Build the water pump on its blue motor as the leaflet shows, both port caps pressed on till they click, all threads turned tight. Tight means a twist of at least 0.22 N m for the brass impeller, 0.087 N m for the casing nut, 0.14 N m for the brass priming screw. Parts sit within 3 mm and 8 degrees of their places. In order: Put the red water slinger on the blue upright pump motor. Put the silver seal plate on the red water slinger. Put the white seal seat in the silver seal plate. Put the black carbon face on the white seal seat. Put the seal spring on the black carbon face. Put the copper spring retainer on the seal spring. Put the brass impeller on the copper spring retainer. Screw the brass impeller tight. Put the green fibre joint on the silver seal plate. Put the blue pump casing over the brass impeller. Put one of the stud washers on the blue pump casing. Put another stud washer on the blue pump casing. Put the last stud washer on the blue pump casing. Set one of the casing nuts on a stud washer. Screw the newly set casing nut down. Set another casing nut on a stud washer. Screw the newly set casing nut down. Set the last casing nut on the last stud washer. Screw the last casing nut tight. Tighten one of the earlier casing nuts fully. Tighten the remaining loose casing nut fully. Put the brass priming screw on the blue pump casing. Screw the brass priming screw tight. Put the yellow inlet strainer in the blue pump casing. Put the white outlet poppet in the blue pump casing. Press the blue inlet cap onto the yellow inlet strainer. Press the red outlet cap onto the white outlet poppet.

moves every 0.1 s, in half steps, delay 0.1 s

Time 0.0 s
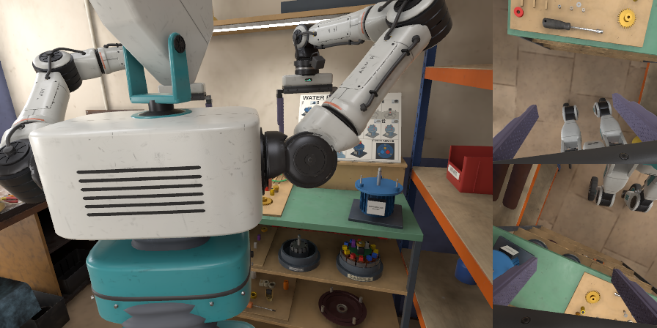C518 R543548457500600500400500502128e577482390 L456550469500600500600500498128e389494437

hold
R500502500 L488502496
R500508500e507510504 L472506490
R500514500e514516507 L449510480
R500518500e514516507 L429516472
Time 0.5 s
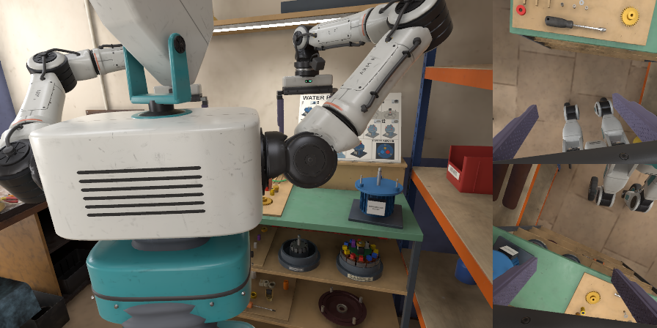C518 R543549457500600500400500502128e578483390 L451551468500600500600500498128e386495436

R498522499e511514506 L416518467
R498522499 L409520466
R500522500 L408520465
R500524500 L409520463
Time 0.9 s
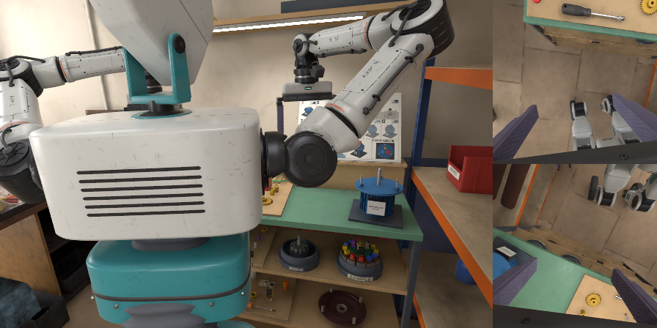C518 R543554457500600500400500502128e580486392 L430556460501600501600499498128e363500427

R500524500 L408520465e421526448
R500524500 L408520465e427528441
R500524500 L409520463
R500524500 L409520463
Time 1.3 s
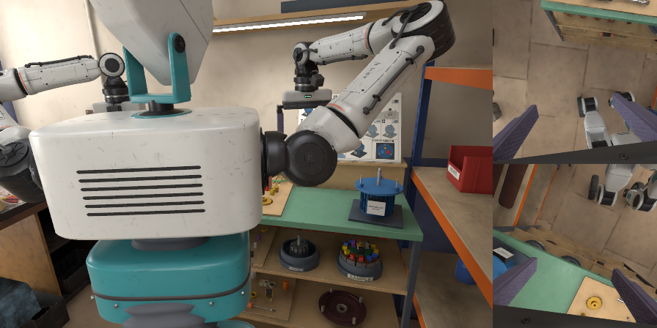C518 R543559457500600500400500502128e581487392 L413560453501600501600499498128e349505418

R500522500 L411518467
R500522500 L415518469
R500518500 L429516472
R500514500 L449512480
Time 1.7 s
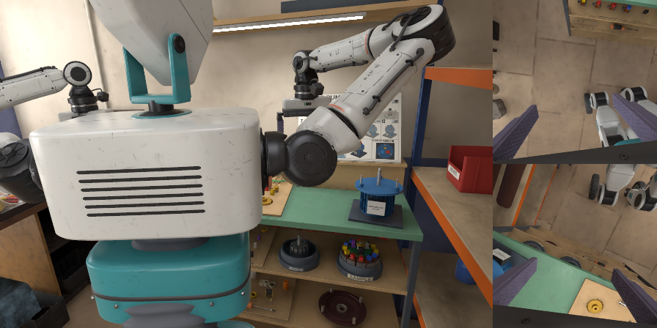C518 R543564457500600500400500502128e582488393 L394564445501600501600499498128e336516403

R502508501 L470506489
hold
hold
hold
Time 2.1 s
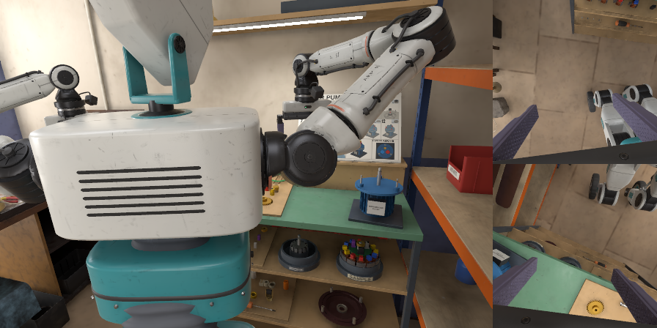C518 R543565457500600500400500502128e582489394 L388565443500600500600500498128e333520397

hold
R500498500 L500498500
R500488500e500488500 L500488500e501484498
R500472500e500470500 L500472500e499466497
R500458500e500458500 L500458500e500456500
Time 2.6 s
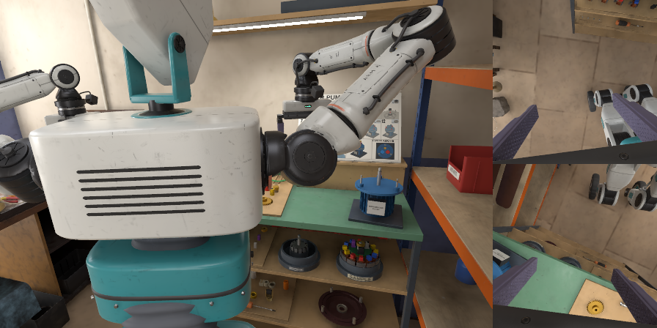C518 R543564457500600500400500502128e582488393 L388564443500600500600500498128e333519397

R500452500e500456500 L500452500e500456500
R500454500e500458500 L500454500e502456501
R500462500e500460500 L500462500e500460500
R500478500e502470501 L500478500e498472499
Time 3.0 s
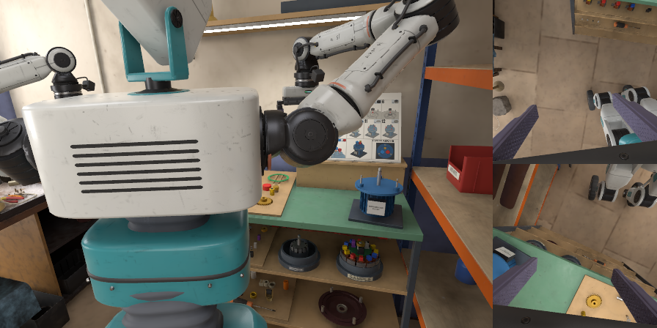C518 R543553457500600500400500502128e582476393 L388553443500600500600500498128e333507397

hold
hold
hold
hold
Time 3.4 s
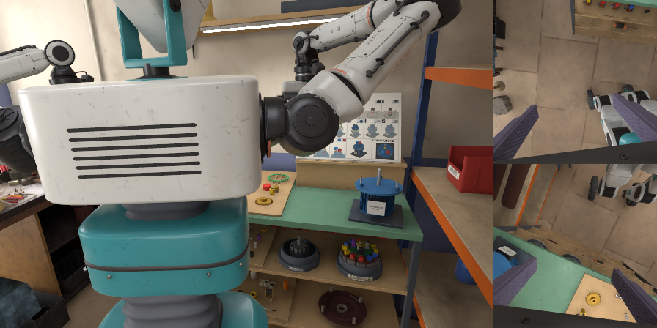C518 R543552457500600500400500502128e582475394 L388551443500600500600500498128e333506397

hold
B500500504
B500500516
B500500532
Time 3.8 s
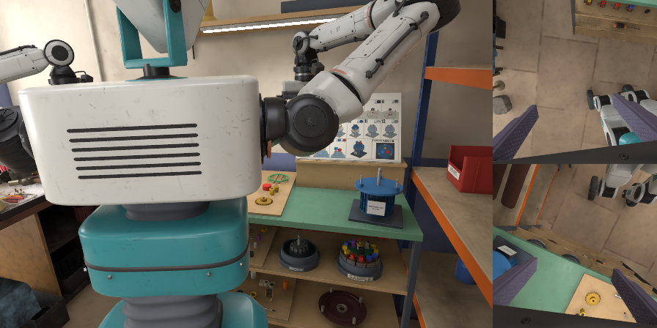C518 R541551458500600500400500500128e582475396 L387551442500600500600500500128e332506395

R497500501 B500500547
L498500499 B500500558
R497498501 L498500499 B500500565
B500500568
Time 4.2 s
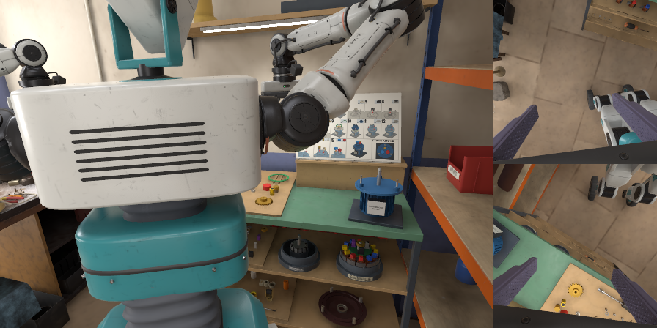C518 R526551468500600500401500486128e577475409 L376551430500600500599500514128e329506379

B500500565
B500500558
B500500547
B500500533
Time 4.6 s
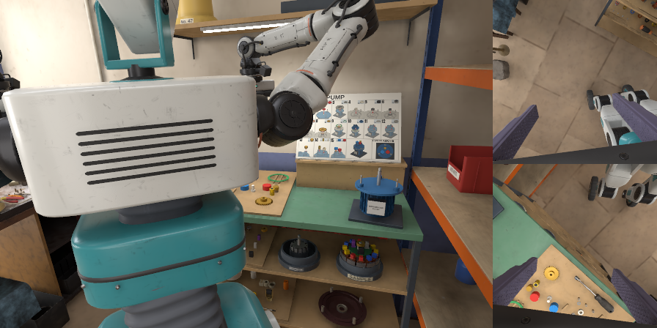C518 R502551479500600500406500466128e562474434 L363551410500600500594500534128e328506347

B500500516
R503502499 L502500501 B504500503
B512500498
B523500499
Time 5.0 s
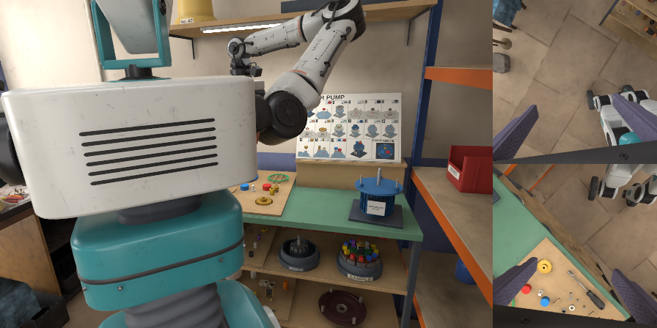C518 R499551480500600500407500464128e560474437 L362551408500600501593500537128e328506344

B534500500
R498500504 B543500500
B551500500
B557500500
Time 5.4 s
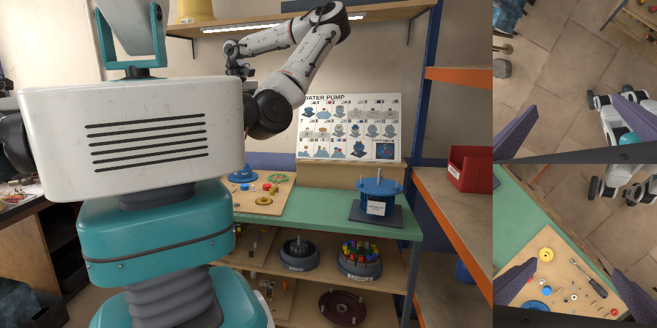C518 R493551495500600500407500464128e555475449 L356551423500600500593500537128e323506357

B562500500
B565500499
B566500499
B565500500
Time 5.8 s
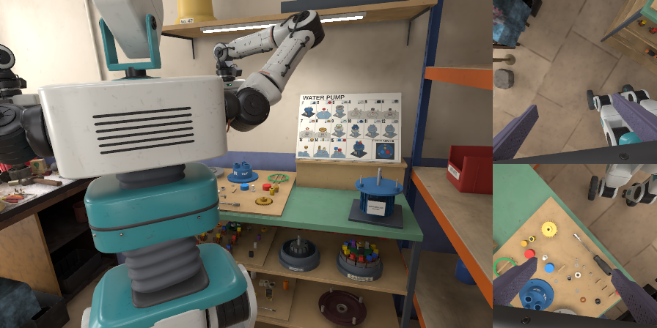C518 R482551524500600500407500464128e543475481 L344551453500600500593500537128e311506389

B562500500
L500500500 B557500499
B551500499
B544500500
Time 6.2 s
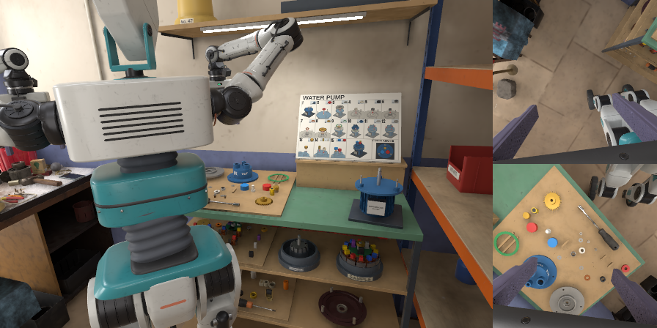C518 R474551546500600500407500464128e536475500 L336551475500600500593500536128e303506408

R501500498 B535500500
B524500500
B514500500
B504500497
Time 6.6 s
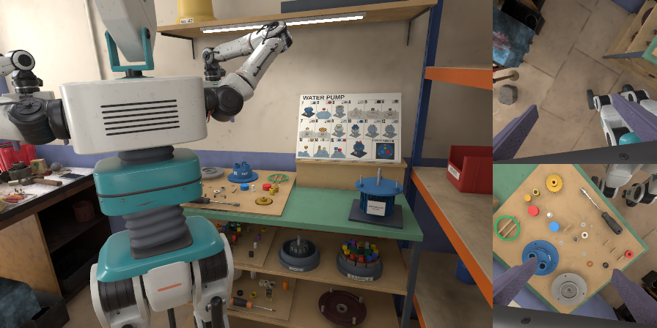C518 R469552559500600500407500464128e530475515 L331551488500600500593500536128e298506423

B500500484
B499500468
R502500501 B500500458
R504502502 L503500504 B500500461
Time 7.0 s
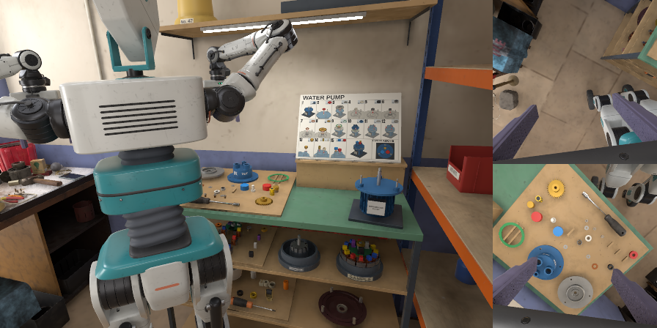C518 R479551556500600500404500472128e536475507 L335551496500600500596500529128e296506435

B501500475
R498498499 L498500499
R496498500 L496500498
hold
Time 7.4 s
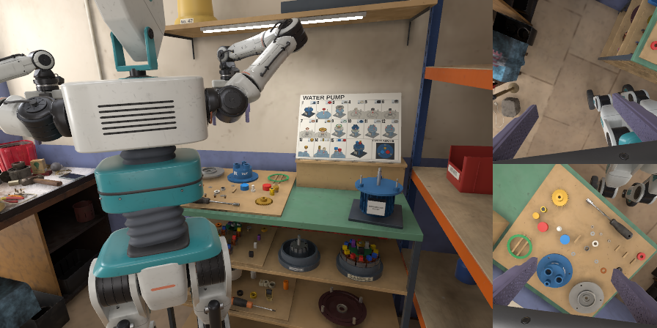C518 R484551554500600500403500476128e539475502 L338551500500600500597500524128e296505442

hold
hold
hold
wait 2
R504498500500502500500
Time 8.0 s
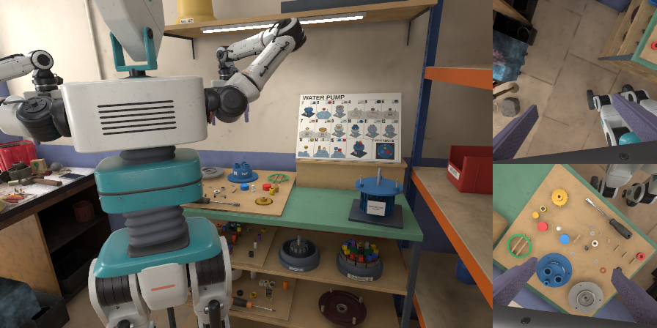C518 R484551554500600500403500476128e538475503 L338551500500600500597500524128e296506441

R511496501502508501500
R519494503503514504500
R525492504503518504500
R531490505504522505500
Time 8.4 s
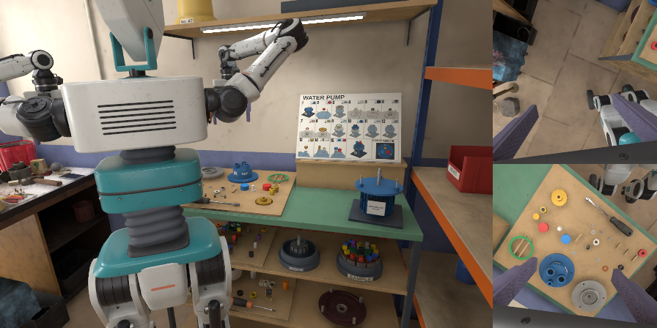C518 R486550554499600501402499482128e540476501 L338551500500600500597500524128e296506441

R537490503506526505500
R540492501505530507500
R541494499503534511500
R541496499502536513500
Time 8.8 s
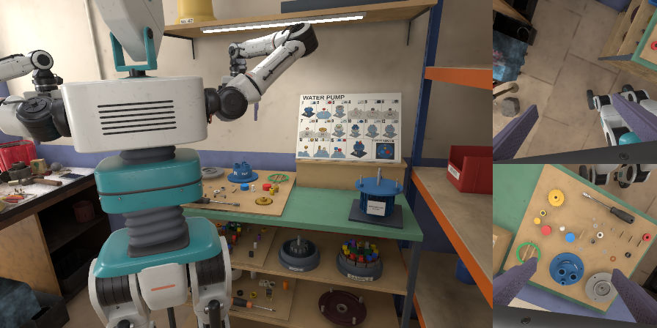C518 R494548555495600505400494501128e548480495 L338551500500600500597500524128e296506441

R539500498502538514500
R535506498501540516500
R529510497498542517500
R518516496495540518500e529558479
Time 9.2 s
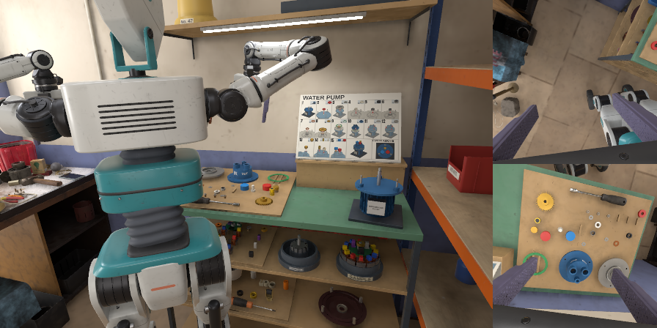C518 R502548554485598510406483530128e557491488 L338551500500600500597500524128e296506441

R506522497494538520500
R494528499492538523500
R479534501488536523500e514588512
R465540502483534523500e506582523
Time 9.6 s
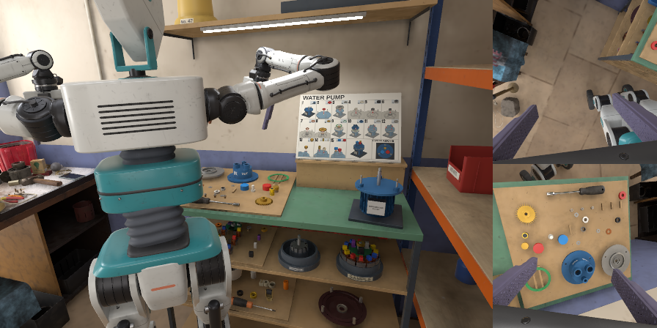C518 R503554554470595512426469560128e563512486 L338551500500600500597500524128e296506441

R449542503482530522500e495584531
R431540502479526518500e487584547
R417542499476524515500e473576560
R399538499476520512500e464564569
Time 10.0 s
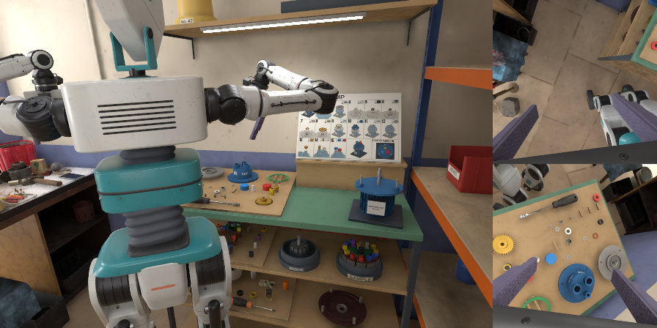C518 R493562554459591507444469577128e562526492 L338551500500600500597500524128e296506441

R394538492474514507500e455552573
R397534485478512500500e448536574
R402532480480510494500e444524572
R408528477483506489500e443510570
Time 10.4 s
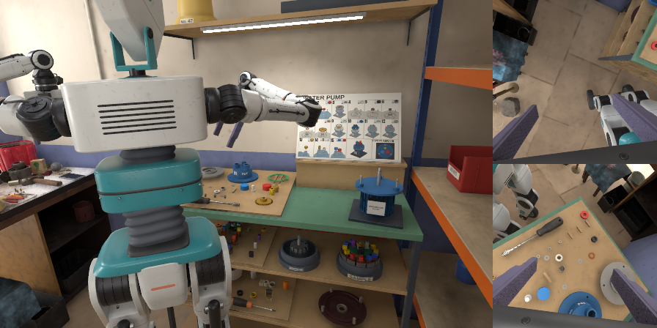C518 R471570553456589495455483588128e552538509 L338551500500600500597500524128e296505441

R416526474487506486500e441498566
R426524473490506484500e442490560
R435522473494504481500e442484555
R446520474498504478500e442476551
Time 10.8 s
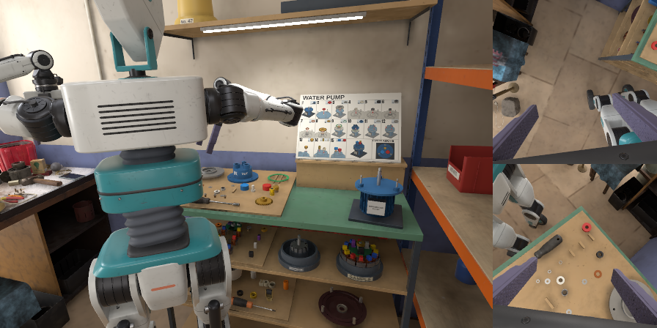C518 R450577546467594487459499591128e535537527 L338551500500600500597500524128e296506441

R457518478502506479500e444472543
R466516482504506480500e447474536
R475514487506504480500e452468531
R482514491508504481500e455470526
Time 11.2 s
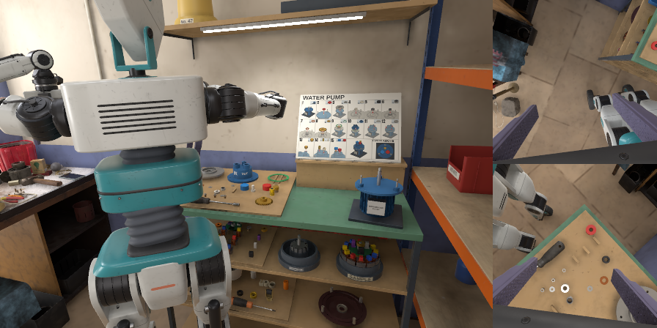C518 R442580542481598489463504593128e526533534 L338551500500600500597500524128e296505441

R487510495509506482500e462470521
R491508495510506485500e467470516
R495508497508504489500e471476512
R496506500507502490500e482482509
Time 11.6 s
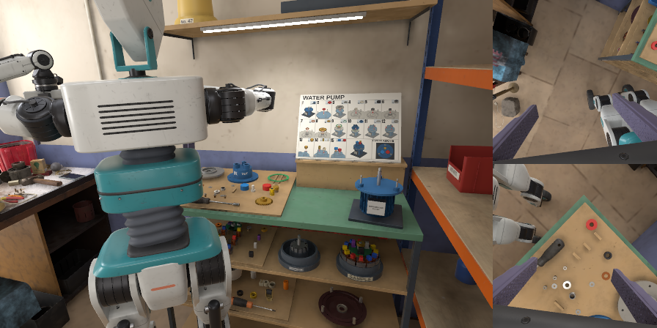C518 R439583540495600496467502594128e517526538 L338551500500600500597500524128e296506441

R498504499505502494500
R500502500
R500502500501500498500
hold
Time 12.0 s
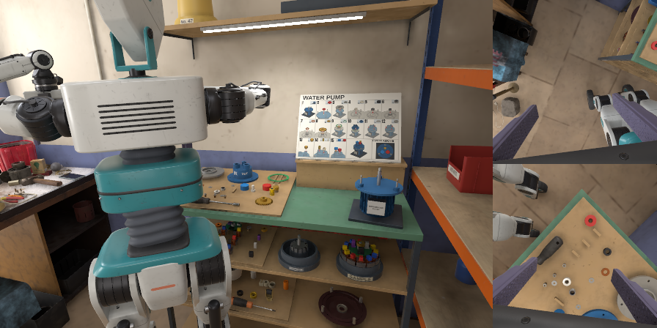C518 R438584540499600500468500595128e514523540 L338551500500600500597500524128e296506441

hold
hold
R491492500500500500460
R479490501500500500460
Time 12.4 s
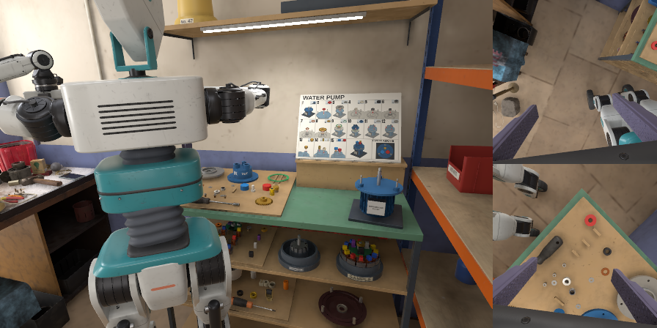C518 R438584540500600500468500595128e513523540 L338551500500600500597500524128e296506441

R465518502500500500460
R453554500500500500460
R445574501500500500460
R443578502499500502473
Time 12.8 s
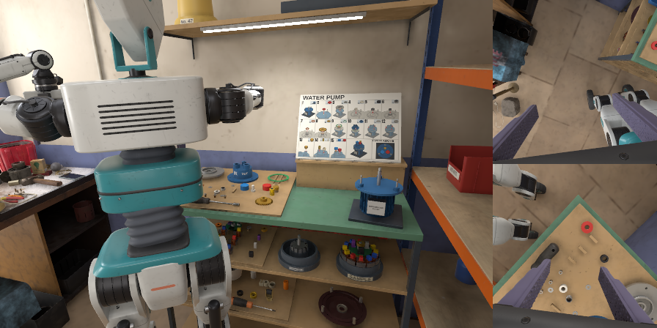C518 R431588540500600500468500595075e506526542 L338551500500600500597500524128e296506441

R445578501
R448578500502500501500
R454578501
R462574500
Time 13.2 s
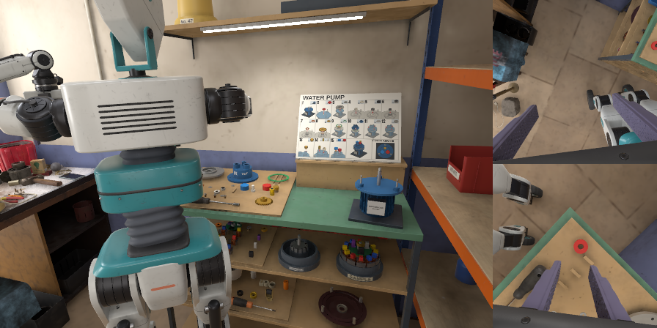C518 R419606541501600499468501595048e494534543 L338551500500600500597500524128e296506441

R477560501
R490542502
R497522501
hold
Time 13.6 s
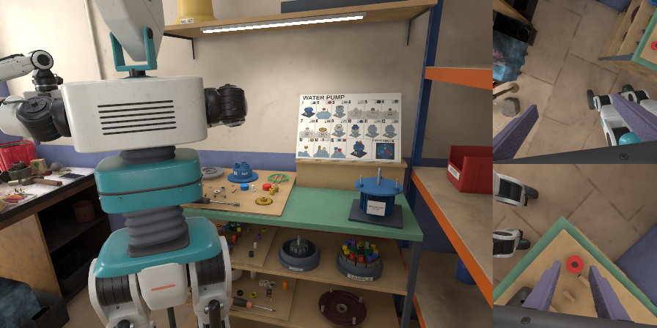C518 R414619541501600500468500595048e488541541 L338551500500600500597500524128e296506441

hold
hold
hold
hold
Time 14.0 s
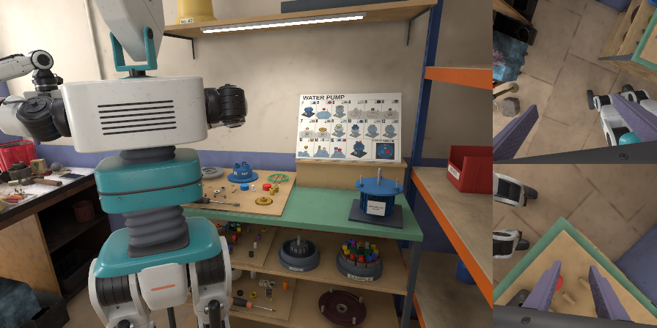C518 R414620541500600500468500595048e488542541 L338551500500600500597500524128e296506441

R503484499500508500500
R505468498500520500500
R512472495500542500500e516484504
R520484492500560500500
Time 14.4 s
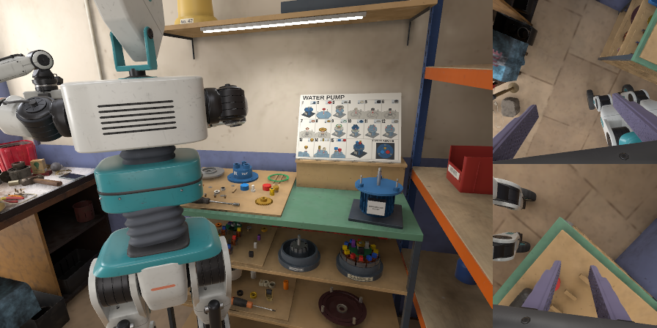C518 R414615540500600500479500598048e490539542 L338551500500600500597500524128e296506441

R523492491500570500500
R523498490500574500500
R523500490500574500500
R523500490498572499500
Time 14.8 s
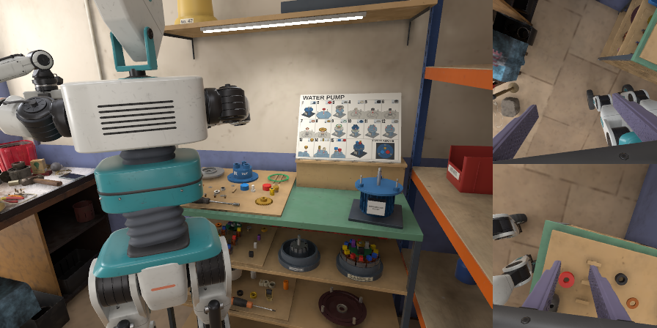C518 R419614538500600500532500595048e495541541 L338551500500600500597500524128e296506441

R523500491498572499500
R523502491500574500500
R523508490500572500500
R521514491500566500500
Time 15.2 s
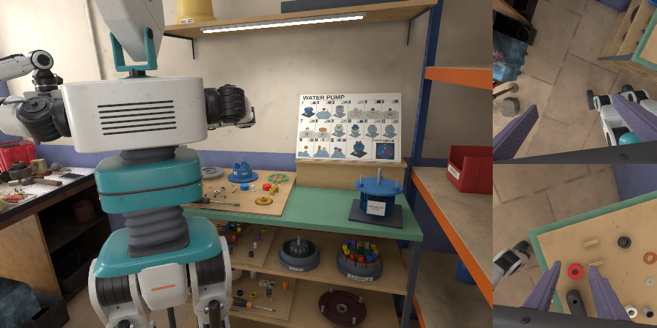C518 R424614537500600500573500569048e499543540 L338551500500600500597500524128e296506441

R514524494500546500500
R508530497500524500500
R503522499500510500500
hold
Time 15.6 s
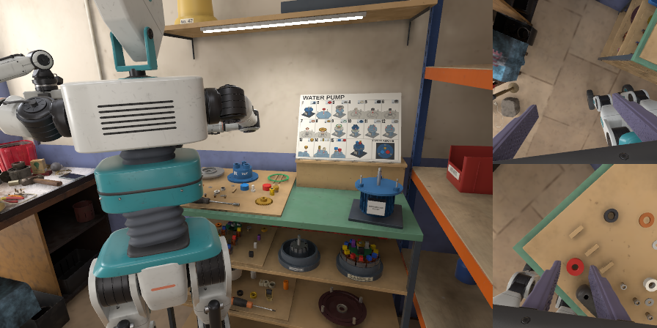C518 R427619535499600500592500539048e503547538 L338551500500600500597500524128e296506441

hold
hold
hold
R501508498501494498500
R503518495499488497500
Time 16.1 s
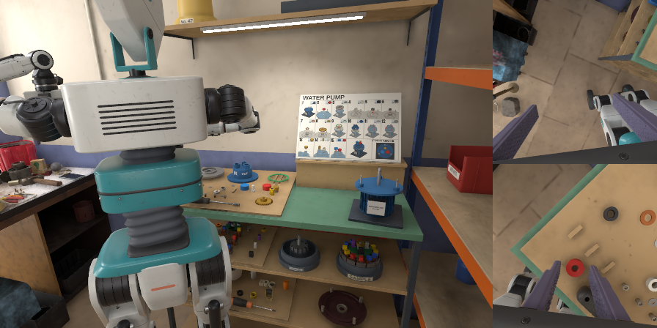C518 R427620535500600500592500539048e502548538 L338551500500600500597500524128e296506441

R503526495498490499500
R503528499500494500500
R503518499
hold
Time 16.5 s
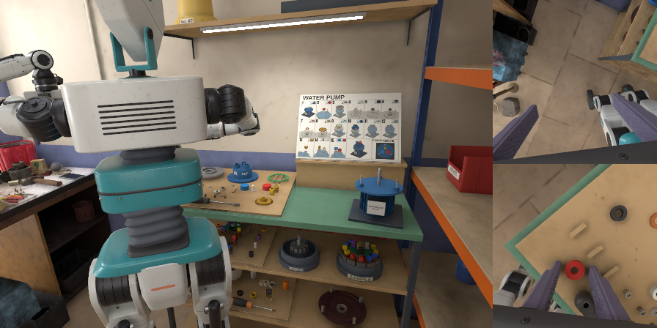C518 R428625534501600500590499544048e502549538 L338551500500600500597500524128e296506441

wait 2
R499500502500500500460
R500500500500500500460
R500500500500500500460
hold
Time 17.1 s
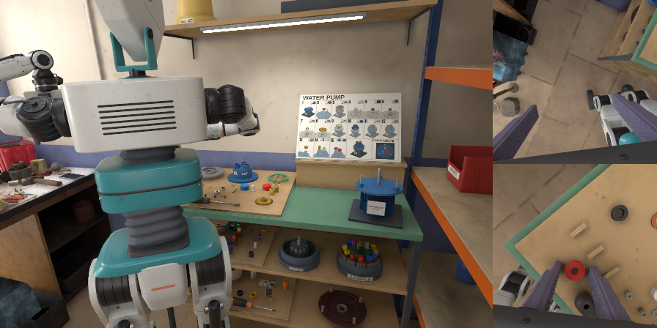C518 R428625534501600500590500544048e502550537 L338551500500600500597500524128e296506441

R500500500500500500462
hold
R500496500
R500480500
R502460501
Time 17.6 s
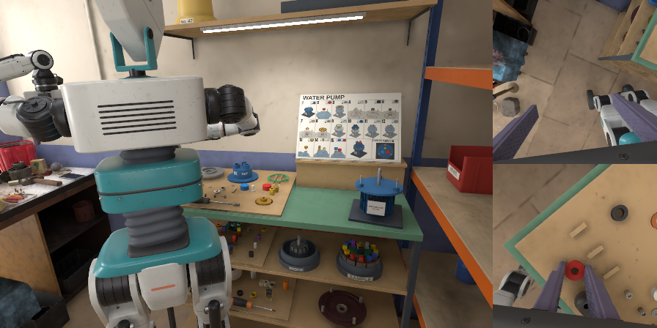C518 R428625534501600500590500544032e502550538 L338551500500600500597500524128e296506441

R506448501
R514444498
R527442501500504500500
R544446503498506499500
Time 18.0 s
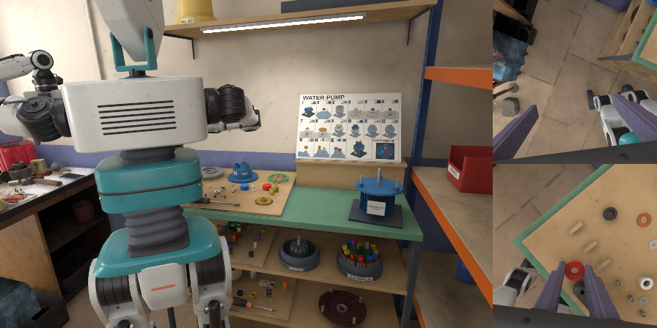C518 R429615534500600500590500544032e504545539 L338551500500600500597500524128e296506441

R566452503498508499500
R588460505498510499500
R598468511500512500500
R600472516498514499500e595468457
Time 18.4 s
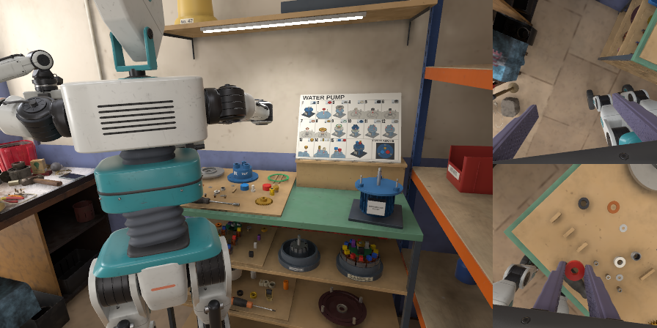C518 R443604535500600500592500538032e518539536 L338551500500600500597500524128e296506441

R600474521499514497500
R601474523499514497500
R602476522498512499500
R601476519500512500500
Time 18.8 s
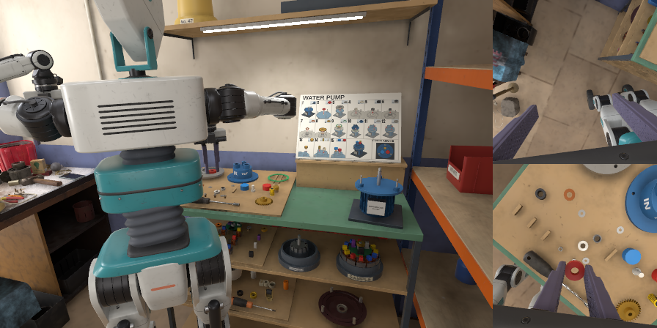C518 R465598540500600500596500528032e539533525 L338551500500600500597500524128e296506441

R601476514501514498500
R602478508499514497500
R604478500499512497500
R603478493500512500500
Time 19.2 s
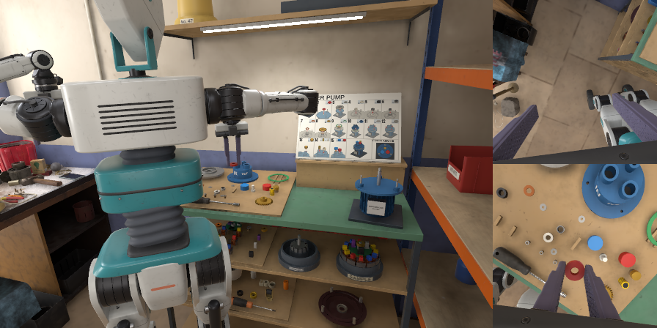C518 R488593543500600500598500519032e554527508 L338551500500600500597500524128e296506441

R603478484500514500500
R602480477499514497500
R597480470499514497500
R596480464500514500500e518480401
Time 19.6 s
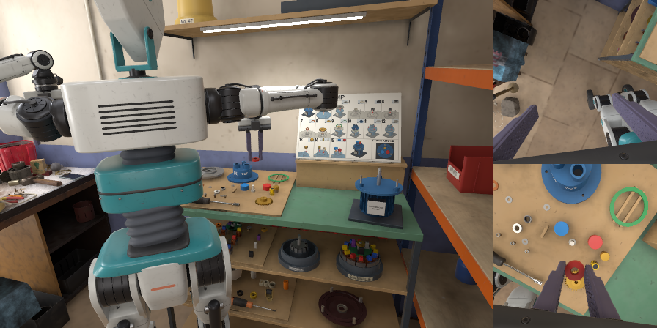C518 R513587539500600500600500508032e565520482 L338551500500600500597500524128e296506441

R593482456500512500500e511484397
R590482448498512499500e504484398
R587482442499514497500e496484396
R583482437499514497500e488488401
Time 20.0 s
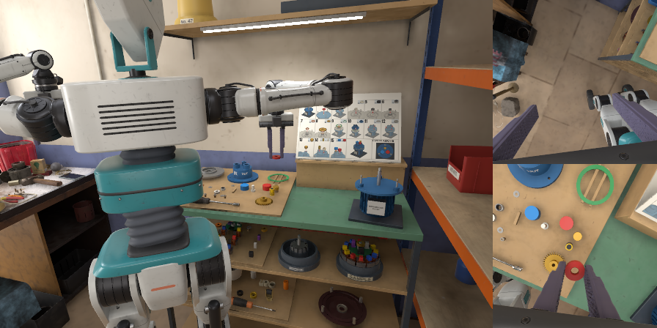C518 R533583529500600500600500498032e566516458 L338551500500600500597500524128e296506441

R578482433498514499500e482494405
R579484431498514499500
R581486432498512499500
R582484434500512500500
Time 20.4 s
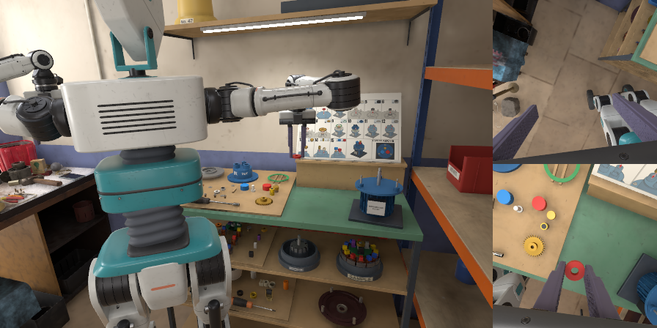C518 R549580516500600500599500488032e563515442 L338551500500600500597500524128e296506441

R585486441500514500500
R590486445498514499500e478500459
R593486452498514499500e486504475
R597486458499514497500e491498486
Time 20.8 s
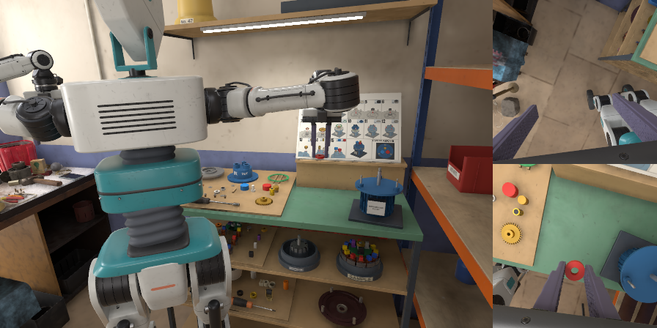C518 R568577503499600500598501479032e557514429 L338551500500600500597500524128e296506441

R600488464499514497500e497494496
R601488467499512497500e503496506
R601490472499512497500e510494519
R602492474499514497500e514498525
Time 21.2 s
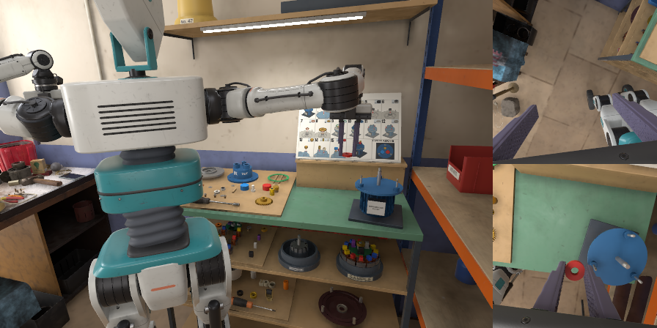C518 R589574494499600500595501469032e556514427 L338551500500600500597500524128e296506441

R599496475499514497500
R588506478499512497500
R558522488
R527532496499502497500
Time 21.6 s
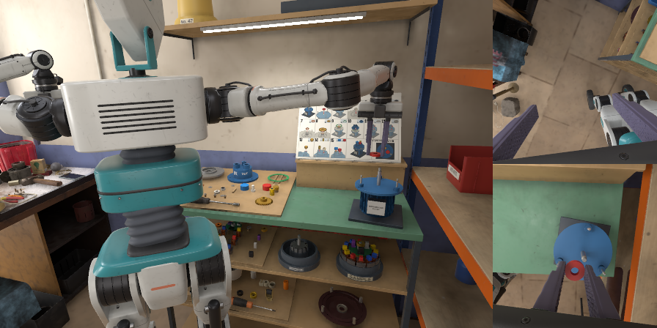C518 R610573488499600500591501459032e559513434 L338551500500600500597500524128e296505441

R509522500
R501508503
hold
R500500500
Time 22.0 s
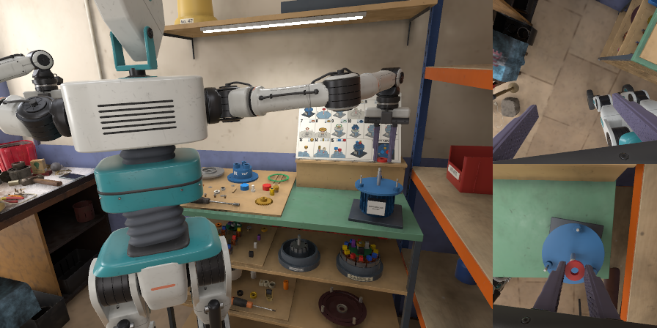C518 R614578488500600499591500459032e560514436 L338551500500600500597500524128e296505441

hold
hold
hold
R499502502
R499506502
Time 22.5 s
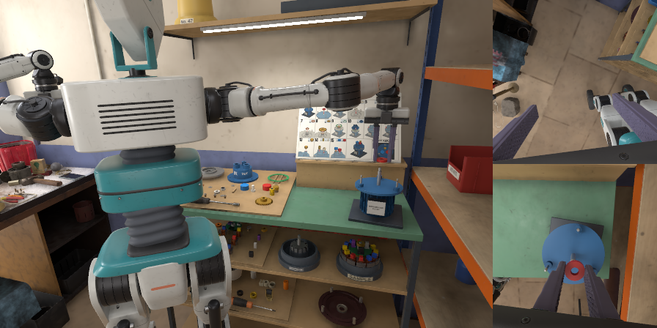C518 R614578488500600499591500458032e560514435 L338551500500600500597500524128e296505441

R499510502
R499512502
R499512502
R497512501
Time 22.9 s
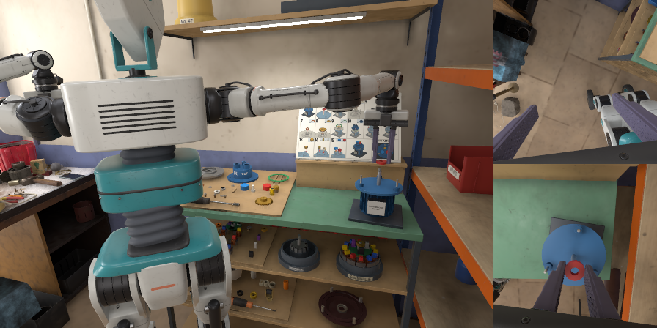C518 R614580488500600499591500459032e560515435 L338551500500600500597500524128e296505441

R497510501
R499510502
R499512502
R500512500
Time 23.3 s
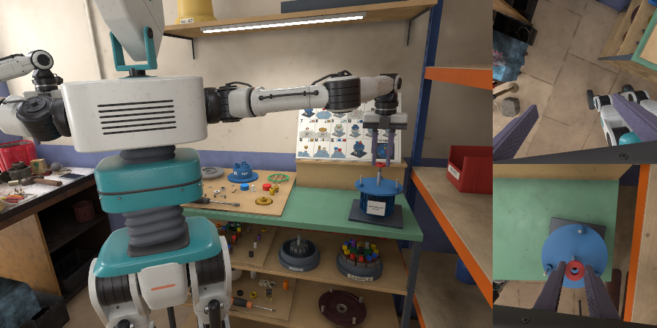C518 R613582488500600499591500458032e560515435 L338551500500600500597500524128e296505441

R500510500
R500510500e497508496
R500512500e499514497
R500512500e497506496
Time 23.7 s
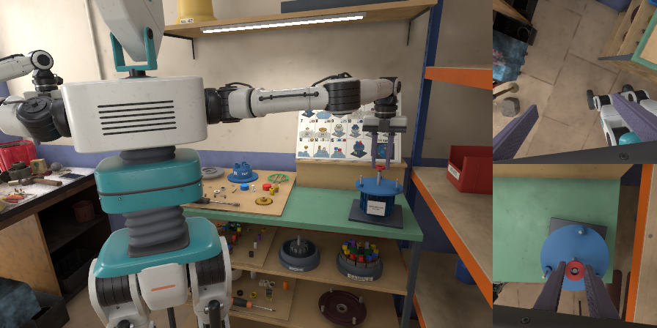C518 R613585488500600500591499459032e560516435 L338551500500600500597500524128e296506441

R500512500e500504500
R500510500e500504500
R500510500
R500512500
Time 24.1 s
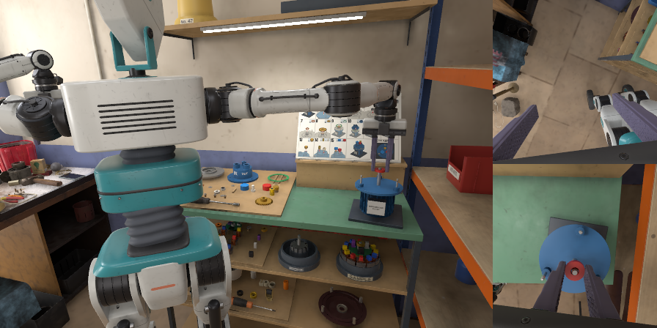C518 R613588488500600499591500459032e560518435 L338551500500600500597500524128e296505441

R500512500
R500510500
R500510500
R500512500
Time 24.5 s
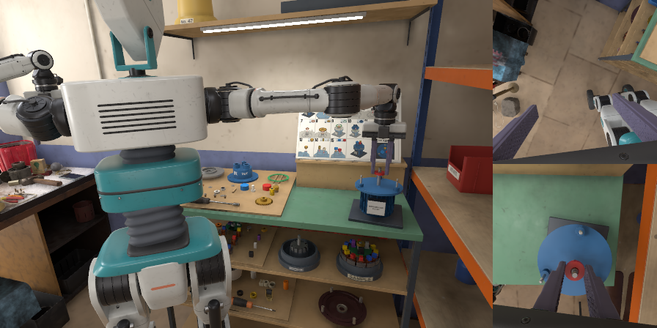C518 R613590488500600499591500459032e560518435 L338551500500600500597500524128e296505441

R500512500
R500510500
R500510500
R500512500
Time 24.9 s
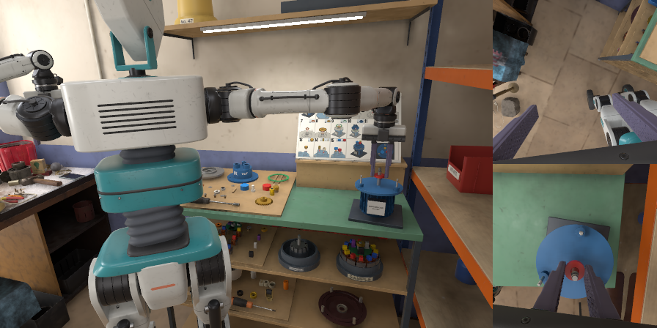C518 R613592488500600499591500459032e560519435 L338551500500600500597500524128e296505441

R500512500
R500510500
R500510500
R500512500
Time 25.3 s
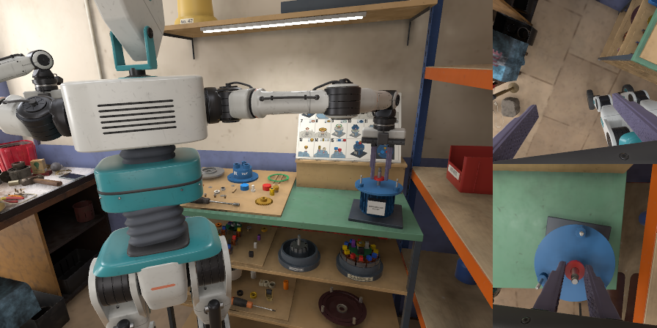C518 R613595488500600499591500459032e560520435 L338551500500600500597500524128e296505441

R500512500
R500510500
R500510500
R500512500
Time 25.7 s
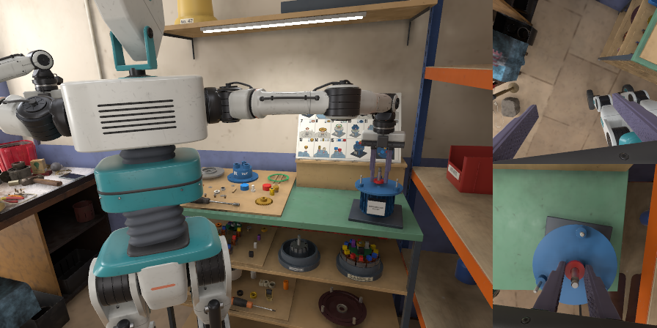C518 R613597488500600499591500459032e561521436 L338551500500600500597500524128e296505441

R500512500
R500510500
R500508500
hold
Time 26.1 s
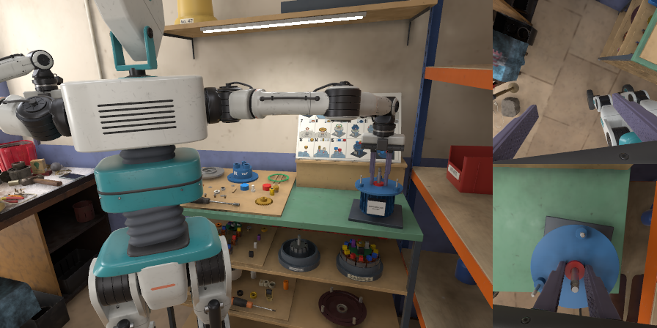C518 R613600488500600499591500459032e561521436 L338551500500600500597500524128e296505441

R500502500
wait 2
R500502500500500500540
R500502500500500500540
R500502500500500500540
R500502500500500500540
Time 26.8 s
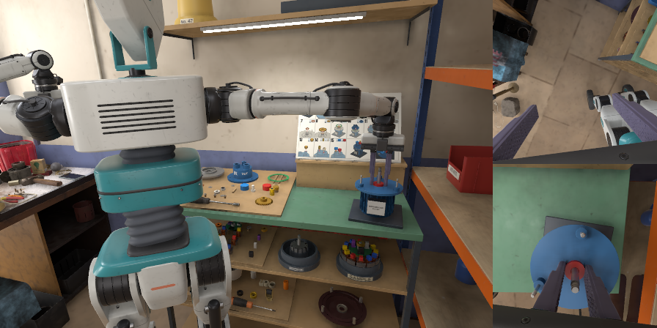C518 R613600488500600499591499458038e561521436 L338551500500600500597500524128e296505441

R500500500500500500540
R499502502500500500523
R500500500e500508500
hold
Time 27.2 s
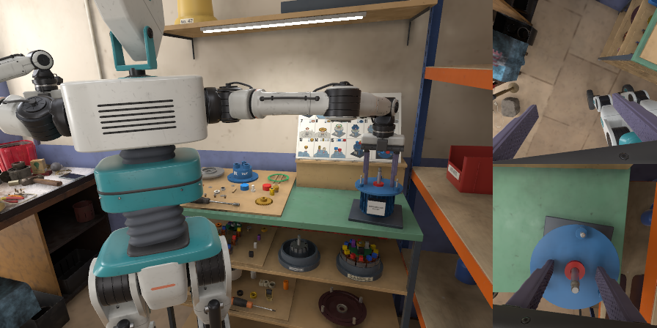C518 R613600488501600499591499458083e561521436 L338551500500600500597500524128e296505441

hold
hold
R500492500
R500472500
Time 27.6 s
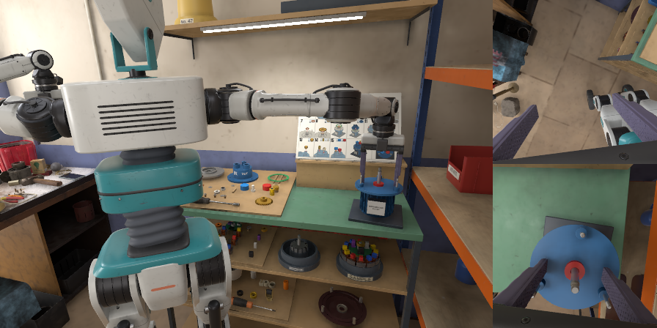C518 R613600488501600499591499458094e561522435 L338551500500600500597500524128e296506441

R500446500
R500420500
R498412499e498472499
R496420503e499480502
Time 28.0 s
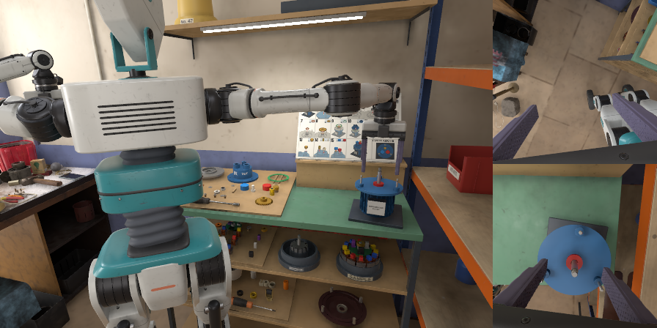C518 R613584488501600500591499458094e560516435 L338551500500600500597500524128e296506441

R487438511
R470456523
R450466535
R432472548
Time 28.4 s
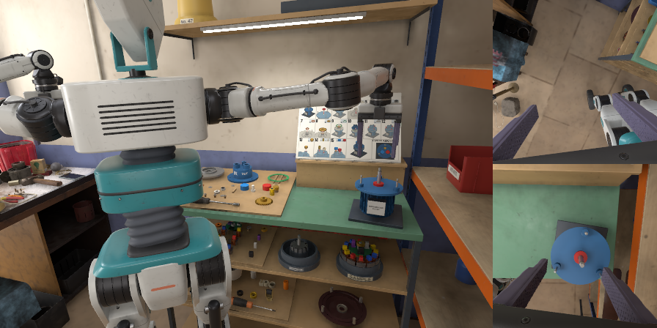C518 R608573492501600500591499458094e560514435 L338551500500600500597500524128e296506441

R420478558
R416488562e505500512
R413498563e509506518
R413508563501498503500e511504526
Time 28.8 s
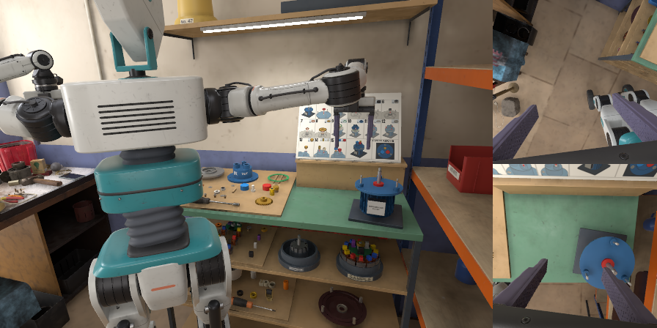C518 R591569504502600499591498458094e560512436 L338551500500600500597500524128e296506441

R411512562e513504532
R411512562e514506534
R412512560e514508541
R410514559
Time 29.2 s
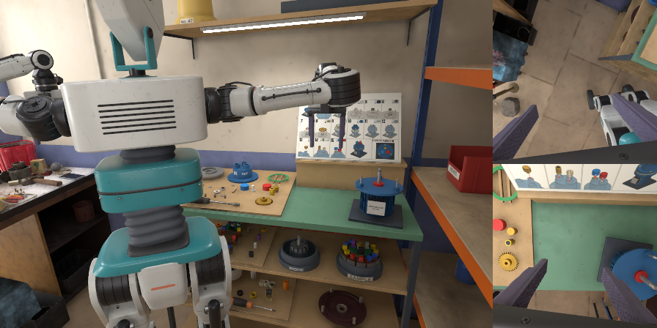C518 R571572518501600499591499459094e563512443 L338551500500600500597500524128e296505441

R409514556
R407514553
R407514553
R407516553
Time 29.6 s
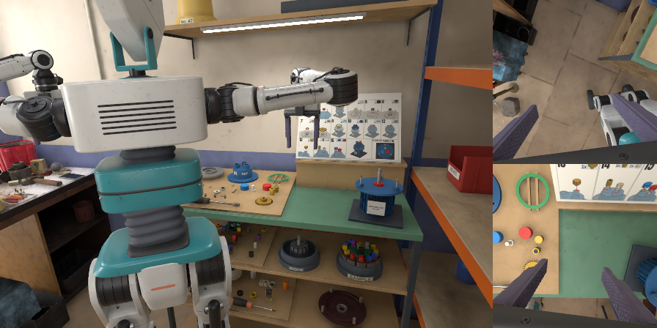C518 R548575531501600499591499459094e566514459 L338551500500600500597500524128e296506441

R409518556
R414518561
R417518567502498501500
R422518572
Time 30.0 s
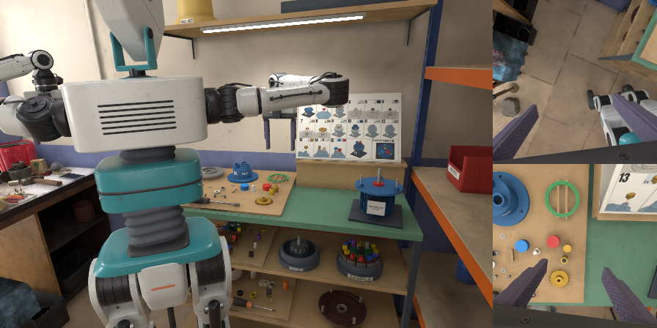C518 R529579545501600500591499460094e566518480 L338551500500600500597500524128e296506441

R422518572
R421518569
R421520569
R419520568e454522589
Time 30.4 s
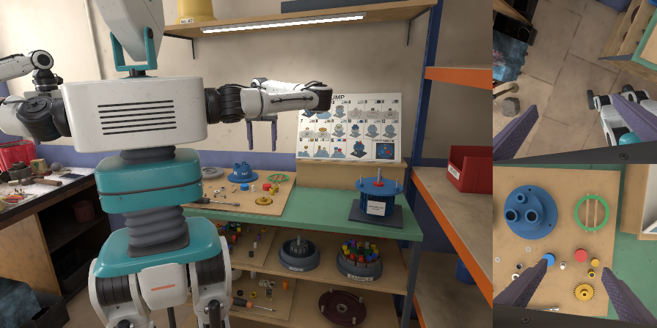C518 R514583558501600499592499460094e560524497 L338551500500600500597500524128e296506441

R418520566502498501500
R418520566502498501500
R416522565
R415524564
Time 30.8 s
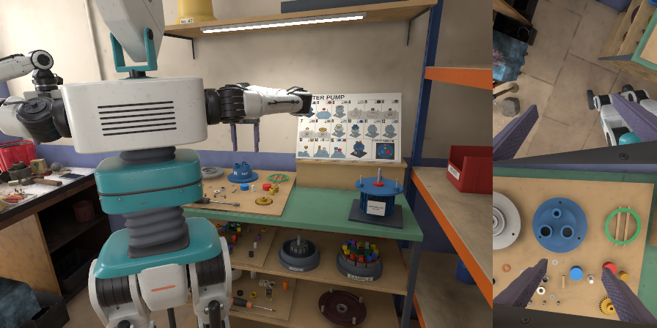C518 R496588573500600499592499460094e548529516 L338551500500600500597500524128e296506442

R415524564
R416524562
R416524562
R417526563
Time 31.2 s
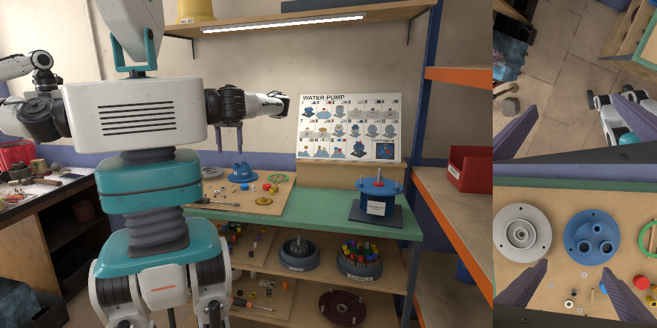C518 R474593588500600499592499460094e525533534 L338551500500600500597500524128e296506442

R418534561502498501500
R422544558
R428552555
R436560550
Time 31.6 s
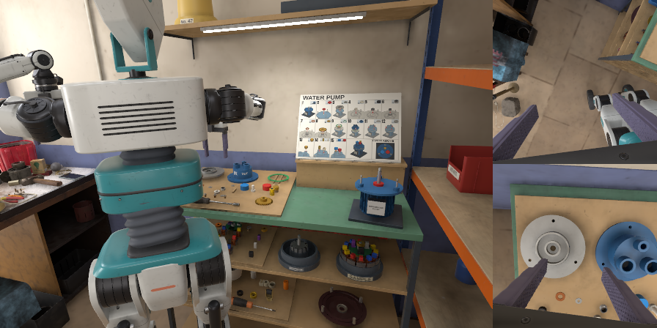C518 R457603600500600498592499461094e502536541 L338551500500600500597500524128e296506442

R450560539
R475554523
R493540510
R500520504
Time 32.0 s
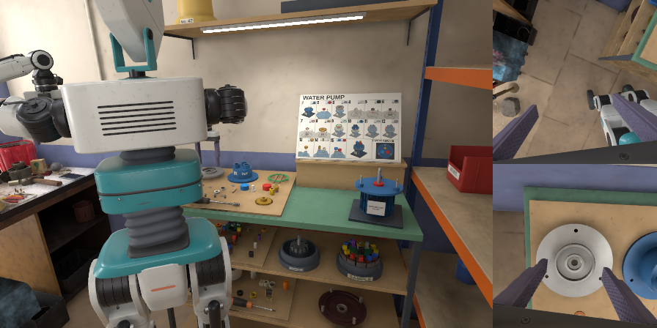C518 R450613605500600499592499461094e489538542 L338551500500600500597500524128e296506442

R501504503
hold
hold
hold
R501514498
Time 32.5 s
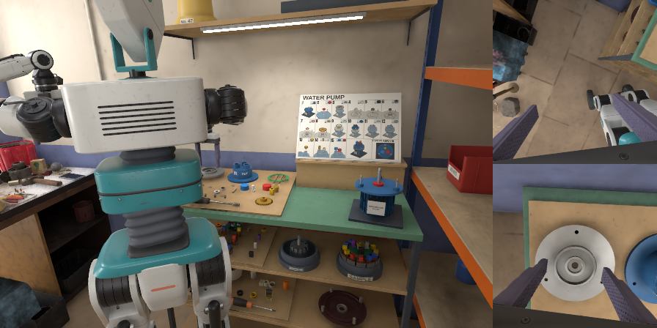C518 R450614606500600500592500461094e488539542 L338551500500600500597500524128e296506441

R501526498
R500530500
R498526499
R500514500
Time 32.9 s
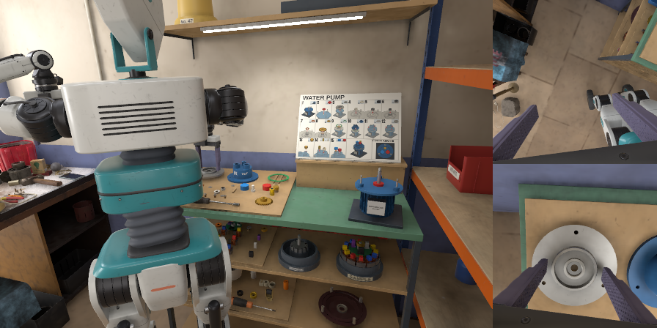C518 R450619605500600499592500461094e488541541 L338551500500600500597500524128e296506441

hold
R500500500
R500500500
R500500500500500500460
R500500500500500500460
R500500500500500500460
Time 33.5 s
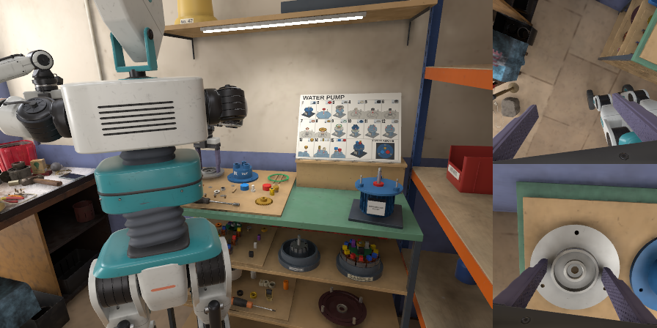C518 R450621605500600500592500461094e487542541 L338551500500600500597500524128e296506441

hold
R500500500500500500460
R500500500500500500490
R501496498500500500490
R504480497500500500490
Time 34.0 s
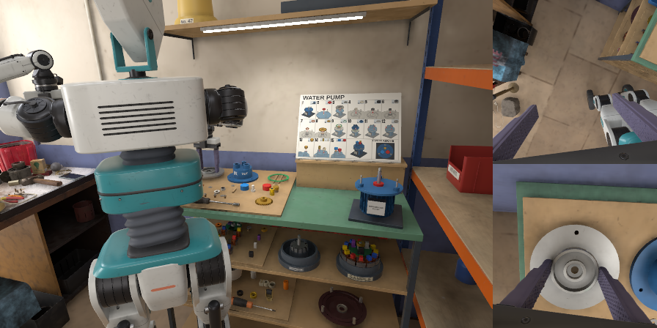C518 R450621605500600500592500461080e487542541 L338551500500600500597500524128e296506441

R509456496
R522430484502500501500
R537414472
R551412463
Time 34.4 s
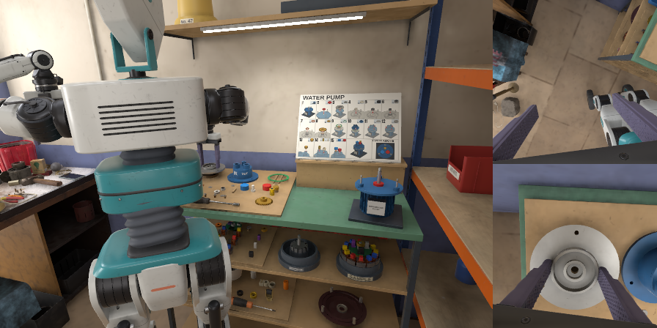C518 R452612604500600501592500461080e495539542 L338551500500600500597500524128e296506441

R558418458497502501500
R568438448
R578454442497502501500
R583466440
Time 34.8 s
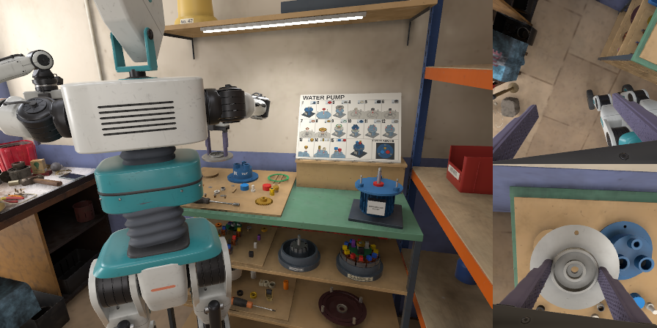C518 R465596595500600501592500460080e515534538 L338551500500600500597500524128e296506441

R584472438498502499500
R585476436498504499500
R586476435
R586476435497502501500
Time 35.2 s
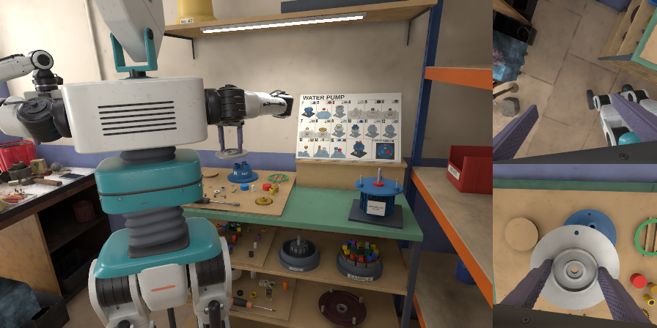C518 R483590581500600501591500459080e536532527 L338551500500600500597500524128e296506441

R584476435
R582478434498502499500
R581478432
R578478428498502499500
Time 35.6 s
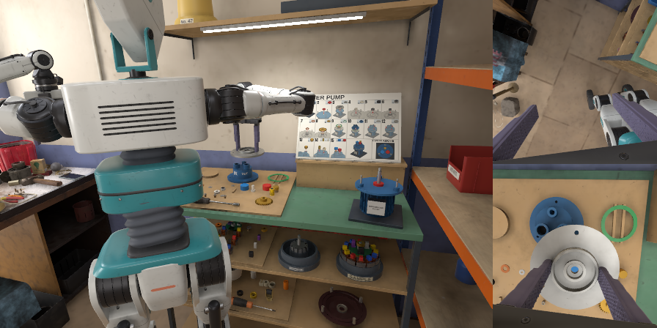C518 R502586567500600501590500457080e552528511 L338551500500600500597500524128e296506441

R577480425499504502500
R576480425
R575480422498502499500
R572480423498502499500
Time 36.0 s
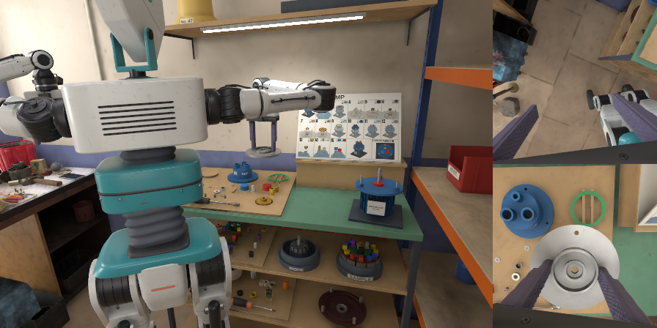C518 R519582551499600501590501456080e563522490 L338551500500600500597500524128e296506441

R573482425
R581482432498502499500
R590482441498504499500e498482409
R593484452e494490420
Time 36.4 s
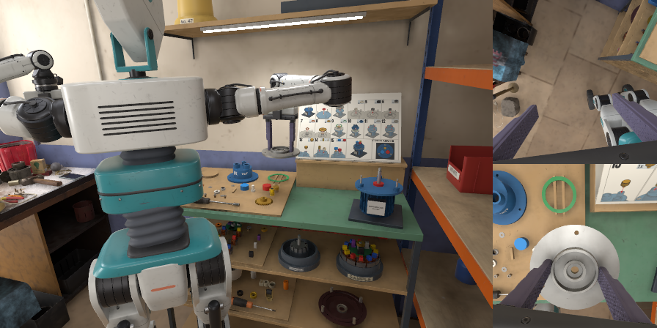C518 R536578535500600500589500455080e566515466 L338551500500600500597500524128e296506441

R596484455e491490432
R597484454498502499500e489490440
R595484453e488494446
R594486450501504498500
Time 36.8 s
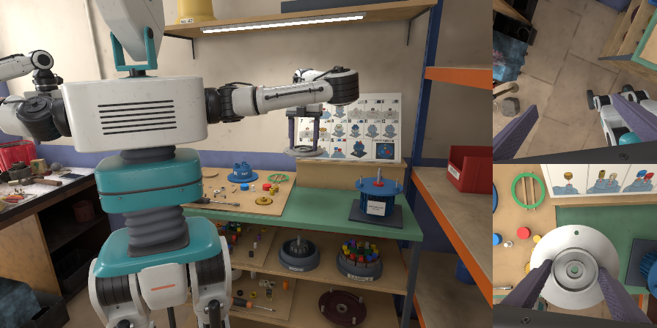C518 R557575525499600500588501453080e565512450 L338551500500600500597500524128e296506441

R593486447
R591486446
R589488443498502499500
R588490440498504499500e491502475
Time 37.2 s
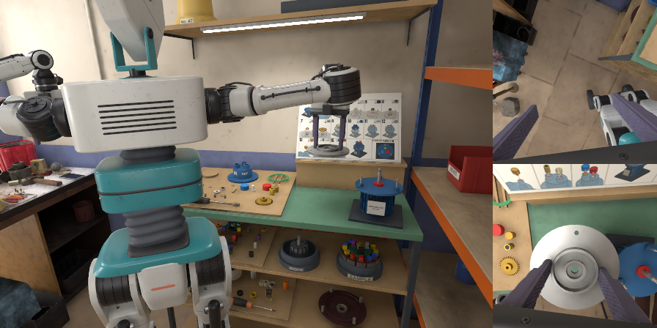C518 R580572512499600500588501452080e561511438 L338551500500600500597500524128e296506441

R589494438e492504480
R586500439499502497500e494502486
R584506438499502497500e497504492
R583514442
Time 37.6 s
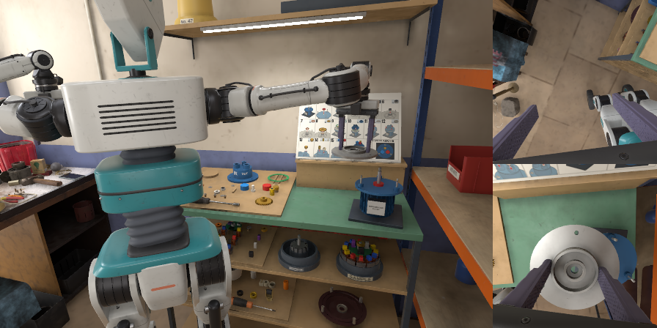C518 R597572500499600500587501450080e560511435 L338551500500600500597500524128e296506441

R575522447501502498500
R548530464
R522532484498502499500
R506520497
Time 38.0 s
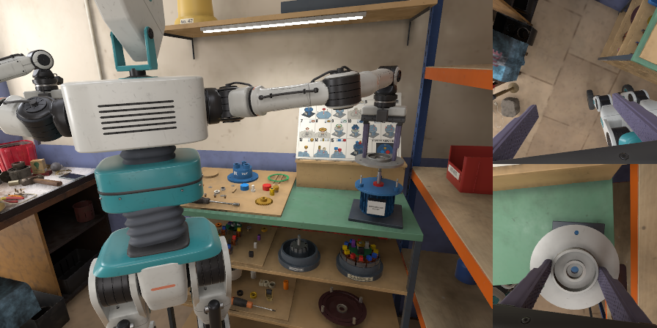C518 R613578488499600500586501449080e560514435 L338551500500600500597500524128e296506441

hold
hold
hold
hold
hold
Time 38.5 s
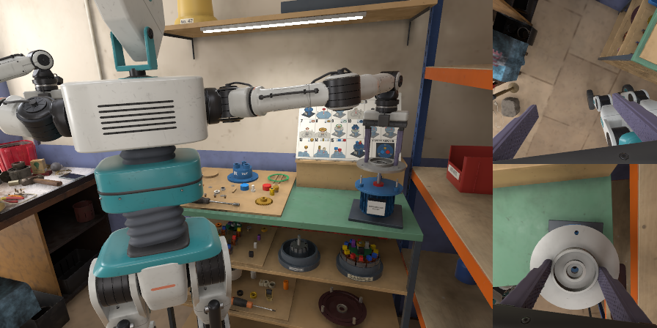C518 R613580488500600499586500449080e560514436 L338551500500600500597500524128e296506441

hold
hold
R499496502
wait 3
R498498499
R498502499501500498500
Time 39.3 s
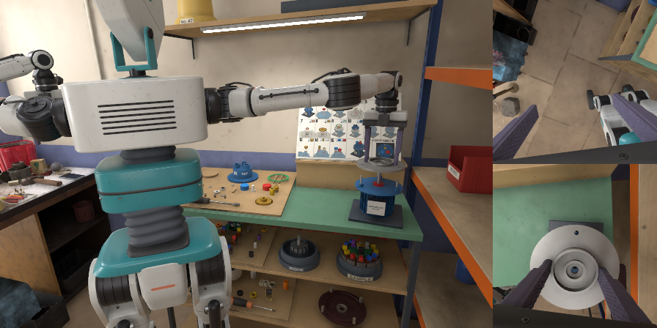C518 R613580489500600499586500449080e560514436 L338551500500600500597500524128e296506441

R498506499
R500506500
R500506500
R500508500
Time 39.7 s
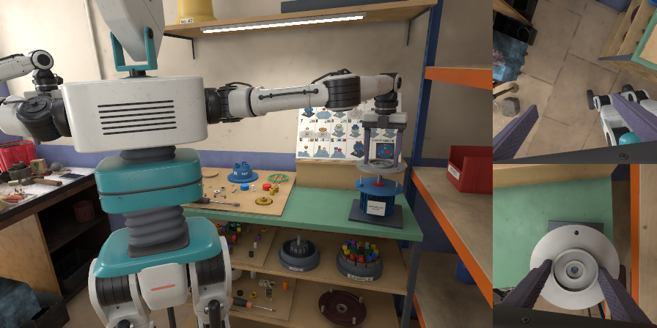C518 R613582488500600500586500449080e560514435 L338551500500600500597500524128e296506441

R498508499
R500508500
R500508500
R500508500
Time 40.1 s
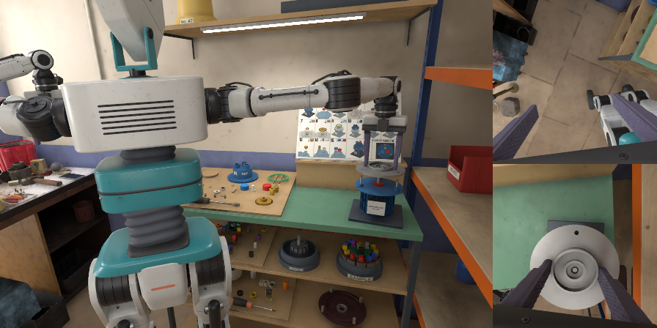C518 R613584488500600500586500449080e560515435 L338551500500600500597500524128e296506441

R498506499
R498506499
R500508500
R500508500
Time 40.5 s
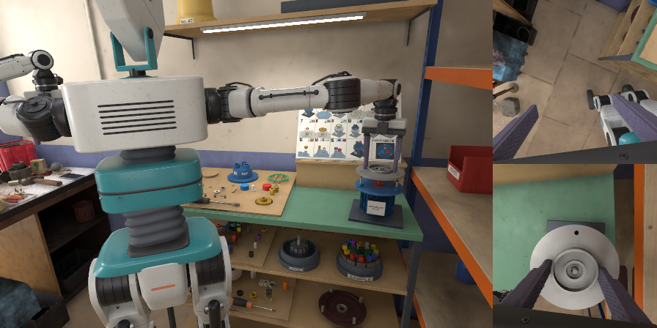C518 R613587488500600500586500449080e560516435 L338551500500600500597500524128e296506441

R500508500
R500508500e502512501
R500508500e502512501
R498508499
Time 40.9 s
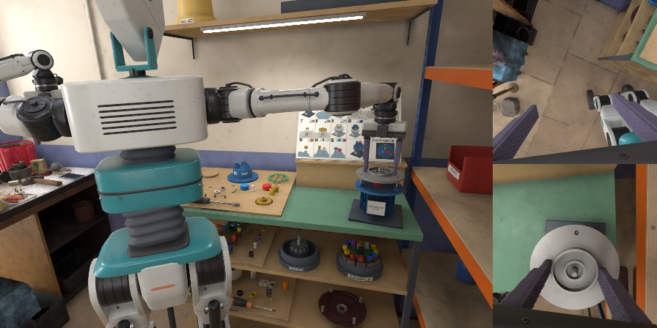C518 R613589488500600500586500449080e560518435 L338551500500600500597500524128e296505441

R498508499
R498506499
R500506500
R500508500
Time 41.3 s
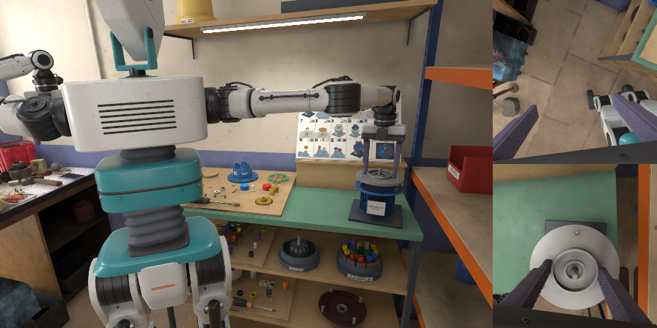C518 R613591488500600500586500449080e560518435 L338551500500600500597500524128e296505441

R500508500
R500508500
R499508502
R499508502
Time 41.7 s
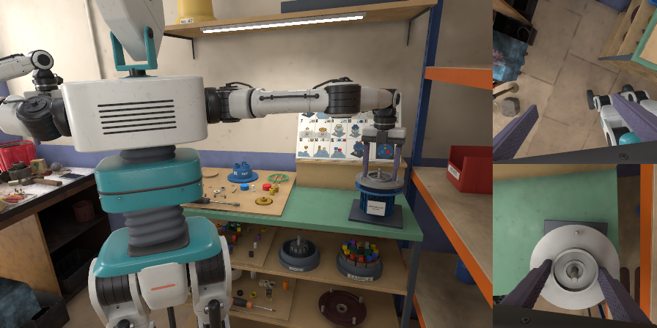C518 R613594488500600500586500449080e560519435 L338551500500600500597500524128e296505441

R498504499
hold
hold
hold
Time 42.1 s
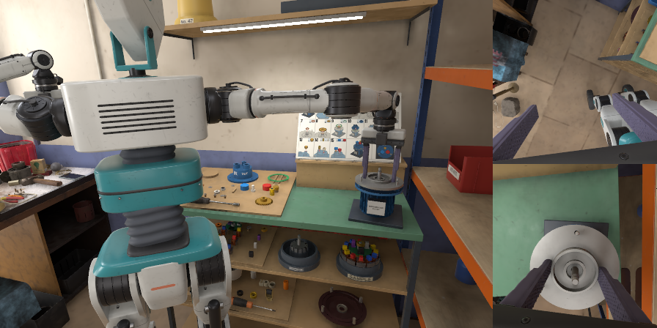C518 R613595488500600500586500449080e560519435 L338551500500600500597500524128e296505441

R500502500500500500510
R500502500500500500508
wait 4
R500498500
R500486500
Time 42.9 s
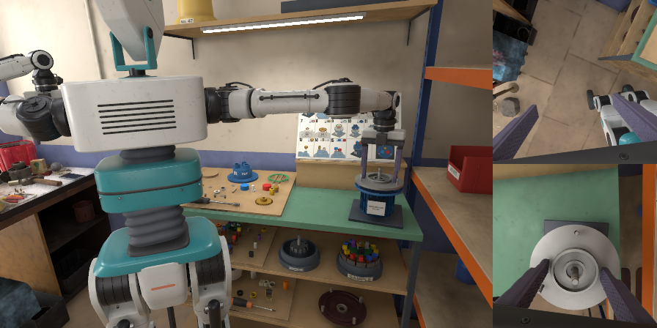C518 R613595488500600500586500449088e560519435 L338551500500600500597500524128e296505441

R500472500
R500458500
R500452500
R500458500
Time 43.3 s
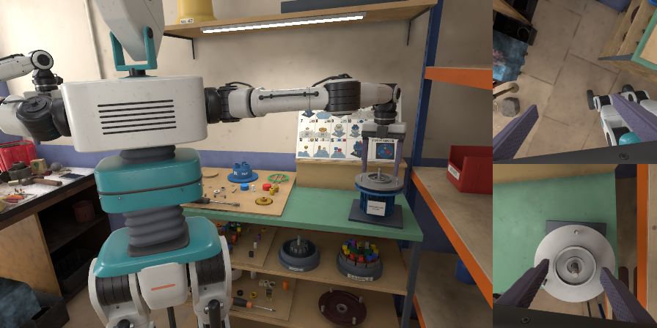C518 R613588488500600500586500449088e560517435 L338551500500600500597500524128e296505441

R500468500e498494499
R500484500
R500496500
hold
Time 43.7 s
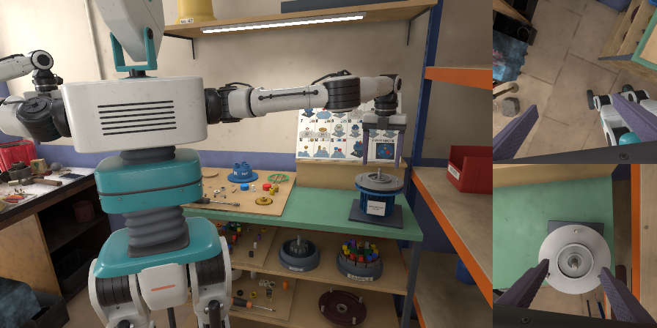C518 R613582488500600500586500449088e560515435 L338551500500600500597500524128e296506441

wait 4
R502502501
hold
R500500500
hold
hold
R499500506 B500500498
R498500508 L503500504 B500500495
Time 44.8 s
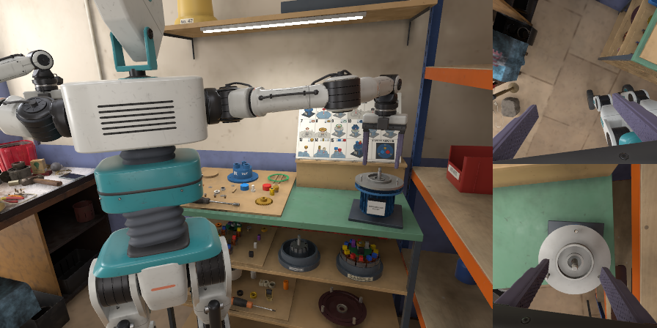C518 R613582488500600500586500449088e560515435 L338551500500600500597500524128e296506441

R497500510500498500500 L505500507500502500500 B500500491
R497500514 L507500508500504500500 B500500488
R495500522500496500500 L506500510 B500500485
R492500528500496500500 L506500510500502500500 B500500483
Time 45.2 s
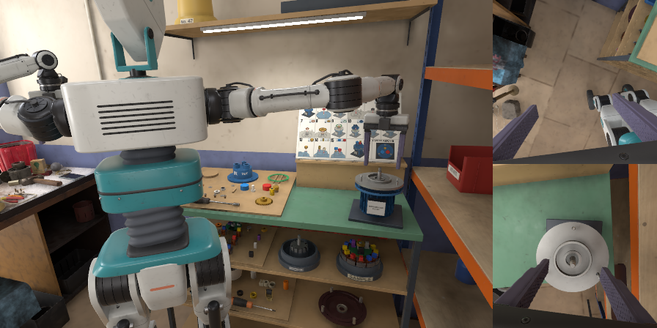C518 R614582486500600500585500447088e560515433 L340551504500600500598500521128e297505446

R491500534500494500500 L505500507500502500500 B500500481
R490500540500494500500 L505500507500502500500 B500500479
R488500544500494500500e512508524 L503500506500502500500 B500500478
R488500548500492500500 L503500504 B500500479
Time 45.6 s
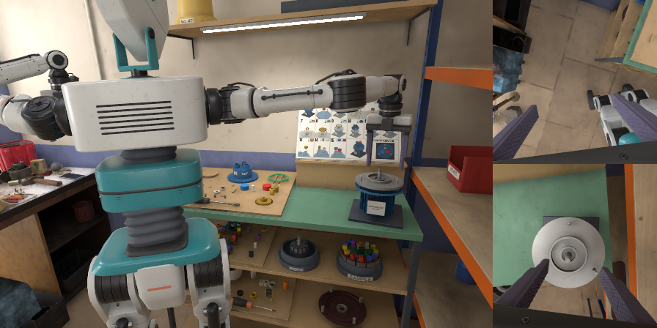C518 R615582483500600500584500446088e562515430 L345551511500600500599500513128e298504456

R487500550500492500500 B500500480
R487500550500492500500 B500500480
R488500548500492500500 L499500497 B500500482
R488500544500492500500 L497500496 B500500484
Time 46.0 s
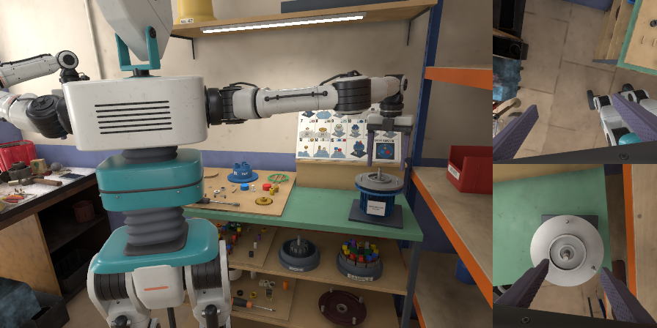C518 R615582483500600500584500445088e564515427 L351551517500600500600500507128e299503465

R489500542500492500500 L494500495500498500500 B500500487
R491500538500494500500 L492500494 B500500490
R492500532500496500500 L492500494500498500500 B500500494
R493500526500496500500 L493500492500496500500
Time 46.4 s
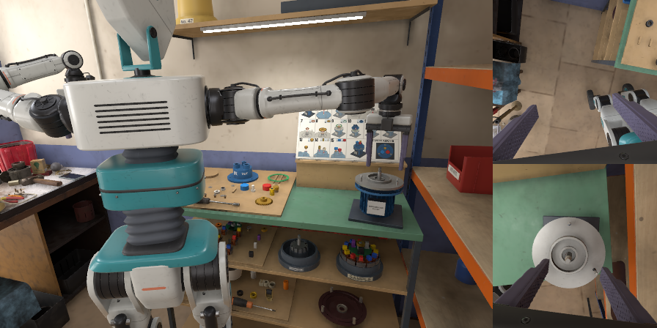C518 R614583484500600499585500447088e565515428 L353551519500600500600500503128e300504470

R494500520 L493500492
R494500515500498500500 L493500492500498500500
R498500508
R500500504
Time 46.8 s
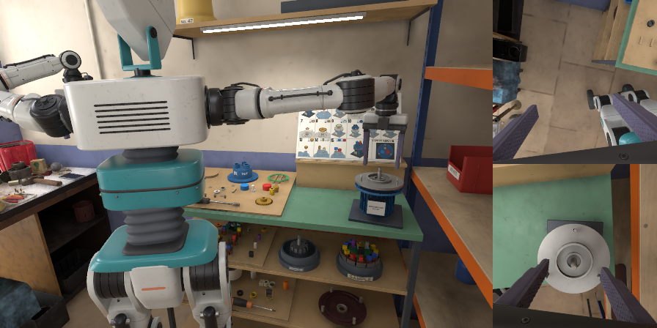C518 R613583489500600499586500448088e566515430 L351551517500600500600500505128e299506468

Re499508497 L498498499
hold
L500500500
hold
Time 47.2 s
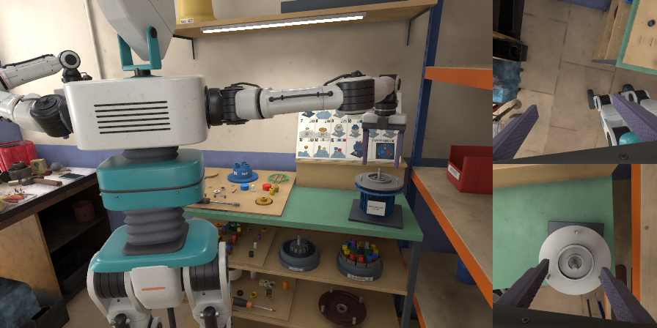C518 R613582489500600499586500448088e567516430 L351551517500600500600500505128e299506468

hold
R492482503500500500460
R480464508500498500460
R452462518500496500460
R423474530500494500500
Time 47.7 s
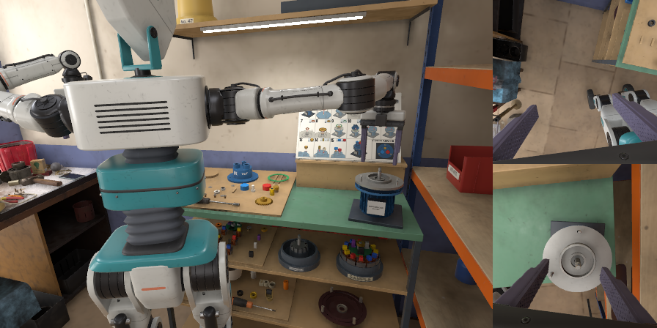C518 R610578490500600499586499449088e566515429 L351551517500600500600500505128e299506468

R406486537500494500460e497502492
R403496539499494502480e499504497
R403506539501494503500e501502503
R401516538501492503500e504506509
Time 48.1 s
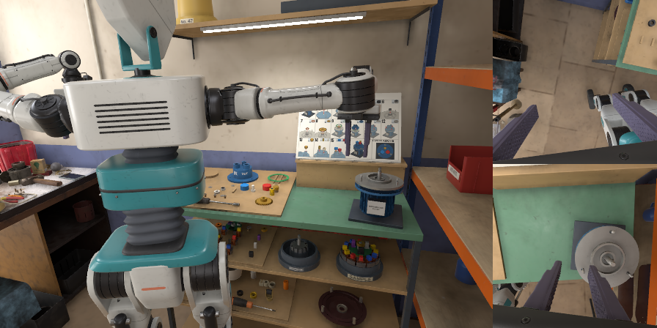C518 R592575497501600499588499453040e565515427 L351551517500600500600500505128e299506468

R401520538501492503500
R402522541501492503500
R402526541499494502500
R403524542499494502500
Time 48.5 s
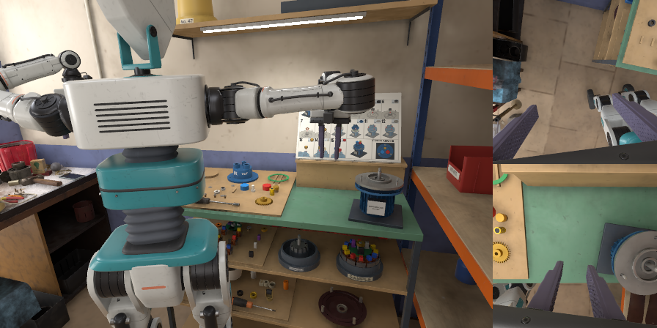C518 R571579505501600499591499458040e567515431 L351551517500600500600500505128e299505468

R406524541501492503500e513514552
R405526543502492501500
R407526544502494501500
R406526546501494503500
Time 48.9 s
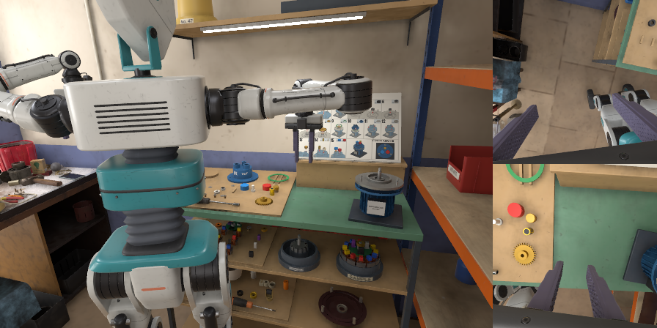C518 R547585516501600500593499463040e570518447 L351551517500600500600500505128e299506468

R408528547499492502500
R409530545500492500500
R408530542502492501500
R405530538502494501500
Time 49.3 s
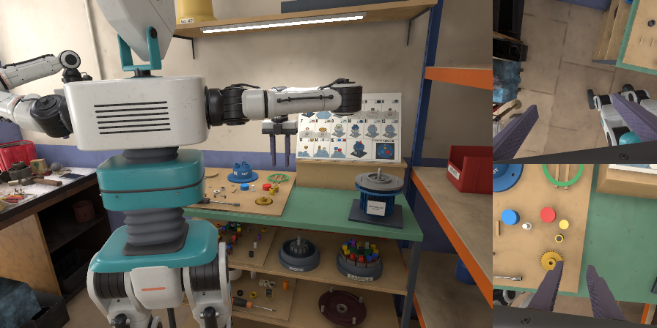C518 R529591524501600499595499468040e571522462 L351551517500600500600500505128e299506468

R404532533502494501500e474524597
R405532531501492503500
R405532531501492503500
R404534529500494500500
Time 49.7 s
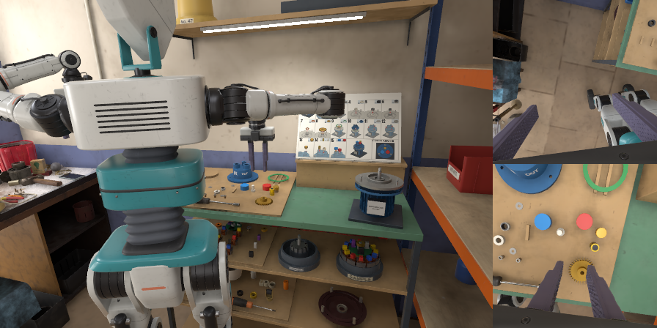C518 R506599533500600499596500474040e563529489 L351551517500600500600500505128e299505468

R403534530502494501500
R405534531502492501500
R405536531502492501500
R406538532502494501500e428528568
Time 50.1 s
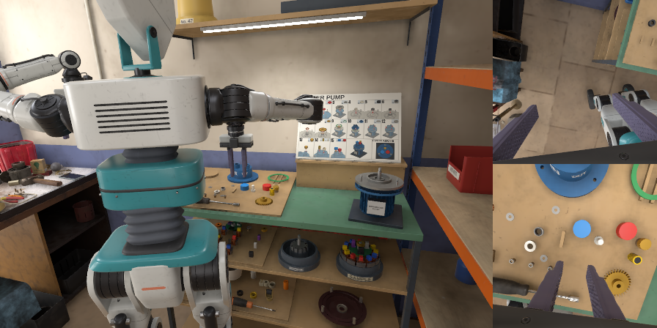C518 R487605539500600499598499478040e553535503 L351551517500600500600500505128e299505468

R412540531502494501500e428522559
R422542529502494501500
R450542519
R477540509
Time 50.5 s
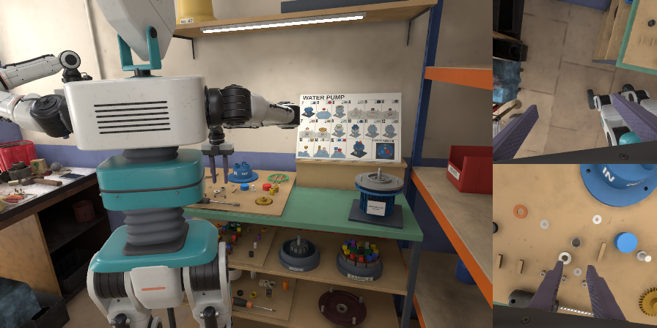C518 R467614545501600499598499483040e536541517 L351551517500600500600500505128e299506468

R495524502
R500508500
hold
hold
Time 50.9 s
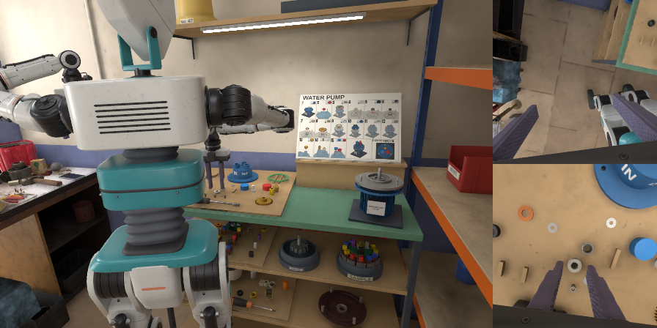C518 R465620546500600500599500483040e533544518 L351551517500600500600500505128e299506468

hold
R499510502500498500500
R499518502
R499522502
R501520503
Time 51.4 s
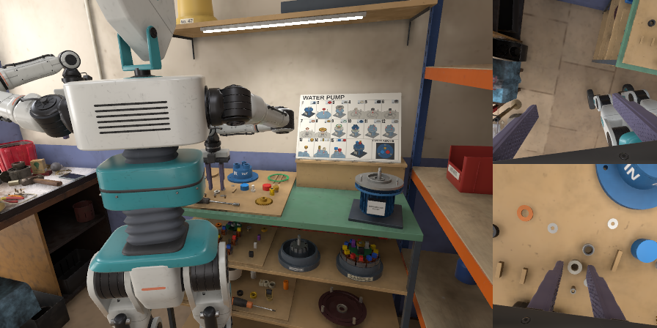C518 R464622546500600500599500484040e533545517 L351551517500600500600500505128e299506468

R500512500
hold
R500500500
hold
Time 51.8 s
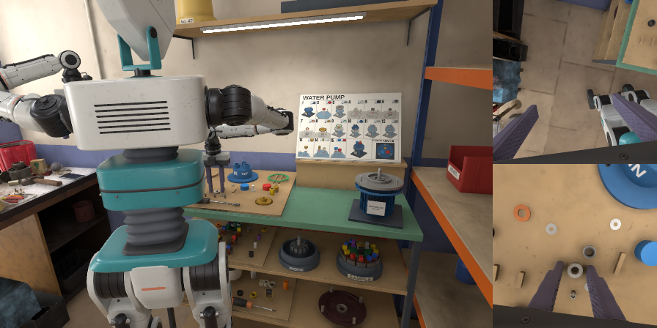C518 R464624547500600500599500484040e533546517 L351551517500600500600500505128e299506468

R502500501499500502460
hold
R500500500500500500500
hold
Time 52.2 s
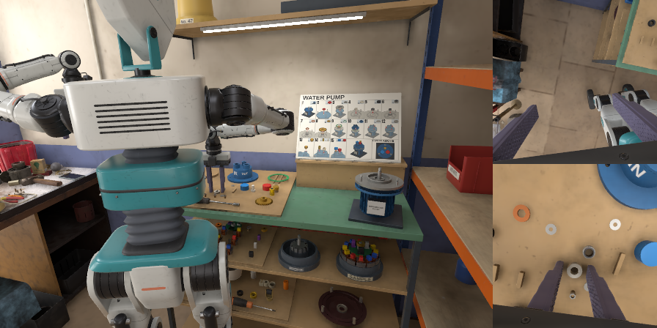C518 R465625547499600500599500484040e533546517 L351551517500600500600500505128e299506468

hold
hold
R500496500
R505480498
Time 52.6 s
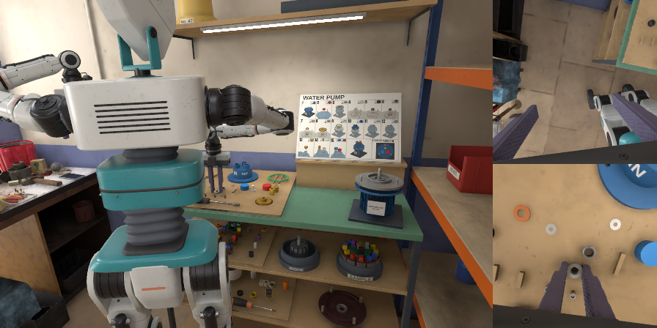C518 R464624547500600500599500484025e533546517 L351551517500600500600500505128e299506468

R517462493
R545456483
R573458473
R586458469
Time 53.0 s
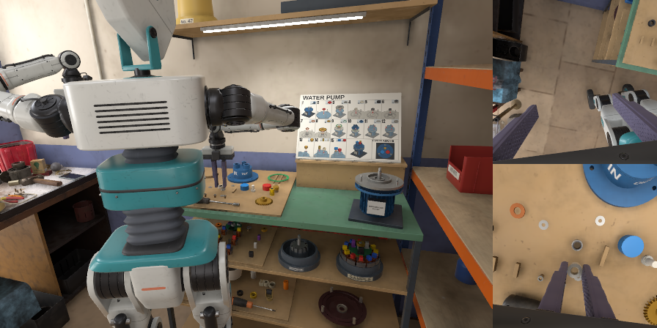C518 R471617544500600500599500484025e538543515 L351551517500600500600500505128e299506468

R594460468
R595464466
R595464469
R597464470
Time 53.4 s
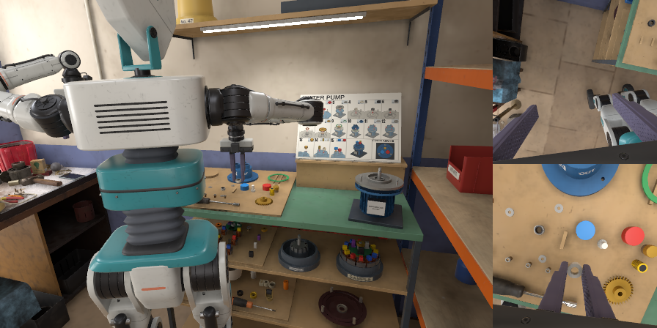C518 R492608537499600500599501484025e555536500 L351551517500600500600500505128e299506468

R596464471
R594466470
R595466469
R596468467
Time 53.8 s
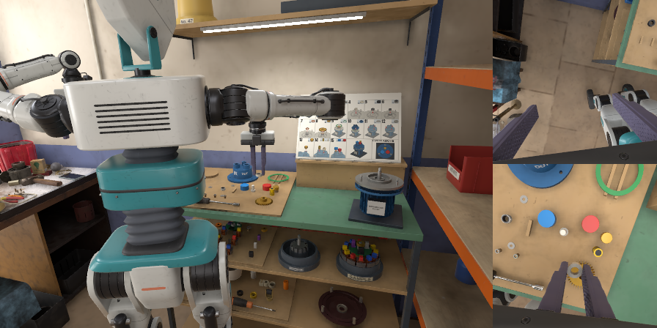C518 R513600531499600500599501484025e566528481 L351551517500600500600500505128e299506468

R594468463
R592470458
R591470455
R592470453e498478409
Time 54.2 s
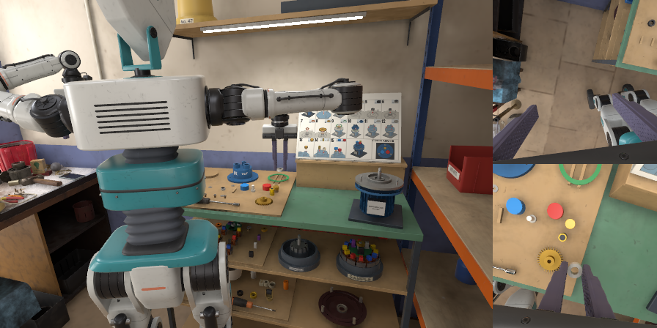C518 R536592521499600500599501484025e571519454 L351551517500600500600500505128e299506468

R592472453e492484417
R593472456e489490426
R595474457
R595474457
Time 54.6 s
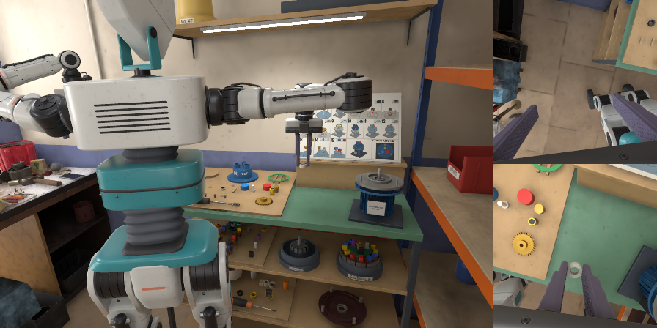C518 R554587512499600500599501484025e569517440 L351551517500600500600500505128e299506468

R595474457
R596476460
R596478462e490496472
R597478461e492500480
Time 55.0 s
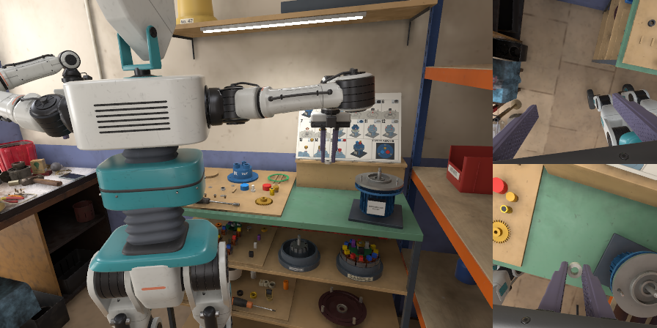C518 R575581503499600500599501484025e566514429 L351551517500600500600500505128e299505468

R597478461e497504489
R597482461
R599488462
R596494462
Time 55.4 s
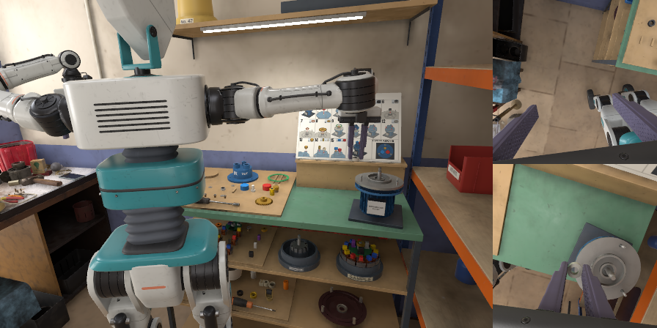C518 R597577495499600500599501484025e565514427 L351551517500600500600500505128e299505468

R586502466
R559518479
R530530491
R510524498
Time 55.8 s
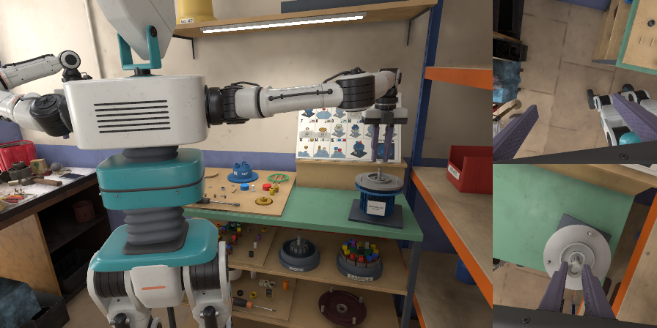C518 R613579488499600500599501484025e566514429 L351551517500600500600500505128e299505468

hold
hold
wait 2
R500502500
R500504500e499510497
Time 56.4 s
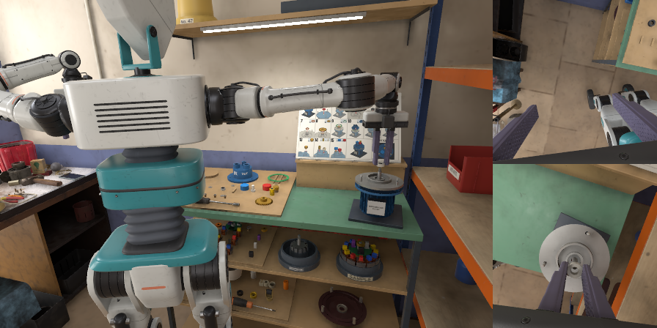C518 R613581488500600500599500484025e566514430 L351551517500600500600500505128e299505468

R499508502501502498500e499506497
R501508503e500500500
R500508500500500500500e500500500
R500510500e499504497
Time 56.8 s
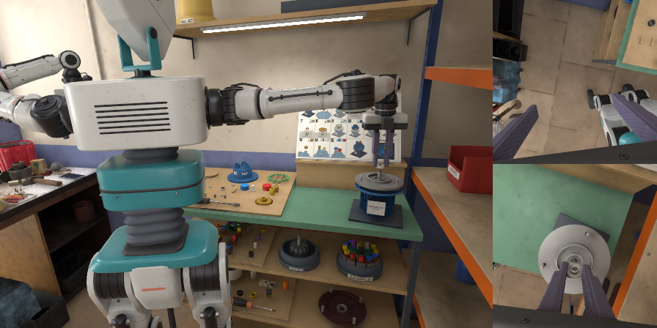C518 R613582488501600500599499483025e566515429 L351551517500600500600500505128e299506468

R500512500
R499512502
R500512500
R500510500
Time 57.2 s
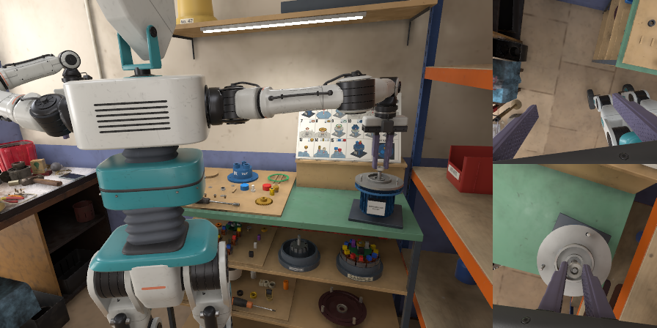C518 R613585489500600500599500483025e566516429 L351551517500600500600500505128e299505468

R500510500
R500512500
R500512500
R500510500
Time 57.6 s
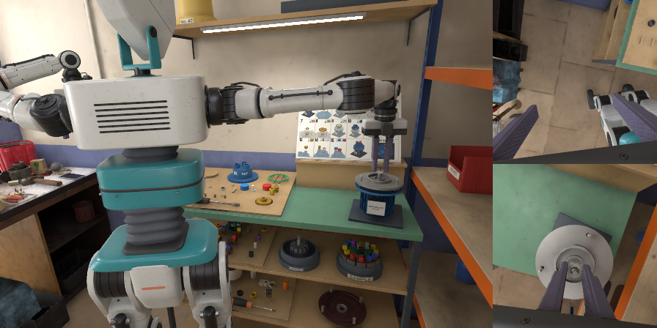C518 R613588489500600500599500483025e566516430 L351551517500600500600500505128e299505468

R500510500
R500510500
R500510500
R500512500
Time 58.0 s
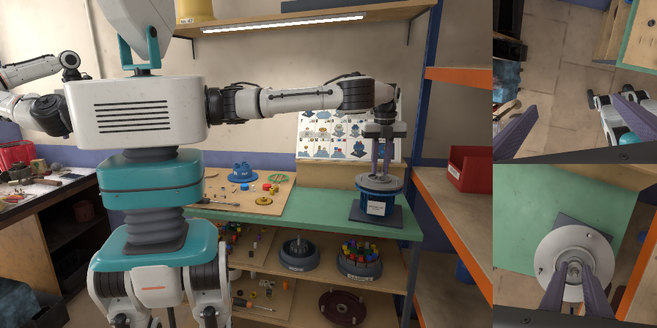C518 R613590489500600500599500483025e566516430 L351551517500600500600500505128e299505468

R500512500
R500510500
R500510500
R500512500
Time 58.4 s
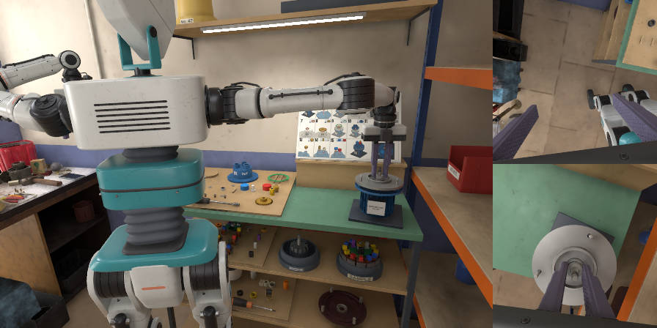C518 R613592489500600500599500483025e567516430 L351551517500600500600500505128e299505468

R500510500
hold
hold
hold
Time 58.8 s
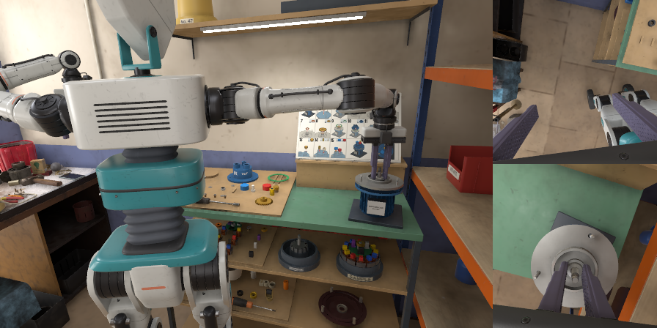C518 R613594488500600500599500483025e567516430 L351551517500600500600500505128e299505468

R500500500
hold
hold
hold
R500500500500500500513
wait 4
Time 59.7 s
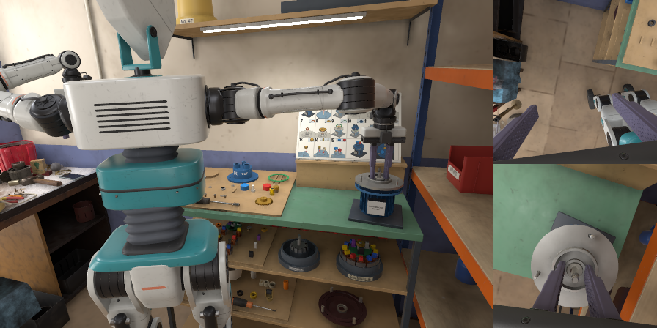C518 R613593488500600500599500483038e567516430 L351551517500600500600500505128e299505468

hold
R500492500
R502474501
R502452501
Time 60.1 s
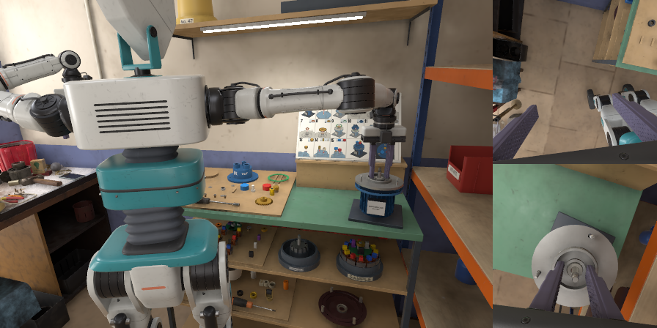C518 R613592489500600500599500483038e566516430 L351551517500600500600500505128e299505468

R500434500
R495428502
R483436507
R465452515e499500497
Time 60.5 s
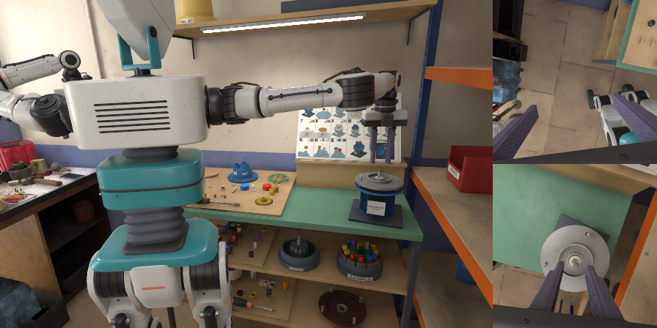C518 R612578489501600500599500483038e566514429 L351551517500600500600500505128e299505468

R441468526
R422482533
R409496536
R403506539e499502497
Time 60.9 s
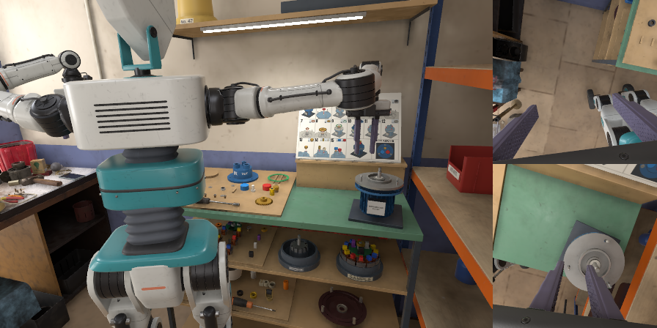C518 R598572495501600500599499483038e565513428 L351551517500600500600500505128e299505468

R399514542e503508506
R399518542e506504514
R402518541e509502523
R401518543e512506533
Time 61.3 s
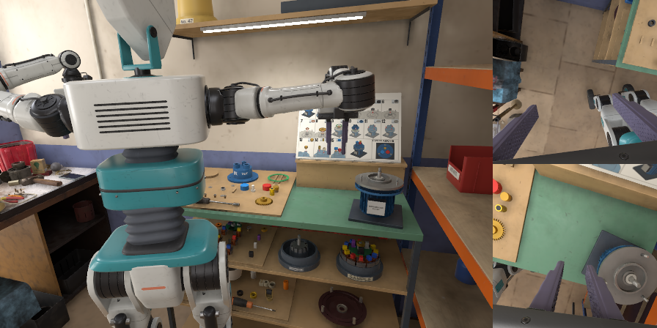C518 R574575504501600500599499483038e566514430 L351551517500600500600500505128e299505468

R401520543e514510539
R401520543
R403520544
R404520545
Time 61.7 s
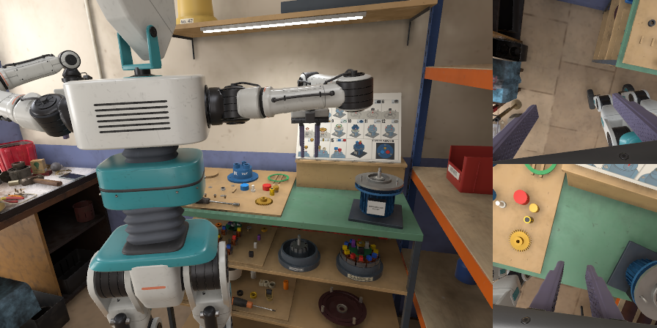C518 R555579513501600500599499483038e569515437 L351551517500600500600500505128e299505468

R403520546
R403522546
R403522546
R403522544
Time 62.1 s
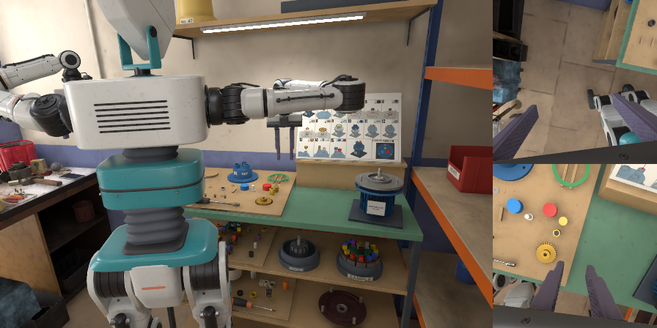C518 R533584523501600500599499483038e571519455 L351551517500600500600500505128e299505468

R403524542
R403524539
R400524536e470526597
R401524534
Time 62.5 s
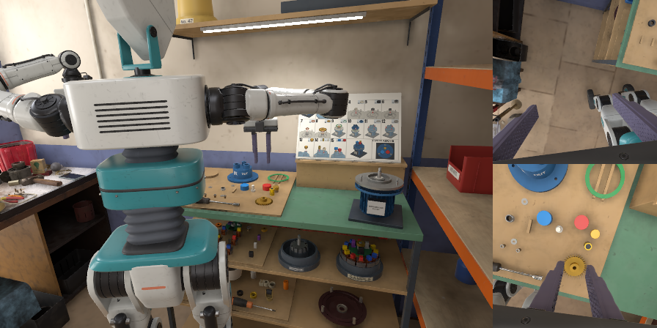C518 R512589532501600500599499483038e567526478 L351551517500600500600500505128e299505468

R401524534
R401528534
R402528537
R402526537
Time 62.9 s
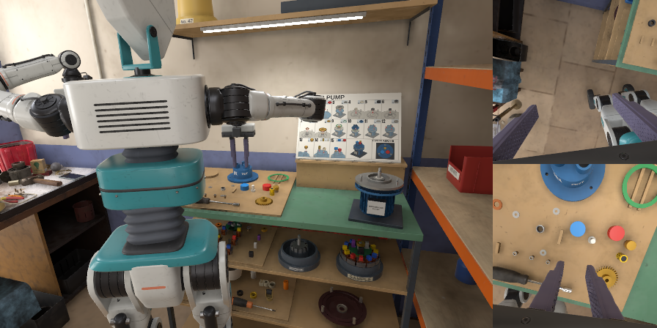C518 R490595539501600499599499483038e556532499 L351551517500600500600500505128e299505468

R404528538
R403528539e421516565
R403528539
R404528540
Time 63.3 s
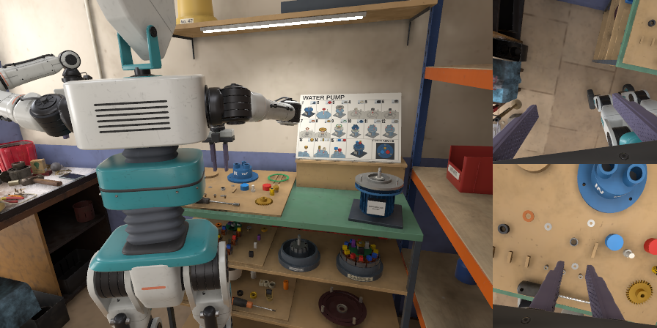C518 R468601547501600499599499483038e539537516 L351551517500600500600500505128e299505468

R404530540
R404530540
R404532540
R407534539
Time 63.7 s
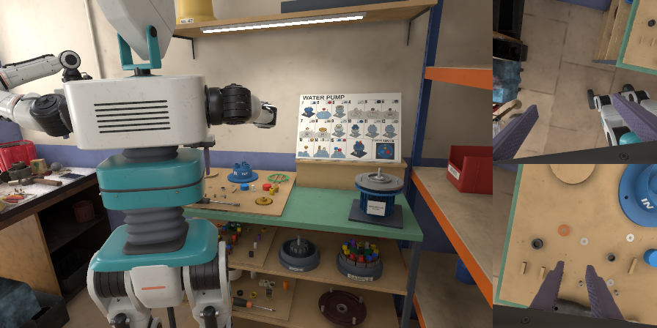C518 R447607556501600499599499483038e518541526 L351551517500600500600500505128e299505468

R413538538
R430542531
R458544519
R486536509
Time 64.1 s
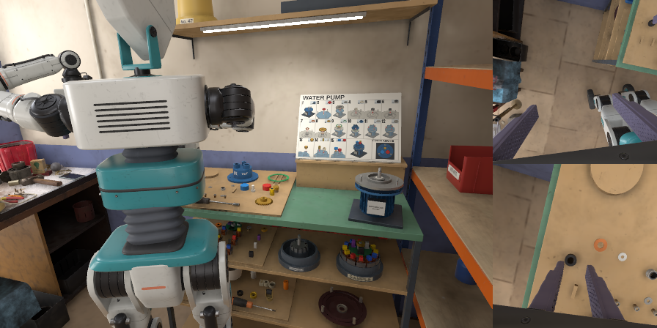C518 R429617563501600499599499483038e495545529 L351551517500600500600500505128e299505468

R498520504
R501506503
hold
hold
hold
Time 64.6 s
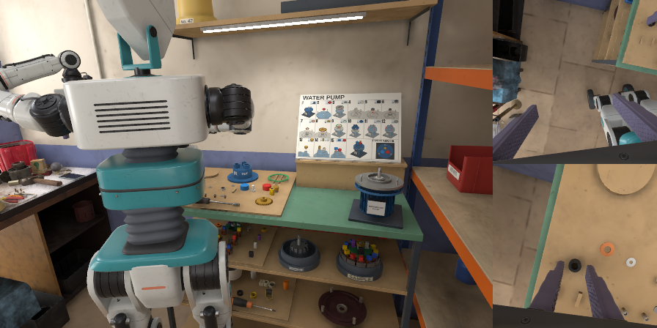C518 R429620563500600500599500483038e495546529 L351551517500600500600500505128e299505468

R502510501
R501522503
R499526502
R500522500
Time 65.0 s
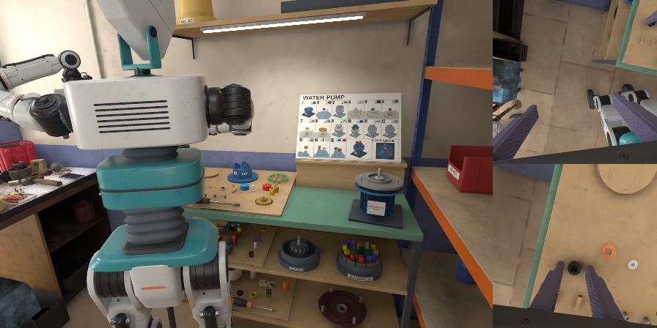C518 R429623563500600500599500483038e495547528 L351551517500600500600500505128e299505468

R500514500
hold
hold
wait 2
R500498500499500502462
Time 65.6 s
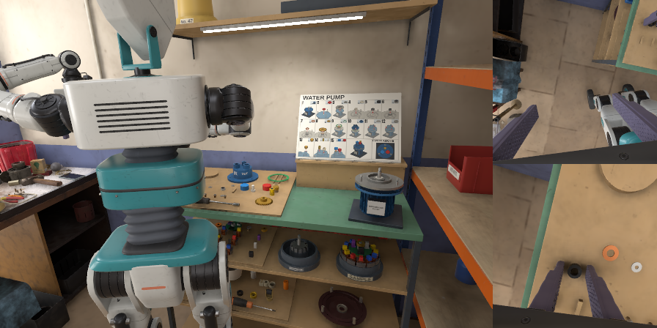C518 R429625563500600500599500483038e494548528 L351551517500600500600500505128e299505468

hold
R500500500500500500500
hold
hold
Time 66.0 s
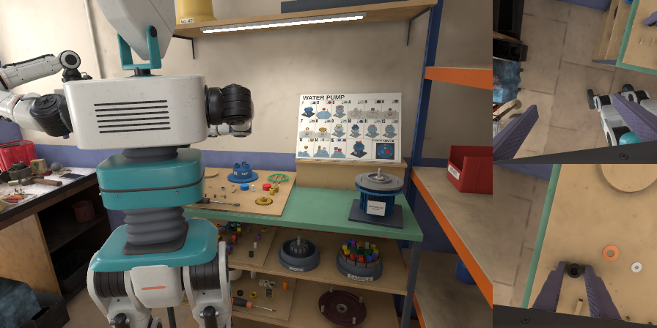C518 R429625563500600500599500483023e494548528 L351551517500600500600500505128e299505468

hold
R501498498
R506482497
R519464494
R548458482
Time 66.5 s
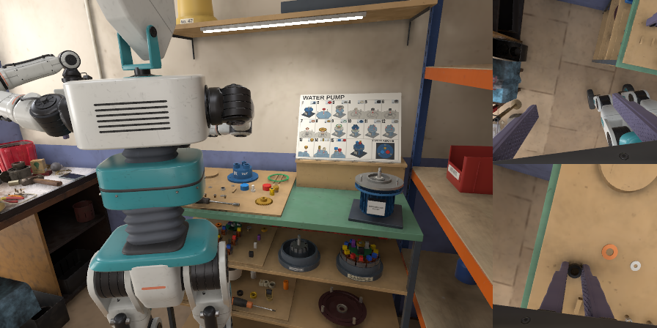C518 R430622563500600500599500483023e497547528 L351551517500600500600500505128e299505468

R575462469
R590466461
R596468460
R597470461
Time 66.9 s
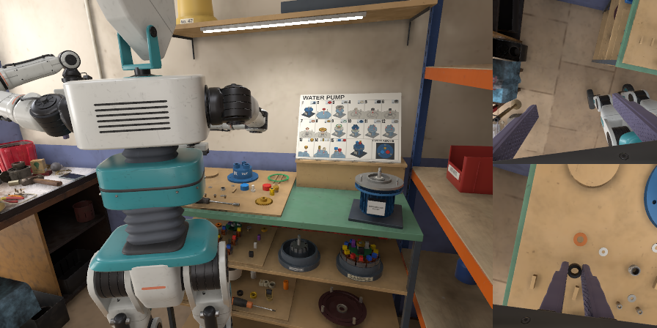C518 R446614556499600501599501483023e518544525 L351551517500600500600500505128e299505468

R597470461
R597470461
R597472461
R597472461
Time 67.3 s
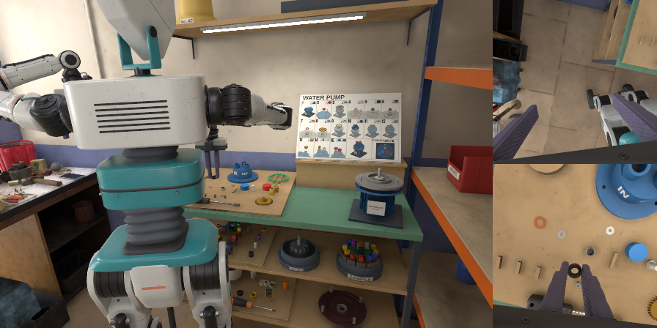C518 R465608549499600501599501483023e534541518 L351551517500600500600500505128e299505468

R597472461
R599472462
R599474462
R598474463
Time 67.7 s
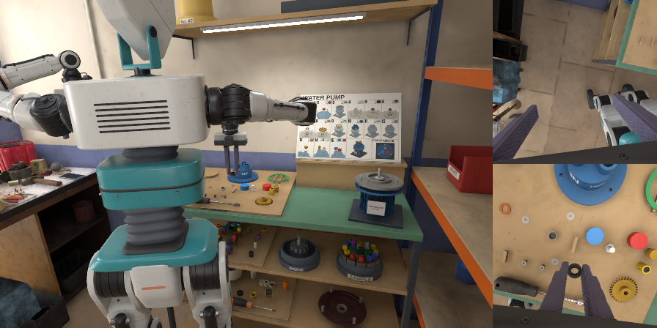C518 R489601540499600501599501483023e556534499 L351551517500600500600500505128e299505468

R597474465
R599476466
R600476464
R598476463
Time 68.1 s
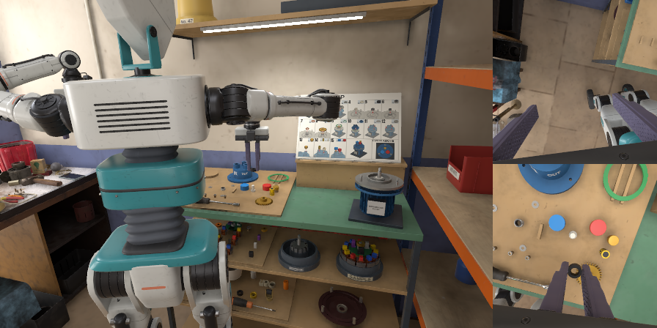C518 R508596533499600500599501483023e565529483 L351551517500600500600500505128e299505468

R597476461
R597478458
R596478455
R596478455e499474411
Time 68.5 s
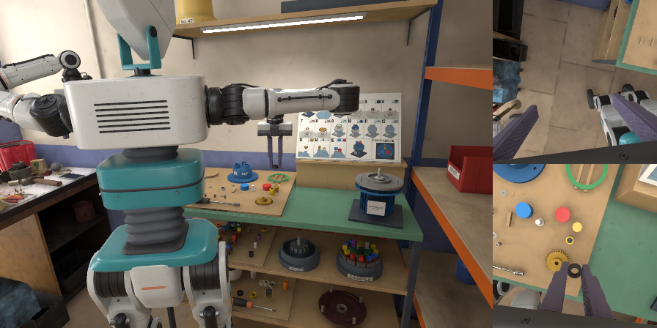C518 R530591524499600500599501483023e571520461 L351551517500600500600500505128e299505468

R596478455e494484413
R596480455e489482422
R597482456e486482432
R597482458
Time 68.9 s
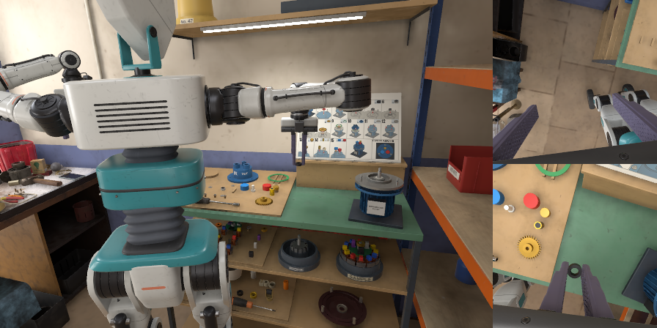C518 R553586513499600500599501483023e569514438 L351551517500600500600500505128e299505468

R598480459
R598480459
R598482459e489494469
R598484459e491498477
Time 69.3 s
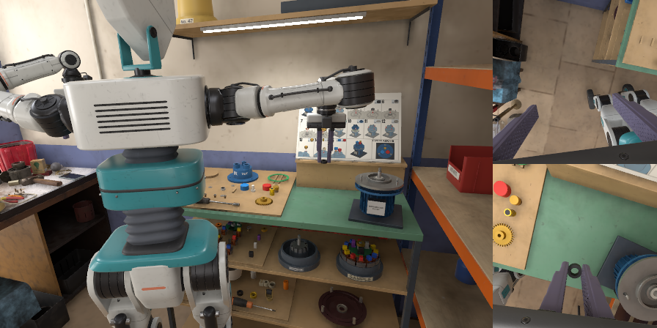C518 R572582505499600500599501483023e566512430 L351551517500600500600500505128e299505468

R598484459e496502487
R598484459
R598488459
R596494460
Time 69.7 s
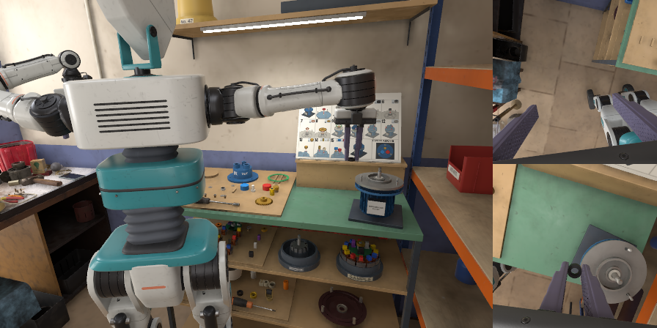C518 R597578495499600500599501483023e565512427 L351551517500600500600500505128e299505468

R588500465
R559518477
R528532490e503510506
R510522498
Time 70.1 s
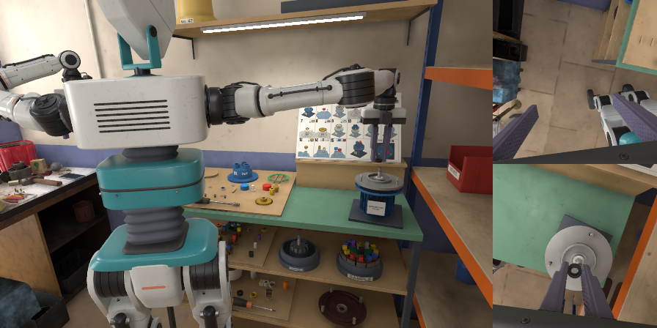C518 R612579489499600500599501483023e566512430 L351551517500600500600500505128e299505468

hold
R500500500
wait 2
R500502500
R499506502
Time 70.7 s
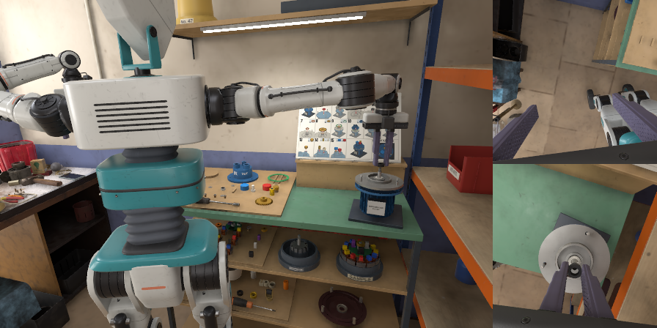C518 R613582488500600500599500483023e566513430 L351551517500600500600500505128e299505468

R499508502
R499508502
R500508500
R500510500
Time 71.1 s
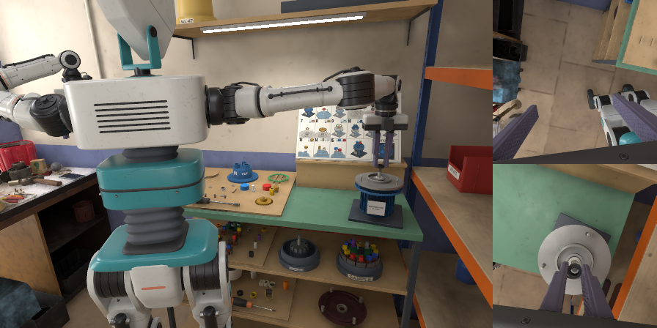C518 R613583489500600500599500483023e566513430 L351551517500600500600500505128e299505468

R500510500
R500510500501500498500
R500510500
R500510500
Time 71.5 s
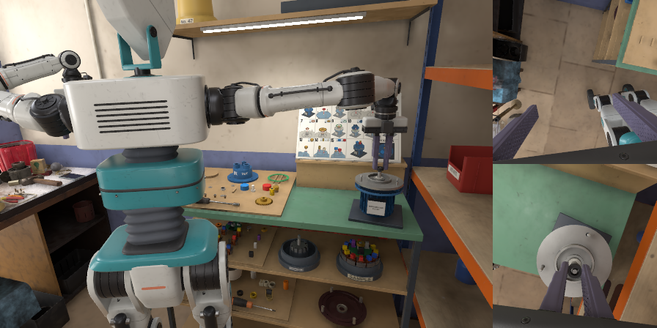C518 R613586489501600500599499483023e566513430 L351551517500600500600500505128e299505468

R500510500
R500510500
R500510500
R500510500
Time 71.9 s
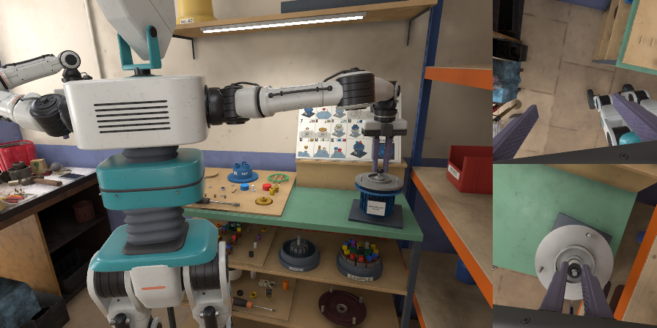C518 R613588488501600500599499483023e566513430 L351551517500600500600500505128e299505468

R500510500
R500512500
R500512500
R500510500
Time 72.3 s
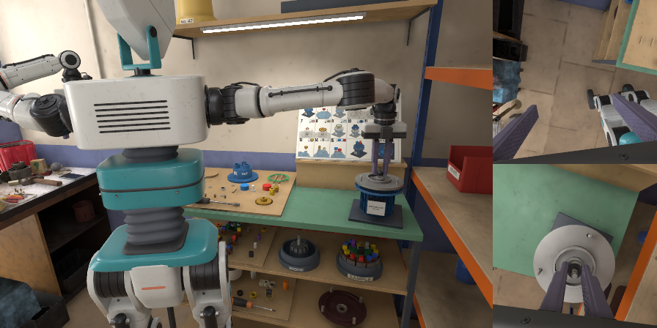C518 R613590489501600500599499483023e566514430 L351551517500600500600500505128e299505468

R500510500
R500510500
R500508500
hold
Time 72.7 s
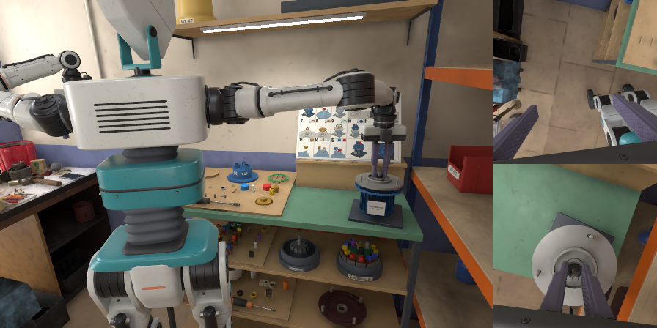C518 R613592489501600500599499483023e566514430 L351551517500600500600500505128e299505468

hold
R502502501
hold
hold
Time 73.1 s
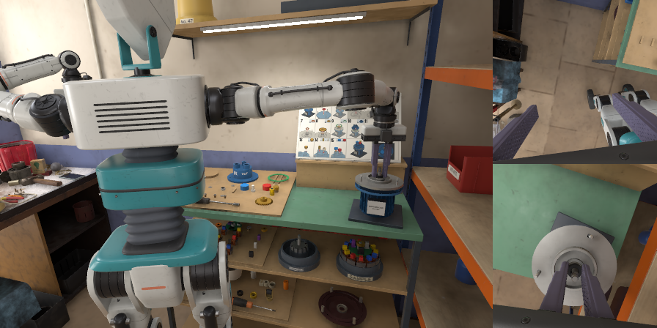C518 R613592489500600500599500483023e567514430 L351551517500600500600500505128e299505468

hold
R500500500
hold
hold
hold
R500500500500500500514
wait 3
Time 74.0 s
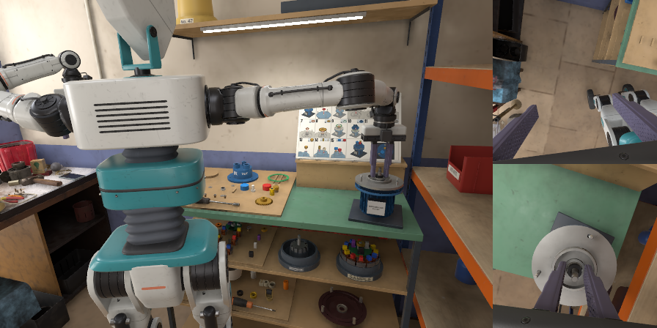C518 R613592489501600500599499483037e566514430 L351551517500600500600500505128e299505468

hold
R500488500
R501470498
R498448499
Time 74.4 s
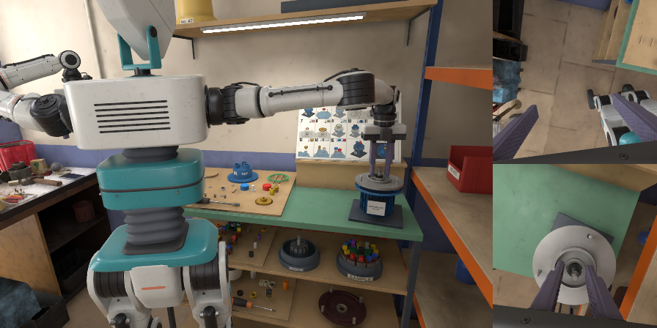C518 R613590489501600500599499483037e566514430 L351551517500600500600500505128e299505468

R495428502
R476430512
R447448524e498498495
R422472536
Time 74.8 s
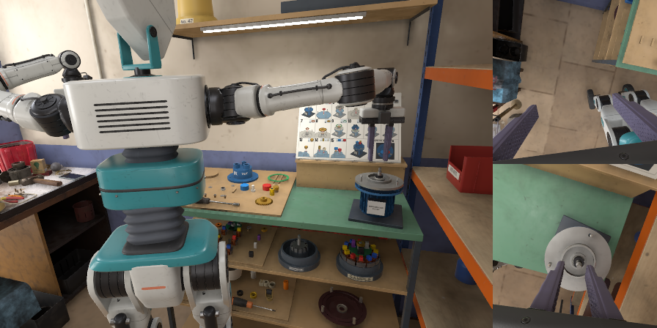C518 R607575491501600500599499483037e565511428 L351551517500600500600500505128e299505468

R410492543
R404506545
R403516546
R403522546e507506517
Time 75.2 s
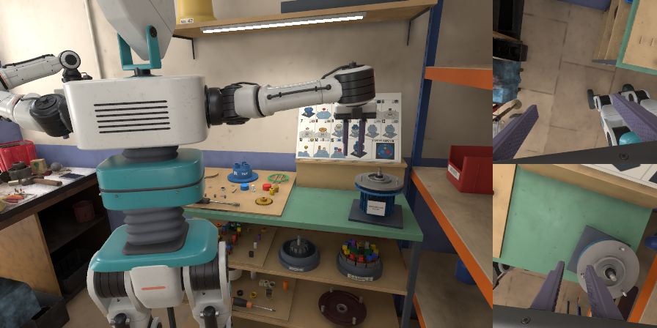C518 R590575499502600500599499483037e565510428 L351551517500600500600500505128e299505468

R404522545e509512521
R404522545
R404522545
R404524545
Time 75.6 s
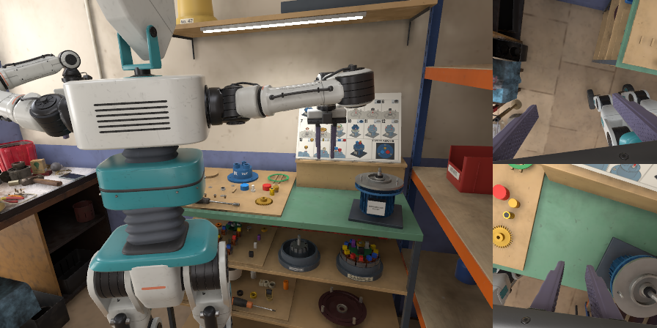C518 R568580509501600500599499483037e567512433 L351551517500600500600500505128e299505468

R407526544
R407526544
R407526544
R407528544
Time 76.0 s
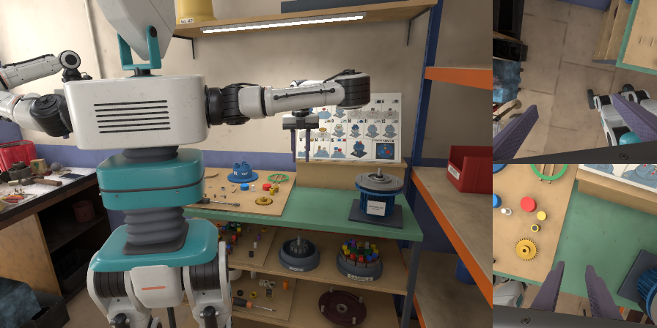C518 R545586520501600500599499483037e571516450 L351551517500600500600500505128e299505468

R406528546
R405530543
R407530544501500503500
R407530544
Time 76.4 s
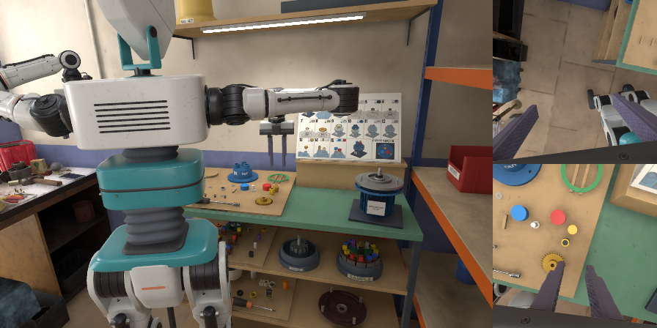C518 R527592528501600500599499483037e570522465 L351551517500600500600500505128e299505468

R408532542e470534597
R408534542
R409532545
R408534542
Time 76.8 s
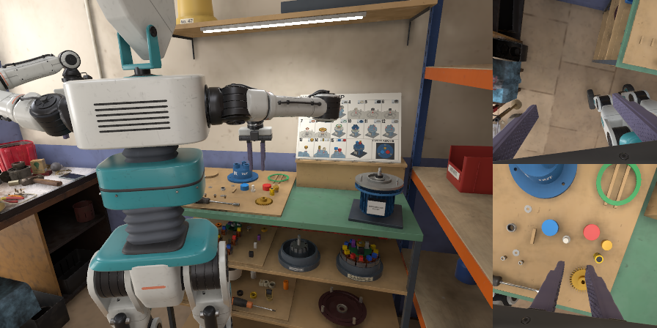C518 R506599538500600500599500483037e564530486 L351551517500600500600500505128e299505468

R410534543
R410536543
R410536543
R413540540e428524564
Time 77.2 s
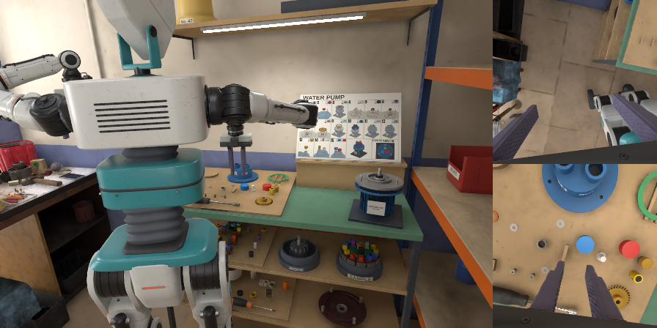C518 R486607547500600499599500483037e551539504 L351551517500600500600500505128e299505468

R419544539
R441544530
R470544514
R491532504
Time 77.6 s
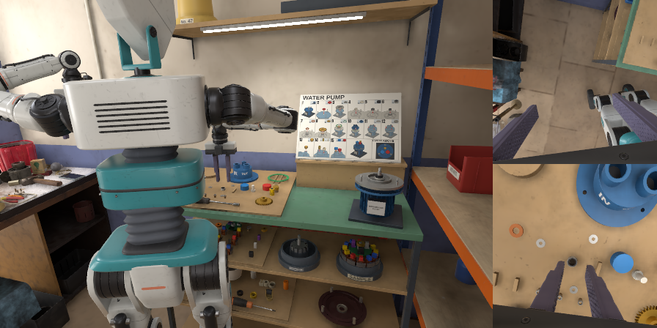C518 R471616554500600499599499483037e536544516 L351551517500600500600500505128e299505468

hold
hold
R502500501
hold
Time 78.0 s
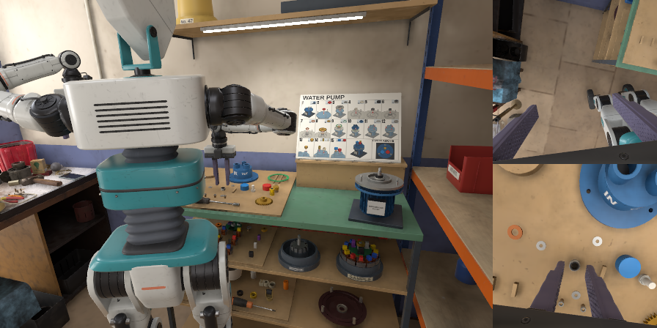C518 R471619554500600500599500483037e535546516 L351551517500600500600500505128e299505468

hold
R500502500
R498512499
R498524499
R500528500
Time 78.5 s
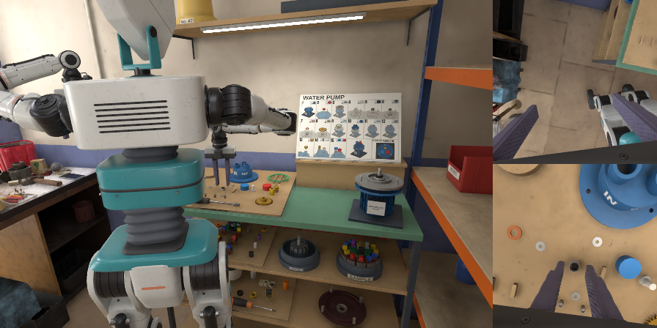C518 R471620554500600500599500483037e535547515 L351551517500600500600500505128e299505468

R500524500
R500514500500498500500
hold
hold
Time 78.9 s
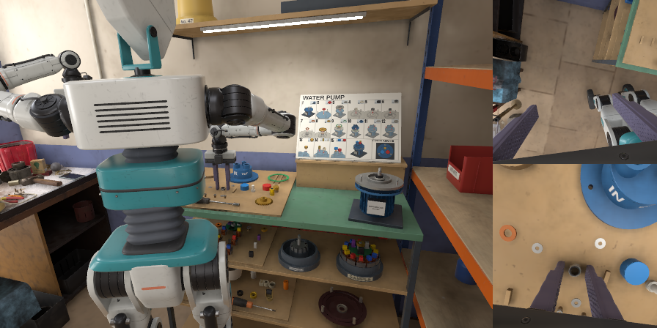C518 R471625554500600500599500484037e534549515 L351551517500600500600500505128e299505468

R500500500500500500464
hold
hold
hold
hold
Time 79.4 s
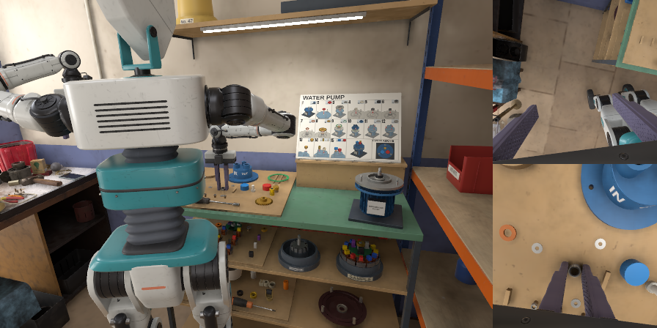C518 R471625554500600500599500484020e534549515 L351551517500600500600500505128e299505468

hold
R500496500
R505480498
R514462494
R539450482
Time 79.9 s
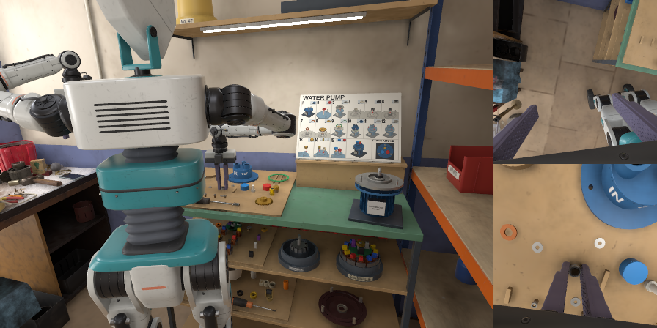C518 R471622554500600500599500484020e536547515 L351551517500600500600500505128e299505468

R561446469
R578448464
R584452460
R588458458
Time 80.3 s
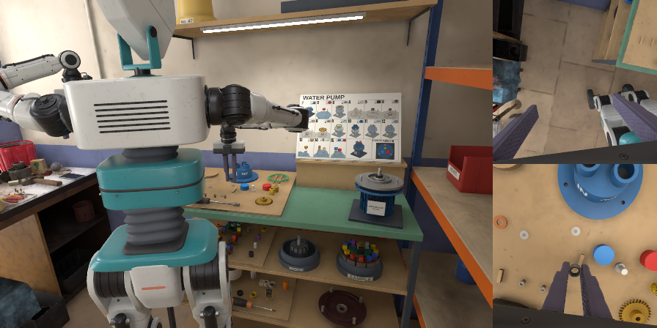C518 R483612549500600501599500484020e547542508 L351551517500600500600500505128e299505468

R590464457
R590466457
R590468457
R592468458
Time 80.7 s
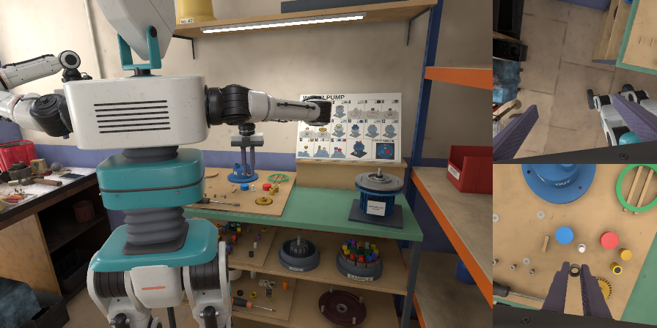C518 R503603539500600501599501484020e561534491 L351551517500600500600500505128e299505468

R593470456
R593470456
R590472457
R592472458
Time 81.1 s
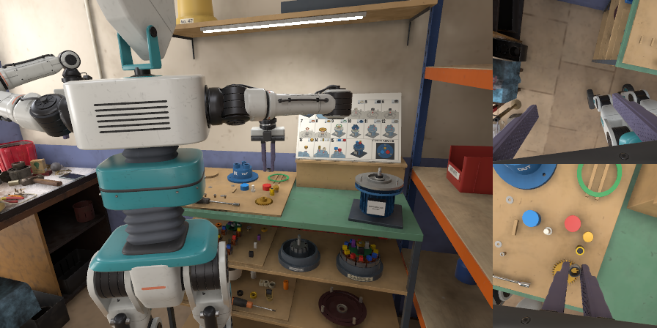C518 R523597530500600500599500484020e569525470 L351551517500600500600500505128e299505468

R593472456
R593472456
R592474458e493476427
R593476456e490482429
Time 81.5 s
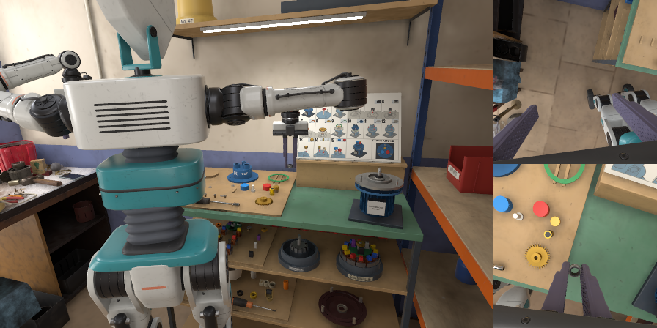C518 R543590521500600500599501484020e571516450 L351551517500600500600500505128e299505468

R593476456e488484437
R593476456
R595478457
R596480455498502499500
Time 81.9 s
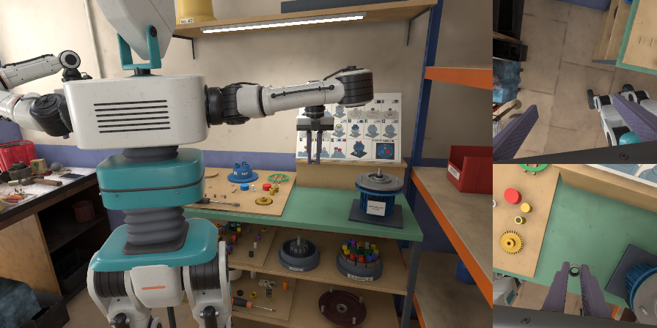C518 R564585511499600500599501484020e568512436 L351551517500600500600500505128e299505468

R594480454
R593480456e491498477
R595482457e495504484
R595484457
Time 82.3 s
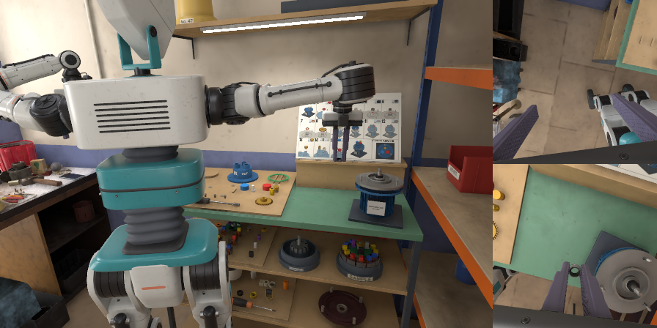C518 R585580501499600500599501483020e566510429 L351551517500600500600500505128e299505468

R594486454
R590492457
R583500462
R556518475
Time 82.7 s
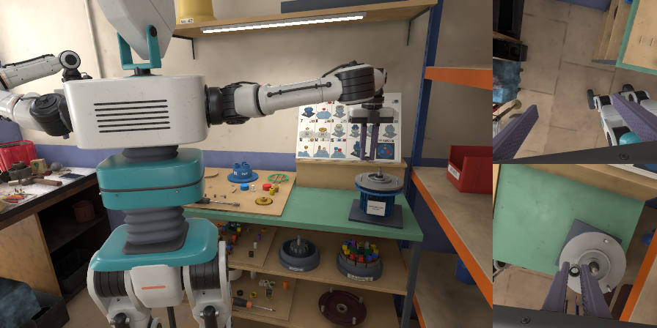C518 R608577491499600500599501483020e566510430 L351551517500600500600500505128e299505468

R526532489
R508524497
hold
hold
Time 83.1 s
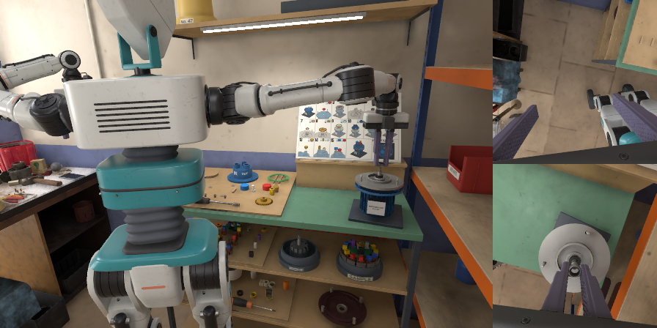C518 R613582488499600499599500483020e566510430 L351551517500600500600500505128e299505468

hold
hold
R499502502
R499504502502500501500
R499506502
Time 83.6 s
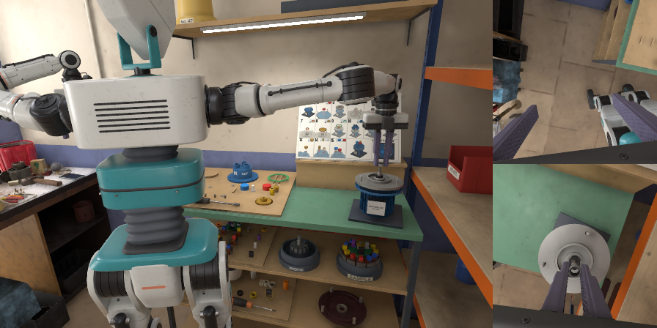C518 R613582488500600500599500483020e566510430 L351551517500600500600500505128e299505468

R500506500
R499508502
R499510502e502510501
R500510500
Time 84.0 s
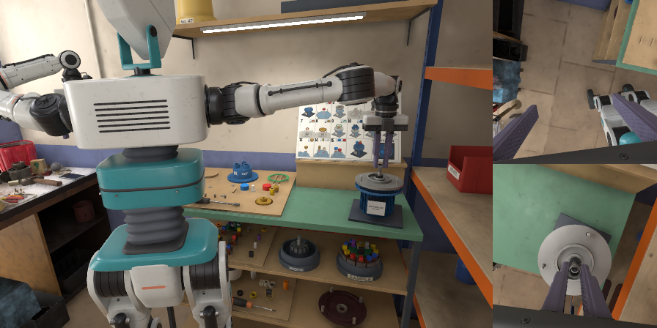C518 R613584489499600500599501483020e566511430 L351551517500600500600500505128e299505468

R500510500
R500510500
R500510500
R500510500
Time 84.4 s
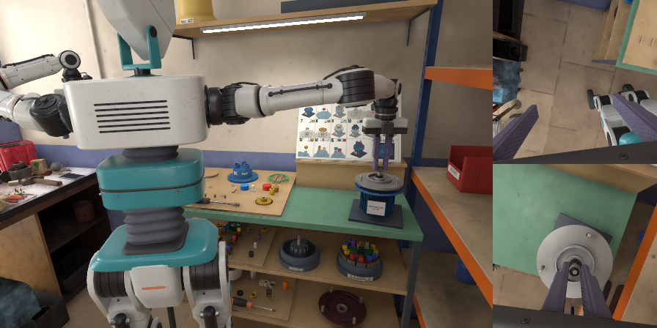C518 R613586489499600500599501483020e566512430 L351551517500600500600500505128e299505468

R498510499
R500510500
R500512500
R500512500
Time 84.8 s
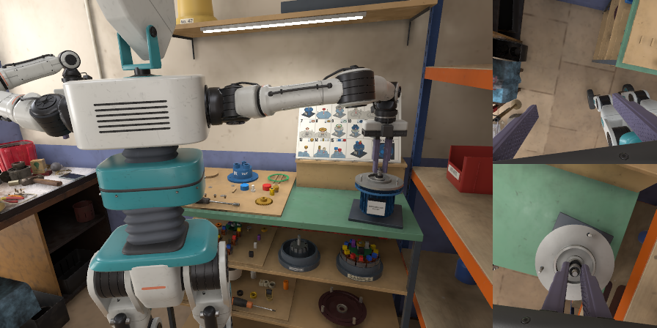C518 R613589488499600500599501483020e566512430 L351551517500600500600500505128e299505468

R500510500
R500506500
hold
R500502500
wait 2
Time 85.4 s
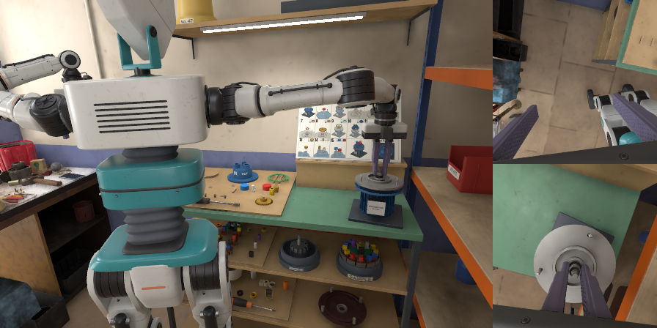C518 R613590488500600500599500483020e566512430 L351551517500600500600500505128e299505468

R500502500500500500520
hold
hold
hold
hold
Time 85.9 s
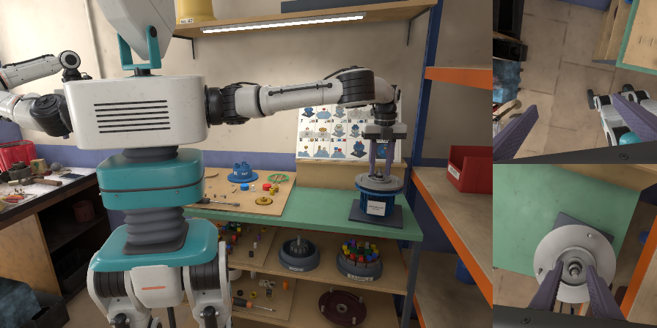C518 R613590488500600500599500483040e566512430 L351551517500600500600500505128e299505468

hold
R500488500
R500468500
R500448500
R497436501
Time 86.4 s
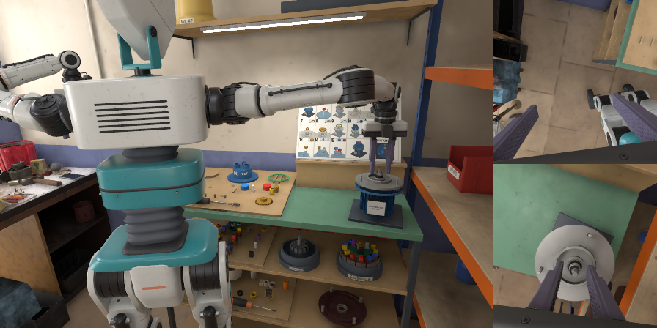C518 R613587488500600500599500483040e566512430 L351551517500600500600500505128e299505468

R486440506
R469454516e499498497
R448468527499498502500e499500497
R427478536e497496494
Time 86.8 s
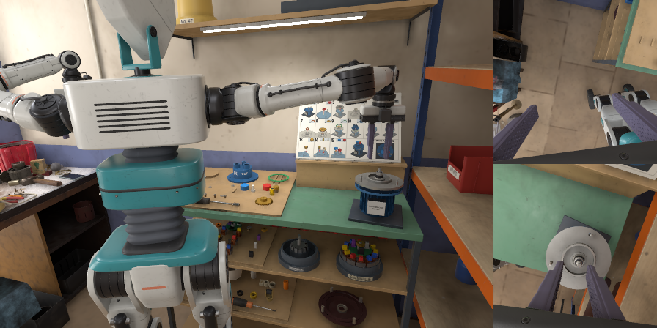C518 R608574491500600500599500483040e565510429 L351551517500600500600500505128e299505468

R412490542500498500500e499500497
R406504546
R403514546499498502500
R403520546499496502500
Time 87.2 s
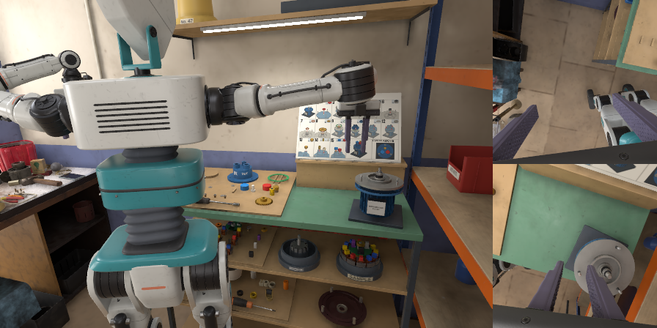C518 R592572499500600500599500485040e565509428 L351551517500600500600500505128e299505468

R405520547
R403520546
R403520546501498503500e514516539
R405522547e515522549
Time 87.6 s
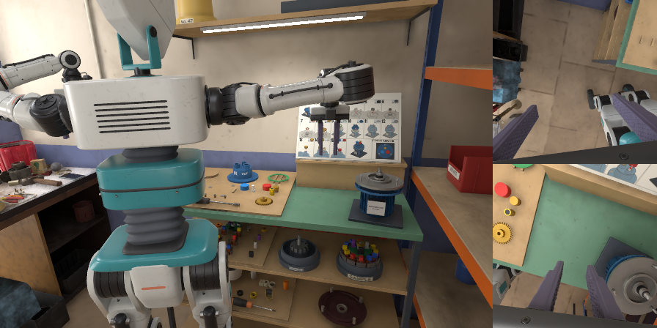C518 R570577509500600499599500486040e567510434 L351551517500600500600500505128e299505468

R408522547502498501500
R406522546
R403522546500498500500
R405524547499496502500
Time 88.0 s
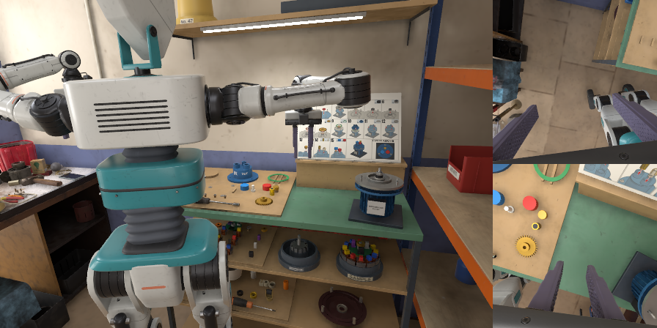C518 R547582520500600500599500488040e571516451 L351551517500600500600500505128e299505468

R408526547
R406526546502498501500
R406524546
R406526546502498501500
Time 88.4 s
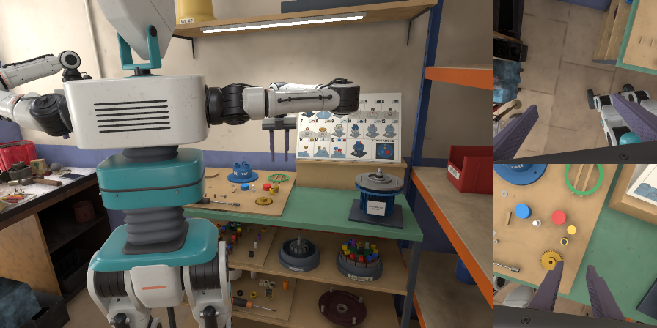C518 R526587530500600500599500490040e569525472 L351551517500600500600500505128e299505468

R406528546
R406528546500498500500
R407528544e452532592
R408528547502498501500
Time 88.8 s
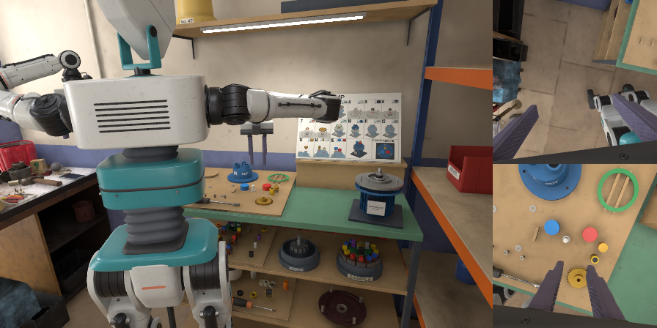C518 R508593539500600500600500491040e563532488 L351551517500600500600500505128e299505468

R408528547502496501500
R407530544
R407530544
R408530547502498501500
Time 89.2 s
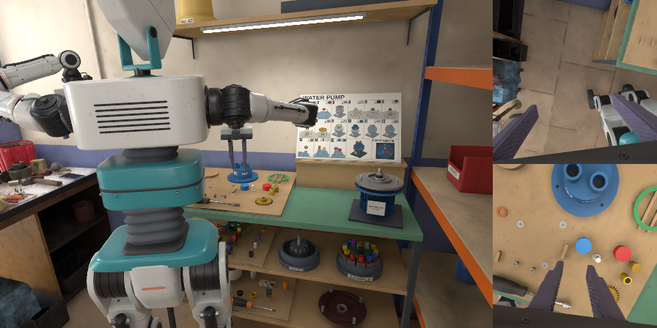C518 R487599549500600499600500493040e549538507 L351551517500600500600500505128e299505468

R408532547
R409532545502498501500
R409532545
R408532547502498501500
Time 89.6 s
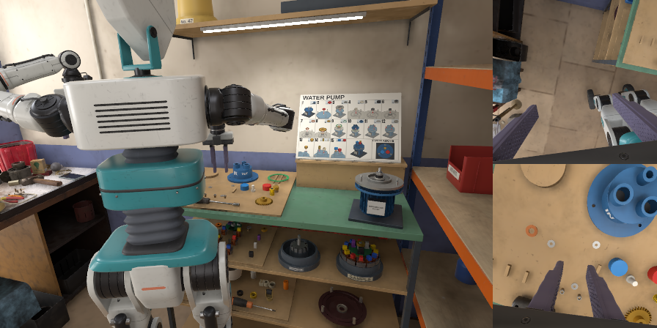C518 R467606558500600499600499494040e530544520 L351551517500600500600500505128e299505468

R411536544502496501500
R418540540
R439544531
R468544517
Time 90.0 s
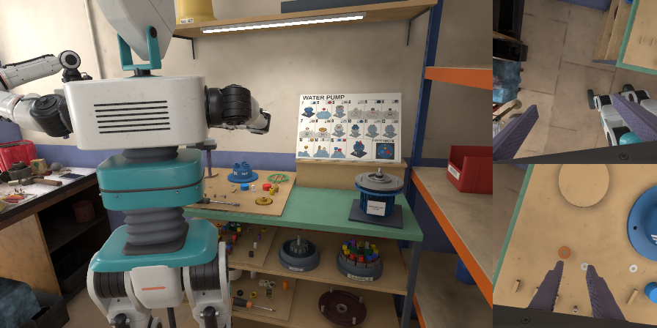C518 R447614568501600499600499496040e509547527 L351551517500600500600500505128e299505468

R492534507
R501516503
hold
hold
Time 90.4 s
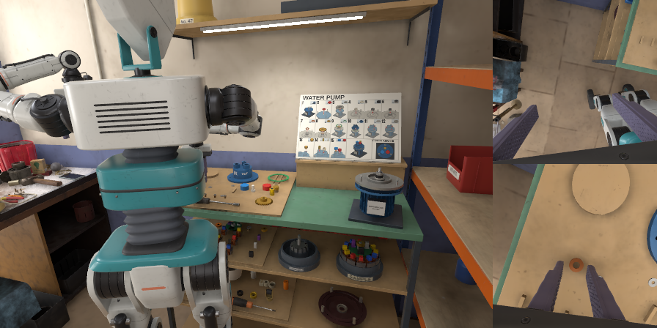C518 R443621570500600499600500496040e504549527 L351551517500600500600500505128e299505468

hold
hold
R504512502500496500500
R504522505500494500500
R503524504
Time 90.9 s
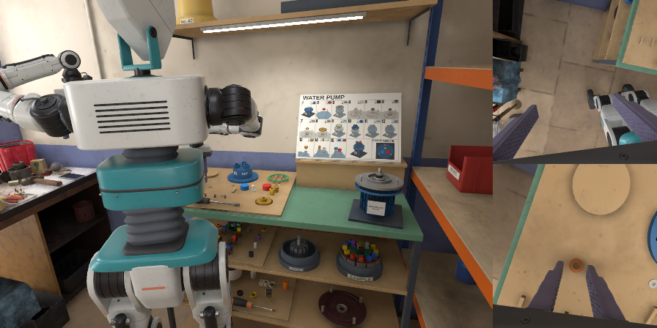C518 R444623570500600500600500498040e504550526 L351551517500600500600500505128e299505468

R500520500502498501500
R500512500
hold
hold
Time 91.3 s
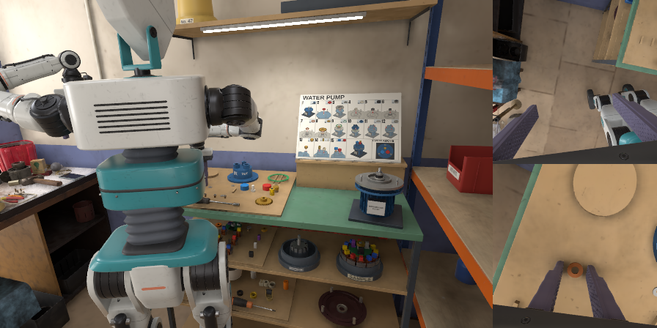C518 R444626570500600500600500499040e504551526 L351551517500600500600500505128e299505468

hold
R502504501500500500481
hold
hold
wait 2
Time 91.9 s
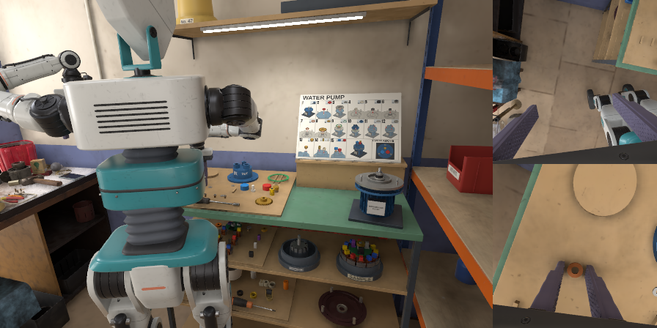C518 R444626571500600500600500499025e504551526 L351551517500600500600500505128e299505468

hold
hold
hold
R506484497
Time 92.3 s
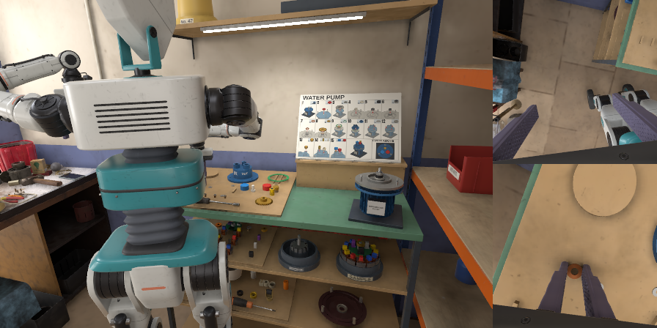C518 R444626571500600500600500499025e504551526 L351551517500600500600500505128e299505468

R518466491
R545456478
R573458464
R590462457
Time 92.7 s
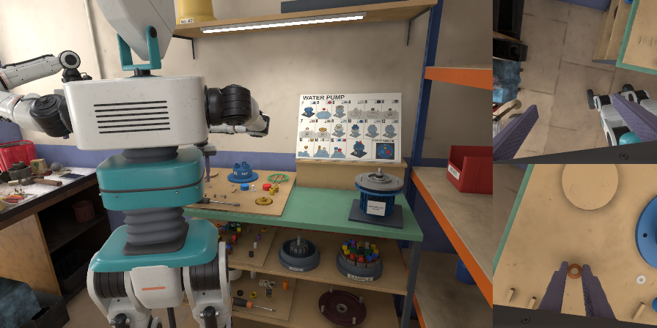C518 R453618566500600501600500499025e516548524 L351551517500600500600500505128e299505468

R594466454
R595468453
R594466454
R594466454
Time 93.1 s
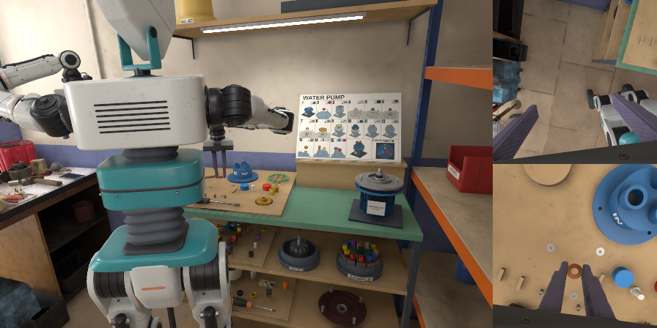C518 R471611557500600501600500499025e533546518 L351551517500600500600500505128e299506468

R595468453
R595470453
R595470453
R595470453
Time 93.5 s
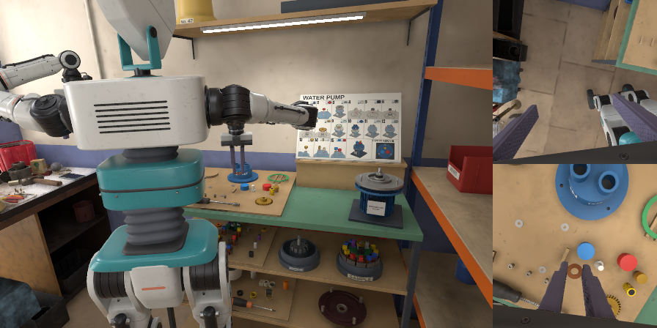C518 R492604547500600501600500499025e551540504 L351551517500600500600500505128e299506468

R595470453
R594470454
R596472455
R596474455
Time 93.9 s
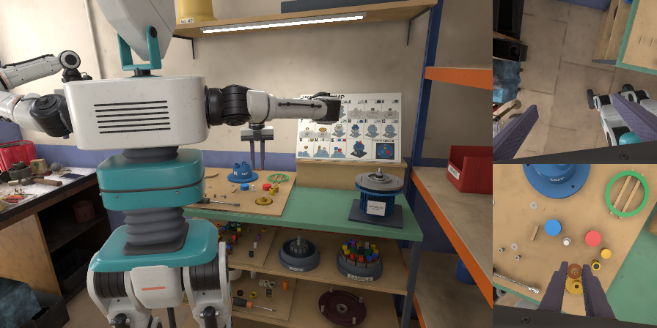C518 R513597537500600501600500499025e564532485 L351551517500600500600500505128e299506468

R595474453
R595474453
R594474454
R594474454
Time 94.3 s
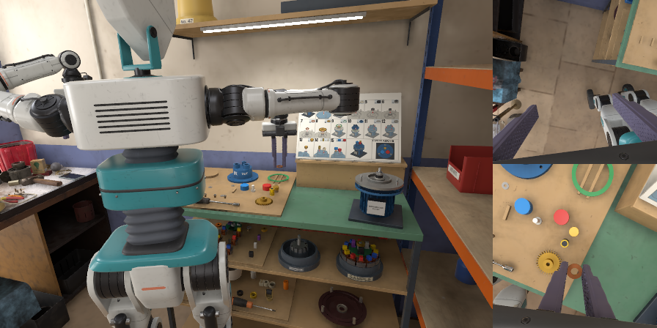C518 R534592527500600501600500499025e570522464 L351551517500600500600500505128e299505468

R597476454
R597476454e492474426
R595478453
R595478453
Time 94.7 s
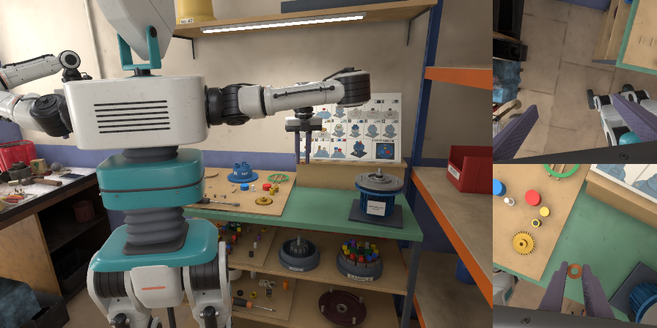C518 R555586517499600501600501499025e570513445 L351551517500600500600500505128e299505468

R597480454498500499500
R597480454
R597480454
R597480454e490494472
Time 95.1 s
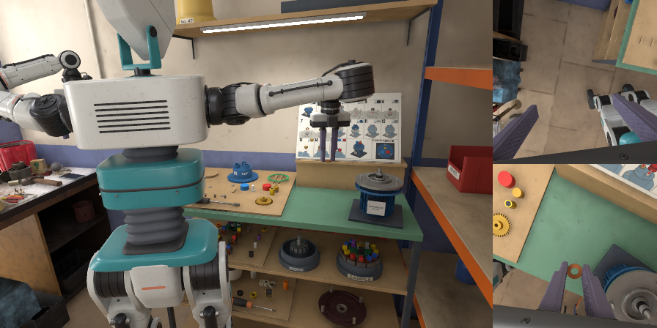C518 R576582507499600500600501499025e567509433 L351551517500600500600500505128e299505468

R597480454e494502481
R597482454e497502489
R598488452e499500497
R595496453
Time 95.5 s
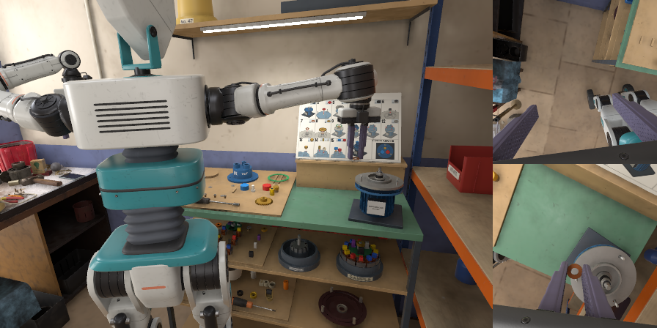C518 R597577497499600500600501499025e565509429 L351551517500600500600500505128e299505468

R585506459
R557522473
R526534489
R507524499
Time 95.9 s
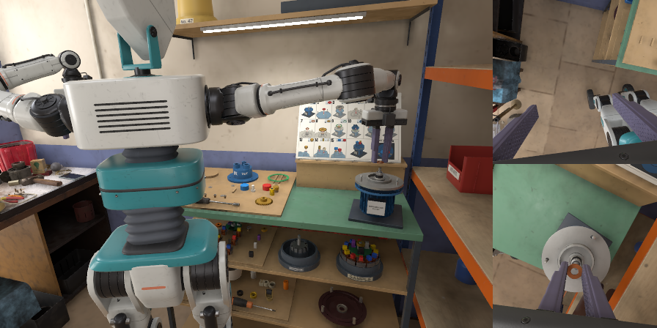C518 R613580489499600500600501499025e566509430 L351551517500600500600500505128e299505468

hold
hold
R500500500
hold
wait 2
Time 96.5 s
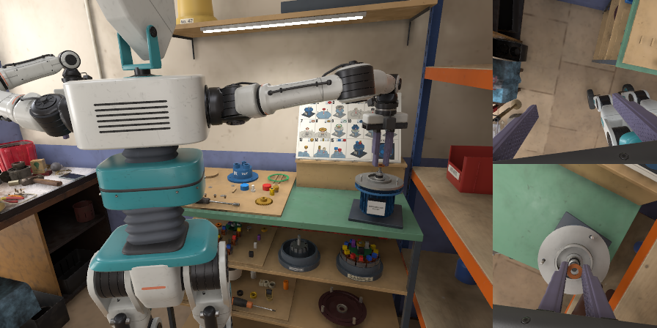C518 R613582489500600500600500499025e566509431 L351551517500600500600500505128e299505468

R500502500
R497504501
R497506501
R500508500
R500508500
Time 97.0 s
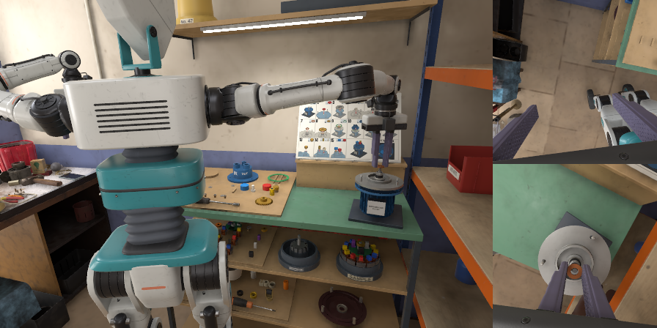C518 R613583489500600500600500499025e566509431 L351551517500600500600500505128e299505468

R500508500
R500510500
R500510500
R500510500
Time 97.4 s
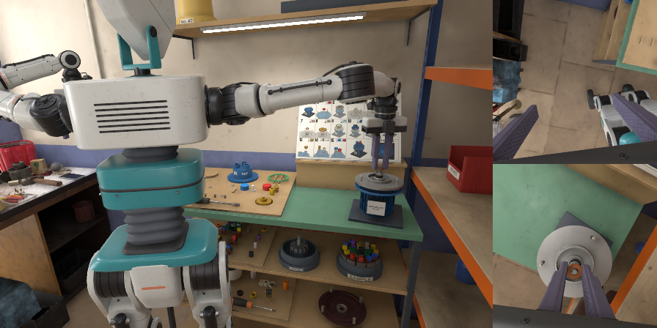C518 R613585489500600500600500499025e566510431 L351551517500600500600500505128e299505468

R500510500
R500510500
R500508500
R500506500
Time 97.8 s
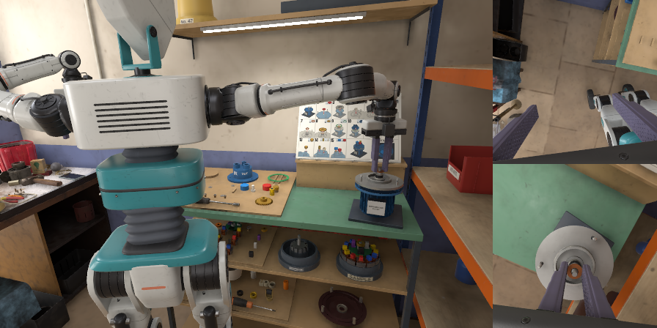C518 R613588489500600500600500499025e566510431 L351551517500600500600500505128e299505468

hold
hold
R500504500500500500518
hold
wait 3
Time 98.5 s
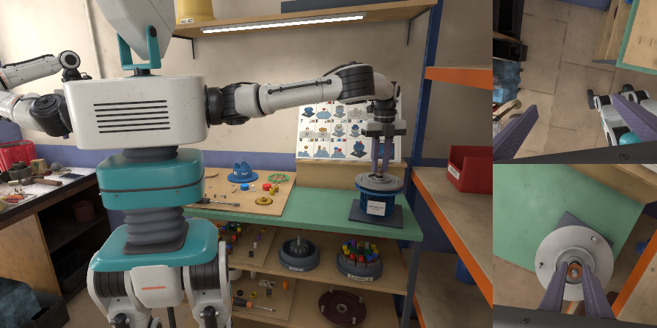C518 R613588489500600500600500499037e566510431 L351551517500600500600500505128e299505468

hold
R500488500
R500468500
R496450500e498498495
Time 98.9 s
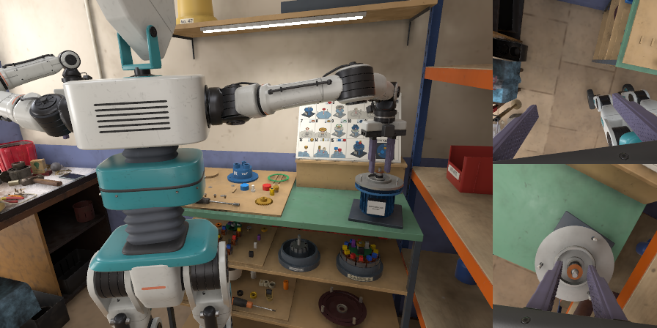C518 R613587489500600500600500499043e566510431 L351551517500600500600500505128e299505468

R482438504500496500500e495496488
R460442513500490500500e495492488
R435458520500484500500
R416480526499482502500
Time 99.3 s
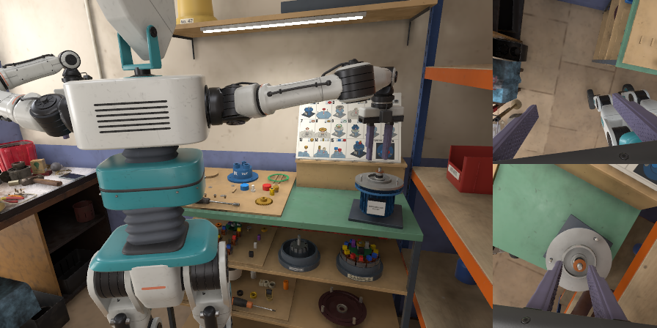C518 R607574491501600500600499504043e564508427 L351551517500600500600500505128e299505468

R406504528499480502500
R406520530499478502500
R405528531499478502500e501508498
R406534532499478502500
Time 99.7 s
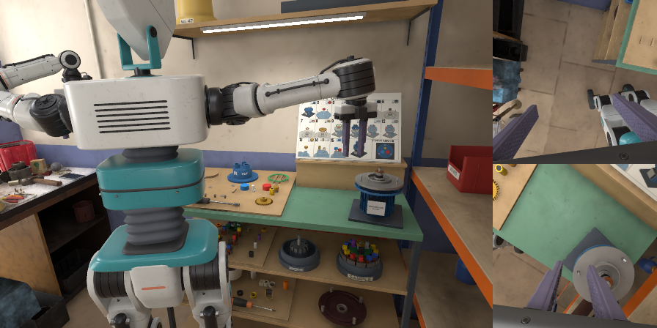C518 R589575496501600500598499518043e563507425 L351551517500600500600500505128e299505468

R408536533501478503500
R410536534501478503500
R411538537501480503500
R413540540500480500500
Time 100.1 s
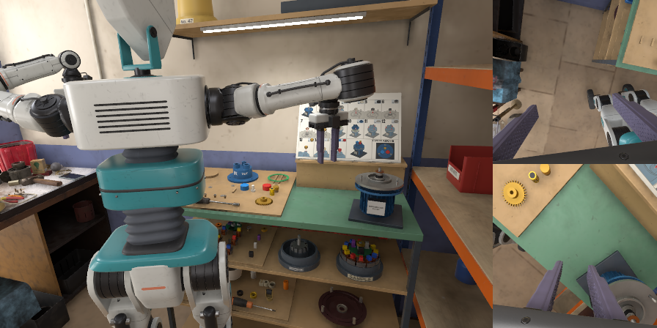C518 R569582503501600500594500534043e565508429 L351551517500600500600500505128e299505468

R415540541500480500500
R417542542501480503500
R420544546501480503500
R419544543500478500500
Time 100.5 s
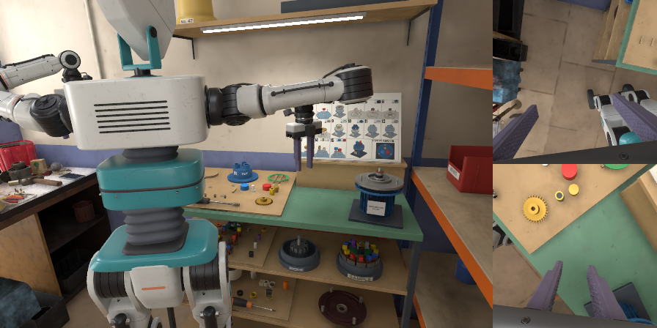C518 R548592513500600500587500550043e570513445 L351551517500600500600500505128e299505468

R417546538502478501500
R416548526502480501500
R414548509502480501500
R416550497500482500500
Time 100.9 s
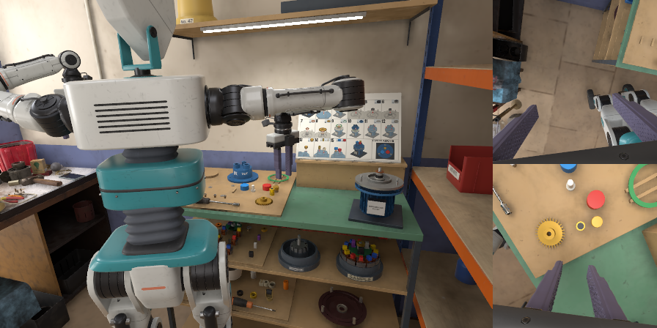C518 R532602520500600500579500561043e571519458 L351551517500600500600500505128e299505468

R422554489500484500500
R442554490502488501500
R471546494501494503500
R490532497
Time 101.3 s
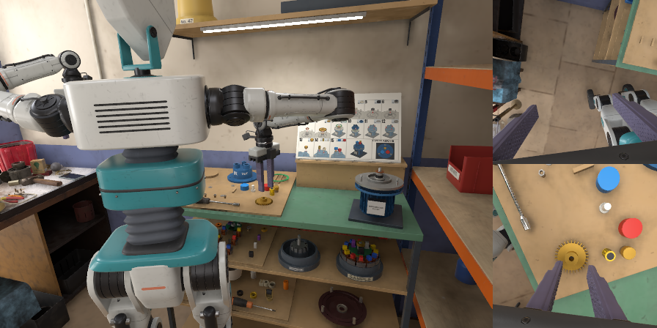C518 R516613519501600500571499570043e569527470 L351551517500600500600500505128e299505468

R498514499500498500500
hold
hold
hold
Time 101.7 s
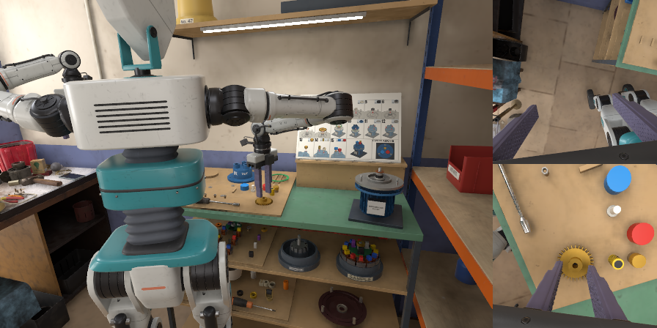C518 R514617518500600500570500572043e569529471 L351551517500600500600500505128e299505468

hold
R498514504
R497526505
R499528502e499500511
R500524500502500501500e499496506
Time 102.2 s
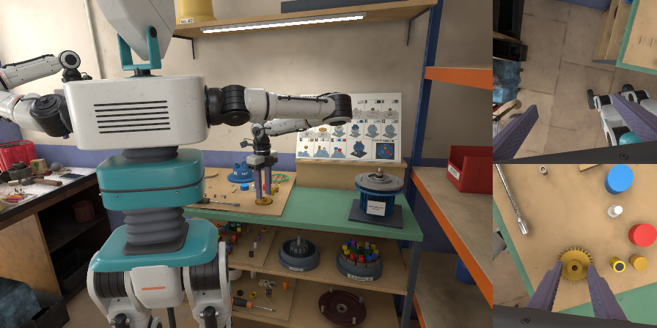C518 R514620519500600500570500572043e568531472 L351551517500600500600500505128e299505468

R501514503e499502502
R501506498
R500500500
hold
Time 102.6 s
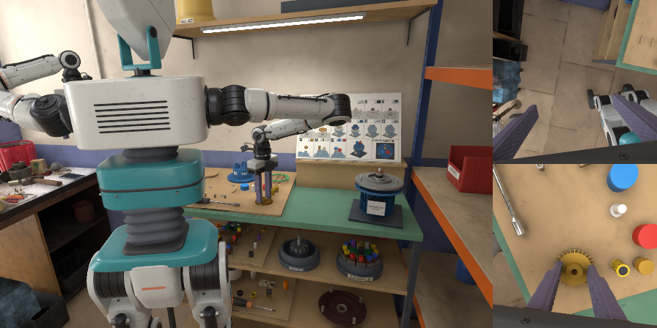C518 R514624519500600500570500572043e568530473 L351551517500600500600500505128e299505468

R500500500500500500460
R500500500500500500460
R500500500500500500460
hold
R500500500500500500472
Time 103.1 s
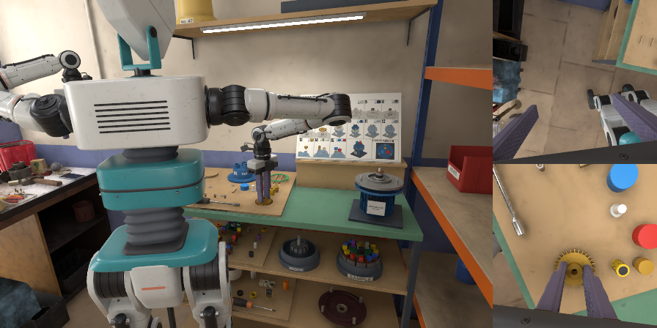C518 R514624519500600500570500572026e568530473 L351551517500600500600500505128e299505468

hold
R500496500
R504480500500498500500
R512458504500496500500
R535440507500488500500
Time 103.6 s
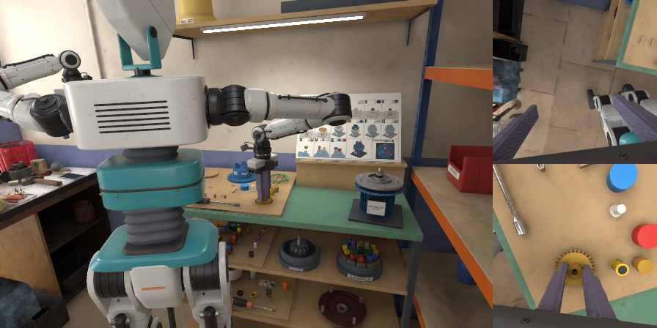C518 R515621519500600500569500572026e569529471 L351551517500600500600500505128e299505468

R556428509500480500500
R574430509500476500500
R584438503498472499500
R587442489498470499500
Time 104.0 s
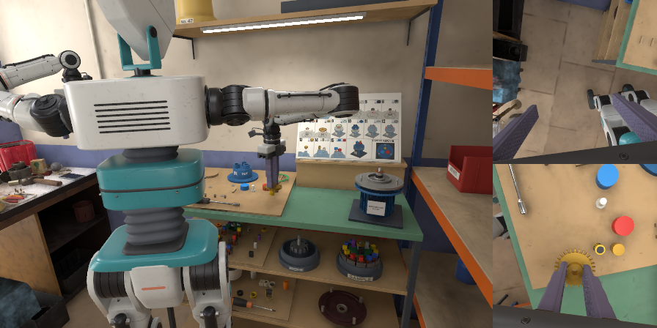C518 R528606521500600500557500582026e571520459 L351551517500600500600500505128e299505468

R585444472500468500500
R582448460500468500500
R583448453501468498500
R583450453499468497500
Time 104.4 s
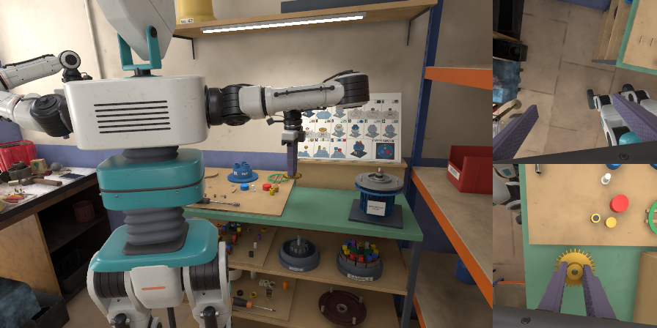C518 R544596515499600500539500592026e570514446 L351551517500600500600500505128e299505468

R584452456498468499500e482482434
R587454460498468499500e483490446
R588456461498468499500e485494456
R590456461498466499500
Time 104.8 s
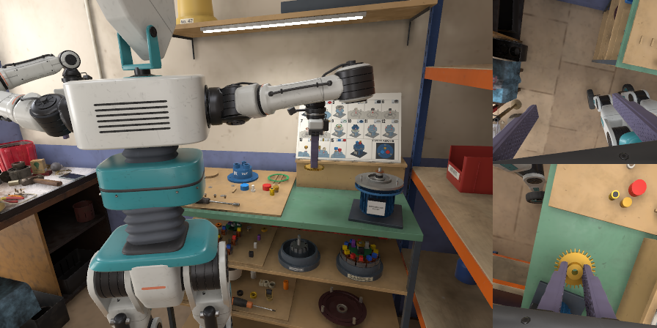C518 R566584505500600500513500599026e565509429 L351551517500600500600500505128e299505468

R591458464500466500500
R593464465500466500500
R596470467499466497500
R600480469499464497500e503506504
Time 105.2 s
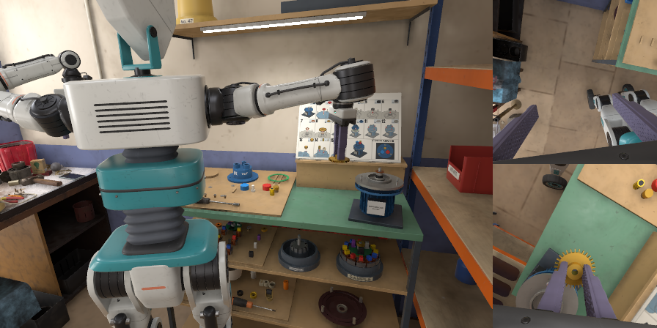C518 R586575497499600500487500599026e564508425 L351551517500600500600500505128e299505468

R600492469499464497500e507510513
R597506470499466497500e509508518
R588518474499470497500e509510521
R558530483499480497500
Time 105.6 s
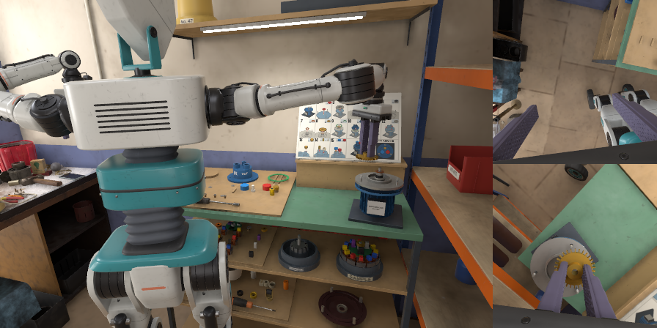C518 R605574491499600500465500594026e565509428 L351551517500600500600500505128e299505468

R529536492499490497500
R510524498
hold
R497500501500498500500
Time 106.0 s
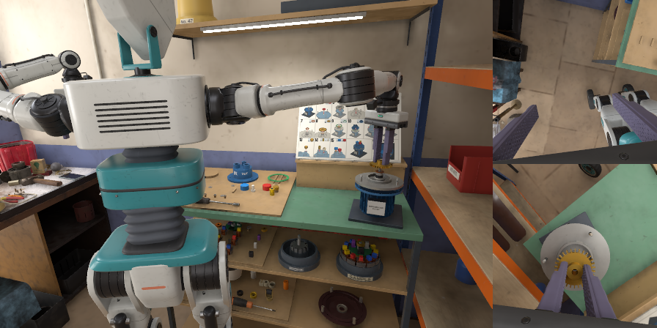C518 R613580488500600500456500590026e566511430 L351551517500600500600500505128e299505468

hold
R500500500500500500500
hold
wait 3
R498502499
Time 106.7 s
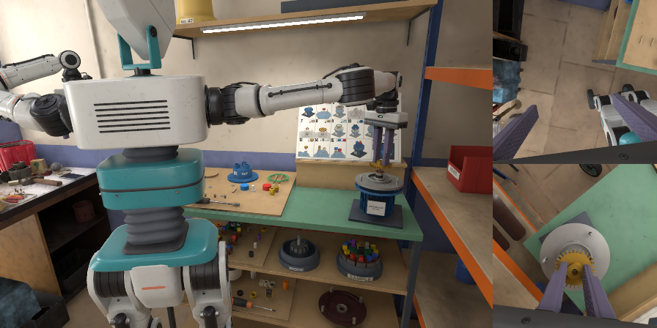C518 R613580488500600500455500589026e566511430 L351551517500600500600500505128e299505468

R496504500
R498506499
R500506500
R500508500
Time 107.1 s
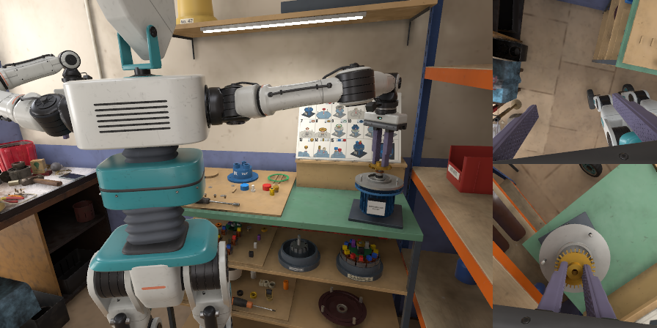C518 R613582488500600500455500589026e566511430 L351551517500600500600500505128e299505468

R499508502
R500508500
R500506500
hold
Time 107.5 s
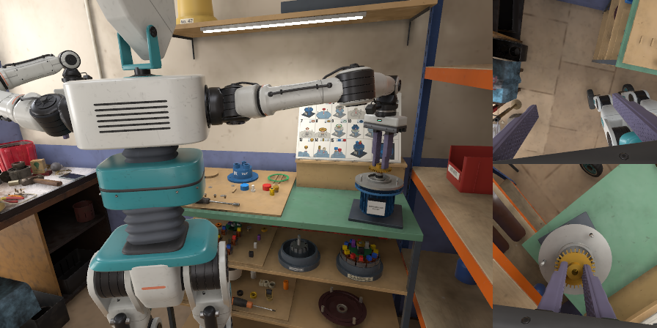C518 R613584488500600499455501589026e566511430 L351551517500600500600500505128e299505468

hold
R499500502501544498500
R499500502501586498500
R499500502502600501500e500500500
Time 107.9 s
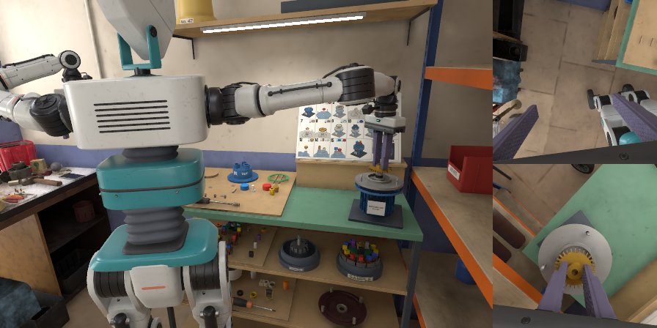C518 R613584488500600500477501597026e566511430 L351551517500600500600500505128e299505468

R499500502502602501500
R499500502500602500500
R500500500500602500500
R500500500500602500500e497498496
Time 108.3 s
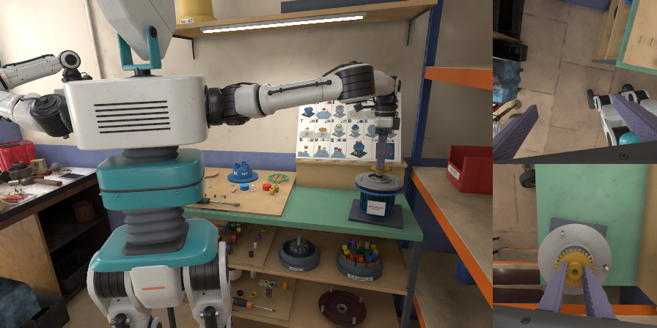C518 R613584488500600500551500586026e566510430 L351551517500600500600500505128e299505468

R500500500500602500500
R500500500500604500500
R498500499500604500500
R498500499501602498500e499496497
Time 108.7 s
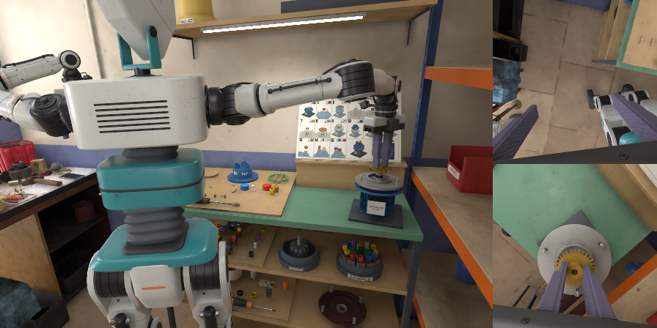C518 R613584488500600500597500525026e566508431 L351551517500600500600500505128e299505468

R498500499500602500500
R498500499500602500500
R498500499500602500500
R497500501500602500500e498496499
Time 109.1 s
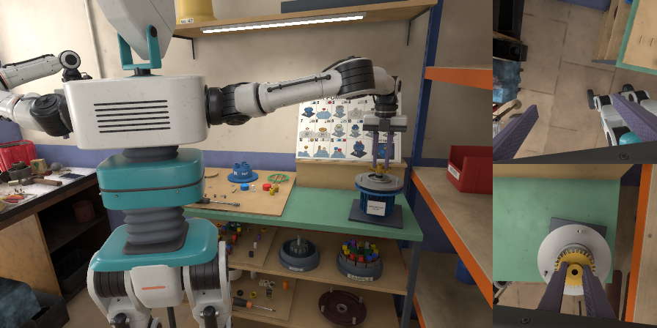C518 R613584488500600500587500450026e566507431 L351551517500600500600500505128e299505468

R497500501500602500500
R497500501500602500500
R497500501500602500500
R497500501500602500500e499494502
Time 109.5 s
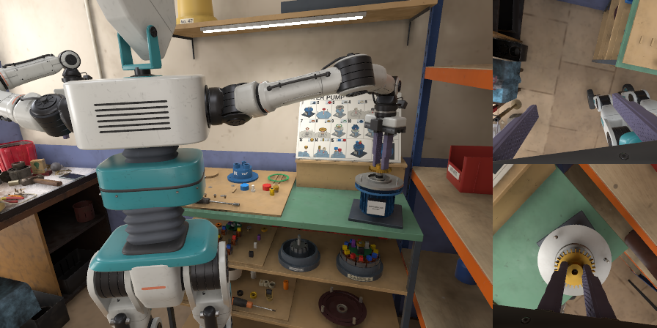C518 R613584488501600500517500402026e565504431 L351551517500600500600500505128e299505468

R497500501500602500500
R497500501502602501500
R497500501502602501500e499494502
R497500501500602500500
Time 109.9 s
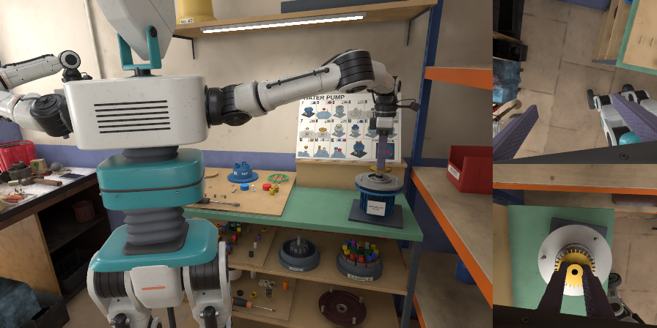C518 R613584488500600500443500418026e565502432 L351551517500600500600500505128e299505468

R496500503500602500500
R496500503502602501500
R496500503502602501500e499492502
R497500501500602500500
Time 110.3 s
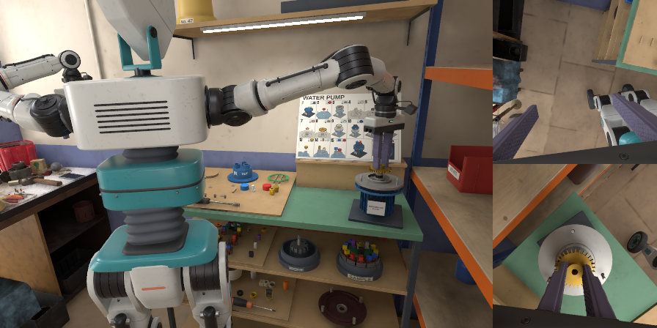C518 R613584488500600500404500472026e564500433 L351551517500600500600500505128e299505468

R499500502500596500500
R499500502500560500500
hold
hold
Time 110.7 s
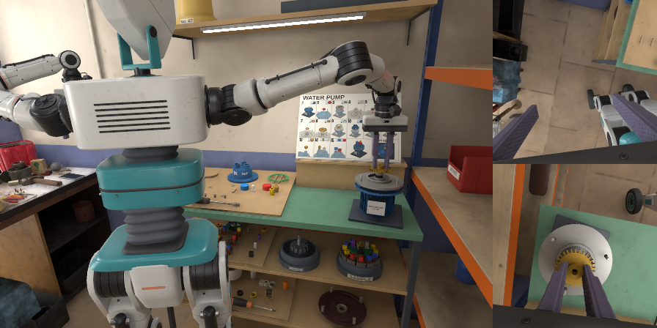C518 R613584488500600500404500527026e564498434 L351551517500600500600500505128e299505468

R499500502500500500500
hold
R499502502500500500510
R499502502500500500509
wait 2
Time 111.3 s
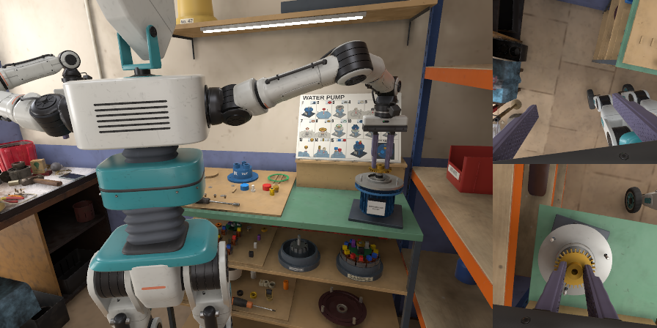C518 R613584488500600500404500527036e564498434 L351551517500600500600500505128e299505468

R500500500500492500500
R500500500500456500500
R500500500500418500500e502516492
R501500498500400500500
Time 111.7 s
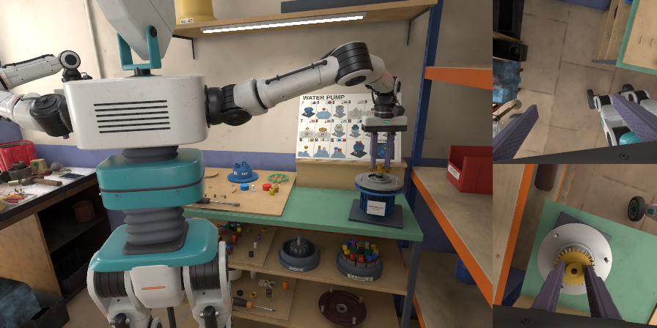C518 R613584488500600500400500495035e565500433 L351551517500600500600500505128e299505468

R501500498500396500500
R500498500500396500500
R499500502500396500500e503514495
R500500500500398500500
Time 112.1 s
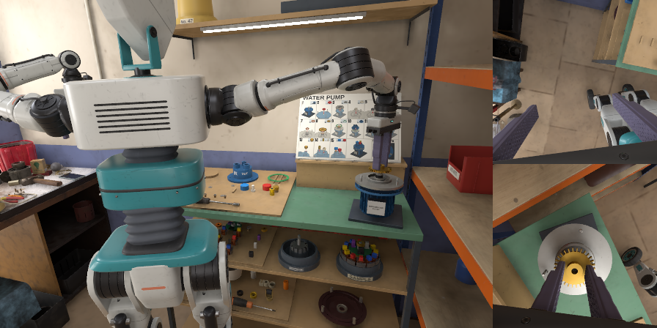C518 R613584488500600500433500426035e565502432 L351551517500600500600500505128e299505468

R500500500500398500500
R500500500500396500500e502512496
R500500500500396500500
R501500498500398500500
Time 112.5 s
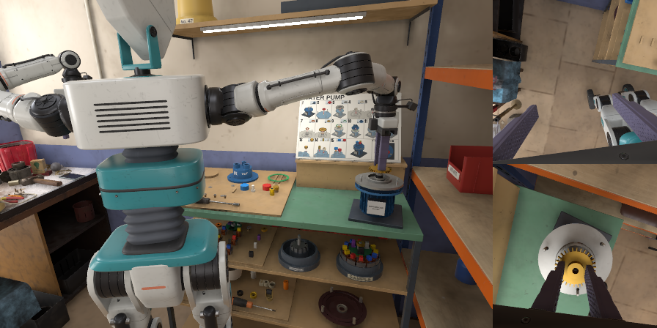C518 R613584488500600500505500400035e565504431 L351551517500600500600500505128e299505468

R500500500500398500500
R500500500500396500500e500510496
R500500500500396500500
R500500500500398500500
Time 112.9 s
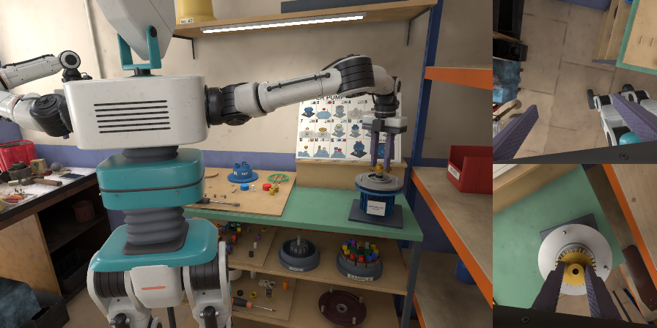C518 R613584488500600500567500426035e565506431 L351551517500600500600500505128e299505468

R500500500500398500500e502514496
R500500500500396500500
R500500500500396500500
R500500500500396500500
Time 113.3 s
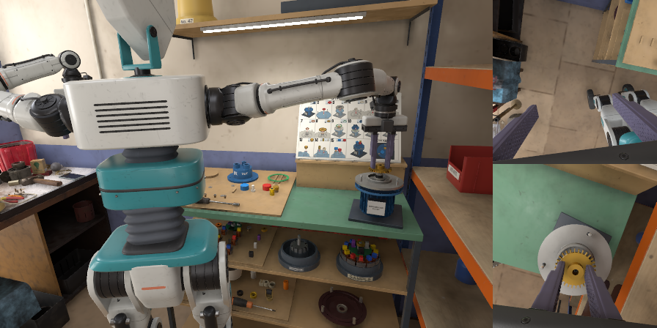C518 R613584488500600500600500495035e566508430 L351551517500600500600500505128e299505468

R500498500500396500500
R500498500500398500500e500512496
R500500500500398500500
R500500500499396502500
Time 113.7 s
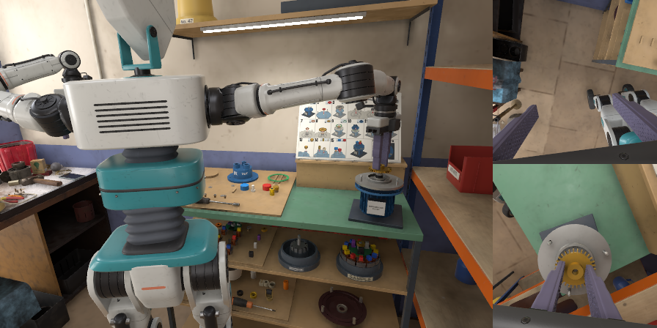C518 R613584488500600500567499574035e566510430 L351551517500600500600500505128e299505468

R500500500499396502500
R500500500500398500500e501508498
R500500500500398500500
R500500500500396500500
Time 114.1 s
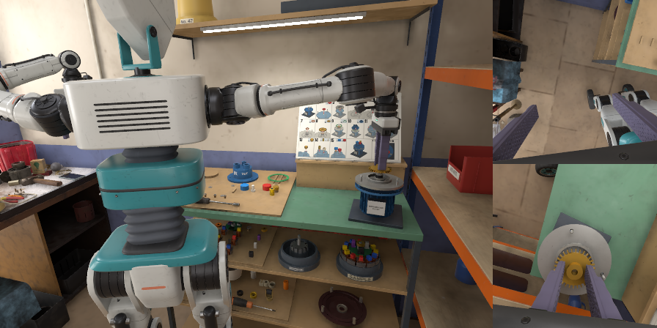C518 R613584488500600500495500600035e566511430 L351551517500600500600500505128e299505468

R500500500500404500500
R500500500500440500500e502508501
hold
hold
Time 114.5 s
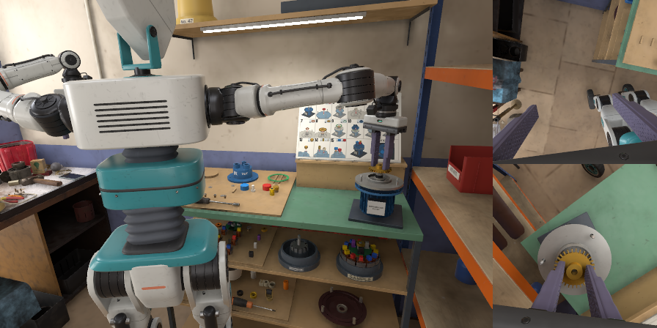C518 R613584488500600500451500587035e566511430 L351551517500600500600500505128e299505468

hold
R500500500500500500465
hold
hold
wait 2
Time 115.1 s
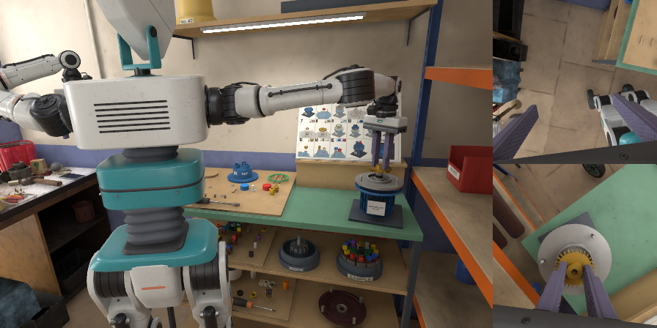C518 R613584488500600500451500587026e566512430 L351551517500600500600500505128e299505468

hold
R499500502500508500500
R499500502500544500500
R499500502500582500500
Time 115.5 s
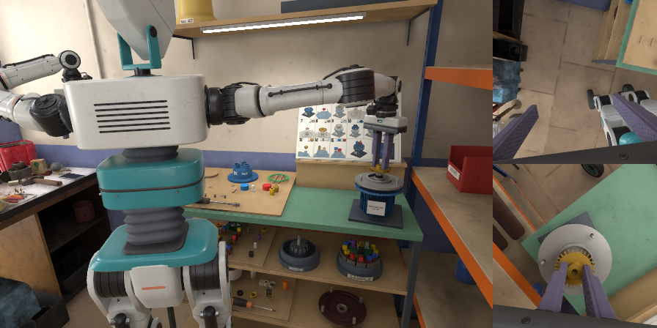C518 R613584488500600500457500590026e566512430 L351551517500600500600500505128e299505468

R499500502500600500500
R499500502500604500500e500500500
R500500500500604500500
R500500500500604500500
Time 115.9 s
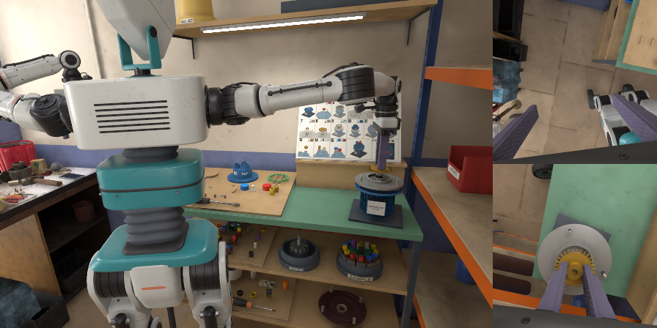C518 R613584488500600500530500595026e566510430 L351551517500600500600500505128e299505468

R500500500500606500500
R500500500500606500500e500498500
R500500500500604500500
R498500499500604500500
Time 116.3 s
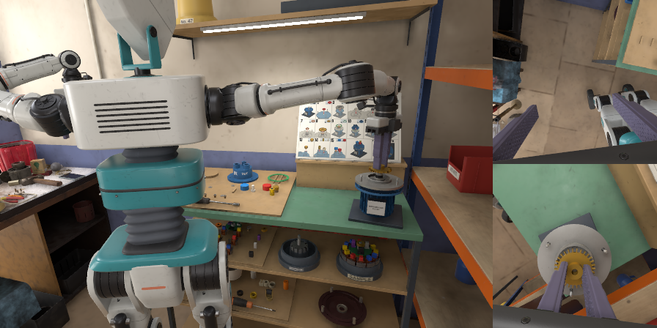C518 R613584488500600500593500536026e566509430 L351551517500600500600500505128e299505468

R498500499500604500500
R498500499500604500500e500498500
R498500499500604500500
R498500499500604500500
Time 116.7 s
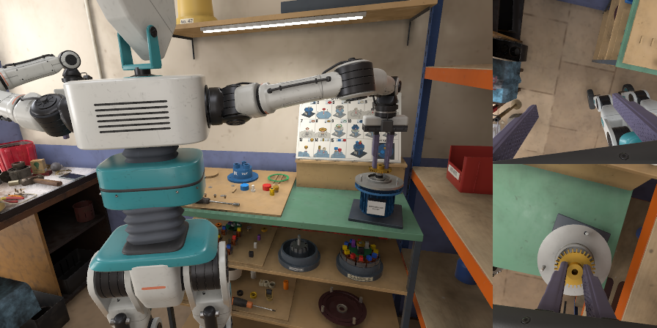C518 R613584488500600500595500468026e566508430 L351551517500600500600500505128e299505468

R497500501500604500500
R497500501499604502500e500494504
R497500501499604502500
R497500501500604500500
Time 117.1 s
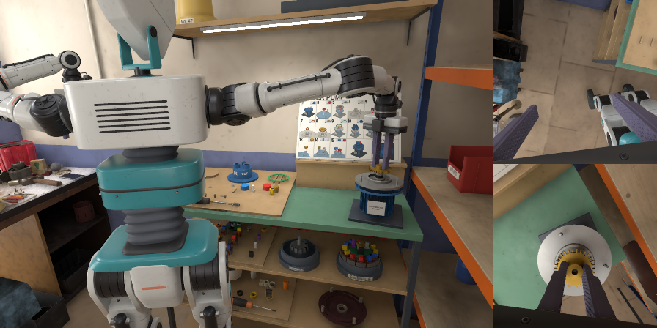C518 R613584488500600500544500410026e565506431 L351551517500600500600500505128e299505468

R497500501500606500500e499492502
R497500501500606500500
R497500501500604500500
R497500501502604501500e500492504
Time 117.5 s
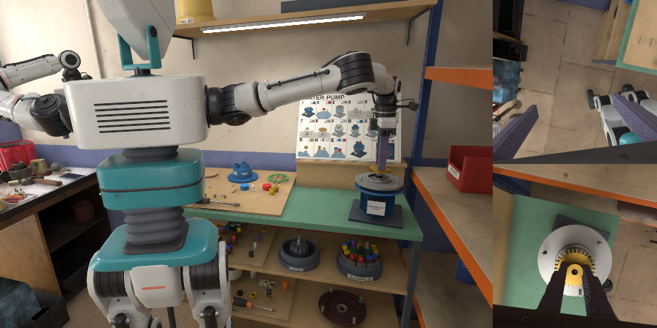C518 R613584488501600500466500406026e565504432 L351551517500600500600500505128e299505468

R497500501502604501500
R496500503502604501500
R496500503500604500500e500492504
R496500503500604500500
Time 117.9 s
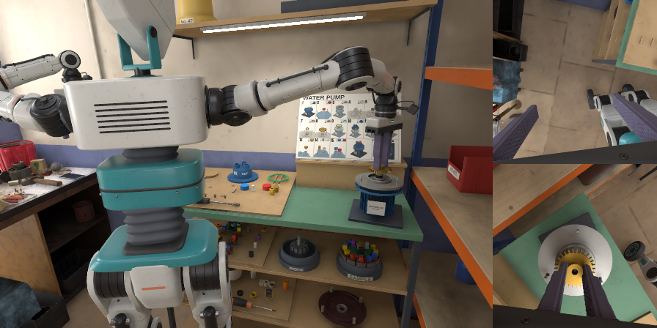C518 R613584488500600500406500467026e565501433 L351551517500600500600500505128e299505468

R496500503500604500500
R499500502502596501500
R499500502502560501500
R499500502500522500500
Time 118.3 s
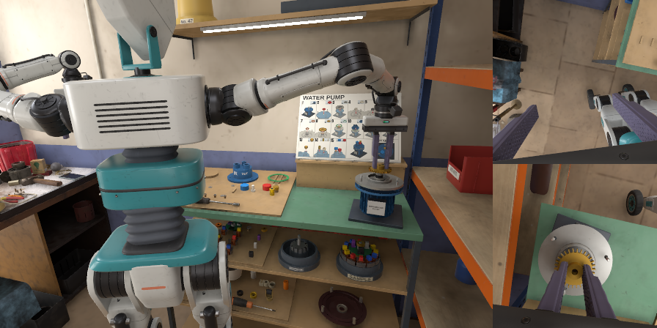C518 R613584488500600500404500528026e564498434 L351551517500600500600500505128e299505468

hold
hold
R499500502500498500510
hold
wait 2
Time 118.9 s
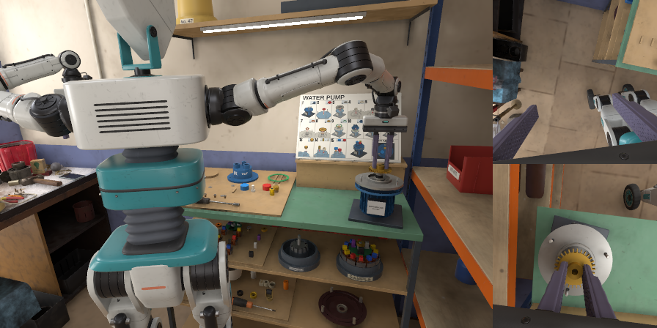C518 R613584488500600500405500532029e564498434 L351551517500600500600500505128e299505468

hold
R500500500500500500500
R500500500500494500500
R500500500500456500500e501510494
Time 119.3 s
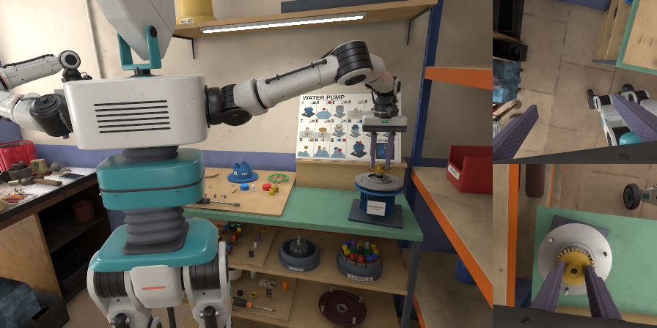C518 R613584488500600500405500532036e564498434 L351551517500600500600500505128e299505468

R500500500500418500500
R501500498500400500500
R501500498500396500500e502516492
R500500500500396500500
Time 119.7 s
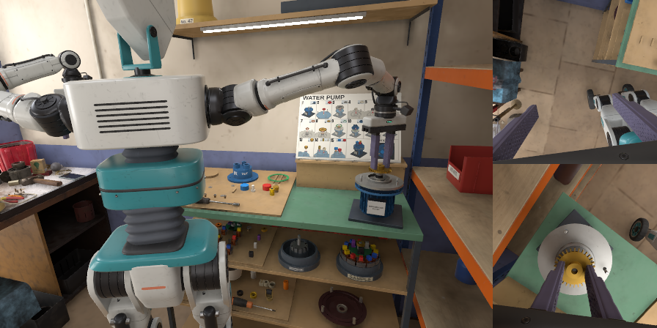C518 R613584488500600500404500471036e565500433 L351551517500600500600500505128e299505468

R499500502500398500500
R500500500500398500500
R500500500500396500500e503516495
R500500500500396500500
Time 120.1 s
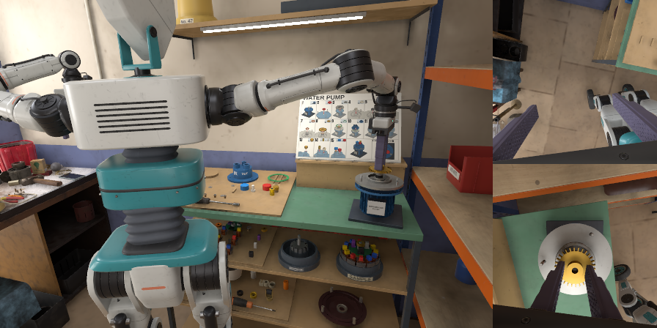C518 R613584488500600500461500408036e565504432 L351551517500600500600500505128e299505468

R500500500500396500500
R501500498500398500500
R500500500500398500500
R500500500500396500500e500510496
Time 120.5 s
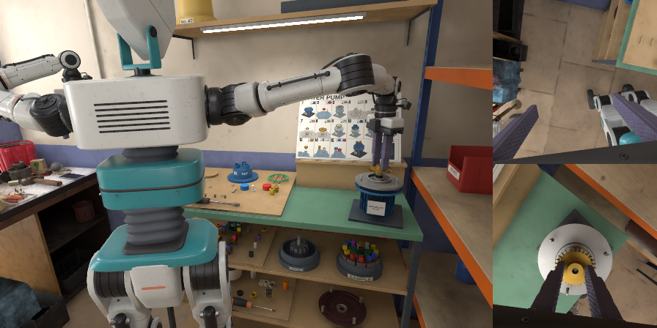C518 R613584488500600500538500407036e565505431 L351551517500600500600500505128e299505468

R500500500500396500500
R500500500500398500500
R500500500500398500500e500510496
R500500500500396500500
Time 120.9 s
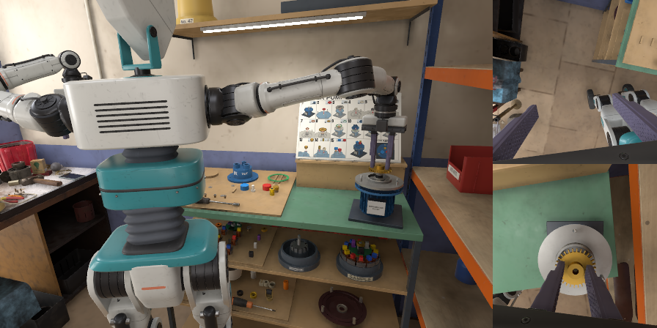C518 R613584488500600500588500452036e565506431 L351551517500600500600500505128e299505468

R500500500500396500500
R500500500500396500500e503512499
R500500500500398500500
R500500500500398500500
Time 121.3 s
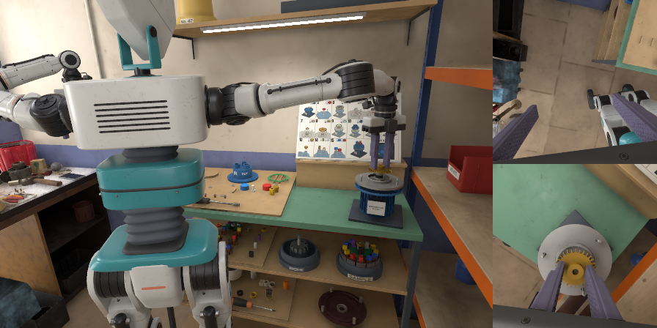C518 R613584488500600500596500529036e566509430 L351551517500600500600500505128e299505468

R500500500500396500500
R500500500500396500500e504510502
R500500500500398500500
R500500500500398500500
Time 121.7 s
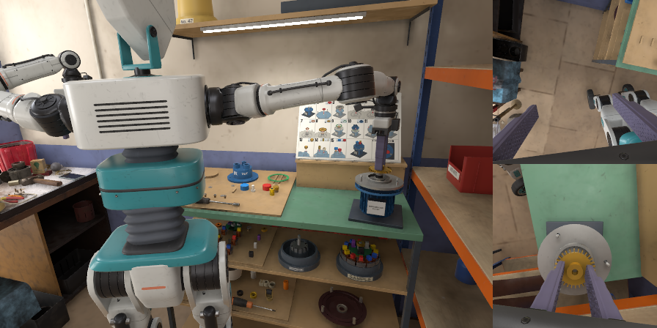C518 R613584488500600500548500588036e566510430 L351551517500600500600500505128e299505468

R500500500500396500500
R500500500500396500500e502508501
R500500500498404499500
R500500500498440499500
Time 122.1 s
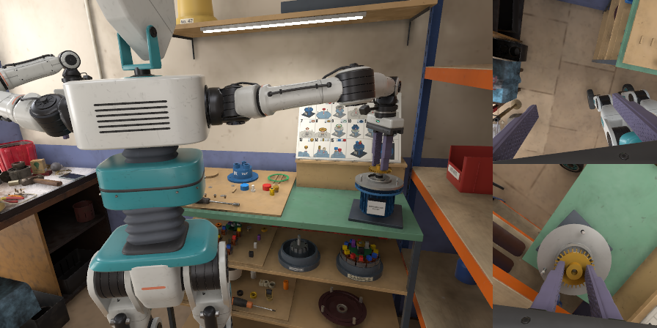C518 R613584488500600500464500593036e566511429 L351551517500600500600500505128e299505468

hold
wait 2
R500500500500500500464
hold
hold
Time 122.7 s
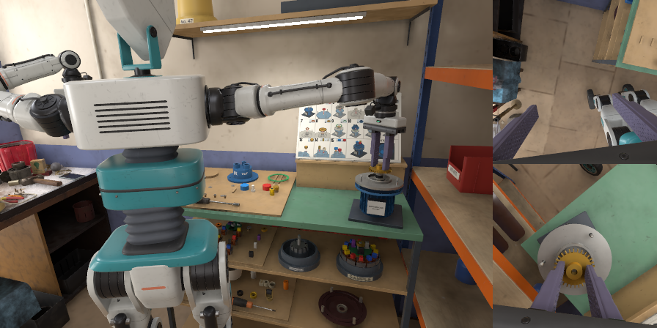C518 R613584488500600500456500590036e566511430 L351551517500600500600500505128e299505468

hold
hold
hold
R499500502502524501500
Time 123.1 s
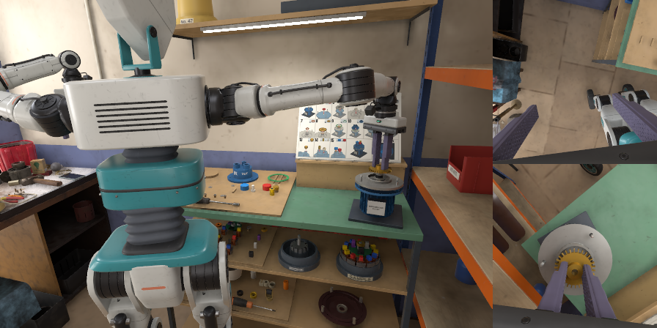C518 R613584488500600500456501590026e566511430 L351551517500600500600500505128e299505468

R499500502502566501500
R499500502500594500500e500502500
R499500502500602500500
R500500500500602500500
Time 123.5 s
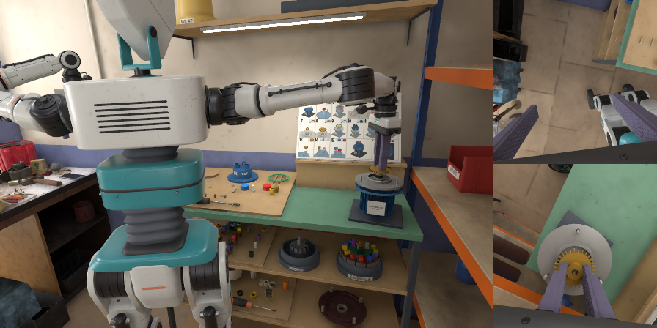C518 R613584488500600500506500600026e566511430 L351551517500600500600500505128e299505468

R500500500500602500500
R500500500500604500500e500500500
R500500500500604500500
R500500500500604500500
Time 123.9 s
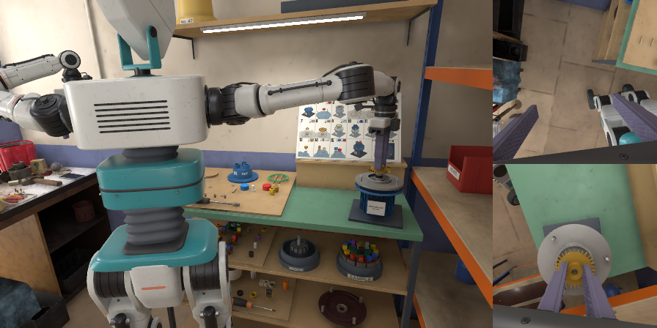C518 R613584488500600499575500566026e566510430 L351551517500600500600500505128e299505468

R500500500500604500500
R498500499500602500500
R498500499500602500500e498494499
R498500499500604500500
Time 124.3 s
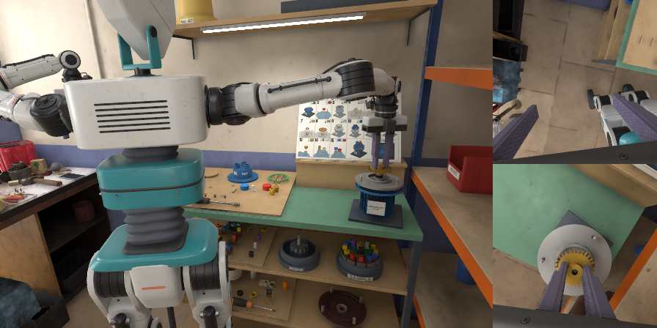C518 R613584488500600500600500494026e566508431 L351551517500600500600500505128e299505468

R498500499500604500500
R498500499500602500500e498494499
R498500499500602500500
R497500501500604500500
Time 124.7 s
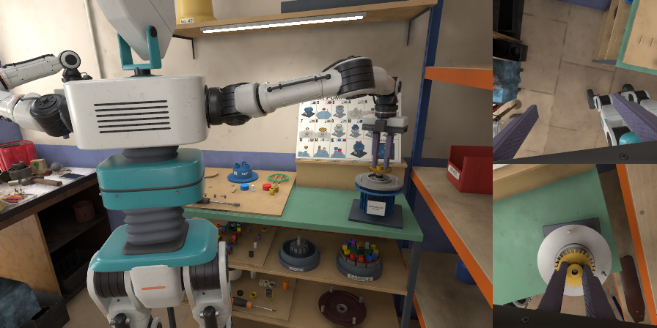C518 R613584488500600500559500419025e565506431 L351551517500600500600500505128e299505468

R497500501500604500500e499492502
R497500501500604500500
R497500501500604500500e501496503
R497500501500602500500
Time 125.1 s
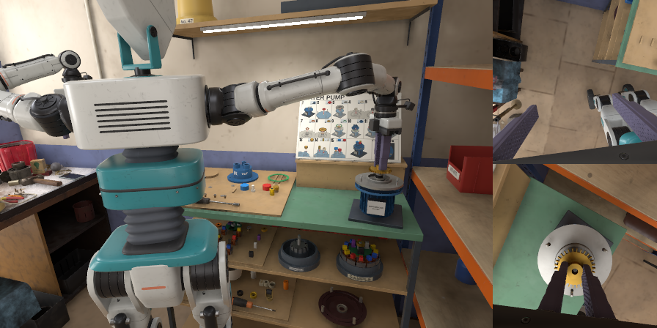C518 R613584488500600500484500401025e565504431 L351551517500600500600500505128e299505468

R497500501500602500500
R497500501500604500500
R497500501500604500500e500494504
R497500501500602500500
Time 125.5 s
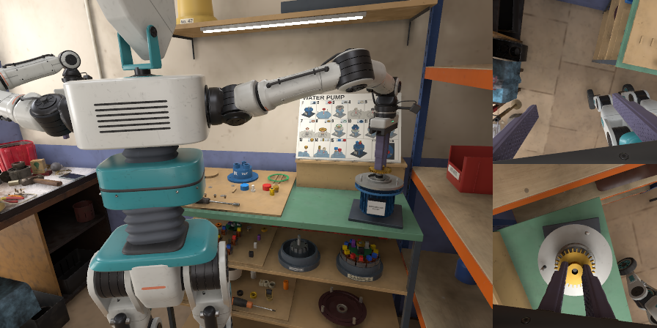C518 R613584488500600500425500434025e565502432 L351551517500600500600500505128e299505468

R497500501500602500500
R497500501500604500500
R497500501500604500500e500492504
R497500501500580500500
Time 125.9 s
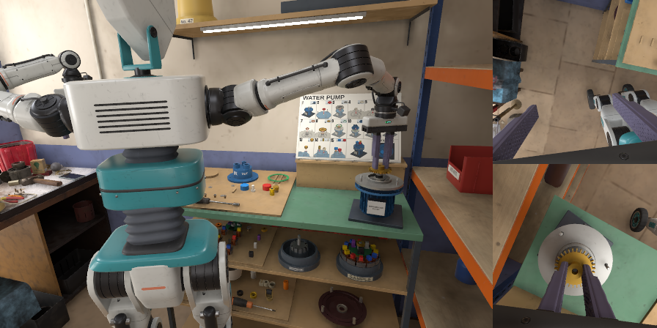C518 R613584488500600500400500506025e564500433 L351551517500600500600500505128e299505468

R497500501500538500500
hold
hold
R497500501500498500510
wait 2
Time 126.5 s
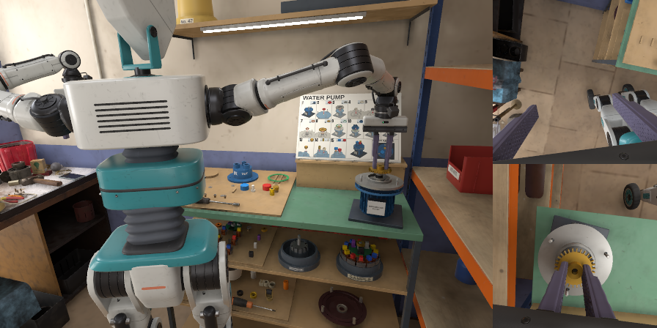C518 R613584488500600500405500533025e564499434 L351551517500600500600500505128e299505468

hold
hold
hold
R503500499500492500500
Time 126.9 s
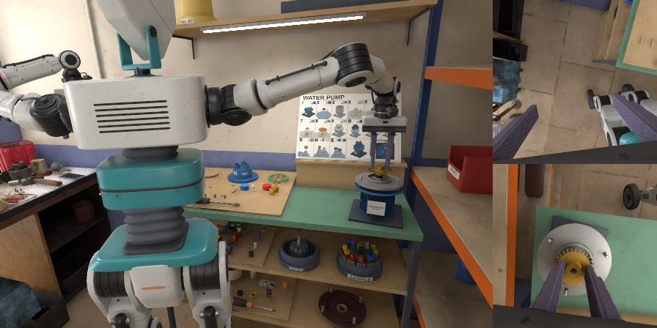C518 R613584488500600500405500532035e564499434 L351551517500600500600500505128e299505468

R503500499500456500500
R500500500500418500500
R500500500500400500500
R499500502500398500500e502516492
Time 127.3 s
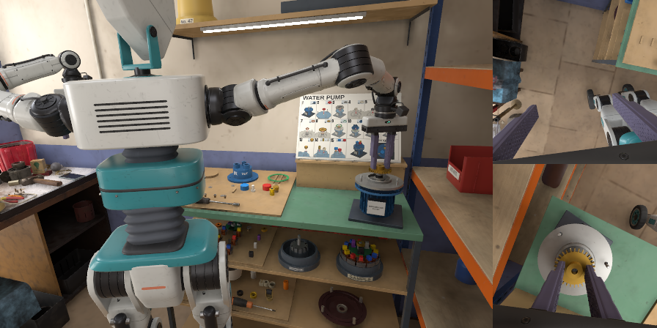C518 R613584488500600500402500481035e565500433 L351551517500600500600500505128e299505468

R500500500500398500500
R500502500500396500500
R501502498500396500500
R500500500500396500500e502512496
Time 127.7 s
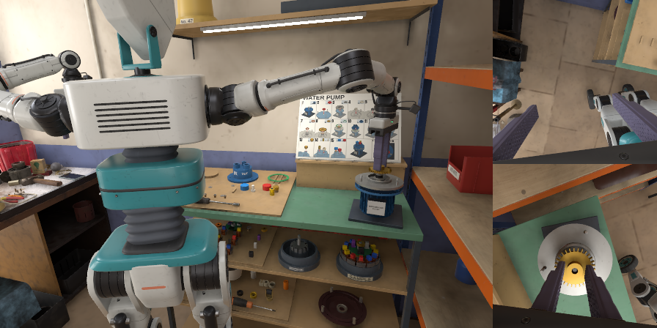C518 R613585488500600500436500423035e565502432 L351551517500600500600500505128e299505468

R500498500500398500500
R500500500500398500500
R500500500500396500500e499512493
R500500500500396500500
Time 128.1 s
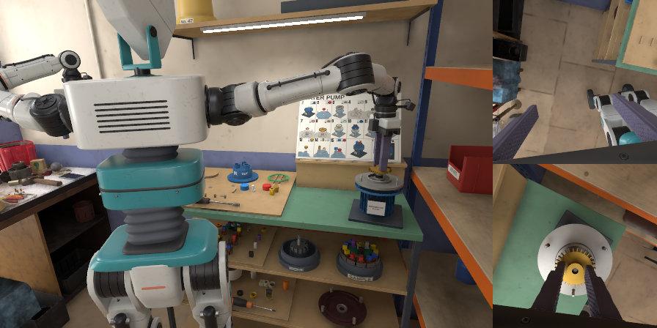C518 R613585488500600500509500400035e565504432 L351551517500600500600500505128e299505468

R500500500500396500500
R500500500500398500500
R500500500500398500500e500510496
R500500500500396500500
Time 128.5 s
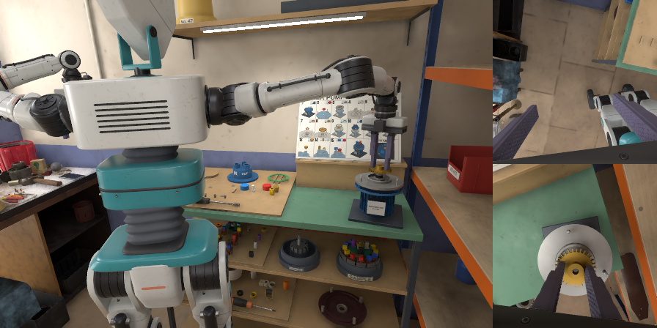C518 R613584488500600500577500436035e565506431 L351551517500600500600500505128e299505468

R500500500500396500500
R500500500500398500500e500510496
R500500500500398500500
R499500502500396500500
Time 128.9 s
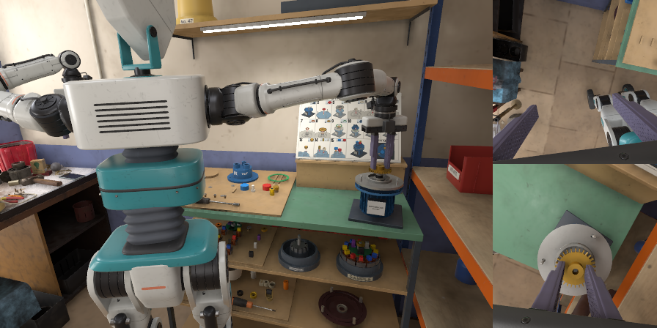C518 R613584488500600500598500519035e566509430 L351551517500600500600500505128e299505468

R500500500499396502500
R500500500499396502500e502512501
R500500500500396500500
R500500500500398500500
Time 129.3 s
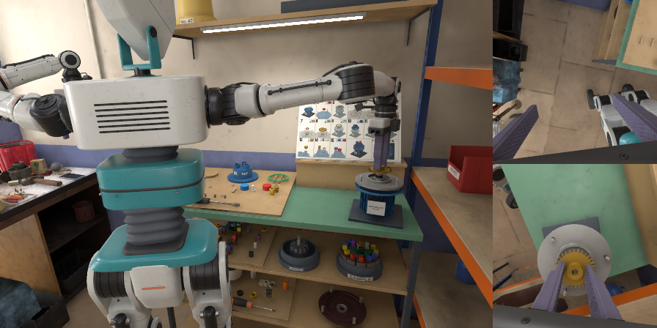C518 R613585488500600500556500583035e566510430 L351551517500600500600500505128e299505468

R500500500500398500500
R500500500500396500500e501510498
R500500500500396500500
R500500500500404500500
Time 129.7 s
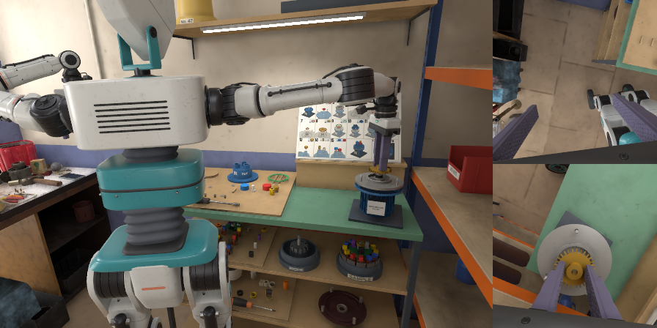C518 R613584488500600500481500598035e566511430 L351551517500600500600500505128e299506468

R500500500500440500500
hold
hold
hold
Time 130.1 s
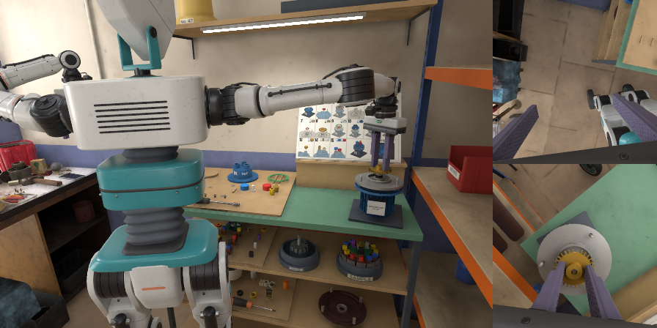C518 R613584488500600500456500590035e566511430 L351551517500600500600500505128e299505468

R500500500500500500465
hold
hold
hold
hold
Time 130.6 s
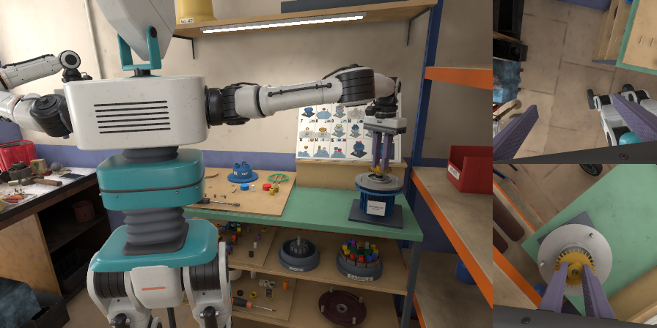C518 R613584488500600500456500590025e566511430 L351551517500600500600500505128e299505468

hold
R499500502500524500500
R499500502500566500500e500500500
R499500502500594500500
R499500502500602500500
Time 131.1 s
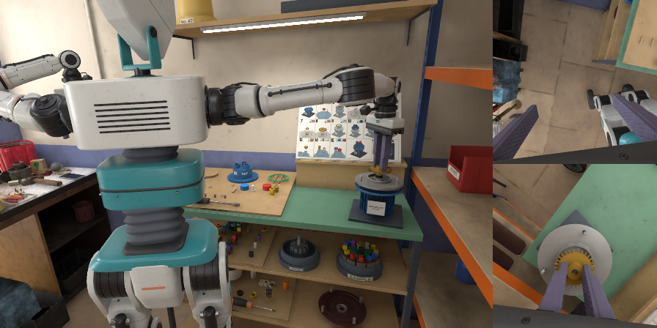C518 R613584488500600500487500599025e566511430 L351551517500600500600500505128e299505468

R500500500500602500500e500498500
R500500500500602500500
R500500500500604500500
R500500500500604500500
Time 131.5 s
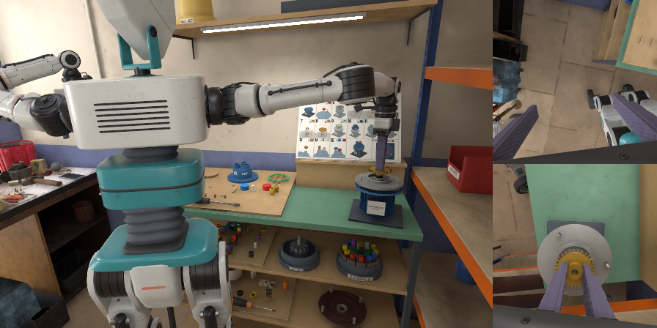C518 R613585488500600500560500580025e566510430 L351551517500600500600500505128e299505468

R500500500500604500500e500500500
R498500499500604500500
R498500499500602500500
R498500499500602500500
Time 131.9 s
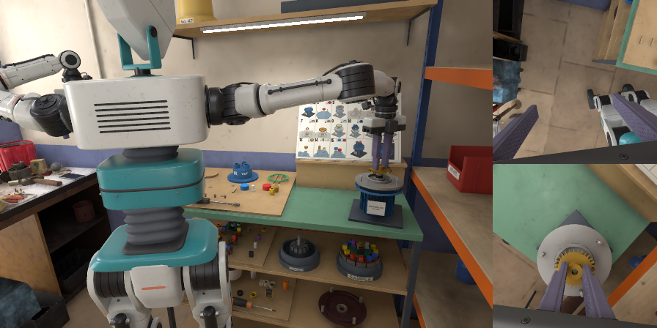C518 R613585488500600500599500513025e566509430 L351551517500600500600500505128e299505468

R498500499500604500500e498494499
R498500499500604500500
R498500499500602500500
R498500499500602500500e499492502
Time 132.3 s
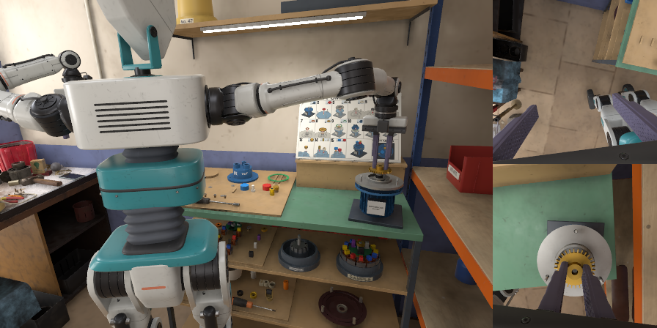C518 R613585488500600500574500432025e566507431 L351551517500600500600500505128e299505468

R497500501500604500500
R496500500500604500500
R496500500500604500500e501494503
R496500500500602500500
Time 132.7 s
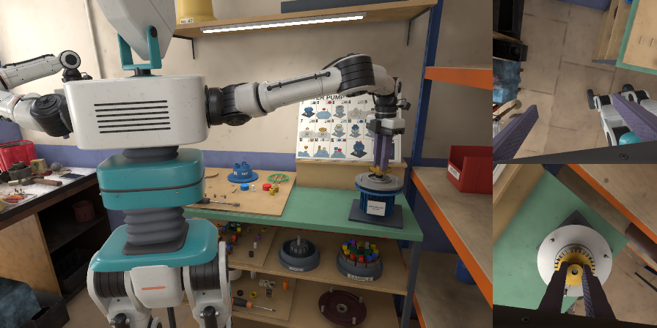C518 R613585488500600500504500400025e565505431 L351551517500600500600500505128e299505468

R497500501500602500500
R497500501500604500500e500492504
R496500503500604500500
R496500503500602500500
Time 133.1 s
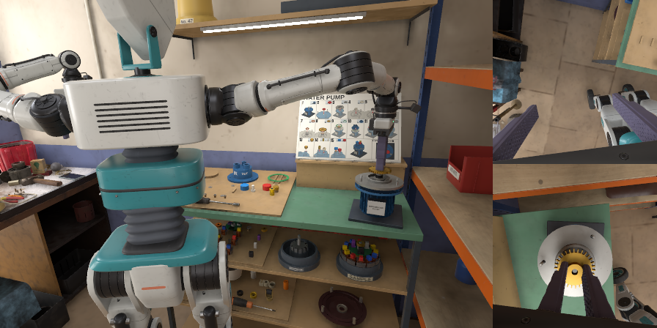C518 R613585488500600500432500427025e565503432 L351551517500600500600500505128e299505468

R496500503500602500500e498492504
R496500503502604501500
R496500503502604501500
R498500504500602500500
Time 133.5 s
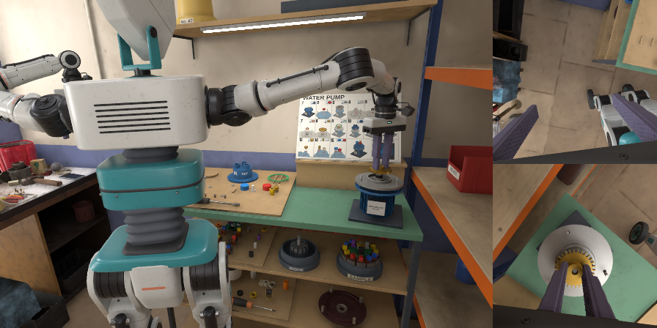C518 R613585488500600500401500486025e565501433 L351551517500600500600500505128e299506468

R498500504500578500500e500494504
R498500504500538500500
hold
hold
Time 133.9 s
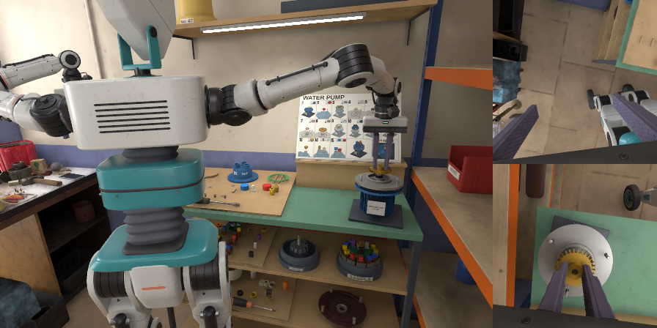C518 R613585488500600500405500532025e565499434 L351551517500600500600500505128e299505468

R498500504500500500510
hold
hold
R500500500500498500500
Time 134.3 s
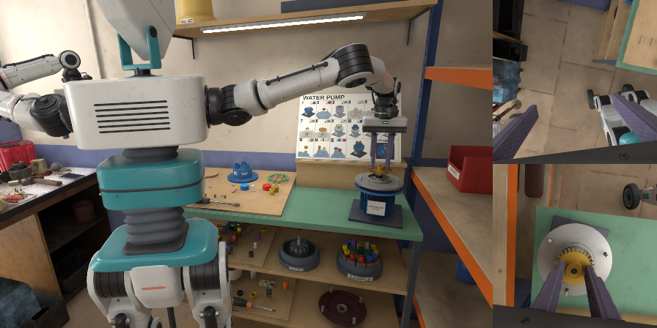C518 R613585488500600500405500532035e565499434 L351551517500600500600500505128e299505468

R501500498500492500500
R501500498500456500500
R501500498500418500500
R500500500500400500500
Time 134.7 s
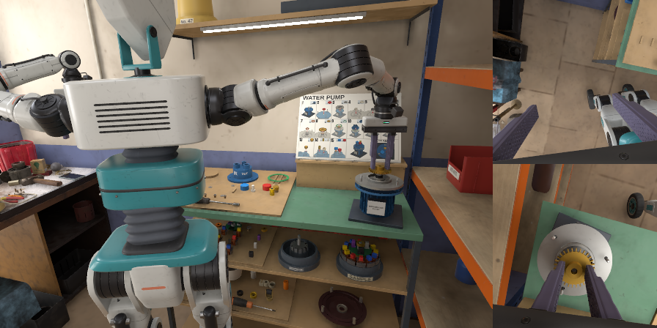C518 R613585488500600500400500510035e565500434 L351551517500600500600500505128e299505468

R500500500500396500500e502516492
R500500500500396500500
R500500500500396500500
R500502500500396500500
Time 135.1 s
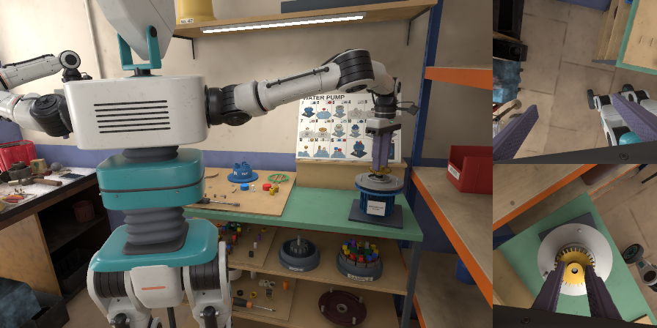C518 R613585488500600500429500429035e565503432 L351551517500600500600500505128e299505468

R499500502500398500500e501514494
R500500500500398500500
R501500498500396500500
R500500500500396500500
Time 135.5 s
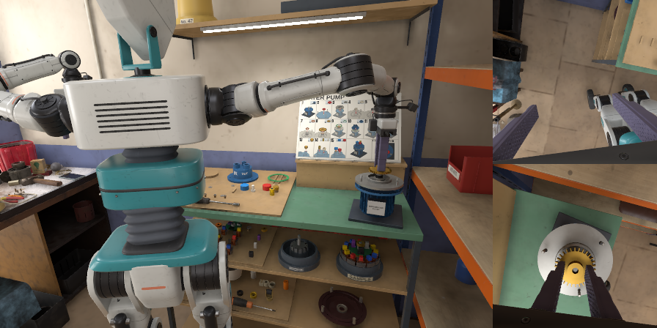C518 R613585488500600500490500400035e565505431 L351551517500600500600500505128e299505468

R500500500500398500500e502512496
R500500500500398500500
R500500500500396500500
R500500500500396500500
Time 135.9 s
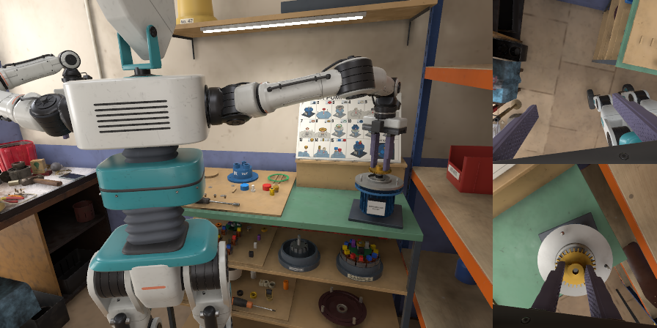C518 R613585488500600500571500429035e566506431 L351551517500600500600500505128e299505468

R500500500500398500500e503512499
R500500500500398500500
R500500500500396500500
R500500500500396500500
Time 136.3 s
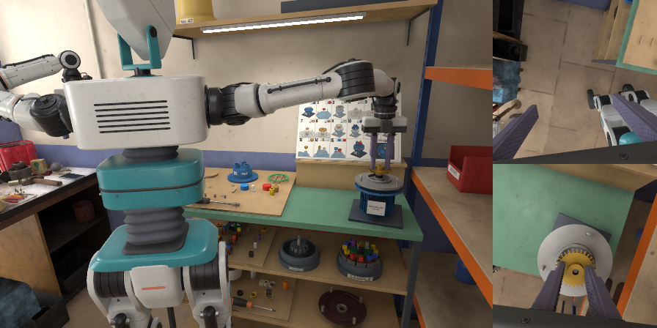C518 R613585488500600500600500500035e566508430 L351551517500600500600500505128e299505468

R500500500499396502500e502510501
R500500500499398502500
R500500500500398500500
R500500500500396500500e501510498
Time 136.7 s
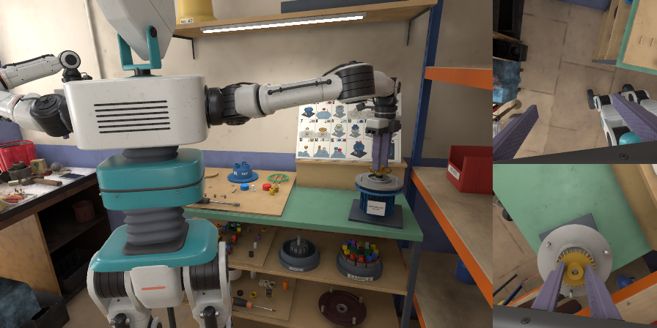C518 R613585488500600500571500571035e566509430 L351551517500600500600500505128e299505468

R500500500500404500500
R500500500500440500500
hold
R500500500
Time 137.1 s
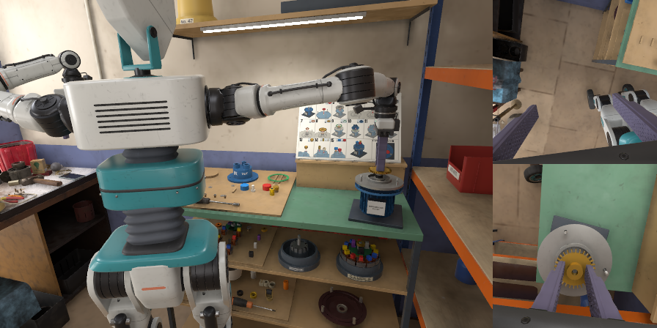C518 R613585488500600500532500595035e566511430 L351551517500600500600500505128e299505468

hold
R500500500500500500465
R500500500
hold
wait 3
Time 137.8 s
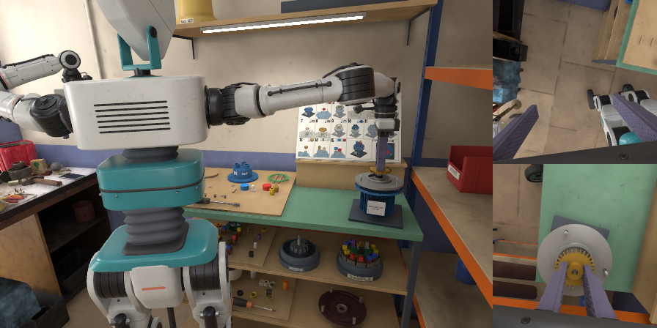C518 R613585488500600500532500595025e566511430 L351551517500600500600500505128e299505468

R500500500500508500500
R500500500500542500500
R500500500500580500500
R500500500500598500500e500498500
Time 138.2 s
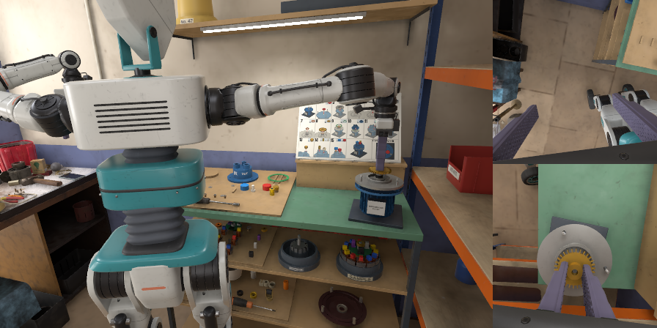C518 R613585488500600500544500590025e566510430 L351551517500600500600500505128e299505468

R500500500500602500500
R500500500500602500500
R498500499500600500500
R498500499500600500500e500500500
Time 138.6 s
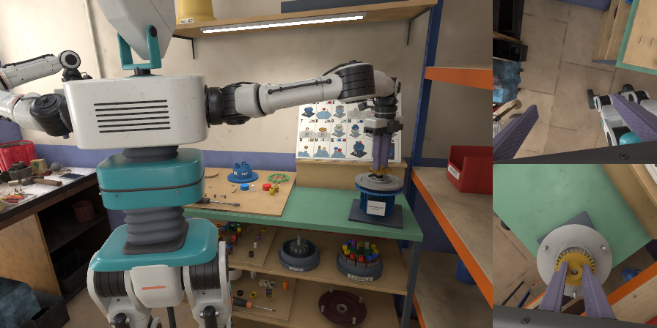C518 R613585488500600500594500535025e566509430 L351551517500600500600500505128e299505468

R498500499500602500500
R498500499500602500500
R498500499500600500500
R496500498500600500500e498492499
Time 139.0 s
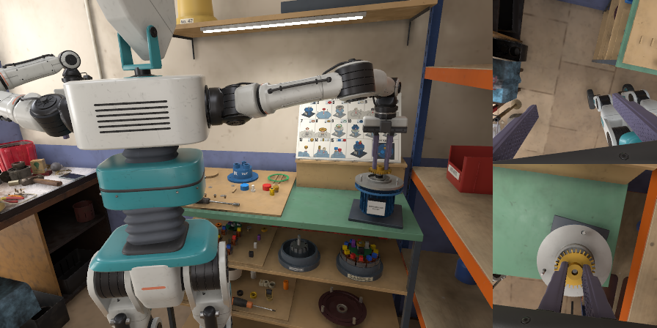C518 R613585488500600500587500451025e566507431 L351551517500600500600500505128e299505468

R496500498500602500500
R496500500500602500500
R496500500500600500500e498494499
R496500500500600500500
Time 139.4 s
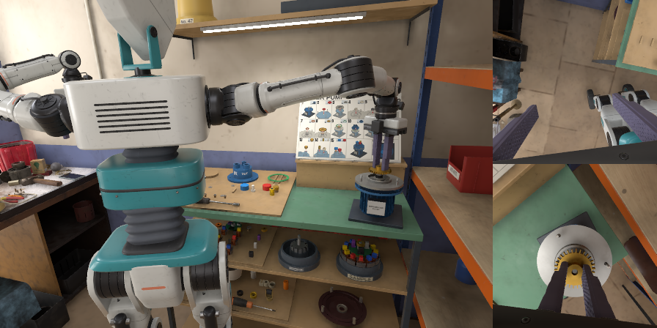C518 R613585488500600500529500404025e565505431 L351551517500600500600500505128e299505468

R496500500500600500500
R496500500500600500500e499492502
R495500502500602500500
R496500503500602500500
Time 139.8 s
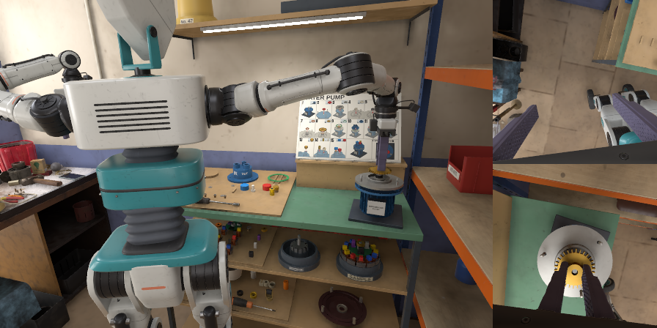C518 R613585488500600500464500407025e565504432 L351551517500600500600500505128e299505468

R496500503502596501500e500492504
R500500500502564501500
hold
R499500497500506500500
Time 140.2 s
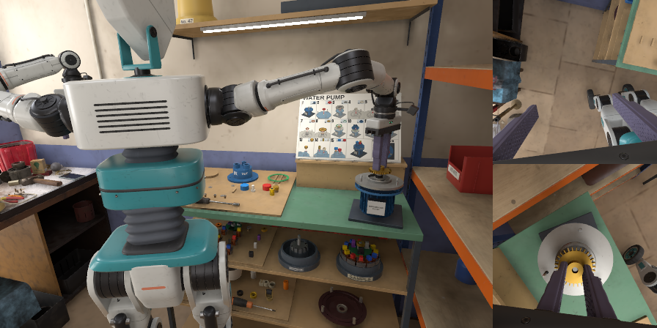C518 R613585489500600500416500446027e565502432 L351551517500600500600500505128e299505468

hold
hold
R501500498500530500500
R501500498500558500500
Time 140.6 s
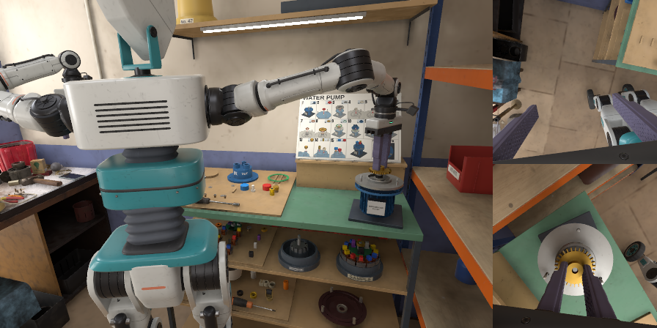C518 R613585488500600500415500448026e565502432 L351551517500600500600500505128e299505468

R498500499500568500500e501496503
R497500501500564500500
R497500501500540500500
hold
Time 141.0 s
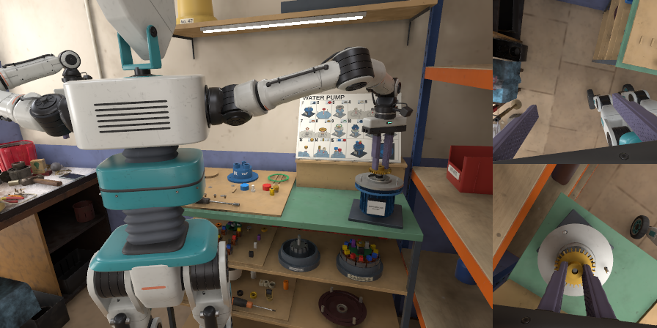C518 R613585488500600500400500493026e565501433 L351551517500600500600500505128e299505468

R498500499
hold
R498500499499504502540
R498500499499504502540
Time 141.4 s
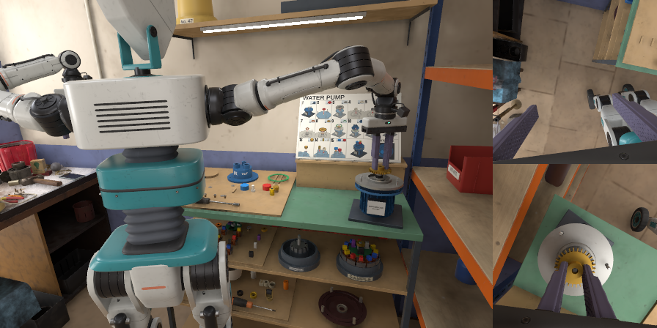C518 R613585488500600500400500496026e565501433 L351551517500600500600500505128e299505468

R498500499500502500540
R498500499500500500540
R500500500500500500540
R502500501500500500540
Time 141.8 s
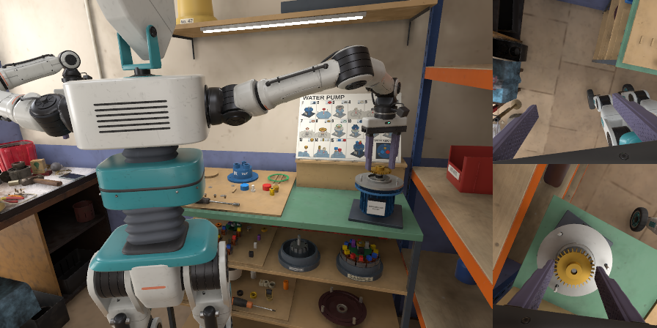C518 R613585488500600500400500497081e565500433 L351551517500600500600500505128e299505468

R500500500500500500525
hold
R500496500
R499480502
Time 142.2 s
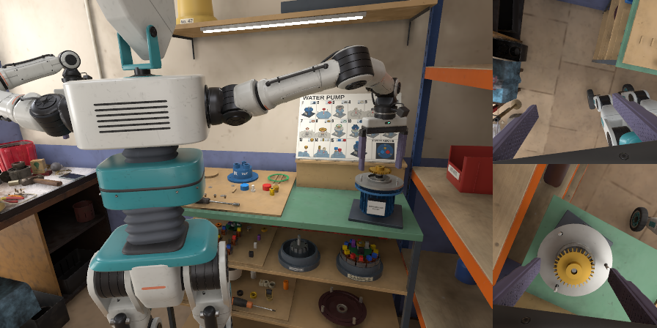C518 R613585488500600500400500497117e565500433 L351551517500600500600500505128e299505468

R494460508500496500500
R471452525500480500500
R446458546500462500500
R430474560500450500500e503504506
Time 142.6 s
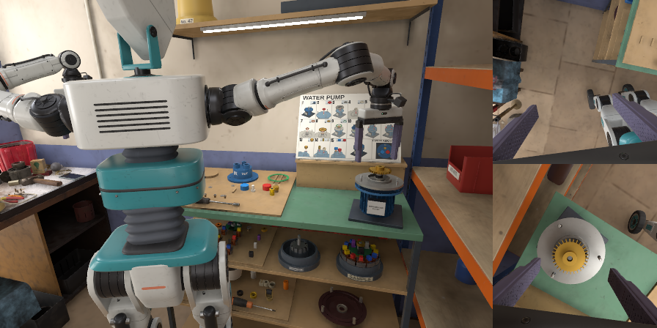C518 R608577492500600500401500486117e564498432 L351551517500600500600500505128e299505468

R420490566499444502500
R416502565499442502500
R412508560500442500500
R408510551502442501500
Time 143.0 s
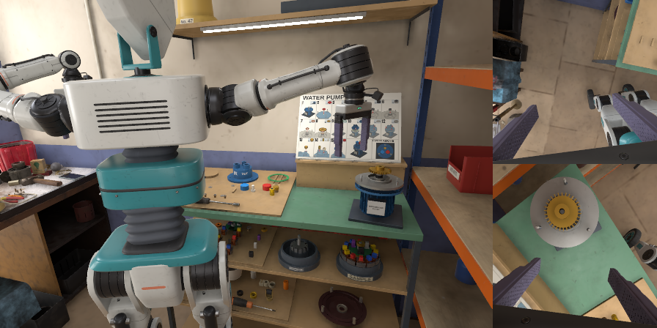C518 R591575506501600499415500447117e565500435 L351551517500600500600500505128e299505468

R403510539501442503500
R398512523501442503500e505514507
R394512508499442502500e504512502
R394512499500442500500e502508501
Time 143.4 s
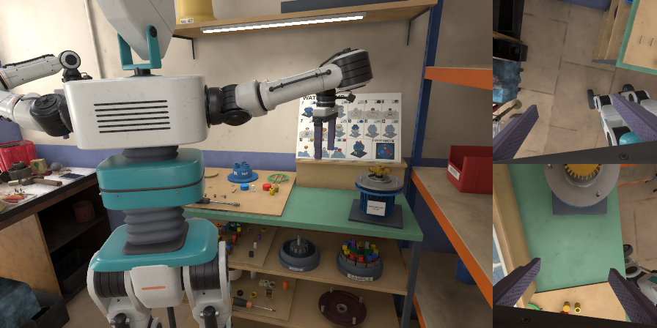C518 R566578513501600500452500412117e567502438 L351551517500600500600500505128e299505468

R393512498501442503500
R394514508501442503500
R399516521499444502500
R400518531499444502500
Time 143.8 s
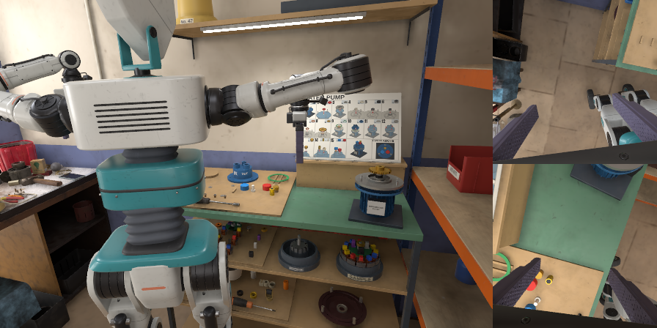C518 R546580514501600500489500401117e568504441 L351551517500600500600500505128e299505468

R403518539499442502500
R406518546499442502500
R411518553499442502500
R422518567502442501500e478586615
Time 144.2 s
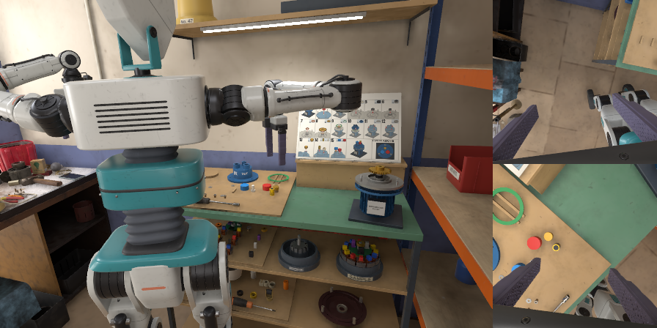C518 R524584523500600499533499406117e571519461 L351551517500600500600500505128e299505468

R430518578502442501500e463576614
R439520586500442500500e452564608
R452522592500442500500
R470522597502442501500
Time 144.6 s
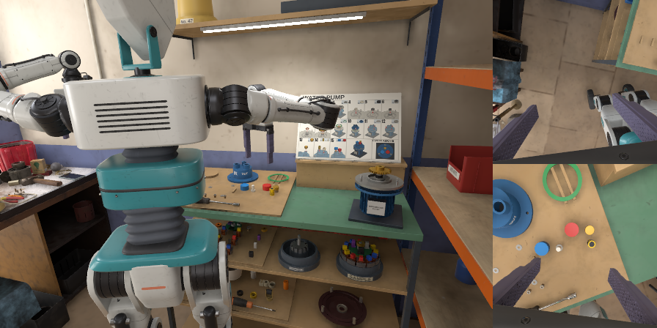C518 R509589543500600499575499433117e560539491 L351551517500600500600500505128e299505468

R489522598502442501500
R517524597502442501500
R542528592504442500500
R564538576504444500500
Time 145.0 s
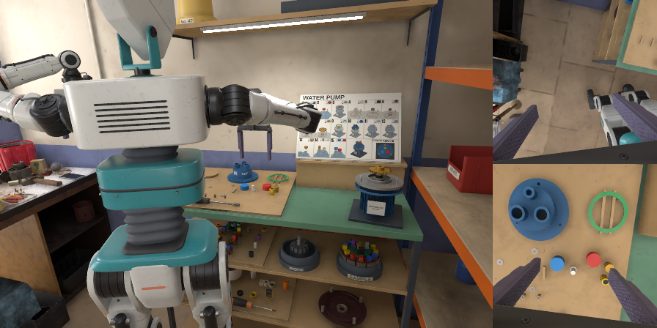C518 R509593561500600498594500467117e552542501 L351551517500600500600500505128e299505468

R575548560503446499500
R581556547503450499500
R584560537504454502500
R581564531502456501500
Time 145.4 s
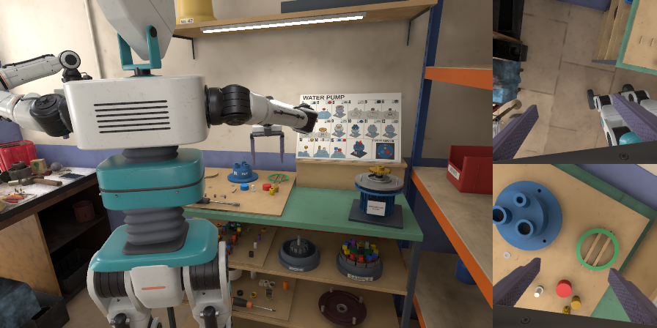C518 R525604574500600499600500507117e550542504 L351551517500600500600500505128e299505468

R572566526503462499500
R547558518503476499500
R525546509503490499500
R511526501
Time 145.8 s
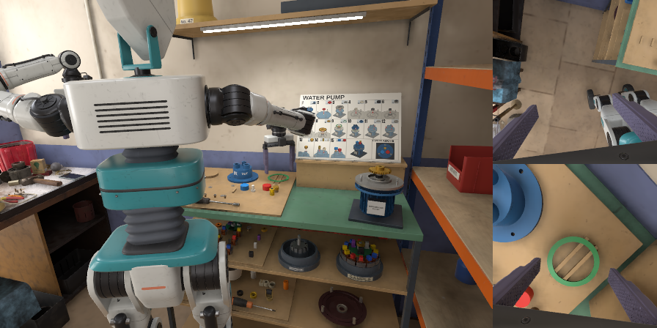C518 R537618579499600499595501531117e547545505 L351551517500600500600500505128e299505468

R504508500
hold
R502500501501500498500
hold
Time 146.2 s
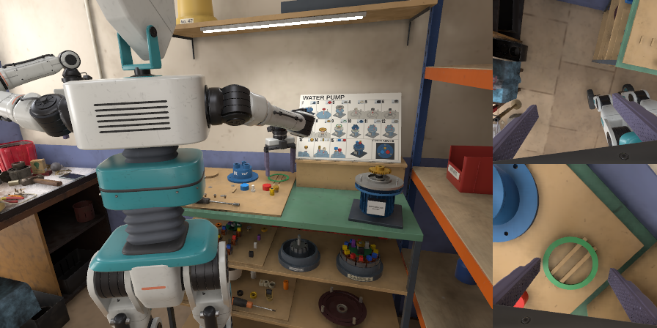C518 R537619579500600500595500531117e548546505 L351551517500600500600500505128e299505468

hold
R496506500502506501500
R489514499502512501500
R489522499500514500500
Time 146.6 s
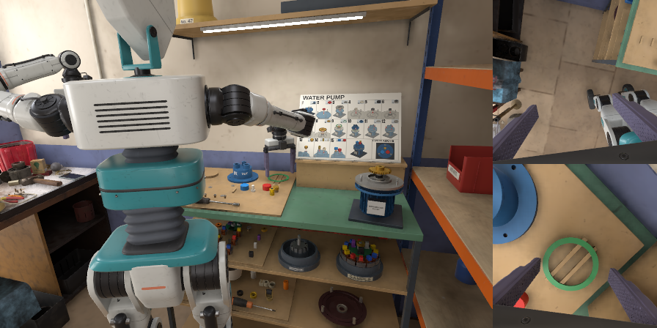C518 R537620579500600500596500528117e548546505 L351551517500600500600500505128e299505468

R491526500500510500500
R493518501
R497506501500502500500
hold
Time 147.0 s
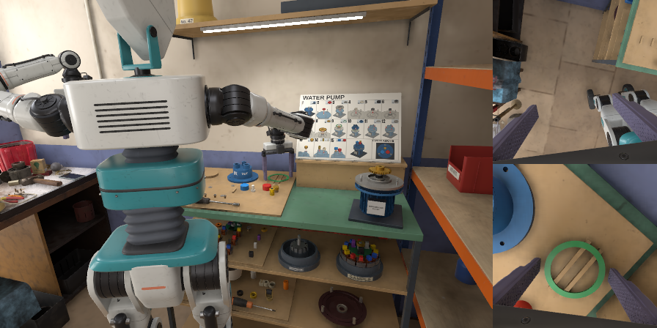C518 R535624579500600500597500523117e547548505 L351551517500600500600500505128e299505468

hold
R500500500500500500460
R500500500500500500460
R501500498500500500460
hold
R500500500
R500500500500500500490
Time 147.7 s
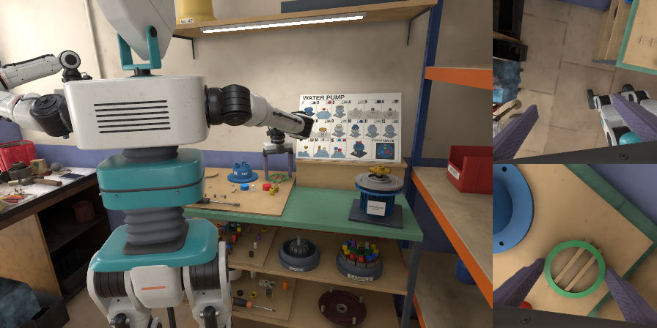C518 R535624579500600500598500522101e547548505 L351551517500600500600500505128e299505468

R500500500500500500490
R500500500500500500490
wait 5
R496480498
R488458494500502500500
R463446481500504500500
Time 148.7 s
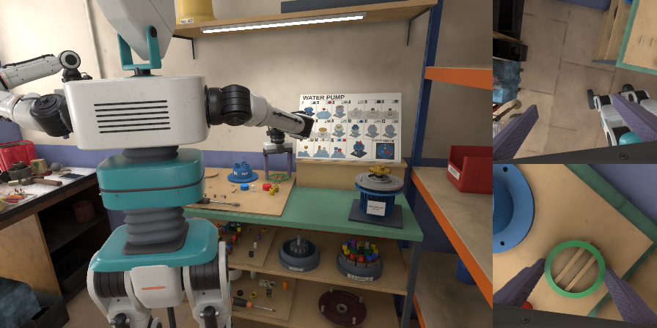C518 R535623578500600500597500522101e547547505 L351551517500600500600500505128e299505468

R442446465499508502500
R440448446499510502500
R449452428497510501500
R468454415497510501500
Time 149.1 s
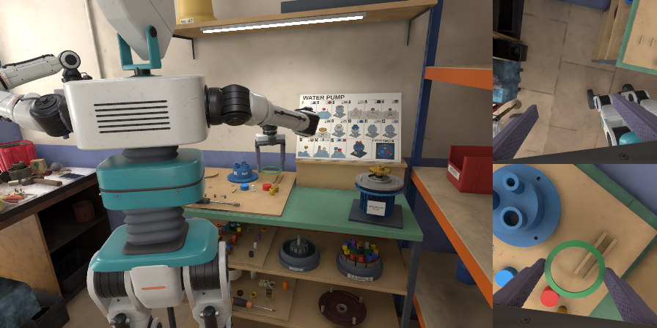C518 R523610569500600501599500516101e554543498 L351551517500600500600500505128e299505468

R486456407497510501500
R505458403497510501500
R521458405497510501500
R536458410496510503500
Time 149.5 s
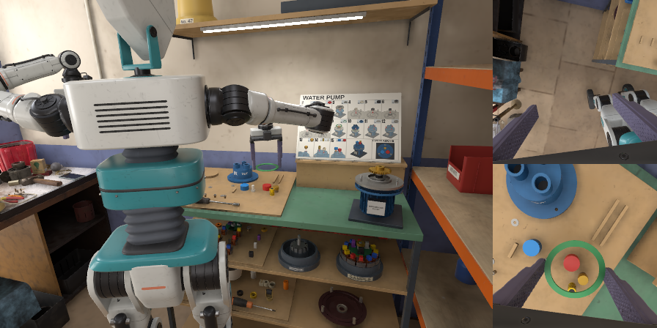C518 R521601552501600501600499510101e561539488 L351551517500600500600500505128e299505468

R552460419497512501500
R567460429497512501500
R577460439497510501500
R586460452499510502500
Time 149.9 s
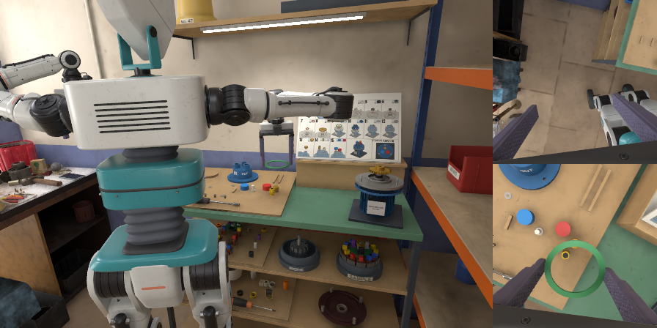C518 R534591532500600501600500500101e570521464 L351551517500600500600500505128e299505468

R593462465500510500500
R598464472498510499500
R598466477498512499500
R598466477500512500500e495480459
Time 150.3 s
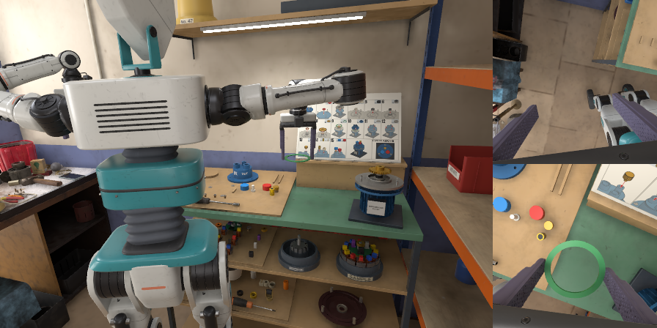C518 R551583526499600500600501494101e570512453 L351551517500600500600500505128e299505468

R596466471501510498500e494484461
R594466463499510497500e492478464
R591468455499510497500e490474468
R587468451500510500500e489478465
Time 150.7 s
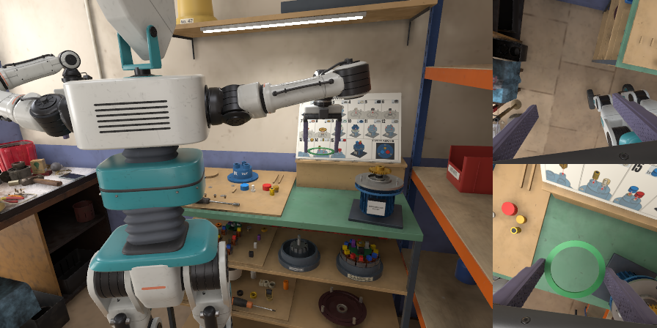C518 R573576519500600500599501485101e569507444 L351551517500600500600500505128e299505468

R583470444500512500500e489484465
R582474439499512497500
R582482434499510497500
R578498433498510499500
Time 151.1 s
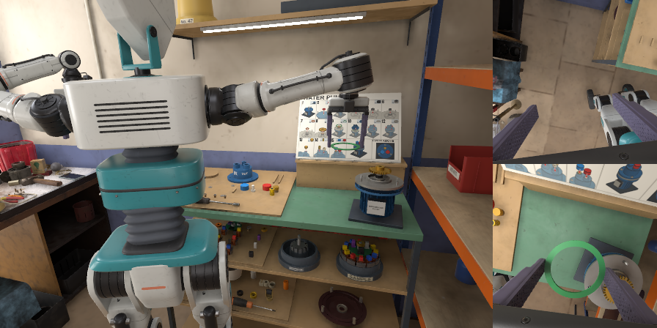C518 R591569507500600501597501477101e566503436 L351551517500600500600500505128e299505468

R576514433498510499500
R566524442499510497500
R554528454501508498500
R536538467
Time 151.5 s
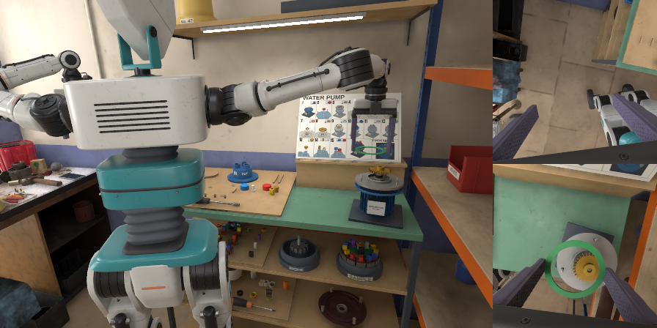C518 R608572493500600500595500470101e565502431 L351551517500600500600500505128e299505468

R522548480498504499500
R511550492
R503544499
R498524499
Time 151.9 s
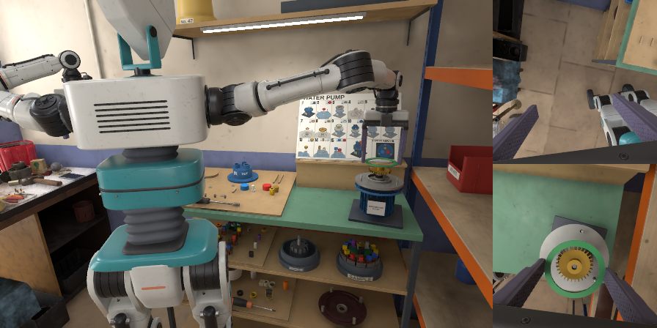C518 R613582488500600500594500467101e565504432 L351551517500600500600500505128e299505468

R498506499
R500500500
hold
hold
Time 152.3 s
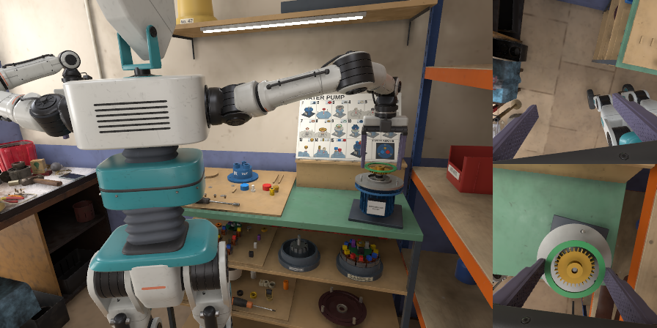C518 R613584488500600500594500467101e565504432 L351551517500600500600500505128e299505468

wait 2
R500502500
R500504500503500499500
R500508500e502508496
R500508500
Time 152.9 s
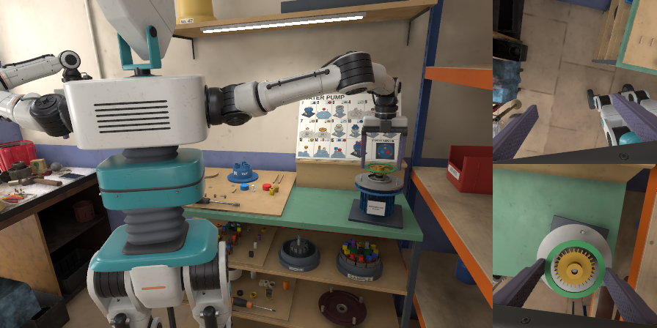C518 R613585488500600500594500467101e565504431 L351551517500600500600500505128e299505468

R500510500
R500510500
R499510502
R499510502
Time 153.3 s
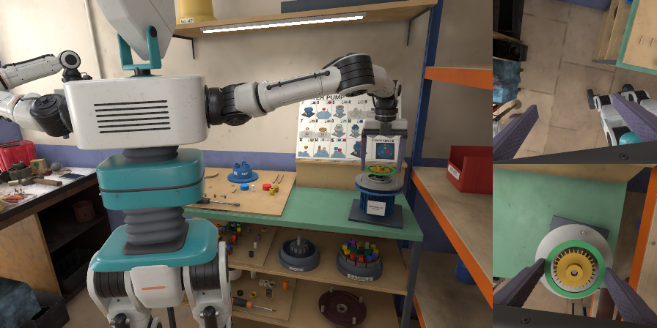C518 R613587488500600501594500467101e565505431 L351551517500600500600500505128e299505468

R500512500
R500512500
R500510500
R500510500
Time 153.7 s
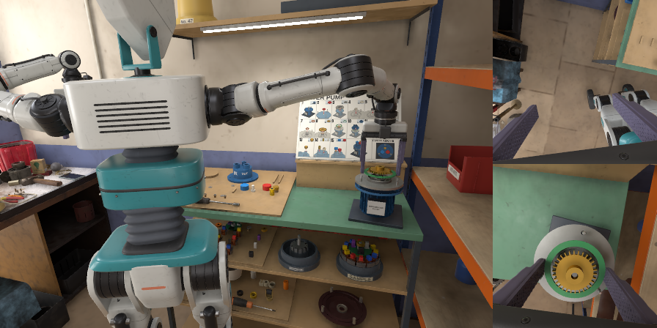C518 R613590488500600501594500467101e565505432 L351551517500600500600500505128e299505468

R500510500
R500510500
R500510500
R500510500
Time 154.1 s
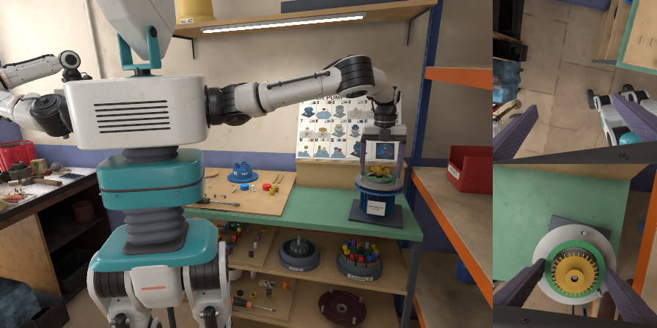C518 R613592488500600501594500467101e566506432 L351551517500600500600500505128e299505468

R500510500
R500510500
R500512500
R502512501
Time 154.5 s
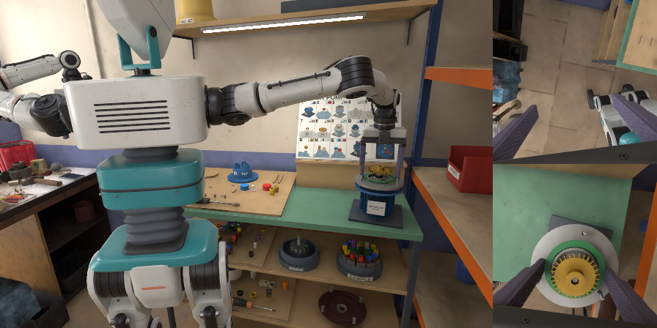C518 R613594488500600501594500467101e566506432 L351551517500600500600500505128e299505468

hold
hold
hold
R502502501
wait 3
R502502501500500500510
R502502501500500500509
hold
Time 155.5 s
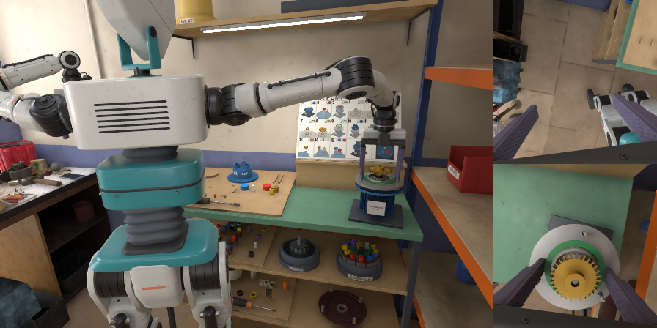C518 R613595488500600501594500467101e566506433 L351551517500600500600500505128e299505468

hold
hold
hold
R500494500
R500474500
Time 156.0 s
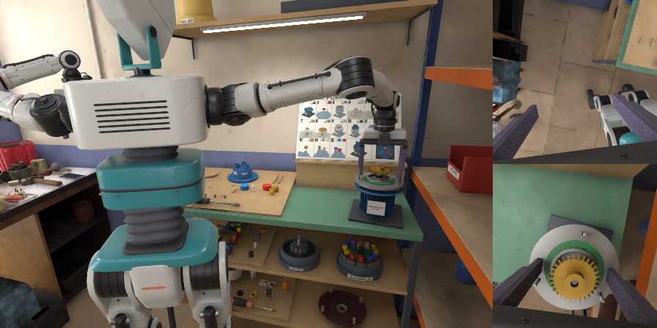C518 R613595488500600501594500467110e566506433 L351551517500600500600500505128e299505468

R500450500
R498428499
R497420501
R492428507
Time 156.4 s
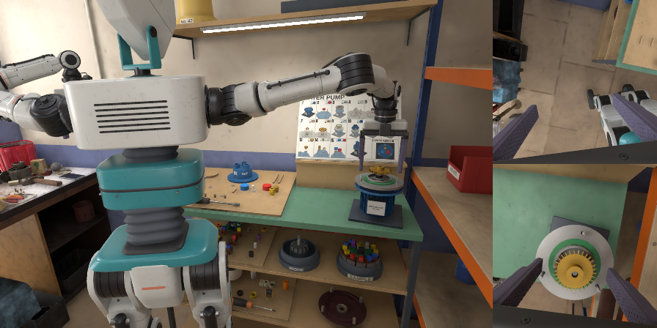C518 R613585488500600501594500467110e565504431 L351551517500600500600500505128e299505468

R480442517
R464460531e499496502
R446470546e503500508
R430474560e506502514
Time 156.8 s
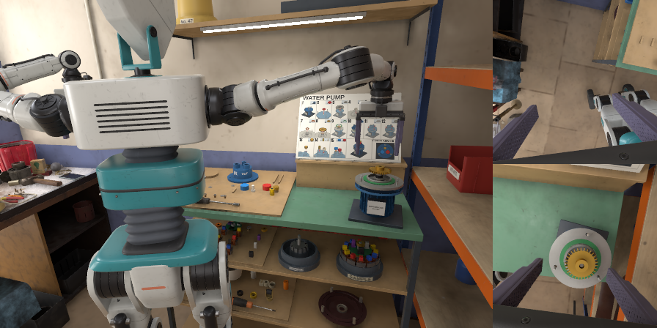C518 R609572492501600501594500467110e564501431 L351551517500600500600500505128e299505468

R423480566e509502523
R419492568
R416504569
R413512567
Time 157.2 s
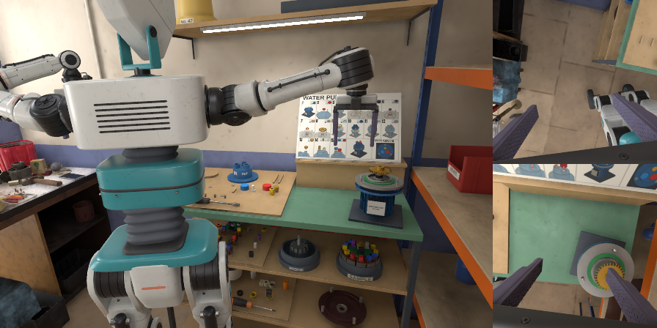C518 R590568508501600501594499467110e566502437 L351551517500600500600500505128e299505468

R413516563
R412516560
R409516556
R406518550
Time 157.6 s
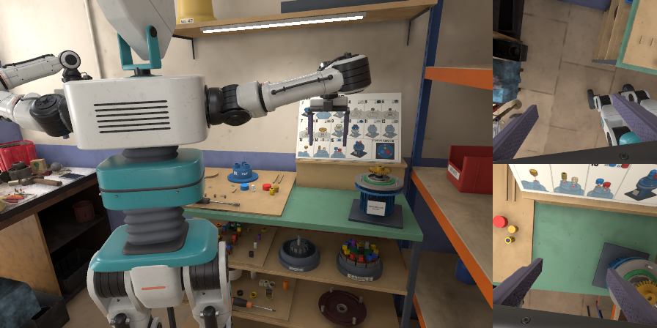C518 R570571521501600500594499467110e569507447 L351551517500600500600500505128e299505468

R403520544
R402520541
R403520539
R403522542
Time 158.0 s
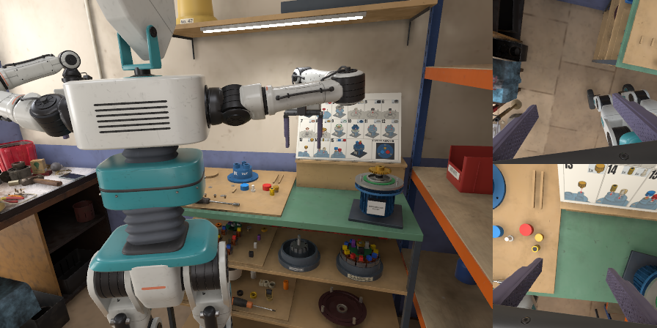C518 R552575530501600501594499467110e571515457 L351551517500600500600500505128e299505468

R409524549
R419524564e471574602
R430524578499500502500e459566605
R439526586e452546601
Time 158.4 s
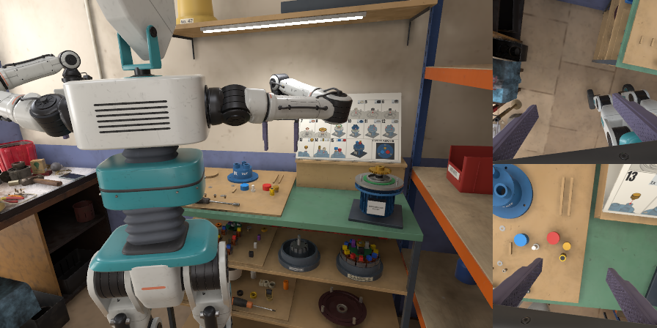C518 R532580541500600501594500467110e567531477 L351551517500600500600500505128e299505468

R446528589e450524591
R448528590e449508584
R446528589e446504578
R443528587e439508574
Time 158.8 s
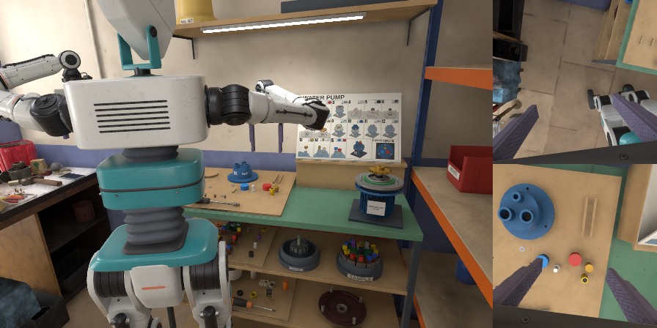C518 R519585560500600499594500467110e556538498 L351551517500600500600500505128e299505468

R438530585
R435532581
R433536576
R434540569
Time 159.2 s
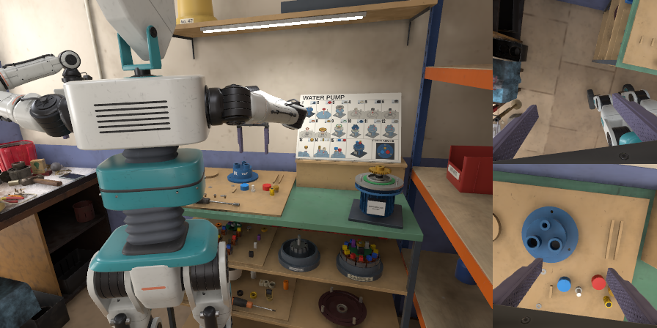C518 R503593580500600499594500467110e535540518 L351551517500600500600500505128e299505468

R446544555
R470544532
R492538511
R503522504
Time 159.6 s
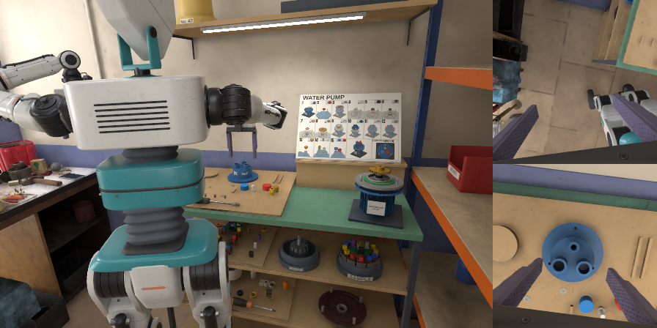C518 R493602590500600499594499467110e525542523 L351551517500600500600500505128e299505468

hold
hold
hold
hold
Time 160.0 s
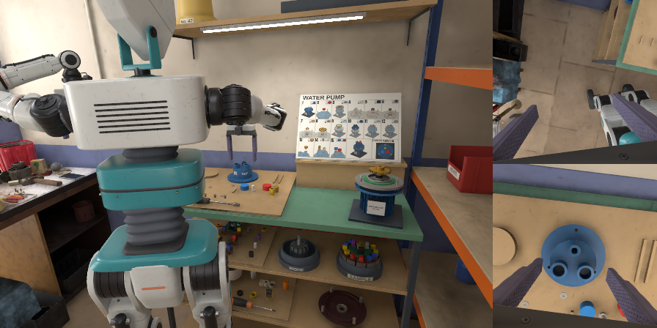C518 R493603590500600500594500467110e526542522 L351551517500600500600500505128e299505468

R497518501
R493534501
R493538501498498499500
R497536501
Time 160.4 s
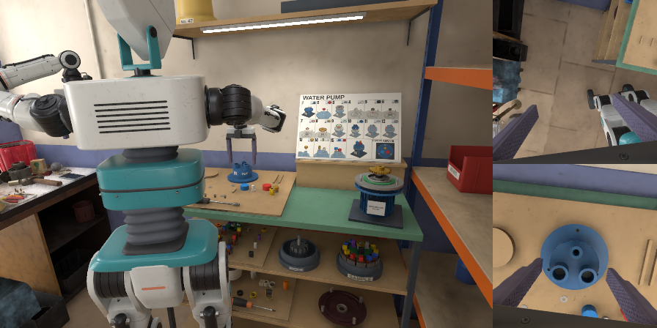C518 R493608590500600500594500467110e525544522 L351551517500600500600500505128e299505468

R502536501
R503536499
R500534500
R498530499
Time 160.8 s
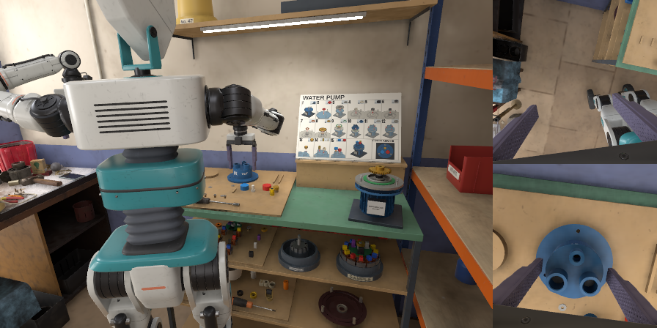C518 R493617590500600499595499468110e523547522 L351551517500600500600500505128e299505468

R500518500
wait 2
R500500500
R500500500500500500460
R500500500500500500460
R500500500500500500460
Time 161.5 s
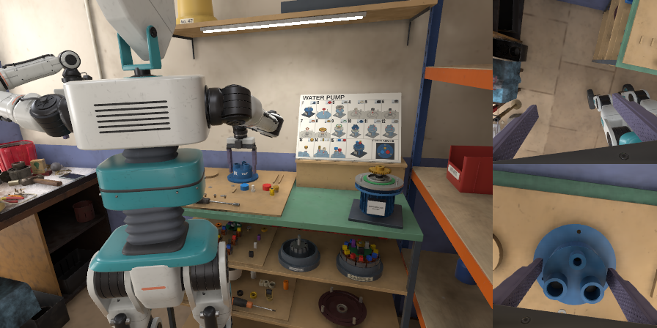C518 R493619590500600499595500468110e522548522 L351551517500600500600500505128e299505468

hold
R500500500500500500460
R500500500500500500490
R500496500500500500490
R505480496500500500490
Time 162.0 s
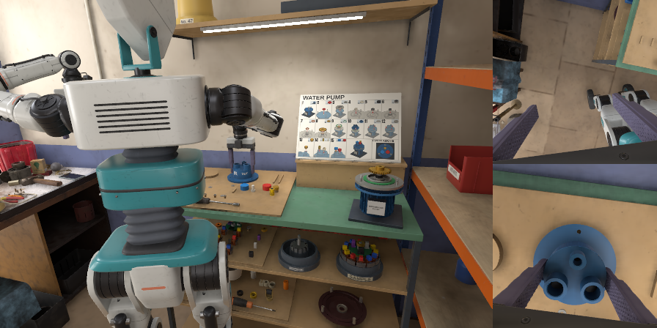C518 R493619590500600499595500468094e522548522 L351551517500600500600500505128e299505468

R512460490
R526434475502502501500
R542414459
R557422444500502500500
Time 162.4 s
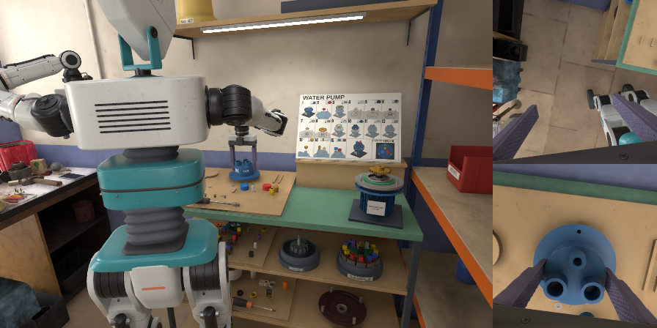C518 R496613588500600500595500467094e528547520 L351551518500600499600500505128e299505468

R560434437
R560444428499502502500
R560446425500504500500
R556450419
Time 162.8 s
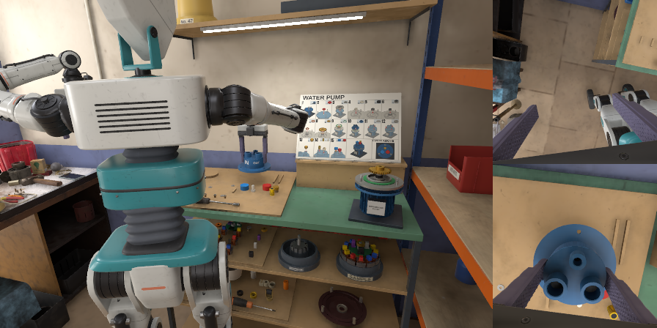C518 R509600574500600500594500466094e545543509 L351551518500600499600500505128e299505468

R553452417498502499500
R547452414497504501500
R545452413
R547454414500502500500
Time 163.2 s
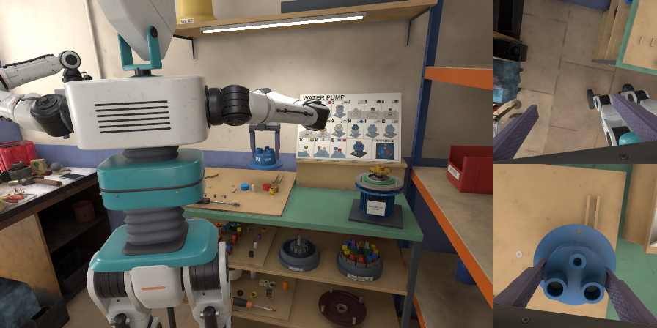C518 R520592556500600500593500464094e559537493 L351551518500600500600500505128e299505468

R551454416500502500500
R561454423
R573456434500504500500
R584456447
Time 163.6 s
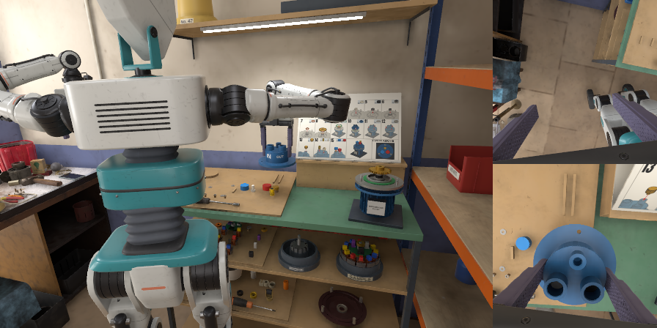C518 R532584538500600500593500463094e568527473 L351551517500600500600500505128e299505468

R589456459498504499500
R595458466
R594460468501504498500
R594460463
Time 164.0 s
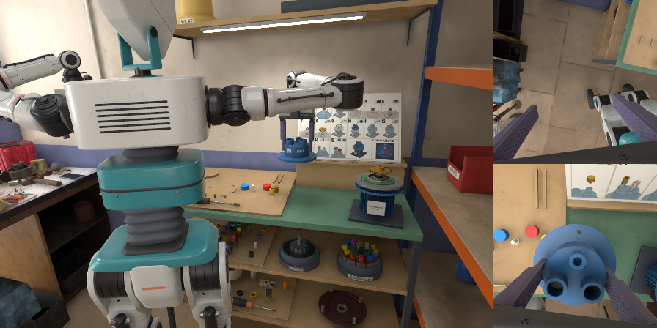C518 R551576529499600499592500461094e571516457 L351551517500600500600500505128e299505468

R591460460
R589462454499504497500
R585464450
R583464444
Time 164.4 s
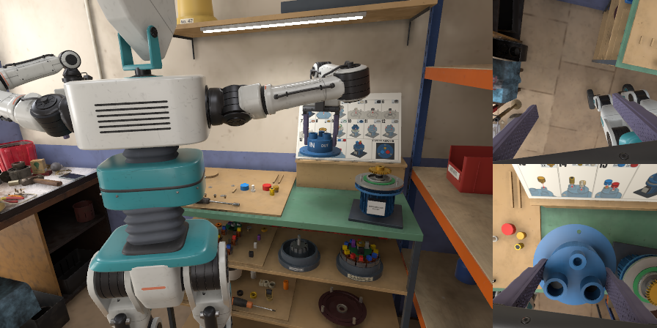C518 R572570520500600500591500459094e569509445 L352551517500600500600500505128e299505468

R581464441500504500500
R581472436e490490463
R580482434
R578496433499504497500
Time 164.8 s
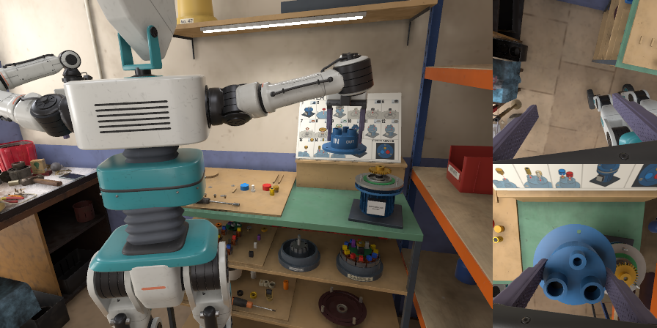C518 R593564506499600500590501457094e566505435 L351551517500600500600500505128e299505468

R577506434
R571514438
R563520445
R539526464498502499500
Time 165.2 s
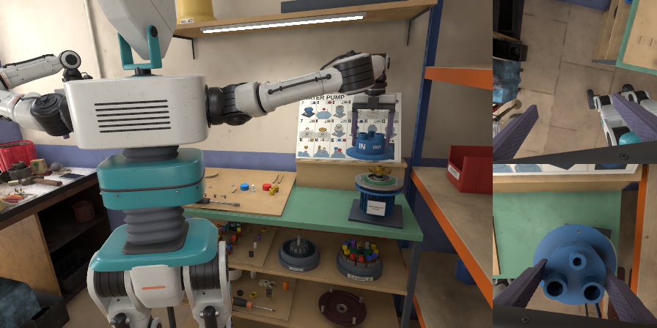C518 R608568493500600500590500456094e565504431 L352551517500600500600500505128e299505468

R516526483
R501514498
hold
hold
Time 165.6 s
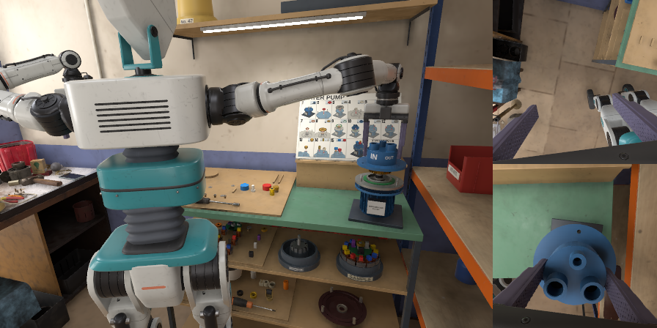C518 R614575488500600499589500455094e565505431 L352551517500600500600500505128e299505468

hold
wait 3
R495488497
R495486497
hold
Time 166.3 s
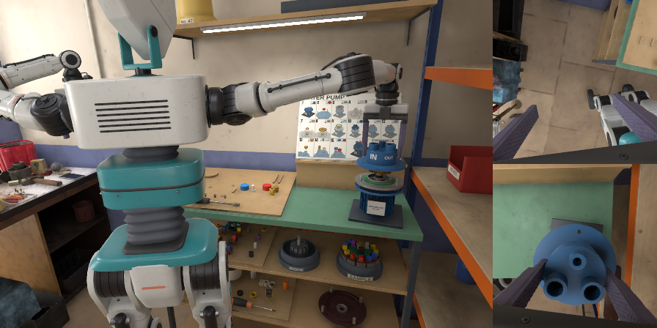C518 R613574488500600499589500455094e565504431 L352551517500600500600500505128e299505468

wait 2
R498492499
R498496499501502498500
R498498499
R498498499
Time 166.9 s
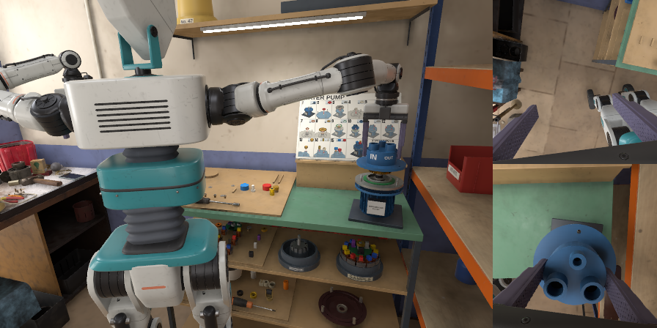C518 R613575488500600499589499454094e565504430 L352551517500600500600500505128e299505468

R500500500
R499500502
R497500501
R496500498e500510496
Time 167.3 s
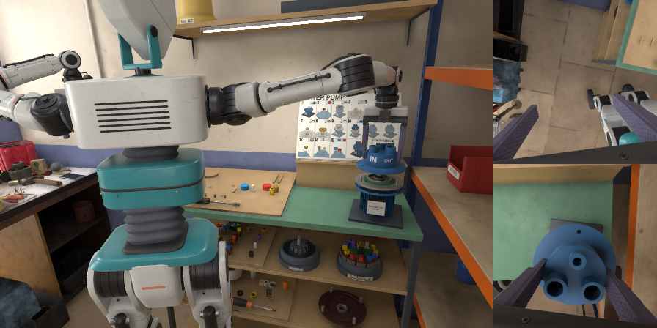C518 R613577488500600499589499454094e565505431 L352551517500600500600500505128e299505468

R496502498e500510496
R498500499e500502500
R498500499
R498500499
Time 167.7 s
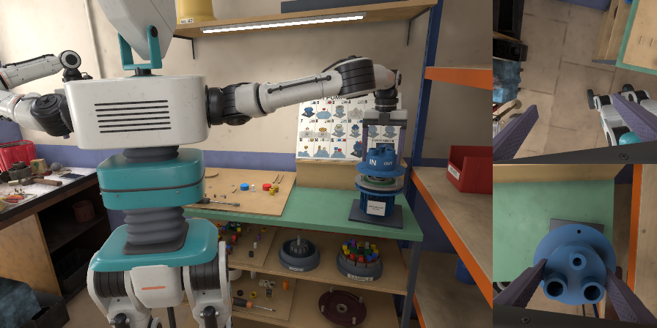C518 R613579488500600499589499454094e565506430 L352551517500600500600500505128e299505468

R497502501
R497500501
R498500499
R498500499
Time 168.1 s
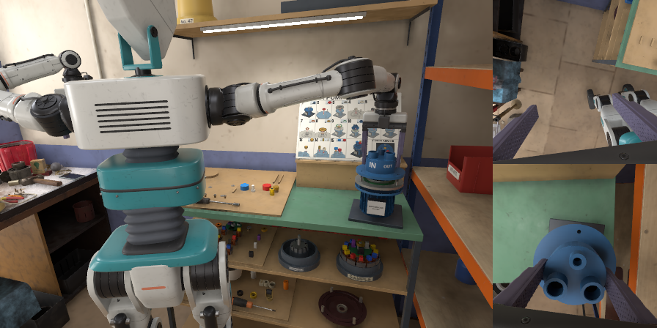C518 R613582488500600499589499454094e565507431 L352551517500600500600500505128e299505468

R498500499
R498500499
R498500499
R498502499
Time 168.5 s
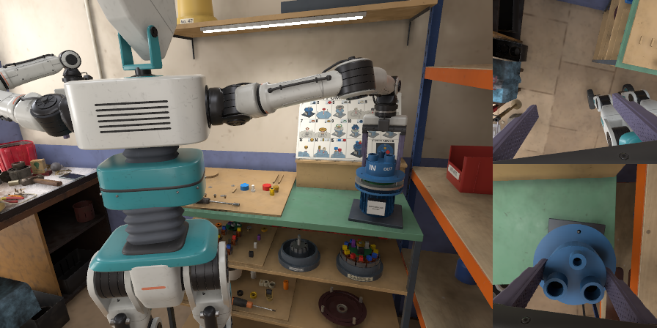C518 R613584488500600499589499454094e566507431 L352551517500600500600500505128e299505468

R498502499
R498500499
R498500499
R498500499
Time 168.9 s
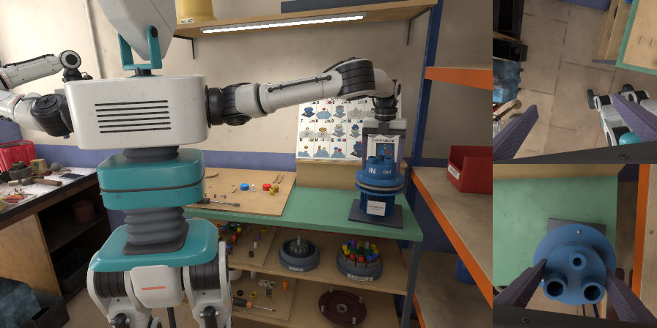C518 R613587488500600499589499454094e566507431 L352551517500600500600500505128e299505468

R498498499
hold
hold
R498490499
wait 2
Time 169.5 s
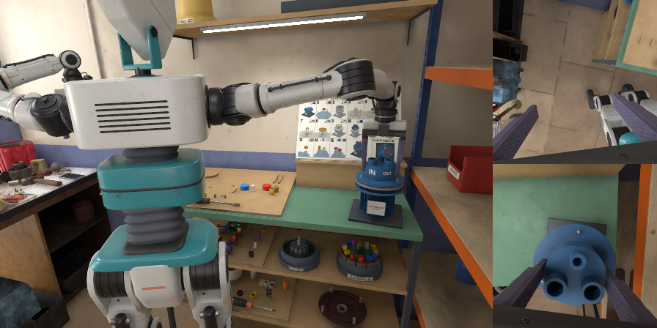C518 R613588488500600499589500454094e566507431 L352551517500600500600500505128e299505468

hold
R500498500500500500510
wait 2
R498500499
R498496499
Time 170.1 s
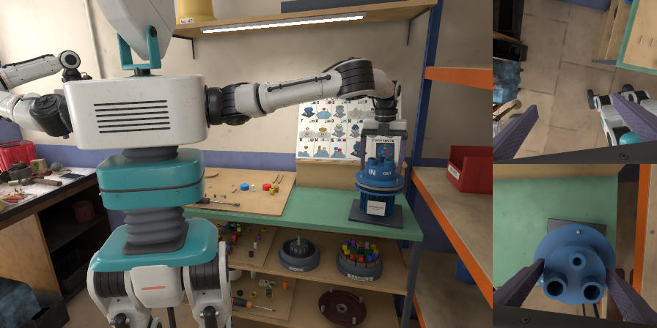C518 R613587488500600500589500454104e566507431 L351551517500600500600500505128e299505468

R498478499
R498456499
R500432500
R497420501
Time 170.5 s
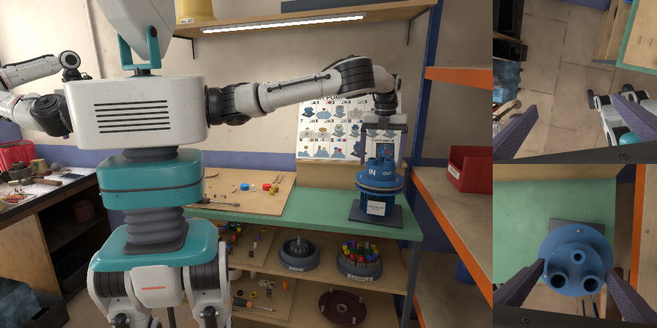C518 R613580488500600500589500454104e565506431 L351551517500600500600500505128e299505468

R492426503500498500500
R479442509500494500500e497494496
R460458520500488500500
R442470528500484500500
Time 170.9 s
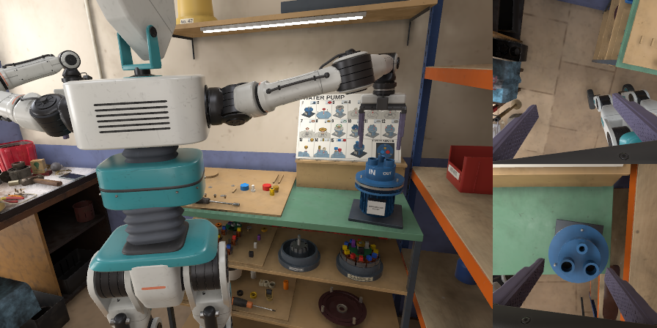C518 R608565491501600500591499459104e564503429 L351551517500600500600500505128e299505468

R422474536499480502500
R410476543499476502500
R405486547499474502500
R405498547501474503500e507510513
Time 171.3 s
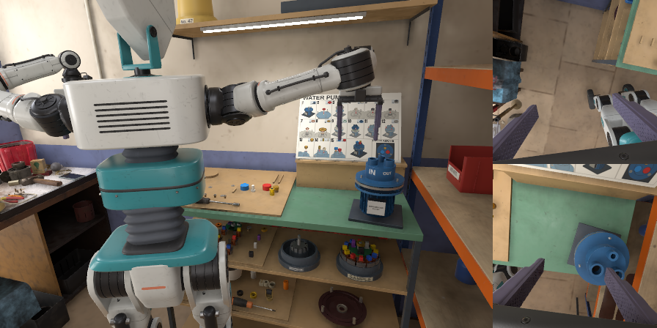C518 R592560498501600499596499472104e564501429 L351551517500600500600500505128e299505468

R405514547501474503500e510514516
R406526546501474503500e512514524
R406532546499476502500e515516532
R408532547501476503500e515520540
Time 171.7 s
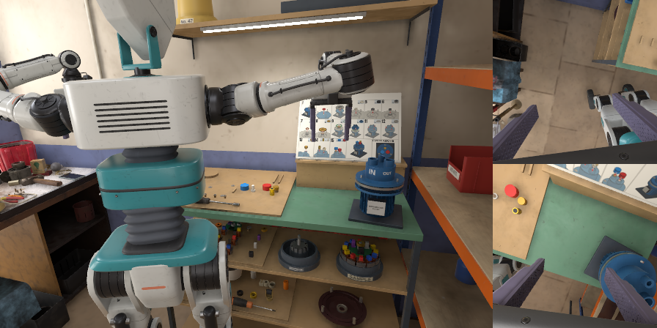C518 R569565509501600499600499494104e566504435 L351551517500600500600500505128e299505468

R409532545501476503500
R409534545502476501500
R409536545500474500500
R409534545499474502500
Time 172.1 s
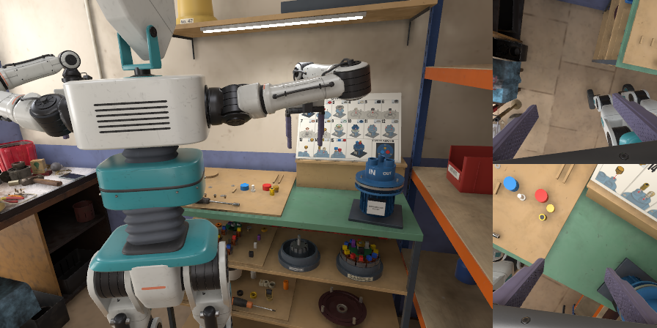C518 R549572519501600500599499513104e570510447 L351551517500600500600500505128e299505468

R409536545501476503500
R409536545502476501500
R409536545500476500500
R411538544499476502500
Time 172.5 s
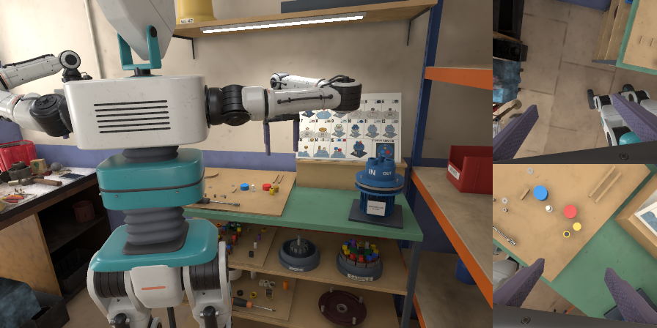C518 R531579527501600500596499529104e571519462 L351551517500600500600500505128e299505468

R411540544501476503500
R410538543502476501500e463556591
R410538543502476501500e456550588
R411540544502476501500e451548580
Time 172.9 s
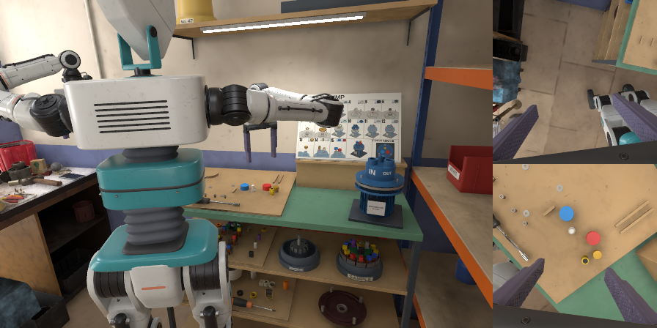C518 R511587537500600500589500546104e565534483 L351551517500600500600500505128e299505468

R411542544500476500500e443546579
R411540544500476500500
R411540544502476501500
R411542544502476501500
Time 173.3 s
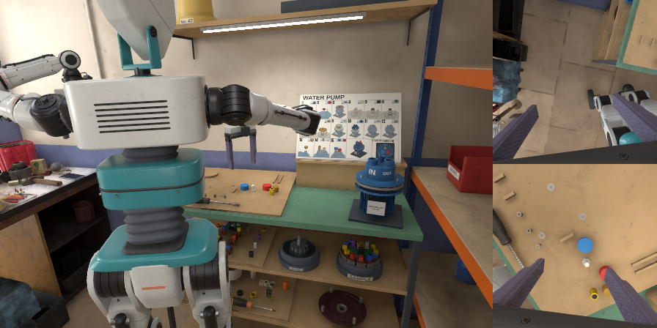C518 R489598548501600499577500563104e548546504 L351551517500600500600500505128e299505468

R412544542502476501500
R412544542502476501500
R411544544502476501500
R414544543501476503500
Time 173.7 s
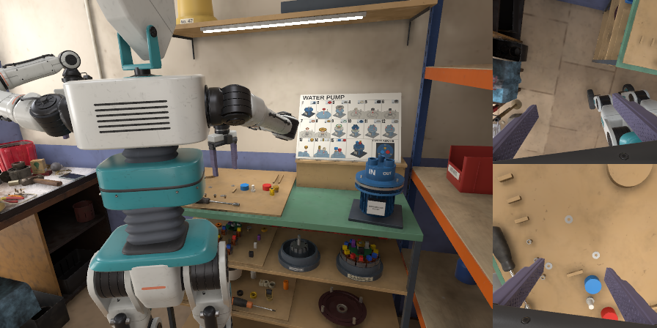C518 R472606556501600499566500575104e535550514 L351551517500600500600500505128e299505468

R421548540501478503500
R435552534504482502500
R462550521504490502500
R487540507502496501500
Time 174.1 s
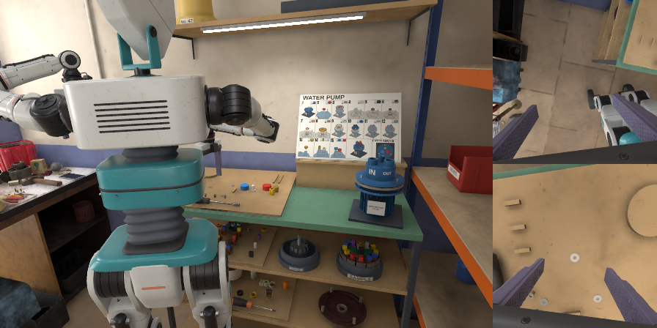C518 R456617563501600499554500584104e519553521 L351551517500600500600500505128e299505468

R499522502
hold
hold
hold
hold
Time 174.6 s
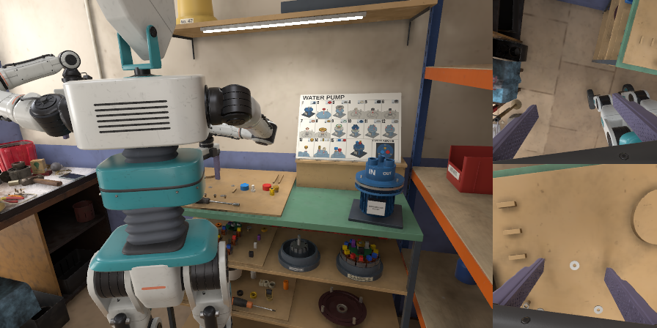C518 R455621564500600500553500585104e517555521 L351551517500600500600500505128e299505468

hold
hold
R502502501
R504502502
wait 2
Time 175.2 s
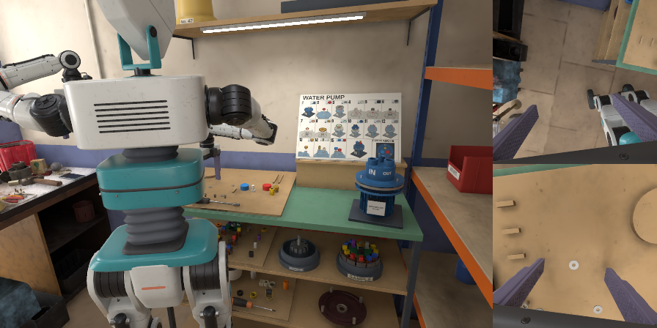C518 R456621564500600500553500585104e517555521 L351551517500600500600500505128e299505468

R497510501500502500460
R494520499500502500460
R494524499500500500460
R496520500
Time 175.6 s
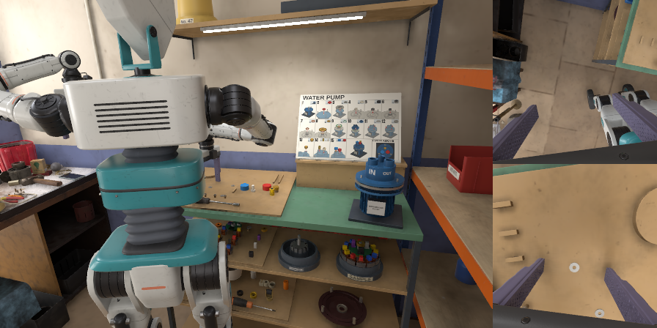C518 R455624564500600500554500584104e516556520 L351551517500600500600500505128e299505468

R498512499499500502460
R500504500499502502460
R502504501500502500464
R501504498500500500500
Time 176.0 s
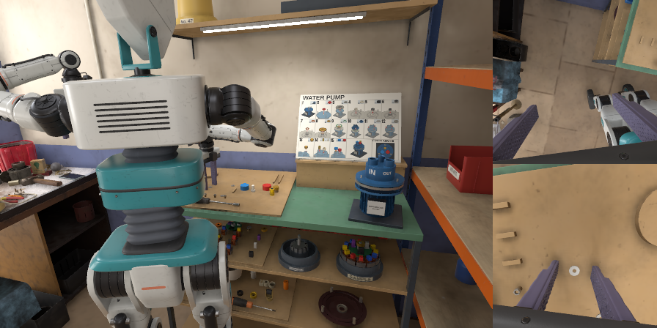C518 R455626564500600500555500584045e516557520 L351551517500600500600500505128e299505468

hold
hold
hold
R501504498500500500485
hold
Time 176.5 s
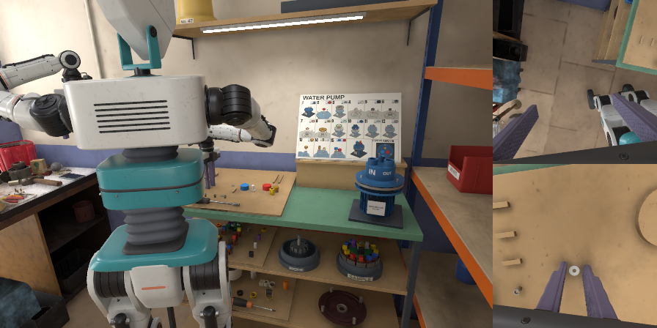C518 R455626564500600500554500584028e516557520 L351551517500600500600500505128e299505468

hold
R500504500
R500504500500500500496
hold
hold
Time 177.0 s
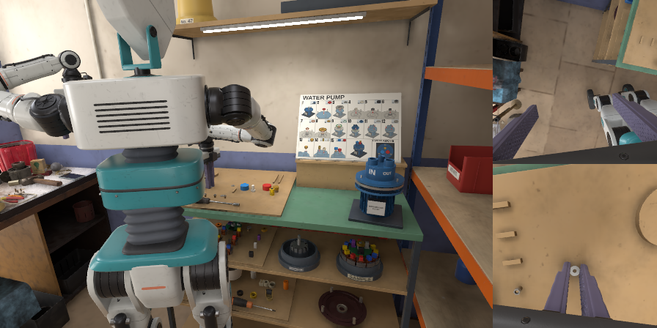C518 R455626564500600500554500584016e516557520 L351551517500600500600500505128e299505468

R506484497
R516464490500498500500
R543452478500494500500
R569454464500490500500
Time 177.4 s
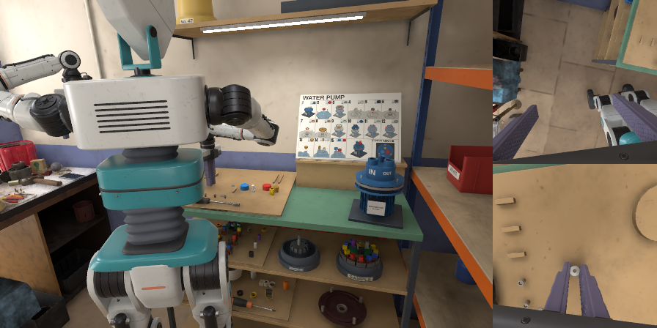C518 R457621562500600501553500585016e518556520 L351551517500600500600500505128e299505468

R582456455498490499500
R587458451497488501500
R589460452497488501500
R590462453498488499500
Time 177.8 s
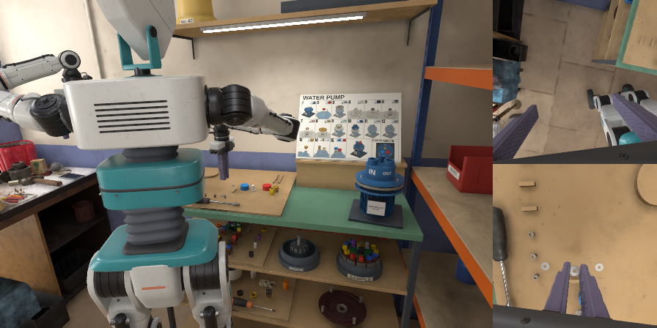C518 R476611553499600501546499589016e536551512 L351551517500600500600500505128e299505468

R591464451498488499500
R591464451498488499500
R591464451498488499500
R590466450498488499500
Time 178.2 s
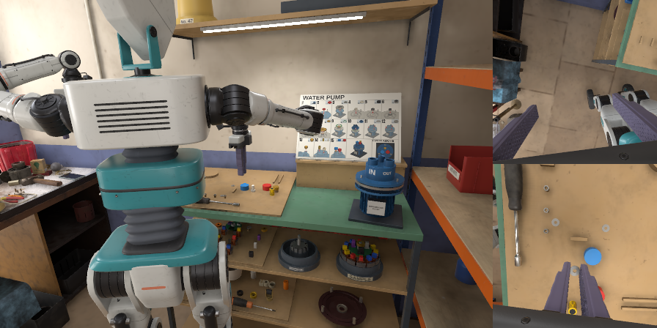C518 R498602541499600501537499593016e557541494 L351551517500600500600500505128e299505468

R591468451498488499500
R591468451498488499500
R591468451498488499500
R591470451498488499500
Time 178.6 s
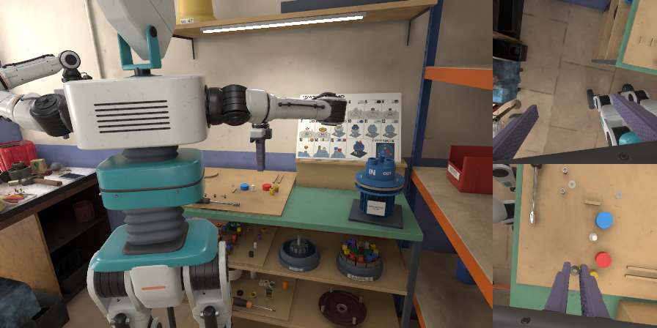C518 R516596531500600501529499596016e566532479 L351551517500600500600500505128e299505468

R592470453498488499500
R591470451498488499500
R592470449500488500500
R590472448500488500500
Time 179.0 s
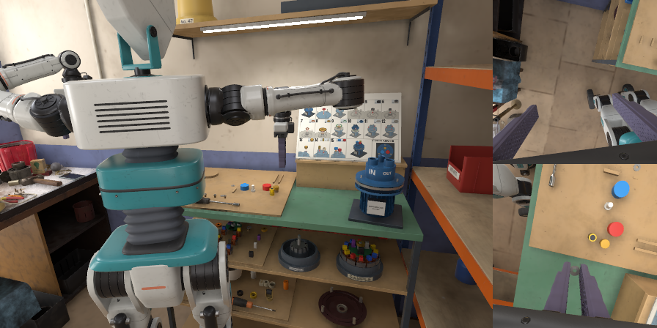C518 R536589521500600500520500598016e571517457 L351551517500600500600500505128e299505468

R590474448498488499500e483454416
R592474449498488499500
R592476449498488499500
R592476449498488499500
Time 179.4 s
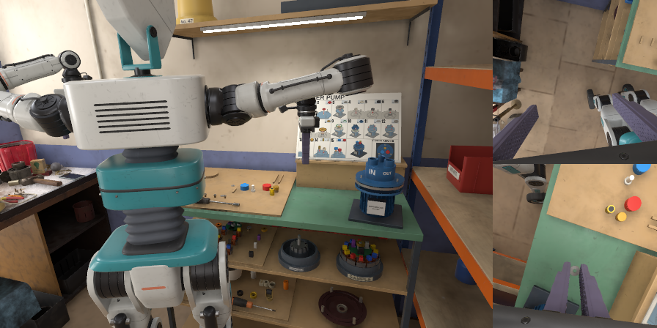C518 R556583509500600500511500599016e567505437 L351551517500600500600500505128e299505468

R592478449498488499500
R592478449498488499500
R592478449501486498500e485498465
R592480449501486498500
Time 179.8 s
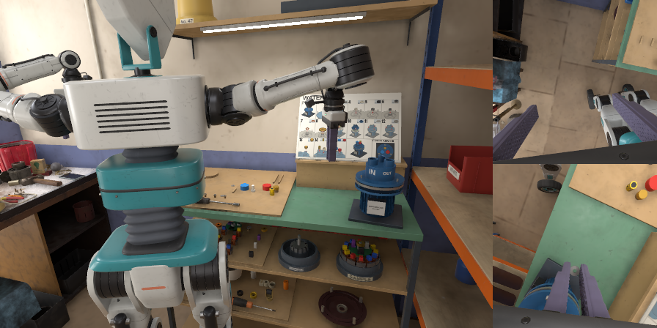C518 R576578498499600500502500600016e562500426 L351551517500600500600500505128e299505468

R591486451498488499500
R582492455498490499500
R557512469499492497500
R529528484
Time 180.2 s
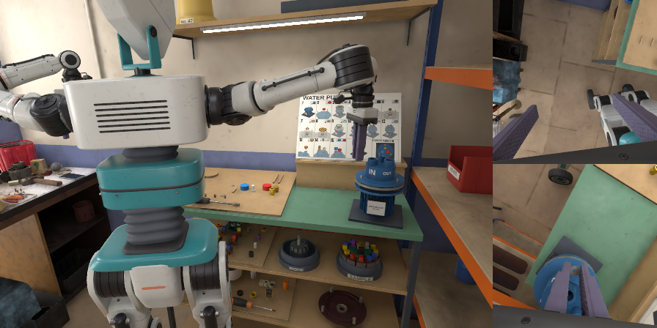C518 R595576488499600500493500600016e560500422 L351551517500600500600500505128e299505468

R509522496
R502508501
hold
R500500500
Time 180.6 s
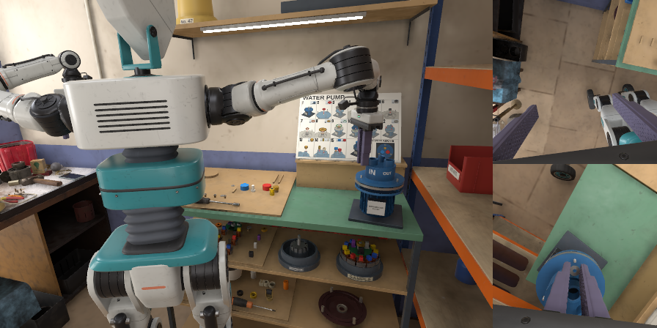C518 R597580487500600500492500600016e561501422 L351551517500600500600500505128e299505468

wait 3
R500502500
R500506500
R499510502
R497512501
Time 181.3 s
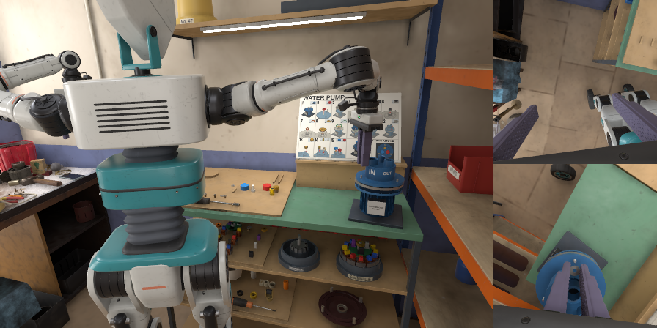C518 R597581487500600500492500600016e561501422 L351551517500600500600500505128e299505468

R498512499
R500512500
R500510500
R500510500
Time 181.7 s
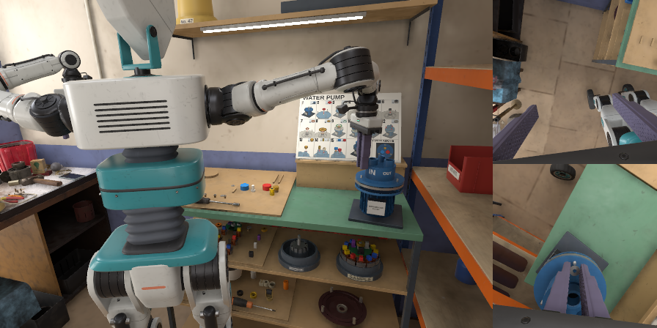C518 R597583487500600500492500600016e561501422 L351551517500600500600500505128e299505468

R498512499
R498512499
R500510500
R499510502
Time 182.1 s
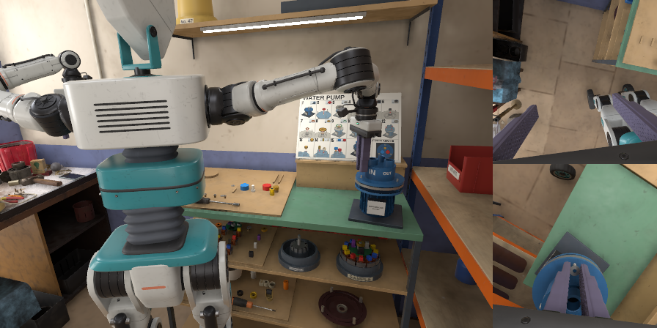C518 R597586487500600500492500600016e561502423 L351551517500600500600500505128e299505468

R498512499
R498512499
R500510500
R500510500
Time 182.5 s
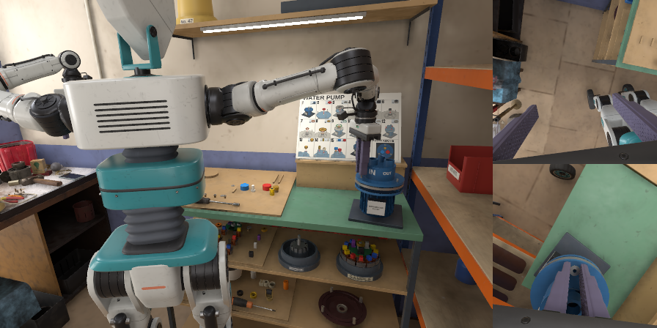C518 R597588487500600500492500600016e561502423 L351551517500600500600500505128e299505468

R500512500
R500512500
R500512500
R500512500e504510502
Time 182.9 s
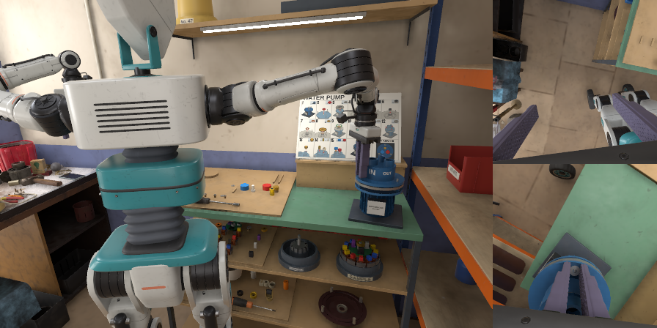C518 R597591487500600500492500600016e562502423 L351551517500600500600500505128e299505468

R500508500
R500504500
hold
hold
R500500500499500502512
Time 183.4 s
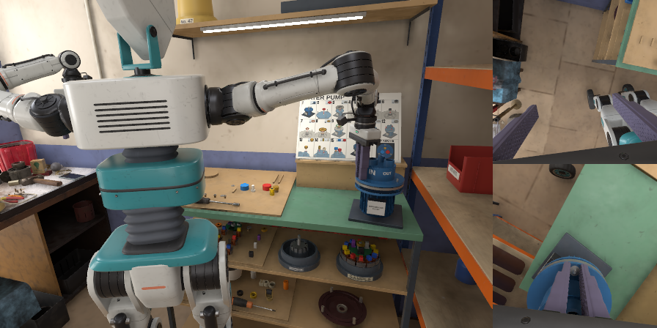C518 R597592487500600500492500600016e562504423 L351551517500600500600500505128e299505468

hold
hold
hold
R500490500
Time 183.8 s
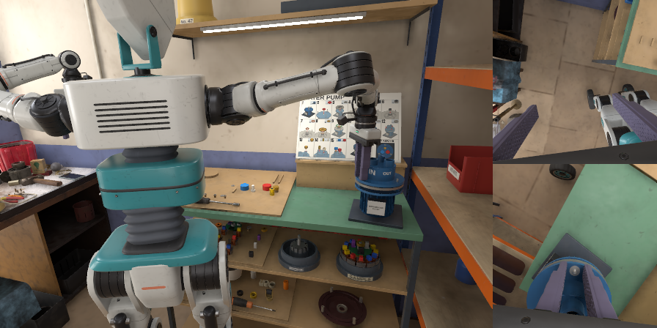C518 R597592487500600500492500600028e562504424 L351551517500600500600500505128e299505468

R500472500
R487456507500502500500
R465450524500506500500
R443460540500512500500
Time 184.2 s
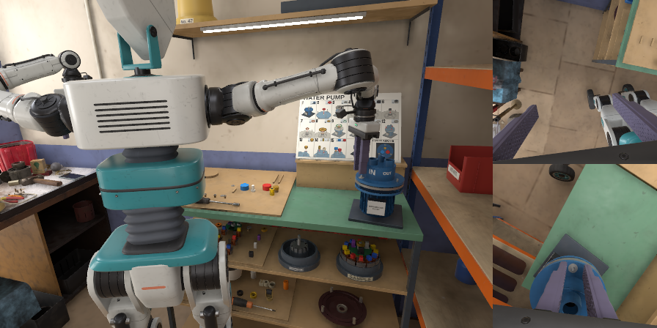C518 R595585488500600500493500600028e561502423 L351551517500600500600500505128e299505468

R426486551500518500500
R418506557500518500500
R417516560502518501500e517516532
R415518559502520501500
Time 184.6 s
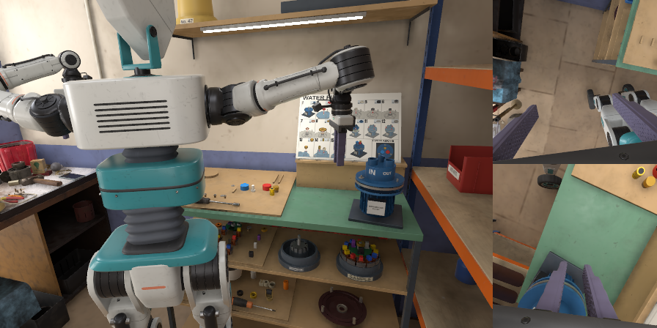C518 R578583499500600500506500600028e562501426 L351551517500600500600500505128e299505468

R415518559499520502500
R416518557499520502500
R417520558502520501500
R416520557502518501500
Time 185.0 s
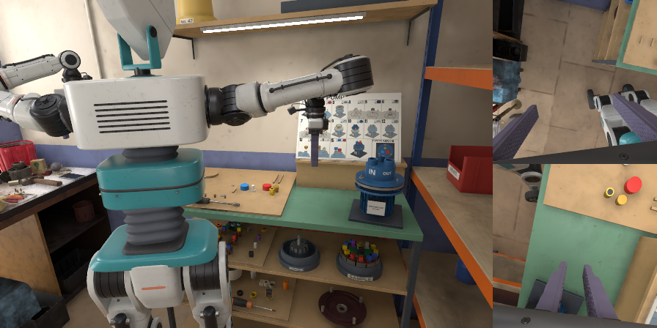C518 R557587514500600500523500597028e568507441 L351551517500600500600500505128e299505468

R415522559502518501500
R417524558500520500500
R417524558500520500500
R417526558502518501500
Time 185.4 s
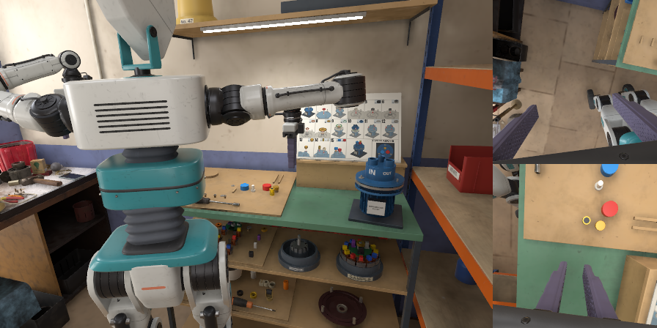C518 R541592525500600499535500594028e571515454 L351551517500600500600500505128e299505468

R417526558502518501500
R418528557500520500500
R418528557500520500500
R418530557502518501500e464546585
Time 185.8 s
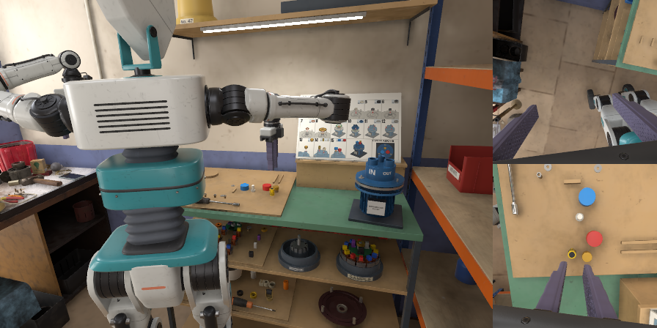C518 R520598539500600499550501587028e566533480 L351551517500600500600500505128e299505468

R418530557502518501500e456542583
R418530557503518499500
R418534557500518500500
R418534557502518501500
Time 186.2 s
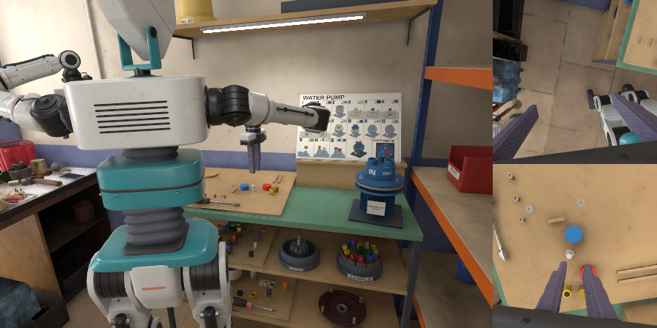C518 R505605550500600499560500580028e558540494 L351551517500600500600500505128e299505468

R419536555502518501500
R423540552502518501500
R429544549503516499500
R446546539503512499500
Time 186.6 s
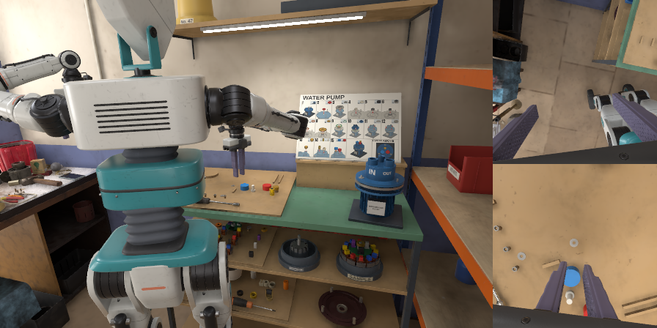C518 R487613562500600499570501571028e543548508 L351551517500600500600500505128e299505468

R470544523502506501500
R492536507
R499518502
hold
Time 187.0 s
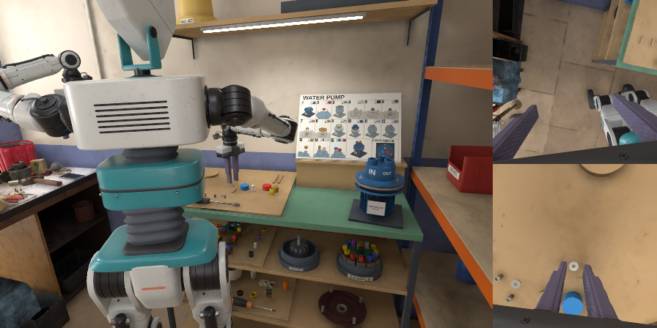C518 R481621566500600499573500568028e534553513 L351551517500600500600500505128e299505468

hold
hold
hold
R500510500
R498520499500498500500
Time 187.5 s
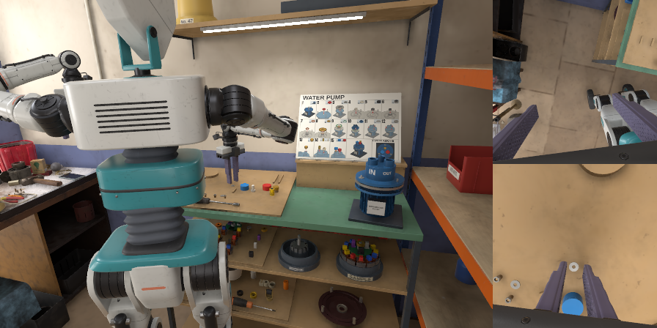C518 R481622566500600500573500568028e535553513 L351551517500600500600500505128e299505468

R499522497
R501520498500498500500
R500512500
hold
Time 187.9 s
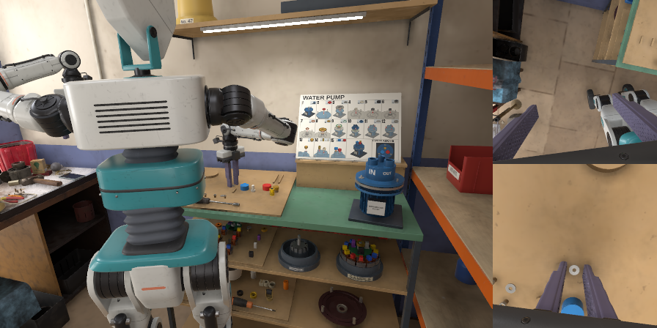C518 R481626566500600500572500569028e534554512 L351551517500600500600500505128e299505468

hold
hold
R498504499500500500484
hold
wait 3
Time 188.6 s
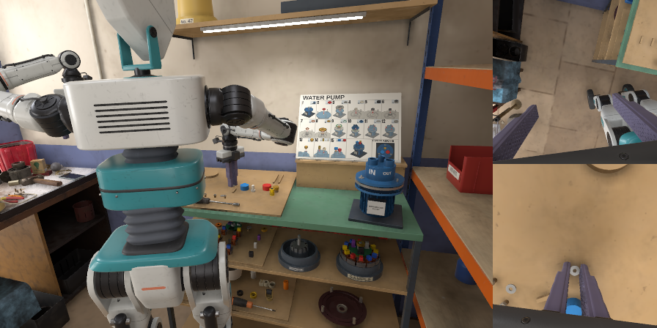C518 R481626566500600500572500569016e534555512 L351551517500600500600500505128e299505468

hold
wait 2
R505484498
R514462494500504500500
R535444485500510500500
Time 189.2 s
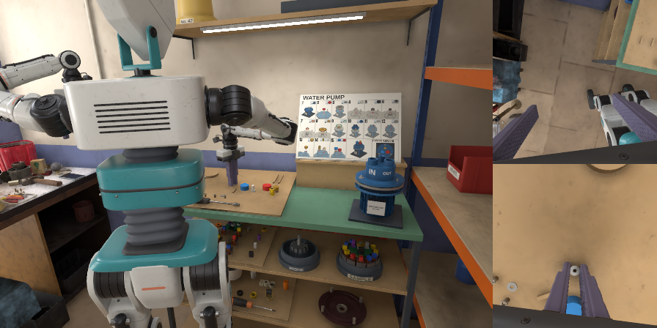C518 R482622565500600500573500568016e536553512 L351551517500600500600500505128e299505468

R559440474500514500500
R574444467500518500500
R583452462498520499500
R587458460498522499500
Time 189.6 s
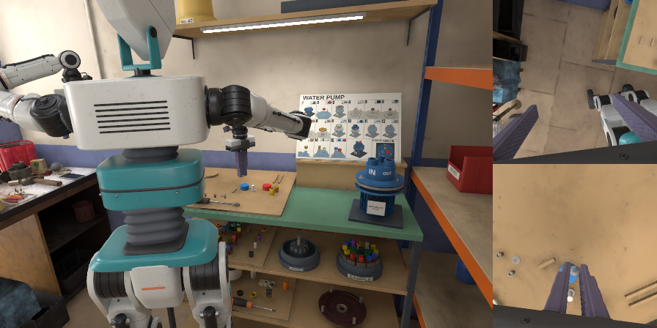C518 R495611559500600501580499560016e545548506 L351551517500600500600500505128e299505468

R588460458497522501500
R588462458497522501500
R589464459498522499500
R588464461498522499500
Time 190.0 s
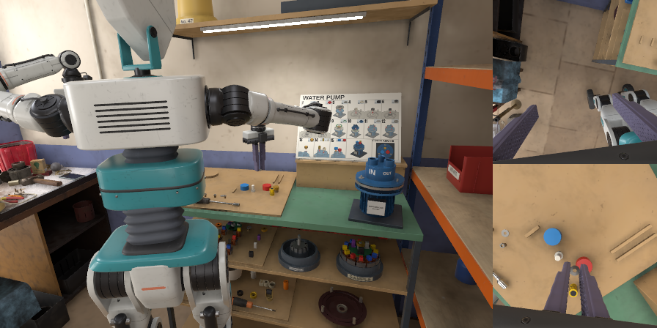C518 R517601549500600501590500544016e561538488 L351551517500600500600500505128e299505468

R588464461500522500500
R589464459500522500500
R590466457498522499500
R589466459498522499500
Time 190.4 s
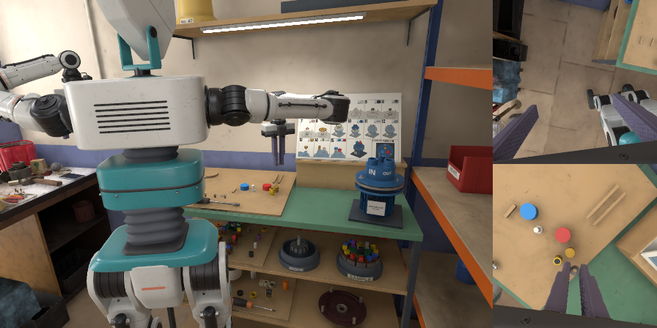C518 R534594542500600501595500530016e568530476 L351551517500600500600500505128e299505468

R589468459498522499500
R591468460500524500500
R592468458500524500500
R592470458500522500500
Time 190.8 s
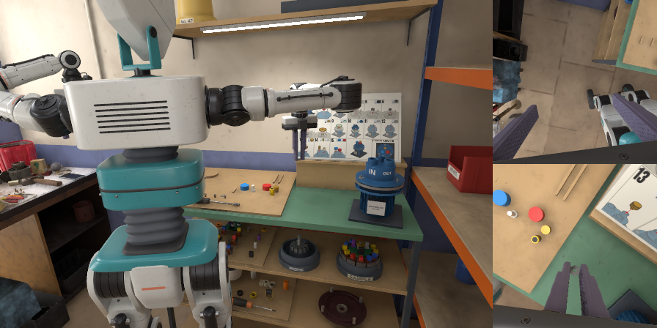C518 R557586531500600501599500510016e571516457 L351551517500600500600500505128e299505468

R592472458498522499500
R592472458498522499500
R592472458498522499500
R592474458501524498500e494484468
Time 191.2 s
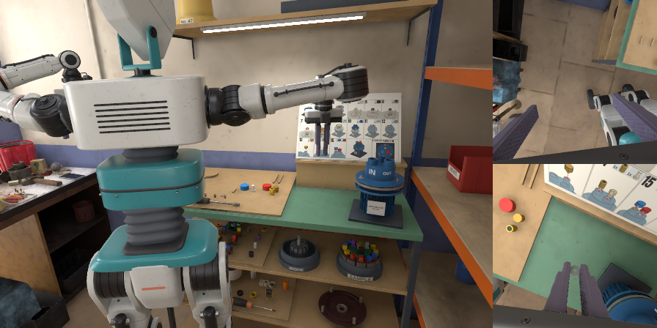C518 R575581523500600500600500496016e570511449 L351551517500600500600500505128e299505468

R592476458501524498500e496494473
R592476458498522499500e497494485
R593476456498522499500
R592480458499524497500
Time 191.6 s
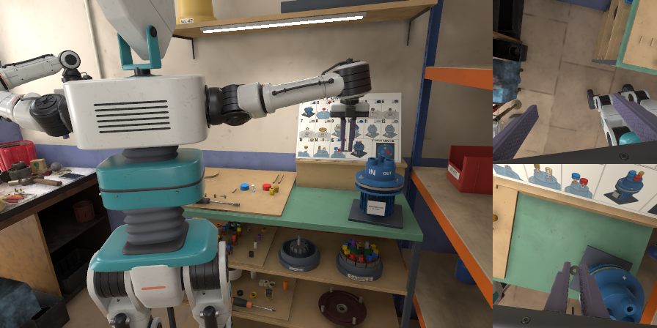C518 R595575514499600500598501478016e569508444 L351551517500600500600500505128e299505468

R592488458499524497500
R589504459499522497500
R579518465501520498500
R552530478501512498500
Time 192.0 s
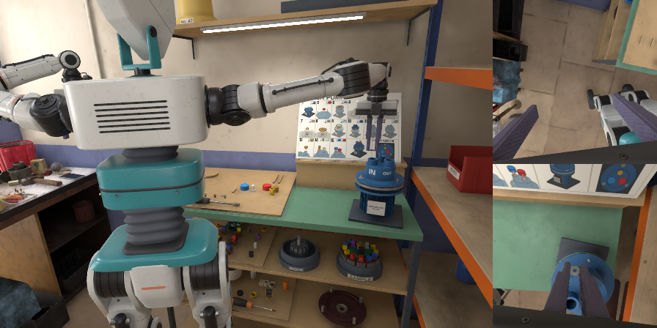C518 R615574505500600500592500461016e569508445 L351551517500600500600500505128e299505468

R526536489499506497500
R508524497
hold
hold
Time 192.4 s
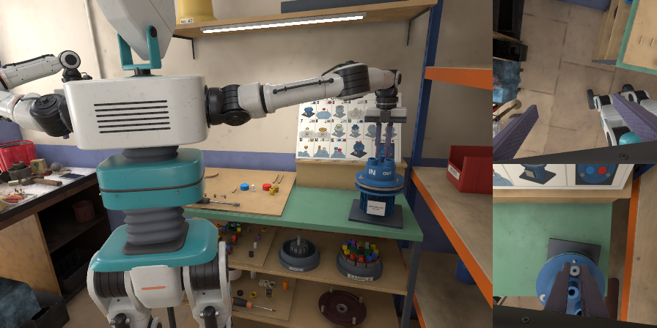C518 R620579503500600500590500457016e569509447 L351551517500600500600500505128e299505468

R500500500
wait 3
R500502500
R500508500
R499510502
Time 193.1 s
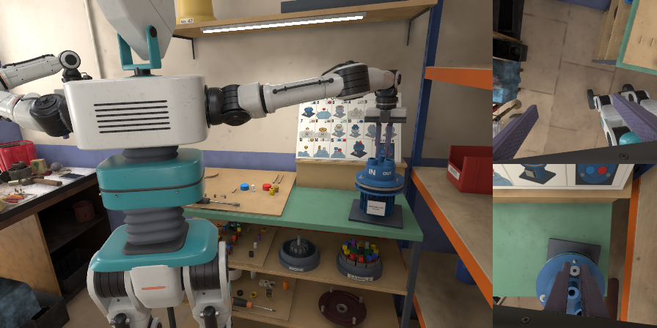C518 R620580503501600500590499457016e569509447 L351551517500600500600500505128e299505468

R499510502
R500512500499500502500
R500512500
R500510500
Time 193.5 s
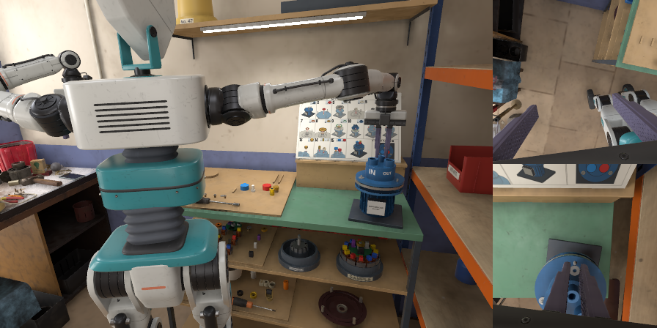C518 R620582503500600500590500457016e570510447 L351551517500600500600500505128e299505468

R500508500
R500510500
R500510500
R500510500
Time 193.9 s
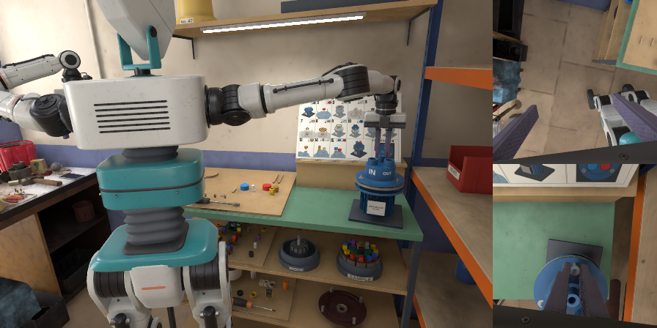C518 R620585503500600500590500457016e570510448 L351551517500600500600500505128e299505468

R500510500
R502510501502500501500
R502510501
R500510500
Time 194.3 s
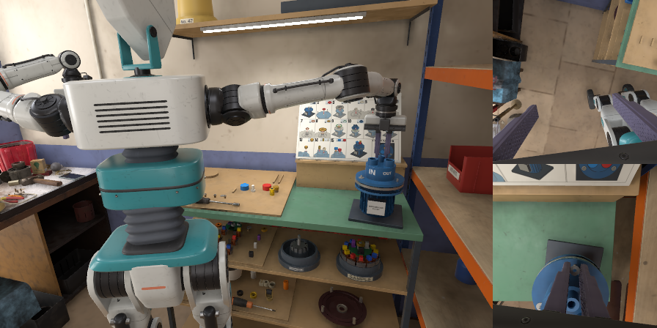C518 R620587503499600500590501457016e570511448 L351551517500600500600500505128e299505468

R500510500
R500510500
R500510500
R499510502
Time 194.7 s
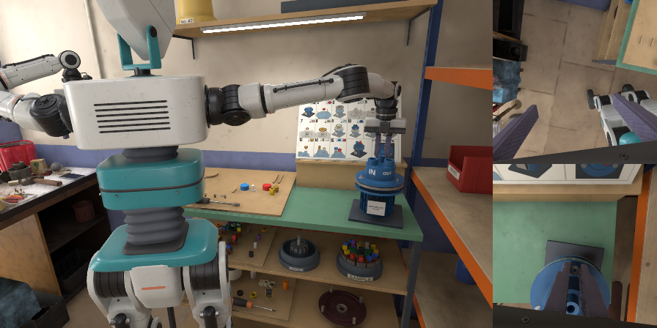C518 R620589503499600500590501457016e570511448 L351551517500600500600500505128e299505468

R499510502
R500510500
R500510500
R500508500
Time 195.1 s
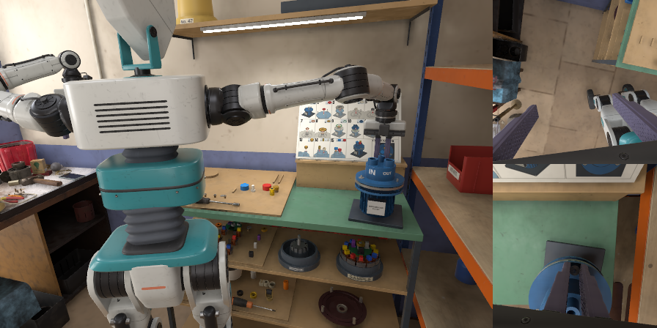C518 R620591503499600500590501457016e570511449 L351551517500600500600500505128e299505468

hold
hold
hold
R500500500500500500512
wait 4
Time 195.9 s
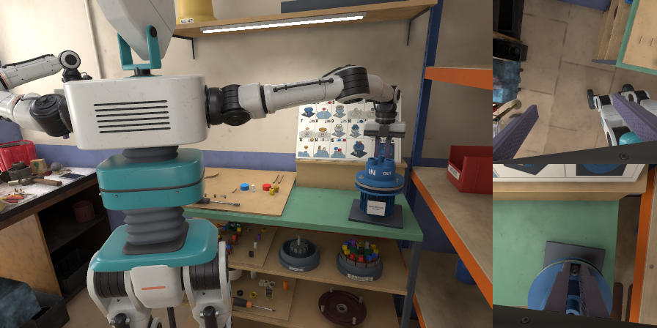C518 R620592503499600500590501457016e570511449 L351551517500600500600500505128e299505468

hold
R500488500
R500468500
R493444501e499498488
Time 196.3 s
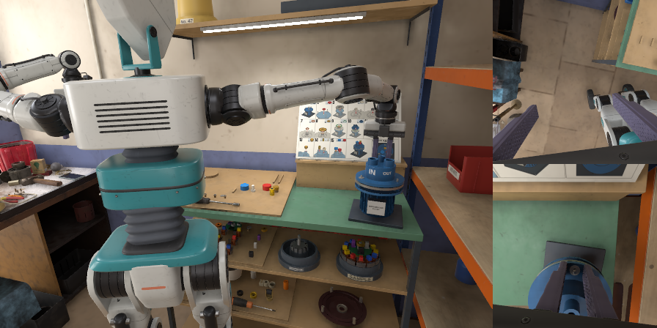C518 R620591503499600500590501457028e570511448 L351551517500600500600500505128e299505468

R482422504e497490485
R469410508e494482481
R452410509e493482478
R434434515500498500500
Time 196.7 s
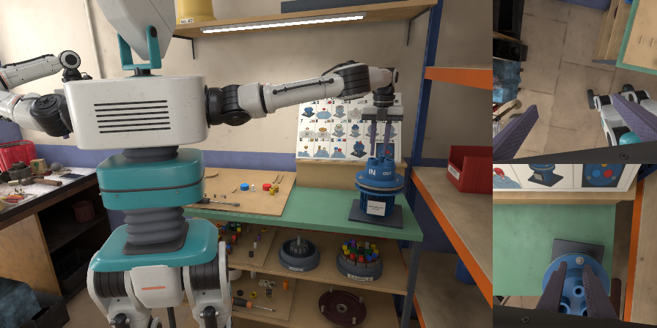C518 R616575504500600501590500457028e569509445 L351551517500600500600500505128e299505468

R415474521499496502500
R401504525499496502500
R397520528
R398528526499498502500
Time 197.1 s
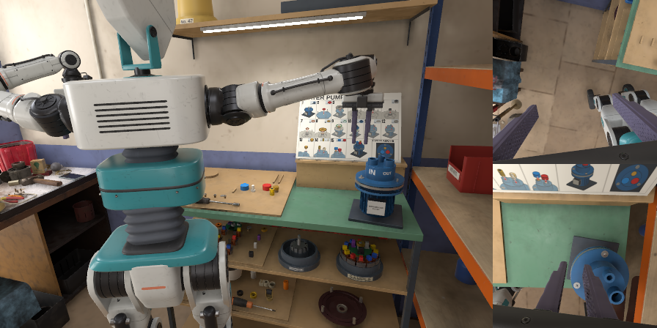C518 R599567508500600500591500459028e568505440 L351551517500600500600500505128e299505468

R399532524
R398534526501496503500e503508504
R398532526e505512512
R398532526501498503500e507512522
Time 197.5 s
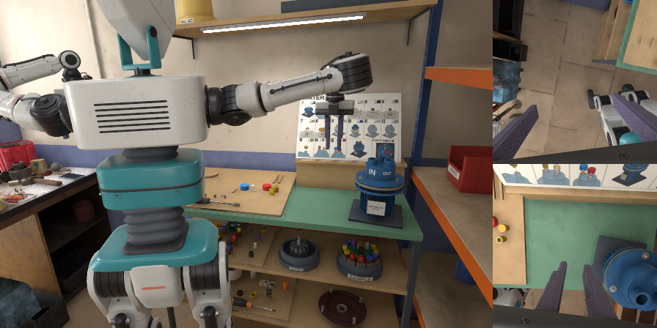C518 R574574514501600500592500461028e568505440 L351551517500600500600500505128e299505468

R398534526499498502500e510520528
R400534527499496502500
R403534526
R403534526501498503500
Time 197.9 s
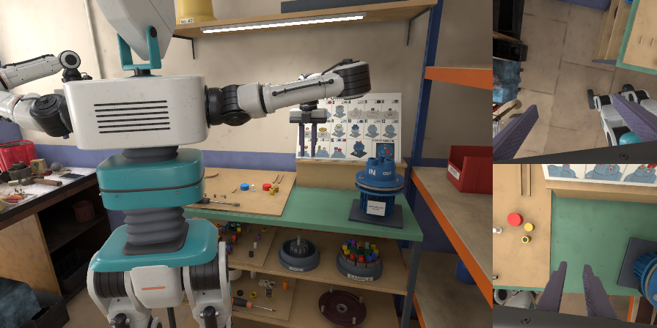C518 R552582520500600500593499463028e570511449 L351551517500600500600500505128e299505468

R402536528502496501500
R402536528
R404536529
R406538528499498502500
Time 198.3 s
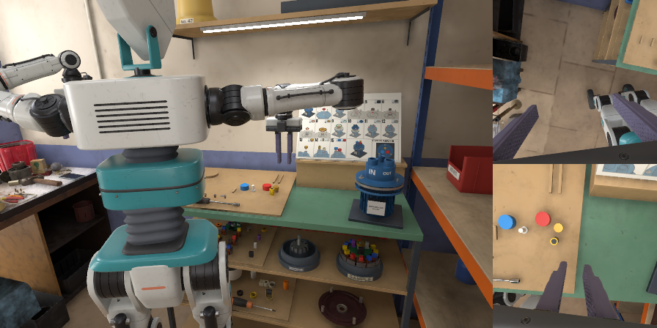C518 R533588525501600500594500465028e571518460 L351551517500600500600500505128e299505468

R405540527499496502500
R405540527
R404540524502498501500e462560582
R403540521502496501500e455556578
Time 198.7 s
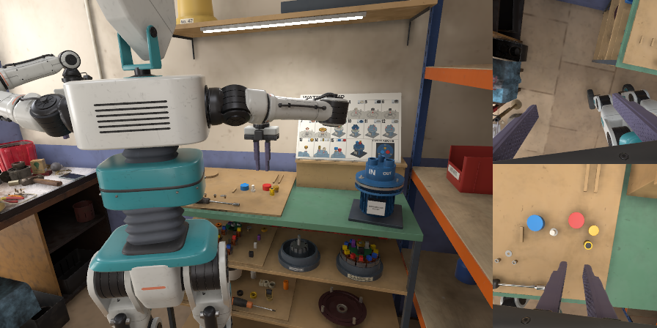C518 R512597531500600499594500466028e566534479 L351551517500600500600500505128e299505468

R404542520e447554576
R404544520500498500500e441556570
R406542521
R409544518502496501500
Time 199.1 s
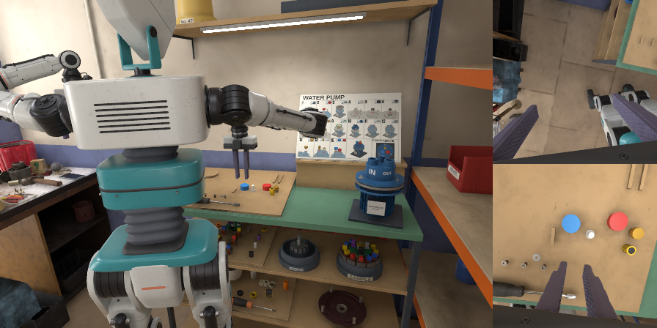C518 R491606535500600499595500468028e554547496 L351551517500600500600500505128e299505468

R414548518
R434550513
R465548506
R488534501
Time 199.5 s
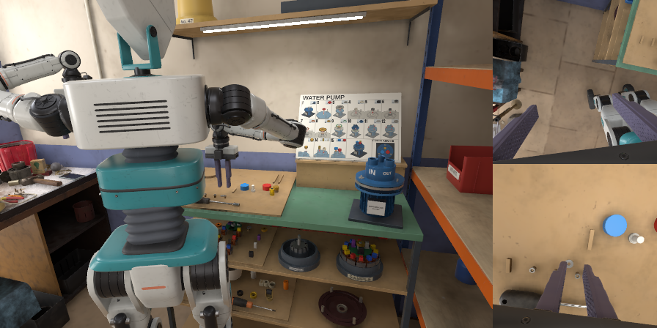C518 R472618539500600500595500470028e539557506 L351551517500600500600500505128e299505468

R498514499
hold
hold
hold
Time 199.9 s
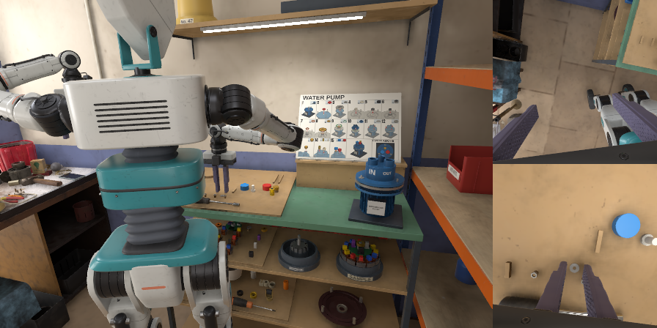C518 R471621539500600500595500470028e539558506 L351551517500600500600500505128e299505468

hold
R499510502
R501520503
R500524500
R500522500
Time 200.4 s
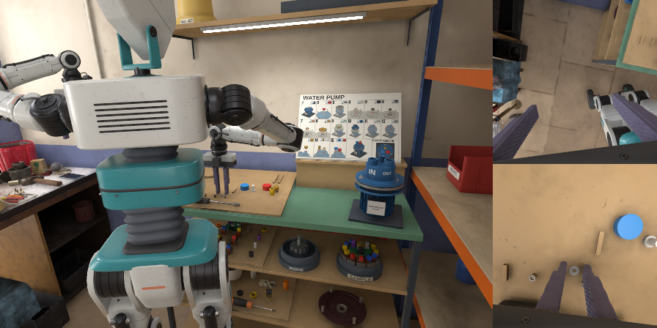C518 R471624539500600500595500470028e539559506 L351551517500600500600500505128e299505468

hold
R499504502
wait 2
R500504500500500500484
hold
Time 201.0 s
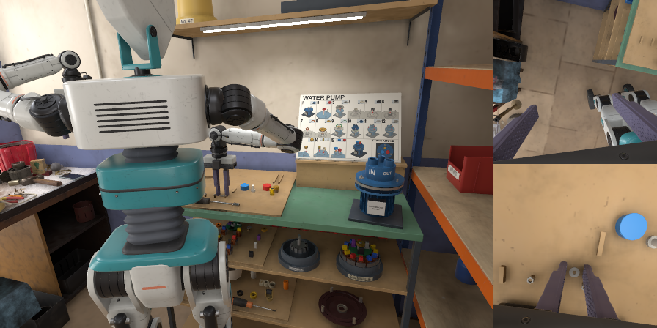C518 R471626539500600500595500470028e538560505 L351551517500600500600500505128e299505468

hold
hold
hold
hold
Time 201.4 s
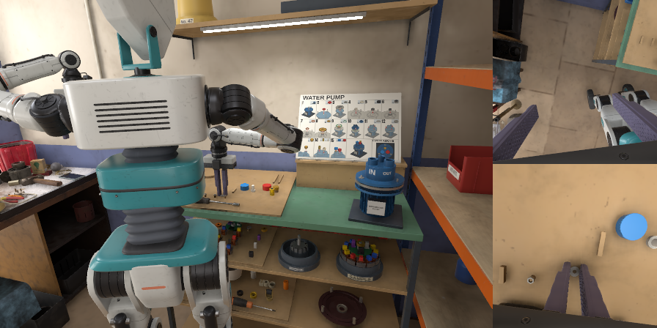C518 R471626539500600500595500470016e538560505 L351551517500600500600500505128e299505468

R507484499500504500500
R517462498500508500500
R543448491500518500500
R568446482498528499500
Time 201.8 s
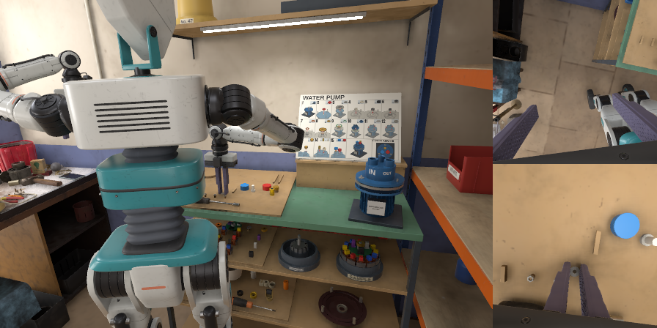C518 R473622539500600500595500467016e540558505 L351551517500600500600500505128e299505468

R584454478498534499500
R589464481498536499500
R591468482498538499500
R590468484500538500500
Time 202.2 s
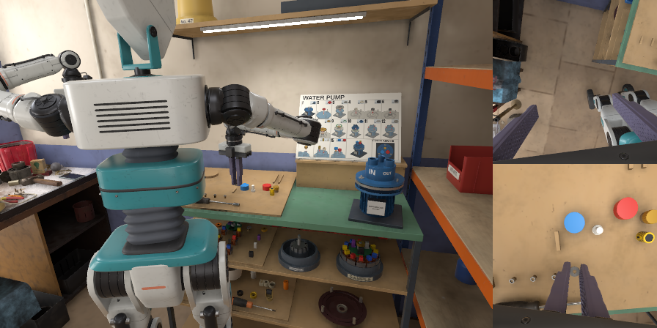C518 R490612535500600500584500446016e553550495 L351551517500600500600500505128e299505468

R591468482500538500500
R589470481498538499500
R588470478498536499500
R588470474500536500500
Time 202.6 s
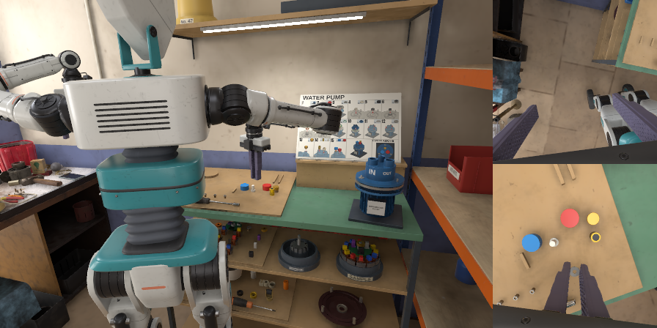C518 R510605531500600500564500423016e565538480 L351551517500600500600500505128e299505468

R586472466500538500500
R583472462498538499500
R580474456498536499500
R579474453500536500500e497418415
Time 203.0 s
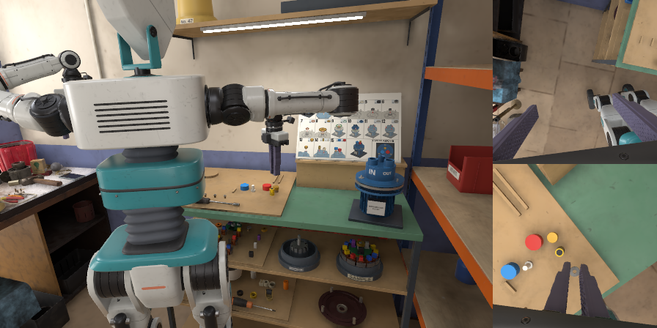C518 R529598524500600500540500408016e570521463 L351551517500600500600500505128e299505468

R573476446500538500500e488424415
R571476442500538500500e479430419
R567476436498536499500e473436423
R564476434498536499500e468444422
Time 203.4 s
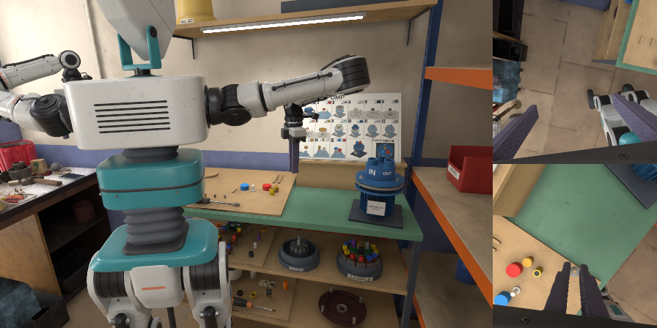C518 R545593513500600500513500401016e568503444 L351551517500600500600500505128e299505468

R561478430498538499500
R559480430498538499500
R559480430500538500500
R561480430500538500500
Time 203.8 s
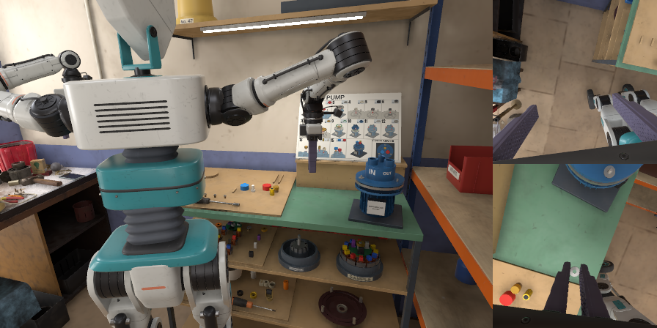C518 R561587496500600500480500402016e558490425 L351551517500600500600500505128e299505468

R565480432498536499500
R565482437498536499500e469490459
R568482439498538499500
R572482441500538500500
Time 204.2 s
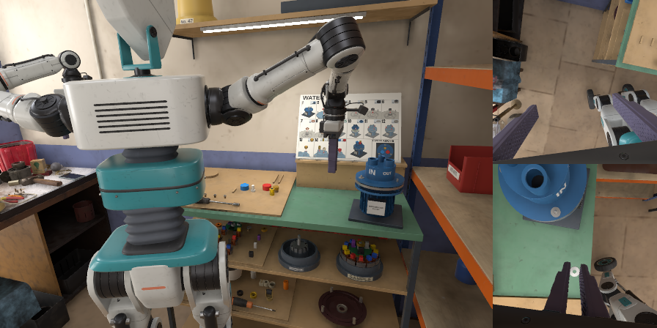C518 R573584483500600500457500410016e552488417 L351551517500600500600500505128e299505468

R573484443500538500500
R575486447498536499500
R577486448498536499500e500504496
R580488451498536499500e507510499
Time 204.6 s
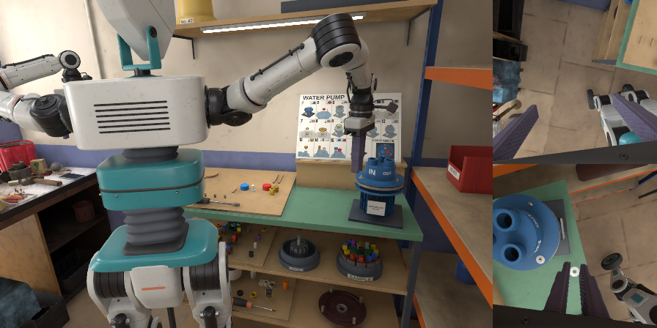C518 R589580471500600500433500426016e548487413 L351551517500600500600500505128e299505468

R588492465499528497500
R592498480499518497500
R584502499498510499500
R571504515
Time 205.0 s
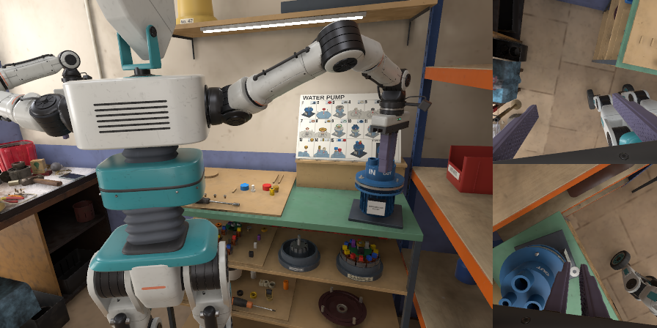C518 R608578463500600500419500442016e553490416 L351551517500600500600500505128e299505468

R552506534
R536506548
R524504549
R517504541
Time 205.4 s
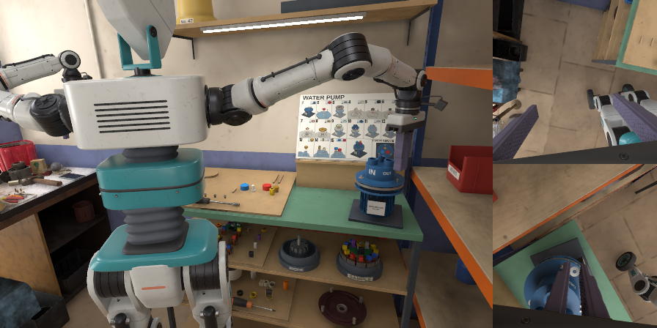C518 R620579469499600500418499443016e561495427 L351551517500600500600500505128e299505468

R509502523e510514512
R503500508e503510499
Re499502497
hold
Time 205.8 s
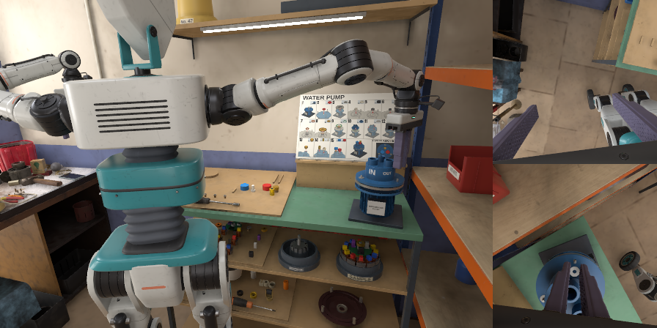C518 R622580475500600500418500443016e563498431 L351551517500600500600500505128e299505468

hold
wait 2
R500502500
R500508500
R500512500
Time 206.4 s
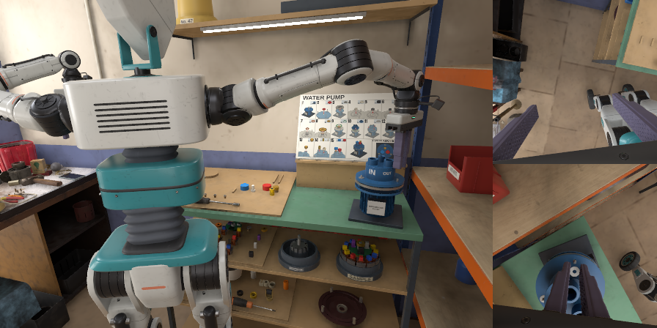C518 R622580475500600500418500443016e563498431 L351551517500600500600500505128e299505468

R500512500
R502510501
R502510501
R501512498
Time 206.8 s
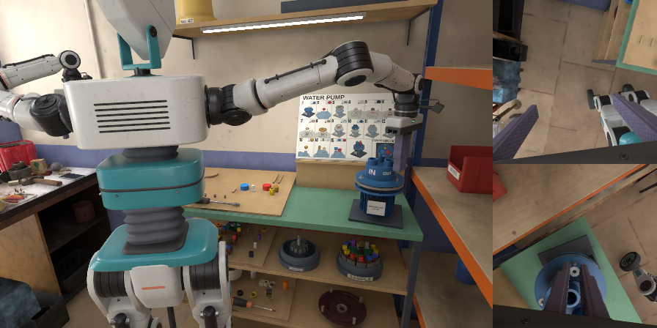C518 R622582475500600500418500443016e563498431 L351551517500600500600500505128e299505468

R501512498503500499500
R500510500
R500510500500500500500
R500512500
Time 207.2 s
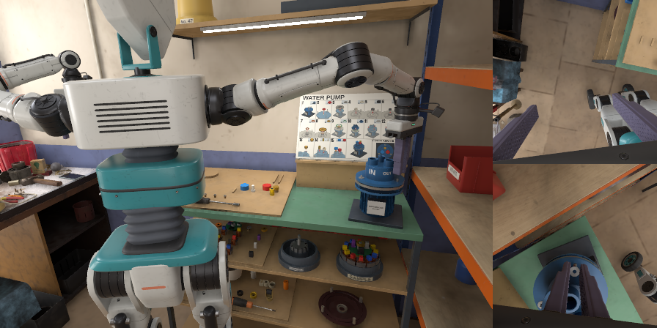C518 R623585474500600501418501443016e564499431 L351551517500600500600500505128e299505468

R500512500
R501512498
R501512498
R500510500
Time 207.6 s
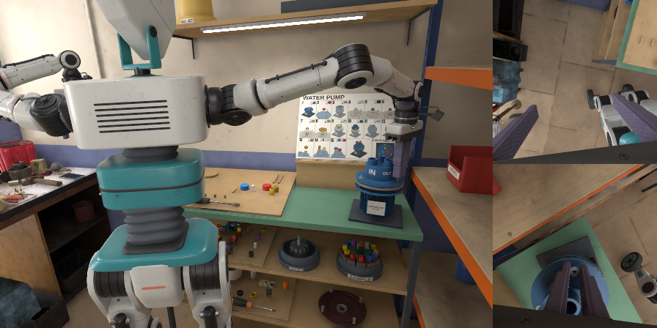C518 R623588474500600500418500443016e564500431 L351551517500600500600500505128e299505468

R500510500
R500512500
R500512500
R500510500
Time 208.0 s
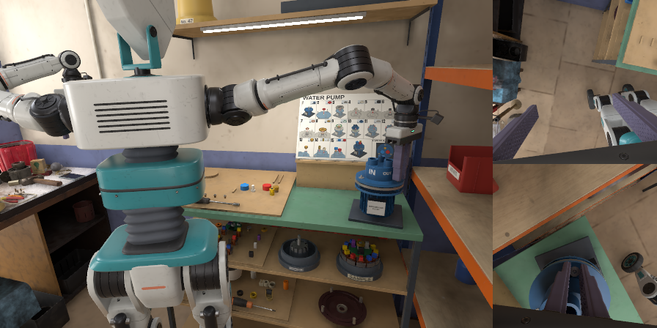C518 R623590474500600500418500443016e564501432 L351551517500600500600500505128e299505468

R500510500
R500510500
hold
hold
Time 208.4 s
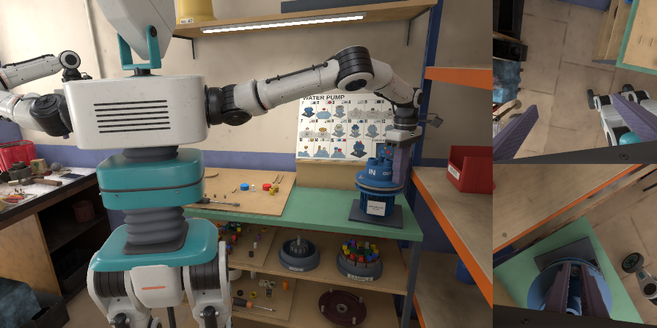C518 R623592474500600500418500443016e565501432 L351551517500600500600500505128e299505468

R500500500500500500510
R500500500500500500509
hold
hold
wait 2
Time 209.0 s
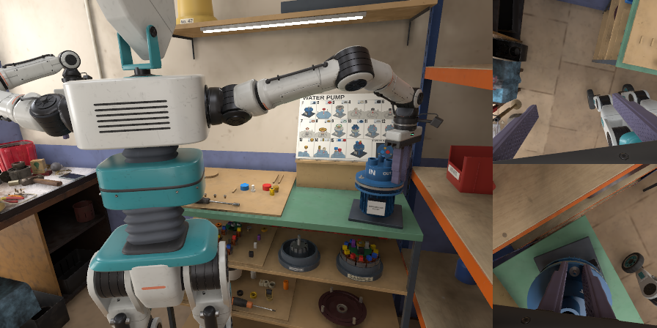C518 R623592474500600500418500443025e565501432 L351551517500600500600500505128e299505468

R500498500
R500480500
R497460496500498500500
R478448477500490500500
R453448455500478500500e461466437
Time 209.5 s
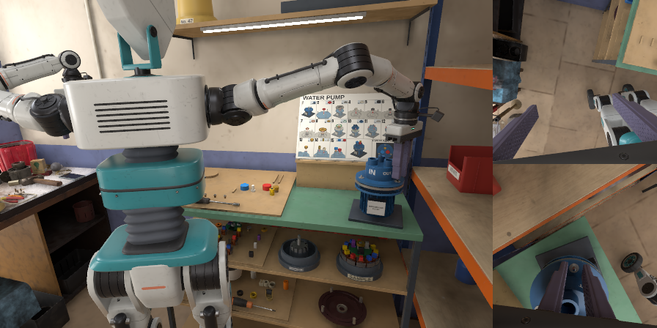C518 R622586473500600500419500442025e564499431 L351551517500600500600500505128e299505468

R430458452500470500500
R412472465502466501500
R405482500499464502500
R405486534499462502500e473480474
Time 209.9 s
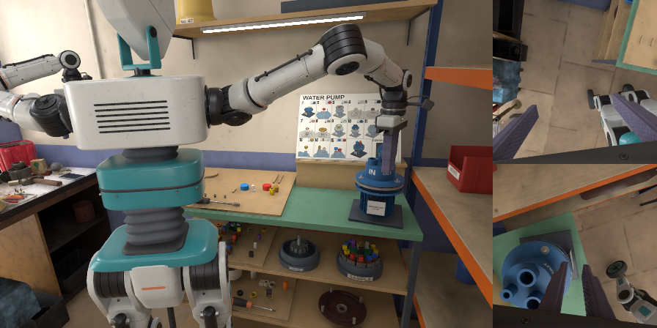C518 R606578465501600501434501425025e553491417 L351551517500600500600500505128e299505468

R410490559499462502500e491490495
R419492573501464503500e505496512
R421500578501464503500e517500524
R422510579499464502500e524504531
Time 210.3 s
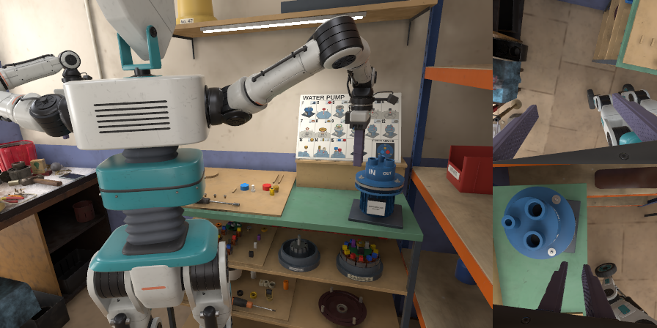C518 R587576478501600500457501410025e550488414 L351551517500600500600500505128e299505468

R422518576499466502500e528508537
R419520573501466503500e529514540
R416520569502466501500e531518544
R415522568502466501500
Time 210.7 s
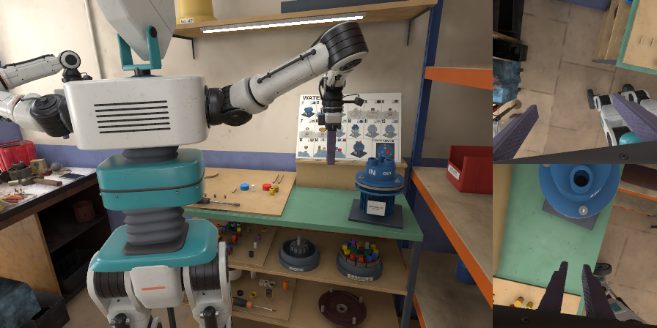C518 R567580496501600500486500401025e558490425 L351551517500600500600500505128e299505468

R415524568502466501500
R416524566500466500500
R417522567500464500500
R417524567501464503500
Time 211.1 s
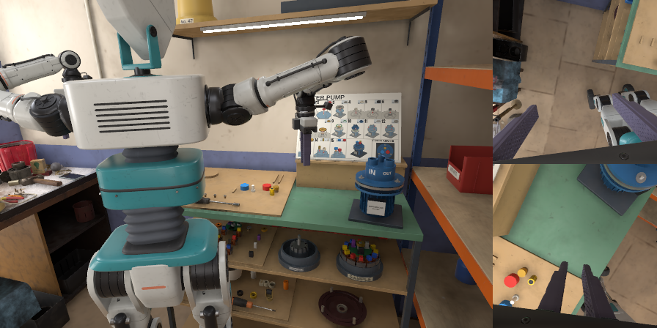C518 R550585509501600500509500400025e564495436 L351551517500600500600500505128e299505468

R414526565501466503500
R411526562502466501500
R409526556502466501500
R407526548500466500500
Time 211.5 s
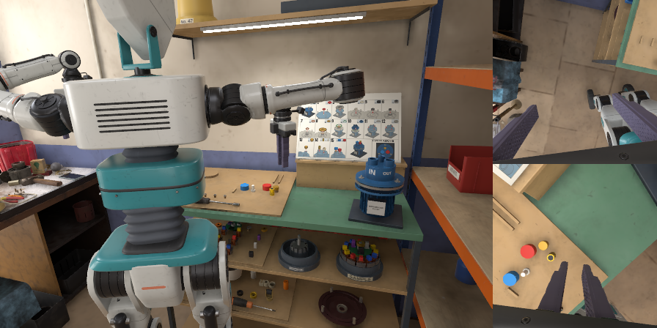C518 R529591524500600500538500408025e571519462 L351551517500600500600500505128e299505468

R402526541500466500500
R398528535502466501500e464594594
R397530525500466500500
R395528519500466500500
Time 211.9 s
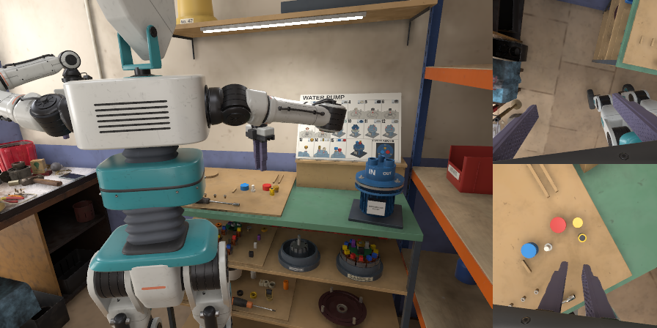C518 R507597532500600500561500421025e563541483 L351551517500600500600500505128e299505468

R394530512500466500500
R394530508502466501500e438546571
R394530508502466501500e438526571
R396530509502466501500e436510570
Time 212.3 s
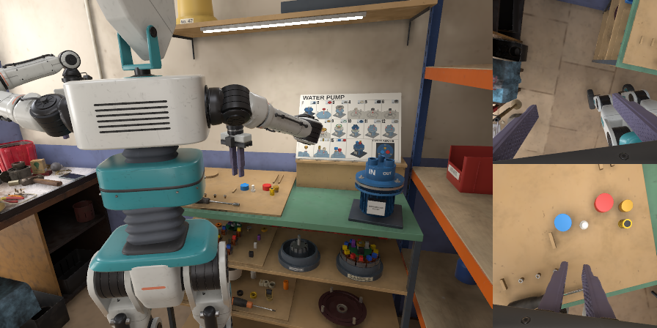C518 R484603534501600500579500439025e549552500 L351551517500600500600500505128e299505468

R397532511500466500500e429512567
R396532513499466502500e420520558
R401536516501468503500
R410538516501472503500
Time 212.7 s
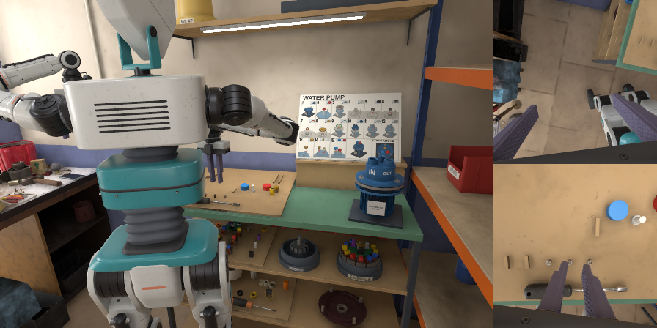C518 R464610536501600499591499459025e536554511 L351551517500600500600500505128e299505468

R440542511502480501500
R474542507502490501500
R495528502
R500510500
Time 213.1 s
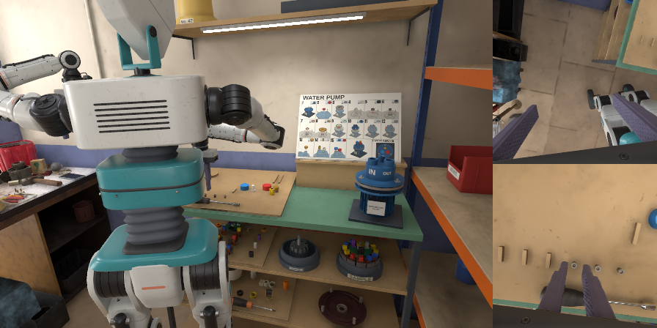C518 R453619538501600500596499471025e524559516 L351551517500600500600500505128e299505468

hold
hold
hold
R499508502
R499518502
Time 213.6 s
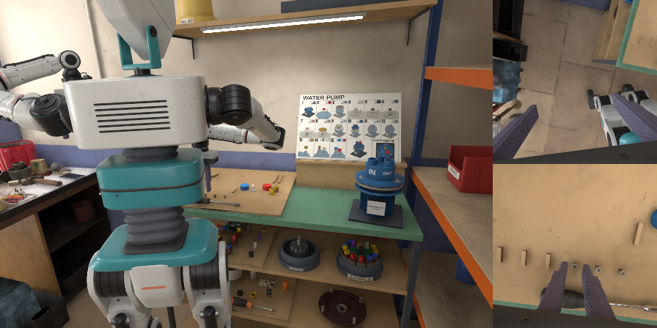C518 R453619539500600500596500470025e524559515 L351551517500600500600500505128e299505468

R499522502
R500520500
R500512500499500502500
hold
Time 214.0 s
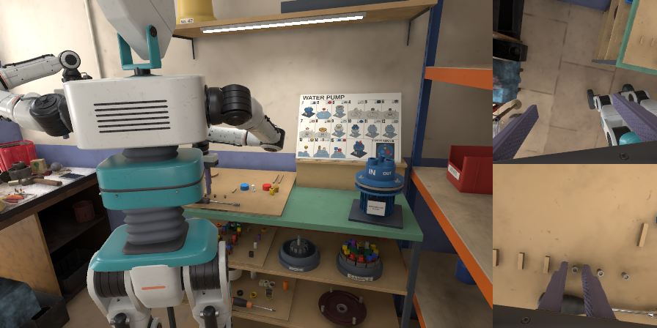C518 R453623539500600500595500470025e524561515 L351551517500600500600500505128e299505468

hold
hold
R500500500500500500475
hold
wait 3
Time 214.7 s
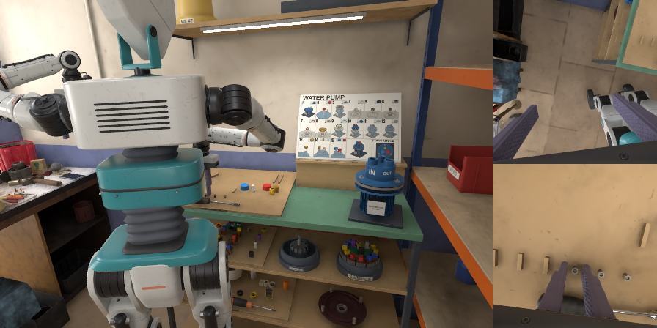C518 R453624539499600500595501470017e524561514 L351551517500600500600500505128e299505468

hold
hold
hold
R500488500
R500468500
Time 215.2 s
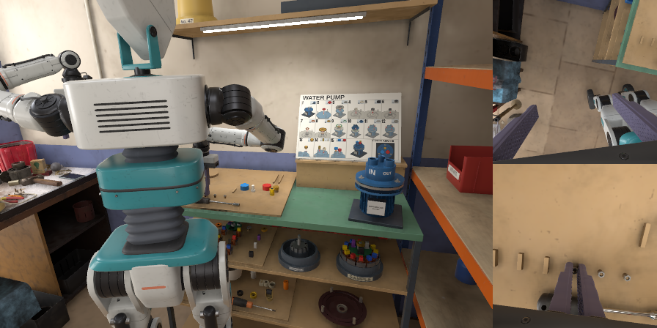C518 R453623539499600500595501470009e524560515 L351551517500600500600500505128e299505468

R515452497500494500500
R540446492500482500500
R566450487498472499500
R584456486498464499500
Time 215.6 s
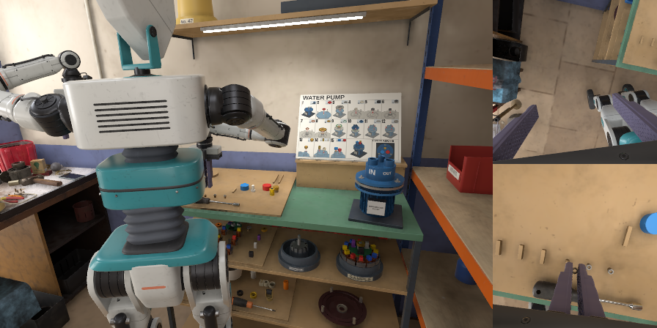C518 R459613538499600500598501479009e528557515 L351551517500600500600500505128e299505468

R596462485498460499500
R600464485498458499500
R601466488499458497500
R601468492501458498500
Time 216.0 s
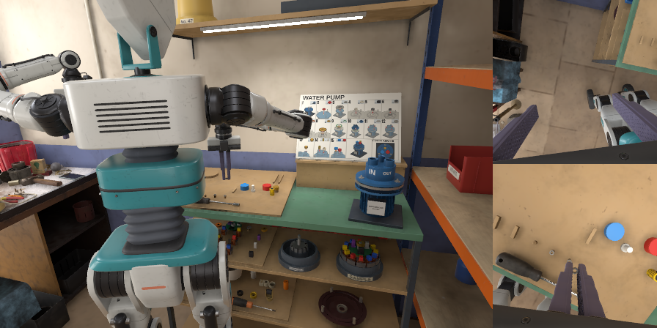C518 R480605534499600500600501510009e546548506 L351551517500600500600500505128e299505468

R601468492498458499500
R602468490498458499500
R601470488498458499500
R600470482500458500500
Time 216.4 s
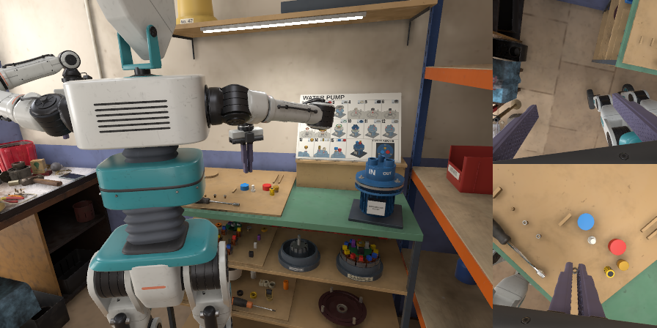C518 R502597533500600500591500541009e561537490 L351551517500600500600500505128e299505468

R599472475500456500500
R598472468498456499500
R596472462498456499500
R594474454500456500500
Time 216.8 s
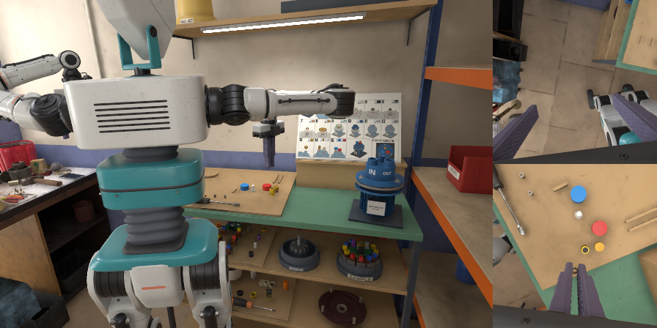C518 R524591527500600500573500568009e569525470 L351551517500600500600500505128e299505468

R590476445500456500500
R587476442499456497500e492450403
R585476441499456497500e485458404
R585476441498456499500e478462412
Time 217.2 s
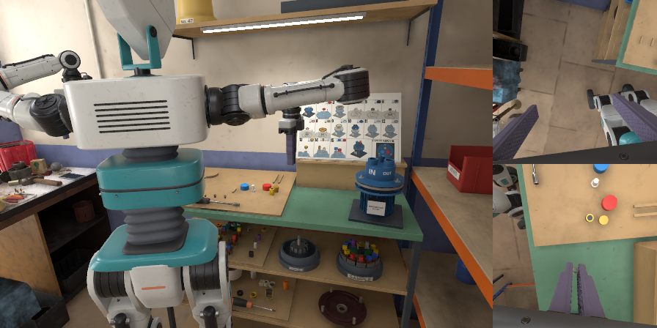C518 R544586515500600500547500588009e570512447 L351551517500600500600500505128e299505468

R587478442498456499500e475466419
R589480443498456499500e474478432
R590480445498456499500
R592482449498456499500
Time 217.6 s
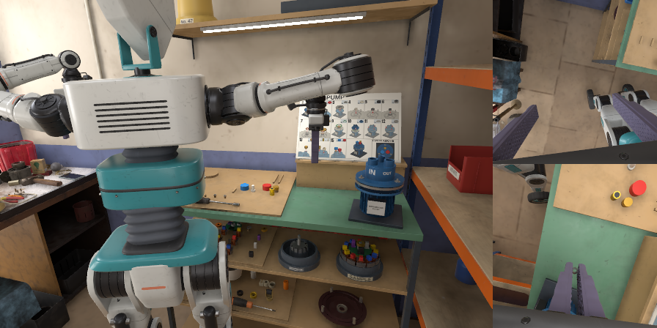C518 R563581502500600500516500599009e565505429 L351551517500600500600500505128e299505468

R595482453498456499500
R597484456498454499500
R596488460499456497500
R594492463499458497500e502514496
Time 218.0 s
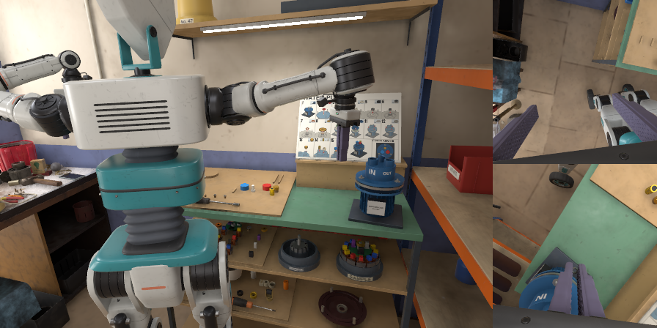C518 R584577492500600500483500598009e561503422 L351551517500600500600500505128e299505468

R573506473499466497500e504516500
R540528485500480500500
R516530495
R504514500499498497500
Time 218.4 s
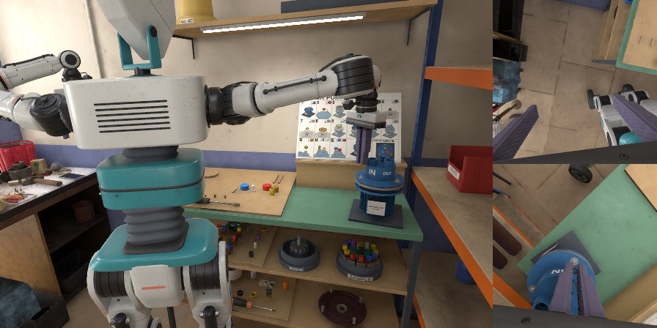C518 R597580487499600500463500593009e561506421 L351551517500600500600500505128e299505468

hold
hold
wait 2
R500504500
R500508500
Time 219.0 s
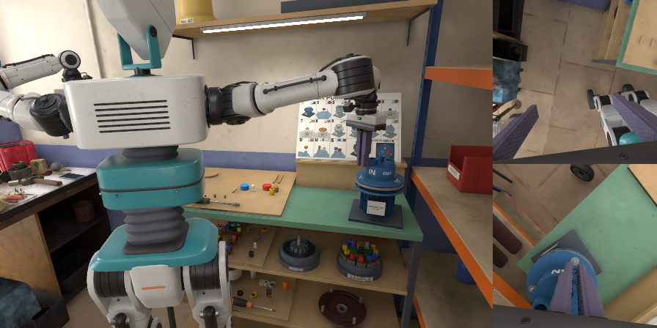C518 R597581487501600499463501593009e561506421 L351551517500600500600500505128e299505468

R500510500
R498512499
R498512499
R500510500502500501500
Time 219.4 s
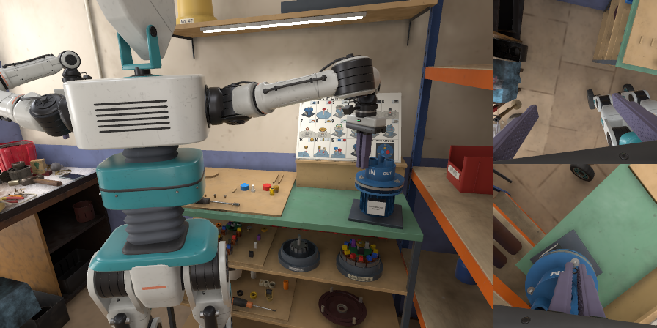C518 R597583487501600499463501593009e562506421 L351551517500600500600500505128e299505468

R500510500
R500512500
R498512499
R498512499
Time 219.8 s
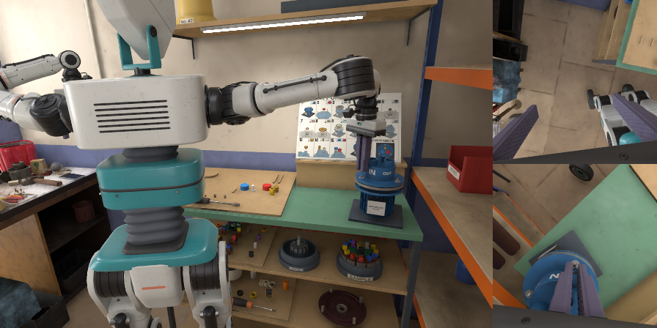C518 R597586487500600500463500593009e562506421 L351551517500600500600500505128e299505468

R500510500
R500510500
R500512500
R500512500
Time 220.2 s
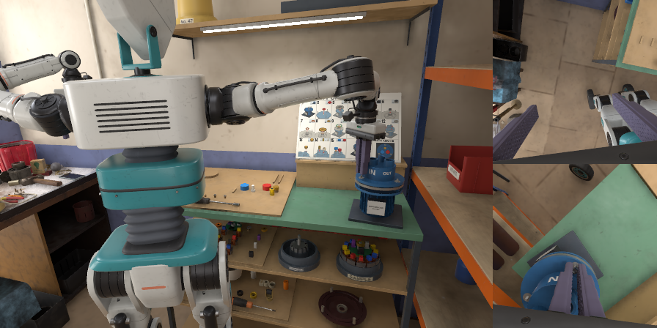C518 R597588487500600500463500593009e562506421 L351551517500600500600500505128e299505468

R500510500
R500510500
R500510500
hold
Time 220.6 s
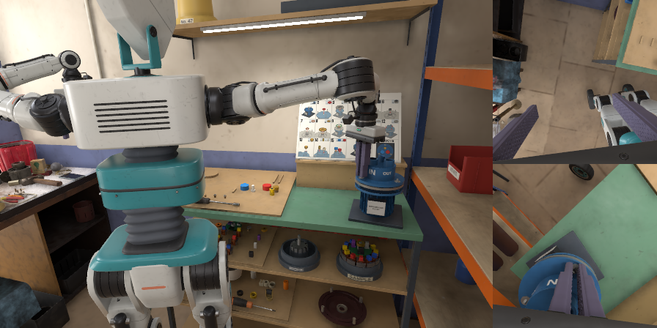C518 R597591487500600500463500593009e562507422 L351551517500600500600500505128e299505468

hold
hold
R500504500499534502500
R500504500499566502500e501498503
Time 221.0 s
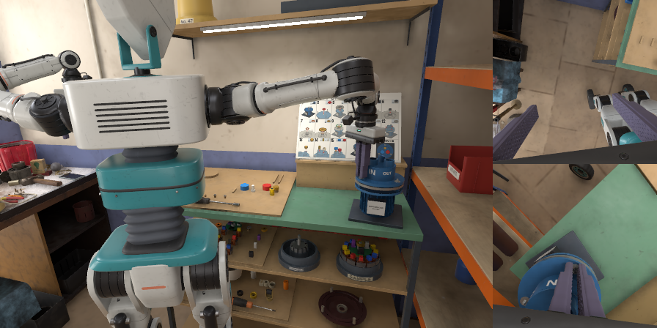C518 R597591487500600500466500594009e562507422 L351551517500600500600500505128e299505468

R500504500500578500500
R500504500500574500500
R500504500500548500500
hold
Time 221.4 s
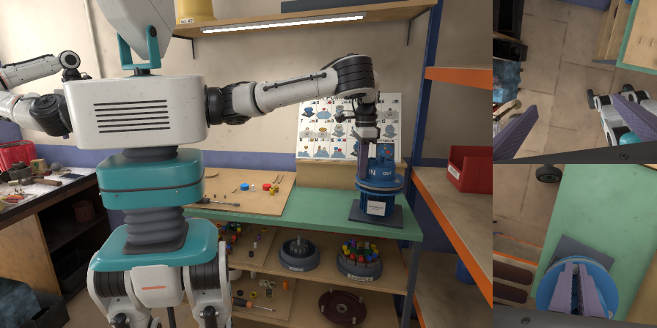C518 R597591487500600500520500598009e562505423 L351551517500600500600500505128e299505468

hold
hold
R500500500
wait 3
R500500500500500500510
R500500500500500500507
hold
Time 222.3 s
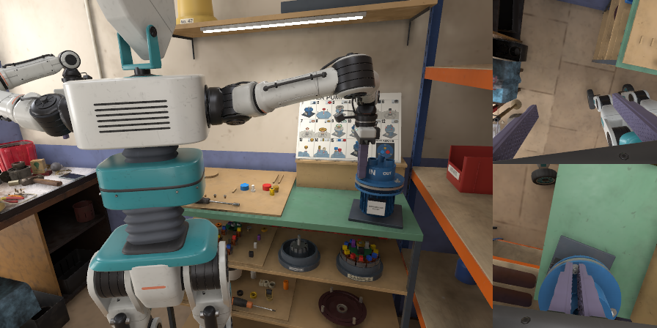C518 R597591487500600500522500598009e562505423 L351551517500600500600500505128e299505468

hold
hold
hold
R497502501500496500500
R493502501500486500500
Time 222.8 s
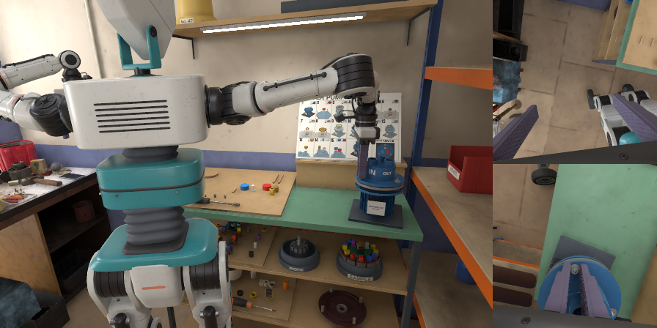C518 R597591487500600500521500598016e562505423 L351551517500600500600500505128e299505468

R484500501500478500500
R478500500500474500500
R478500500500474500500
R484502496500474500500
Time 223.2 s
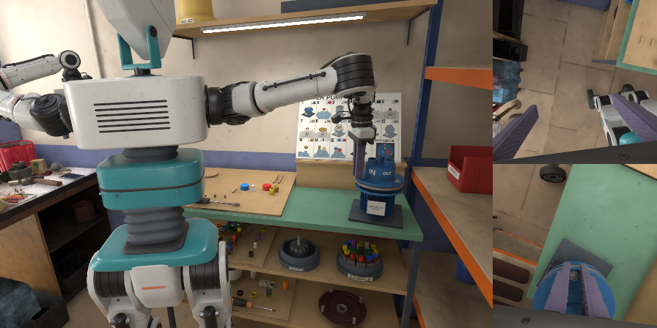C518 R593591487500600500504500600016e561505422 L351551517500600500600500505128e299505468

R492502489500478500500
R501500476499488502500
R508500468
R511500474
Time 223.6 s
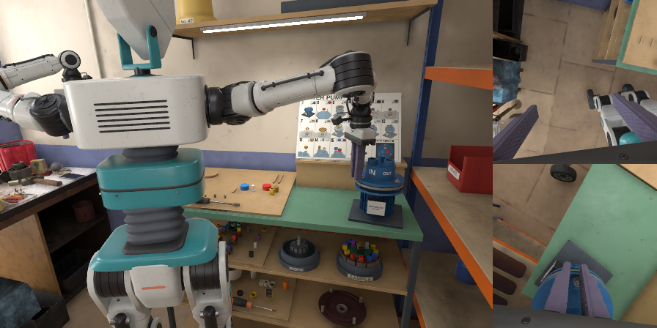C518 R592591483500600500492500600016e560504419 L351551517500600500600500505128e299505468

R512500495
R505500525
R498500546e520514531
R500502561
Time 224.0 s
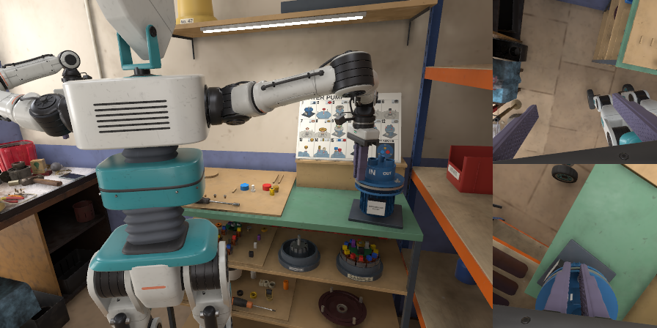C518 R593591484499600499492501600016e560504419 L351551517500600500600500505128e299505468

R496502550
R493500526
R493500487
R498500447
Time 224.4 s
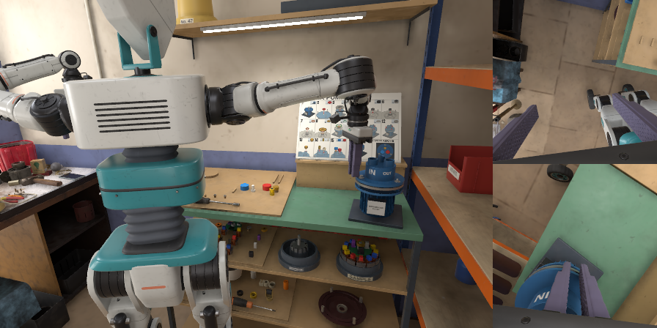C518 R592591491499600499492501600016e563506425 L351551517500600500600500505128e299505468

R505500435
R510500455
R512500490
R505500525500500500500
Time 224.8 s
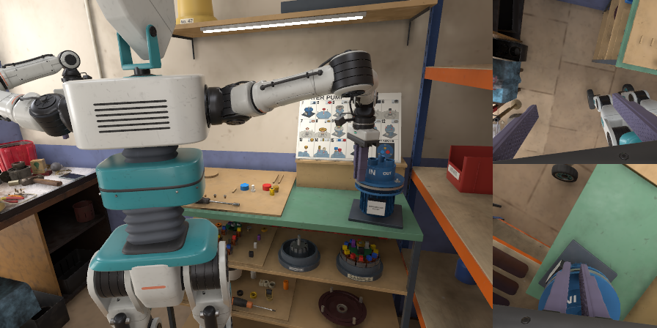C518 R593591481500600500492500600016e559504417 L351551517500600500600500505128e299505468

R498500546e520514531
R500500561
R496502550
R492500528
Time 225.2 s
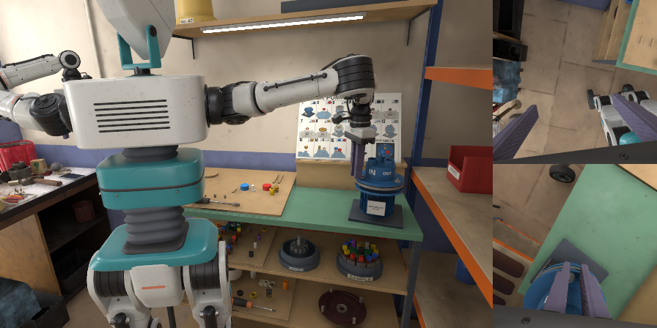C518 R593591490499600499492501600017e562506423 L351551517500600500600500505128e299505468

R493500487
R499498445
R506498433
R510500455
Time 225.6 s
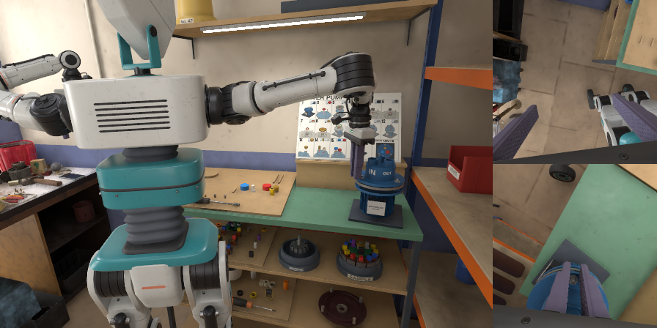C518 R592591484500600500492500600016e561504421 L351551517500600500600500505128e299505468

R509502491
R507500526
R500500547e521514533
R498500560e523516539
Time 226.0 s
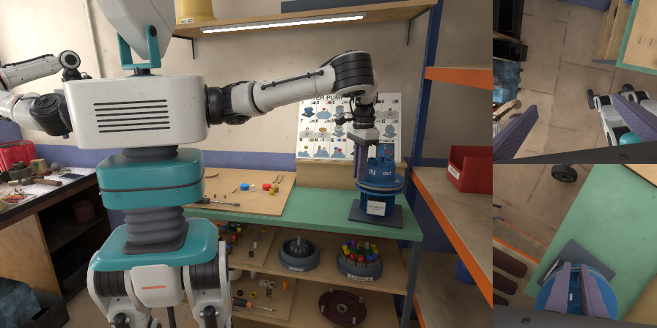C518 R593591483499600499492501600015e560504419 L351551517500600500600500505128e299505468

R497500553e517512532
R494500524
R492500485
R497500444
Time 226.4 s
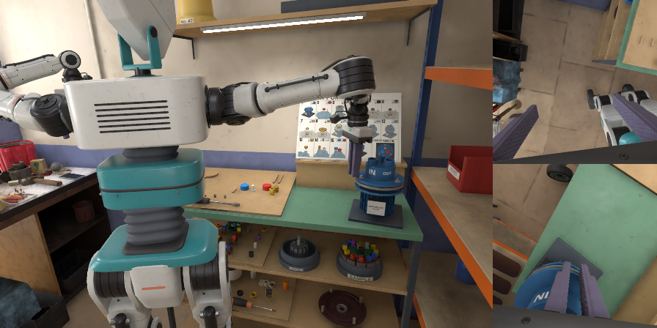C518 R592591490500600500492500600016e562506424 L351551517500600500600500505128e299505468

R505500435
R512500456
R512500490
R505500525
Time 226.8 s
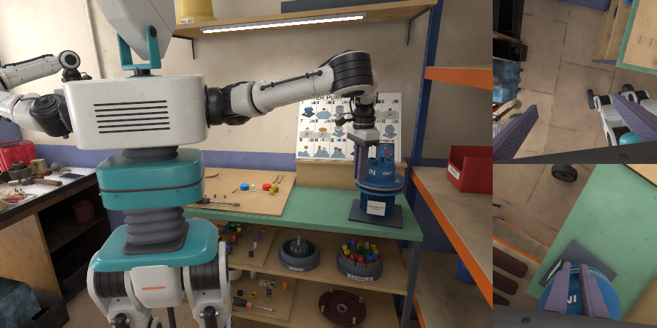C518 R593591481500600500492500600016e559504417 L351551517500600500600500505128e299505468

R499500549
R499500563
R496500550e518516530
R491500529e507512508
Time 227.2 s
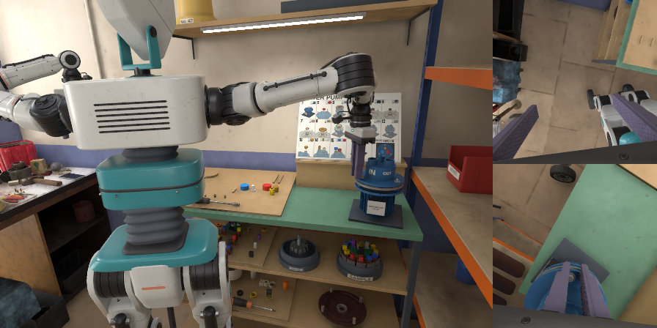C518 R593591489499600498492502600017e562505423 L351551517500600500600500505128e299505468

R491502491
R498500447
R506498433
R512500455
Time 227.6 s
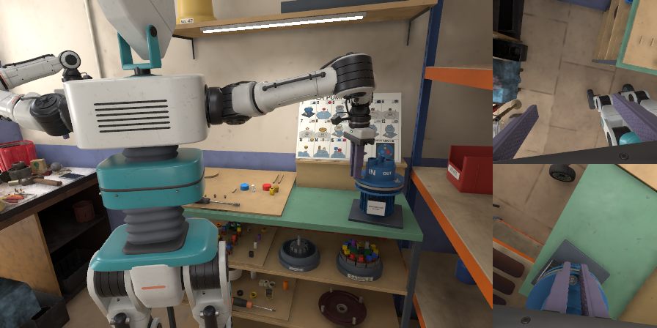C518 R592591485500600500492500600016e561505421 L351551517500600500600500505128e299505468

R511502492
R504500527
R500500547
R499500558
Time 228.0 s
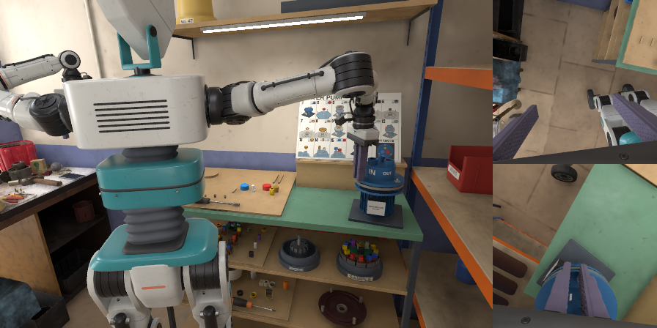C518 R593591484499600499492501600015e560504419 L351551517500600500600500505128e299505468

R496500550
R491500529
R491502495
R495500470e487500473
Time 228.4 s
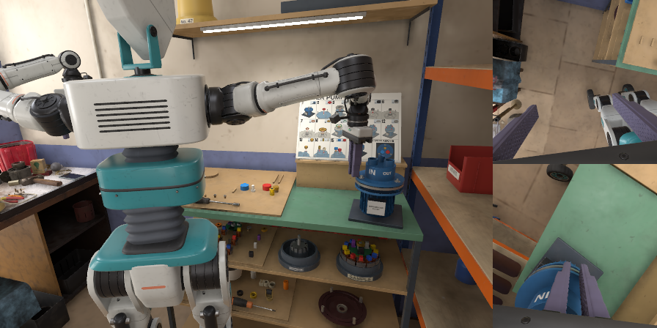C518 R592591492500600500492500600016e563505425 L351551517500600500600500505128e299505468

R502498467
R501500480
hold
hold
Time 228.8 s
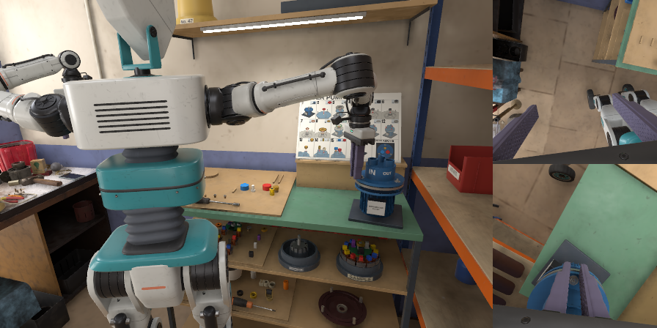C518 R592591486500600500492500600016e561505420 L351551517500600500600500505128e299505468

hold
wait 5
R500500482
R504500466
R510500469
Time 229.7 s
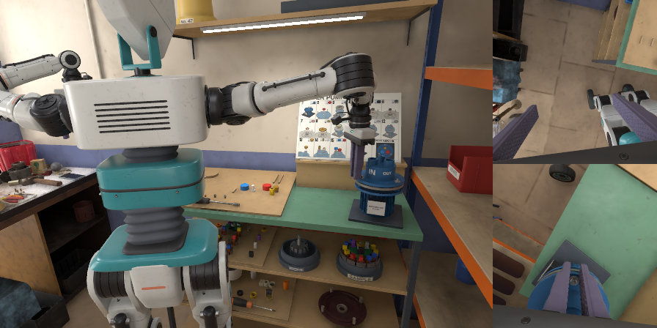C518 R592591485500600500492500600016e560504420 L351551517500600500600500505128e299505468

R511500488
R507500517
R500500543
R498500555
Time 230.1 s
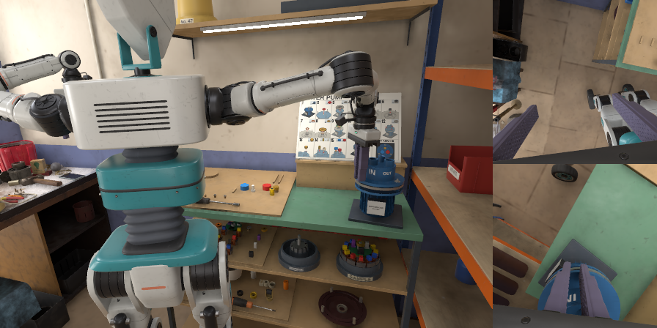C518 R593591482500600500492500600016e559504418 L351551517500600500600500505128e299505468

R501502559
R493502530
R491500500
R495500457e480494460
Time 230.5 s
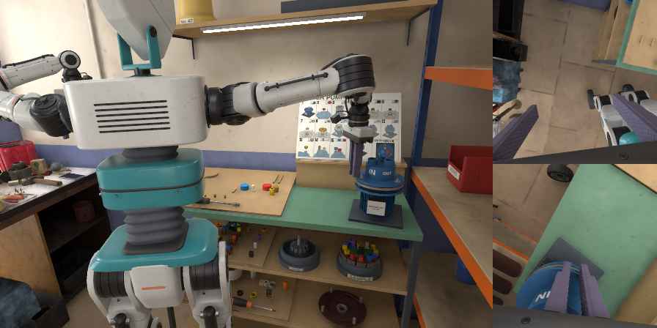C518 R592591492499600499492500600016e563505425 L351551517500600500600500505128e299505468

R504500432e471492447
R509500448e479496462
R513500480
R507500517
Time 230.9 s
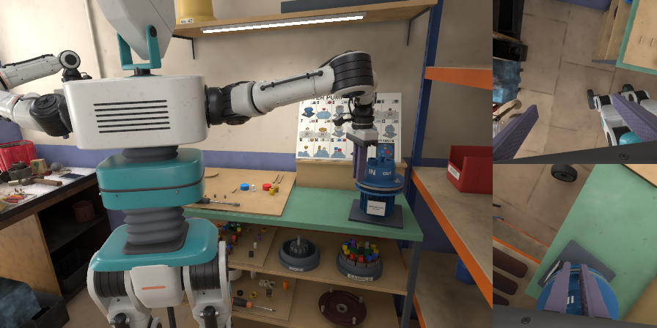C518 R593591481500600500492500600016e559504417 L351551517500600500600500505128e299505468

R498500542
R499500558
R499500558
R493502530
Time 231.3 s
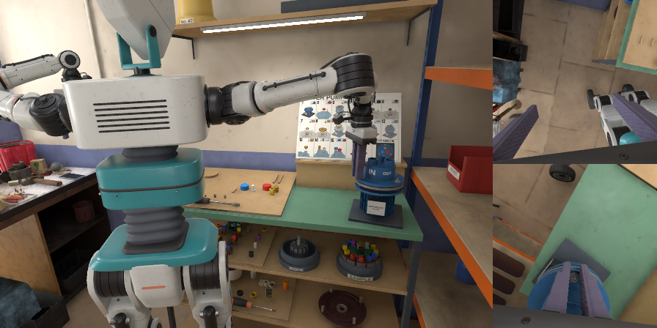C518 R593591489499600499492501600017e563505425 L351551517500600500600500505128e299505468

R492502503
R494500477
R498498465
R500500475
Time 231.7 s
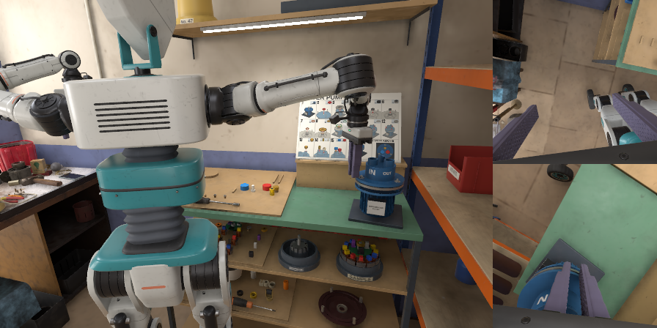C518 R592591490500600500492500600016e562505423 L351551517500600500600500505128e299505468

hold
R500500500
hold
hold
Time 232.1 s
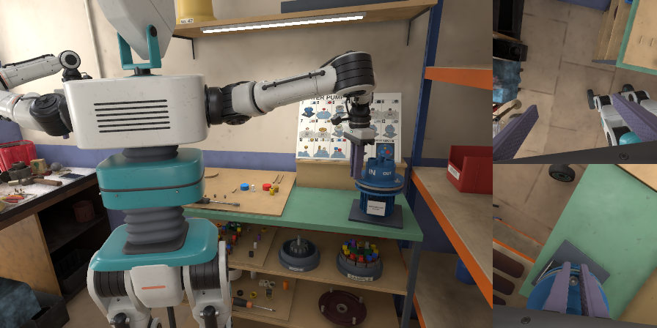C518 R592591486500600500492500600016e561504421 L351551517500600500600500505128e299505468

hold
R491482504500502500509
R478468511500504500500e497500494
R449478523500512500500
R422496536500518500500
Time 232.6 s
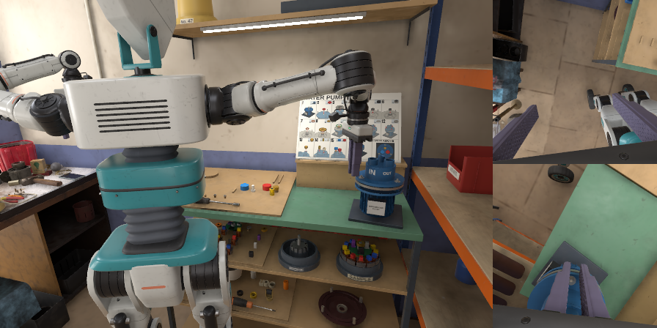C518 R589588488500600500493500600016e560504420 L351551517500600500600500505128e299505468

R407508544500520500500
R404512549500522500500
R407512553499522502500e522514543
R408512555501522503500e525522551
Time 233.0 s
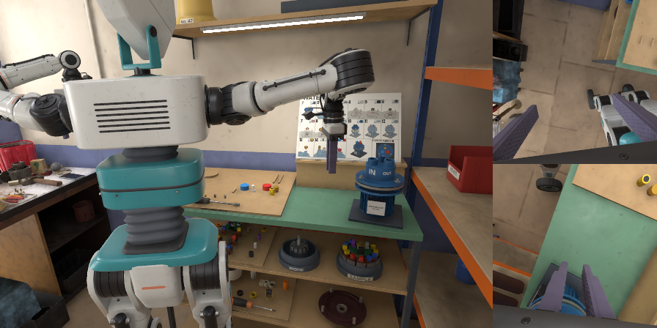C518 R570588497501600500508500600025e562503424 L351551517500600500600500505128e299505468

R410516559502522501500e527526561
R413518563500522500500
R414518565499522502500
R415518564501522503500
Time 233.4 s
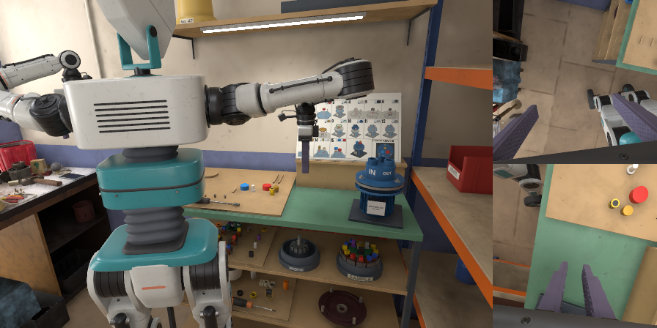C518 R551592509501600500524500597025e568509438 L351551517500600500600500505128e299505468

R414520561502522501500
R413522558502522501500
R410524552502520501500
R404526545500520500500
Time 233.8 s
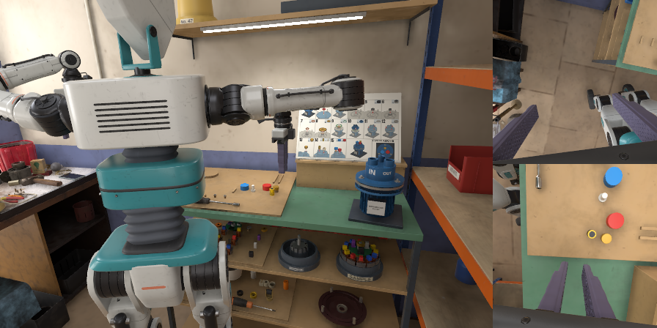C518 R529597524500600500542500591025e570522465 L351551517500600500600500505128e299505468

R402526537500522500500
R400526531502522501500
R399528521502522501500e462546586
R398530514500520500500
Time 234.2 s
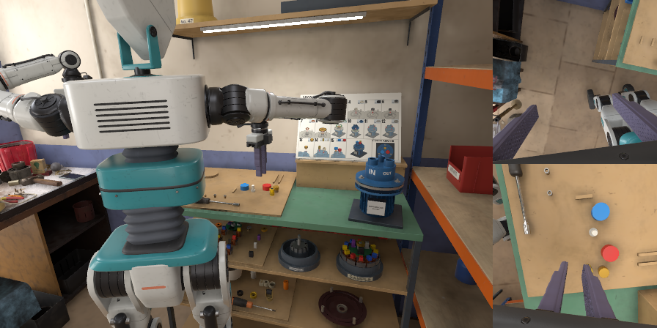C518 R507603532500600500556500583025e563535486 L351551517500600500600500505128e299505468

R399532508500520500500
R398534501502520501500
R403536495502520501500
R413540493502518501500
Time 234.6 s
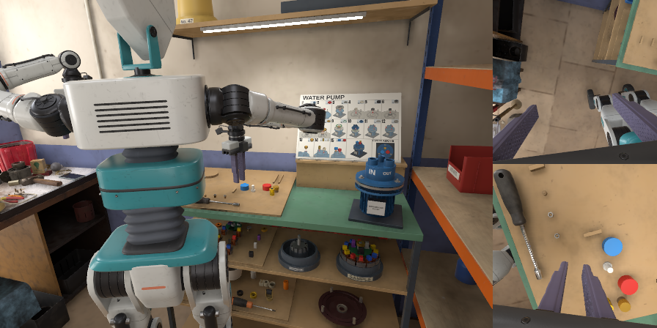C518 R485610533500600500568500573025e550545502 L351551517500600500600500505128e299505468

R444542495500512500500
R474540498
R492526498
hold
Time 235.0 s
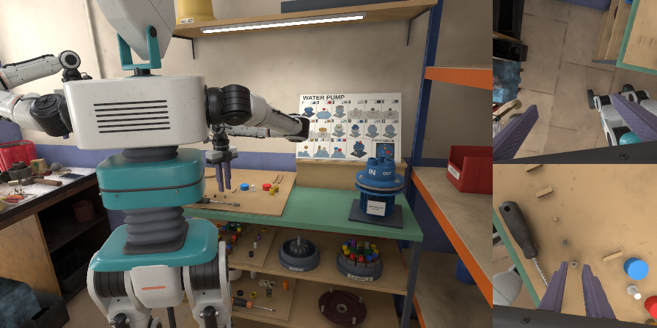C518 R474618532501600500573500568025e544551506 L351551517500600500600500505128e299505468

hold
hold
hold
R502510501
R502520501
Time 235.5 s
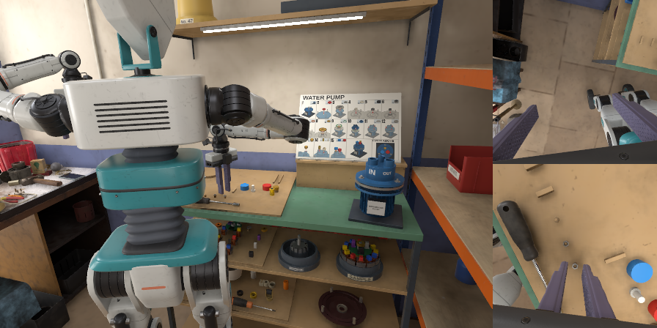C518 R474619532500600500573500568025e544551505 L351551517500600500600500505128e299505468

R500522500
R499520502501500503500
R499512502
hold
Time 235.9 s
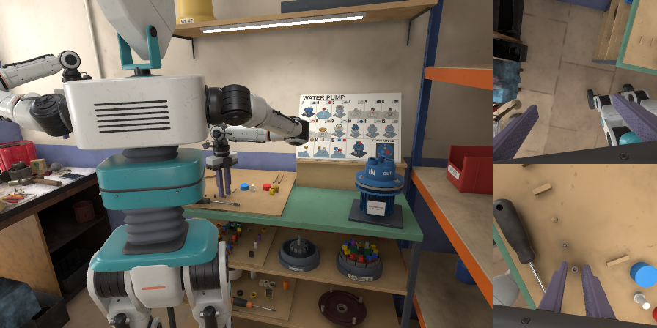C518 R474623532500600500573500568025e544553504 L351551517500600500600500505128e299505468

hold
R500500500500500500475
hold
hold
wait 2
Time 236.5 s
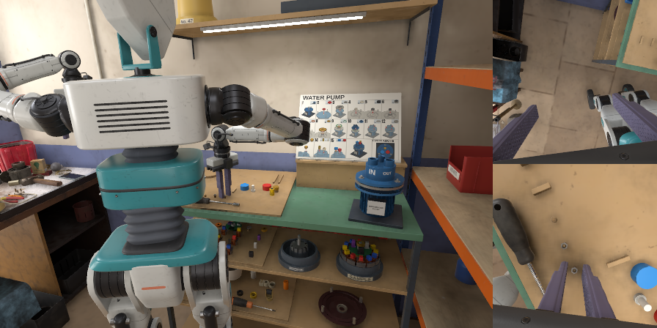C518 R474624532499600500573500568019e545553504 L351551517500600500600500505128e299505468

hold
R500496500
R500478500
R504458500500502500500
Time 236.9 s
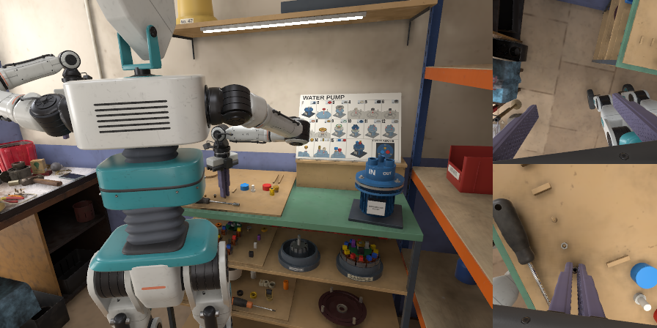C518 R474623532499600500573501568009e545553504 L351551517500600500600500505128e299505468

R526448502501506498500
R550446504498508499500
R572448504498512499500
R588454503500516500500
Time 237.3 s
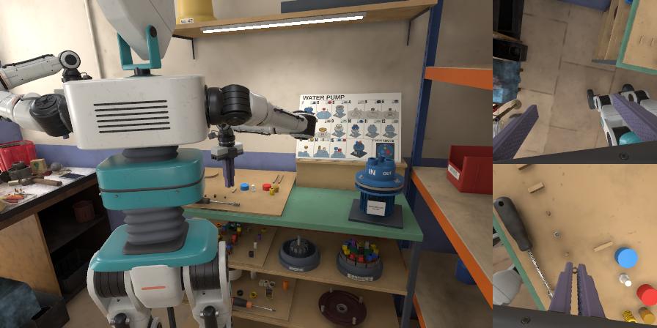C518 R482611533499600500576500565009e549548502 L351551517500600500600500505128e299505468

R597458501500516500500
R597458496500516500500
R596460489498516499500
R597460483498516499500
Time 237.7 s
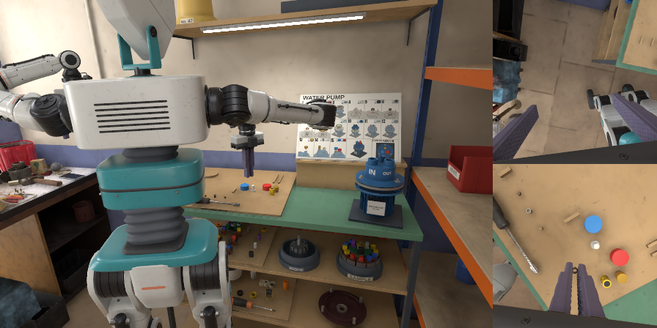C518 R503602532499600501584500554009e562537488 L351551517500600500600500505128e299505468

R595462478500518500500
R594462472500518500500
R594464468498516499500
R593464465498516499500
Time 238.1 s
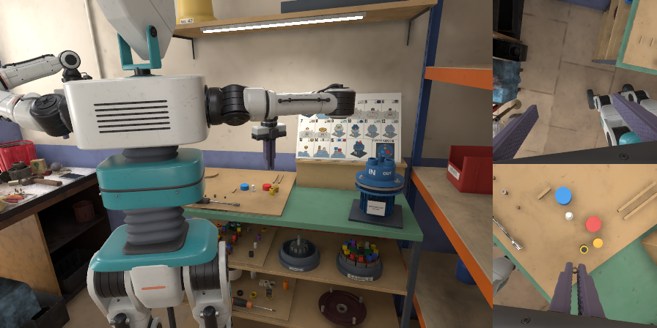C518 R524593527499600501590501543009e569525469 L351551517500600500600500505128e299505468

R593466465500518500500
R595466466501518498500e496460421
R595466469499516497500
R597468470498516499500
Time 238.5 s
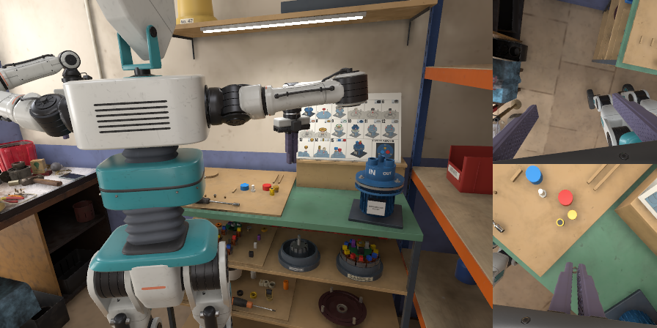C518 R544586520499600501595500531009e570514450 L351551517500600500600500505128e299505468

R598470472498518499500
R597470474500518500500
R599470475500516500500e492492471
R601470476498518499500
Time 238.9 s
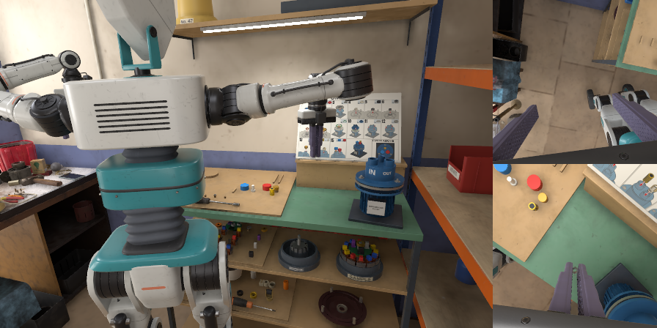C518 R569578513499600501599501517009e568508437 L351551517500600500600500505128e299505468

R600472478499518497500
R599474480499518497500
R601476480501518498500
R601482479501516498500
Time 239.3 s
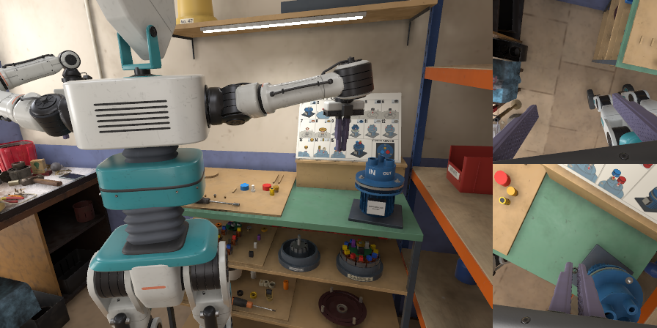C518 R591572509499600501600501503009e567507437 L351551517500600500600500505128e299505468

R601494479499516497500e509514523
R601508480499518497500
R595526482499518497500
R583538485499514497500
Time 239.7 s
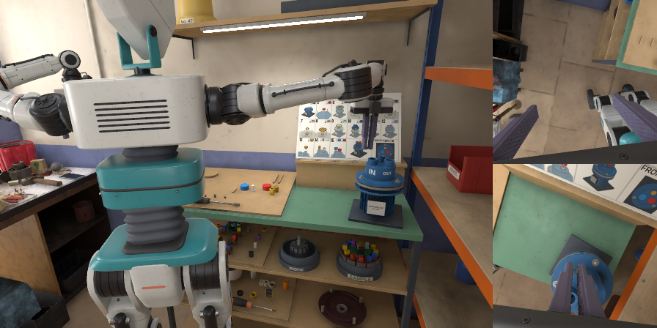C518 R610572505498600501600502491009e569510441 L351551517500600500600500505128e299505468

R552542491499508497500
R524540497
R507526499
hold
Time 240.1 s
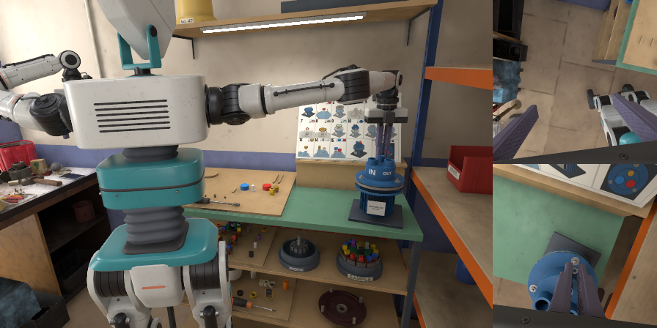C518 R620581502499600501599501486009e570512446 L351551517500600500600500505128e299505468

hold
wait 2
R500502500
R500508500
R499512502
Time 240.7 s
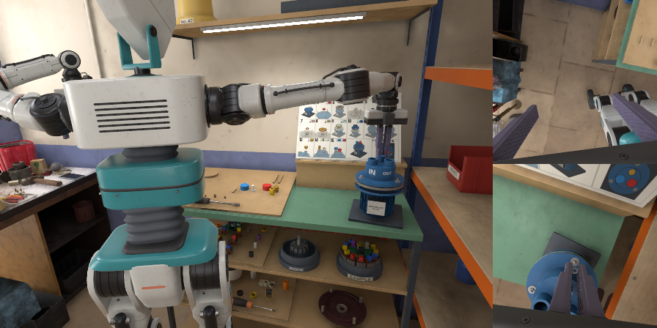C518 R620581503500600501599500486009e570512446 L351551517500600500600500505128e299505468

R499512502
R500512500
R500510500
R502510501
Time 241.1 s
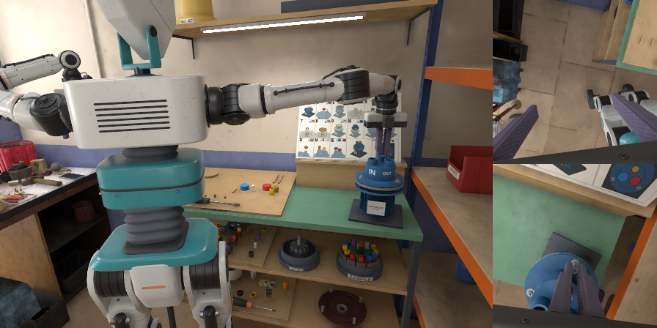C518 R620584503500600501599500486009e570512446 L351551517500600500600500505128e299505468

R502512501
R500512500
R499510502
R500510500
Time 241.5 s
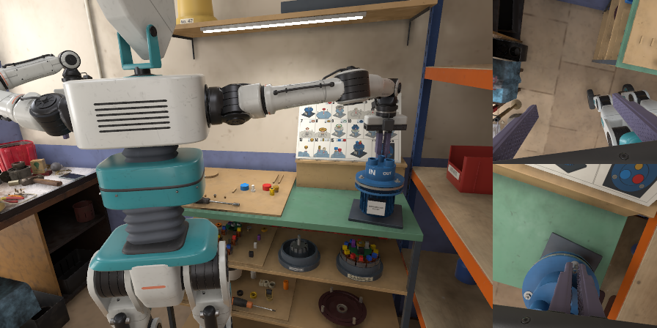C518 R620587503500600501599500486009e570513447 L351551517500600500600500505128e299505468

R500512500
R500512500
R500510500
R500510500
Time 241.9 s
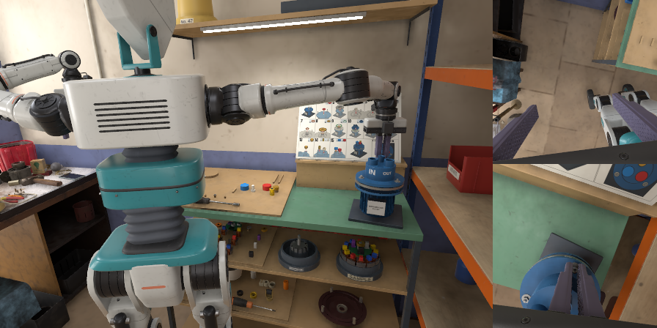C518 R620589503500600501599500486009e570513447 L351551517500600500600500505128e299505468

R500510500
R500508500
R499504502
hold
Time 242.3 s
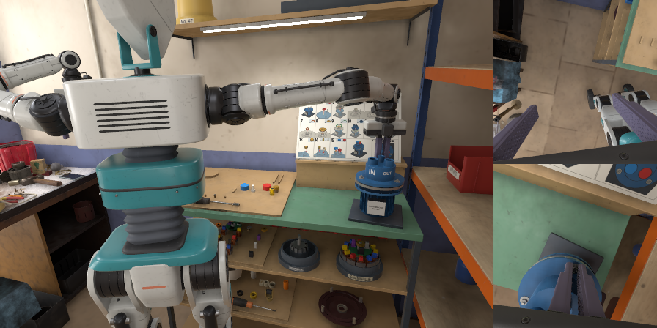C518 R620591503500600501599500486009e570513447 L351551517500600500600500505128e299505468

hold
R501502503501534503500
R501502503501568503500
R501502503500578500500
R501502503500574500500
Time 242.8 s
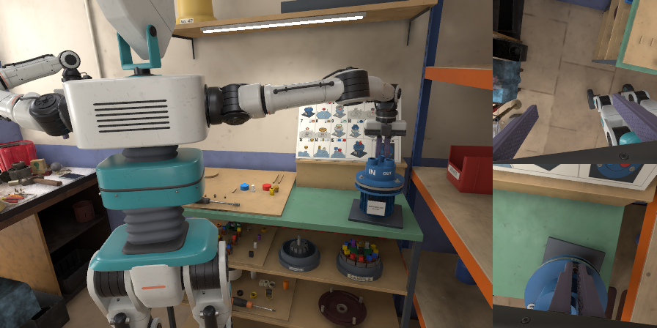C518 R620591503499600501590501456009e570512448 L351551517500600500600500505128e299505468

R501502503500546500500
R501502503500516500500
hold
hold
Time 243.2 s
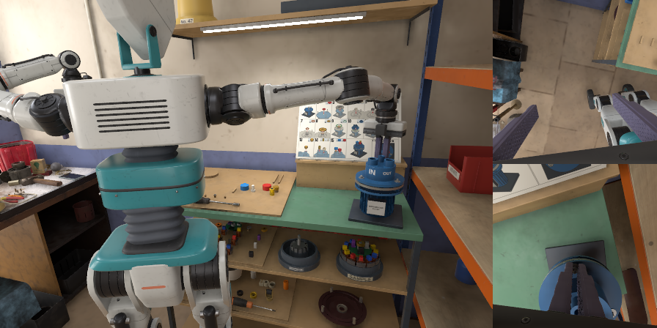C518 R620591503499600500574501433009e570512448 L351551517500600500600500505128e299505468

R501502503502500501510
R501502503502500501507
hold
hold
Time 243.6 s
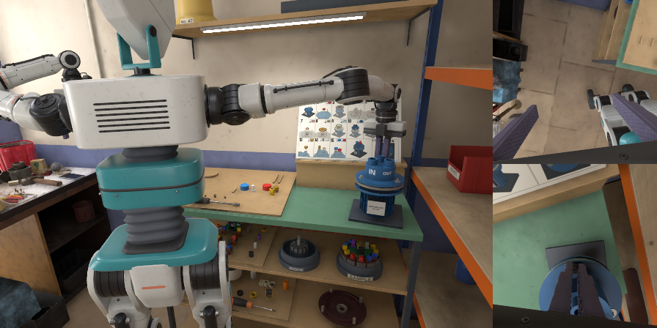C518 R620591503499600501574501433009e570512448 L351551517500600500600500505128e299505468

hold
hold
R501500503500496500500
R507498508498484499500
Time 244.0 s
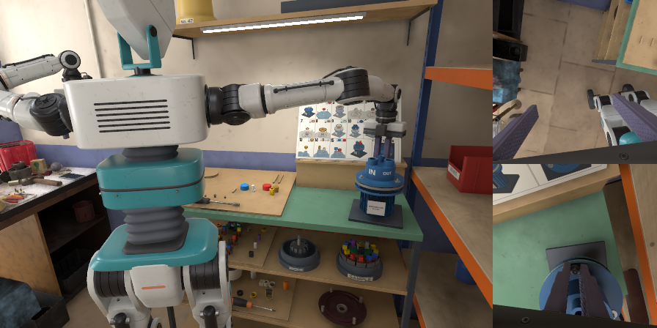C518 R620591503499600501574501433016e570512448 L351551517500600500600500505128e299505468

R510500515498476499500
R512502520499474497500
R509500521501474498500
R504500513500474500500
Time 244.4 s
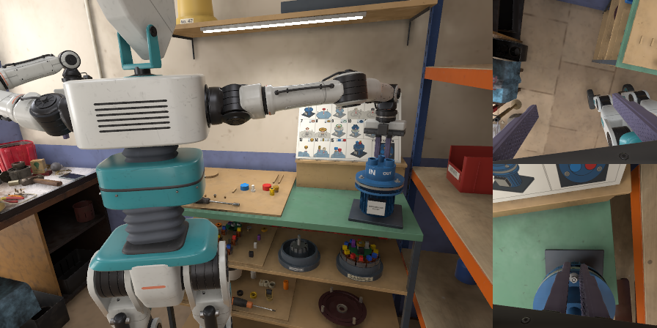C518 R622591507500600500585500447016e571514452 L351551517500600500600500505128e299505468

R492500511500480500500
R473502513
R469500508500498500500e499496481
R474500498
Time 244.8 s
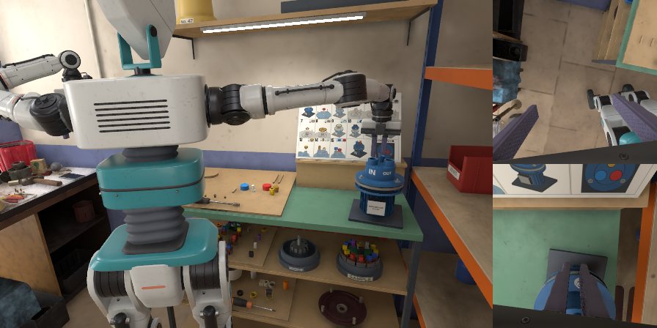C518 R619591509500600500590500457016e571515453 L351551517500600500600500505128e299505468

R497500489
R525500482
R543500478
R551500475
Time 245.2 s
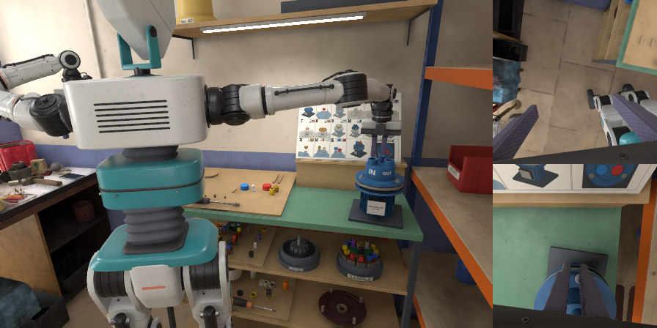C518 R620591507500600500590501457016e570515451 L351551517500600500600500505128e299505468

R539500486
R519500499
R483500520
R449500532
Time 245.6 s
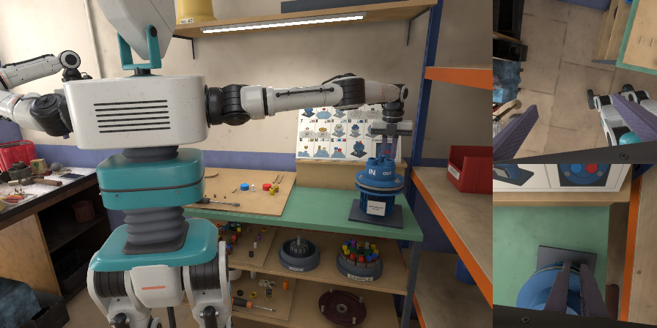C518 R625591506499600500590501457016e571517455 L351551517500600500600500505128e299505468

R442500524
R461500506
R493500492
R525500482
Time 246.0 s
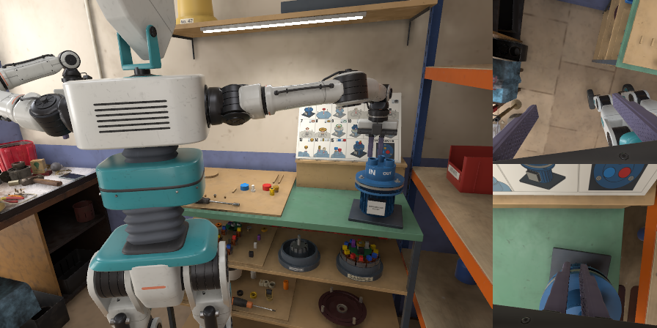C518 R617591509500600500590500457016e570514451 L351551517500600500600500505128e299505468

R543500478
R552500473
R539500486
R519500499
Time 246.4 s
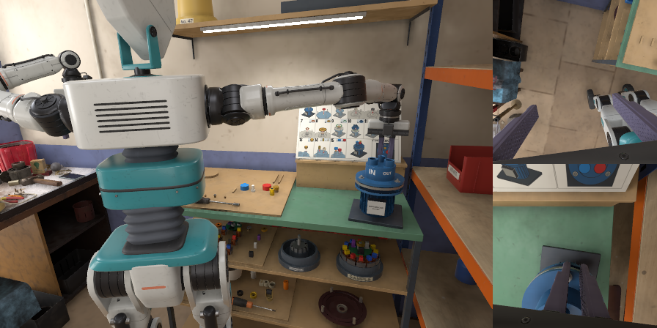C518 R626591505499600501590501457016e571516453 L351551517500600500600500505128e299505468

R484500518
R449500532
R441500526
R461500506
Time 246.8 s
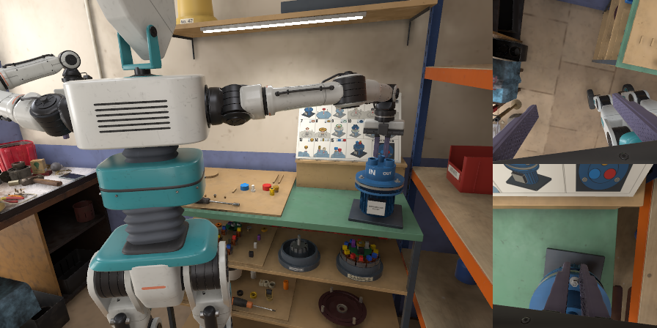C518 R620591509500600500590500457016e571516454 L351551517500600500600500505128e299505468

R494500490
R525500482
R543500478
R553500471
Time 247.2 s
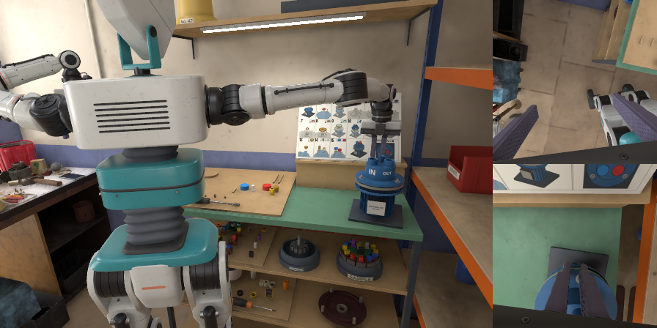C518 R620591507499600501590501457016e570514451 L351551517500600500600500505128e299505468

R540502485
R522500498
R483500520
R448500531
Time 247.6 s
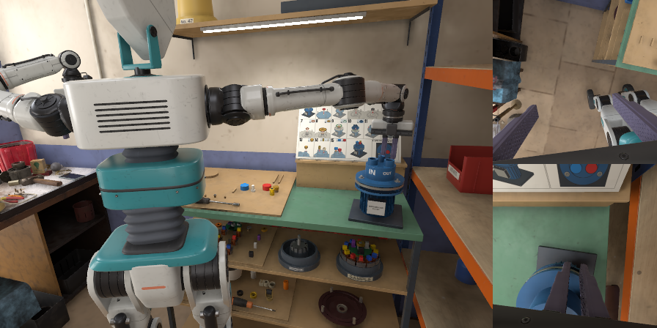C518 R626591505499600501590501457016e571517455 L351551517500600500600500505128e299505468

R442500524e499490472
R462500507
R493500492
R524500481
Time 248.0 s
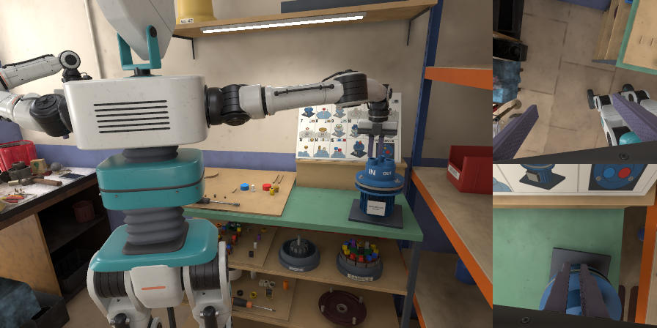C518 R617591509500600500590500457016e570515451 L351551517500600500600500505128e299505468

R543500478
R552500473
R540500485
R522500498
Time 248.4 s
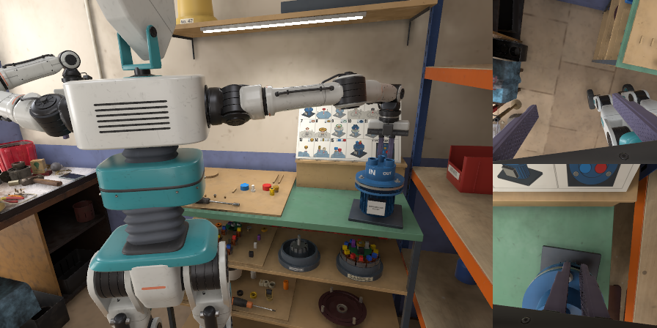C518 R625591505499600500590501457016e571516453 L351551517500600500600500505128e299505468

R483500520
R449500532
R442500524
R461500506
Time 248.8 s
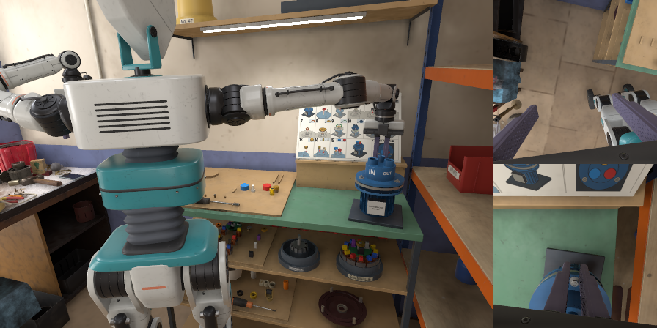C518 R619591509500600500590500457016e571515452 L351551517500600500600500505128e299505468

R493500492
R524500483
R543500478
R553500471
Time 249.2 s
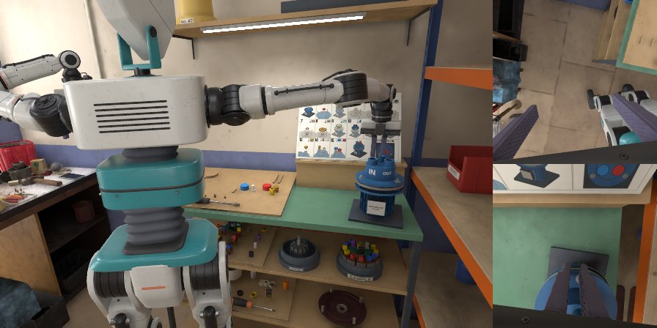C518 R620591507499600501590501457016e570514451 L351551517500600500600500505128e299505468

R540500485
R519500499
R492500516
R475500518
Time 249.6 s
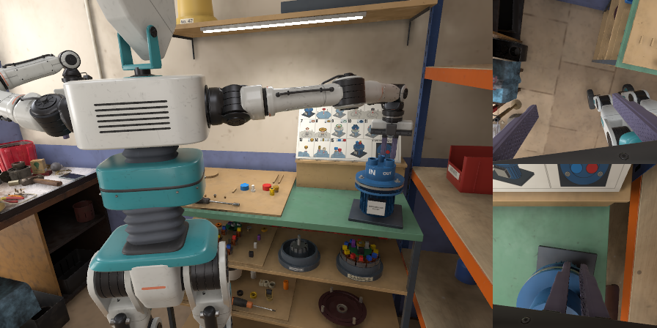C518 R626591506499600500590501457016e571517455 L351551517500600500600500505128e299505468

R475500514
R486500506
hold
hold
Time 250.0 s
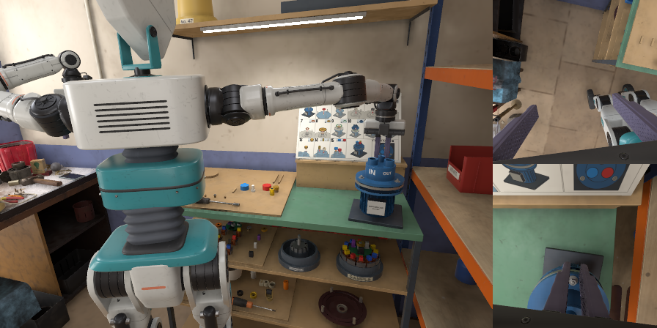C518 R622591508500600500590500457016e571516454 L351551517500600500600500505128e299505468

hold
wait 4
R484500510
R469500516
R469500507
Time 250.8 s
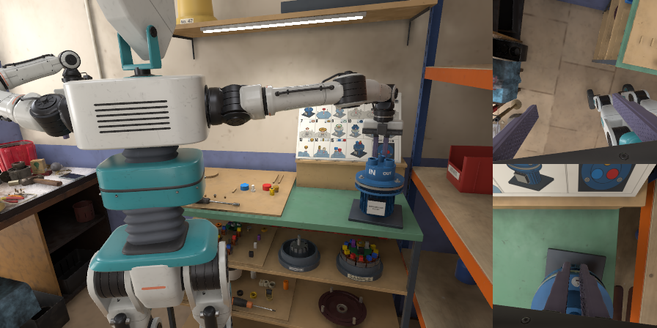C518 R620591509500600500590500457016e571515453 L351551517500600500600500505128e299505468

R483500493
R511500483
R536500478
R549502476
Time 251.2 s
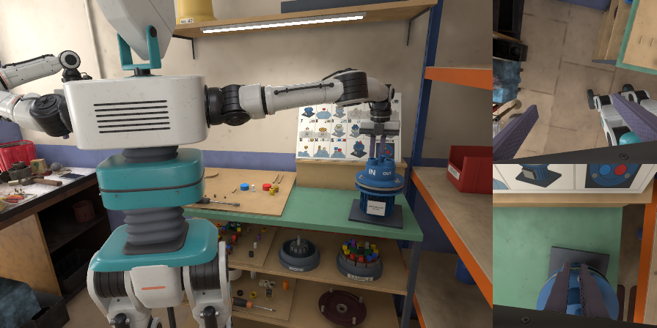C518 R620591507499600501590501457016e570514451 L351551517500600500600500505128e299505468

R551500472
R529500492
R503500511
R465500527
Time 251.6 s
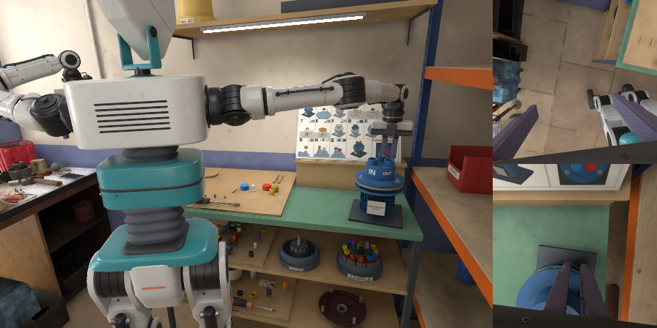C518 R627591505499600500590501457016e571516455 L351551517500600500600500505128e299505468

R440500532e500490475
R450500517e497492471
R476500499
R508500484
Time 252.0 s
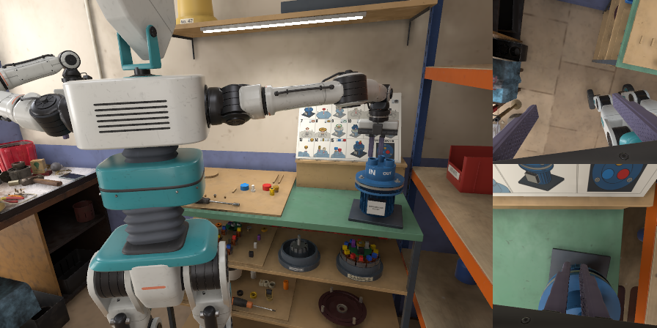C518 R617591509500600500590500457016e571515451 L351551517500600500600500505128e299505468

R536500478
R552500473
R549500476
R529500492
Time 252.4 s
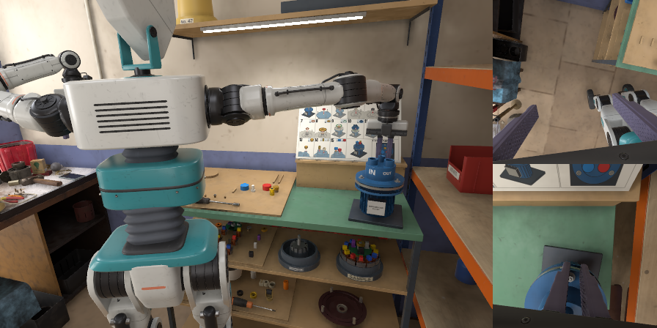C518 R625591505499600501590501457016e571516454 L351551517500600500600500505128e299505468

R504500509
R465500527
R440500532
R449500516
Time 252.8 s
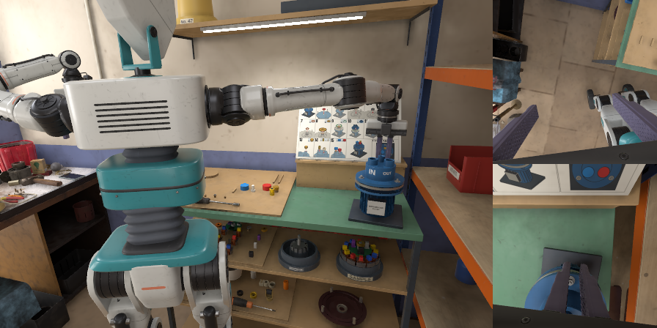C518 R622591508500600500590501457016e571517454 L351551517500600500600500505128e299505468

R476500499
R510500485
R536500478
R549502476
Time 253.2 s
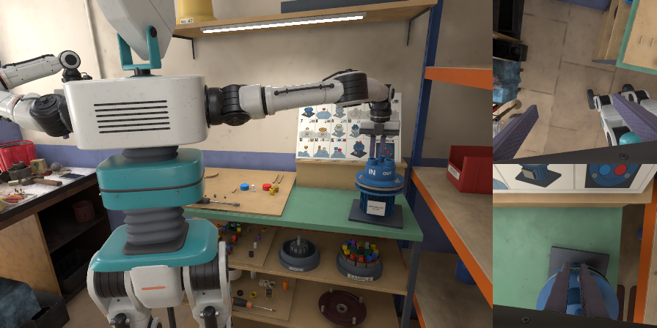C518 R619591508499600501590501457015e570514450 L351551517500600500600500505128e299505468

R550500474
R529500492
R503500511
R465500527
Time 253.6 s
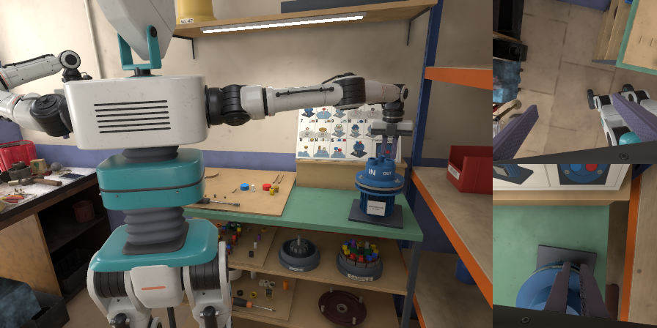C518 R627591505499600500590501457016e571517455 L351551517500600500600500505128e299505468

R440500532
R449500516
R476500499
R510500485
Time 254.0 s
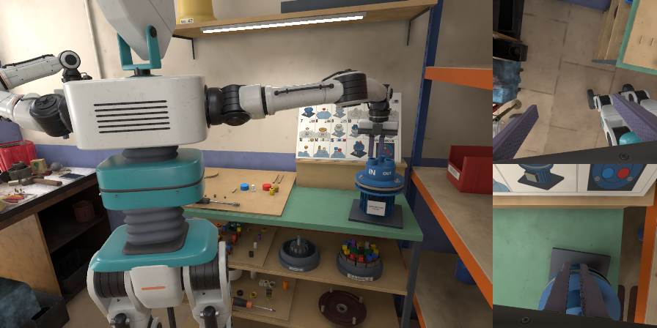C518 R617591509500600500590500457016e570514451 L351551517500600500600500505128e299505468

R536500478
R552500473
R550500474
R529500492
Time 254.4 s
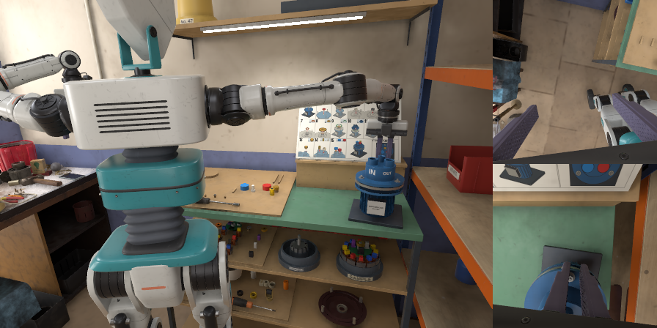C518 R624591505499600501590501457017e571515452 L351551517500600500600500505128e299505468

R503500511
R465500527
R440500532
R450500517
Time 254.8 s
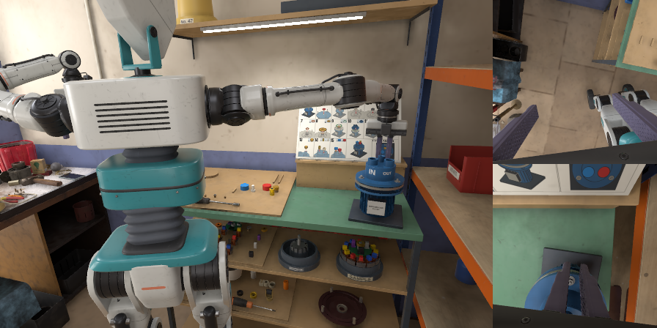C518 R622591508500600500590500457016e571516454 L351551517500600500600500505128e299505468

R474500498e499496479
R510500485
R536500478
R550502474
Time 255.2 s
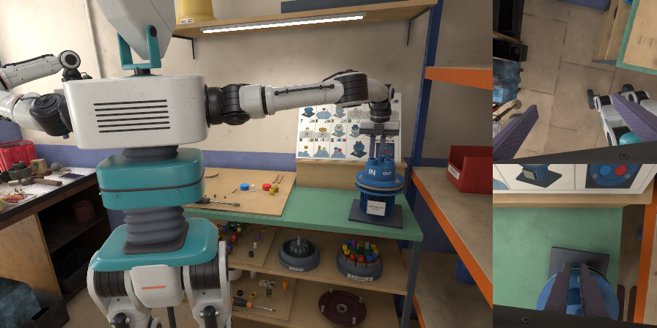C518 R619591508500600501590501457015e570515450 L351551517500600500600500505128e299505468

R549500476
R529500492
R506500510
R483500520
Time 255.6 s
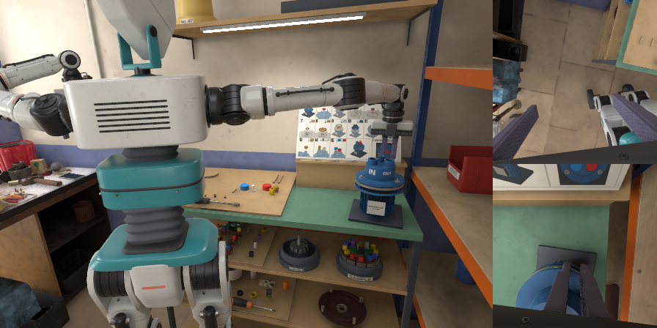C518 R627591505499600500590501457016e571517455 L351551517500600500600500505128e299505468

R470500518
R477500509
hold
hold
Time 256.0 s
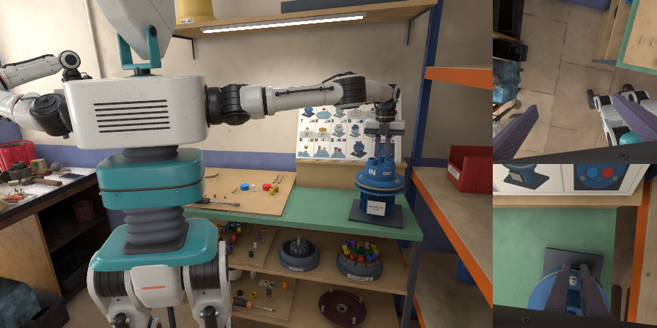C518 R622591508500600500590500457016e571516453 L351551517500600500600500505128e299505468

hold
hold
R484500510
R469500516
R471500508
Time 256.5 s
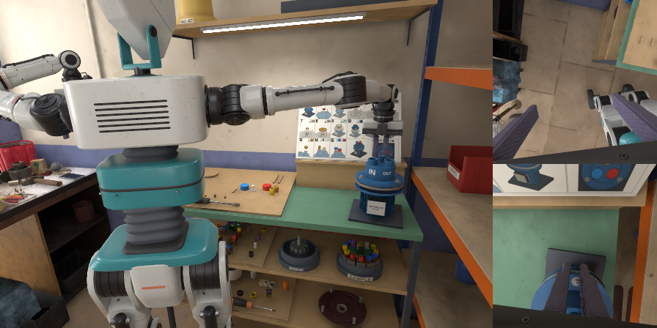C518 R620591509500600500590500457016e571516453 L351551517500600500600500505128e299505468

R483498493
R509500482
R536500478
R549500476
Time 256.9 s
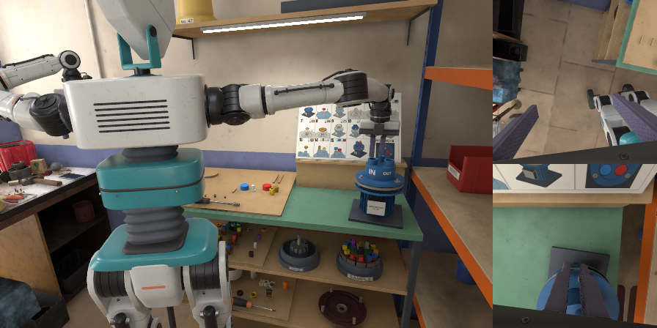C518 R619591508499600501590501457015e570514450 L351551517500600500600500505128e299505468

R551500475
R529500492
R504500509
R465500527
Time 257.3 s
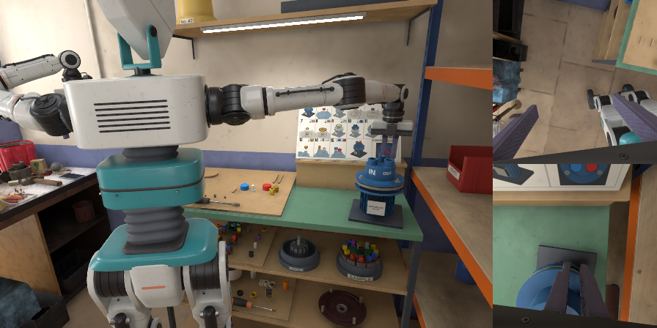C518 R626591505499600500590501457016e571517455 L351551517500600500600500505128e299505468

R439500534
R449500516
R475500496
R510500485
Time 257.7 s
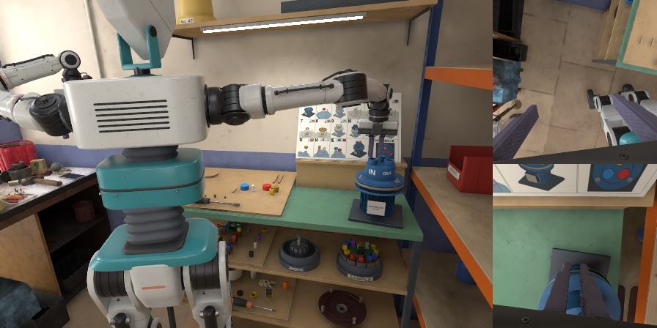C518 R617591509500600500590500457016e570514450 L351551517500600500600500505128e299505468

R538500479
R550502474
R552500473
R529500492
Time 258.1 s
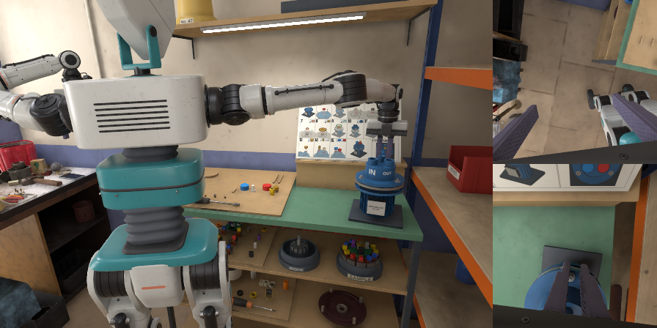C518 R625591505499600500590501457016e571516454 L351551517500600500600500505128e299505468

R506500510
R483500520
R470500518
R477500509
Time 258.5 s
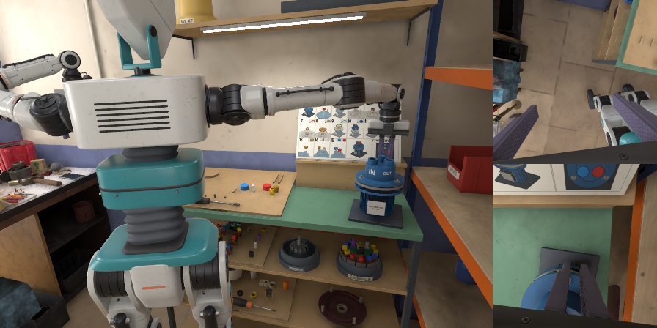C518 R624591507500600500590500457016e571517455 L351551517500600500600500505128e299505468

R492500503
hold
hold
hold
R494480503500500500509
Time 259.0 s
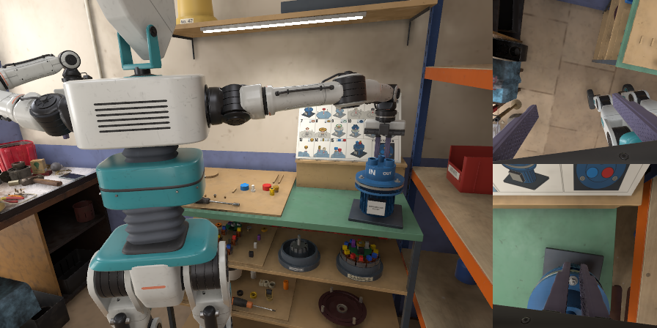C518 R622591508500600500590500457016e571515454 L351551517500600500600500505128e299505468

R482462504e499496484
R452456509500498500500
R423462514
R404476515500498500500
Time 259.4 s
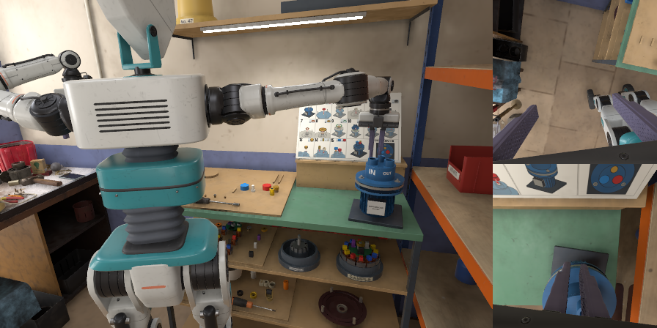C518 R612583510500600500591500458025e570513447 L351551517500600500600500505128e299505468

R396488518500498500500
R393498519499496502500
R393504519e497498485
R393510519499498502500
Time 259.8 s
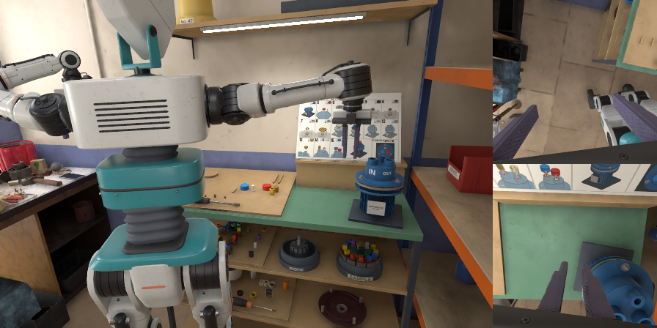C518 R592581513501600500592499460025e569509442 L351551517500600500600500505128e299505468

R393516519499498502500
R395520519501498503500
R394520521501496503500
R394520521
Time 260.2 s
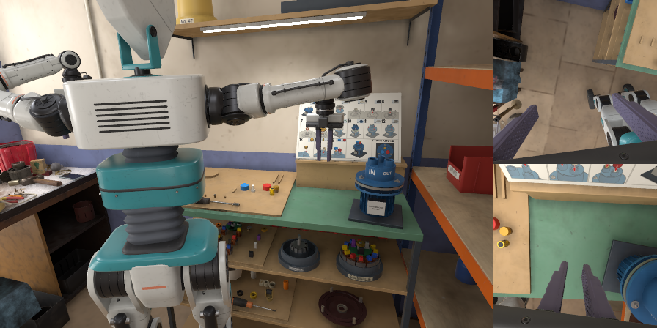C518 R569585517501600500592499461025e569509442 L351551517500600500600500505128e299505468

R396522522499498502500
R398522523499498502500
R398522523501496503500
R397524525
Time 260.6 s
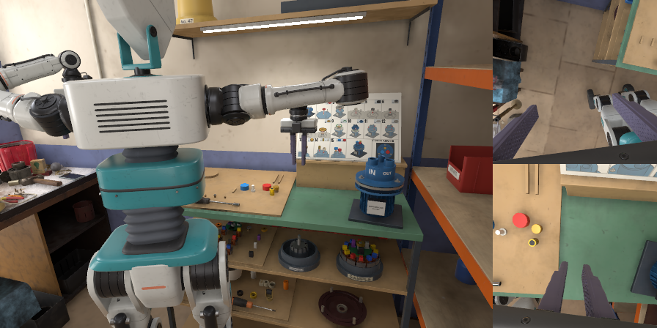C518 R546589522501600500593499463025e570513450 L351551517500600500600500505128e299505468

R398524526
R399526528500498500500
R401526529500496500500
R401526529e478552590
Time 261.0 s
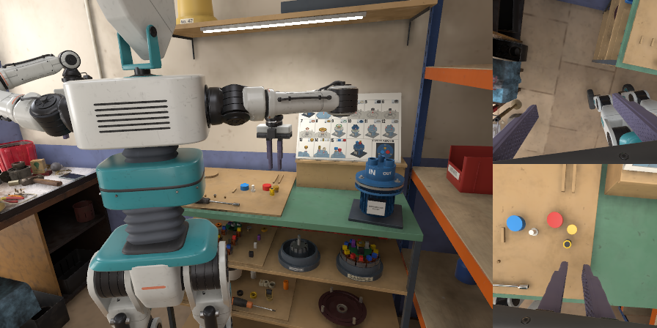C518 R521596528501600500594499465025e569526471 L351551517500600500600500505128e299505468

R400526527e468548592
R399528521502496501500e462548586
R400530515e456546581
R398530510499498502500
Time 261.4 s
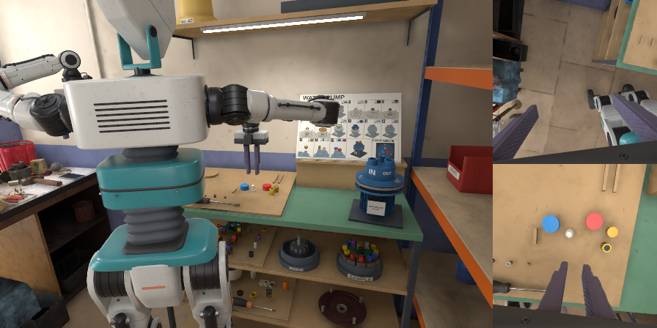C518 R499602533500600500594500467025e561537490 L351551517500600500600500505128e299505468

R398530510499498502500
R397532507500496500500
R400534506
R404536506502498501500
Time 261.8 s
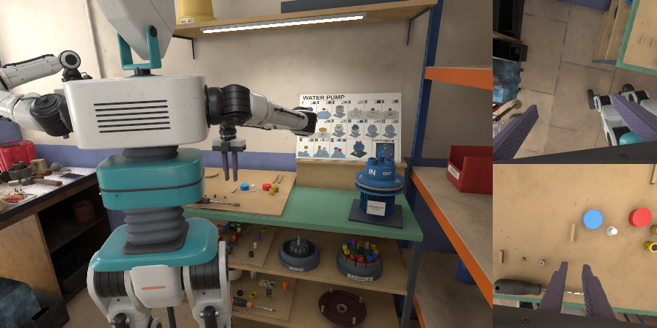C518 R476609535501600499595499469025e545547506 L351551517500600500600500505128e299505468

R413538506
R444542503502498501500
R475540500
R493524501
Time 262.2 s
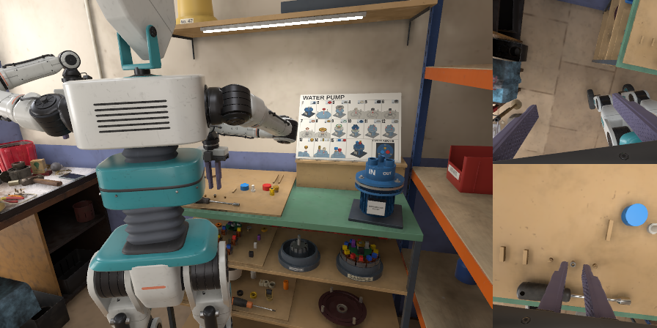C518 R464617535501600500595499470025e535553512 L351551517500600500600500505128e299505468

hold
hold
R500500500
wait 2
R500510500
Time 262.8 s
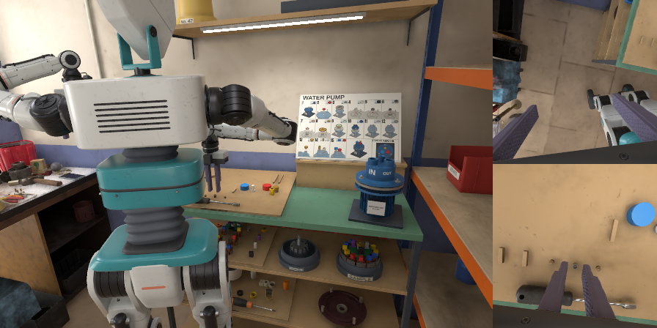C518 R463619536500600500595500470025e535554512 L351551517500600500600500505128e299505468

R500520500499498502500
R501524498
R502520501
R500512500
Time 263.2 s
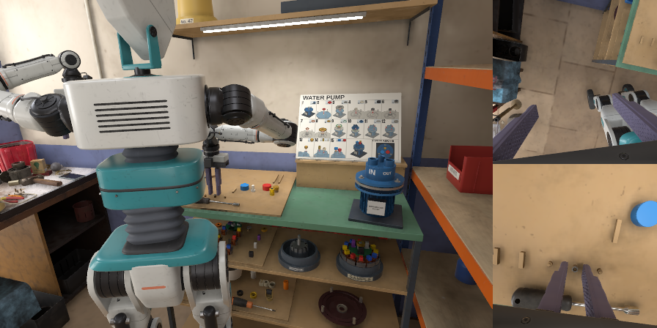C518 R464623535499600500596501471025e535556511 L351551517500600500600500505128e299505468

hold
hold
hold
R500500500500500500475
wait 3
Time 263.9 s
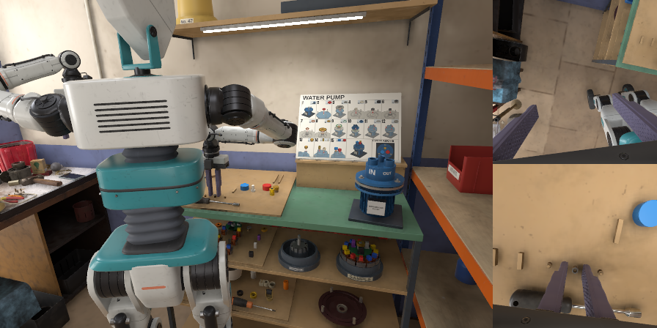C518 R463624535499600500596501471025e535556511 L351551517500600500600500505128e299505468

hold
hold
hold
hold
R500488500
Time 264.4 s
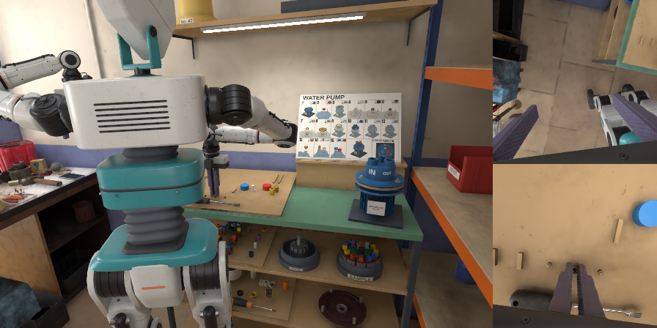C518 R463624535499600500596501471009e535556511 L351551517500600500600500505128e299505468

R502468501
R516452499500506500500
R543448495498516499500
R569452493498524499500
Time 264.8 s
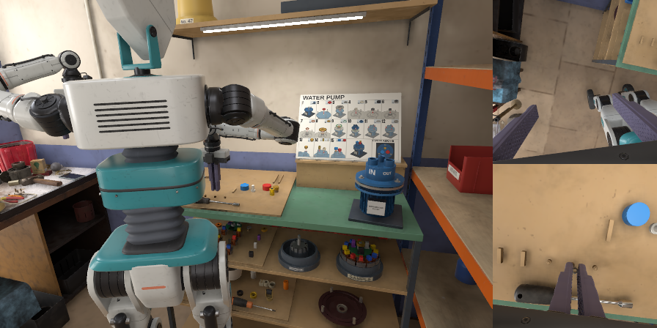C518 R466616535499600500595501468009e536554511 L351551517500600500600500505128e299505468

R590460493498530499500
R601464492498534499500
R604468491500534500500
R604470491500534500500
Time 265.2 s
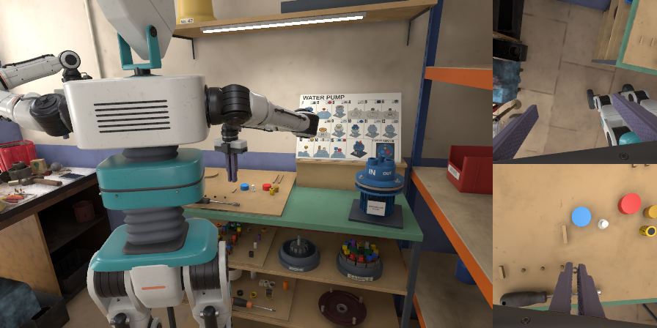C518 R486607534499600500584501446009e551546501 L351551517500600500600500505128e299505468

R604470491498536499500
R603470489498536499500
R602472481499536497500
R603472472499536497500
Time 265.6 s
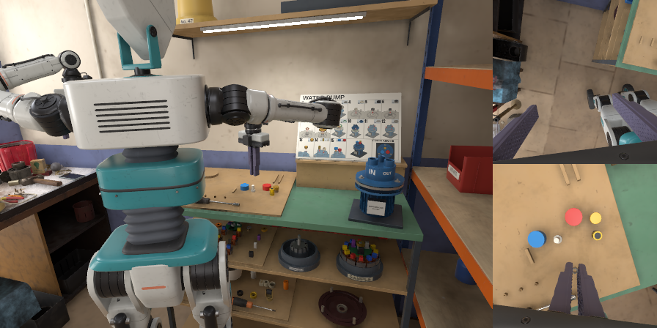C518 R509601531499600500567501426009e564535483 L351551517500600500600500505128e299505468

R599472466500536500500
R597474458500536500500
R594474450500536500500
R589474443498536499500e498436400
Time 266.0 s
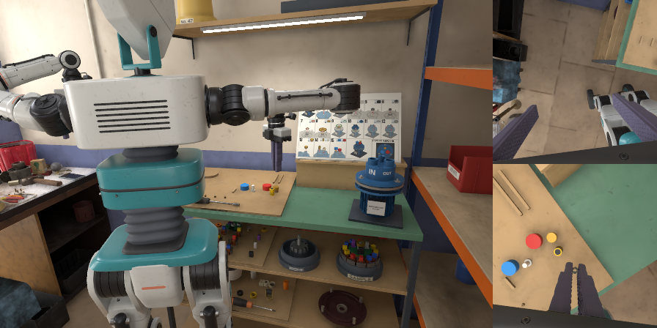C518 R531595523500600500544501410009e571521462 L351551517500600500600500505128e299505468

R585476436498536499500e488444401
R581478432498534499500
R576478425498536499500
R570478422501536498500
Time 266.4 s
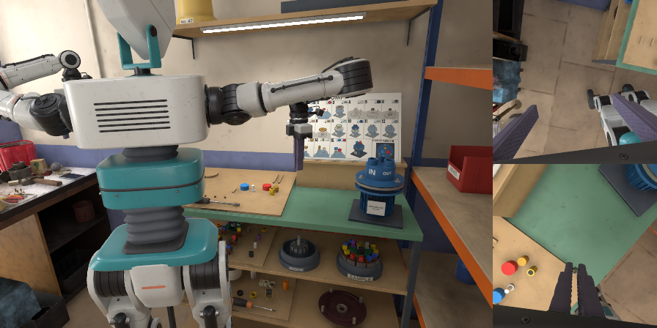C518 R551589507500600500514500401009e566504435 L351551517500600500600500505128e299505468

R568480418501536498500
R569482416498536499500
R571482420498536499500e457482432
R574482424500536500500
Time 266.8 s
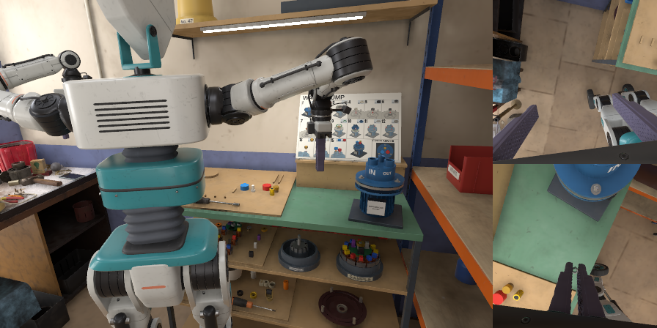C518 R567584489500600501486501401009e556496417 L351551517500600500600500505128e299505468

R577484425500536500500
R583484428498536499500
R586486435498538499500
R591486439498538499500e494504490
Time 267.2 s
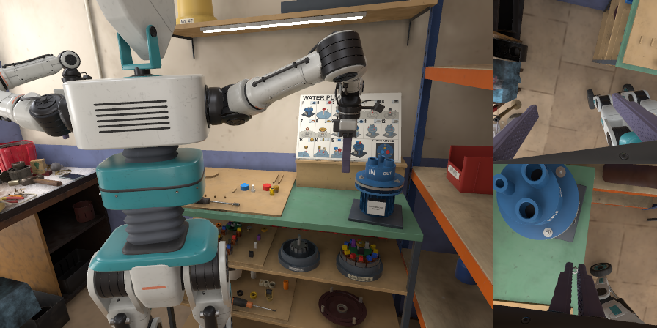C518 R582581475500600501463501407009e551495410 L351551517500600500600500505128e299505468

R591488442498536499500
R594492454498530499500
R598498472498520499500
R592504492499510497500
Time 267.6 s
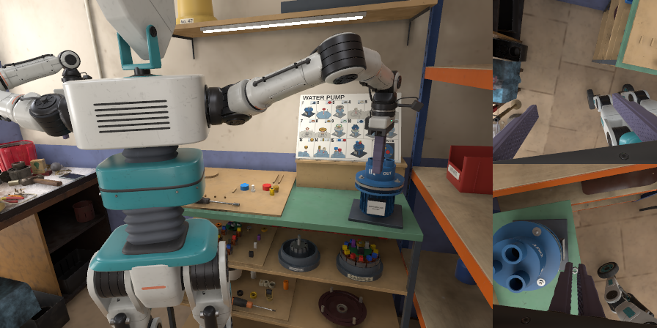C518 R603579464499600500441500419009e551496410 L351551517500600500600500505128e299505468

R577508509499504497500
R560506527e537526546
R545506544
R530506550
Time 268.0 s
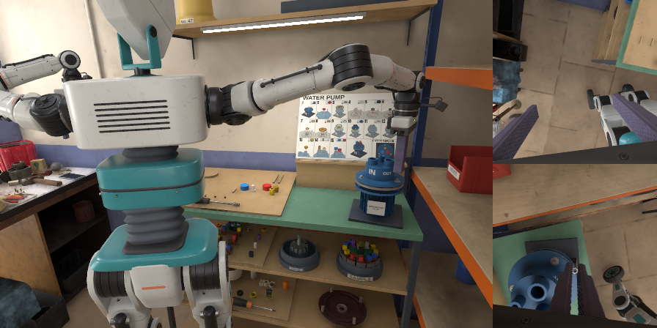C518 R618580467499600500438500421009e559500420 L351551517500600500600500505128e299505468

R521504547
R512504533
R505502516
hold
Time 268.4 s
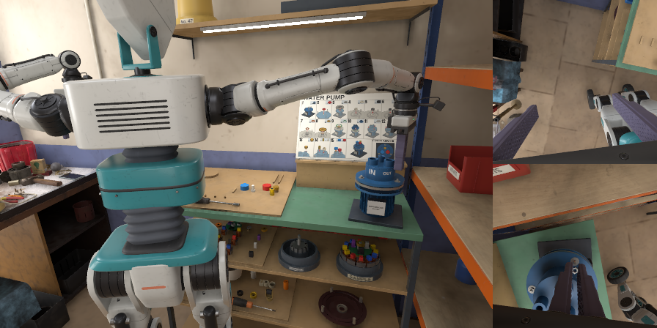C518 R622581475500600500438500421009e564503429 L351551517500600500600500505128e299505468

hold
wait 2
R500502500
R500506500
R500510500
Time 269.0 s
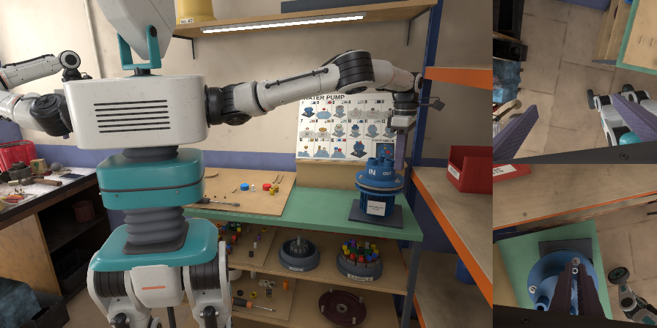C518 R622581475500600500438500421009e564503429 L351551517500600500600500505128e299505468

R500512500502500501500
R500512500
R501510498
R499510497
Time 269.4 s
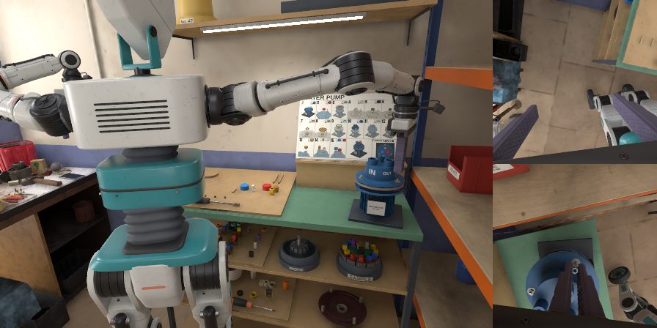C518 R622584475500600501438501421009e564504429 L351551517500600500600500505128e299505468

R500512500
R500512500
R500510500
R499510497
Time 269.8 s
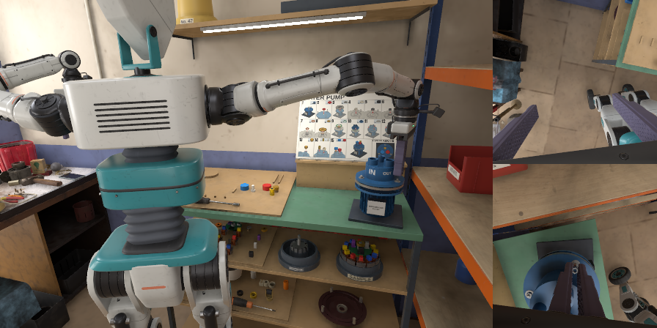C518 R622586475500600501438501421009e564504429 L351551517500600500600500505128e299505468

R501512498
R500512500
R500510500
R500510500
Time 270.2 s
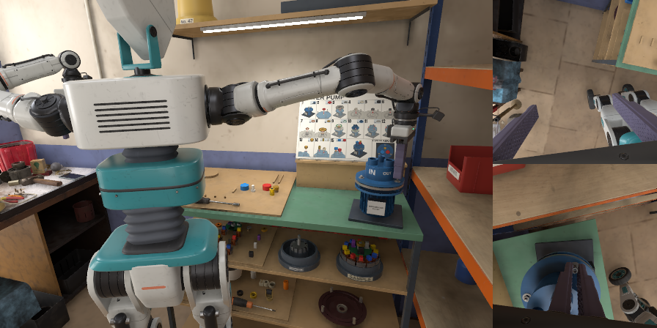C518 R622589475500600501438501421009e565505429 L351551517500600500600500505128e299505468

R500510500
R500508500
R500504500
R500502500
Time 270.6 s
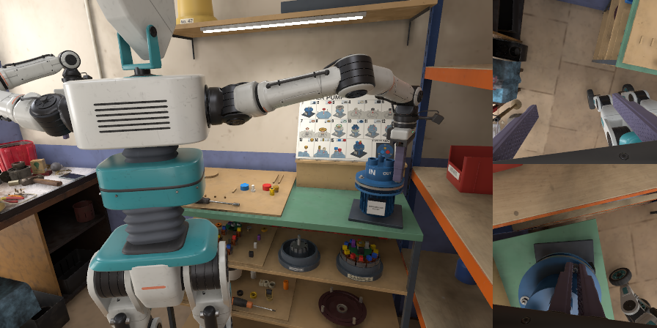C518 R622591475500600501438501421009e565505429 L351551517500600500600500505128e299505468

hold
hold
R500502500500534500500
R500502500500566500500e501496503
R500502500500578500500
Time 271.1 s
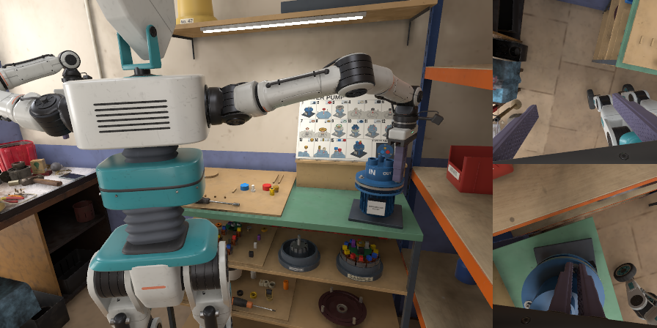C518 R622591475500600501421501439009e565505430 L351551517500600500600500505128e299505468

R500502500501574503500
R500502500501546503500
R500502500500516500500
hold
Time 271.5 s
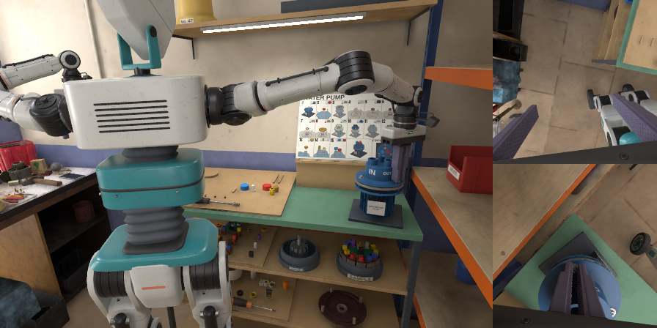C518 R622591475500600501405500470009e565503430 L351551517500600500600500505128e299505468

hold
R500502500500498500510
R500502500500498500507
hold
hold
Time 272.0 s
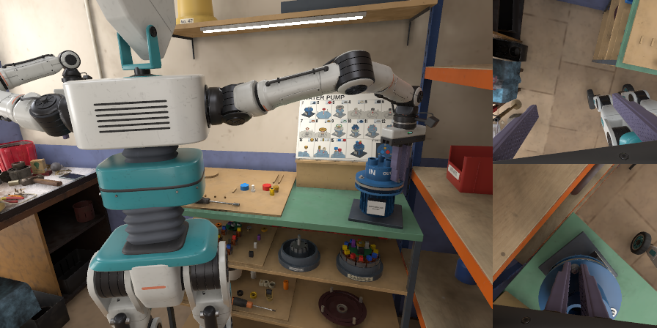C518 R622591475500600501405500470019e565503430 L351551517500600500600500505128e299505468

R501500498500498500500
R504498493498488499500
R508498489498478499500
R511500483498474499500e501512494
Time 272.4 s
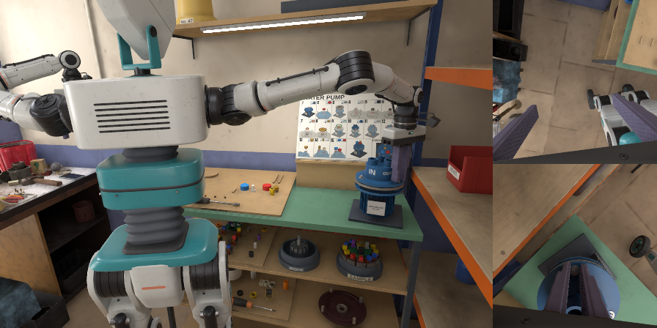C518 R623591474500600500407500464016e565503430 L351551517500600500600500505128e299505468

R513502480500474500500e501512494
R513502484500474500500e501508498
R512500495500476500500
R518500509500486500500
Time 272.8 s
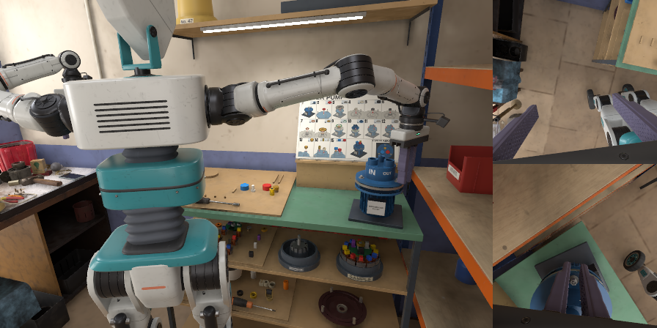C518 R625591470500600500415500447016e565505429 L351551517500600500600500505128e299505468

R525500522
R519502524
R506500519
R483500498
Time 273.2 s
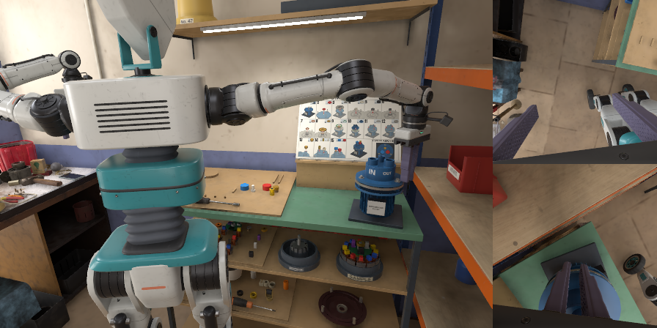C518 R629591475500600500418500443016e567508435 L351551517500600500600500505128e299505468

R465500477
R447500468499498502500
R450500471
R477500479
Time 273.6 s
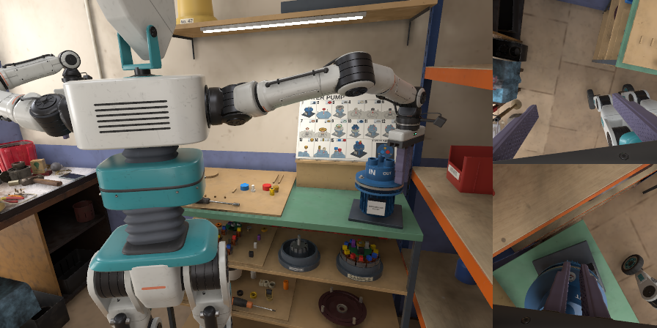C518 R623591470502600500418502443017e564504428 L351551517500600500600500505128e299505468

R505500494
R539500516
R557500537
R540502537
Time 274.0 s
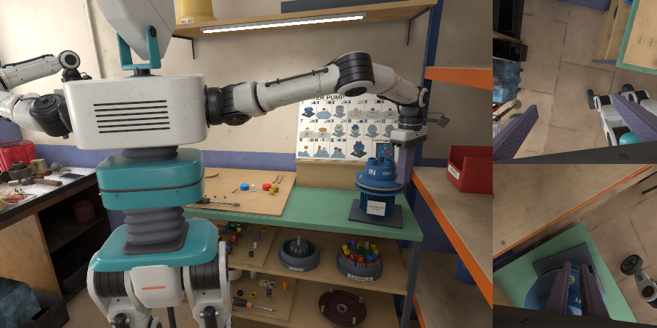C518 R626591471500600500418500443016e564504428 L351551517500600500600500505128e299505468

R511500522
R484498496e494496481
R465498477e484488453
R450500470e478478448
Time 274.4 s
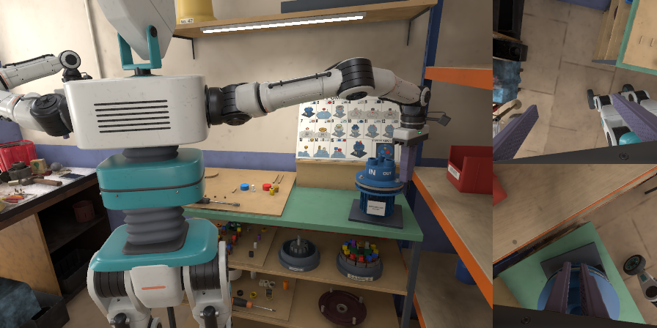C518 R626591472501600500418501443016e565506431 L352551517500600500600500505128e299505468

R451500472e478480455
R477498479
R504498493
R539500516
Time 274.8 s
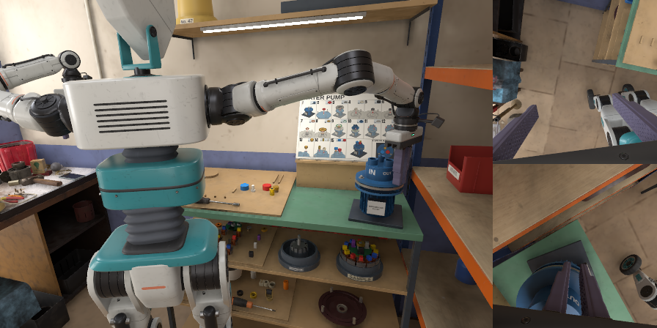C518 R621591468501600500418501443016e562503424 L351551517500600500600500505128e299505468

R557502537
R540502537
R511500522
R484498496
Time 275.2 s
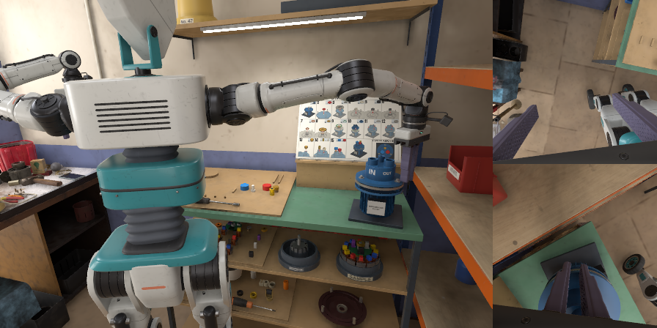C518 R629591475499600500418500443016e567508435 L351551517500600500600500505128e299505468

R465498477
R449500469
R451500472
R477498479
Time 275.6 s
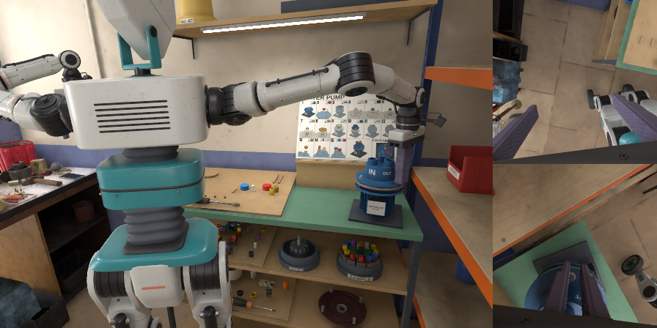C518 R623591470502600500418501443017e564504428 L351551517500600500600500505128e299505468

R504500493
R539500516
R557502537
R540502537
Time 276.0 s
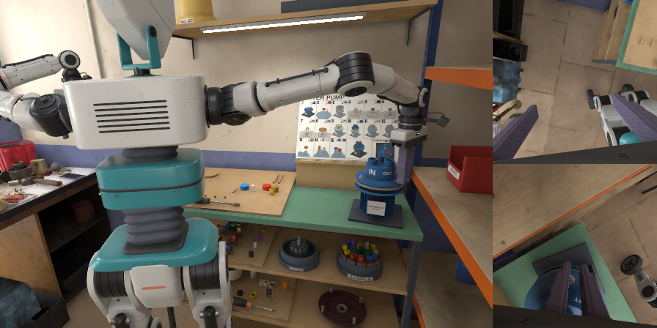C518 R627591472500600500418500443016e566506433 L351551517500600500600500505128e299505468

R511500522e509516518
R484498496
R465498477
R449500469
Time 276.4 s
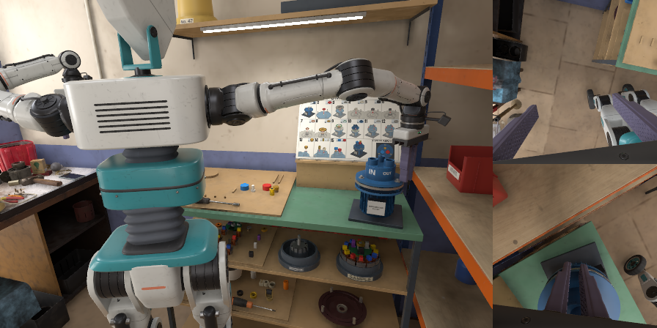C518 R626591473501600500418501443016e565506431 L352551517500600500600500505128e299505468

R451498472
R477498479
R504500493
R539500516
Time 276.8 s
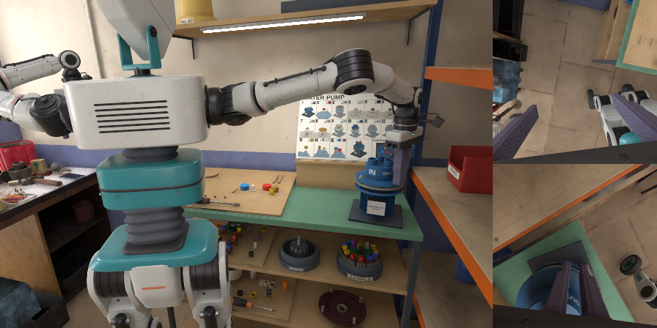C518 R621591468501600500418501443016e562503425 L351551517500600500600500505128e299505468

R557502537
R540502535
R511500522
R483498498
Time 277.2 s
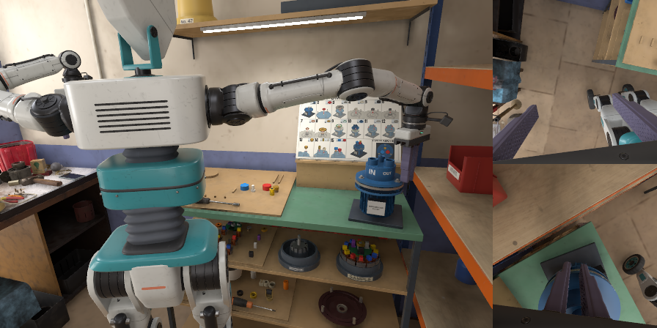C518 R629591475499600500418500443016e567508435 L351551517500600500600500505128e299505468

R464498479
R450500470e477480445
R451500472
R477498479
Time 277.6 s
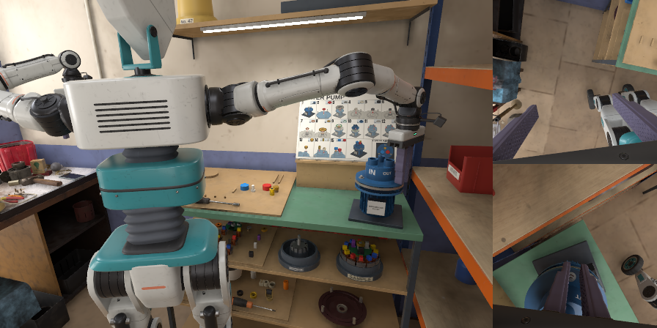C518 R621591469501600500418501443016e563503425 L351551517500600500600500505128e299505468

R502500492
R524500506
R530502516
R520500513
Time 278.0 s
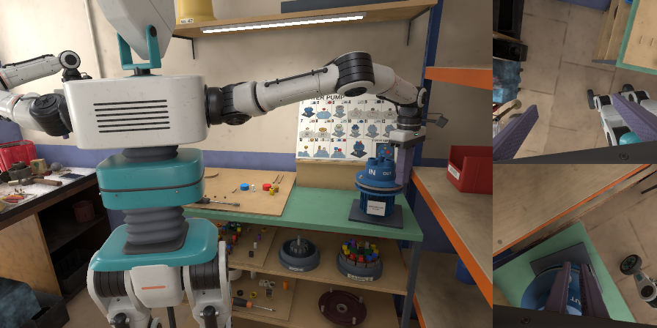C518 R624591470500600500418500443016e564505429 L351551517500600500600500505128e299505468

hold
hold
R500500500
hold
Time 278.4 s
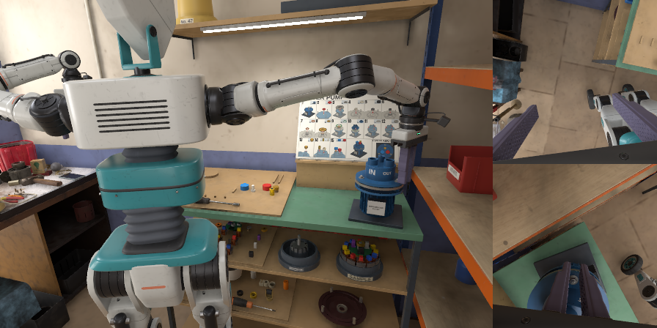C518 R625591471500600500418500443016e565505430 L351551517500600500600500505128e299505468

hold
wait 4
R515500510
R528502519
R522502523
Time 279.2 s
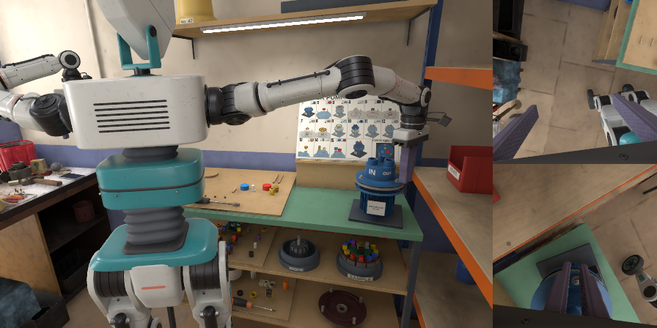C518 R627591472500600500418500443016e565506431 L351551517500600500600500505128e299505468

R505500516
R483498498
R464498479
R450500470e478478448
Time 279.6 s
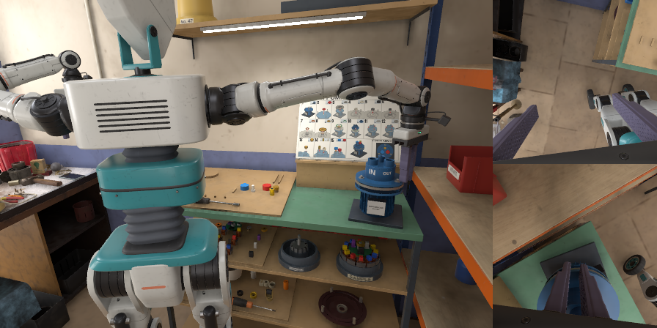C518 R626591473501600500418501443016e565505431 L352551517500600500600500505128e299505468

R450500471e478482452
R477498479e487494473
R505500494
R541500517
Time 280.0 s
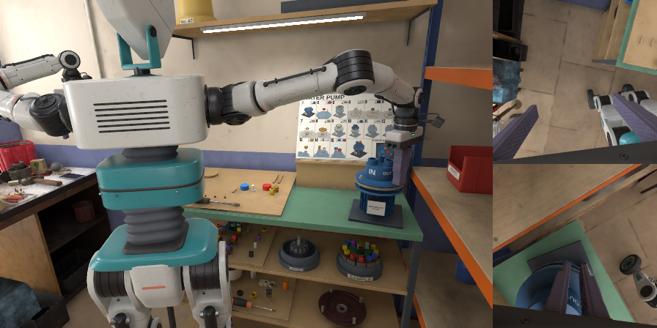C518 R621591468501600500418501443016e563504425 L351551517500600500600500505128e299505468

R557502537
R540502537
R511500522
R484498496
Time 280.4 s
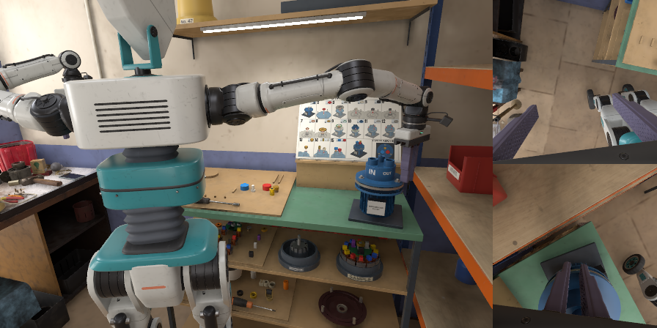C518 R629591475499600500418500443016e567508435 L351551517500600500600500505128e299505468

R465498477
R450500467
R452498470
R478500477
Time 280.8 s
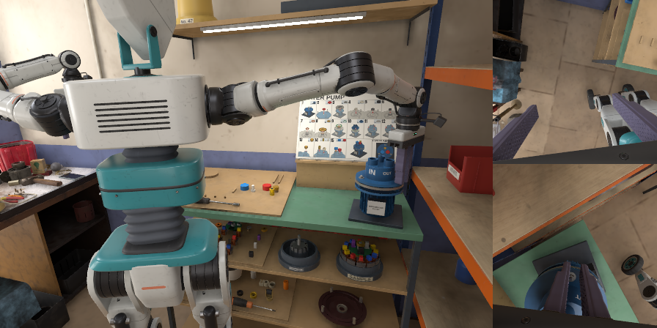C518 R623591470502600500418501443017e564504428 L351551517500600500600500505128e299505468

R502500492
R524500506
R531500518e518524530
R519500515
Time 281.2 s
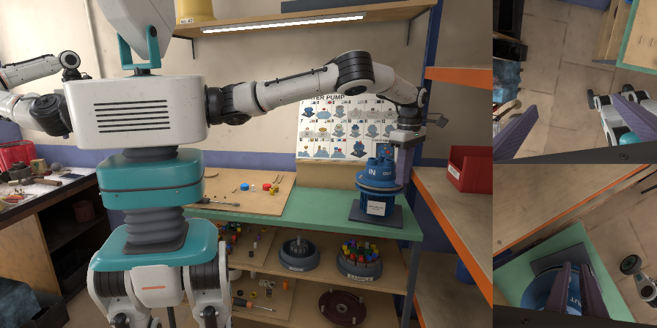C518 R624591469500600500418500443016e563503427 L351551517500600500600500505128e299505468

hold
R501500498
hold
hold
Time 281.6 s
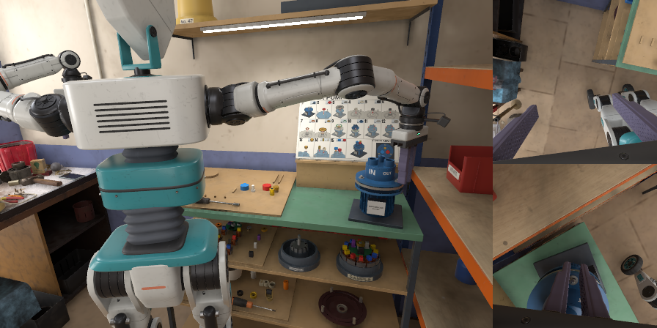C518 R625591471500600500418500443016e565506429 L351551517500600500600500505128e299505468

hold
hold
R515500510
R527500521
R521500525
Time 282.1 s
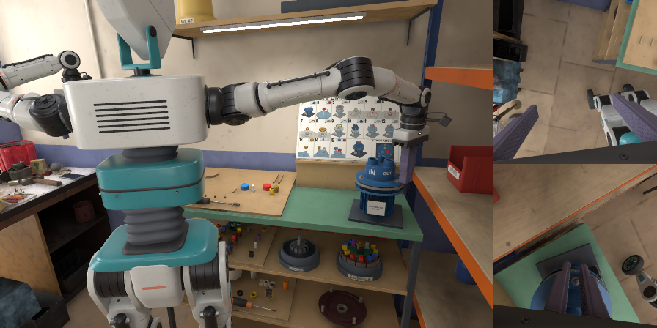C518 R627591472500600500418500443016e566506431 L351551517500600500600500505128e299505468

R507500517
R484500496
R465500477
R450500467
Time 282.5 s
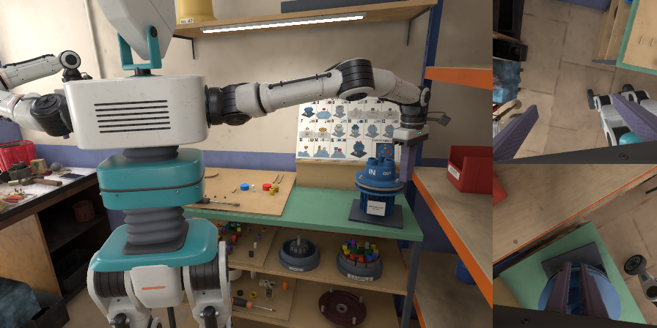C518 R628591474501600500418501443016e567507434 L351551517500600500600500505128e299505468

R452498470
R478498477
R496500491
R521500507
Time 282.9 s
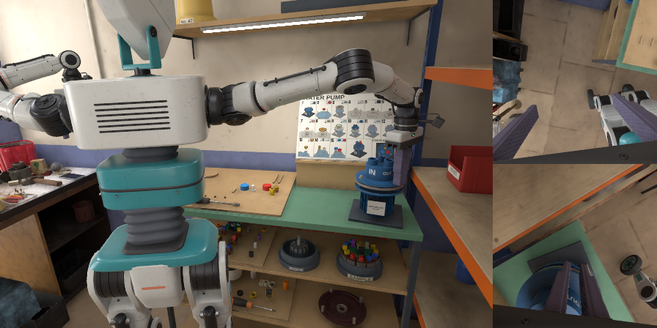C518 R621591468501600500418501443016e562503425 L351551517500600500600500505128e299505468

R531502518
R522502514
hold
hold
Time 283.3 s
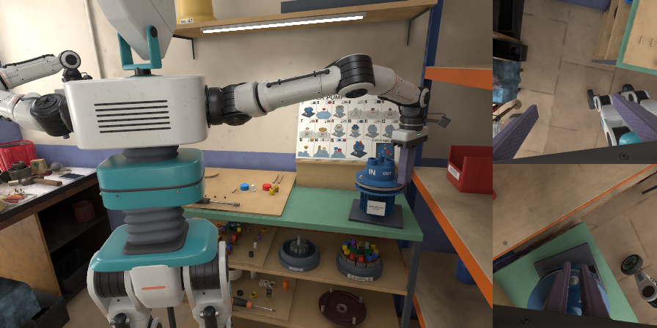C518 R625591471500600500418500443016e565505430 L351551517500600500600500505128e299505468

hold
hold
R500500504500484500500
R497498510500466500500
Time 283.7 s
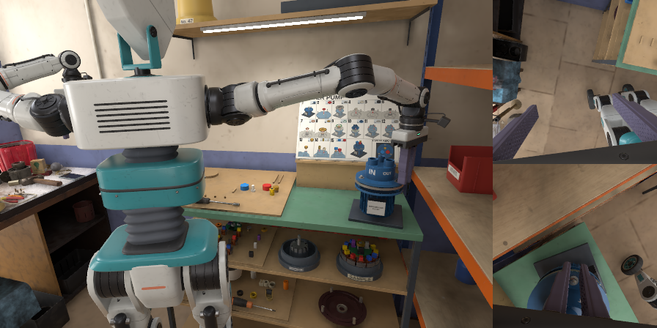C518 R625591471500600500421500439016e565505430 L351551517500600500600500505128e299505468

R494500515500446500500e503512499
R493500517500432500500e503514499
R494502515500426500500e502508501
R495500509500428500500e502506501
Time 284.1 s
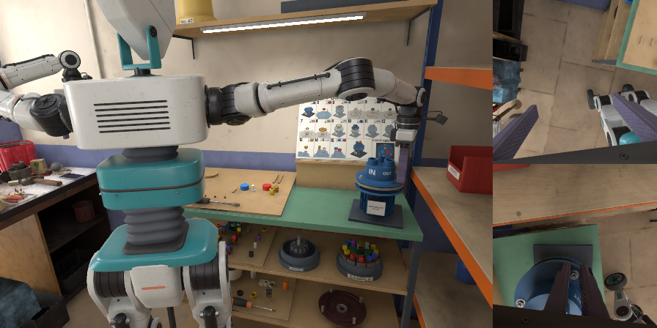C518 R624591474500600500451500413016e565507430 L351551517500600500600500505128e299505468

R497500505500442500500e501506498
R498500504500460500500
R499502502500480500500
hold
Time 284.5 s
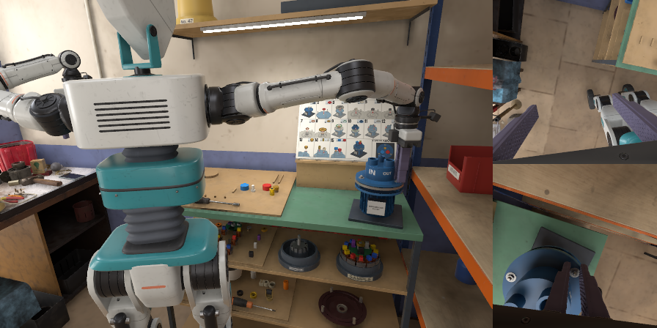C518 R624591475500600500488500401016e566508430 L351551517500600500600500505128e299505468

hold
R497500501500500500484
hold
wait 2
R499500502
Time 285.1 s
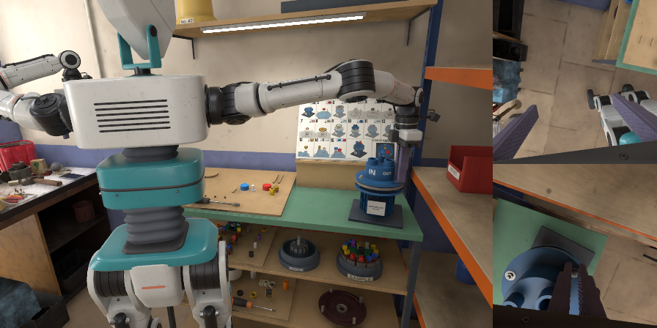C518 R624591475500600500489500401009e566508430 L351551517500600500600500505128e299505468

hold
R499500502500508500500
R498500499500540500500
R498500499502572501500
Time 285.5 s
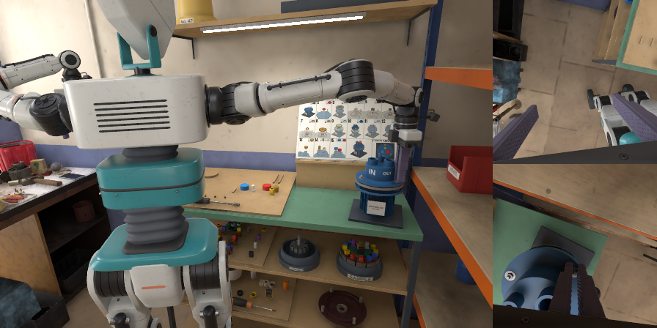C518 R624591475500600500487500401009e565508430 L351551517500600500600500505128e299505468

R496500498502586501500
R496500498500590500500e498494499
R496500498500590500500
R496500500500590500500
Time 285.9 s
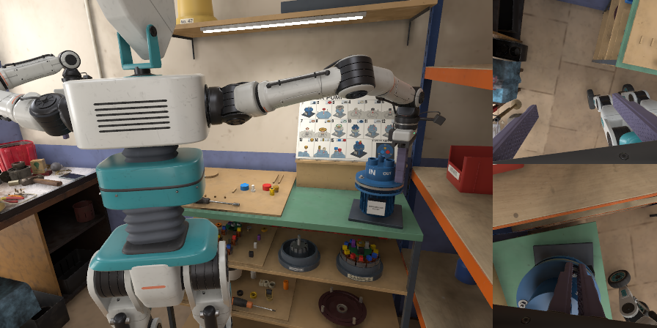C518 R623591474500600500433500426009e565506430 L351551517500600500600500505128e299505468

R497500501500590500500
R497500501502590501500e499492502
R496500503502590501500
R496500503500584500500
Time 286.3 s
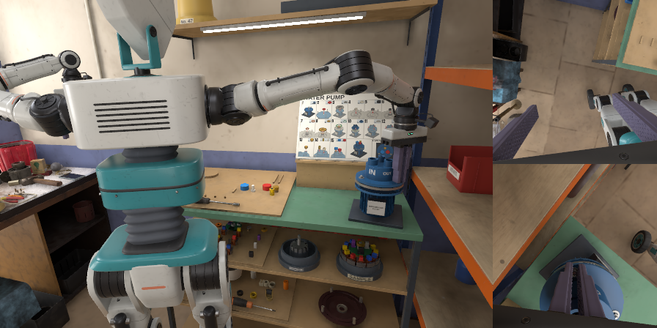C518 R622592473500600500400500493009e564503430 L351551517500600500600500505128e299505468

R498500504500552500500
R501500503
hold
hold
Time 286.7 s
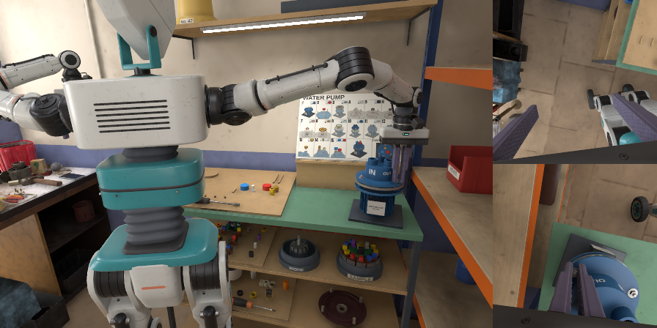C518 R622592473500600499403500524009e564501431 L351551517500600500600500505128e299505468

hold
R501500503503500499510
R501500503503500499505
hold
R501500503500500500500
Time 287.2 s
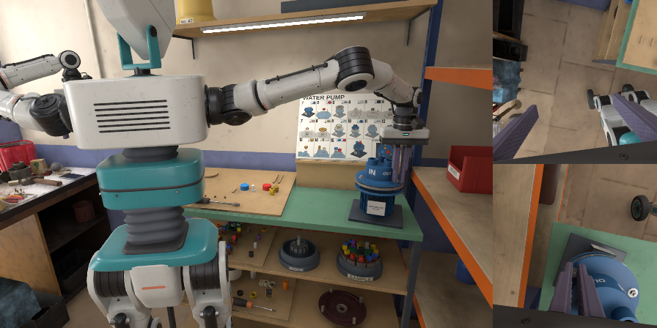C518 R622592473500600500403500524009e564501431 L351551517500600500600500505128e299505468

hold
hold
R504500502500478500500
R505500503500442500500e502514496
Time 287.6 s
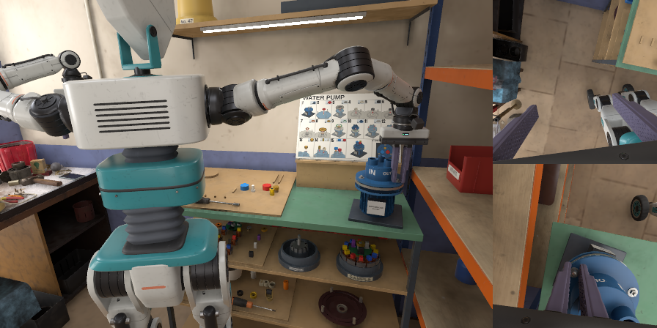C518 R622591474500600500403500523014e564501431 L351551517500600500600500505128e299505468

R504500500500416500500
R504500497500408500500
R505500498500408500500e500512496
R504500502500408500500
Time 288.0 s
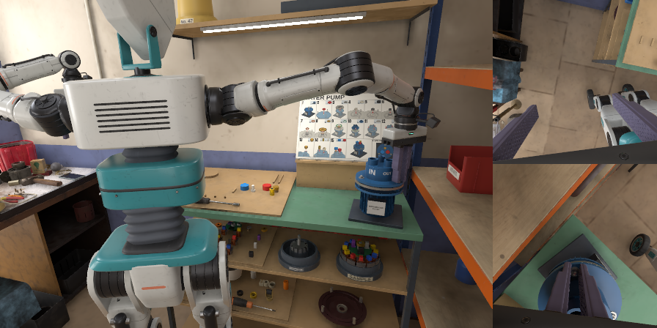C518 R623591474500600500408500462014e565504430 L351551517500600500600500505128e299505468

R504500502500430500500
R502500501501466498500
hold
R500500500500500500500
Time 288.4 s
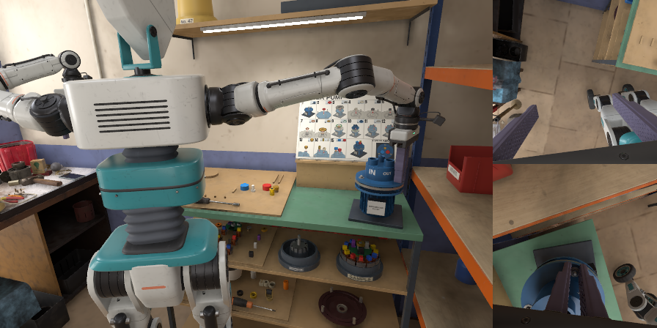C518 R623591474500600500431500428014e565506430 L351551517500600500600500505128e299505468

hold
hold
R500500500500500500486
hold
hold
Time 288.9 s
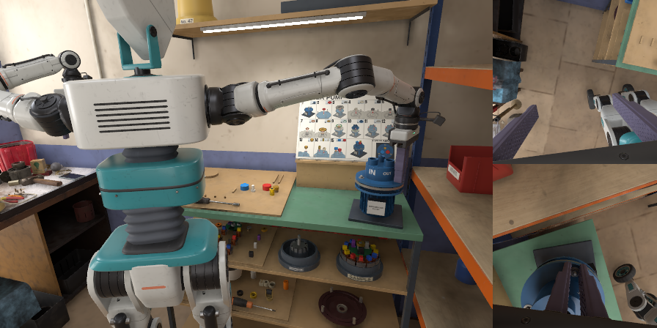C518 R623591474500600500431500428014e565506430 L351551517500600500600500505128e299505468

hold
hold
hold
R500500500500522500500
R498500499500560500500e499500497
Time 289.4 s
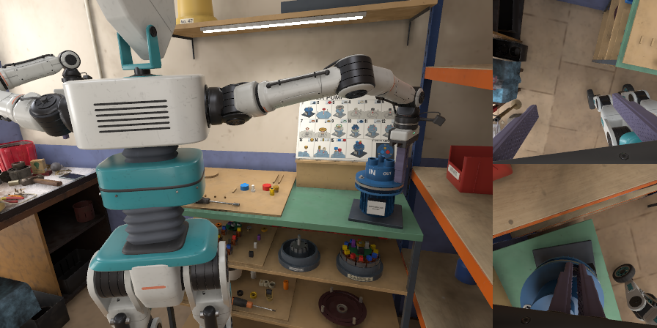C518 R623591474500600500431500428009e565506430 L351551517500600500600500505128e299505468

R498500499500588500500
R496500500500596500500
R497500501500574500500
R500500500500536500500
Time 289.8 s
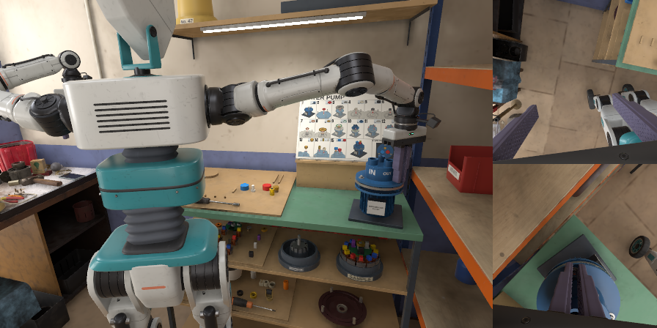C518 R622591474500600500403500476009e565504430 L351551517500600500600500505128e299505468

hold
hold
R502500501500502500500
hold
hold
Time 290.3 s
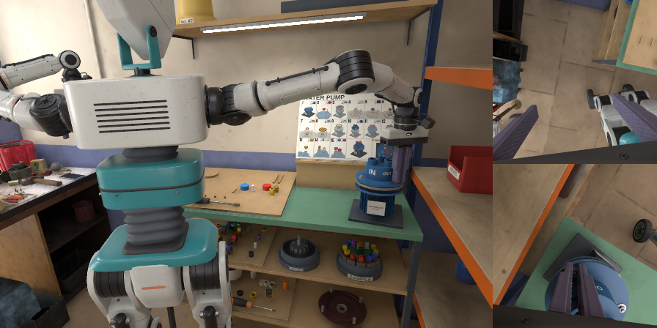C518 R622591474500600500400500491009e565503430 L351551517500600500600500505128e299505468

R502500501500500500510
R502500501500500500505
hold
hold
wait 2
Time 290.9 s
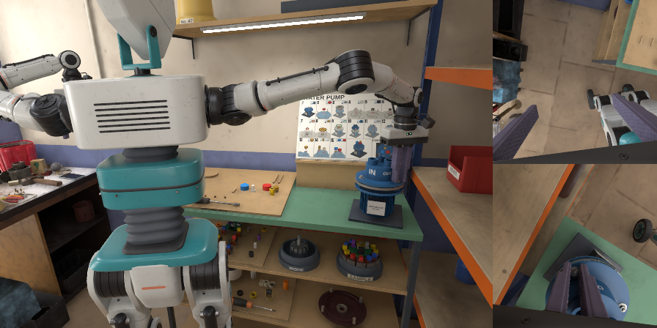C518 R622591474500600500400500491014e565503431 L351551517500600500600500505128e299505468

R500500500500480500500
R503500499500442500500
R504500500500416500500e501516494
R504500502500408500500
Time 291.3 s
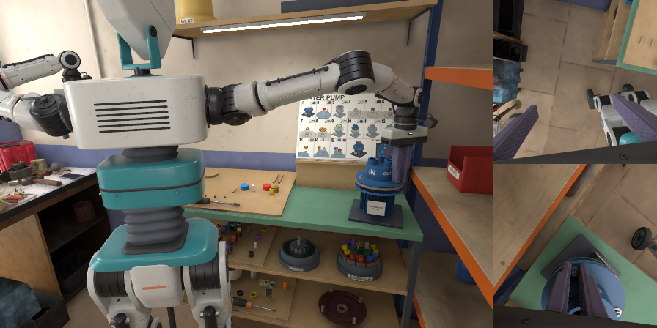C518 R623591474500600500404500471014e565504431 L351551517500600500600500505128e299505468

R503500504500408500500
R503500504500408500500
R501500503500428500500
R500500500500466500500
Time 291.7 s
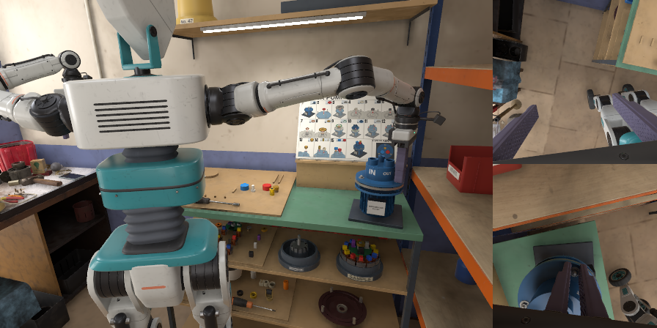C518 R623591474500600500445500417014e565506430 L351551517500600500600500505128e299505468

hold
hold
R500500500500502500486
hold
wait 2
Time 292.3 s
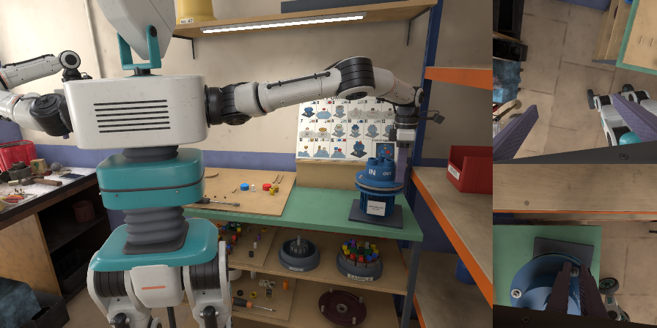C518 R623591474500600500458500409014e565506430 L351551517500600500600500505128e299505468

hold
hold
R500500500500506500500
R500500500500540500500e499504497
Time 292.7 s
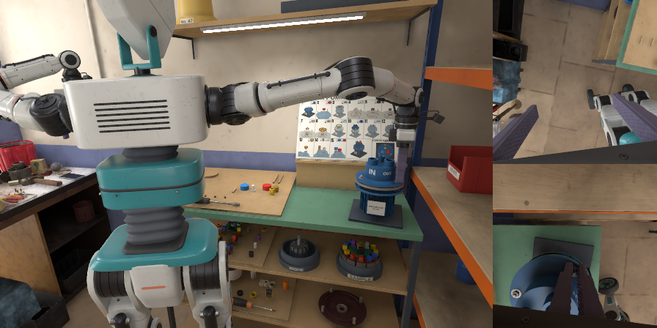C518 R623591474500600500458500409009e565506430 L351551517500600500600500505128e299505468

R499500497500576500500
R496500498500594500500
R496500498500590500500
R498500499500556500500
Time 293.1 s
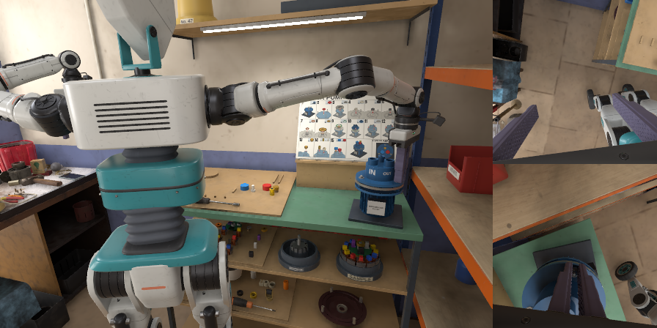C518 R623591474500600500416500445010e565504430 L351551517500600500600500505128e299505468

hold
hold
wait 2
R502500501500500500510
R502500501500500500505
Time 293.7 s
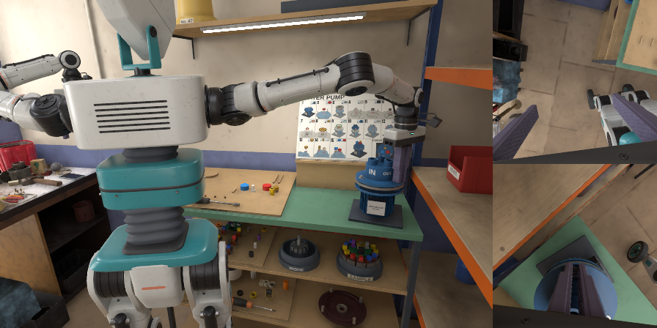C518 R623591474500600500408500460010e565504430 L351551517500600500600500505128e299505468

hold
hold
hold
hold
R500498500500498500500
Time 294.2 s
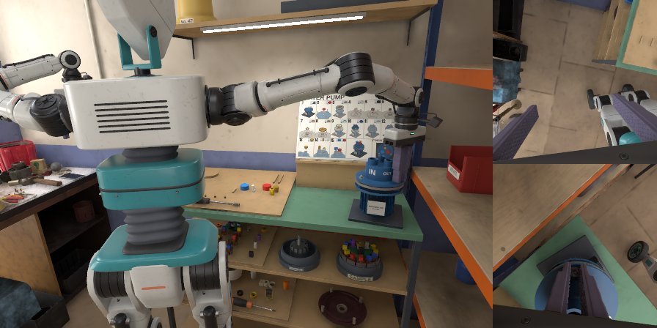C518 R623591474500600500408500460015e565504430 L351551517500600500600500505128e299505468

R504486502500488500500
R511476506500474500500
R524480515500446500500e510518519
R534492525500418500500e517530536
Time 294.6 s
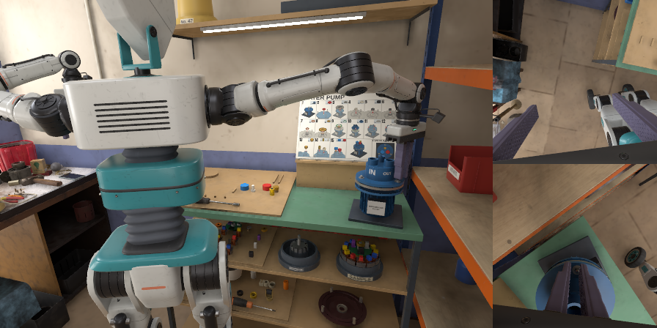C518 R625588475500600500416500446015e565504431 L351551517500600500600500505128e299505468

R536498535500404500500e518530548
R529500540498398499500e516528551
R519498546499396497500e513524545
R512500551501398498500
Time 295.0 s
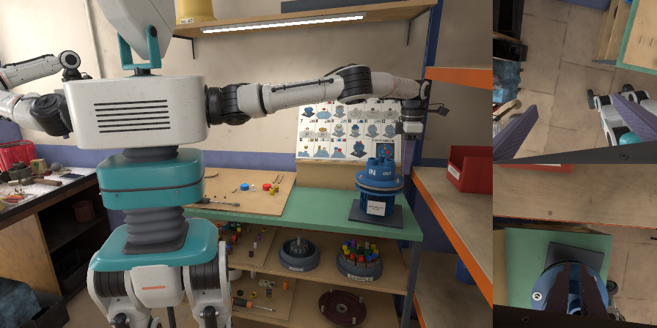C518 R631587483499600500473500404015e569511441 L351551517500600500600500505128e299505468

R503500554500398500500
R496500554500396500500
R489500551501396498500
R480500546501398498500
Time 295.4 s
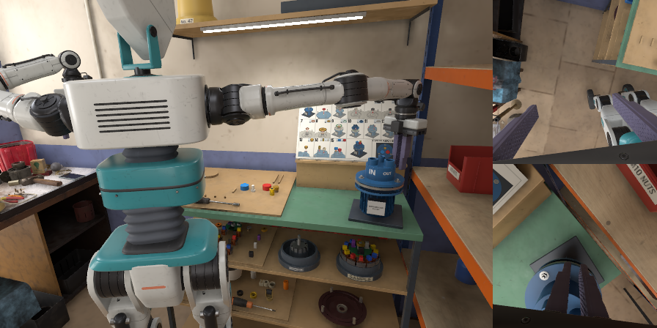C518 R632587495499600500549500413015e570515450 L351551517500600500600500505128e299505468

R470502541500398500500
R464502533500400500500
R461502523500406500500e499496481
R460506515502418501500e499500477
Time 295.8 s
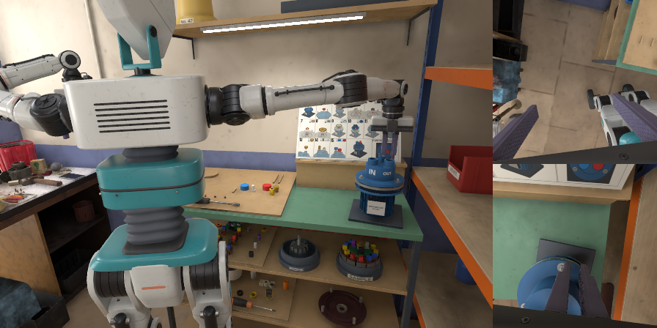C518 R624588503500600499598499480015e570515450 L351551517500600500600500505128e299505468

R473516508502446501500e500500487
R489524503500476500500
R496518500
R497506501
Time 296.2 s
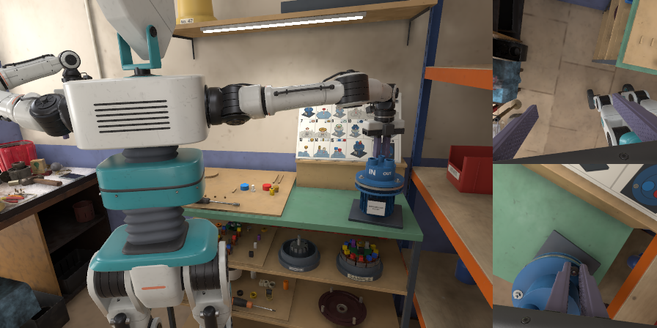C518 R620591504501600500600499505015e570515448 L351551517500600500600500505128e299505468

R500500500
hold
R500500500500500500485
hold
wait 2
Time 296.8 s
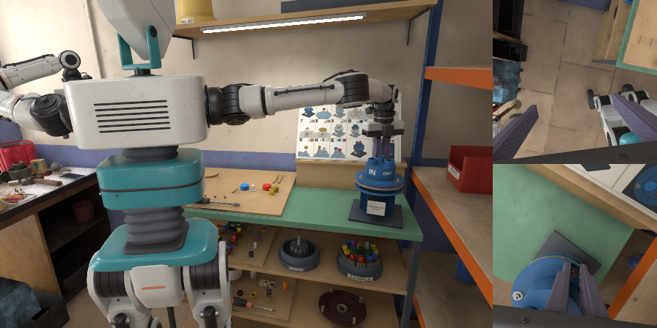C518 R620591504501600500600499505015e570515448 L351551517500600500600500505128e299505468

hold
hold
R500500500500506500500
R502500501500536500500
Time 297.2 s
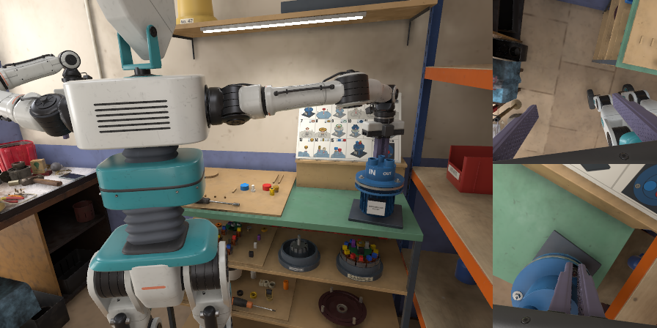C518 R620591504500600500600500503009e570515448 L351551517500600500600500505128e299505468

R503500499500570500500
R504500500500586500500
R503500499500588500500
R503500499502590501500
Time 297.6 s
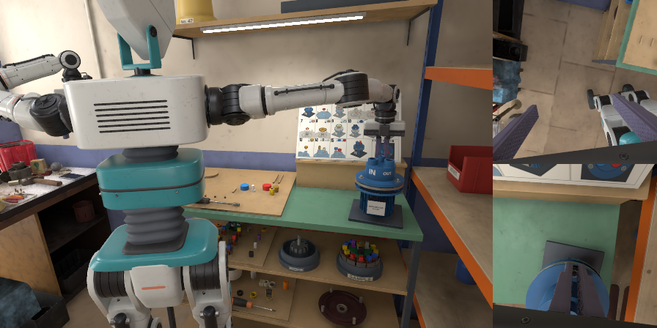C518 R621591504500600500589500455009e570514449 L351551517500600500600500505128e299505468

R502500496500590500500
R502500496500588500500
R501500498500582500500
R500500500500552500500
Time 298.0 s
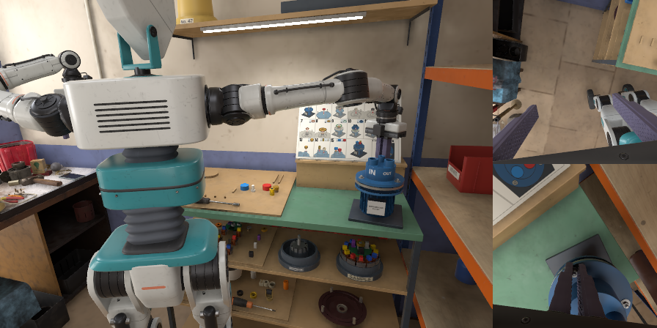C518 R621591503500600500542500409009e570514449 L351551517500600500600500505128e299505468

R499500502500520500500
hold
R499500502
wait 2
R499500502500500500510
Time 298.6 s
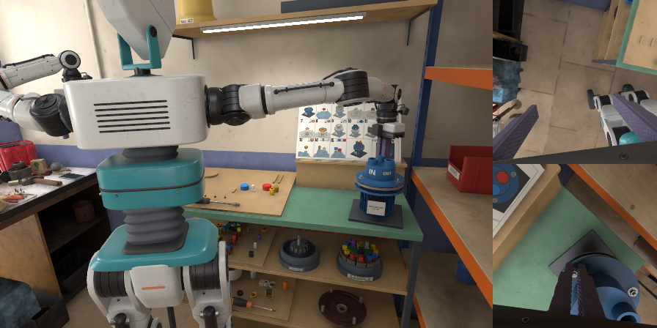C518 R621591503500600500527500404009e570513449 L351551517500600500600500505128e299505468

R499500502500500500505
hold
hold
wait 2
R500500500500478500500e501508498
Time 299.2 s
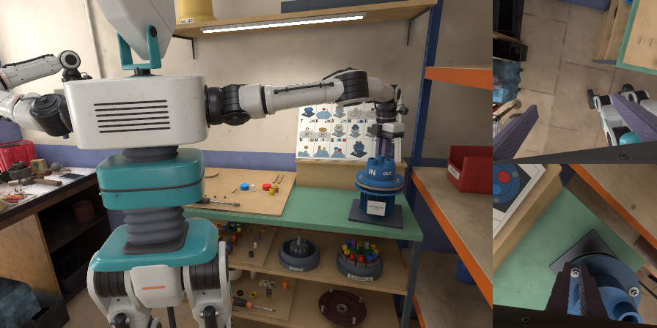C518 R621591503500600500527500404014e570513449 L351551517500600500600500505128e299505468

R499500502500442500500
R498500504500418500500
R496500503500410500500
R496500503500408500500
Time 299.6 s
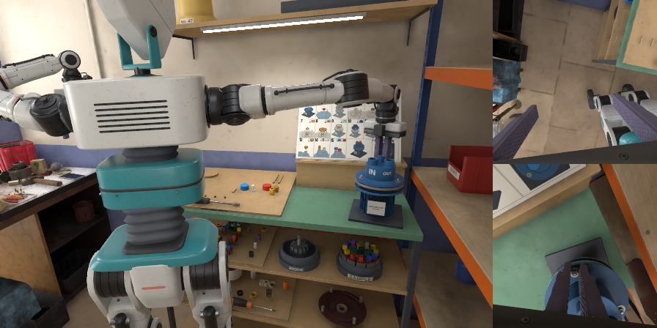C518 R621591504500600500573500432014e570514449 L351551517500600500600500505128e299505468

R497500501500408500500
R499500502500428500500
R499500502500466500500
hold
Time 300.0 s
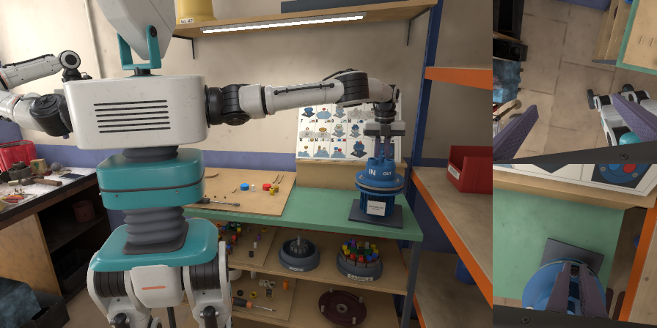C518 R620591504500600500597500475014e570514449 L351551517500600500600500505128e299505468

hold
hold
R500500500500500500486
hold
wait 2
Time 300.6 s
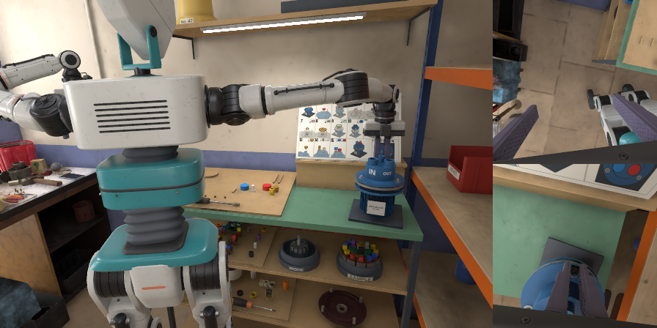C518 R620591504500600500597500476011e570514449 L351551517500600500600500505128e299505468

hold
hold
R501500498500522500500
R503500499500558500500
R504500497500584500500e502508501
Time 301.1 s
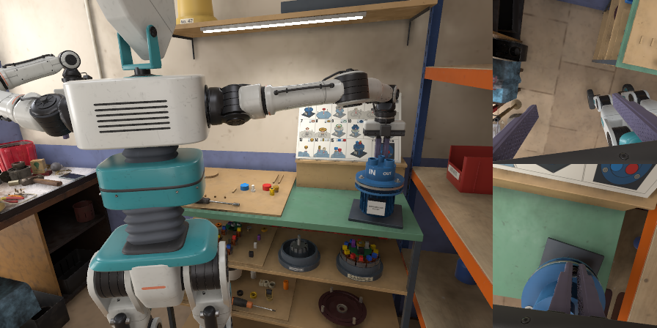C518 R621591504500600500593500464009e570514449 L351551517500600500600500505128e299505468

R502500496500592500500
R502500496500592500500
R502500496500592500500
R499500497500572500500
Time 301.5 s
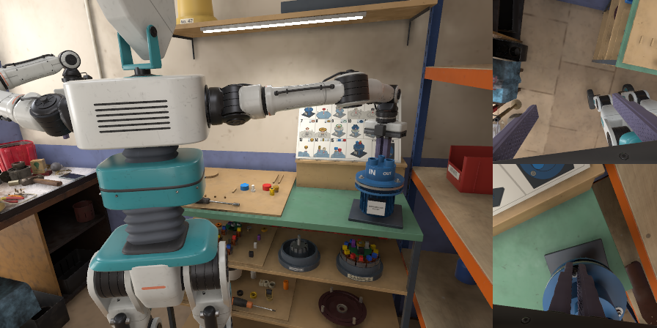C518 R621591504500600500557500418009e570514449 L351551517500600500600500505128e299505468

R498500499500534500500
hold
hold
hold
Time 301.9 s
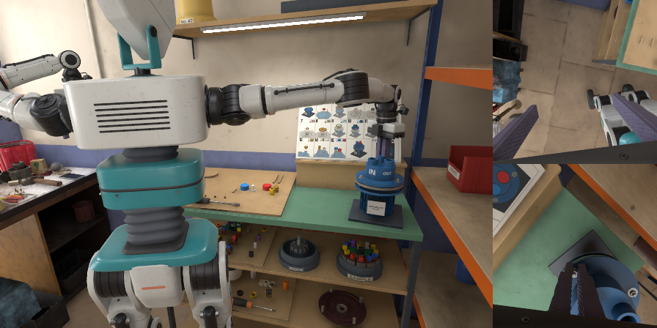C518 R622591503501600500528500404009e570514449 L351551517500600500600500505128e299505468

hold
R497500501501500503510
R497500501501500503505
hold
hold
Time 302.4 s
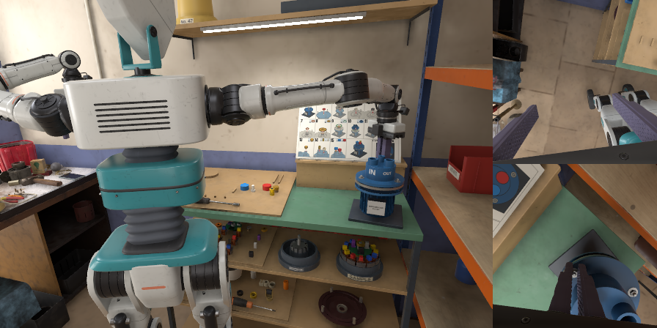C518 R622592503500600500527500404009e570514449 L351551517500600500600500505128e299505468

hold
hold
R499500502500478500500
R501500503500442500500
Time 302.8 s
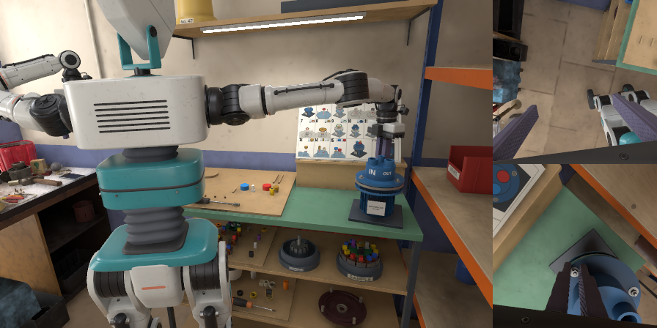C518 R621591503499600500529500404014e570514449 L351551517500600500600500505128e299505468

R498500504500416500500
R498500504501410498500
R496500503501408498500
R497500501500408500500
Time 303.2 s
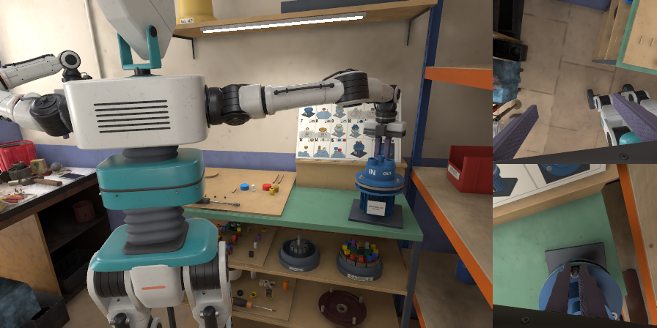C518 R621591504500600500579500439014e570514449 L351551517500600500600500505128e299505468

R497500501500430500500e501506498
R499500502500466500500
hold
hold
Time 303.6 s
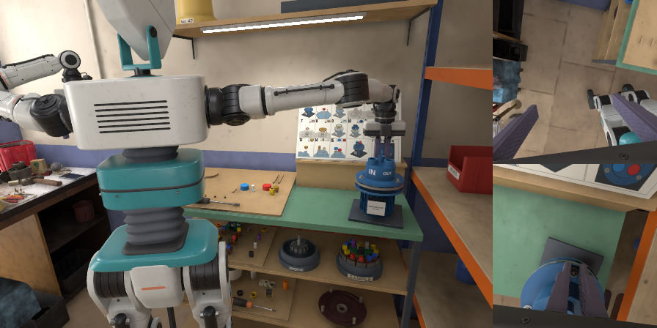C518 R620591504500600500597500476014e570515449 L351551517500600500600500505128e299505468

hold
R500500500500500500486
hold
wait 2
R500500500
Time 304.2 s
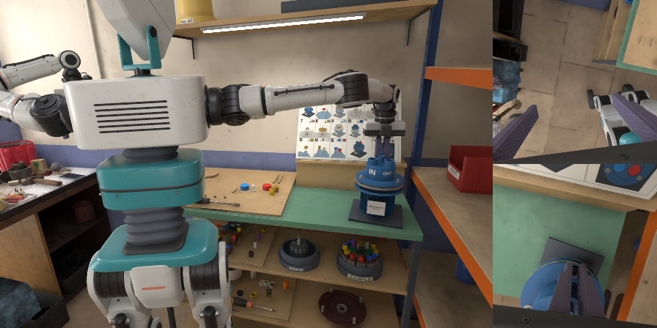C518 R620591504500600500597500476009e570515449 L351551517500600500600500505128e299505468

hold
R501500498500522500500
R503500499500558500500
R504500497500584500500
R504500497500592500500
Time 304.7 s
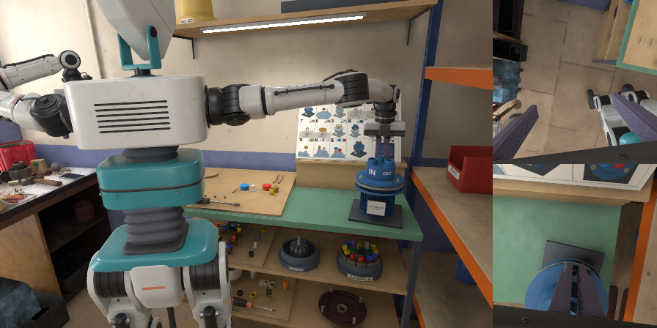C518 R621591504500600500587500450009e570514449 L351551517500600500600500505128e299505468

R502500496500594500500
R502500496500594500500
R499500497500572500500e503506499
R498500499499536502500
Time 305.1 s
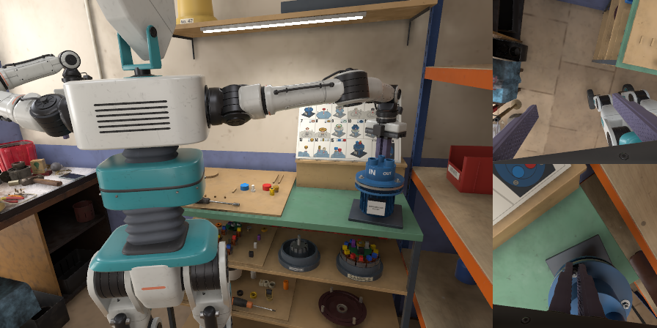C518 R621591503500600500542500409009e570513449 L351551517500600500600500505128e299505468

hold
hold
R499500502500500500500
hold
hold
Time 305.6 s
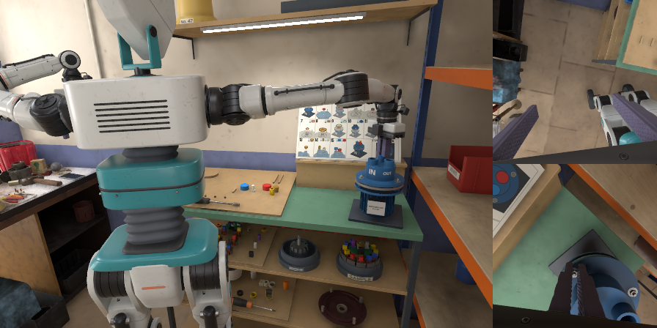C518 R622591503500600500527500404009e570515449 L351551517500600500600500505128e299505468

R499500502500500500510
R499500502500500500505
hold
hold
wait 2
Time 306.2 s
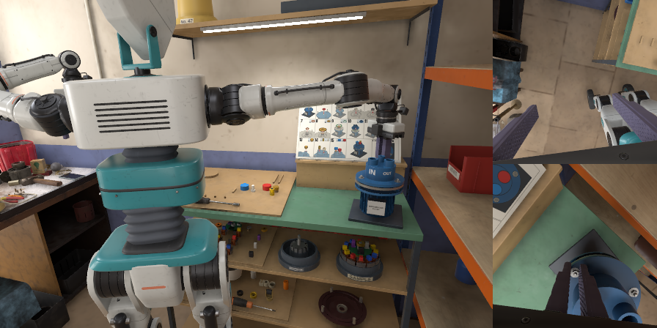C518 R621592503500600500528500404014e570515449 L351551517500600500600500505128e299505468

R500500500500480500500
R499500502500442500500
R498500504500416500500
R496500503500410500500
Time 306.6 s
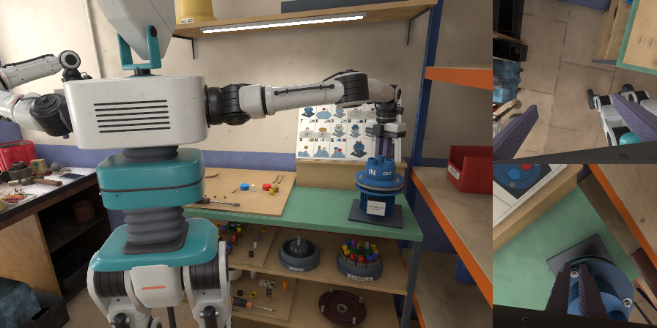C518 R621591504500600500554500416014e570515449 L351551517500600500600500505128e299505468

R496500503500410500500
R497500501500408500500
R497500501500428500500
R499500502500466500500
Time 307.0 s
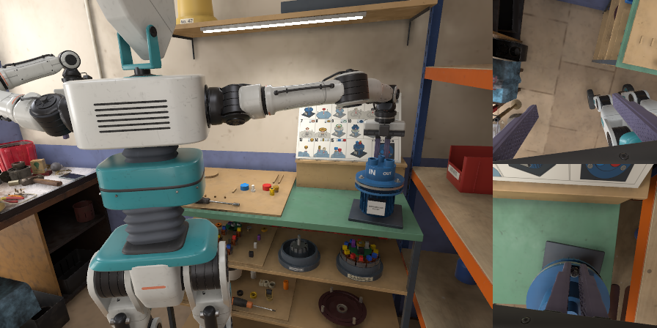C518 R620591504500600500596500472014e570514449 L351551517500600500600500505128e299505468

hold
R500500500
hold
R500500500502500501486
R500500500
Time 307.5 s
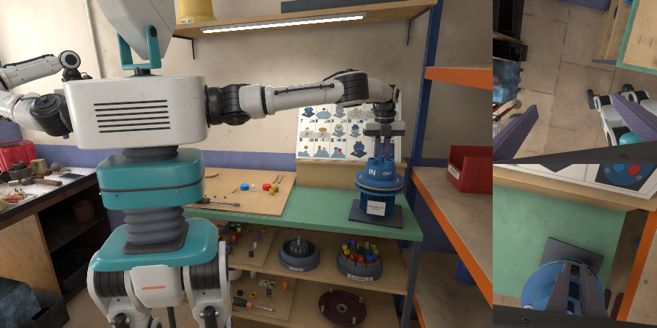C518 R620591504500600500597500476014e570514449 L351551517500600500600500505128e299505468

hold
hold
hold
hold
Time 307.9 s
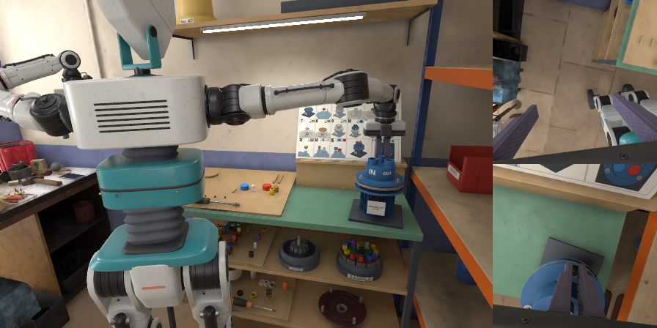C518 R620591504500600500597500476009e570514449 L351551517500600500600500505128e299505468

R501500498498522499500
R503500499498562499500
R504500497500588500500e499504497
R504500497500596500500
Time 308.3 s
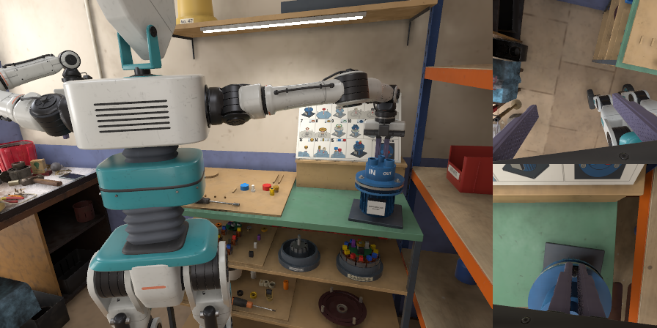C518 R621591504500600500581500441010e570514449 L351551517500600500600500505128e299505468

R501500498500574500500
R500500500500536500500
hold
hold
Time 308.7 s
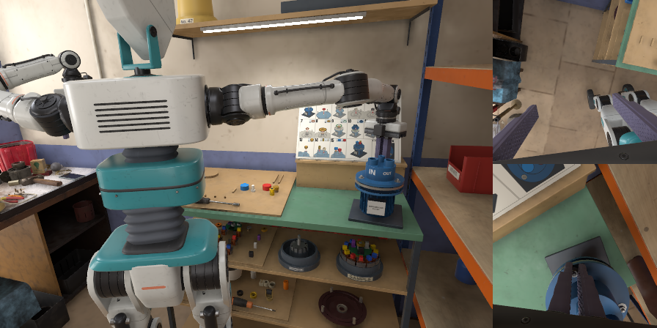C518 R621591503500600500557500418010e570514449 L351551517500600500600500505128e299505468

hold
hold
R499500502500500500510
R499500502500500500504
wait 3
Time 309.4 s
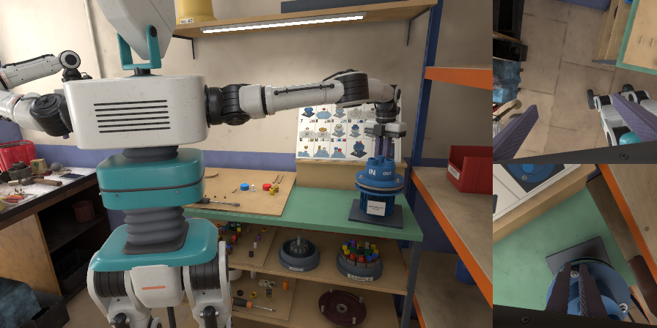C518 R621591504500600500556500417014e570514449 L351551517500600500600500505128e299505468

hold
R499492502500494500500
R496480503500484500500
R486476509500464500500
R474484516500434500500
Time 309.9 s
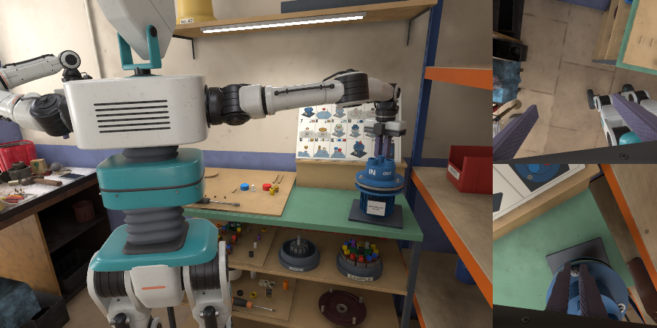C518 R620589504500600500564500423014e570514449 L351551517500600500600500505128e299505468

R467494516500414500500
R464498513500406500500
R462498507500402500500e499500484
R459498501499400502500
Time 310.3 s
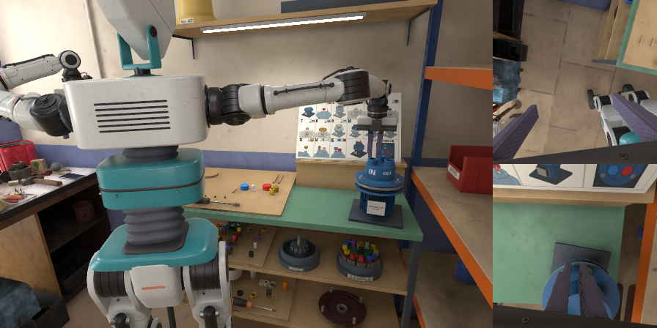C518 R614587507501600500595499469014e570512447 L351551517500600500600500505128e299505468

R458500494501402503500
R460502486501402503500
R460500481500402500500
R463500476500402500500e492496464
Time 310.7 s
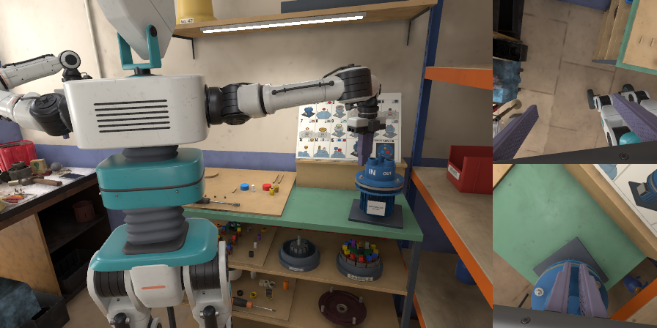C518 R605587506500600500591500542014e569511441 L351551517500600500600500505128e299505468

R467500473499402502500
R471500469499402502500
R475500466499400502500
R479500462499400502500
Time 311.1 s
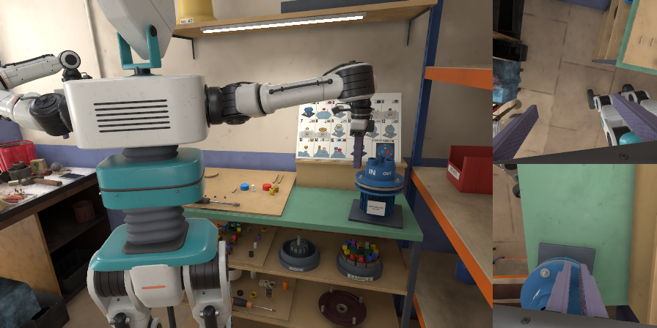C518 R598587500500600500537500593014e567509432 L351551517500600500600500505128e299505468

R488500462500402500500e485500463
R498502461500402500500e486504466
R503504461499406502500e488504471
R505504464499414502500e490502477
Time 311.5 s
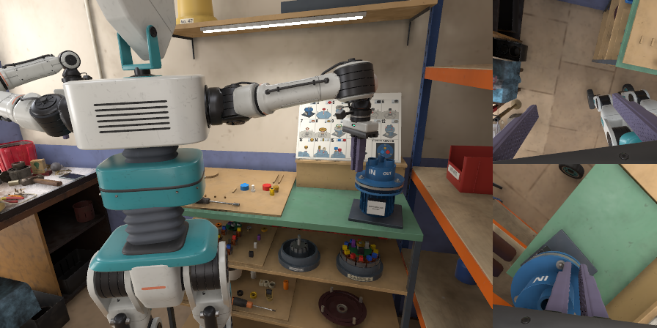C518 R595587492500600500464500593014e563508424 L351551517500600500600500505128e299505468

R507510474500436500500e491502482
R506522485500466500500e498506495
R503522495498486499500
hold
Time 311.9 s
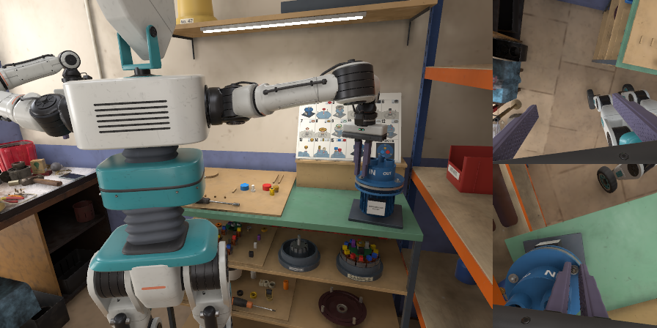C518 R596591486500600500424500565014e562509421 L351551517500600500600500505128e299505468

R500502500500500500500
hold
R500500500
R500500500500500500486
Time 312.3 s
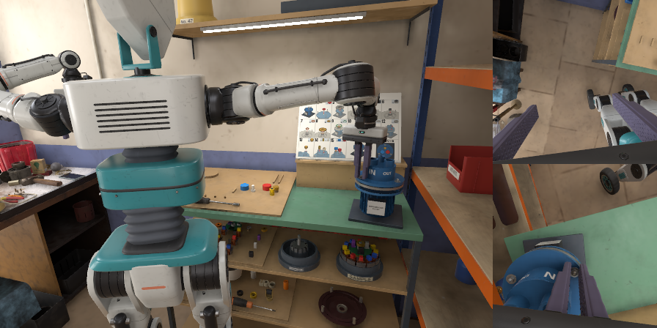C518 R596591486500600500424500565014e562509421 L351551517500600500600500505128e299505468

hold
hold
hold
hold
hold
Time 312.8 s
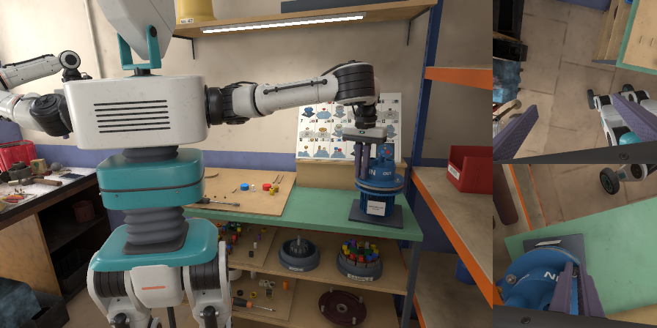C518 R596591486500600500424500565009e562509421 L351551517500600500600500505128e299505468

R499500502500520500500
R497500501500554500500
R498500504500578500500
R498500504500586500500e501496503
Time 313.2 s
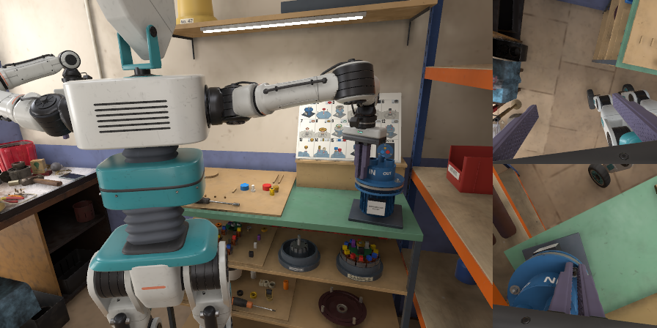C518 R596591486500600500451500587009e562508421 L351551517500600500600500505128e299505468

R498500504500586500500
R498500504500586500500
R500500504500586500500
R500500504500586500500e501498503
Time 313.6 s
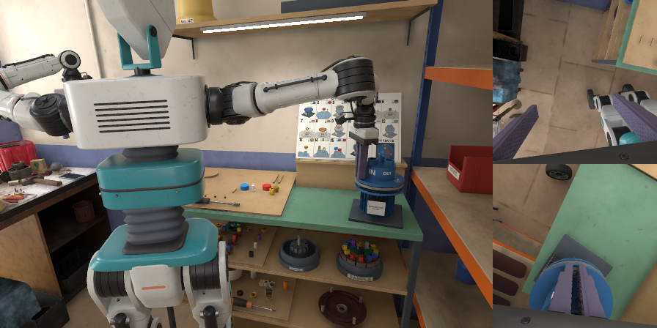C518 R596591487500600500506500600009e562507422 L351551517500600500600500505128e299505468

R501500503500586500500
R501500503502586501500
R501500503502566501500
R501500503500532500500
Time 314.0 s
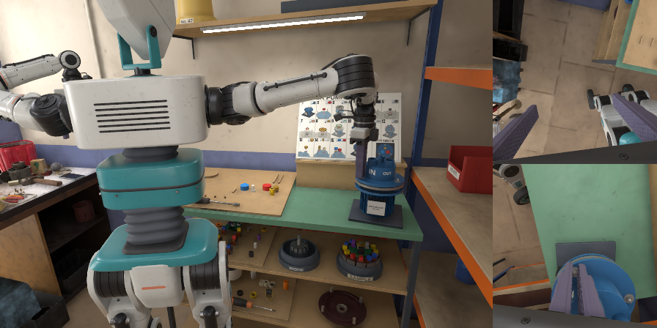C518 R596592488500600500564500577009e562505423 L351551517500600500600500505128e299505468

R500500500
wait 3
R500500500500500500510
R500500500500500500505
hold
hold
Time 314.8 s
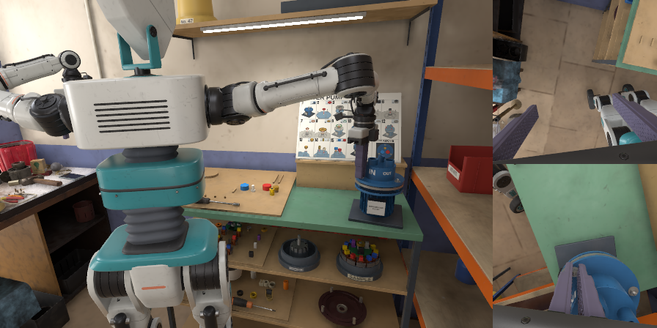C518 R596592488500600500570500572009e562505423 L351551517500600500600500505128e299505468

hold
hold
R500500500500478500500
R498500499500442500500e500510496
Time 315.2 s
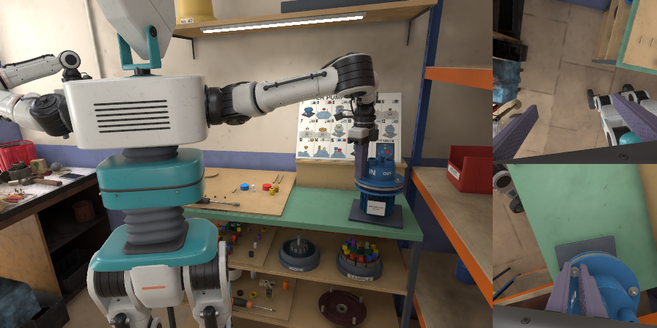C518 R596592488500600500570500572014e562505423 L351551517500600500600500505128e299505468

R497500496500418500500
R498500495500410500500
R498500495500408500500e500510496
R499500497500408500500
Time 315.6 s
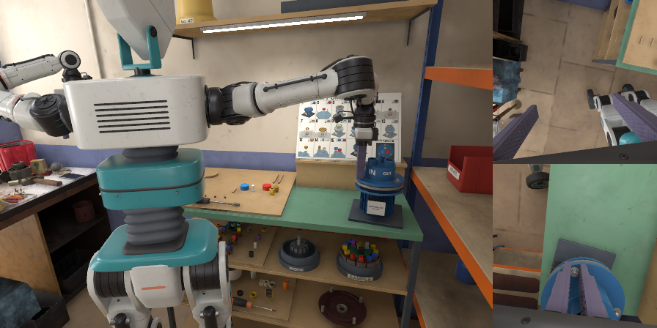C518 R596591487500600500522500597014e562506422 L351551517500600500600500505128e299505468

R499500497500430500500
R501500498500466500500
hold
hold
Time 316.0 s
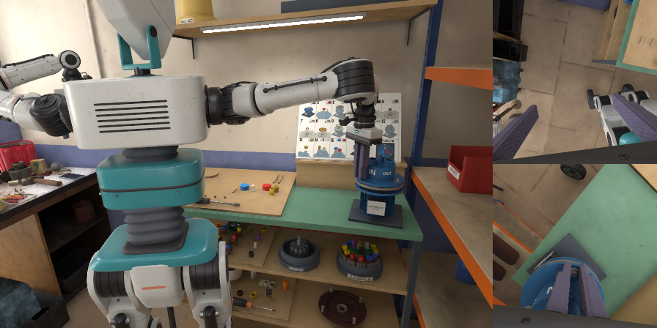C518 R596591487500600501472499596014e562507421 L351551517500600500600500505128e299505468

R500500500
R500500500498502499486
hold
R500500500500500500500
hold
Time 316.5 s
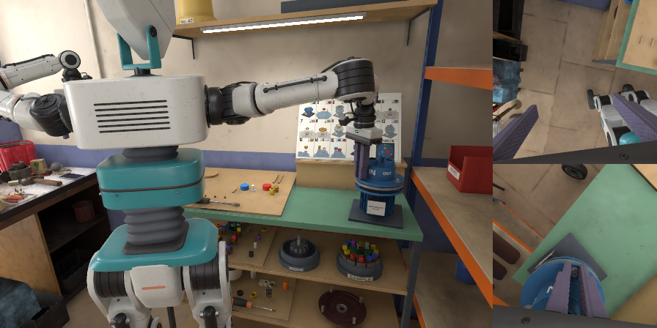C518 R596591487500600500473500596013e562507422 L351551517500600500600500505128e299505468

hold
hold
R499500502500520500500
R499500502500558500500e501498503
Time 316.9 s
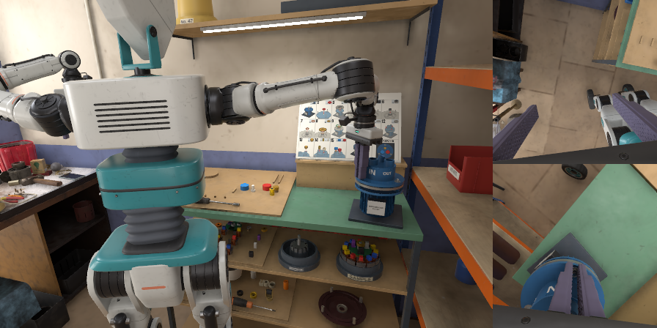C518 R596591487500600500479500598009e562507422 L351551517500600500600500505128e299505468

R500500504500584500500
R500500504500590500500
R500500504500592500500e502496505
R503500504502592501500
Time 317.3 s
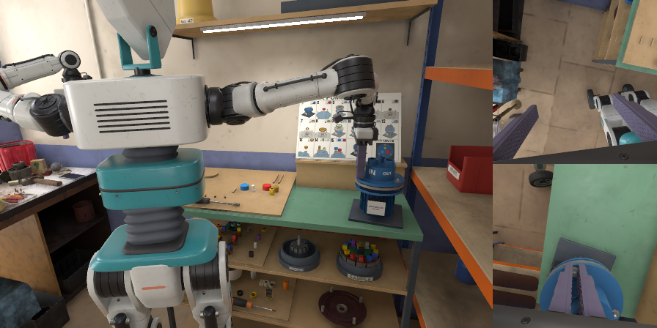C518 R596592487500600500535500594009e562506423 L351551517500600500600500505128e299505468

R501500503502570501500
R502500501500534500500
R500500500500510500500
hold
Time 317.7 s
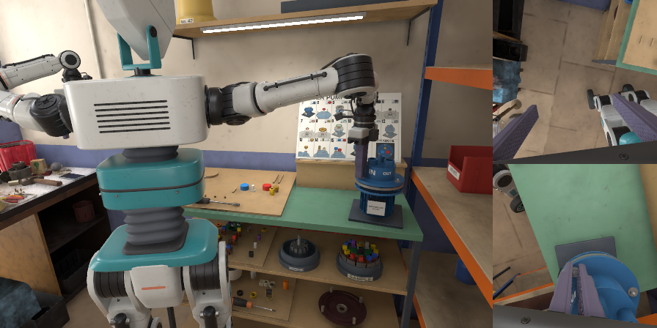C518 R596592488500600500570500572009e562505423 L351551517500600500600500505128e299505468

hold
hold
R500500500500500500510
R500500500500500500505
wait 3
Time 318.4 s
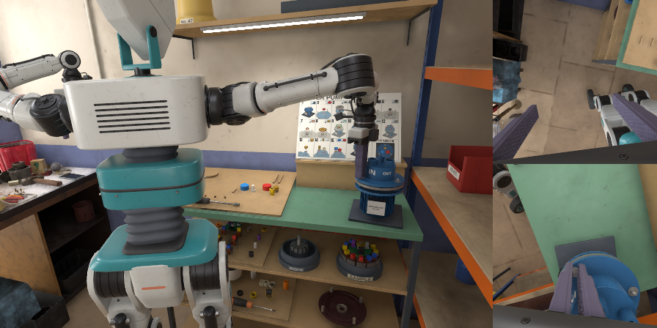C518 R596592488500600500570500572014e562505423 L351551517500600500600500505128e299505468

hold
R498500499500480500500
R498500499500442500500e500510496
R499500497500416500500
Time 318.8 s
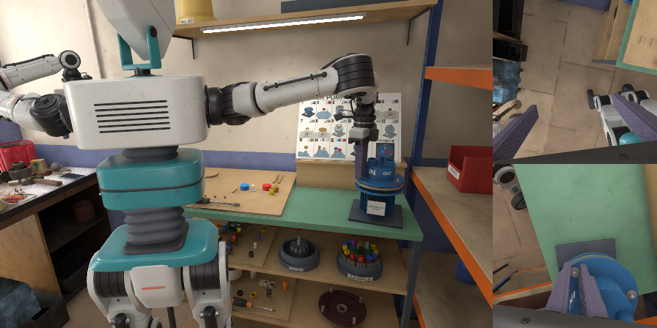C518 R596592488500600500560500580014e562505423 L351551517500600500600500505128e299505468

R498500495500410500500
R498500495500410500500
R499500497500408500500e500510496
R499500497500428500500
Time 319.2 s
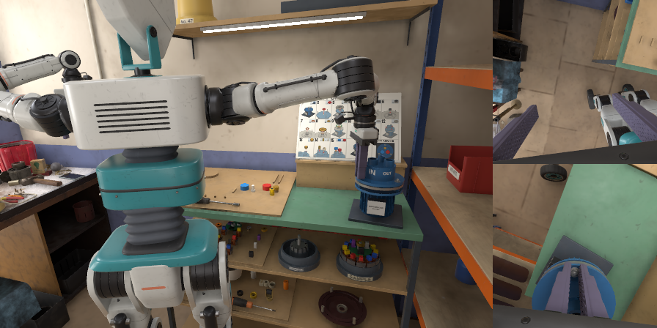C518 R596591487500600500496500600014e562506422 L351551517500600500600500505128e299505468

R501500498500466500500
hold
hold
hold
R500500500498500499486
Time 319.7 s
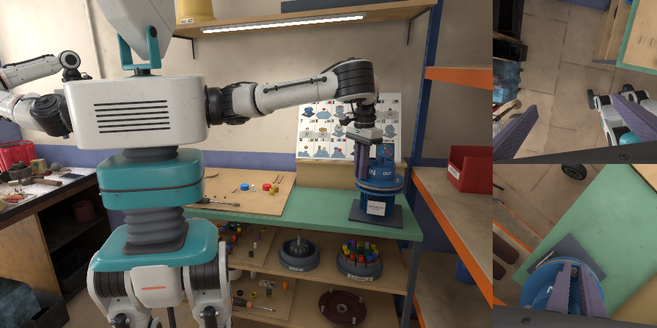C518 R596591487500600500473500596014e562508421 L351551517500600500600500505128e299505468

hold
R500500500500500500500
hold
hold
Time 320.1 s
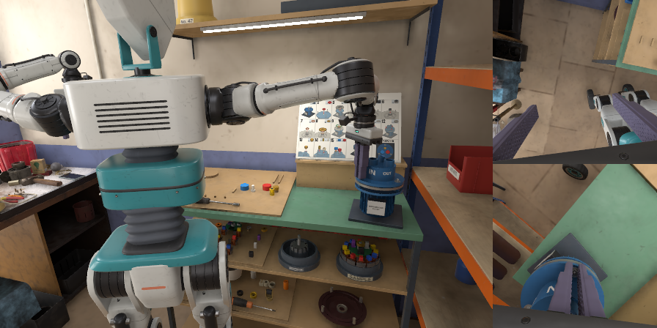C518 R596591486500600500473500596009e562507422 L351551517500600500600500505128e299505468

hold
R499500502500520500500
R501500503500554500500
R500500504500578500500e501498503
R500500504500586500500
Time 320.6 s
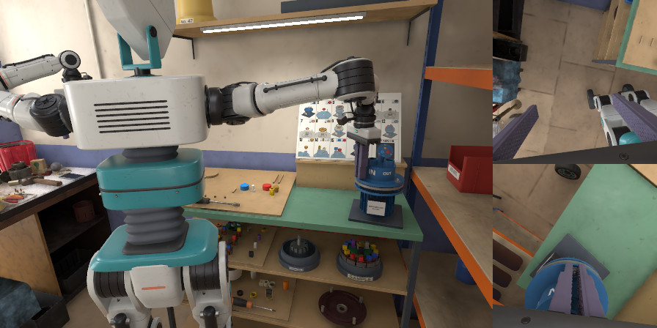C518 R596591487500600500491500600009e562507422 L351551517500600500600500505128e299505468

R502500505500586500500
R503500504500586500500
R501500503501568498500e500498500
R502500501501534498500
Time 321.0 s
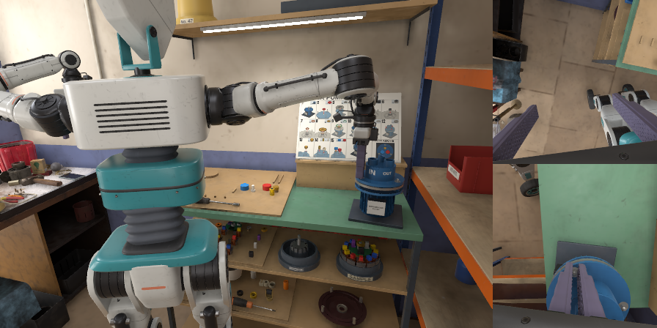C518 R596591488500600499552501585009e562505423 L351551517500600500600500505128e299505468

R500500500502510501500
hold
hold
hold
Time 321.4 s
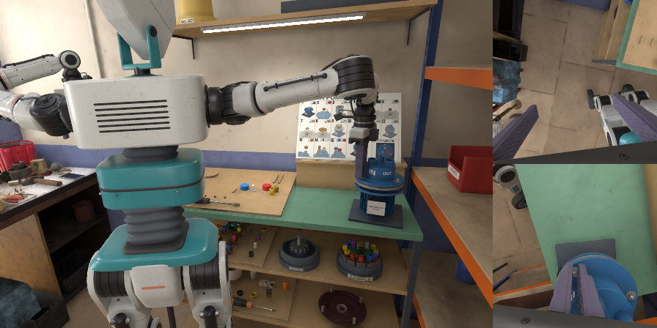C518 R596591488500600500564500577009e562506423 L351551517500600500600500505128e299505468

R500500500500500500510
R500500500500500500505
hold
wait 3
R500500500500480500500
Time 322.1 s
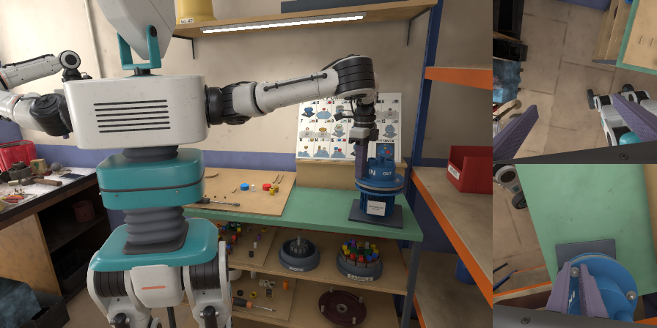C518 R596591488500600500564500577014e562506423 L351551517500600500600500505128e299505468

R499500497500442500500
R497500496500416500500
R497500496500410500500e499512493
R500500496500408500500
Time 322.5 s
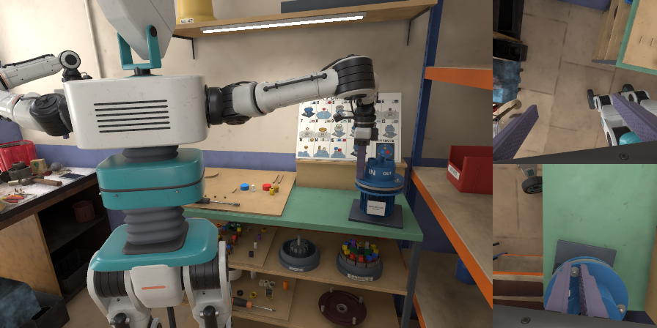C518 R596591487500600500532500595014e562506422 L351551517500600500600500505128e299505468

R502500496500408500500
R502500496500430500500
R499500497500466500500
hold
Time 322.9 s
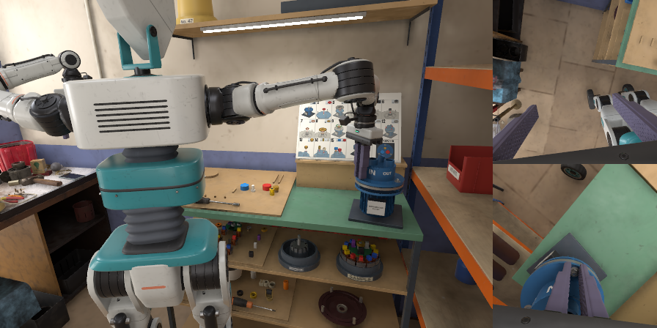C518 R596591487500600500469500595014e562508421 L351551517500600500600500505128e299505468

hold
hold
R502500501500500500486
hold
hold
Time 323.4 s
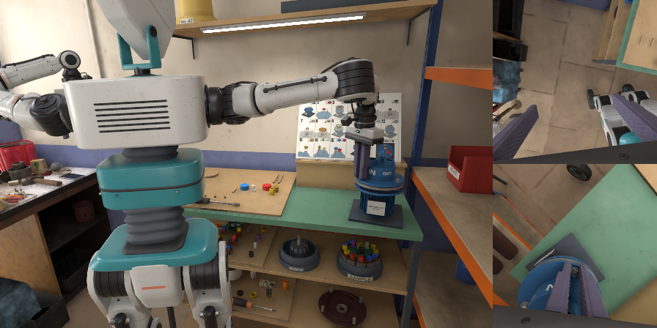C518 R596591486500600500465500594014e562508421 L351551517500600500600500505128e299505468

hold
hold
hold
R499500502500522500500
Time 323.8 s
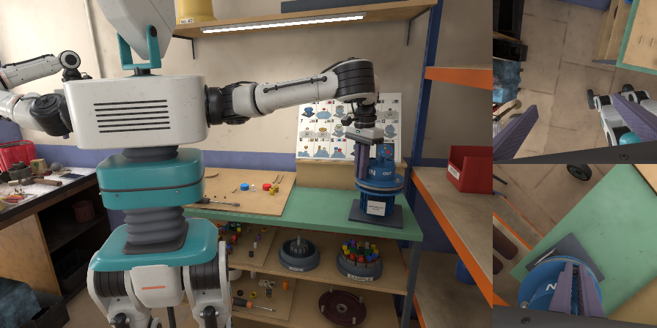C518 R596591486500600500465500594009e562508421 L351551517500600500600500505128e299505468

R498500504500560500500e501500503
R498500504500588500500
R500500504500596500500
R500500504500576500500
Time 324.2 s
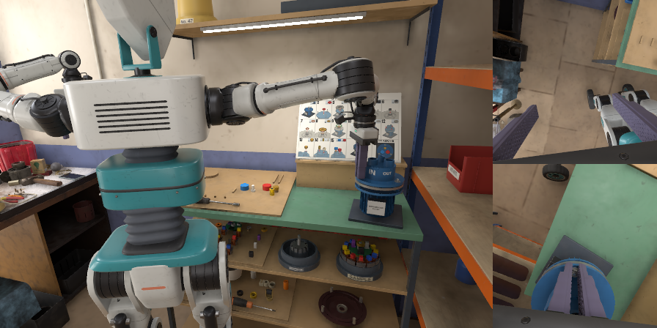C518 R596591487500600500512500599010e562507422 L351551517500600500600500505128e299505468

R501500503500536500500e502504501
hold
hold
hold
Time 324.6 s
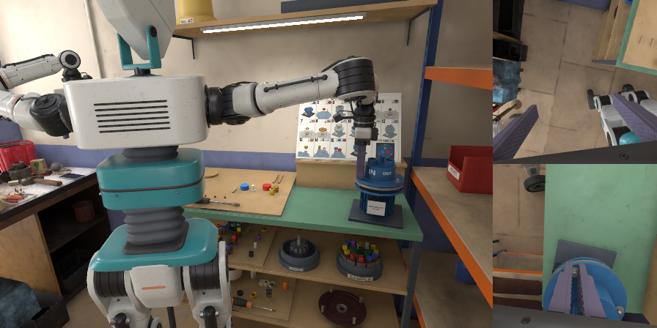C518 R596591487500600500536500593010e562507422 L351551517500600500600500505128e299505468

hold
R500500500500500500510
R500500500500500500505
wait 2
R501492503500504500500
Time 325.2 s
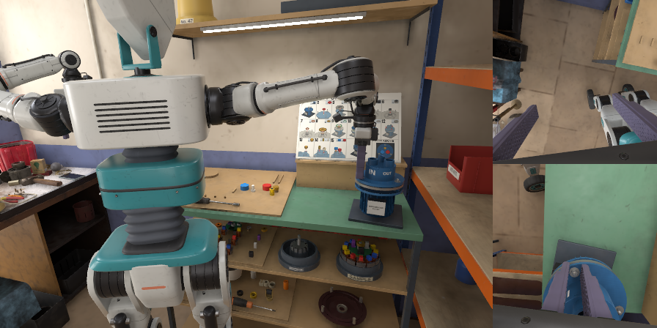C518 R596591487500600500536500593018e562507422 L351551517500600500600500505128e299505468

R500480509500510500500
R499476529500530500500
R500484556500560500500
R517494575500580500500
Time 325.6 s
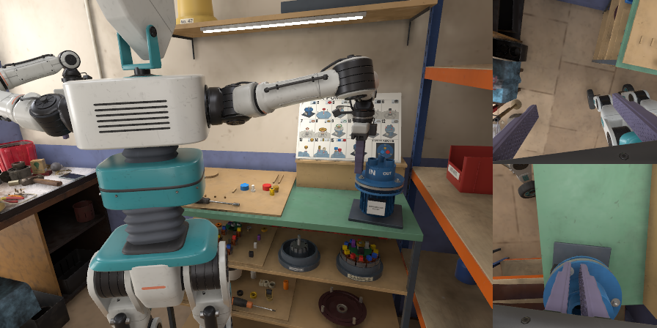C518 R596587492500600500552500585015e563506424 L351551517500600500600500505128e299505468

R545500573500590500500
R567502558500594500500e525530577
R581500536500594500500e518532566
R581502513501588498500e512524551
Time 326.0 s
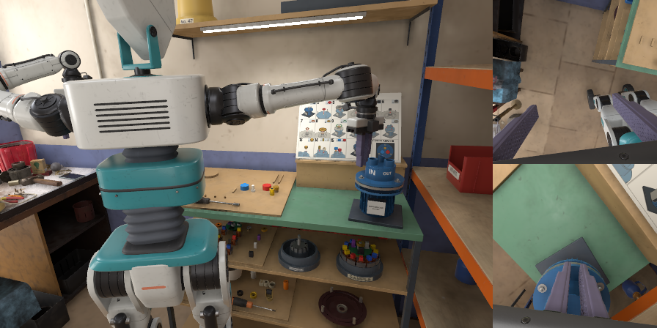C518 R606587506499600500594501533015e569510440 L351551517500600500600500505128e299505468

R574506487499578497500
R554512479499558497500
R528522485502528496500
R510520494502508496500
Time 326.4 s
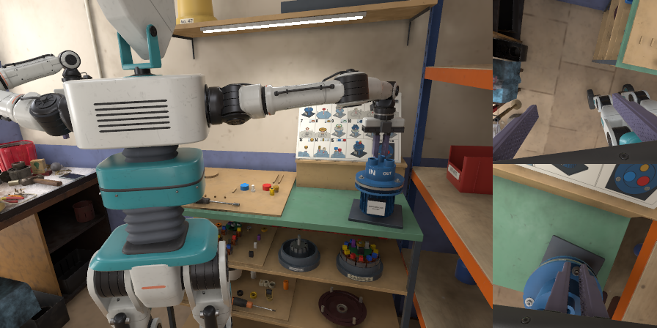C518 R620589505499600500598501483015e570514449 L351551517500600500600500505128e299505468

R502510496
hold
hold
hold
R500500500500500500485
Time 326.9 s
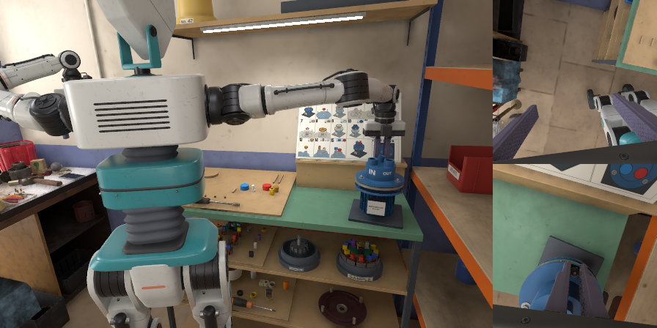C518 R620592504500600500598500482015e570514448 L351551517500600500600500505128e299505468

hold
hold
hold
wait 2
R502500501500522500500
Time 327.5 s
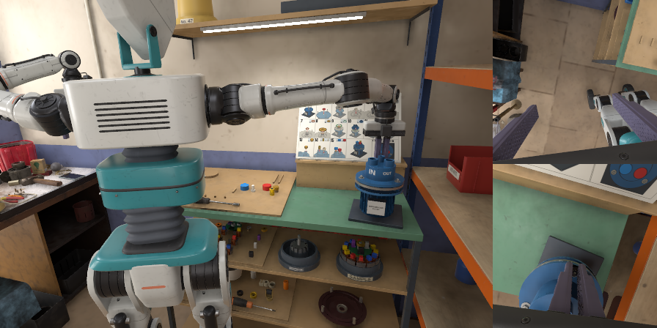C518 R620592504500600500598500481009e570514448 L351551517500600500600500505128e299505468

R503498499500560500500
R504498497500586500500
R504498497500596500500
R503498499500576500500
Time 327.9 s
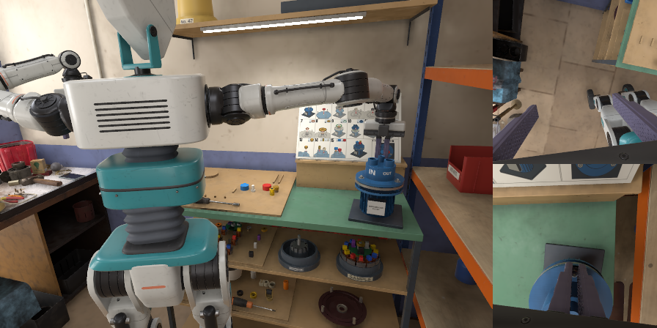C518 R621592504500600500579500439010e570513449 L351551517500600500600500505128e299505468

R500498500500536500500
hold
hold
hold
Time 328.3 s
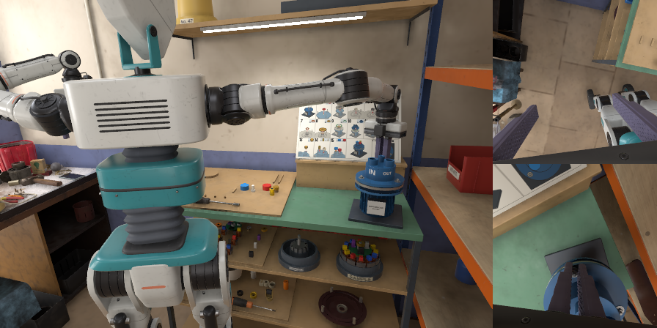C518 R621592504500600500561500421010e570513449 L351551517500600500600500505128e299505468

hold
R499500502500500500510
R499500502500500500504
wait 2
R504492497500502500500
R507478495500506500500
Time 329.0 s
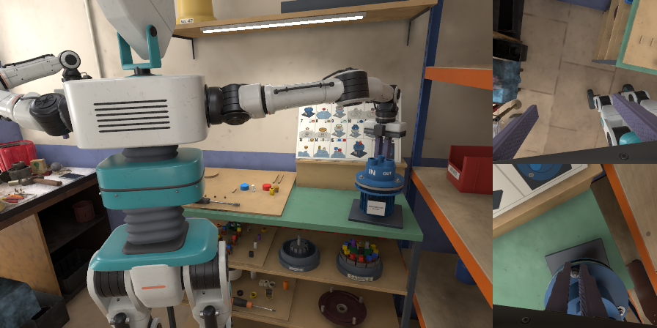C518 R621592504500600500561500421014e570513449 L351551517500600500600500505128e299505468

R524474485500522500500
R548484469500546500500
R555496447500562500500e504514509
R541500427500568500500
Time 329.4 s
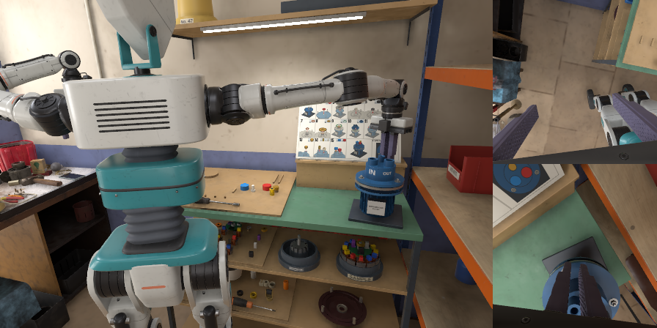C518 R628587499500600500540500408014e570515451 L351551517500600500600500505128e299505468

R518498414500570500500
R494498409498570499500
R470502423498566499500
R455506445500558500500
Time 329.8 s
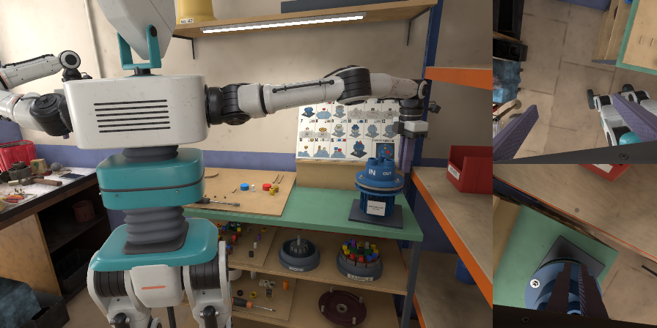C518 R631587483500600500495500400014e569511441 L351551517500600500600500505128e299505468

R459514467500542500500
R478522486499520502500
R495520497
R499512502
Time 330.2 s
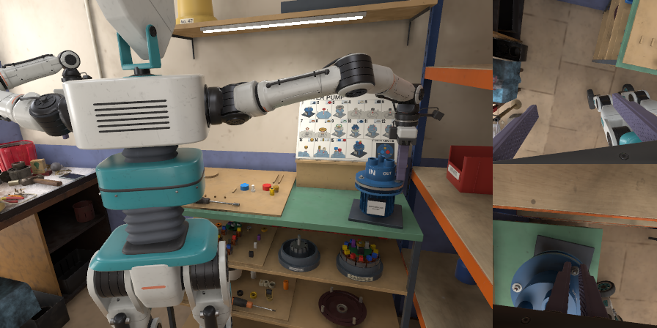C518 R624590474501600500464500407014e565505430 L351551517500600500600500505128e299505468

R500502500500500500500
hold
hold
R500500500500500500486
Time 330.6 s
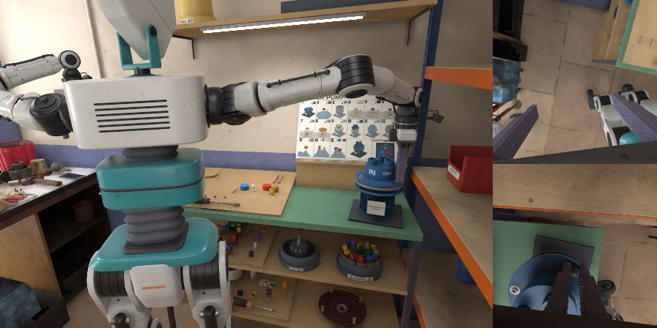C518 R624591475500600500464500407014e565505431 L351551517500600500600500505128e299505468

hold
hold
hold
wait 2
R500500500500522500500
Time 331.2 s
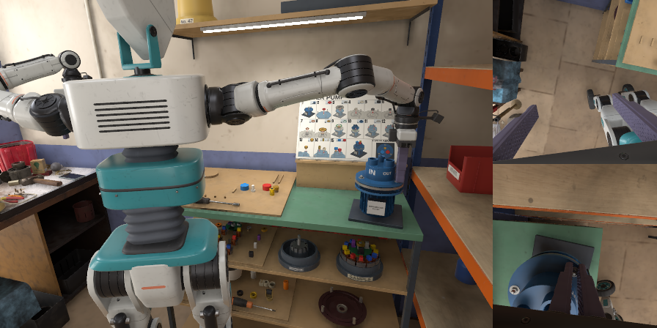C518 R623591474500600500464500407009e565505431 L351551517500600500600500505128e299505468

R498500499500560500500e498496499
R498500499500586500500
R496500498502596501500
R498500499500576500500
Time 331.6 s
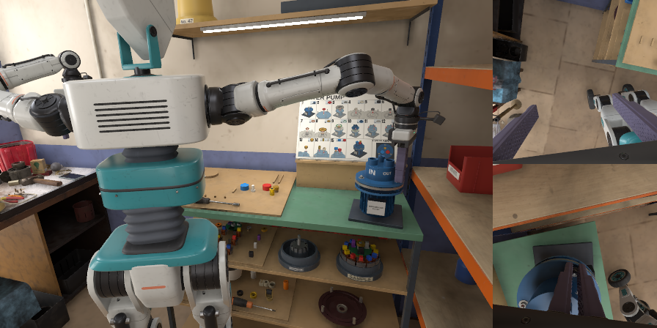C518 R623591474500600500432500427009e565504431 L351551517500600500600500505128e299505468

R500500500500538500500e500500500
hold
hold
hold
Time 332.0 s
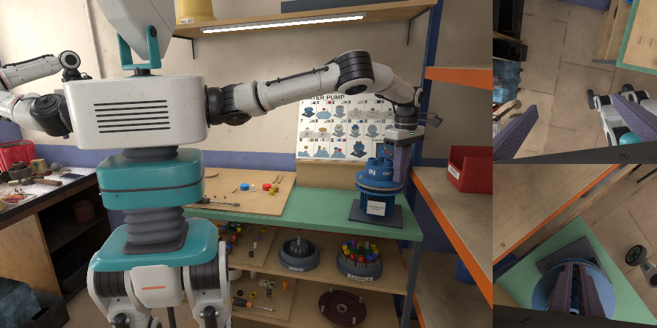C518 R623591474500600500411500454010e565503431 L351551517500600500600500505128e299505468

hold
R502500501500500500510
R502500501500500500504
hold
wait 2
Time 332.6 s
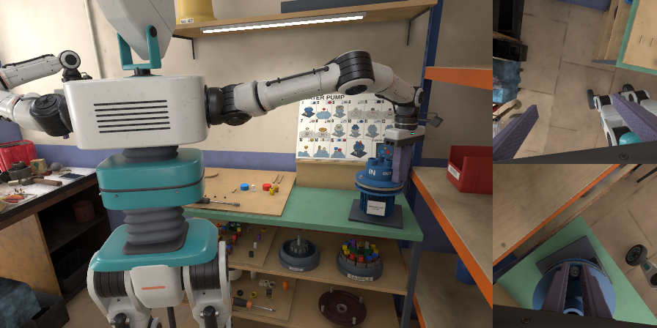C518 R623591474500600500411500455020e565503431 L351551517500600500600500505128e299505468

hold
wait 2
R500494500
R500480500
R500476500
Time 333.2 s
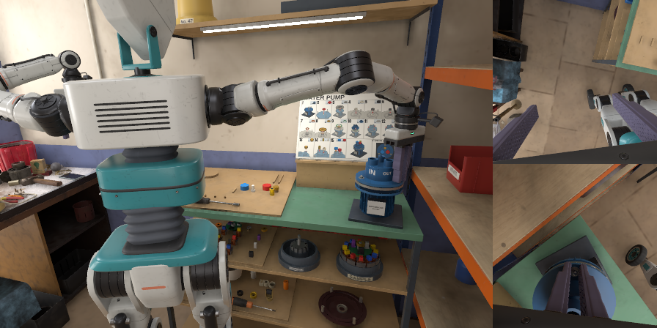C518 R623590474500600500411500454014e565503431 L351551517500600500600500505128e299505468

hold
R500498500
hold
hold
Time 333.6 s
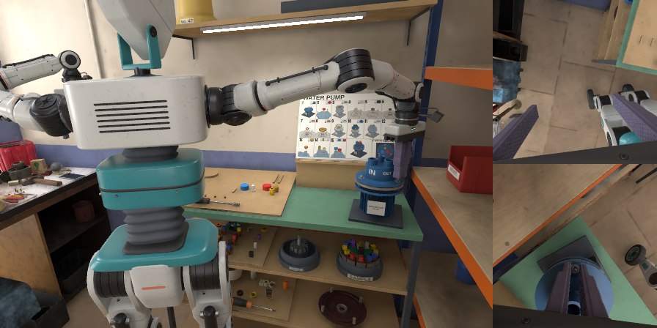C518 R623588474500600500411500454014e564502430 L351551517500600500600500505128e299505468

R496480495500496500525
R487458486500488500500
R466446466500472500500
R445444455500456500500
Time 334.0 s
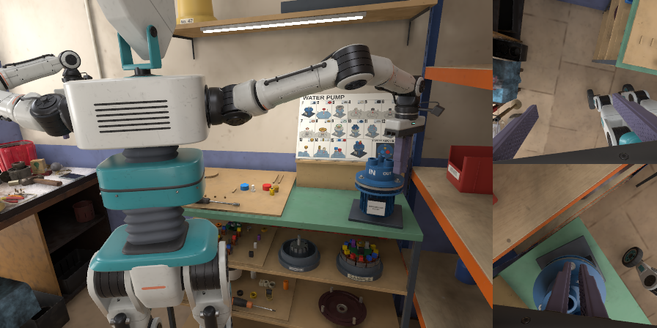C518 R619580470500600500417500445020e561498425 L351551517500600500600500505128e299505468

R426446461500444500500e450472427
R415452480500438500500e451482434
R410468512499434502500
R410484543501434503500
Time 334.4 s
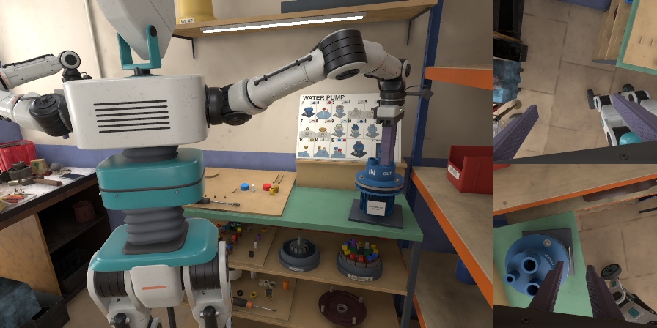C518 R605571465502600500444501417039e553493413 L351551517500600500600500505128e299505468

R421504569501434503500
R436522584499434502500
R447532592498436504500e542524545
R454536596499438502500e546530554
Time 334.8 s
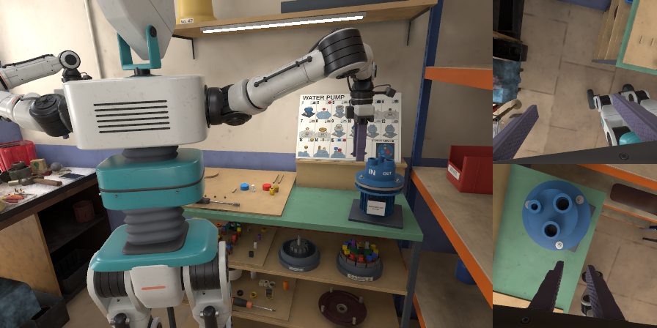C518 R588573480501600500490500400039e552493413 L351551517500600500600500505128e299505468

R454536596502438501500e544530562
R452538592502438501500e541530564
R446538587502438501500e536532564
R439540581502438501500
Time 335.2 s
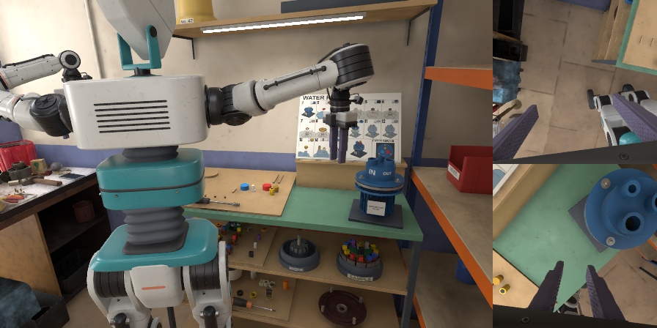C518 R578581501500600500537500407039e562500427 L351551517500600500600500505128e299505468

R433540576500440500500
R429542571500440500500
R424544567502440501500
R422544563502440501500
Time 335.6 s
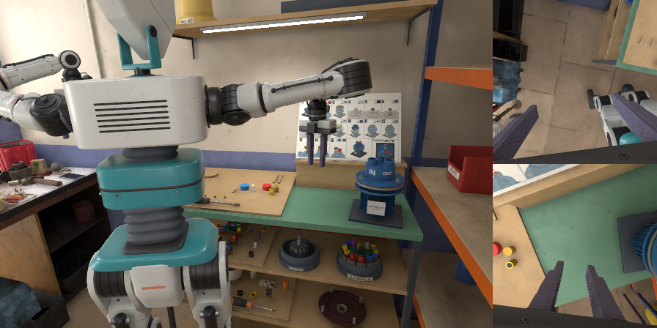C518 R561591519500600499579500439039e569510446 L351551517500600500600500505128e299505468

R423544561502440501500
R423546561502442501500
R421546560500442500500
R422546558500442500500
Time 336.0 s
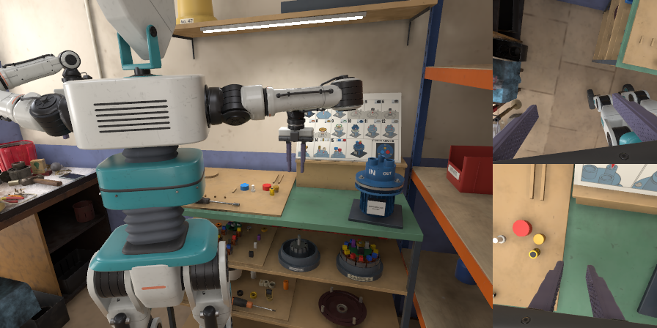C518 R545600531500600499597500474039e571518459 L351551517500600500600500505128e299505468

R427550554502446501500
R435552547502452501500
R458550532503468499500
R481544515503486499500
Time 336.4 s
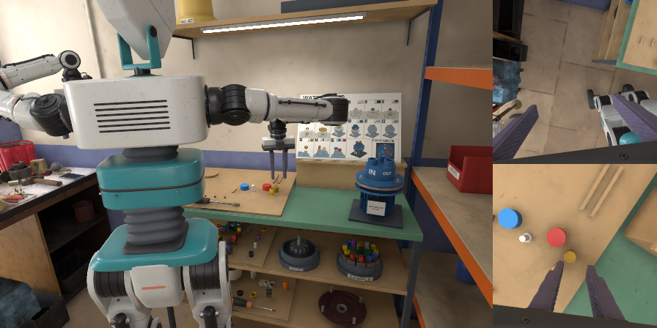C518 R530611542500600499599500513039e567532476 L351551517500600500600500505128e299505468

R494526503502496501500
hold
R502500501500500500500
hold
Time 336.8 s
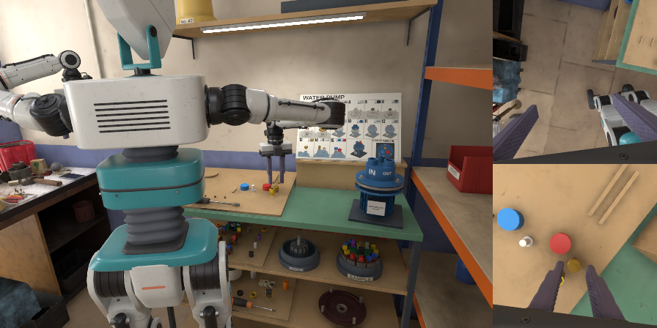C518 R529616543500600500599500517039e566535479 L351551517500600500600500505128e299505468

hold
hold
R498510499500494500500
R496522498500488500500
R496532498500490500500
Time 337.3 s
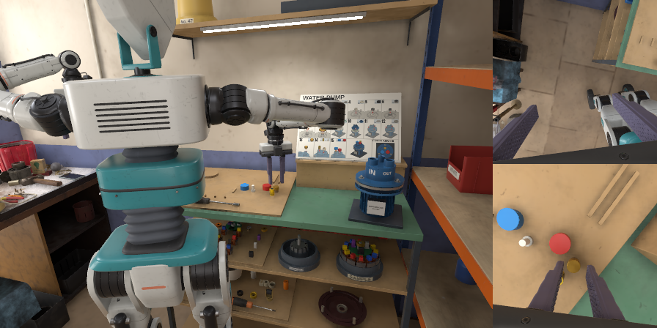C518 R529617543500600500598500520039e566536479 L351551517500600500600500505128e299505468

R497532501
R498520499
R500506500
hold
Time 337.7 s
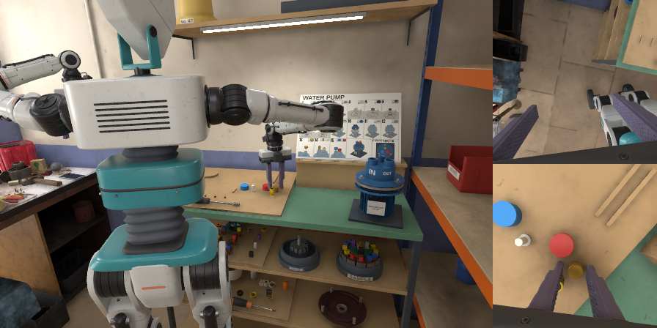C518 R528623543500600500597500523039e565537480 L351551517500600500600500505128e299505468

hold
R500500500500500500461
hold
hold
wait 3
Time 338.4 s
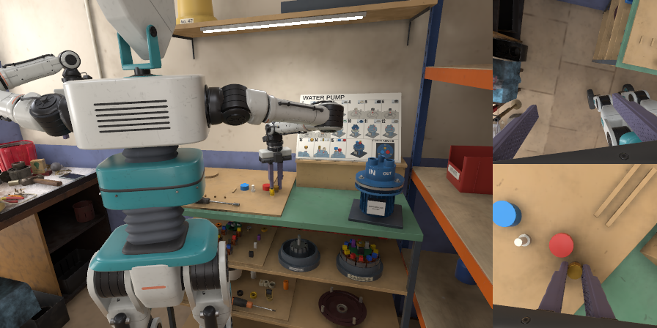C518 R528623543500600500597500523024e565537480 L351551517500600500600500505128e299505468

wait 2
R500488500
R500468500
R512446495500494500500
R530430482500482500500
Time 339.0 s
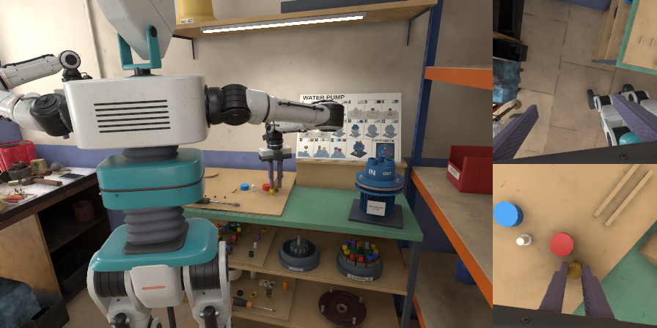C518 R529618543500600500597500524024e566535478 L351551517500600500600500505128e299505468

R551426472500470500500
R566432465500462500500
R573438459499458502500
R577442457497456501500
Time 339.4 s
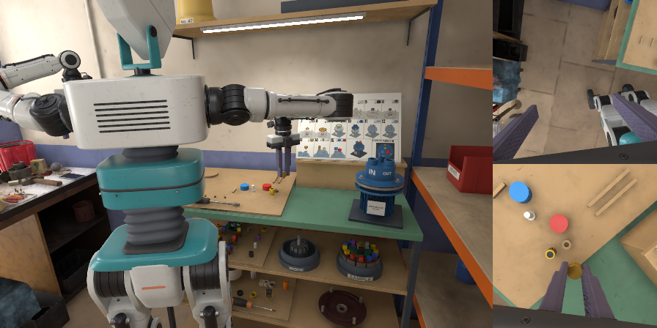C518 R541603536500600501589500546024e570523465 L351551517500600500600500505128e299505468

R579442458498454499500
R579444458498454499500e501462437
R580446456500454500500
R580448456500452500500
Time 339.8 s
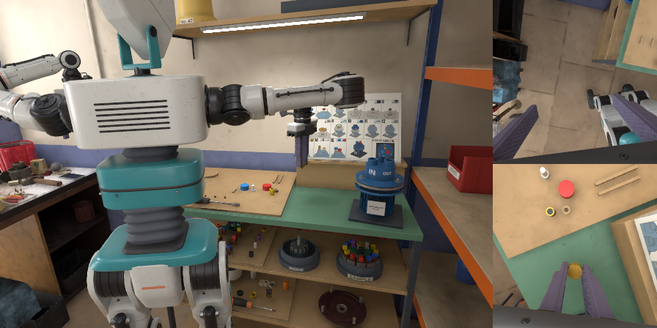C518 R556591528500600500571500570024e571515454 L351551517500600500600500505128e299505468

R582448455498452499500
R582450455498452499500
R581452457501450498500
R582452455501450498500
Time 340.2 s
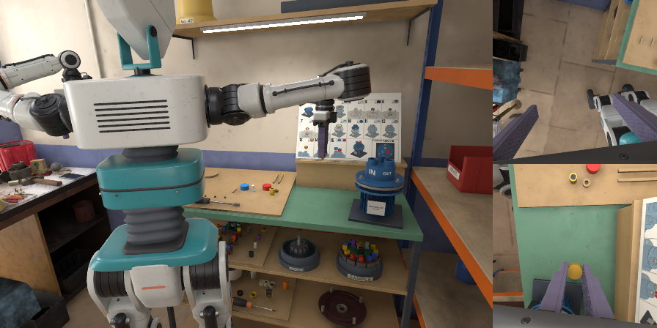C518 R574580518499600500542500591024e569509443 L351551517500600500600500505128e299505468

R585454454498450499500e494496477
R585456454498450499500e497502485
R586462452499450497500
R589468452499448497500
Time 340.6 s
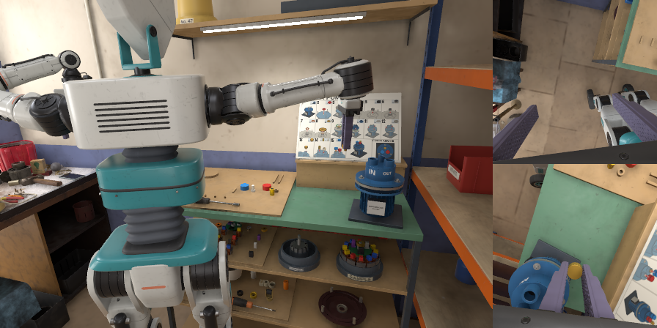C518 R592570508499600501505499600024e567507437 L351551517500600500600500505128e299505468

R588480453499448497500
R585498454498450499500
R569518464498460499500
R538532479499478497500
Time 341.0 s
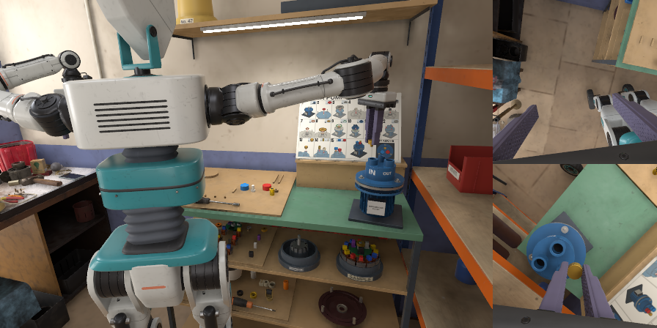C518 R613566497499600500464499593024e568507438 L351551517500600500600500505128e299505468

R514530494499490497500
R503514499
hold
R500500500
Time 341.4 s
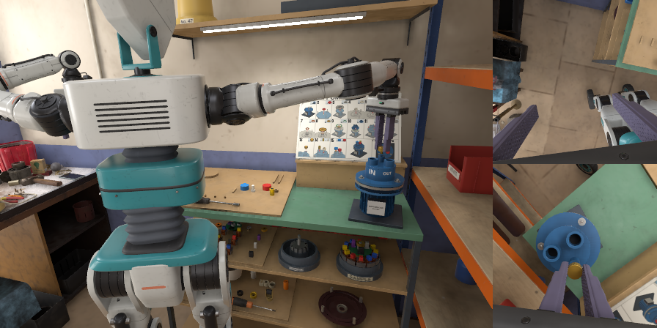C518 R616571495500600500457500590024e568508438 L351551517500600500600500505128e299505468

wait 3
R500502500
R500504500501500498500
R499506502
R500508500
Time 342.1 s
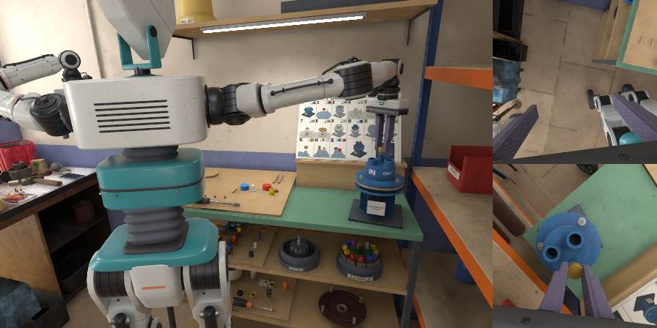C518 R616571495500600500457500590024e568508438 L351551517500600500600500505128e299505468

R500508500
R500508500
R500508500
R500508500
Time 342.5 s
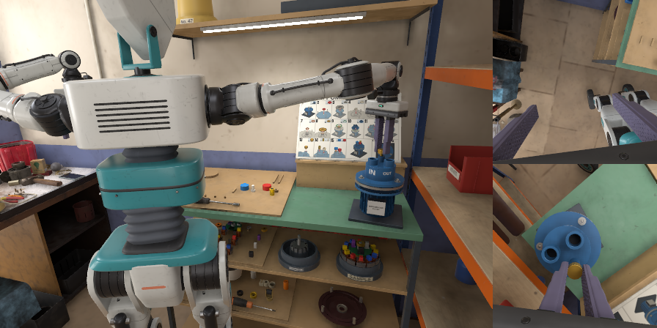C518 R616573495500600500457500590024e568508437 L351551517500600500600500505128e299505468

R500508500
hold
hold
R499502502500544500500
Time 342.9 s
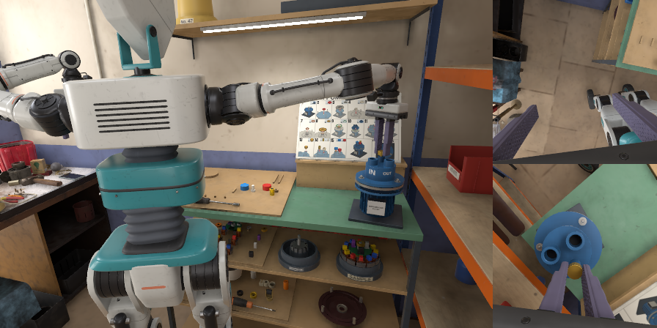C518 R616574495501600500457500590023e568508437 L351551517500600500600500505128e299505468

R499502502500586500500e500502500
R499502502502602501500
R499502502502602501500
R499502502502602501500
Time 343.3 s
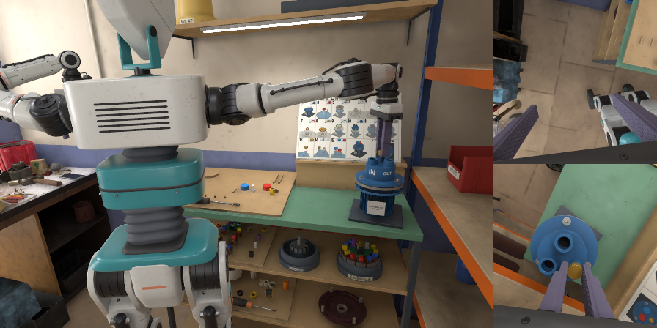C518 R616574495501600500517500599023e568507438 L351551517500600500600500505128e299505468

R499502502502602501500e500498500
R499502502503602499500
R499502502503602499500
R499502502502602501500
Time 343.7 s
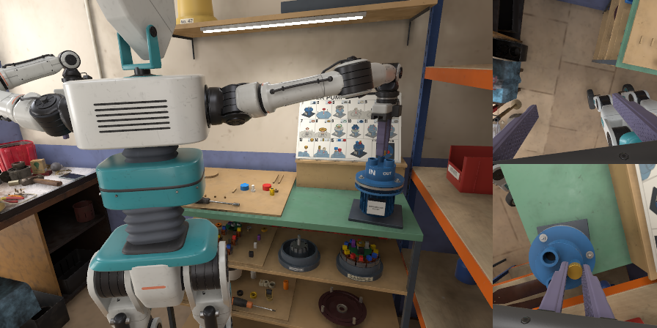C518 R616574495501600500575500566024e568507438 L351551517500600500600500505128e299505468

R499502502502602501500e500498500
R499502502503602499500
R499502502503604499500
R499502502500604500500
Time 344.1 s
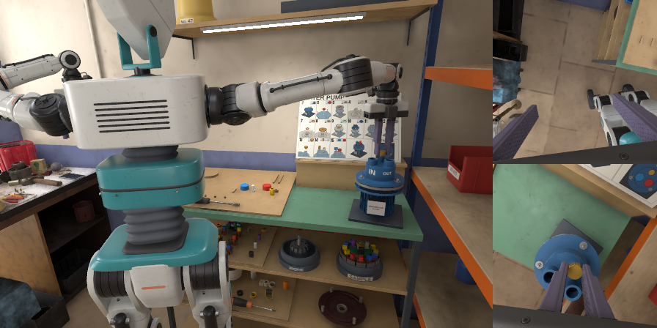C518 R616574495500600500600500495024e567505438 L351551517500600500600500505128e299505468

R499502502500602500500e499496502
R499502502502602501500
R499502502502602501500
R499502502500602500500e498498499
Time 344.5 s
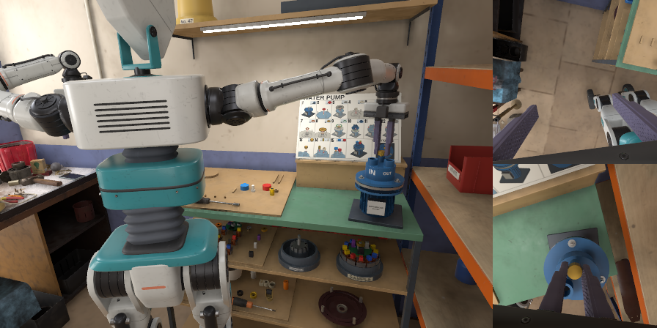C518 R616574495500600500567500426023e567504438 L351551517500600500600500505128e299505468

R499502502500602500500
R499502502502602501500
R499502502503602499500
R499502502501602498500
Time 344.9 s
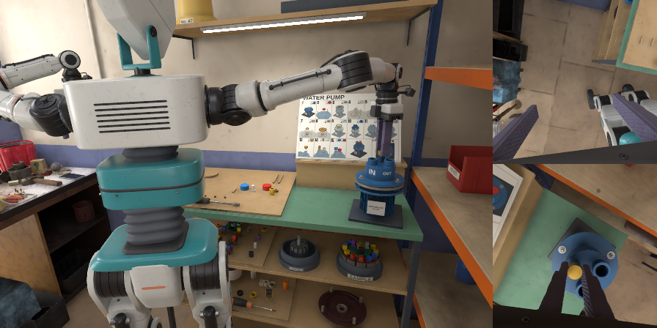C518 R616574495500600500496500400023e567503439 L351551517500600500600500505128e299505468

R499502502502602501500e499494502
R499502502502604501500
R499502502502604501500
R499502502502602501500
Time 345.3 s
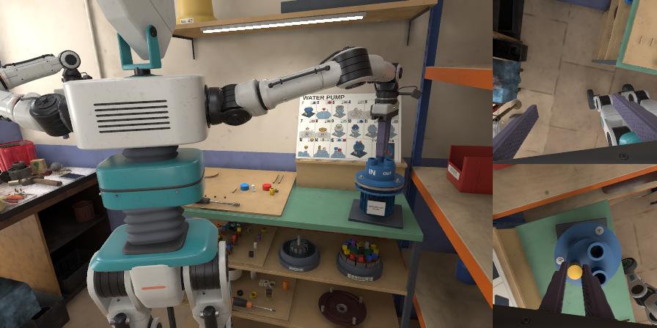C518 R616574495501600500427500432023e566500439 L351551517500600500600500505128e299505468

R499502502503602499500e498492499
R499502502503602499500
R499502502502594501500
R499502502500560500500
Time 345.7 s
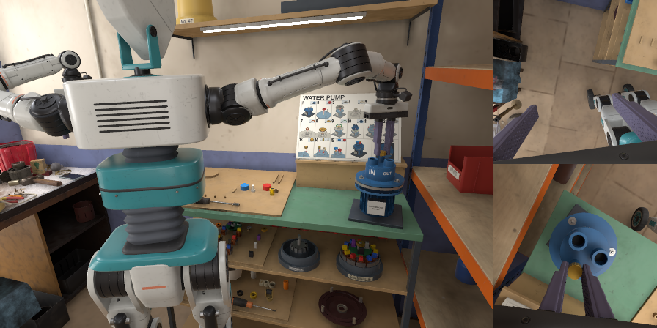C518 R616574495501600500401501512023e566497440 L351551517500600500600500505128e299505468

hold
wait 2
R500500500500500500500
hold
hold
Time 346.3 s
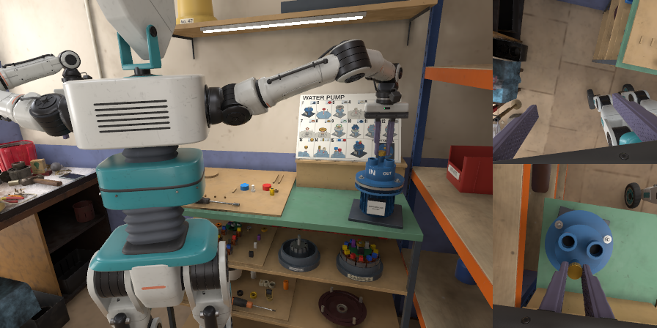C518 R616574495501600500404501529023e565497440 L351551517500600500600500505128e299505468

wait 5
R500500500500500500510
R500500500500500500509
hold
hold
R500500500500490500500
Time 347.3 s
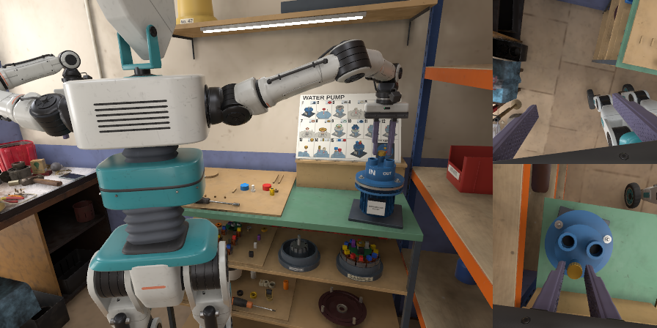C518 R616575495501600500404501529032e565497440 L351551517500600500600500505128e299505468

R500502500500452500500
R500502500500414500500
R500500500500398500500
R500500500500396500500
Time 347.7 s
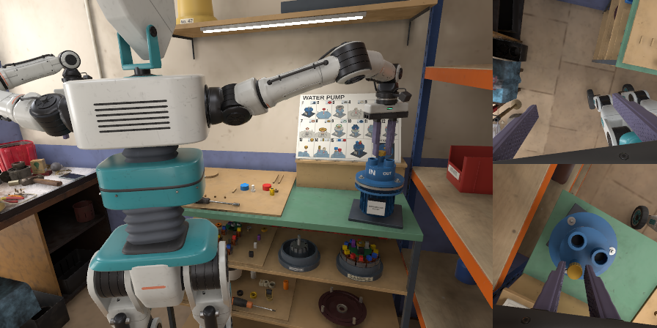C518 R616575495500600500403500476032e566498440 L351551517500600500600500505128e299505468

R500500500498398499500e505516496
R500500500498398499500
R500502500500396500500
R502500501500396500500
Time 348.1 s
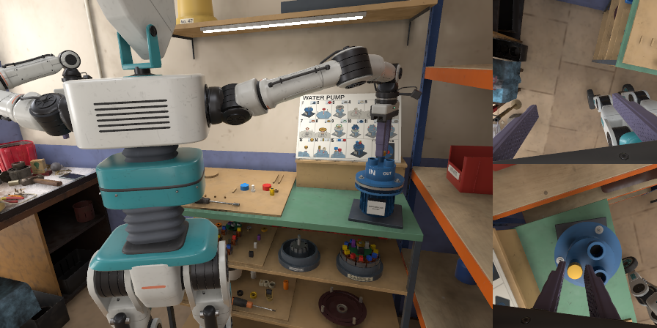C518 R616575495500600500440500420032e566500439 L351551517500600500600500505128e299505468

R500500500500396500500
R500500500500398500500e502512496
R500500500500398500500
R500500500500396500500
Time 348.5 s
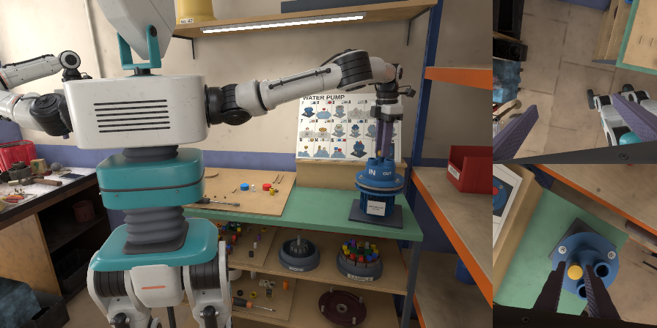C518 R616575495500600500514500401032e567502438 L351551517500600500600500505128e299505468

R500500500498396499500
R500500500498396499500
R499500502500398500500e502512496
R500500500500398500500
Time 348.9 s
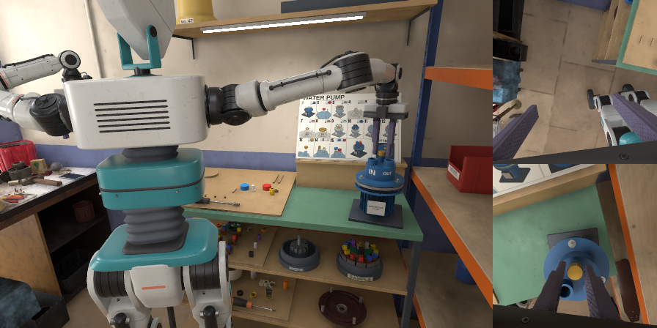C518 R616575495501600500586499448032e567504438 L351551517500600500600500505128e299505468

R500500500500396500500
R500500500500396500500
R500500500500398500500
R500500500500398500500e503512499
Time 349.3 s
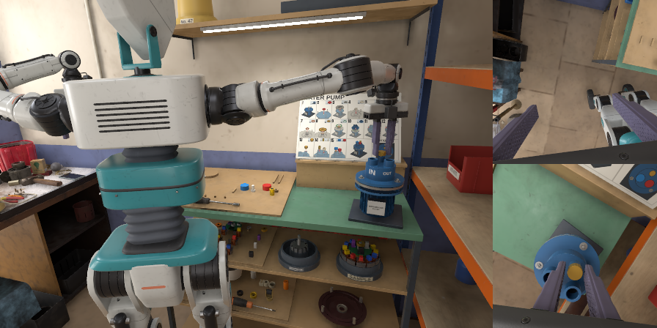C518 R616575495501600500597499524032e567505438 L351551517500600500600500505128e299505468

R500498500500396500500
R500500500498396499500
R501500498498398499500
R500500500500398500500
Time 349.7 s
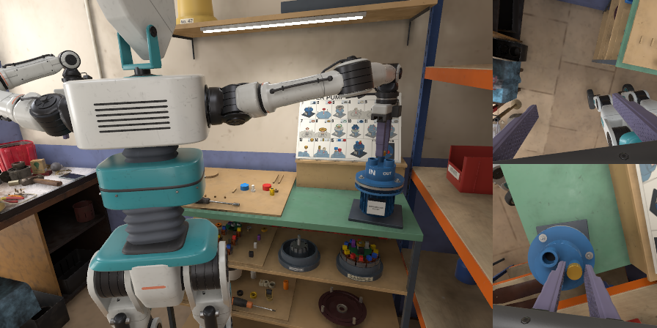C518 R616575495501600500560499580032e567507437 L351551517500600500600500505128e299505468

R500500500500396500500e503512499
R500500500498396499500
R500500500498396499500
R500500500498406499500
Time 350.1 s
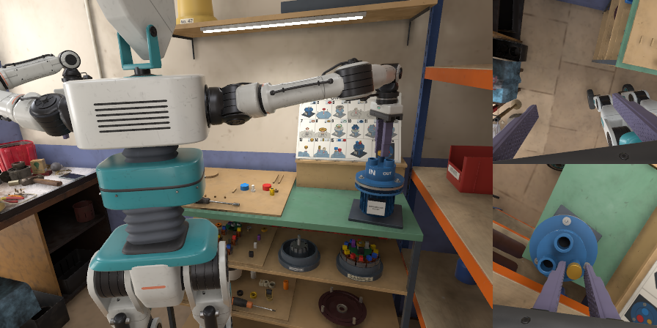C518 R616575495501600500485500599032e568508437 L351551517500600500600500505128e299505468

R500500500500446500500
R500500500500482500500
hold
hold
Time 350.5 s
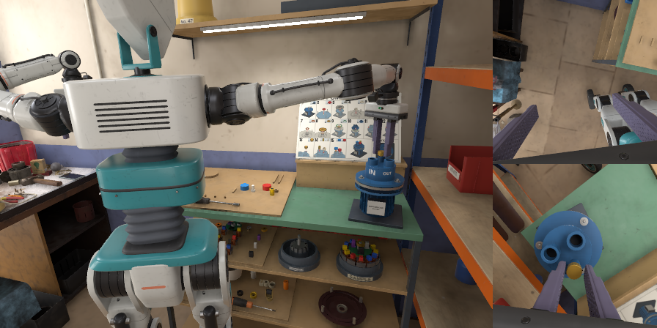C518 R616575495501600500452500588032e568508437 L351551517500600500600500505128e299505468

R500500500500502500468
hold
hold
hold
hold
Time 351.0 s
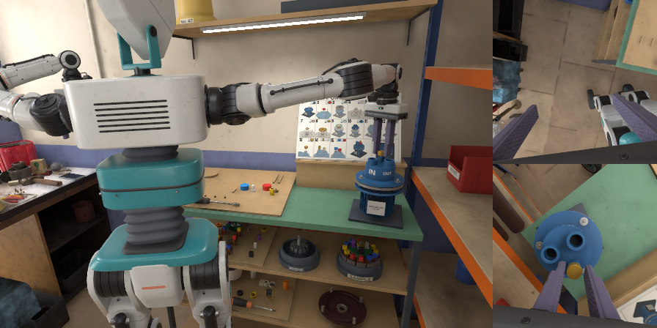C518 R616575495501600500453500588029e568508437 L351551517500600500600500505128e299505468

hold
R499500502500510500500
R499500502500548500500
R499500502502584501500
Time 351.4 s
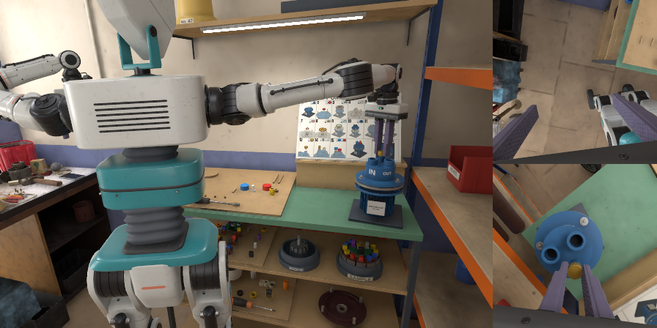C518 R617575495501600500456500590023e568508437 L351551517500600500600500505128e299505468

R499500502502600501500e500500500
R499500502502604501500
R499500502502606501500
R499500502502604501500
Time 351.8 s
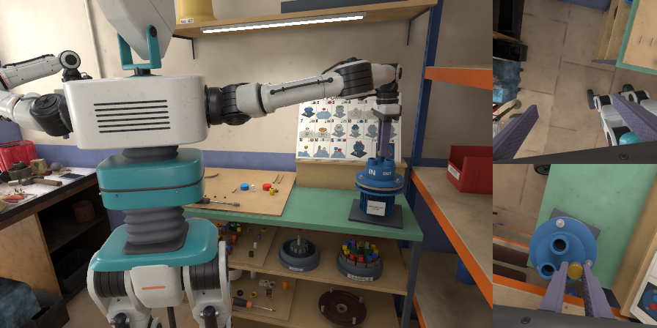C518 R617575495501600500525500597023e568507437 L351551517500600500600500505128e299505468

R499500502502604501500e497498496
R499500502503604499500
R499500502503604499500
R499500502503604499500
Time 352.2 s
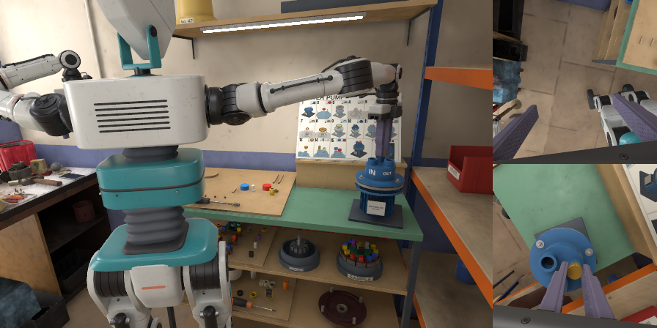C518 R617575495501600499586500551023e567506438 L351551517500600500600500505128e299505468

R499500502503604499500e499498497
R499500502503604499500
R499500502503604499500
R499500502501604498500
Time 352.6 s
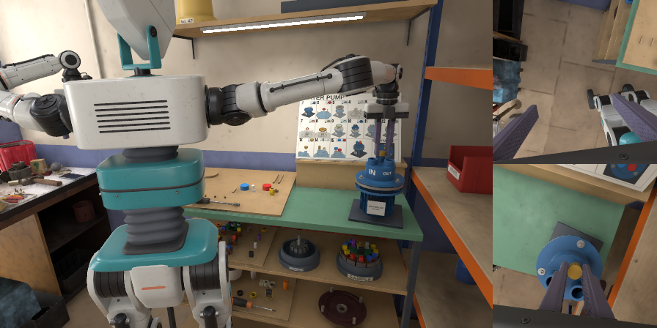C518 R616575495500600500594500465023e567504438 L351551517500600500600500505128e299505468

R499500502500604500500e499494502
R499500502502604501500
R499500502501604498500
R499500502501604498500e497496496
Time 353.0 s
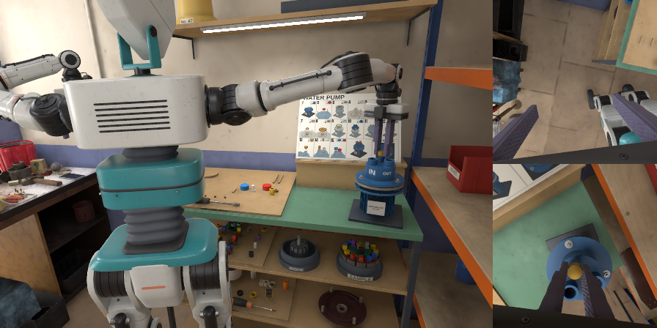C518 R616575495500600500550500413023e567503438 L351551517500600500600500505128e299505468

R499500502502606501500
R499500502502606501500
R499500502502604501500
R499500502502604501500
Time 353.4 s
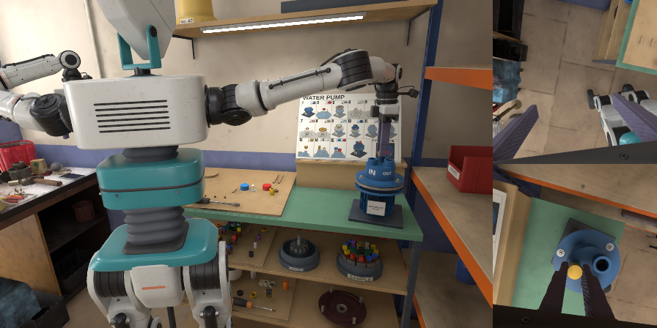C518 R616575495500600500463500407023e566501439 L351551517500600500600500505128e299505468

R499500502503604499500e498492499
R500500500503604499500
R500500500503604499500
R500500500500604500500
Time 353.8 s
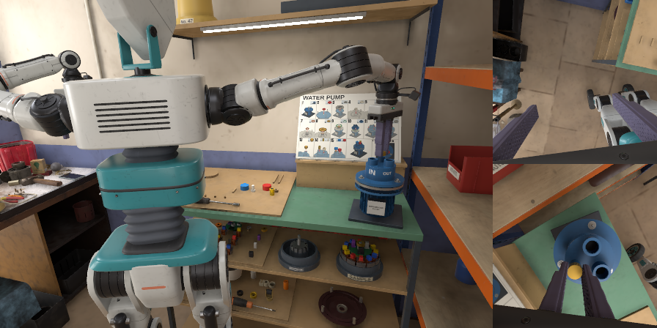C518 R616575495500600500408500461023e566499439 L351551517500600500600500505128e299505468

R499500502500604500500e498492504
R499500502500594500500
R500500500500556500500
hold
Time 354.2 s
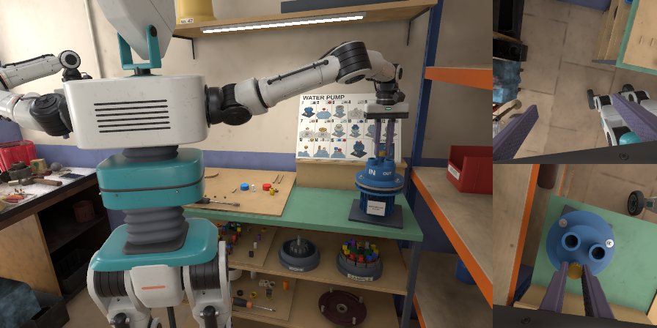C518 R616575495500600500403500526023e566497440 L351551517500600500600500505128e299505468

R500500500500504500500
hold
hold
R499500502500498500510
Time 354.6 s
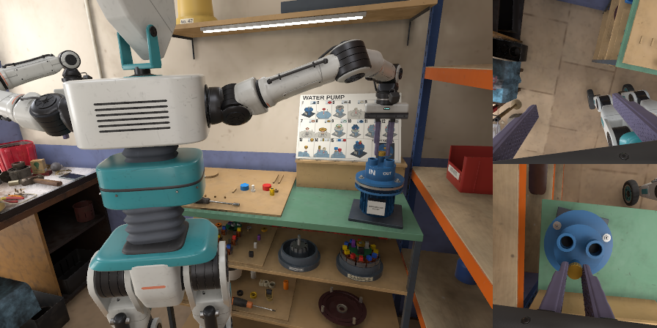C518 R616575495500600500406500534023e566497440 L351551517500600500600500505128e299505468

R499500502500498500509
hold
hold
R501498498500490500500
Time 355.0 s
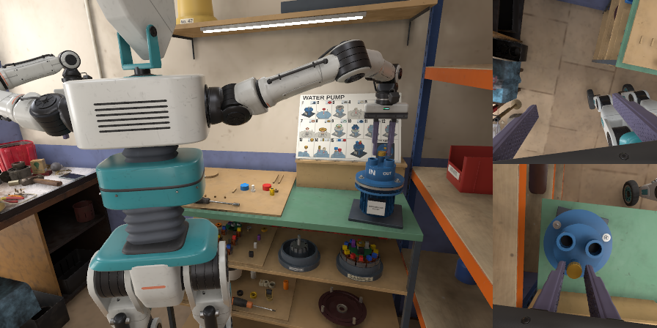C518 R616575495500600500406500533032e566497441 L351551517500600500600500505128e299505468

R501498498500454500500
R501500498500416500500
R500502500500400500500
R500500500500396500500e504516493
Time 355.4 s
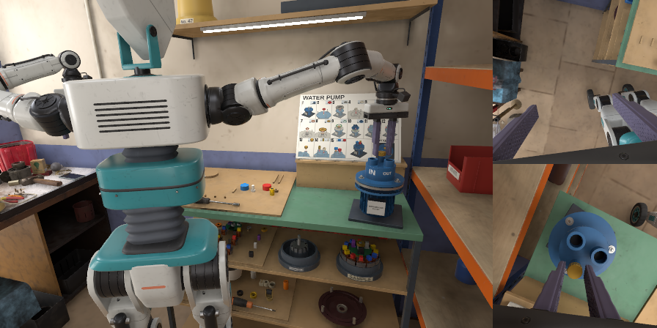C518 R616575495500600500400500490032e566498440 L351551517500600500600500505128e299505468

R500500500500396500500
R500500500500398500500
R500500500499398497500
R500500500499396497500
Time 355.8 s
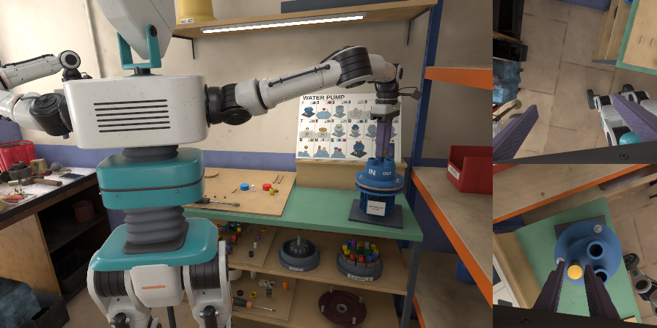C518 R616575495500600500436500423032e566500439 L351551517500600500600500505128e299505468

R500500500500396500500e504514497
R500500500499396502500
R500502500500398500500
R500500500501398498500
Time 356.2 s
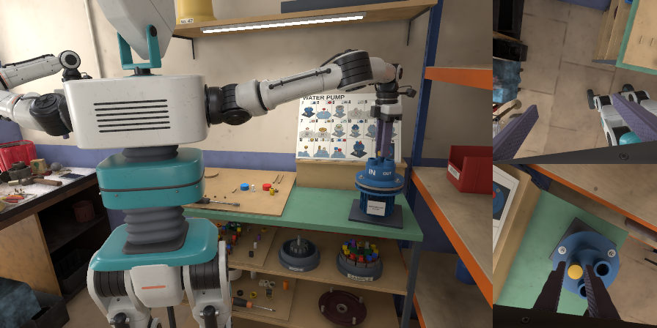C518 R616575495500600500510500400032e567502438 L351551517500600500600500505128e299505468

R500500500498396499500
R500500500498396499500e503514499
R502500501500398500500
R500500500500398500500
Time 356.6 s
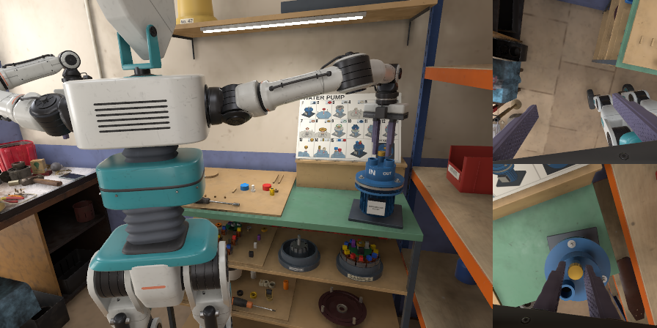C518 R616575495501600500577500436032e567504438 L351551517500600500600500505128e299505468

R500500500500396500500
R500500500500396500500
R500500500498396499500
R500500500498396499500e503512499
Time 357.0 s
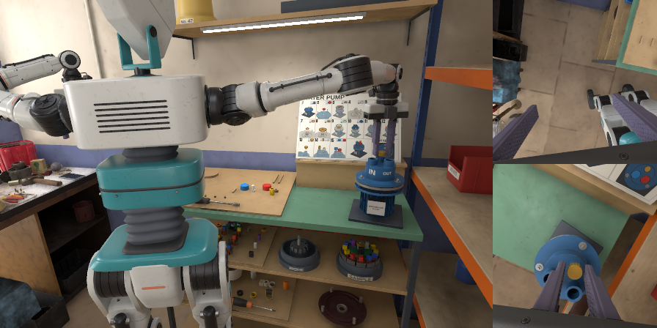C518 R616575495501600500598499520032e567505438 L351551517500600500600500505128e299505468

R499500502500398500500
R500500500499398502500
R501500498498396499500
R500500500498396499500
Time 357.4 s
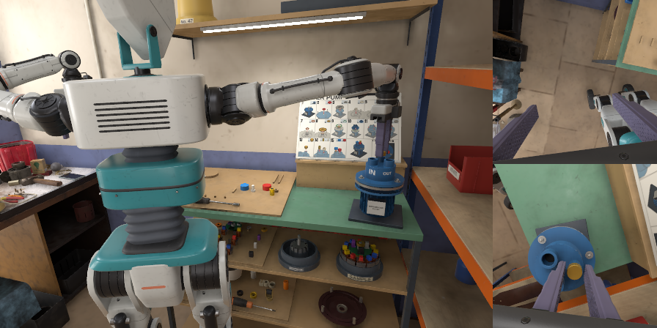C518 R616575495500600500564500577032e568507437 L351551517500600500600500505128e299505468

R500500500500398500500e501510498
R500500500500398500500
R500500500498396499500
R500500500498406499500
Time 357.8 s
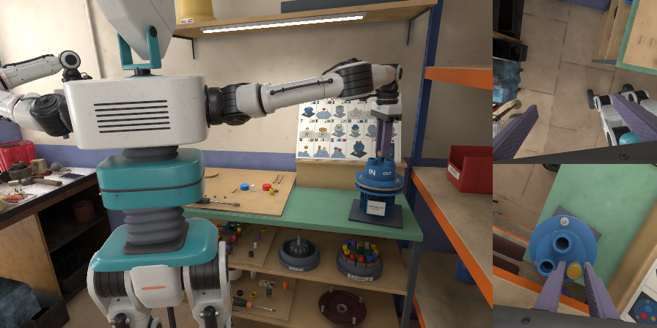C518 R616575495501600501490500600032e568508437 L351551517500600500600500505128e299505468

R500500500500444500500
hold
hold
R500500500500502500468
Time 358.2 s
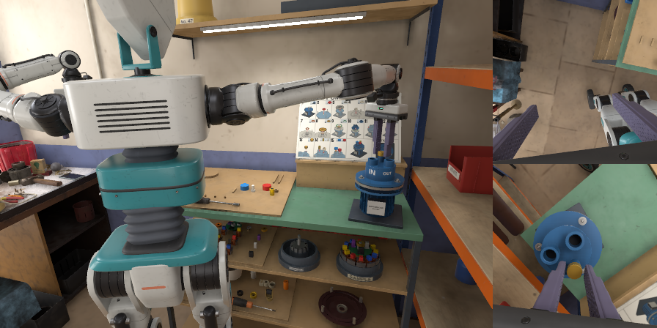C518 R616575495501600501457500590032e568508437 L351551517500600500600500505128e299505468

hold
hold
hold
hold
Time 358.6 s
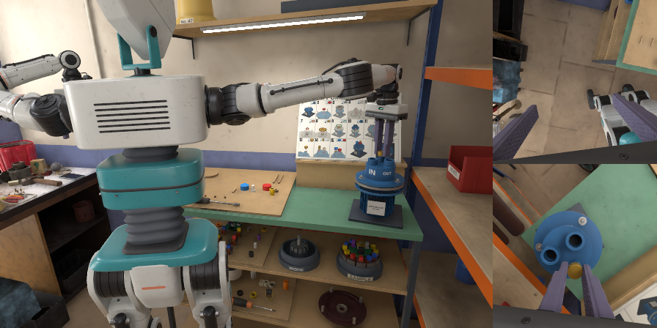C518 R617575495501600500458500591023e568508437 L351551517500600500600500505128e299505468

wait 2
R499500502500526500500
R499500502500568500500e500502500
R499500502500596500500
R499500502502602501500
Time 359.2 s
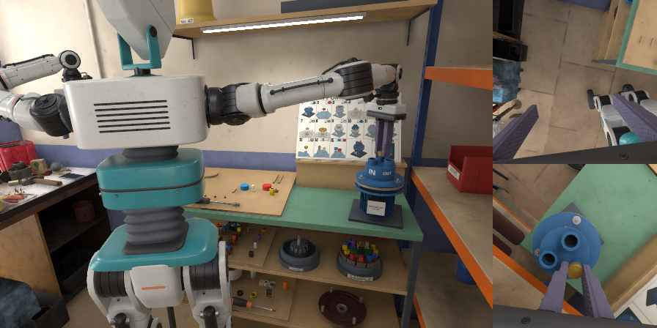C518 R617575495501600500481500598023e568508437 L351551517500600500600500505128e299505468

R499500502502602501500
R499500502502604501500
R499500502502604501500e500500500
R499500502502604501500
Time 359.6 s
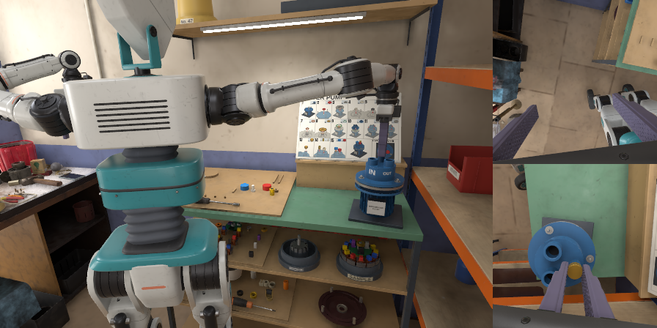C518 R617575495501600500555500583023e567506438 L351551517500600500600500505128e299505468

R499500502503602499500
R499500502503602499500
R499500502503604499500e499498497
R499500502503604499500
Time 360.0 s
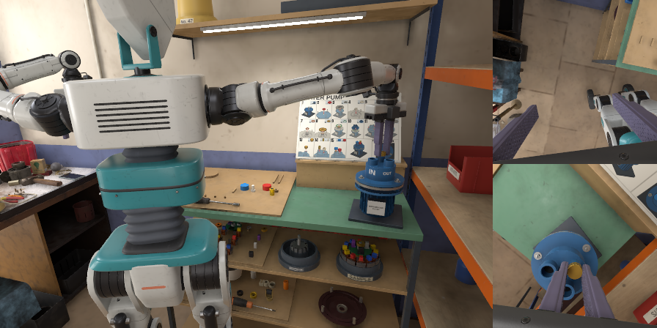C518 R616575495501600499598500520023e567505438 L351551517500600500600500505128e299505468

R499500502503604499500
R499500502503604499500
R501500503503602499500
R501500503500602500500e499498502
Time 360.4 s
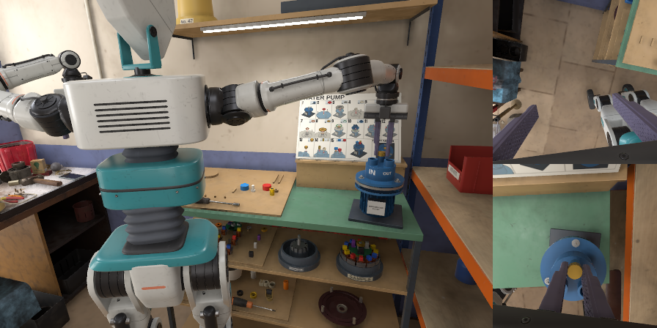C518 R616575495501600500577500437023e567504438 L351551517500600500600500505128e299505468

R501500503500604500500
R501500503503604499500
R500500500503604499500
R502500501500604500500e499496502
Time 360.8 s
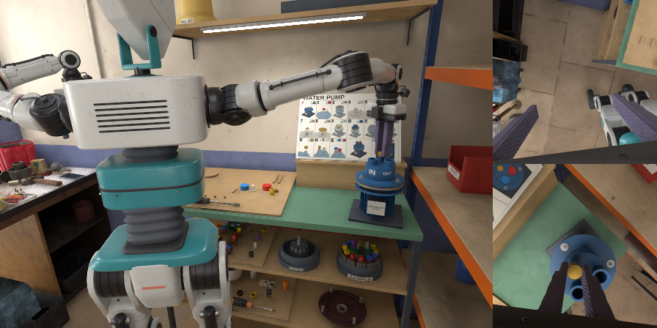C518 R616575495501600500510500400023e567502438 L351551517500600500600500505128e299505468

R501500503502602501500
R501500503503602499500
R500500500500604500500
R500500500500604500500
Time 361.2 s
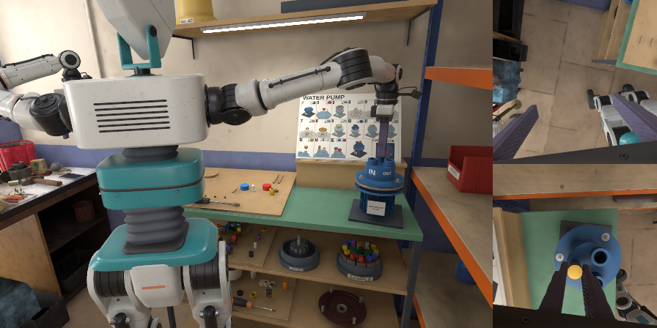C518 R616575495500600500445500417023e567501439 L351551517500600500600500505128e299505468

R500500500501604498500e498494499
R500500500501604498500
R500500500503602499500
R500500500503602499500
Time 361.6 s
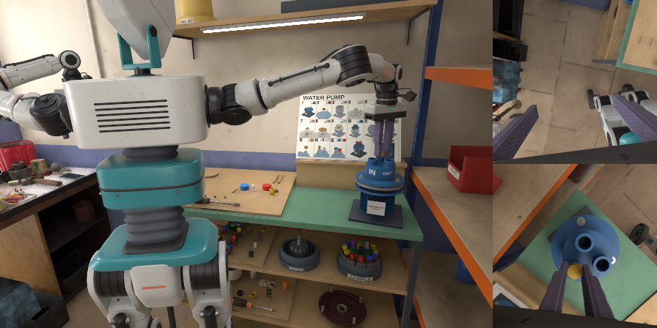C518 R616575495500600500402500481023e566499440 L351551517500600500600500505128e299505468

R500500500500576500500
R500500500500534500500
R500500500500508500500
hold
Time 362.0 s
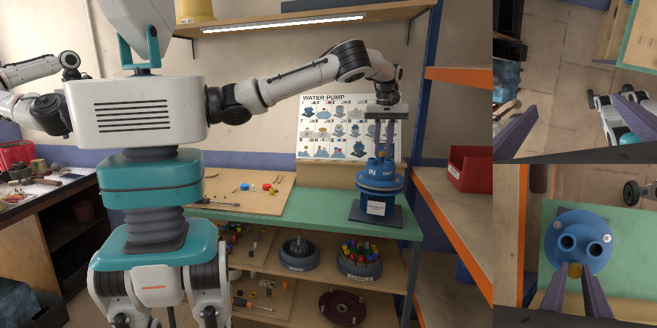C518 R616575495500600500406500534023e565497440 L351551517500600500600500505128e299505468

R500500500500500500510
R500500500500500500509
hold
hold
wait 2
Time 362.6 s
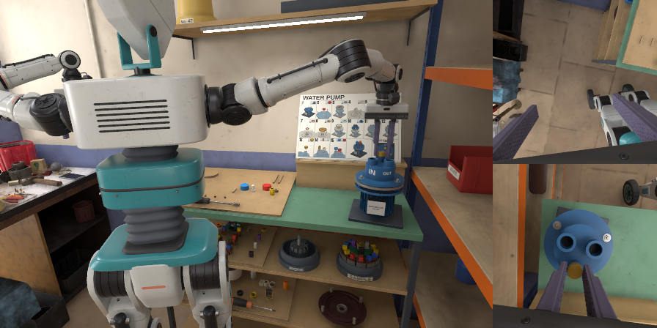C518 R616575495500600500406500534033e565497440 L351551517500600500600500505128e299505468

hold
R500500500500472500500
R500500500500430500500e503514495
R500500500500404500500
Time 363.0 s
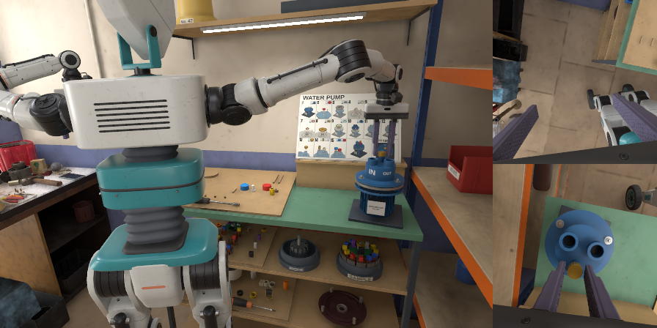C518 R616575495500600500402500518032e565497440 L351551517500600500600500505128e299505468

R500500500498398499500
R500500500498398499500
R499500502500396500500
R500500500500396500500e503514495
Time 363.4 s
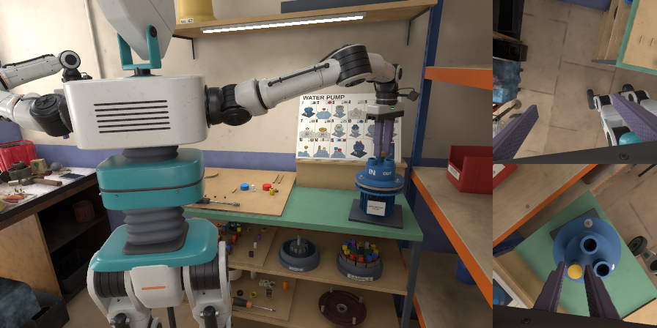C518 R616575495500600500423500437032e566500439 L351551517500600500600500505128e299505468

R500502500500398500500
R500502500500398500500
R501500498498396499500
R500498500498396499500
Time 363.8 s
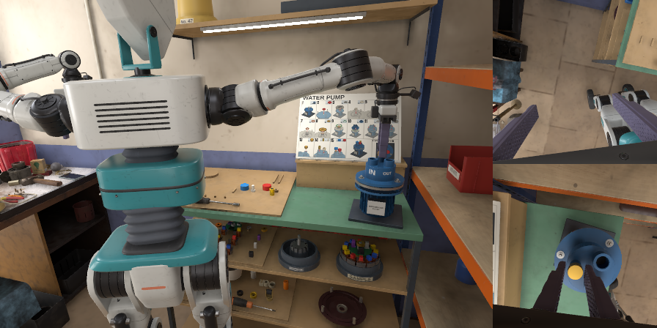C518 R617575495500600500480500402032e567502439 L351551517500600500600500505128e299505468

R499500502500396500500e502510496
R500500500500398500500
R500500500500398500500
R500500500500396500500e502512496
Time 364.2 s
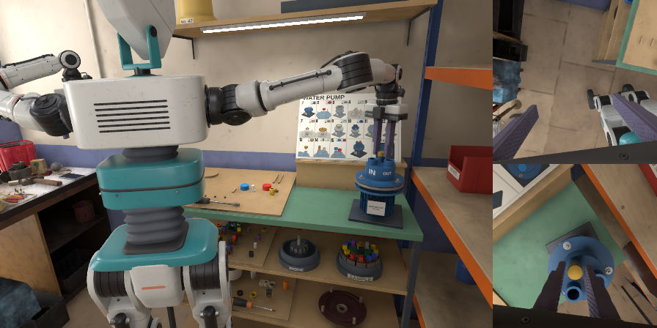C518 R617575495501600500555500417032e567503438 L351551517500600500600500505128e299505468

R500500500500396500500
R500500500500396500500
R500500500500398500500
R500500500500398500500
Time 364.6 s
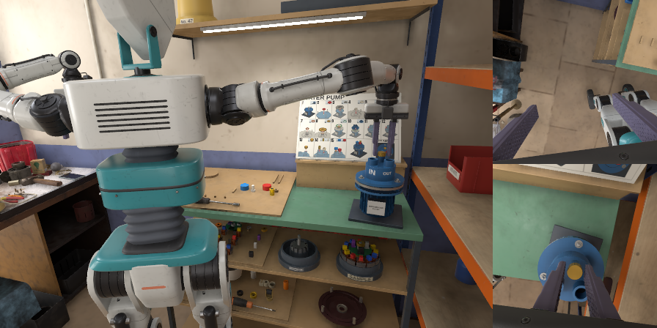C518 R616575495500600500599500490032e567505438 L351551517500600500600500505128e299505468

R500500500498398499500e504510502
R500500500498424499500
R500500500500466500500
R501500498500492500500
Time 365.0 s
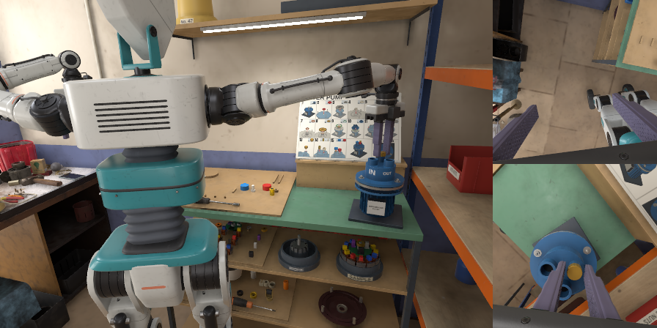C518 R616575495501600500591499542032e567507438 L351551517500600500600500505128e299505468

hold
R500500500500500500468
hold
hold
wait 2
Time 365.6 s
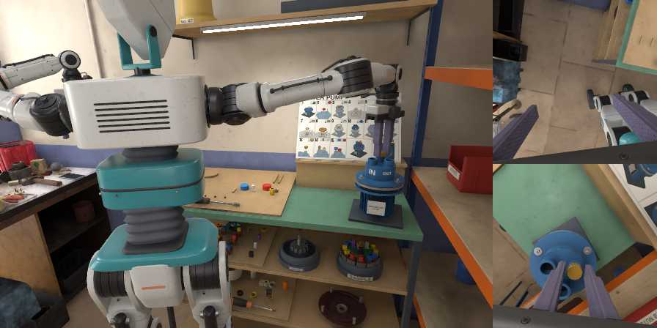C518 R616575495501600500590499543024e567507437 L351551517500600500600500505128e299505468

hold
R500500500500502500500
R500500500500528500500
R500500500500568500500
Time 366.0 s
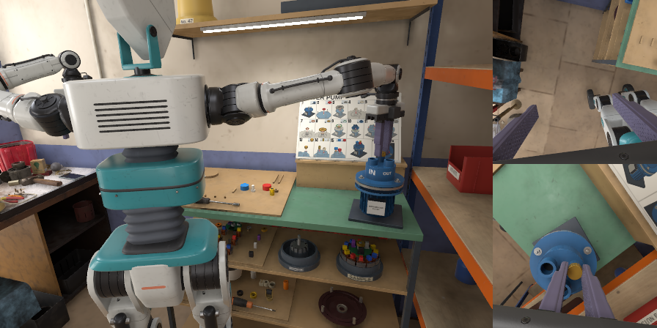C518 R616575495501600500592499540023e567507437 L351551517500600500600500505128e299505468

R500500500500592500500
R500500500502598501500e500498500
R500500500502600501500
R500500500500600500500
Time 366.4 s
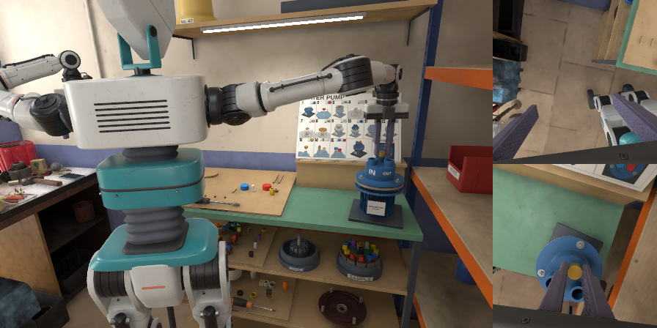C518 R617575495501600500596500473023e567505438 L351551517500600500600500505128e299505468

R500500500500600500500
R500500500502602501500e498496499
R500500500502602501500
R497500501502600501500
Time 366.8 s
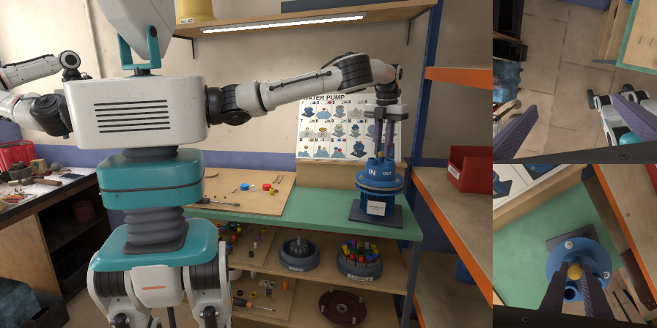C518 R617575495500600500551500414023e567504438 L351551517500600500600500505128e299505468

R497500501500600500500
R499500502502600501500e498496499
R499500502503600499500
R499500502500602500500
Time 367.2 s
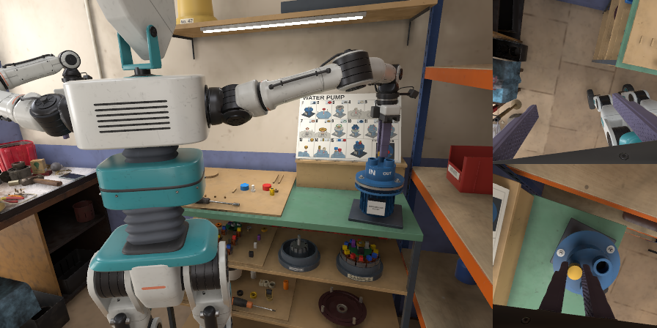C518 R617575495500600500478500402023e567502439 L351551517500600500600500505128e299505468

R499500502502602501500
R502500501503602499500e498492499
R500500500500576500500
R500500500500536500500
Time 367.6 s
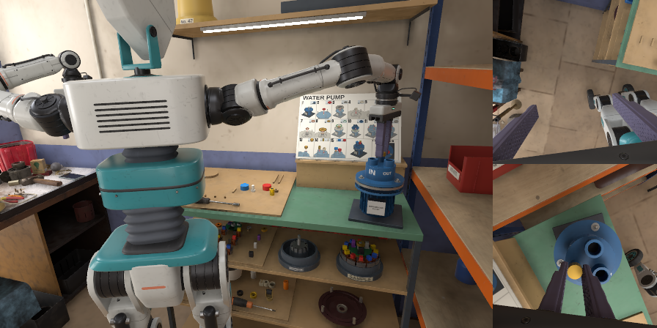C518 R616575495500600500416500446024e566500439 L351551517500600500600500505128e299505468

R500500500500510500500
hold
R500500500500502500511
hold
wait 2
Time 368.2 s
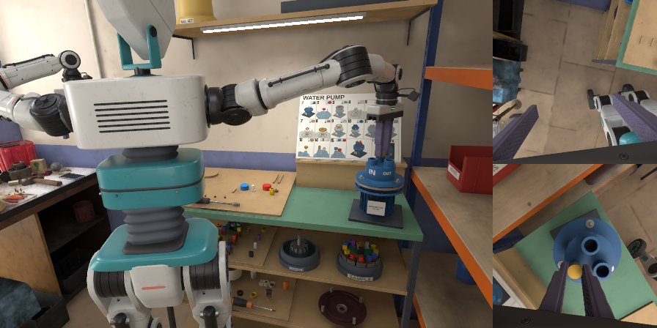C518 R616575495500600500414500449023e566500439 L351551517500600500600500505128e299505468

hold
hold
hold
R500488500
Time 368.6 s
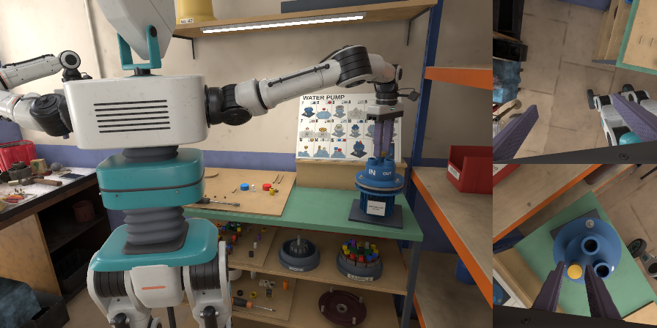C518 R616575495500600500414500450035e566500439 L351551517500600500600500505128e299505468

R500466500
R486450506500492500500
R462444516500482500500
R441460526500474500500
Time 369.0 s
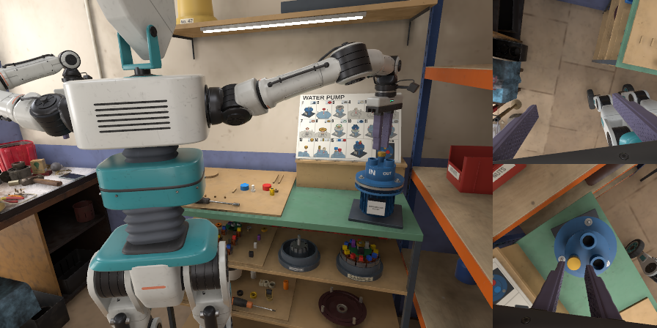C518 R614567496500600500416500446035e566498439 L351551517500600500600500505128e299505468

R427488532500466500500e495496484
R422512533500464500500
R422524533499464502500
R422532533499464502500
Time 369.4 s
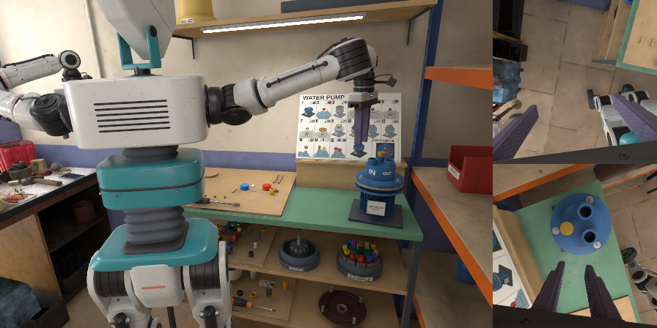C518 R598566503501600500432501427035e564496435 L351551517500600500600500505128e299505468

R421536535501462503500
R421538535501462503500
R422538533501464503500
R423538534500464500500e512524520
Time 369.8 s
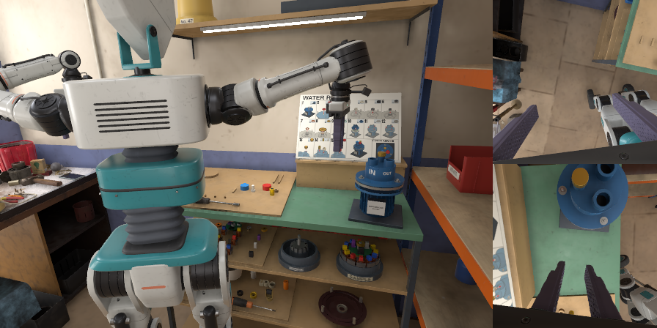C518 R581574510501600500455500411035e565497437 L351551517500600500600500505128e299505468

R422540533500464500500e513526527
R421544535501464503500
R422544533501464503500
R422546533500464500500
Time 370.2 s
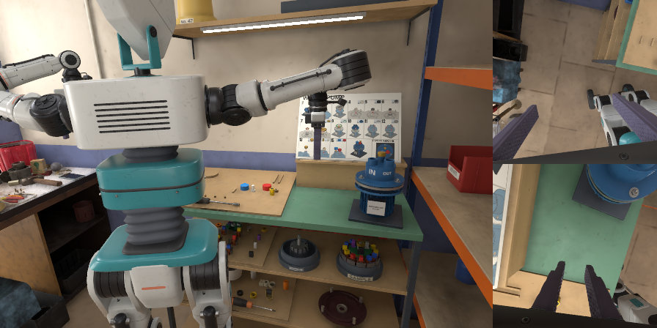C518 R563583518500600500482500402035e567502442 L351551517500600500600500505128e299505468

R422548533500464500500
R422550533500462500500
R423550534502462501500
R422552536501464503500
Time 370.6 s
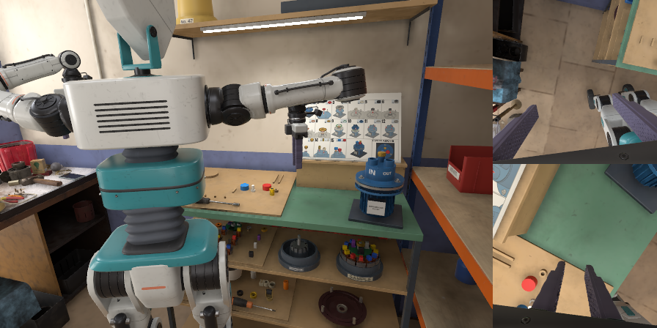C518 R546593525501600500510500401035e570511454 L351551517500600500600500505128e299505468

R421554535499464502500
R425556531500466500500
R431560529502468501500
R450556521502476501500
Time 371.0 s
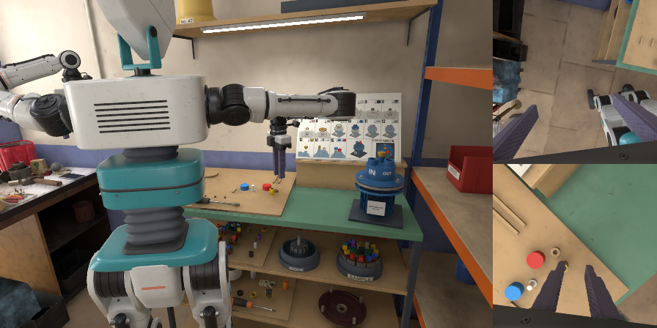C518 R527607533500600500539500408035e569531471 L351551517500600500600500505128e299505468

R476550512500488500500
R491534504
hold
hold
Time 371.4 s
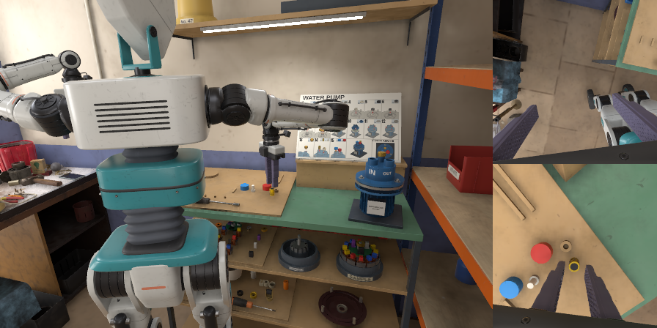C518 R524615534500600499544500410035e567536474 L351551517500600500600500505128e299505468

hold
hold
R500502500500492500500
R500504500500486500500
R499508502500480500500
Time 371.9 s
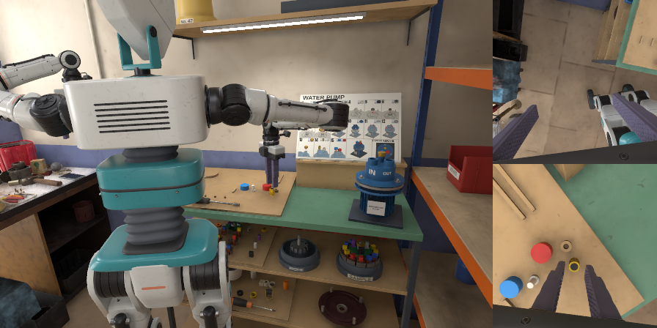C518 R524615534500600500546500411035e567536474 L351551517500600500600500505128e299505468

R499508502500474500500
R499510502502472501500
R500512500503474499500
R500518500501480498500
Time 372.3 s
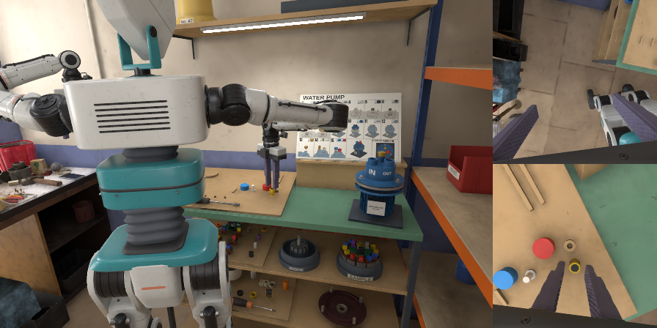C518 R524617535500600500561500421035e567536474 L351551517500600500600500505128e299505468

R498522499500488500500
R500516500
hold
hold
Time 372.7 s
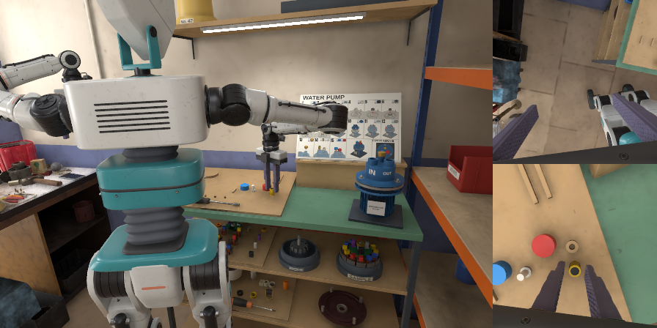C518 R524620535500600501569500428035e567538474 L351551517500600500600500505128e299505468

hold
R500500500500500500466
hold
hold
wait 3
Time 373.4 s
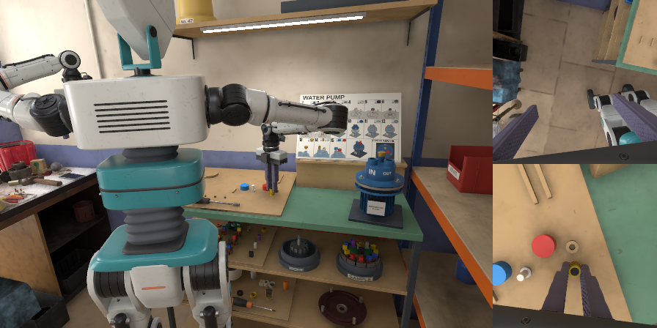C518 R524621535500600501569500428019e567538474 L351551517500600500600500505128e299505468

R503488499
R507468495
R525450486
R548440473
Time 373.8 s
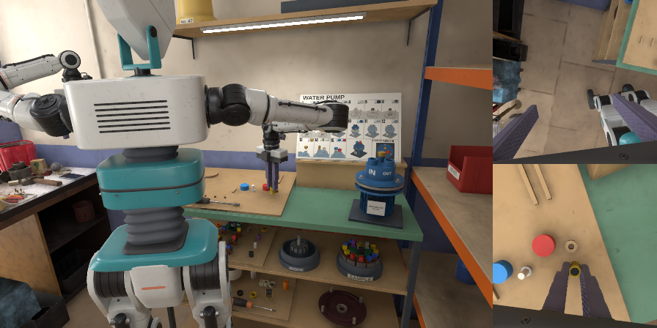C518 R525617534500600501569500428019e567536473 L351551517500600500600500505128e299505468

R564434464
R572434457
R575436456
R577438457e494426429
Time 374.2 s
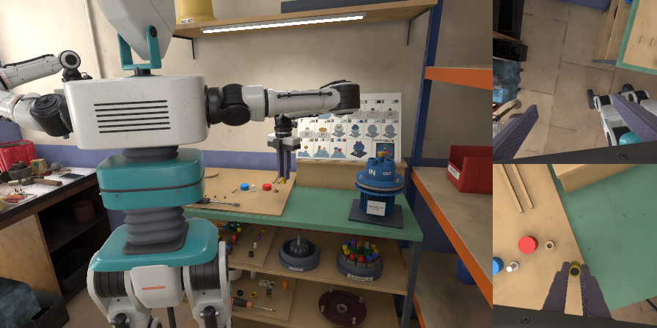C518 R538603527500600501569501428019e571519461 L351551517500600500600500505128e299505468

R580438456
R580438454
R580442454
R580442454498502499500
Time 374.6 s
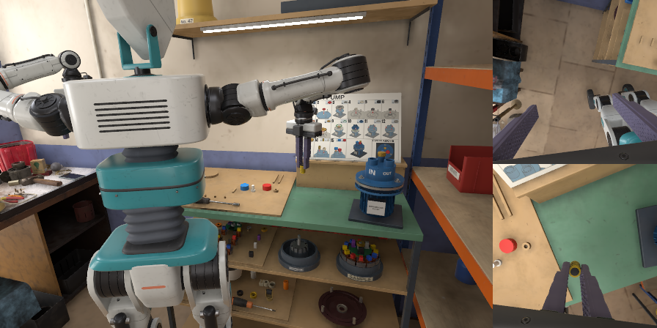C518 R557588516500600501569501428019e567500441 L351551517500600500600500505128e299505468

R580444454
R580446454
R583448453e484488462
R586448452
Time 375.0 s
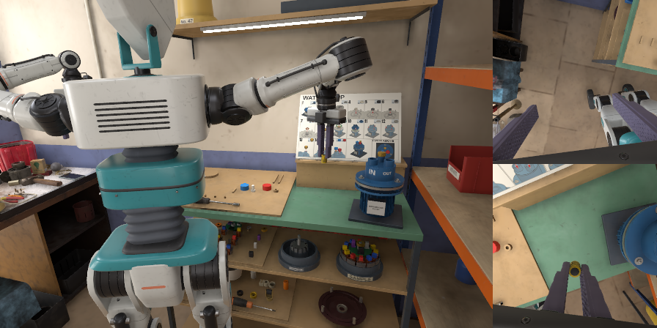C518 R573577507500600501568501427019e563495433 L351551517500600500600500505128e299505468

R584450452
R585454450
R587466451
R586484452
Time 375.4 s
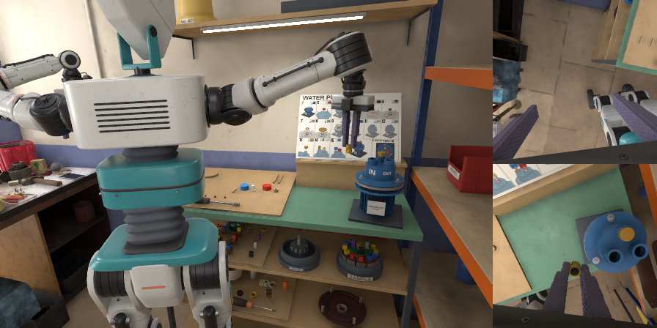C518 R591566497500600501569501427019e560493428 L351551517500600500600500505128e299505468

R570506462
R541528478
R516530490
R504516497
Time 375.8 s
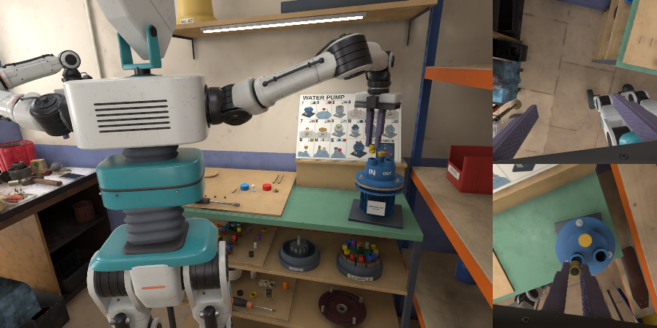C518 R606567488499600501568501427019e561495428 L351551517500600500600500505128e299505468

R500504500
hold
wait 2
R499502502
R499504502
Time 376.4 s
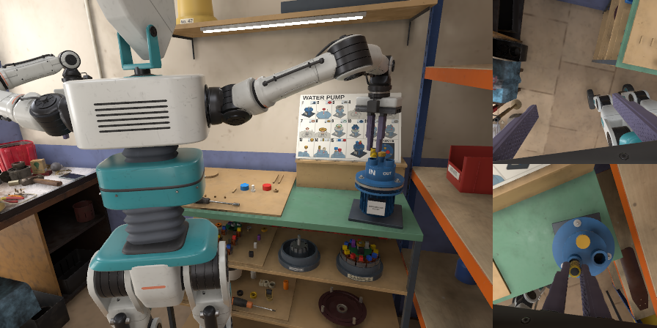C518 R606569488500600500568500427019e561495428 L351551517500600500600500505128e299505468

R501506503
R502508501
R500510500
R500510500
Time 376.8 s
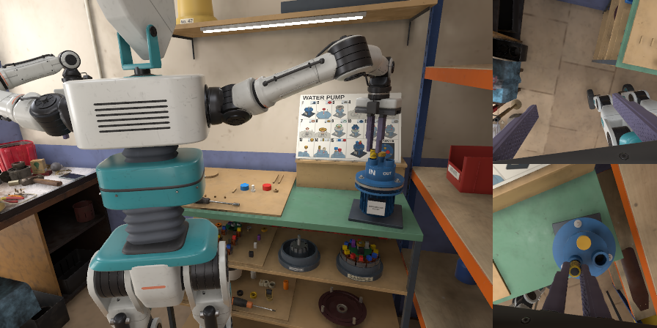C518 R607570489500600500568500427019e561495428 L351551517500600500600500505128e299505468

R500510500
R500510500
R500510500
R500508500
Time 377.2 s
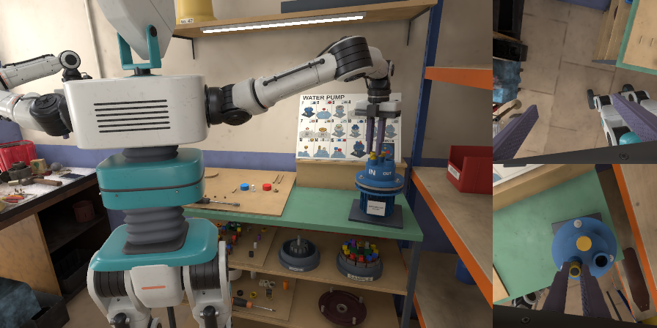C518 R607572489500600500568500427019e562496429 L351551517500600500600500505128e299505468

R500508500e503510499
R500510500
R500510500
R500510500
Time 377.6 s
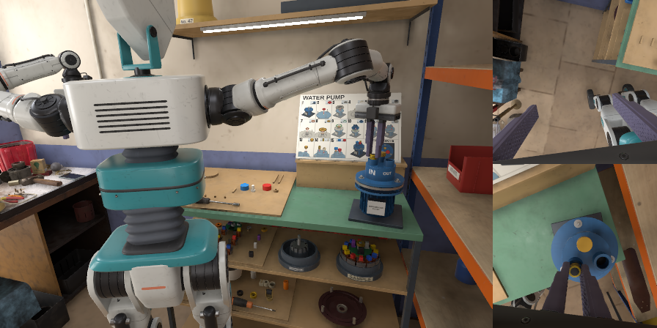C518 R607574489500600500568500427019e562497428 L351551517500600500600500505128e299505468

R500508500
hold
hold
R500502500501500503510
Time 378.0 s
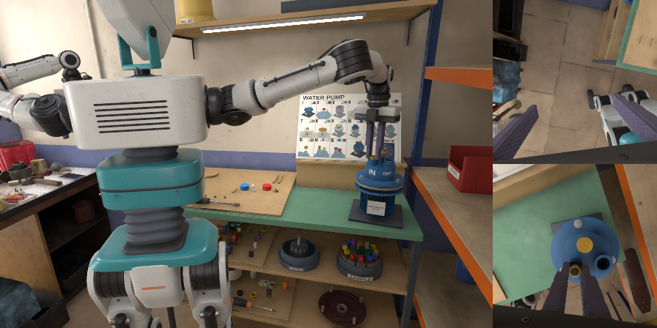C518 R607575489500600500568500427019e562497428 L351551517500600500600500505128e299505468

R500502500501500503509
R500502500500500500500
hold
hold
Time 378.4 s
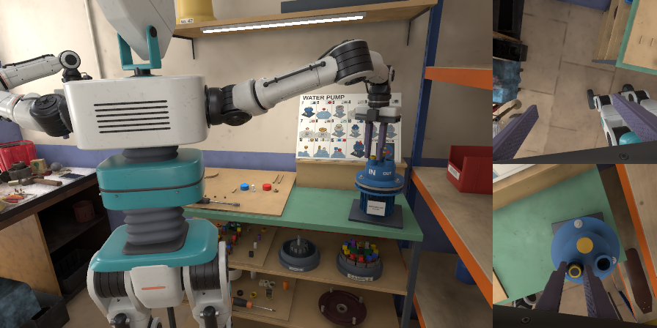C518 R607576489500600501568501427028e562498429 L351551517500600500600500505128e299505468

hold
R500490500
R497470501
R481454510500494500500
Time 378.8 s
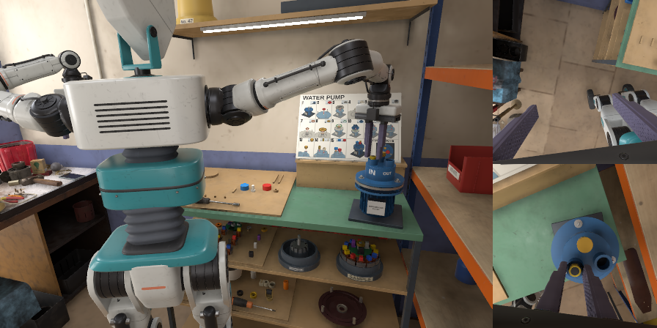C518 R606574489500600501568501427028e562497428 L351551517500600500600500505128e299505468

R452452527500486500500
R429468542500480500500
R416492548500476500500
R412512551500474500500e508506511
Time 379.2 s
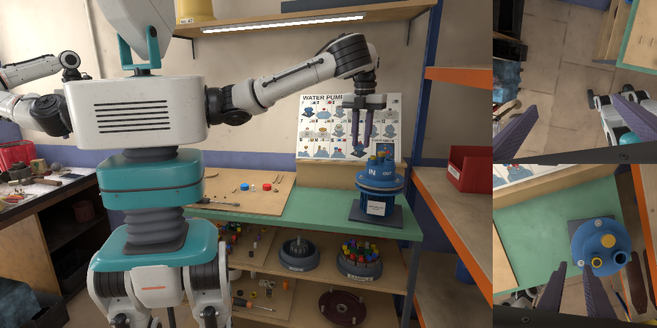C518 R595566495500600501576500435028e561494428 L351551517500600500600500505128e299505468

R411526553499474502500e513514518
R410532552501474503500e515516524
R410536550499474502500
R412536551502474501500
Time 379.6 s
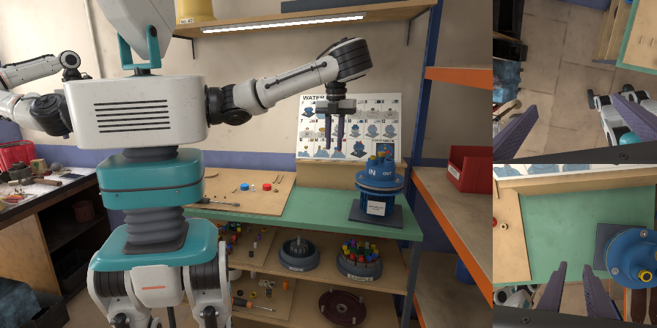C518 R573572508500600500589500454028e564497434 L351551517500600500600500505128e299505468

R413538549502474501500
R413538549500474500500
R413540549499474502500
R416542548501476503500
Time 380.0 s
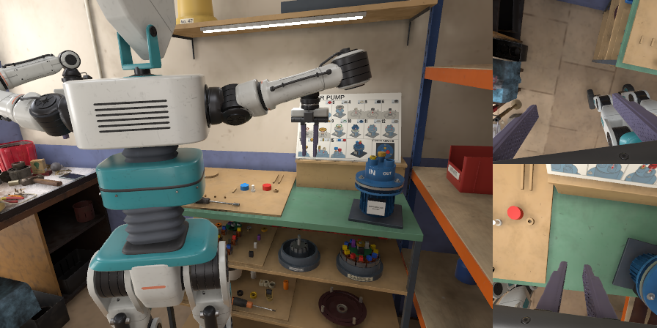C518 R556580517500600500596499471028e567502442 L351551517500600500600500505128e299505468

R416542548502476501500
R416542548500474500500
R416544548500474500500
R416548548502476501500
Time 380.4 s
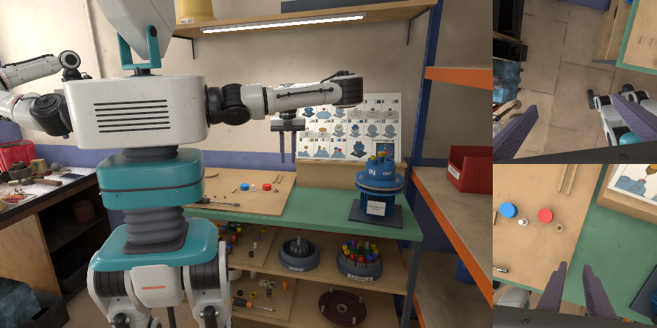C518 R535590529500600500600500492028e570521463 L351551517500600500600500505128e299505468

R417548547502476501500
R419548548500476500500
R419548548500476500500e462572582
R420552544500478500500
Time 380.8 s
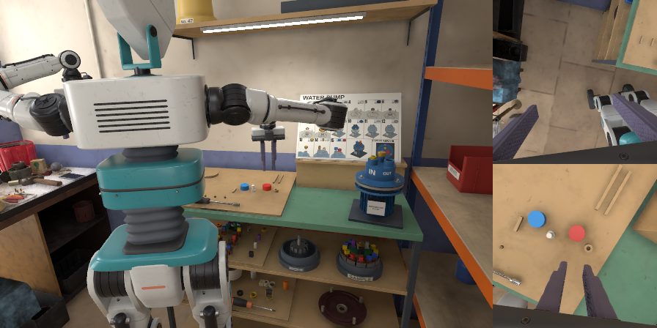C518 R516601539500600499599500510028e564539482 L351551517500600500600500505128e299505468

R429554542502480501500
R446554530502484501500
R471548516502490501500
R488534505
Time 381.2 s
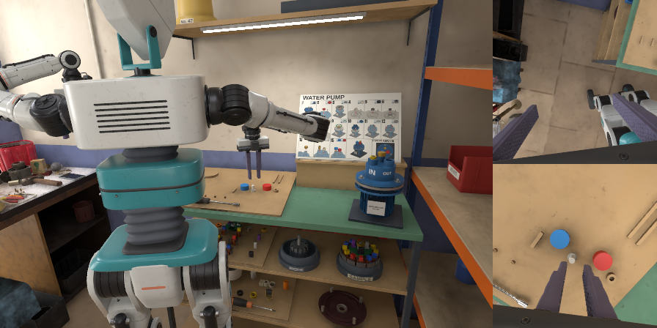C518 R505611546500600499598500521028e557547491 L351551517500600500600500505128e299505468

R497516501
hold
hold
hold
hold
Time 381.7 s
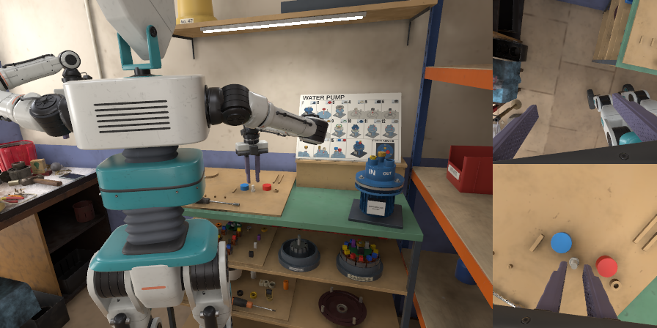C518 R504615546500600500597500522028e556549491 L351551517500600500600500505128e299505468

R497512501
R497524501501500498500
R498526499
R500522500
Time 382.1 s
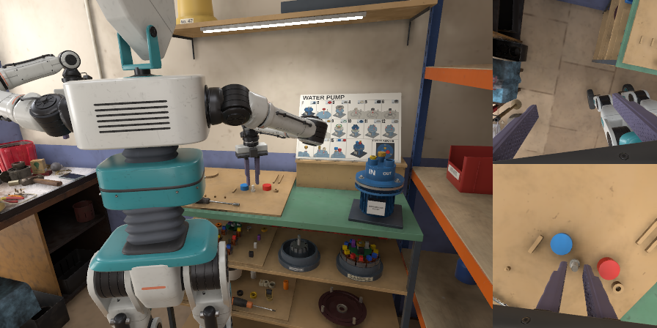C518 R504619546500600500597500522028e555551491 L351551517500600500600500505128e299505468

R500514500
hold
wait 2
R500500500500500500472
hold
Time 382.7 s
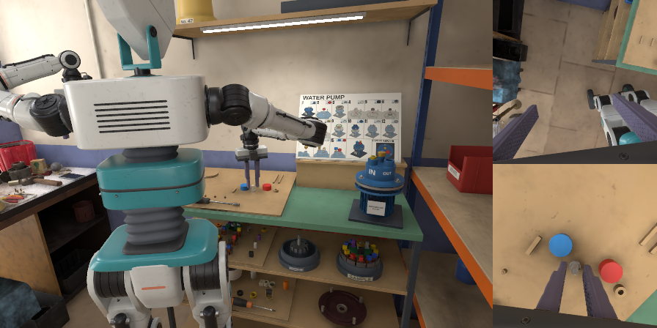C518 R504620546500600500597500522028e555551491 L351551517500600500600500505128e299505468

hold
hold
hold
hold
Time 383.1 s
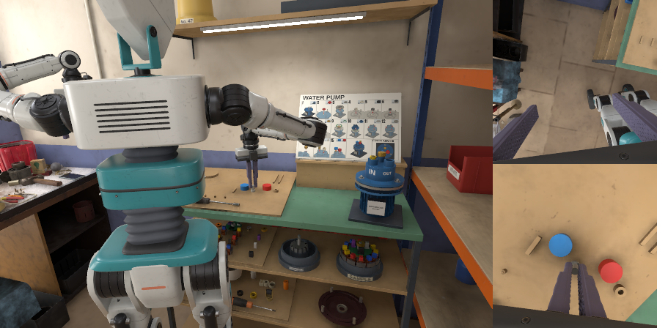C518 R504620546500600500598500522011e555551491 L351551517500600500600500505128e299505468

R503488499
R507470495
R526452484
R552442471
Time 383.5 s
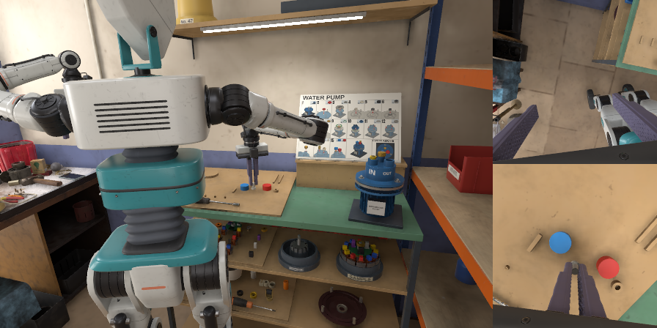C518 R505616545500600500597500522011e556550491 L351551517500600500600500505128e299505468

R571440460
R577442457497498501500
R580442456
R580442454
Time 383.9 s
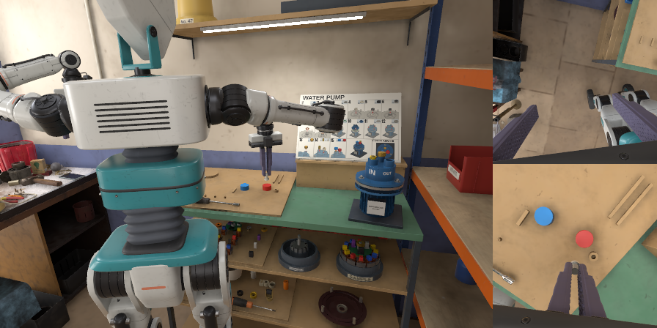C518 R523601536500600500597500523011e567533475 L351551517500600500600500505128e299505468

R581444452
R583444453
R582444455
R582446455
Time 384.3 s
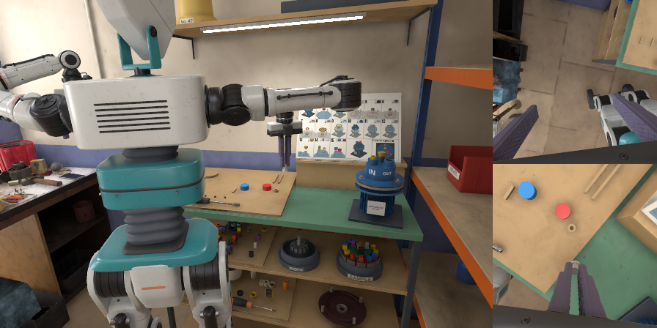C518 R541589526500600500597500523011e570514457 L351551517500600500600500505128e299505468

R583448453
R583448453500498500500e483444425
R584448452e480458435
R584450452e480468444
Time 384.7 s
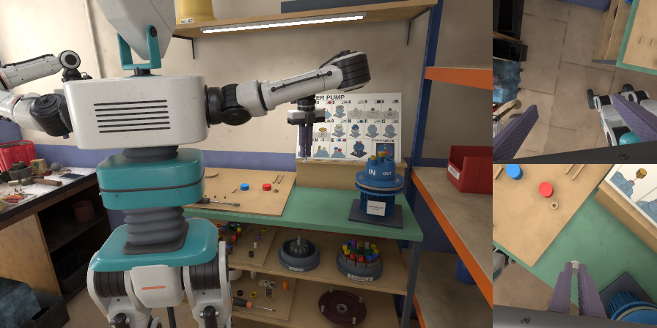C518 R560577515500600501597500524011e567501441 L351551517500600500600500505128e299505468

R586452452
R586452452
R586452452
R587454451
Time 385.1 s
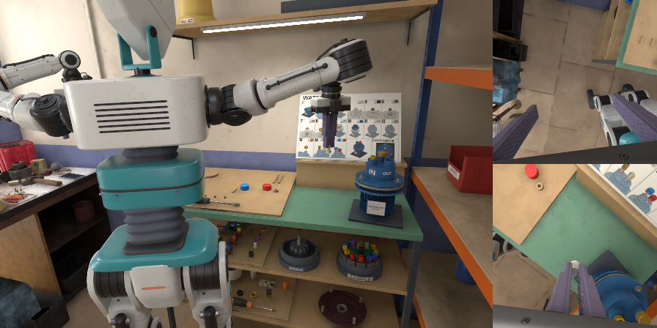C518 R576568506499600501597500524011e563497433 L351551517500600500600500505128e299505468

R587456451
R589460452
R591476451
R592498449499498497500
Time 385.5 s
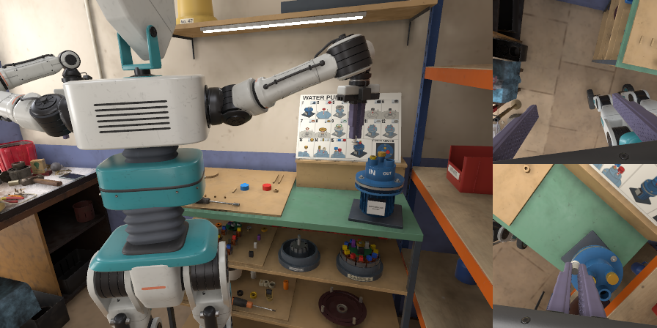C518 R598558494499600501597501524011e561495429 L351551517500600500600500505128e299505468

R590518450
R586532452
R567538463
R538542479
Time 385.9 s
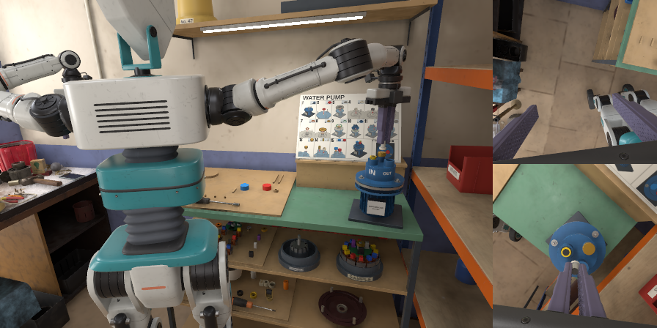C518 R616564484499600501597501525011e563498430 L351551517500600500600500505128e299505468

R515534492e506516501
R504518500
hold
hold
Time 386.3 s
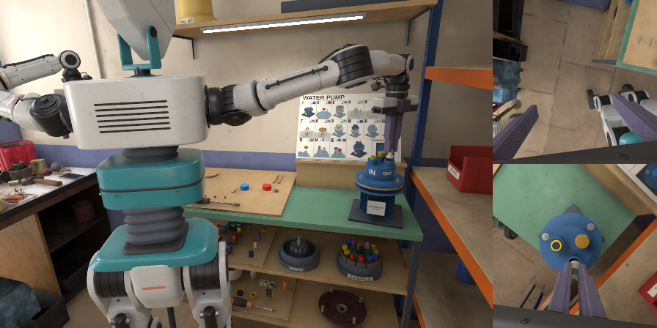C518 R618568483500600500597500525011e564500430 L351551517500600500600500505128e299505468

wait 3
R498504499
R498506499
R500508500
R499508502
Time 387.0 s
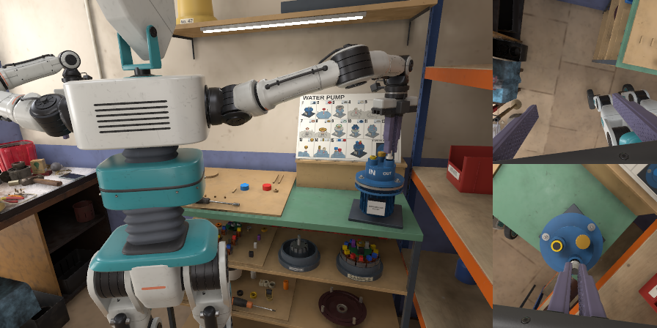C518 R618569483500600500597500525011e564500430 L351551517500600500600500505128e299505468

R499510502
R500510500
R500510500
R500510500
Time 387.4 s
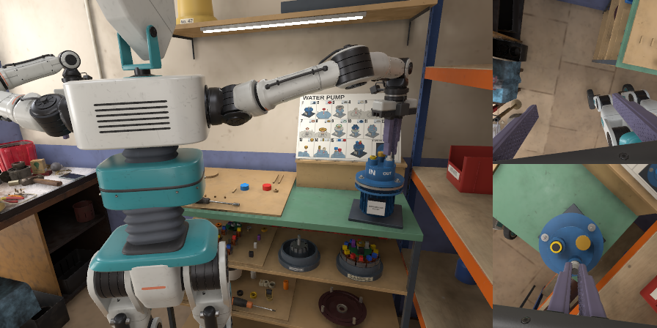C518 R617571483500600500597500525011e564500430 L351551517500600500600500505128e299505468

R500510500
R500510500
R500510500
R500510500
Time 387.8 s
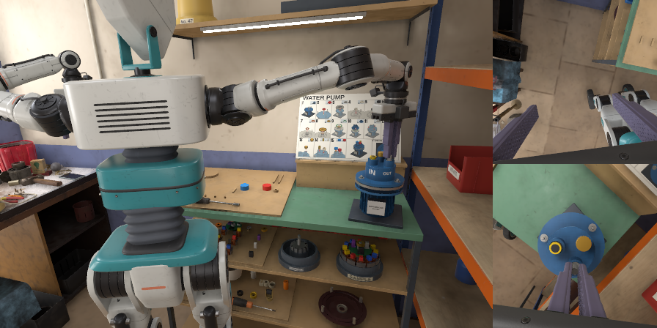C518 R617573483500600500597500525011e564501430 L351551517500600500600500505128e299505468

R500510500
R500506500
hold
R500502500
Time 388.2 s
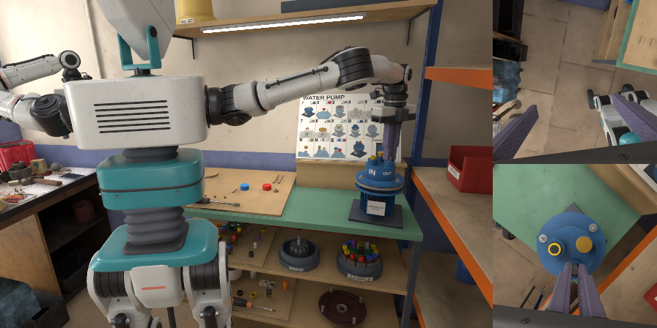C518 R617575483501600500597499525011e564501430 L351551517500600500600500505128e299505468

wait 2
R500502500502500501540
R500502500502500501540
R500502500499500502540
R500502500499500502540
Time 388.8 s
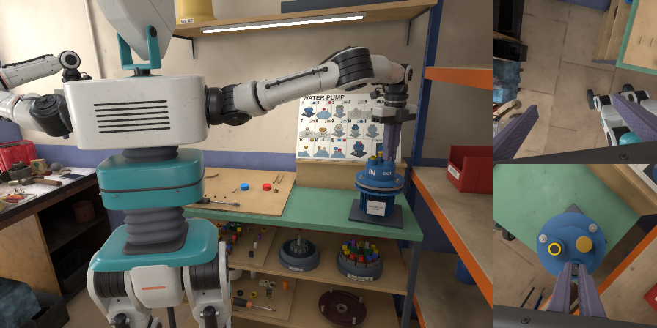C518 R617575483500600501597500525011e564501430 L351551517500600500600500505128e299505468

R500502500500500500540
R502500501500500500522
hold
R500500500
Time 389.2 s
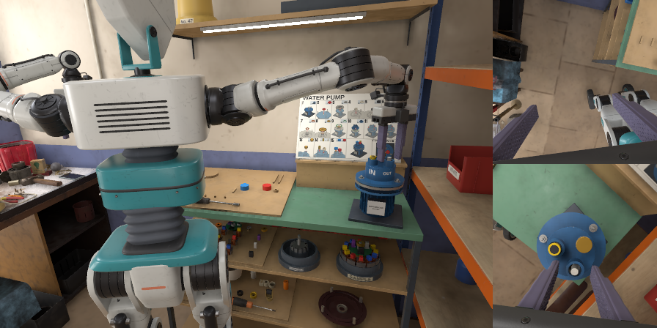C518 R618576483499600500597500525054e564501431 L351551517500600500600500505128e299505468

R498488499
R497466501
R481450510500504500500
R455446526500510500500
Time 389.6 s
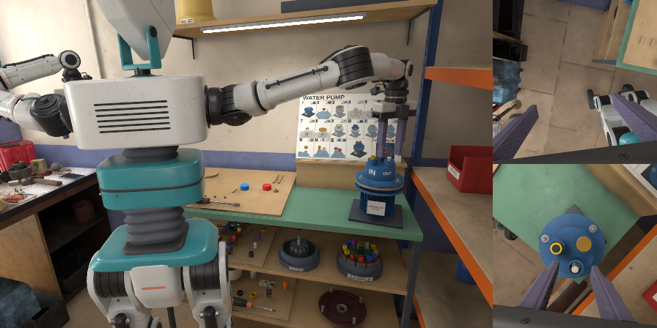C518 R616569484499600501597500524054e563499430 L351551517500600500600500505128e299505468

R429450540500514500500
R416462548500516500500e491484491
R409480554500518500500e496492498
R408498555499518502500
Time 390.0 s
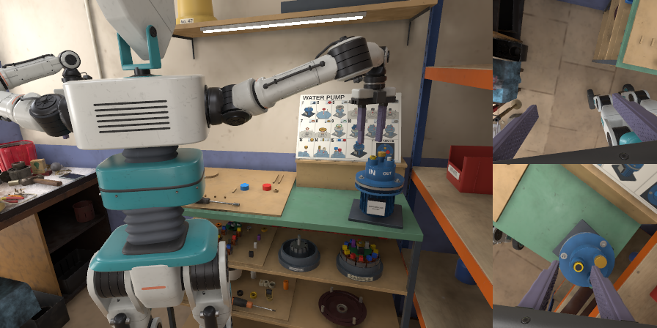C518 R601561493501600500599499514054e562496428 L351551517500600500600500505128e299505468

R409514554499518502500
R409528554501518503500
R410536552502516501500
R412540551502516501500
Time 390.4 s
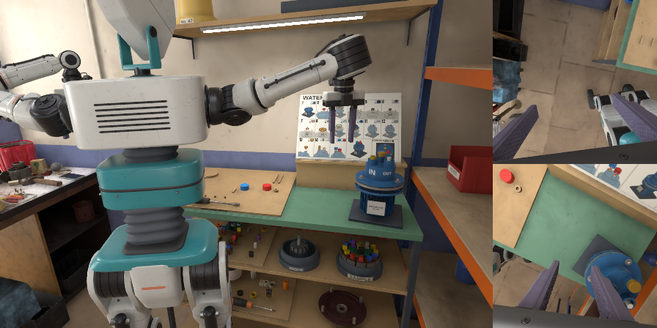C518 R581565504501600500600499500054e562494431 L351551517500600500600500505128e299505468

R412540551501518503500
R411540553501518503500
R412540551502516501500e523536551
R415542550502516501500
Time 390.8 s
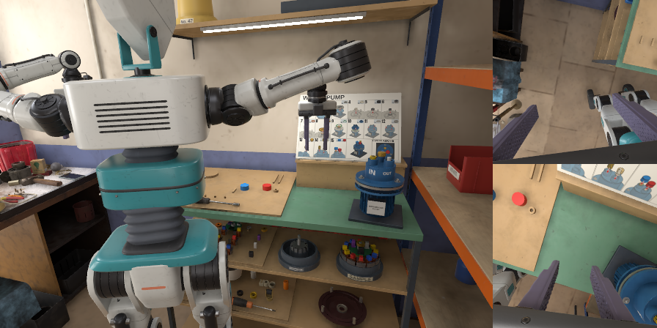C518 R561574515500600500599499487054e565497440 L351551517500600500600500505128e299505468

R415542550502518501500
R413544549499518502500
R413544549499518502500
R415546550502516501500
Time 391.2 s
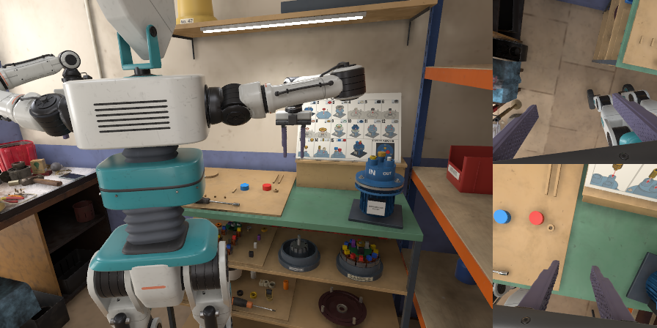C518 R542583526500600499597500474054e570510455 L351551517500600500600500505128e299505468

R417546551502516501500
R415546550500516500500
R415548550500518500500
R416550548500516500500
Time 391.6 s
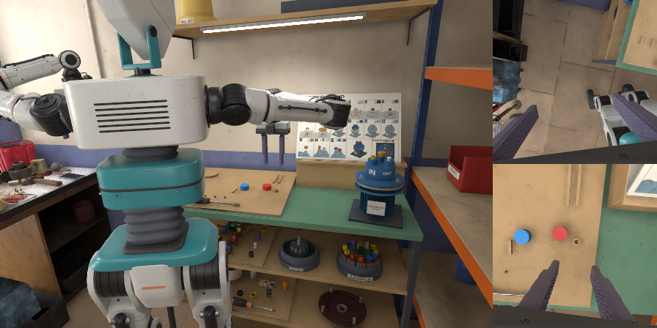C518 R521595539500600499592500461054e565539479 L351551517500600500600500505128e299505468

R416550548503516499500
R416550548503516499500
R421552547502516501500
R426554542500514500500
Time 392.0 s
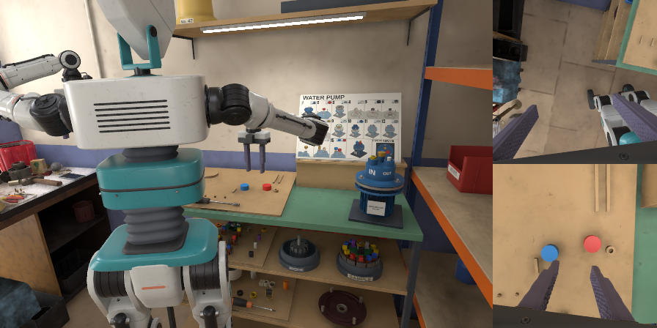C518 R503606549500600499586500450054e552553494 L351551517500600500600500505128e299505468

R442552533502510501500
R470548518502506501500
R490536506
R499518502
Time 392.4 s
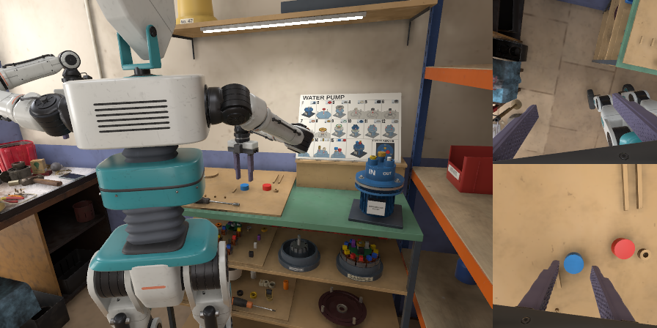C518 R495616554500600499583500445054e545558499 L351551517500600500600500505128e299505468

R500504500
hold
hold
hold
R499518502
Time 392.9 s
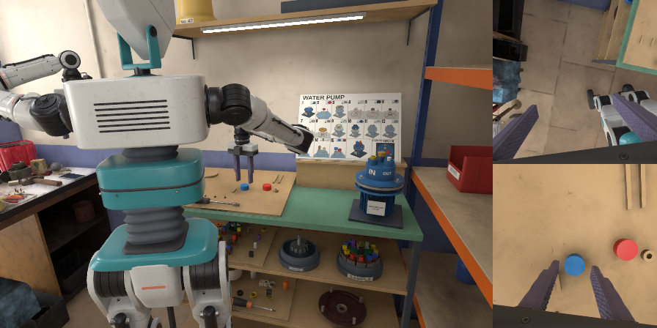C518 R495617554500600500584500445054e545559499 L351551517500600500600500505128e299505468

R498534504
R499538502
R500532500
R500520500
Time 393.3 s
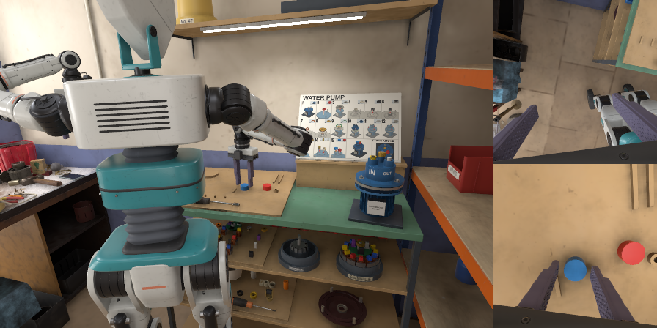C518 R495623554500600500584500445054e544561498 L351551517500600500600500505128e299505468

hold
hold
hold
R501500498501500498460
R501500498501500498460
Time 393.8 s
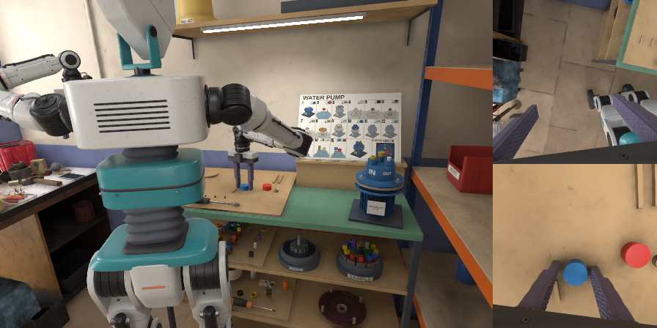C518 R495625554500600500584500445054e544562498 L351551517500600500600500505128e299505468

R500500500500500500460
hold
hold
R500500500500500500462
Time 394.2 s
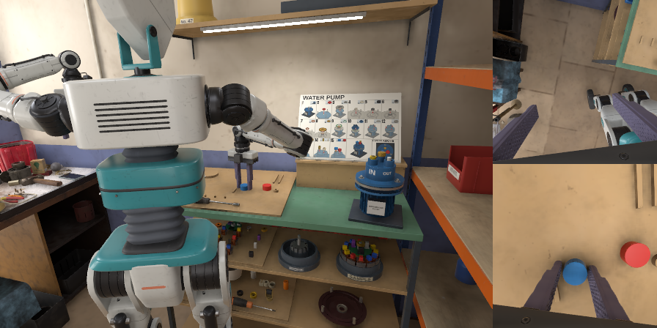C518 R495625554500600500584500445038e544562497 L351551517500600500600500505128e299505468

hold
hold
R503490499
R509470496500502500500
R525452486500504500500
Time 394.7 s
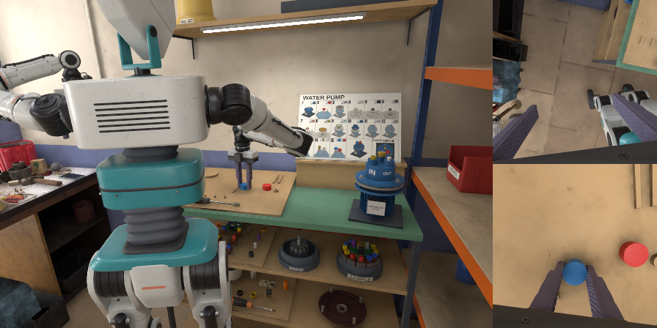C518 R496622554500600500583500445037e545560497 L351551517500600500600500505128e299505468

R547444470500510500500
R566442460500514500500
R576444454499514502500
R579446453497514501500
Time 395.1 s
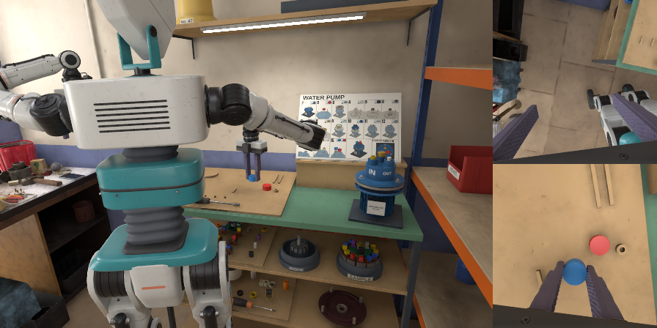C518 R507611547500600501579501439037e553555491 L351551517500600500600500505128e299505468

R579448453497516501500
R580450451498516499500
R582450451498516499500
R581450452497516501500
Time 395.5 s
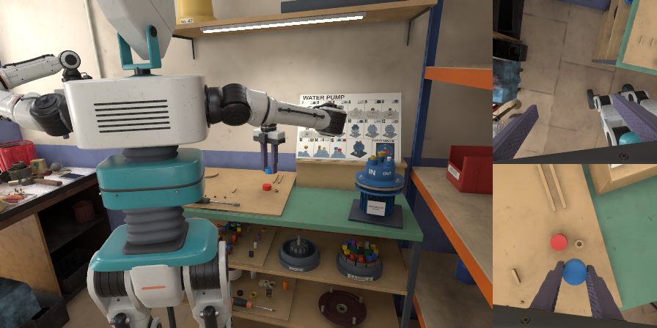C518 R524600537500600501571500430037e566540476 L351551517500600500600500505128e299505468

R581452452499516502500
R582454451500516500500e506374420
R582452451500516500500e492386421
R584452452500516500500
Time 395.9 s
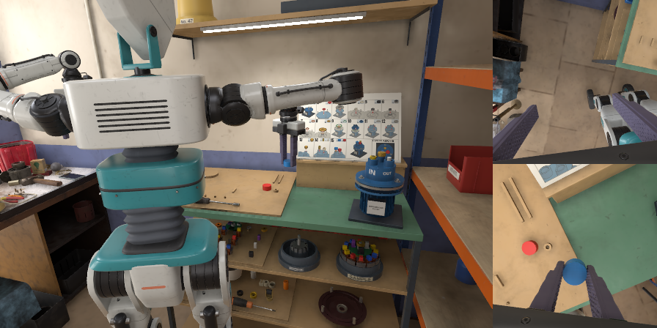C518 R545588525500600501561501421037e570508454 L351551517500600500600500505128e299505468

R584456452498516499500
R585458450498516499500
R585458450500516500500
R585458450500516500500
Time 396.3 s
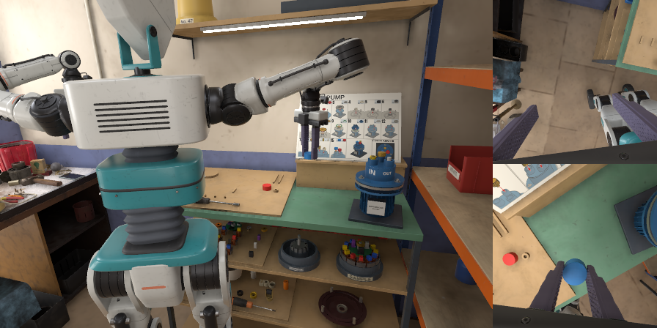C518 R563578514500600501550501414037e564493440 L351551517500600500600500505128e299505468

R585460450498516499500
R586462448498518499500
R586462448498518499500
R586466448498516499500
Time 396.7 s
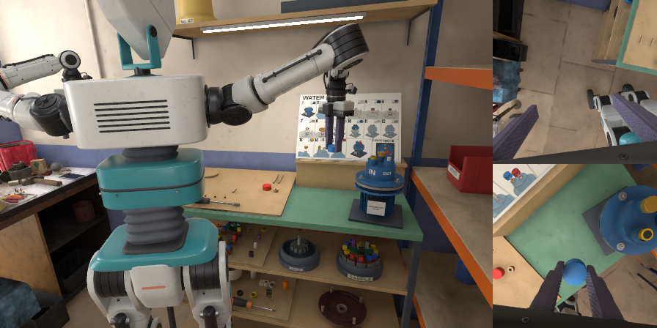C518 R582570503499600501539501408037e560488432 L351551517500600500600500505128e299505468

R588470449498516499500e495502484
R588482449498516499500
R585502450498516499500
R566520460499514497500
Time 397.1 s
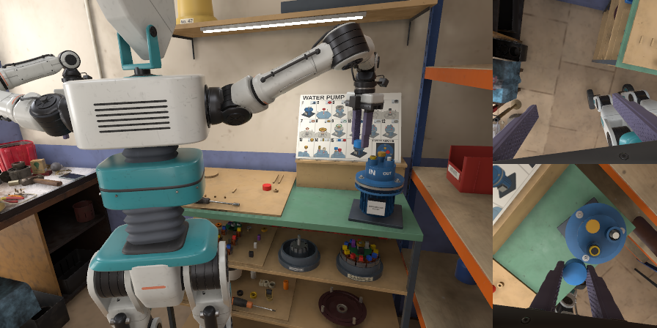C518 R599565493499600500529501404037e559489430 L351551517500600500600500505128e299505468

R539532477499508497500
R515530492
R503516499
hold
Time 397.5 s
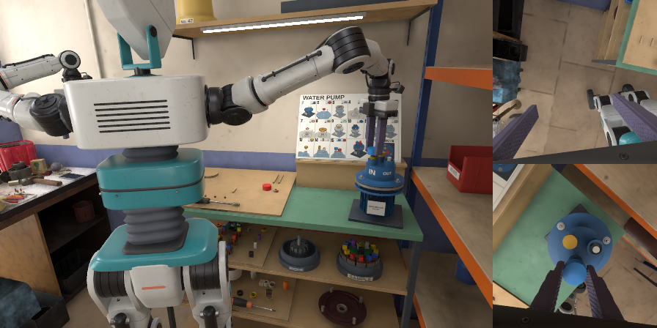C518 R606571489500600500524500403037e560491431 L351551517500600500600500505128e299505468

hold
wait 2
R500502500
R501506498
R501508498
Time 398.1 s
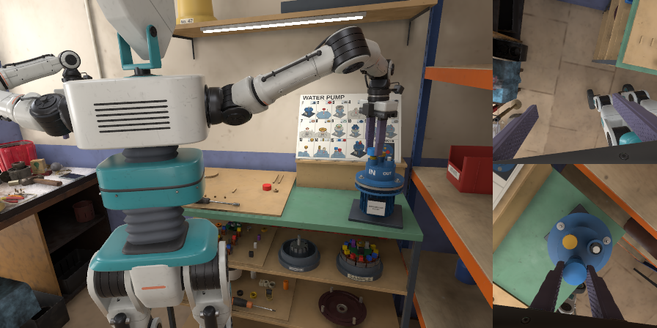C518 R606572488500600500524500403037e560491430 L351551517500600500600500505128e299505468

R502510501
R500512500
R500512500
R500512500
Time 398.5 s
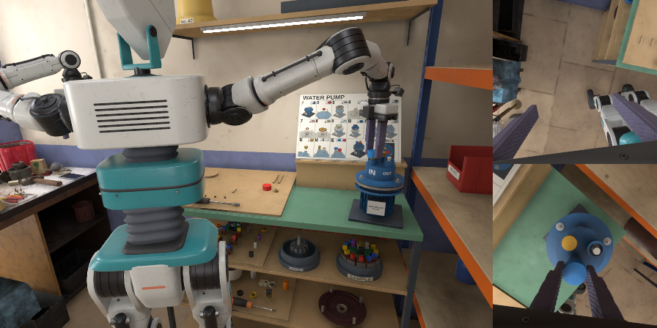C518 R607574488500600500524500403037e561491431 L351551517500600500600500505128e299505468

R500512500
R500514500
R500514500
R500512500
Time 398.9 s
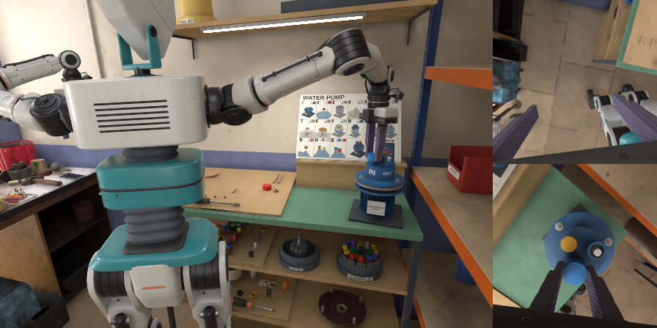C518 R607576488500600500524500403037e561492431 L351551517500600500600500505128e299505468

R500516500
hold
R500514500501500503500
hold
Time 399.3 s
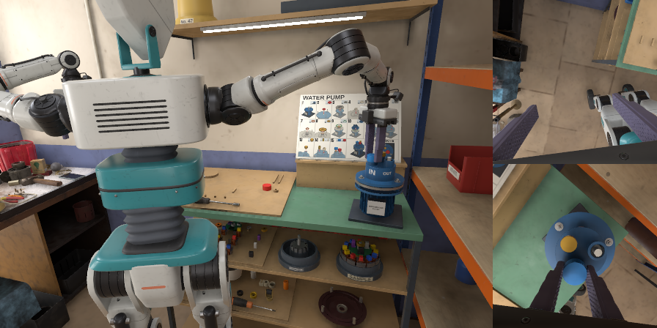C518 R606577488500600500524500403037e561492431 L351551517500600500600500505128e299505468

hold
R500508500
R500502500
R500498500
R500494500
hold
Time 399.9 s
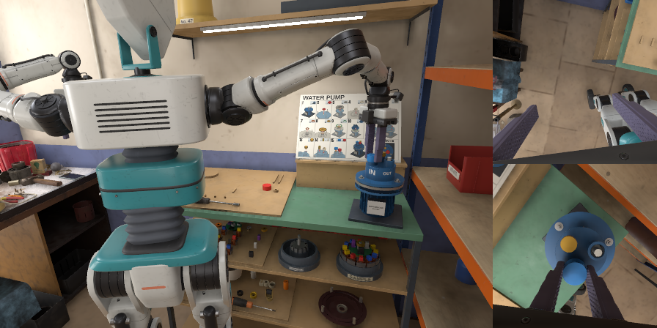C518 R606577488500600500524500403037e561492431 L351551517500600500600500505128e299505468

hold
R500498500500500500500
hold
hold
hold
R500500500
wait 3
R500500500500500500517
hold
hold
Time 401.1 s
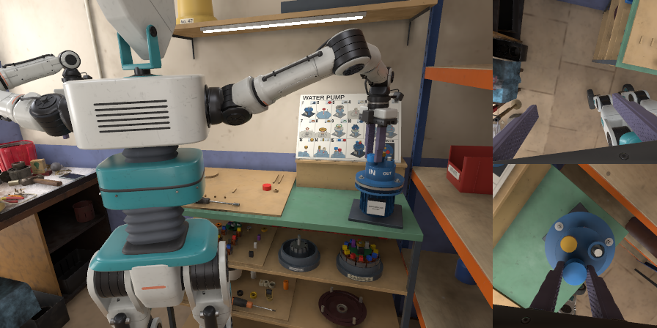C518 R606577488500600500524500403037e561492431 L351551517500600500600500505128e299505468

hold
hold
R500486500
R500464500
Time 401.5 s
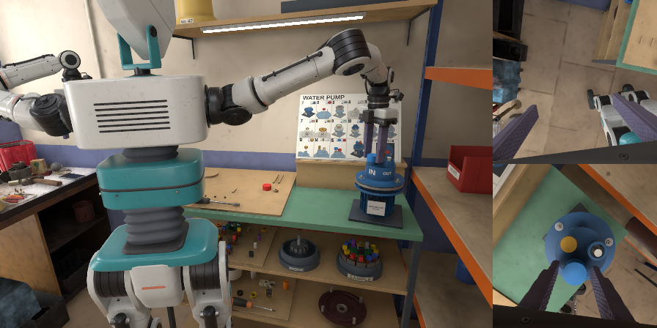C518 R606576488500600500524500403054e561492431 L351551517500600500600500505128e299505468

R493444505500498500500
R482434513500492500500
R464442526500482500500
R446460539499472502500
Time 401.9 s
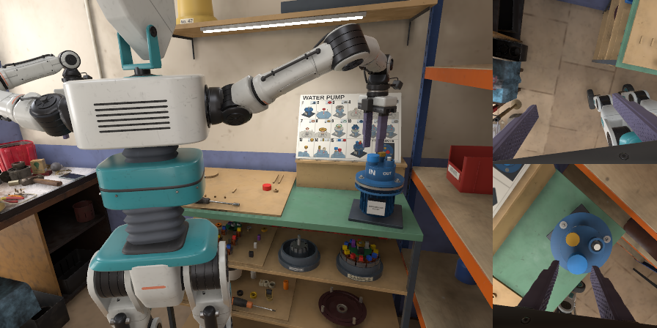C518 R604564490500600500528500404054e559488430 L351551517500600500600500505128e299505468

R435478547499466502500
R430490551502466501500
R428506551502466501500
R428526551500464500500e516518517
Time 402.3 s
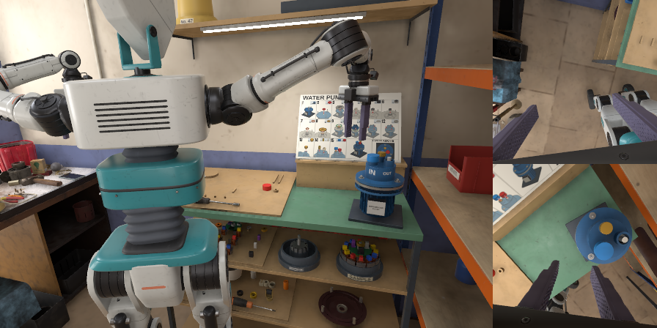C518 R591560499500600500548500412054e559487432 L351551517500600500600500505128e299505468

R430538551500464500500
R432542552502464501500
R430546551501464503500
R427548552501466503500
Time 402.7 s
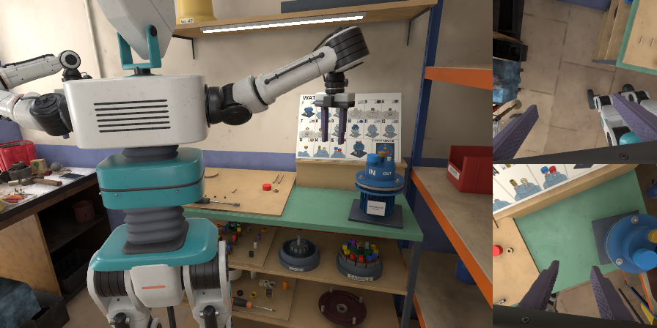C518 R576567510500600500570500429054e562491437 L351551517500600500600500505128e299505468

R428550551500466500500
R430550551500464500500
R430550551502464501500
R428552551502464501500
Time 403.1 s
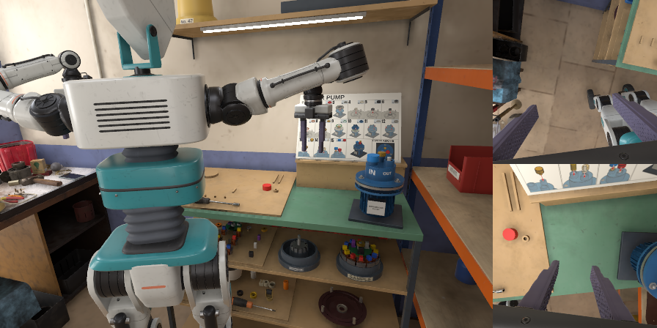C518 R560578522500600499587500450054e567499448 L351551517500600500600500505128e299505468

R430554551502466501500
R430556551500466500500
R430556551500464500500
R430558551502464501500
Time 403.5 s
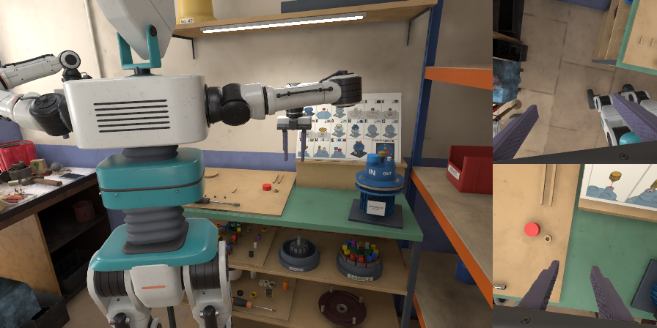C518 R542591534500600499598500479054e570526467 L351551517500600500600500505128e299505468

R430558551502466501500
R431560550501466498500
R435562547501468498500
R442564542502472501500
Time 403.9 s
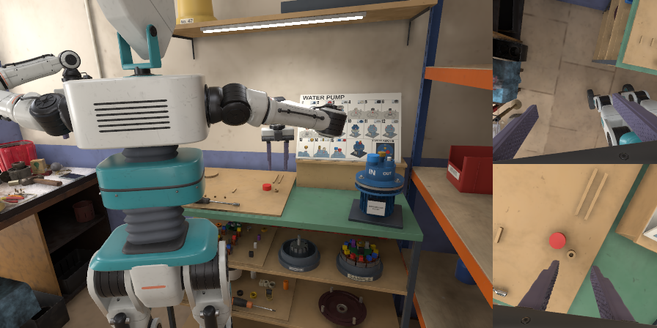C518 R527604545500600499600500505054e562546482 L351551517500600500600500505128e299505468

R459558531502480501500
R481550515502490501500
R494532503502496501500
R498514499
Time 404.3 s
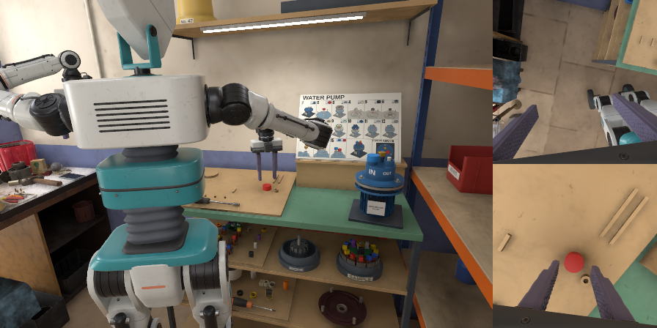C518 R520615551500600500598500517054e557552486 L351551517500600500600500505128e299505468

R500502500
hold
hold
hold
R500502500500494500500
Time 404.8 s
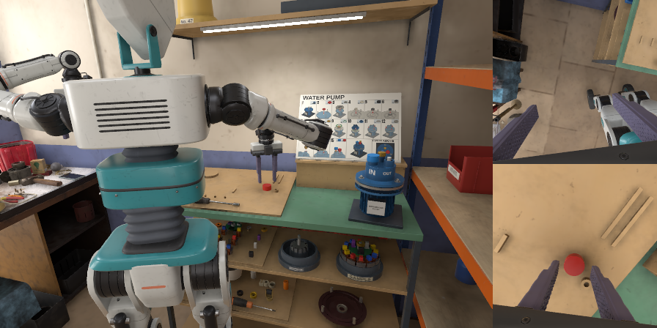C518 R520617551499600500598500518054e557553485 L351551517500600500600500505128e299505468

R500504500500488500500
R500506500499482497500
R500506500499476497500
R497508501500474500500
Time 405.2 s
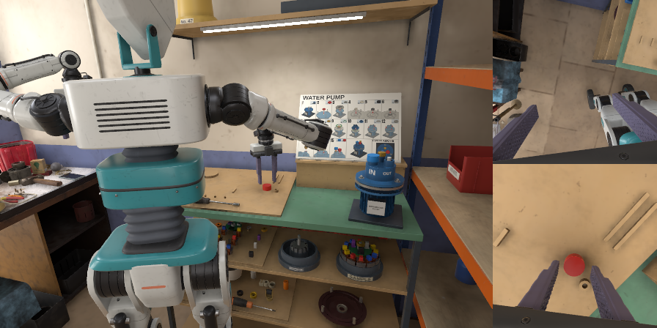C518 R520618550501600500596500529054e557553486 L351551517500600500600500505128e299505468

R497510501500476500500
R500516500500480500500
R500522500500484500500
R500526500
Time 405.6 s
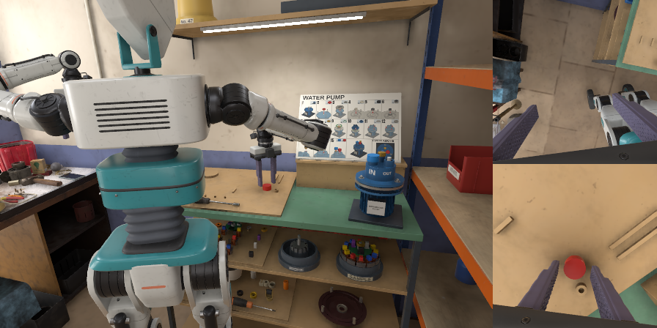C518 R520621551501600500589500546054e557553486 L351551517500600500600500505128e299505468

R498526499
R498516499
R500506500
hold
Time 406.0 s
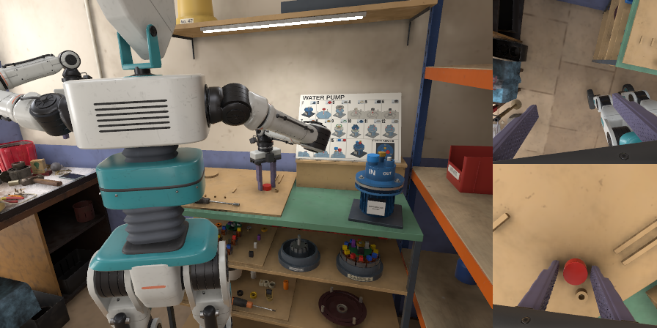C518 R519625551501600500589500546054e556555486 L351551517500600500600500505128e299505468

hold
R500500500500500500460
R500500500500500500460
R500500500500500500460
hold
R500500500500500500460
R500500500500500500490
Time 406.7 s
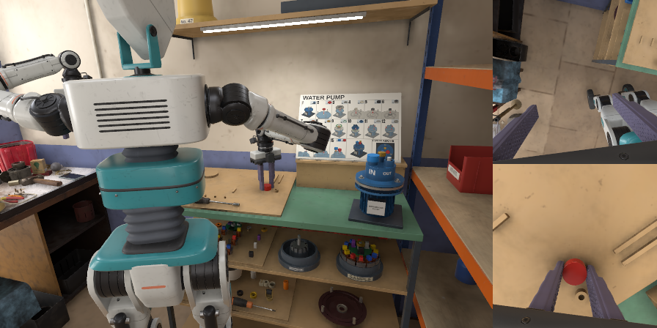C518 R519625551501600500589500546038e556555486 L351551517500600500600500505128e299505468

R501496498500500500490
R505480496500500500490
R508460489
R518446469
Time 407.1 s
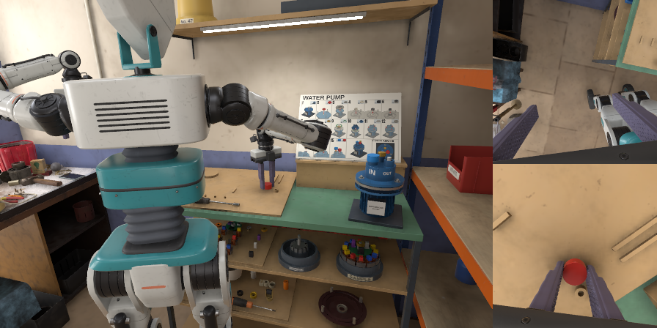C518 R520621549501600500589499546038e558552485 L351551517500600500600500505128e299505468

R536438449
R546436438
R553438437499498502500
R559438443
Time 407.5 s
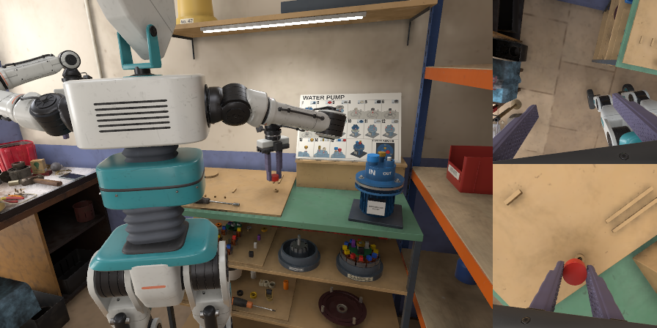C518 R528609539501600501589499546038e565542476 L351551517500600500600500505128e299505468

R567438449
R575440456498498499500
R579440462e498394438
R579442462
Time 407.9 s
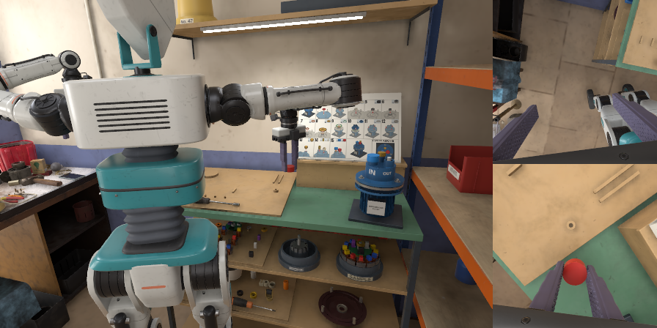C518 R543595528501600500588499548038e570516461 L351551517500600500600500505128e299505468

R579442462
R579442460
R580444459498498499500
R579446458
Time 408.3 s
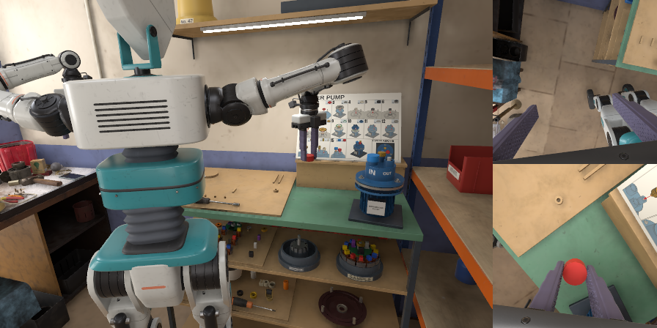C518 R561582520501600500588499548038e567498448 L351551517500600500600500505128e299505468

R578446455
R577446452
R577448452500498500500
R576450450
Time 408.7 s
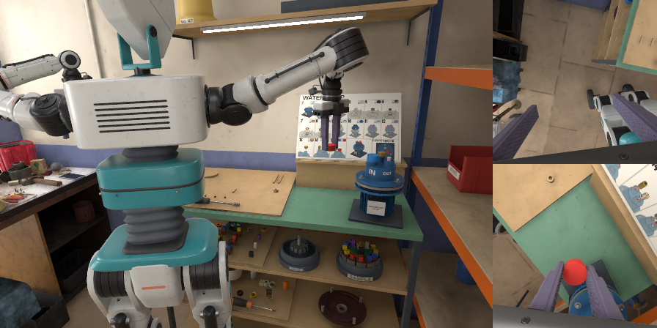C518 R578571510501600500587499549038e563490438 L351551517500600500600500505128e299505468

R577454448
R581462445
R583476444498498499500
R583496444
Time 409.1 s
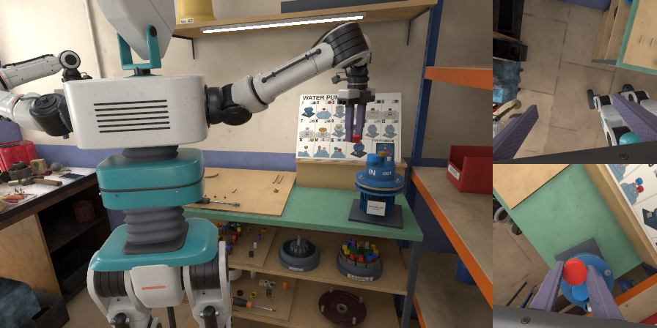C518 R595561498500600501587500550038e560488432 L351551517500600500600500505128e299505468

R583516444
R581528445
R571534451
R545538470
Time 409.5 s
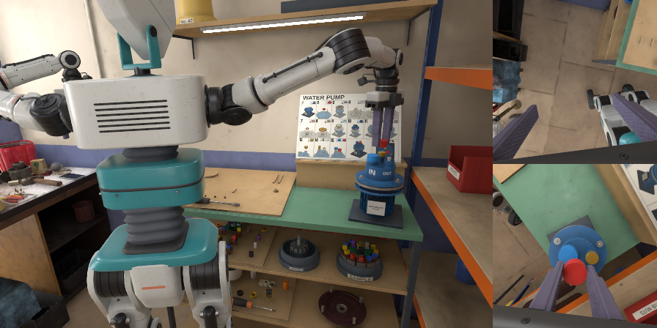C518 R615566485500600500586500550038e562493432 L351551517500600500600500505128e299505468

R521538486499498497500
R506524497
hold
R500500500
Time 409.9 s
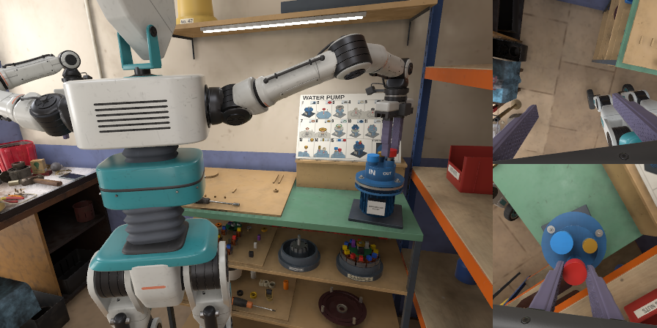C518 R618571483501600500586499551038e562494432 L351551517500600500600500505128e299505468

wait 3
R500502500
R499506502
R497510501499500502500
R498510499
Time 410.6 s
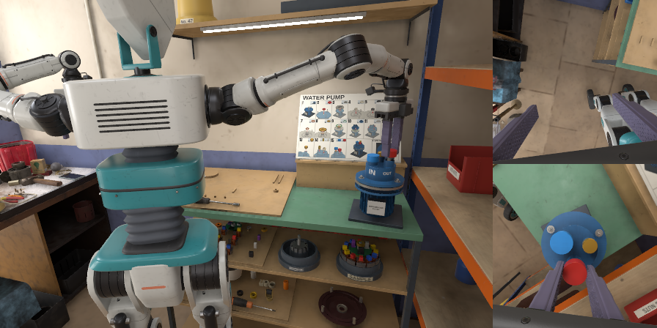C518 R618572483501600500586499551038e563495432 L351551517500600500600500505128e299505468

R500510500
R500512500
R500514500
R500512500
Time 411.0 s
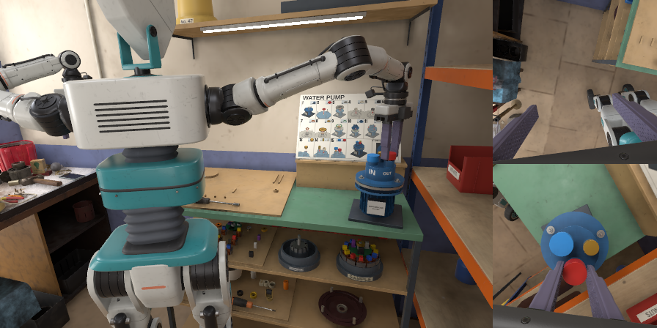C518 R617574483500600499586500551038e563495433 L351551517500600500600500505128e299505468

R500512500
R500512500
R500512500
R500516500
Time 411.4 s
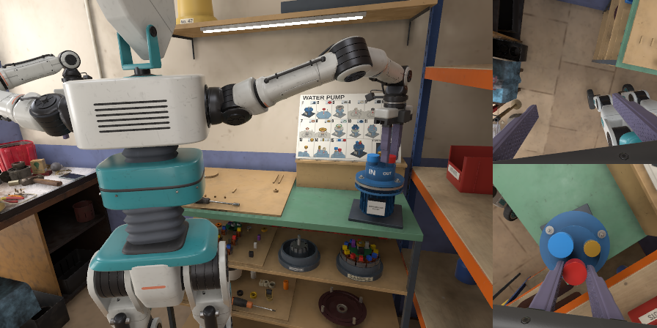C518 R618576483500600500586500551038e563496433 L351551517500600500600500505128e299505468

hold
hold
R500508500e503508499
R500502500e503508499
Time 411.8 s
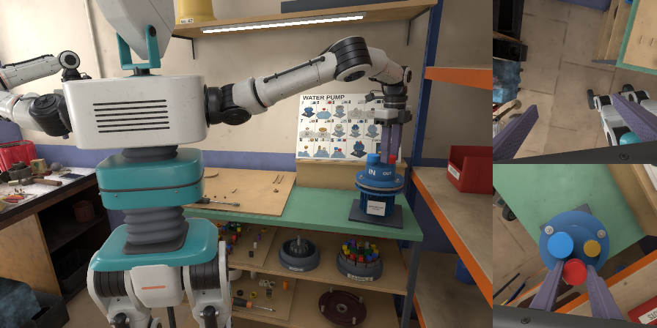C518 R618577483501600500586499551038e563496433 L351551517500600500600500505128e299505468

R500498500
R500494500
hold
hold
R500500500500500500500
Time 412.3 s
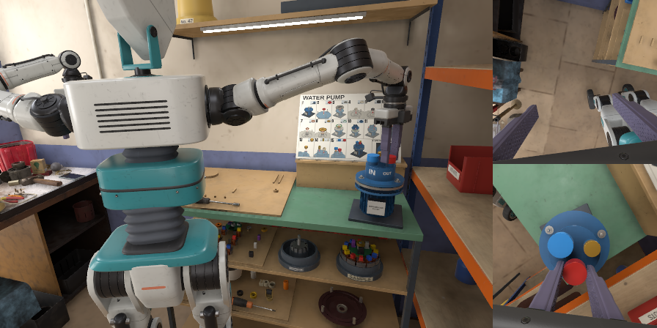C518 R618577483501600500586500551038e563497432 L351551517500600500600500505128e299505468

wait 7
R500500500500500500516
hold
hold
hold
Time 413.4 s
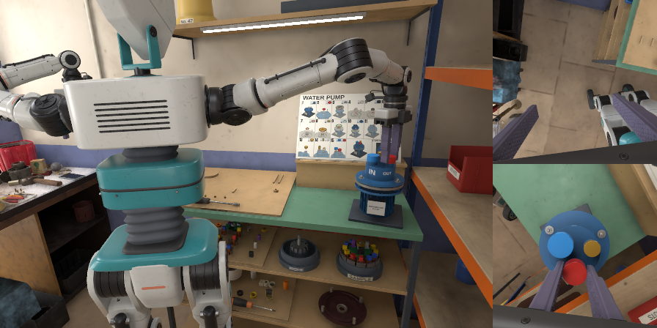C518 R618577483501600500586500551038e563497432 L351551517500600500600500505128e299505468

hold
hold
R500494500
R500474500
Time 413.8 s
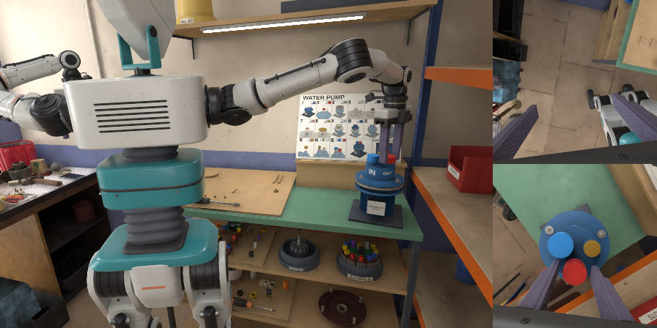C518 R618577483500600500586500551054e563497432 L351551517500600500600500505128e299505468

R496450500
R480432496
R457430491
R430452483
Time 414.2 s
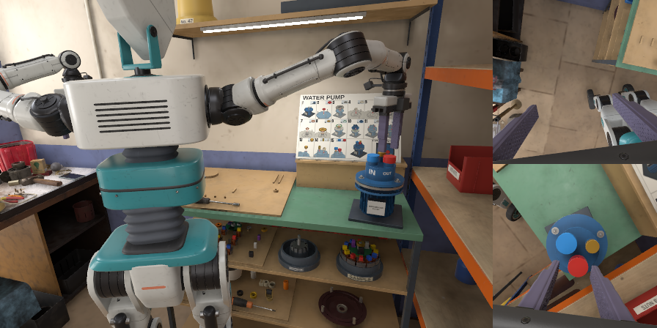C518 R615565483501600500586499551054e561493431 L351551517500600500600500505128e299505468

R405478479
R398488478
R406490480e458486446
R427492484e473506457
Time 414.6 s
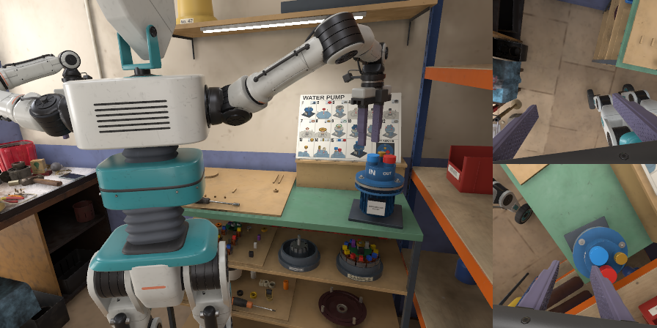C518 R595559478502600500586499551054e552485419 L351551517500600500600500505128e299505468

R449496489e489518469
R475500496e498516486
hold
hold
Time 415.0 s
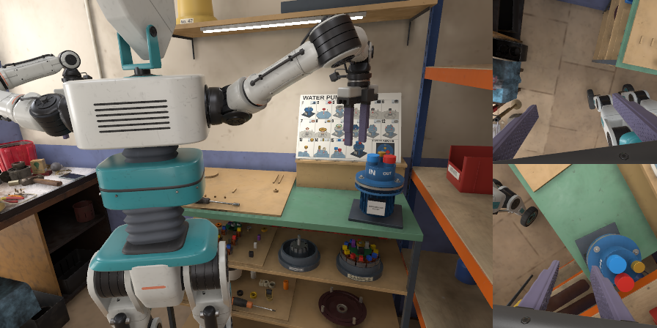C518 R586559476501600500586499551054e548487411 L351551517500600500600500505128e299505468

R500500500
hold
hold
hold
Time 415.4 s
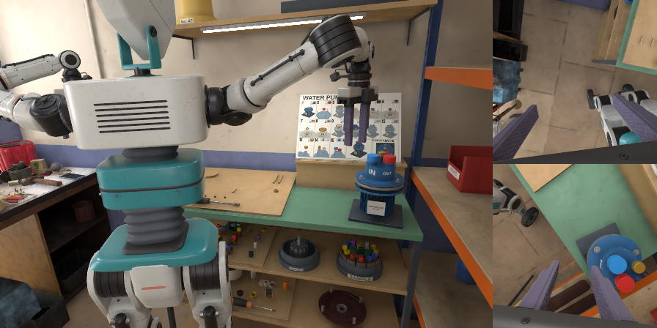C518 R586559476501600500586500551054e548487411 L351551517500600500600500505128e299505468

hold
hold
hold
hold
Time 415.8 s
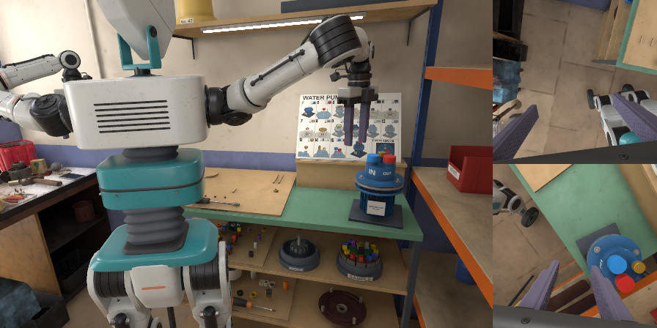C518 R586559476501600500586500551054e548487411 L351551517500600500600500505128e299505468

done
